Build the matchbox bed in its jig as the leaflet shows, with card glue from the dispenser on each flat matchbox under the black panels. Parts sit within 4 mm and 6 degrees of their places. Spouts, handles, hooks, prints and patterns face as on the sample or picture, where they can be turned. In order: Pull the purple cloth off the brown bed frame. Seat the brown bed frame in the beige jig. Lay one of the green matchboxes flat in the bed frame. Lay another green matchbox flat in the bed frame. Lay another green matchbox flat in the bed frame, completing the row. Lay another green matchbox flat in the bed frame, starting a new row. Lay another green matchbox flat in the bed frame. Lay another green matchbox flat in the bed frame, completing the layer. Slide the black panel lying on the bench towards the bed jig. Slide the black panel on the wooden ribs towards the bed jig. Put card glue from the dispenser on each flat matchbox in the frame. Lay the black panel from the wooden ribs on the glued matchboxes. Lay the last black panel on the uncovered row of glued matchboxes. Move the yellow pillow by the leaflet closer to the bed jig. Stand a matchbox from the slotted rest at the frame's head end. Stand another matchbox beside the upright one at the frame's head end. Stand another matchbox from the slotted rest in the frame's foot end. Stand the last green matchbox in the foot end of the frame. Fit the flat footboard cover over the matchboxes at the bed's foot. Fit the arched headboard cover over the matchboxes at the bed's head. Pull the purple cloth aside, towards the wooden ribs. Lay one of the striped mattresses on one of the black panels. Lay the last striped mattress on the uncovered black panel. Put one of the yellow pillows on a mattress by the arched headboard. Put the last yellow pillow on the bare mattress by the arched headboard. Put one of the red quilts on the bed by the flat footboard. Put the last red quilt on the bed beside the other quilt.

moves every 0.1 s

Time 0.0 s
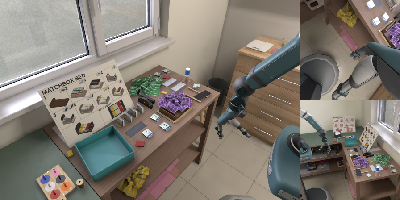C539 R589662393548582468432558545096t515488623i521606624m504606625e630532370

hold
R500498500
R500492500e500492500
R500484500e499483501
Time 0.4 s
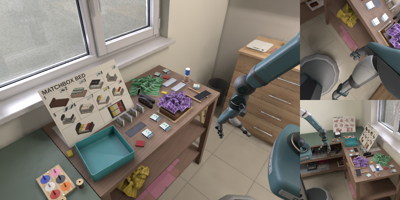C539 R589660393548582468432558545096t515488623i521606624m504606625e631531370

R500478500e500478500
R500473500e504478497
R500474500e504478497
R500478500e501479500
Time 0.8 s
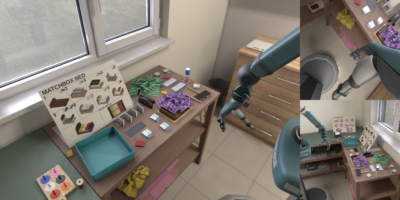C539 R589649393548582468432557545096t515488623i521606624m504606625e632522369

R500481500e499480501
R500480500e499480500
R500480500e499479501
R500479500e499479501
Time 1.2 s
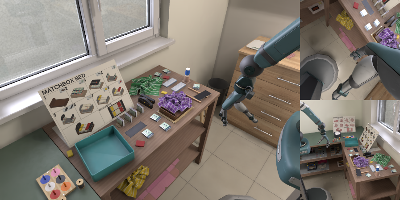C539 R589640393548582468432558545096t515488623i521606624m504606625e632513369

R500481500e498479501
R500486500e494480504
R500493500e495488503
hold
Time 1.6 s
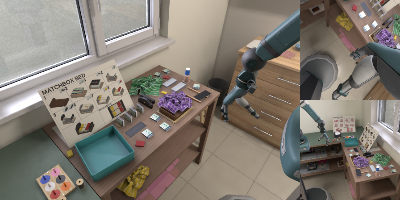C539 R589635393548582468432558545096t515488623i521606624m504606625e630505370

hold
hold
hold
hold
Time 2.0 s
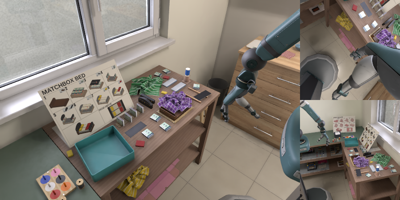C539 R589635393548582468432558545096t515488623i521606624m504606625e630506370

B500500494
B500500480
B500500463
B500500449
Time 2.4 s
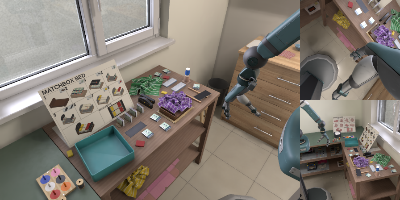C539 R591635398545582465435558550096t515488623i521606624m504606625e631506371

B500500439
B500500432
B500500429
B500500431
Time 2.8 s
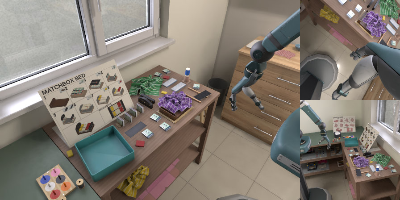C539 R601635409537582456447558562096t515488623i521606624m504606625e635506375

B500500436
B500500447
B500500460
B500500476
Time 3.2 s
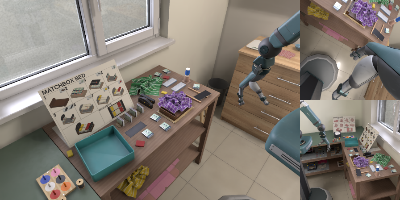C539 R609635416531582452456558569096t515488623i521606624m504606625e638506378

B502500491
B510500499
B524500501
B539500501
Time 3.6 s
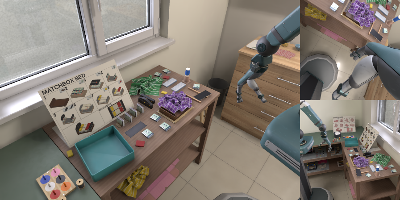C539 R608635420530582451457557570096t515488623i521606624m504606625e636506382

B551500501
B557500501
B559500500
B556500500
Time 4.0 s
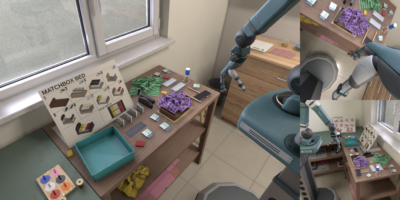C539 R594635443530582451457558569096t515488623i521606624m504606625e624506402

B550500500
B539500500
B525500500
hold
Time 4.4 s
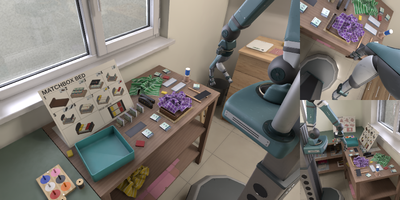C539 R586635456531582451457558569096t515488623i521606624m504606625e615506416

R502499498
hold
hold
hold
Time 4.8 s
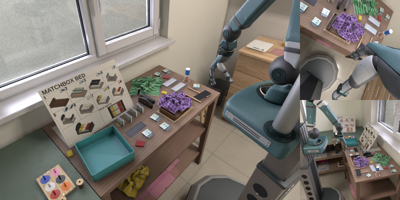C539 R586635455530582451457558569096t515488623i521606624m504606625e615506416

hold
hold
R486501500503501502500
R470503502505502505500
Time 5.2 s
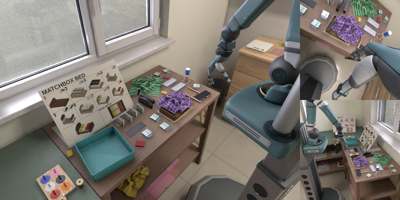C539 R582635455528584453456555571096t515488623i521606624m504606625e614506416

R458504502507504507500
R452505502508507510500
R450505502508510512500
R450505502507511514500
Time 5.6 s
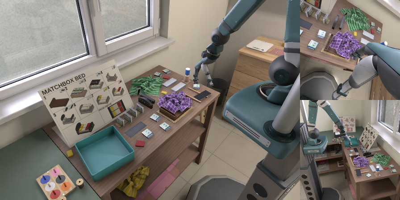C539 R565637457514590460457542580096t515488623i521606624m504606625e609507419

R453504502506512515500
R459504501504512515500
R467504500503510513500
R476503500502507511500
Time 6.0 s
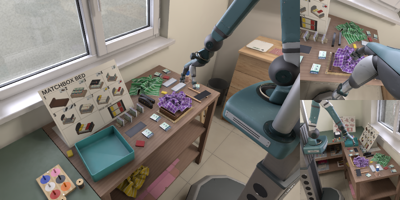C539 R545639458487593466464528589096t515488623i521606624m504606625e603508422

R487501500501504506500
hold
hold
hold
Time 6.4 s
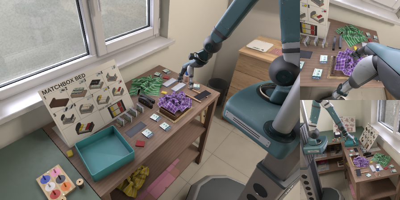C539 R543639458484593467465526590096t515488623i521606624m504606625e601509422

R505502507501496497500
R511505516502492493500
R518507525503489490500
R522509530503486488500
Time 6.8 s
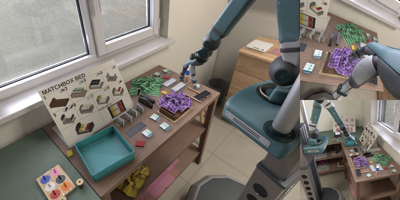C539 R549642466498595469457527586096t515488623i521606624m504606625e600510426

R524509533503485488500
R526510535503484489500
R527510536504483490500
R527510535504483491500
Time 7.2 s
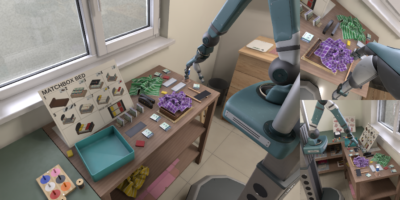C539 R559646478518595474444532576096t515488623i521606624m504606625e599513435

R524508530503486493500
R520507523502489494500
R512504514502494497500
R505501506501498499500
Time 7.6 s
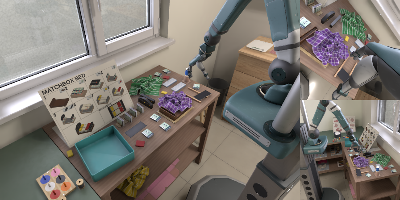C539 R567649488529594481435534568096t515488623i521606624m504606625e599515441

hold
hold
R498507498503502503500
R494515497506505506500
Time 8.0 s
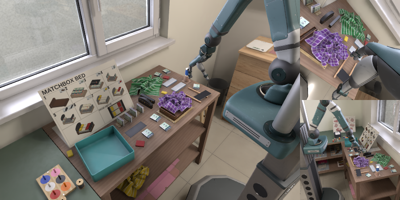C539 R567651488526595483435530570096t515488623i521606624m504606625e599516441

R492522496508508510500
R491525496508509512500
R490526495508510513500
R491526495508509513500
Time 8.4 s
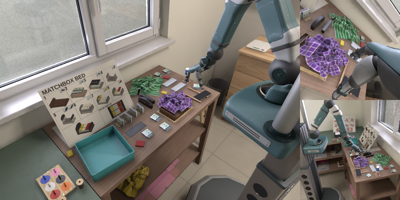C539 R562661487508599492442511581096t515488623i521606624m504606625e593521447

R493521495507507512500
R494516496505505509500
R497509498502503505500
R499503499
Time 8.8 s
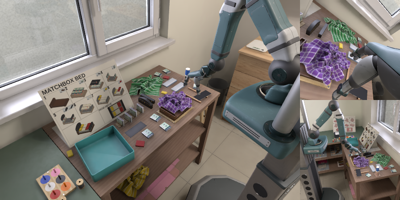C539 R560667486497600498447501585096t515488623i521606624m504606625e588527454

hold
hold
R499512508501500500500t500505501i500495501m500494500
R499525516501500499500t500512501i500488501m500488500
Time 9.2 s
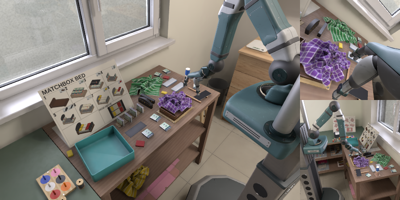C539 R559670488497600499447500585096t515491624i521602625m504603625e587529455

R500535523501500498500i500486501m500488500
R500539525502500498500t500513500i500488500m500488500
R500537516t500512500i500489500m500488500
R501531506501500499500t500504500i500501500m500497500
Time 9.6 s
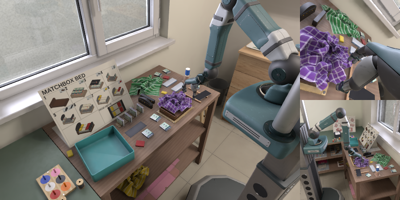C539 R559686496500600500447500585066t515506624i521586626m504588625e582544467

R501525501t500512500i500493500m500496500
R501521500t500504500i500496500m500495500
R500519500500500500500i500497500m500495500
R500517500t500505500i500498500m500498500
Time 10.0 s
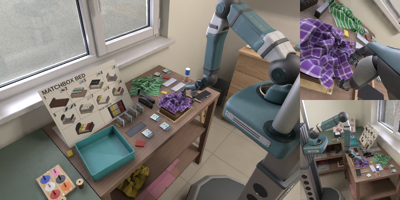C539 R559695496500600500446500584057t515512624i521584626m504583625e580553471

R500510500t501518498i500489499m500495499
Rt500503500i500498500m500498500
Rt500505499i500495499m500494499
Rt500502500i500496500m500494500
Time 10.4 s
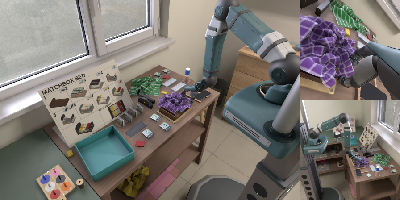C539 R559697496500600500446500584045t515520624i521578625m504580625e579556472

Rt500503500i500496500
Rt500501500
Rt500505500i500496500m500496500
Rt501516497i500489498m500493499
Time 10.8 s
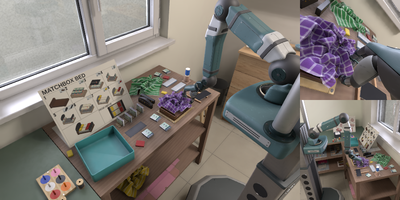C539 R559697496500600500446500584034t516524624i521572625m504573625e579556472

Rt502527492i499482496m500489498
Rt503528490i499481494m500488497
Rt502520492i500485495m500489497
Ri500489496m500492498
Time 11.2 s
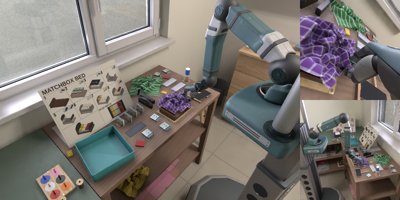C539 R559697496500600500446500584000t517545618i520559622m504562622e579556472

Rt501512495i500488496m500494499
Rt501513495i499487496m500494499
Rt501514494i499485495m500494499
Rt501515493i499484494m500493498
Rt501516493i500483494m501492498
Rt502517492
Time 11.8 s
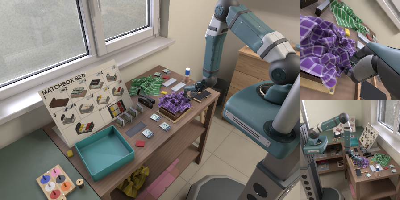C539 R559697496500600500446500584000t517545620i521559624m504558623e579556472

Ri499483493
Rt501519491i498482493m500492497
hold
Ri500481492
Rt502520491m500492497
Ri499480492
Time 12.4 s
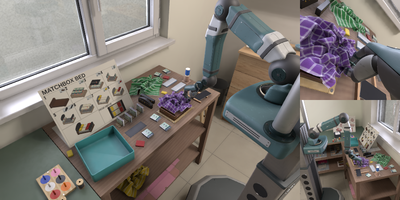C539 R559697496500600500446500584000t517545621i521559625m504557624e579556472

hold
Rt502521490m501491496
Ri502479491m501491496
hold
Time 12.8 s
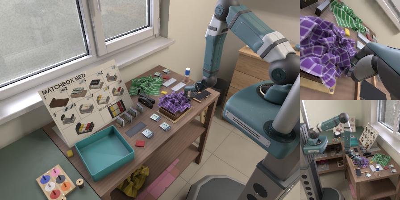C539 R560697496500600500446500584000t517545621i519559625m504556624e579556472

Rt502522489
Rm500490496
hold
Ri492482492
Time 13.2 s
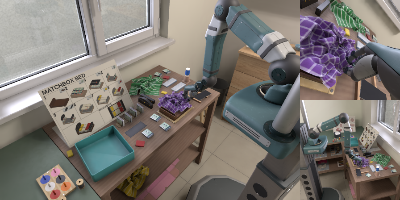C539 R559697496500600500446500584000t517547621i528555624m504553623e579556472

R500500501t502521490i492483493m501493497
R500498504i493483492
R500496509500501500500i496481491
R501495512500502500500t503521489i497479490m501492496
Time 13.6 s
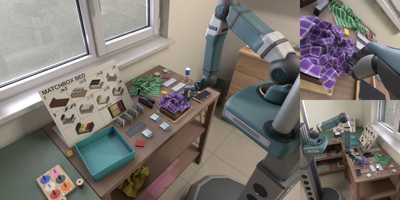C539 R559696498500600500447500585000t516548621i522557625m504553624e580555472

R501495513500502500500
R501496513501502500500
R503497512m500491496
R504497512500502500500
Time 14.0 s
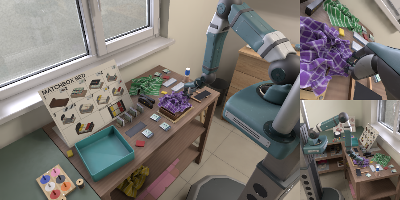C539 R560695502500600500449500586000t518547622i524557625m504553624e582554473

R504498512500502500500
R504498512501502500500i496478490
R504498512t500524487
R505498513501502500500
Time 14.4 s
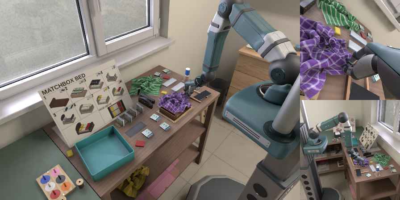C539 R561694505500600499451501587000t521546622i521557625m503551624e583554473

R505498513
R504498511i499478490
R503498509501501500500
R503499507
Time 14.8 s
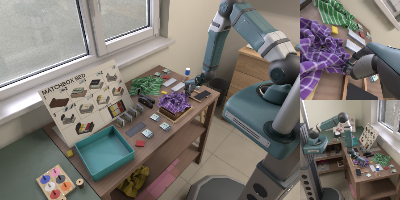C539 R562694507500600499453501588000t524545623i522556625m504549623e584554474

R503499506m501494497
Rt495526486m501495497
R503499508
R504499511501502501500
hold
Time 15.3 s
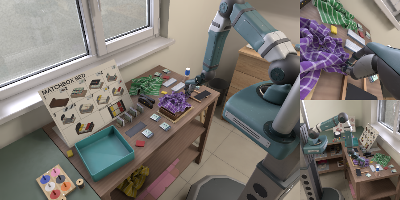C539 R562694508500600499453501588000t525545623i523556625m504548623e585554474

hold
R504498511501501500500
R505498513
R504498513
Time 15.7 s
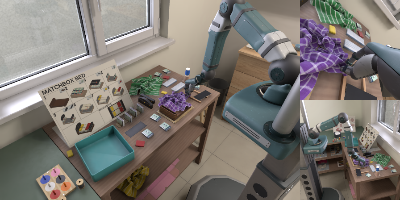C539 R562694509500600499454501589000t526544623i523555625m504547622e585554475

Rt494527486
R503500504
hold
R501500503
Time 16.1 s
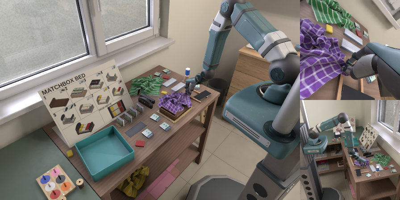C539 R563693511500600500454500589000t525545623i522555625m504545621e586554475

hold
hold
R501500503500501500500
R502500507
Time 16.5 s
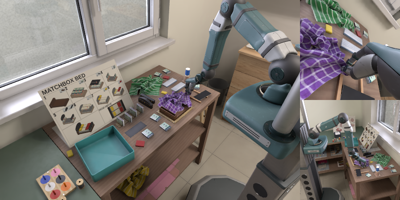C539 R563694512500600500455500589000t525545623i522555625m504545621e586554475

R503500508500501500500
R503500508500501500500
hold
R501499505
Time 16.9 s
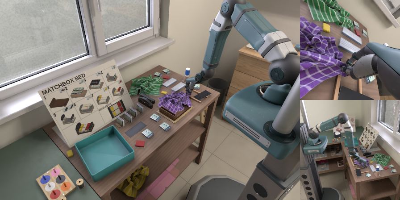C539 R564694513500600499456501590000t525544623i522555625m504546621e587554476

hold
hold
R502499508501501501500t496530483i497477488m500497498
R503498511t496532481i497475487m500496498
R503498512501502500500t496533481
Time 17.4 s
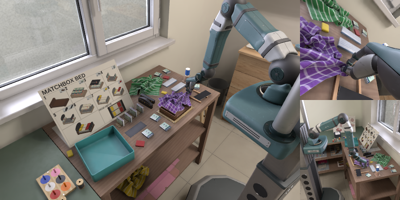C539 R564694514500600499456501590000t524544623i521555625m504545621e587554476

R502497513
R502498512
R502498510i498474486
R502500502500501500500m501498499
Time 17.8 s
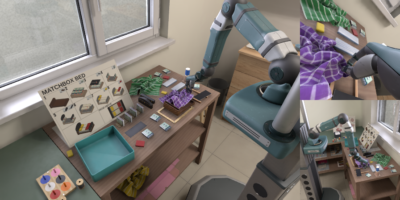C539 R564693518500600500457500590000t523545623i520556625m504543620e588554476

R501499500
R501500500
hold
hold
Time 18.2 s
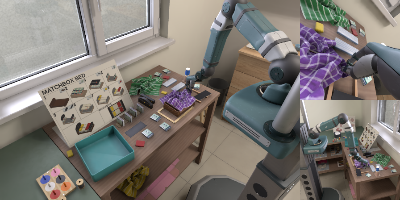C539 R565693518500600500458500591000t524545623i521555625m505544620e588554476

R497498498500499500500
R495497496t496526486i498479490m500501500
R494497495500498500500t493505496i499495496m500513503
R494498496500498500500t491485501i500510500m500522505
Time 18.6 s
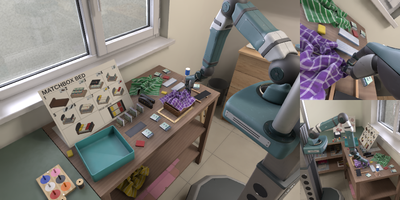C539 R563692517500600500456500590000t524545623i521556625m504546621e587553475

R496499497t491479502i500513500m500519504
R498499499t493476502i500514500m500515502
Rt498487501i500508500
Rt500496500i500502500
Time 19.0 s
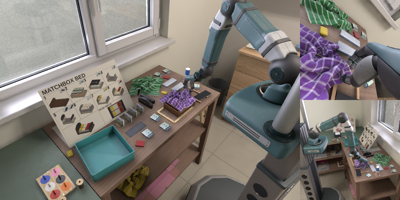C539 R562692516500600500455500589031t515523624i521570625m504568625e587553475

hold
Rt500502500
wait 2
R497487496500499500500
R493473489500498500500
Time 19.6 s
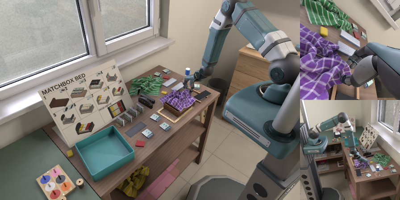C539 R561690516500600500455500589030t515524624i521569625m504569625e587551474

R486468478499497501500
R480473467499496502500
R474479461498495503500
R472484459498495504500
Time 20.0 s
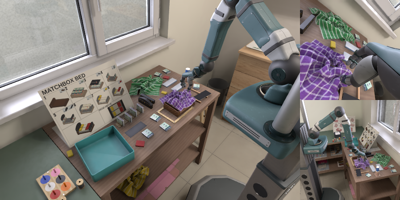C539 R555679505498600499450500587030t515524624i521569625m504569625e584540464

R476487464498496503500
R481491472498497502500
R489496483498498501500
hold
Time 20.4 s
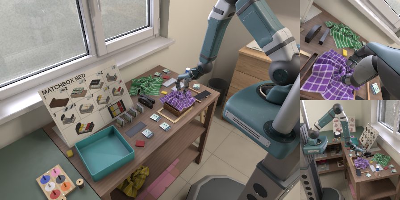C539 R546674492494600496445500584030t515524624i521569625m504569625e580536457

R498500498
hold
hold
hold
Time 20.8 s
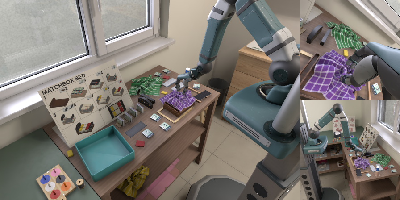C539 R545674491494600495445500584030t515524624i521569625m504569625e580536457

Rt500498500i500503500
Rt500484502i500519500m500511501
Rt500462498i500538495m499530498
Rt500448487i500547488m500546491
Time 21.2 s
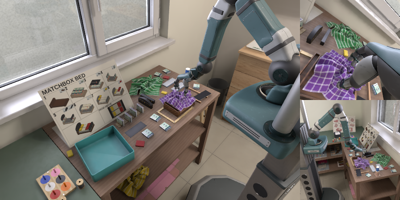C539 R545674491494600495445500584076t515501625i521596624m504588625e580536457

Rt500455481i500540484m500548483
Rt499473483i500525486
Rt500489491i500513491m500517490
Rt500496496
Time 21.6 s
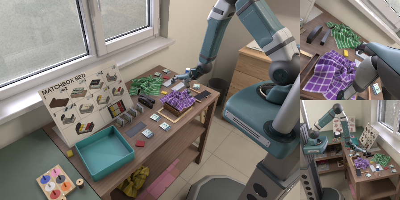C539 R545674491494600495445500584096t515465608i521629608m504629609e580536457

hold
R496502495500498500500t500504503i500495504m500496504
R488506485500495500500t500504504
R480510474500492501500i500495504m500495504
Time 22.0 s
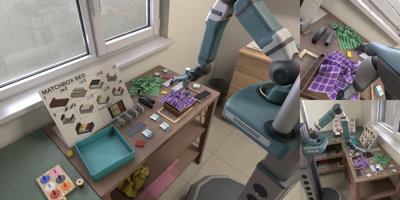C539 R542676487494600495441500581096t515467610i521625611m504626612e578537456

R474513465500490501500t500503503i500496504m500496504
R474513465500489500500t500503503
R477510471500491500500i500500501m501500500
R484507480500494501500t500504503i500496502m500497501
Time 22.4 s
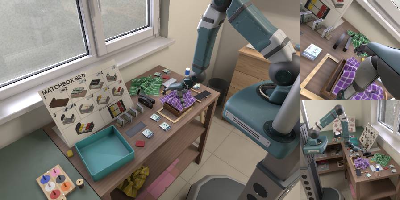C539 R532681474494600494430500572096t515471613i521623613m504623614e568541452

R492503490t500501500i500499500m500499500
Rt500502500i500496502m500497501
Rt500499499i500501499m500501500
Rm500501500
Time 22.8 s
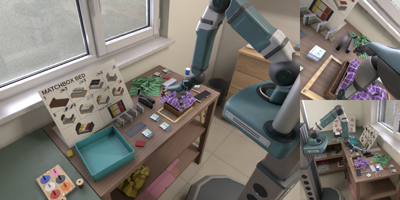C539 R531681473494600495430499571096t515472614i521620615m504621615e566542450

R500505500t500501501i500498502m500497503
R500513501t500503502
R500519501500500499500i500501500m500499500
R501521501t500507503i500496501m500497500
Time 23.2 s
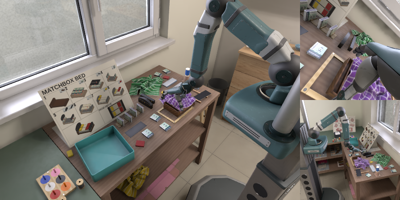C539 R531686473494600494430500571096t515474615i521619616m504619617e564546452

R501519501t500502501i500499501m500499501
R501515501t500503502i500495503m500497502
R500509501t500510504i500491504m500495502
R500504500t500498499i500501500m500501500
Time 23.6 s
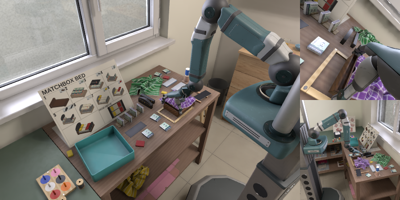C539 R531693473494600494430500571096t515479618i521614618m504616619e562552455

Ri500503498
Rt500493497
R500500500t500497499i500502499
Rt500504502i500497502m500495503
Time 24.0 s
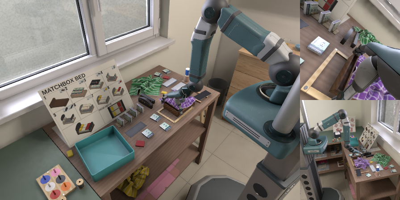C539 R531693473494600494430500571096t515476616i521617617m504619618e562553455

hold
Rt500505502i500496503m500495503
Rt500503502i500497503m500495503
Ri500496503m500495503
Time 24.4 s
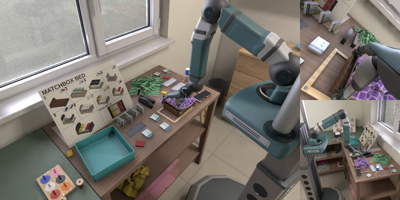C539 R531693473494600494430500571096t515481618i521614620m504613622e562553455

Ri500497501m500495503
Rt500497498i500499500m500495502
Rm500495502
Rt500510503i500492503m500497500
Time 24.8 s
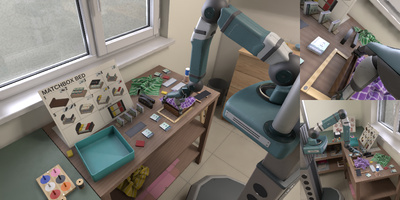C539 R531693473494600495430500571096t515479618i521612620m504608625e562553455

Rt500522506i500485505m500494500
Rt501531507i500480506m500491501
Rm500490501
Rt500528505i499481505
hold
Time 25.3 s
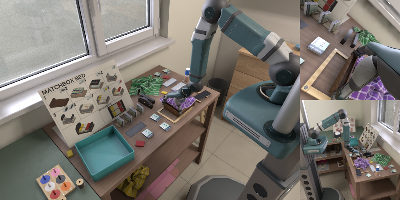C539 R531692473494600495430500571096t515484621i521609622m504608624e562552455

Ri499480505m500489502
hold
hold
R500498501t501529504m500488501
R499495501
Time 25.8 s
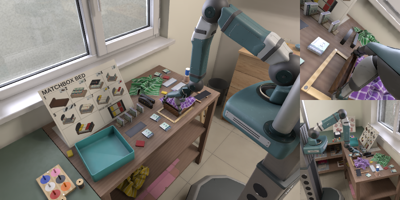C539 R531692473494600495430500571096t516485621i521610622m504609624e562552454

R499493500501499499500
R500492498501497499500
R501491497501497499500
R500492498501497499500t499529504i500477506m500486502
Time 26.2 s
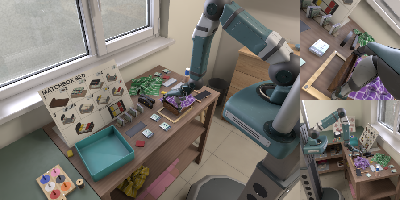C539 R531689472495600496428500569096t517486622i521611621m504610624e563549453

R500495499501498499500
hold
R501499500
hold
hold
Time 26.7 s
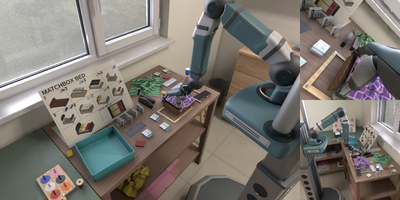C539 R531688472496600496426500568096t517485622i521611621m505609624e563548452

R499499497499499498500
R497498494498499497500
R496497493498499498500
R496498493498499498500
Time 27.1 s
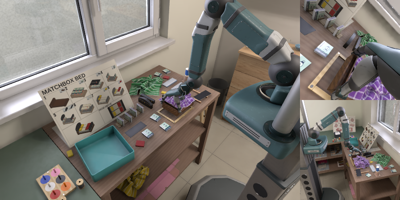C539 R530687469499600493425504566096t517485622i521611621m505609624e563546451

R496499493498499499500
R495499493
R494498493499500501500
R494498493
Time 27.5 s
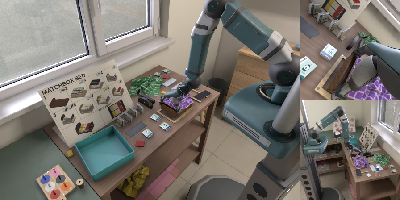C539 R528687466499600491425505566096t517485622i521611621m505609624e562546448

R495499494499500501500
R495499494499500501500
R497499496
hold
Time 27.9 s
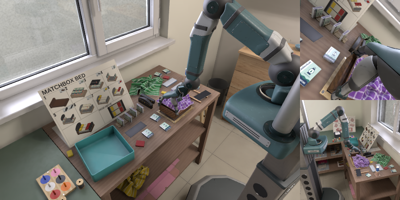C539 R526687464498599490425505566096t517485622i521611621m505609624e561546447

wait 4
R501499501
hold
hold
hold
R501502501
R502504501
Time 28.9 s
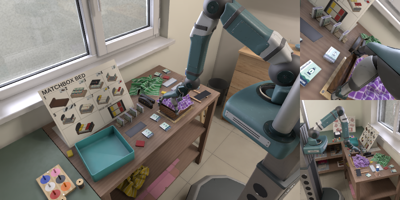C539 R526687464498599490425505566096t517485622i521611621m505609624e560546447

R502505501
R502504501
R502503502
R501503503500501500500
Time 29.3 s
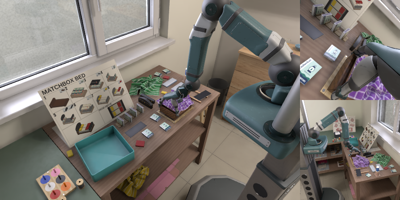C539 R526689464498599490425505566096t517485622i521611621m505609624e560548448

R502502503
R502502503
R502501502
hold
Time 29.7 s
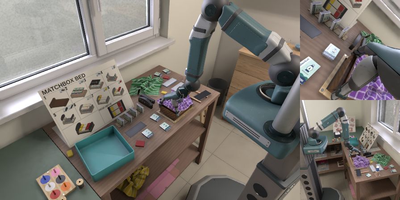C539 R527690465498599490426505567096t517485622i521611621m505609624e560549449

hold
hold
R499499499
R497499499
R496500499
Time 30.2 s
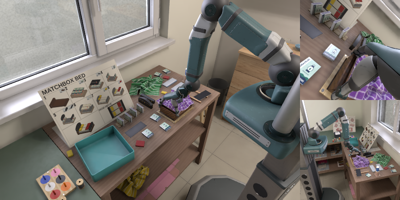C539 R526690465498599490425505566096t517485622i521611621m505609624e560549448

R497501499501499500500
R498501500
R499501501500500500500
R500502501
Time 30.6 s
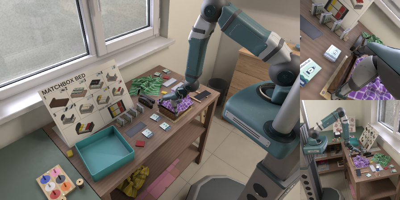C539 R525690464498599490425505566096t517485622i521611621m505609624e559549448

R501502500
hold
hold
hold
R501500501t500525504i499480506m500487502
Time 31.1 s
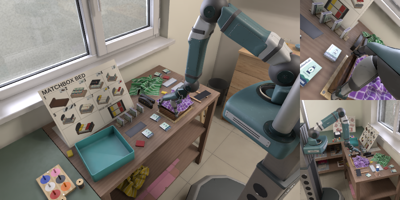C539 R525691464498599490425505566096t517485622i521611621m505609624e559550448

R502501502t499521504i499483506m500489502
R502501503500501500500t499518504i499484506m500490502
R501502502t499516503i499484505
R501503500t500516503i499484505m500492501
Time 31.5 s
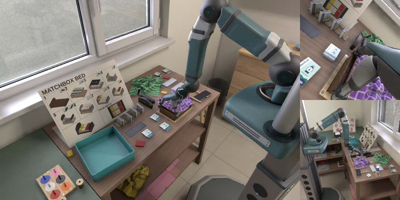C539 R526691465497599490426505567096t516484621i521613621m505609625e559550449

R501504499t500516504i499486505m500494501
R502504499t500515504
Rt499514503
R502503498500499499500i500488504
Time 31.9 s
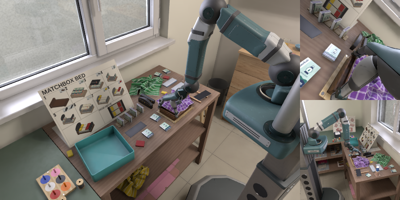C539 R525692465497599490426504567096t517483621i521611622m505608625e558551449

Rm500495501
hold
R500500500500500500500m500495500
hold
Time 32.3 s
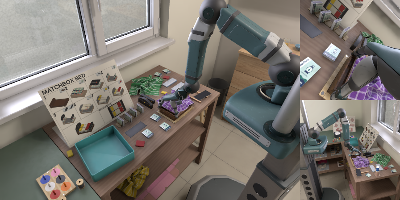C539 R525692465496600491425503566096t517484621i521611622m504608625e558551449

R500500500
hold
R500500500500500500500
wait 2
R500500500
Rt498510503i499493503m500497501
Rt499503501i500498501m500499500
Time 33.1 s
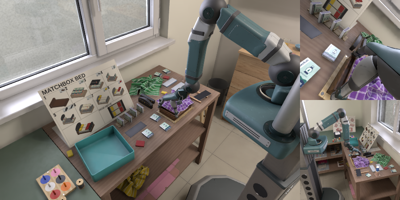C539 R525692465495600491425502566096t517484621i521611622m504608625e558551449

Rt500499499i500502499m500501499
Rt500497498i500504498m500503498
Rt500495497i500506496m500506496
R500500500t501491494i500510493m500510494
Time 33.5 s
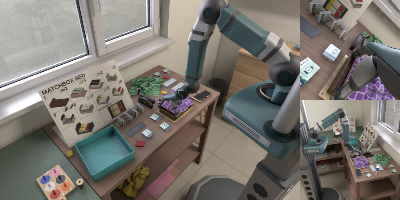C539 R525692465496600491425503566096t517480619i521612621m504611623e558551449

Rt499494496i501510493m500508495
Rt495498498i501507495m500504497
Rt497501500
Ri500503497
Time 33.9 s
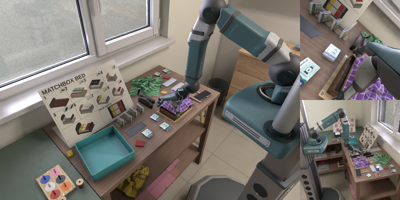C539 R525692465496600491425503566096t515476616i521618619m504618618e558551449

Ri500503497
Ri500503497
Ri500503497
Ri500503497
Ri500503497
Ri500503497
Ri500504497
hold
Ri501504497
Ri501504497
hold
Ri500504497
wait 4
Ri500503497
Ri500503497
Ri500503497
Ri501504497
hold
hold
Ri500504497
hold
R500500500499500499500
R499500499
R499500499499500499500
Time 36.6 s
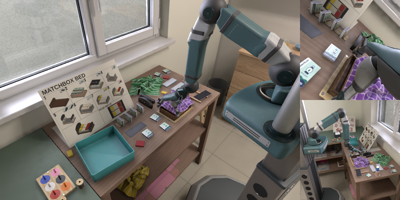C539 R525692465497599490425504566096t515476616i521617619m504618618e558551449

R500500500
hold
hold
R501495500
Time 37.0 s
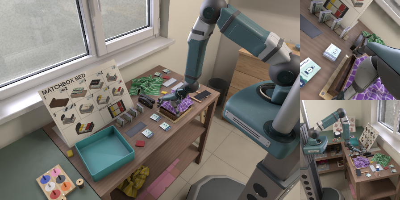C539 R525692465497599490425505566096t515476616i521617619m504618618e558551449

R503487499
R508481505501501500500
R515478514502503500500
R521480522503504500500
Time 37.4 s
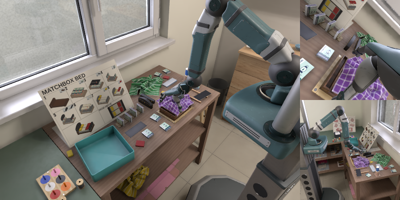C539 R530684469497600492427503569096t515476616i521618619m504618618e563544449

R526483527504505500500
R524487526504505500500
R520490521503504500500
R513494514
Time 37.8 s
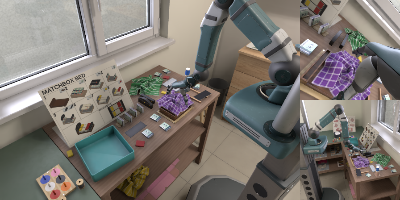C539 R539679478497600497432500573096t515476616i521618619m504618618e571539453

R506498507501501499500
hold
R500500501500500500500
R500500500
Ri500503497
Rt500503503i500497501m500498502
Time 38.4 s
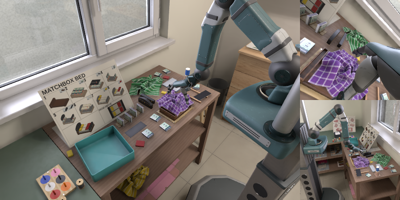C539 R539678479497600497432500573096t515476616i521617619m504618618e572539454

Rt502506505i500492504m500494504
Rt501510506i500490504m500490506
Rt501509505i500493503m500490506
Rt499507503
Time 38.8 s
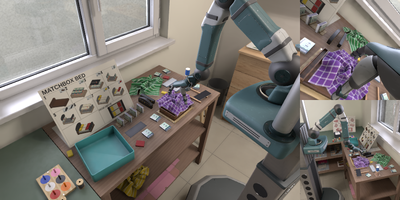C539 R539679479497600497432500573096t516485622i521607624m504608625e572539454

hold
Rm500499500
Rt500502501m500498500
R500501501t500511501i500488501m500488499
R501502502t500513501m500488500
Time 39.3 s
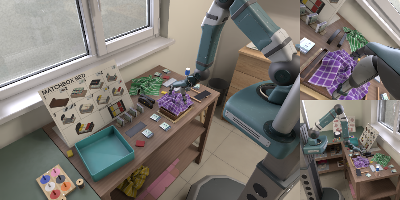C539 R539679479497600497432500573096t515490624i521603625m504603625e572539454

R501504502t500512501i500487500m500488500
R501504503t500509500i500490499m500488500
R501504503500500499500t500504499i500488500m500488500
R501504502t500502498i501488500m500488500
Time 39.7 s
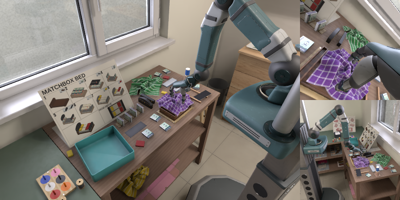C539 R540680481498600498432500573067t516504625i521586625m504587625e572540455

R501504502501500500500t500509499i501494500m500495500
R501504503501500500500t500511500i500495500m500495500
R501504503t500501500i500499500m500499500
R501504503t500502500i500495500m500496500
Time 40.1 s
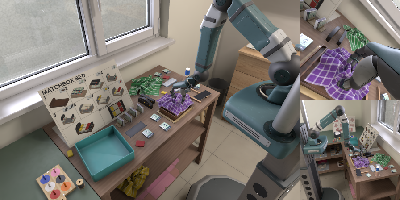C539 R540682482498600498432500573052t516512624i521578625m505580625e571542456

R501504502t500504500i500499500
R501504502501499499500t500505500
R501504503t500501500
R501504503t500504500i500498500m500499500
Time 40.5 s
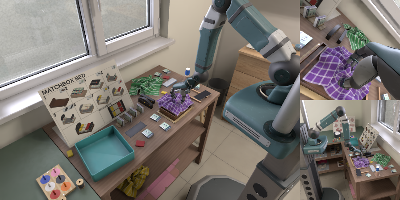C539 R540684483499600499431500573048t516514624i521577625m505577625e571544457

R501504502t500502500i500501500m499500500
R501505502i500501500
R501505503m500501500
R500506503
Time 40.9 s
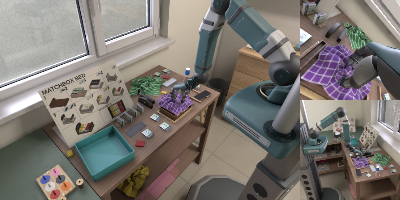C539 R541686483499600499431500573046t516516624i521577625m504577625e571546459

R500507503501499499500
R501509502
R501510501
R501512501
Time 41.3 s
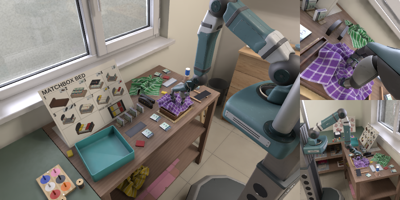C539 R541690485500600500431500572046t516516624i521577625m504578625e569549460

R500513501
R500513500
R500510499
R500505500
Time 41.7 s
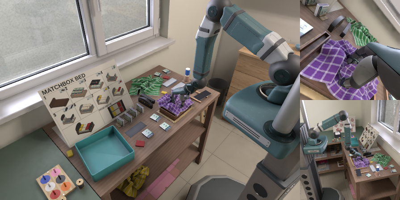C539 R541695485500600500431500572046t516516624i521577625m504577625e568554462

hold
Rm499500500
Rt499501500i500499500m499499500
Rt499505500i500495500m500495500
hold
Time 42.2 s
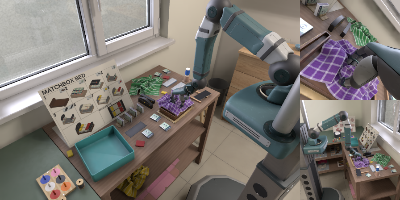C539 R541695485500600500431500572041t515519624i521575625m504575625e568554462

Rt500505500i500495500
Rt500504500i500496500m500496500
Rt500504500i500496500m500496500
Rt500504500i500496500m500496500
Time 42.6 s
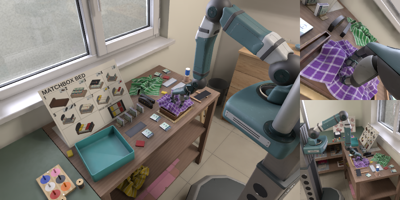C539 R541695485500600500431500572032t515523625i521570625m504571625e568554462

Rt500505500i500496500m500496500
Rt500505500i500496500m500496500
Rt500505500i500496500m500496500
Rt500505500i500496500m500496500
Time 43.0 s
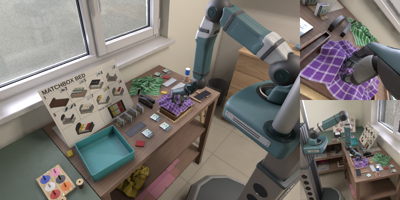C539 R541695485500600500431500572023t515528625i521566625m504567625e568554462

Rt500505500i500495500m500496500
Rt500505500i500495500m500496500
Rt500505500i500495500m500501500
Rt500505500i500495500
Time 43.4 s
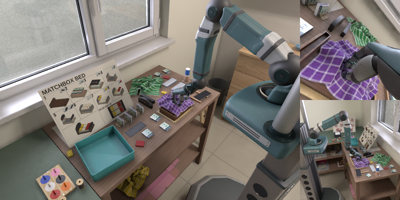C539 R541695485500600500431500572012t515534625i521559625m505564625e568554462

Rt500505500i500495500
Rt500505500i500495500
Rt500506500i500495500
Rt500506500i500494500
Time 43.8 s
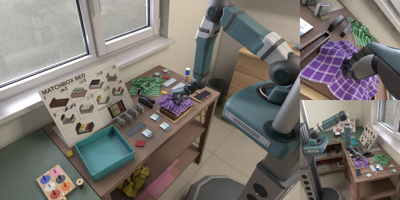C539 R541695485500600500431500572006t515539625i521555626m504566625e568554462

Rt500507499i500494499
Rt500507499i500492498
Rt500505499i499495499
Rt502519492i498486494m500495498
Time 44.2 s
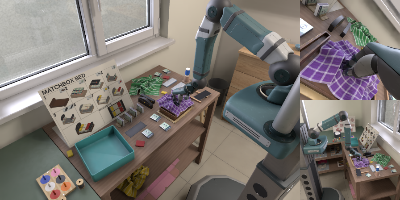C539 R541695485500600500431500572005t515540626i522553627m504566625e568554462

Rt504533483i496476488m500490496
Rt506542475i496470484m500487495
Rt507541476
Rt510534480i496474486m500493498
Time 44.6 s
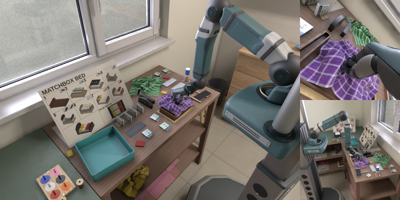C539 R541695485500600500431500572000t509548622i522547625m504561623e568554462

hold
hold
Rt512528483i498486491
Rt511526484m501488495
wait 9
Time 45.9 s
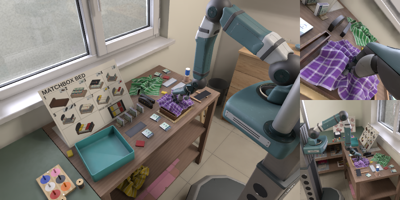C539 R541695485500600500431500572000t508555619i520536620m504565625e568554462

R498496503500504504500
R496492506499508507500
R495490507499510510500
R494490508499511512500
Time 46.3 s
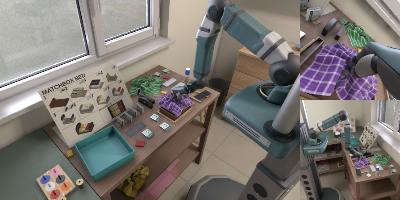C539 R539692487491600500438495579000t509555619i520536620m504565625e568553462

R495493509499512513500
R496496509500513514500
R497498509500512515500t511525485
R497499509500512516500
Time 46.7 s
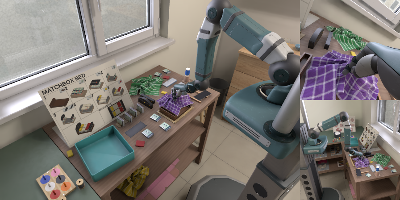C539 R537690490474596502454486587000t509555619i520536620m504565625e569556464

R498500509500512516500
R498500509500511517500
R497500509500510517500
R497500509499510517500
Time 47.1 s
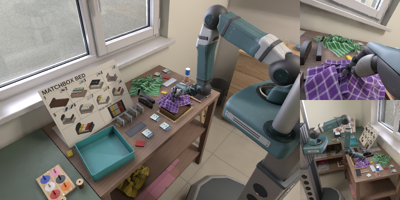C539 R534689495449586508476476594000t509555619i520536620m504565625e568564468

R498500509499509517500
R498501509499509518500
R498501509499508518500
R498501509499507518500
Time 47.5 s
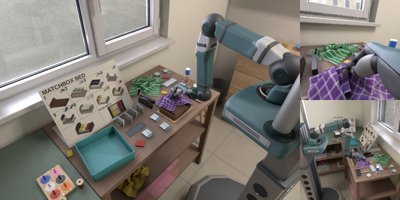C539 R532689498430570515495475597000t509555619i520536620m504565625e567573470

R498502509499507518500
R498502509499506518500
R498502508501504514500
R499501506503502510500
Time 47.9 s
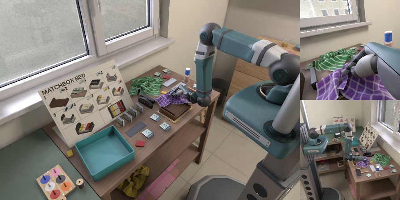C539 R531689502417552520509476597000t509555619i520536620m504565625e567584472

R499501504504501506500
R499501503504500504500
R498501503504500504500
R498501503504500503500
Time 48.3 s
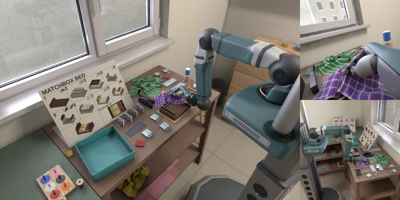C539 R531689503413544524512473595000t509556619i520537620m503565625e568589472

R498500503503500502500
hold
hold
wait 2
R497500501
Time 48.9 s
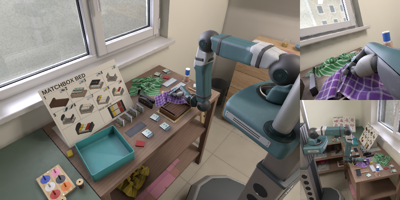C539 R531690503413542525513471595000t509556619i520537620m503565625e568591473

R497502501502500500500
R498503501
R498503502502500500500
R498503501502500501500
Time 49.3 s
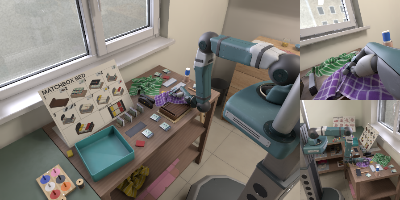C539 R531691503412541526513469594000t510556619i520537620m503565625e568593473

R498503501
R497503501
R497504501502500500500
R498504501
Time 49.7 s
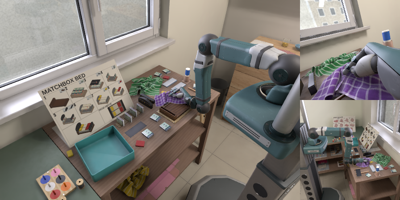C539 R531692504412539526514468594000t510557619i520537620m503566625e568596473

R498504501502500501500m501486494
R498503501
hold
hold
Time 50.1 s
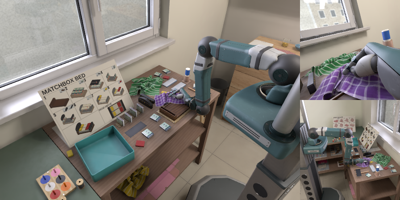C539 R531693504411538527514467593000t510557619i520537620m503566625e568598472

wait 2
R496500502
R494500503
R493500504
R493500505
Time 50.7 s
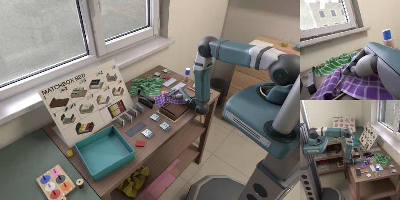C539 R530693504411538527514467593000t510557619i520537620m502565626e568598472

R493501505
R492500505501499500500
R492500504
R492500505
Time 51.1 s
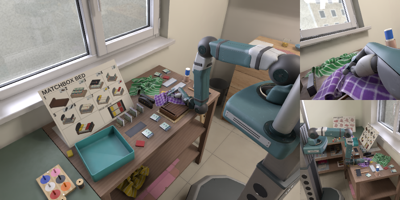C539 R529693506411537527514467593000t510557619i520537620m502565625e568598472

R491500505
R491500506
R490500505
R489500506
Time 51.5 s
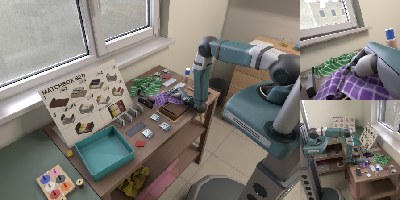C539 R528693507411538526514467593000t510557619i520537620m502565625e568597472

R487500506501499500500
R487500507
R487501506
R487500506
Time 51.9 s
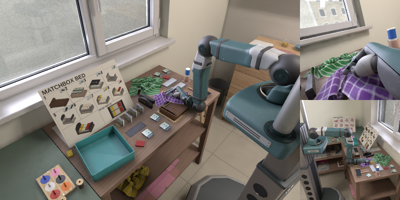C539 R526693509411538526513467593000t510557619i520537620m502565625e568597472

R487501504501499501500
R490499503
hold
hold
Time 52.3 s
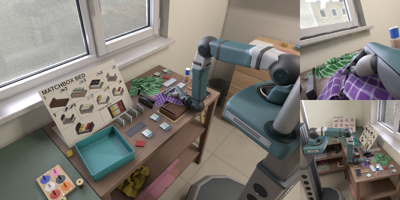C539 R525693509411538526513467593000t510557619i520537620m502565625e567597472

R492500503501499500500
hold
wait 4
R491500504
R489500505
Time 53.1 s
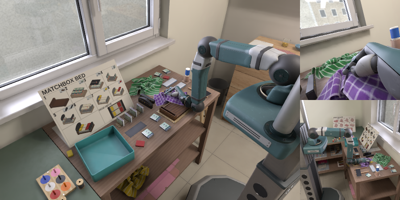C539 R524693509411538526513467593000t510557619i520537620m502565625e567598472

R488499506
R487500507
R486500507
R485500508
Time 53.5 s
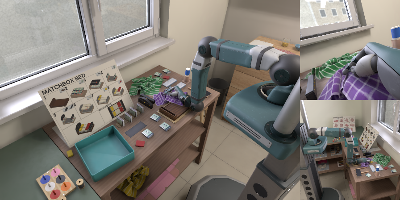C539 R524693510411538526513467594000t510556619i520537620m502565625e567598472

R483500508
R482499509
R481499510
R480499510
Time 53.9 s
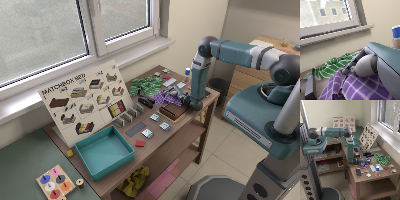C539 R523693511411538525513467594000t511556619i520537620m501564625e567597472

R480499510501498500500m503488495
R499502502500500500500
R499502501
hold
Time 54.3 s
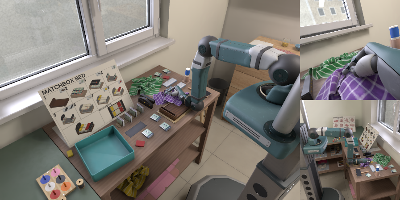C539 R524694511412539526514468594000t511556619i520537620m502565625e568597472

R490500501
hold
hold
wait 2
R489500503
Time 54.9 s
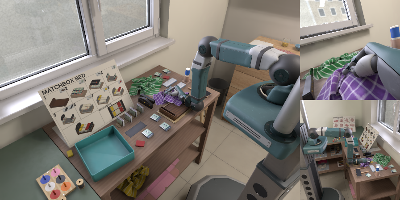C539 R524694511411538526513468594000t511556619i520537620m502565625e568597472

R487500504
R486500505501498500500
R485499505
R484499506
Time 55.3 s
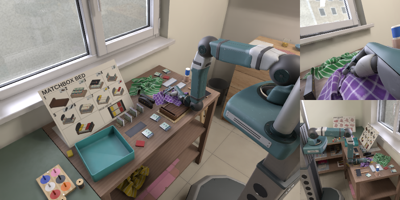C539 R523694511411539525513468594000t511556619i520537620m502564625e567597472

R483499508
R482500508
R481500509
R479499510502498501500
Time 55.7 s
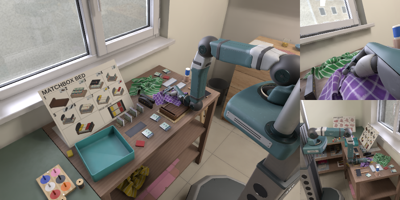C539 R522694511411539525512468594000t511556619i520537620m502564624e567597472

R477499510
R480501507
R481499507
R480499508
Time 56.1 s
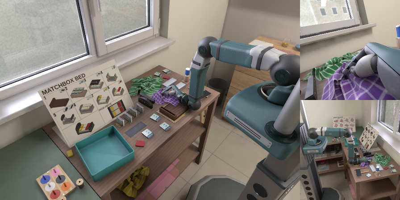C539 R520694513411539525512468594000t511555619i520537620m502563623e567598471

R478499509501498501500
R477499510
R476499510
R476500509
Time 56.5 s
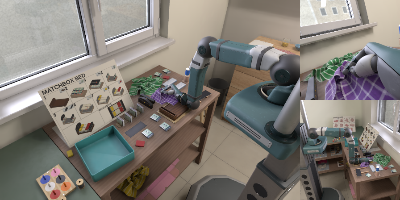C539 R518694514411538524512468594000t511555620i520537620m502563623e566598471

R478500508
R478500508502498500500
R478500507
R480500506501498501500
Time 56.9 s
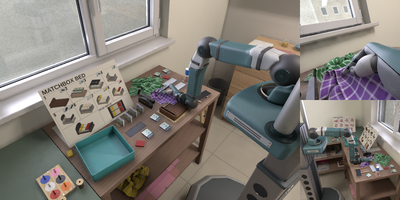C539 R516694515411539524511468594000t511554620i520537620m502563623e566598471

hold
hold
hold
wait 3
R481500507
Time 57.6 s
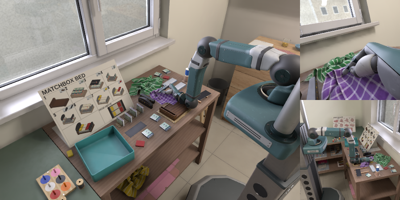C539 R516694515411539523511468594000t511554620i520537620m502563623e566598471

R479500508
R478500509
R477500510
R477500509502498501500
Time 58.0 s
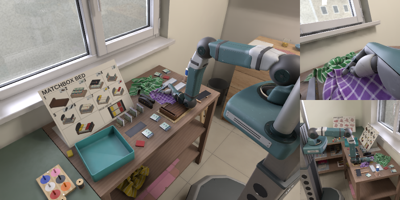C539 R514694516411540523510468594000t511554620i520537620m502563623e566598470

R478498508
R477499509
R476499510502498502500
R476498510
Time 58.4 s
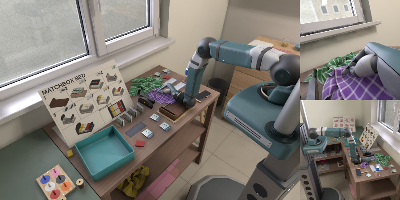C539 R513694517411540523510468594000t511553620i520537620m502562622e566598470

R474498510
R474499509t509527483m502491499
R476499509
R475498509
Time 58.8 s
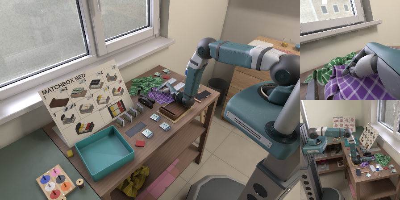C539 R511694519411540523510469594000t511552621i520536620m502560620e566599470

R473498509
R498503502500500500500
hold
Rt508530482
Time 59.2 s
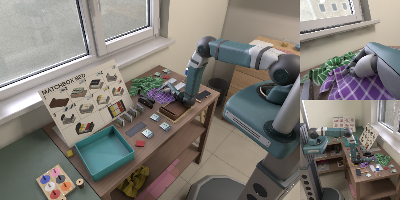C539 R513695520412542523511470595000t511551621i520536620m502559620e566597471

hold
hold
hold
hold
hold
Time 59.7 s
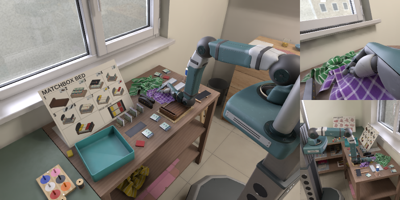C539 R513695519412541523510470595000t511551621i520536620m502559620e566597471

R490500504
R489500505502499502500
R488499505503499502500
R487499505503499503500
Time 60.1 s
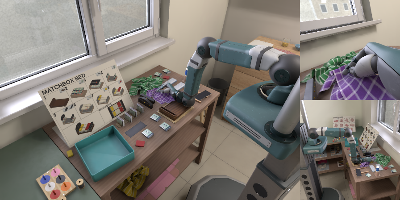C539 R512695519412541523510469595000t511551621i520536620m502559620e566598471

R485499505
R484499505503499503500
R483499504503498503500
R483499504
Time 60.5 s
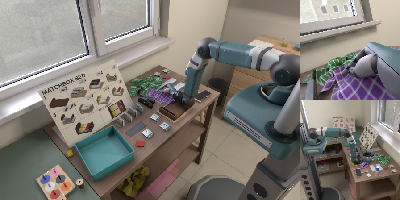C539 R512694519411540523510468594000t511551621i520536620m502559620e566599470

R497502502500500500500
hold
R492501502
hold
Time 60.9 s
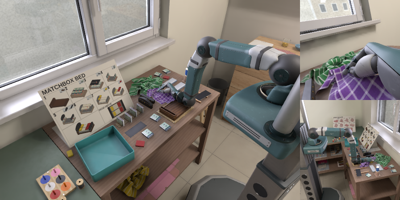C539 R513695519412541523511470595000t511551621i520537620m502559620e566598471

hold
hold
hold
R495499500501499501500
R497497499500499500500
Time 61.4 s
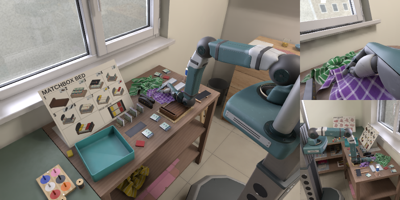C539 R513695518412541523510470595000t511551621i520537620m502560620e566597471

R498495498500499499500
R500493497499499497500
R500489496497499494500
R500485496496499490500
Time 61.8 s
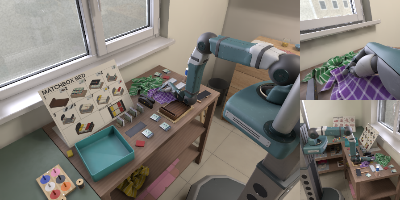C539 R514692517414546521509472596000t511553621i520537620m502561622e566591471

R499486496496497486500
R499488497497496483500
R498490497498495482500t509527483
R498491498498494481500
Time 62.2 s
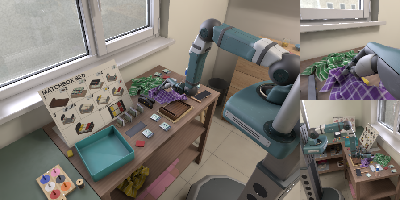C539 R515688516423562516500475597000t510553620i520537620m503562623e566576470

R498492498498493481500
R498492498498493482500
R497492498498492482500
R497493498499491482500
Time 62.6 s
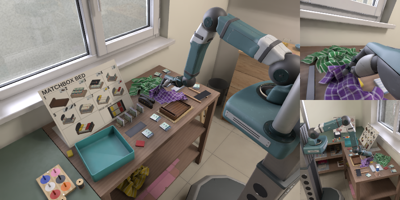C539 R516686514443582506484481597000t510554620i520537620m503563624e568564467

R498494498499490483500m502489496
R498495499499490483500
R497495499499489484500
R497495499500488484500
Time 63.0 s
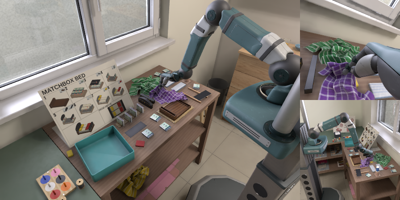C539 R516685514461592499469488594000t510555620i520537620m503563624e569558465

R497496499500488484500
R497496499499488485500
R497496499499487485500
R497496499499486485500
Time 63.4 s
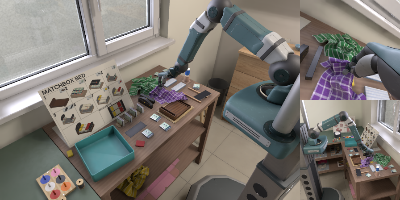C539 R516684512485599493450499586000t510555620i520537620m503564625e569555464

R497496499498486486500
R497496499498487487500
R497496499499488489500
R497496499499490491500
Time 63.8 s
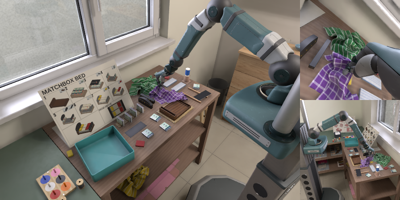C539 R516683512503599489437511577000t510555619i520537620m503564625e568554463

R498497500499494495500
hold
hold
hold
hold
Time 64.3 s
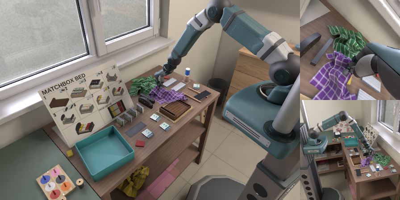C539 R516683511510599488433515573000t510555619i520537620m503564625e568554462

R500498501502503503500
R501499502503507507500
R502499502503510511500
R502499502504511513500
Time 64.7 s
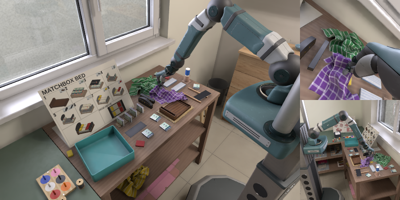C539 R517683512497600491441505580000t510555619i520537620m503564625e569554463

R502499502504512514500
R502500501503512514500
R502501501503511514500
R503501501503511515500
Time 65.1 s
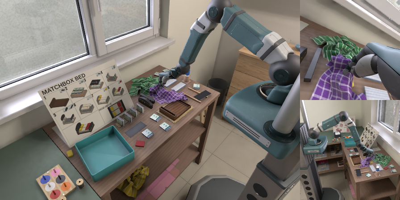C539 R517683513475597498456491589000t510556619i520537620m503564625e569555464

R503500502503511515500
R503501502502510515500
R503502501502509516500
R502502501502509517500
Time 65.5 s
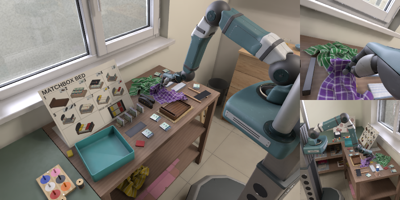C539 R517684514454588506473480594000t510556619i520537620m503564625e569559466

R502502501502509517500
R503502502501508517500
R503503502502507517500t510524485
R502503502502507517500
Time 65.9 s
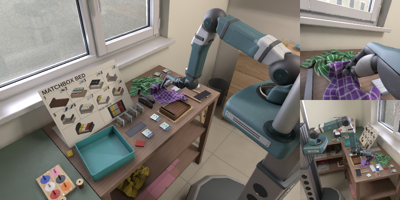C539 R518684515434574514490473596000t510556619i520537620m503564625e568567469

R502503504503506517500
R502503505503505518500
R502503505504505518500
R502503506504504518500
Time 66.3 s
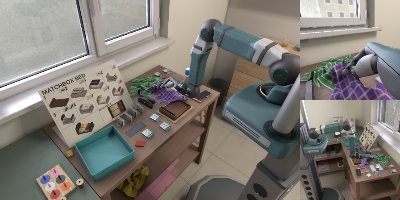C539 R518684516421557521503469595000t509556619i520537620m503564625e567578471

R501502506504503517500
R500502506504502515500
R499500505504501511500
R498499504505500507500
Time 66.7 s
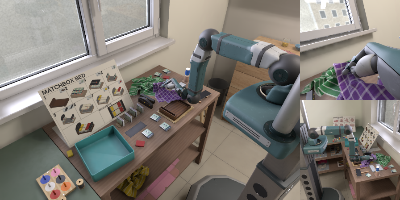C539 R519684518411537527514465593000t509556619i520537620m503564625e568589472

R497498503505500505500
R497499503505500504500
R496498503505500504500
R496498503505500503500
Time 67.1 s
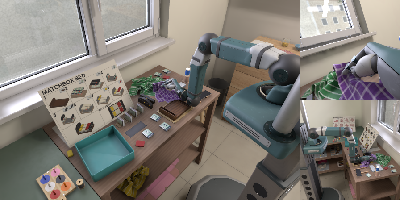C539 R519684518409530529516460590000t509556619i520537620m503564625e568594473

R496498503504500502500
hold
hold
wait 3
R495500503
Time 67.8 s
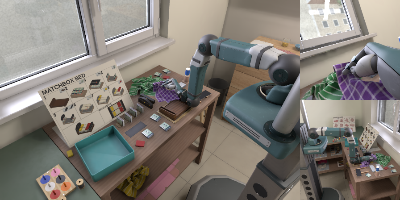C539 R519684518409528530517459589000t509556619i520537620m503564625e568596473

R495501503
R495501503
R495501503
R495501503501500501500
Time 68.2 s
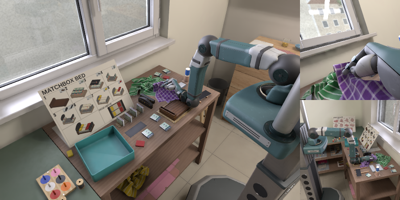C539 R519685519409528530517459589000t509556619i520537620m503564625e568597472

R495501503
R495501503
R494501503502500500500
R494501502
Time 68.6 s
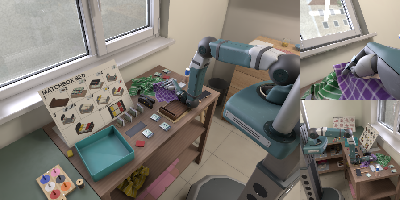C539 R519686519408527530517458589000t509556619i520537620m503564625e568598472

R494501502
R495501503
R495501503
R494501503501500500500
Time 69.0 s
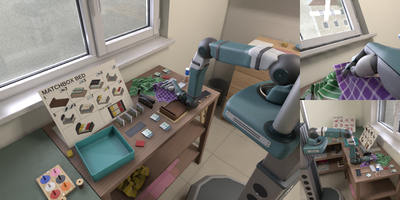C539 R518686519408526530517458589000t509556619i520537620m503564625e568599472

R494502503
R494503504i498488492
R493504504
hold
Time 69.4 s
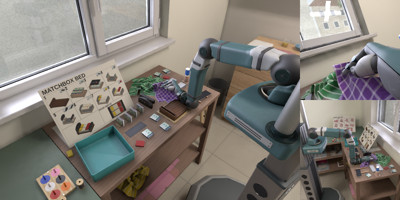C539 R519686519408526531517457589000t509556619i520537620m503564625e568600472

hold
R494505503499500499500
R494506503498500498500
R495505503497500498500
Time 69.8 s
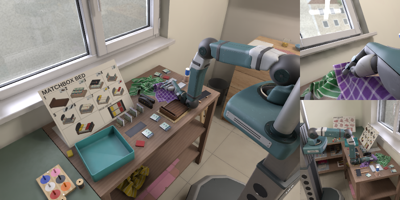C539 R518687519409528530517458589000t509556619i520537620m503564625e568599472

R495502502498500498500
R496500501499500498500
hold
hold
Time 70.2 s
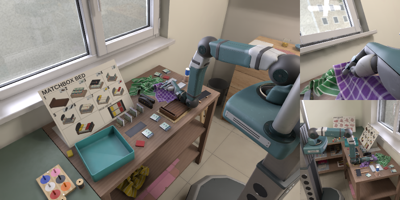C539 R518688519409531529515460590000t509556619i520537620m503564625e568598472

R496499502
hold
hold
R499498500
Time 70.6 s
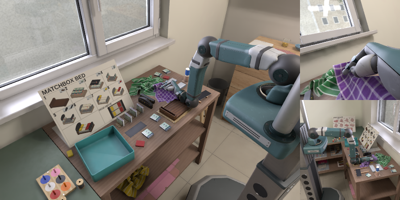C539 R518688519409531529515460590000t509556619i520537620m503564625e568598472

R501495498500500500500
R503492496499500498500
R504491495498500496500
R505488495497500491500
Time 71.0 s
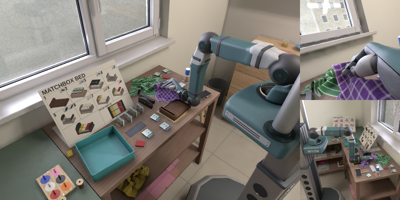C539 R520685517411536528514462591000t510556619i520537620m504565625e568593473

R506483495495500486500
R507481494494499483500
R507482493495498481500
R508484493496497480500
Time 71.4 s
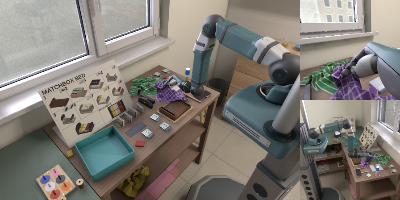C539 R524678514423559523503467594000t510556619i520537620m504565625e569574472

R508486493496496481500
R508488493497495481500
R508490493497494481500
R508490493497494481500
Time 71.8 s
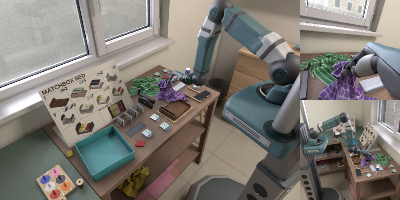C539 R528674511441579515488472595000t510557619i520537620m504565625e572557468

R508490493497493482500
R508491493497492482500
R508492493497491482500
R508492493497491482500
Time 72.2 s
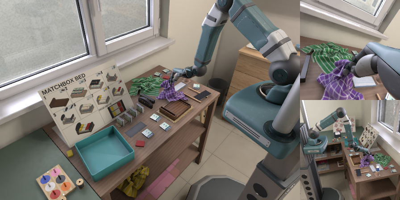C539 R532671508462592506470482594000t510557619i520537620m504565625e576545463

R508492493498490483500
R508493493498489484500
R509495492498488484500m501487494
R509496491499487485500
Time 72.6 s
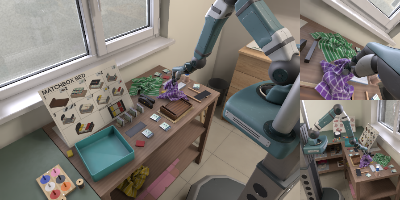C539 R537669504485599499452494587000t510557619i520537620m504565625e580537459

R509496491499487486500
R508497492499488487500
R507498494499490490500
R504498497499494494500
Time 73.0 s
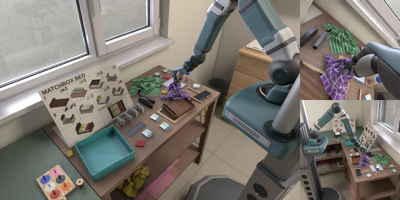C539 R541668501502600497438504579000t510557619i520537620m503565625e581533456

R501499499
hold
R500500500
hold
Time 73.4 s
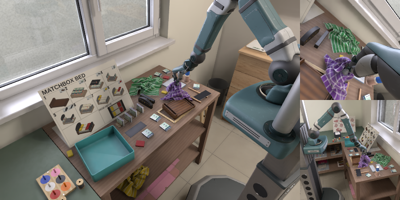C539 R541668500503600496438505578000t510557619i520537620m503565625e582533456

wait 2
R501497500
R502494499
R503493499
R503493499
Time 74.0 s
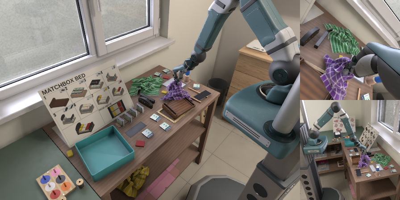C539 R541666500503600496438505578000t510557619i520537620m503565625e583531455

R503493499
R503493499
R503493499
R503494499
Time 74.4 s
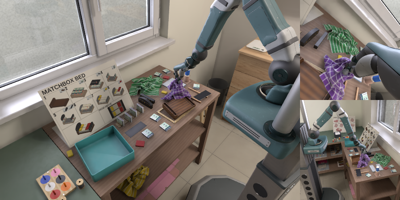C539 R542663500503600496438505578000t510557619i520537620m503565625e584529453

R501496500
R500498500499500500500
hold
R501500500500500500500
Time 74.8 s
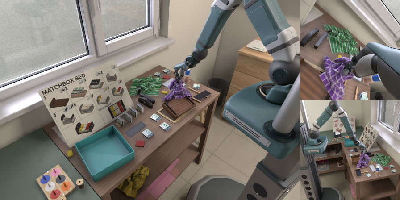C539 R543662499503600496438506578000t510557618i520537620m503565625e585528452

hold
hold
hold
hold
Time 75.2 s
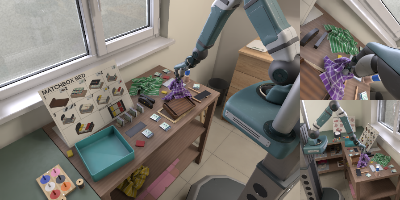C539 R543662499503600496438505578000t510557618i520537620m503565625e585528452

hold
hold
R498500496500499500500
R495502490500498500500
R495503487500497500500
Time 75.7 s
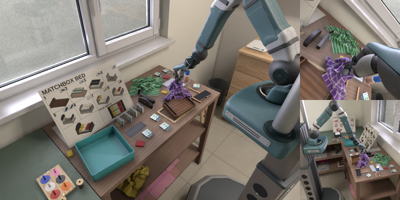C539 R542663497503600496437505577000t510557618i520537620m503565625e584528452

R496504487500497500500
R497505488500497500500
R498506488
R498506487500498500500
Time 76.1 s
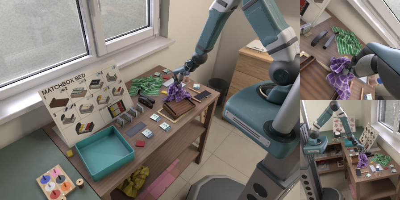C539 R541665492503600496434505575000t510557618i520537620m503565625e582529451

R498506487500498500500
R499506487500497500500
R499507487
R499507487500498500500
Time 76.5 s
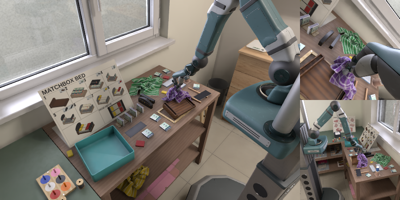C539 R540668486504600496431505572000t510557618i520537620m503565625e580530450

R499506487500498500500
R498506487500497500500
R498506488
R499504493500499500500
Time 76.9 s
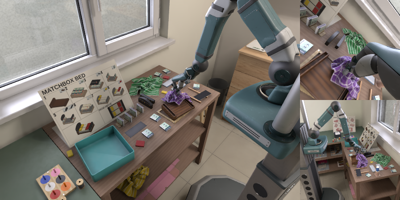C539 R539671481504600496429505570000t510557618i520537620m503565625e577531450

R500501498
hold
hold
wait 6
R497499505
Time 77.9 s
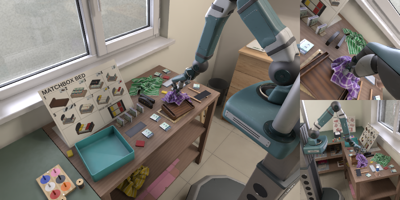C539 R539671481504600496429505570000t510557618i520537620m503565625e577532450

R494498510
R493498513500501500500
R493498514
R493498514500501500500
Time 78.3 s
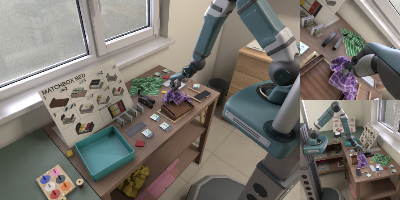C539 R536670486504600496430505571000t510557618i520537620m503565625e577532451

R493498513500501500500
R493498513
R493498513500501500500
R492498514
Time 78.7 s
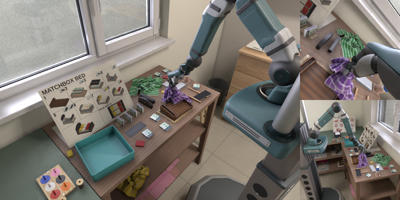C539 R533669491504600496431506572000t510557618i520537620m503565625e577534452

R493498513
R493498513501501500500
R494498512
R496499508
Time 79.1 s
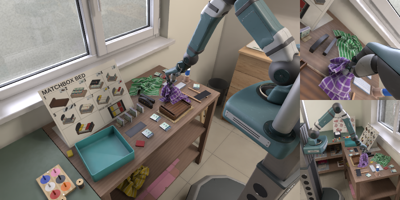C539 R530669497504600496431505572000t510557618i520537620m503565625e576535453

hold
hold
hold
hold
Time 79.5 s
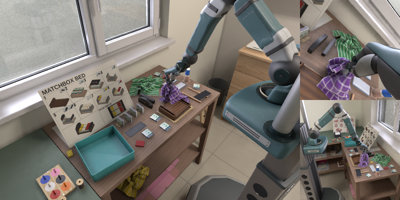C539 R530669498504600496431505572000t510557618i520537620m503565625e576535454

hold
hold
hold
hold
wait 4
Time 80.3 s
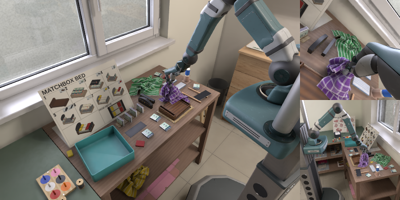C539 R530669498504600496431505572000t510557618i520537620m503565625e576535454

hold
R501500500
R504502499498501498500
R508504497496501496500
R510504496495501495500
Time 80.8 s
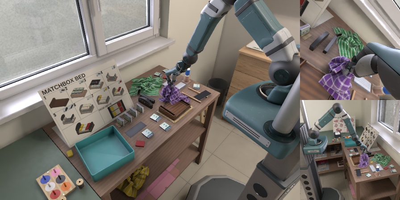C539 R532670496507599492432511573000t510557618i520537620m503565625e577535454

R511504496494501494500
R513504496492502493500
R515505495490502491500
R515504494488501489500
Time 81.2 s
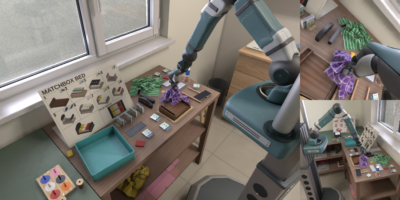C539 R537672494516597482436525572000t510557618i520537620m503565625e577536455

R515502494487501488500
R516502494487502488500
R515502494487502489500
R513501495489501490500
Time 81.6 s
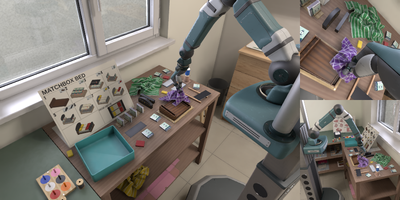C539 R545673490533586461444551566000t510558618i520537620m503566626e577538457

R510501497491501492500
R505500498
hold
hold
hold
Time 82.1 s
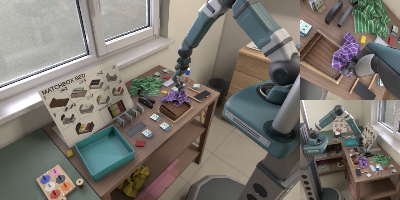C539 R547673489537582456447557563000t510558618i520537620m504566626e577539459

hold
Ri500501500
R501500500i500509503
Ri500509503
Ri500519507
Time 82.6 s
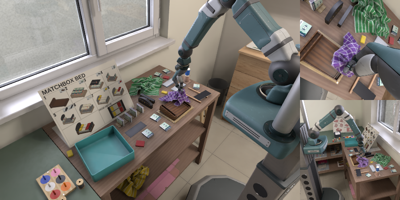C539 R547673489537582456447557563000t510560617i520543622m504567626e577539459

Ri500520507
Ri500519506
Ri500511503
Rt509518488
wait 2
Rt503484506m501487499
Rt503484505m501483494
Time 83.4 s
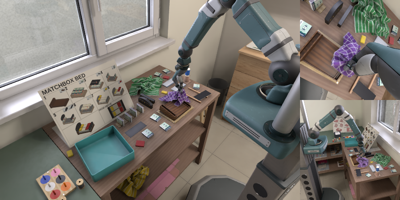C539 R547673489537582456447557563000t510561617i520551626m504568626e577539459

Ri500513503m501483494
Ri500514502m501483491
Ri500511502
Ri501509501
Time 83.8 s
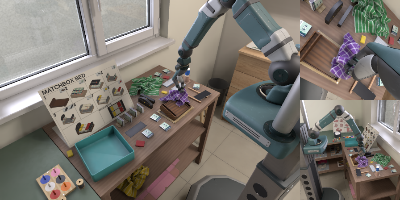C539 R547673489537582456447557563000t514547621i520559628m504558624e577539459

Ri501509501
hold
hold
hold
R499502501496500497500
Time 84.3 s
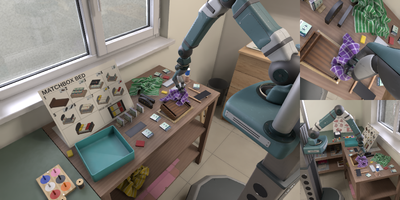C539 R547673489537582456447557563000t515546622i521559628m504556623e577539459

R499504501492500493500
R499506501489500490500
R498507501487500489500i500509501
R498507501486500489500
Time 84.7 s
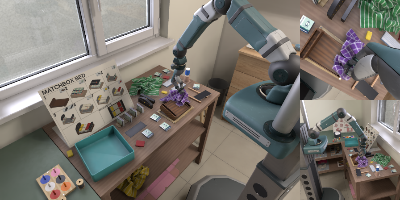C539 R547674489546569445456572553000t515545622i521559628m504556623e574548463

R498507501487499489500
R499506501489500490500
R500505500491500492500
R500502500495500496500
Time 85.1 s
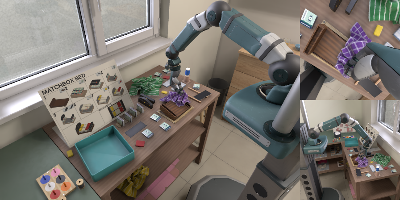C539 R547676489555551434467586539000t515545622i521559628m504555623e570561468

hold
hold
hold
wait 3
Ri499509501
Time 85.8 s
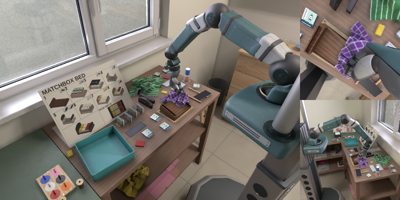C539 R546676489556550434468587538000t515545622i520560628m504555623e570562468

Ri500512501
Ri500509501
Ri501509501
Ri501509501
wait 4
R499504498504500503500i500509501
R498507496508499507500
R497509494511498509500
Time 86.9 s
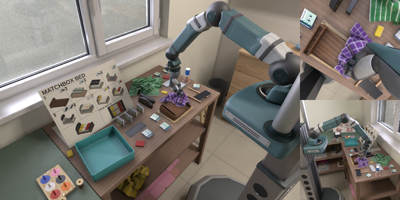C539 R546678489554554436465584541000t515545622i521561628m504555623e570559467

R497510494512498511500i500509501
R496512494513498511500i500509501
R497512493513499512500i500509501
R497511492513499512500i500509501
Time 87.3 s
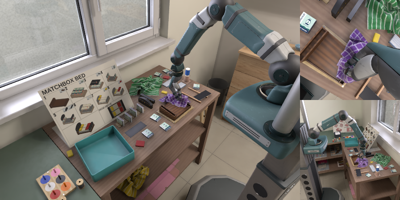C539 R544684486545575451450567555000t516544622i521566629m504553622e570552463

R498509491513498512500i500509500
R498508489512497511500i501509500
R498507488511498511500i501509500
R498507488511498510500i501509500
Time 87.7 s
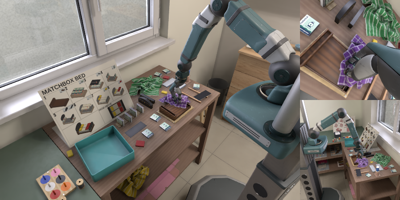C539 R543688483532589467439547564004t515544623i521574629m504552621e570547459

R499506487510498510500i500509500
R499506486510497510500i500509499
R499506487510497510500i500509499
R499506488508498509500i501509499
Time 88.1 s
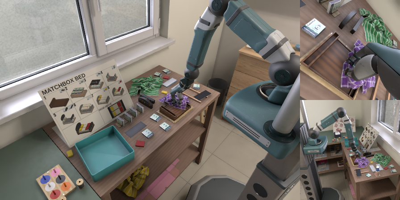C539 R542691478520596482430527567009t515543623i521582629m504552621e568547457

R499505490507499508500i501509499
R500503494i501509499
Ri500509498
R500500499500500500500i500509498
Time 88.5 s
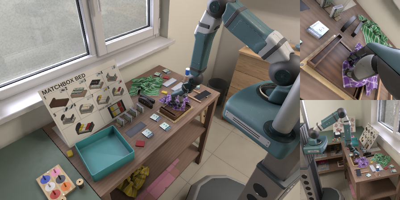C539 R541692476513598488428518567013t515543623i522591628m504552621e567548457

R500500500i500509498
Ri501509498
Ri501509497
Ri501509497
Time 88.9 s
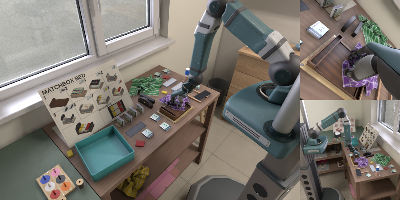C539 R541692476513598488428518567018t515543623i523599626m504552621e567548457

Ri501509497
hold
Ri501509496
Ri500508496
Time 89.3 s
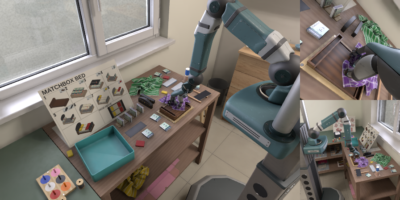C539 R541692475513598488428518567023t515543623i523609623m504552621e567548457

Ri500508496
Ri500508496
Ri501508496
Ri501508496
R500499501499500498500i501508496
R501496503495501495500
R502494505492501491500i500508496
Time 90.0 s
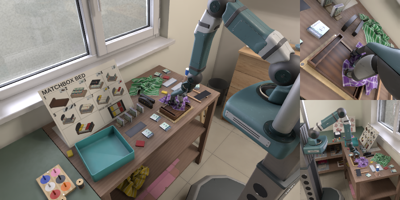C539 R541692476516597485429522567023t515543623i524610622m504552621e567547457

R502493507490501489500i500508496
R502493507488502488500i500508496
R503492507488502487500i500508495
R503492507488502487500i500508495
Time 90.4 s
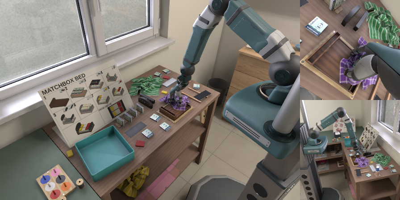C539 R543688478532589469436545562025t515543623i524615621m504552621e569546457

R503492507487502487500i500508495
R503493507487502487500i500508495
R503493507487501487500i501508495
R503493507487501488500i501508495
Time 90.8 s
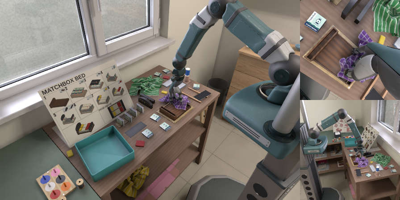C539 R544685480547574452448567553028t515543623i524619618m504552621e569550460

R502493507487502488500i501508495
R501493508487502488500i500508495
R501493509487502487500i499508494
R501493510487503487500i498507494
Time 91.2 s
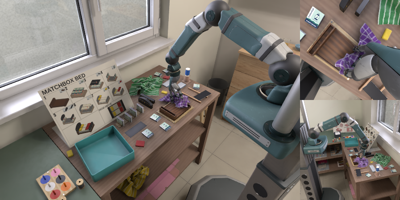C539 R545681484557555439462584540031t515543623i526626614m504552621e567560465

R500494510487503487500i498507494
R500494510487502488500i498507494
R501493509486502488500i499507494
R501493508487502489500i500507494
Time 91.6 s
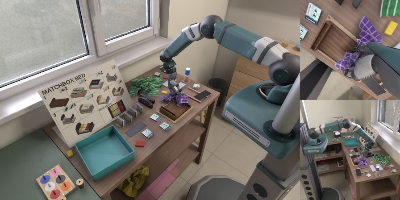C539 R546677488562531428479595523033t515543623i524629612m504553621e566576470

R500495506490502491500i501507494
R500497503493501493500i501507494
Ri500507494
Ri499507493
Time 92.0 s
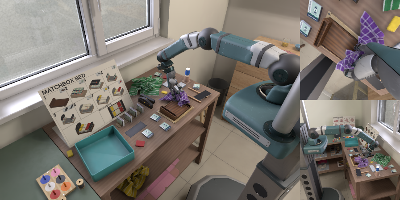C539 R546675490564518425488598513034t515543623i527631610m504554622e566588472

Ri497507493
R500500499i496507493
Ri495507493
R500500499501501499500i499508492
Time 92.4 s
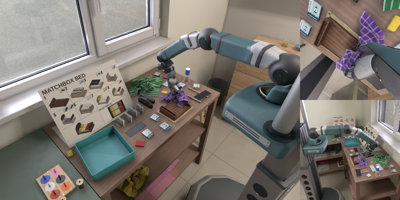C539 R546675491564517425488599512035t515543623i526632609m504554622e567588472

Ri502507493
R499500498i504507493
Ri506506493
hold
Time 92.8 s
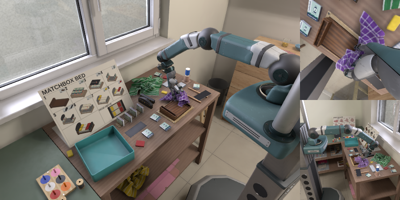C539 R546675490564517425488599513035t515543623i528632609m504554622e567588472

Ri506506493
Ri503506493
Ri501507493
Ri497507493
Ri494507493
Ri492507493
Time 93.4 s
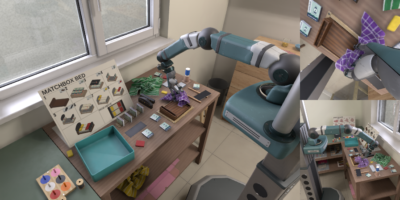C539 R546675490564517425488598513035t515543623i529632609m504554622e566588472

Ri491507493
Ri492507493
Ri496507493
Ri500507493
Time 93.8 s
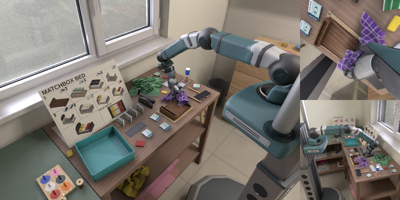C539 R546675490564517425488598513036t515543623i524633608m504554622e567587472

Ri504506493
Ri508506493
Ri511506493
Ri511505493
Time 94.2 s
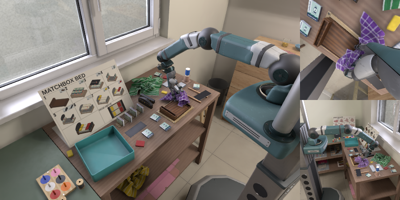C539 R546675490564517425488598513036t515543623i529633608m504554622e566588472

hold
Ri503506493
Ri496507493
Ri489508493
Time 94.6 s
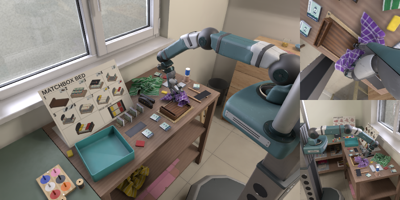C539 R546675490564517425488598513036t514543623i534633607m504554622e566588472

Ri486508492
R502500498i486507492
R503500496i487506492
R504500494i492506492
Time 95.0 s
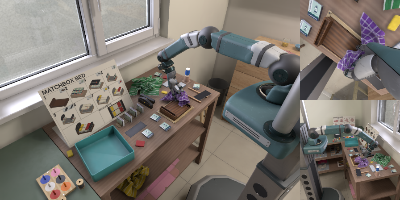C539 R547675490564518425487598513037t514543623i521635606m504555622e567586472

R505499493i499506493
R505499492i507506493
R505499492i515505494
R505499491i515505494
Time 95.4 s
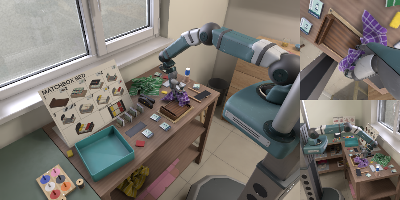C539 R548674488563519425487598514038t514542623i527636606m505556622e567582472

R506499491i515505493
R506499492i513504493
R506500493i507505493
R505500493i498506493
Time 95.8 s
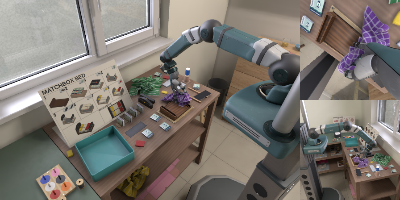C539 R550674486563519425487598514039t513542623i539635605m505556622e567579471

R504500495i487508493
Ri486508493
R502501496499501498500i486508493
Ri486507492
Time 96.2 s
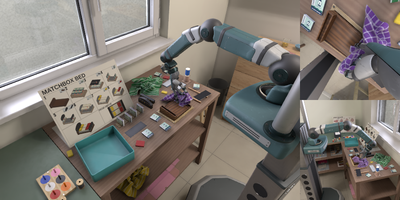C539 R551674486564519425487598513040t512542623i529637604m505556622e567578471

Ri486508491
R500501497i488506492
Ri494506493
Ri503510489
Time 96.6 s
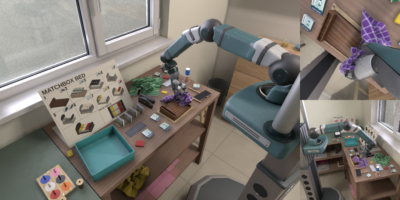C539 R551674486564518425487598513040t512542623i521637604m505556622e567578471

Ri511513484
Ri516512484
Ri516512484
Ri516510484
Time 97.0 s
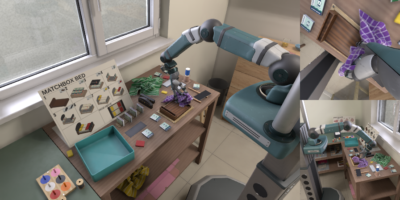C539 R550674486563518425488598513042t512542623i530641600m505557623e567578471

Ri514507487
Ri509506490
Ri500504495
Ri488501500
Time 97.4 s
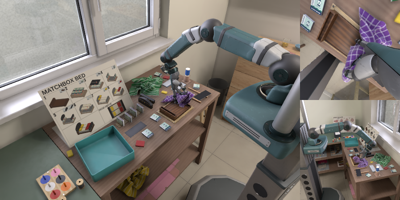C539 R550674485563518425488598514043t513542623i539644594m505555622e567578471

Ri485498504
Ri484495507
Ri485495506
Ri488494506
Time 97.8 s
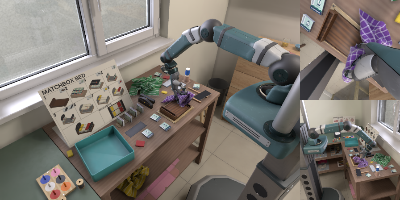C539 R551674485563518425488598513040t513542623i521639602m504554622e567578471

Ri495494506
Ri506497503
Ri515502498
Ri516507492
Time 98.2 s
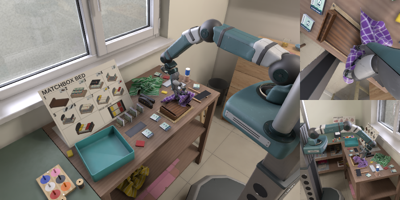C539 R551674485563517425488598513037t513542623i528635606m504553621e567578471

Ri508508491
Ri503507492
Ri497506493
R500501499i493507493
R499502498i490507492
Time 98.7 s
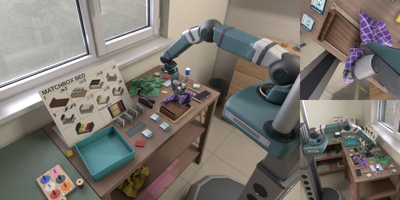C539 R551674485564517425488598513039t513542623i530638603m504553621e567578471

R499503496501500500500i488506492
R499503495501499500500i490506492
R498503495501499500500i495506492
R498503495i502506493
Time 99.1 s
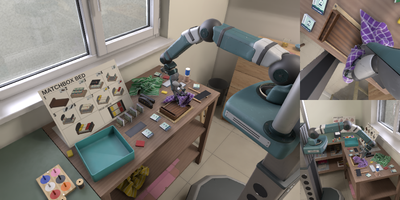C539 R550675484565519426487598514040t513542623i521639602m504554622e566578470

R498503494501500499500i510506493
R498503492500499499500i515505493
R498504492
R499503493i516506490
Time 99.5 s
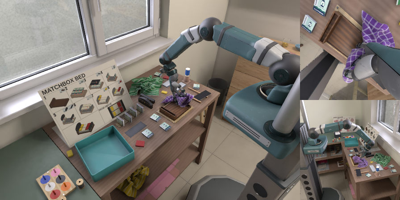C539 R549675482565521427486598516039t513542623i527638603m504553622e565576469

R500503493498498499500i516509487
R501503493i514506491
R500503493498498499500i508503497
R500504493498498499500i501503497
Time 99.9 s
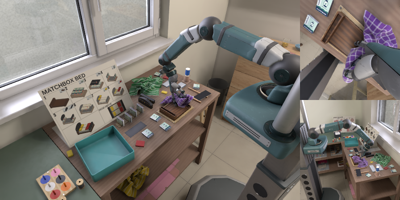C539 R548675480566521428486598516039t513542623i536638602m504554622e564575468

R500504493498498499500i492502499
R501503492i486504496
R501503492497498498500i486505496
R501503491i486504496
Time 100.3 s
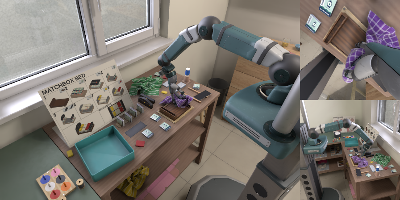C539 R548676478568521430485598515038t513542623i527637604m504554621e563574467

R500503492498499498500i487503497
R500503493i493505494
Ri500508491
R501502496499501497500i510512487
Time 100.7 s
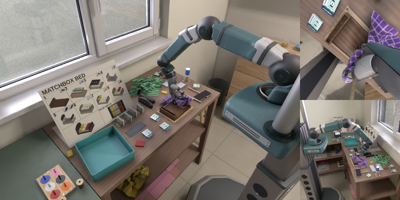C539 R548676477569521431484598514038t513542623i519636604m504554622e563574466

R500502495i516511487
R500503496i516511487
Ri516509488
Ri516509488
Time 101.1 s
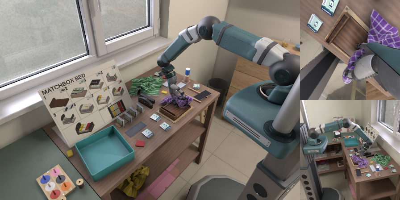C539 R547675476568521430486598515039t513542623i526637604m504554622e563574466

Ri516509487
Ri515508489
Ri512510486
Ri506512484
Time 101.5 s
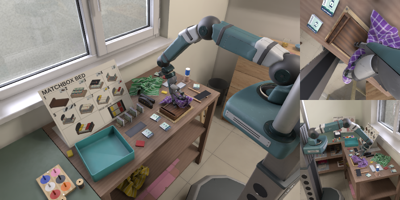C539 R547675476568521430486598516038t513542623i534637604m504554622e563574466

Ri499513483
Ri492514483
Ri487514482
Ri487513483
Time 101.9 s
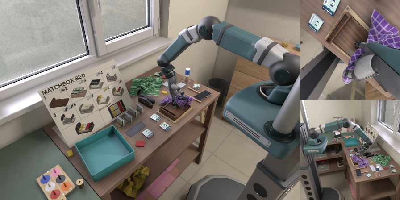C539 R548675477569521430485598514039t513542623i535638603m504554622e563574466

hold
Ri487512484
Ri486511485
Ri486510487
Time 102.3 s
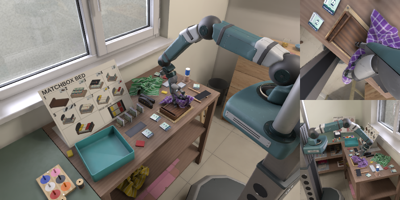C539 R549675477569521431483598513040t513542623i532640601m504554621e564574467

Ri486509488
Ri486508490
Ri486507490
Ri487506491
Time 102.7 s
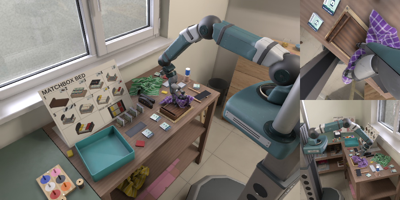C539 R548675478569522431483598513040t513542623i527639602m504554621e564573467

Ri489509487
Ri495510488
Ri501507493
Ri507503498
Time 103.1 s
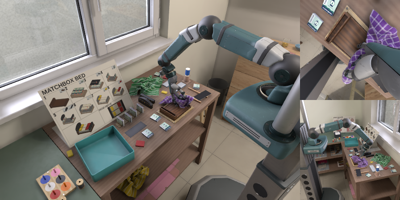C539 R548675477569522431483598514039t513542623i521639602m504554621e563573467

Ri513503497
R499504493i515503496
R498503492498499497500i516506492
R498503492498498498500i516509487
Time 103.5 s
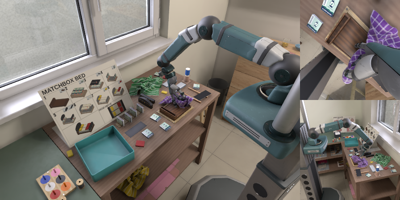C539 R547676476569521430485598515038t513542623i530636605m504554621e562574466

R498502493498498499500i512511485
R498502494498498499500i506513484
R498503494498498499500i498514484
R497503494499498499500i490514483
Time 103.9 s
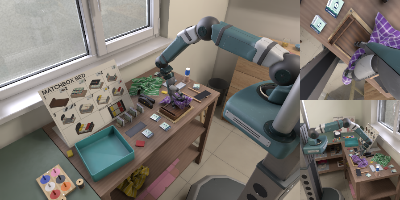C539 R546675474570521432485598514039t513542623i534638603m504554621e561574464

R497504494499498499500i487514482
R498504494499498499500i486512484
R497504494499498499500i487512484
R496504493i490512483
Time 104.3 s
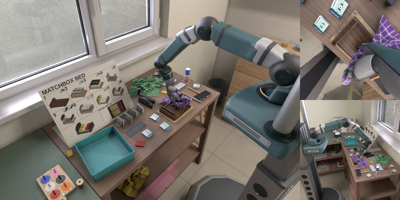C539 R544675473572521434484598513039t513543623i524639603m504555622e560573463

R496504492500499498500i495512483
R496503493i503512484
R495504493500499498500i512511486
R494504492i516510486
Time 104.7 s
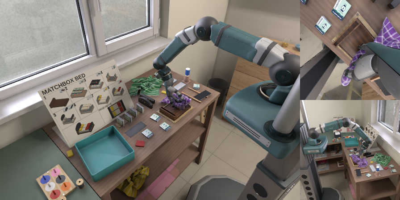C539 R544675471573521435484598513039t513543623i519639602m504555622e559573462

R495503491500498499500i516510486
R497503492i516511485
R498503493498498499500i516509487
R498503494498497499500i516508489
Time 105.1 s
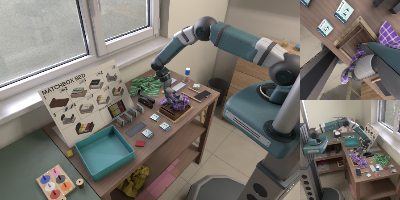C539 R541675469574522437484597515039t514544622i526639602m504556623e557572460

R499504494i516509486
R500503495498497499500i515510484
Ri511509487
Ri506508489
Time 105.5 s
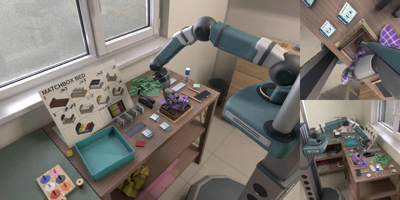C539 R540675468575523438483597515039t514545622i535639601m504557623e556572459

Ri498508490
Ri491508492
Ri486505496
R502503497i485501500
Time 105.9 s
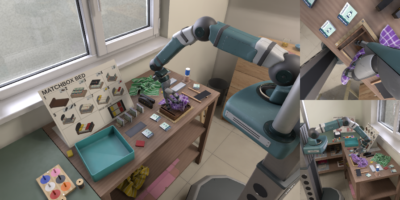C539 R540675468576523439481597514039t514544622i535640601m504557623e557572459

R504503503499502497500i485499502
R506502509499505497500i485500499
R506501513500506498500i490502497
R506500514500505499500i498506493
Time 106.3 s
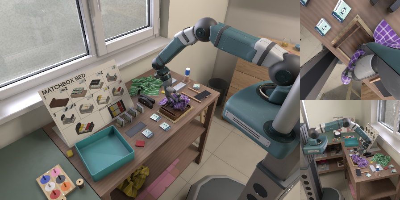C539 R542676472574522436483598513037t514544622i519637604m504555622e559574462

R505500515500505499500i509507494
R505500516500505499500i515506494
R505500517501505500500i515504495
R506501517501505500500i515504494
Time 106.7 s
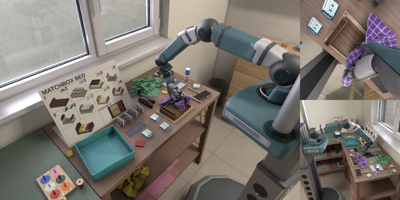C539 R545675478569521431484598514038t514543623i530639603m504554622e563576467

R505501517501505500500i509505492
R505500516501504500500i499506494
R504500514503504502500i486506495
R503500511506503504500i485502500
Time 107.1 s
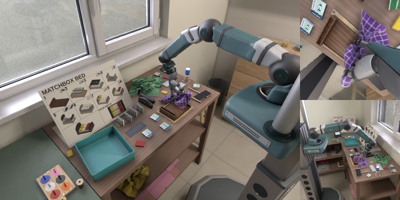C539 R547675486564523427484597517039t514543623i541640599m504553622e566577470

R501499506510502508500i485499503
R498498501513501511500i485495505
R497497499515500512500i495502498
R498498498516500513500i500504495
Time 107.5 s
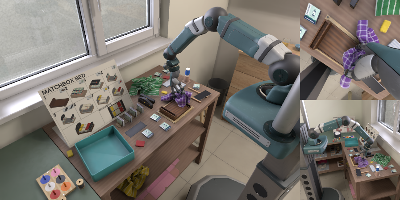C539 R548676488558545432470589534038t514543623i522637604m504553622e569563468

R498499497516500513500i504506493
R497501495516499513500
R496504492515499513500
R496507490515498513500i501501499
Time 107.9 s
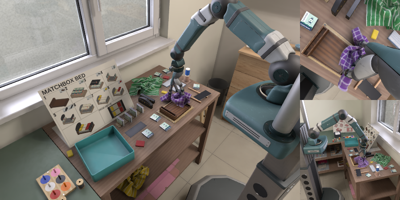C539 R546677487548569446454572552040t514543623i526643597m504553622e572549463

R496508489515498513500
R496509489515498513500
R496511489515498514500
R496512489514497514500
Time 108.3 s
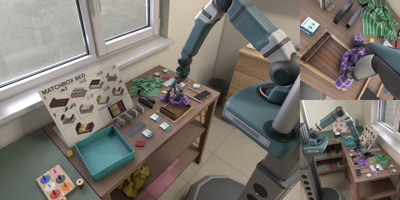C539 R544682483534587464440549563041t515542623i527643597m504552621e573543458

R496513489514497513500
R496514489514497514500
R496516489514497514500
R495515489513498514500
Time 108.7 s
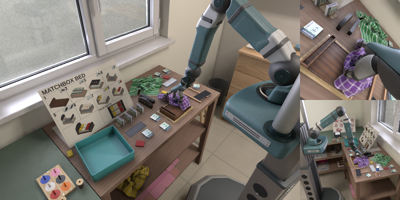C539 R542687479519597482431526568040t515542623i527643597m504552621e570545457

R496514491511498512500
R497511493509498510500
R498506496505499506500
hold
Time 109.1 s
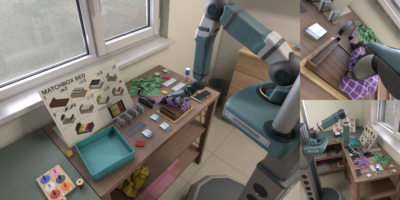C539 R540693476503600497427504568040t515542623i527643597m504552621e566551458

hold
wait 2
Rt497491501m500509504
Rt496482501m500514504
Rt496482501
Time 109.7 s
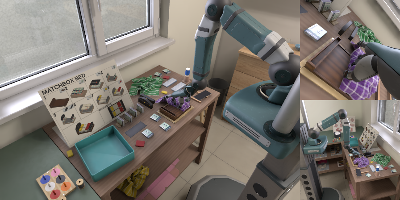C539 R540693476503600497427504568050t513536624i527643597m504558624e566551458

Rt497486500m500513502
Rm500509501
hold
hold
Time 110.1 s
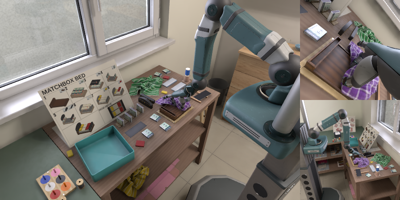C539 R540693476503600497427504568070t510522624i527643597m504571626e566551458

hold
hold
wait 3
R500490502501500501500
R501481504
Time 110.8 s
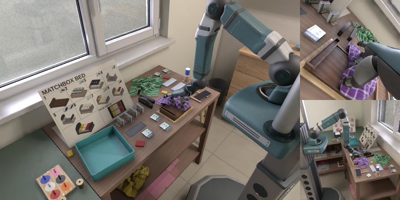C539 R540690477502600498427503568071t510522624i527643597m504572626e566550458

R501477505501501502500
R500479504501501502500
R500487503501501501500
hold
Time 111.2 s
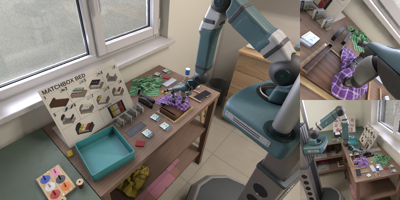C539 R540683478500600500428500569071t510522624i527643597m504572626e570543455

hold
R500501509500502500500
R501503518500504500500
R501505523500504500500
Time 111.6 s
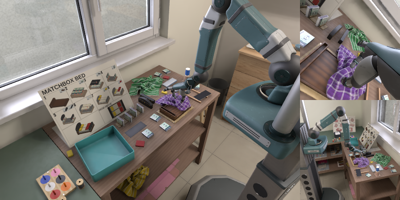C539 R540684482500600500430500571071t510522624i527643597m504572626e571544457

R502507524500504500500
R501510519500503500500
R501513512500502500500
R501514506
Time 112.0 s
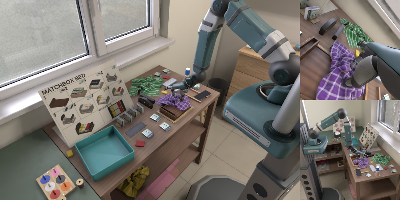C539 R541689490500600499433501574071t510522624i527643597m504572626e571548461

R501513503
R501513501
R501512501
R501507500
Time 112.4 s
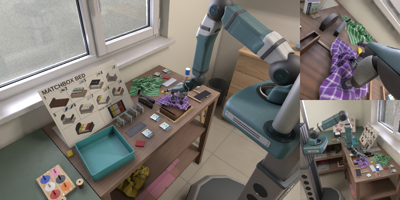C539 R541693491500600500433500574071t510521624i527643597m504571625e570553464

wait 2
R500503500500500500500
hold
Rt500503500m500493500
Rt502518500m500484495
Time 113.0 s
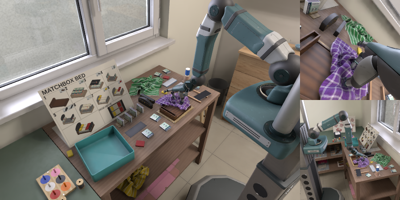C539 R541694491500600500433500574070t510522624i527643597m505569625e570553464

Rt503523498m500482492
Rt503524497m500482491
Rt503518496m501484490
Rm501485489
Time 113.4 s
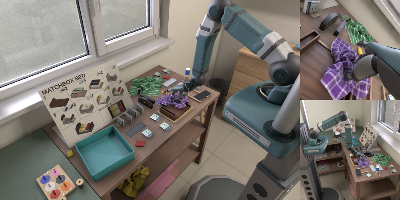C539 R541694491500600500433500574043t513541623i527643597m504555619e570554464

Rm502485489
Rt500508497m504486488
R502501498m502486488
Rm501486488
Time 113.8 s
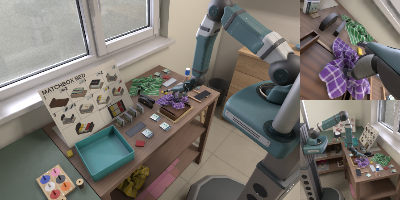C539 R541694491500600500433500574038t517544623i527643597m504551615e570554464

Rm501486488
Rm501486488
Rm501486488
Rm501487488
Rm501487488
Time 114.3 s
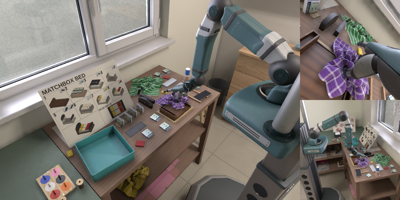C539 R540694491500600500433500574037t518544623i527643597m505549613e570554464

Rm501487487
hold
Rt497507497m501489487
Rm500492489
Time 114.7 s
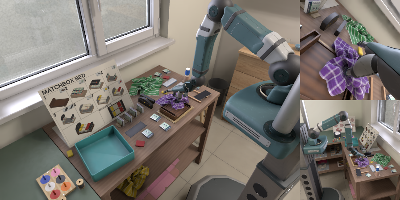C539 R541694490500600500433500574029t519547621i527643597m505539602e570554464

Rt496504498m500494490
Rm500498494
Rt498501499
hold
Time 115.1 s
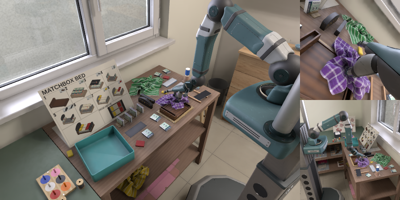C539 R541694490500600500433500574024t517550620i527643597m505535594e570554464

hold
hold
R499498502501496497500
R499496504503492494500
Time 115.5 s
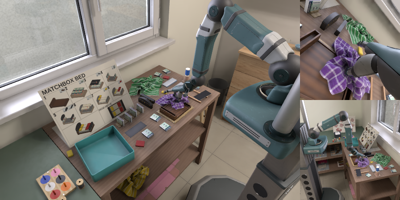C539 R541694491502600500432501573024t517550620i527643597m505535594e570554464

R499495506504488492500
R499495506504486490500
R498495506504485490500
R498495506504484490500
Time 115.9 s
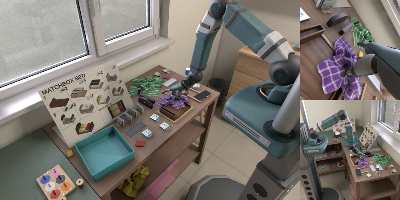C539 R541692493514599508419507558024t517550620i527643597m505535594e570551463

R499494506504484490500
R499494506504484490500
R499495505504484491500
R499496504503484491500
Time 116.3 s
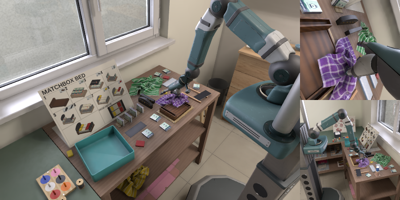C539 R541690496524595517410516541024t518550620i527643597m505535594e571549461

R500496502502484490500
R500496501502484490500
R500497501502484491500
R500497500502484491500
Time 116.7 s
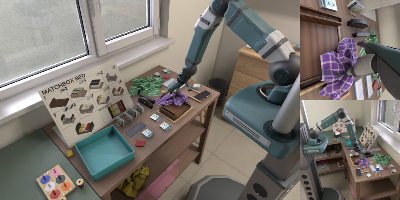C539 R541688497532591527406528519024t518551620i527643597m505535594e571548460

R500497500502483491500
R501497500501483492500
R501498500501484492500
R501498499501483492500
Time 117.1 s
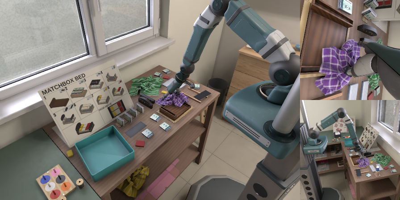C539 R541687498535585539409541494023t517551620i527643597m505535594e570547459

R501498499501483492500
R501498500500486493500
hold
hold
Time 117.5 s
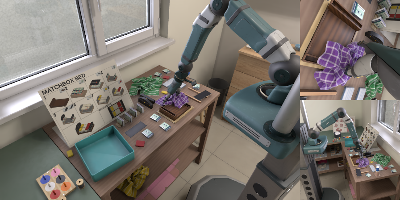C539 R542686498535581547416549477023t517551620i527643597m505535594e570547459

R500498500500495498500t497494501i499494506m500503505
R500496500499490495500t497468504i495453527m499542531
R499495500499487493500t498468505i495442528
R499495500498485492500t498473503i496452518
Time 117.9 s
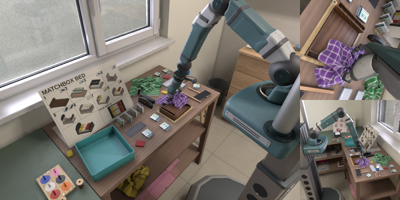C539 R542685498534580549421553469035t516536623i524620616m505552614e570546458

R500494501498483492500i498471504m500515505
R500494501498483492500
R500494501497483493500t500497500i499490500m500504501
R500494500497483493500i500493500
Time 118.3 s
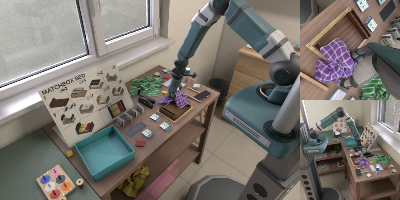C539 R541682498530578555440560447046t515517624i521580625m504577625e570545458

R500493501497484493500m500503500
R501493501496484494500
R501494501496483494500
R501494501496483494500i500502500m500499500
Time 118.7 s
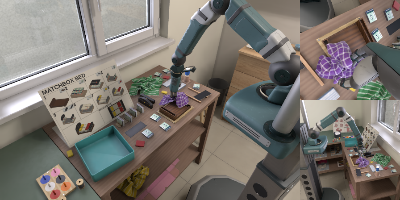C539 R541679499523578558462562431047t515516624i521575625m504580625e570545457

R501495501496486495500i500503500
R500496501497489496500
R500498500498494498500
hold
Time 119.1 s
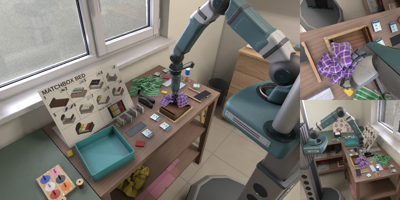C539 R541678499517580558477560423048t515516624i521578625m504579625e570545457

hold
R500500501498496498500
R501501501495491496500
R501502502493487494500
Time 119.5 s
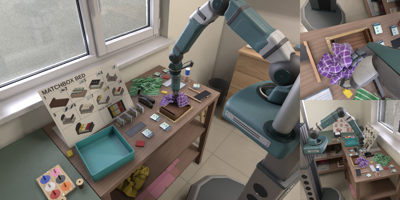C539 R541678499516581556484558420048t515516624i521578625m504579625e569546458

R501503502491486493500
R501503502491485493500
R500503502490485494500
R500503502490485495500
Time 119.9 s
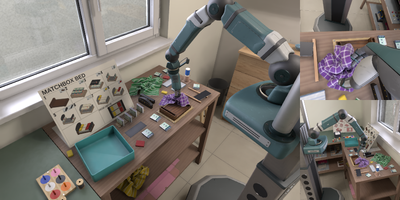C539 R541679500513587548508547412048t515516624i521578625m504578625e568552460

R500503502489485495500
R500503502489486495500
R500503502488486496500
R500504503488486496500i499500500
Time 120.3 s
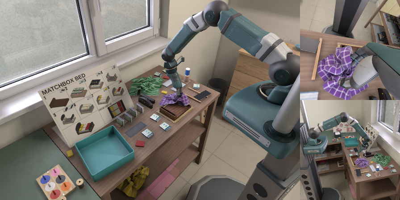C539 R541681500510593535530531410048t515516624i521579625m504578625e566559463

R500504503487487497500m500501500
R500503503487487497500
R500504502487487498500
R500508502487489498500i500499500
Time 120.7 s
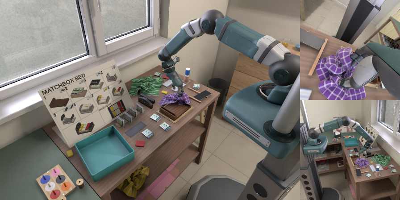C539 R541683501508598518548512413048t515516624i521579626m504577625e565569467

R500512502489491498500i500498500m500502501
R500515501493495499500m500503501
R500517499497498499500
R499518499499500499500m501504500
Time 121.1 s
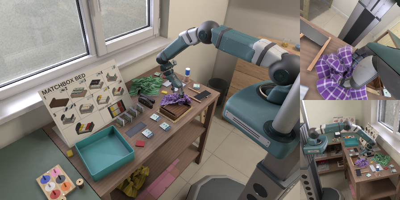C539 R541688501509599507556501417047t515516624i521579626m504577625e564580469

R499517499499500499500i500498499
R500511500m501503501
hold
Rm500504502
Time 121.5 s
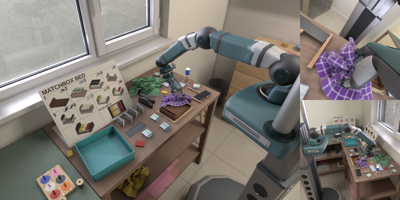C539 R542693501510599505556499417047t515516624i521578625m504578624e564586469

Ri499499500
R499502499m500504502
Rt500505500i500495500m500498501
Rm500496501
Rm500496501
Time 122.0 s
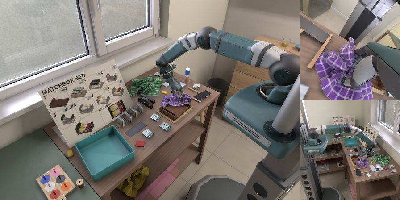C539 R542693501510599505556499417042t515519624i521575625m504575625e564586469

Rt500504500i500496501m500496501
Rt500504500m500496501
Ri500496500
Rt500504500i500494499m500496500
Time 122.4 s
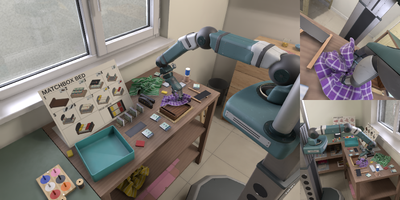C539 R542693501510599505556499417033t515523624i521571626m504571625e564586469

Rt500504500i500493500m500495500
Rt500504500i500495500
Rt500504500i500495500m500496500
Rt500504500i500494500m500496501
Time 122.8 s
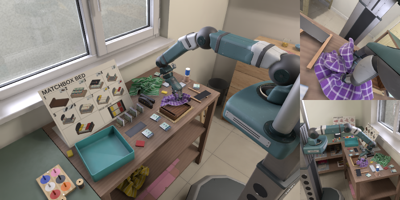C539 R542693501510599505556499417025t515527624i521566626m504568625e564586469

Rt500504500i500494500
Rt500504500i500494500m500501500
Rt500504500i500493499
Rt500505500i500492499
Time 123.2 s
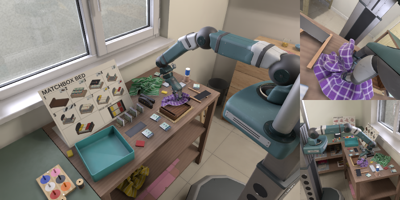C539 R542693501510599505556499417017t516531625i522561626m504567625e564586469

Rt500505500i499492499
Rt499505500i499498499
Rt500506500
Rt500506500
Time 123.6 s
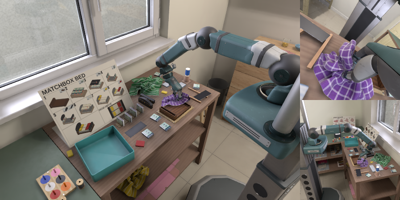C539 R541693501510599506556499417013t515535625i521560626m504567624e564586469

Rt500507499
Rt500507499
Rt500508499
Rt500506499
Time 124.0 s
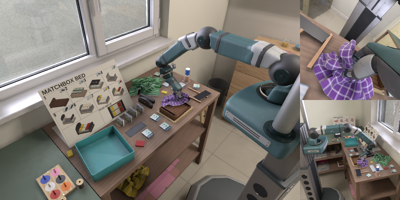C539 R541693501510599506556499417011t515538626i521561626m504568625e564586469

Rt501518493i499488496m501496499
Rt503531484i499479491m501491497
Rt505540477i498472487m501487496
hold
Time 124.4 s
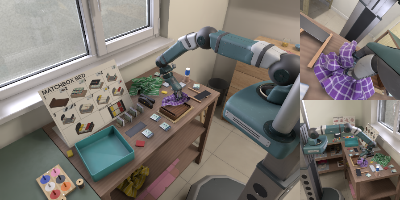C539 R541693501510599506556499417003t515543624i523558625m504565624e564586469

Rt505535479i497475488
Rt506536479
hold
hold
Ri498475488m500490496
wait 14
R501501499504500503500
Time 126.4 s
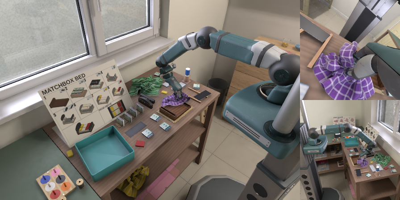C539 R541693501510599506556499417003t514544624i521558625m504564624e564585469

R502500498507500507500
R503500497510499510500
R503499498512499512500
R503499498514499513500
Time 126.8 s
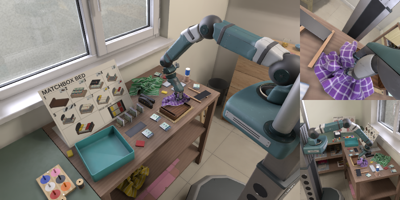C539 R542692501497598519555518419002t514544624i521558625m504564624e565571468

R503499498514500513500
R502499498514500512500
R502499498514500512500
R502498498513500512500
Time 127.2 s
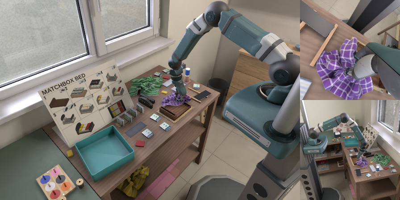C539 R542692500481591536551540424002t513544624i521558625m504564624e568558465

R501498498514500513500
R501498499514500513500
R501498500514500513500
R501498500514500513500
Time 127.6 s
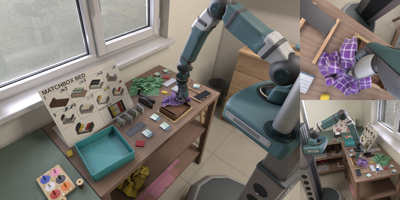C539 R543691499464576555540565436000t512546623i521557625m504564624e570551462

R500498501513500513500
R500499501511500511500t508533480
R500499501509500508500
R500499501505500505500i498475487
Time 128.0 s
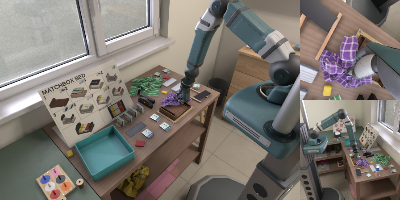C539 R543689499455561565530579447000t511547622i521558625m504563623e571549461

hold
R500500502
hold
hold
R499500501504500504500
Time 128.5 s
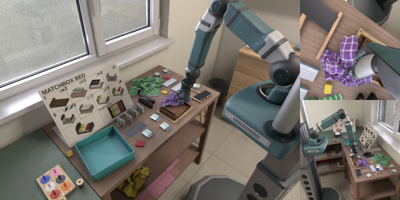C539 R543689500453558567528581449000t511547622i522557625m504563623e571549462

R499500502508500507500
R500499502511500510500
R499499502513500512500i497475488
R498498503514500513500
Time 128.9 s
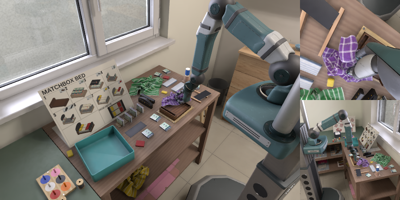C539 R543688500447542574517591461000t510548622i522557625m504565624e570552463

R497497504514500513500
R496497505515500514500
R497497504515500514500t512524485
R497496504514500513500t513520488i498484491m500490496
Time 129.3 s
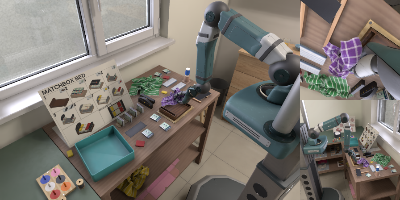C539 R541686501441515579499598480000t506559616i521547622m504564624e567561465

R497497504514500513500i498486492
R498497504513500512500t513518489
R498496504511500511500
R497495504510500509500
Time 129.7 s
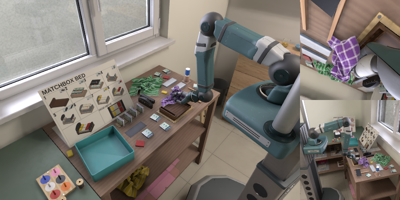C539 R540684502441491580483598498000t505560616i521546621m503565624e565571467

R497495503509500508500
R498495503508500507500
R498495503507500506500
hold
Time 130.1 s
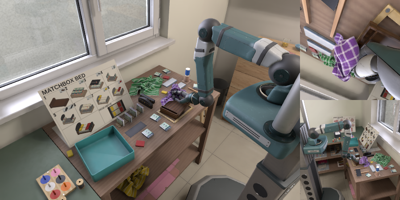C539 R539681503442477578473596509000t505560616i521545621m503565624e564577468

hold
hold
hold
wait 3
R500500497501500501500
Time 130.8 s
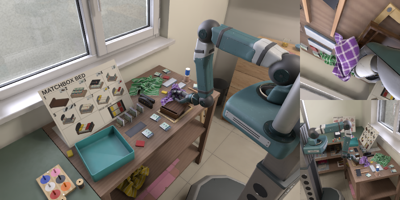C539 R539681503443475578472596510000t505560616i521545621m503565624e564578468

R501500493502499502500
R501500491502499502500
R501500491502498501500
R500500491502498501500
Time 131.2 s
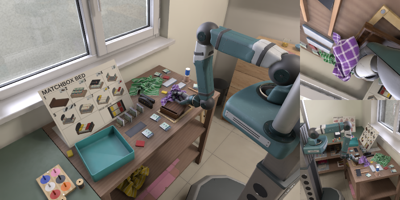C539 R540681499442472576470595512000t505560616i521545621m503565624e563581468

R500500490502498502500
R501500490
R501500490501499502500
R500500491502498502500
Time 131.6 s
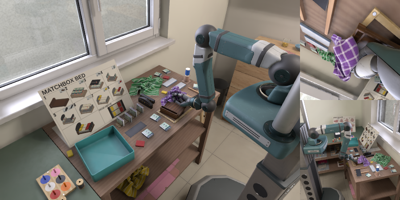C539 R540681495441469574467594513000t505560616i521545621m503565624e561583466

R500500491502498502500
hold
hold
hold
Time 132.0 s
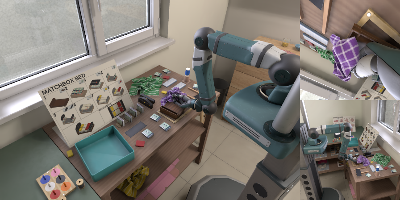C539 R540681493440467573466593514000t505560616i521545620m503565624e560585466

hold
R499494501495501501500
R499487503490503502500
R498483506486504502500
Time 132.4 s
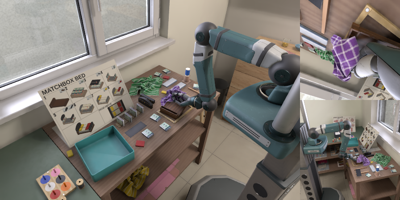C539 R540678494443473578464593506000t505560616i521545621m503565624e561580465

R497481507483506502500
R497479507482507502500
R498478506483507502500
R498480506486506502500
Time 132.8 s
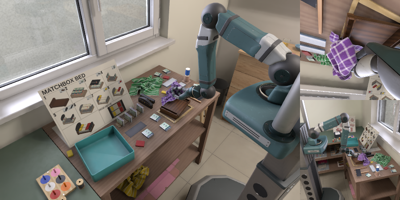C539 R539670497451493587461591486000t505561615i521545621m503565625e564560462

R498485504489505501500
R499491502494503501500
R500495500
hold
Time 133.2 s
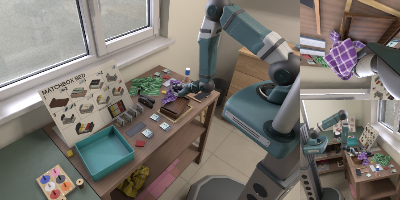C539 R538668499455499589460589481000t505562615i521545621m503566625e567552460

hold
hold
hold
hold
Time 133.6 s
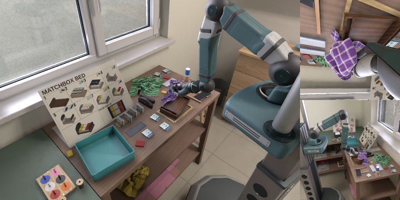C539 R538668499455499589459589481000t505562615i521545621m503566625e567552460

hold
hold
hold
hold
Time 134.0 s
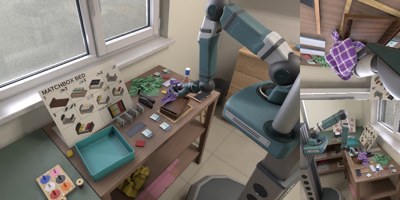C539 R538668499455499589459589481000t505562615i521545621m503566625e567552460

hold
R501502495497500499500
R501504491495500499500
R501505489494501499500
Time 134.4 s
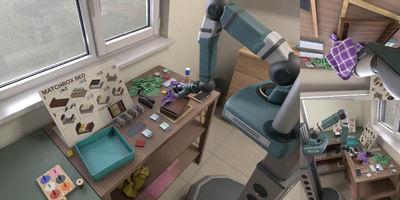C539 R539669497455502589460589478000t505562615i521545621m503566625e566552459

R501505489494501499500
R501505489494500498500
R501505489494500498500
R502505489494501498500
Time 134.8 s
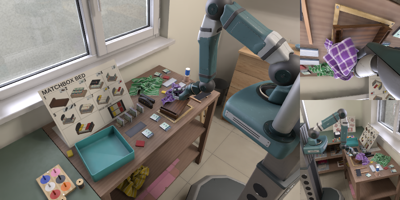C539 R539672492456512589462587470000t505562615i521545620m503566625e566550457

R502505489494501498500
R501505489494501498500
R501505489494501498500
R501505489494501498500
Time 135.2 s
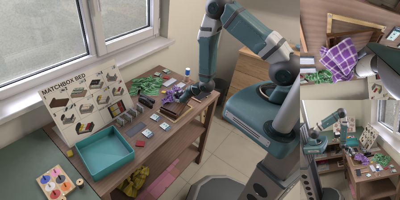C539 R540674488458521588464585463000t505562615i521544620m503566625e565549455

R501504489495500498500t513515491
R501502492496500498500
Ri499489494
hold
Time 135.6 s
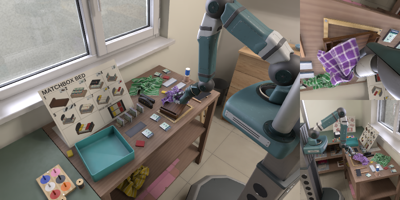C539 R540676486459525588465585459000t505562615i520544620m503566625e565548454

hold
hold
hold
hold
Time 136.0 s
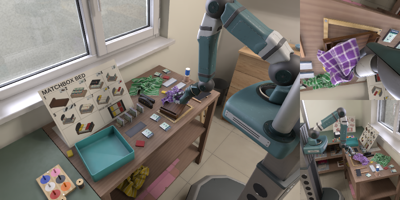C539 R540676486459525588465585459000t505562615i520545621m503566625e565548454

hold
hold
hold
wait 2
R500498501496504501500
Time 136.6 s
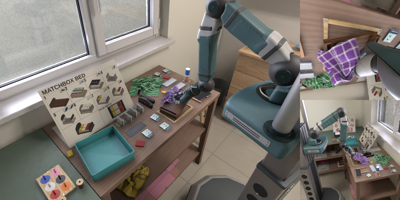C539 R540676486459525588465585459000t505562615i520545621m503566625e565548454

R499497504492508502500
R499496507490511502500
R499496509488513502500
R498496511487514502500
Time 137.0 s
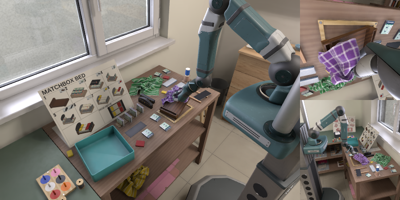C539 R540675489471537589456577454000t505562615i520544621m503566625e568543453

R497496511487515502500
R498496511488515502500
R498495512488515502500
R498496512489516502500
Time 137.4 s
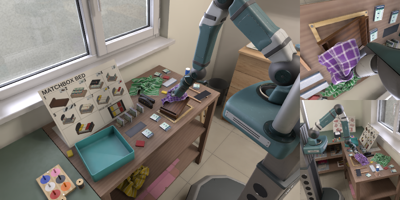C539 R540674494490552585444567452000t505562615i520544620m503566625e571539452

R498497512489516502500
R498498511490516503500
R498498510491517504500
R499498509492517505500
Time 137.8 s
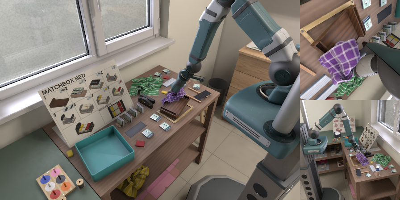C539 R540673498507564577430558458000t505562615i520544620m503566625e573537453

R499499508493517506500
R500499507494517507500
R500500507494517507500
R500500507494517507500
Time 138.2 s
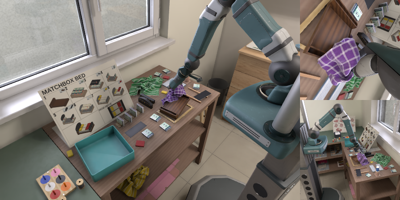C539 R540673501519572566416547473000t505562615i520544620m503566625e574537454

R500500507495517507500
R501500507495517508500
R501500507495517508500
R501499507495516507500
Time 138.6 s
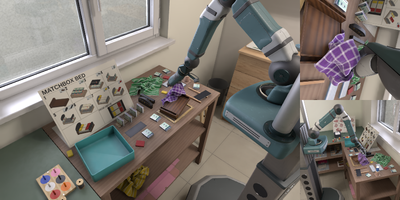C539 R541674504526580554407535493000t505562615i520544620m503566625e576538456

R501499507495516507500
R501500507495517508500
R501500507494517508500
R501500508495517508500
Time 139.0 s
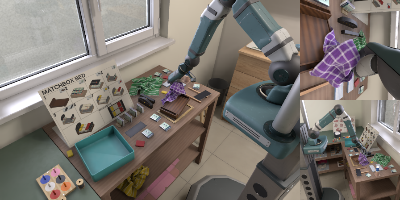C539 R541674506528587541404525514000t505562615i520544620m503566625e577539458

R501500508495517508500
R502500507495516508500
R503500507495516508500
R502500508495517508500
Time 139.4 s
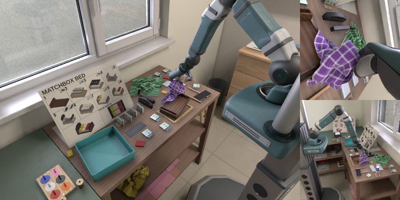C539 R542674509526593527408515536000t505562615i520544620m503566625e578539460

R502499508495517508500
R503499508495517508500
R503500508495517508500
R503500509495517509500
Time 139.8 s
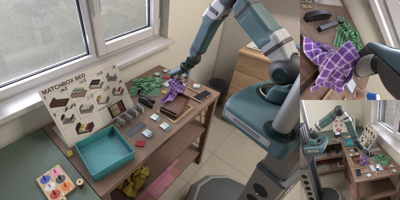C539 R542675511521597515416509554000t504562615i520543620m503566625e580540462

R503499508496516509500
R503498508497514507500
R503498507497511506500
R502499504498506503500
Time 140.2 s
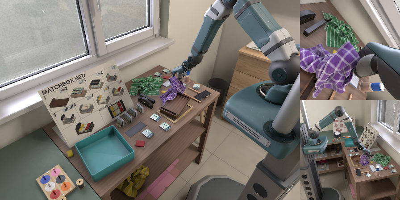C539 R543675513511599504431505572000t504562615i520542619m503566625e581541463

hold
hold
hold
hold
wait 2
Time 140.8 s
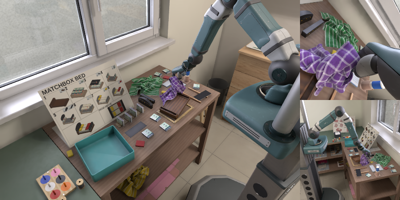C539 R543675513510599503432505573000t504562615i520542619m503566625e581541463

hold
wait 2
R503502502500503502500
R507505502500505503500
R509506501500506503500
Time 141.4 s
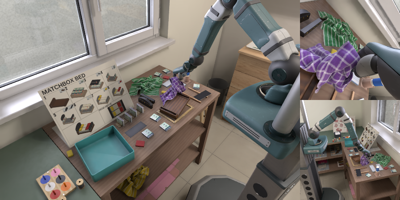C539 R544676514508600503434503575000t504562615i520542619m503566625e581542464

R509507501499506503500
R509507501499506503500
R510507501500506503500
R510507501500505503500
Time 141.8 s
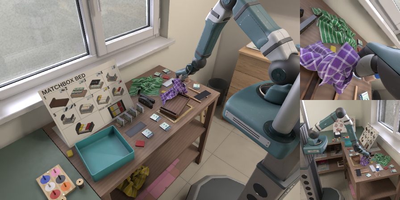C539 R548680513503600501442501582000t504562615i520542619m503566625e582544466

R510507501500505502500
R510507499499505502500
R510507496499504502500
R508505494500503501500
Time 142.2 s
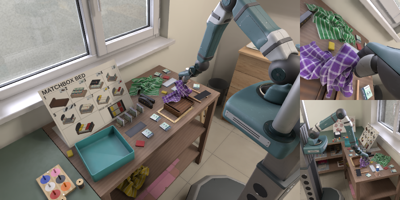C539 R552683513500600500447500585000t504562615i520542619m503566625e583546468

R508504493
R507503492500501500500
R506503492
R506502492
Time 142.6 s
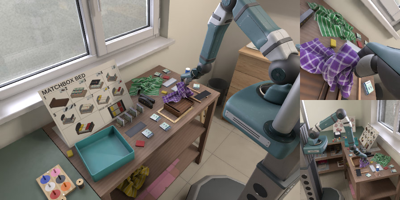C539 R554684510500600500448500586000t504562615i520542619m503566625e583546469

R506503491
R506502492
R505502491
R505502491
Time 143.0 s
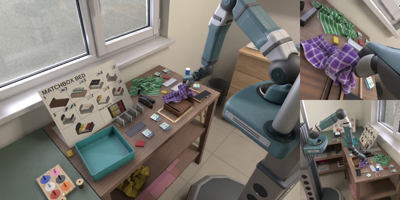C539 R557685505500600500448500586000t504562615i520542619m503566625e584546469

R504501492
R504501492
R503501492
R503501492500499500500
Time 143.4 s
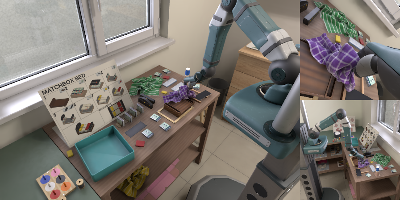C539 R558686502500600500448500586000t504562615i520542619m503566625e583546468

R503501492
R502500493
R502500492
R502501492
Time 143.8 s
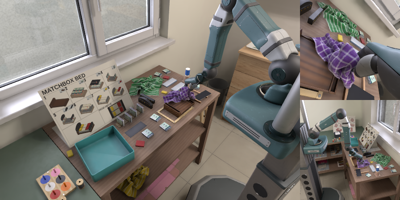C539 R559686499500600500448500585000t504562615i520542619m503566625e583546468

R502501493500499500500
R501500496
hold
hold
hold
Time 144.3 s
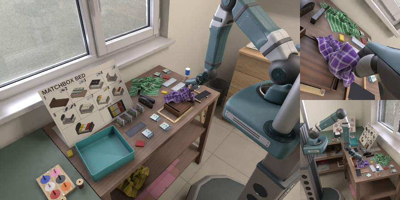C539 R560686497500600500447500585000t504562615i520542619m503566625e583546468

R495494502
R490488504500498500500
R487485504
R487485504500498500500
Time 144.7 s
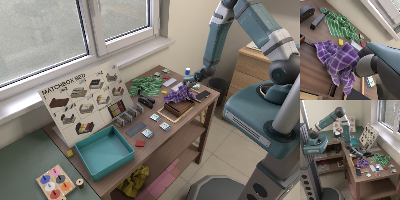C539 R556681499500600500445500584000t504562615i520542619m503566625e583542465

R487485505500498500500
R486485505500498500500
R486485505500498500500
R488486505
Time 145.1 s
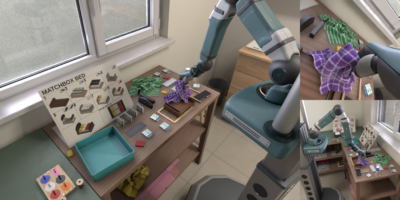C539 R550675501500600500443500582000t504562615i520542619m503566625e583538461

R493491503500499500500
hold
hold
hold
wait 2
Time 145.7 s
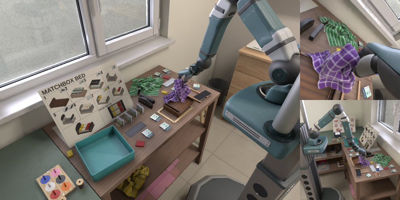C539 R549673502500600500442500582000t504562615i520542619m503566625e583536460

R495501496500499500500
R491503491500497500500
R488503489500496500500
R488503490500496500500
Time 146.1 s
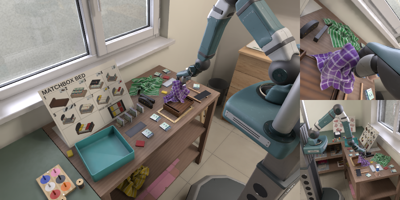C539 R546674499500600500439500579000t504562615i520542619m503566625e581537459

R488503490500496500500
R489503489500497500500
R488503489500497500500
R488504489500496500500
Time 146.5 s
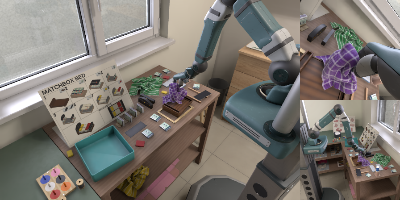C539 R541676494500600500435500576000t504562615i520542619m503565625e577538458

R488504489500496500500
R488503489500497501500
R488503490500497501500t514516491
R489503490500496500500
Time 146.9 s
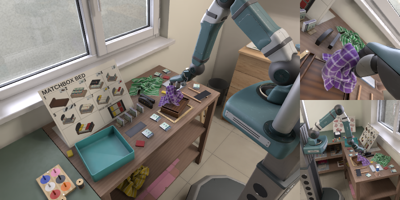C539 R536677490500600500431500573000t504562615i520542619m503566625e574540456

R493502493
hold
Rm501488495
hold
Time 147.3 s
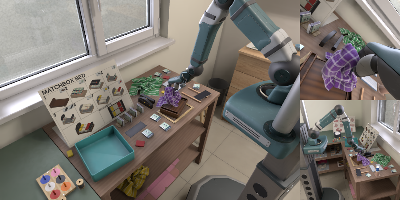C539 R534678489500600500430500571000t504562615i520543620m503565625e573540455

hold
hold
hold
hold
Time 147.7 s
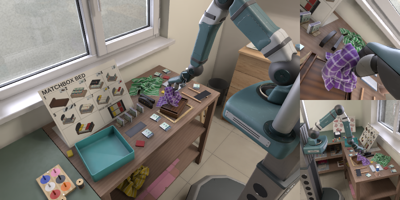C539 R534678488500600500430500571000t504562615i520543620m503565625e573540455

hold
R504500497
R508500494
R511500492
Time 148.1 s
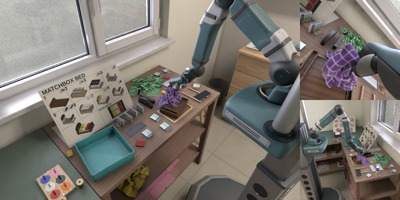C539 R536678487500600500430500571000t504562615i520543620m503565625e573540455

R511501492500501500500
R510501492
R509501492
R510501492
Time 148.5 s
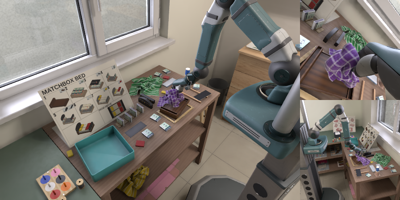C539 R540679484500600500430500572000t504562615i520543620m503565625e573539455

R510501493
R506500495
hold
hold
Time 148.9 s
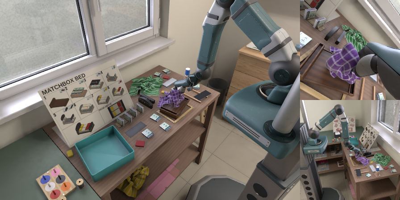C539 R542679482500600500430500572000t504562615i520543620m503566625e574539455

hold
hold
hold
hold
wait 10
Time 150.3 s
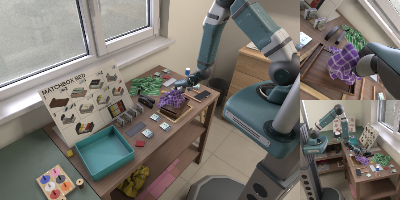C539 R542679482500600500430500572000t504562615i520543620m503566625e574539455

R498498508498504501500
R495496516497508503500
R493495522497510504500
R492496524497510504500
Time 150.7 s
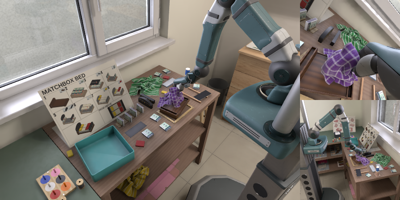C539 R541678488496600497437500578000t504562615i520543620m503566625e575539456

R492496524496510504500
R493496523496510504500
R493498523497511505500
R492501522497511506500
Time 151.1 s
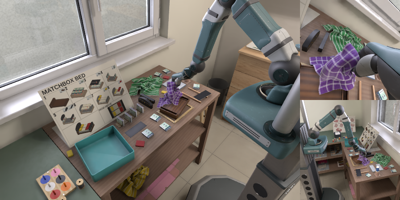C539 R537676496490599493448501585000t504562615i520543620m503566625e577540459

R491503521497511506500
R491505519497510506500
R491507517497510506500
R491509516496510506500
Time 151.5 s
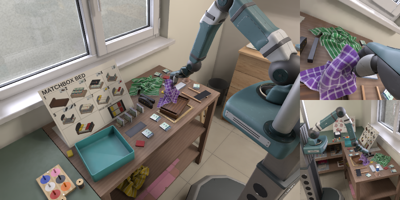C539 R532678505479597490464502593000t504562615i520543620m503566625e576544462

R491510515496510507500
R491510515497510507500
R491510515497510507500
R491509514497509507500
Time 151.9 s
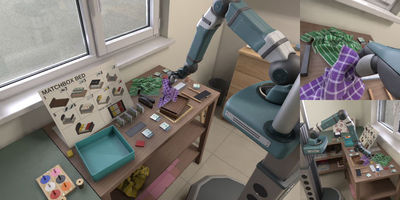C539 R528682511469594488476504597000t504562615i520543620m503566625e574551466

R491508514498509506500
R492507513498508506500
R495504508
R498501504
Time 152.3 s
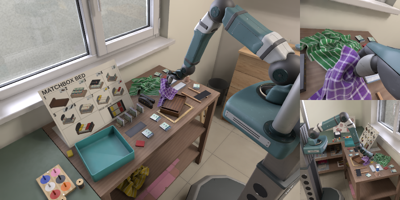C539 R524686516459591489488507599000t504562615i520542619m503566625e573556468

hold
hold
hold
hold
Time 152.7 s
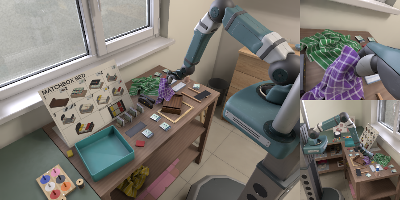C539 R524686516460591489487506599000t504562615i520542619m503566625e573556468

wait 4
Rt512507496i500498498m501491496
Rt509485506i501514504m501499499
Rt507468509i501527506m501507500
Rt507463510m500508500
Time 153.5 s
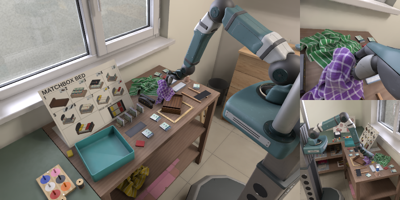C539 R524686516460591489487506599004t509545621i521559624m504569625e573556468

Rt511458506i500528503
Rt506478502i500513501
Rt503491500i500505500
Rt500501500
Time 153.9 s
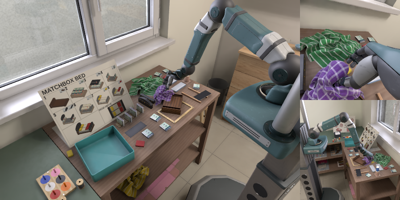C539 R524686516460591489487506599043t516517624i521576626m504574626e573556468

Ri500498500
hold
hold
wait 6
R501495505500499498500
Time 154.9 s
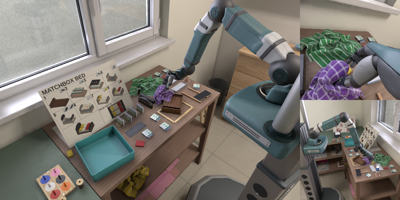C539 R524686516460591489487506599041t516519624i521575626m504574626e573556468

R501491509500498497500
R502489511501497496500
R502490511501497496500
R501490511501497496500
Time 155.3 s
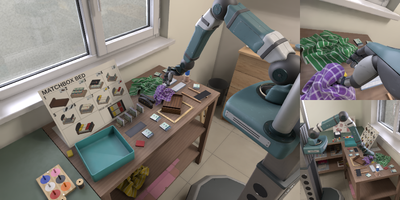C539 R525682521466593488483506598041t516519624i521575626m504574626e575553468

R501489511501497496500
R502489511501497496500
R502490510500497496500
R501494506500498497500
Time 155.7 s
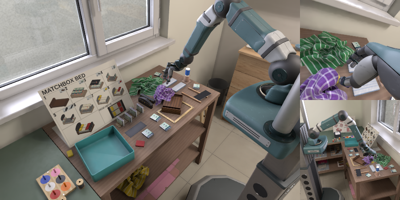C539 R526677525471595487479507598041t516519624i521575626m504574626e577551468

hold
hold
R500500494502496498500
R501500487504491496500
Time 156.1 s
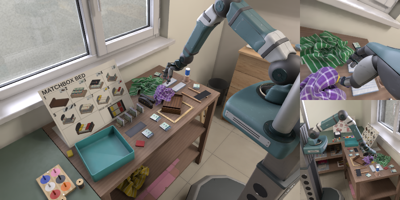C539 R526677524473596488477506597041t516519624i521575626m504574626e577550467

R501500482505487494500
R500499479506485492500
R500500477506484492500
R500500477506484492500
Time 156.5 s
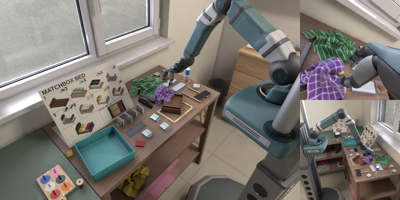C539 R527677515487599492454501589041t516519624i521575626m504574626e575547464

R500500477506484492500
R500500477506484492500
R500500477506484493500
R500501477506484493500
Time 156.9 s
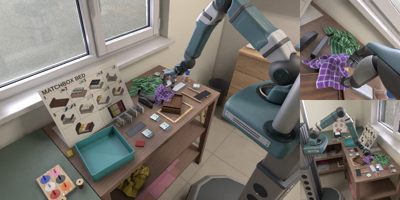C539 R528677507498600499437500577041t516519624i521575626m504574626e574544460

R500504477506484493500
R500508478506484493500
R500515483505487495500
R501521488503491496500
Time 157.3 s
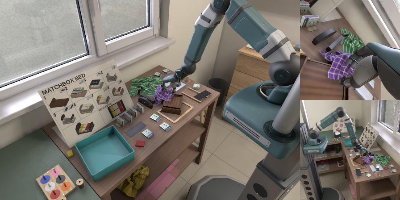C539 R529682498507599509420500560041t516519624i521575626m504574626e571545458

R500523492502494497500
R500522495502496498500
R500521496501497499500
R500519497501497499500
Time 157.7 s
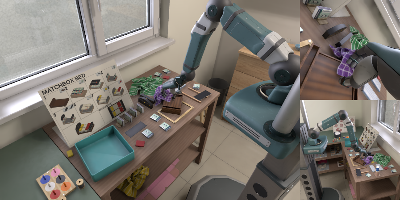C539 R529691496510599512417502555040t516519624i521575626m504574625e567553460

R500512498
hold
Ri500499500
hold
Rt500505500i500499500m500495500
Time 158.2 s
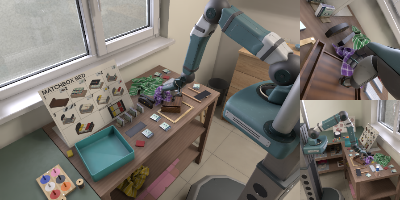C539 R528693496509599513416501554041t515519624i521575625m504574625e566555461

hold
Rm500495500
Rt500505500m500495500
Rm500495500
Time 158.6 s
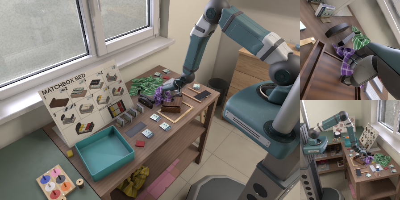C539 R528693496509599513416501554032t516525625i520575625m504568626e566555461

Rt499504500m500495500
Rt499504500i501500500m500494500
Rt500504500m500494500
Rt500505500m500494500
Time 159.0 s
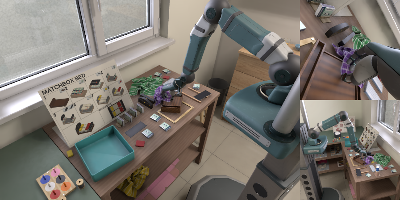C539 R528693496509599513416501554023t515530625i521575625m504561626e566555461

Rt500504500m500494500
Rt500504500m500494500
Rt500504500m500494500
Rt500504500m500494500
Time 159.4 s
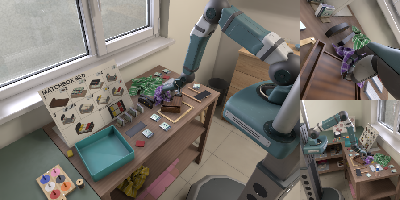C539 R528693496509599513416501554015t515534625i521575625m504554626e566555461

Rt500504500m500494500
Rt500505500m500494500
Rt500505500
Rt500505500m500497499
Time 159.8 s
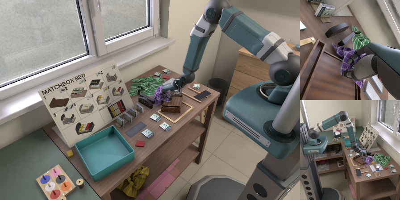C539 R528693496509599513416501554007t515539625i521575625m504547626e566555461

Rt500505500
Rt500506500
hold
Rt499505499
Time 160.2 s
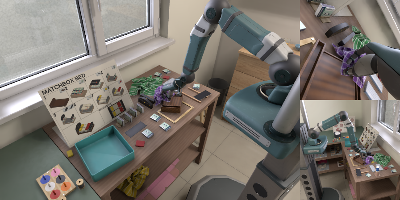C539 R528693496509599513416501554004t516543625i521575625m504548626e566555461

Rt501515494i500488498m501494497
Rt503529486i499479495m501489494
Rt504534481i499475493m502487492
Rt501519489i500486496m500493495
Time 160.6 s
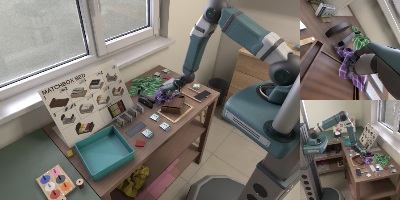C539 R528693496510599512416501554000t517559620i521566624m505540622e566555461

Rt500512494i500490498m500497498
Rt500505497i500493498m500501501
Rt499503499i499495499m500502502
Rt498505498i499494499m499501501
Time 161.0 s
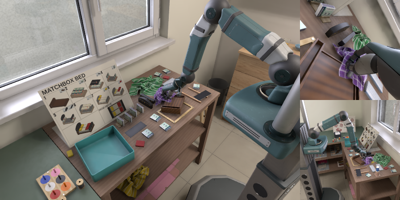C539 R529693496510599512416502554000t518557620i521567624m505540622e566555461

Rt499506497i500493498
Rt500507496i500492498m500499499
Rt500508495
Rt500509495i499491497
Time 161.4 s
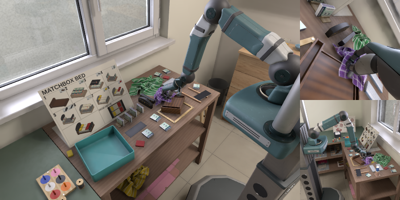C539 R529693496510599512416502554000t517558620i521567624m505540621e566555461

Rt500510495
Ri500490497m500499500
Rt501511494i500489497m500499499
Rt501512493m500498499
Rt501513493i499488497
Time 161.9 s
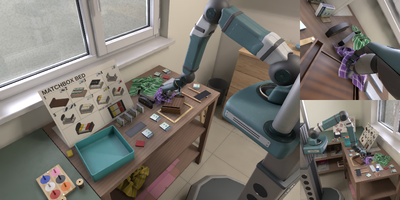C539 R529693496510599512416502554000t517559619i521567624m505540621e566555461

Rt501513493m500498499
Rt501514492i499486496
Rt501515491m500497498
R500499500t501515491i499485495
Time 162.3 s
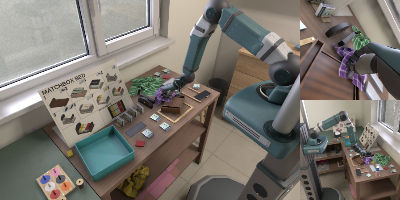C539 R529693495510599512416502554000t517560619i521567624m505539621e566555461

R500491502t502516490i499484495
R501482503t502517490m500497498
R501477504500501500500t502518489i500483494m500496498
R500475506t502518488
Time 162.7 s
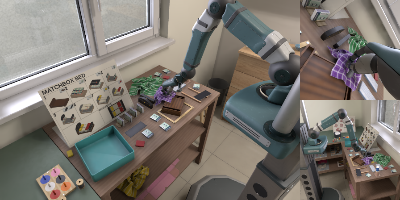C539 R529687496510599512416502555000t517561619i521567624m505539621e568550459

R500474508499501499500t502519488i499482494
R501473509498502498500t503517487i498482494m500500498
R502472512497502497500t503517486i498481493
R502472514497502497500m500500498
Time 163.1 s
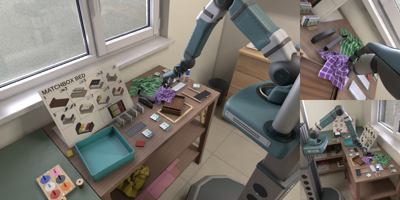C539 R529674501513599509418506557000t517562617i521567624m505539619e573541457

R502472515497503497500t502514490i499483494m500501500
R503472516496503497500t501506495i500489497m499504502
R502474515497502497500t500499499i500494499m499506503
R502478513497502497500t499492502i500500501m499508504
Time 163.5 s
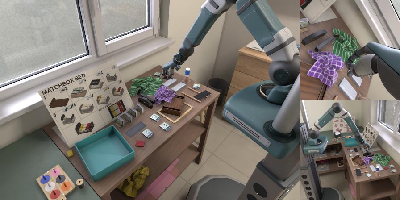C539 R530662507517598504420512559000t516559618i522566624m504542620e578534454

R502487508t498486505i500505502m499509505
R501496503t499487504i500506501
Rt498486505i500497501m500505503
R500500500
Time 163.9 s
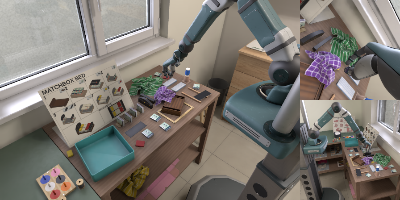C539 R531660508518598502421513560000t516548621i522570626m504548624e580533454

R500501500t498484502m499515500
R496504499500502502500t498472501i500509500m499528502
R492508497500504504500t499469500i500518499m500526500
R490510496500504505500t500477500m501517500
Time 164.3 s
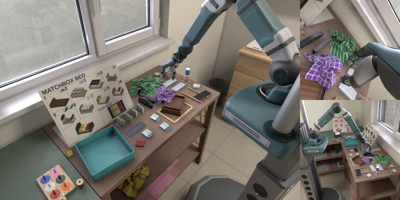C539 R528663507515599502423511563043t514518624i521577626m503575626e579534454

R490511496500504505500i500509499m501510499
R489510497500505506500
R489510497500505506500m500504500
R489510496500504506500t501500501
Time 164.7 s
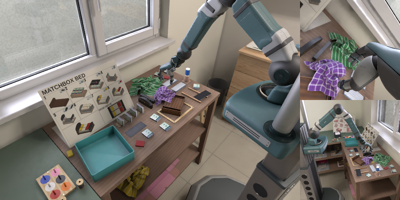C539 R523667506507600501427504568057t514510624i522583625m504582625e575537455

R490511496500504505500
R492513497499504505500
R493514497499503504500
R495514498
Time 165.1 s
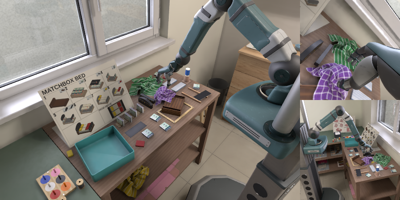C539 R520673505501600500430501571056t515511625i522583625m504582625e572542457

R497515499
R499516500500500501500
R500516500
R499515500
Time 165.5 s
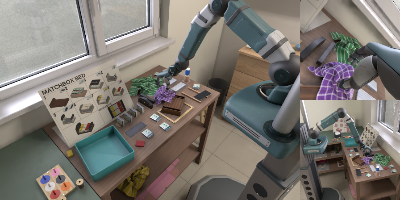C539 R519679505500600500430500572056t515511625i522583625m504582625e570547459

R499515500
R500515501
R500515500
R500509500
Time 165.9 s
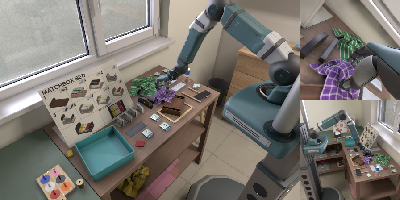C539 R519686505500600500430500571056t515511625i522583625m504582625e568552461

hold
hold
Rt500505500i500495500m500495500
hold
Ri500495500m500495500
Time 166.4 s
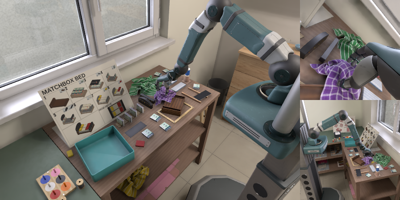C539 R519686505500600500430500571052t515513625i521580625m504580625e567553461

Rt500504500i500495500m500495500
Rt500504500i500495500m500495500
Rt500504500i500495500m500495500
Rt500504500i500495500m500495500
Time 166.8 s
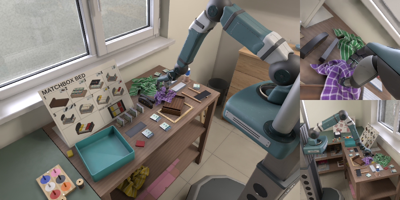C539 R519686505500600500430500571040t515518625i521573625m504573625e567553461

Rt500505500i500495500m500495500
Rt500505500i500495500m500495500
Rt500505500i500495500m500495500
Rt500505500i500495500m500495500
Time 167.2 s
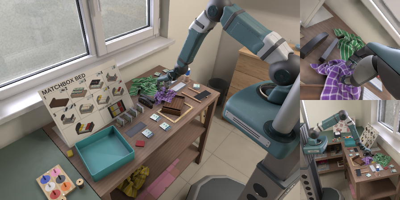C539 R519686505500600500430500571029t516524625i521567625m504567625e567553461

Rt499506500i500495500m500495500
Rt499506500i500495500m500495500
Rt500506500i500495500m500495500
Rt500506500i500495500m500495500
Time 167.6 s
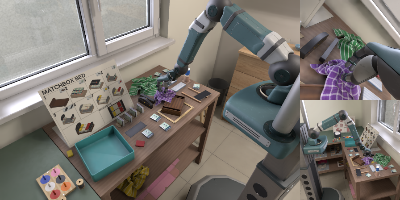C539 R519686505500600500430500571016t515530625i521562625m504561625e567553461

Rt500506500i500495500m500495500
Rt500506500i500495500m500495500
Rt500506500i500494500m500495500
Rt500506500i500494500m500495500
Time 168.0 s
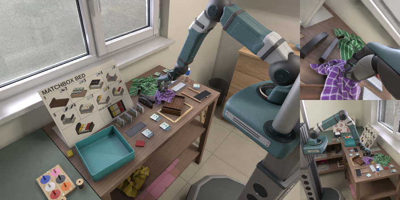C539 R519686505500600500430500571003t515537625i521556626m504555625e567553461

Rt500506500i500494500m500495500
Rt500507500i500494499m500494500
Rt500506499i500494498m500494499
Rt501509497i499494498m500497498
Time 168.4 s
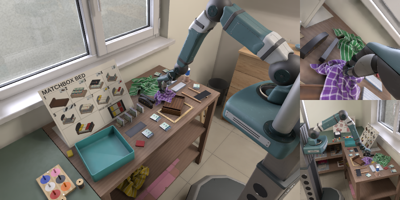C539 R519686505500600500430500571000t515541626i522551626m504550626e567553461

Rt502526490i497483493m501490495
Rt504539481i496475487m501486492
Rt505542478i495473485m501484492
hold
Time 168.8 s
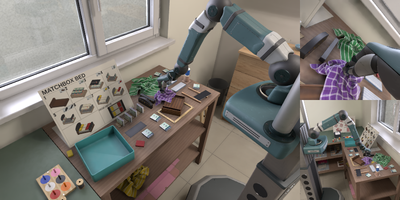C539 R519686505500600500430500571000t514543625i522547625m505550626e567553461

hold
hold
Rm501484491
hold
hold
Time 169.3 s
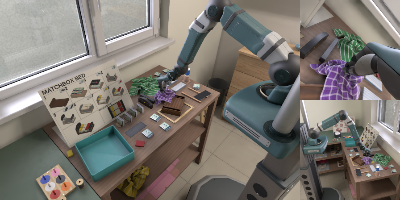C539 R519686505500600500430500571000t513545625i522546624m503550626e567553461

hold
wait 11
R501491501500500500500
R502482502
R503477502
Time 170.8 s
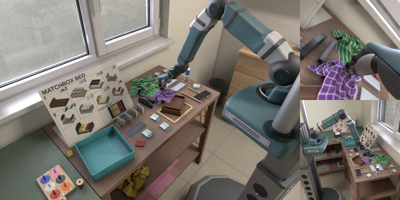C539 R519682505500600500430500572000t513545625i522546624m503550626e569550460

R503477502
R503475504499500498500
R505474505499499497500
R507473505499498495500
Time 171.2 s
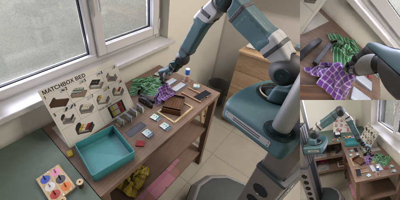C539 R521672507502600499430502571000t513545625i522546624m503550626e573542457

R508473506498497494500
R508472507498496493500
R509473507498495493500
R508475507498496493500
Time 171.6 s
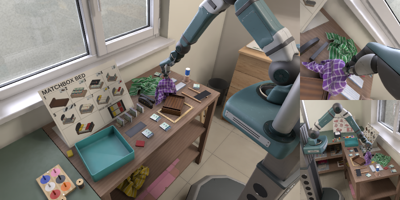C539 R525660509512599497427511567000t513545625i522546624m503550626e578534454

R507478506498496494500
R505487504
hold
hold
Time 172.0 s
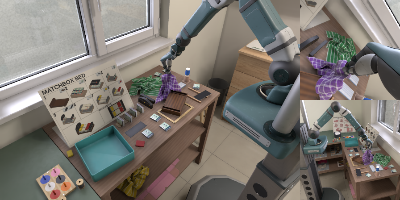C539 R527654511517598496425516564000t513545625i522546624m503550626e580531453

R500500500
hold
hold
hold
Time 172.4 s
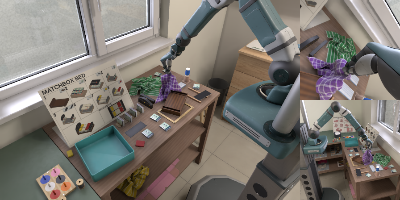C539 R527654511517598496425516565000t513545625i522546624m503550626e580531453

hold
hold
hold
hold
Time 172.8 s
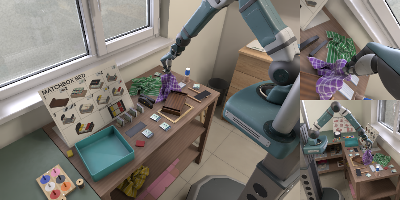C539 R527654511517598496425516565000t513545625i522546624m503550626e580531453

hold
hold
R501499499
R504498495500501500500
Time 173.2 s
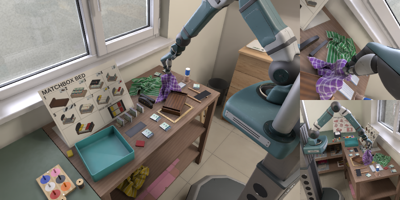C539 R527654510517598496425516565000t513545625i522546624m503550626e580531453

R507496491500502501500
R509495488500502501500
R510495488500502501500
R510495488500502501500
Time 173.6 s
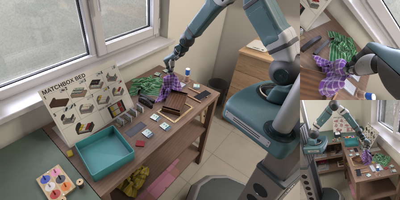C539 R531652505515599495427514567000t513546625i522546624m503550626e583528450

R510495488500502501500
R509495487500502501500
R509496487500502501500
R507498486500501501500
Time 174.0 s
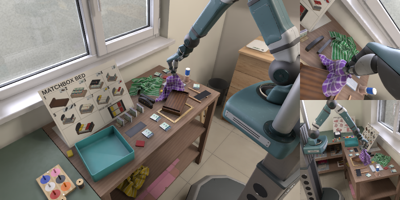C539 R535650500513599495428513569000t513546625i522546624m503550626e586524447

R505499485500501501500
R503500485500501501500
R502502484500500501500
R500504484500500501500
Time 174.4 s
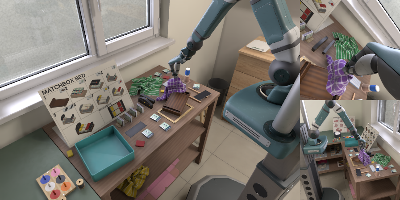C539 R536651493511599495428511569000t513546625i522546624m503550626e586522444

R498504485500500502500
R497505485500499501500
R497505485500499501500
R497505484499499501500
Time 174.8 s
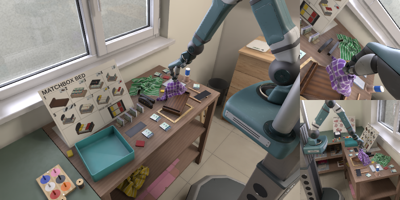C539 R535653487508599494427510568000t513546625i522546624m503550626e585522442

R497505485500499502500
R497505485
R497505485499499501500
hold
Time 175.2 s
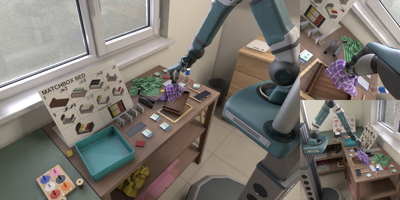C539 R533655481507600494426509567000t513546625i522546624m503550626e583522441

R500501496
R500500499
hold
hold
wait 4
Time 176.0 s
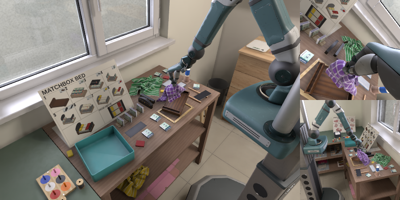C539 R533655480507600494426509567000t513546625i522546624m503550626e583522440

R499502508501501501500
R497505517501502501500
R496507522501503500500
R496507523501503500500
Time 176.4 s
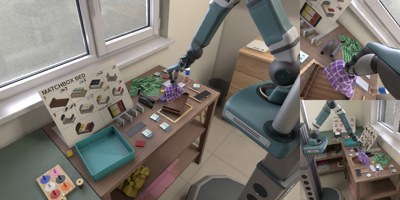C539 R532657486506600494428508569000t513546625i522546624m503550626e582524444

R496507522501503501500
R496507522501503501500
R496508523501503501500
R496507523501503500500
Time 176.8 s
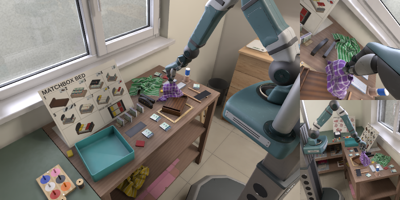C539 R530661496505600495431507572000t513546625i522546624m503550626e580529449

R496507522501502500500
R496507522501502501500
R496508522501503501500
R495508522
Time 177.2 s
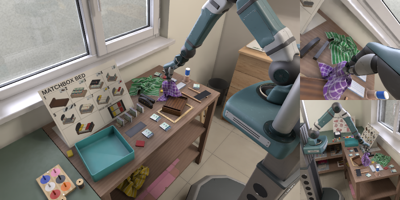C539 R528664505504600496434506575000t513546624i522546624m503550626e578534454

R495509521501502501500
R494509521502502501500
R493510521502501501500
R493510520502501501500
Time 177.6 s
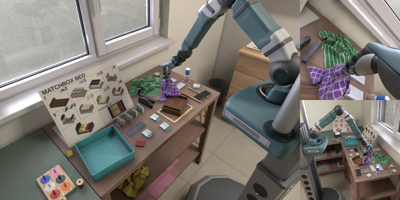C539 R526667513503600497435504576000t513546624i522546624m503550626e576540459

R493511519502502501500
R493511519
R493512518502501501500
R494514517502501502500
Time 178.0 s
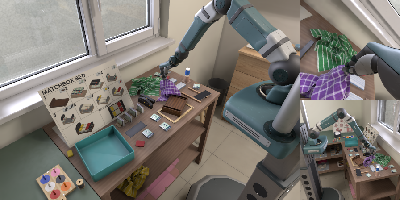C539 R522673522501600499437502577000t513546624i522546624m503550626e574548464

R496517512
R497520508
R498521504
R499521503
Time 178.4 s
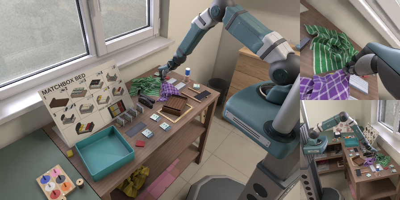C539 R520681526500600500437500578000t513546624i522546624m503550626e572556467

R500520502
R500518501
R501512500500500500500
hold
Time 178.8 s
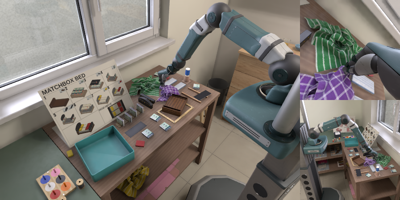C539 R520688527500600500438500578000t513546624i522546624m503550626e571562469

hold
R500499500
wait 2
Rt507534482i496481489m502488492
Rt504510495i499498498m501503498
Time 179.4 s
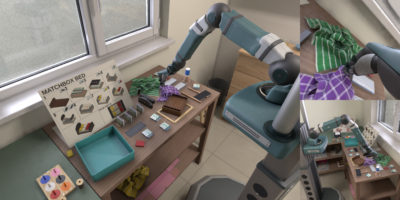C539 R520688527500600500438500578000t513546624i522547624m503550626e571562469

Rt502483500i501522502m500518499
Rt502475501i500523501m500522500
Rt502471501i500520500m501521499
Rt500480500i498514500m501513500
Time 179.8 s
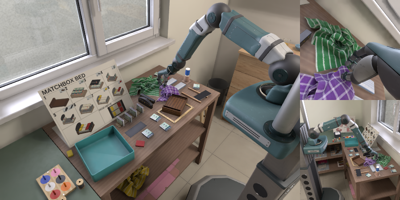C539 R520688527500600500438500578021t515531625i523566626m504568626e571562469

Rt499490499i499507499
hold
Rt500499500
hold
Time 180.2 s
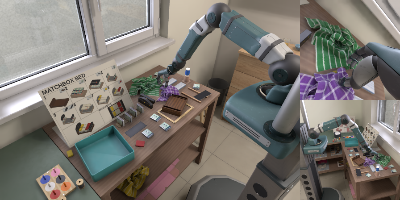C539 R520688527500600500438500578044t515517624i521576625m505577625e571562469

hold
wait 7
R501489499t500488500i500512500m500512500
R502478498t500476500i500524500m500523500
R503470496t500473499i500528499m500527500
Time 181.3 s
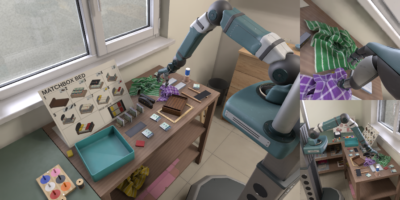C539 R521684526500600500438500578065t515507625i522587626m505587626e572558468

R504470491500499500500t500481498
R505476477501496499500
R506484463501493498500
R507490456501492498500
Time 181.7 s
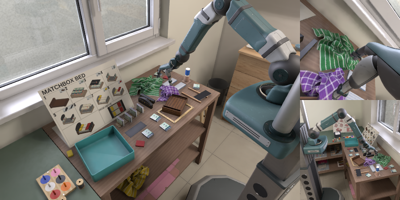C539 R523673517501600502433500575096t515489623i522606624m504606626e574546462

R507494453502491497500
R507495451502490497500
R507495451502490497500
R507495451502489498500
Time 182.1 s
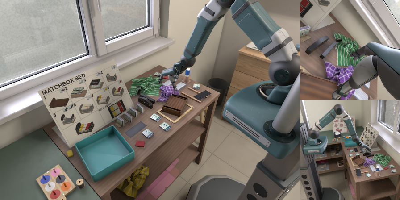C539 R526671497504600505423500564096t515488623i522606624m505606626e574537454

R506496453502489498500
R505496460501491498500
R503497470500493498500
R502499483500496499500
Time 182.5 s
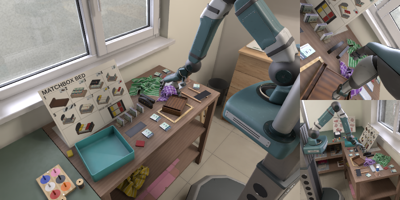C539 R529669481506599509415500553096t515488623i522606624m505606626e573532447

hold
R499500499
hold
hold
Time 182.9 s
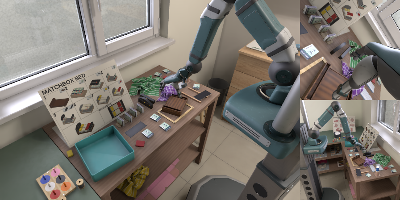C539 R529669479506599509415501552096t515488623i522606624m505606626e573532446

hold
Rt500499500i500502500m500501500
Rt500493497i500508496m500505497
Rt500485492i499516491m500513492
Rt502480487i500521485m500520487
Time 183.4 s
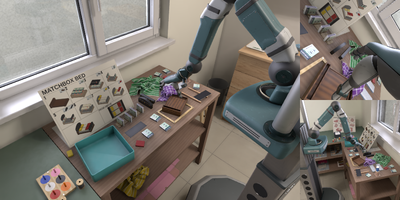C539 R529669479506599509415501552096t515481620i521613621m504611623e573532446

Rt499483487i499514489m500519486
Rt500489490i500510491
Rt499495495m500506494
Rt497498498
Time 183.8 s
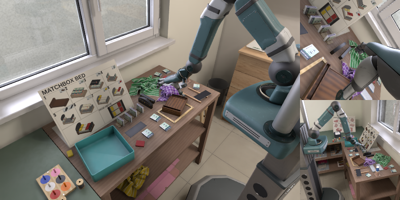C539 R529669479506599509415501552096t515465608i521628609m504629610e573532446

Rt500499499
R501505496501498499500t501504504i500494505m500496504
R503515489502495499500
R504524483504492498500t501504504i500494505m500496504
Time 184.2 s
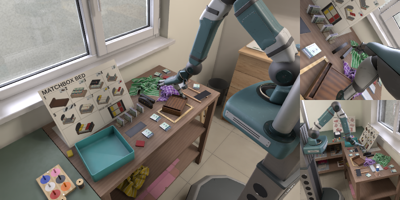C539 R529671478506599510414501550096t515465609i521627610m504628610e571534446

R505529480504491498500t500504503i500495503m500495504
R504529483504492499500i500497502m500495504
R503526489502495499500t500503502
R501523494t500503502
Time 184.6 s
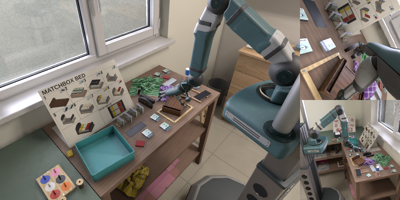C539 R531684471507598516408500539096t515470613i521621614m504622615e564544448

R500520498500499500500t500503502i500497502m500498501
R500519499t499500500i500500501m499500500
R500517500t500503502i500497502m500498501
R500513500t500500499i500501500m500501500
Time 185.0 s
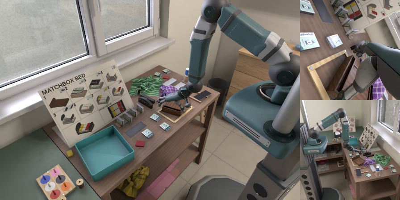C539 R531692470507598516408501539096t515473614i521620615m504621616e560551451

R500506500i500501499
Rt500499499
hold
hold
Rt501504503i500495504m500494504
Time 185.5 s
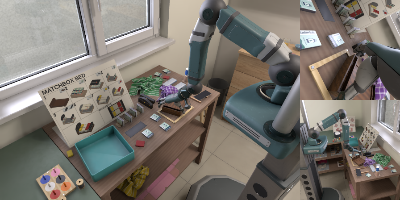C539 R531694470507598516408501539096t515474614i521621615m504622616e559553451

Rt500505504
Rt500504503i500494504m500494504
Ri500493504m500494503
Rt500501500i500493504m500495503
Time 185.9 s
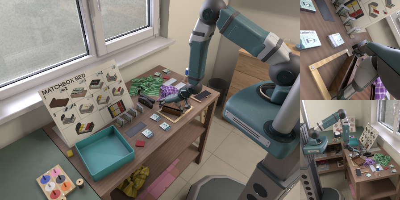C539 R531694470507598516408501539096t515478618i521615619m504615620e559553451

Rt500501500m500495503
Rt500503502i500499501m500495503
Rt500503502i500500499m500495503
Rt500503502m500495502
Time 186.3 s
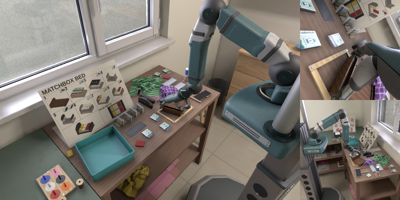C539 R531693470507598516408500539096t515480619i521612621m504609624e559553451

Rt500502501i500498501m500499500
Rt500511503i500492503m500496500
Rt501522505i500484505m500492501
Rt501530505i500479505m500488501
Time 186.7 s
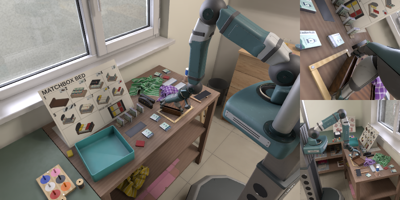C539 R531693470507598516408501539096t515483620i521610622m504608624e559553451

R500501501t500527505m500487502
Ri498481505m501486502
Ri497492502m502482502
Rt500524504i497497501m503481502
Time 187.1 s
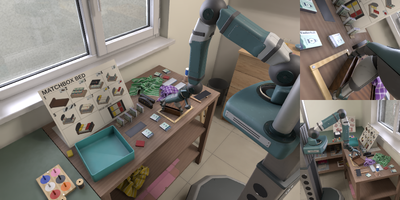C539 R531693470507598516408501538096t515487622i523597626m502610624e559553451

hold
hold
R499494502
R499487502
R499482502i496497500m504480502
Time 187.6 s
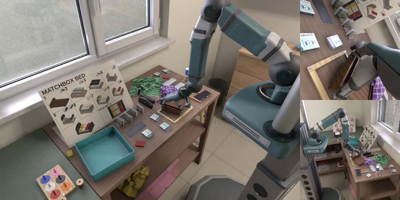C539 R531690470507598516408501539096t516488622i523598626m502611624e560550450

R501483501
R501488501
hold
Rt498522503i495495501m504477502
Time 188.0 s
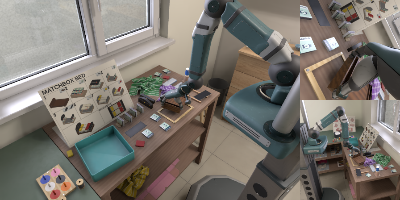C539 R531686470507598516408500539096t516489623i523599625m502612624e562546449

hold
hold
hold
R501500501501500500500t497521502m506476502
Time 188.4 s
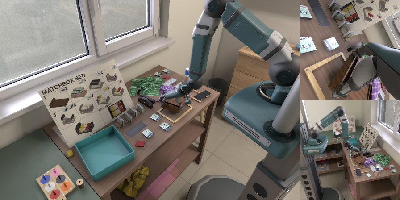C539 R531686470507598516408500539096t516490623i522600625m502613624e562546449

hold
hold
R501499501t496519502m506476503
hold
Ri495493501m506473503
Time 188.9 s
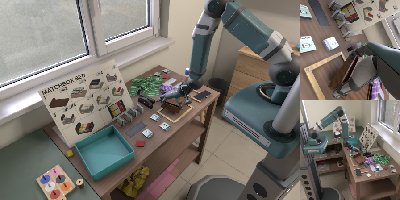C539 R531686470507598516408500539096t515491623i523601625m503614624e562546449

Rt496518502m506471503
R500499500499501500500
R499497499497504501500
R498495498495507502500i494494501m506473503
R497493496493510504500
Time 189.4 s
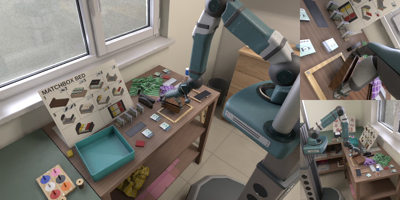C539 R530685469506599512410501544096t515490623i523600625m503614624e563545448

R497491495492512504500
R497491495491513505500m506472502
R496491495492513505500
R497493495493512505500
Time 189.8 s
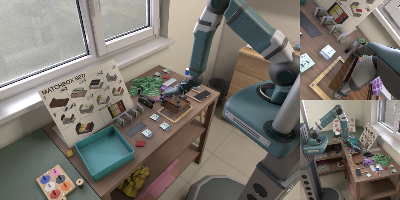C539 R529682467501600500418501557096t514490623i523600625m503614624e564541447

R497495496494510504500
R498500498496506503500t498519501i493495500
R500504499
R501503500500501500500t499519502m506473503
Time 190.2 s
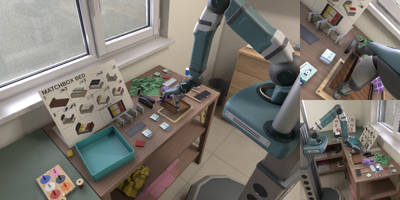C539 R527681465495600492426501567096t515492623i522601625m503615624e563542446

Rm506475503
hold
Rm505471503
R501501500
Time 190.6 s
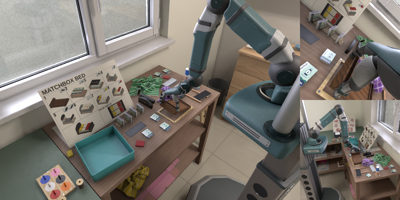C539 R527682465495600492426501567096t515492623i522602624m503615623e563542446

R501504498501499500500
R501507497501498499500
R501509498
R500509499
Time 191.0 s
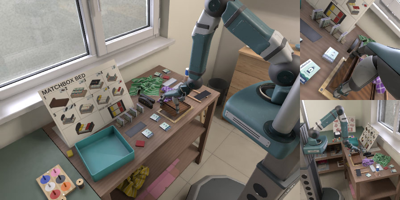C539 R527685464496600493424501565096t515492623i522601625m503615623e562544446

R499510499
R499510499500501501500
R499510498
R499509498
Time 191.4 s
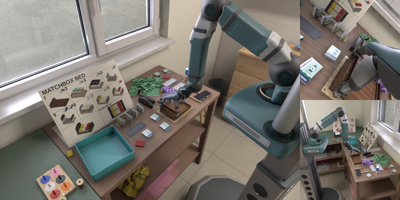C539 R527689463495600492424501565096t515492623i522600625m503615623e559548448

R499505499500500500500
hold
Rt497517502m505470503
hold
R500501500
R500502500
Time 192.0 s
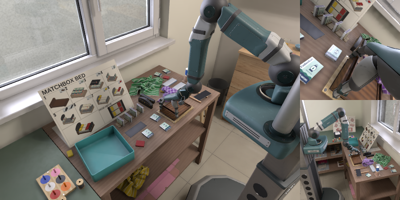C539 R527690463495600492424501565096t516491623i521600625m503614624e559550448

R500503499
R500503499499501500500
R500503500
R501504499t496517502m505472503
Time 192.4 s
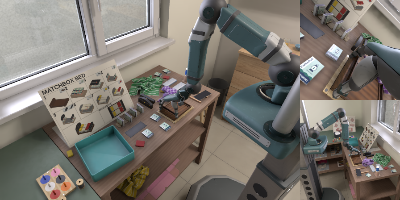C539 R526691463495600492424502565096t516491623i522599625m503614624e558551448

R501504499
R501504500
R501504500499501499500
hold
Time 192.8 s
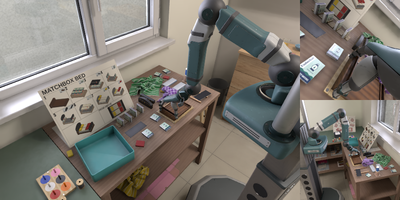C539 R526693463496600491424502565096t516491623i522599625m503614624e557552448

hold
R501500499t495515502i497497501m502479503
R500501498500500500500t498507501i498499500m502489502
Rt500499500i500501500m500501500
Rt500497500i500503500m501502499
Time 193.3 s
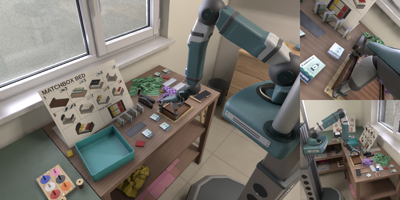C539 R526693463496600491424503565096t516490623i522600625m502616623e557552448

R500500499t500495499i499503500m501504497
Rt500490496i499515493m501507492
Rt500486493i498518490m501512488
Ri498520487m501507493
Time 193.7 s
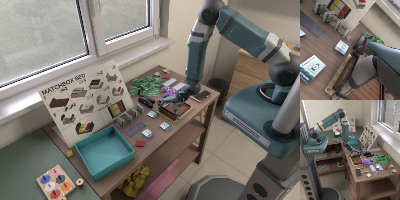C539 R526693462496600491424503565096t516479620i522612620m503623616e557552448

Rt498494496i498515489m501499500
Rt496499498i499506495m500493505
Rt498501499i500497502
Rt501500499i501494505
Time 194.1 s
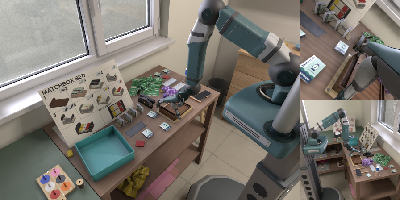C539 R526693462496600491424503565096t513475616i520624612m504621617e557552448

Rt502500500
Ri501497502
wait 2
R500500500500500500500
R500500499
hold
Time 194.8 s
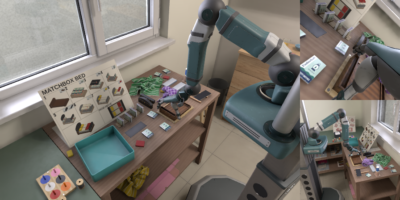C539 R526693462496600491424503565096t515475616i522619616m504620618e557552448

hold
hold
R500488500
R501475501500501500500
R508466504500503501500
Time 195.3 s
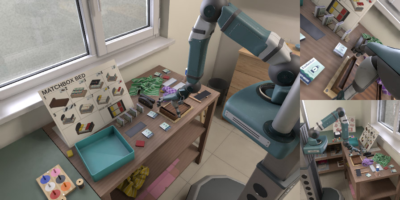C539 R526688462496599491424503565096t515475616i522619616m504620618e559547447

R516464508500505501500
R520468511501506502500
R519475512501505502500
R512487508501503501500
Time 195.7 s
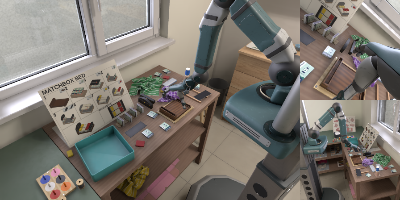C539 R532676466492599492429500570096t515475616i522619616m504620618e569535446

R504496503500501500500
hold
hold
hold
Rt500501501i498498502m500492501
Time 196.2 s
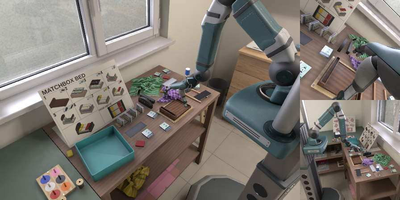C539 R534673467492599493430500572096t515475616i522619616m504620618e570534446

Rt501505503i497494504m500464501
Rt500509506i495490507m501435481
Rt501511506i496489506m502436460
Rt501509504i497492504
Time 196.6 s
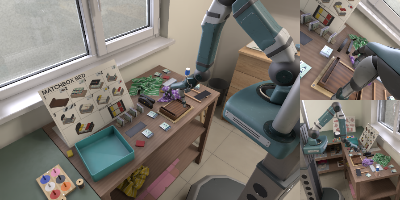C539 R534674467492599493430500572095t515481620i518612621m504569611e570534446

Rt500505502m502486474
hold
Rm500499494
hold
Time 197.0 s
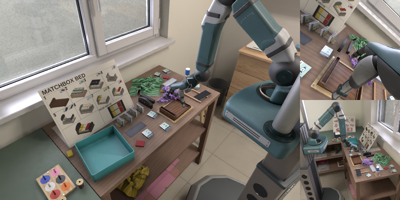C539 R534674467492599493430500572073t515487623i516606624m506544576e570534446

R501501502499500499500t500506502i500490502
R504504509498502497500t500512502i500482502
R506508518496504494500
R509513528493505491500t500512500i500488500
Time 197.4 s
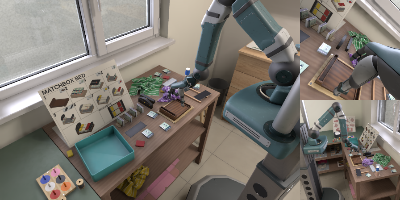C539 R535675469495599491432504573058t515495625i516593626m506544574e571535448

R512516535492506488500t500509500i500489500
R514518538491506488500t500509500i500489500
R514519538490506488500t500510500i500488500
R512518531492505491500t500509500i500488500
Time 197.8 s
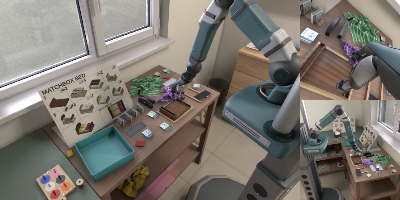C539 R541683485512596476442527577038t515508625i516578626m506544574e574541457

R509515523494503494500t500509500i500489500
R506509513497501497500t500509500i500494500
Rt500509500i500496500
R501500501500500500500t500511500i499498500
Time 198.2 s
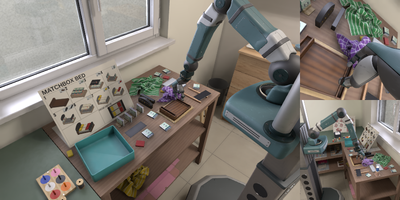C539 R544687491517594470446534577023t515518625i516568626m506544574e574546462

Rt500503499i500494499
Rt500511497i501486496m500500498
R500501500t500503500i499500500m500500501
R499506500i499504501m500500501
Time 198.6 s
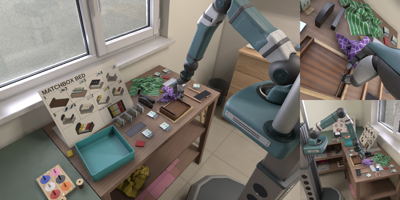C539 R544687491517594470446534577008t515529623i516558624m506544573e574546462

R497512501
R496514501
R496512502
R497507504i500501500
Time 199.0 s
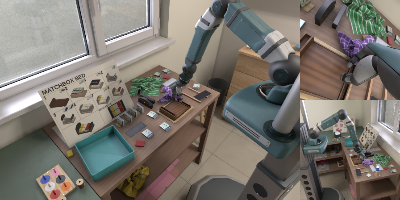C539 R543692491517594470446535577012t515527625i515565626m506544575e572551464

R497501506
R498498507
R498498506
R497498507
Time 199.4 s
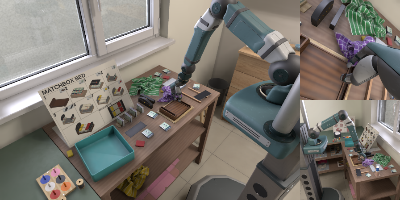C539 R542692494517594470446534577012t515527625i515565625m506544575e572551464

R496499507i500502500
R496500507
R496500506i499503500
R496500507
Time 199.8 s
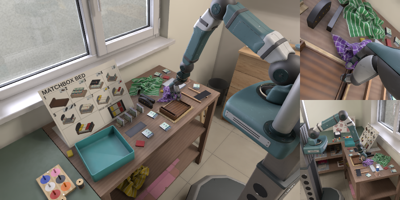C539 R540692496517594470446534577012t515527625i516564625m506544575e572552465

R495501506i499504501
R495502506
R495502506i499506501
R497501504
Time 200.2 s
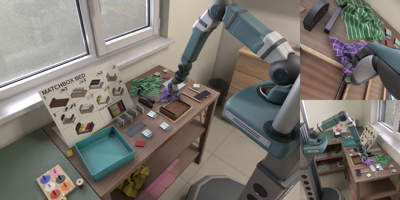C539 R538693499517594470446535577011t515527625i516562624m506544574e572554465

Ri499509502
Ri498509502
Ri498509502
R500500501i498510502
R499494499
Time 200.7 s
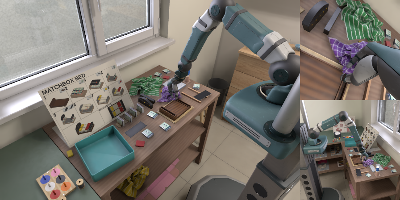C539 R538692499517594470446534577012t515527625i515564625m506544574e572554465

R500487495501500501500i499510501
R501480488504499503500
R502475481506498505500i501497499
R502475480507497506500i501494499
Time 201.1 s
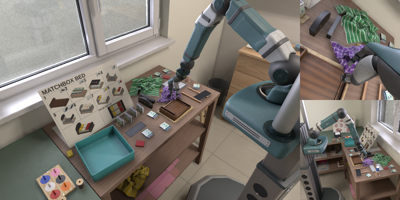C539 R538684495513596475444528578016t515527625i515573626m506544574e573545461

R501480483506498505500
R500489490503499503500i500496500
R500496496
hold
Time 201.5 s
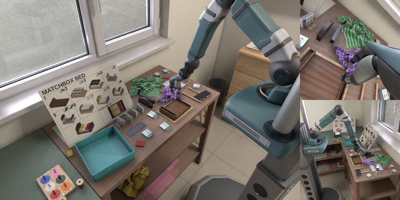C539 R538679490509598481441520578013t515527625i515567626m506544574e575540457

hold
R496502488500500502500t500495500i500505500
R492504475500500504500t500483500i500517500
R488505464501500506500t500480500i500520500
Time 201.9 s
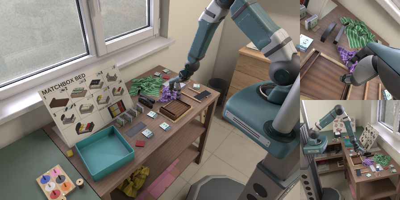C539 R537680487507598481440519578016t515525625i515569626m506544574e573540455

R486506458500500508500
R486507455500500509500t500492499i500507499
R485507454499500510500
R484507454499500510500
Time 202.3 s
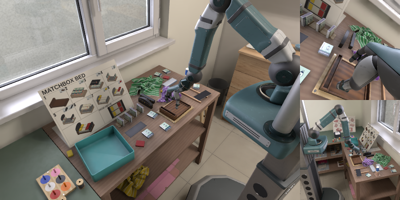C539 R531682470495598482438512578043t515507625i515587626m506544574e565541448

R484507454499499511500
R485510454498498511500
R486512456497498511500
R489514466498498509500
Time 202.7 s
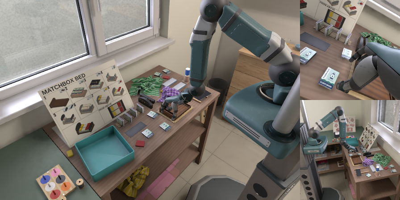C539 R523686449479595479436503576044t515507624i515587625m506544574e555548441

R493514476498499507500
R496509487
hold
R499501499
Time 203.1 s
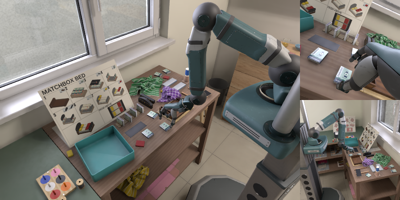C539 R521690443473594477435500576044t515507624i515587625m506544574e551554438

hold
R500502500
R500510500
R500518501
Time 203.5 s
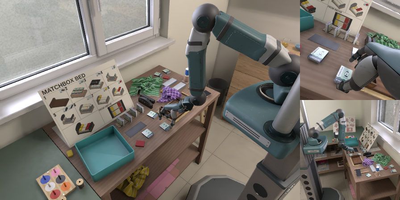C539 R521692442473594477435500576044t515507624i515587625m506544574e550556438

R500520501
R500516501
R501509500
hold
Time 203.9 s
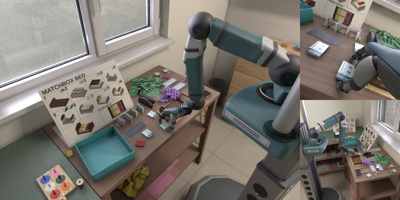C539 R521698443473594477435500576044t516507624i515587625m506544574e547562439

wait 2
R500501501
R500500501t499499501
Ri500499501
hold
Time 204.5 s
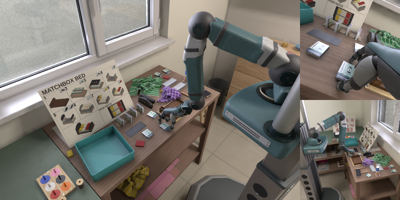C539 R521698443474594477435500576044t515507625i515587626m506544574e548562439

hold
Rt499499500
Rt500501499i500498499
hold
Rt500502500i500497500
Rt500505500i500495500
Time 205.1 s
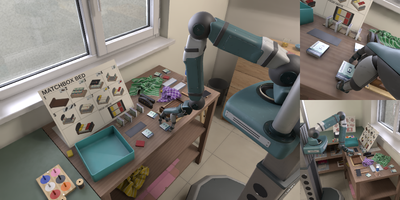C539 R521698443474594477435500576042t515507624i515585625m506544574e548562439

Ri500494500
hold
Rt500504500i500495500
Rt500504500i500495500
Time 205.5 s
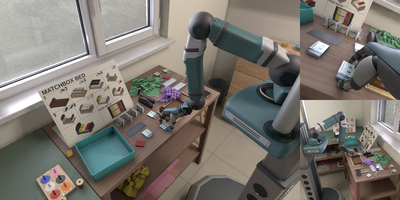C539 R521698443473594477435500576037t516510624i515580625m506544574e548562439

Rt499504500i500495500
Rt499504500i500495500
Rt499500500i500499500
Rt499504500i500497500m500500499
Rm500500497
Rt499505500i500496500
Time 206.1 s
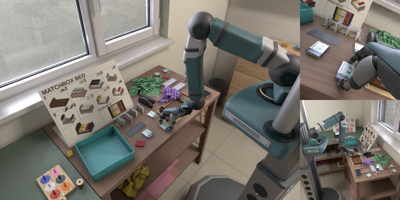C539 R521698443473594477435500576033t516512625i515576626m506544573e548562439

Rm500500497
Rm500500497
hold
R500501500501499499500
R500500499503496497500
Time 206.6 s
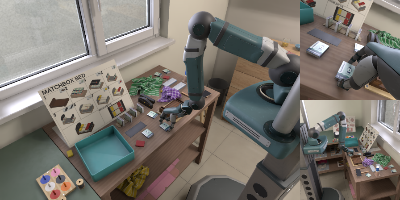C539 R521698443474594477434500575033t516512625i515576626m506544569e548562439

R499500499505492495500
R498500499507488493500t499505499i500495499m500500499
R498500499509486492500
R499500499509485493500
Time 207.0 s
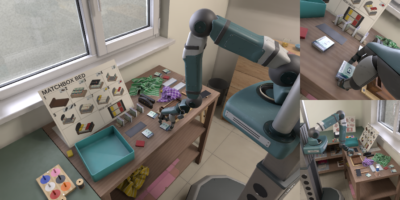C539 R521698443486598483423500564032t516513624i515576625m506544569e548559438

R499500498509484493500
R498500498510484494500
R498500498510484495500
R499500498510484495500
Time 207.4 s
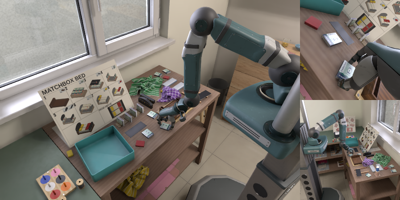C539 R521698442498600497409500541032t515513624i515576625m506544568e548558436

R499500498510484496500
R499500498510485497500
R500501498510485497500
R500501498511484497500
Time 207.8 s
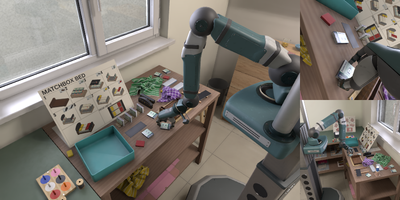C539 R520698442502599513402500519032t515513624i515576625m506544568e548557434

R500501497511484498500
R500501497511485499500
R501501498511485500500
R501499498510487500500
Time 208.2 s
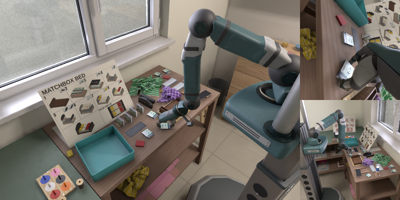C539 R520698442499596529400500497032t515513624i515576625m506544568e547558433

R501495499508490500500
R502482501504496500500
R502471505499503500500
R505471516495510500500
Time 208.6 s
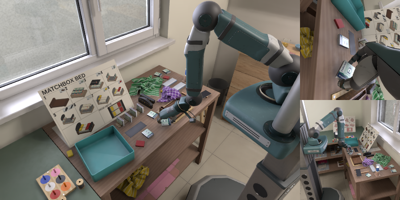C539 R521689443498595532400500494032t515513624i515576625m506544568e549552432

R509478526493515500500
R511486532493518500500
R512491535493518500500
R513495536494518501500
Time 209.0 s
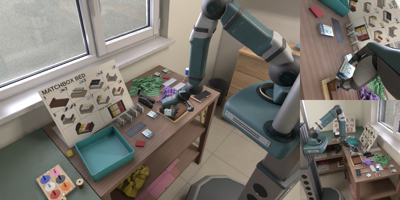C539 R526684456505598522402500520032t515513624i515576625m506544568e557544439

R514498537494518502500
R515499538494518502500t501505500
R515500538494518502500
R515501538495518502500
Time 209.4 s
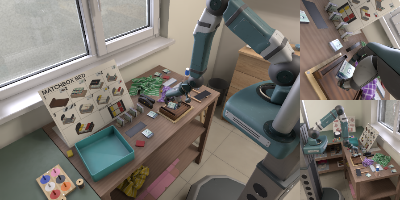C539 R531684469506599513410500543032t515513624i515576625m506544568e563543448

R515502538495518503500
R516504537495518503500
R515507535495518504500
R512512528496515504500
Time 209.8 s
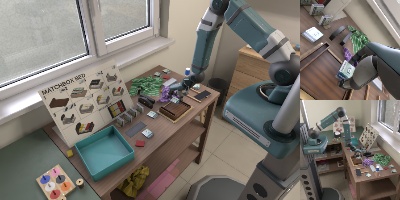C539 R537686484503600503424501565032t516513624i515576625m506544568e569546457

R508515520497511503500
R505511510
hold
hold
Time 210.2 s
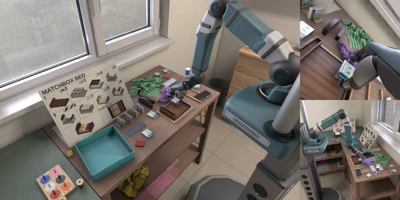C539 R539690489501600500431501572032t516513624i515576625m506544568e570550461

R501499501
hold
hold
R500505498500499500500
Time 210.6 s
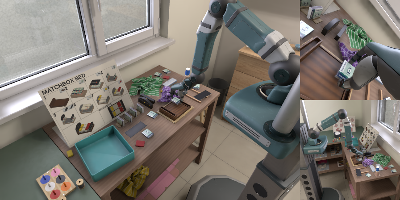C539 R539690489501600500431501572032t516513624i515576625m506544568e570550461

R501510497501498499500
R501511498
R500508499
R500504501
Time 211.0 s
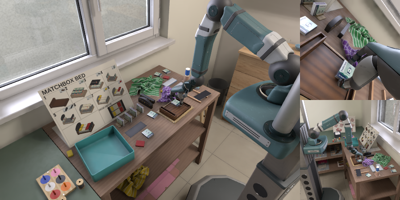C539 R539694488502600501430500571032t516513624i515576625m506544568e569553462

R502501503501500500500
R502501505
R502501505500500499500
hold
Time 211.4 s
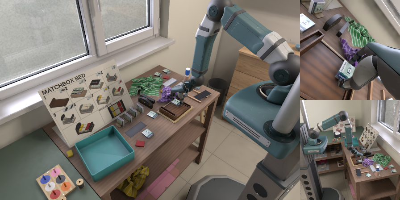C539 R540694490503600502430501571032t516513624i515576625m506544568e569554463

hold
hold
Rt500502500i500498500
Rt500501500i500500501
Rt500498500i500502500
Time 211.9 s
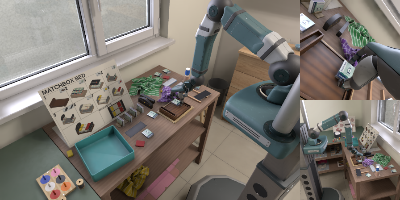C539 R540694490503600502430501571033t516512624i515577626m506544568e569554463

Rt500497500i500503500
hold
Ri500503500
Rt500501500i500503500m500500503
Rt500502500m500500504
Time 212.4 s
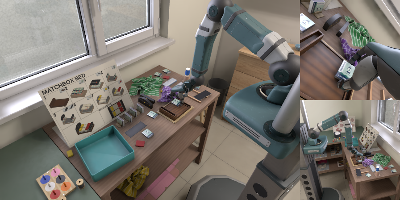C539 R540694490503600502430501571037t515510624i515580626m506544569e569554463

Rm500500505
hold
hold
Rt500505500i501495500m500500501
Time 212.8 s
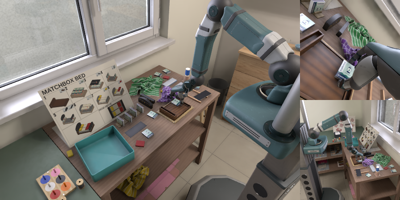C539 R540694490503600502430501571036t515511624i515582626m506544574e569554463

hold
Ri500495500
Rt500501500i500499500
Rt500503500i500496500m500500498
Rm500500497
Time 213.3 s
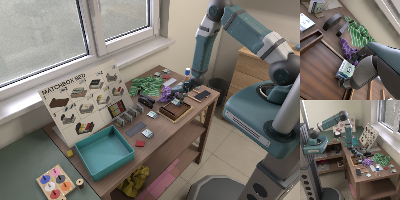C539 R540694490503600502430501571032t515514624i515578626m506544573e569554463

Rt500504500
Rt500505499i500496499m500500497
Rm500500497
Rt500505500
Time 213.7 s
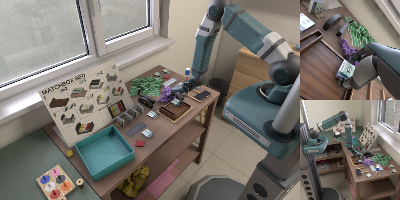C539 R540694490503600502430501571031t515514624i515578625m506544570e569554463

Ri501495500
R501500498
R504500495
R506500493
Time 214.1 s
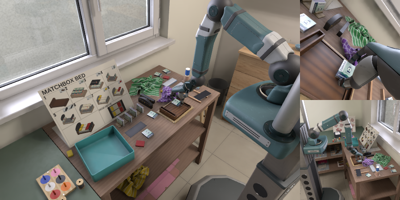C539 R541694489502600502430500571031t515515625i515579626m506544569e569554463

R506500492
R506501492500500500500
R505503494
R503504498i500495499
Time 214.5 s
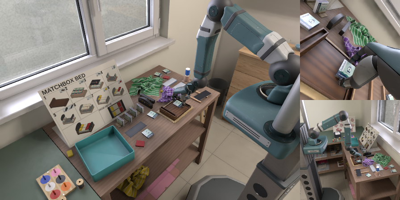C539 R543695486502600502430500571031t515515625i515579626m506544569e569554463

R502502501501500500500
R502501502
hold
hold
hold
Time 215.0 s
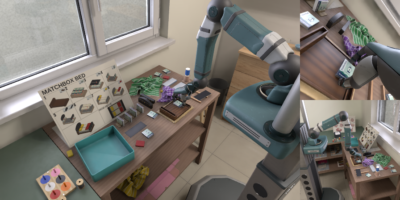C539 R543695487502600503429499571032t515515625i515579625m506544569e569554464

Rt500502500i500498500
Rt500501500i500501500
Rt500498500i500502500
Rt500497500i500503500
hold
Ri500501500
Rt500498500
Rt500498500
Rt500498500
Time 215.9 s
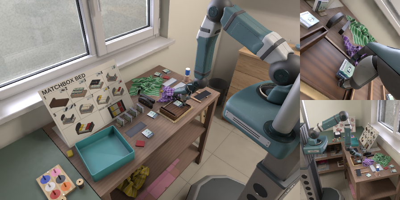C539 R543695487502600503429499571035t515513625i515582625m506544569e569554464

hold
Rt500498500
R501499500502499501500
R501498499505499503500
R501498499507499505500t501500500m500500502
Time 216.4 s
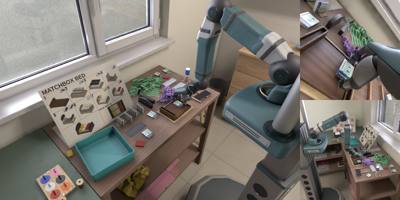C539 R544695487500600506429496570037t515511625i515582625m506544569e569555464

R501498500507499504500t500501500m500500504
R500499501504499503500
R497500503
R496501504m500500501
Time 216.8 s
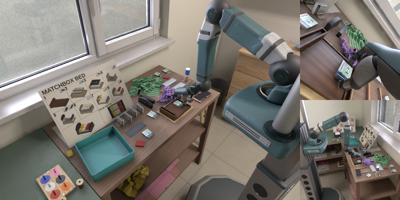C539 R543694488496599512428488569037t515511625i515582625m506544572e569557464

R496501504
R496501504t500502500
R496501504
R495501505t500503499
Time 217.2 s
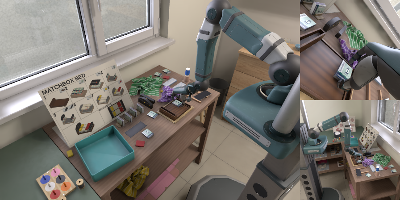C539 R542694489496599512428489569038t515510625i515582625m506544573e568557464

R495501505
R497501503t500503500
R499500501
hold
Rt500503500
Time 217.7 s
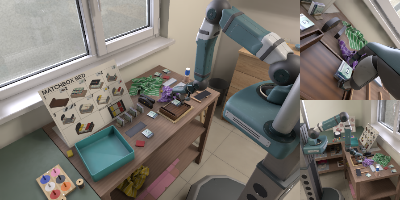C539 R540694490496599512428488569037t515511624i515582625m506544573e568557464

hold
R500498500
R501494498499500499500
R502490497498499498500t500503500
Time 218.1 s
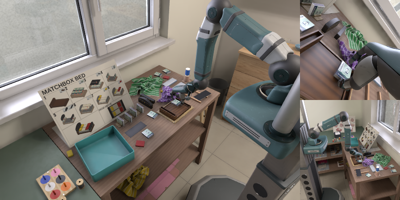C539 R541692490497599511428490569035t515512624i515582625m506544573e569555464

R501487497498499498500
R499488498498500498500t500500501
Rt500498500m500500501
hold
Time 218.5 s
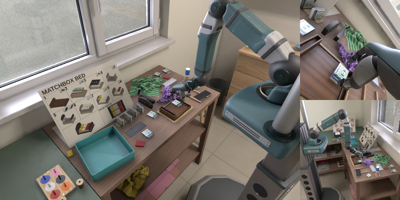C539 R541689489499600509428493569035t515512625i515582625m506544573e570550462

R500500500
Rm500500501
R498494498499500500500t500494500i500506500
R493485496498500501500
R484481491497500501500
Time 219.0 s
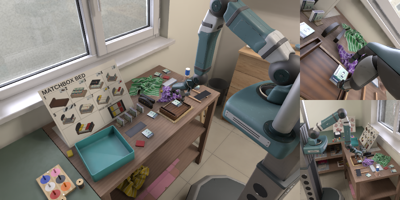C539 R540687489498600508428493569039t515510624i515585625m506544574e570547460

R472483483495498502500
R463488478494497502500
R460493476494497503500
R459498475495497503500
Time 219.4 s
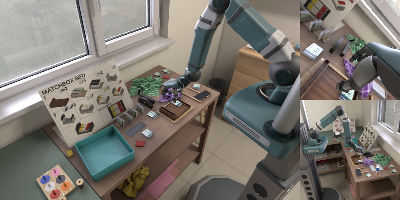C539 R525680480495600500426496567044t515506624i515588625m506544574e566543452

R459501475495497503500
R460507475495498502500
R461514475494498502500
R469519480495499502500
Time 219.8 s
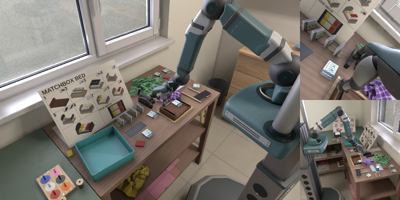C539 R508683470492599492423499564044t515506624i515588625m506544574e558547445

R481522488497501502500
R492517494498501501500
R497508497
hold
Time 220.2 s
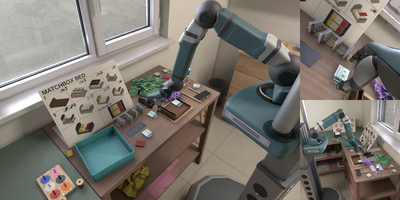C539 R503690466491599489424500565044t515506624i515588625m506544574e554554444

hold
hold
R501510501
R501519501
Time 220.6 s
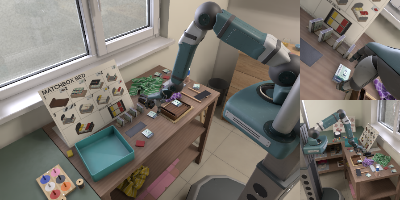C539 R503693466491599489424500565044t515506624i515588625m506544574e553555444

R501519500
R500515500
R501508500
R501503500
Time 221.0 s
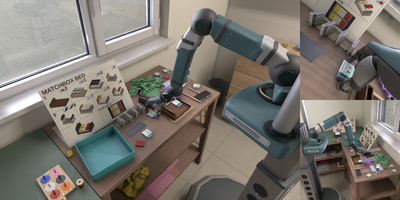C539 R503698466491599489424500565044t515506624i515588625m506544574e551561446

hold
R500500500
Rt500506500i500494500
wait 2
Rt500504500i500495500
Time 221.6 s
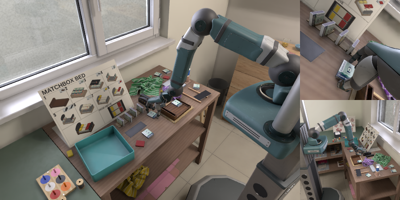C539 R503698466491599489424500565037t515510624i515582625m506544574e551561446

Rt500504500i500495500
Ri500495500
Rt500504500i500495500
Rt500499500i500499500
Rt500503500i500497500m500500499
Rt500504500m500500497
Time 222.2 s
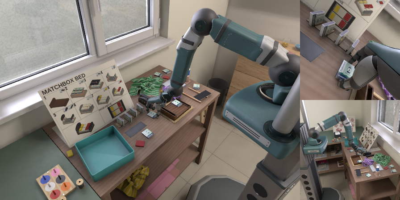C539 R503698466491599489424500565033t515512624i515577625m506544574e551561446

Rt500505500i500496500
Rm500500497
Ri501496500m500500497
hold
Rm500500498
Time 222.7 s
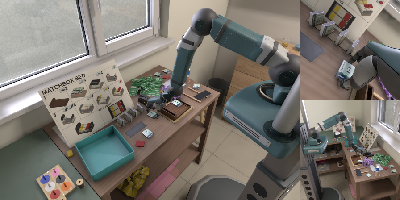C539 R503698466491599489424500565032t515513625i515577626m506544569e551561446

hold
R499500500502496498500
R499500499505491496500
R499500499507488495500
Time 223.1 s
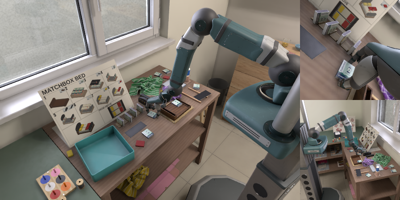C539 R503698466495600493419500558032t515513625i515577626m506544569e551561445

R499500498509486495500
R499501498509484495500
R499501498510484495500
R499501498510485496500
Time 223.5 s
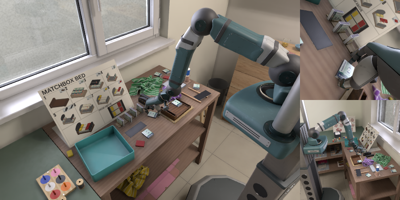C539 R503698466502600507408500538032t515513625i515577626m506544568e551560444

R499501497510485496500
R500501497510485496500
R500501498510485497500
R500500498510487498500
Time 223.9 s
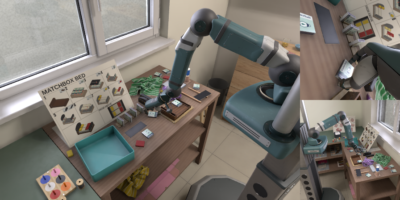C539 R503698466504597523402500517032t515513625i515577626m506544568e550560443

R500496498508490499500
R501483499
R503470501499502500500
R509463506495508501500
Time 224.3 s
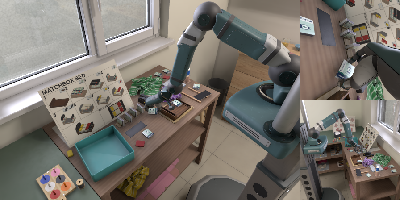C539 R504689466503597526401500514032t515513625i515577626m506544568e552554441

R516465511492513501500
R522474514491516501500
R526484517492517502500
R529492518493517502500
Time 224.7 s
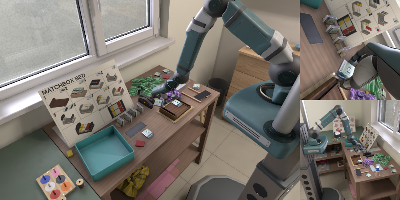C539 R514679471505599513407500537032t515513625i515577626m506544568e560543443

R530497519493517503500
R530502519493517503500
R530506518494517503500
R528511517494517504500
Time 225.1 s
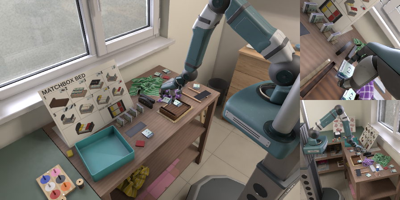C539 R526681478502600502419500559032t515513625i515577626m506544568e566542449

R525517514494517504500
R518522511495514504500t501505499
R510523507496510503500
R505515504498505502500
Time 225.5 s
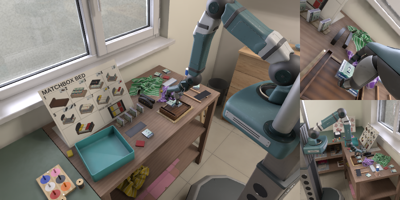C539 R532690481497600495432501573032t516513624i515577626m506544568e566549456

hold
hold
R500500500500500500500
R500500500
R500501500
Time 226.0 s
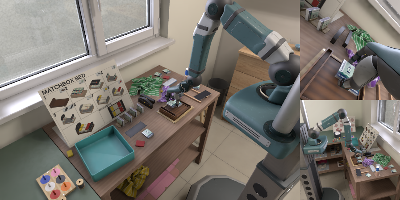C539 R532690482496600495432501573032t516514624i515577626m506544568e566550457

R501505499
R502509498500499500500
R501510499
R501508500
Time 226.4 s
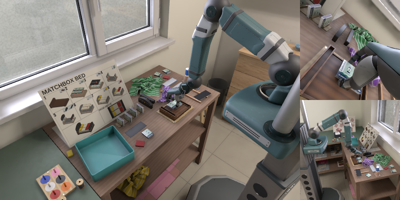C539 R533693481497600495432501573032t516514624i515577626m506544568e565553458

R501504501501500500500
R502501503
R502501504500500499500
R502501505500500499500
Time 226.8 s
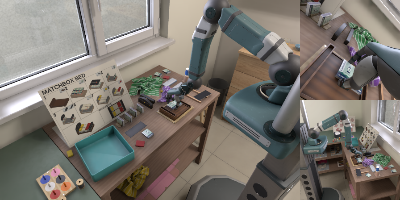C539 R533694482497600496431500573032t516513624i516577626m506544568e565554459

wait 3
Rt500502500i500498500
Rt500501500i500501500
Rt500498500i500502500
Rt500497500i500503500
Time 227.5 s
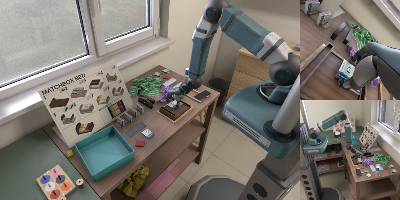C539 R533694483497600497431501573033t516513624i515578626m506544568e565554459

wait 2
Rt500501500
Ri500502500m500500501
Rm500500503
Rm500500504
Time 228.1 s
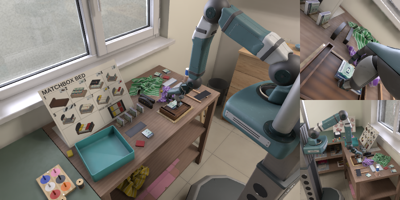C539 R533694483497600497431501573036t516512624i515581626m506544569e565554459

Rm500500504
R499493498t500494500i500506499m500500503
R496480494498502502500
R489473483497502504500
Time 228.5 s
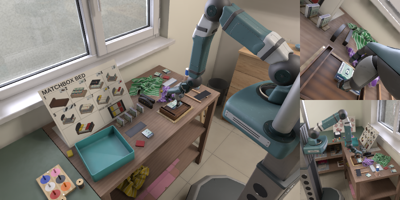C539 R533690482496600495432501573042t515508624i515586625m506543574e566550457

R480475470495501505500
R474484461494499506500
R471492456494498506500
R469497455494497506500
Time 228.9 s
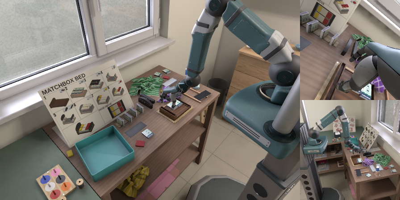C539 R524683469489599490432500574044t515506624i515588625m506544574e562544447

R469499454494497506500
R469500454494497507500
R469501453494498507500
R469504454493498507500
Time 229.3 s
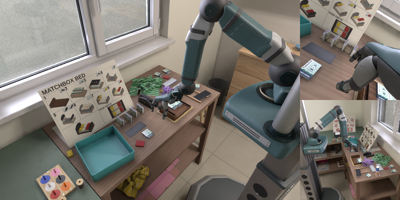C539 R509683448480596479429500570044t515506624i515588625m506544574e554546436

R469508454492499507500
R475513461492501508500
R483519472493502507500
R491518484495502505500
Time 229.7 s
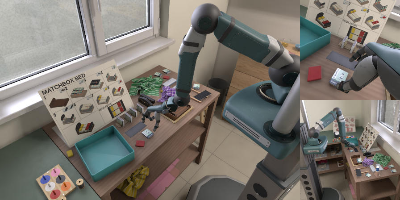C539 R498688432470590470429500571044t515506624i515588625m506544574e547554427

hold
R499502498
hold
hold
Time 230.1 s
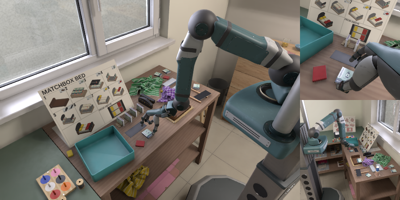C539 R497690430468589468430500572044t515506624i515588625m506544574e545557426

R501509501
R501518501
R500519501
R500515500
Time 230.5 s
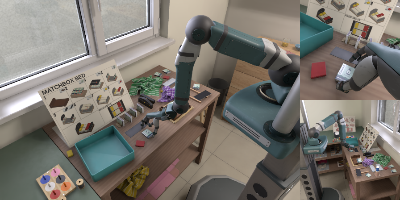C539 R497696430468589468430500572044t515506624i515588625m506544574e543563427

R501508500
hold
R500500501
hold
hold
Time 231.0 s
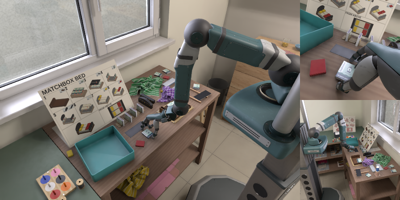C539 R497698430468589468430500572045t516506624i515588625m506544574e542565427

hold
Rt500507500i500493500
hold
Ri500493500
Rt499504500i500495500
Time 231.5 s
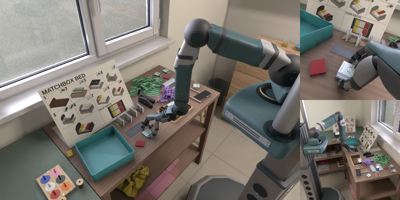C539 R497698430468589468430500572036t516511624i515581625m506544574e542565427

Rt499504500i500495500
Ri500496500
Rt500504500i500496500
Rt500503500i500498500
Ri500497500m500500497
Rt499504500i500496500
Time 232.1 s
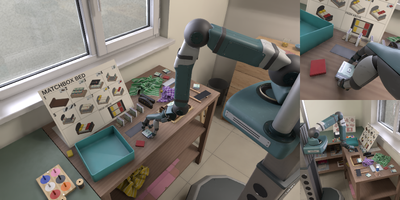C539 R497698430468589468430500572033t516513624i515577625m506544572e542565427

Rm500500497
Rm500500497
Rt500505500
R500500500502498499500
R499500500504494496500
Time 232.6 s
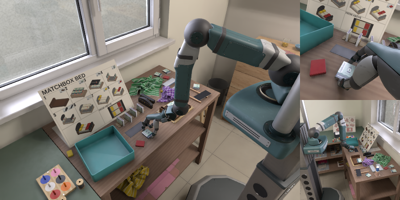C539 R497698430469590469429500571032t516513624i515577625m506544569e542564427

R498500499507491494500
R498500499509488493500
R498500499510486492500
R498500499510485493500
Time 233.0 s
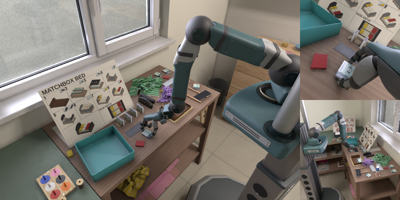C539 R497698430483596476419500558032t517513625i515577625m506544569e543562426

R499500499510485494500t498504500m500500499
R499500498510485494500
R498500498510484495500
R498500498511484496500
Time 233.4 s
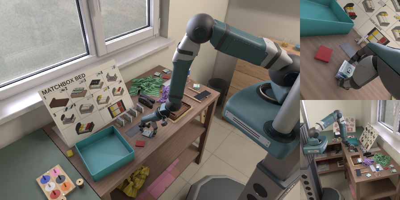C539 R497698430495599489408500538032t516513625i515577625m506544568e544560424

R499500498511484497500
R500500498510485497500
R500501498510485498500
R500501498511484499500
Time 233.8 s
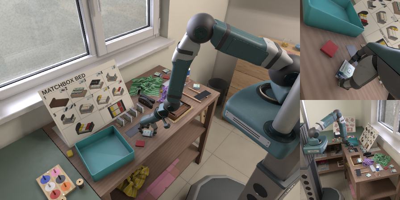C539 R497698430500600502402500519032t515513625i515577625m506544568e543559423

R500501498511484499500
R500501498511485500500
R500500498510486500500
R501498498509487501500
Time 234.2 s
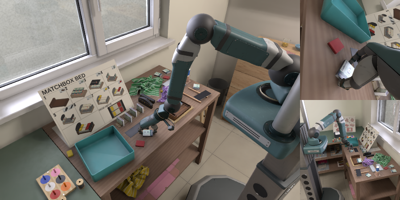C539 R497698430499598520400500493032t515513625i515577625m506544568e543559421

R502490499506492501500
R502476501501499500500
R505469510497506500500
R513472522495512500500
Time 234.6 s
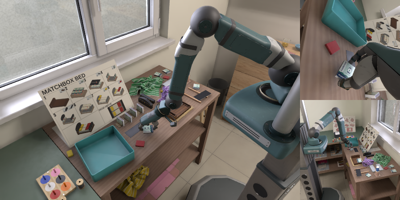C539 R498689431497597523400500490032t515513625i515577625m506544568e547552421

R519480531493516500500
R521488535493518500500
R522494537493518500500
R522497538494518500500
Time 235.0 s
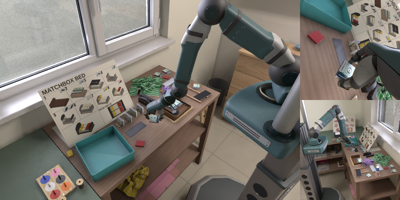C539 R506684444502599514401500515032t515513625i515577625m506544568e553545430

R523499538494518501500
R523500537495518502500
R523501537495518502500
R523502537495518502500
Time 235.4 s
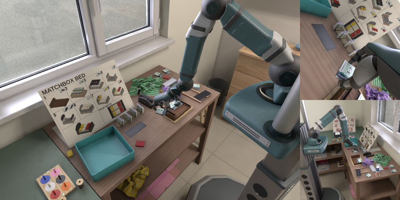C539 R516683459502600504409500541032t515513625i515577625m506544568e558544440

R523504536495518502500
R523506535495518503500
R519510530496516503500
R515515522496513503500
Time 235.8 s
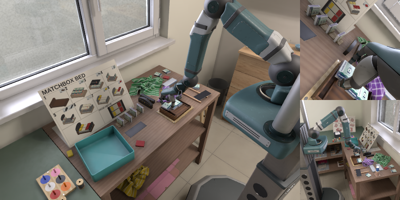C539 R524685471498600497421500561032t515513625i515577625m506544568e562547450

R509514514498509502500
R504507507
hold
R501499500500500500500
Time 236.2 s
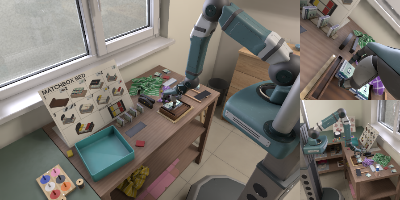C539 R526690475495600495428500569032t515513625i515577625m506544568e562550453

hold
hold
R500502498
R499504496500499500500
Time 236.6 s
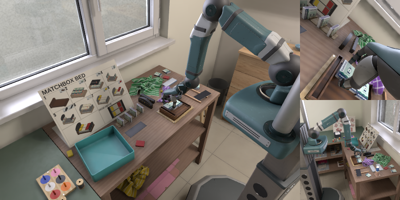C539 R527690475495600495428500569032t515513625i515577625m506544568e562550453

R499504496
R499503498
R499504499
R500505500
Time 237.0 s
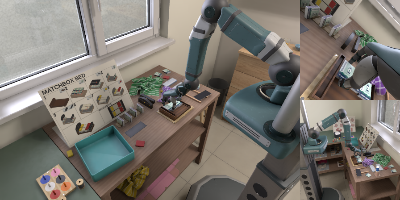C539 R526692474495600495427500569032t515513625i515577625m506544568e561552453

R500505500
R500505501
R500504501
R499503502
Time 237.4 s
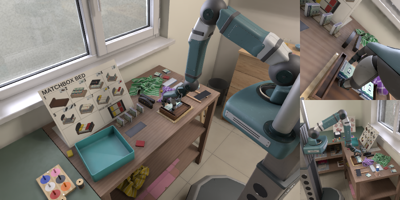C539 R526694474496600495427500569032t515513625i515577625m506544568e560554454

hold
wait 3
Rt500502500i500498500
Rt501500500i500499500
Rt500498500i500502500
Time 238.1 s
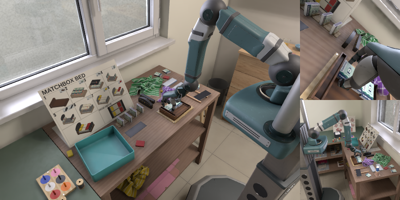C539 R526694475496600495427500569033t515513625i515577625m506544568e560554454

Rt500497500i500503500
hold
Rt500499500
Rt500501500i500502500m500500502
Rm500500504
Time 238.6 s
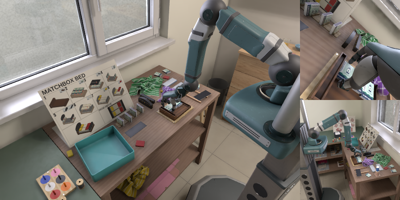C539 R526694475496600495427500569036t515511625i515581625m506543569e560554454

Rm500500505
Rm500500504
hold
R503495504500502501500t500495500i500506500
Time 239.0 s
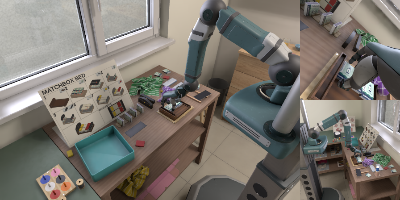C539 R526694475495600495427500569036t515511625i515581625m506543574e560554454

R509486511499506501500m500500501
R518482520498510502500
R526485529498514503500
R530491535497517503500
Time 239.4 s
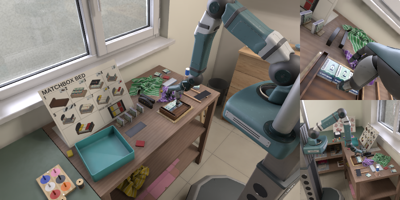C539 R534688484491599493440500580043t515507625i515587625m506543574e567549457

R532495538497518504500
R533497538498518504500
R534498538498518504500
R535498538498518505500
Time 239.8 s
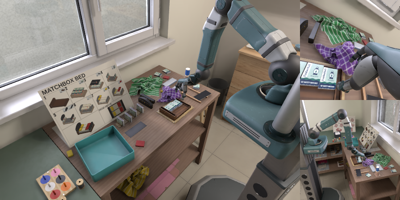C539 R547686500483598493464500593044t515506625i515587625m506543574e577548466

R535498538499518505500
R535498539499518505500
R536498539499518505500
R537498539499518505500
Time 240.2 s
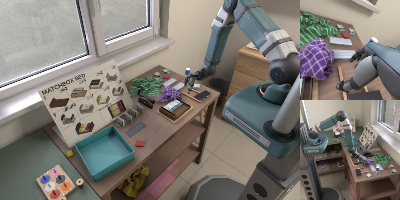C539 R561685516473596497490500599044t515506625i515587625m506543574e588549473

R537498540500518506500
R537500540501517506500
R537503540501517506500
R533508535501515505500
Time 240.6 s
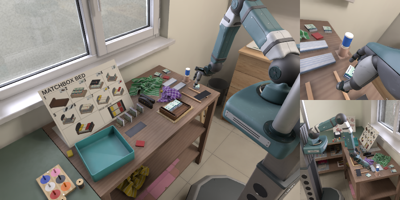C539 R575686533465593505516500599044t515506625i515587625m506543574e598552479

R525514525501511504500
R516514515501506502500
hold
hold
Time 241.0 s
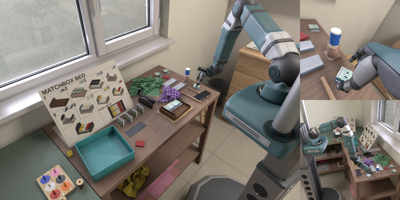C539 R581690539463592508523500597044t515506625i515587625m506543574e602558483

R501500500
hold
R500505500
R500514499
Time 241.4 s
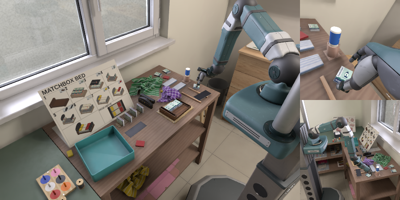C539 R581691539463592509523500597044t515506625i515587625m506543574e602558483

R500519498
R500517499
R500512500
hold
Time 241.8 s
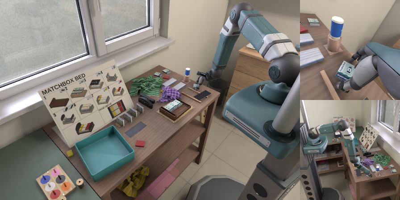C539 R581698538463592509523500597044t515506625i515587625m506543574e602565485

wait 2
Rt500503500i500495500
hold
Ri500495500
Rt500503500i500495500
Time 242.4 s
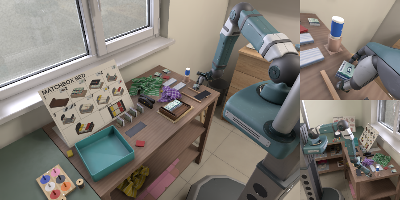C539 R581698538463592508523500597040t515508625i515582625m506543574e602565485

Rt500503500i500495500
Ri500495500
Rt500503500i500495500
Rt500504500i500495500
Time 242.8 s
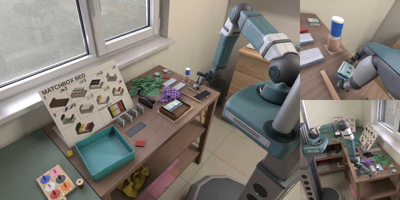C539 R581698538463592509523500597036t515510625i515578625m506543574e602565485

Ri500495500
Rt499500500i500499500
Rt500503500i501496500m500500498
Ri501496499m500500497
Rt500505499i500495499m500500497
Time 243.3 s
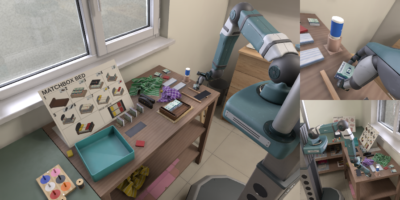C539 R581698538463592509523500597033t515511625i516574625m506543572e602565485

Rm500500497
hold
hold
R499500500500496497500m500500498
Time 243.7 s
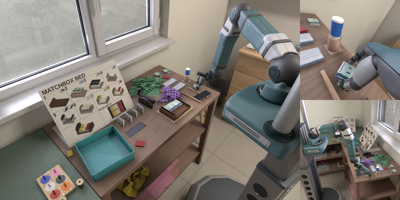C539 R581698538463593508522500597033t515511624i515574625m506543570e602565485

R499500501499492493500
R498500501498489490500
R498500501498486488500
R498500501499485488500
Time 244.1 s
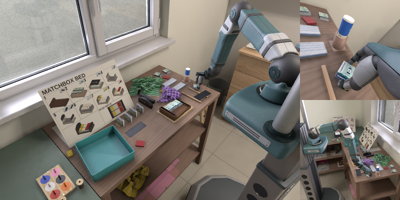C539 R581698538477597501504500600033t516511624i515574625m506543568e601563485

R498500501500485489500
R497500500501485489500
R497500500501485489500
R498500500502485489500
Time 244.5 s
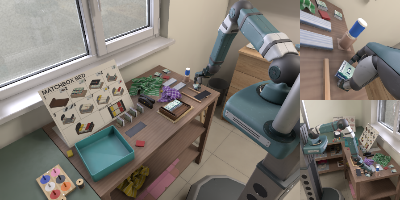C539 R580698538493600499482500598033t516511624i515574625m506543568e600562484

R498500500502485489500
R498500499503485490500
R497500499504484490500
R498500499504484490500
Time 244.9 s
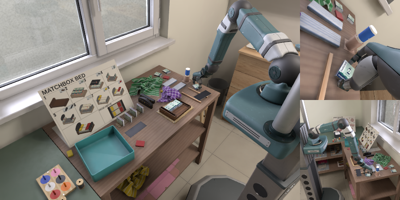C539 R580698538509600504460500592033t516511624i515574625m506543568e599562484

R498500499504485490500
R498501499505485490500
R499501498506485491500
R499501498507485491500
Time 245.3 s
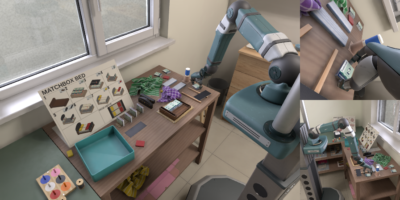C539 R580698538521597516441500581033t515511624i515574625m506543568e597562483

R499500498507486491500
R499497498506489493500
R499492497505492495500
R496482491502496498500
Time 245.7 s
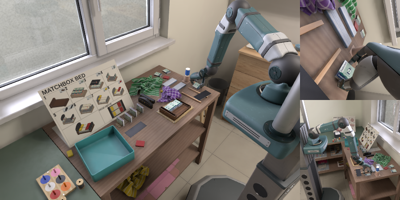C539 R580695537527593527429500571033t515511624i515574625m506543568e596561483

R492475484499500502500
R486478470496502504500
R481486459494502505500
R478492453494501506500
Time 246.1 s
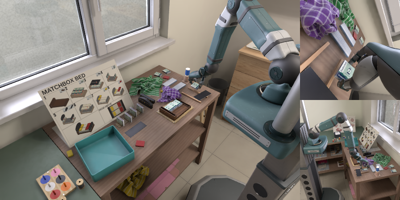C539 R573687523521595521430500572033t515511624i515574625m506543568e593551477

R478495453494501506500
R477496452494500506500
R477497452494500505500
R477497452494499505500
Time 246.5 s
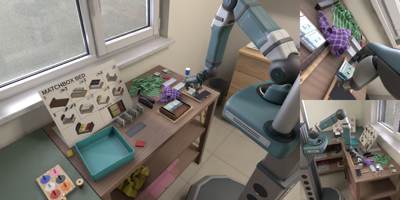C539 R563686503513598513430500572033t515511624i515574625m506543568e585546470

R477498452494499505500
R476500451494498505500
R477503453495497505500
R481509462496497504500
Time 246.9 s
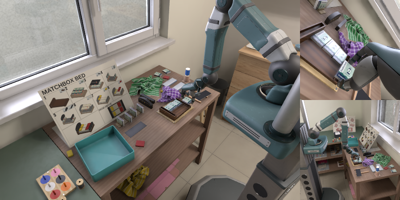C539 R554686483506600506428500569033t515511624i515574625m506543568e576545463

R487514474497498503500
R493510486
hold
hold
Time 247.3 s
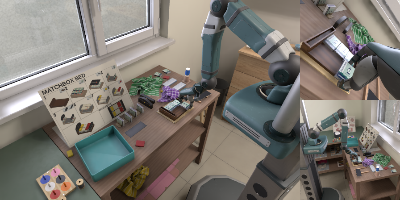C539 R552690478504600504427500569033t515511624i515574625m506543568e571549461

hold
R499505499496500497500
R498509499493500494500
R498509500494500494500
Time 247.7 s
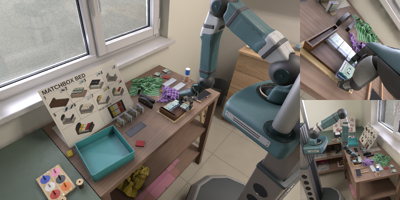C539 R551692477508600499427506568033t515511624i515574625m506543568e570549461

R499507500496500496500
R501504501498500498500
R502502502
R503501503500500499500
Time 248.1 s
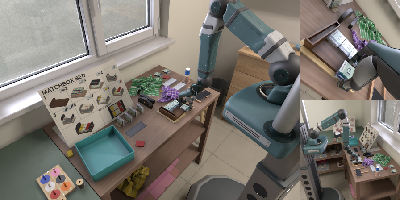C539 R552694478512599495428512568033t515511624i515574625m506543568e570550462

R503501503
R502500502
hold
hold
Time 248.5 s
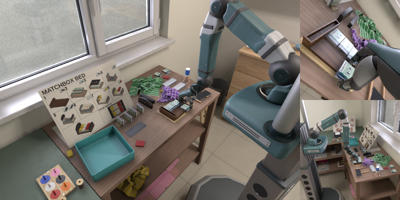C539 R552694478513599495428512568033t515511624i515574625m506543568e571550462

hold
Rt500502500i501498500
Rt500501500i499500500
Rt500498500i500502500
Rt500497500i500503500
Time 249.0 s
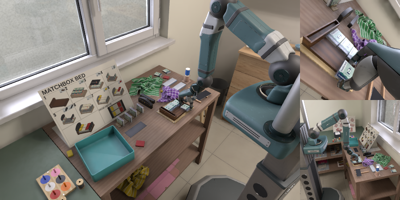C539 R552694478513599495428512568035t515510624i514576625m506543568e571550462

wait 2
Rt500502500
R500500501
hold
Ri499502500
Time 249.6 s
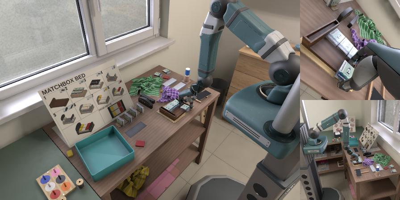C539 R552694478513599495428512568035t515510624i515577625m506543568e571550462

hold
hold
R501498499504500504500
R501496499508500507500
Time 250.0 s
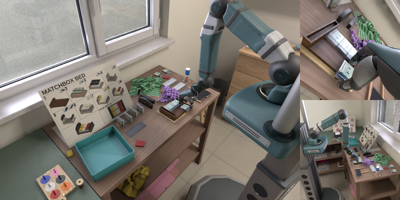C539 R552693478509600499427507568035t515510624i514578625m506543568e571550462

R501496499509501509500
R500497500508501509500
R498498502505500505500i501500500
R495499504502500502500
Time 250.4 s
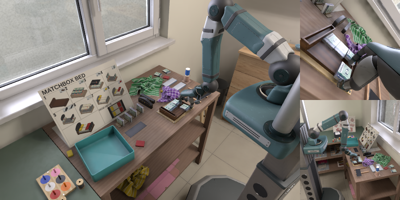C539 R552692479500600509428494569035t515510624i515578625m506543568e570553463

R494500505501500501500
R494500506
R494501506
R494501506i499508500
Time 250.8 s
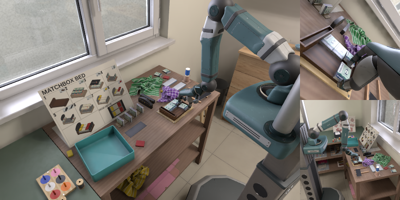C539 R550692481499600509428493569031t515510624i516569624m506543568e570553463

R495502505i499511501
R496503504i498515501
R498501502i498518502
R500497500i498520502
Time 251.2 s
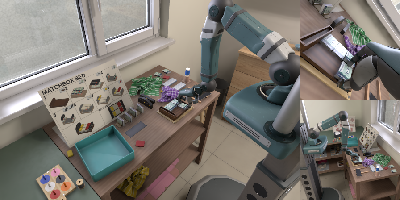C539 R550692481499600509428493569030t515511624i515569624m506543568e569554463

R501489499i498522501
R502484499i498521500
R501488500i498519500
hold
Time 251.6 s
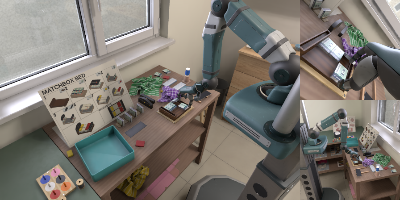C539 R550687480499600510428492569038t515511624i514584625m506543568e571549462

Ri499508500
Ri500506499
R500502501i500504499
R501504500499500499500i500503499
R502506499i500502500
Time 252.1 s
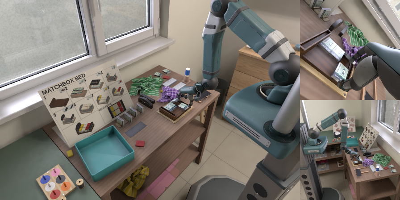C539 R551688480499600509428493569038t515511624i514584625m506543568e571549462

R503507499499500499500i500501500
R503508498499500499500i500499501
R503507498499500499500i500499501
R502507498499500499500i500498500
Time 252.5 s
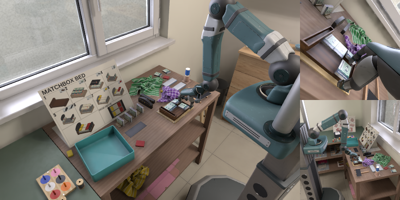C539 R552691479500600508428495569037t515511624i514582626m506543568e570551463

R502506499499500499500i500498500
R501506499499500499500i500498500
R501503500i500498500
hold
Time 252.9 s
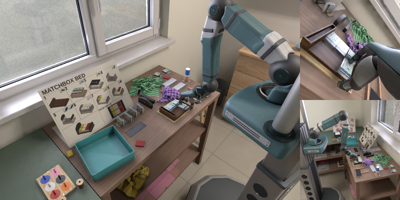C539 R552693478501600507428496569035t515511624i514579625m506543568e570553463

hold
Ri500499500
hold
R502501498
R505502495
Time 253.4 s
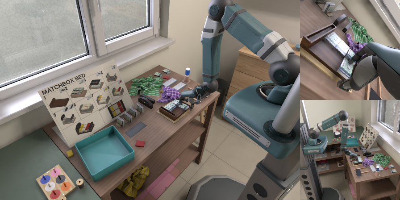C539 R553693478501600507428496569035t515511624i514579625m506543568e570553463

R507502493
R508501493i500498500
R507500494
R505499496
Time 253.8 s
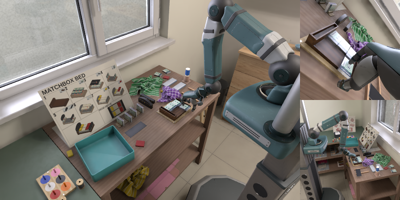C539 R555692476501600507428496569035t515511624i514579625m506543568e570554464

R503498498i500497499
Ri500499499
Ri500503500m500500502
Rt500501500i501505500m500500504
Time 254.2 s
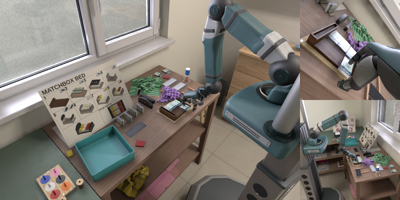C539 R556692475502600507428496569035t515511624i514578625m506543569e570553464

R500500501i501504501m500500505
R497500504502500502500
R493499507504500504500m500500502
R492499507504500504500m500500501
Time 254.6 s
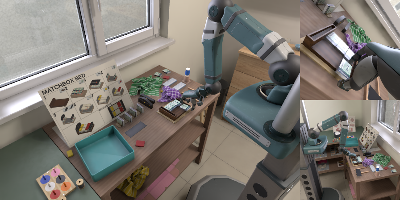C539 R554692477498599511428491569036t515512624i515581626m506543573e570554464

R493500507503500503500
R494500506502500502500
R494500506
R494500505
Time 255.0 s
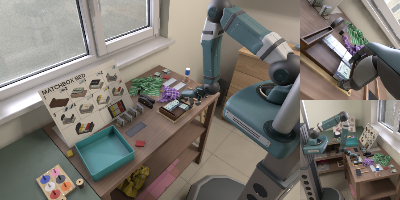C539 R551692480496599513428488569036t515512624i515581626m506543574e569555464

R495500504
R495499504
R496500504
R497502504
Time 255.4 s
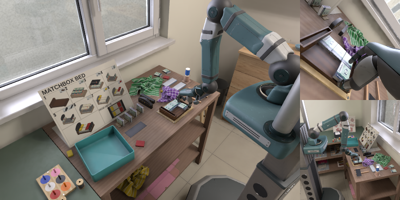C539 R549692482496599513428488569036t515511624i515581626m506543574e569555464

R498502502
R500500499t500502501
R503496497
R504488496
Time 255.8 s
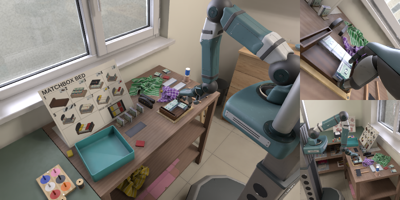C539 R550692481496599513428488569036t515511625i515581626m506543574e569555464

R505483496
R503488497
hold
hold
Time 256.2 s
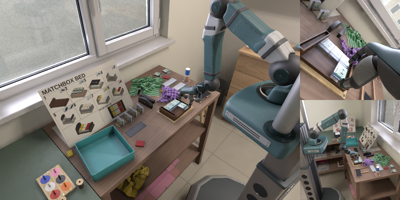C539 R551687480496599513428488569035t515513625i515581626m506543574e571550462

R500500500
R500500501
R495504505497500498500
R489508509494500495500
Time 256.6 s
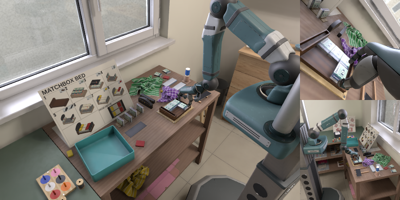C539 R550688481497599511428490569035t515513625i515581626m506543574e571550462

R487510511494500495500
R489510509495500495500
R494509505497500497500
R498506502
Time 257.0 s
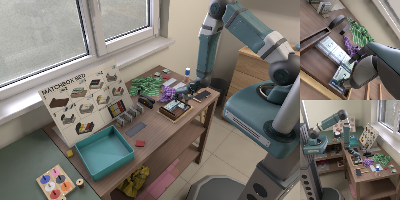C539 R546692484503600504428500569035t515513625i515581626m506543574e570551462

R500504502
R501503502t500500499
hold
hold
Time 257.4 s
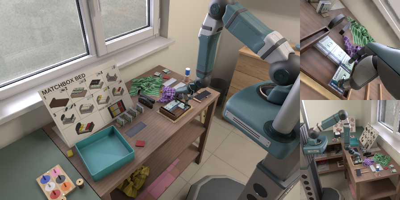C539 R546692485503600504428499569035t516512624i515581625m506543574e570552463

Rt499500500
Rt499500500
R501501501
R501492504500500499500
R501481510501499498500
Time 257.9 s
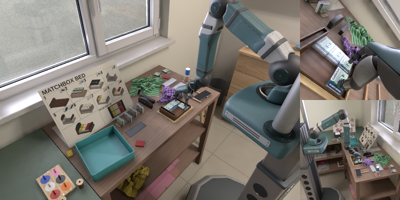C539 R546691486504600504428500569035t515512624i515581626m506543574e571551462

R500471520502499498500
R500467529503499497500
R499470529503499497500
R500477522502499498500
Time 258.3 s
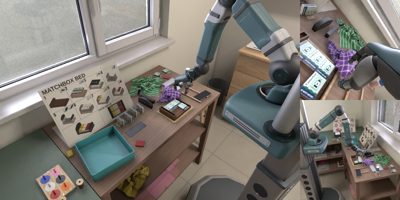C539 R546678497508599508427500568035t515512624i515581626m506543574e578540460

R500488512
R500496505
hold
hold
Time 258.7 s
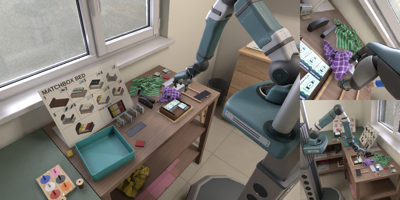C539 R546676499508599509426500568035t515512624i515581626m506543574e580538459

B501500500
R501500500500500500500 B510500500
B524500500
B535500500
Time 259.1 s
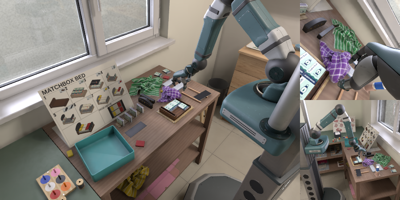C539 R543675504508599509426500568035t515512624i515581626m506543574e577538463

B535500499
B524500499
hold
hold
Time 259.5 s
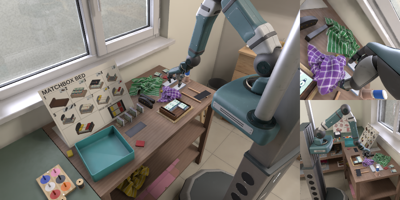C539 R538676512508599509427500568035t515512624i515581626m506543574e572538472

hold
hold
hold
hold
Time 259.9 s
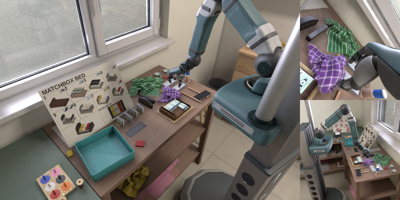C539 R538676512508599509427500568035t515512624i515581626m506543574e572538472

hold
R499501514500501500500t500494500i500506500
R497503530500503500500
R495505543501504499500
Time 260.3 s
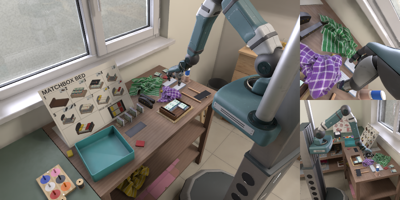C539 R537676520509599509429500570042t515508624i515586626m506543574e573540474

R495505549501504499500
R495505552501504499500
R495505553501504500500
R495505552501503500500
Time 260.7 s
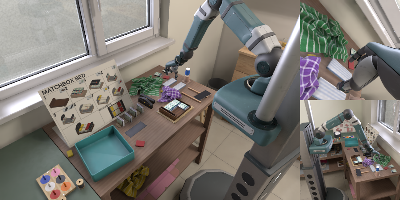C539 R535679542511599509433501574044t515507624i515587626m506543574e574548481

R496505552501503499500
R495505552501502499500
R495505553502502500500
R495505553502502500500
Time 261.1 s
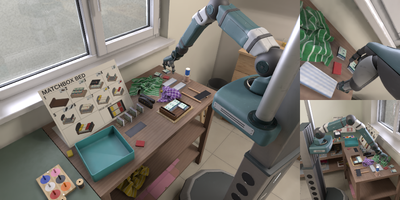C539 R533681561512599509435501576044t515507624i515587626m506543574e575560488

R496507552501502500500
R495510551501502500500
R495513549502502500500
R496517538
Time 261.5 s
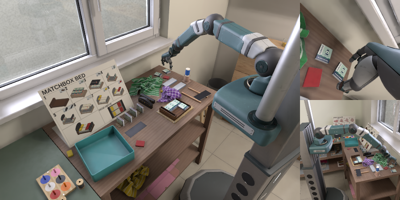C539 R531686586513599510438501578044t515506624i515587626m506543574e576579495

R498518524
R499512512501500500500
hold
hold
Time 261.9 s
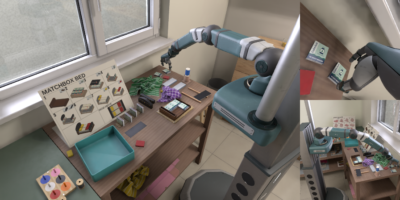C539 R530690590514599510438500578044t515506624i515587626m506543574e577592496

hold
R500510499
R501519498
R501521498
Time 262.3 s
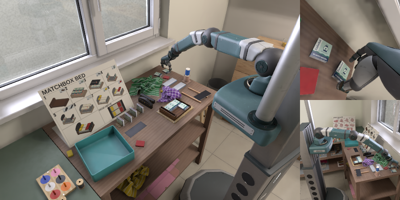C539 R531695589514598511438500578044t515506624i515587626m506543574e577596495

R500515499
R500508500
hold
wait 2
Rt501507500i500496500
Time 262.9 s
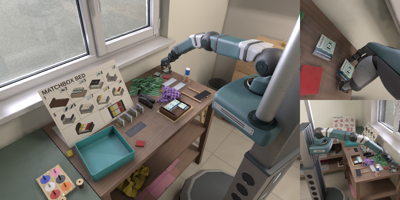C539 R531698589514598511438500578044t515506624i515587626m506543574e577600495

hold
Ri500496500
Rt500504500i500496500
Rt500504500i500495500
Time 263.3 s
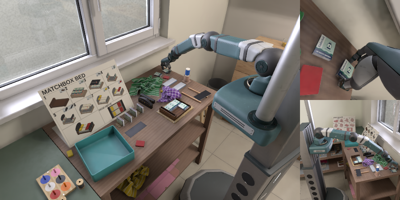C539 R531698589514598511438500578035t516513624i515583626m506543574e577600495

hold
Rt500503500i500495500
Rt500501500i500498500
Rt500503500i500497500m500500498
Rt500504500i500496500m500500497
Rm500500497
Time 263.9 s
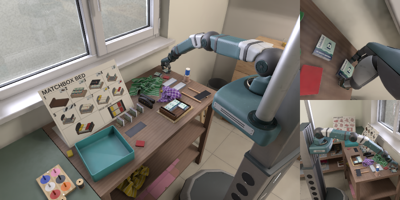C539 R531698589514598511438500578031t515515624i515579626m506543572e577600495

Rt500504500m500500497
hold
Rm500500498
hold
R500500500499502501500
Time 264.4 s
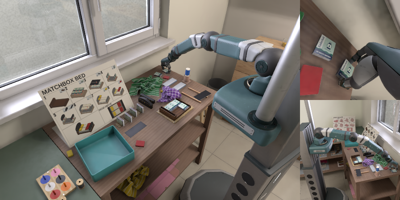C539 R531698589513599511438500579031t515515624i515579626m506543569e577600495

R501500501497507504500
R501500502495511507500
R502500501495514509500
R502500501495515510500
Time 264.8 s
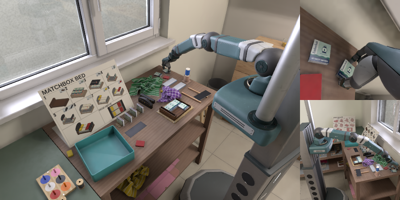C539 R531698590504600503452500588031t515515624i515579626m506543569e578601495

R502500501495516510500
R502501501495516510500
R502501501496515510500
R502495500497512508500
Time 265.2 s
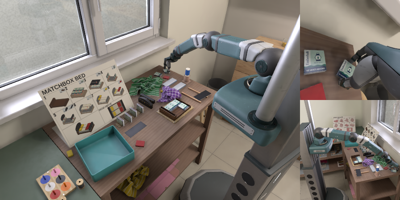C539 R531698590489599497473500596031t515515624i515579626m506543569e579600496

R501486500499507505500
R501478491500502502500
R503476473500499500500
R505480457500497499500
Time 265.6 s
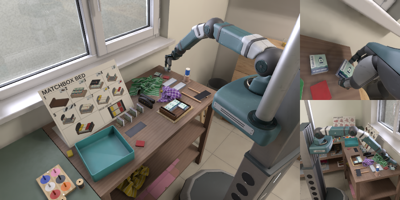C539 R532689582486599497476500597031t515515624i515579626m506543569e578584496

R506488448500495499500
R505494445500495498500
R505497445499495498500
R505498444499495498500
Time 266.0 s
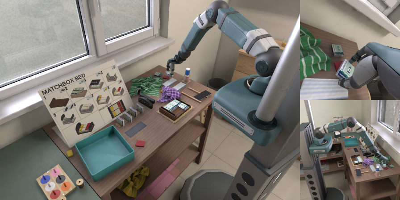C539 R535686559488599496469500595031t515515624i515579626m506543569e577564491

R505499444500494498500
R505499444500494499500
R505499444500494499500
R505498444500493498500
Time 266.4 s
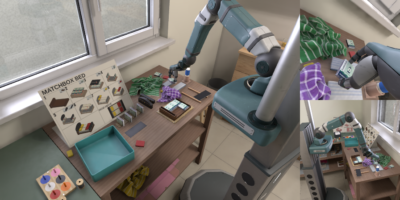C539 R537686539489599497462499593031t515515624i515579626m506543569e575553485

R504498444499493498500
R504499444499493499500
R504499444500492499500
R504498444500492499500
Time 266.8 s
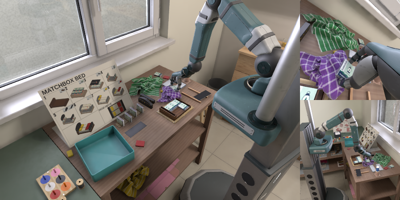C539 R540685512492600496451499587031t515515624i515579626m506543569e571547479

R505498445500491499500
R505499445500491499500
R504499444500490499500
R504501443500489499500
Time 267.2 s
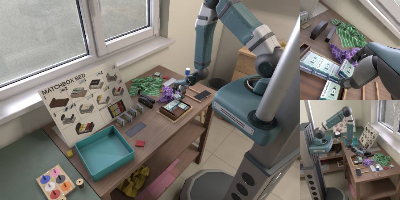C539 R542684489494600496439500580031t515515624i515579626m506543569e566544472

R505504444500488499500
R506509452500490499500
R505515463500492500500
R503514477500495500500
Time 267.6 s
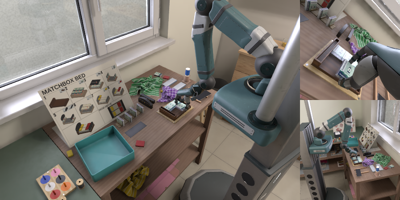C539 R545689470495600496429500570031t515515624i515579626m506543569e557549467

R501508490
hold
hold
hold
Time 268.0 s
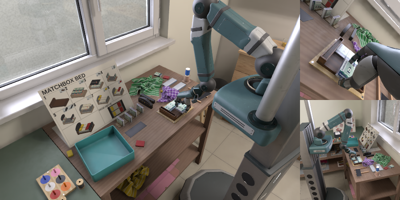C539 R545690469495600496428500570031t515515624i515579626m506543569e555552467

R499504500497500496500
R498507501494500493500
R498508501494500493500
R499507501496500495500
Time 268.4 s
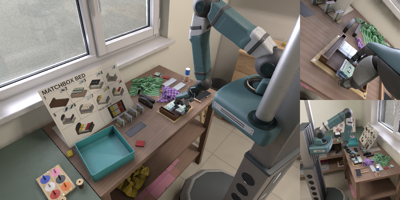C539 R545693469504599489429511569031t515515624i515579626m506543569e555550467

R500505502
R502503502500500499500
R503501503
R504500503500500499500
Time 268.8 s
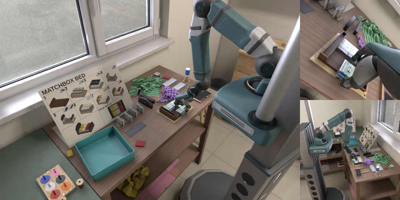C539 R546694470505599488429512569031t515515624i515579626m506543569e555551467

hold
R501500501
hold
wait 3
Rt500502500i500498500
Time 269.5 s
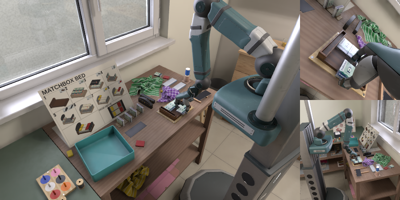C539 R546694470506599488429513569031t515515625i515579626m506543569e556551468

Rt500499500i500501500
Rt500497500i500503500
Rt500497500i500503500
hold
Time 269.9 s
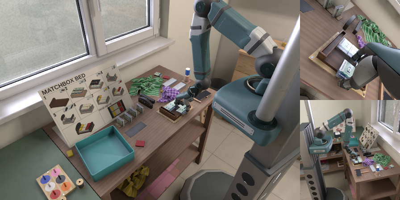C539 R546694470506599488429513569035t515513625i515582626m506543569e556551468

Rm500500502
Rm500500504
Ri500499500m500500504
Rm500500503
Rm500500502
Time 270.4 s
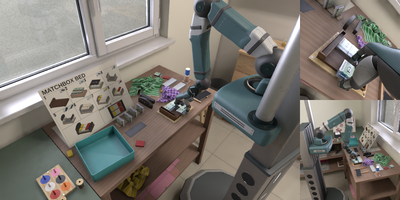C539 R546694470506599488429513569035t515512625i515582626m506543573e556551468

hold
R500499500502500503500
R500497500506499506500
R500496499508499509500
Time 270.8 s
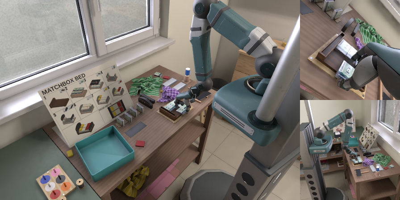C539 R546693471502600492428507569035t515512625i515581626m506543574e555552468

R500496499508499510500
R498498501506500507500
R496499503503500504500
R495500505
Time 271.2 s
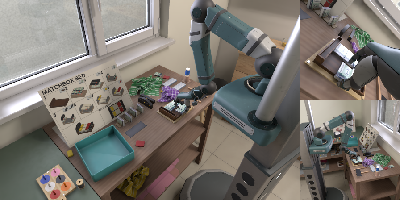C539 R544692472491600501428493569035t515512625i515581626m506543574e554557469

R495500505
R495500505
R495500505
R496501505
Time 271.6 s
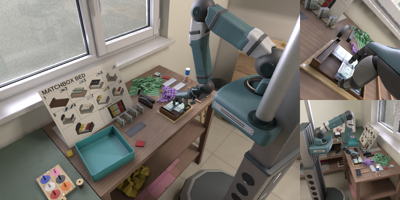C539 R542692474492600501428493569035t515512625i515581626m506543574e554556469

R497503503
R500501500t500501500
R502498498
R504491497
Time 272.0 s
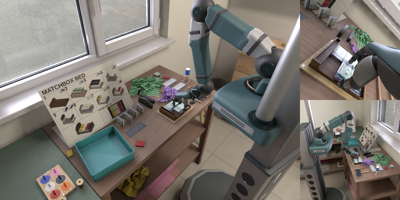C539 R542692474492600501428493569036t515512625i515581626m506543574e554556469

R505484495
R504485496
R502493498
hold
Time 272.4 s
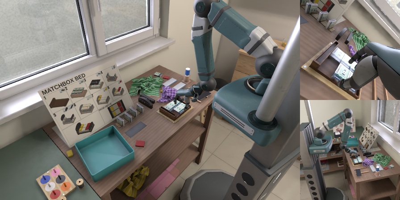C539 R543687472491600501428493569035t515512625i515581626m506543574e556551468

hold
R500498502t500499500i500502500
R497491509501500499500t500494500i500506500
R493485519501500498500
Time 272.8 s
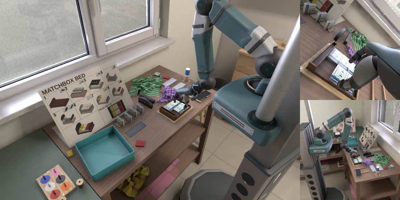C539 R543686474492600502428493569037t515511625i515583626m506543574e557549468

R488486533502500497500
R486491545503501496500
R485496550503500496500
R485498551504500496500
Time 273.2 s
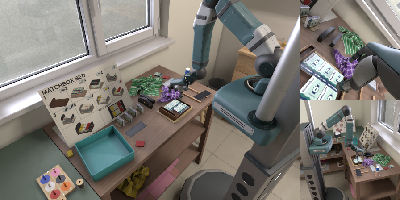C539 R537682494498600506428495569044t515506625i515587626m506543574e564543469

R486500550504499496500
R487501550504499495500
R486501551503498495500
R486501551504498496500
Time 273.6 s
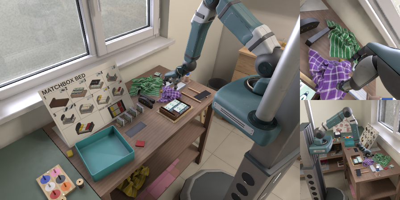C539 R530682515505599511426497567044t515506625i515587626m506543574e567545474

R486501550504497496500
R487501550504497496500
R487501550504497496500
R487501550504497496500
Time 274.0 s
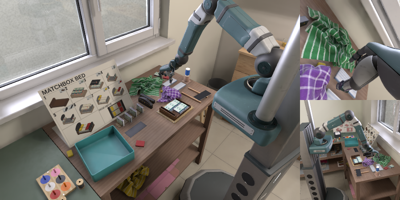C539 R525683537511598516423498564044t515506625i515587626m506543574e568552480

R486501549504496496500
R486501550505496496500
R486502549505496496500
R485503549505496496500
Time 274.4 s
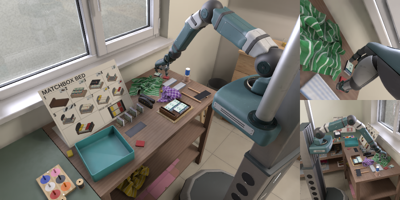C539 R519683558516596522419499559044t515506625i515587626m506543574e568562485

R486505549505496496500
R487509547505496497500
R489514536504497498500
R493517523503498498500
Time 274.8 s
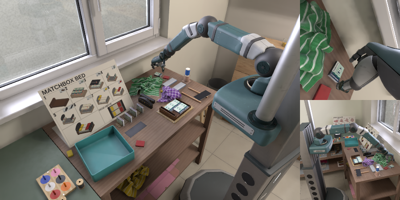C539 R514688576519594528416500555044t515506625i515587626m506543574e568580490

R497512511
hold
hold
hold
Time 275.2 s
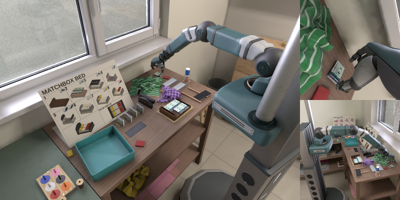C539 R514690578519594529416500554044t515506625i515587626m506543574e568586491

R500510499
R500519498500500500500
R501520498
R500515500
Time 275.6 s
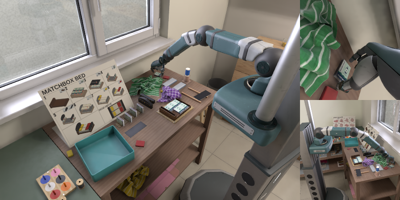C539 R514697578519594529416500554044t515506625i515587626m506543574e568591491

R500508500
hold
R500500500
hold
Rt500505500i500498500
hold
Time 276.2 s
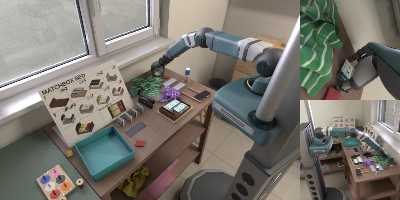C539 R514698578519594529416500554043t515507625i515587626m506543574e568594491

hold
Rt500504500i500498500
hold
Rt500503500i500497500
Rt500503500
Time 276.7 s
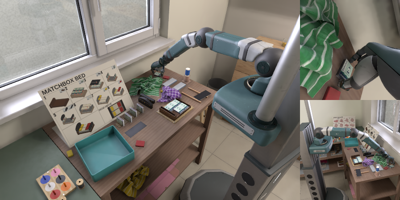C539 R514698578519594529416500554036t515513625i515584626m506543574e568594491

Rt500503500
Rt500503500i500497500
Rt500503500
Rt500503500i500496500
Rt500504500i500496500
Rt501500500i501499500
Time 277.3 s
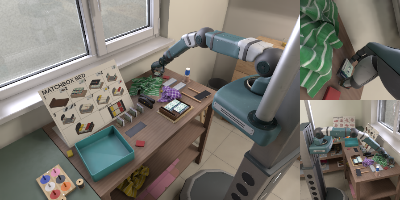C539 R514698578519594529416500554031t514516625i514581626m506543574e568594491

Rt501503499i501497499m500500498
Rm500500497
Rt500504499i500496499m500500497
Rt500504500i500496500m500500497
hold
Rm500500498
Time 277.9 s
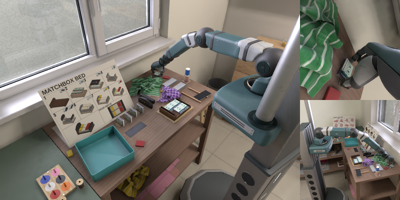C539 R514698578519594529416500554030t515516624i515580625m506543569e568594491

hold
R500500501497504502500
R500500501494508504500
R501500502492512506500
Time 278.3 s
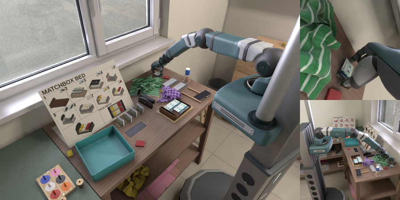C539 R514698578518595524419500559030t515516624i515580625m506543569e568595491

R501500502492514507500
R501500502492515508500
R501500501492515508500
R501500502493515508500
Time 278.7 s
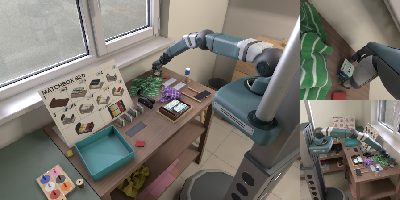C539 R514698578509599508435500576030t514516624i515580625m506543569e569597491

R502500502493515509500
R502500501494516509500
R502500501494515509500
R502500501495515510500
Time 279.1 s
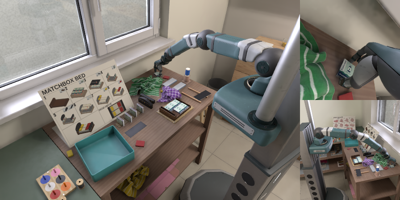C539 R514698578498600499452500588030t514516624i515580625m506543569e570597492

R502500501496515510500
R502500501496515510500
R502500500496515510500
R502498500497513509500
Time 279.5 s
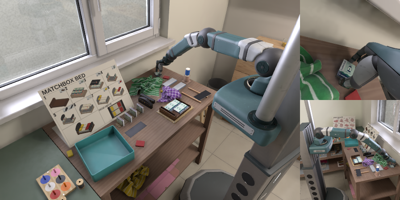C539 R514698578480598494475500597030t515516624i515580625m506543569e571595492

R502493500499509507500
R501480498500505504500
R501469493500501501500
R504466479500498499500
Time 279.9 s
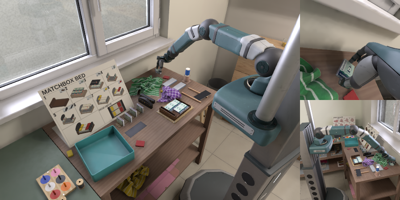C539 R515688576475597496481499598030t515516624i515580625m506543569e571585492

R508472464500496498500
R510481453500496498500
R510491449499496498500
R510497447499495498500
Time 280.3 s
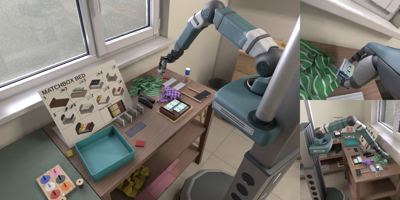C539 R519681556477597494475500597030t515516624i515580625m506543569e571563487

R510500446500495498500
R510501446500495498500
R510501446500494498500
R509501447500494498500
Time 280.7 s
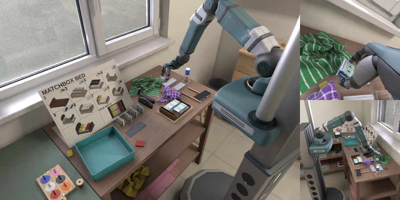C539 R524681536479598493468499595030t515516624i515580625m506543569e570552481

R510500447499494499500
R509500447499494499500
R509501447500493499500
R510501446500493499500
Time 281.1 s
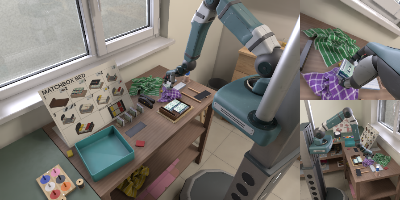C539 R529682511481598492458500591030t515516624i515580625m506543569e568546475

R510500447499493499500
R509500447500492498500
R509501446500491498500
R509501446500490499500
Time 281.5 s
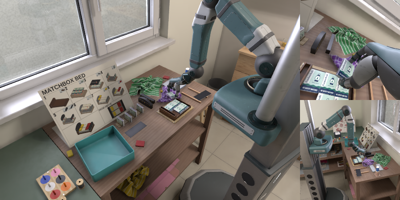C539 R533681489484598490447500585030t515516624i515580625m506543569e564542469

R509502447500490499500
R510507448500489499500
R510512450500489499500
R508517462500491499500
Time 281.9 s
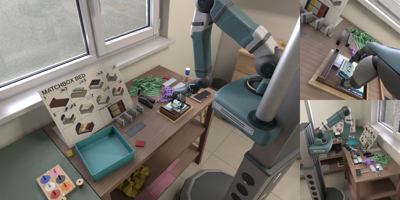C539 R538685468488599489435500576030t515516624i515580625m506543569e556545463

R506520476500494499500
R503514488
hold
hold
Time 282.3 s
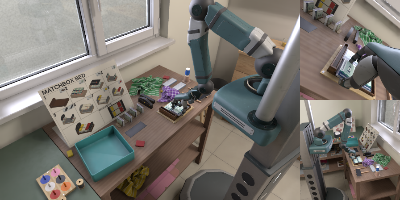C539 R540690463489599488432501573030t515516624i515580625m506543569e551552463

R499500500
R499501500499500499500
R498502500497500496500
R498502499495499493500
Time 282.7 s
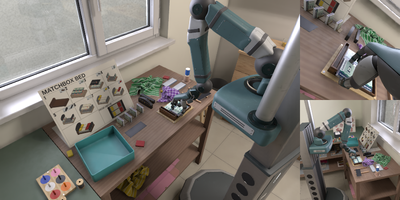C539 R539690463492599486432505573030t515516624i515580625m506543569e551551462

R498502499495499493500
R498502499496500495500
R499502499
R499503499t502504500
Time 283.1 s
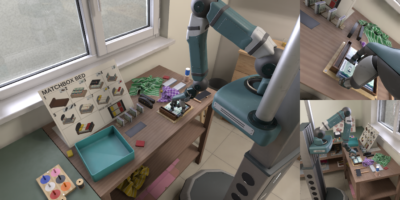C539 R539691462498598481433513573030t514517624i515580625m506543569e552549461

R500504499
R500504500
R500505501
R501505501
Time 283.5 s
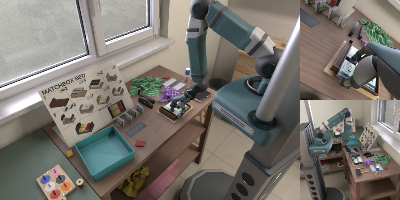C539 R539693463498598481432513573030t516517625i515580625m506543569e551551461

hold
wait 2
Rt500502500i500498500
Rt499500500i500499500
Rt500498500i500502500
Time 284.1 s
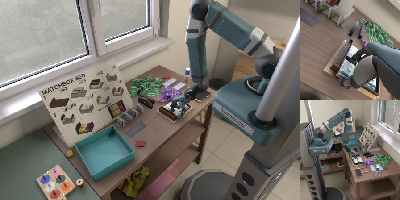C539 R539694463498598481433513573031t516516625i515581625m506543569e551552462

Rt500497500i500503500
hold
Rt500497500i500501500m500500501
Ri500499500m500500503
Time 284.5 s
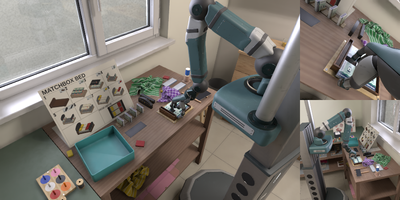C539 R539694463498598481433513573035t516513625i515583625m506543569e551552462

Rm500500504
Rm500500504
hold
hold
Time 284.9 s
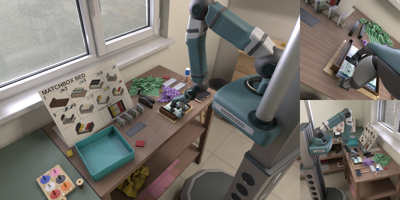C539 R539694463498598481433513573036t516512625i515582625m506543573e551552462

R500498500504498503500m500500501
R499497500507497507500
R499497501509496509500
R499497501509496509500
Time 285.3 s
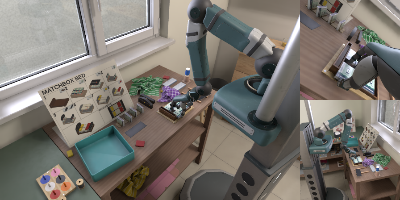C539 R538693463490599491429499570036t516512625i515582625m506543574e549555462

R497498502506498506500
R496499504503499503500
R494499505
R494500506
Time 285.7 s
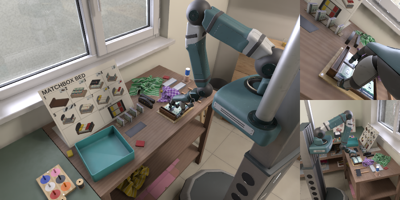C539 R536692465486599495428493569036t516512625i515582625m506543574e548557463

R494500506
R496500505
R497502503
R498502502500500500500t499500500
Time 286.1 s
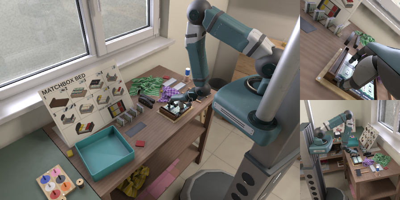C539 R534693467486599495428493569037t516510625i515582625m506543574e549557463

R500500500
R503495498
R505488496t500502499
R505484495
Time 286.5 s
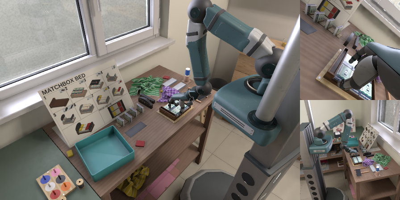C539 R535690466486599495428493569036t515511625i515582625m506543574e550555463

R503488497
hold
hold
Rt500500501
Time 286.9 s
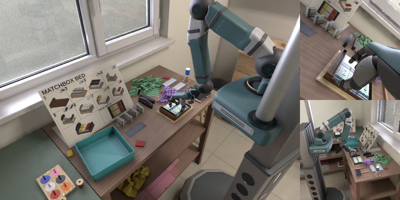C539 R536687465486599495428493569036t515512624i515582625m506543574e551552462

R500498499
R496489499499500500500
R490481499498501501500
R475480497495502503500
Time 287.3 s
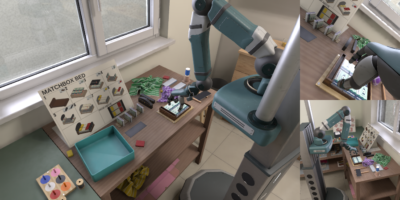C539 R533682465484599493429494570036t515512625i515582625m506543574e552547459

R461484495492503504500
R454487494490505504500
R455488494490505505500
R462489495492505505500
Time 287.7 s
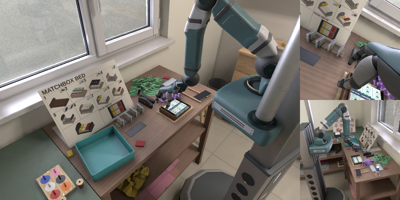C539 R514676462477596481434499575036t515512625i515582625m506543574e553540451

R471492496494504504500
R484496497
hold
R499499500
R500500500
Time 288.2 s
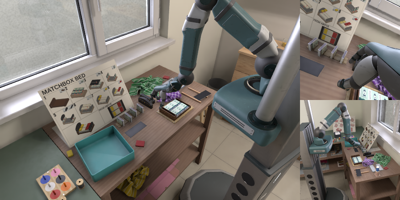C539 R508675461474594478436500577036t515512625i515582625m506543574e552539448

B499500500
B491500500
B478500500
B469500500
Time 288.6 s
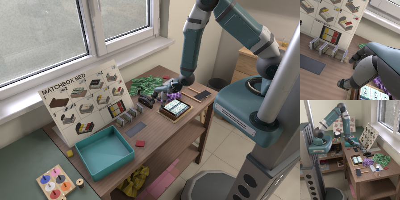C539 R509675460474594478436500577036t515512625i515582625m506543574e554539445

B472500500
B486500500
hold
hold
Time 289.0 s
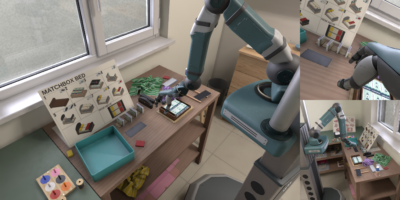C539 R515675451474594479436500577036t515512625i515582625m506543574e558539439

hold
hold
hold
hold
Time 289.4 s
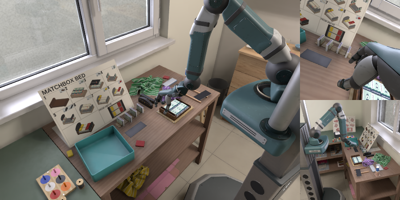C539 R514675452474594478436500577036t515512625i515582625m506543574e558539439

hold
hold
hold
hold
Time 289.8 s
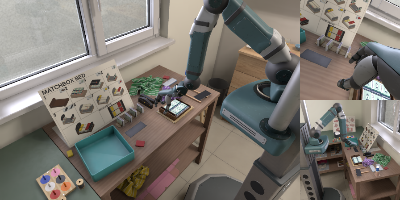C539 R514675452474594478436500577036t515512625i515582625m506543574e558539439

Rt500497500i500504500
Rt500490501i500511501
Rt500482500i500518500
Rt500480498i501518498
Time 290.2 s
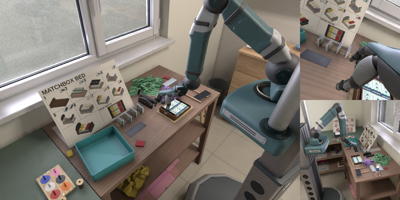C539 R514675452474594478436500577051t515502626i515593626m506543574e558539439

Rt500485497i501512497
hold
hold
hold
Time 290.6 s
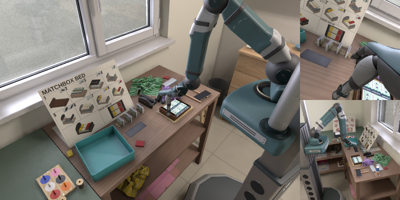C539 R514675452474594478436500577069t515488623i516601625m506543574e558539439

hold
R498500499t500502501i499500500
R487503494499498501500t500516501i499489500
R475507489499497501500t500517500
R464511484498496502500t500514498i500490497
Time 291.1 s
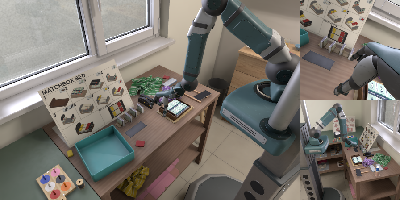C539 R510676450474594477434500575058t515496625i515594626m506543574e556541437

R456512480498495503500t500509493i500491488
R454514478498495503500t501511486i501489482
R454515478497496503500t501510491i500494495
R456520480497497503500t500503498i501499500m500500498
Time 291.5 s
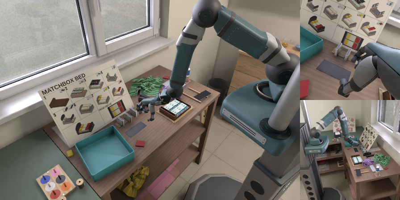C539 R492681442473592473429500571034t516512615i515579612m506543574e548550431

R461525482497498503500t500502494i501499496m500501500
R473528487t499501497i500498497
R485526492499500502500i500499498m500500498
R494516497t499498500i499501500m500500501
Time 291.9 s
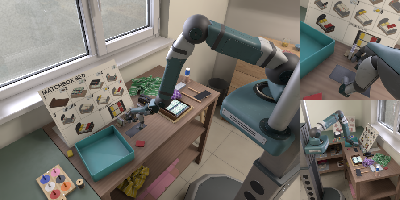C539 R477693435470590468428500569031t515516610i516579611m506544573e541563428

Rt500500501i500499498m500500499
R500500500500500500500t500499501i500501500m500500502
Rt500501500i500499500m500500499
Rt501501496i501500497m500500501
Rt500501500i500499499m500500499
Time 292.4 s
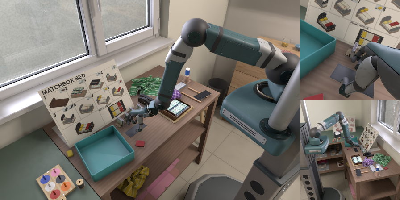C539 R476695435470590468427500569030t516516609i516578609m506544573e540565428

Rt500501500m500500498
Rt500500499i500501499m500500501
hold
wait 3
R501509501
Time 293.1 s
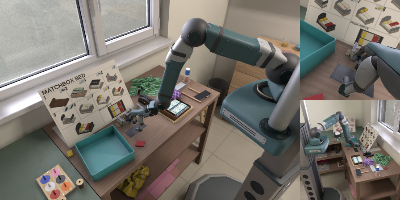C539 R476695435470590468428500569030t516516608i516579608m506544574e540564428

R501518501
R501520501
R500515500
R500508500
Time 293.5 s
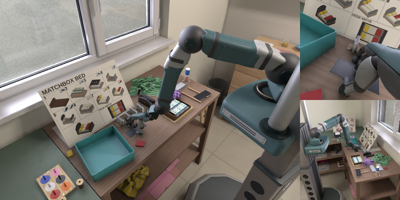C539 R476702435470590468428500569030t516516607i516579608m506544574e539571428

R501503500
hold
Rt500499500
Rt500505499i500495500
hold
Ri500495500
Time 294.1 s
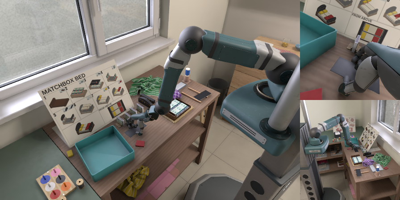C539 R477702435470590468428500569028t516518607i516577608m506544574e538572428

Rt499501500i500498500
Rt500502499m500500497
hold
Rm500500497
R500501500i500497499m500500497
hold
R501501499
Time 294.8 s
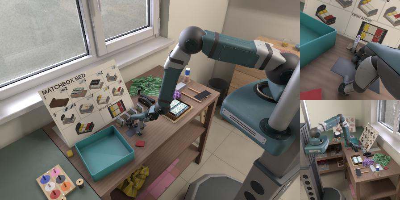C539 R477702435470590468428500569028t517518607i516577608m506544570e538572428

R507501495500499500500
R513501491500498499500
R516501489501497498500
R518501490503495497500
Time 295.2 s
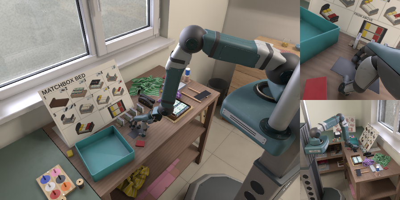C539 R482702432472591469425500566027t517518607i516578607m506544569e538570427

R518500495506492495500
R517500500508490493500
R517501502510488493500
R518501503510487493500
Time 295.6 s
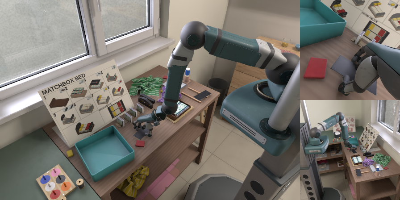C539 R490703432485596478416499554027t517518606i516578608m506544569e539567427

R518501504510487493500
R518501504510487494500
R518501504510487495500
R517501504510487495500
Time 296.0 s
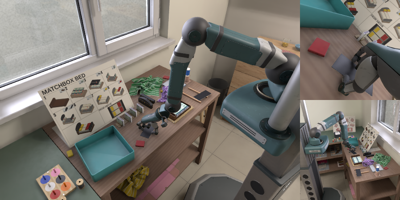C539 R498703434496599491407500537027t517518606i516578607m506544569e541564429

R515501504509489496500
R512501503507491498500
R507501502
R503501501501499499500
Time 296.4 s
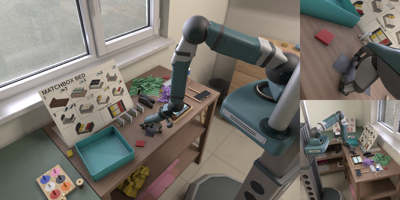C539 R502703435499600499404499527027t517518606i516578607m506544569e541563429

hold
hold
Rt499501500i501497500m500500499
Rt499500500i500499500
Rt500499500i500501501m500500501
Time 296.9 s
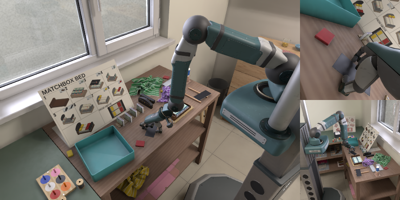C539 R502703435499600499404500527028t517518607i516578607m506544569e541563429

Rt500499500m500500501
hold
hold
R501492503
R501484506501500500500i499502502
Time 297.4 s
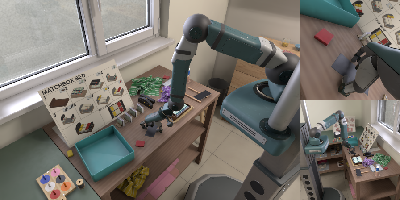C539 R502700436500600499404500527029t517517607i516579608m506544570e542561430

R502481510502500500500t500499501i500500499m500500501
R503484512502500499500m500500503
R502490509i500499499m500500504
Rt499499500
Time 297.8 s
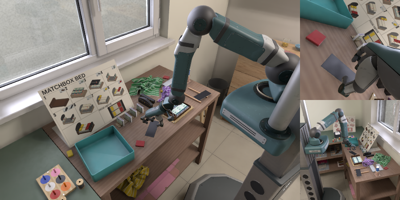C539 R503695440500600501404500527030t517516607i516578607m506544573e545555431

hold
Rm500500501
R501499502
R507491506501501500500
R514484512501502500500
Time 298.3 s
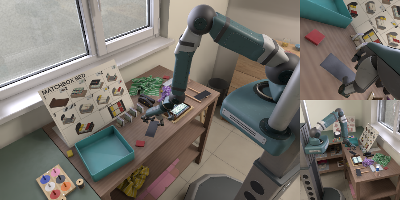C539 R504694441501600502404500528030t516516607i516578608m506544574e546554432

R524484522502504499500
R533489530503506499500
R537493533503507499500
R538496534503507499500
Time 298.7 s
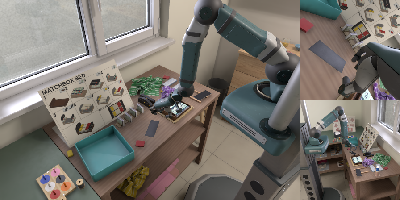C539 R515689450501600504406500534030t516516607i516578608m506544574e552548440

R539498535503508498500
R539499536503508498500
R539499536503509498500
R539498536503509498500
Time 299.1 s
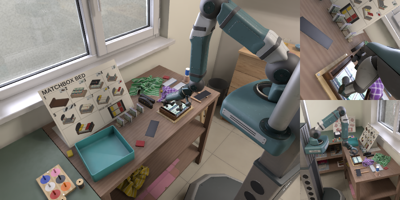C539 R533688466505600509411500546030t516516607i516578608m506544574e559547451

R540498535503509498500
R540499535504509498500
R540499536503510498500
R539499536503510498500
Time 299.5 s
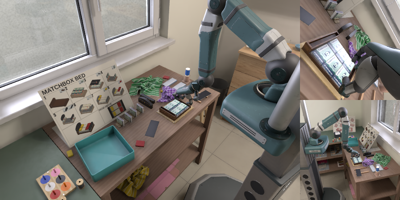C539 R549687481509599512419500558030t516516607i516578608m506544574e569546462

R539498535503510498500
R540498535503510497500
R540499535503509497500
R540500535503509497500
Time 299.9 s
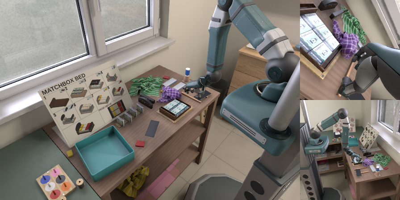C539 R566686495514598514428500569030t516516607i516578608m506544574e581546471

R540502535503509497500
R538506533503509497500
R530512526502506498500
R521515517501504498500
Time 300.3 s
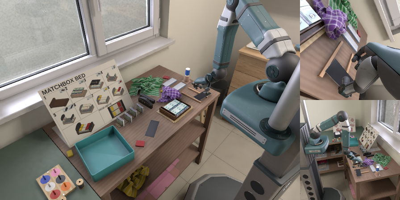C539 R581689508519597516437500577030t516516607i516578608m506544574e592549479

R511510508501502499500
R504503503
hold
hold
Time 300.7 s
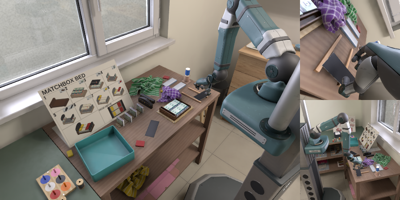C539 R583692510520597516438500578030t516516607i516578608m506544574e594552481

R500510499
R500519499
R499520500
R500515500500501501500
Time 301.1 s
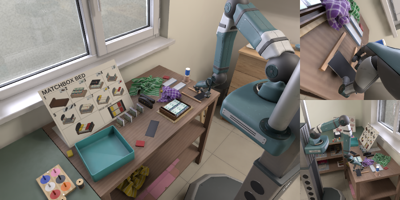C539 R583698510520597516438500578030t516516607i516578608m506544574e593557483

R500508499
R500503499500500500500
R500500500
hold
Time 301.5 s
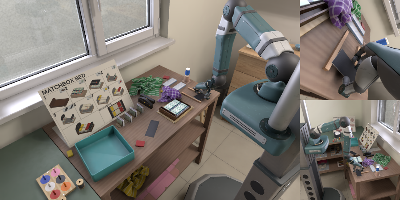C539 R583700510520597516438500579030t516516607i516578608m506544574e593560484

hold
Rt501503499i501495500
Rt501504499
Ri501495500
Rt500502499i500498499
Rt500503499i500497499m500500498
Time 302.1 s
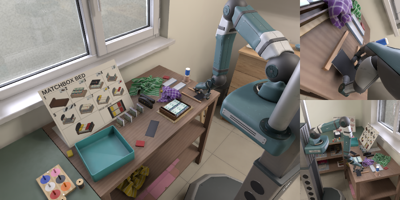C539 R583700510520597516438500579028t517517607i516577608m506544574e593560484

Rm500500497
Rm500500497
Rm500500497
hold
R499500500
R493500496499498500500
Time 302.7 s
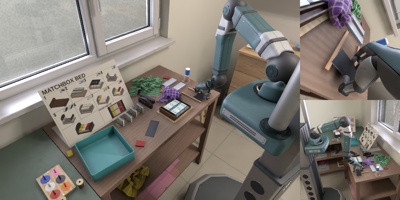C539 R583700510520597516438500579028t517518607i516577608m506544570e593560484

R487500493499497501500t499502499m500500498
R486500494497501503500
R488501498495507506500
R492501502495511508500
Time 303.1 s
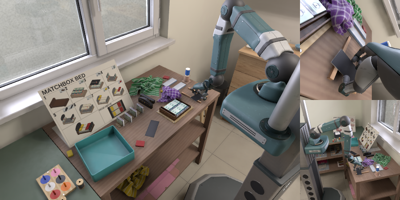C539 R578700508516598511440500580028t516518607i516577608m506544568e589559483

R494501503495513509500
R494501504494513509500
R495501504495513509500
R496501503496511508500
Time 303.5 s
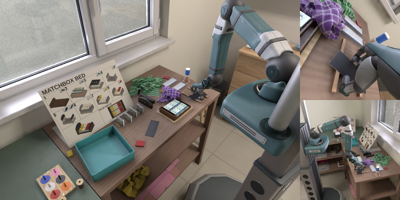C539 R575700509504600502457500590028t516518607i516577608m506544568e589559482

R498502502497509506500
R499502502
hold
R500501500
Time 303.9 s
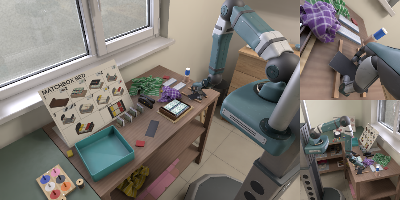C539 R574700509499600500464500593028t516518607i516577608m506544568e589559483

R500501500
Rt500501500i501497500
Ri500499500
Rt500499500i500501500
Rt500498500i500502501
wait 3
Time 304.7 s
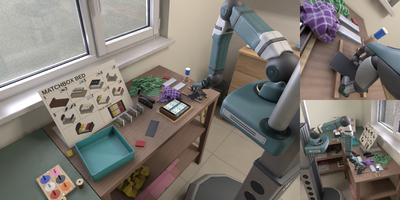C539 R574700510499600500464500593030t516516607i516579609m506544568e589559483

hold
R500492500i500499499m500500503
R500485500m500500504
R500482500m500500505
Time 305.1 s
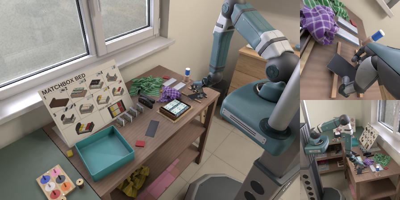C539 R574696509499600500464500593030t516516607i516578608m506544571e590556482

R500484500
R500490500m500500502
hold
Rm500500501
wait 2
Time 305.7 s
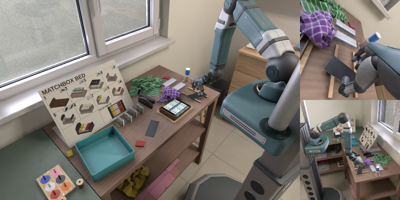C539 R574693509499600500464500593030t516516607i516578608m506544574e591552480

Rt500498504i499503505m500500504
Rt503491512i500512514m499501521
Rt500482516i502522516m498522542
Rt497476512i504523510m498555545
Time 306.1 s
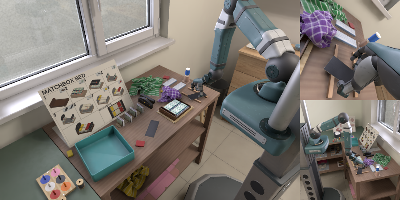C539 R574693509499600500464500593056t517503621i516596624m505552606e591552480

Rt499482505i505514503m499554530
Rt500489500i504505500m500541510
Rt500496499m500520500
hold
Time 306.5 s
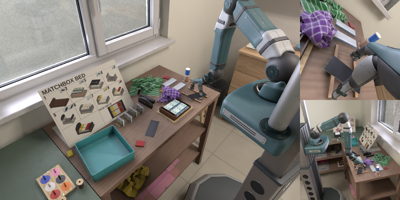C539 R574693509499600500464500593096t516488623i521606624m504604625e591552480

hold
R500487501t500510501i500495501m500493500
R500473502t500517501i500488501m500487500
R499463507i500486501m500488500
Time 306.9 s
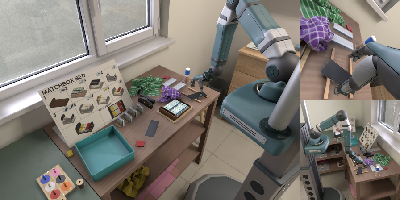C539 R574685510499600500464500593082t516500624i521597626m504597625e592547477

R497459514501500500500t500512500i500489500m500488500
R495462525t500512500i500489500m500488500
R494469534500501500500t500508500i500489500m500488500
R492479542500501500500t500503500i500501500m500500501
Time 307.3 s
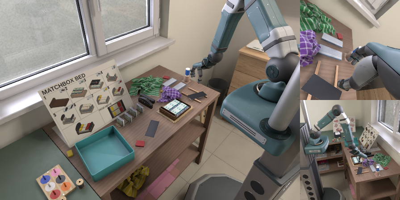C539 R572670522499600501465499594056t516512624i521583626m504583625e596535470

R491489546501501500500t500505500i500499500m500501500
R491496548501501500500t500502500i500496500m500496500
R491499548501501500500i500496500m500496499
R492500548t500501500i500497500m500497500
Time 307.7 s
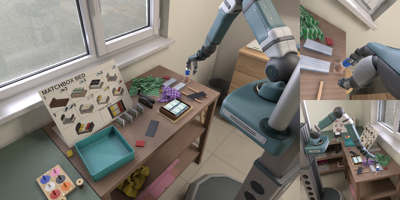C539 R568669542499600501466499594052t516515624i521581626m504581625e596539473

R492501547502500500500
R493502539502500500500t500503500i500498500m500499500
R495503528502500500500t500501500
R497502515t500503500i500497500m500498500
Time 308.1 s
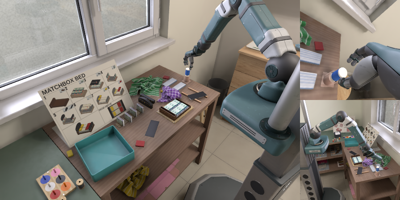C539 R565670557500600503466497594049t516516624i521580626m504581625e596547479

Rt500498500i500499500
hold
hold
R501510499497501500500
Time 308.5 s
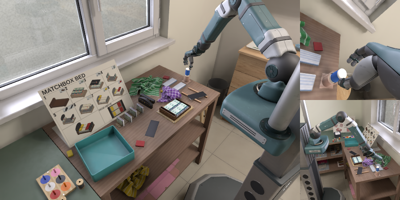C539 R565670558500600503467497594049t515515624i521579626m504580625e595548479

R501520499495503500500
R500524500496503501500
R500520500
R500511499499500500500
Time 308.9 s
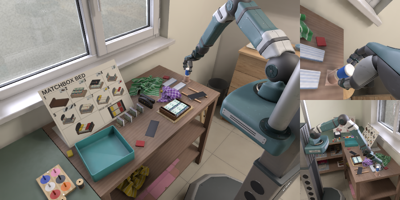C539 R565679557499600498469502595050t515515624i521579626m504580625e595554482

hold
R500500500500500500500
hold
Rt500505500i500494500m500495500
hold
Ri500494500m500495500
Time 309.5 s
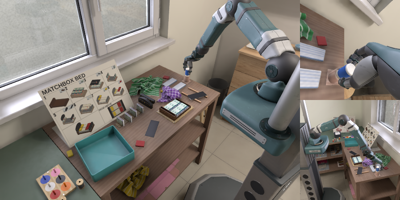C539 R565679557499600498469502595043t516518624i521575626m504576625e594555483

Rt500504500i500494500m500495500
Rt500503500i500494500m500495500
Rt500504500i500494500m500495500
Rt499504500i500493500m500495500
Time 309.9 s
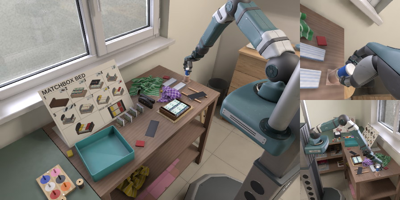C539 R565679557499600498469502595033t516522624i521568626m504570625e594555483

Rt499504500i500494500m500495500
Rt500504500i500493500m500495500
Rt500499500i500498499m500495500
Ri500499499m500495500
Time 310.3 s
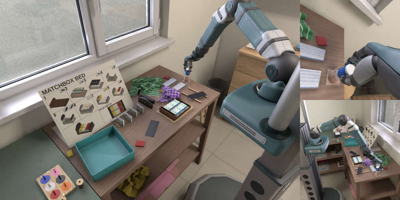C539 R565679557499600498469502595026t515523625i521563626m504565625e594555483

Rm500495500
Rt500503500i500498500m500500499
Rt501508499i500495499m500500499
Ri500496499
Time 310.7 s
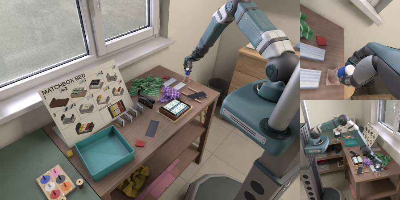C539 R565679557499600498469502595025t515523625i521563626m504563625e594555483

Rt500507499i500496499m500498500
hold
hold
Ri499495499m500498499
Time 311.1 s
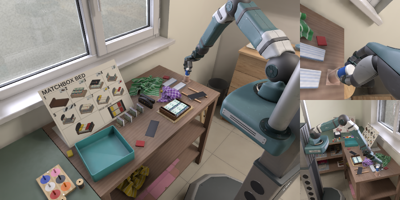C539 R565679557499600498469502595024t515524625i522563626m504563626e594555483

hold
hold
hold
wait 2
R500493500501500500500
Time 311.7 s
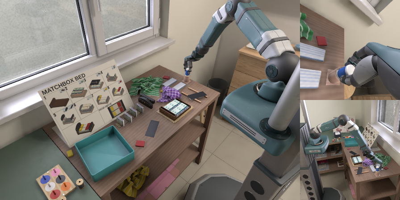C539 R565679557499600498469502595024t515523625i521563626m504563625e594555483

R500485500501499500500
R500479499501498499500
R500476499
R500469499501499500500
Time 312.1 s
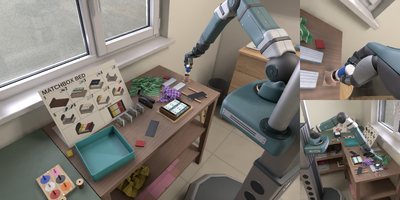C539 R565671557500600499468501595024t515523625i521563626m504563625e595549480

R498465496
R492474479500497500500
R486487461500495500500
R482497452500494500500
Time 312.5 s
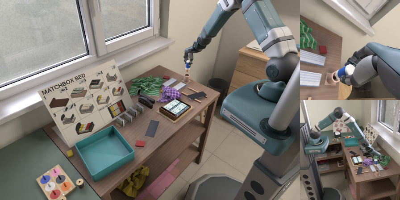C539 R562661549500600501464500593024t515523625i521563626m504563625e595538473

R481501450499493500500
R481504450499492500500t500507498i500494498
R481505451499492500500t500508498
R481505450499492500500t500507499
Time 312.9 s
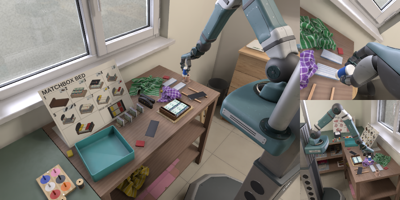C539 R554662528500600500454500589024t514523624i521562626m504563625e591533465

R481504450500491500500t501506499i500496499
R480504450500491500500
R480505450499490500500
R480508450499490500500t501507499
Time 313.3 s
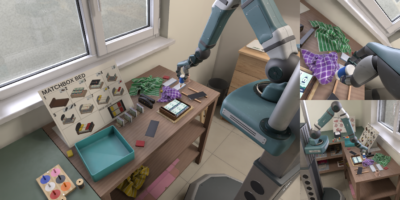C539 R547664507500600500442500582024t514523624i521562626m504563625e585529458

R481512453500490500500i499495499
R485516463500492500500t501508498i499494498
R490518475499495500500t501508499
R494512487499497500500t501507499i500495498
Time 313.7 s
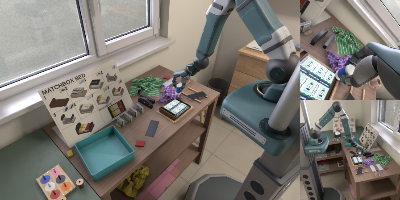C539 R541669492500600500433500575024t514524624i521562626m504563625e578532456

Rt501506499
hold
Rm500499500
R500500500
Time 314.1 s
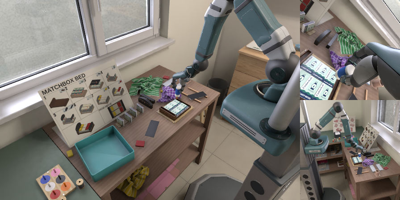C539 R540671490500600500432500573024t515523625i521562625m504563625e577533456

R499504501498500498500
R498508501496500496500
R498512501496500497500
R499514501498500498500
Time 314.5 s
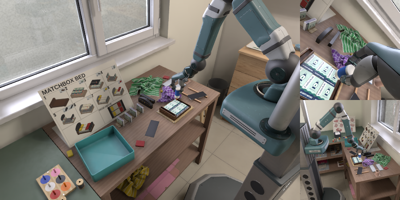C539 R540674490504600496432506573024t515523624i521562625m504563626e575535457

R500510501
R500502500
R497491497500499500500
R494484492500498500500
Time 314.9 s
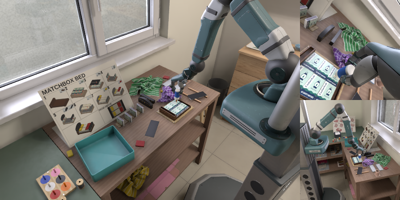C539 R539676490505600495432507573024t515523624i521562625m504563626e574536457

R487488485500495500500
R481498480500493500500
R484509484500495500500
R491515492500498500500
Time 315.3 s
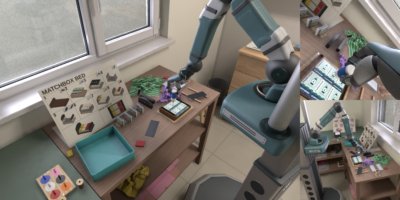C539 R533674483505600496426507567024t515523624i521562625m504563626e572535453

R497511497
R499502498500499500500
R497491496
R494484493500498500500
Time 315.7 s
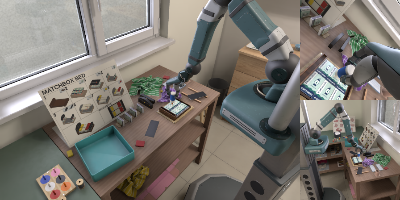C539 R532676482505600496426507566024t515523624i521562625m504563626e570536453

R487489486500495500500
R482498481500493500500
R485509484
R492514492499498500500
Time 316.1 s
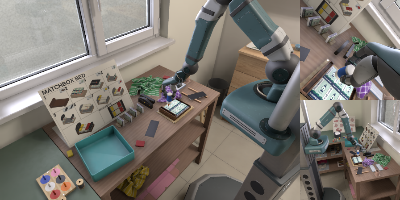C539 R526674476506600496421507561024t515523624i521562625m504563626e568535449

R498510497500499500500
R500502498
R504491495
R509483491
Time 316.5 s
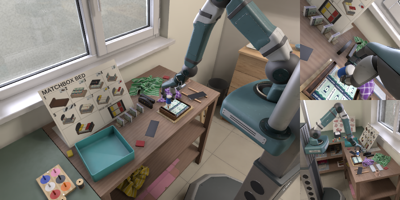C539 R526675475506600496420507560024t515523624i521562625m504563626e567536449

R518487483500499500500
R524498478
R518510482
R509516490
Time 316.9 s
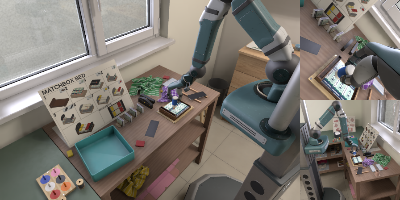C539 R533673468505600496420507559024t515523624i521562625m504563626e569533446

R504512497
R502503500
R503491502
R506484506500502500500
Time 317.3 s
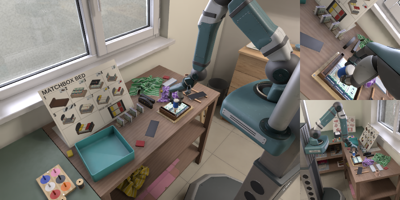C539 R535675467506600496420507559024t515523624i521562625m504563626e568534447

R513489514500506500500
R518498520500508500500
R515509516500506500500
R508514509
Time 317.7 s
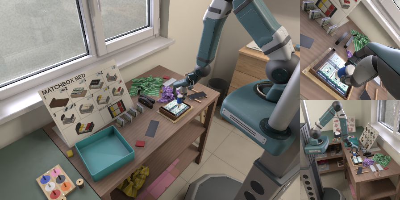C539 R541673472505600495425507566024t515523624i521562625m504563626e572533451

R503510503
R501502502
R504491504500501500500
R507484507500503500500
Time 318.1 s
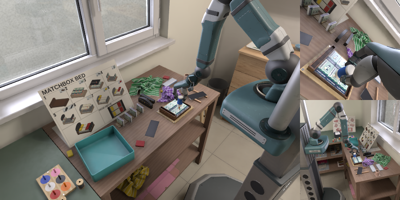C539 R542675474505600496426507567024t515523624i521562625m504563626e572534452

R514489514500506500500
R519499520500508500500
R515509517500506500500
R508514509500503500500
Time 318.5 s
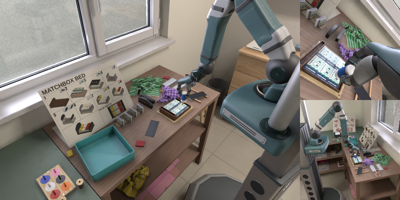C539 R548674480504600495432507573024t515523624i521562625m504563626e577532455

R504510503
R502502501
R501491501
R500483501500500500500m500498499
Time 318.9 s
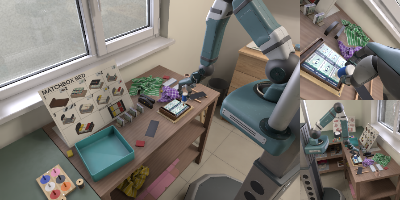C539 R549675481505600495433507574024t515523624i521562625m504563626e577533456

R500479500
R500480500
R500488500
R500496500
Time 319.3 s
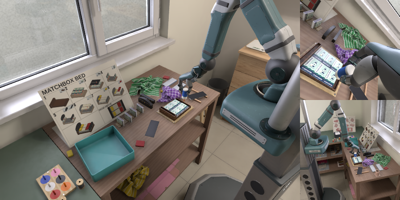C539 R549668481504600495433507574024t515523624i521562625m504563625e581527452

hold
hold
R502491510500502500500
R504483521500505500500
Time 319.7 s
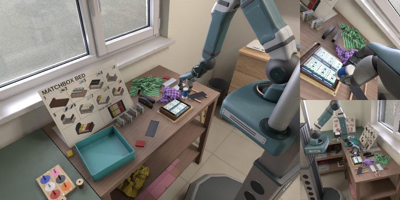C539 R549667482505600495434507575024t515523624i521562625m504563625e582526451

R507483535500508500500
R510489546500509499500
R511495553500510499500
R512498554500510500500
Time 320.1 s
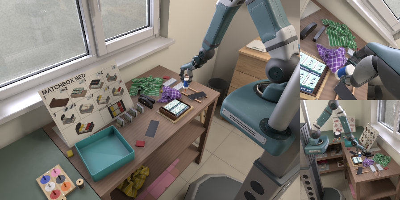C539 R552662500504600494444508582024t515523624i521562625m504563625e588525455

R512498554500509500500t501507499
R513498553500508500500t501508498i499494498m501498499
R513499553500508500500
R512500553500507500500t501508499
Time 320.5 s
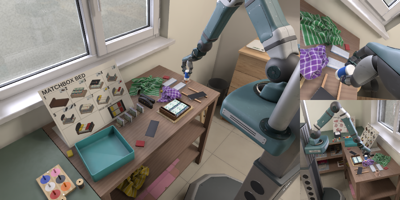C539 R557661523504600492455508589024t515523624i521562625m504563625e592530463

R512499553500507500500i500494499
R512499553500506500500
R512501553501506500500
R512504551501505500500
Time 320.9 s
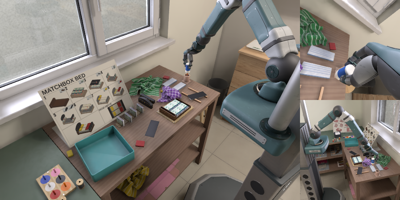C539 R562661545503600492464509593024t515523625i521562626m505563625e595538472

R510514540500504500500
R507523528500503500500
R504525514
R501521504
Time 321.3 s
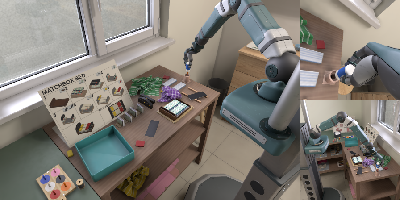C539 R565668558503600491468510594024t515523625i521562626m505563625e595549480

R501517500t501507499
R500513500t501506499i499496499
R500512500m500499500
R500511499
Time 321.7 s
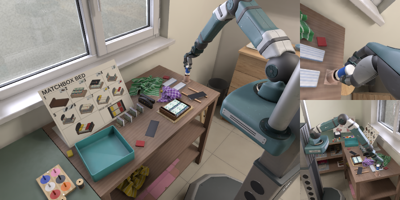C539 R565676558503600491468509594024t515523625i521562626m505563625e595554482

R500511499
R500510500501500500500
R500506500
hold
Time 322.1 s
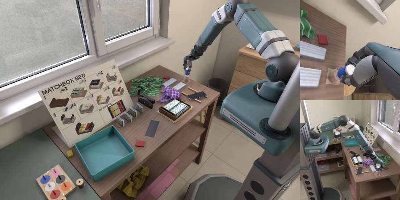C539 R565679558503600492468508594025t515523625i521562626m505563625e594557483

Ri500495498m500498499
hold
R500501500t500504499i500496499m500499500
Rt500502500i500499500
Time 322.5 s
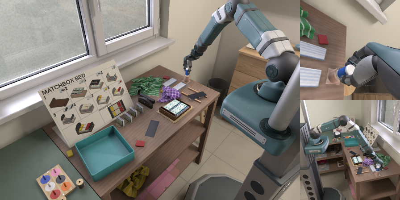C539 R565679558503600492468508594025t515523625i521562625m505563625e594557483

Rt500499500i500501500m500501500
Rt500497500i500503500m500504500
Rt500495500i500506500m500506500
Rt500492500i500514500m500511500
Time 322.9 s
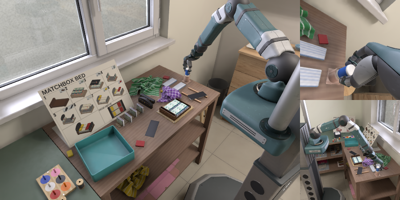C539 R565680558503600492468509594033t515519625i521567626m505568625e594557483

Rt500497500i500510500
Rt500501500
hold
hold
Ri500499500
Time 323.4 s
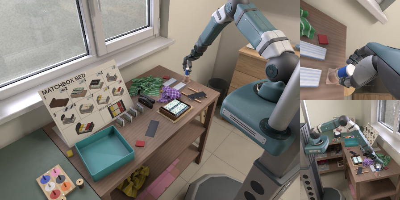C539 R565680558503600492468508594041t515519625i521575626m505575625e594557483

hold
hold
R500491500
R500482500
R500479500
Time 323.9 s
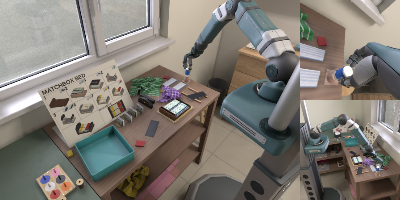C539 R565676558503600492468508594041t515519625i521574626m505575625e595554482

R500482500
R500489500
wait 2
R500500500
hold
Rt500497501i499505501m500495498
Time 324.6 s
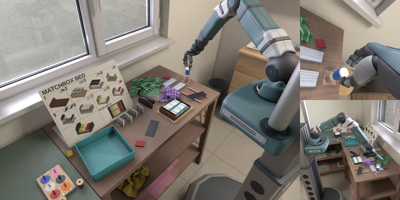C539 R565671558503600492468508594041t515519625i521574626m505575625e595551481

Rt500487501i498515501m500481487
Rt500477500i496523500m501473471
Rt500474498i495523498m502475456
Rt500480497i496517497m502486466
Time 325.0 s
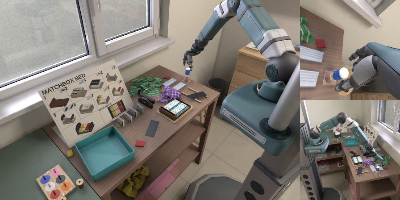C539 R565671558503600492468508594059t515499626i517597626m505548597e595550481

Rm501496479
Rm500499492
Rm500500496
R500498499t500505501i500494501
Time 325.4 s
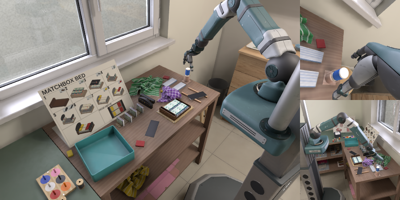C539 R565671558503600492468508594071t515488623i515604624m506543575e595551481

R501487496t500511501i500488501
R503475490501499500500t500514501i500488501
R506471476502499500500t500512498i500492499
R509475462502499501500t500511492i500492490
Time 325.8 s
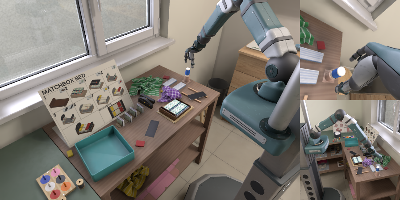C539 R566663553503600494467507594050t515502624i515591626m506543575e597542476

R512484454502499500500t501513484i500490485
R513492451501499500500t501510489i500492490
R513499450501499500500t500503499i500497499m500500498
R512504450501498500500t500501496i501498494m500500499
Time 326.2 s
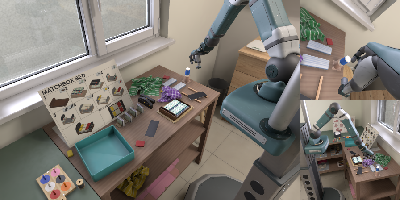C539 R571658533502600497465503594032t516515612i515580614m506543574e599529465

R512513452501498500500t499501496
R511522456501499500500t500501494m500500501
R509534466501499500500
R506544476501499500500
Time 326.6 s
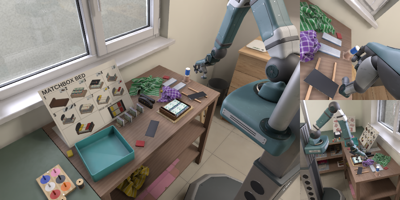C539 R576667515502600499463501593030t516515608i516578607m506543574e598530466

R503550486t500500499
R501550494
R500543499
R500533500501500500500
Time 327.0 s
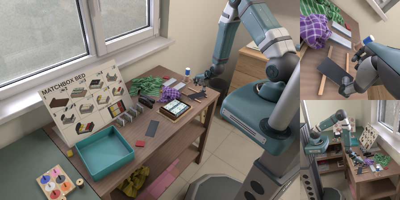C539 R577687511502600500463501593031t516515607i516578607m506543574e593547478

R500518500
R500506499
hold
hold
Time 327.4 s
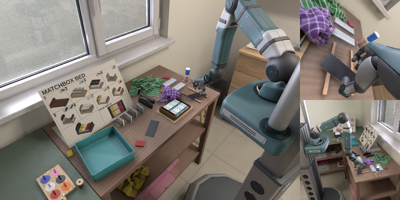C539 R577692511501600500463500593031t516515607i516578607m506543574e592551480

R500509500500500500500
R500518500
R500519500
R500515500
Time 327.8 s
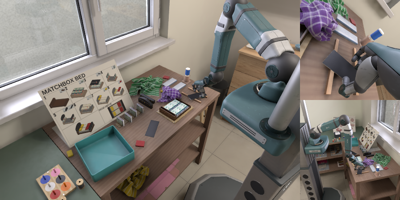C539 R577697511501600500463500593031t516515607i516578607m506543574e591557482

R500508500
hold
R500500500
hold
Rt501504499i500495500
Rt501505499
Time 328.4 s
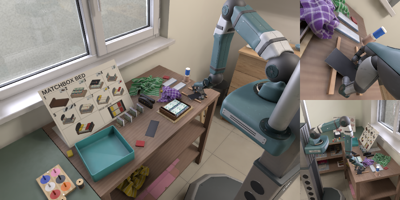C539 R577700511501600500463500593030t516515607i516578607m506543574e591559483

Ri500495500
Rt500501500i500499500m500500499
Rt500503500i501496499m500500497
hold
Rt500504499i501495499m500500497
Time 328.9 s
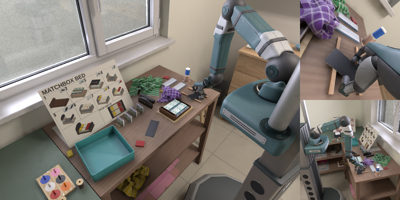C539 R577700511501600500463500593028t516517607i516577608m506543572e591559483

Rm500500497
hold
Rm500500497
hold
Rm500500497
R500497500
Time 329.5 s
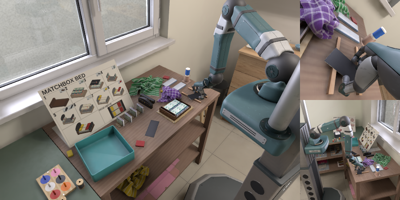C539 R577700511501600500463500593028t516518607i516577608m506544567e591559483

R500493500
R500487500m500501498
R497483497500499500500
R486483485500495500500
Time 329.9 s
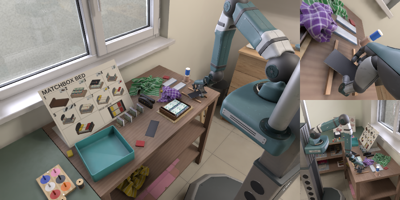C539 R576695510501600500462500593028t517518607i516577608m506544565e591554481

R473486471500492501500
R466490464499489501500
R465494462499488501500
R464495461499488501500
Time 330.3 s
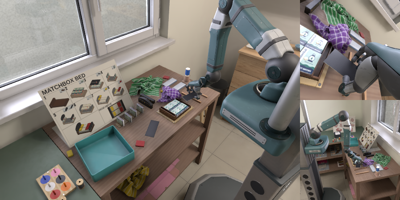C539 R564690497501600500449500586028t517518607i516577608m506545565e582549474

R463496460499488501500
R463498460499487501500
R465501462499487501500
R471506469499490501500
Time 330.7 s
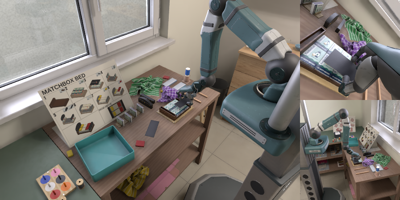C539 R549689481500600499434500575028t517518607i516577608m506545565e569549464

R479509477499493501500
R488507487500496501500
hold
R499500498
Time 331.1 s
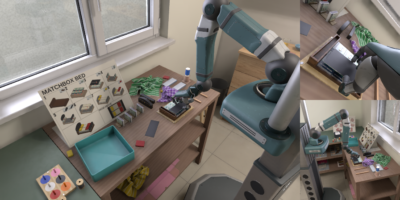C539 R543692475499600499429500570028t517518607i516577608m506545565e564551461

hold
hold
hold
R500505500499500500500
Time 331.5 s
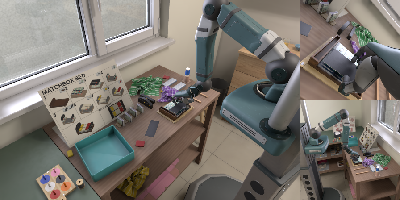C539 R543692474498600499429500570028t517518607i516577608m506545565e564551461

R500510500499501500500
R500510500
R500507501
R501506501
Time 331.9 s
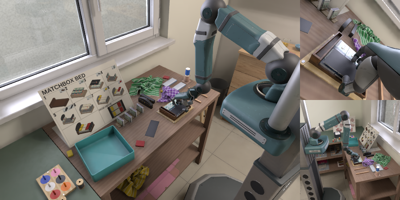C539 R543696474498600498429500571028t517518607i516577608m506545565e562555462

R501505500
hold
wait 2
R500501500t499503500i501496499
Rt499501500i500499500
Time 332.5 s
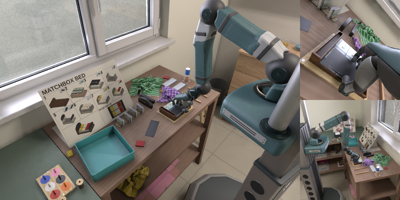C539 R543697474498600498429500571028t516518607i517577608m506545565e562556462

Rt500499500i500501500
Rt500498500i500502500
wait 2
Ri499502501
hold
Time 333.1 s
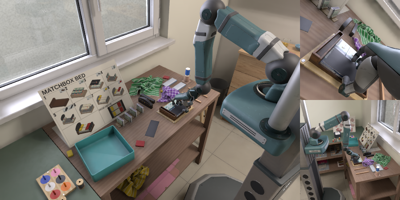C539 R543697474498600498429500571030t516516607i517578608m506545565e562556462

hold
R500497500t500499501
R501492500
R501485500m500499502
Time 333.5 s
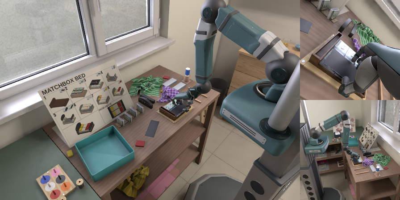C539 R543695474499600498429501571031t516515608i516579608m506545565e563555462

R500481500i500500499m500499505
R500487500t500500499i500499499m500499507
R500495500m500500506
Rm500500505
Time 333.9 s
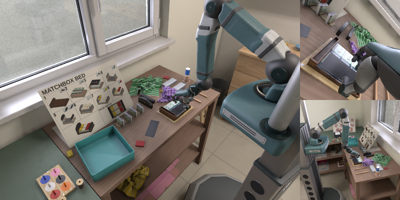C539 R543690474498600498429500571030t516516607i516579608m506543572e565549460

hold
R499499499
R492495493500497500500
R483491486500493500500
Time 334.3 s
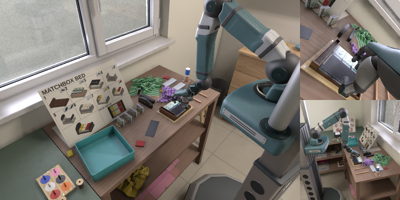C539 R541689472499600498427500569030t516516607i516578608m506543574e564548459

R472493477501489500500
R465497471501486500500
R461501467501485499500
R461503466500486499500
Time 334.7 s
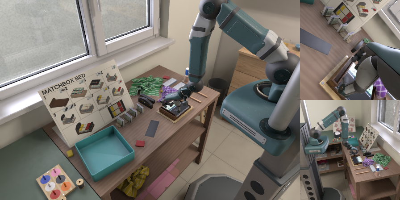C539 R526688461500600499415500553030t516516607i516578608m506543574e557547449

R461505466501486500500
R461505466501486500500
R461507466501487500500
R463509467501488500500
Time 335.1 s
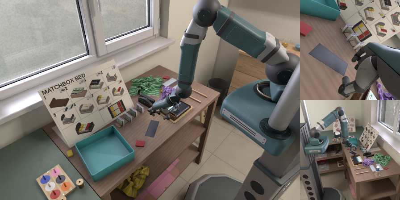C539 R512690449501600501407500537030t516516607i516578608m506543574e550550438

R471513473500491500500
R480514481500494500500
R490509490
hold
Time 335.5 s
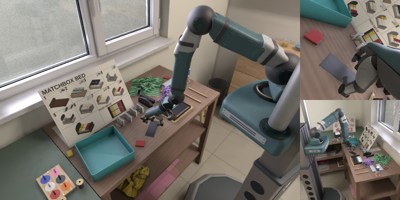C539 R503695441501600501404501528030t516516607i516578608m506543574e545555432

hold
hold
R499509500
R500518500
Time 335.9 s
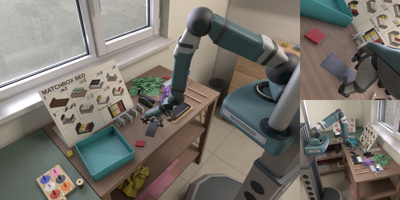C539 R503698441501600501404500528030t516516607i516578608m506543574e544557432

R500520500
R500515500
R500508500
hold
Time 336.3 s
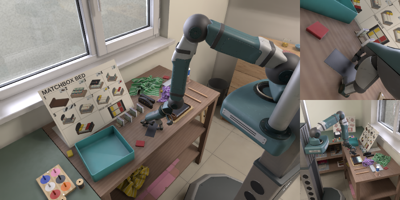C539 R503703441501600501404500528030t516516607i516578607m506543574e542562433

hold
Rt500504499i500495500
Rt500505499
hold
Rt500501500i500499500
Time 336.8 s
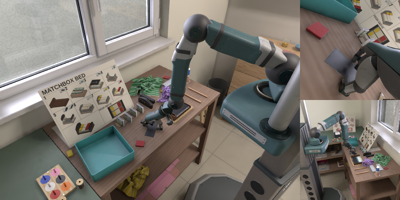C539 R503703441500600501404500528028t516517607i516577607m506543574e542563433

Rt500503499i500496499m500500498
Rt500504499m500500497
Rm500500497
Rm500500497
Rm500500497
hold
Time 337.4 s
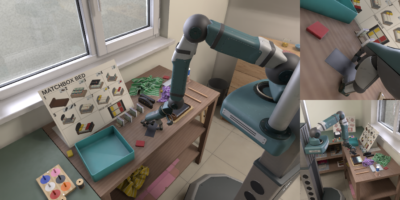C539 R503703441500600501404500528028t516518607i516577607m506543569e542563433

Rm500500497
hold
R500498500m500500497
R500494500
R500489500
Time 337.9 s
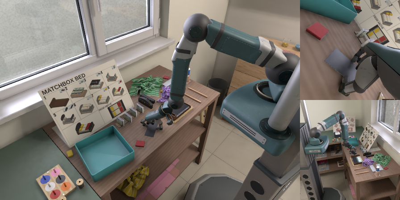C539 R503702441501600501404500528027t516518607i516577607m506543566e542562432

R502484502t500503499m500501499
R507476509500503500500
R514471519500506500500
R521476529499509500500
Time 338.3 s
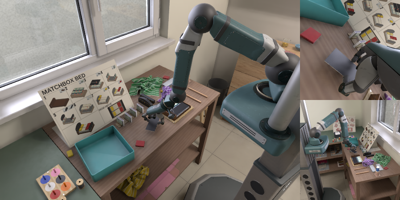C539 R506692444500600501405500532028t516518607i516577607m506544565e547552434

R526486536499511500500
R528494540499513500500
R529498541500513500500
R530500542500513500500
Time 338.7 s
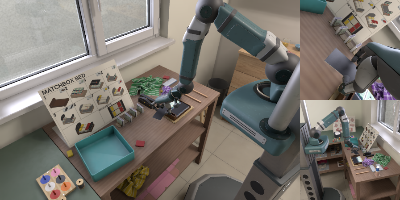C539 R517688460500600500412500548028t516518607i516577607m506544565e554548444

R530501542500513500500
R530502542500513500500
R529504540500513500500
R524507533500511500500
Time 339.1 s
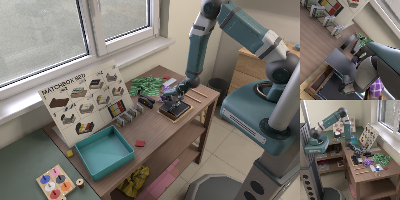C539 R529689477499600499423500564028t516518607i516577607m506544565e561549456

R517509524500508500500
R509507513
hold
hold
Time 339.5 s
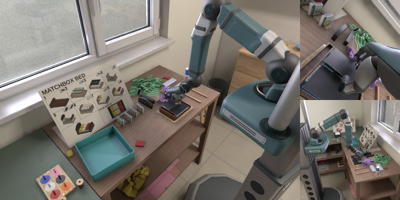C539 R533692483499600499428500569028t516518607i516577607m506544565e563552461

hold
hold
R500505500
R500509499
R500509498
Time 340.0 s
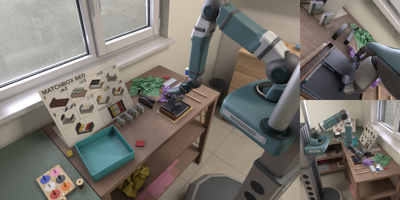C539 R534694483499600499428500569028t516518607i516577607m506544565e563553461

R500507499
R500505499
R500504500
R500503500
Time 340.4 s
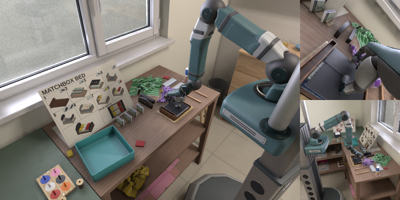C539 R534696482499600499428500569028t516518607i516577607m506544565e562556462

hold
hold
Rt499501500i500498500
Rt500499500i500499500
Rt500498500i500502501
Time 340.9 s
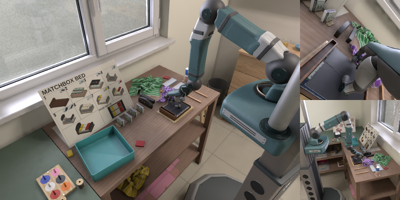C539 R534697483499600499428500569028t516518606i516577608m506544565e562556462

hold
Ri500501500
hold
hold
R500497500
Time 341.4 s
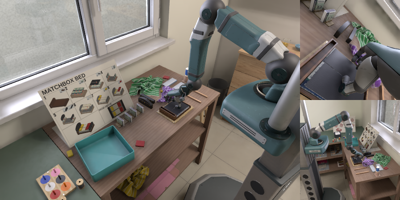C539 R534696483499600499428500569029t516517607i516578608m506544565e562556462

R500492500t500499501
R500484500t500499501m500499503
R500481500m500499506
R500487500m500499507
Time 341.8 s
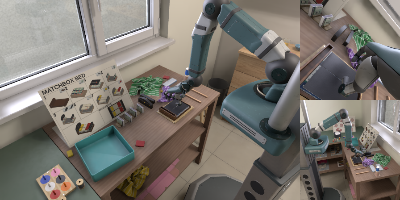C539 R534691483499600499428500569030t516516607i516578608m506543567e564551460

R500495500m500500506
hold
Rm500500502
R502500500t499496504i499505507
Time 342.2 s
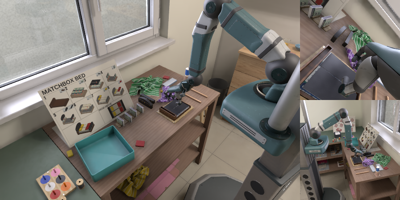C539 R534690483499600499428500569030t516516608i516579608m506543573e564549460

R511499499500500498500t499493512i499511516m500500501
R523498498501499496500t500489515
R535497497501499495500t499492511
R542496496501499493500
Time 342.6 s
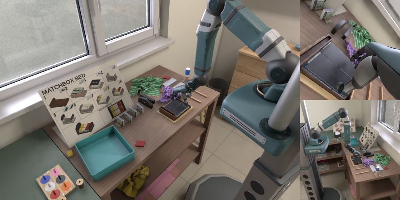C539 R545689481505600500427504568047t515505623i515590624m506543574e567547461

R545495497500500493500
R543497497500500493500
R534502498500500495500
R523508499500500496500
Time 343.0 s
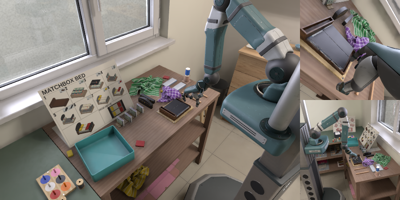C539 R561688480513599500428510568047t515505623i515590624m506543574e574545465

R512511500
R505510501
R501506501
R500502501
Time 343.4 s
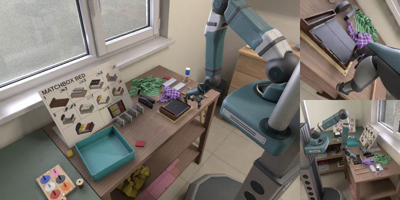C539 R563692480515599500428511568047t515505623i515590624m506543574e574548468

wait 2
R500500499
R499501498
R498501498
R497500498500499500500
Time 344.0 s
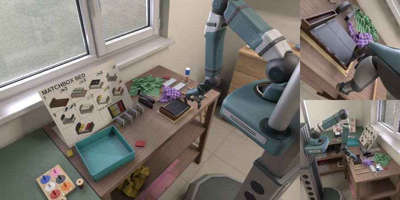C539 R563692479515599500428511568047t515505623i515590624m506543574e574549468

R498500498
R498501497500499500500
hold
R499500499
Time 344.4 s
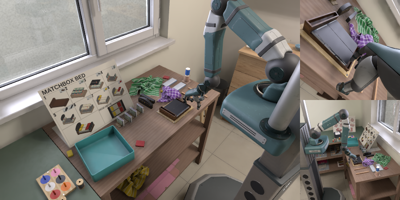C539 R562692479515599500427511567047t515505623i515590624m506543574e573549468

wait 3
R499500499
R499500498500499500500i501499500
hold
R500499499500500500500
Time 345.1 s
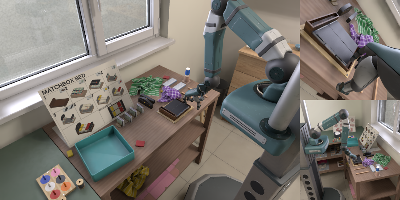C539 R562692478515599501426510567047t515505623i514589624m506543574e573549467

R500492502501502502500
R499483504501505504500
R496474505502506506500
R495473504502506507500
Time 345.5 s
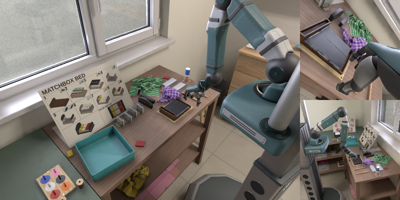C539 R561686480509600502430505571046t515505623i515589624m506543574e575543465

R496482502501504505500i500501500
R498494501500502502500
hold
hold
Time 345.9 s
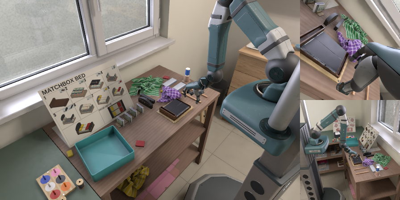C539 R559681480505600502433502574047t515505623i515589624m506543574e577540463

hold
Rt501498501i500502501
Rt501493501i500508501
Rt501487501i500511501
Rt500486499i500511500
Ri500508499
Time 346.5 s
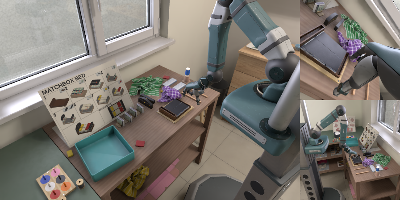C539 R559681480505600502433502574062t516495625i515600625m506543574e577540463

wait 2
Rt500499500
hold
Rt500504501i500498501
R500495500t500508502i500496502
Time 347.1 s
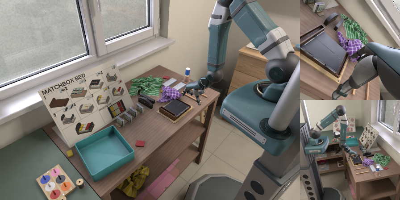C539 R559681480505600502433502574071t515488623i515605624m506543574e577540463

R500489500t500505501
R501486500t500506500i500496501
R501486500t500505500i500496500
R500490500t500505500i500498500
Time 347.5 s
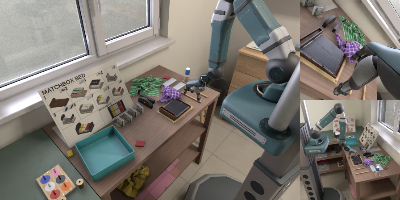C539 R560676480505600502433502574058t516497624i515597626m506543574e579535460

Rt500505500
R500499500t500505500
Rt500505500i500504498
Rt500505500i500504498
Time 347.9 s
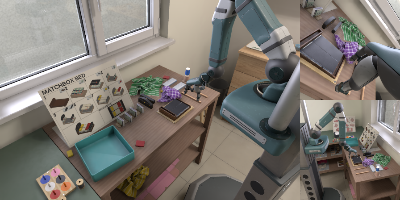C539 R560675480505600502433502574050t516503624i515593627m506543574e580533459

Rt500505500i500509498
R503498503500502500500t500505500
R510492511500506501500t500505500
R518488519499511502500t500504500
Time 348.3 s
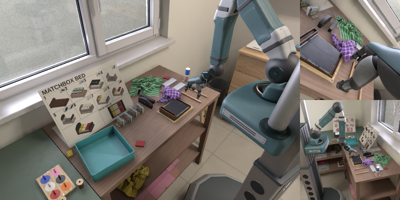C539 R562673483504600502437501578048t516509624i515601625m506543574e582532459

R525489527499515502500t500504500
R531492533499517503500t500504500
R534494537499519503500
R535495537499519503500t500503500
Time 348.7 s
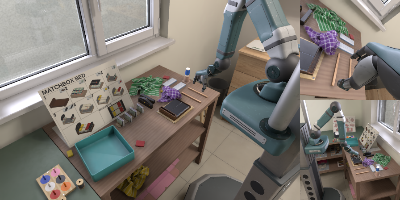C539 R573670495500600499456501590045t516512624i515601625m506543574e593529463

R537495538499519503500
R536496536499518503500t500502500
R531497531500515503500t500498500i500501500
R523497523501510502500t500502500i500496501m500500499
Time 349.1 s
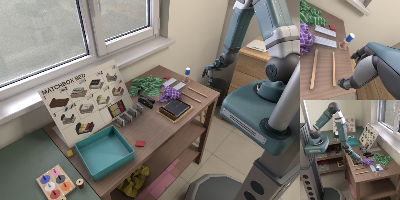C539 R587668510494600498482500598044t516514624i515601625m506543574e603529466

R513498512501505501500t500499500i500499500m500501500
Rt500502500i500496500
Ri500497500m500500501
Ri500496500
Rt500502500i500496500
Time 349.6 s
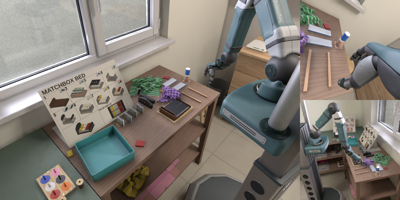C539 R589668512493600499485500599040t516515624i515596626m506544574e605529467

Rt499502500
Rt499497500i499496500 B494500500
Ri500496500 B484500500
R501499498500500500500t500496500 B471500500
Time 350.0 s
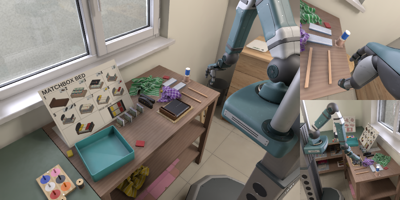C539 R591668509494600499485500599038t515513624i515590626m506544575e607529465

Ri500497500 B461500500
Rt500498500i500497500 B451500499
R500500500i500497500 B444500499
Ri500496500 B438500499
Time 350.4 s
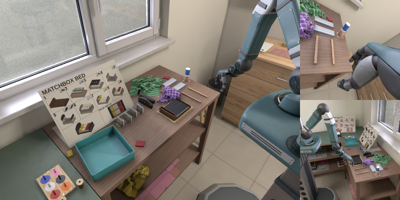C539 R601668493494600499485500599039t515512624i515587626m506544575e617529448

Rt500499500 B435500499
Rt500499500i500496500 B433500499
Ri500496500 B434500499
Rt500499500i500496500 B437500499
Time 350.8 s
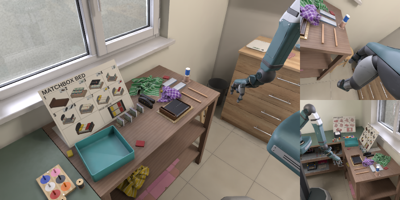C539 R618668466493600499485500599037t515511624i515582626m506544575e632529424

Ri500496500 B442500499
Ri500495500 B450500500
Ri500495500 B459500500
Ri500495500 B469500500
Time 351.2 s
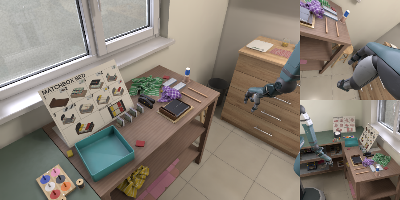C539 R628668450493600499485500599035t515510624i515577626m506544575e644529405

Ri500494500 B480500500
Ri500494500
Ri499494500 B499500507
Ri499494500 B501500519
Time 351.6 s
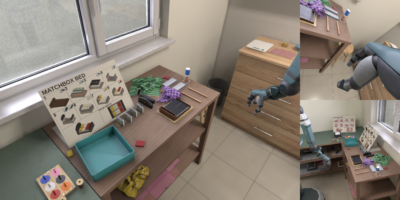C539 R629668446493600499484500599031t515510624i515570626m506543575e646529401

Ri500493500 B500500534
R500499498i500493500 B500500547
Ri501493500 B500500557
R499500500i501493500 B500500565
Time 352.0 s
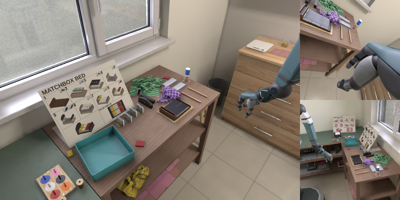C539 R613668439494600498470500595027t515510624i515562626m506543575e637529397

Rt501502500 B500500572
Rt501507499i501494498m500500499 B500500576
Rt500507500i500497500m499500500 B500500576
Rt500507500m499500500 B500500574
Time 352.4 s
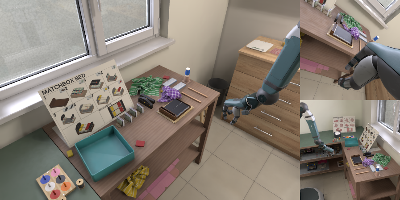C539 R590668423494600497449500586019t515516624i516556626m506543574e623529389

Rt500506500m500500501 B500500569
Rt500506500m501500500 B500500562
Rt500506500 B500500553
Rt499506500 B500500541
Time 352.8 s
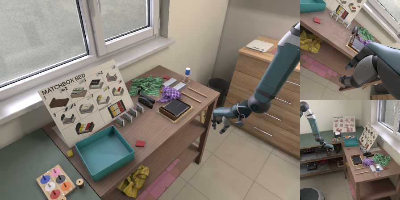C539 R576668410495600496436500577013t516522624i516556626m507543574e613529379

Rt500506500 B500500529
R500500501t500506500 B500500515
Rt500505500 B503500504
Rt500505500 B510500499
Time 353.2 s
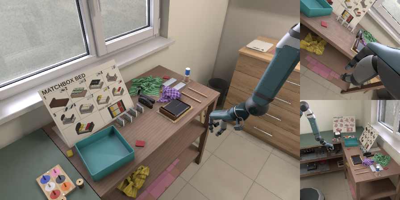C539 R571667405495600496432500573005t515529624i516556626m507543574e610529376

Rt500505500 B521500499
Rt500505500 B532500499
Rt500505500 B542500499
Rt500505500 B549500500
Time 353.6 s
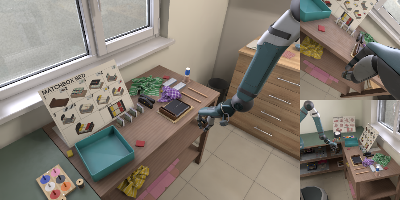C539 R558668411495600496432500574000t516535624i516556626m507543574e599529382

Rt500503499i501496498m500500499 B556500500
Rt499502500i500500499m499500500 B562500500
Ri500501500 B567500500
B568500500
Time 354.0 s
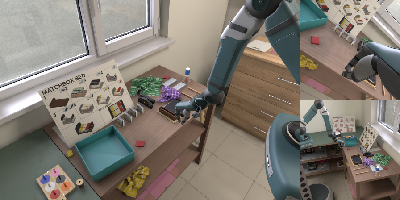C539 R533668422495600496432500573000t515538624i516555625m506543574e575529392

B569500500
R501500500 B567500499
B565500499
B560500500
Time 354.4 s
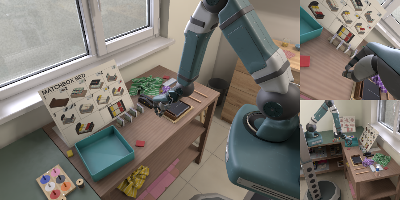C539 R508668434495600496432500574000t515538624i516556626m506543574e549529404

B554500500
B546500500
B537500500
B528500500
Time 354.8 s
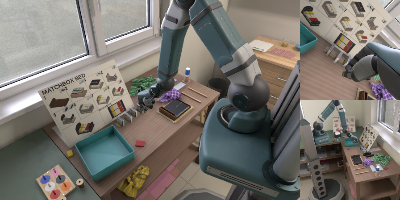C539 R492668441495600496432500574000t515538624i516556626m506543574e530529413

B518500500
hold
hold
hold
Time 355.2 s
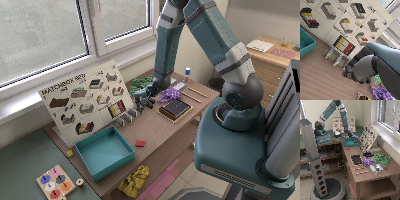C539 R488668443495600496432500574000t515538624i516556626m506543574e526529415

R487501492499496498500 B501500500
R470503484498491496500
R459503477498487495500
R454502472497486495500
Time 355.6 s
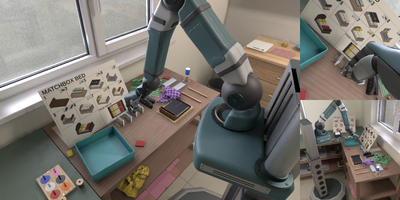C539 R475669436502600493423506563000t515538624i516556626m506543574e521530411

R452502470497486495500
R450503470497487494500
R449504470498487494500
R449503469498487495500
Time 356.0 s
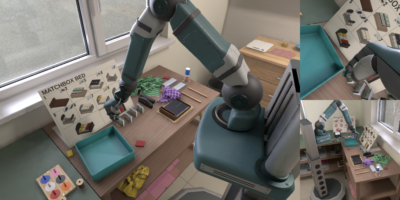C539 R457670426511599490414515548000t515538624i516556626m506543574e512534403

R450503469498488495500
R451503469498489494500
R451503469498489494500
R450503469499490494500
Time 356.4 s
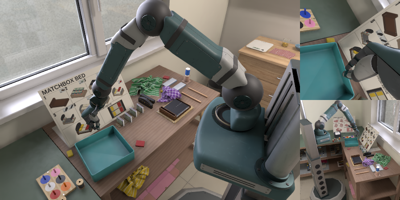C539 R434671412524597491408525531000t515538624i516556626m506543574e503542396

R451504469499490495500
R451505470499491495500
R451507470499492494500
R453510471499492495500
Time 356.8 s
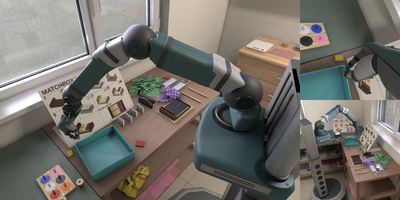C539 R416674401533594493408533519000t515538624i516556626m506543574e493557390

R463515477500494496500
R475518485500496498500
R488512493
hold
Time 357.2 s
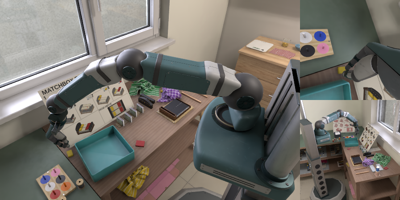C539 R405680394537593495408538513000t515538624i516556626m506543574e487574386

hold
hold
R499510504499504500500
R499519509498509500500
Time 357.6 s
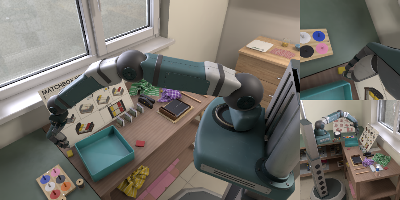C539 R405683395537593492409538516000t515538624i516556626m506543574e487575386

R499526511497512501500
R499526511497512501500
R501522507498508501500
R501515503499504501500
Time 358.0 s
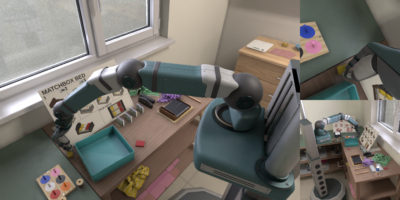C539 R404692398534593484412537528000t515538624i516556626m506543574e486584389

R500511501
R500509501
R500506501
R500502500
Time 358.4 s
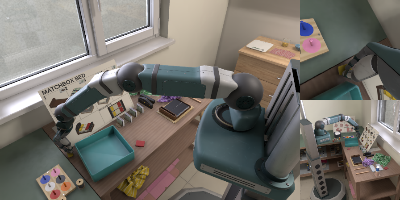C539 R404696398534593484412537529000t515538624i516555626m506543574e486587389

hold
hold
hold
R496500498501495501500
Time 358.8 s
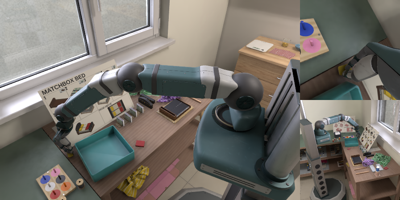C539 R404695398534593485411537528000t515538624i516555626m506543574e486587389

R492500495503490502500
R490501494504487502500
R490501494505485502500
R491501495505483503500i499502500
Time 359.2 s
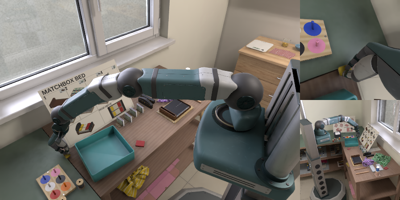C539 R400696396533594497406533511000t515538624i516555625m506543574e486591387

R492500495506483503500
R493500494506482503500
R494500494506482503500
R494500495506483503500
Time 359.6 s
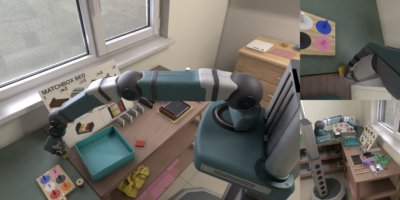C539 R397696395527595514405529489000t515538624i516556625m506544574e485592385

R494500496507483504500
R495501496507483504500
R495501495507484504500i499502501
R496500496506486504500
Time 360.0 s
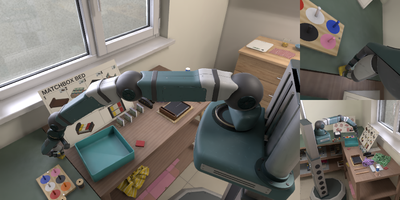C539 R394696393516594529408525469000t515538624i516556625m506544574e485591383

R497500497505489504500
R498500499503494503500
hold
hold
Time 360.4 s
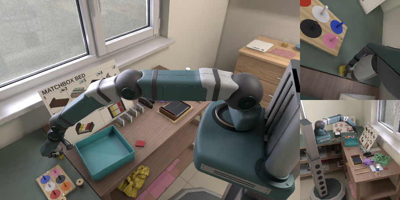C539 R393696393511594534410524463000t515538624i516556626m506544574e485590383

hold
R500496500499501500500t500488500i498514500
R500491500499503500500t501482500i499524499
R499490501496508501500i499525498
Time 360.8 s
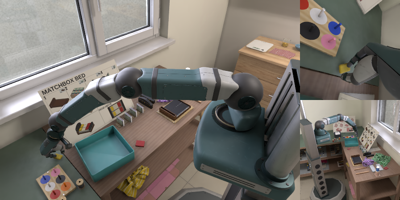C539 R393693393512594532409523465017t515526625i515572626m506544574e485588383

R499491502494513502500t500490500i500510499
R499493502492516503500i500499500
R499493502492517504500
R499493502492517504500i500496501
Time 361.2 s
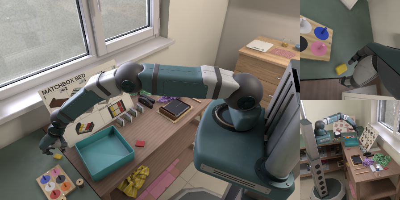C539 R393691393513598518402515486026t515519625i515576625m506543574e485584384

R500494502492516504500i500498500
R500494502491516505500
R500494502491516505500
R500493502491516506500
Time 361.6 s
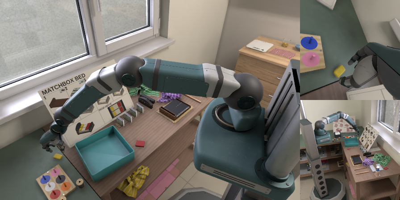C539 R393688393508600502401508508025t515519625i515575625m506543574e486579385

R501494502491516506500
R501495502492513506500
R501496502494510505500
hold
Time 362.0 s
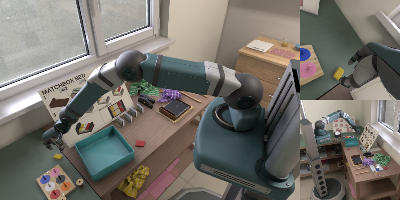C539 R393686394499600491403502525025t515519625i515575625m506543574e487575386

hold
R500500500500500500500
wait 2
Rt500497500i500504501
Rt500487502i500514502
Rt500477501i500521501
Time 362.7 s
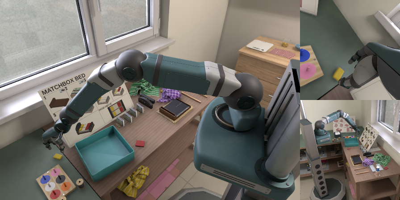C539 R393686394499600491403502525037t515512626i515584627m506543574e487575386

Rt500473498i500525497
Rt500481497i500518497
Rt500489497
hold
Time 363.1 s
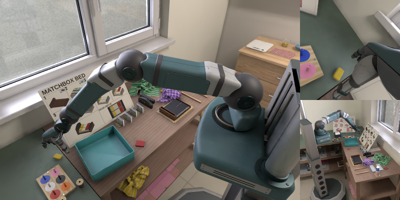C539 R393686394499600491403502525071t515489623i515605624m506543574e487575386

hold
hold
hold
R500510500499501500500t500515501i500484500
R500520500t500517501i500482498
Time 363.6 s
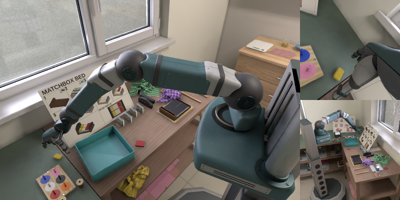C539 R393687394499600491403502526068t515490624i515602624m506543574e487576386

R500524500499501500500t500515499i500484495
R500521500t500510493i501486483
R501513500t501511486i501489486
Rt501510484i500497492
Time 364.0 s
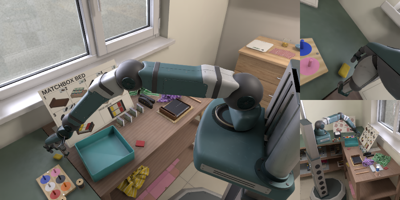C539 R393696394499599490404502527036t515510618i516578610m506543574e486583386

Rt500504491i500498497
Rt500503496i500502500
Rt499501501i500498499m501500499
Rt500502499i500501500m501500500
Ri500498499m500500499
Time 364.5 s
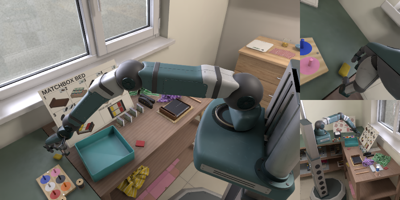C539 R393696394499599490404502527029t515517608i516577608m506543574e486583386

Rt500503499i500497499m500500497
hold
Rt500498500i500499500m500500501
Rt500500499i500498499m500500502
Rt500497500i500501500m500500503
Rt500501500i500498499m500501500
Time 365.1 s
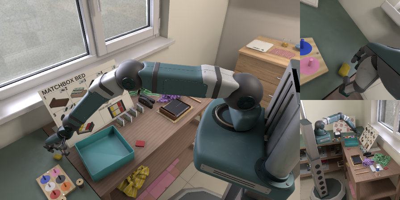C539 R393696394499599490404502527027t516518607i516575607m506544574e486583386

Rt501501499i500502500m500500501
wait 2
R497507500499501500500
R494515499
R496518499499501500500
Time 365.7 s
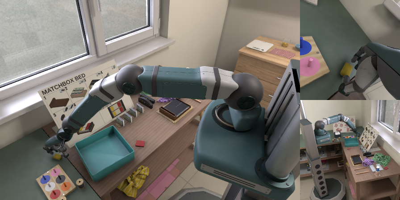C539 R391700393499599489404502528027t516518607i516576607m506543574e486587386

R498514500
R500507500500500501500
hold
R500500500
hold
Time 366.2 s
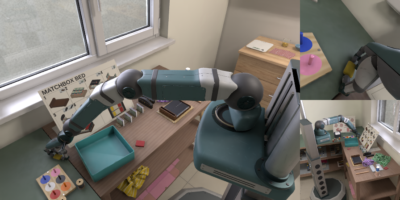C539 R391703393499599489404502528027t516518607i516576607m506543574e485591386

Rt500505500i500495501
hold
hold
Rt500501499i500499499m500500499
Rt500501499i500499499m500500497
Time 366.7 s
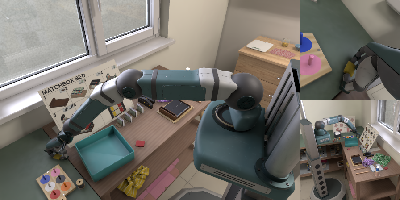C539 R391703393499599489404502528020t516522606i517572608m506543574e485591386

hold
Rt500501500m500500497
Ri500498500m500500497
Rt500501500m500500497
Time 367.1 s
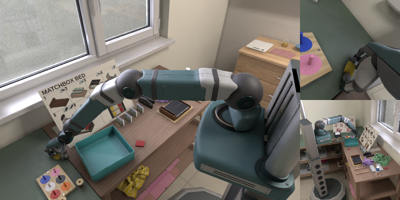C539 R391703393499599489404502528019t516523606i517571607m506544570e485591386

hold
Rt500502500
Ri500498500
Rt501502500
R500499500i500499500
R500496500m500500501
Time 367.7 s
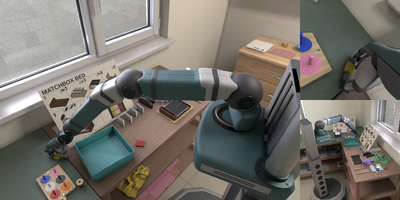C539 R391702393499599489404502528018t517524606i517570607m506543569e485591386

R500492500t500501500
R500485500m500500502
R502478501m500500502
R508466504500501500500m500500502
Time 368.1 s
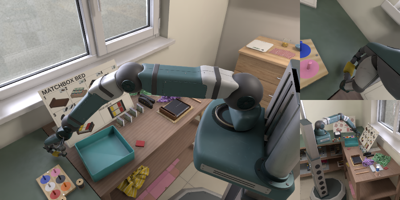C539 R392695393498599489404502528017t517524606i517570607m506543571e486585386

R517459508500502500500
R530463513500503500500m500500501
R541474517500504499500m500500501
R547486520500505499500
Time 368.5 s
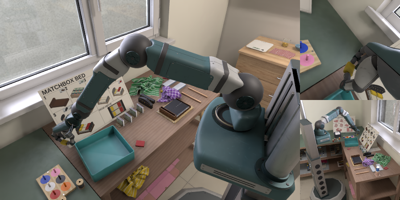C539 R403682398497599489405501532017t517524606i517570607m506543572e490564388

R549494521500505499500
R550499522500505499500
R550500522500506499500
R550501523500507499500m500500501
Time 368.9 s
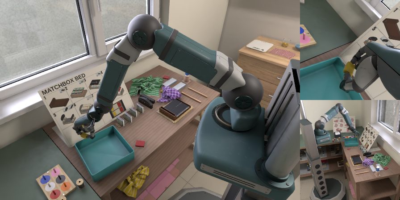C539 R427680408497599489409501541017t517524606i517570607m506543572e496552394

R550500523500507499500
R551500522500507499500
R550500522500508500500
R550501523500508500500
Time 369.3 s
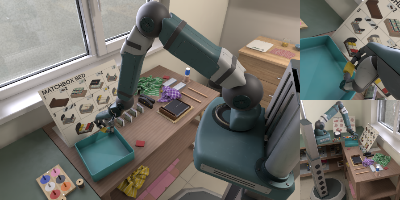C539 R448680417495599489414501551017t517524606i517570607m506543573e502545400

R550501524500509499500
R551501523500509499500
R551500523500510499500
R551500523500511500500
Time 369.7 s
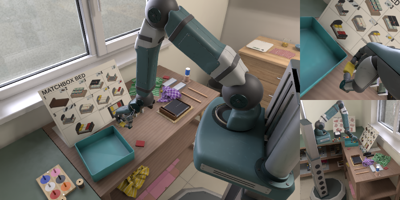C539 R470680426494599490422502563017t517524606i517570607m506543573e509541408

R550501523500512500500
R550504523500512499500
R549509522500512499500
R542522519500511499500
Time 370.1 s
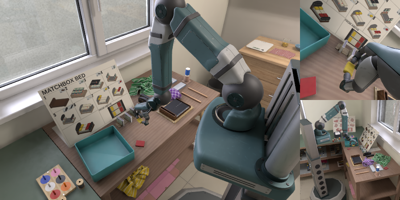C539 R490683435492599491435502576017t517524606i517570607m506543573e515542419

R532534515500509500500
R518541510
R507541505
R502530501501499499500
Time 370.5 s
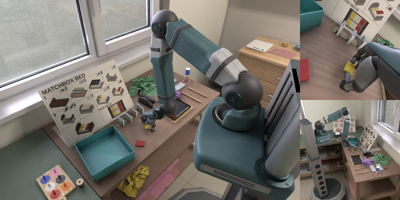C539 R496700438492599492439502579017t517524606i517570607m506543573e513558429

R501517500501498499500
R500507500503494497500
R499502500505489495500
R499500500507486493500
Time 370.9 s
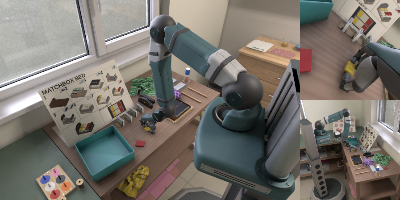C539 R496703438499600497431501572017t517524606i517570607m506543573e511563430

R499500500507484493500
R499500499508484493500
R499500499508485494500
R500500499507487495500
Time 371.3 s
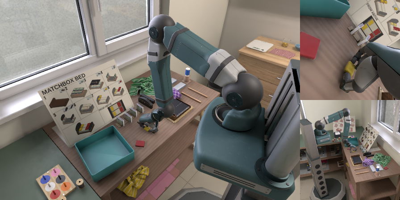C539 R496703439508599509416501555017t517524606i517570607m506543573e511562429

R500500499506489496500
hold
R500501500501498499500
hold
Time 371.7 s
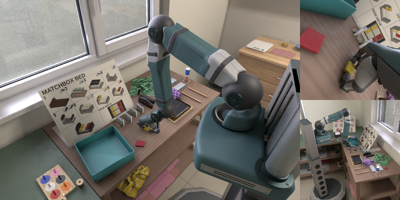C539 R496703439510598514412502548017t517524606i517570607m506543573e510562428

hold
hold
Rt500499500i500501501
Rt499496500i499504501m500500501
Rt499494500i499506501
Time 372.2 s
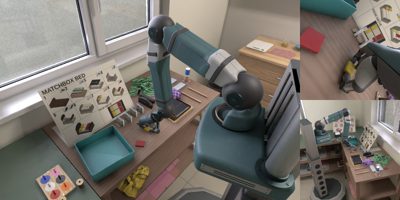C539 R497702438510598514412502548019t517523606i517570607m506543573e510562428

hold
Rt500497500i499506501
hold
Ri499505501
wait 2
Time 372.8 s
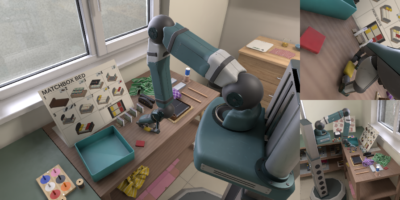C539 R496702438510598514412502548027t516518606i516576607m506543574e510562428

hold
R500494501
R500486501
R500480501i500499500
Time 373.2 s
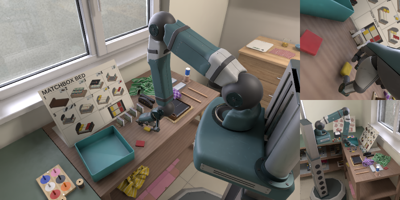C539 R496699439510598514412502548028t516518606i516579608m506543574e511559427

R500480500i500498500
R500487500
Ri500498500
hold
hold
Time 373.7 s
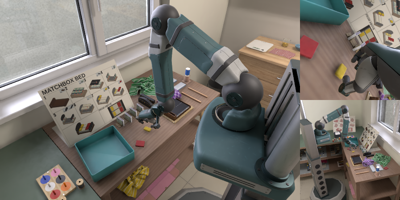C539 R496694438510599514412502548027t516518606i516576608m506543574e513553426

R497490493499499501500
R493481484499498501500
R488479472498495501500
R484482463497493501500
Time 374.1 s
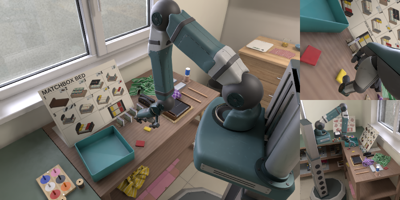C539 R494688432508599513411502545027t516518606i516576608m506543574e512547420

R481485457497492502500
R480488455496491502500
R480490454496491502500
R479491453496491502500
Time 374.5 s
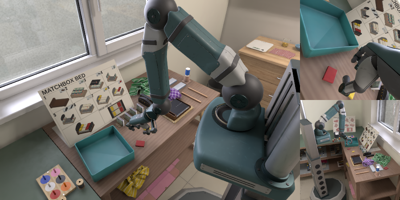C539 R487683416505599509406501535027t516518606i516576608m506543574e507541406

R479491453496491502500
R480491453496491501500
R480491453496491501500
R480490454496492501500
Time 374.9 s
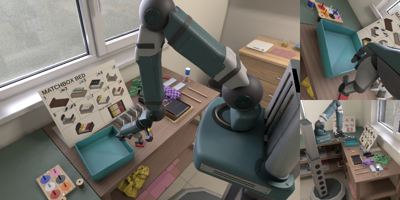C539 R477679395501600504402501520027t516518606i516576608m506543574e505538391

R480491453495492501500
R480491453495492501500
R480491453496493501500
R481490454496493501500
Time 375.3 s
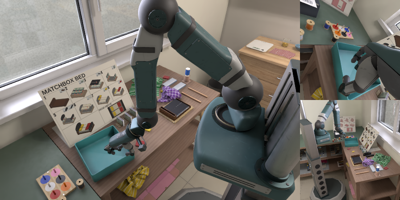C539 R468675375500600498400500508027t516518606i516576608m506543574e505534378

R484492461496494501500
R489494470497496501500
R494497483
R498499493
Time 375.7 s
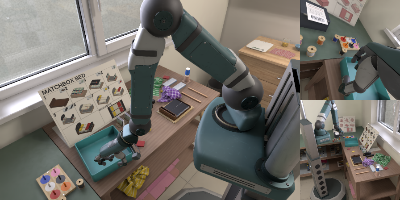C539 R463672363499600494400500502027t516518606i516576608m506543574e507533370

hold
hold
B499500500
B495500500
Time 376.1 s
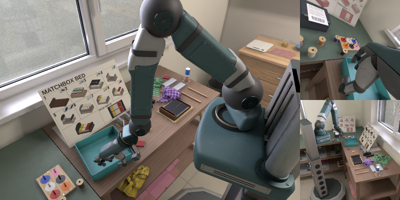C539 R463672363499600493400499502027t516518606i516576608m506543574e507533370

B486500500
R501499500500500500500 B475500500
B465500500
B456500500
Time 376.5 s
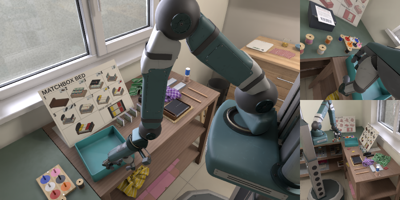C539 R472672359500600493400500502027t516518606i516576608m506543574e515533366

B449500500
B442500500
B437500500
B434500500
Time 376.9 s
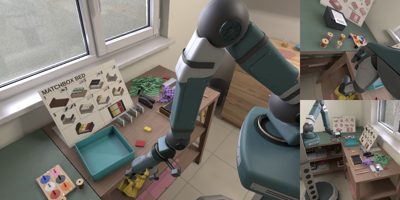C539 R494672349499600493400500502027t516518606i516576608m506543574e537533356

B431500500
B430500501
B432500501
B435500500
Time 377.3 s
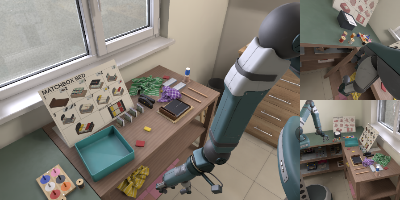C539 R524672335499600493400499502027t516518606i516576608m506543574e564533344

B439500500
B444500500
B451500500
B460500500
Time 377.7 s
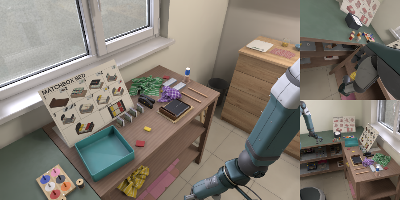C539 R545672325499600494400499502027t516518606i516576608m506543574e586533334

B470500500
B479500500
B489500500
B497500498
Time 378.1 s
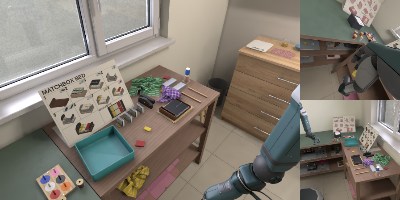C539 R552672322499600494400499502027t516518606i516576608m506543574e595533330

B501500491
B501500480
B500500470
B499500461
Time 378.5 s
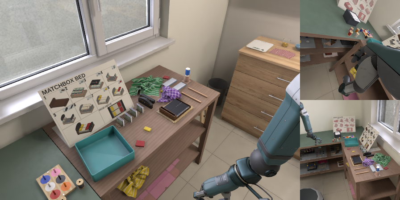C539 R551672330499600494400500509027t516518606i516576608m506543574e595533334

R500500501 B500500453
B500500445
B500500438
B500500432
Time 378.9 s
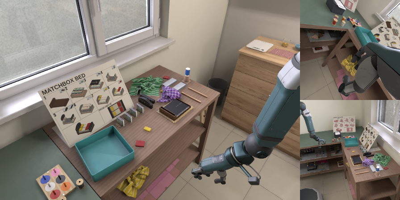C539 R554672351498600494403500525027t516518606i516576608m506543574e597533346

B500500427
R500500501 B500500423
B500500419
B500500418
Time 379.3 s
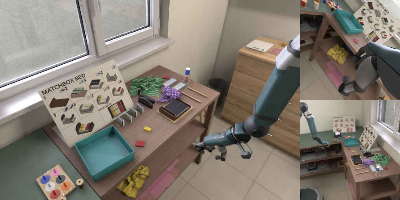C539 R562672378497600495412500547027t516518606i516576608m506543574e603533363

B500500418
B500500418
B500500419
B500500422
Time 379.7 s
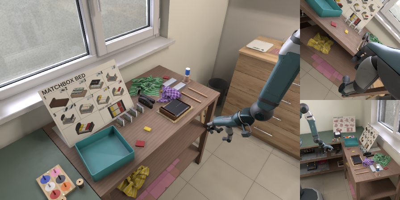C539 R577672403495600495426500567027t516518606i516576608m506543574e614533378

B500500427
B500500432
B500500438
B500500445
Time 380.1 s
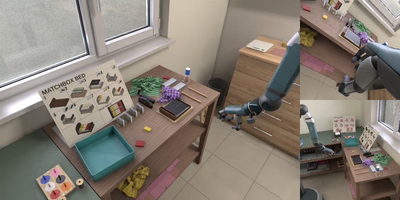C539 R594672420495600496440500580027t516518606i516576608m506543574e625533389

B500500453
B500500462
R500500499 B500500471
B500500480
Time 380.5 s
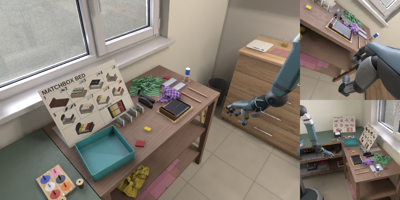C539 R604672428494600497449500586027t516518606i516576608m506543574e633533394

B500500490
R499500500 B503500497
B509500500
R500500501 B519500501
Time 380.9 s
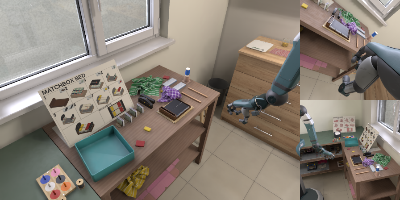C539 R605672431494600497450499587027t516518606i516576608m506543574e634533397

B529500501
B538500501
B545500500
B552500500
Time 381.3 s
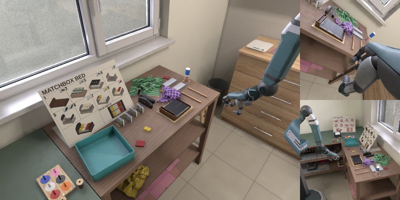C539 R603672448494600497450499587027t516518606i516576608m506543574e632533412

B558500500
B563500500
B567500500
B569500500
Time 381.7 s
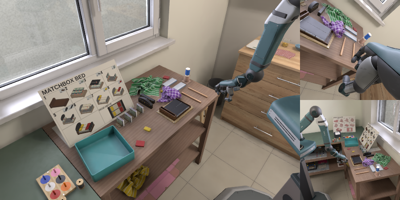C539 R599672475494600497450500587027t516518606i516576608m506543574e629533438

B570500500
B570500500
B569500500
B566500500
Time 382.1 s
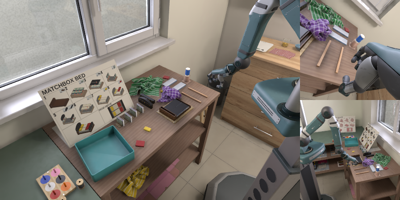C539 R596672505494600497450500587027t516518606i516576608m506543574e625533468

B561500500
B555500500
B549500500
B542500500
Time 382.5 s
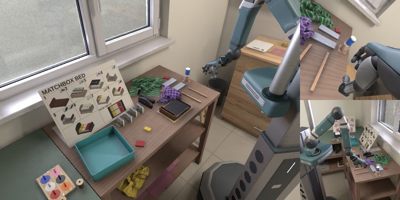C539 R593672527494600497450500587027t516518606i516576608m506543574e622533492

B533500500
B524500500
B515500500
B506500502
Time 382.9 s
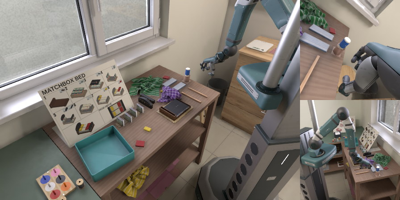C539 R592672536494600497450500587027t516518606i516576608m506543574e621533503

B500500511
B499500527
B500500544
R499500500 B500500557
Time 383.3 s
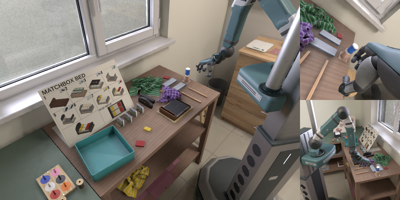C539 R583672530494600497442500582027t516518606i516576608m506543574e616533500

B500500566
B500500568
R500500499 B500500565
B500500556
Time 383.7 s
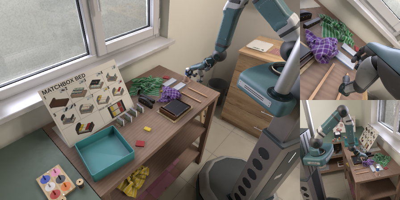C539 R566672513495600495427500569027t516518606i516576608m506543574e605533490

B500500544
B500500527
R501500501
hold
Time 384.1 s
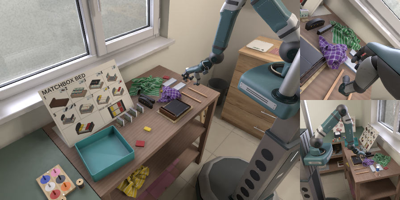C539 R561672506495600495423500563027t516518606i516576608m506543574e600533485

hold
hold
hold
hold
Rt500499502i499502503
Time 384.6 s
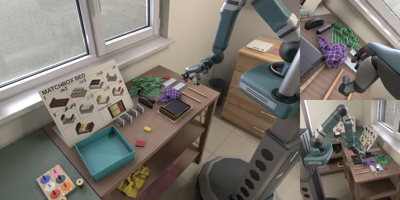C539 R561672507495600495423500564027t516518606i516576608m506543574e600533485

Rt501494510i498509511
Rt502484516i499520516
Rt498475514i500525512
Rt500477507i501516505
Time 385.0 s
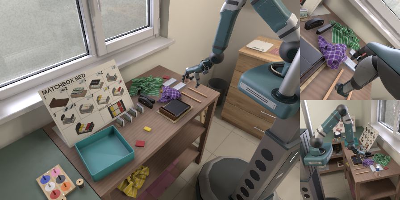C539 R561672507495600495423500564059t516498623i514601625m506543574e600533485

Rt499485501i501509500
Rt499494499
hold
Rt499499500
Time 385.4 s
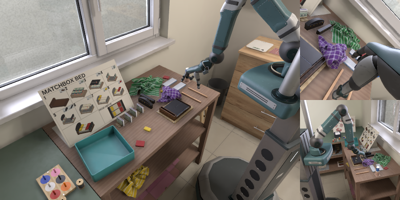C539 R561672507495600495423500564071t515489623i515605624m506543574e600533485

hold
R494500497499500501500t500517502i500485502
R482501490498499502500t500517502i500483502
R469502483496498503500i500485501
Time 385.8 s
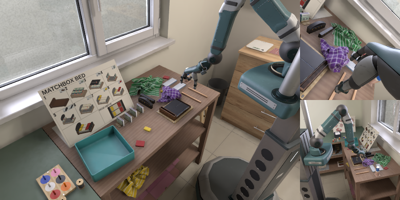C539 R556672504494600493422499563050t515502625i515591626m506543574e599534484

R460503478495498503500t500499500i500501500
R455502475494499504500t500502500i500496500m500500499
R453502474494499505500t500499500i500501500m500500501
R453503473494500505500t500505500i500495500m500500499
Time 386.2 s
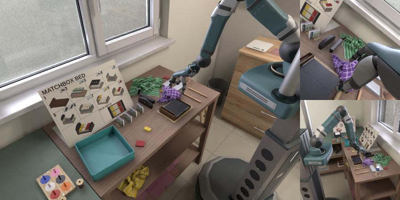C539 R539673495489598486421500562048t515503625i515588626m506543574e591537478

R453503473494500505500t500505500i500496500m500500497
R453502473494501506500
R453502473494501506500t500504500i500497500m500500497
R453503473493502506500t500497499i500501499m500500503
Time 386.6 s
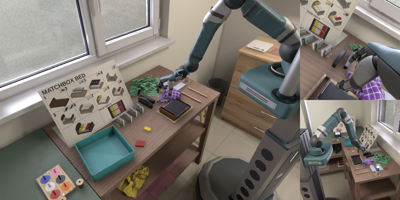C539 R516675482481595476422500563041t515508625i515584626m506543571e584543471

R453503473493502506500t500501500i500497500m500500502
R454503474493502506500t500498500i500503500m500500503
R454503474493503507500
R454503474492503507500
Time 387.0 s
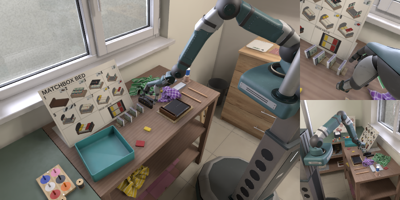C539 R496676471471590467425500566044t515506625i515587626m506543574e578552465

R455504475492504508500
R455506475491504508500
R455509475491504509500
R460512478492504509500
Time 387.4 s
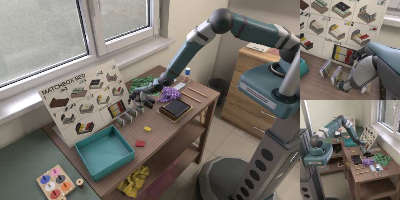C539 R476679460459581458428500570044t515506625i515587626m506543574e572564459

R471517484494503507500
R484517491496502505500
R494509497
hold
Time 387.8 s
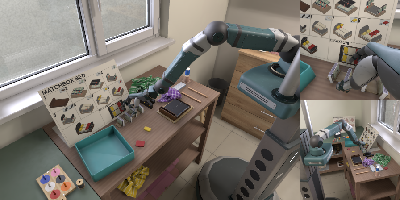C539 R469684456454577455430500571044t515506625i515587626m506543574e569575456

hold
hold
hold
R501508500
R502516500500500499500
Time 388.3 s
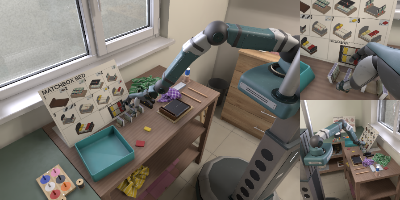C539 R469685456454576455430500571044t515506625i515587626m506543574e568576457

R501517500
R501514501
R501508501
hold
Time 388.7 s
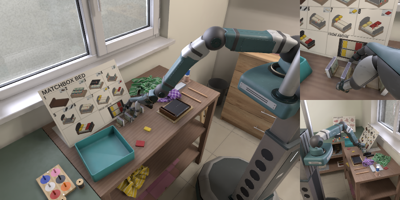C539 R470691456455577455430500571044t515506625i515587626m506543574e568581457

hold
Rt500502500i500497500
hold
Ri500496500
Rt500502500i500496500
Ri500496500
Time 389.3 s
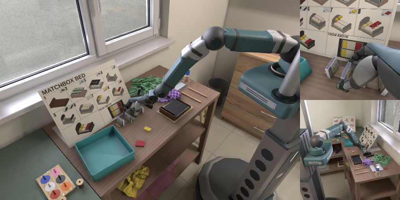C539 R470691456455577455430500571040t515508625i515582626m506543574e568581457

Ri500496500
Rt500502500i500495500
Ri500495500
Rt500502500i500495500
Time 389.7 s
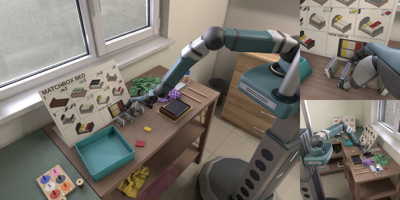C539 R470691456455577455430500571036t515510625i515578626m506543574e568581457

Rt500502500i500494500
Rt500503500i500494500
Rt500501499i500497499
Rt500505499i500494498m500500498
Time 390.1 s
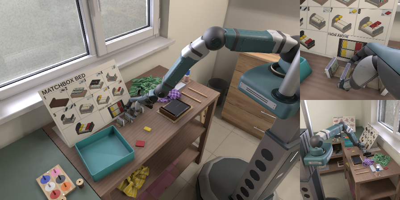C539 R470691456455577455430500571034t515510625i515574626m506543574e568581457

Rt500506500m500500497
Rt500508500i500493499m500500497
Ri501494500m500500497
Rm500500497
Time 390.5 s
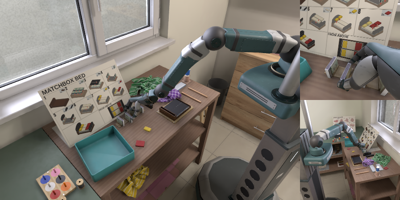C539 R470691456455577455430500571033t515511625i515573625m506543570e568581457

Ri501493499m500500497
hold
R500498500m500500497
R500487500501499500500
R503475500
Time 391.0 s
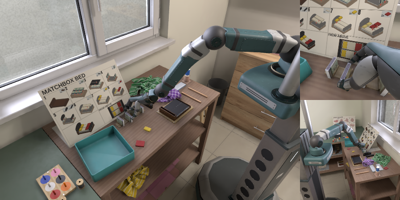C539 R470690456455577455430500571033t515510625i515573625m506544567e568579457

R517468504502499498500m500501498
R533469508503499496500
R545478511504499495500
R551489513504499495500
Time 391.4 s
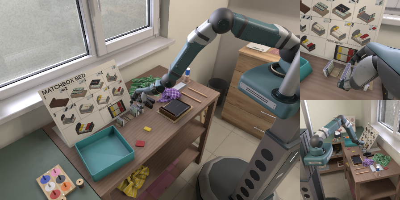C539 R482677460459581458429500570033t515510625i515573625m506544564e572562458

R553496513504499496500
R554499513504499496500
R554502513504500496500
R552504513504500496500
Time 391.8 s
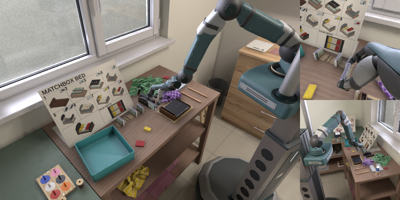C539 R505676465463585463428500570033t515510625i515573625m506544564e578551462

R543509510503500496500
R531512508503500496500
R517509504
hold
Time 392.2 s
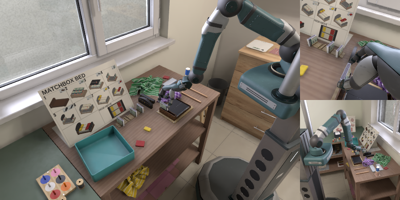C539 R519680469467588466428500570033t515510625i515573625m506544564e579549465

hold
hold
R501503501
R502505501
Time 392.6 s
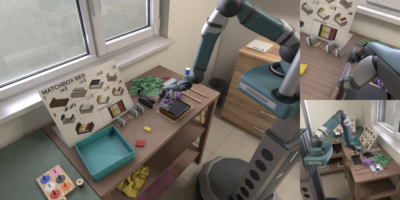C539 R519681469468588466428500570033t515510625i515573625m506544564e579550465

R502505501
R501504501
R500502500
hold
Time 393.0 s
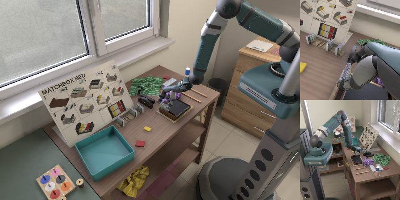C539 R520682469467588466428500570033t515510625i515573625m506544564e578551465

R499500499
hold
R499501499500500500500
R499501499
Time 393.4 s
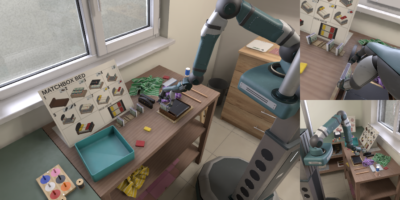C539 R519682469468588466428500569033t515510625i515573625m506544564e578551465

R499500499
hold
R500500500
R500501500
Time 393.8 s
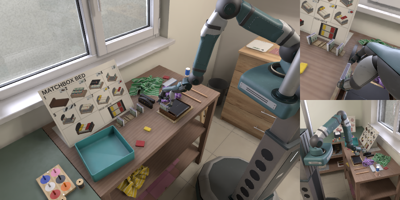C539 R519682469468588466428500569033t515510625i515573625m506544564e578551465

hold
R501501500
R502500502
R503500503
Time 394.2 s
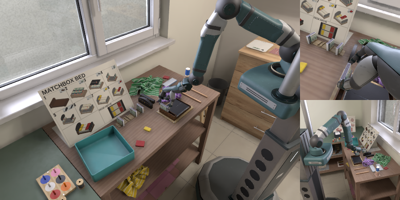C539 R520683469468588466428500570033t515510625i515573625m506544564e578552465

R503501503500501500500
R503502503
hold
hold
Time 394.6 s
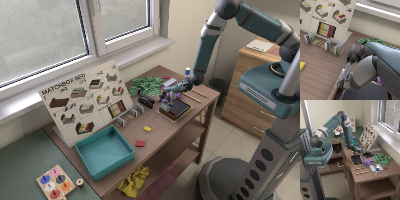C539 R520683470467588466429500570033t515510625i515573625m506544564e578552466

hold
R501502501
R501503501
R499503502
R498501502
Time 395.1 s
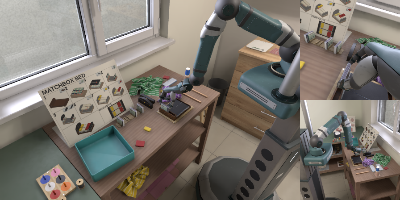C539 R520684470467588466429500570033t515510625i515573625m506544564e577553466

hold
R500500501
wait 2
Rt500503500i500497500
Rt500501500i500500501
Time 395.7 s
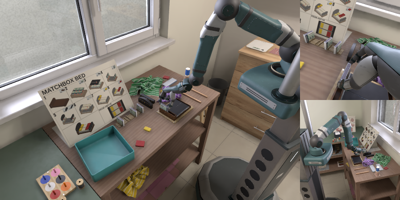C539 R520684470467588467429500570033t515510625i515573625m506544564e577553466

Rt500498500i500502500
Rt500496500i500503500
Ri500503499
Ri500503500m500500501
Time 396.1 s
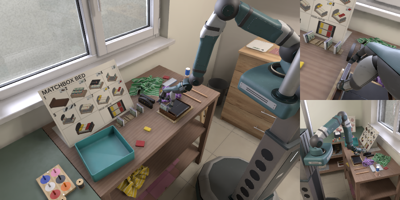C539 R520684471467588467429500570038t515507625i515576626m506544564e577553466

Rt500503500i500505500m500499505
Rt500504500m500500506
Rt500504500m500500506
Ri500502500m500500505
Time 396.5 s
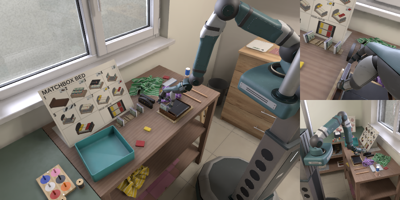C539 R520684471467588467429500570038t515509625i515581626m506544570e577553466

Rt500502500
Rt500502500
Rt500503500
R500496500
R500490500
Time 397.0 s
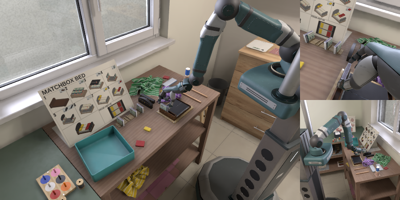C539 R520684471467588467429500570037t515511625i515582626m506544573e578553466

R500486500
R500485500t500500499
R501489500t500499500m500500501
R500495500
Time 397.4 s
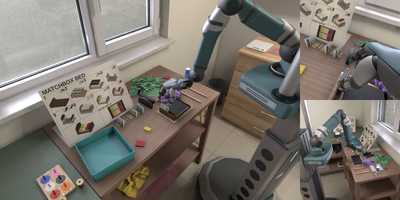C539 R520678471467588467429500570036t515512624i515582626m506544573e580548466

hold
hold
hold
R491493497499500501500t500495500i500505500
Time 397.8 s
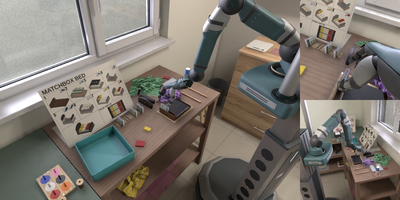C539 R520678470467588466429500570037t515511625i515582626m506544574e580547466

R480487493499499503500
R467489488499498505500
R457496484498498506500
R452501483498498506500
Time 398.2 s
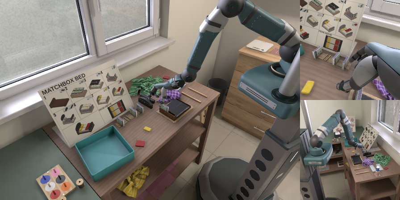C539 R504674465462585464427497568044t515507625i515587626m506544574e579549462

R452504483498498506500
R453505482498498507500
R454505483497499508500
R453505483497499508500
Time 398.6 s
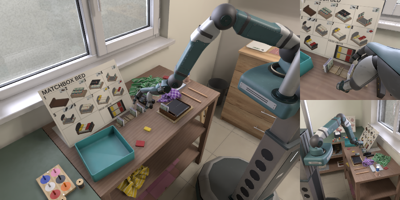C539 R483676457455580460426492567044t515507625i515587626m506544574e573560458

R452506483497499507500
R453509483497499507500
R456512485497499507500
R466515489498499506500
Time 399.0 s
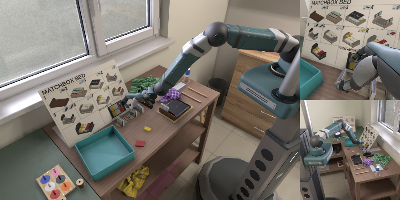C539 R464680450449573456426488566044t515507625i515587626m506544574e568576454

R477517493499500505500
R489511497499500503500
hold
hold
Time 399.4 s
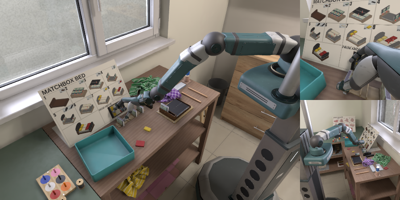C539 R459684448446571455426486566044t515507625i515587626m506544574e567585453

hold
hold
hold
R501508501
R502516501
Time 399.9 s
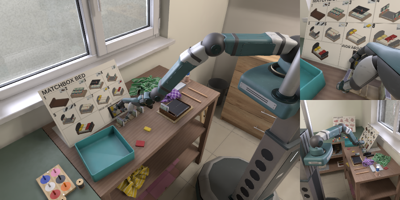C539 R460686449446571455426486566044t515507625i515587626m506544574e567587453

R501517501
R501514500
R501508500
hold
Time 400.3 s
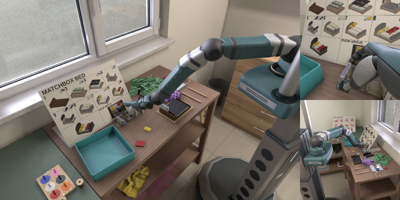C539 R460691449446571455426486566044t515507625i515587626m506544574e567592453

hold
Rt500505500i500496500
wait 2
Rt500503500i500496500
Rt500503500i500496500
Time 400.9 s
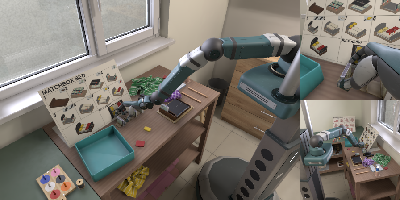C539 R460691449446571455426486566037t515511625i515583626m506544574e567592453

Ri500496500
Rt500503500i500495500
Rt500504500i500495500
Rt501500500i500499500
Rt501504499i501496499m500500499
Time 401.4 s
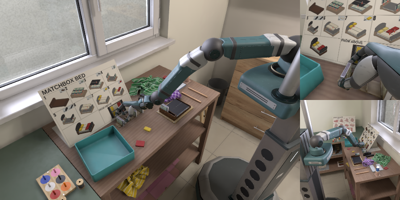C539 R460691449446571455426486566033t515513625i515578626m506544574e567592453

Rt501506499i501494499m500500497
hold
Rt500507500i500493500m500500497
Rm500500497
Rm500500497
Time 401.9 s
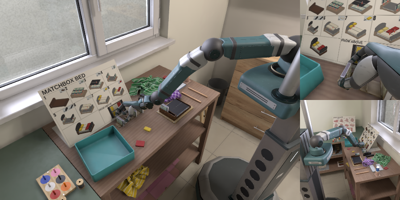C539 R460691449446571455426486566032t515514625i515577626m506544570e567592453

R500498500t500507499m500500497
R500488500
R503478500m500500497
R519476502501500500500
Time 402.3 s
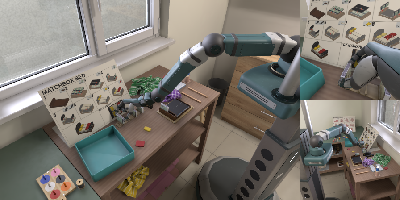C539 R461685449446571455426486566031t515514624i515577626m506544566e567587453

R537480503502500500500
R548487503502499500500
R551495503502500500500
R552499504502500500500
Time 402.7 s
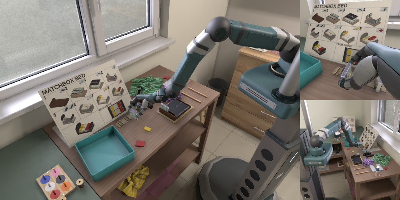C539 R478680451446572457426484566031t515514624i515577626m506544565e569571454

R553500504502500500500
R553500504502500500500
R553500504502500500500
R553500505502501500500
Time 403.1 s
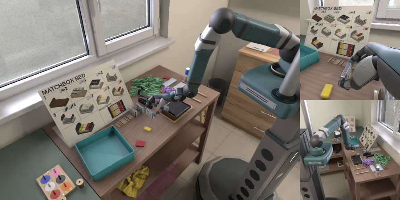C539 R504680453445574460427481565031t515514624i515577626m506544565e572563456

R553500506502501500500
R552499507503501500500
R551499508503501500500
R543499509504501501500
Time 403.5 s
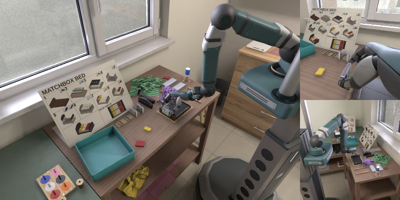C539 R525680457444575464428478566031t515514624i515577626m506544565e573560459

R532500509504501501500
R517500506
hold
hold
hold
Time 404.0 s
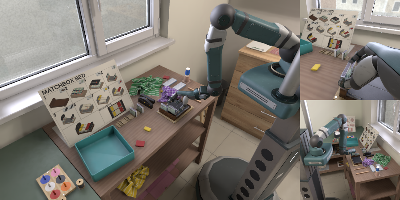C539 R532679459444576467429476566031t515514624i515577626m506544565e573561461

R499502501500500500500
R498503502
R498503503
R498503503500501500500
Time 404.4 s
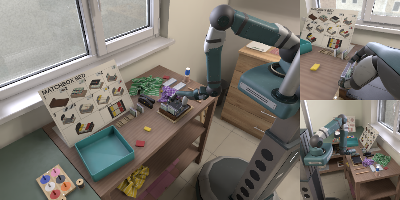C539 R531680460444576467429476566031t515514624i515577626m506544565e573562462

R499503502
R500503500
hold
hold
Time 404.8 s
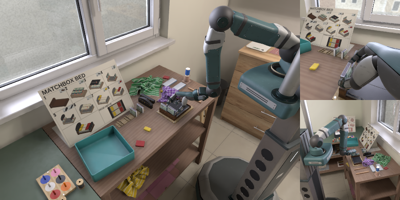C539 R531682460443576467429476566031t515514624i515577626m506544565e572563462

R500501500500500500500
R499501499
hold
R500500500
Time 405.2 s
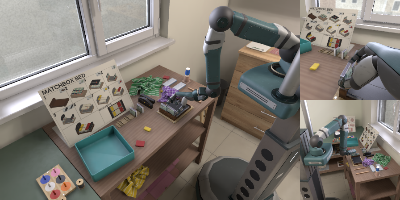C539 R530682460443576467429476566031t515514624i515577626m506544565e572563462

hold
R501501501t498507500i501493499m500501499
hold
R500502500
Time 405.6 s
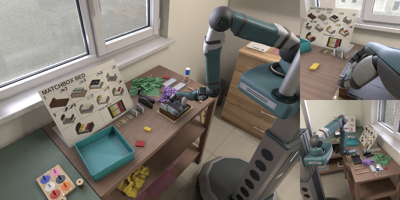C539 R531682460443576467429476566032t515514624i515578626m506544565e572563462

R501502501
R502503502
R502503502
hold
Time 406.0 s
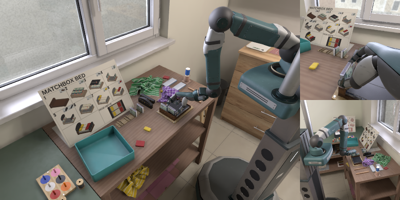C539 R531682460443576467429476567032t515515625i515578626m506545564e572564462

R501501501500500500500
hold
hold
R500498500
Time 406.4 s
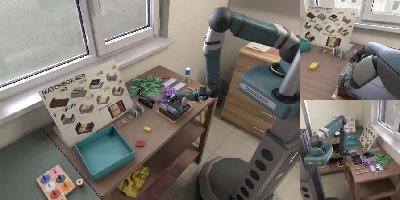C539 R531683461443576468430476567032t515514625i515578626m506545564e572564462

R500495499
R499494499
R498494499
hold
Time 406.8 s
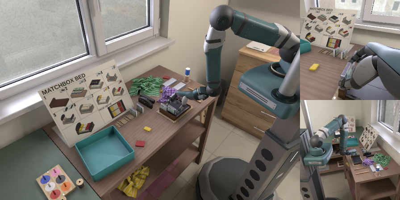C539 R531680460443576467429476567032t513514625i515578626m506545564e573562462

Rt501506499
hold
hold
R500502499499501503500
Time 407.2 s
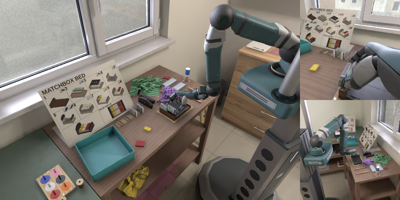C539 R531680460443576467429476567032t513514624i515577626m506545564e573561462

R500505499498501505500
R500505500498501504500t502507500
R500504500
R500503500
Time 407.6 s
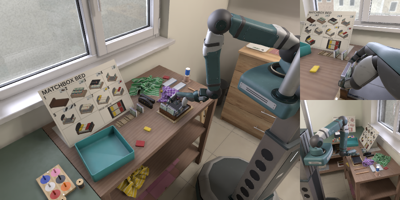C539 R530682460439572466432474568032t514514624i515577626m506545564e571566462

hold
R501502501
R502503502
hold
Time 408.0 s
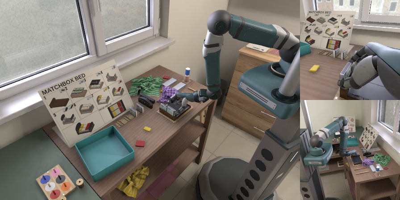C539 R531683460439572466432474568032t516514625i515578626m506545564e571567462

R501501501500500500500
hold
Rt498507499
R500501500
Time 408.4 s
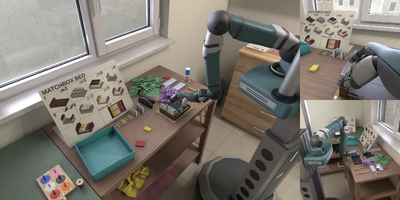C539 R531683460439572467432474568032t515514625i515578626m506545564e571567462

hold
R500498500
R500496500
R499495500
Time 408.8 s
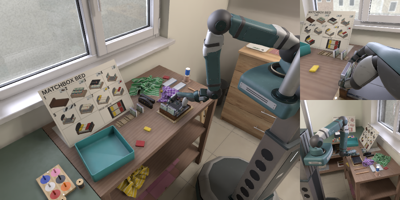C539 R531682460439572467432474568032t514514624i515578626m506545564e571566462

R499495499
R499496499
hold
hold
Rt502507500
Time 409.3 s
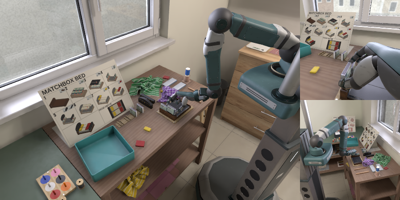C539 R530681460439572466432474568032t513514624i515578626m506545564e572565462

hold
R502502501502500501500
R504503501503499503500
R503504501
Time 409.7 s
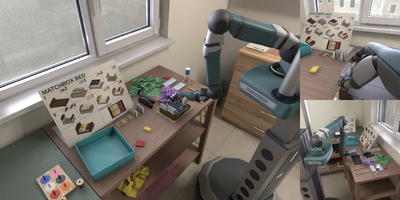C539 R531681460439572467432472567033t515514625i515578626m506545564e571567462

R501504500
R500503500
hold
R501503501
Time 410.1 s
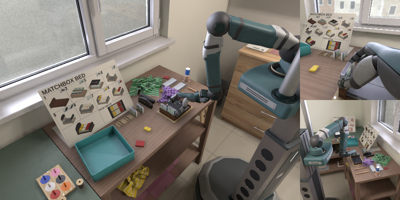C539 R531682460438571468432470567033t515514625i515578626m506545564e571568462

R501504501
hold
R500503500t498506499
hold
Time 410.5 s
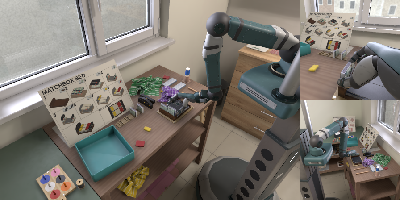C539 R531683460437571468432471567032t517515625i515579626m506545564e571569463

hold
R500499500
R500496500
R500495500
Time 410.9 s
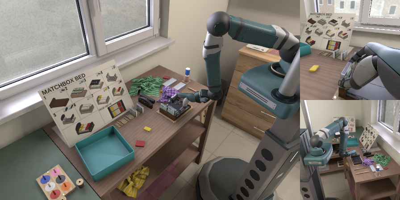C539 R531682460438571468432471567032t515514624i515578626m506545564e571568463

R500495500
R500496500
hold
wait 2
R499501501
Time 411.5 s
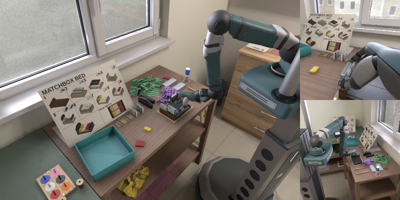C539 R531681460438571468432471567033t514514624i515578626m506545564e571567462

R499503502
R500504501
R500504501500500500500
R500504500
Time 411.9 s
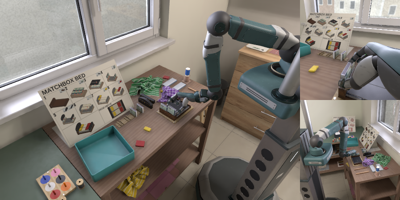C539 R531682461438571468432470567033t514514624i515578626m506545564e571568463

R500504500
hold
hold
hold
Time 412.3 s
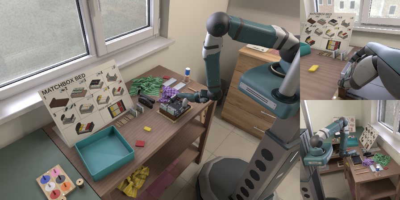C539 R531683460438571468432471567032t516514624i515579626m506545564e571569463

R500500500
R500499500
R500499500
hold
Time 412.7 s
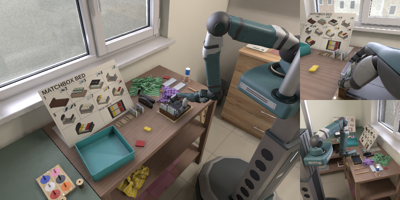C539 R531683460438571468432471567032t515514624i515578626m506545564e571568463

R501500501
R501501501
R501502501501500501500
R501503500501500502500
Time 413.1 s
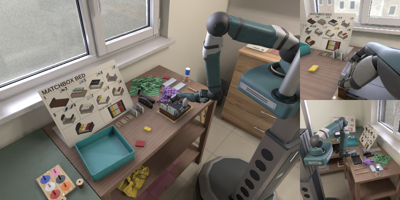C539 R531683461437571468432470567033t515514624i515578626m506545564e571569463

R500503500
R500503500501500501500
R500503500
hold
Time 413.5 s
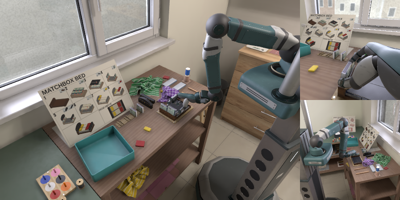C539 R532683461436570469432468567032t516515624i515579626m506545564e570570463

hold
R500500500t497505500
R500498500
R499497500
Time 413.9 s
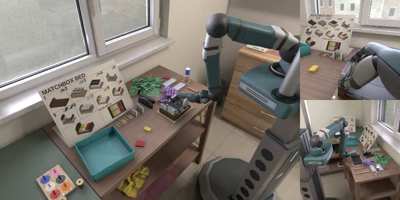C539 R532683460436570469432468566032t515515624i515579626m506545564e571570463

R499497500
R500498500
hold
Rt501508499
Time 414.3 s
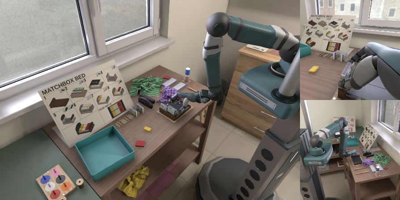C539 R531682460436570469432468566033t513513624i515578626m506545564e571569463

hold
hold
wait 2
R499501500500500500500
R499502500t502507500
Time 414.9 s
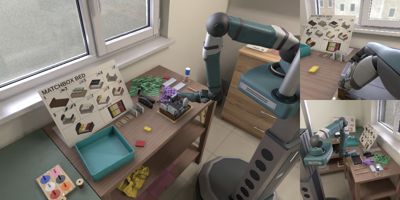C539 R531682460436570469432468566033t513514624i515578626m506545564e571569463

R500503500
R500503500
R500502500
R500502500
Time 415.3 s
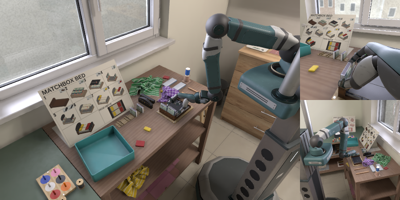C539 R531683460436570469432468566033t514513625i515578626m506545564e570570463

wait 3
Rt500504500i500496500
Rt500499500i500499500
Rt500498500i500502500
Rt500496500i500504500
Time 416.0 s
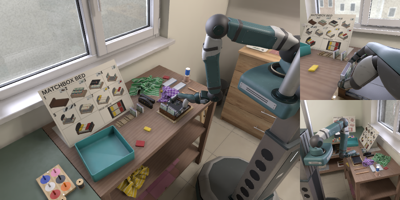C539 R531684460436570469432468566035t514511625i515579626m506545564e570571463

hold
Rt500499500i500503500m500500501
Rm500499505
Rt501501500m500500506
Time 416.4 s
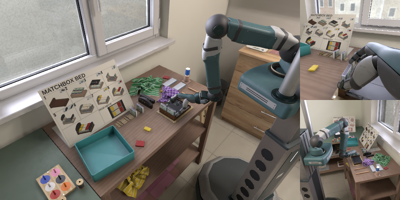C539 R531684460436570469432468566038t514510625i515582626m506544567e570571463

Rm500500506
Rm500500505
hold
Rm500499502
hold
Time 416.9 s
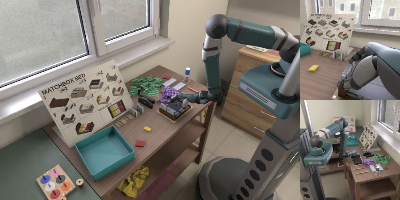C539 R531684460436570469432468566038t515510625i515582626m506544574e570571463

R500496500m500500501
R500490500
R500486500
R501485500
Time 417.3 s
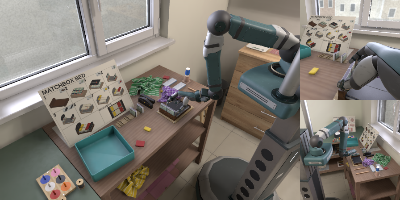C539 R531680460436570469432468566038t515510625i515582626m506544574e571567463

R501489500
R500495500
hold
hold
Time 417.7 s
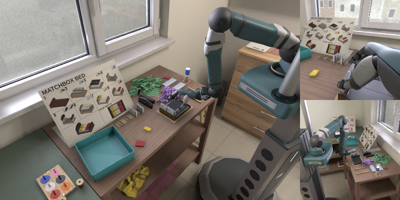C539 R531677460436570469432468566038t515510625i515582626m506544574e572564462

R504499507501501496500
R508499515502502491500
R512499522503503486500
R514500526503503483500
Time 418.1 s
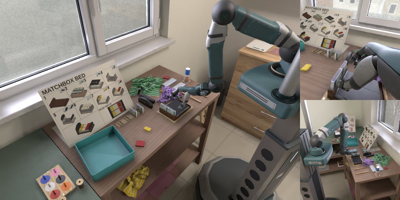C539 R535677467447580473430476568038t515510625i515582626m506544574e575558466

R515499528503503482500
R515499529503502482500
R516499531503501482500
R516500532503501482500
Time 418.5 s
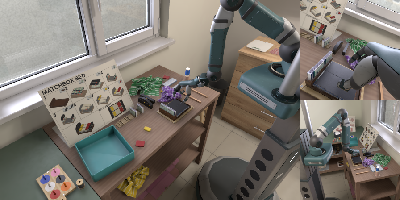C539 R542678478466591477428490569038t515510625i515582626m506544574e583546472

R517501534502501482500
R518502536501500481500
R519503538500500481500
R519505538500499482500
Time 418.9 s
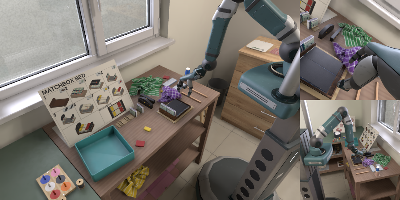C539 R550679492491597479428508569038t515510625i515582626m506544574e591539480

R517510532499499486500
R513512524499499490500
R508508514499499494500
hold
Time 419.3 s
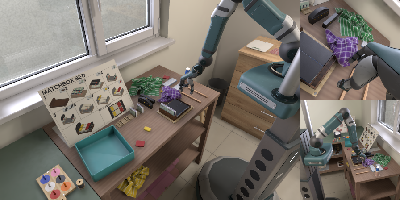C539 R556683502507597477430521568038t515510625i515582626m506544574e593541486

hold
hold
hold
hold
R497512499
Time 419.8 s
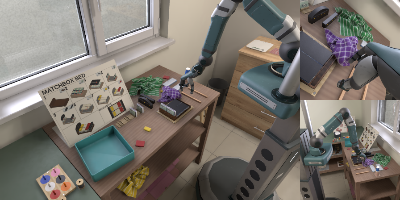C539 R556683503507597477430521568038t515510625i515582626m506544574e593541486

R494522498500499500500
R494525498
R496522499500499500500
R500518499
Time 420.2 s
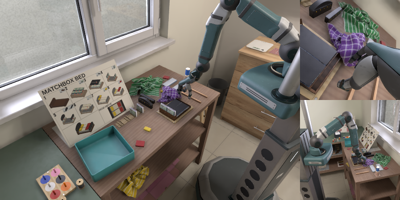C539 R554693502508597477429521567038t515510625i515582626m506544574e588549488

R503513500
R509507501500502501500
R515503501500503501500
R519501500500503500500
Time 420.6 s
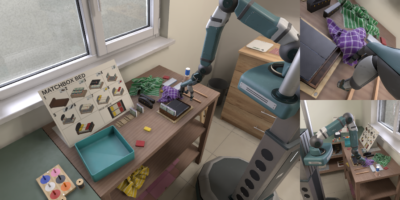C539 R558696502506597478430520569038t515510625i515583626m506544574e588552490

R520501499
R519501495500501499500
R519501491
R519501487
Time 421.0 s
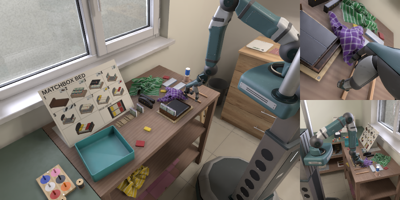C539 R565696500506597478431520570038t515510625i515583626m506544574e589551491

R517501485
R516500485500499500500
R514500486
R509500491500499499500
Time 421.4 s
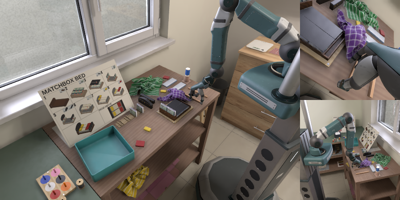C539 R572696494506597478430520569038t515510625i515583626m506544574e588551490

hold
hold
hold
R500500499500500500500
R503500497
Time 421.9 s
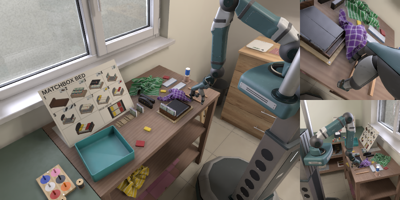C539 R572696493507597478430521568038t515510625i515583626m506544574e588551490

R508500492
R511496489500499500500
R509488490i500499499
R497482491499498500500
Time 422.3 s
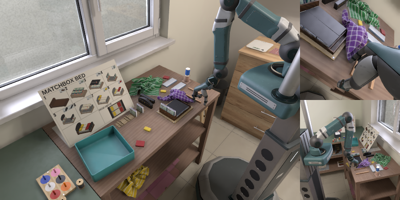C539 R576694490507597478429521568038t515510625i515583625m506544574e589549489

R479480492498497500500
R463483491497497500500i500501501
R453488491497498500500i500501501
R452494493497498500500
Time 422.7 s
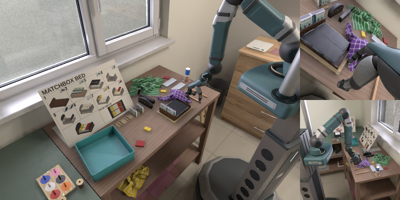C539 R563687486508596475427523564038t515510625i515583626m506544574e589542480

R454499497498499500500
R463505505498501501500
R474509514499502501500
R488509518500502500500
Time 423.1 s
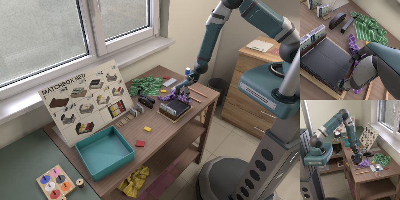C539 R547688488508596472427524564038t515510625i515583626m506544574e585546479

R500505519501502500500
R506502518501502500500
R508501518501501499500
R508502518501500499500
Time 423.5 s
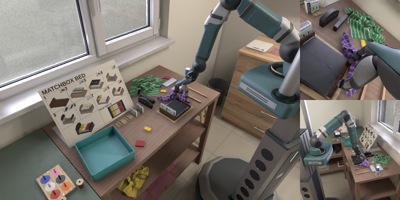C539 R548690496508596473429524566038t515510625i515583626m506544574e586548483

R507503517502500499500
R507505516
R506506514501500499500
R506507512501500499500
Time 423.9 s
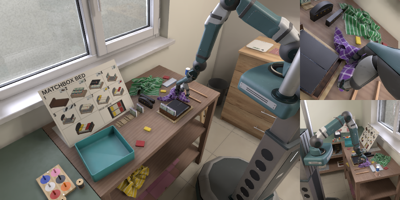C539 R551692502510596475430524567038t515510625i515583626m506544574e588549487

R505508508
R504507505
hold
R501501501
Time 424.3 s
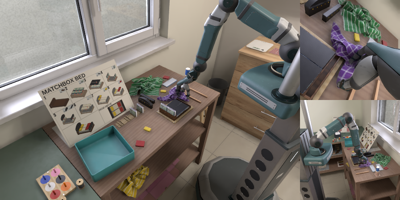C539 R552694504510597476430524567038t515510625i515582626m506544574e588552489

Ri500501499
hold
R503501499
R506503497
R510503495
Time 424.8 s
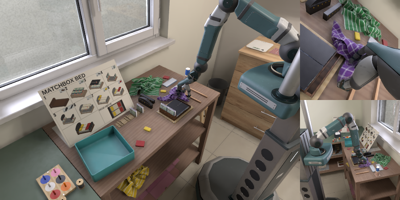C539 R554695503510597476430524567038t515510625i515583625m506544574e587552489

R512502493
R513500491
R514500490i499500501
R514500490
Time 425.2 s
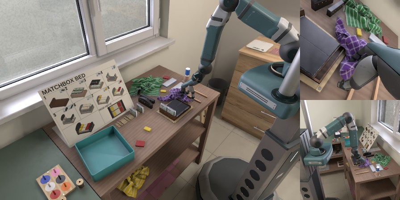C539 R559695500510597476430524567038t515510625i515584625m506544574e588551489

R513500491
R510500493i500498500
hold
R501496499
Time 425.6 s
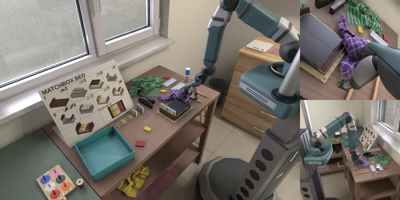C539 R563695497510597476430524567038t515510625i515583626m506544574e588550489

R500488499
R497477497500500501500
R493467495501501503500
R491465494501501505500
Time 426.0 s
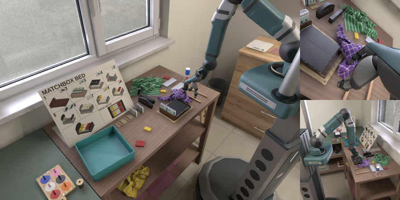C539 R561684496506597477429521568038t515510625i515582626m506544574e591542485

R492471495501502505500
R494481496500502504500
R497491498500501502500
hold
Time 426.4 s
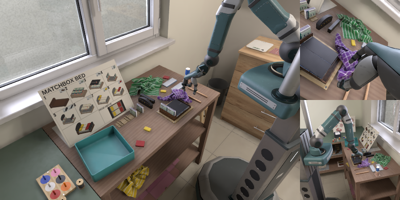C539 R558677495501597477430517569038t515510625i515582626m506544574e595535481

hold
hold
R496510503498499496500
R491521506496498491500
R488528508495498489500
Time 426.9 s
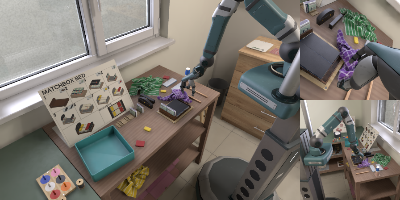C539 R556683496510596474430526567038t515510625i515582626m506544574e593539483

R488529508495498489500
R493524506497499493500
R497518504
R497512504
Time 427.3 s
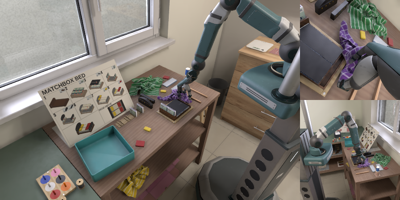C539 R554692498519593470432534565038t515510625i515582625m506544574e587549486

R495508507500501500500i500501500
R492504510
R489502511500501500500
R488501511i501504500
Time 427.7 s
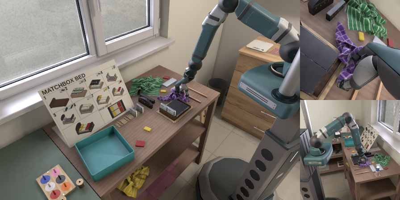C539 R550694502518593470433535566036t515510625i515579625m506544574e587552488

R489501510500501500500
R493500507i500506500
R497499502i500507500
R499490499
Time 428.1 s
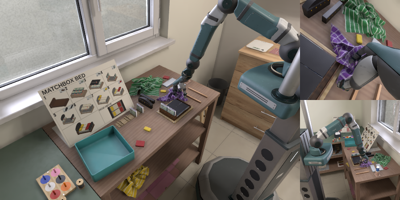C539 R548694505518593469433534566037t515511625i515582625m506544574e586553489

R499480497501500502500
R498470488502501507500
R496465479504501511500i500498500
R497468478504501512500i500497500
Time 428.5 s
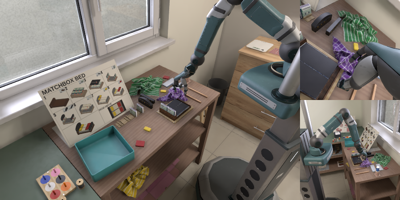C539 R546683500509596472431526568039t515511625i515586625m506544574e590542483

R497476482502501510500
R498488489501501506500
hold
hold
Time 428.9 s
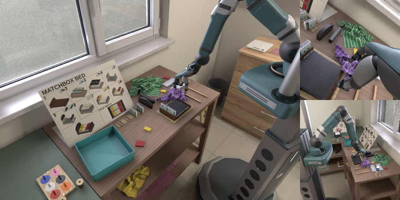C539 R545676495499597475430517569038t515510625i515583625m506544574e592537479

hold
R504508498498500495500
R508517495495499490500
R509524493494498487500
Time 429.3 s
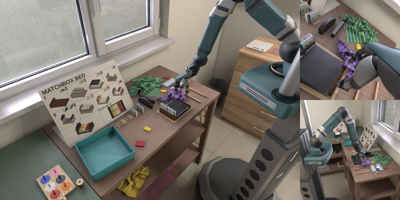C539 R547680494506596472431525568038t515510625i515583625m506544574e591539480

R509526494494498487500
R506524497496498491500
R501518501
R496510505500500499500
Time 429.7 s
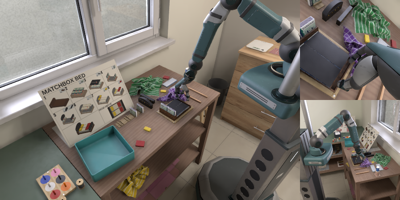C539 R550690493519592467433537564038t515510625i515583625m506544574e586547482

R492504508500501500500
R490501510500502500500
R490500510
R492502509500501500500
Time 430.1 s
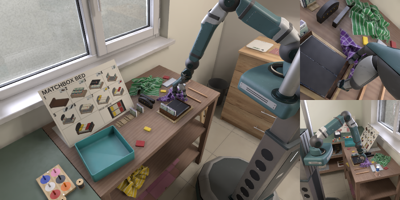C539 R546691496519592466435538566037t515510625i516581625m506544574e586549483

R492504508i499503500
R493506507
R493507506
R490506505
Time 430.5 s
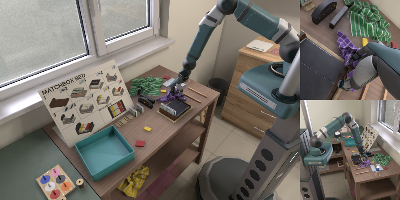C539 R542693499519592466435538566036t515511625i515580625m506544574e584553485

R487503504
R485502502500499500500i500504501
R485501501i500504501
R490500501i500504500
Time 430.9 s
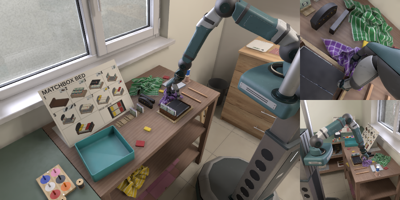C539 R537694500519592466434538565036t515511625i515580626m506544574e583555484

R496498500
R499489499501500501500i501507500
R500479497501499502500
R505470490503499507500
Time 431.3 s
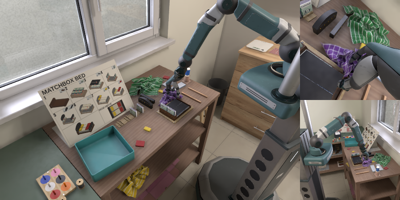C539 R536689500518593467434537565039t515511625i515585626m506544574e584552483

R510466483505499513500i500498500
R511470481506499514500
R508478484504499511500i499497500
R504488491502499506500
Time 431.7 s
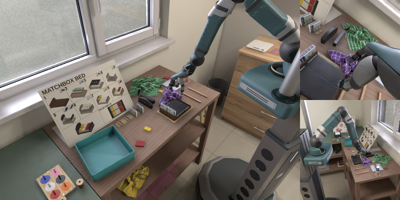C539 R539677493501597475427518566038t515510625i515583626m506544574e590539478

hold
hold
hold
hold
R487501495499500502500t500496500i500504500
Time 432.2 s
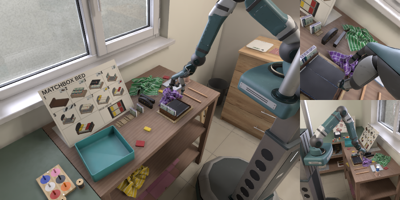C539 R539676493500597475427517566038t515510625i515583626m506544574e591538477

R472502491499501504500
R460502488498501506500
R454502486498502508500
R452502484497502509500
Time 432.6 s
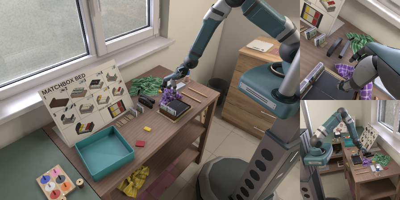C539 R524677488492596472427513567043t515507625i515587626m506544574e585543474

R451503484497502510500
R451503484497503510500
R451503484496503511500
R452505485496503511500
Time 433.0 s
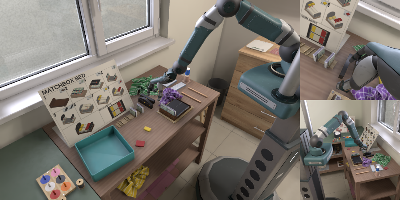C539 R505678482480593469428507569044t515507625i515587626m506544574e578552469

R454508486496503511500
R463512488496502509500
R475515492497502507500
R488510496
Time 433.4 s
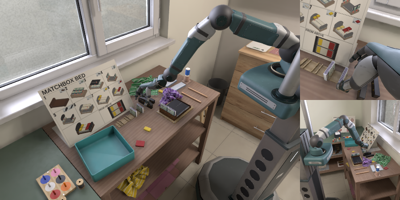C539 R486683476465587465430501571044t515507625i515587626m506544574e573564466

hold
R500500501500500501500
hold
R500501500
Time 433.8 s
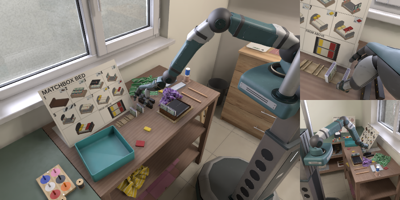C539 R485684476464586465430500572044t515507625i515587626m506544574e572566466

R502508500
R503515501500501501500
R502516501
R500513500
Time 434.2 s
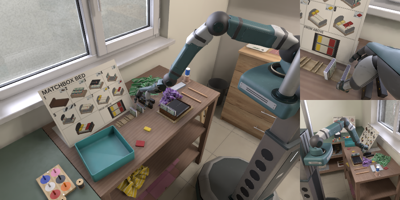C539 R485689476463586465431500572044t515507625i515587626m506544574e571570467

R500508500500500500500
hold
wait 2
Rt500504500i500497500
hold
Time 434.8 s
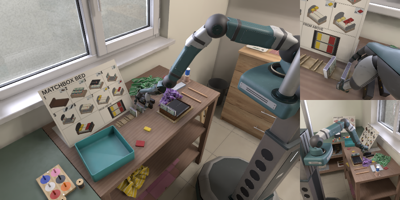C539 R485691476463586465431500572043t515507625i515586626m506544574e571572467

hold
Rt500503500i500497500
Rt500503500i500497500
Ri500497500
Rt500503500i500496500
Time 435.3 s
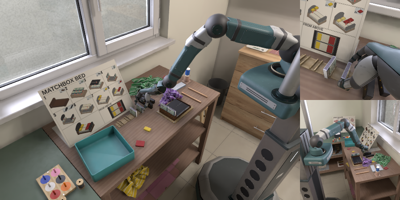C539 R485691476463586465431500572035t515513625i515581626m506544574e571572467

Rt500503500i500495500
Rt500503500i500495500
Rt500499500i500499500
R501500500t501504499i501496499m500500499
Rt501507499i501494499m500500497
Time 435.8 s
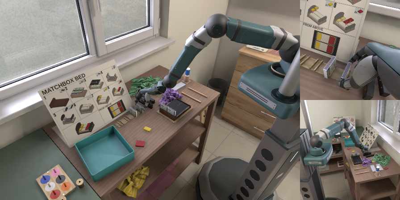C539 R485691476463586465431500572033t515513625i515578626m506544574e571572467

hold
Rt500507499i500493499m500500497
Rm500500497
Rm500500497
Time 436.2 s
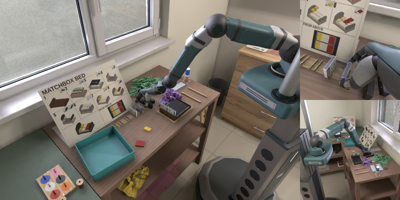C539 R485691476463586465431500572031t515514624i515577625m506544570e571572467

Rm500500497
R500494500
R500483500m500500497
R506473502501499498500
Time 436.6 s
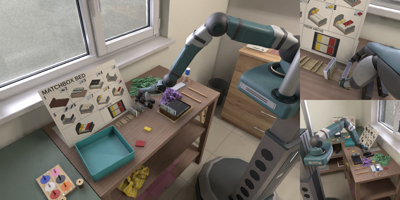C539 R485688476463586465431500572031t515514624i515577625m506544567e571569466

R518467505503498496500
R531470509504497496500
R541480511505498495500
R546489513505498495500
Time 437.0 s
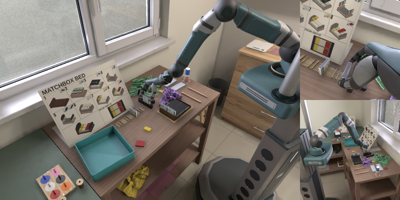C539 R497676479469590469429500570031t515514624i515577625m506544566e578553468

R548496514505499495500
R549499514504499496500
R550500514504500496500
R549501514504500495500
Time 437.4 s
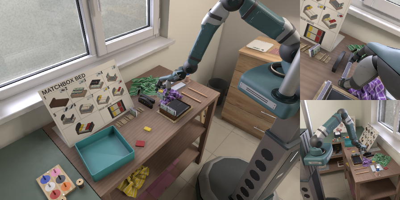C539 R518675486474593474428499569031t515514624i515577625m506544566e584545472

R549502514504500495500
R548507514504500496500
R546514514504501496500
R537521511503500496500
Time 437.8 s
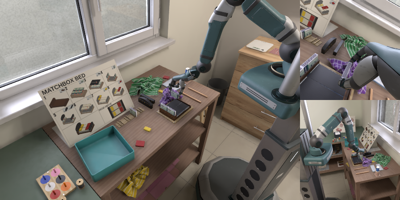C539 R539678491480596480428499570031t515514624i515577625m506544566e588542478

R523525507503499497500
R511520504
R504510502
hold
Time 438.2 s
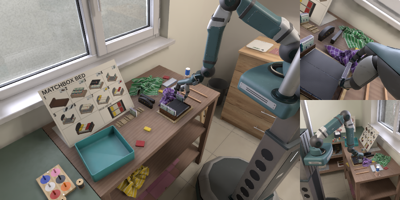C539 R545686493483597483428499569031t515514624i515577625m506544566e585548482

hold
hold
R500502500500500499500
R501505501
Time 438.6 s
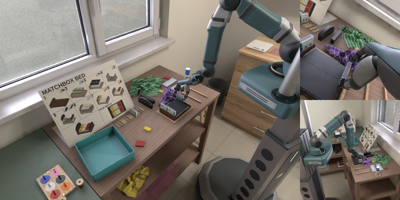C539 R545686493483597483428499569031t515514624i515577625m506544566e585548482

R501505501
R501504501
R500502500
R500501500
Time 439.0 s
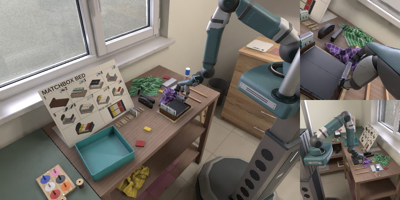C539 R546688494483597483428500569031t515514624i515577625m506544566e585550482

R500501499
R499501499
hold
R499500499500499500500
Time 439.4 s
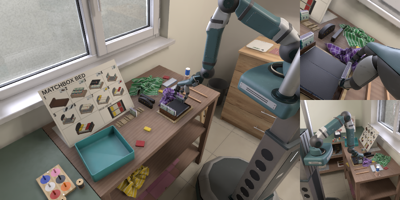C539 R545688493483597482428500569031t515514624i515577625m506544566e584550482

R499500499
hold
R500501500
Rt499507500i501493500m500501499
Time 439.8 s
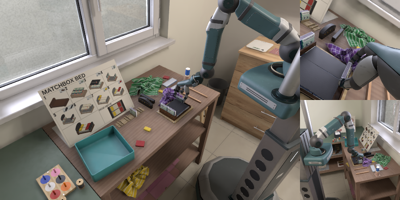C539 R545688493483597483427500568031t515514624i515577625m506544566e584550482

R500501500
R501501500
R502501501500501500500
R504501503
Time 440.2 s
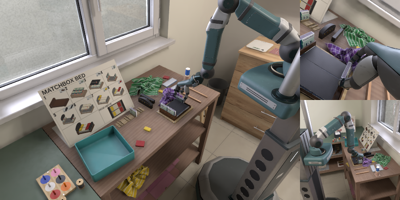C539 R545688493483597483427500569032t515514624i515577626m506545565e584550482

R504502504500501500500
R504502504500502500500
R502501503
hold
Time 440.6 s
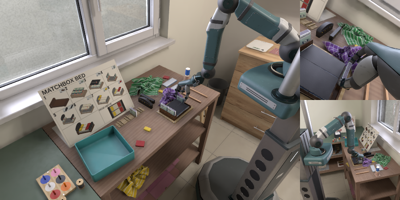C539 R547689495483597483429500570032t514514624i515577626m506545565e585551483

hold
R501502501
R501504501
R500503502
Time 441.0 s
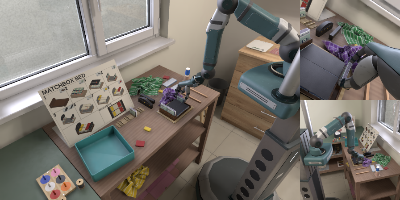C539 R547690495483597483429500570032t514514624i515577626m506545565e584552484

R498501503
R497500503
R497500503
hold
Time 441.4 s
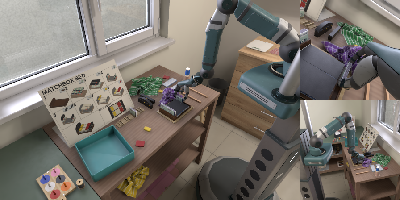C539 R546690496483597483429500570032t514514624i515577626m506545565e584552484

hold
R500500501
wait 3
Rt500504500i500497500
Rt500499500i500499500
Rt500498500i500502500
Rt500496500i500504500
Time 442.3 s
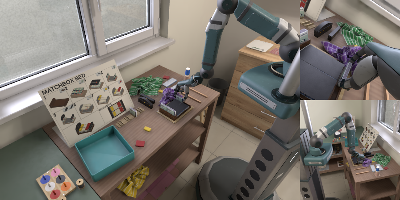C539 R546690496483597483429500570034t514513625i515578626m506545565e584552484

hold
Rt500498500i500504500m500500501
Rt500501500i500502500m500499505
Rt501501500m500500506
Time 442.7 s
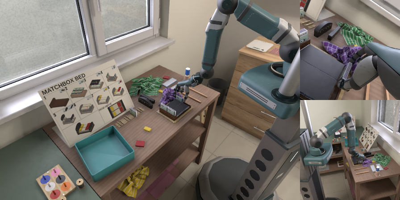C539 R546690496483597483429500570038t514510625i515582626m506545566e584552484

Rm500500506
Rt501501500m500499505
Ri500499500
hold
Rm500500501
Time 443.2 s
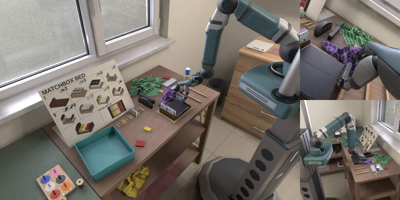C539 R546690496483597483429500570036t515512625i515582626m506543573e584552484

R500497500
R500490500
R501486500
R501485500
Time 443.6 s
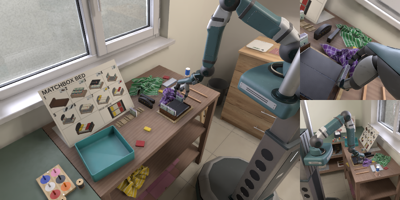C539 R546686496483597483429500570036t515512625i515581626m506543574e586549483

R500489500
R500494500
hold
R500500500
hold
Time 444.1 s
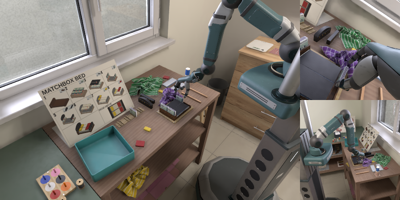C539 R546684496483597483429500570036t515512625i515581626m506543574e587546483

R495496498t500495500i500506500
R487487495499499502500
R476484490499499504500t500495500
R464487485498498505500
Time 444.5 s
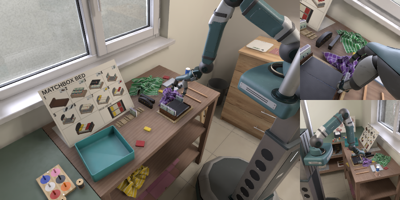C539 R540679494480596482428498570043t515507625i515587626m506543574e588543480

R455493481497498506500
R452497480497498507500
R452499479497498507500
R453499480496499507500
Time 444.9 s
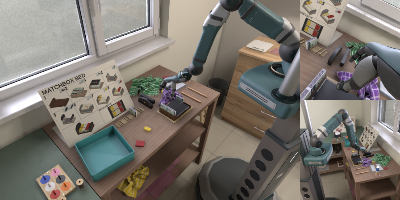C539 R523678487474594478427495568044t515506625i515587626m506543574e583547473

R453500480496500508500
R453501480496499508500
R453501480496499508500
R453501480495500508500
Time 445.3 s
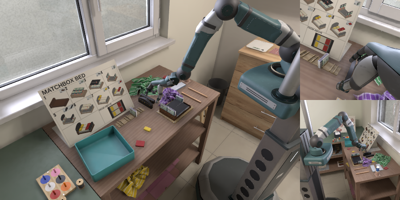C539 R499678477463588471426491567044t515506625i515587626m506543574e577555467

R453503480495500509500
R454506481495500509500
R461511484496500508500
R472516488497500506500
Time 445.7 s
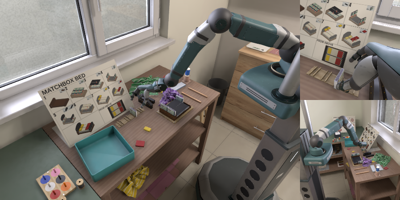C539 R480680469453581466428487568044t515506625i515587626m506543574e571567463

R484515494498501504500
hold
hold
hold
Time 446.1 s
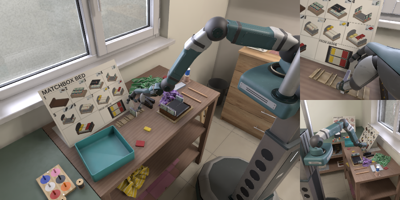C539 R476684467450579464428486569044t515506625i515587626m506543574e570573462

R500500500500500500500
R500505500
R502512500
R502516500
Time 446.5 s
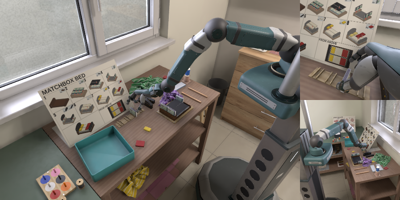C539 R476686467450579464428486569044t515506625i515587626m506543574e569575462

R501515500
R501511500
hold
hold
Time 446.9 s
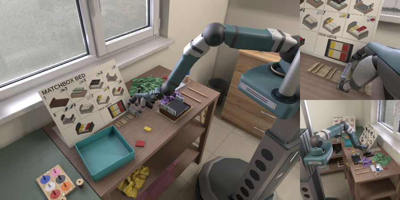C539 R476691467450579464428486569044t515506625i515587626m506543574e569579462

hold
Rt500505500i500498500
hold
Ri500498500
Rt500504500i500498500
Ri500497500
Rt500503500
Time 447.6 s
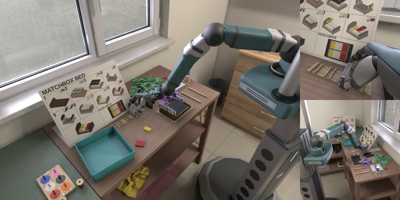C539 R476691467450579464428486569036t515512625i515584626m506543574e569579462

Rt500503500i500497500
Rt500503500i500497500
Rt500503500i500496500
Rt500503500i500496500
Rt501500500i500499500
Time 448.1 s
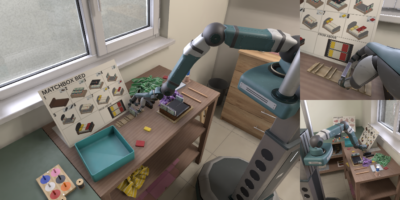C539 R476691467450579464428486569032t515515625i515580626m506543574e569579462

Rt501504499i501496499m500500499
Rt501506499i501494499m500500497
Rt500508499i501493499
Rm500500497
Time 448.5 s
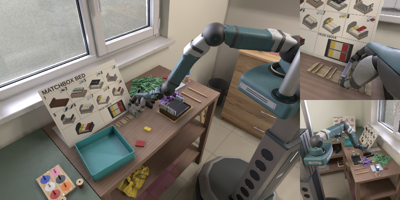C539 R476691467450579464428486569031t515516624i516579625m506543572e569579462

Rm500500497
Rm500500497
Rm500500497
hold
R500494500m500500497
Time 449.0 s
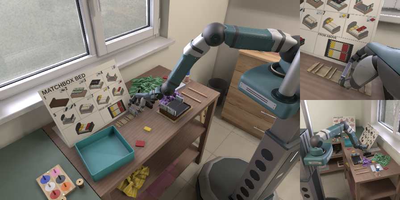C539 R476691467450579464428486569030t515516624i516579625m506543567e569579462

R500482500501500500500
R504469501502499499500
R510457502503498499500m500501499
R521457503504498498500
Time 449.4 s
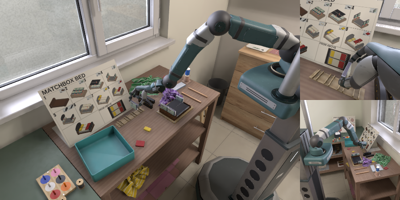C539 R478679468451580466427485567030t515516624i516579625m506544565e571567462

R534465504505498498500
R545477505505499498500
R551488506504499498500
R552495506504500498500
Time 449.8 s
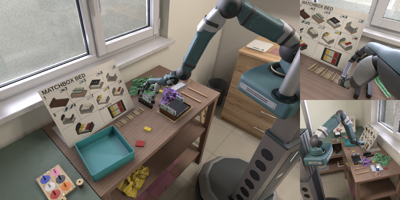C539 R499668471454584471426482565031t515516624i516579625m506544565e578550463

R553499506503500498500
R553501506503501498500
R554501507503501498500
R554501507504501498500
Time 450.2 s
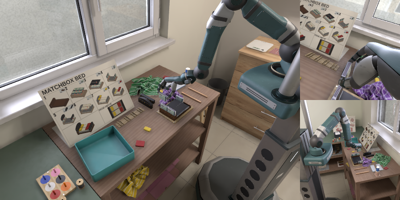C539 R521668474456587476426481565031t515516624i516579625m506544565e583543466

R553501507504502499500
R553503506503502499500
R553508505503502498500
R550514503504501498500
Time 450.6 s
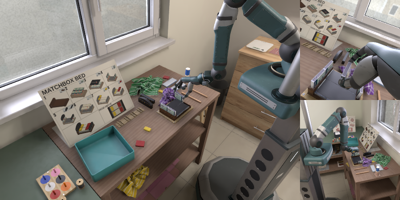C539 R541669476457588481428479566031t515516624i516579625m506544565e585542470

R547521501504501498500
R540525499503500498500
R530526497503500499500
R518520497502499499500
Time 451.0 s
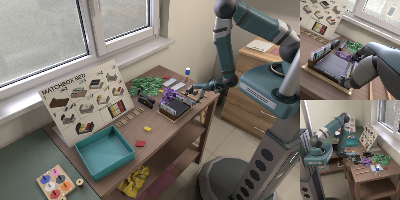C539 R560680476459590486427476565031t515516624i516579625m506544565e579555476

R508510499
hold
R500500500
hold
B504500500
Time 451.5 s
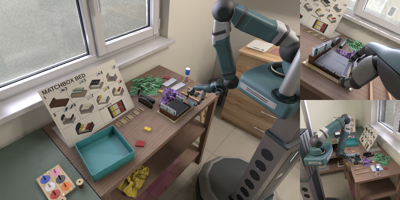C539 R560681475459590487427477564031t515516624i516579625m506544565e578558477

B515500500
B525500500
B526500500
B516500500
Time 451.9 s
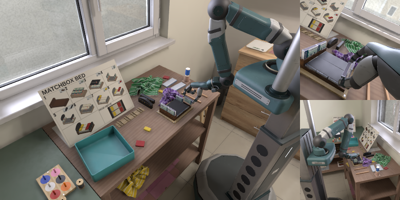C539 R556682483459590486427477564031t515516624i516579625m506544565e574558484

hold
hold
hold
hold
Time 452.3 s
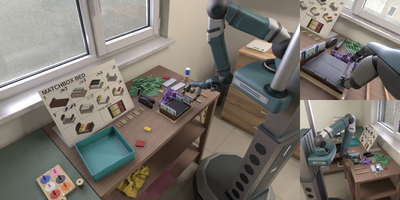C539 R556681484459590487427477564031t515516624i516579625m506544565e574558485

hold
Rt502507499i500494499
hold
hold
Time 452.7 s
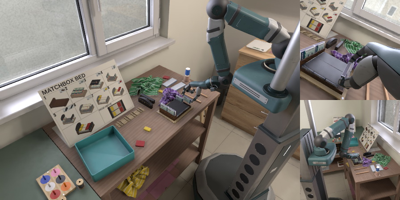C539 R556681484459590487427477564031t516516624i515579625m506544565e574558485

R500504500
R500507500
R500509500
R500508501
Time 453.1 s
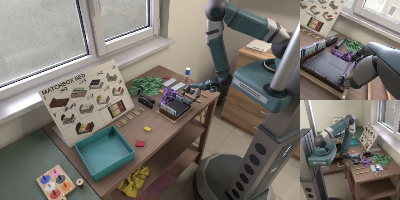C539 R556684484459590487427477564031t517516624i515580625m506544565e573561485

R501505500t499506500
R501502500
hold
hold
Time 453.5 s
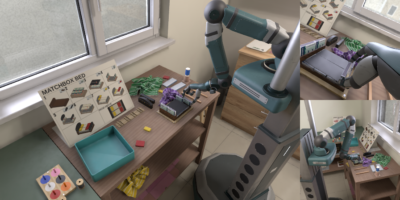C539 R556685484459590487427477564031t515516625i515579625m506544565e572562486

R499501502500500499500
R498502502
R498503502500500499500
R498503502499500499500
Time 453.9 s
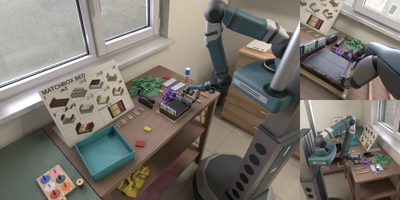C539 R555686484460591487427478564031t515516625i515579625m506544565e572562486

R499503501
R500503501
R500502501500500500500
R500501500
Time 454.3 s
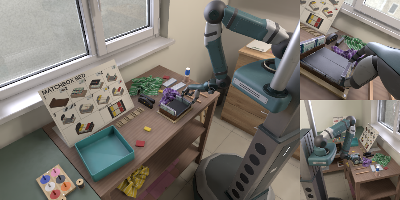C539 R555687485461591486427478565031t515516625i515579625m506544565e572563486

hold
R499500499
R499500499500499500500
R499501499
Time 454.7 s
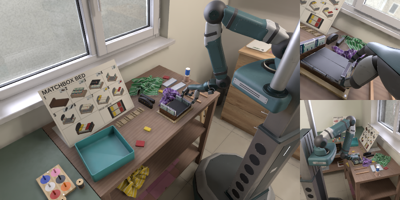C539 R555688484461591486427478564031t515516625i515579625m506544565e572563486

R499501499
hold
hold
R501501500
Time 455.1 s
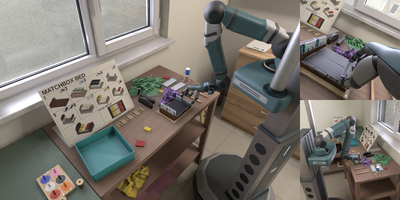C539 R555688484461591486426478564031t515516625i515579625m506544565e572563485

hold
R501501501
R502501502500501500500
R503501504
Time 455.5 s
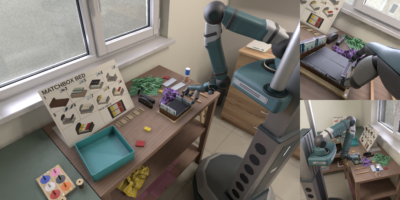C539 R555688485461591486427478565031t515516625i515579625m506544565e572564486

R504501505500502500500
R504500504
R503500503
hold
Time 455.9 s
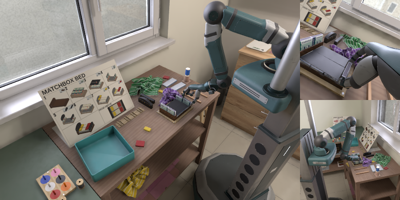C539 R557688486461591487428478566031t516516625i515579625m506544565e572564487

hold
hold
R500500500500500500500
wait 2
Rt500504499i500497500
Rt501500500i500500501
Rt500498500i500502500
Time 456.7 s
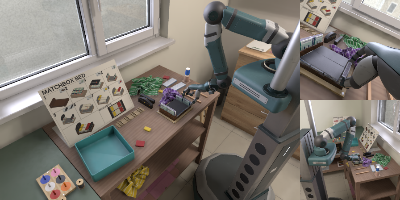C539 R556688486461591487428478566031t516516625i515580625m506544565e572564488

Rt500496500i500504500
hold
Rt500496500i500502500m500500501
Ri500499500m500499505
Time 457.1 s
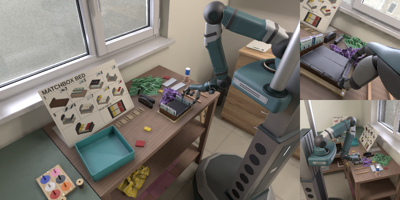C539 R556688486461591487428478566037t516512625i515584625m506544565e572564488

Rt500498500i500499500m500499507
Rm500500506
Rm500500505
hold
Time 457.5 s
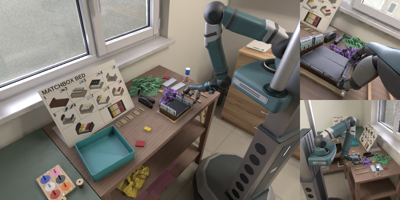C539 R556688486461591487428478566038t516510625i515583625m506544572e572564488

Rt499500500
hold
R500497500
R500491500
R501486500
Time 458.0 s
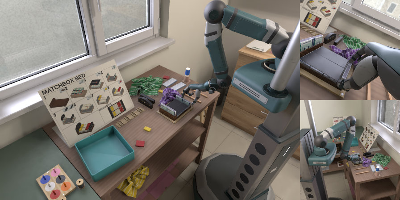C539 R556687486461591487428478566038t515510625i515583625m506543574e573562487

R500485500
R500488500
hold
hold
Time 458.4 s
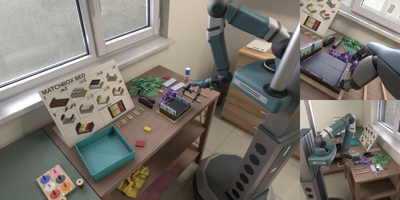C539 R556682486461591487428478566038t515510625i515583625m506543574e575557487

hold
Rt500499500i500503500m500500501
Rt500488500i501515498m499505512
Rt500472496i503530493m498525534
Rt500460486i505538485m498565538
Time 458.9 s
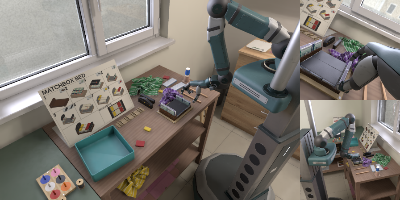C539 R556682486461591487428478566058t515499625i516597623m505548588e575557487

Rt498466484i505533484m499579522
Rt498479486m500560503
Rt501492492
Rt502496496m500511495
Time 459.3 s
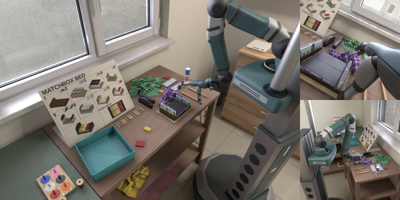C539 R556682486461591487428478566096t514465608i521629608m504624611e575557487

Rm500506497
R494500502500500499500t500507506i500487510m500491508
R481500505499499498500t500512509
R468501509499499497500i500492505
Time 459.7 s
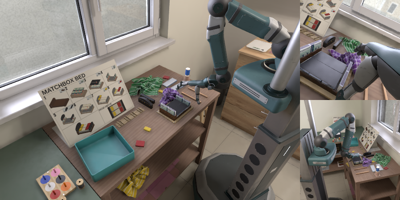C539 R553682487462592486427480566096t515469612i521621615m504621616e575555486

R459502511499498496500t500507505i500497501m500498501
R453501513499498495500t500498498i500497501
R452501513499498495500t500495497i500498502m500500501
R452501513499499495500t500498498
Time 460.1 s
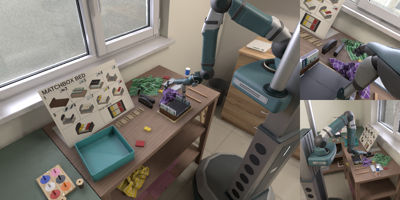C539 R534683492469594484424486564096t515473614i521617617m504619617e577551484

R452501513499499495500
R452501513499499495500t500502501
R452502513499498495500t500503502m500499500
R453504513499498495500i500497501m500498500
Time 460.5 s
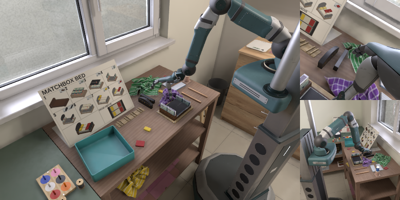C539 R513684497477595481422493562096t515474615i521617618m504618619e575553483

R453506513499499495500t500501501i501500500m500499500
R460510512499499496500t500501501i500501500
R472513509500499497500m500501500
R484512505
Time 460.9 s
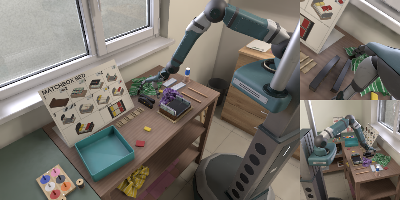C539 R497688502484597480421499561096t515476617i521617618m504617619e572562484

R494506502500500500500
hold
hold
hold
hold
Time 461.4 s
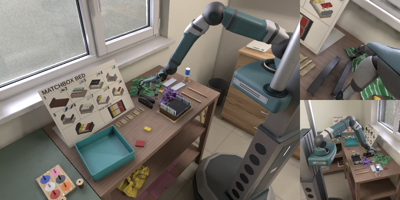C539 R495690502484597480421499561096t515477617i521617618m504617619e571564484

R500500501
R501500501
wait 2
R500500500
hold
R500501500
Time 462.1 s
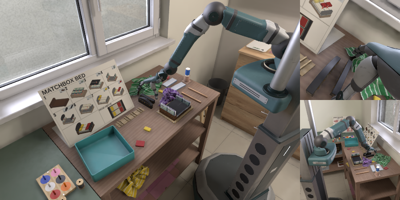C539 R495690502484597480421499561096t515477617i521617618m504617619e571564484

R500507500
R500513500
R500514500
R501512500
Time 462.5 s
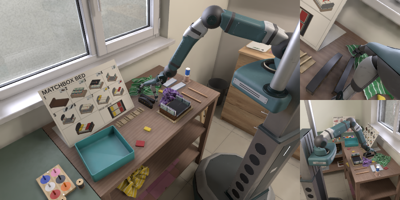C539 R495695502484597480421500561096t515477617i521617618m504617619e570568484

R501507500
hold
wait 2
Rt500505503i500493504m500495503
hold
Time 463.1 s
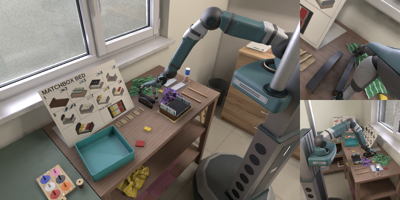C539 R495696502484597480421499561096t515477617i521617618m504617619e570569484

Ri500493504m500495503
Ri500494503m500495503
Ri500494503m500495503
Rt500503502i500495503m500495503
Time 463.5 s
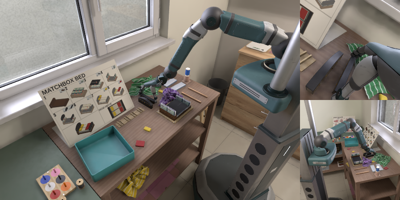C539 R495696502484597480421499561096t515481620i521608623m504610624e570569484

Rt500505503i500496502m500495502
R500500500t500501500i500501500m500495501
Rm500495500
Rm499500500
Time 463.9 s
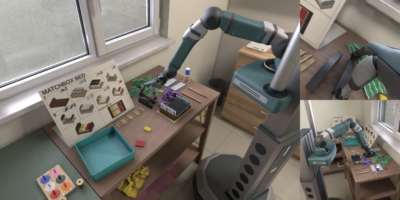C539 R495696502484597480421499561096t515481620i521607624m504605625e570569484

Rt500509503i500496501
Rt500514505i500493502m500499500
Rt500515505i500493502m500497500
hold
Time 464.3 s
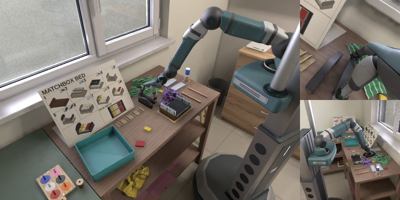C539 R495696502483597480421499561096t515482621i521606624m504604625e570569484

Rt500514504
hold
hold
R500491500
R502479500
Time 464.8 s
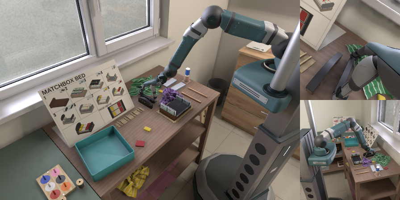C539 R495693502484597480421499561096t515484621i522606624m503605625e570568484

R513470497500500501500
R527468495501501502500
R539476493501501502500
R546487491500502502500
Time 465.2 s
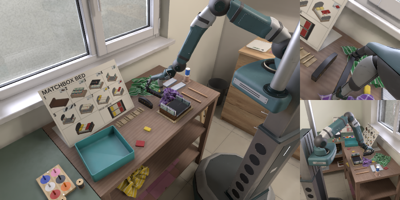C539 R508682500481596481422496562096t515484621i522606624m503605625e575554483

R550495489500502502500
R550498489500502502500
R550500490500502502500
R551501490500502502500
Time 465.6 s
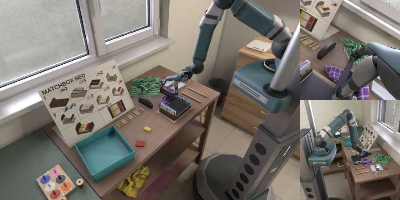C539 R527681496477596482424494564096t515484621i522606624m503605625e579547484

R551501490500502502500
R549501490500503502500
R541500491500502502500t501512504i499494502m501497501
R531500493500502501500
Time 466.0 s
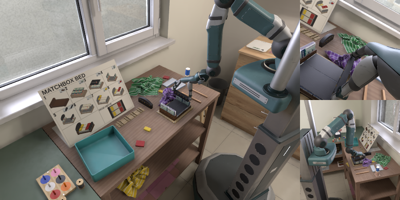C539 R549681492473595484427490567096t515483621i521605624m504604625e580547486

R517501497
R506501499
hold
hold
R500502501
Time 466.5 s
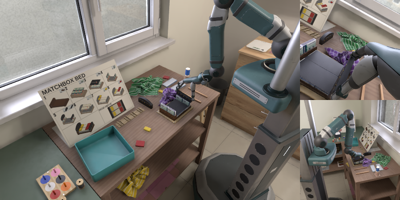C539 R551681491473595484427490568096t515483621i521605624m504604626e580547487

R500505502499501499500
R499506502
R499504501
R500502500
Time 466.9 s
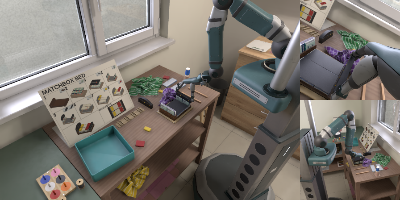C539 R551683492473595483428492569096t516483621i521605624m504604626e579549487

hold
R501501500
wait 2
R500498500
R500495500
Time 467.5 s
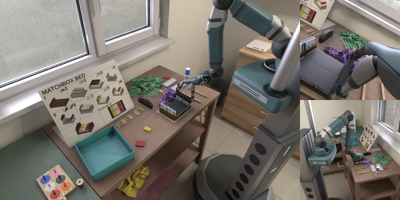C539 R551683492473595483428492569096t516483621i521606624m504604626e579549487

hold
R500498501t499512504
hold
hold
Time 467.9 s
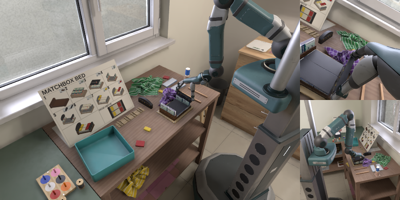C539 R551682492473595483428492569096t515483621i521605624m504604626e580547487

hold
R500501500
R501502500
R501503500
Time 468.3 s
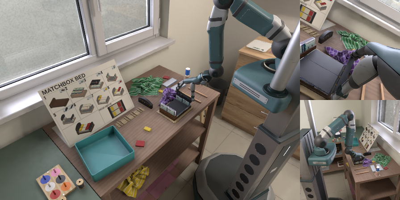C539 R551682492473595483428492569096t515483621i521606624m504604626e580548487

R501504500
hold
hold
hold
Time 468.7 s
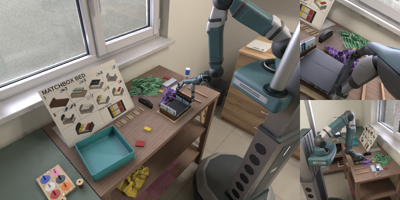C539 R552683492473595483428492569096t515483621i521606624m504604626e579549487

R500497500
R500495500
R500496500
hold
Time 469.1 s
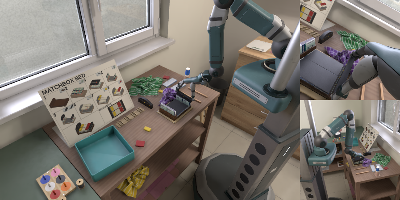C539 R552682492473595483428492569096t515483621i521606624m504604626e580548487

hold
Rt501512504i499494502
hold
R500501500
R500502499
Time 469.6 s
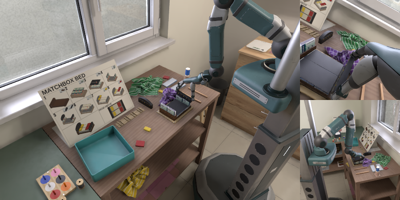C539 R552682492473595483428492569096t515483621i521606624m504605626e580548487

R499503499
R500503500
R500502500
hold
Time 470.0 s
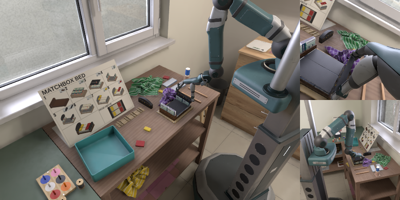C539 R551683492473595483428492569096t516483621i521606624m504605626e579549487

hold
hold
R500501501
R499501501
R498500502
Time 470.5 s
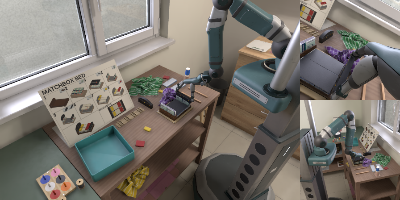C539 R551683492473595483428492569096t516483621i521606624m504605626e579549487

R498500502
hold
R499501501
R498502501499500498500
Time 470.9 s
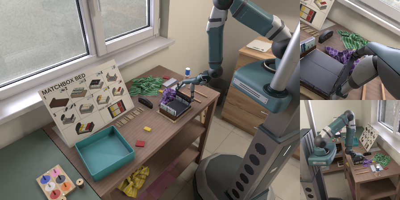C539 R551683492473595483428492569096t516483621i521605624m504604626e579549487

R497503502498500495500
R497504502498500495500
R498504502498500495500t498512504
R499504502
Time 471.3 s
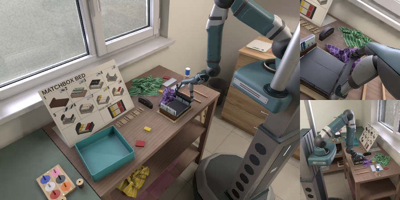C539 R550684492479596481427498569096t517482621i521605624m504604626e580547487

R501505501
hold
R501503499
hold
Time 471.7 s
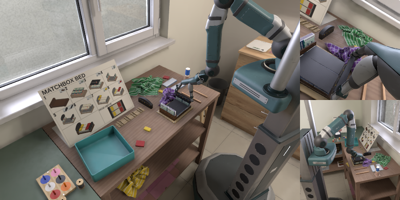C539 R550685492481596480428500569096t516483621i521606624m504605626e580547487

hold
R501500500500500502500
R501497500501500503500
R501497501502500503500
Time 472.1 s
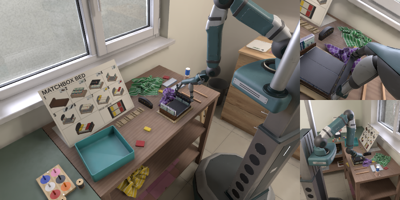C539 R550684492479596481428498569096t515483621i521606624m504605626e580548487

R500497501501500503500
R500498501
R499499501500500500500
R499501501499500498500
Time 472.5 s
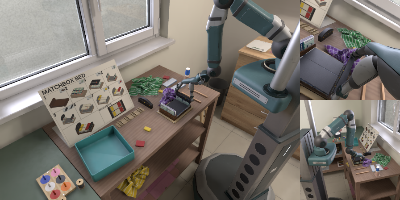C539 R550684493477596481428496569096t515483621i521605624m504604626e580548487

R498503501498500496500
hold
R499501500
hold
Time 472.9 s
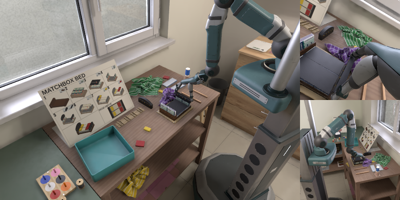C539 R550685493480596480428500569096t515483621i521605624m504604626e580547487

R500501499
R501502499500500499500
R502503500
hold
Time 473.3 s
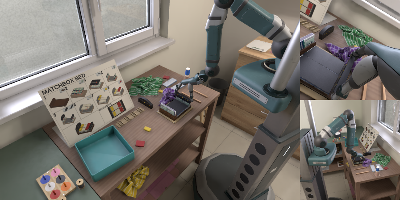C539 R550685492481596480428500569096t515483621i521606624m504605626e580547487

hold
hold
R501500500501500502500
R501497499502500504500
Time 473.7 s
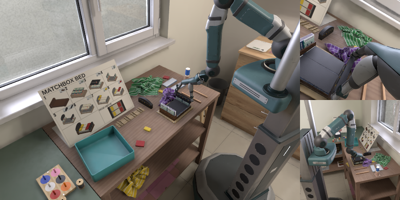C539 R550685492480596480428499569096t515483621i521606624m504605626e580547487

R500497499501500504500
R499497500501500502500
R499498500
R499499500i501495502m499497501
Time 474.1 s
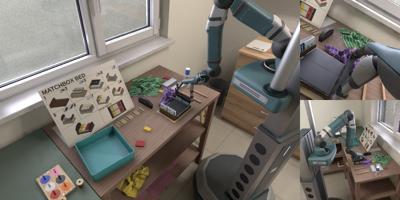C539 R550684492477595482428496569096t515483621i521605624m504604626e580548487

R498502501499500498500
R498503501498500496500
R499502501499500497500
R500501501
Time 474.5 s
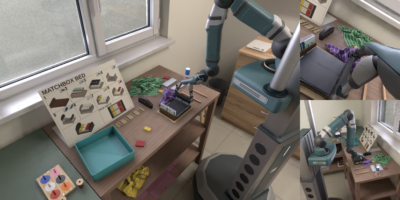C539 R550685492480596480428500569096t515483621i522605624m503604626e580547487

R501501502500500499500
R502501501
R502502500
R502503499
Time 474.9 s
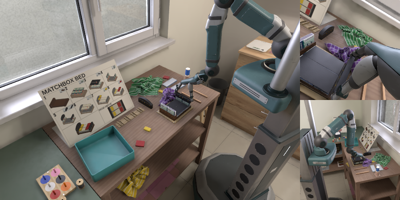C539 R550685493481596480428500569096t515483621i522606624m503604626e580547487

hold
Rt501511504i498494502m501498500
hold
hold
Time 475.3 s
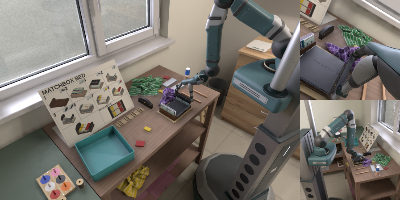C539 R550685493481596480428500569096t516483621i521606624m504605626e580547487

R501501500500500501500
R501499499501500502500
R500498499501500502500
R500497499501500502500
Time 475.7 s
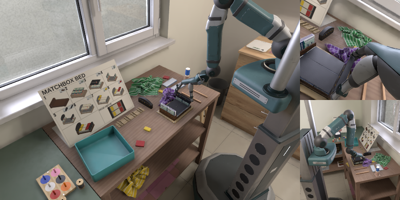C539 R550684492479596481428498569096t516484621i521606624m504605626e580548487

hold
hold
hold
R500501500
Rt499510503m500496500
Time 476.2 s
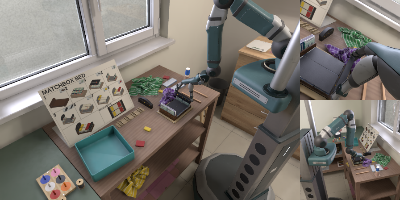C539 R550684492478596481428497569096t516484621i521606624m504605626e580548487

R500502500
R500502500
R500503500
R500503500500500499500
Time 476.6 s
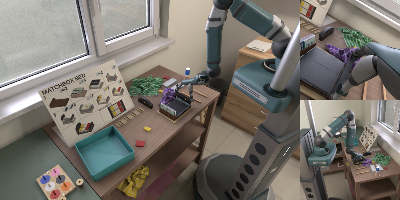C539 R550685492478596481428497569096t515483621i521605624m503604626e580548487

hold
hold
R500503500499500498500
R499504501498500496500
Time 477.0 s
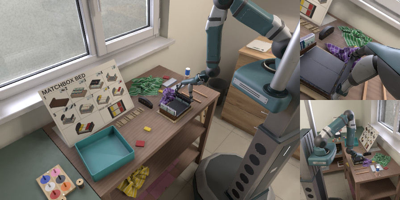C539 R550685492480596480428499569096t516483620i521606624m504604626e580548487

R499504501
R500505500t498512504i500494502m501497501
hold
hold
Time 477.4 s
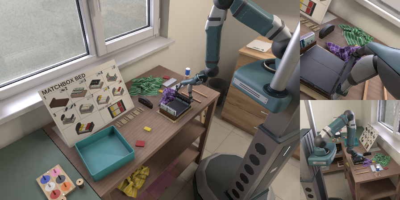C539 R550686492482596479428501569096t515483620i522606624m504605626e580548487

hold
R501504500
R501506499499500499500
R501506499
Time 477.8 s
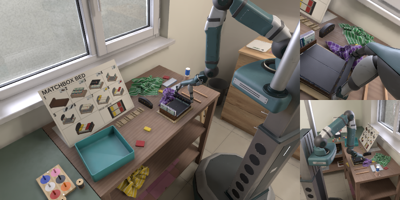C539 R550687492482596479428502569096t514484621i522606624m504605626e579549487

R501505500
R501505500t501511503i499493502
R501506500t501513504m500497500
R500507500
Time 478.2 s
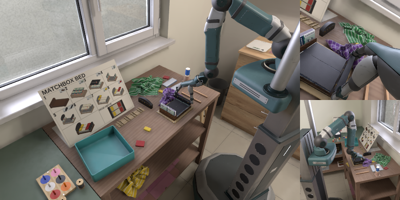C539 R551689492482596479428502569096t515484621i522606624m504605626e579550488

R500506500
hold
hold
hold
R500502500i499493502m500497500
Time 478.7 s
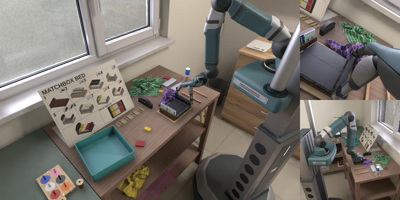C539 R550689492482596479428502569096t516484622i522606624m504605625e578551488

R500500500t499508502i499497501m500500499
Rt499500499i499503498m500505497
Rt499495497i499506496m500508496
R500500501t500494496i500506496m500508496
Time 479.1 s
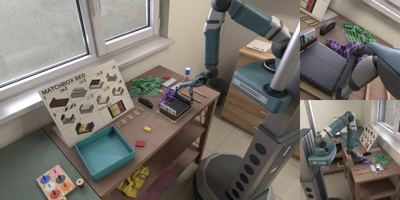C539 R550689492483596479428502569096t515482620i521610621m504611622e578551488

Rt500496497i500505497m500505498
Rt501499499
hold
R500497500
R500490500
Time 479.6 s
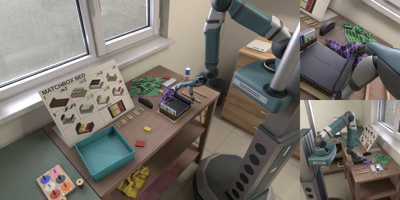C539 R550689492482596479428502569096t516480618i521614619m504614621e579550488

R500485500
R501485500
R501489500
hold
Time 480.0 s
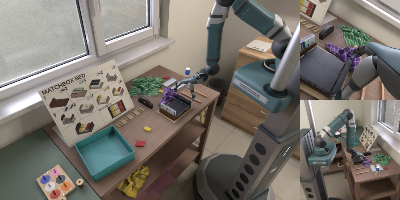C539 R551683492482596479428502569096t516480618i521614619m504614621e582545486

R500499500
R500500500
hold
R495497501499501500500t499509505i500489506m500488505
R485492502498502502500t499510506
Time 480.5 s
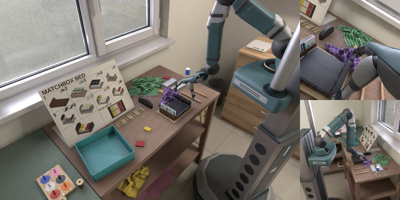C539 R550682492482596478428502570096t515481619i521613620m504612622e582544486

R472490503497504504500t500512505i500487505m500488503
R461494504495505505500t500513503i500488502m500490501
R454498505494507506500i500488500m500488500
R452501505493507507500i500491499m500495500
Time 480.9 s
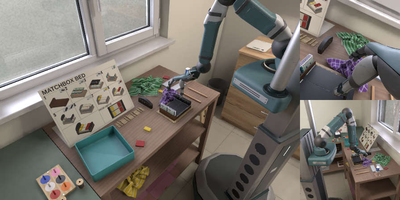C539 R534680494474593474433503574085t515496625i521595626m504597625e581544484

R452503505493508508500t500503500i500496500m500495500
R452504506493508509500t500503499i500499500m500497500
R453506506493508509500
R454508505493508510500t500503500i500499500m500498500
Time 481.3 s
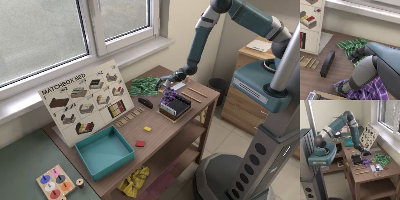C539 R513681496460586468442504581076t515500624i521591625m504591625e576552483

R460510505493507510500t500502500i500498500m500498500
R471513504495506508500t500502500i500499500m500499500
R483512503497503505500
R494506502499501503500t500501500i500501500
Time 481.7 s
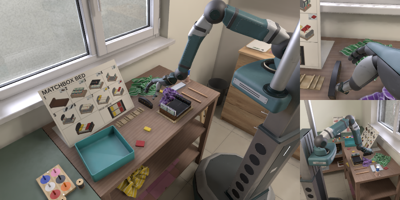C539 R499686497449578465448504586072t515503624i521590625m504590625e571562483

hold
hold
R500500500500500500500
R500507500
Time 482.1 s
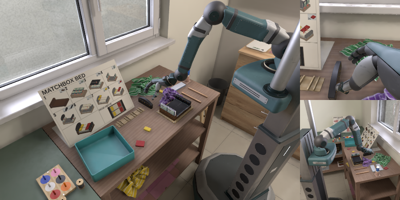C539 R499686497447578465449504586072t515503624i521590625m504590625e571563483

R501518500
R502525501
R501526501
R498520497
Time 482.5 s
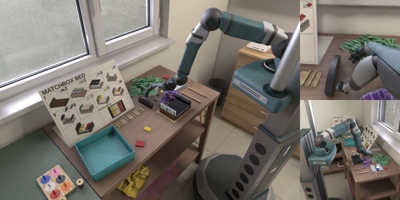C539 R499695497448578465449504586072t515503624i521590625m504590625e569571484

R494510492500498500500
R492505488m499501501
R490505487499498499500
R492505489499498499500
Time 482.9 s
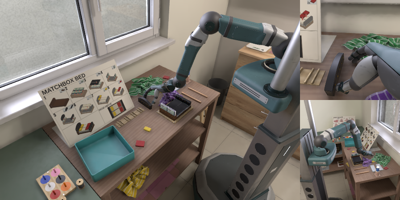C539 R496697495448577465447502585072t515503624i521590625m505590624e568574482

Rm498501502
R499503494
R502502496
R502501497
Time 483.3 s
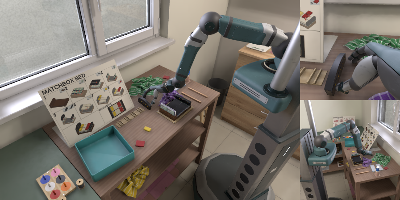C539 R496696494448578465446502584073t515503624i521590625m505591625e568574482

hold
R501502497m497499501
R501502498499500499500
R501502498m497498500
R499498497t500488500i500512500m497512500
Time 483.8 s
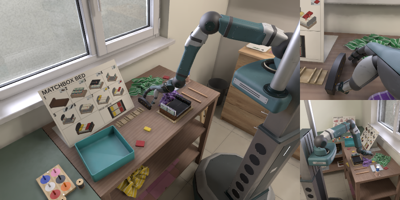C539 R496696494448578465446502584073t515503624i521590625m504592626e568573482

R495490494501498499500t500479496i500524494m497524495
R491484492503496499500t499479494i500523492m497532490
R488485490504494499500t499484493i500515493m501518492
R490491491504495499500t500491495m502505496
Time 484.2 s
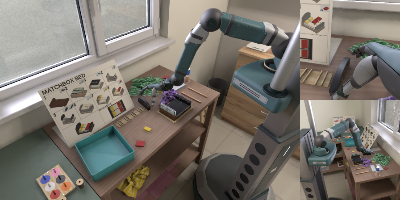C539 R493691491451580465441500581096t514481620i521615619m501621619e568569480

R494496495m503497500
hold
R500500500500500500500
Rt500500499
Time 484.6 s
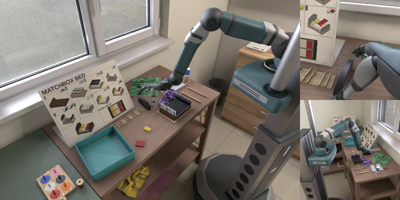C539 R491690490452580465439499580096t515477617i521617618m504618619e568569479

R499503499501499499500
R498509498502498498500
R498513497502498498500
R499514498
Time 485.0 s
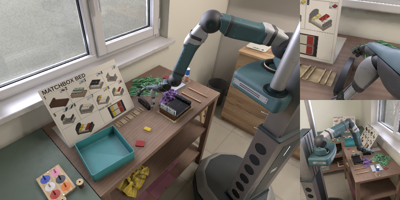C539 R491694489455582465437499578096t515477616i521617618m504618619e567572479

R500511500
R500505500500500500500
hold
hold
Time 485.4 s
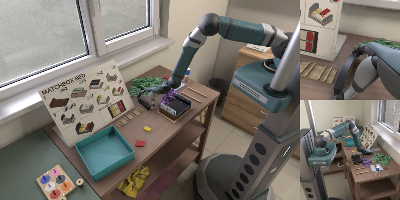C539 R491697489455582465437499578096t515477616i521617618m504618619e567574479

hold
Rt500504503i500493504m500495503
hold
Ri500493504m500495503
Rt500503501i500493503m500495503
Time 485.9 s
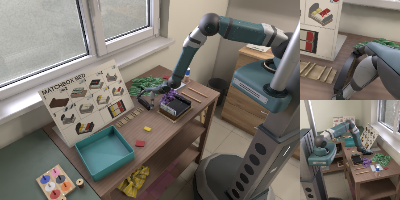C539 R491697489455582465437499578096t515480619i521611622m504613621e567574479

Rt500502501i500494503m500495503
Rt500497498i500499500m500495503
Rm500495502
Rm500495501
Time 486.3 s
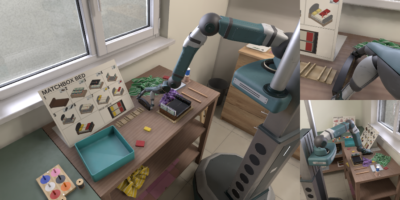C539 R491696489455582465437498578096t515478618i522608623m504607625e567574479

Rm500495501
Rm500495500
Rm500495500
Rm500496500
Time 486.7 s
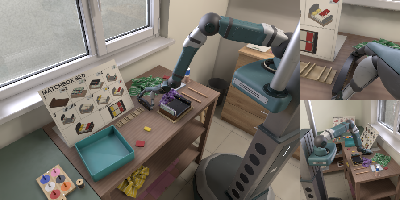C539 R491696489455582465437498578096t515477617i522608623m504601625e567574479

Rm500495500
Rt500503501i500496501m500499500
Rt500507503i499493502m500498500
Rt500509503i499493502
Rm500497500
hold
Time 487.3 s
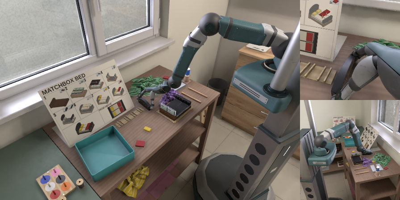C539 R491696489455582465437498578096t516479618i522606624m504600625e567574479

Rt498506502
hold
hold
R500491499
R500479499
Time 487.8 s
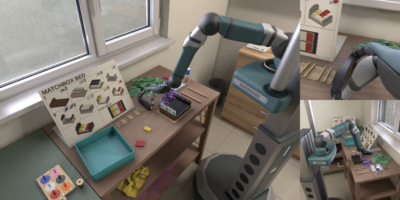C539 R491695489455582465437498578096t515480618i522605625m504600625e567573479

R499465499500500500500
R500458496501499501500
R504463487501497502500
R509474478501496502500
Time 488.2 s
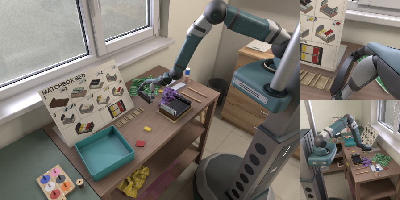C539 R491681488454582465436497577096t515480618i521604625m504600625e571559477

R521487473501495502500
R533496471502495502500
R541499472501495502500
R543500474501496502500
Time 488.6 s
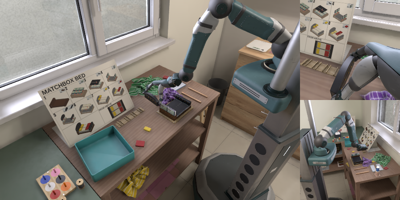C539 R504676476454581464431493572096t515480618i521605625m504600625e573552472

R544500476501496502500
R544500479501497502500
R538500483500497501500
R528501488500498501500
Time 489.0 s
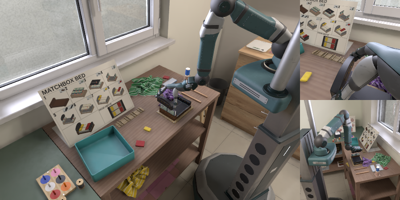C539 R520676468453581463428490569096t515480618i521605625m504600625e573550469

R515501493
hold
hold
hold
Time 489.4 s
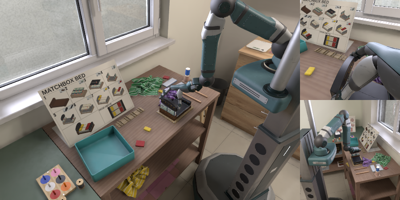C539 R526676466453580463427489568096t515480618i521605625m504600625e573551468

R499502500501499501500
R499504501502499502500
R499505501
R499504501500500501500
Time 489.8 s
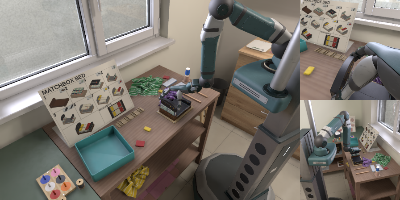C539 R525678466452580464427487567096t515480618i521605625m504600625e572553468

R500503501500500501500
R501503500
hold
hold
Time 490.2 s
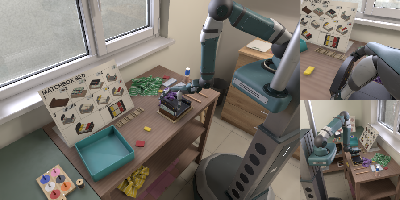C539 R525678466452580464427486567096t517479618i521605625m504600625e571554468

R500501501
Rt497505502i499497501m501497501
hold
R499500502
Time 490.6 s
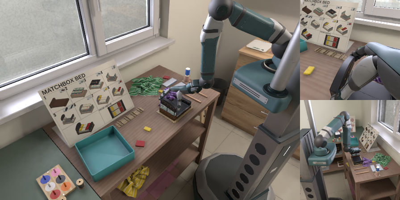C539 R525678466452580464427487567096t516479619i521605624m504600626e571554468

R498499502500500499500
R498500503500500497500
R497501503500500496500
R497502502500500494500
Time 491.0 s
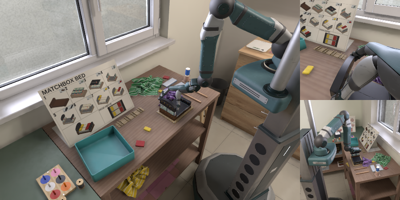C539 R524678466455582463427490567096t515479619i521605624m504600626e572552468

R497503501499500493500
R499502501499500495500
R500501501500500498500
hold
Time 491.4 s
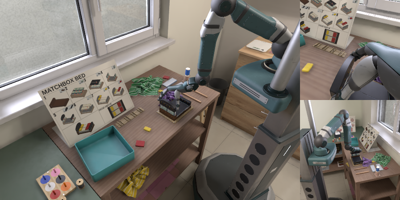C539 R524679467461584463426495567096t515479619i522605625m504600626e573550468

hold
R500499501
R501498501
R501499501
R502499502
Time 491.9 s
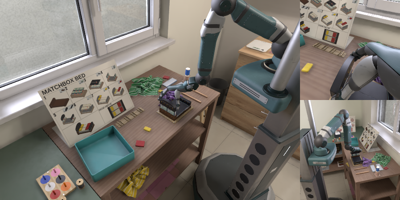C539 R524679467461584463426495567096t515479619i521605625m504600626e574549468

hold
R501500501500500499500
R500500500
hold
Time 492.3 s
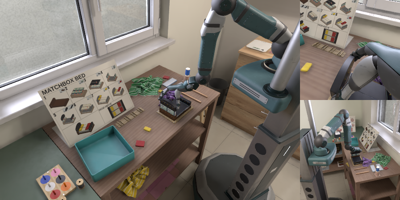C539 R525679467462585463426496567096t515479619i521605625m504600626e574549469

hold
hold
hold
R501499499500500503500
R503499499501500505500
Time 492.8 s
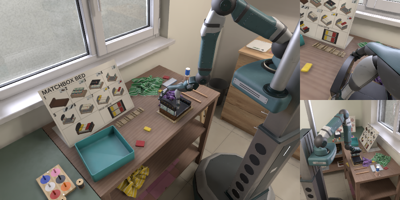C539 R525678467461584463426495567096t515479619i521605625m504600626e574549469

R503500499501500505500
R501501499
R500502499500500501500
R500503500
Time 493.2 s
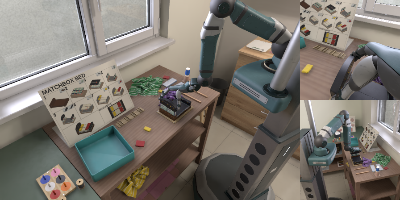C539 R525679467456582464426491567096t515479619i521605624m504600626e573552469

hold
Rt500504501i500496501m499496500
hold
hold
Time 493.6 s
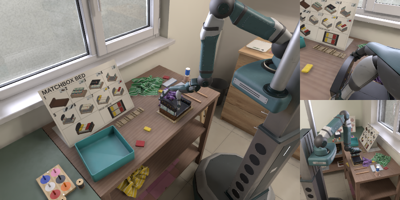C539 R525679467456582464426491567096t515479618i521604625m504600626e572552469

hold
hold
R499501501
hold
R499500501500500499500
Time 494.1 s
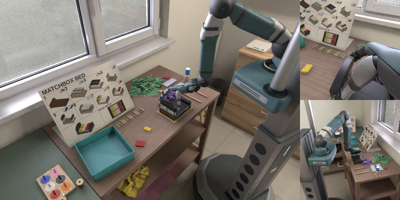C539 R525679467456582464427491567096t516478618i521604625m503599626e572552469

R499501501500500497500
R499502501499500496500
R499503500499500496500
R500504500
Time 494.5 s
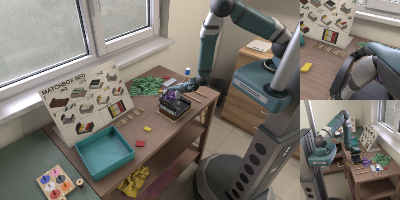C539 R525680467460584463426495567096t516478618i522604625m503599626e573551469

R501504500
R501504500t498505502i499498501m501498501
hold
hold
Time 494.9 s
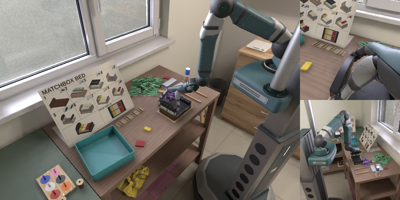C539 R525681467461584463426495567096t516479618i522604625m504599626e573552469

hold
R500502500
R500504500
R501507500
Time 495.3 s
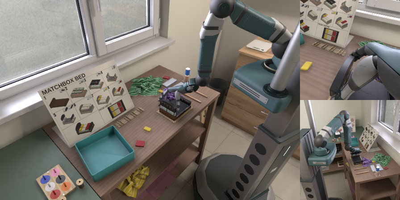C539 R525681467461584463426495567096t516479619i522605625m504600626e572552469

R501509501
R500510501t497505501i499496501
R500510501m500497500
R501510501
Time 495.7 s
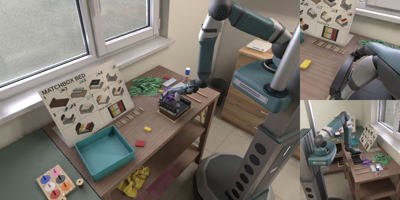C539 R525683467461584463426495567096t516479618i522606624m504599626e571555469

R501510501
R501509500
R501507500
hold
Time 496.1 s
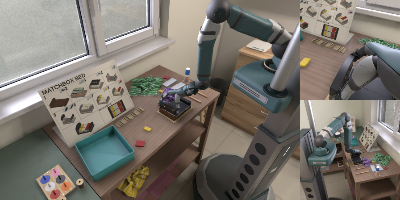C539 R525686467461584463426495567096t516479618i522606624m504599626e570557469

hold
R501504500500500500500t497509503i499493502m500496500
Rt497511504i499491503m500495500
R500503500500500500500
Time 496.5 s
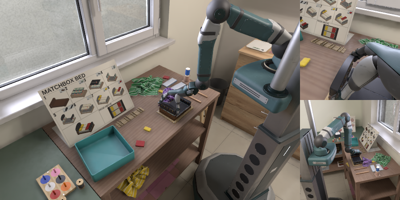C539 R525686467460584463426494567096t516480619i523605624m504599626e570557469

R500503500
R501504499500500502500
R501504500501500505500
R502505500501500506500
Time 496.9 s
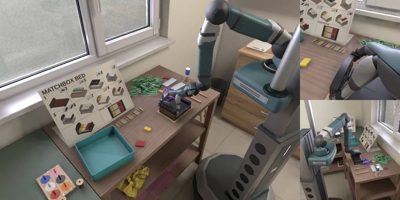C539 R525686467457583464426491567096t515481620i523606624m504600626e569559469

R502505500501500506500i497490503m501493500
hold
hold
Rt498508501i498489503
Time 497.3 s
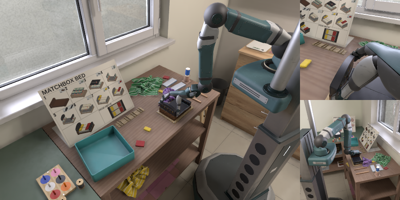C539 R526687467454581464427488567096t515481620i522606624m504600626e568562469

hold
hold
R500501502t497506501i499492502m501494500
R500499502t499502501i500498501m500498500
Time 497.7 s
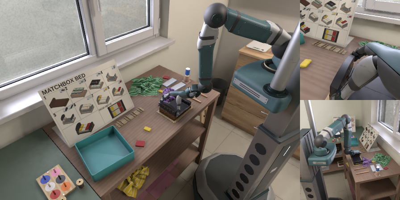C539 R526687467454581464427487567096t516481619i521605624m505600626e568562469

R500499501t500499500i500502499m500501500
R500499501t500497498i500504498m500503500
Rt504495498i500505497m500505500
Rt504493495i500509494m500516493
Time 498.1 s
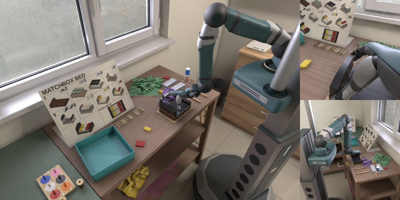C539 R525687467453581464427487567096t518476617i522610622m504605626e568562469

Rt499498498i500507496m500513494
Rt497502501
R500498500t498503502
R501488500
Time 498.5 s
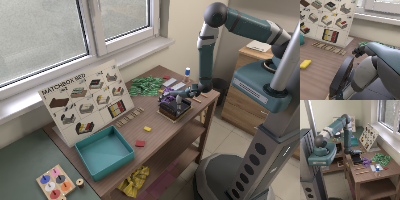C539 R525686467453581465427487567096t516477617i522616618m504616620e568561469

R501477500t499501501
R500472500t499501500
R500474500
R500484500
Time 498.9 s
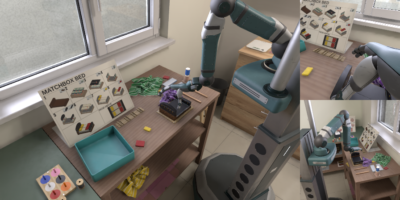C539 R526676467453581465427487567096t516478618i522616618m504616620e573551469

hold
hold
hold
R500495500
R500491500
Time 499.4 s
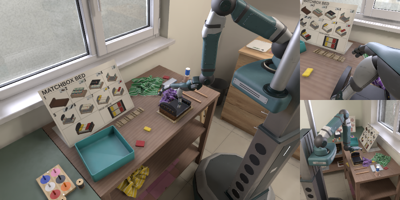C539 R526675467453581465427487567096t516478618i522616618m504616620e574549469

R500493500
R500497500
hold
hold
Ri499499500m500499500
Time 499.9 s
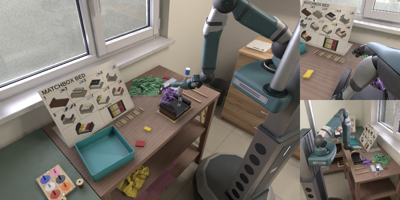C539 R526672467453581465427487567096t516478618i522616618m504616620e575547469

Rt500502502i498497502m500484502
Rt500505504i496494504m500448490
Rt500508505i495492505m501433467
Rt500508504i496492504m502449458
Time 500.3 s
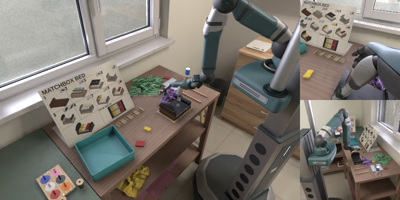C539 R526672467453581465427487567092t515482621i518611622m504567611e575547469

Rm502477468
Rm501494486
Rm500498493
Rm500499495
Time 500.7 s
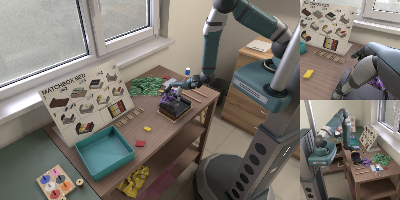C539 R526672467453581465427487567072t516487623i516604624m506544578e575547469

R502497504501500499500t499512501i499487501m500499496
R505491512503500496500
R509489524506500492500t500513501i500488501
R514491535509500488500t500512500i500491500
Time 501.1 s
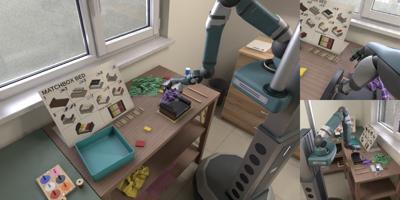C539 R528669472458585469426488567053t515499624i515591626m506543574e579542471

R517495542510500487500t500503500i500498500
R518498544509500487500t500507500i500493500m500500498
R519500544508500488500t500501500i500501500m500501500
R519501545508499488500t500508500i500495500m500500499
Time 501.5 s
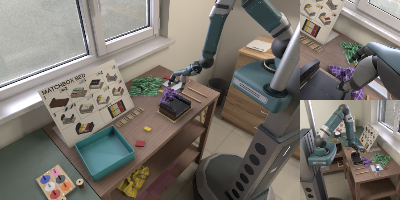C539 R537669493477596482424494565043t515507624i515586626m506544574e587535480

R519503546508499489500t500503500i500499500m500500501
R518505546507499490500t500505500i500495500m500499500
R516509540506499491500t500499500i500501500m500500501
R513512530504499493500t500499500
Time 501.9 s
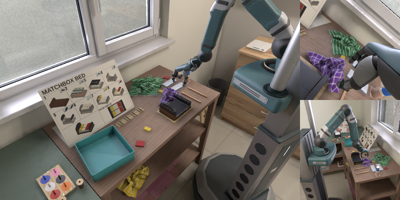C539 R544671509490599490423499564037t515511624i515582626m506543574e591534489

R508510519502500496500
R504505509
hold
hold
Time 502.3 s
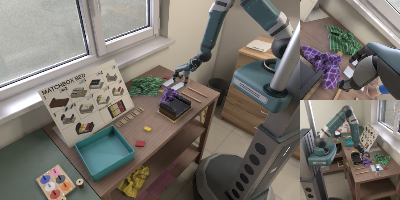C539 R546674513493599491423500563040t515509624i515585626m506544574e591536492

hold
hold
R490508503499500499500t500502500i500498500
R480516504497501498500t500504500m500500499
R474522505496501497500t500502500m500500499
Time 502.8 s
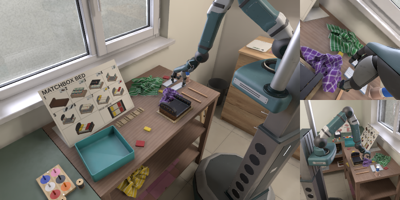C539 R542677514495599489423503564038t515511624i515583626m506544574e589540493

R474524505496501497500t500505500i500496500
R481525504497501498500t500499500i500501500m500500501
R489524503498501499500t500506500i500495500m500500499
R495521501t500498500i500501500m500500501
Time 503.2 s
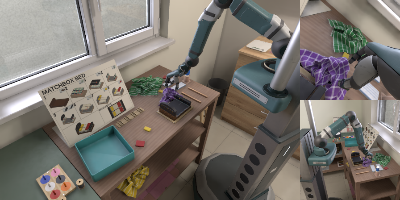C539 R534688516498599485424509565034t515513625i515582626m506544574e582550495

R499517500
R501509500m500500501
hold
hold
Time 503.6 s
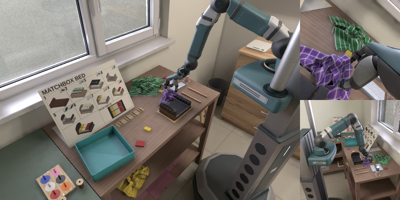C539 R533692516498599485424509565036t515512624i515582626m506544575e581554496

R500501500
R500502500
R500504500
R500505500
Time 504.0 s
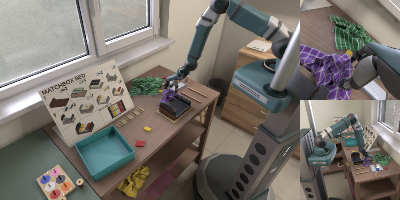C539 R533694516498599485424509565036t515512624i515582626m506544575e580555496

R500505500
R500505500
R501505500
R501505500
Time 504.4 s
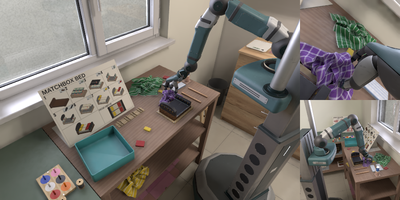C539 R534696516498599485424509565036t515512624i515582626m506544575e580557496

R500504500
hold
R500501500
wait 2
Rt500505500i500496500
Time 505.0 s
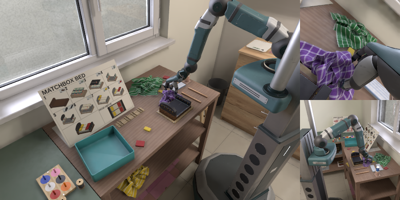C539 R533697516498599485424509565036t515512624i515582626m506544575e579558497

hold
Rt500505500i500495500
Rt500504500i500494500
Rt500504500i500494500
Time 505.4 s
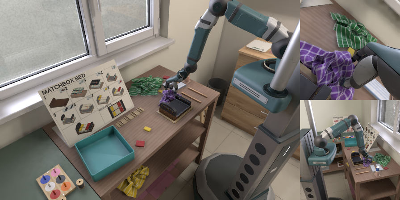C539 R534697516498599485424509565028t515517625i515576626m506544575e579558497

Rt500504500i500493500
Rt500504500i500493500
Rt500505500i500493500
Ri500492500
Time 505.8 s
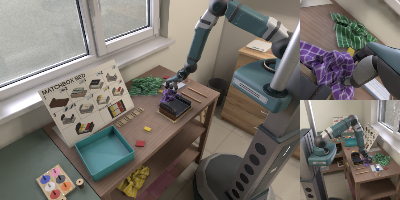C539 R533697516498599485424509565020t515521625i515569626m506544575e579558497

Rt500505500i500492500
Rt500505500i500492500
Rt500506499i501491499
Rt500506499i501491499
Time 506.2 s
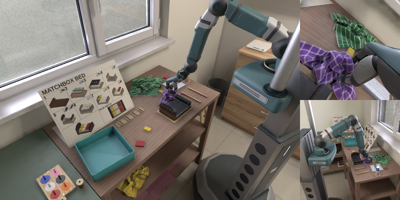C539 R533697516498599485424509565012t515525625i515560626m506544575e579558497

Rt500506499i501491499
Rt500505500
Ri501493499
Rt500505500i501493499
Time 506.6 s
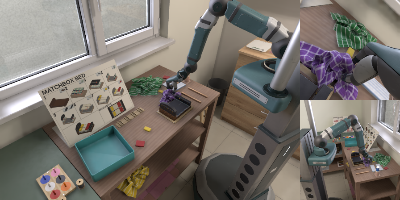C539 R533697516498599485424509565006t515528625i516555626m506544575e579558497

Rt500506500
Rt500507500i501493498
Rt500507498i501493498m500500499
Rt501516495i502486494m500500497
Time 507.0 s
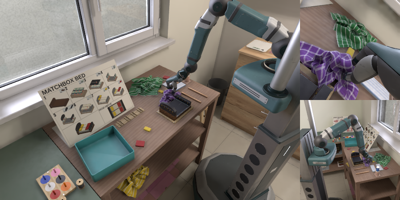C539 R534697516498599485424509565002t515530625i517550625m506544574e579558497

Rt502524492i504479490
Rt502524492i504478490m500500497
Rt503523492m500500497
R500501501m500500497
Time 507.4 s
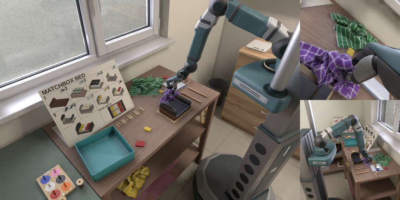C539 R534696516498599484424509565000t514532625i517548625m506544571e579558497

Rt503524492i504479490m500500497
Ri504479489m500500497
Rm500500497
Rm500500497
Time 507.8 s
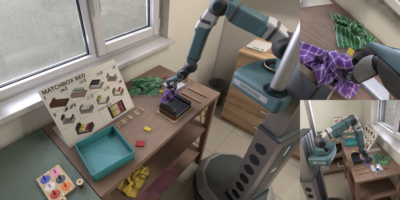C539 R534696516498599484424509565000t514533625i517548625m506544566e579558497

Rm500500497
Rm500500497
Rm500501498
hold
Rm500501499
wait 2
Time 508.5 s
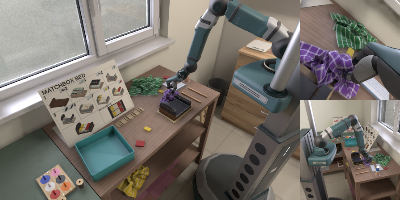C539 R534696516498599484424509565000t514533625i517549625m506545563e579558497

hold
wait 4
R506500501
R512499502501500500500
R515499502
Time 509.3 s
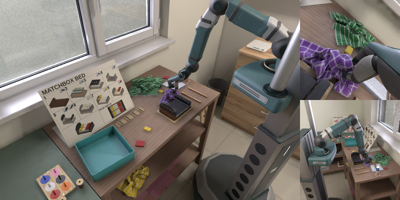C539 R537696516498599485424508565000t514533625i517549625m506545563e580557497

R516499500501501501500
R515499497501500501500
R514500496
R514500495501499500500
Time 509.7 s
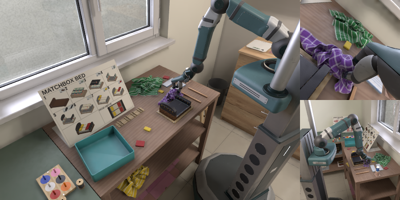C539 R543696515497599487425507565000t514533625i517549625m506545563e581555498

R514500493
R513500493501499501500
R512500493
R508500496
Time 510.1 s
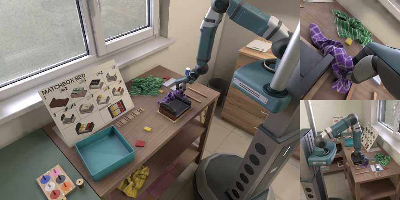C539 R548696512496599488424505565000t514533625i517549625m506545562e582555498

hold
hold
hold
hold
R505501495500499500500
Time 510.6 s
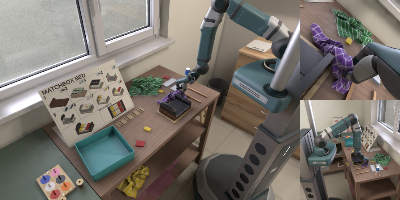C539 R548696512497599488424505565000t514533625i517549625m506545562e582555498

R510501491
R511501489500498499500
R511501489500498499500
R511501489501498500500
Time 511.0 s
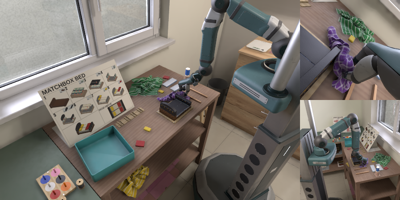C539 R553696508497599489422505563000t514533625i517549625m506545562e581554497

R511501489501498500500
R507501493
hold
hold
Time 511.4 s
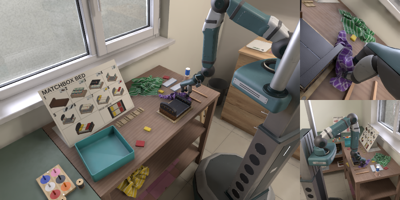C539 R555696506497599489421505562000t515534625i517549625m506545562e581554497

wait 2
R501501499t503521493i504480491m500500501
R502501498t501510497i501494497m500499505
R502502497t501498499i499511500m500501507
R502502498t500494500i498519501m500499509
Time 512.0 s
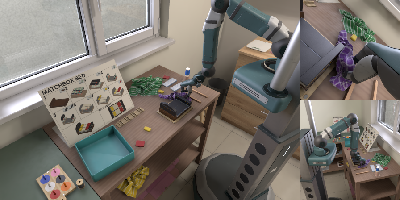C539 R556696505497599489421505562000t515534624i517552625m506544567e581554497

R502502498t500492500i498517499m500499508
R502501498t500492500i499513499m500498505
Rt500495500i499508499m500500502
Rt500499500
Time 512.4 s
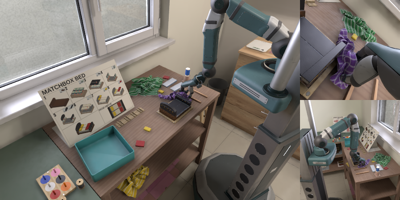C539 R556696504498599489421505561016t515526624i515571624m506543574e580555496

Rt500507499i500499500
Rt501515497i502489498m500500497
Rt502521494i503481496
Rt502519494i503481495m500500497
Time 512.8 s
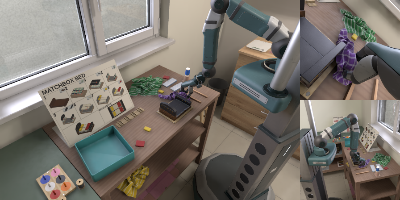C539 R556696504498599489421505561000t517540621i517560623m506544572e580555496

Rt501512496m500500497
Rt500507498i501493498
R500493501t500503499i500496499
R500482501t499492502i499504502m500500502
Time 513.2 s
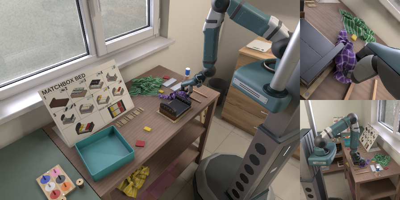C539 R556694505498599489421505562000t516541621i517560623m506544569e581554496

R501473501t499481503i499512502m500499504
R500469502t499479503i499514502m500500505
R494470503m500500502
R486472504500499500500m500501501
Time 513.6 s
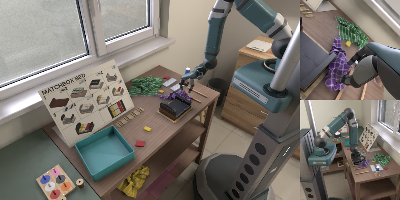C539 R555682506498599489421505562023t515521625i515574625m506543574e587542493

R473480506501498501500
R462489508501497502500m500500501
R457497508501497502500
R455501507501496502500
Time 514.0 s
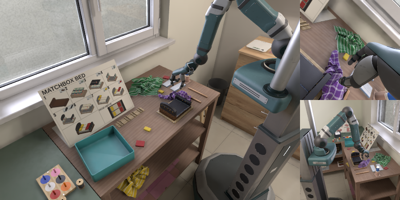C539 R541678509496599490419502559025t515519625i515575625m506544574e587539490

R458507504502495501500
R461515500502493501500
R467519498503493500500
R475520497502494500500
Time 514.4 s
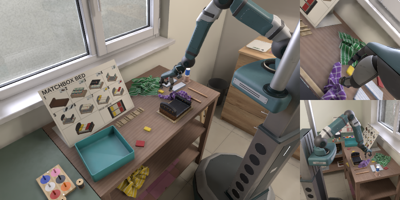C539 R523684509497600493414501550025t515519625i515575625m506543574e581548489

R485513497501496500500
hold
R500501499
hold
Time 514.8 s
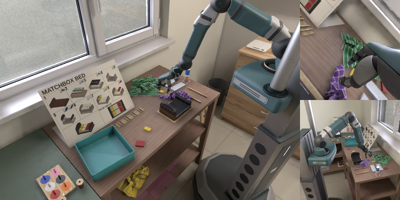C539 R521687509497600494412500548025t515519625i515575625m506543574e578552489

hold
R500506499
R501515497
R501520496500499500500
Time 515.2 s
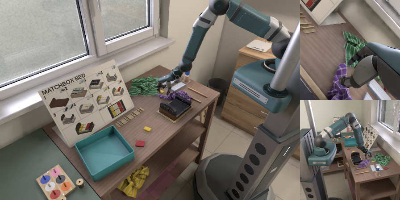C539 R521691508497600494412500548025t515519625i515575625m506543574e577554489

R501521496
R502518497
R501514499
R500509500
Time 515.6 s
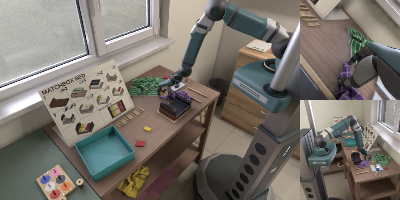C539 R521697507497600494412500548025t515519625i515575625m506543574e574561489

hold
Rt500501500
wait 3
Rt500506500i500496500
hold
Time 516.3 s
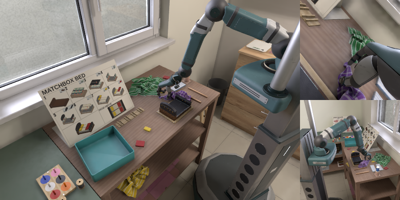C539 R521698507497600494412500548022t515521625i515573625m506543574e574561489

Ri500495500
Rt500505500i500496500
Rt500505500i500496500
Rt500505500i500495500
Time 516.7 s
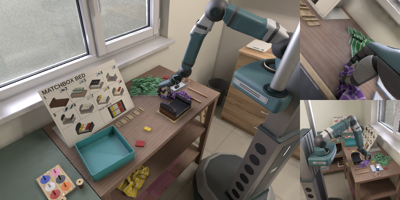C539 R521698507497600494412500548016t516525625i515568625m506543574e574561489

Rt500506500i500495500
Rt500506500i500495500
Rt500506500i500495500
Rt499506499i500495500
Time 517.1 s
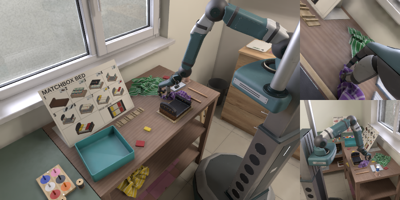C539 R521698507497600494412500548008t516530625i516563626m506543574e574561489

Rt499506499i500495500
Rt499506499i500495500
Ri501494500
Rt500504500i501494500
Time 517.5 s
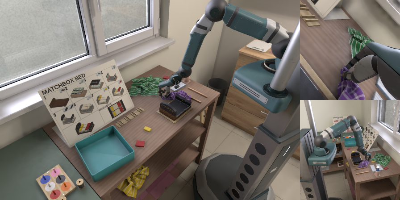C539 R521698507497600494412500548000t515536624i516558626m506543574e574562489

Rt500504500i501493500
Rt500504500i501493499
Rt500506500
Rt500507499i500497499
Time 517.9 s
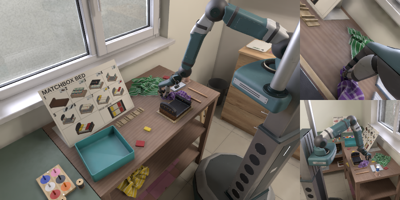C539 R521698507497600494412500548000t515536626i516555627m506543574e574561490

Rt501509497i502489497m500500499
Rt502516494i503482493m500500497
Rt502521491i504476490
Rm500500497
Rm500500497
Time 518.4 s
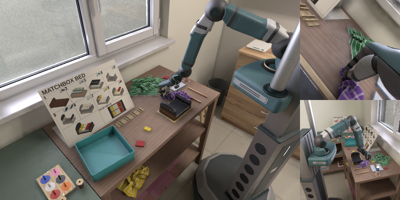C539 R521698507497600494412500548000t515538624i517553626m506544571e574561490

Rm500500497
Rm500500497
Rm500500497
Rm500500497
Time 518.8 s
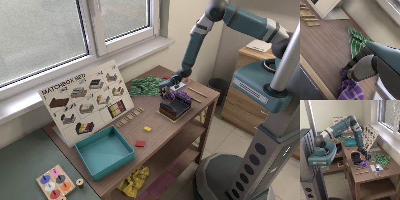C539 R521698507497600494412500548000t515538624i517553626m507544567e574561490

Rm500500497
Rm500500497
hold
Rm500501498
hold
Rm500501499
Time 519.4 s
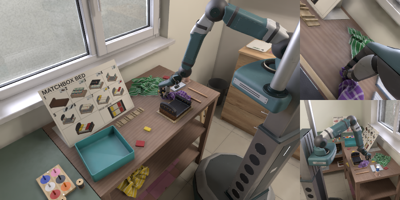C539 R521698507497600494412500548000t515538624i517553626m507544563e574561490

hold
hold
R499501493500498499500
R498500486499497497500
R497499483498496496500
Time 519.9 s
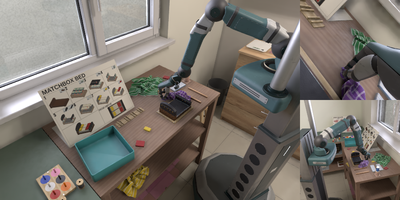C539 R521698503500600493411503545000t515538624i517553626m507545563e574561488

R496498483499496496500
R495498483499496497500
R494498483498497496500
R493498483498496496500
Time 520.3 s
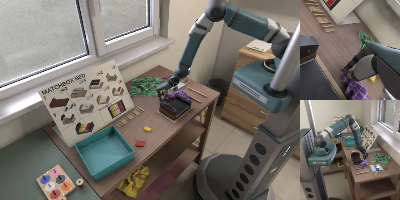C539 R519697496506599491409509540000t515539624i518553626m507545563e572560484

R492499483499496496500
R492499483499496496500
R491500484499496496500
R491500484499497497500
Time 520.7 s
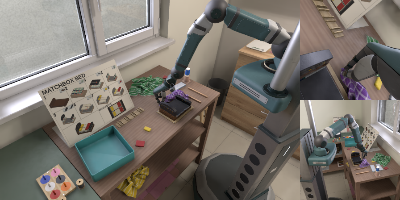C539 R515697490512599490407515534000t515539624i518553626m507545563e571560480

R492500485499497497500
R496500491
hold
hold
hold
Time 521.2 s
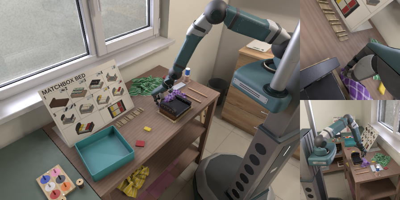C539 R514697486515598490407517532000t515539624i518553626m507545563e570560477

R499500499
R497500498500499499500
R496500498500499498500
R495501498
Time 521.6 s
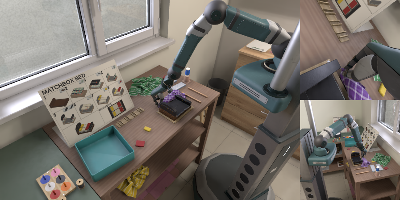C539 R513697486516598490407519531000t515539624i518553626m507545563e570561477

R495500498499500499500
R496500497499499498500
R496500497500499498500
R496500498
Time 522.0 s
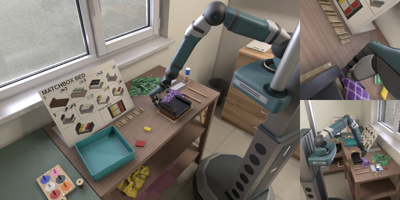C539 R511697485519598489407521530000t515539624i518553626m507545563e569562476

R496500498500499499500
R495500497500499498500
R495500497
R495501497499500499500
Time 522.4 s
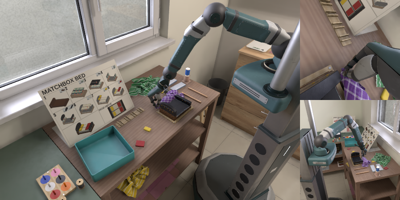C539 R509697484521597489407523529000t515539624i518553626m507545563e569563475

R497500498500500499500
R499500499
hold
R500500500500500500500
R500500500
Rt502517494i502481492m500500501
R499500501t501507497i500492496m500499505
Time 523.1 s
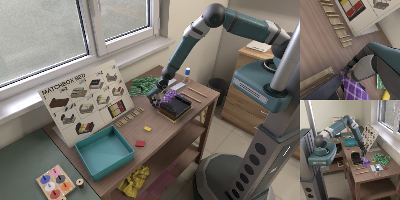C539 R508697483522597489407524529000t515539624i518553626m507545563e569564475

Rt501496499i498506499m500499509
R499500501t501492500i497511499m500501508
R499500501t501491501i498512500m500500506
Ri499508501m500499503
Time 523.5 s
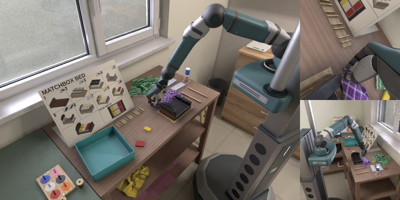C539 R508697484522597489407524529006t515532624i516561625m507545572e569564475

Rt500498500i499503500m500499502
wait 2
Ri500502501
hold
R498495502t500489500i500514500
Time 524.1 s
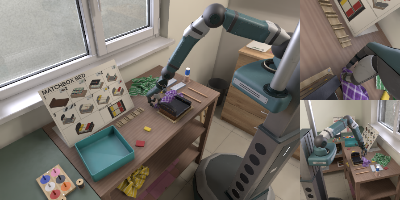C539 R508697484522597489407524529008t515530624i515563625m507544574e569564475

R495486504500501500500i500517500
R495477507i500511500
R497471511500502501500i500502500
R505470516500504503500i500497500
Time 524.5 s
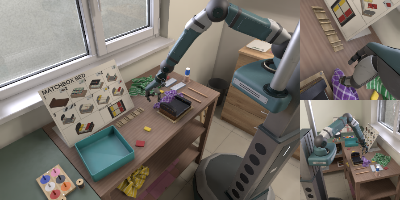C539 R506689487521597489408523531025t515520624i515577625m507544574e571558476

R518471523501506505500
R529474527501508507500
R535476529502509508500
R537482528502509508500
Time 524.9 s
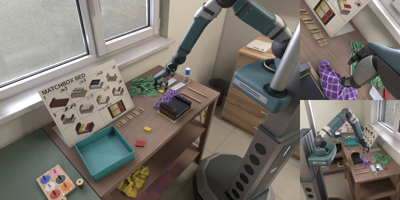C539 R518676499508599489410512543025t515519624i515575625m507544574e579545481

R540488528502510507500
R542495528501511506500
R544500527501511505500
R541503524501510504500
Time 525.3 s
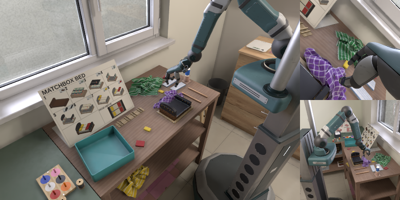C539 R533674508498600490417504555025t515519624i515575625m507544574e587538488

R535503521501509504500
R524503515501507502500
R511502507
hold
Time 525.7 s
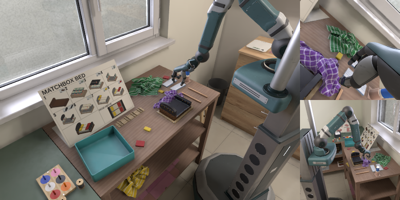C539 R543675514493599492422500563025t515519624i515574625m507544574e590538492

R501500501500500500500
hold
hold
hold
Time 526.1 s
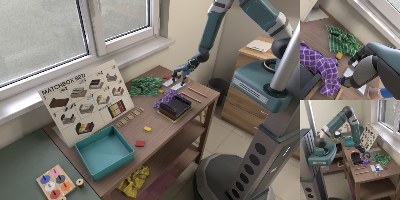C539 R543675514493599492422500563025t515519624i515574625m507544574e590538492

R491505496499499499500
R482511492498498498500
R476514490497497497500
R474516489497497496500
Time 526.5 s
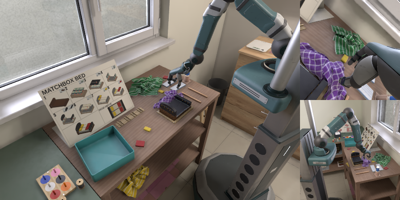C539 R537679512496599489421504561025t515519624i515574625m507544574e586542491

R478517491497497497500
R485519493498498498500
R492519496
R497518498
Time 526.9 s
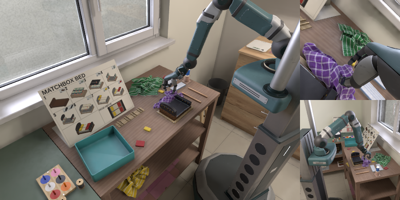C539 R530688509500599486419509558025t515519624i515574625m507544574e581549490

R499517499
R500515500
R500509500
hold
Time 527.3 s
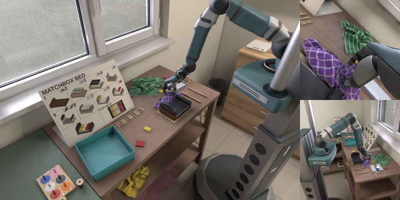C539 R530693508500599486419509558025t515519624i515574625m507544574e578554491

hold
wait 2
Rt500505500i500495500
hold
Ri500495500
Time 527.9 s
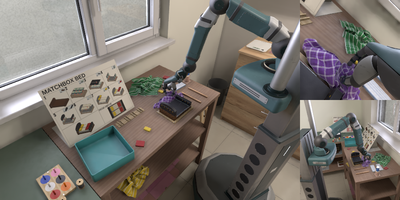C539 R530693508500599486419508558019t515523624i515570625m507544574e578554491

Rt500504500i500495500
Ri500495500
Rt500504500i500495500
Rt500504500i500495500
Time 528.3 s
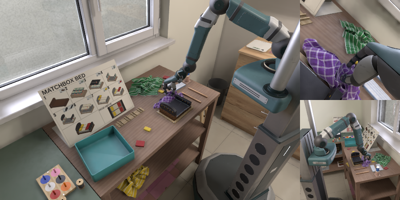C539 R530693508500599486419508558013t515527624i516565626m507544574e578554491

Rt500504500i500495500
Rt500504500i500494500
Rt500504500i501494500
Rt500504500i501494500
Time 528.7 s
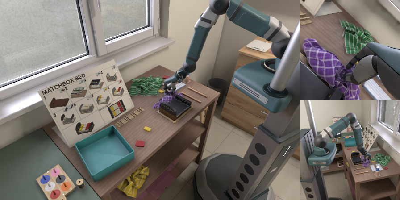C539 R530693508500599486419508558005t515531624i516559626m507544574e578554491

Rt500504500i501494500
Rt499505500i500494500
Ri500494499
Rt500505500i501493499
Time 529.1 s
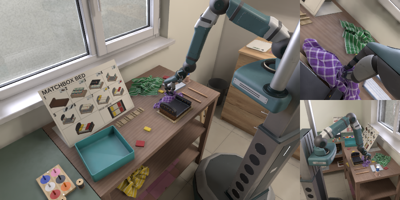C539 R530693508500599486419508558000t515535625i516553626m507544574e578554491

Rt500506500i501493498
Rt500506499
Rt500506499i500499499
Rt501511497i501492497m500500499
Rt502517494i503485494m500500497
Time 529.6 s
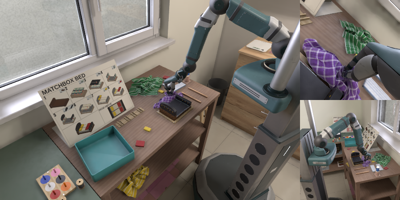C539 R530693508500599486419508558000t515536625i517551625m507544574e578554491

Rt502524491i504479490
Rm500500497
Rm500500497
Rm500500497
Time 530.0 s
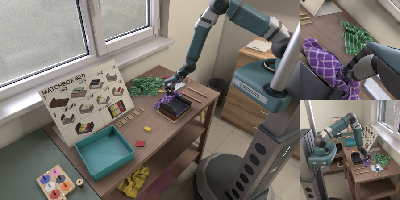C539 R530693508500599486419508558000t515537625i517551626m507544570e578554491

Rm500500497
Ri504478490m500500497
Rm500500497
Rm500500497
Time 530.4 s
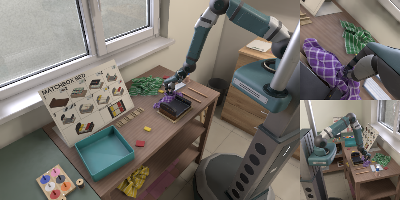C539 R530693508500599486419508558000t514537625i517552626m507544566e578554491

Rm500500497
Rm500501498
Rm500501498
hold
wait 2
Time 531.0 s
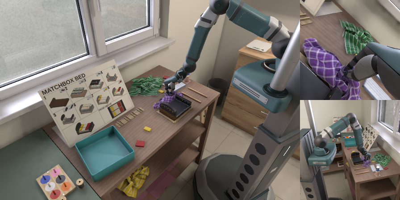C539 R530693508500599486419508558000t514537625i517552626m507545563e578554491

R505493504501501501500
R511488508501503503500
R517488509502503503500
R521491508502502502500
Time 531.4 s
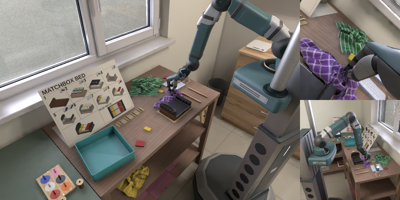C539 R534689511496599487421505561000t514537625i517552626m507545563e581551493

R523495506503502502500
R524497504503502502500
R525499500503501502500
R526500497503501502500
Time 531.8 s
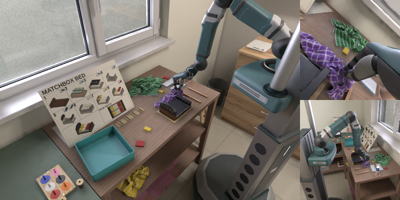C539 R544688512493599491422500562000t514537625i517552626m507545563e584549495

R525501492503500502500
R522502488502499502500
R520503487502499502500
R518503488502499502500
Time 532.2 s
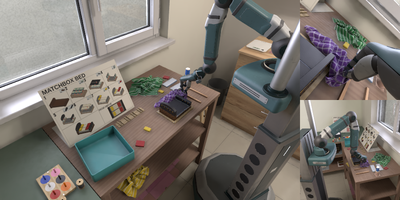C539 R554688508490599495422495562000t514537625i517552626m507545563e583550496

R511502492
R504501497
hold
R500500500
hold
R501500499
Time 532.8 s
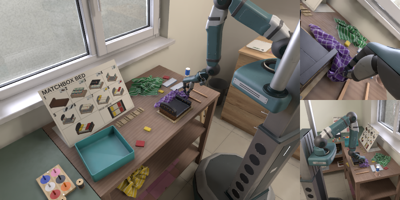C539 R556689506489599496421494561000t514537625i517552626m507545563e583551496

R505503495501499501500
R509507490502498501500
R511509488502497501500
R512508488502497501500
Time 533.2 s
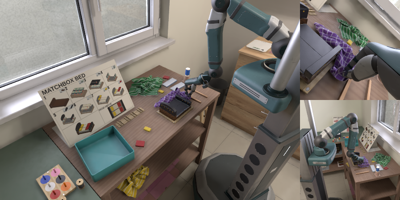C539 R560691503488599498420491559000t514537625i517552626m507545563e581554496

R512508487502497501500
R512509487501497501500
R512509487501497501500
R511508489501498501500
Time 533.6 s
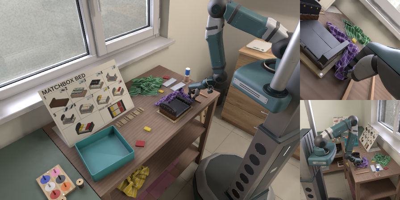C539 R565695498486599500417489555000t514537625i517552626m507545563e577561496

R507505493
R503502497500499500500
hold
R500500500500500500500
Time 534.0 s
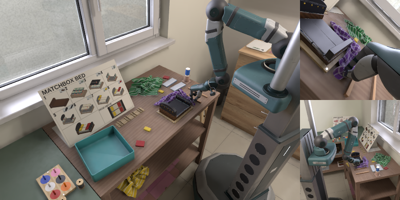C539 R566696496486599500417488554000t514537625i517552626m507545563e576563496

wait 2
Rt502516494i502486494m500499503
Rt501502498i500501499m500499506
Rt501493499i499511499m500497509
Rt501491500i499513500m500499508
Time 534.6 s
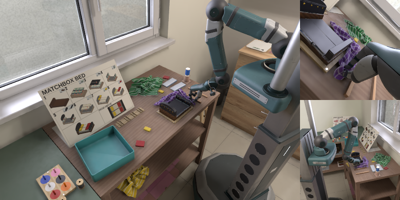C539 R566696496486599500417488554000t515537624i516554625m507543568e576563496

Rt501491500i499514499m500499504
Rt500496500i499506500m500500502
Rm500501502
Ri500499501
hold
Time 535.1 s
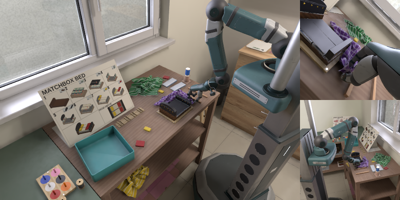C539 R566696496486599500417488554011t515529624i515566625m507543574e576563496

hold
Ri500499500
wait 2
R500491503t500488500i500512500
R499481506500501500500t500481500i500520500
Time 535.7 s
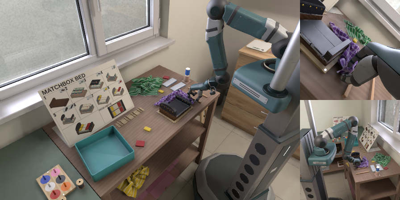C539 R566695496486599500417488554013t515527624i515566626m507544574e577562496

R498475509500502500500t500482500
R497474513499504500500
R492476523498506499500
R487480532497508499500
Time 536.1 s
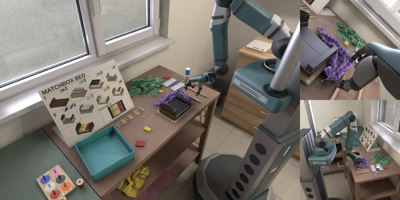C539 R564683504487599499421490561040t515509624i515584625m507544574e584548496

R484484538496509499500
R483488542496510498500
R483496543496509498500
R482503543497509499500
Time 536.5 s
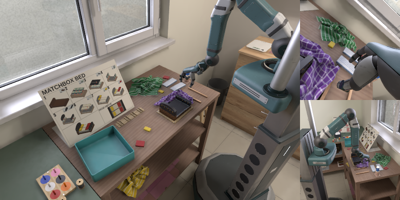C539 R556680521489599495430495571040t515509624i515584625m507544574e592541500

R481510541497508499500
R482516538497507499500
R485516532498505499500
R489513525498504500500
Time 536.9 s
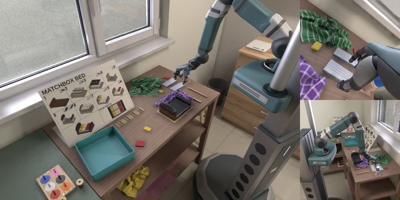C539 R549686536489599491437500578040t515509624i515584625m507544574e591548506

R495507514
R499502505500501500500
hold
hold
R501506500501498499500
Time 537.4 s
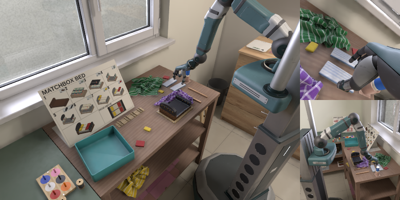C539 R548687538489599491438500579040t515509624i515584625m507544574e591550507

R500512499502497499500
R500509499501498499500
hold
R500500500
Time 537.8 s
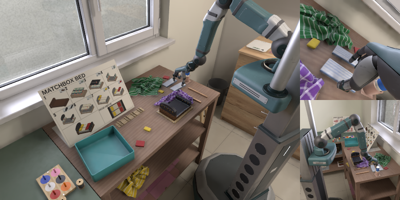C539 R548690538491599492436500577040t515509624i515584625m507544574e590553508

hold
R500502500
R501509500
R501517500
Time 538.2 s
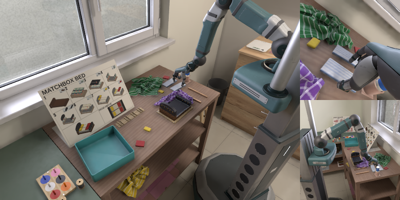C539 R548692538491599492436500577040t515509624i515584625m507544574e590554509

R500519500
R500516500
R500509499
hold
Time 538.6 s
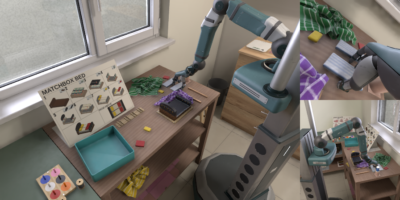C539 R548698538491599492436500577040t515509624i515584625m507544574e588560510

hold
Rt500507500i500495500
hold
hold
Ri500495500
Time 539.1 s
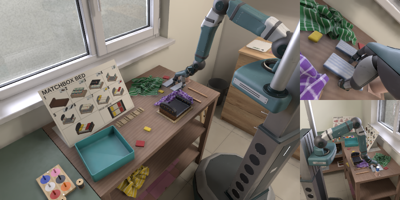C539 R548698538491599492436500577033t515514624i515580625m507544574e588560510

Ri500495500
Rt501503500i500495500
Rt500504500i500495500
Ri500495500
Rt500504500i500495500
Rt500503500i500496500m499500499
R501501500t501505500i501495499m500500497
hold
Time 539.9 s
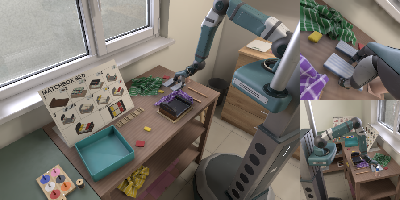C539 R548698538491599492436500577029t515516624i515576626m506544573e588560510

Rt500506499i500493499m500500497
Rm500500497
hold
Rm500500497
R501501501498504503500
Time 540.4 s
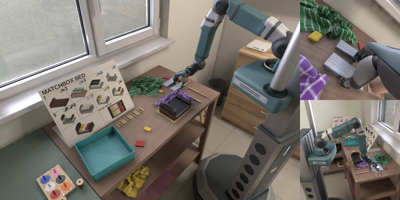C539 R548698538491599492436500577028t515516624i515575625m506544569e588560510

R501501501496509505500
R502501501495512508500m500500498
R502501500494514509500
R503502500494515510500
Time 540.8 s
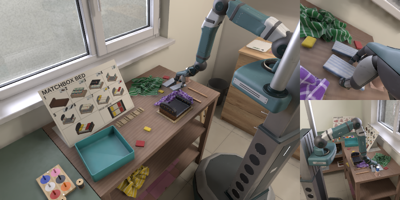C539 R548698538479597488449500586028t514516624i515575625m506544567e588561511

R503502500494514511500
R503502500496512510500
R502502501497509508500
R501502501498506505500
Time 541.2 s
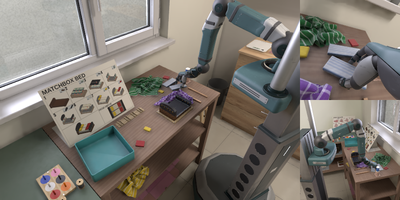C539 R548698538465593486463500593028t514517624i515575625m506544566e588563512

hold
hold
R500500500500500500500
hold
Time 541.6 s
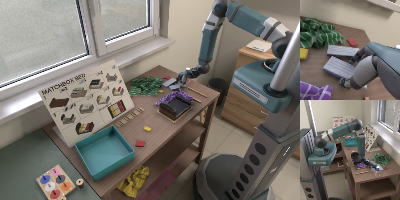C539 R548698538462592486467500594028t514516624i515575625m506544566e588563512

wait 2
Rt502505500i501495499
Rt500502500i500498500
Rt500499500i500501500
Rt500497500i500503500
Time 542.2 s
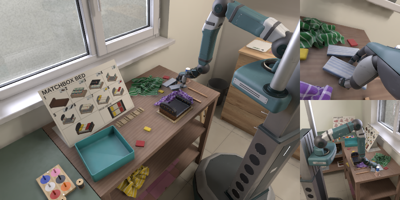C539 R548698538462592486467500594029t514516624i515576625m506544566e588563512

hold
Rt500498500
hold
hold
R500494500501499499500t500497500i500504500
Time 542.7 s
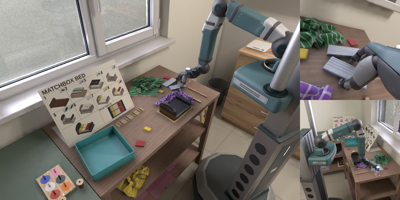C539 R548698538462592486467500594033t514513624i515578625m506544566e588564512

R501489500501498498500t500494500i500507500m500500504
R500489500501497497500t500495500m500500506
R499494500501496496500m500500506
R499497500501497497500t501499500m500500504
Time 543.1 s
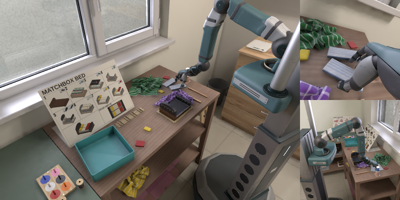C539 R548694538466593486463500593040t514509624i515585625m506543571e589559511

hold
Rm500500502
hold
R500501500
R500505500
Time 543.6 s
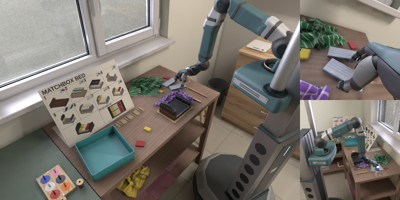C539 R548694538468594486461500592041t515508624i515585625m506543574e589559511

R500508500
R500509500
R500509500
R500506500
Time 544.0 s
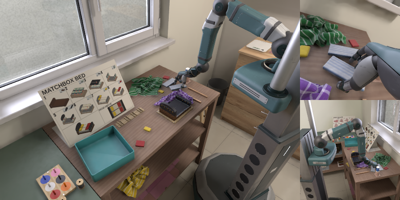C539 R548697538468594486461500592041t515508624i515585625m506543574e588562512

hold
hold
R500501500t500506500i501495500
hold
Ri500495500
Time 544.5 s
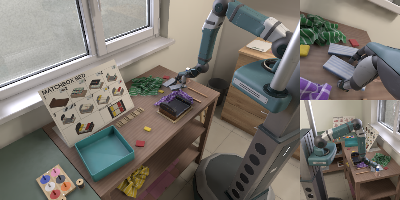C539 R548698538467594486462500592037t516511624i516582625m506543574e588563512

Rt499504500i499495500
Rt499504500i499495500
Rt499504500i500495500
Ri500495500
Rt500504500i501495500
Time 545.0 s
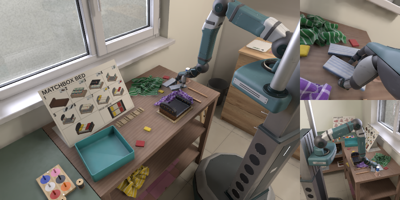C539 R548698538467594486462500592031t515514624i515577625m506543574e588563512

Ri500495500
Rt500504500i500495500
Rt500503500i500497500m500500499
Rt500505500i501495499m500500497
hold
Rt500506499i501494499m500500497
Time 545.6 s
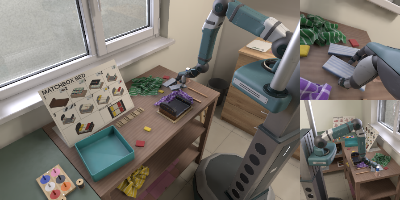C539 R548698538467594486462500592029t516515624i516575625m506544572e588563512

Ri500494499m500500497
hold
Rm500500497
R500496500
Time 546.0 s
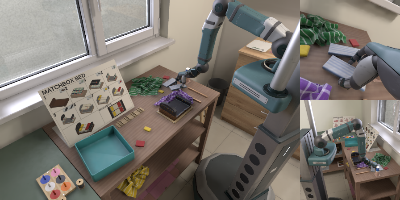C539 R548698538468594486461500592029t515515624i515574625m506544569e588563512

R500486500
R499473497500499500500t500506500m500501498
R498462491500498500500
R495461481500496500500
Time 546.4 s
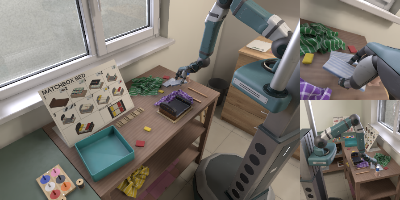C539 R548688536468594486460500592029t515515624i515574625m506544566e590553509

R491468469500493500500
R488478460500491500500
R487488455500490500500
R486495453500489500500
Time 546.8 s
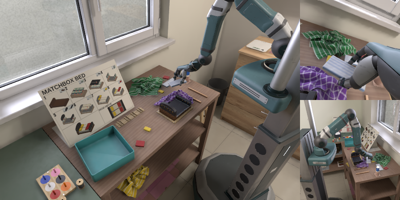C539 R543677518470594482448500585029t515515624i515574625m506545566e590543498

R485498451500488500500
R485501450499488500500
R485502451499488500500
R486506452499489500500
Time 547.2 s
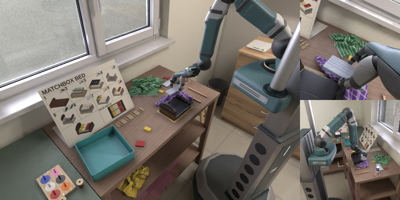C539 R538678501473594478435500576029t515515624i515574625m506545566e584542488

R487512453499489500500
R489518461500490500500
R493522475500494500500
R496518488500497500500
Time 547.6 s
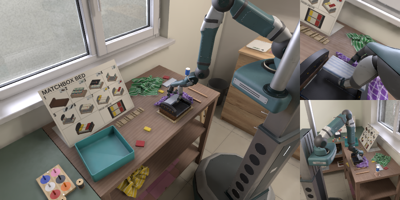C539 R534686485477594474425500567029t515515624i515574625m506545566e577549480

R499509495
hold
hold
hold
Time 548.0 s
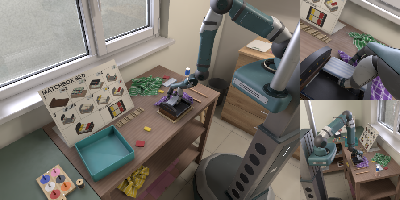C539 R533687484477594474425500566029t515515624i515574625m506545566e575551479

R500506499499502501500
R500512498498502502500
R500513498
R500509499499501501500
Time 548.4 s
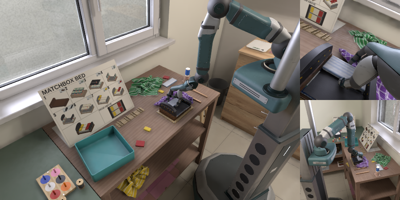C539 R533691483475593473426500568029t515515624i515574625m506545566e573555480

hold
R500501500
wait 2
Rt500505500i500496500
Rt500502500i500499500
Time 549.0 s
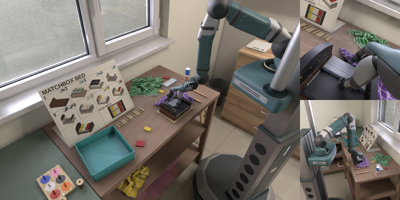C539 R533692483475593472427500568029t515516625i515575625m506545566e573556480

Rt500499500i500501500
Rt500496500i500503500
Rt500494500i500505500
Rt500492500i500508500m500499504
Rt500493500m500499505
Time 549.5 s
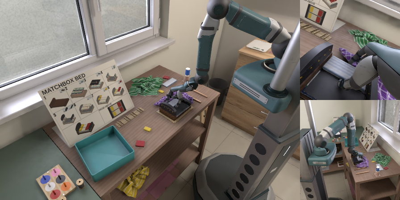C539 R533692483475593472427500568035t515512625i515579625m506545566e573556480

Rt499494500i500504500m500500506
Rm500500504
Rt499498499m500500503
hold
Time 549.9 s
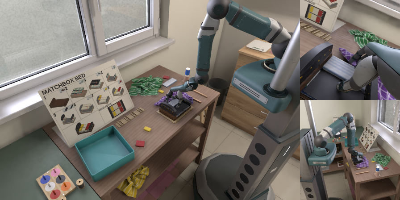C539 R533692483475593472427500568043t515506625i515584625m506544573e573556480

Rt500500499
Rt500502500m500500501
R500499500t500504501
R500493500
R500487500
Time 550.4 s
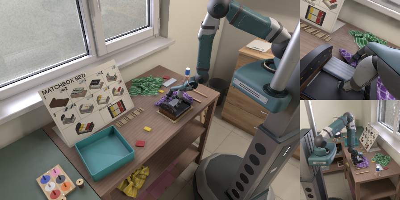C539 R533690483475593472427500568040t515509625i515584625m506544574e573555480

R501482500
R501481500
R500487500
hold
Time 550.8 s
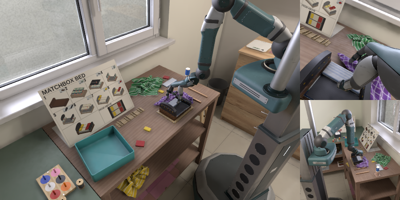C539 R533684483475593472427500568040t515509625i515584625m506544574e576548479

R500500500
hold
R500499502t500499500i500501500
R500492509502499498500
R499486519504498496500
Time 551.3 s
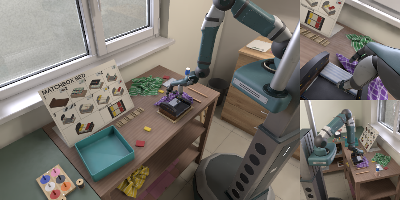C539 R533682486477594474426500567041t515509625i515585625m506544574e577547479

R500486532506499495500
R500491543506500495500
R500496548506502495500
R500498550505502495500
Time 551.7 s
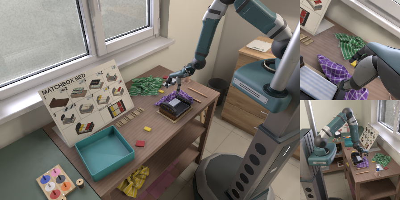C539 R533679504484597482427500568041t515509625i515585625m506544574e583543487

R501499550505502495500
R501499550505502496500
R501499550505501496500
R502500550505501496500
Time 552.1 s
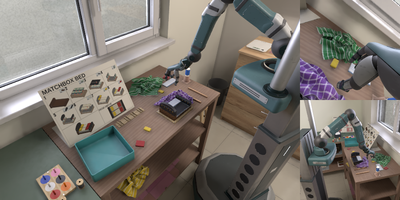C539 R533678525490599489428500570041t515509625i515585625m506544574e587544496

R502502550505501496500
R501505550505500496500
R501513547505499495500
R501520541505498496500
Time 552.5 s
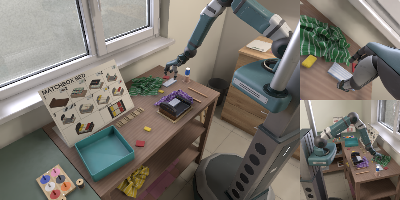C539 R534683545496600495428501569041t515509625i515585625m506544574e589549505

R501524528504497497500
R502524515503497498500
R502515506
R501505502
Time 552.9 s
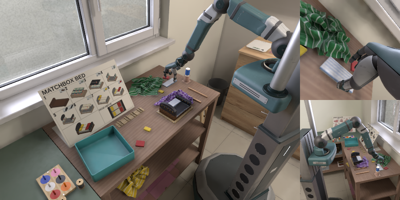C539 R534690551499600499426500567041t515509625i515585625m506544574e588558510

hold
hold
R501509499
R501518499
R500520499
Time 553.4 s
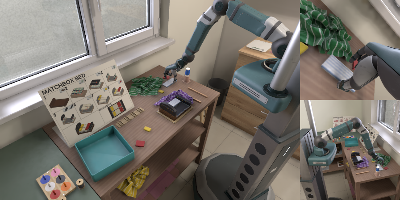C539 R535693550499600499426500567041t515509625i515585625m506544574e587562510

R500515500
R500508500
hold
hold
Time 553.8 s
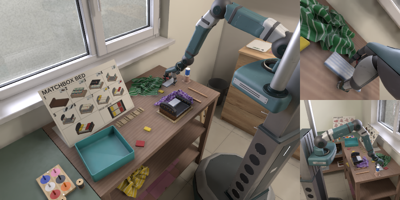C539 R534698550499600499426500567041t515508625i515585625m506544574e586565511

Rt500503500i500495500
hold
hold
Rt500503500i500495500
Rt500503500i500495500
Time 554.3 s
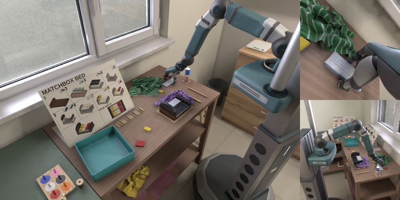C539 R534698550499600499426500567037t515511625i515581625m506544574e586565511

hold
Rt501503500i501495500
Rt501504500i501494500
Rt500504500
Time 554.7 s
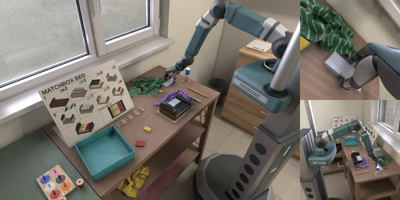C539 R534698550499600499426500567031t515514625i515576626m506544574e586565511

Rt500504500i500495500
Rt500502500i500497500
Rt500505499i500494499m500500497
Ri501494499
Rt500506499i501493499m500500497
Rm500500497
Rm500500497
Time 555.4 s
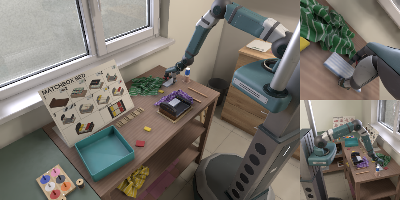C539 R534698550499600499426500567029t515515624i515574625m506544571e586565511

Rm500500497
R501499499
R503492497m500500498
R506485493
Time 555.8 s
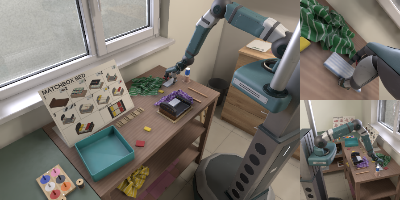C539 R535697550499600499426500567029t515515624i515574625m506544568e586564511

R515490482500499500500
R522501474
R516509481500499500500
R506512493499500500500
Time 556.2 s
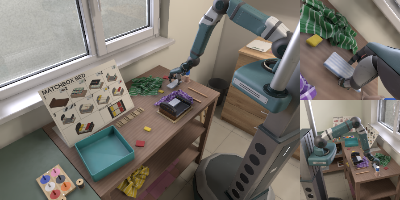C539 R542696542499600499425499566029t515515624i515574625m507544567e587560509

R501510499497505502500
R500504501495510505500
R502501501493514507500
R502501502492515508500
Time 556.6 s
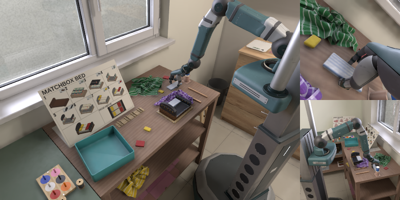C539 R542698542492599493434500575029t514515624i515574625m507544567e587562510

R502501501493515509500
R503501501493515510500t503506500
R503501501493515510500
R503502501494515511500
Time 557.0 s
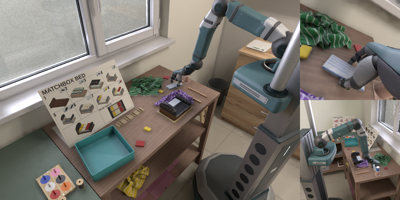C539 R542698542476596487452500588029t515515624i515574625m507544567e587563511

R502502500495513510500
R502502500497509508500
R501501500499505505500
R501501500
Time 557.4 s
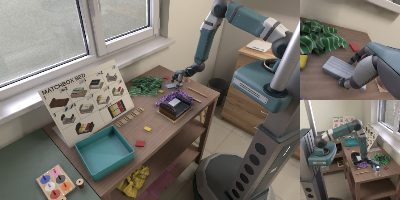C539 R542698542463592486465500594029t515515624i515574626m507544567e587564512

hold
hold
Rt501503500i500497500
Rt499500500i500499500
Rt500498500i500502500
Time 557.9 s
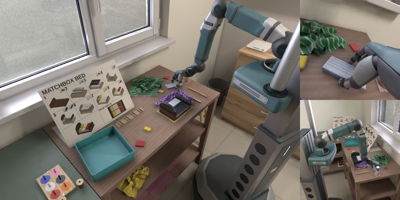C539 R542698542463592486465500594029t515515624i515575626m507544567e587565512

Rt500497500i500503500
Rt500497500
hold
R500501500500500500500t499497500
Rt499497500
Rt499496500
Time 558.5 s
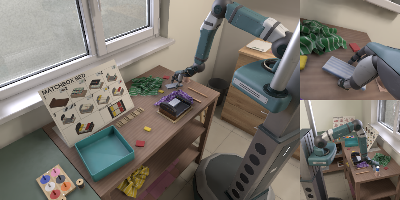C539 R542698542463592486465500594033t515512624i515577626m507544567e587565512

hold
hold
R501496500500500500500t499491500i500510500m500500503
R501491500t499490500i500511499m500500505
R500490500500501501500t500497500i500508499m500500506
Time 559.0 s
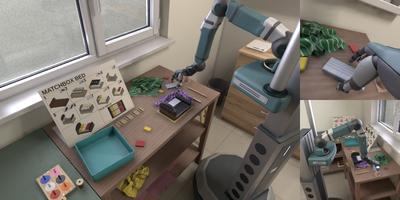C539 R542696542462592486466500594046t514504624i515586625m506543570e588563512

R500492500499502502500t501502500i500501500
R500495500t501504500
Rt500503500m500500501
Ri500499500m500500501
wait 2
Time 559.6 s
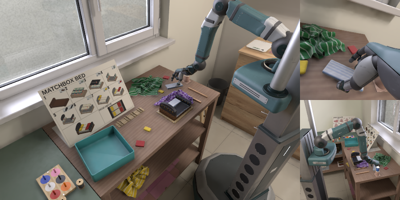C539 R542694542461591486467500594042t515508624i515585626m506544574e588561511

R499503500501498499500
R499506500501496497500
R499509499501497497500
R500510500
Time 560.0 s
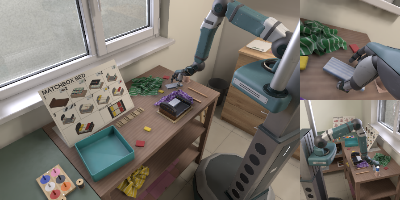C539 R542697541464592486464500593042t515508624i515585626m506544574e588563512

R500507500
R500503500
hold
hold
Rt501504500i500495500
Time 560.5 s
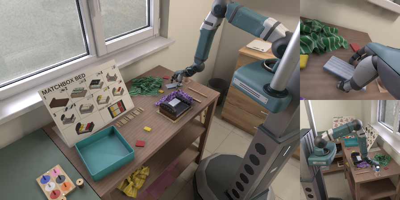C539 R542698541464592486464500593041t515508624i515585626m506544574e587564512

hold
hold
Rt500504500i500495500
Rt500504500i500495500
Rt499504500i500495500
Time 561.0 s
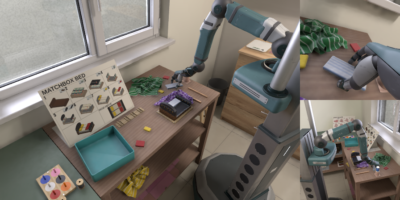C539 R542698542464592486464500593035t516511624i515579626m506544574e587564512

Rt499504500i500495500
Rt499504500i500495500
Rt499505500i500494500
Ri499494500
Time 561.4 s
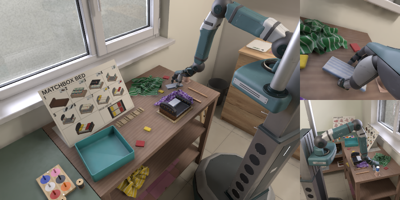C539 R542698542464592486464500593030t516514625i515574626m506544574e587564512

Rt500502500i500497500
Rt500505500i501494499m500500498
Rm500500497
Rt500507499i501493498m500500497
Ri500494499m500500497
hold
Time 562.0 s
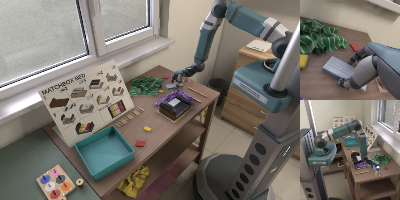C539 R542698542464592486464500593029t516514624i516573625m507544570e587564512

Rm500500497
R501501500500501501500
R501501500499503503500
R501501500499504503500m500500498
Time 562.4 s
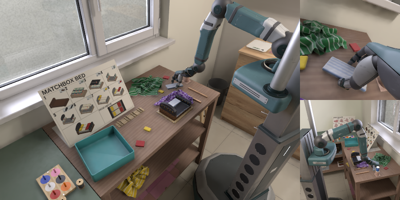C539 R542698541461591486466500594029t515514624i515573626m507544568e587565512

R501501500499502502500
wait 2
Rt500503500i500497500
Rt500499500i500499500
Rt500498500i500502500
Rt500497500i500503500
hold
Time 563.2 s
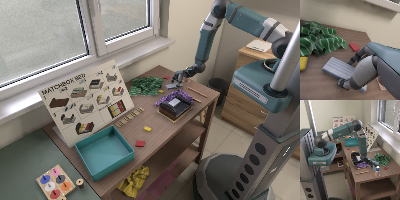C539 R542698541460591486467500594031t516512624i515574626m507544566e587565512

R500501501
Ri500503500
hold
hold
Rt499499500
Ri499502500
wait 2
R501495500500501501500t499492500i500512500m500500503
R501490500t499491500i500514500m500500505
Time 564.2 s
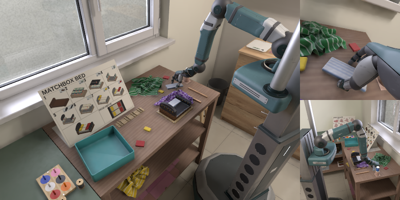C539 R542697541460591486468500595037t515509624i515579626m507544567e587565512

R500489500499502502500t499496500i500508500m500500506
R501493500499503503500t500502500i500500499m500500505
Rt500504500i500497500
R500499500
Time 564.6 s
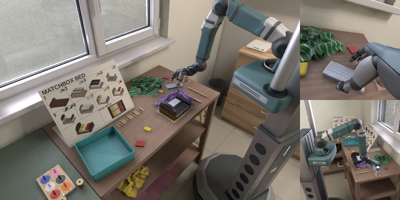C539 R542694542457589487470500596043t515506624i515586625m507543573e588562512

hold
hold
R501504499
R501508497
R501510498
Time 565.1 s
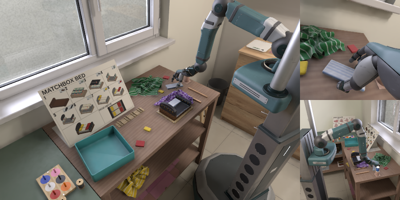C539 R542695541457589487470500595042t515508624i515586626m507543574e588563512

R500509499
R500506500
hold
Rt500501500
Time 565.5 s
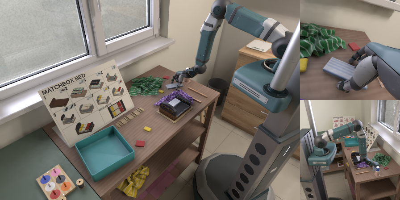C539 R542698541457589487470500595042t515508624i515586626m507543574e587566512

hold
Rt500504500i500496500
R501501500t500504500
Rt500505500i500496500
Ri500495500
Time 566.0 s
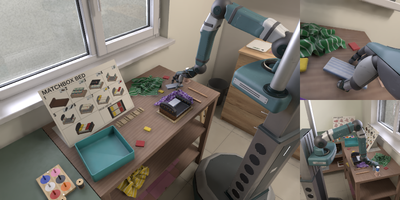C539 R542698541457589487470500595038t515510624i515582626m507543574e587566512

Rt500504500i500495500
Rt500504500i500495500
Rt500499500i500495500
Ri500494500
Ri500494500
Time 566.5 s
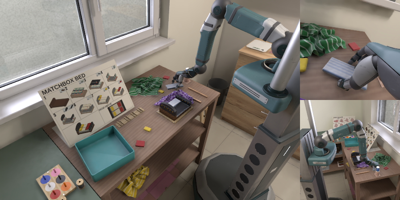C539 R542698541457589487470500595033t516512624i515575626m507543574e587566512

Ri500494500
Rt499499500i500494500
Ri500493500
Rt499502500i500497499
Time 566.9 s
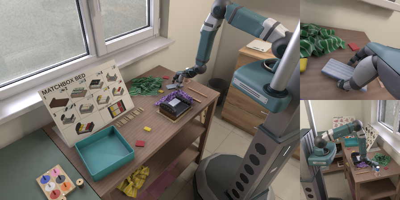C539 R542698541457589487470499595032t515509624i515570626m507543574e587566512

Rt500507500i500495499
Rt500509500i500495499m500500497
Rt500508500i500494499
Rm500500497
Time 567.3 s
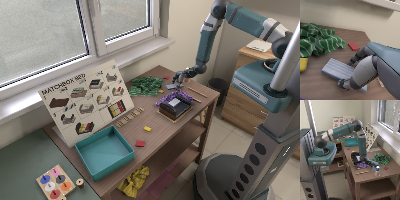C539 R542698541457589487470500595031t516511625i515570626m507544571e587566512

Rm500500497
hold
R500499500m500500497
R500489500
R500475499500500501500
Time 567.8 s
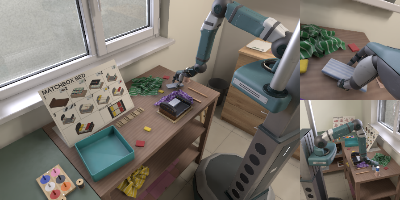C539 R542696541457589487470500595031t515511625i515570626m507544568e587564512

R500461491501499502500
R500456480502497502500
R500463466503494503500
R500475454503492503500
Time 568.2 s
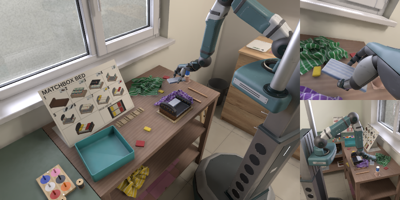C539 R543680533454588487466496594031t515511625i515570626m507544567e590549505

R499487447502490503500
R499495444502489503500
R499500442501488503500
R499501442501488503500
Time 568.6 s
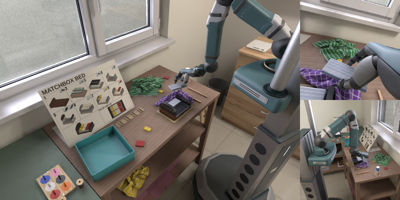C539 R543676507453586482450491586031t515511625i515570626m507544567e585547495

R499501443501487503500
R499503443501486503500
R499509444501486503500
R499516448501487504500
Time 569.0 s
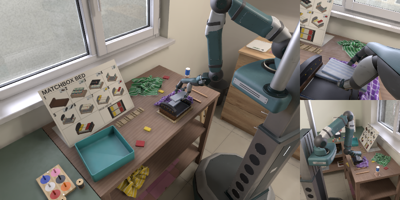C539 R543678486454585476437487576031t515511625i515570626m507544567e576551483

R499522462501490504500
R500525477501494503500
R500517489500497502500
hold
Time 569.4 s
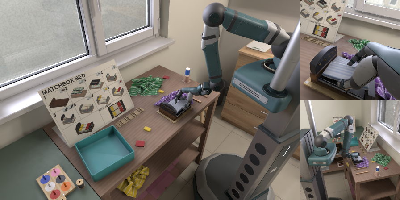C539 R543687475453584473430483569031t515511625i515570626m507544567e569563477

R500501499
hold
hold
R501504499498501501500
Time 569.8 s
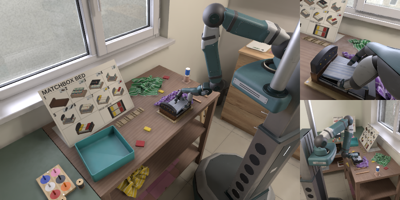C539 R542687475452583472430483569031t515511625i515570626m507544567e569564477

R502508497497502502500
R501509497
R500507499
R500503500500500500500
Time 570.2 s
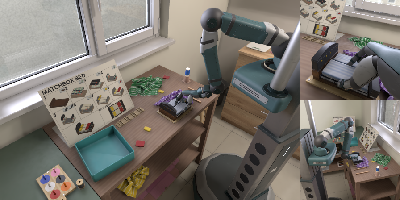C539 R543690474451582471431484571031t515511625i515570626m507544567e568568477

hold
hold
Rt500503500i501497500
Rt501500500i500499500
Rt500498500i500502500
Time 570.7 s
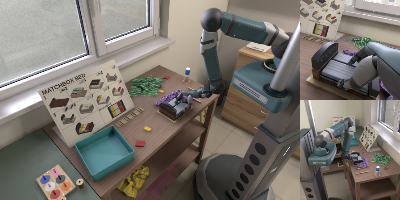C539 R543690474451582471431484571032t515510625i515571626m507544567e568569477

Rt500496500i500504500
Rt500490500i500517499m500500502
Rt500490499i500517499m500500504
Rt500496500i500512500m500500505
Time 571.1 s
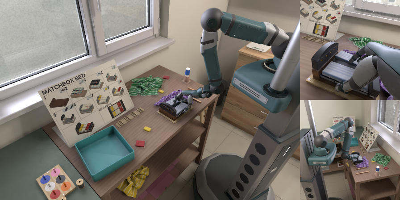C539 R543690474451582471431484571048t515501624i515586625m507543570e568569477

Rt500503500m500500504
Rt500505500i501500500m500500503
hold
hold
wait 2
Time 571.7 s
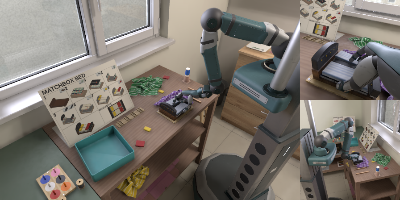C539 R543690474451582471431484571044t515506624i515588625m507543574e568569477

R500494500
R500487500
R500481500
R500481500
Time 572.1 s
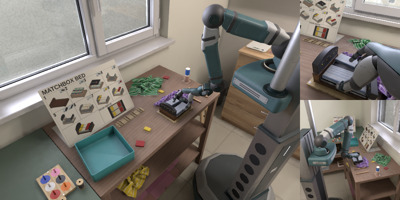C539 R543686474451582471431484571044t515506624i515588625m507543574e569563476

R500487500
hold
hold
hold
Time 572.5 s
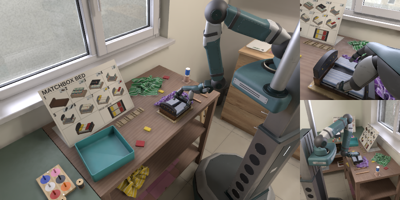C539 R543682474451582471431484571044t515506624i515588625m507543574e570560476

R494499503499500495500
R489498505499500490500
R485497507498499486500
R483497508498499483500
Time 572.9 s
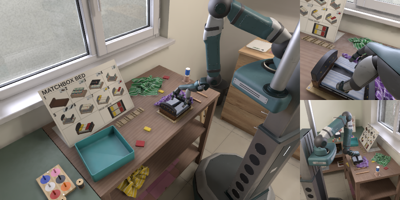C539 R540682475459586470430491571044t515506624i515588625m507543574e574552476

R482497509498498482500
R482497509499497482500
R482498509499497482500
R482500509498497483500
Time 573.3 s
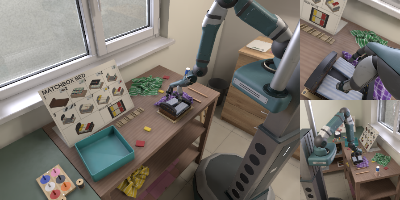C539 R533682479483593467428511568044t515506624i515588625m507543574e579543475

R484505507499498488500
R487510506499498493500
R493514504
R498514501500500499500
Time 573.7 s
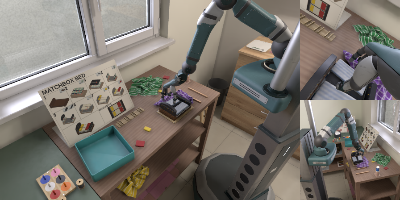C539 R527684481499594465429524566044t515506624i515588625m507543574e577546476

R502510499
R503506498500499500500
R504503497
R505501496
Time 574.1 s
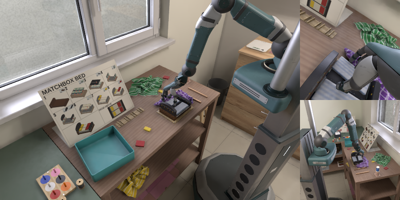C539 R528688480499594465428524565044t515506624i515588625m507543574e576549476

R506500495
R506500495500499500500
R505500496
R504500496
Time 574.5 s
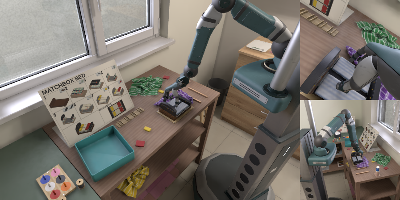C539 R530689478500594465428524565044t515506624i516588625m507543574e576548476

hold
hold
hold
R500492501
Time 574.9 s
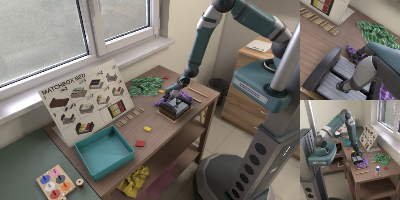C539 R531689478500593465428524565044t515506624i516588625m507543574e576548475

R501486502501500502500
R507487500501501508500
R513492497502502513500
R516497496502502516500
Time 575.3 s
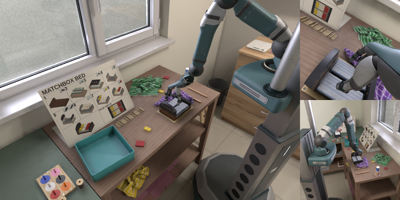C539 R533684478489594466427515566044t515506624i516588625m507543574e578544475

R518501496503502517500
R518502496503501517500
R518502495504500517500
R517503495504500517500
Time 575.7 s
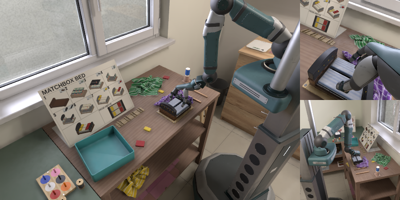C539 R540684476466590471426494567044t515506624i516588625m507543574e574552476

R516505495504500515500
R511510497503500510500
R505513498501500505500
R500512500500500502500
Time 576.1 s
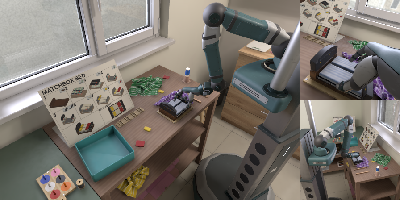C539 R544687475453585475428480567044t515506624i516588625m507543574e569565477

R498509502
R498505504500501500500
R497501504
hold
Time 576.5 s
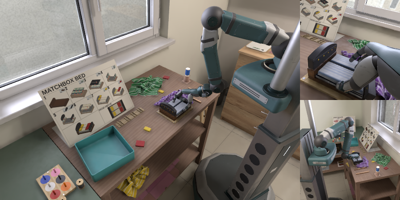C539 R543689476452584475429479567044t515506624i515588625m507543574e568567478

hold
R502494499
R503488498
R502484498
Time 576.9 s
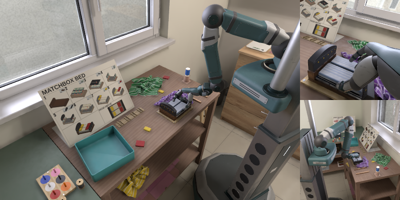C539 R543687476452584475429479567044t515506624i516588625m507543574e569565478

R501483498
R500488499
hold
hold
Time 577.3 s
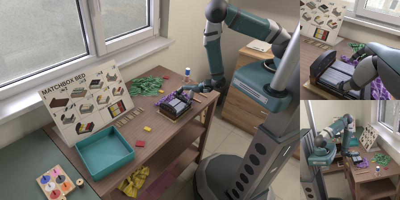C539 R543682476452584475429480567044t515506624i516588625m507543574e571559477

hold
Rt500499500i500501500
Rt500496501i500505501
Rt500489500i500512500
Rt500485499i500515498
Rt500486498i500512498
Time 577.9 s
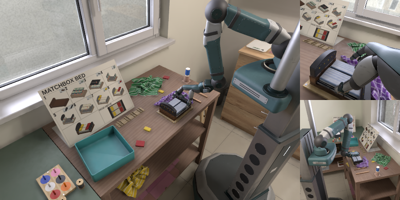C539 R543682476452584475429480567059t515497625i515599625m507543574e571559477

hold
hold
hold
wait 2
R497486497499499499500t500516501i500489502
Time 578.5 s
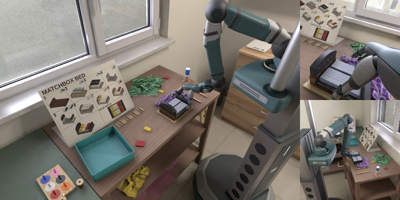C539 R543682476452584475429480567072t515488623i515606624m507543574e571559477

R491473493498498498500t500517500
R480471484497496496500t500515497i500485498
R469476475497494496500t500510492i500488493
R461484469497492496500t501512484i500488486
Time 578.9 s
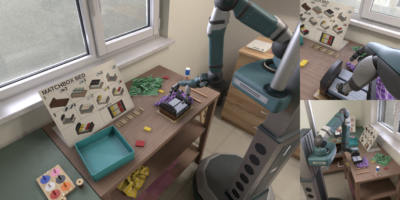C539 R535671469457585469424485564044t515507621i515588623m507543574e577544470

R458492466498492496500i501489485
R457497465498492497500t500504496i500497498
R457499465498493497500t499502499i500498500m500500498
R457501465498493497500t499499500i499501499m499500501
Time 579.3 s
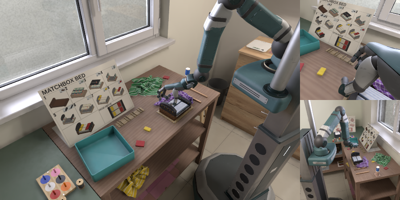C539 R517669455466586462417491555031t516515611i516580614m507543573e578542461

R458505466499494497500t499502498i500497496m500500499
R462514469499495496500m500500497
R466525472499496496500
R473537478499497496500t501501497i501498497m500500502
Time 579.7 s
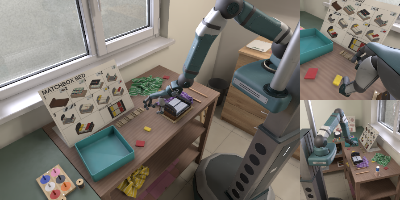C539 R501676441474587458412497548029t515517609i516577610m506544571e573550454

R483545486499499497500t501500500i500501500m500500503
R492543494499500498500t501501499i500500499m499500500
R498535499499501498500t500501499i500500499m500500501
R500520501
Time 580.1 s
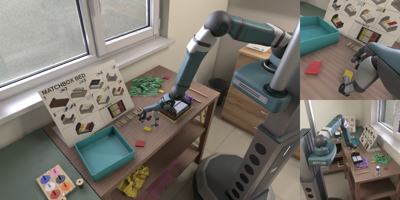C539 R496693437479588457412502548027t516518607i516577609m506543572e566566451

Rt500500499
hold
hold
hold
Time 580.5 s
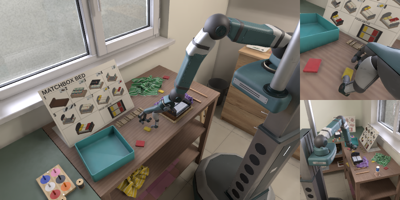C539 R496694437479588457412502548027t516518606i516576608m506543574e566567451

hold
hold
R500499501
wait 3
R501510500
R501519501
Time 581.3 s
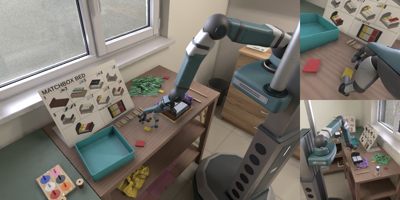C539 R496695437479588457412502548027t516518606i516576608m506543574e566568451

R501520501
R500515501
R501508500
hold
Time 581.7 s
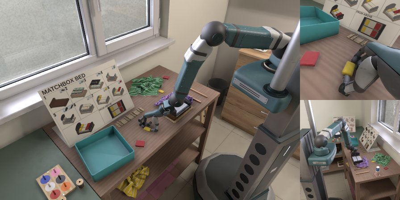C539 R496702437479588457412502548027t516518606i516576607m506543574e564574451

hold
hold
Rt501505500i501495500
hold
Rt500501500i500499500
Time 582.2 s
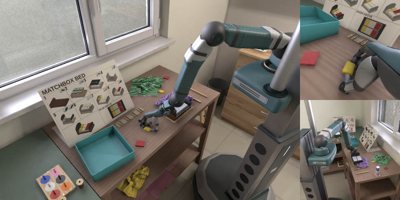C539 R496702437479588457412502548021t517522607i517572607m506543574e564574451

Rt500502499i500499499m500500499
Rm500500497
Rt500501500
Rt500501500i500498500m500500497
Rm500500497
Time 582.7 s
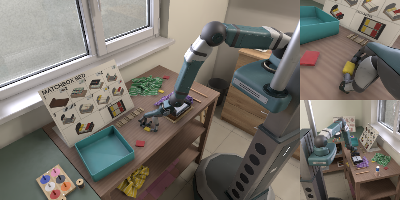C539 R496702437479588457412502548020t517522606i517572607m506543571e564574451

hold
Rt500501500
Rt500502500i500498500
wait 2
R500496500
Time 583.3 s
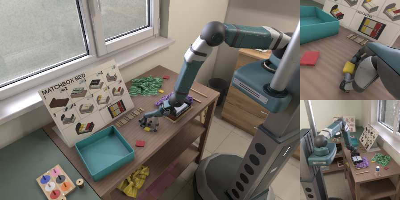C539 R496702437479588457412502548018t516524606i517570607m506543569e564574451

R500492500
R500485500
R500477500m500500501
R500464500
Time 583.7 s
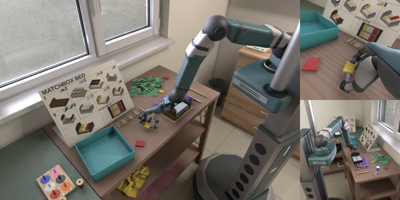C539 R496694437479588457412502548018t516524606i517570607m506543569e566569451

R501453502m500500502
R506451508501500499500m500500502
R513457516501502499500
R523474527500504499500
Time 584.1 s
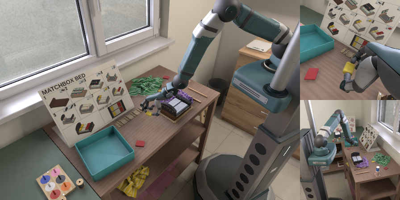C539 R499677441478588458413502549018t516524606i517570607m506543571e572551454

R530490536500506500500m500500501
R533499541501508500500
R534501543501508499500m500500501
R534501543501509499500
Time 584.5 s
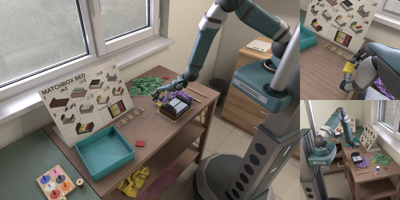C539 R514674460474589462420502560017t516524606i517570607m506543572e576544462

R533503542500509499500
R529513537501508499500m500500501
R524525530501507499500
R514532518
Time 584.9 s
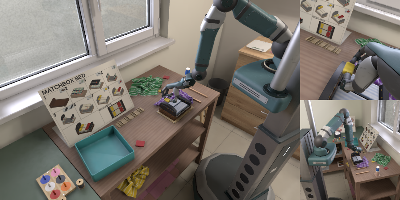C539 R525681474471589466427502568017t516524606i517570607m506543573e576547472

R505530508
R500519502
R500507501
hold
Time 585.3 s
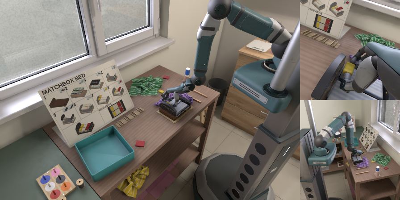C539 R526688475471589466427502568017t516524606i517570607m506543573e572554474

hold
R499505500
R499511499
R499511499
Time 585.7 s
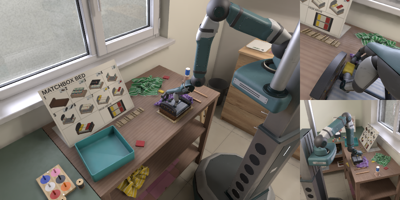C539 R526691474471589466427502568017t516524606i517570607m506543573e571556474

R500508499
R500504500
hold
hold
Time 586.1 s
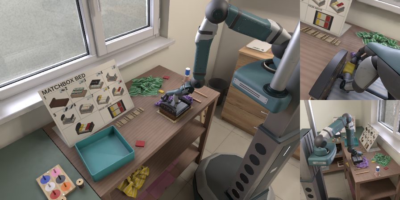C539 R525693474471589466427502568017t516524606i517570607m506543573e570559474

hold
Rt500499500i500500501
Rt500498500i500502500
Rt500496500i500504500m500500501
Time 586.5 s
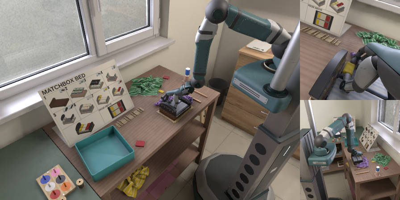C539 R525693474471589466427502568019t516523606i517571608m506543573e570559474

Rt500496500
Ri499503500
hold
hold
hold
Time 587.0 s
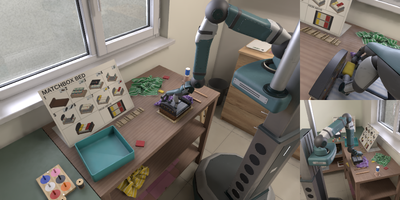C539 R525693474471589466427502568025t516519606i516575607m506543574e570559474

R500493500
R500486500
R500481500
R501481500
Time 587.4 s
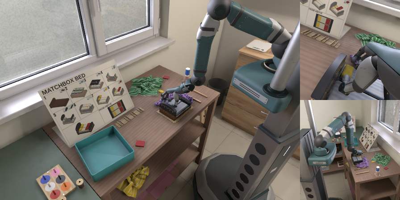C539 R525688474471589466427502568025t516519606i516575607m506543574e572554473

R500488500
hold
hold
hold
hold
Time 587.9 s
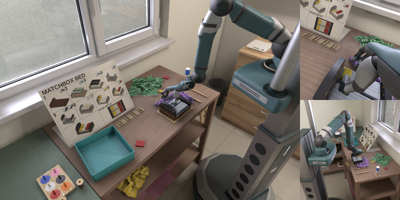C539 R525685474471589466427502568025t516519606i516575607m506543574e574551473

R499500510503498498500t501511500i501488500
R496502522506497495500
R494504534509495492500t501510500i501488500
R492504542511493491500t501506500i501495500
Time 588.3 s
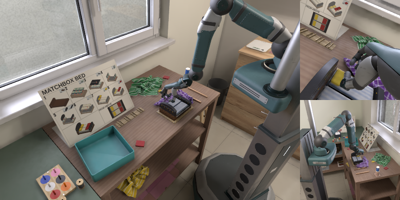C539 R524686483478593472424502565009t517529606i518564608m506543574e575551477

R492504546512492491500t499495500i500499500
R493505547511492491500t499496499i500497499m500500497
R493506547511491492500t500499500i500499500m500500501
R492506548511491493500m500500501
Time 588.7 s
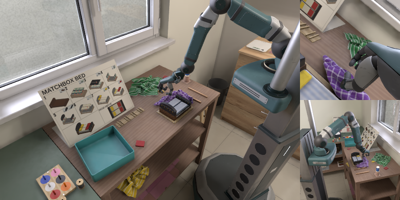C539 R522688500492598484418502557010t517527606i518561607m506543572e577553486

R492507547511491494500t501504500
R494509545510491495500t500501500
R495512536508493496500t500502499i500497499m500500499
R497513525506495497500t500502500i499500500m500501500
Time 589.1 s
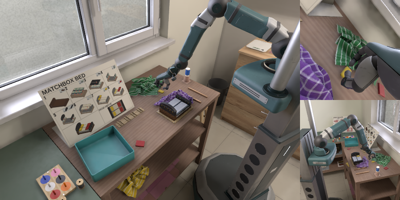C539 R519693521503600500411502545006t518531606i518561608m506543574e577559494

R499509512t500502499i500498499
Rt500501500i500501500m500500501
hold
hold
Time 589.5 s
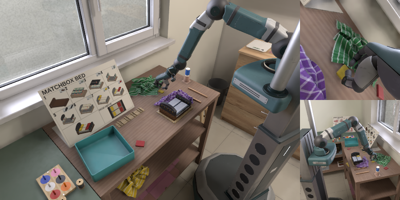C539 R518695524504600502410502543004t518532606i518560607m507544574e577562496

R500508500
R501516501
R504515504
R508509508500502500500
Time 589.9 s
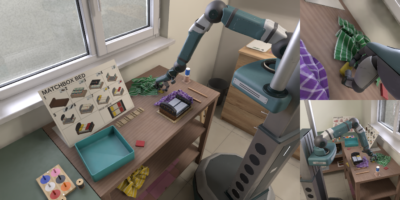C539 R519700525504600502410503543005t517532606i518561607m507543575e576566497

R514504513500504500500
R520502518500505500500
R522501521500507501500
R521500521498509501500t500500501i500501501
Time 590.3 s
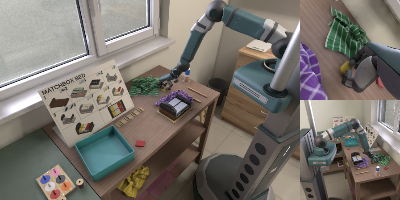C539 R526701532503600502413502550004t518533606i518561607m507543575e579566502

R516500516496512502500
R510501510494514504500i499501501
R505501505493515506500
R503500503492515507500
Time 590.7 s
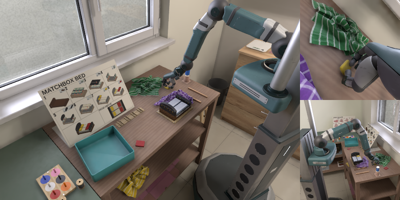C539 R530701536498600495423502563004t518533607i518561608m507543575e581565505

R502500502492515507500
R501500501493515508500
R501500500493515509500
R502501500493514509500
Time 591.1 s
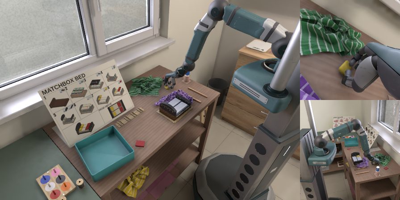C539 R530700536483597485441502581004t518533607i518561608m507543575e582566506

R501500500495512508500
R501499500496509507500
R501495500498505504500
R500492500
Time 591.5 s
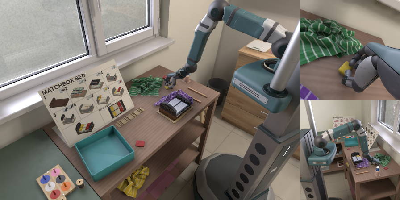C539 R530700535471594482452502588005t518533607i518561608m507543575e582566507

R500493501
R500498500500500500500
R500500500
hold
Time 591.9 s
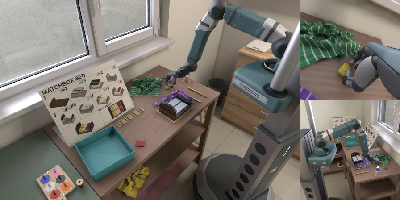C539 R530698536471594482452502588005t518533607i518562608m507543575e583565506

R500499500500501501500t500494500i500505500
R500497500498504503500t498486500i498514499
R501496500497507506500
R501497500496510510500t499490500
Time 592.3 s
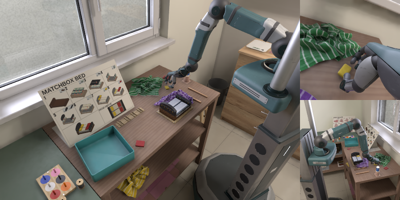C539 R530697536466592482457502590021t516522607i517572608m507543575e583564506

R501499500495512512500
R501500500495511511500i500501500
R501501500497508509500
R501501500498505506500
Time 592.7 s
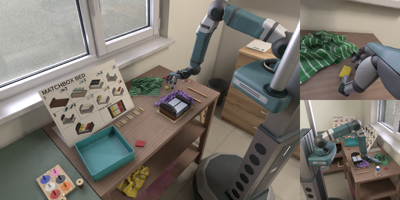C539 R530696536449584483471502596027t516518607i516576607m507543575e582567507

hold
R500500500500500500500
hold
hold
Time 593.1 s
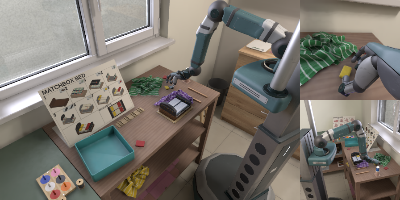C539 R530697536447583483472502596027t516518607i516576607m507543575e582568507

R497505499
R494510498500499500500
R495513498
R498513499
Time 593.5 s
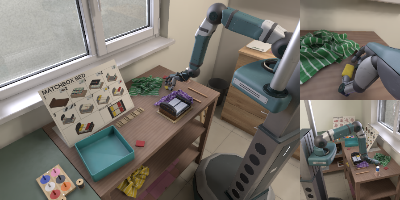C539 R528700535447583482472502596027t516518607i516576607m507543575e581571507

R500508500
hold
hold
Rt500505499i500496500
Rt500503500i500498500m500500499
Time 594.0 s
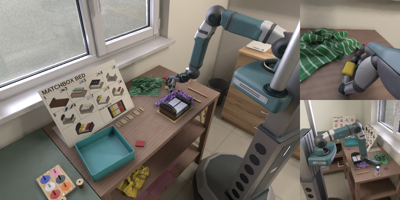C539 R528702535447583482472502596026t516518607i516575607m507543575e581573507

Rt500504499i500497499m500500497
Rt500503499i500498499
Rm500500497
Rm500500497
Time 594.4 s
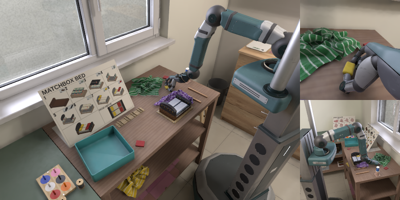C539 R528702535447583482472502596020t516523606i517572607m507543572e581573507

Rt500502500i500498500m500500497
Rm500500497
Ri500498500m500500497
Rt500502500i500498500m500500497
Ri500497500m500501498
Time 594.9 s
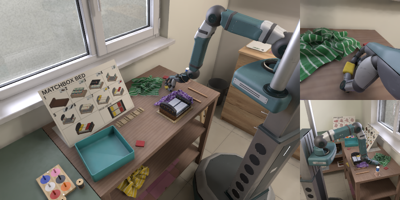C539 R528702535447583482472502596018t516524606i517570607m507543567e581573507

Rt501502500
Ri500498500
Rt501501500i500499500m500500501
R500497500m500499503
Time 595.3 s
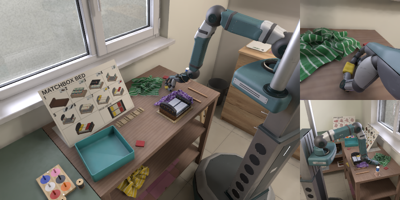C539 R528702535447583482472502596017t517525606i517569607m507544566e581573507

R500492500m500499504
R500486500
R500481497501499500500m500500503
R501473486502497501500
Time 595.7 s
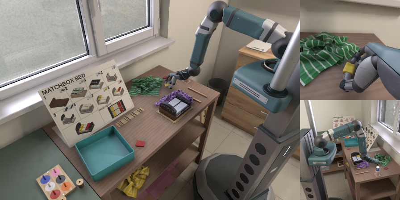C539 R528697535447583483471502596016t517525606i517569607m507543570e581568507

R503469472502496502500m500500502
R504476460502494503500
R504487452502492503500
R504494448502490503500m500500501
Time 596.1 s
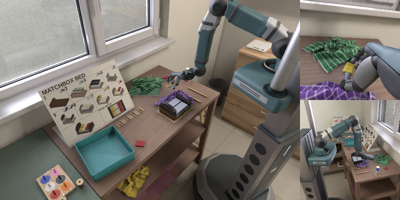C539 R530686517446582480461497592016t517525606i517569607m507543572e580559499

R504498446502490503500
R504500446502489503500
R504501446502489503500
R504501446501488503500
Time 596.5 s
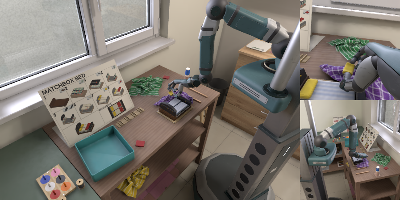C539 R532686494446580474447492584016t517525606i517569607m506543573e574560489

R504500446501488503500
R505501447502487503500
R505502448502487504500
R504504455501489504500
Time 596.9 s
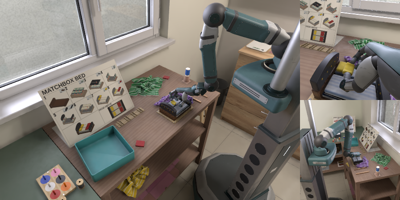C539 R534686475448579468434487574016t517525606i517569607m506543573e569563476

R502505466500492503500
R501504481500495502500
hold
hold
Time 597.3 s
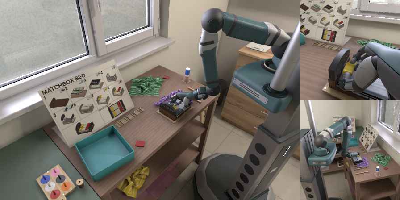C539 R535688466448578464429485569016t517525606i517569607m506543573e567567470

hold
R500504498
R499509498
R499509499499500500500
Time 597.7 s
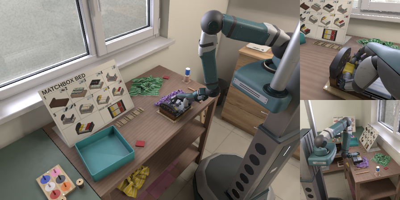C539 R534690465448577463429485569016t517525606i517569607m506543573e566569470

R500507499
hold
R501501500
hold
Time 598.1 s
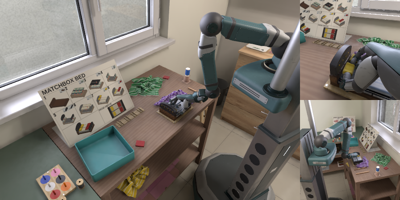C539 R535692465448577463429485569016t517525606i517569607m506543573e566571469

hold
Rt499500500
Rt500499500i500501500m500500501
Rt499496500i499503500
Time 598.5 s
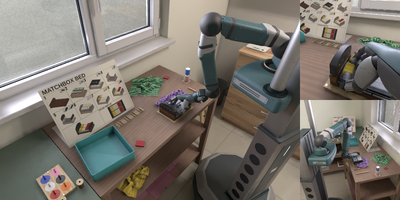C539 R535692465448577463429485569017t517524606i517570607m506543573e566571470

Rt499495500i499505500m500500502
Rt499495500
Rt500497500
Rt500499500
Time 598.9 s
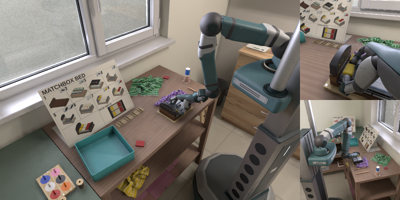C539 R535692465448577463429485569025t516519606i516574607m506543575e566571470

hold
hold
R500494500
R500487500
R500481500
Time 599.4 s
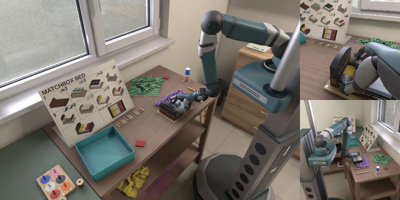C539 R534689465448577463429485569025t516519606i516574607m506543575e566568469

R500481500
R500487500
hold
hold
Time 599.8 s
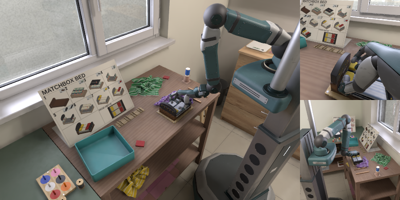C539 R535684465448577463429485569025t516519606i516574607m506543575e568562469

hold
R495490496502497497500t500496501i500504500
R489481489505493493500
R479481477506489491500
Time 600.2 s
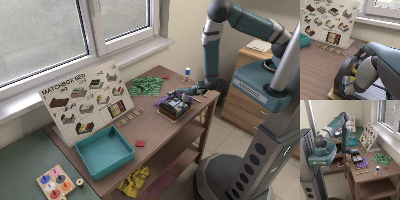C539 R532679462456582463424487563030t516516607i516578607m506543575e570556467

R470486466506486491500t500499500
R463491460505486492500
R461495458505486493500
R462498457505486494500
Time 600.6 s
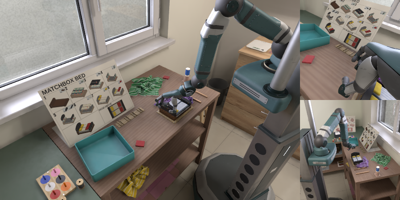C539 R516676445473589463411492545030t516515607i516578607m506543575e574547457

R462499457505487495500
R462500457505488495500
R462500458505488496500
R463504459505489496500
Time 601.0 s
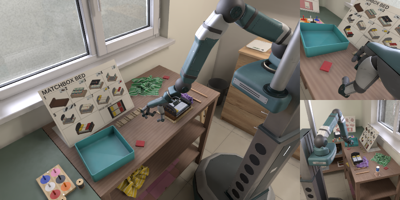C539 R501677428486593466404496528030t516515607i516578607m506543575e574550448

R464511460505489496500
R468523464505489496500
R474534471506490496500
R484537483505493497500
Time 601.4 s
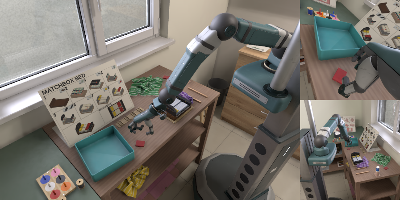C539 R488688414498596473401501513030t516515607i516578607m506543575e569563440

R493533493503496498500
R499520499
R500507500
hold
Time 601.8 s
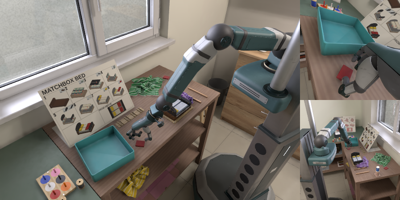C539 R487695413500597475401502510030t516515607i516578607m506543575e567573439

hold
R500509501
R500518501
R501520501
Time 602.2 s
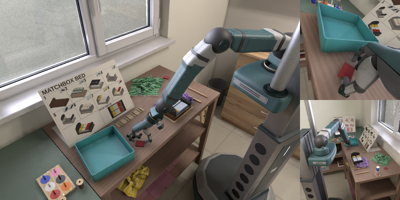C539 R487699413499597474401502510030t516515607i516578607m506543575e566576439

R500515501
R501509501
hold
hold
R500501500t500505499i500494500
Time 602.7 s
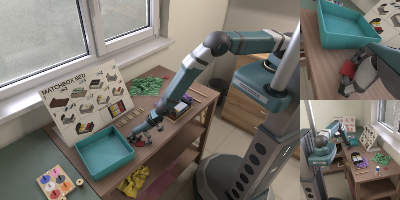C539 R487703413499597474401502511030t516516607i516578607m506543575e565580439

Rt500506500i500498500
Rt500503500i500498500m500500498
Rt500502500i500498500m500500497
Rm500500497
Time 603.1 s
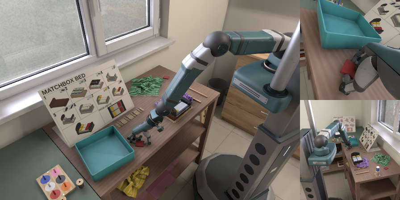C539 R487703413499597474401502511024t516520607i516575607m506543574e565580439

Rm500500497
Rm500500497
Rt500501500i500499500
Rm500500498
Rt500502499i500498500
hold
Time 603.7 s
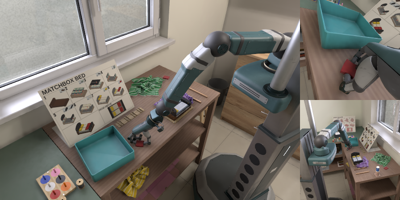C539 R487703413499597474401502511021t516522606i517572607m507543569e565580439

Ri500498500
Rt500501500
hold
Rt500501500i500499500
Rt501501500
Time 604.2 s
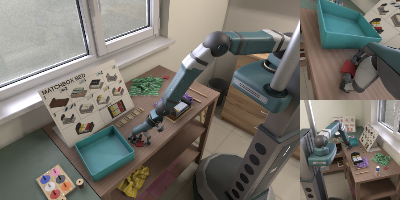C539 R487703413499597474401502511018t516524606i517571607m507543568e565580439

Rt501501500i500499500
Rt500501500i500499500
Rt500501500i500498500
Rt500501500
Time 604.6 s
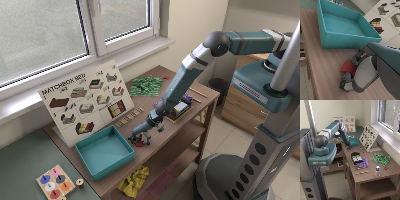C539 R487703413499597474401502511016t517525606i517569607m507543568e565580439

Rt500501500
Rt500502500i500499500
Ri500499500
hold
Ri500499500
Rt500501500i500499500
hold
Rt500501500i500499500
Ri500499500
hold
Rt501501500i500499500
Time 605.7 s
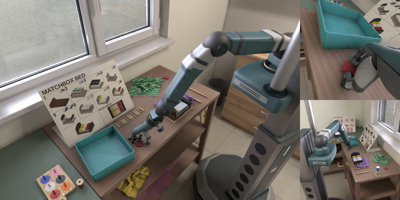C539 R487703413499597474401502511012t517528606i517566607m507543568e565580439

hold
R500499500m500500501
R500496500m500500502
R500492500
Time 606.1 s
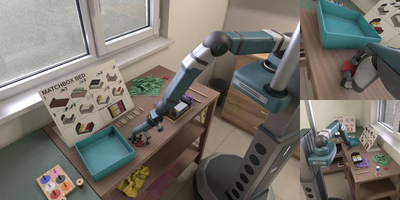C539 R487703413499597474401502511011t518529606i517566607m507543569e566579439

R501487500m500500502
R501480501
R502467502m500500502
R503456505499501500500
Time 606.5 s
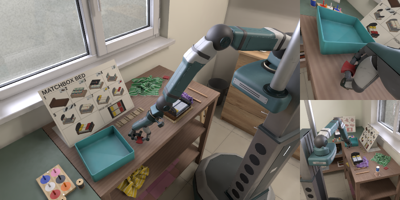C539 R487693414499597474401502511011t518529606i517566607m507543571e567571439

R508453512499503500500
R515458520499504499500
R521468529499505499500
R525478537499507500500
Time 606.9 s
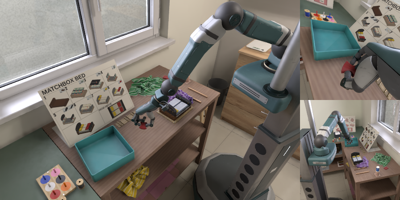C539 R493676422497596473401502517011t518529606i517566607m507543572e573553444

R528488541499507500500
R529495543500508500500
R529499543500508499500
R530500544500509499500
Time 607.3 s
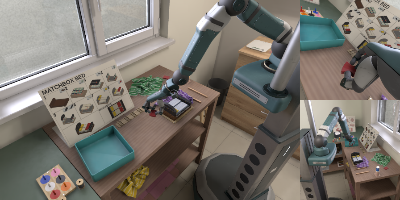C539 R505672439494596473404502528011t518529606i517566607m507543572e577544452

R530501544499509500500m500500501
R530500544499510500500
R530500544500510500500
R529500544500510500500
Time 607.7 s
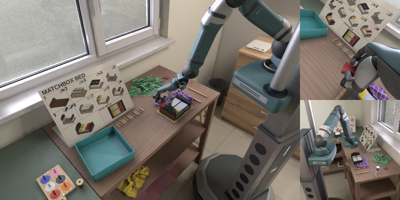C539 R516672455490596473408502540011t518529606i517566607m507543573e580539461

R529501545500511500500
R529501545500512500500
R530505544500512500500
R529510543500512500500
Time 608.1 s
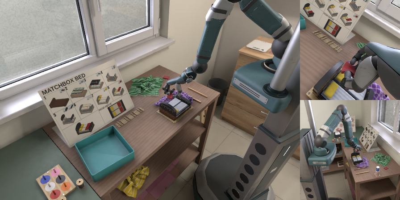C539 R530673476484595474417502556011t518529606i517566607m507543573e582537472

R526520539499512500500
R522530533499510500500
R514533521500507500500
R507529511500504501500
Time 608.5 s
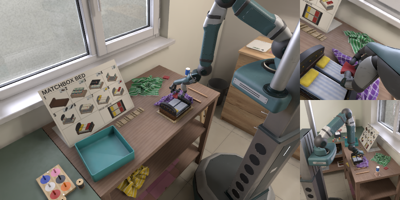C539 R539684488481595475426502568011t518529606i517566607m507543573e579547482

R503517505
hold
Rt500498501i500501501m500500501
hold
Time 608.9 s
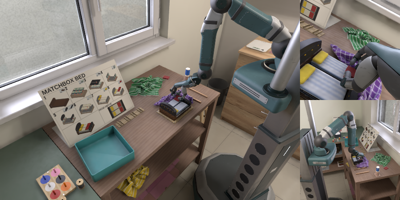C539 R540688490479595476427502569012t518528606i517566607m507543573e577551484

hold
hold
R502499502t499498500i499502500
R503499504t499491501i499509500
R503499505501500499500
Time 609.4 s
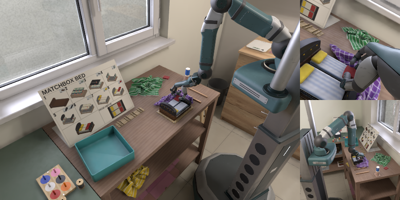C539 R540688490480595476428502569017t517524607i517569608m506543574e577551484

R503499505t499494500
hold
hold
Rt500500499
hold
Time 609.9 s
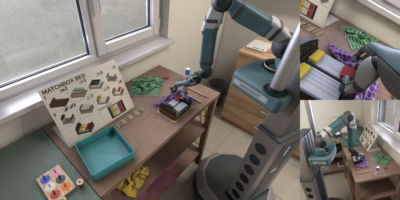C539 R541688492480595477427502569026t516519607i516575608m506543574e578550485

hold
R500504500
R500509500
R500511500
R500510501
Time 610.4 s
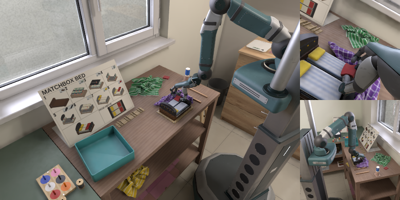C539 R541691492481595477427502569026t516519606i516575608m506543574e576553486

R501506501
R501503500
hold
hold
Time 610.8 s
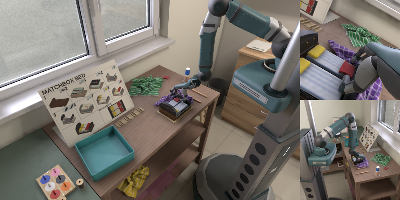C539 R541693492480595477428502569026t516519606i516575608m506543574e575555486

R500500500t500505500i500495500
hold
Ri500495500
Ri501495500
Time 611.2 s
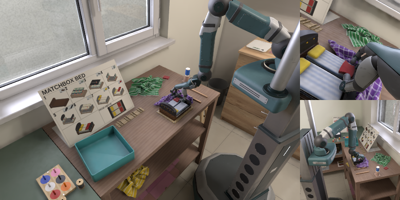C539 R541693492480595477428502569019t516523606i517571608m506543574e576555486

Ri501495500
Rt501502500
Rt501503500
Rt501504500
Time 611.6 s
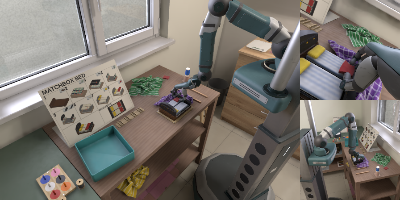C539 R541693492480595477428502569015t517525606i518566608m506543574e576555486

Rt500500499i500498499
Rt500500499i500497499m500500497
Ri500497499
Rm500500497
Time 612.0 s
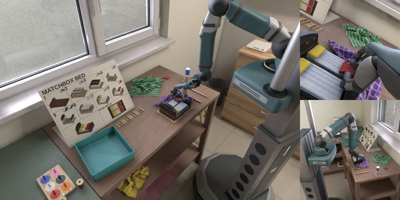C539 R541693492480595477428502569012t517526605i518564607m507543572e576555486

Rt500501500i500498500m500500497
hold
hold
hold
R499498499
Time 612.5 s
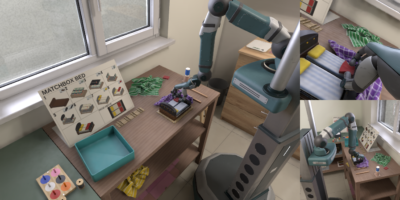C539 R541693492480595477428502569011t517527605i518562607m507543569e575555486

R498496498m500500501
R498497496499500501500m500500502
R497500495t500500501
R497501494499500501500m500500502
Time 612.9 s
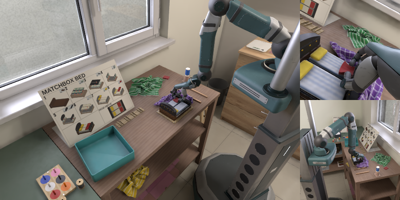C539 R540692490480595476427502569010t517527606i518562607m507543570e575554485

R497500494499500501500
R498500496
Rm500500501
hold
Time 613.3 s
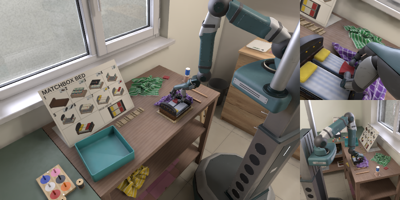C539 R539692489479595475427502569010t517527606i518562607m507543572e575555484

hold
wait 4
R500499501
R501498503500501500500
R501499504
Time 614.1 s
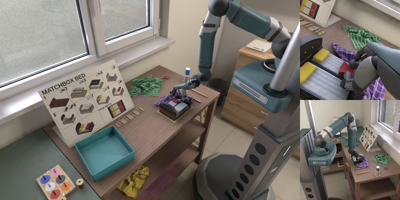C539 R539692489479595475428502569010t517527606i518562607m507543572e575554484

R501500504500501500500
R501502503
R501503501m500500501
hold
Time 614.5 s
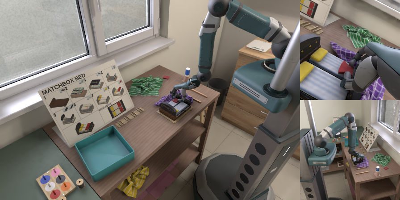C539 R540692490478595476428502570010t517527606i518562607m507543572e575555485

hold
R500500501
hold
R500500500
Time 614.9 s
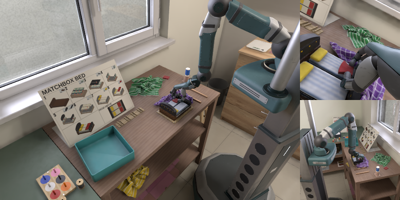C539 R540692490478595476428502570010t517527606i518562607m507543573e575555485

hold
Rt500499500i500501501
Rt500496500i499506501
Rt499492501i498512500m500501501
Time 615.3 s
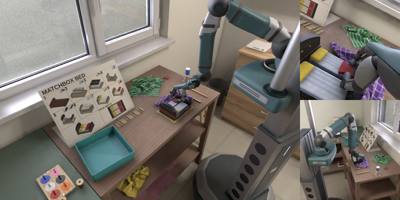C539 R540692490478595476428502570014t517525606i517565608m507543573e575555485

Rt499492501i498512500
Rt499494500
hold
hold
Ri500501500
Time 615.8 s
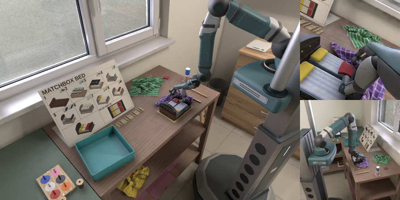C539 R540692490478595476428502570027t516518607i516576608m507544574e575555485

hold
hold
R500493500
R500485500
R500480500
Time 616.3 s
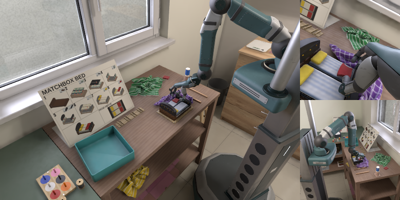C539 R540688490478595476428502570027t516518607i516576608m507544574e576552485

R501480500
R500487500
hold
hold
hold
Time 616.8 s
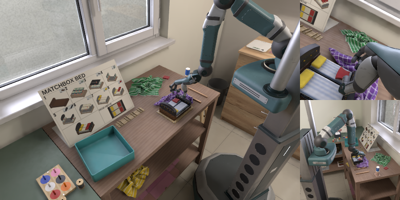C539 R539684490478595476428502570027t516518607i516576608m507544574e579547484

R500508498t500502499i500498499
R499515496t500503499i500497499m500500498
R498517496500499500500t500501500i500499500m499500500
R499515497t500502500i500498500m500500498
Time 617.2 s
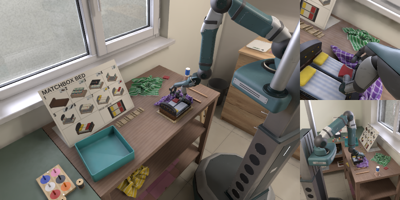C539 R539689489479594475428502569024t516520606i516574607m506544573e576552484

R500512498t500500501i500499500m500500501
R500509499t500501500i500498500m500500499
R500506500t500499500i500500501m500500502
Rt501500500i500501500
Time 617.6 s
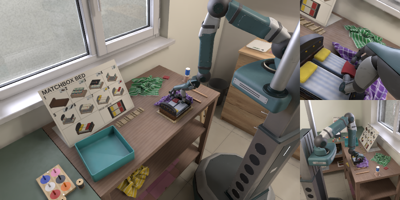C539 R539693489479594475428502569023t516520606i517573608m506544573e574556484

Ri500501500
hold
Rt500505500i500495500
hold
Rt500505500
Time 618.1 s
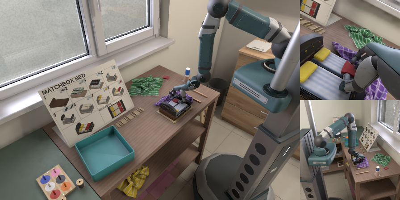C539 R539693489479594475428502569019t517523607i517570608m506544574e574556484

Ri500496500
hold
Rt500501500i500498500
Rt500498500
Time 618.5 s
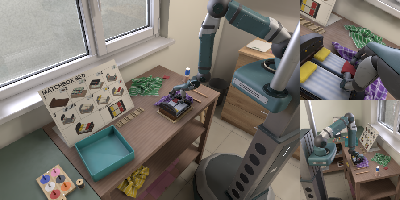C539 R539693489479594475428502569014t517526607i517567608m506544574e574556484

Rt500500499i500498499m500500498
Rt500501499i500497499m500500497
Rm500500497
Ri500498500m500500497
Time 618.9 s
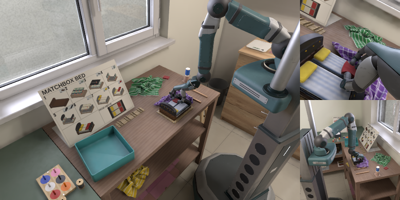C539 R539693489479594475428502569013t517526606i518564607m506544572e574556484

Rt500501500i500498500m500500497
hold
hold
hold
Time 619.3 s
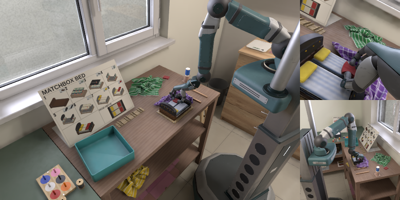C539 R539693489479594475428502569011t517527606i518563607m506544569e574556484

R500497500m500500501
R500496500m500500502
R502496501
R502497502500501500500m500500502
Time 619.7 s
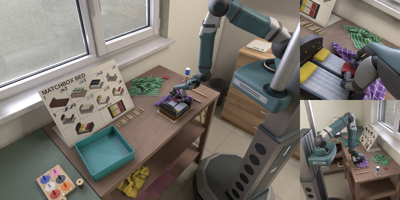C539 R539692489479595475428502569011t517527606i518563607m506544571e575555484

R502498502
R501500501m500500502
hold
R500500500
hold
R500501501
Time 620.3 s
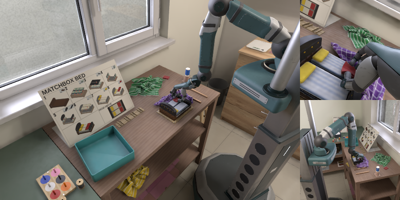C539 R540692489479594475428502570011t517527606i518563607m506544572e575554484

R500502501
R500502501
hold
hold
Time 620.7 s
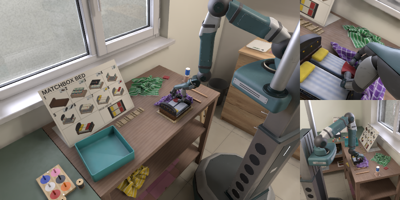C539 R540692490479595475428502570011t517527606i518563607m506544573e575555485

hold
Rt501499501i500501501
Rt500496501i499506501m500500501
Rt500492501i499511501m500500502
Rt499492500i499511500
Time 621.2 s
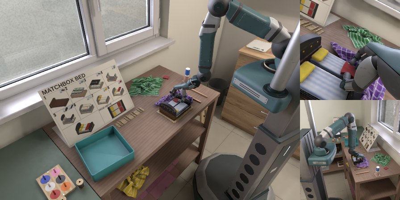C539 R540692490479595475428502570015t517525607i517566608m506544573e575555485

hold
hold
hold
hold
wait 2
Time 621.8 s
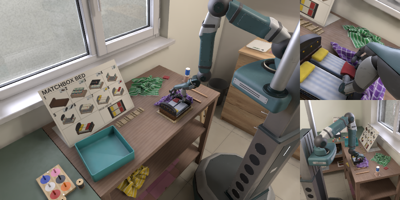C539 R540692490479595475428502570026t516518606i517575608m506544574e575555485

R500492500
R500484500
R501479500
R501479500
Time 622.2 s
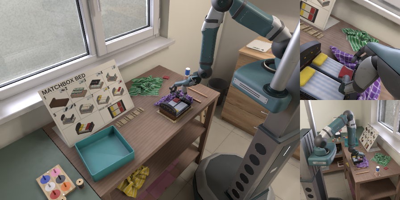C539 R540686490478594475428502570026t516518606i517575608m506544574e577550484

R500487500
hold
hold
R500500500
R500499502t501506500i501494500
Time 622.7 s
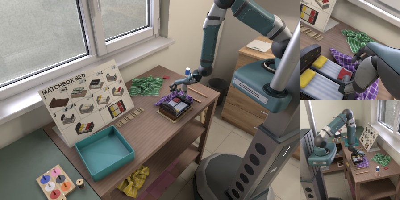C539 R540683490479595475428502570026t516518606i517575608m506544574e579546483

R498500514503499498500t501512500i501488500
R495502528506497495500i501488500
R494503541508496493500i500495500
R493503549509495492500i500496500
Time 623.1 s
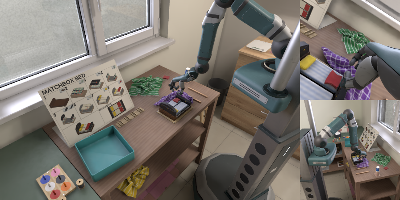C539 R538684500485597482426501567009t517530607i518564608m506544574e581546488

R493503553510493492500t499495500i500498499m500500499
R493503553510493492500t500495499i501496499m500500497
R493502554510493492500t500501500i500498500m499500500
R493502554510492493500m500500501
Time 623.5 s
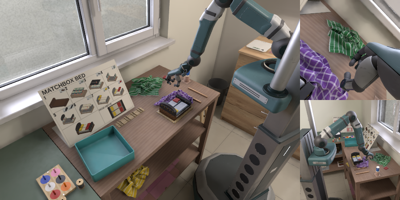C539 R535686523498600494419502559011t517527606i518561607m506544572e585549497

R493503553510491494500m500500502
R493503553510491494500
R493504553510491494500t500501499i500498499m500500499
R493504552511491495500t500502500i500500499m499500500
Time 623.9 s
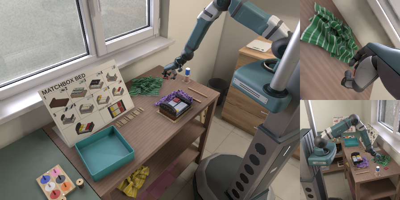C539 R532687546508599509412503548006t517531606i518561608m506543574e587555506

R494507551511490495500t500501499i500498499m500500499
R494510549511490495500m500500498
R495515538509492497500t501501500i500501501m500500501
R497518525507495498500
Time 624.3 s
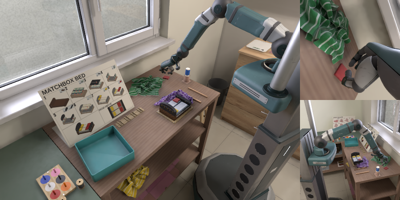C539 R529692566513596525407503536004t517532606i518560607m506543572e587566513

R499512512
R500504504502499500500
hold
hold
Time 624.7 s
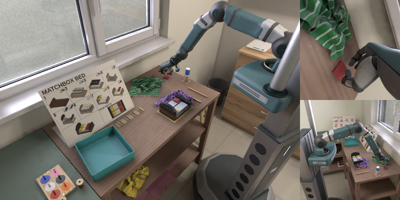C539 R529695569513595529406502534005t518533606i518561608m506543574e587570514

R501509499
R501518499
R501517499498502501500
R500510500497505502500
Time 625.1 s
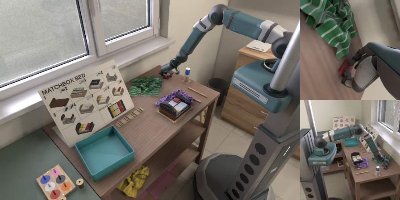C539 R530700569513595528406502535005t518533606i518561608m506543574e587574515

R500504500494509503500
R500501500491513504500
R500500501490515505500
R501500501490516506500
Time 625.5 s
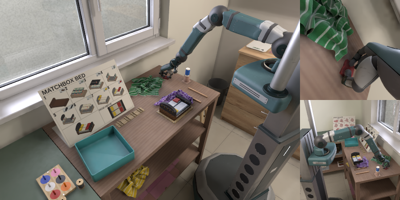C539 R529701569510598514414502550005t518533606i518561608m506543574e587575516

R501501501491516506500
R501500501491516507500i500500499
R501500501491516507500
R501500501492516507500
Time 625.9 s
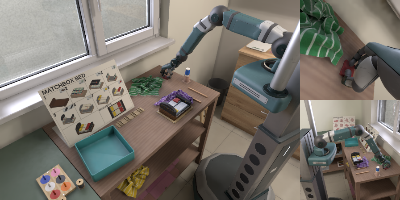C539 R529701568502600499428502569005t518533606i518561607m506543574e588576517

R501500501493516508500
R501500500493516509500i500500501
R501500500494516509500
R501500500494515509500
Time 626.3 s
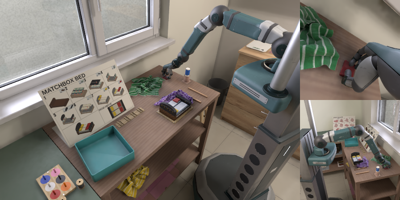C539 R529701568490599491444502582005t518533606i518561608m506543574e588576517

R501500500495513509500
R501499500496511508500
R501495500498507505500
R501491500
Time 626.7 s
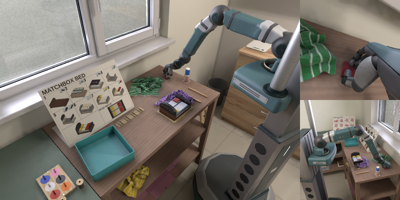C539 R529701568476596487459502591005t518533606i518561608m506543574e589575517

R500493500
hold
R500500500
hold
Rt499494500i499506499
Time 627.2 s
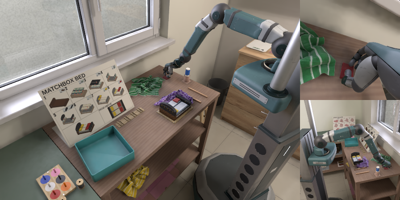C539 R529699568475596487460502592005t518533606i518561608m506543574e589573517

R500497500501498498500t498484502i497517500
R500494500501496497500i498516500
R499495500502495496500
R499498500502495497500t499495499
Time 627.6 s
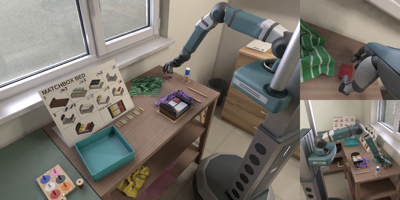C539 R529697568479597487456502590027t516518608i516577608m506543574e589572517

R500500500501497498500
hold
hold
Rt501504499i501495499
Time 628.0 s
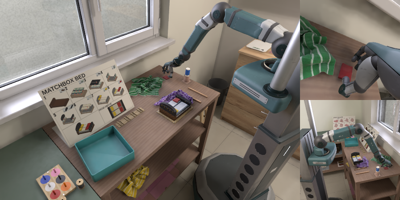C539 R529697568481597488453502588030t516516607i516578608m506543574e589572517

Rt502512500i501489500
Ri501488500
Rt501510500i501488500
Ri501495500
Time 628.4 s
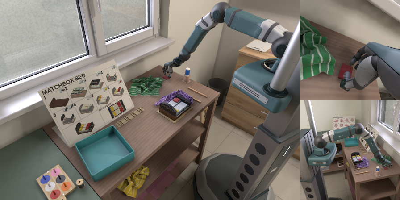C539 R529697568481597488453502588013t517527607i517566608m506543574e589572517

Ri500495500
Rt500503500i500499500
Rt500496499i501496499m500500499
Rt500500499i500498500m500501500
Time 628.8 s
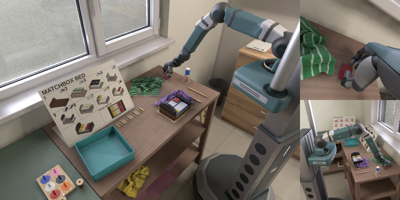C539 R529697568481597488453502588009t517529606i518562608m506543574e589572517

Rt500499499i500498499m500501500
Rt500502499i500499499m500500498
Rt500501500i500499500m500500501
Ri500498500m500500499
Rt501503501i500501501m500500501
Rt500502500i500499500
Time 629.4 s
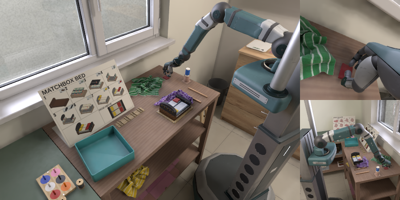C539 R529697568481597488453502588006t517531606i518560608m506544573e589572517

Rt500502500i500501500m500500501
Rt500501500
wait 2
R499502500502496497500
R499504500503491494500
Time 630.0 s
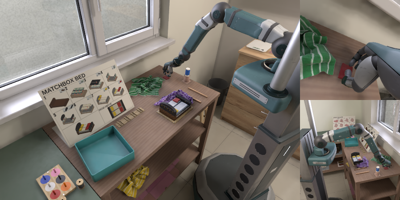C539 R529697568483598488451502587005t518533606i518561608m506544574e589572517

R499506499504490493500
R500507500504491495500
R500507500502496498500
R500506500499502501500
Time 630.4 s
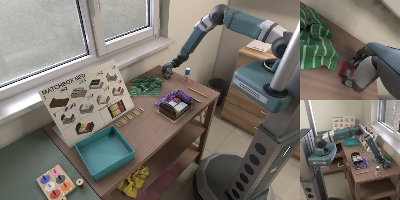C539 R529700568491599491442502581005t518533606i518561608m506544574e588575517

R500504500496509505500
R501501500495513508500
R502500500495513509500
R501499500496511508500
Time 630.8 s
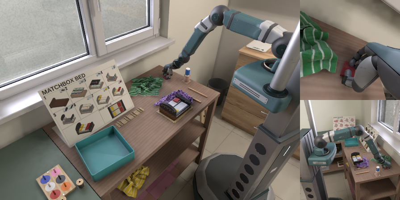C539 R529701568480597487455502589005t518533606i518561608m506544574e589575517

R500495500498506505500
R500491500
R501493500
hold
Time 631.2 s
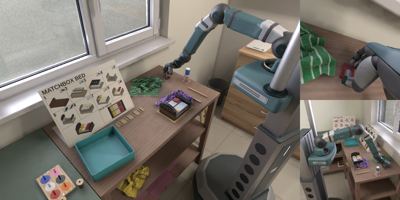C539 R529699568475596487460502592005t518533606i518561608m506544574e589573517

hold
hold
R500497500500498498500t499488500i498512500
R500494500501496497500t498483501i498517500
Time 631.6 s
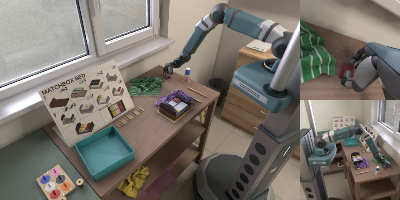C539 R529698568477596487458502591013t517527607i517567608m506544574e589573517

R499495500502495497500t497485501
R499498500502495497500t498492500
Rt500497500
R500500500500499499500
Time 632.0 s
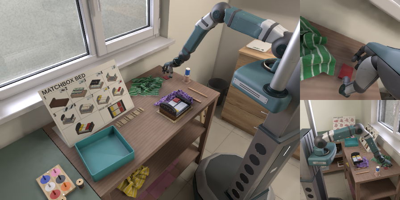C539 R529697568481597488453502588030t516516607i516578608m506544574e589572517

hold
hold
R500501500501497498500
R500502500503494496500
R500503500504491494500
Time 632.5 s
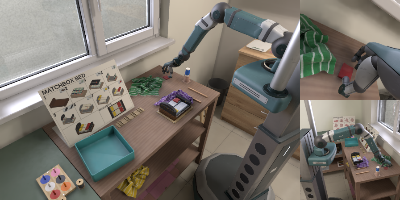C539 R529698568484598489450502586030t516516607i516578608m506544574e589572517

R500504500504489493500
R499506500504491495500
R499507500503494497500
R500510499501496498500
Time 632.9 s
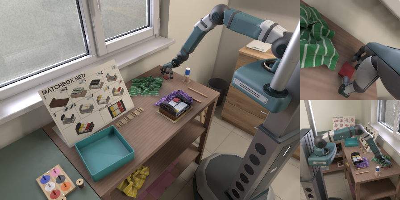C539 R529700568493599492440502580030t516516607i516578608m506544574e588574517

R501510499
R500507500500500500500
hold
hold
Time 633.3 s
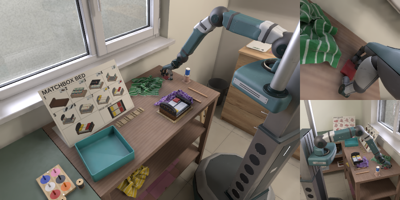C539 R529703568494600493438502578030t516516607i516578607m506544574e588577517

Rt500504499i500494500
Rt501511499i501489500
hold
Rt500502500i500500499
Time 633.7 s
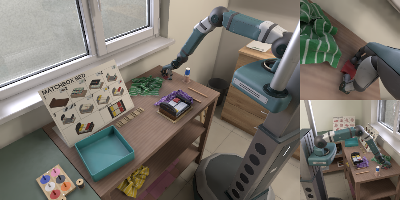C539 R529703568494600493438502578020t516522606i517571607m506544574e588577517

Rt500500499i500502500m500500497
Ri500502500
Rm500500497
Rt500501500i500499500m500500497
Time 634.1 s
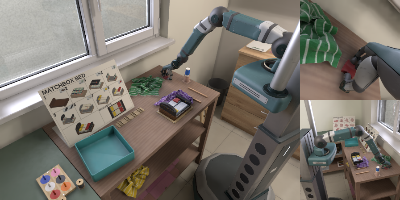C539 R529703568494600493438502578019t516524606i517571607m506544572e588577517

hold
Rm500500498
Rt501501500i500499500
hold
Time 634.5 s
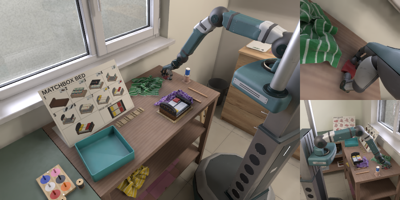C539 R529703568494600493438502578017t517524606i517570607m506544569e588577517

hold
Rt500501500i500499500
hold
hold
Rt500501500i500499500
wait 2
Rt500501500i500499501
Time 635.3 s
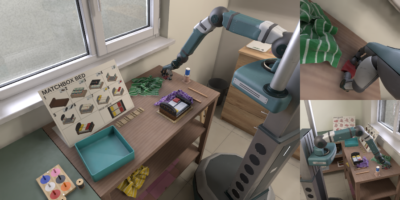C539 R529703568494600493438502578015t517526606i517569606m506544569e588577517

hold
Rt500501500
Rt500501500i500498500
Rt500502500
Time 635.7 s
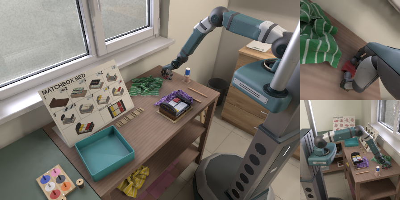C539 R529703568494600493438502578014t517526606i517568607m506544569e588577517

hold
hold
Ri500499500
R500498500t500501500
R500495500
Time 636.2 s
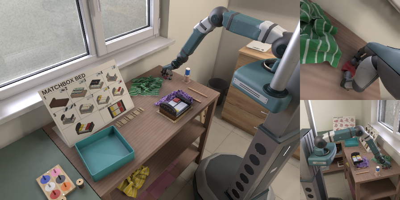C539 R529703568494600493438502578012t517528606i517566607m506544569e588577517

R500489500t500501500i500499500
R500484500
R502476494500501501500
R505469482499501502500m500500501
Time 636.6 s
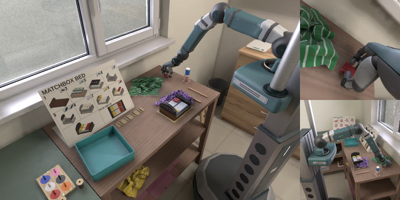C539 R530696567494600493438502579011t517529606i518566607m506544569e589570516

R507470469498501502500
R510480458498500502500m500500502
R511490452498499502500m500500502
R511496450498498502500
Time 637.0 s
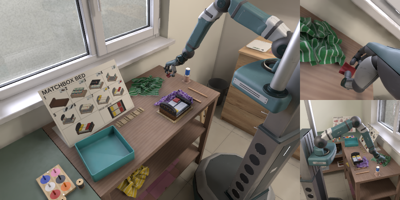C539 R534687551490599490438501579010t517529606i518566607m506544570e589556509

R511499449498498502500m500500502
R511500449498497502500
R511500448498497502500
R511500448498496502500
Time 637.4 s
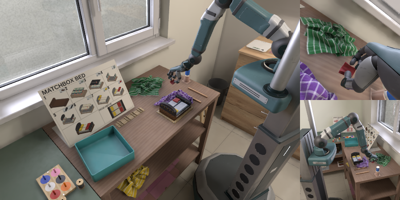C539 R539686529487598488435501576010t517529606i518566607m506544572e587550502

R511500448498496502500
R510500448498495502500
R510501448497495502500
R511501448497495502500
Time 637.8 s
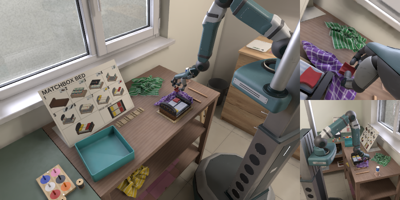C539 R543686508484597484430501571010t517529606i518566607m506544572e583548493

R511501448497494503500m500500501
R511502448497493503500
R509504453497494503500
R507506463497496503500
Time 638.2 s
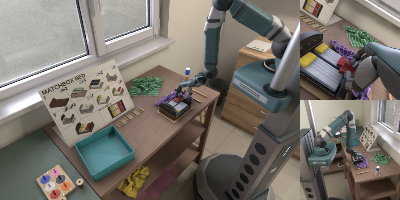C539 R548687487482596479424500565010t517529606i518566607m506543573e577550484

R505506476497498502500
R502503488
hold
hold
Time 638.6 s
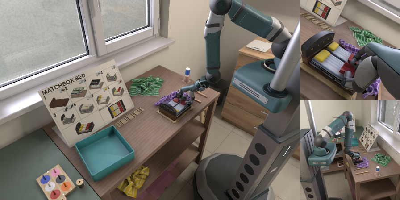C539 R549689480481595476423500563010t517529606i518566607m506543573e575552480

hold
hold
R500504501
R500507502
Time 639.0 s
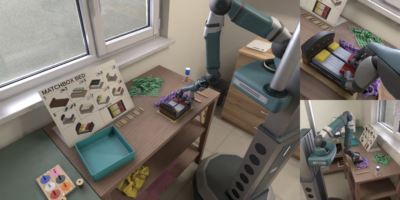C539 R549689480481595476423501563010t517529606i518566607m506543573e575552480

R500508502
R500506501
hold
hold
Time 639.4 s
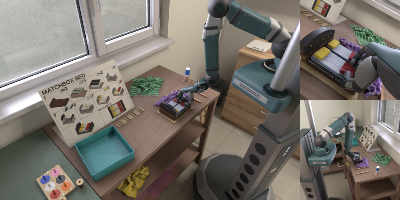C539 R549692481481595476423500564010t517529606i518566607m506543573e574555481

hold
Rt500499501i500501501
Rt500495501i499505501
Rt500490502i499509501m500500501
Rt499490500i499509500
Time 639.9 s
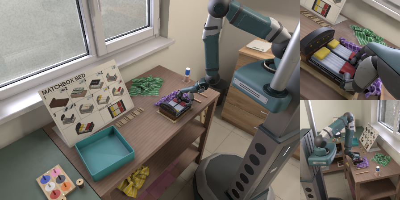C539 R549692481481595476423500564017t517525607i517570608m506543573e574555481

Rm500500501
hold
hold
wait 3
R500493500
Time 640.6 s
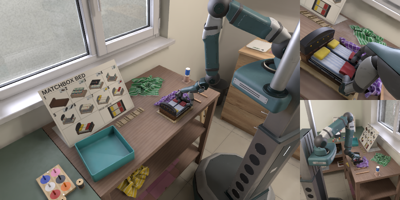C539 R549692481481595476423500564027t516518607i516576608m506543574e574555481

R500485500
R501479500
R501479500
R500486500
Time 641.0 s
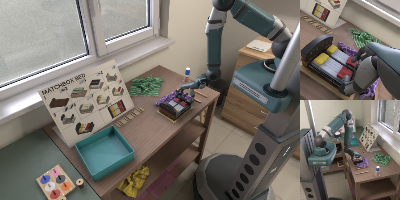C539 R549685481481595476423500564027t516518607i516576608m506543574e578547480

hold
hold
hold
R501487503501499500500t499493507i499510511
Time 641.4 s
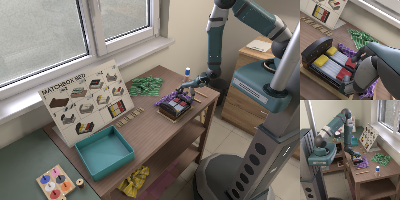C539 R549683481481595476423501564027t516518607i516576608m506543574e578546479

R502473507502498498500t499489514i499510515
R503464517506496496500t499487515
R504463526508494494500i500504506
R504469527508494494500i500503502
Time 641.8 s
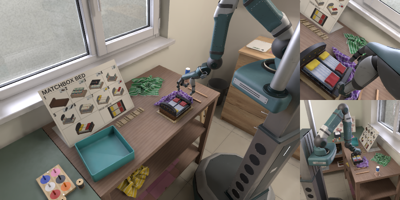C539 R550669488487598483420500560045t515505622i515587623m506543574e590531480

R504477523507495495500
R503488514504497497500
R501496505
hold
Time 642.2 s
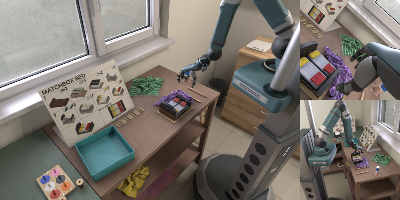C539 R552663494492599489417500556047t515504623i515589624m506543574e597525480

hold
hold
hold
hold
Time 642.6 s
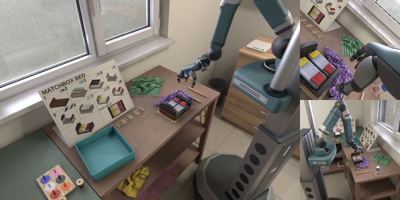C539 R552663494492599489417500556047t515504623i515589624m506543574e597525480

hold
hold
hold
hold
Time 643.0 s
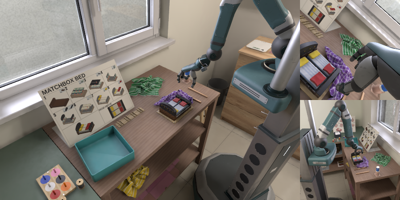C539 R552663494492599489417500556047t515504623i515589624m506543574e597525480

done
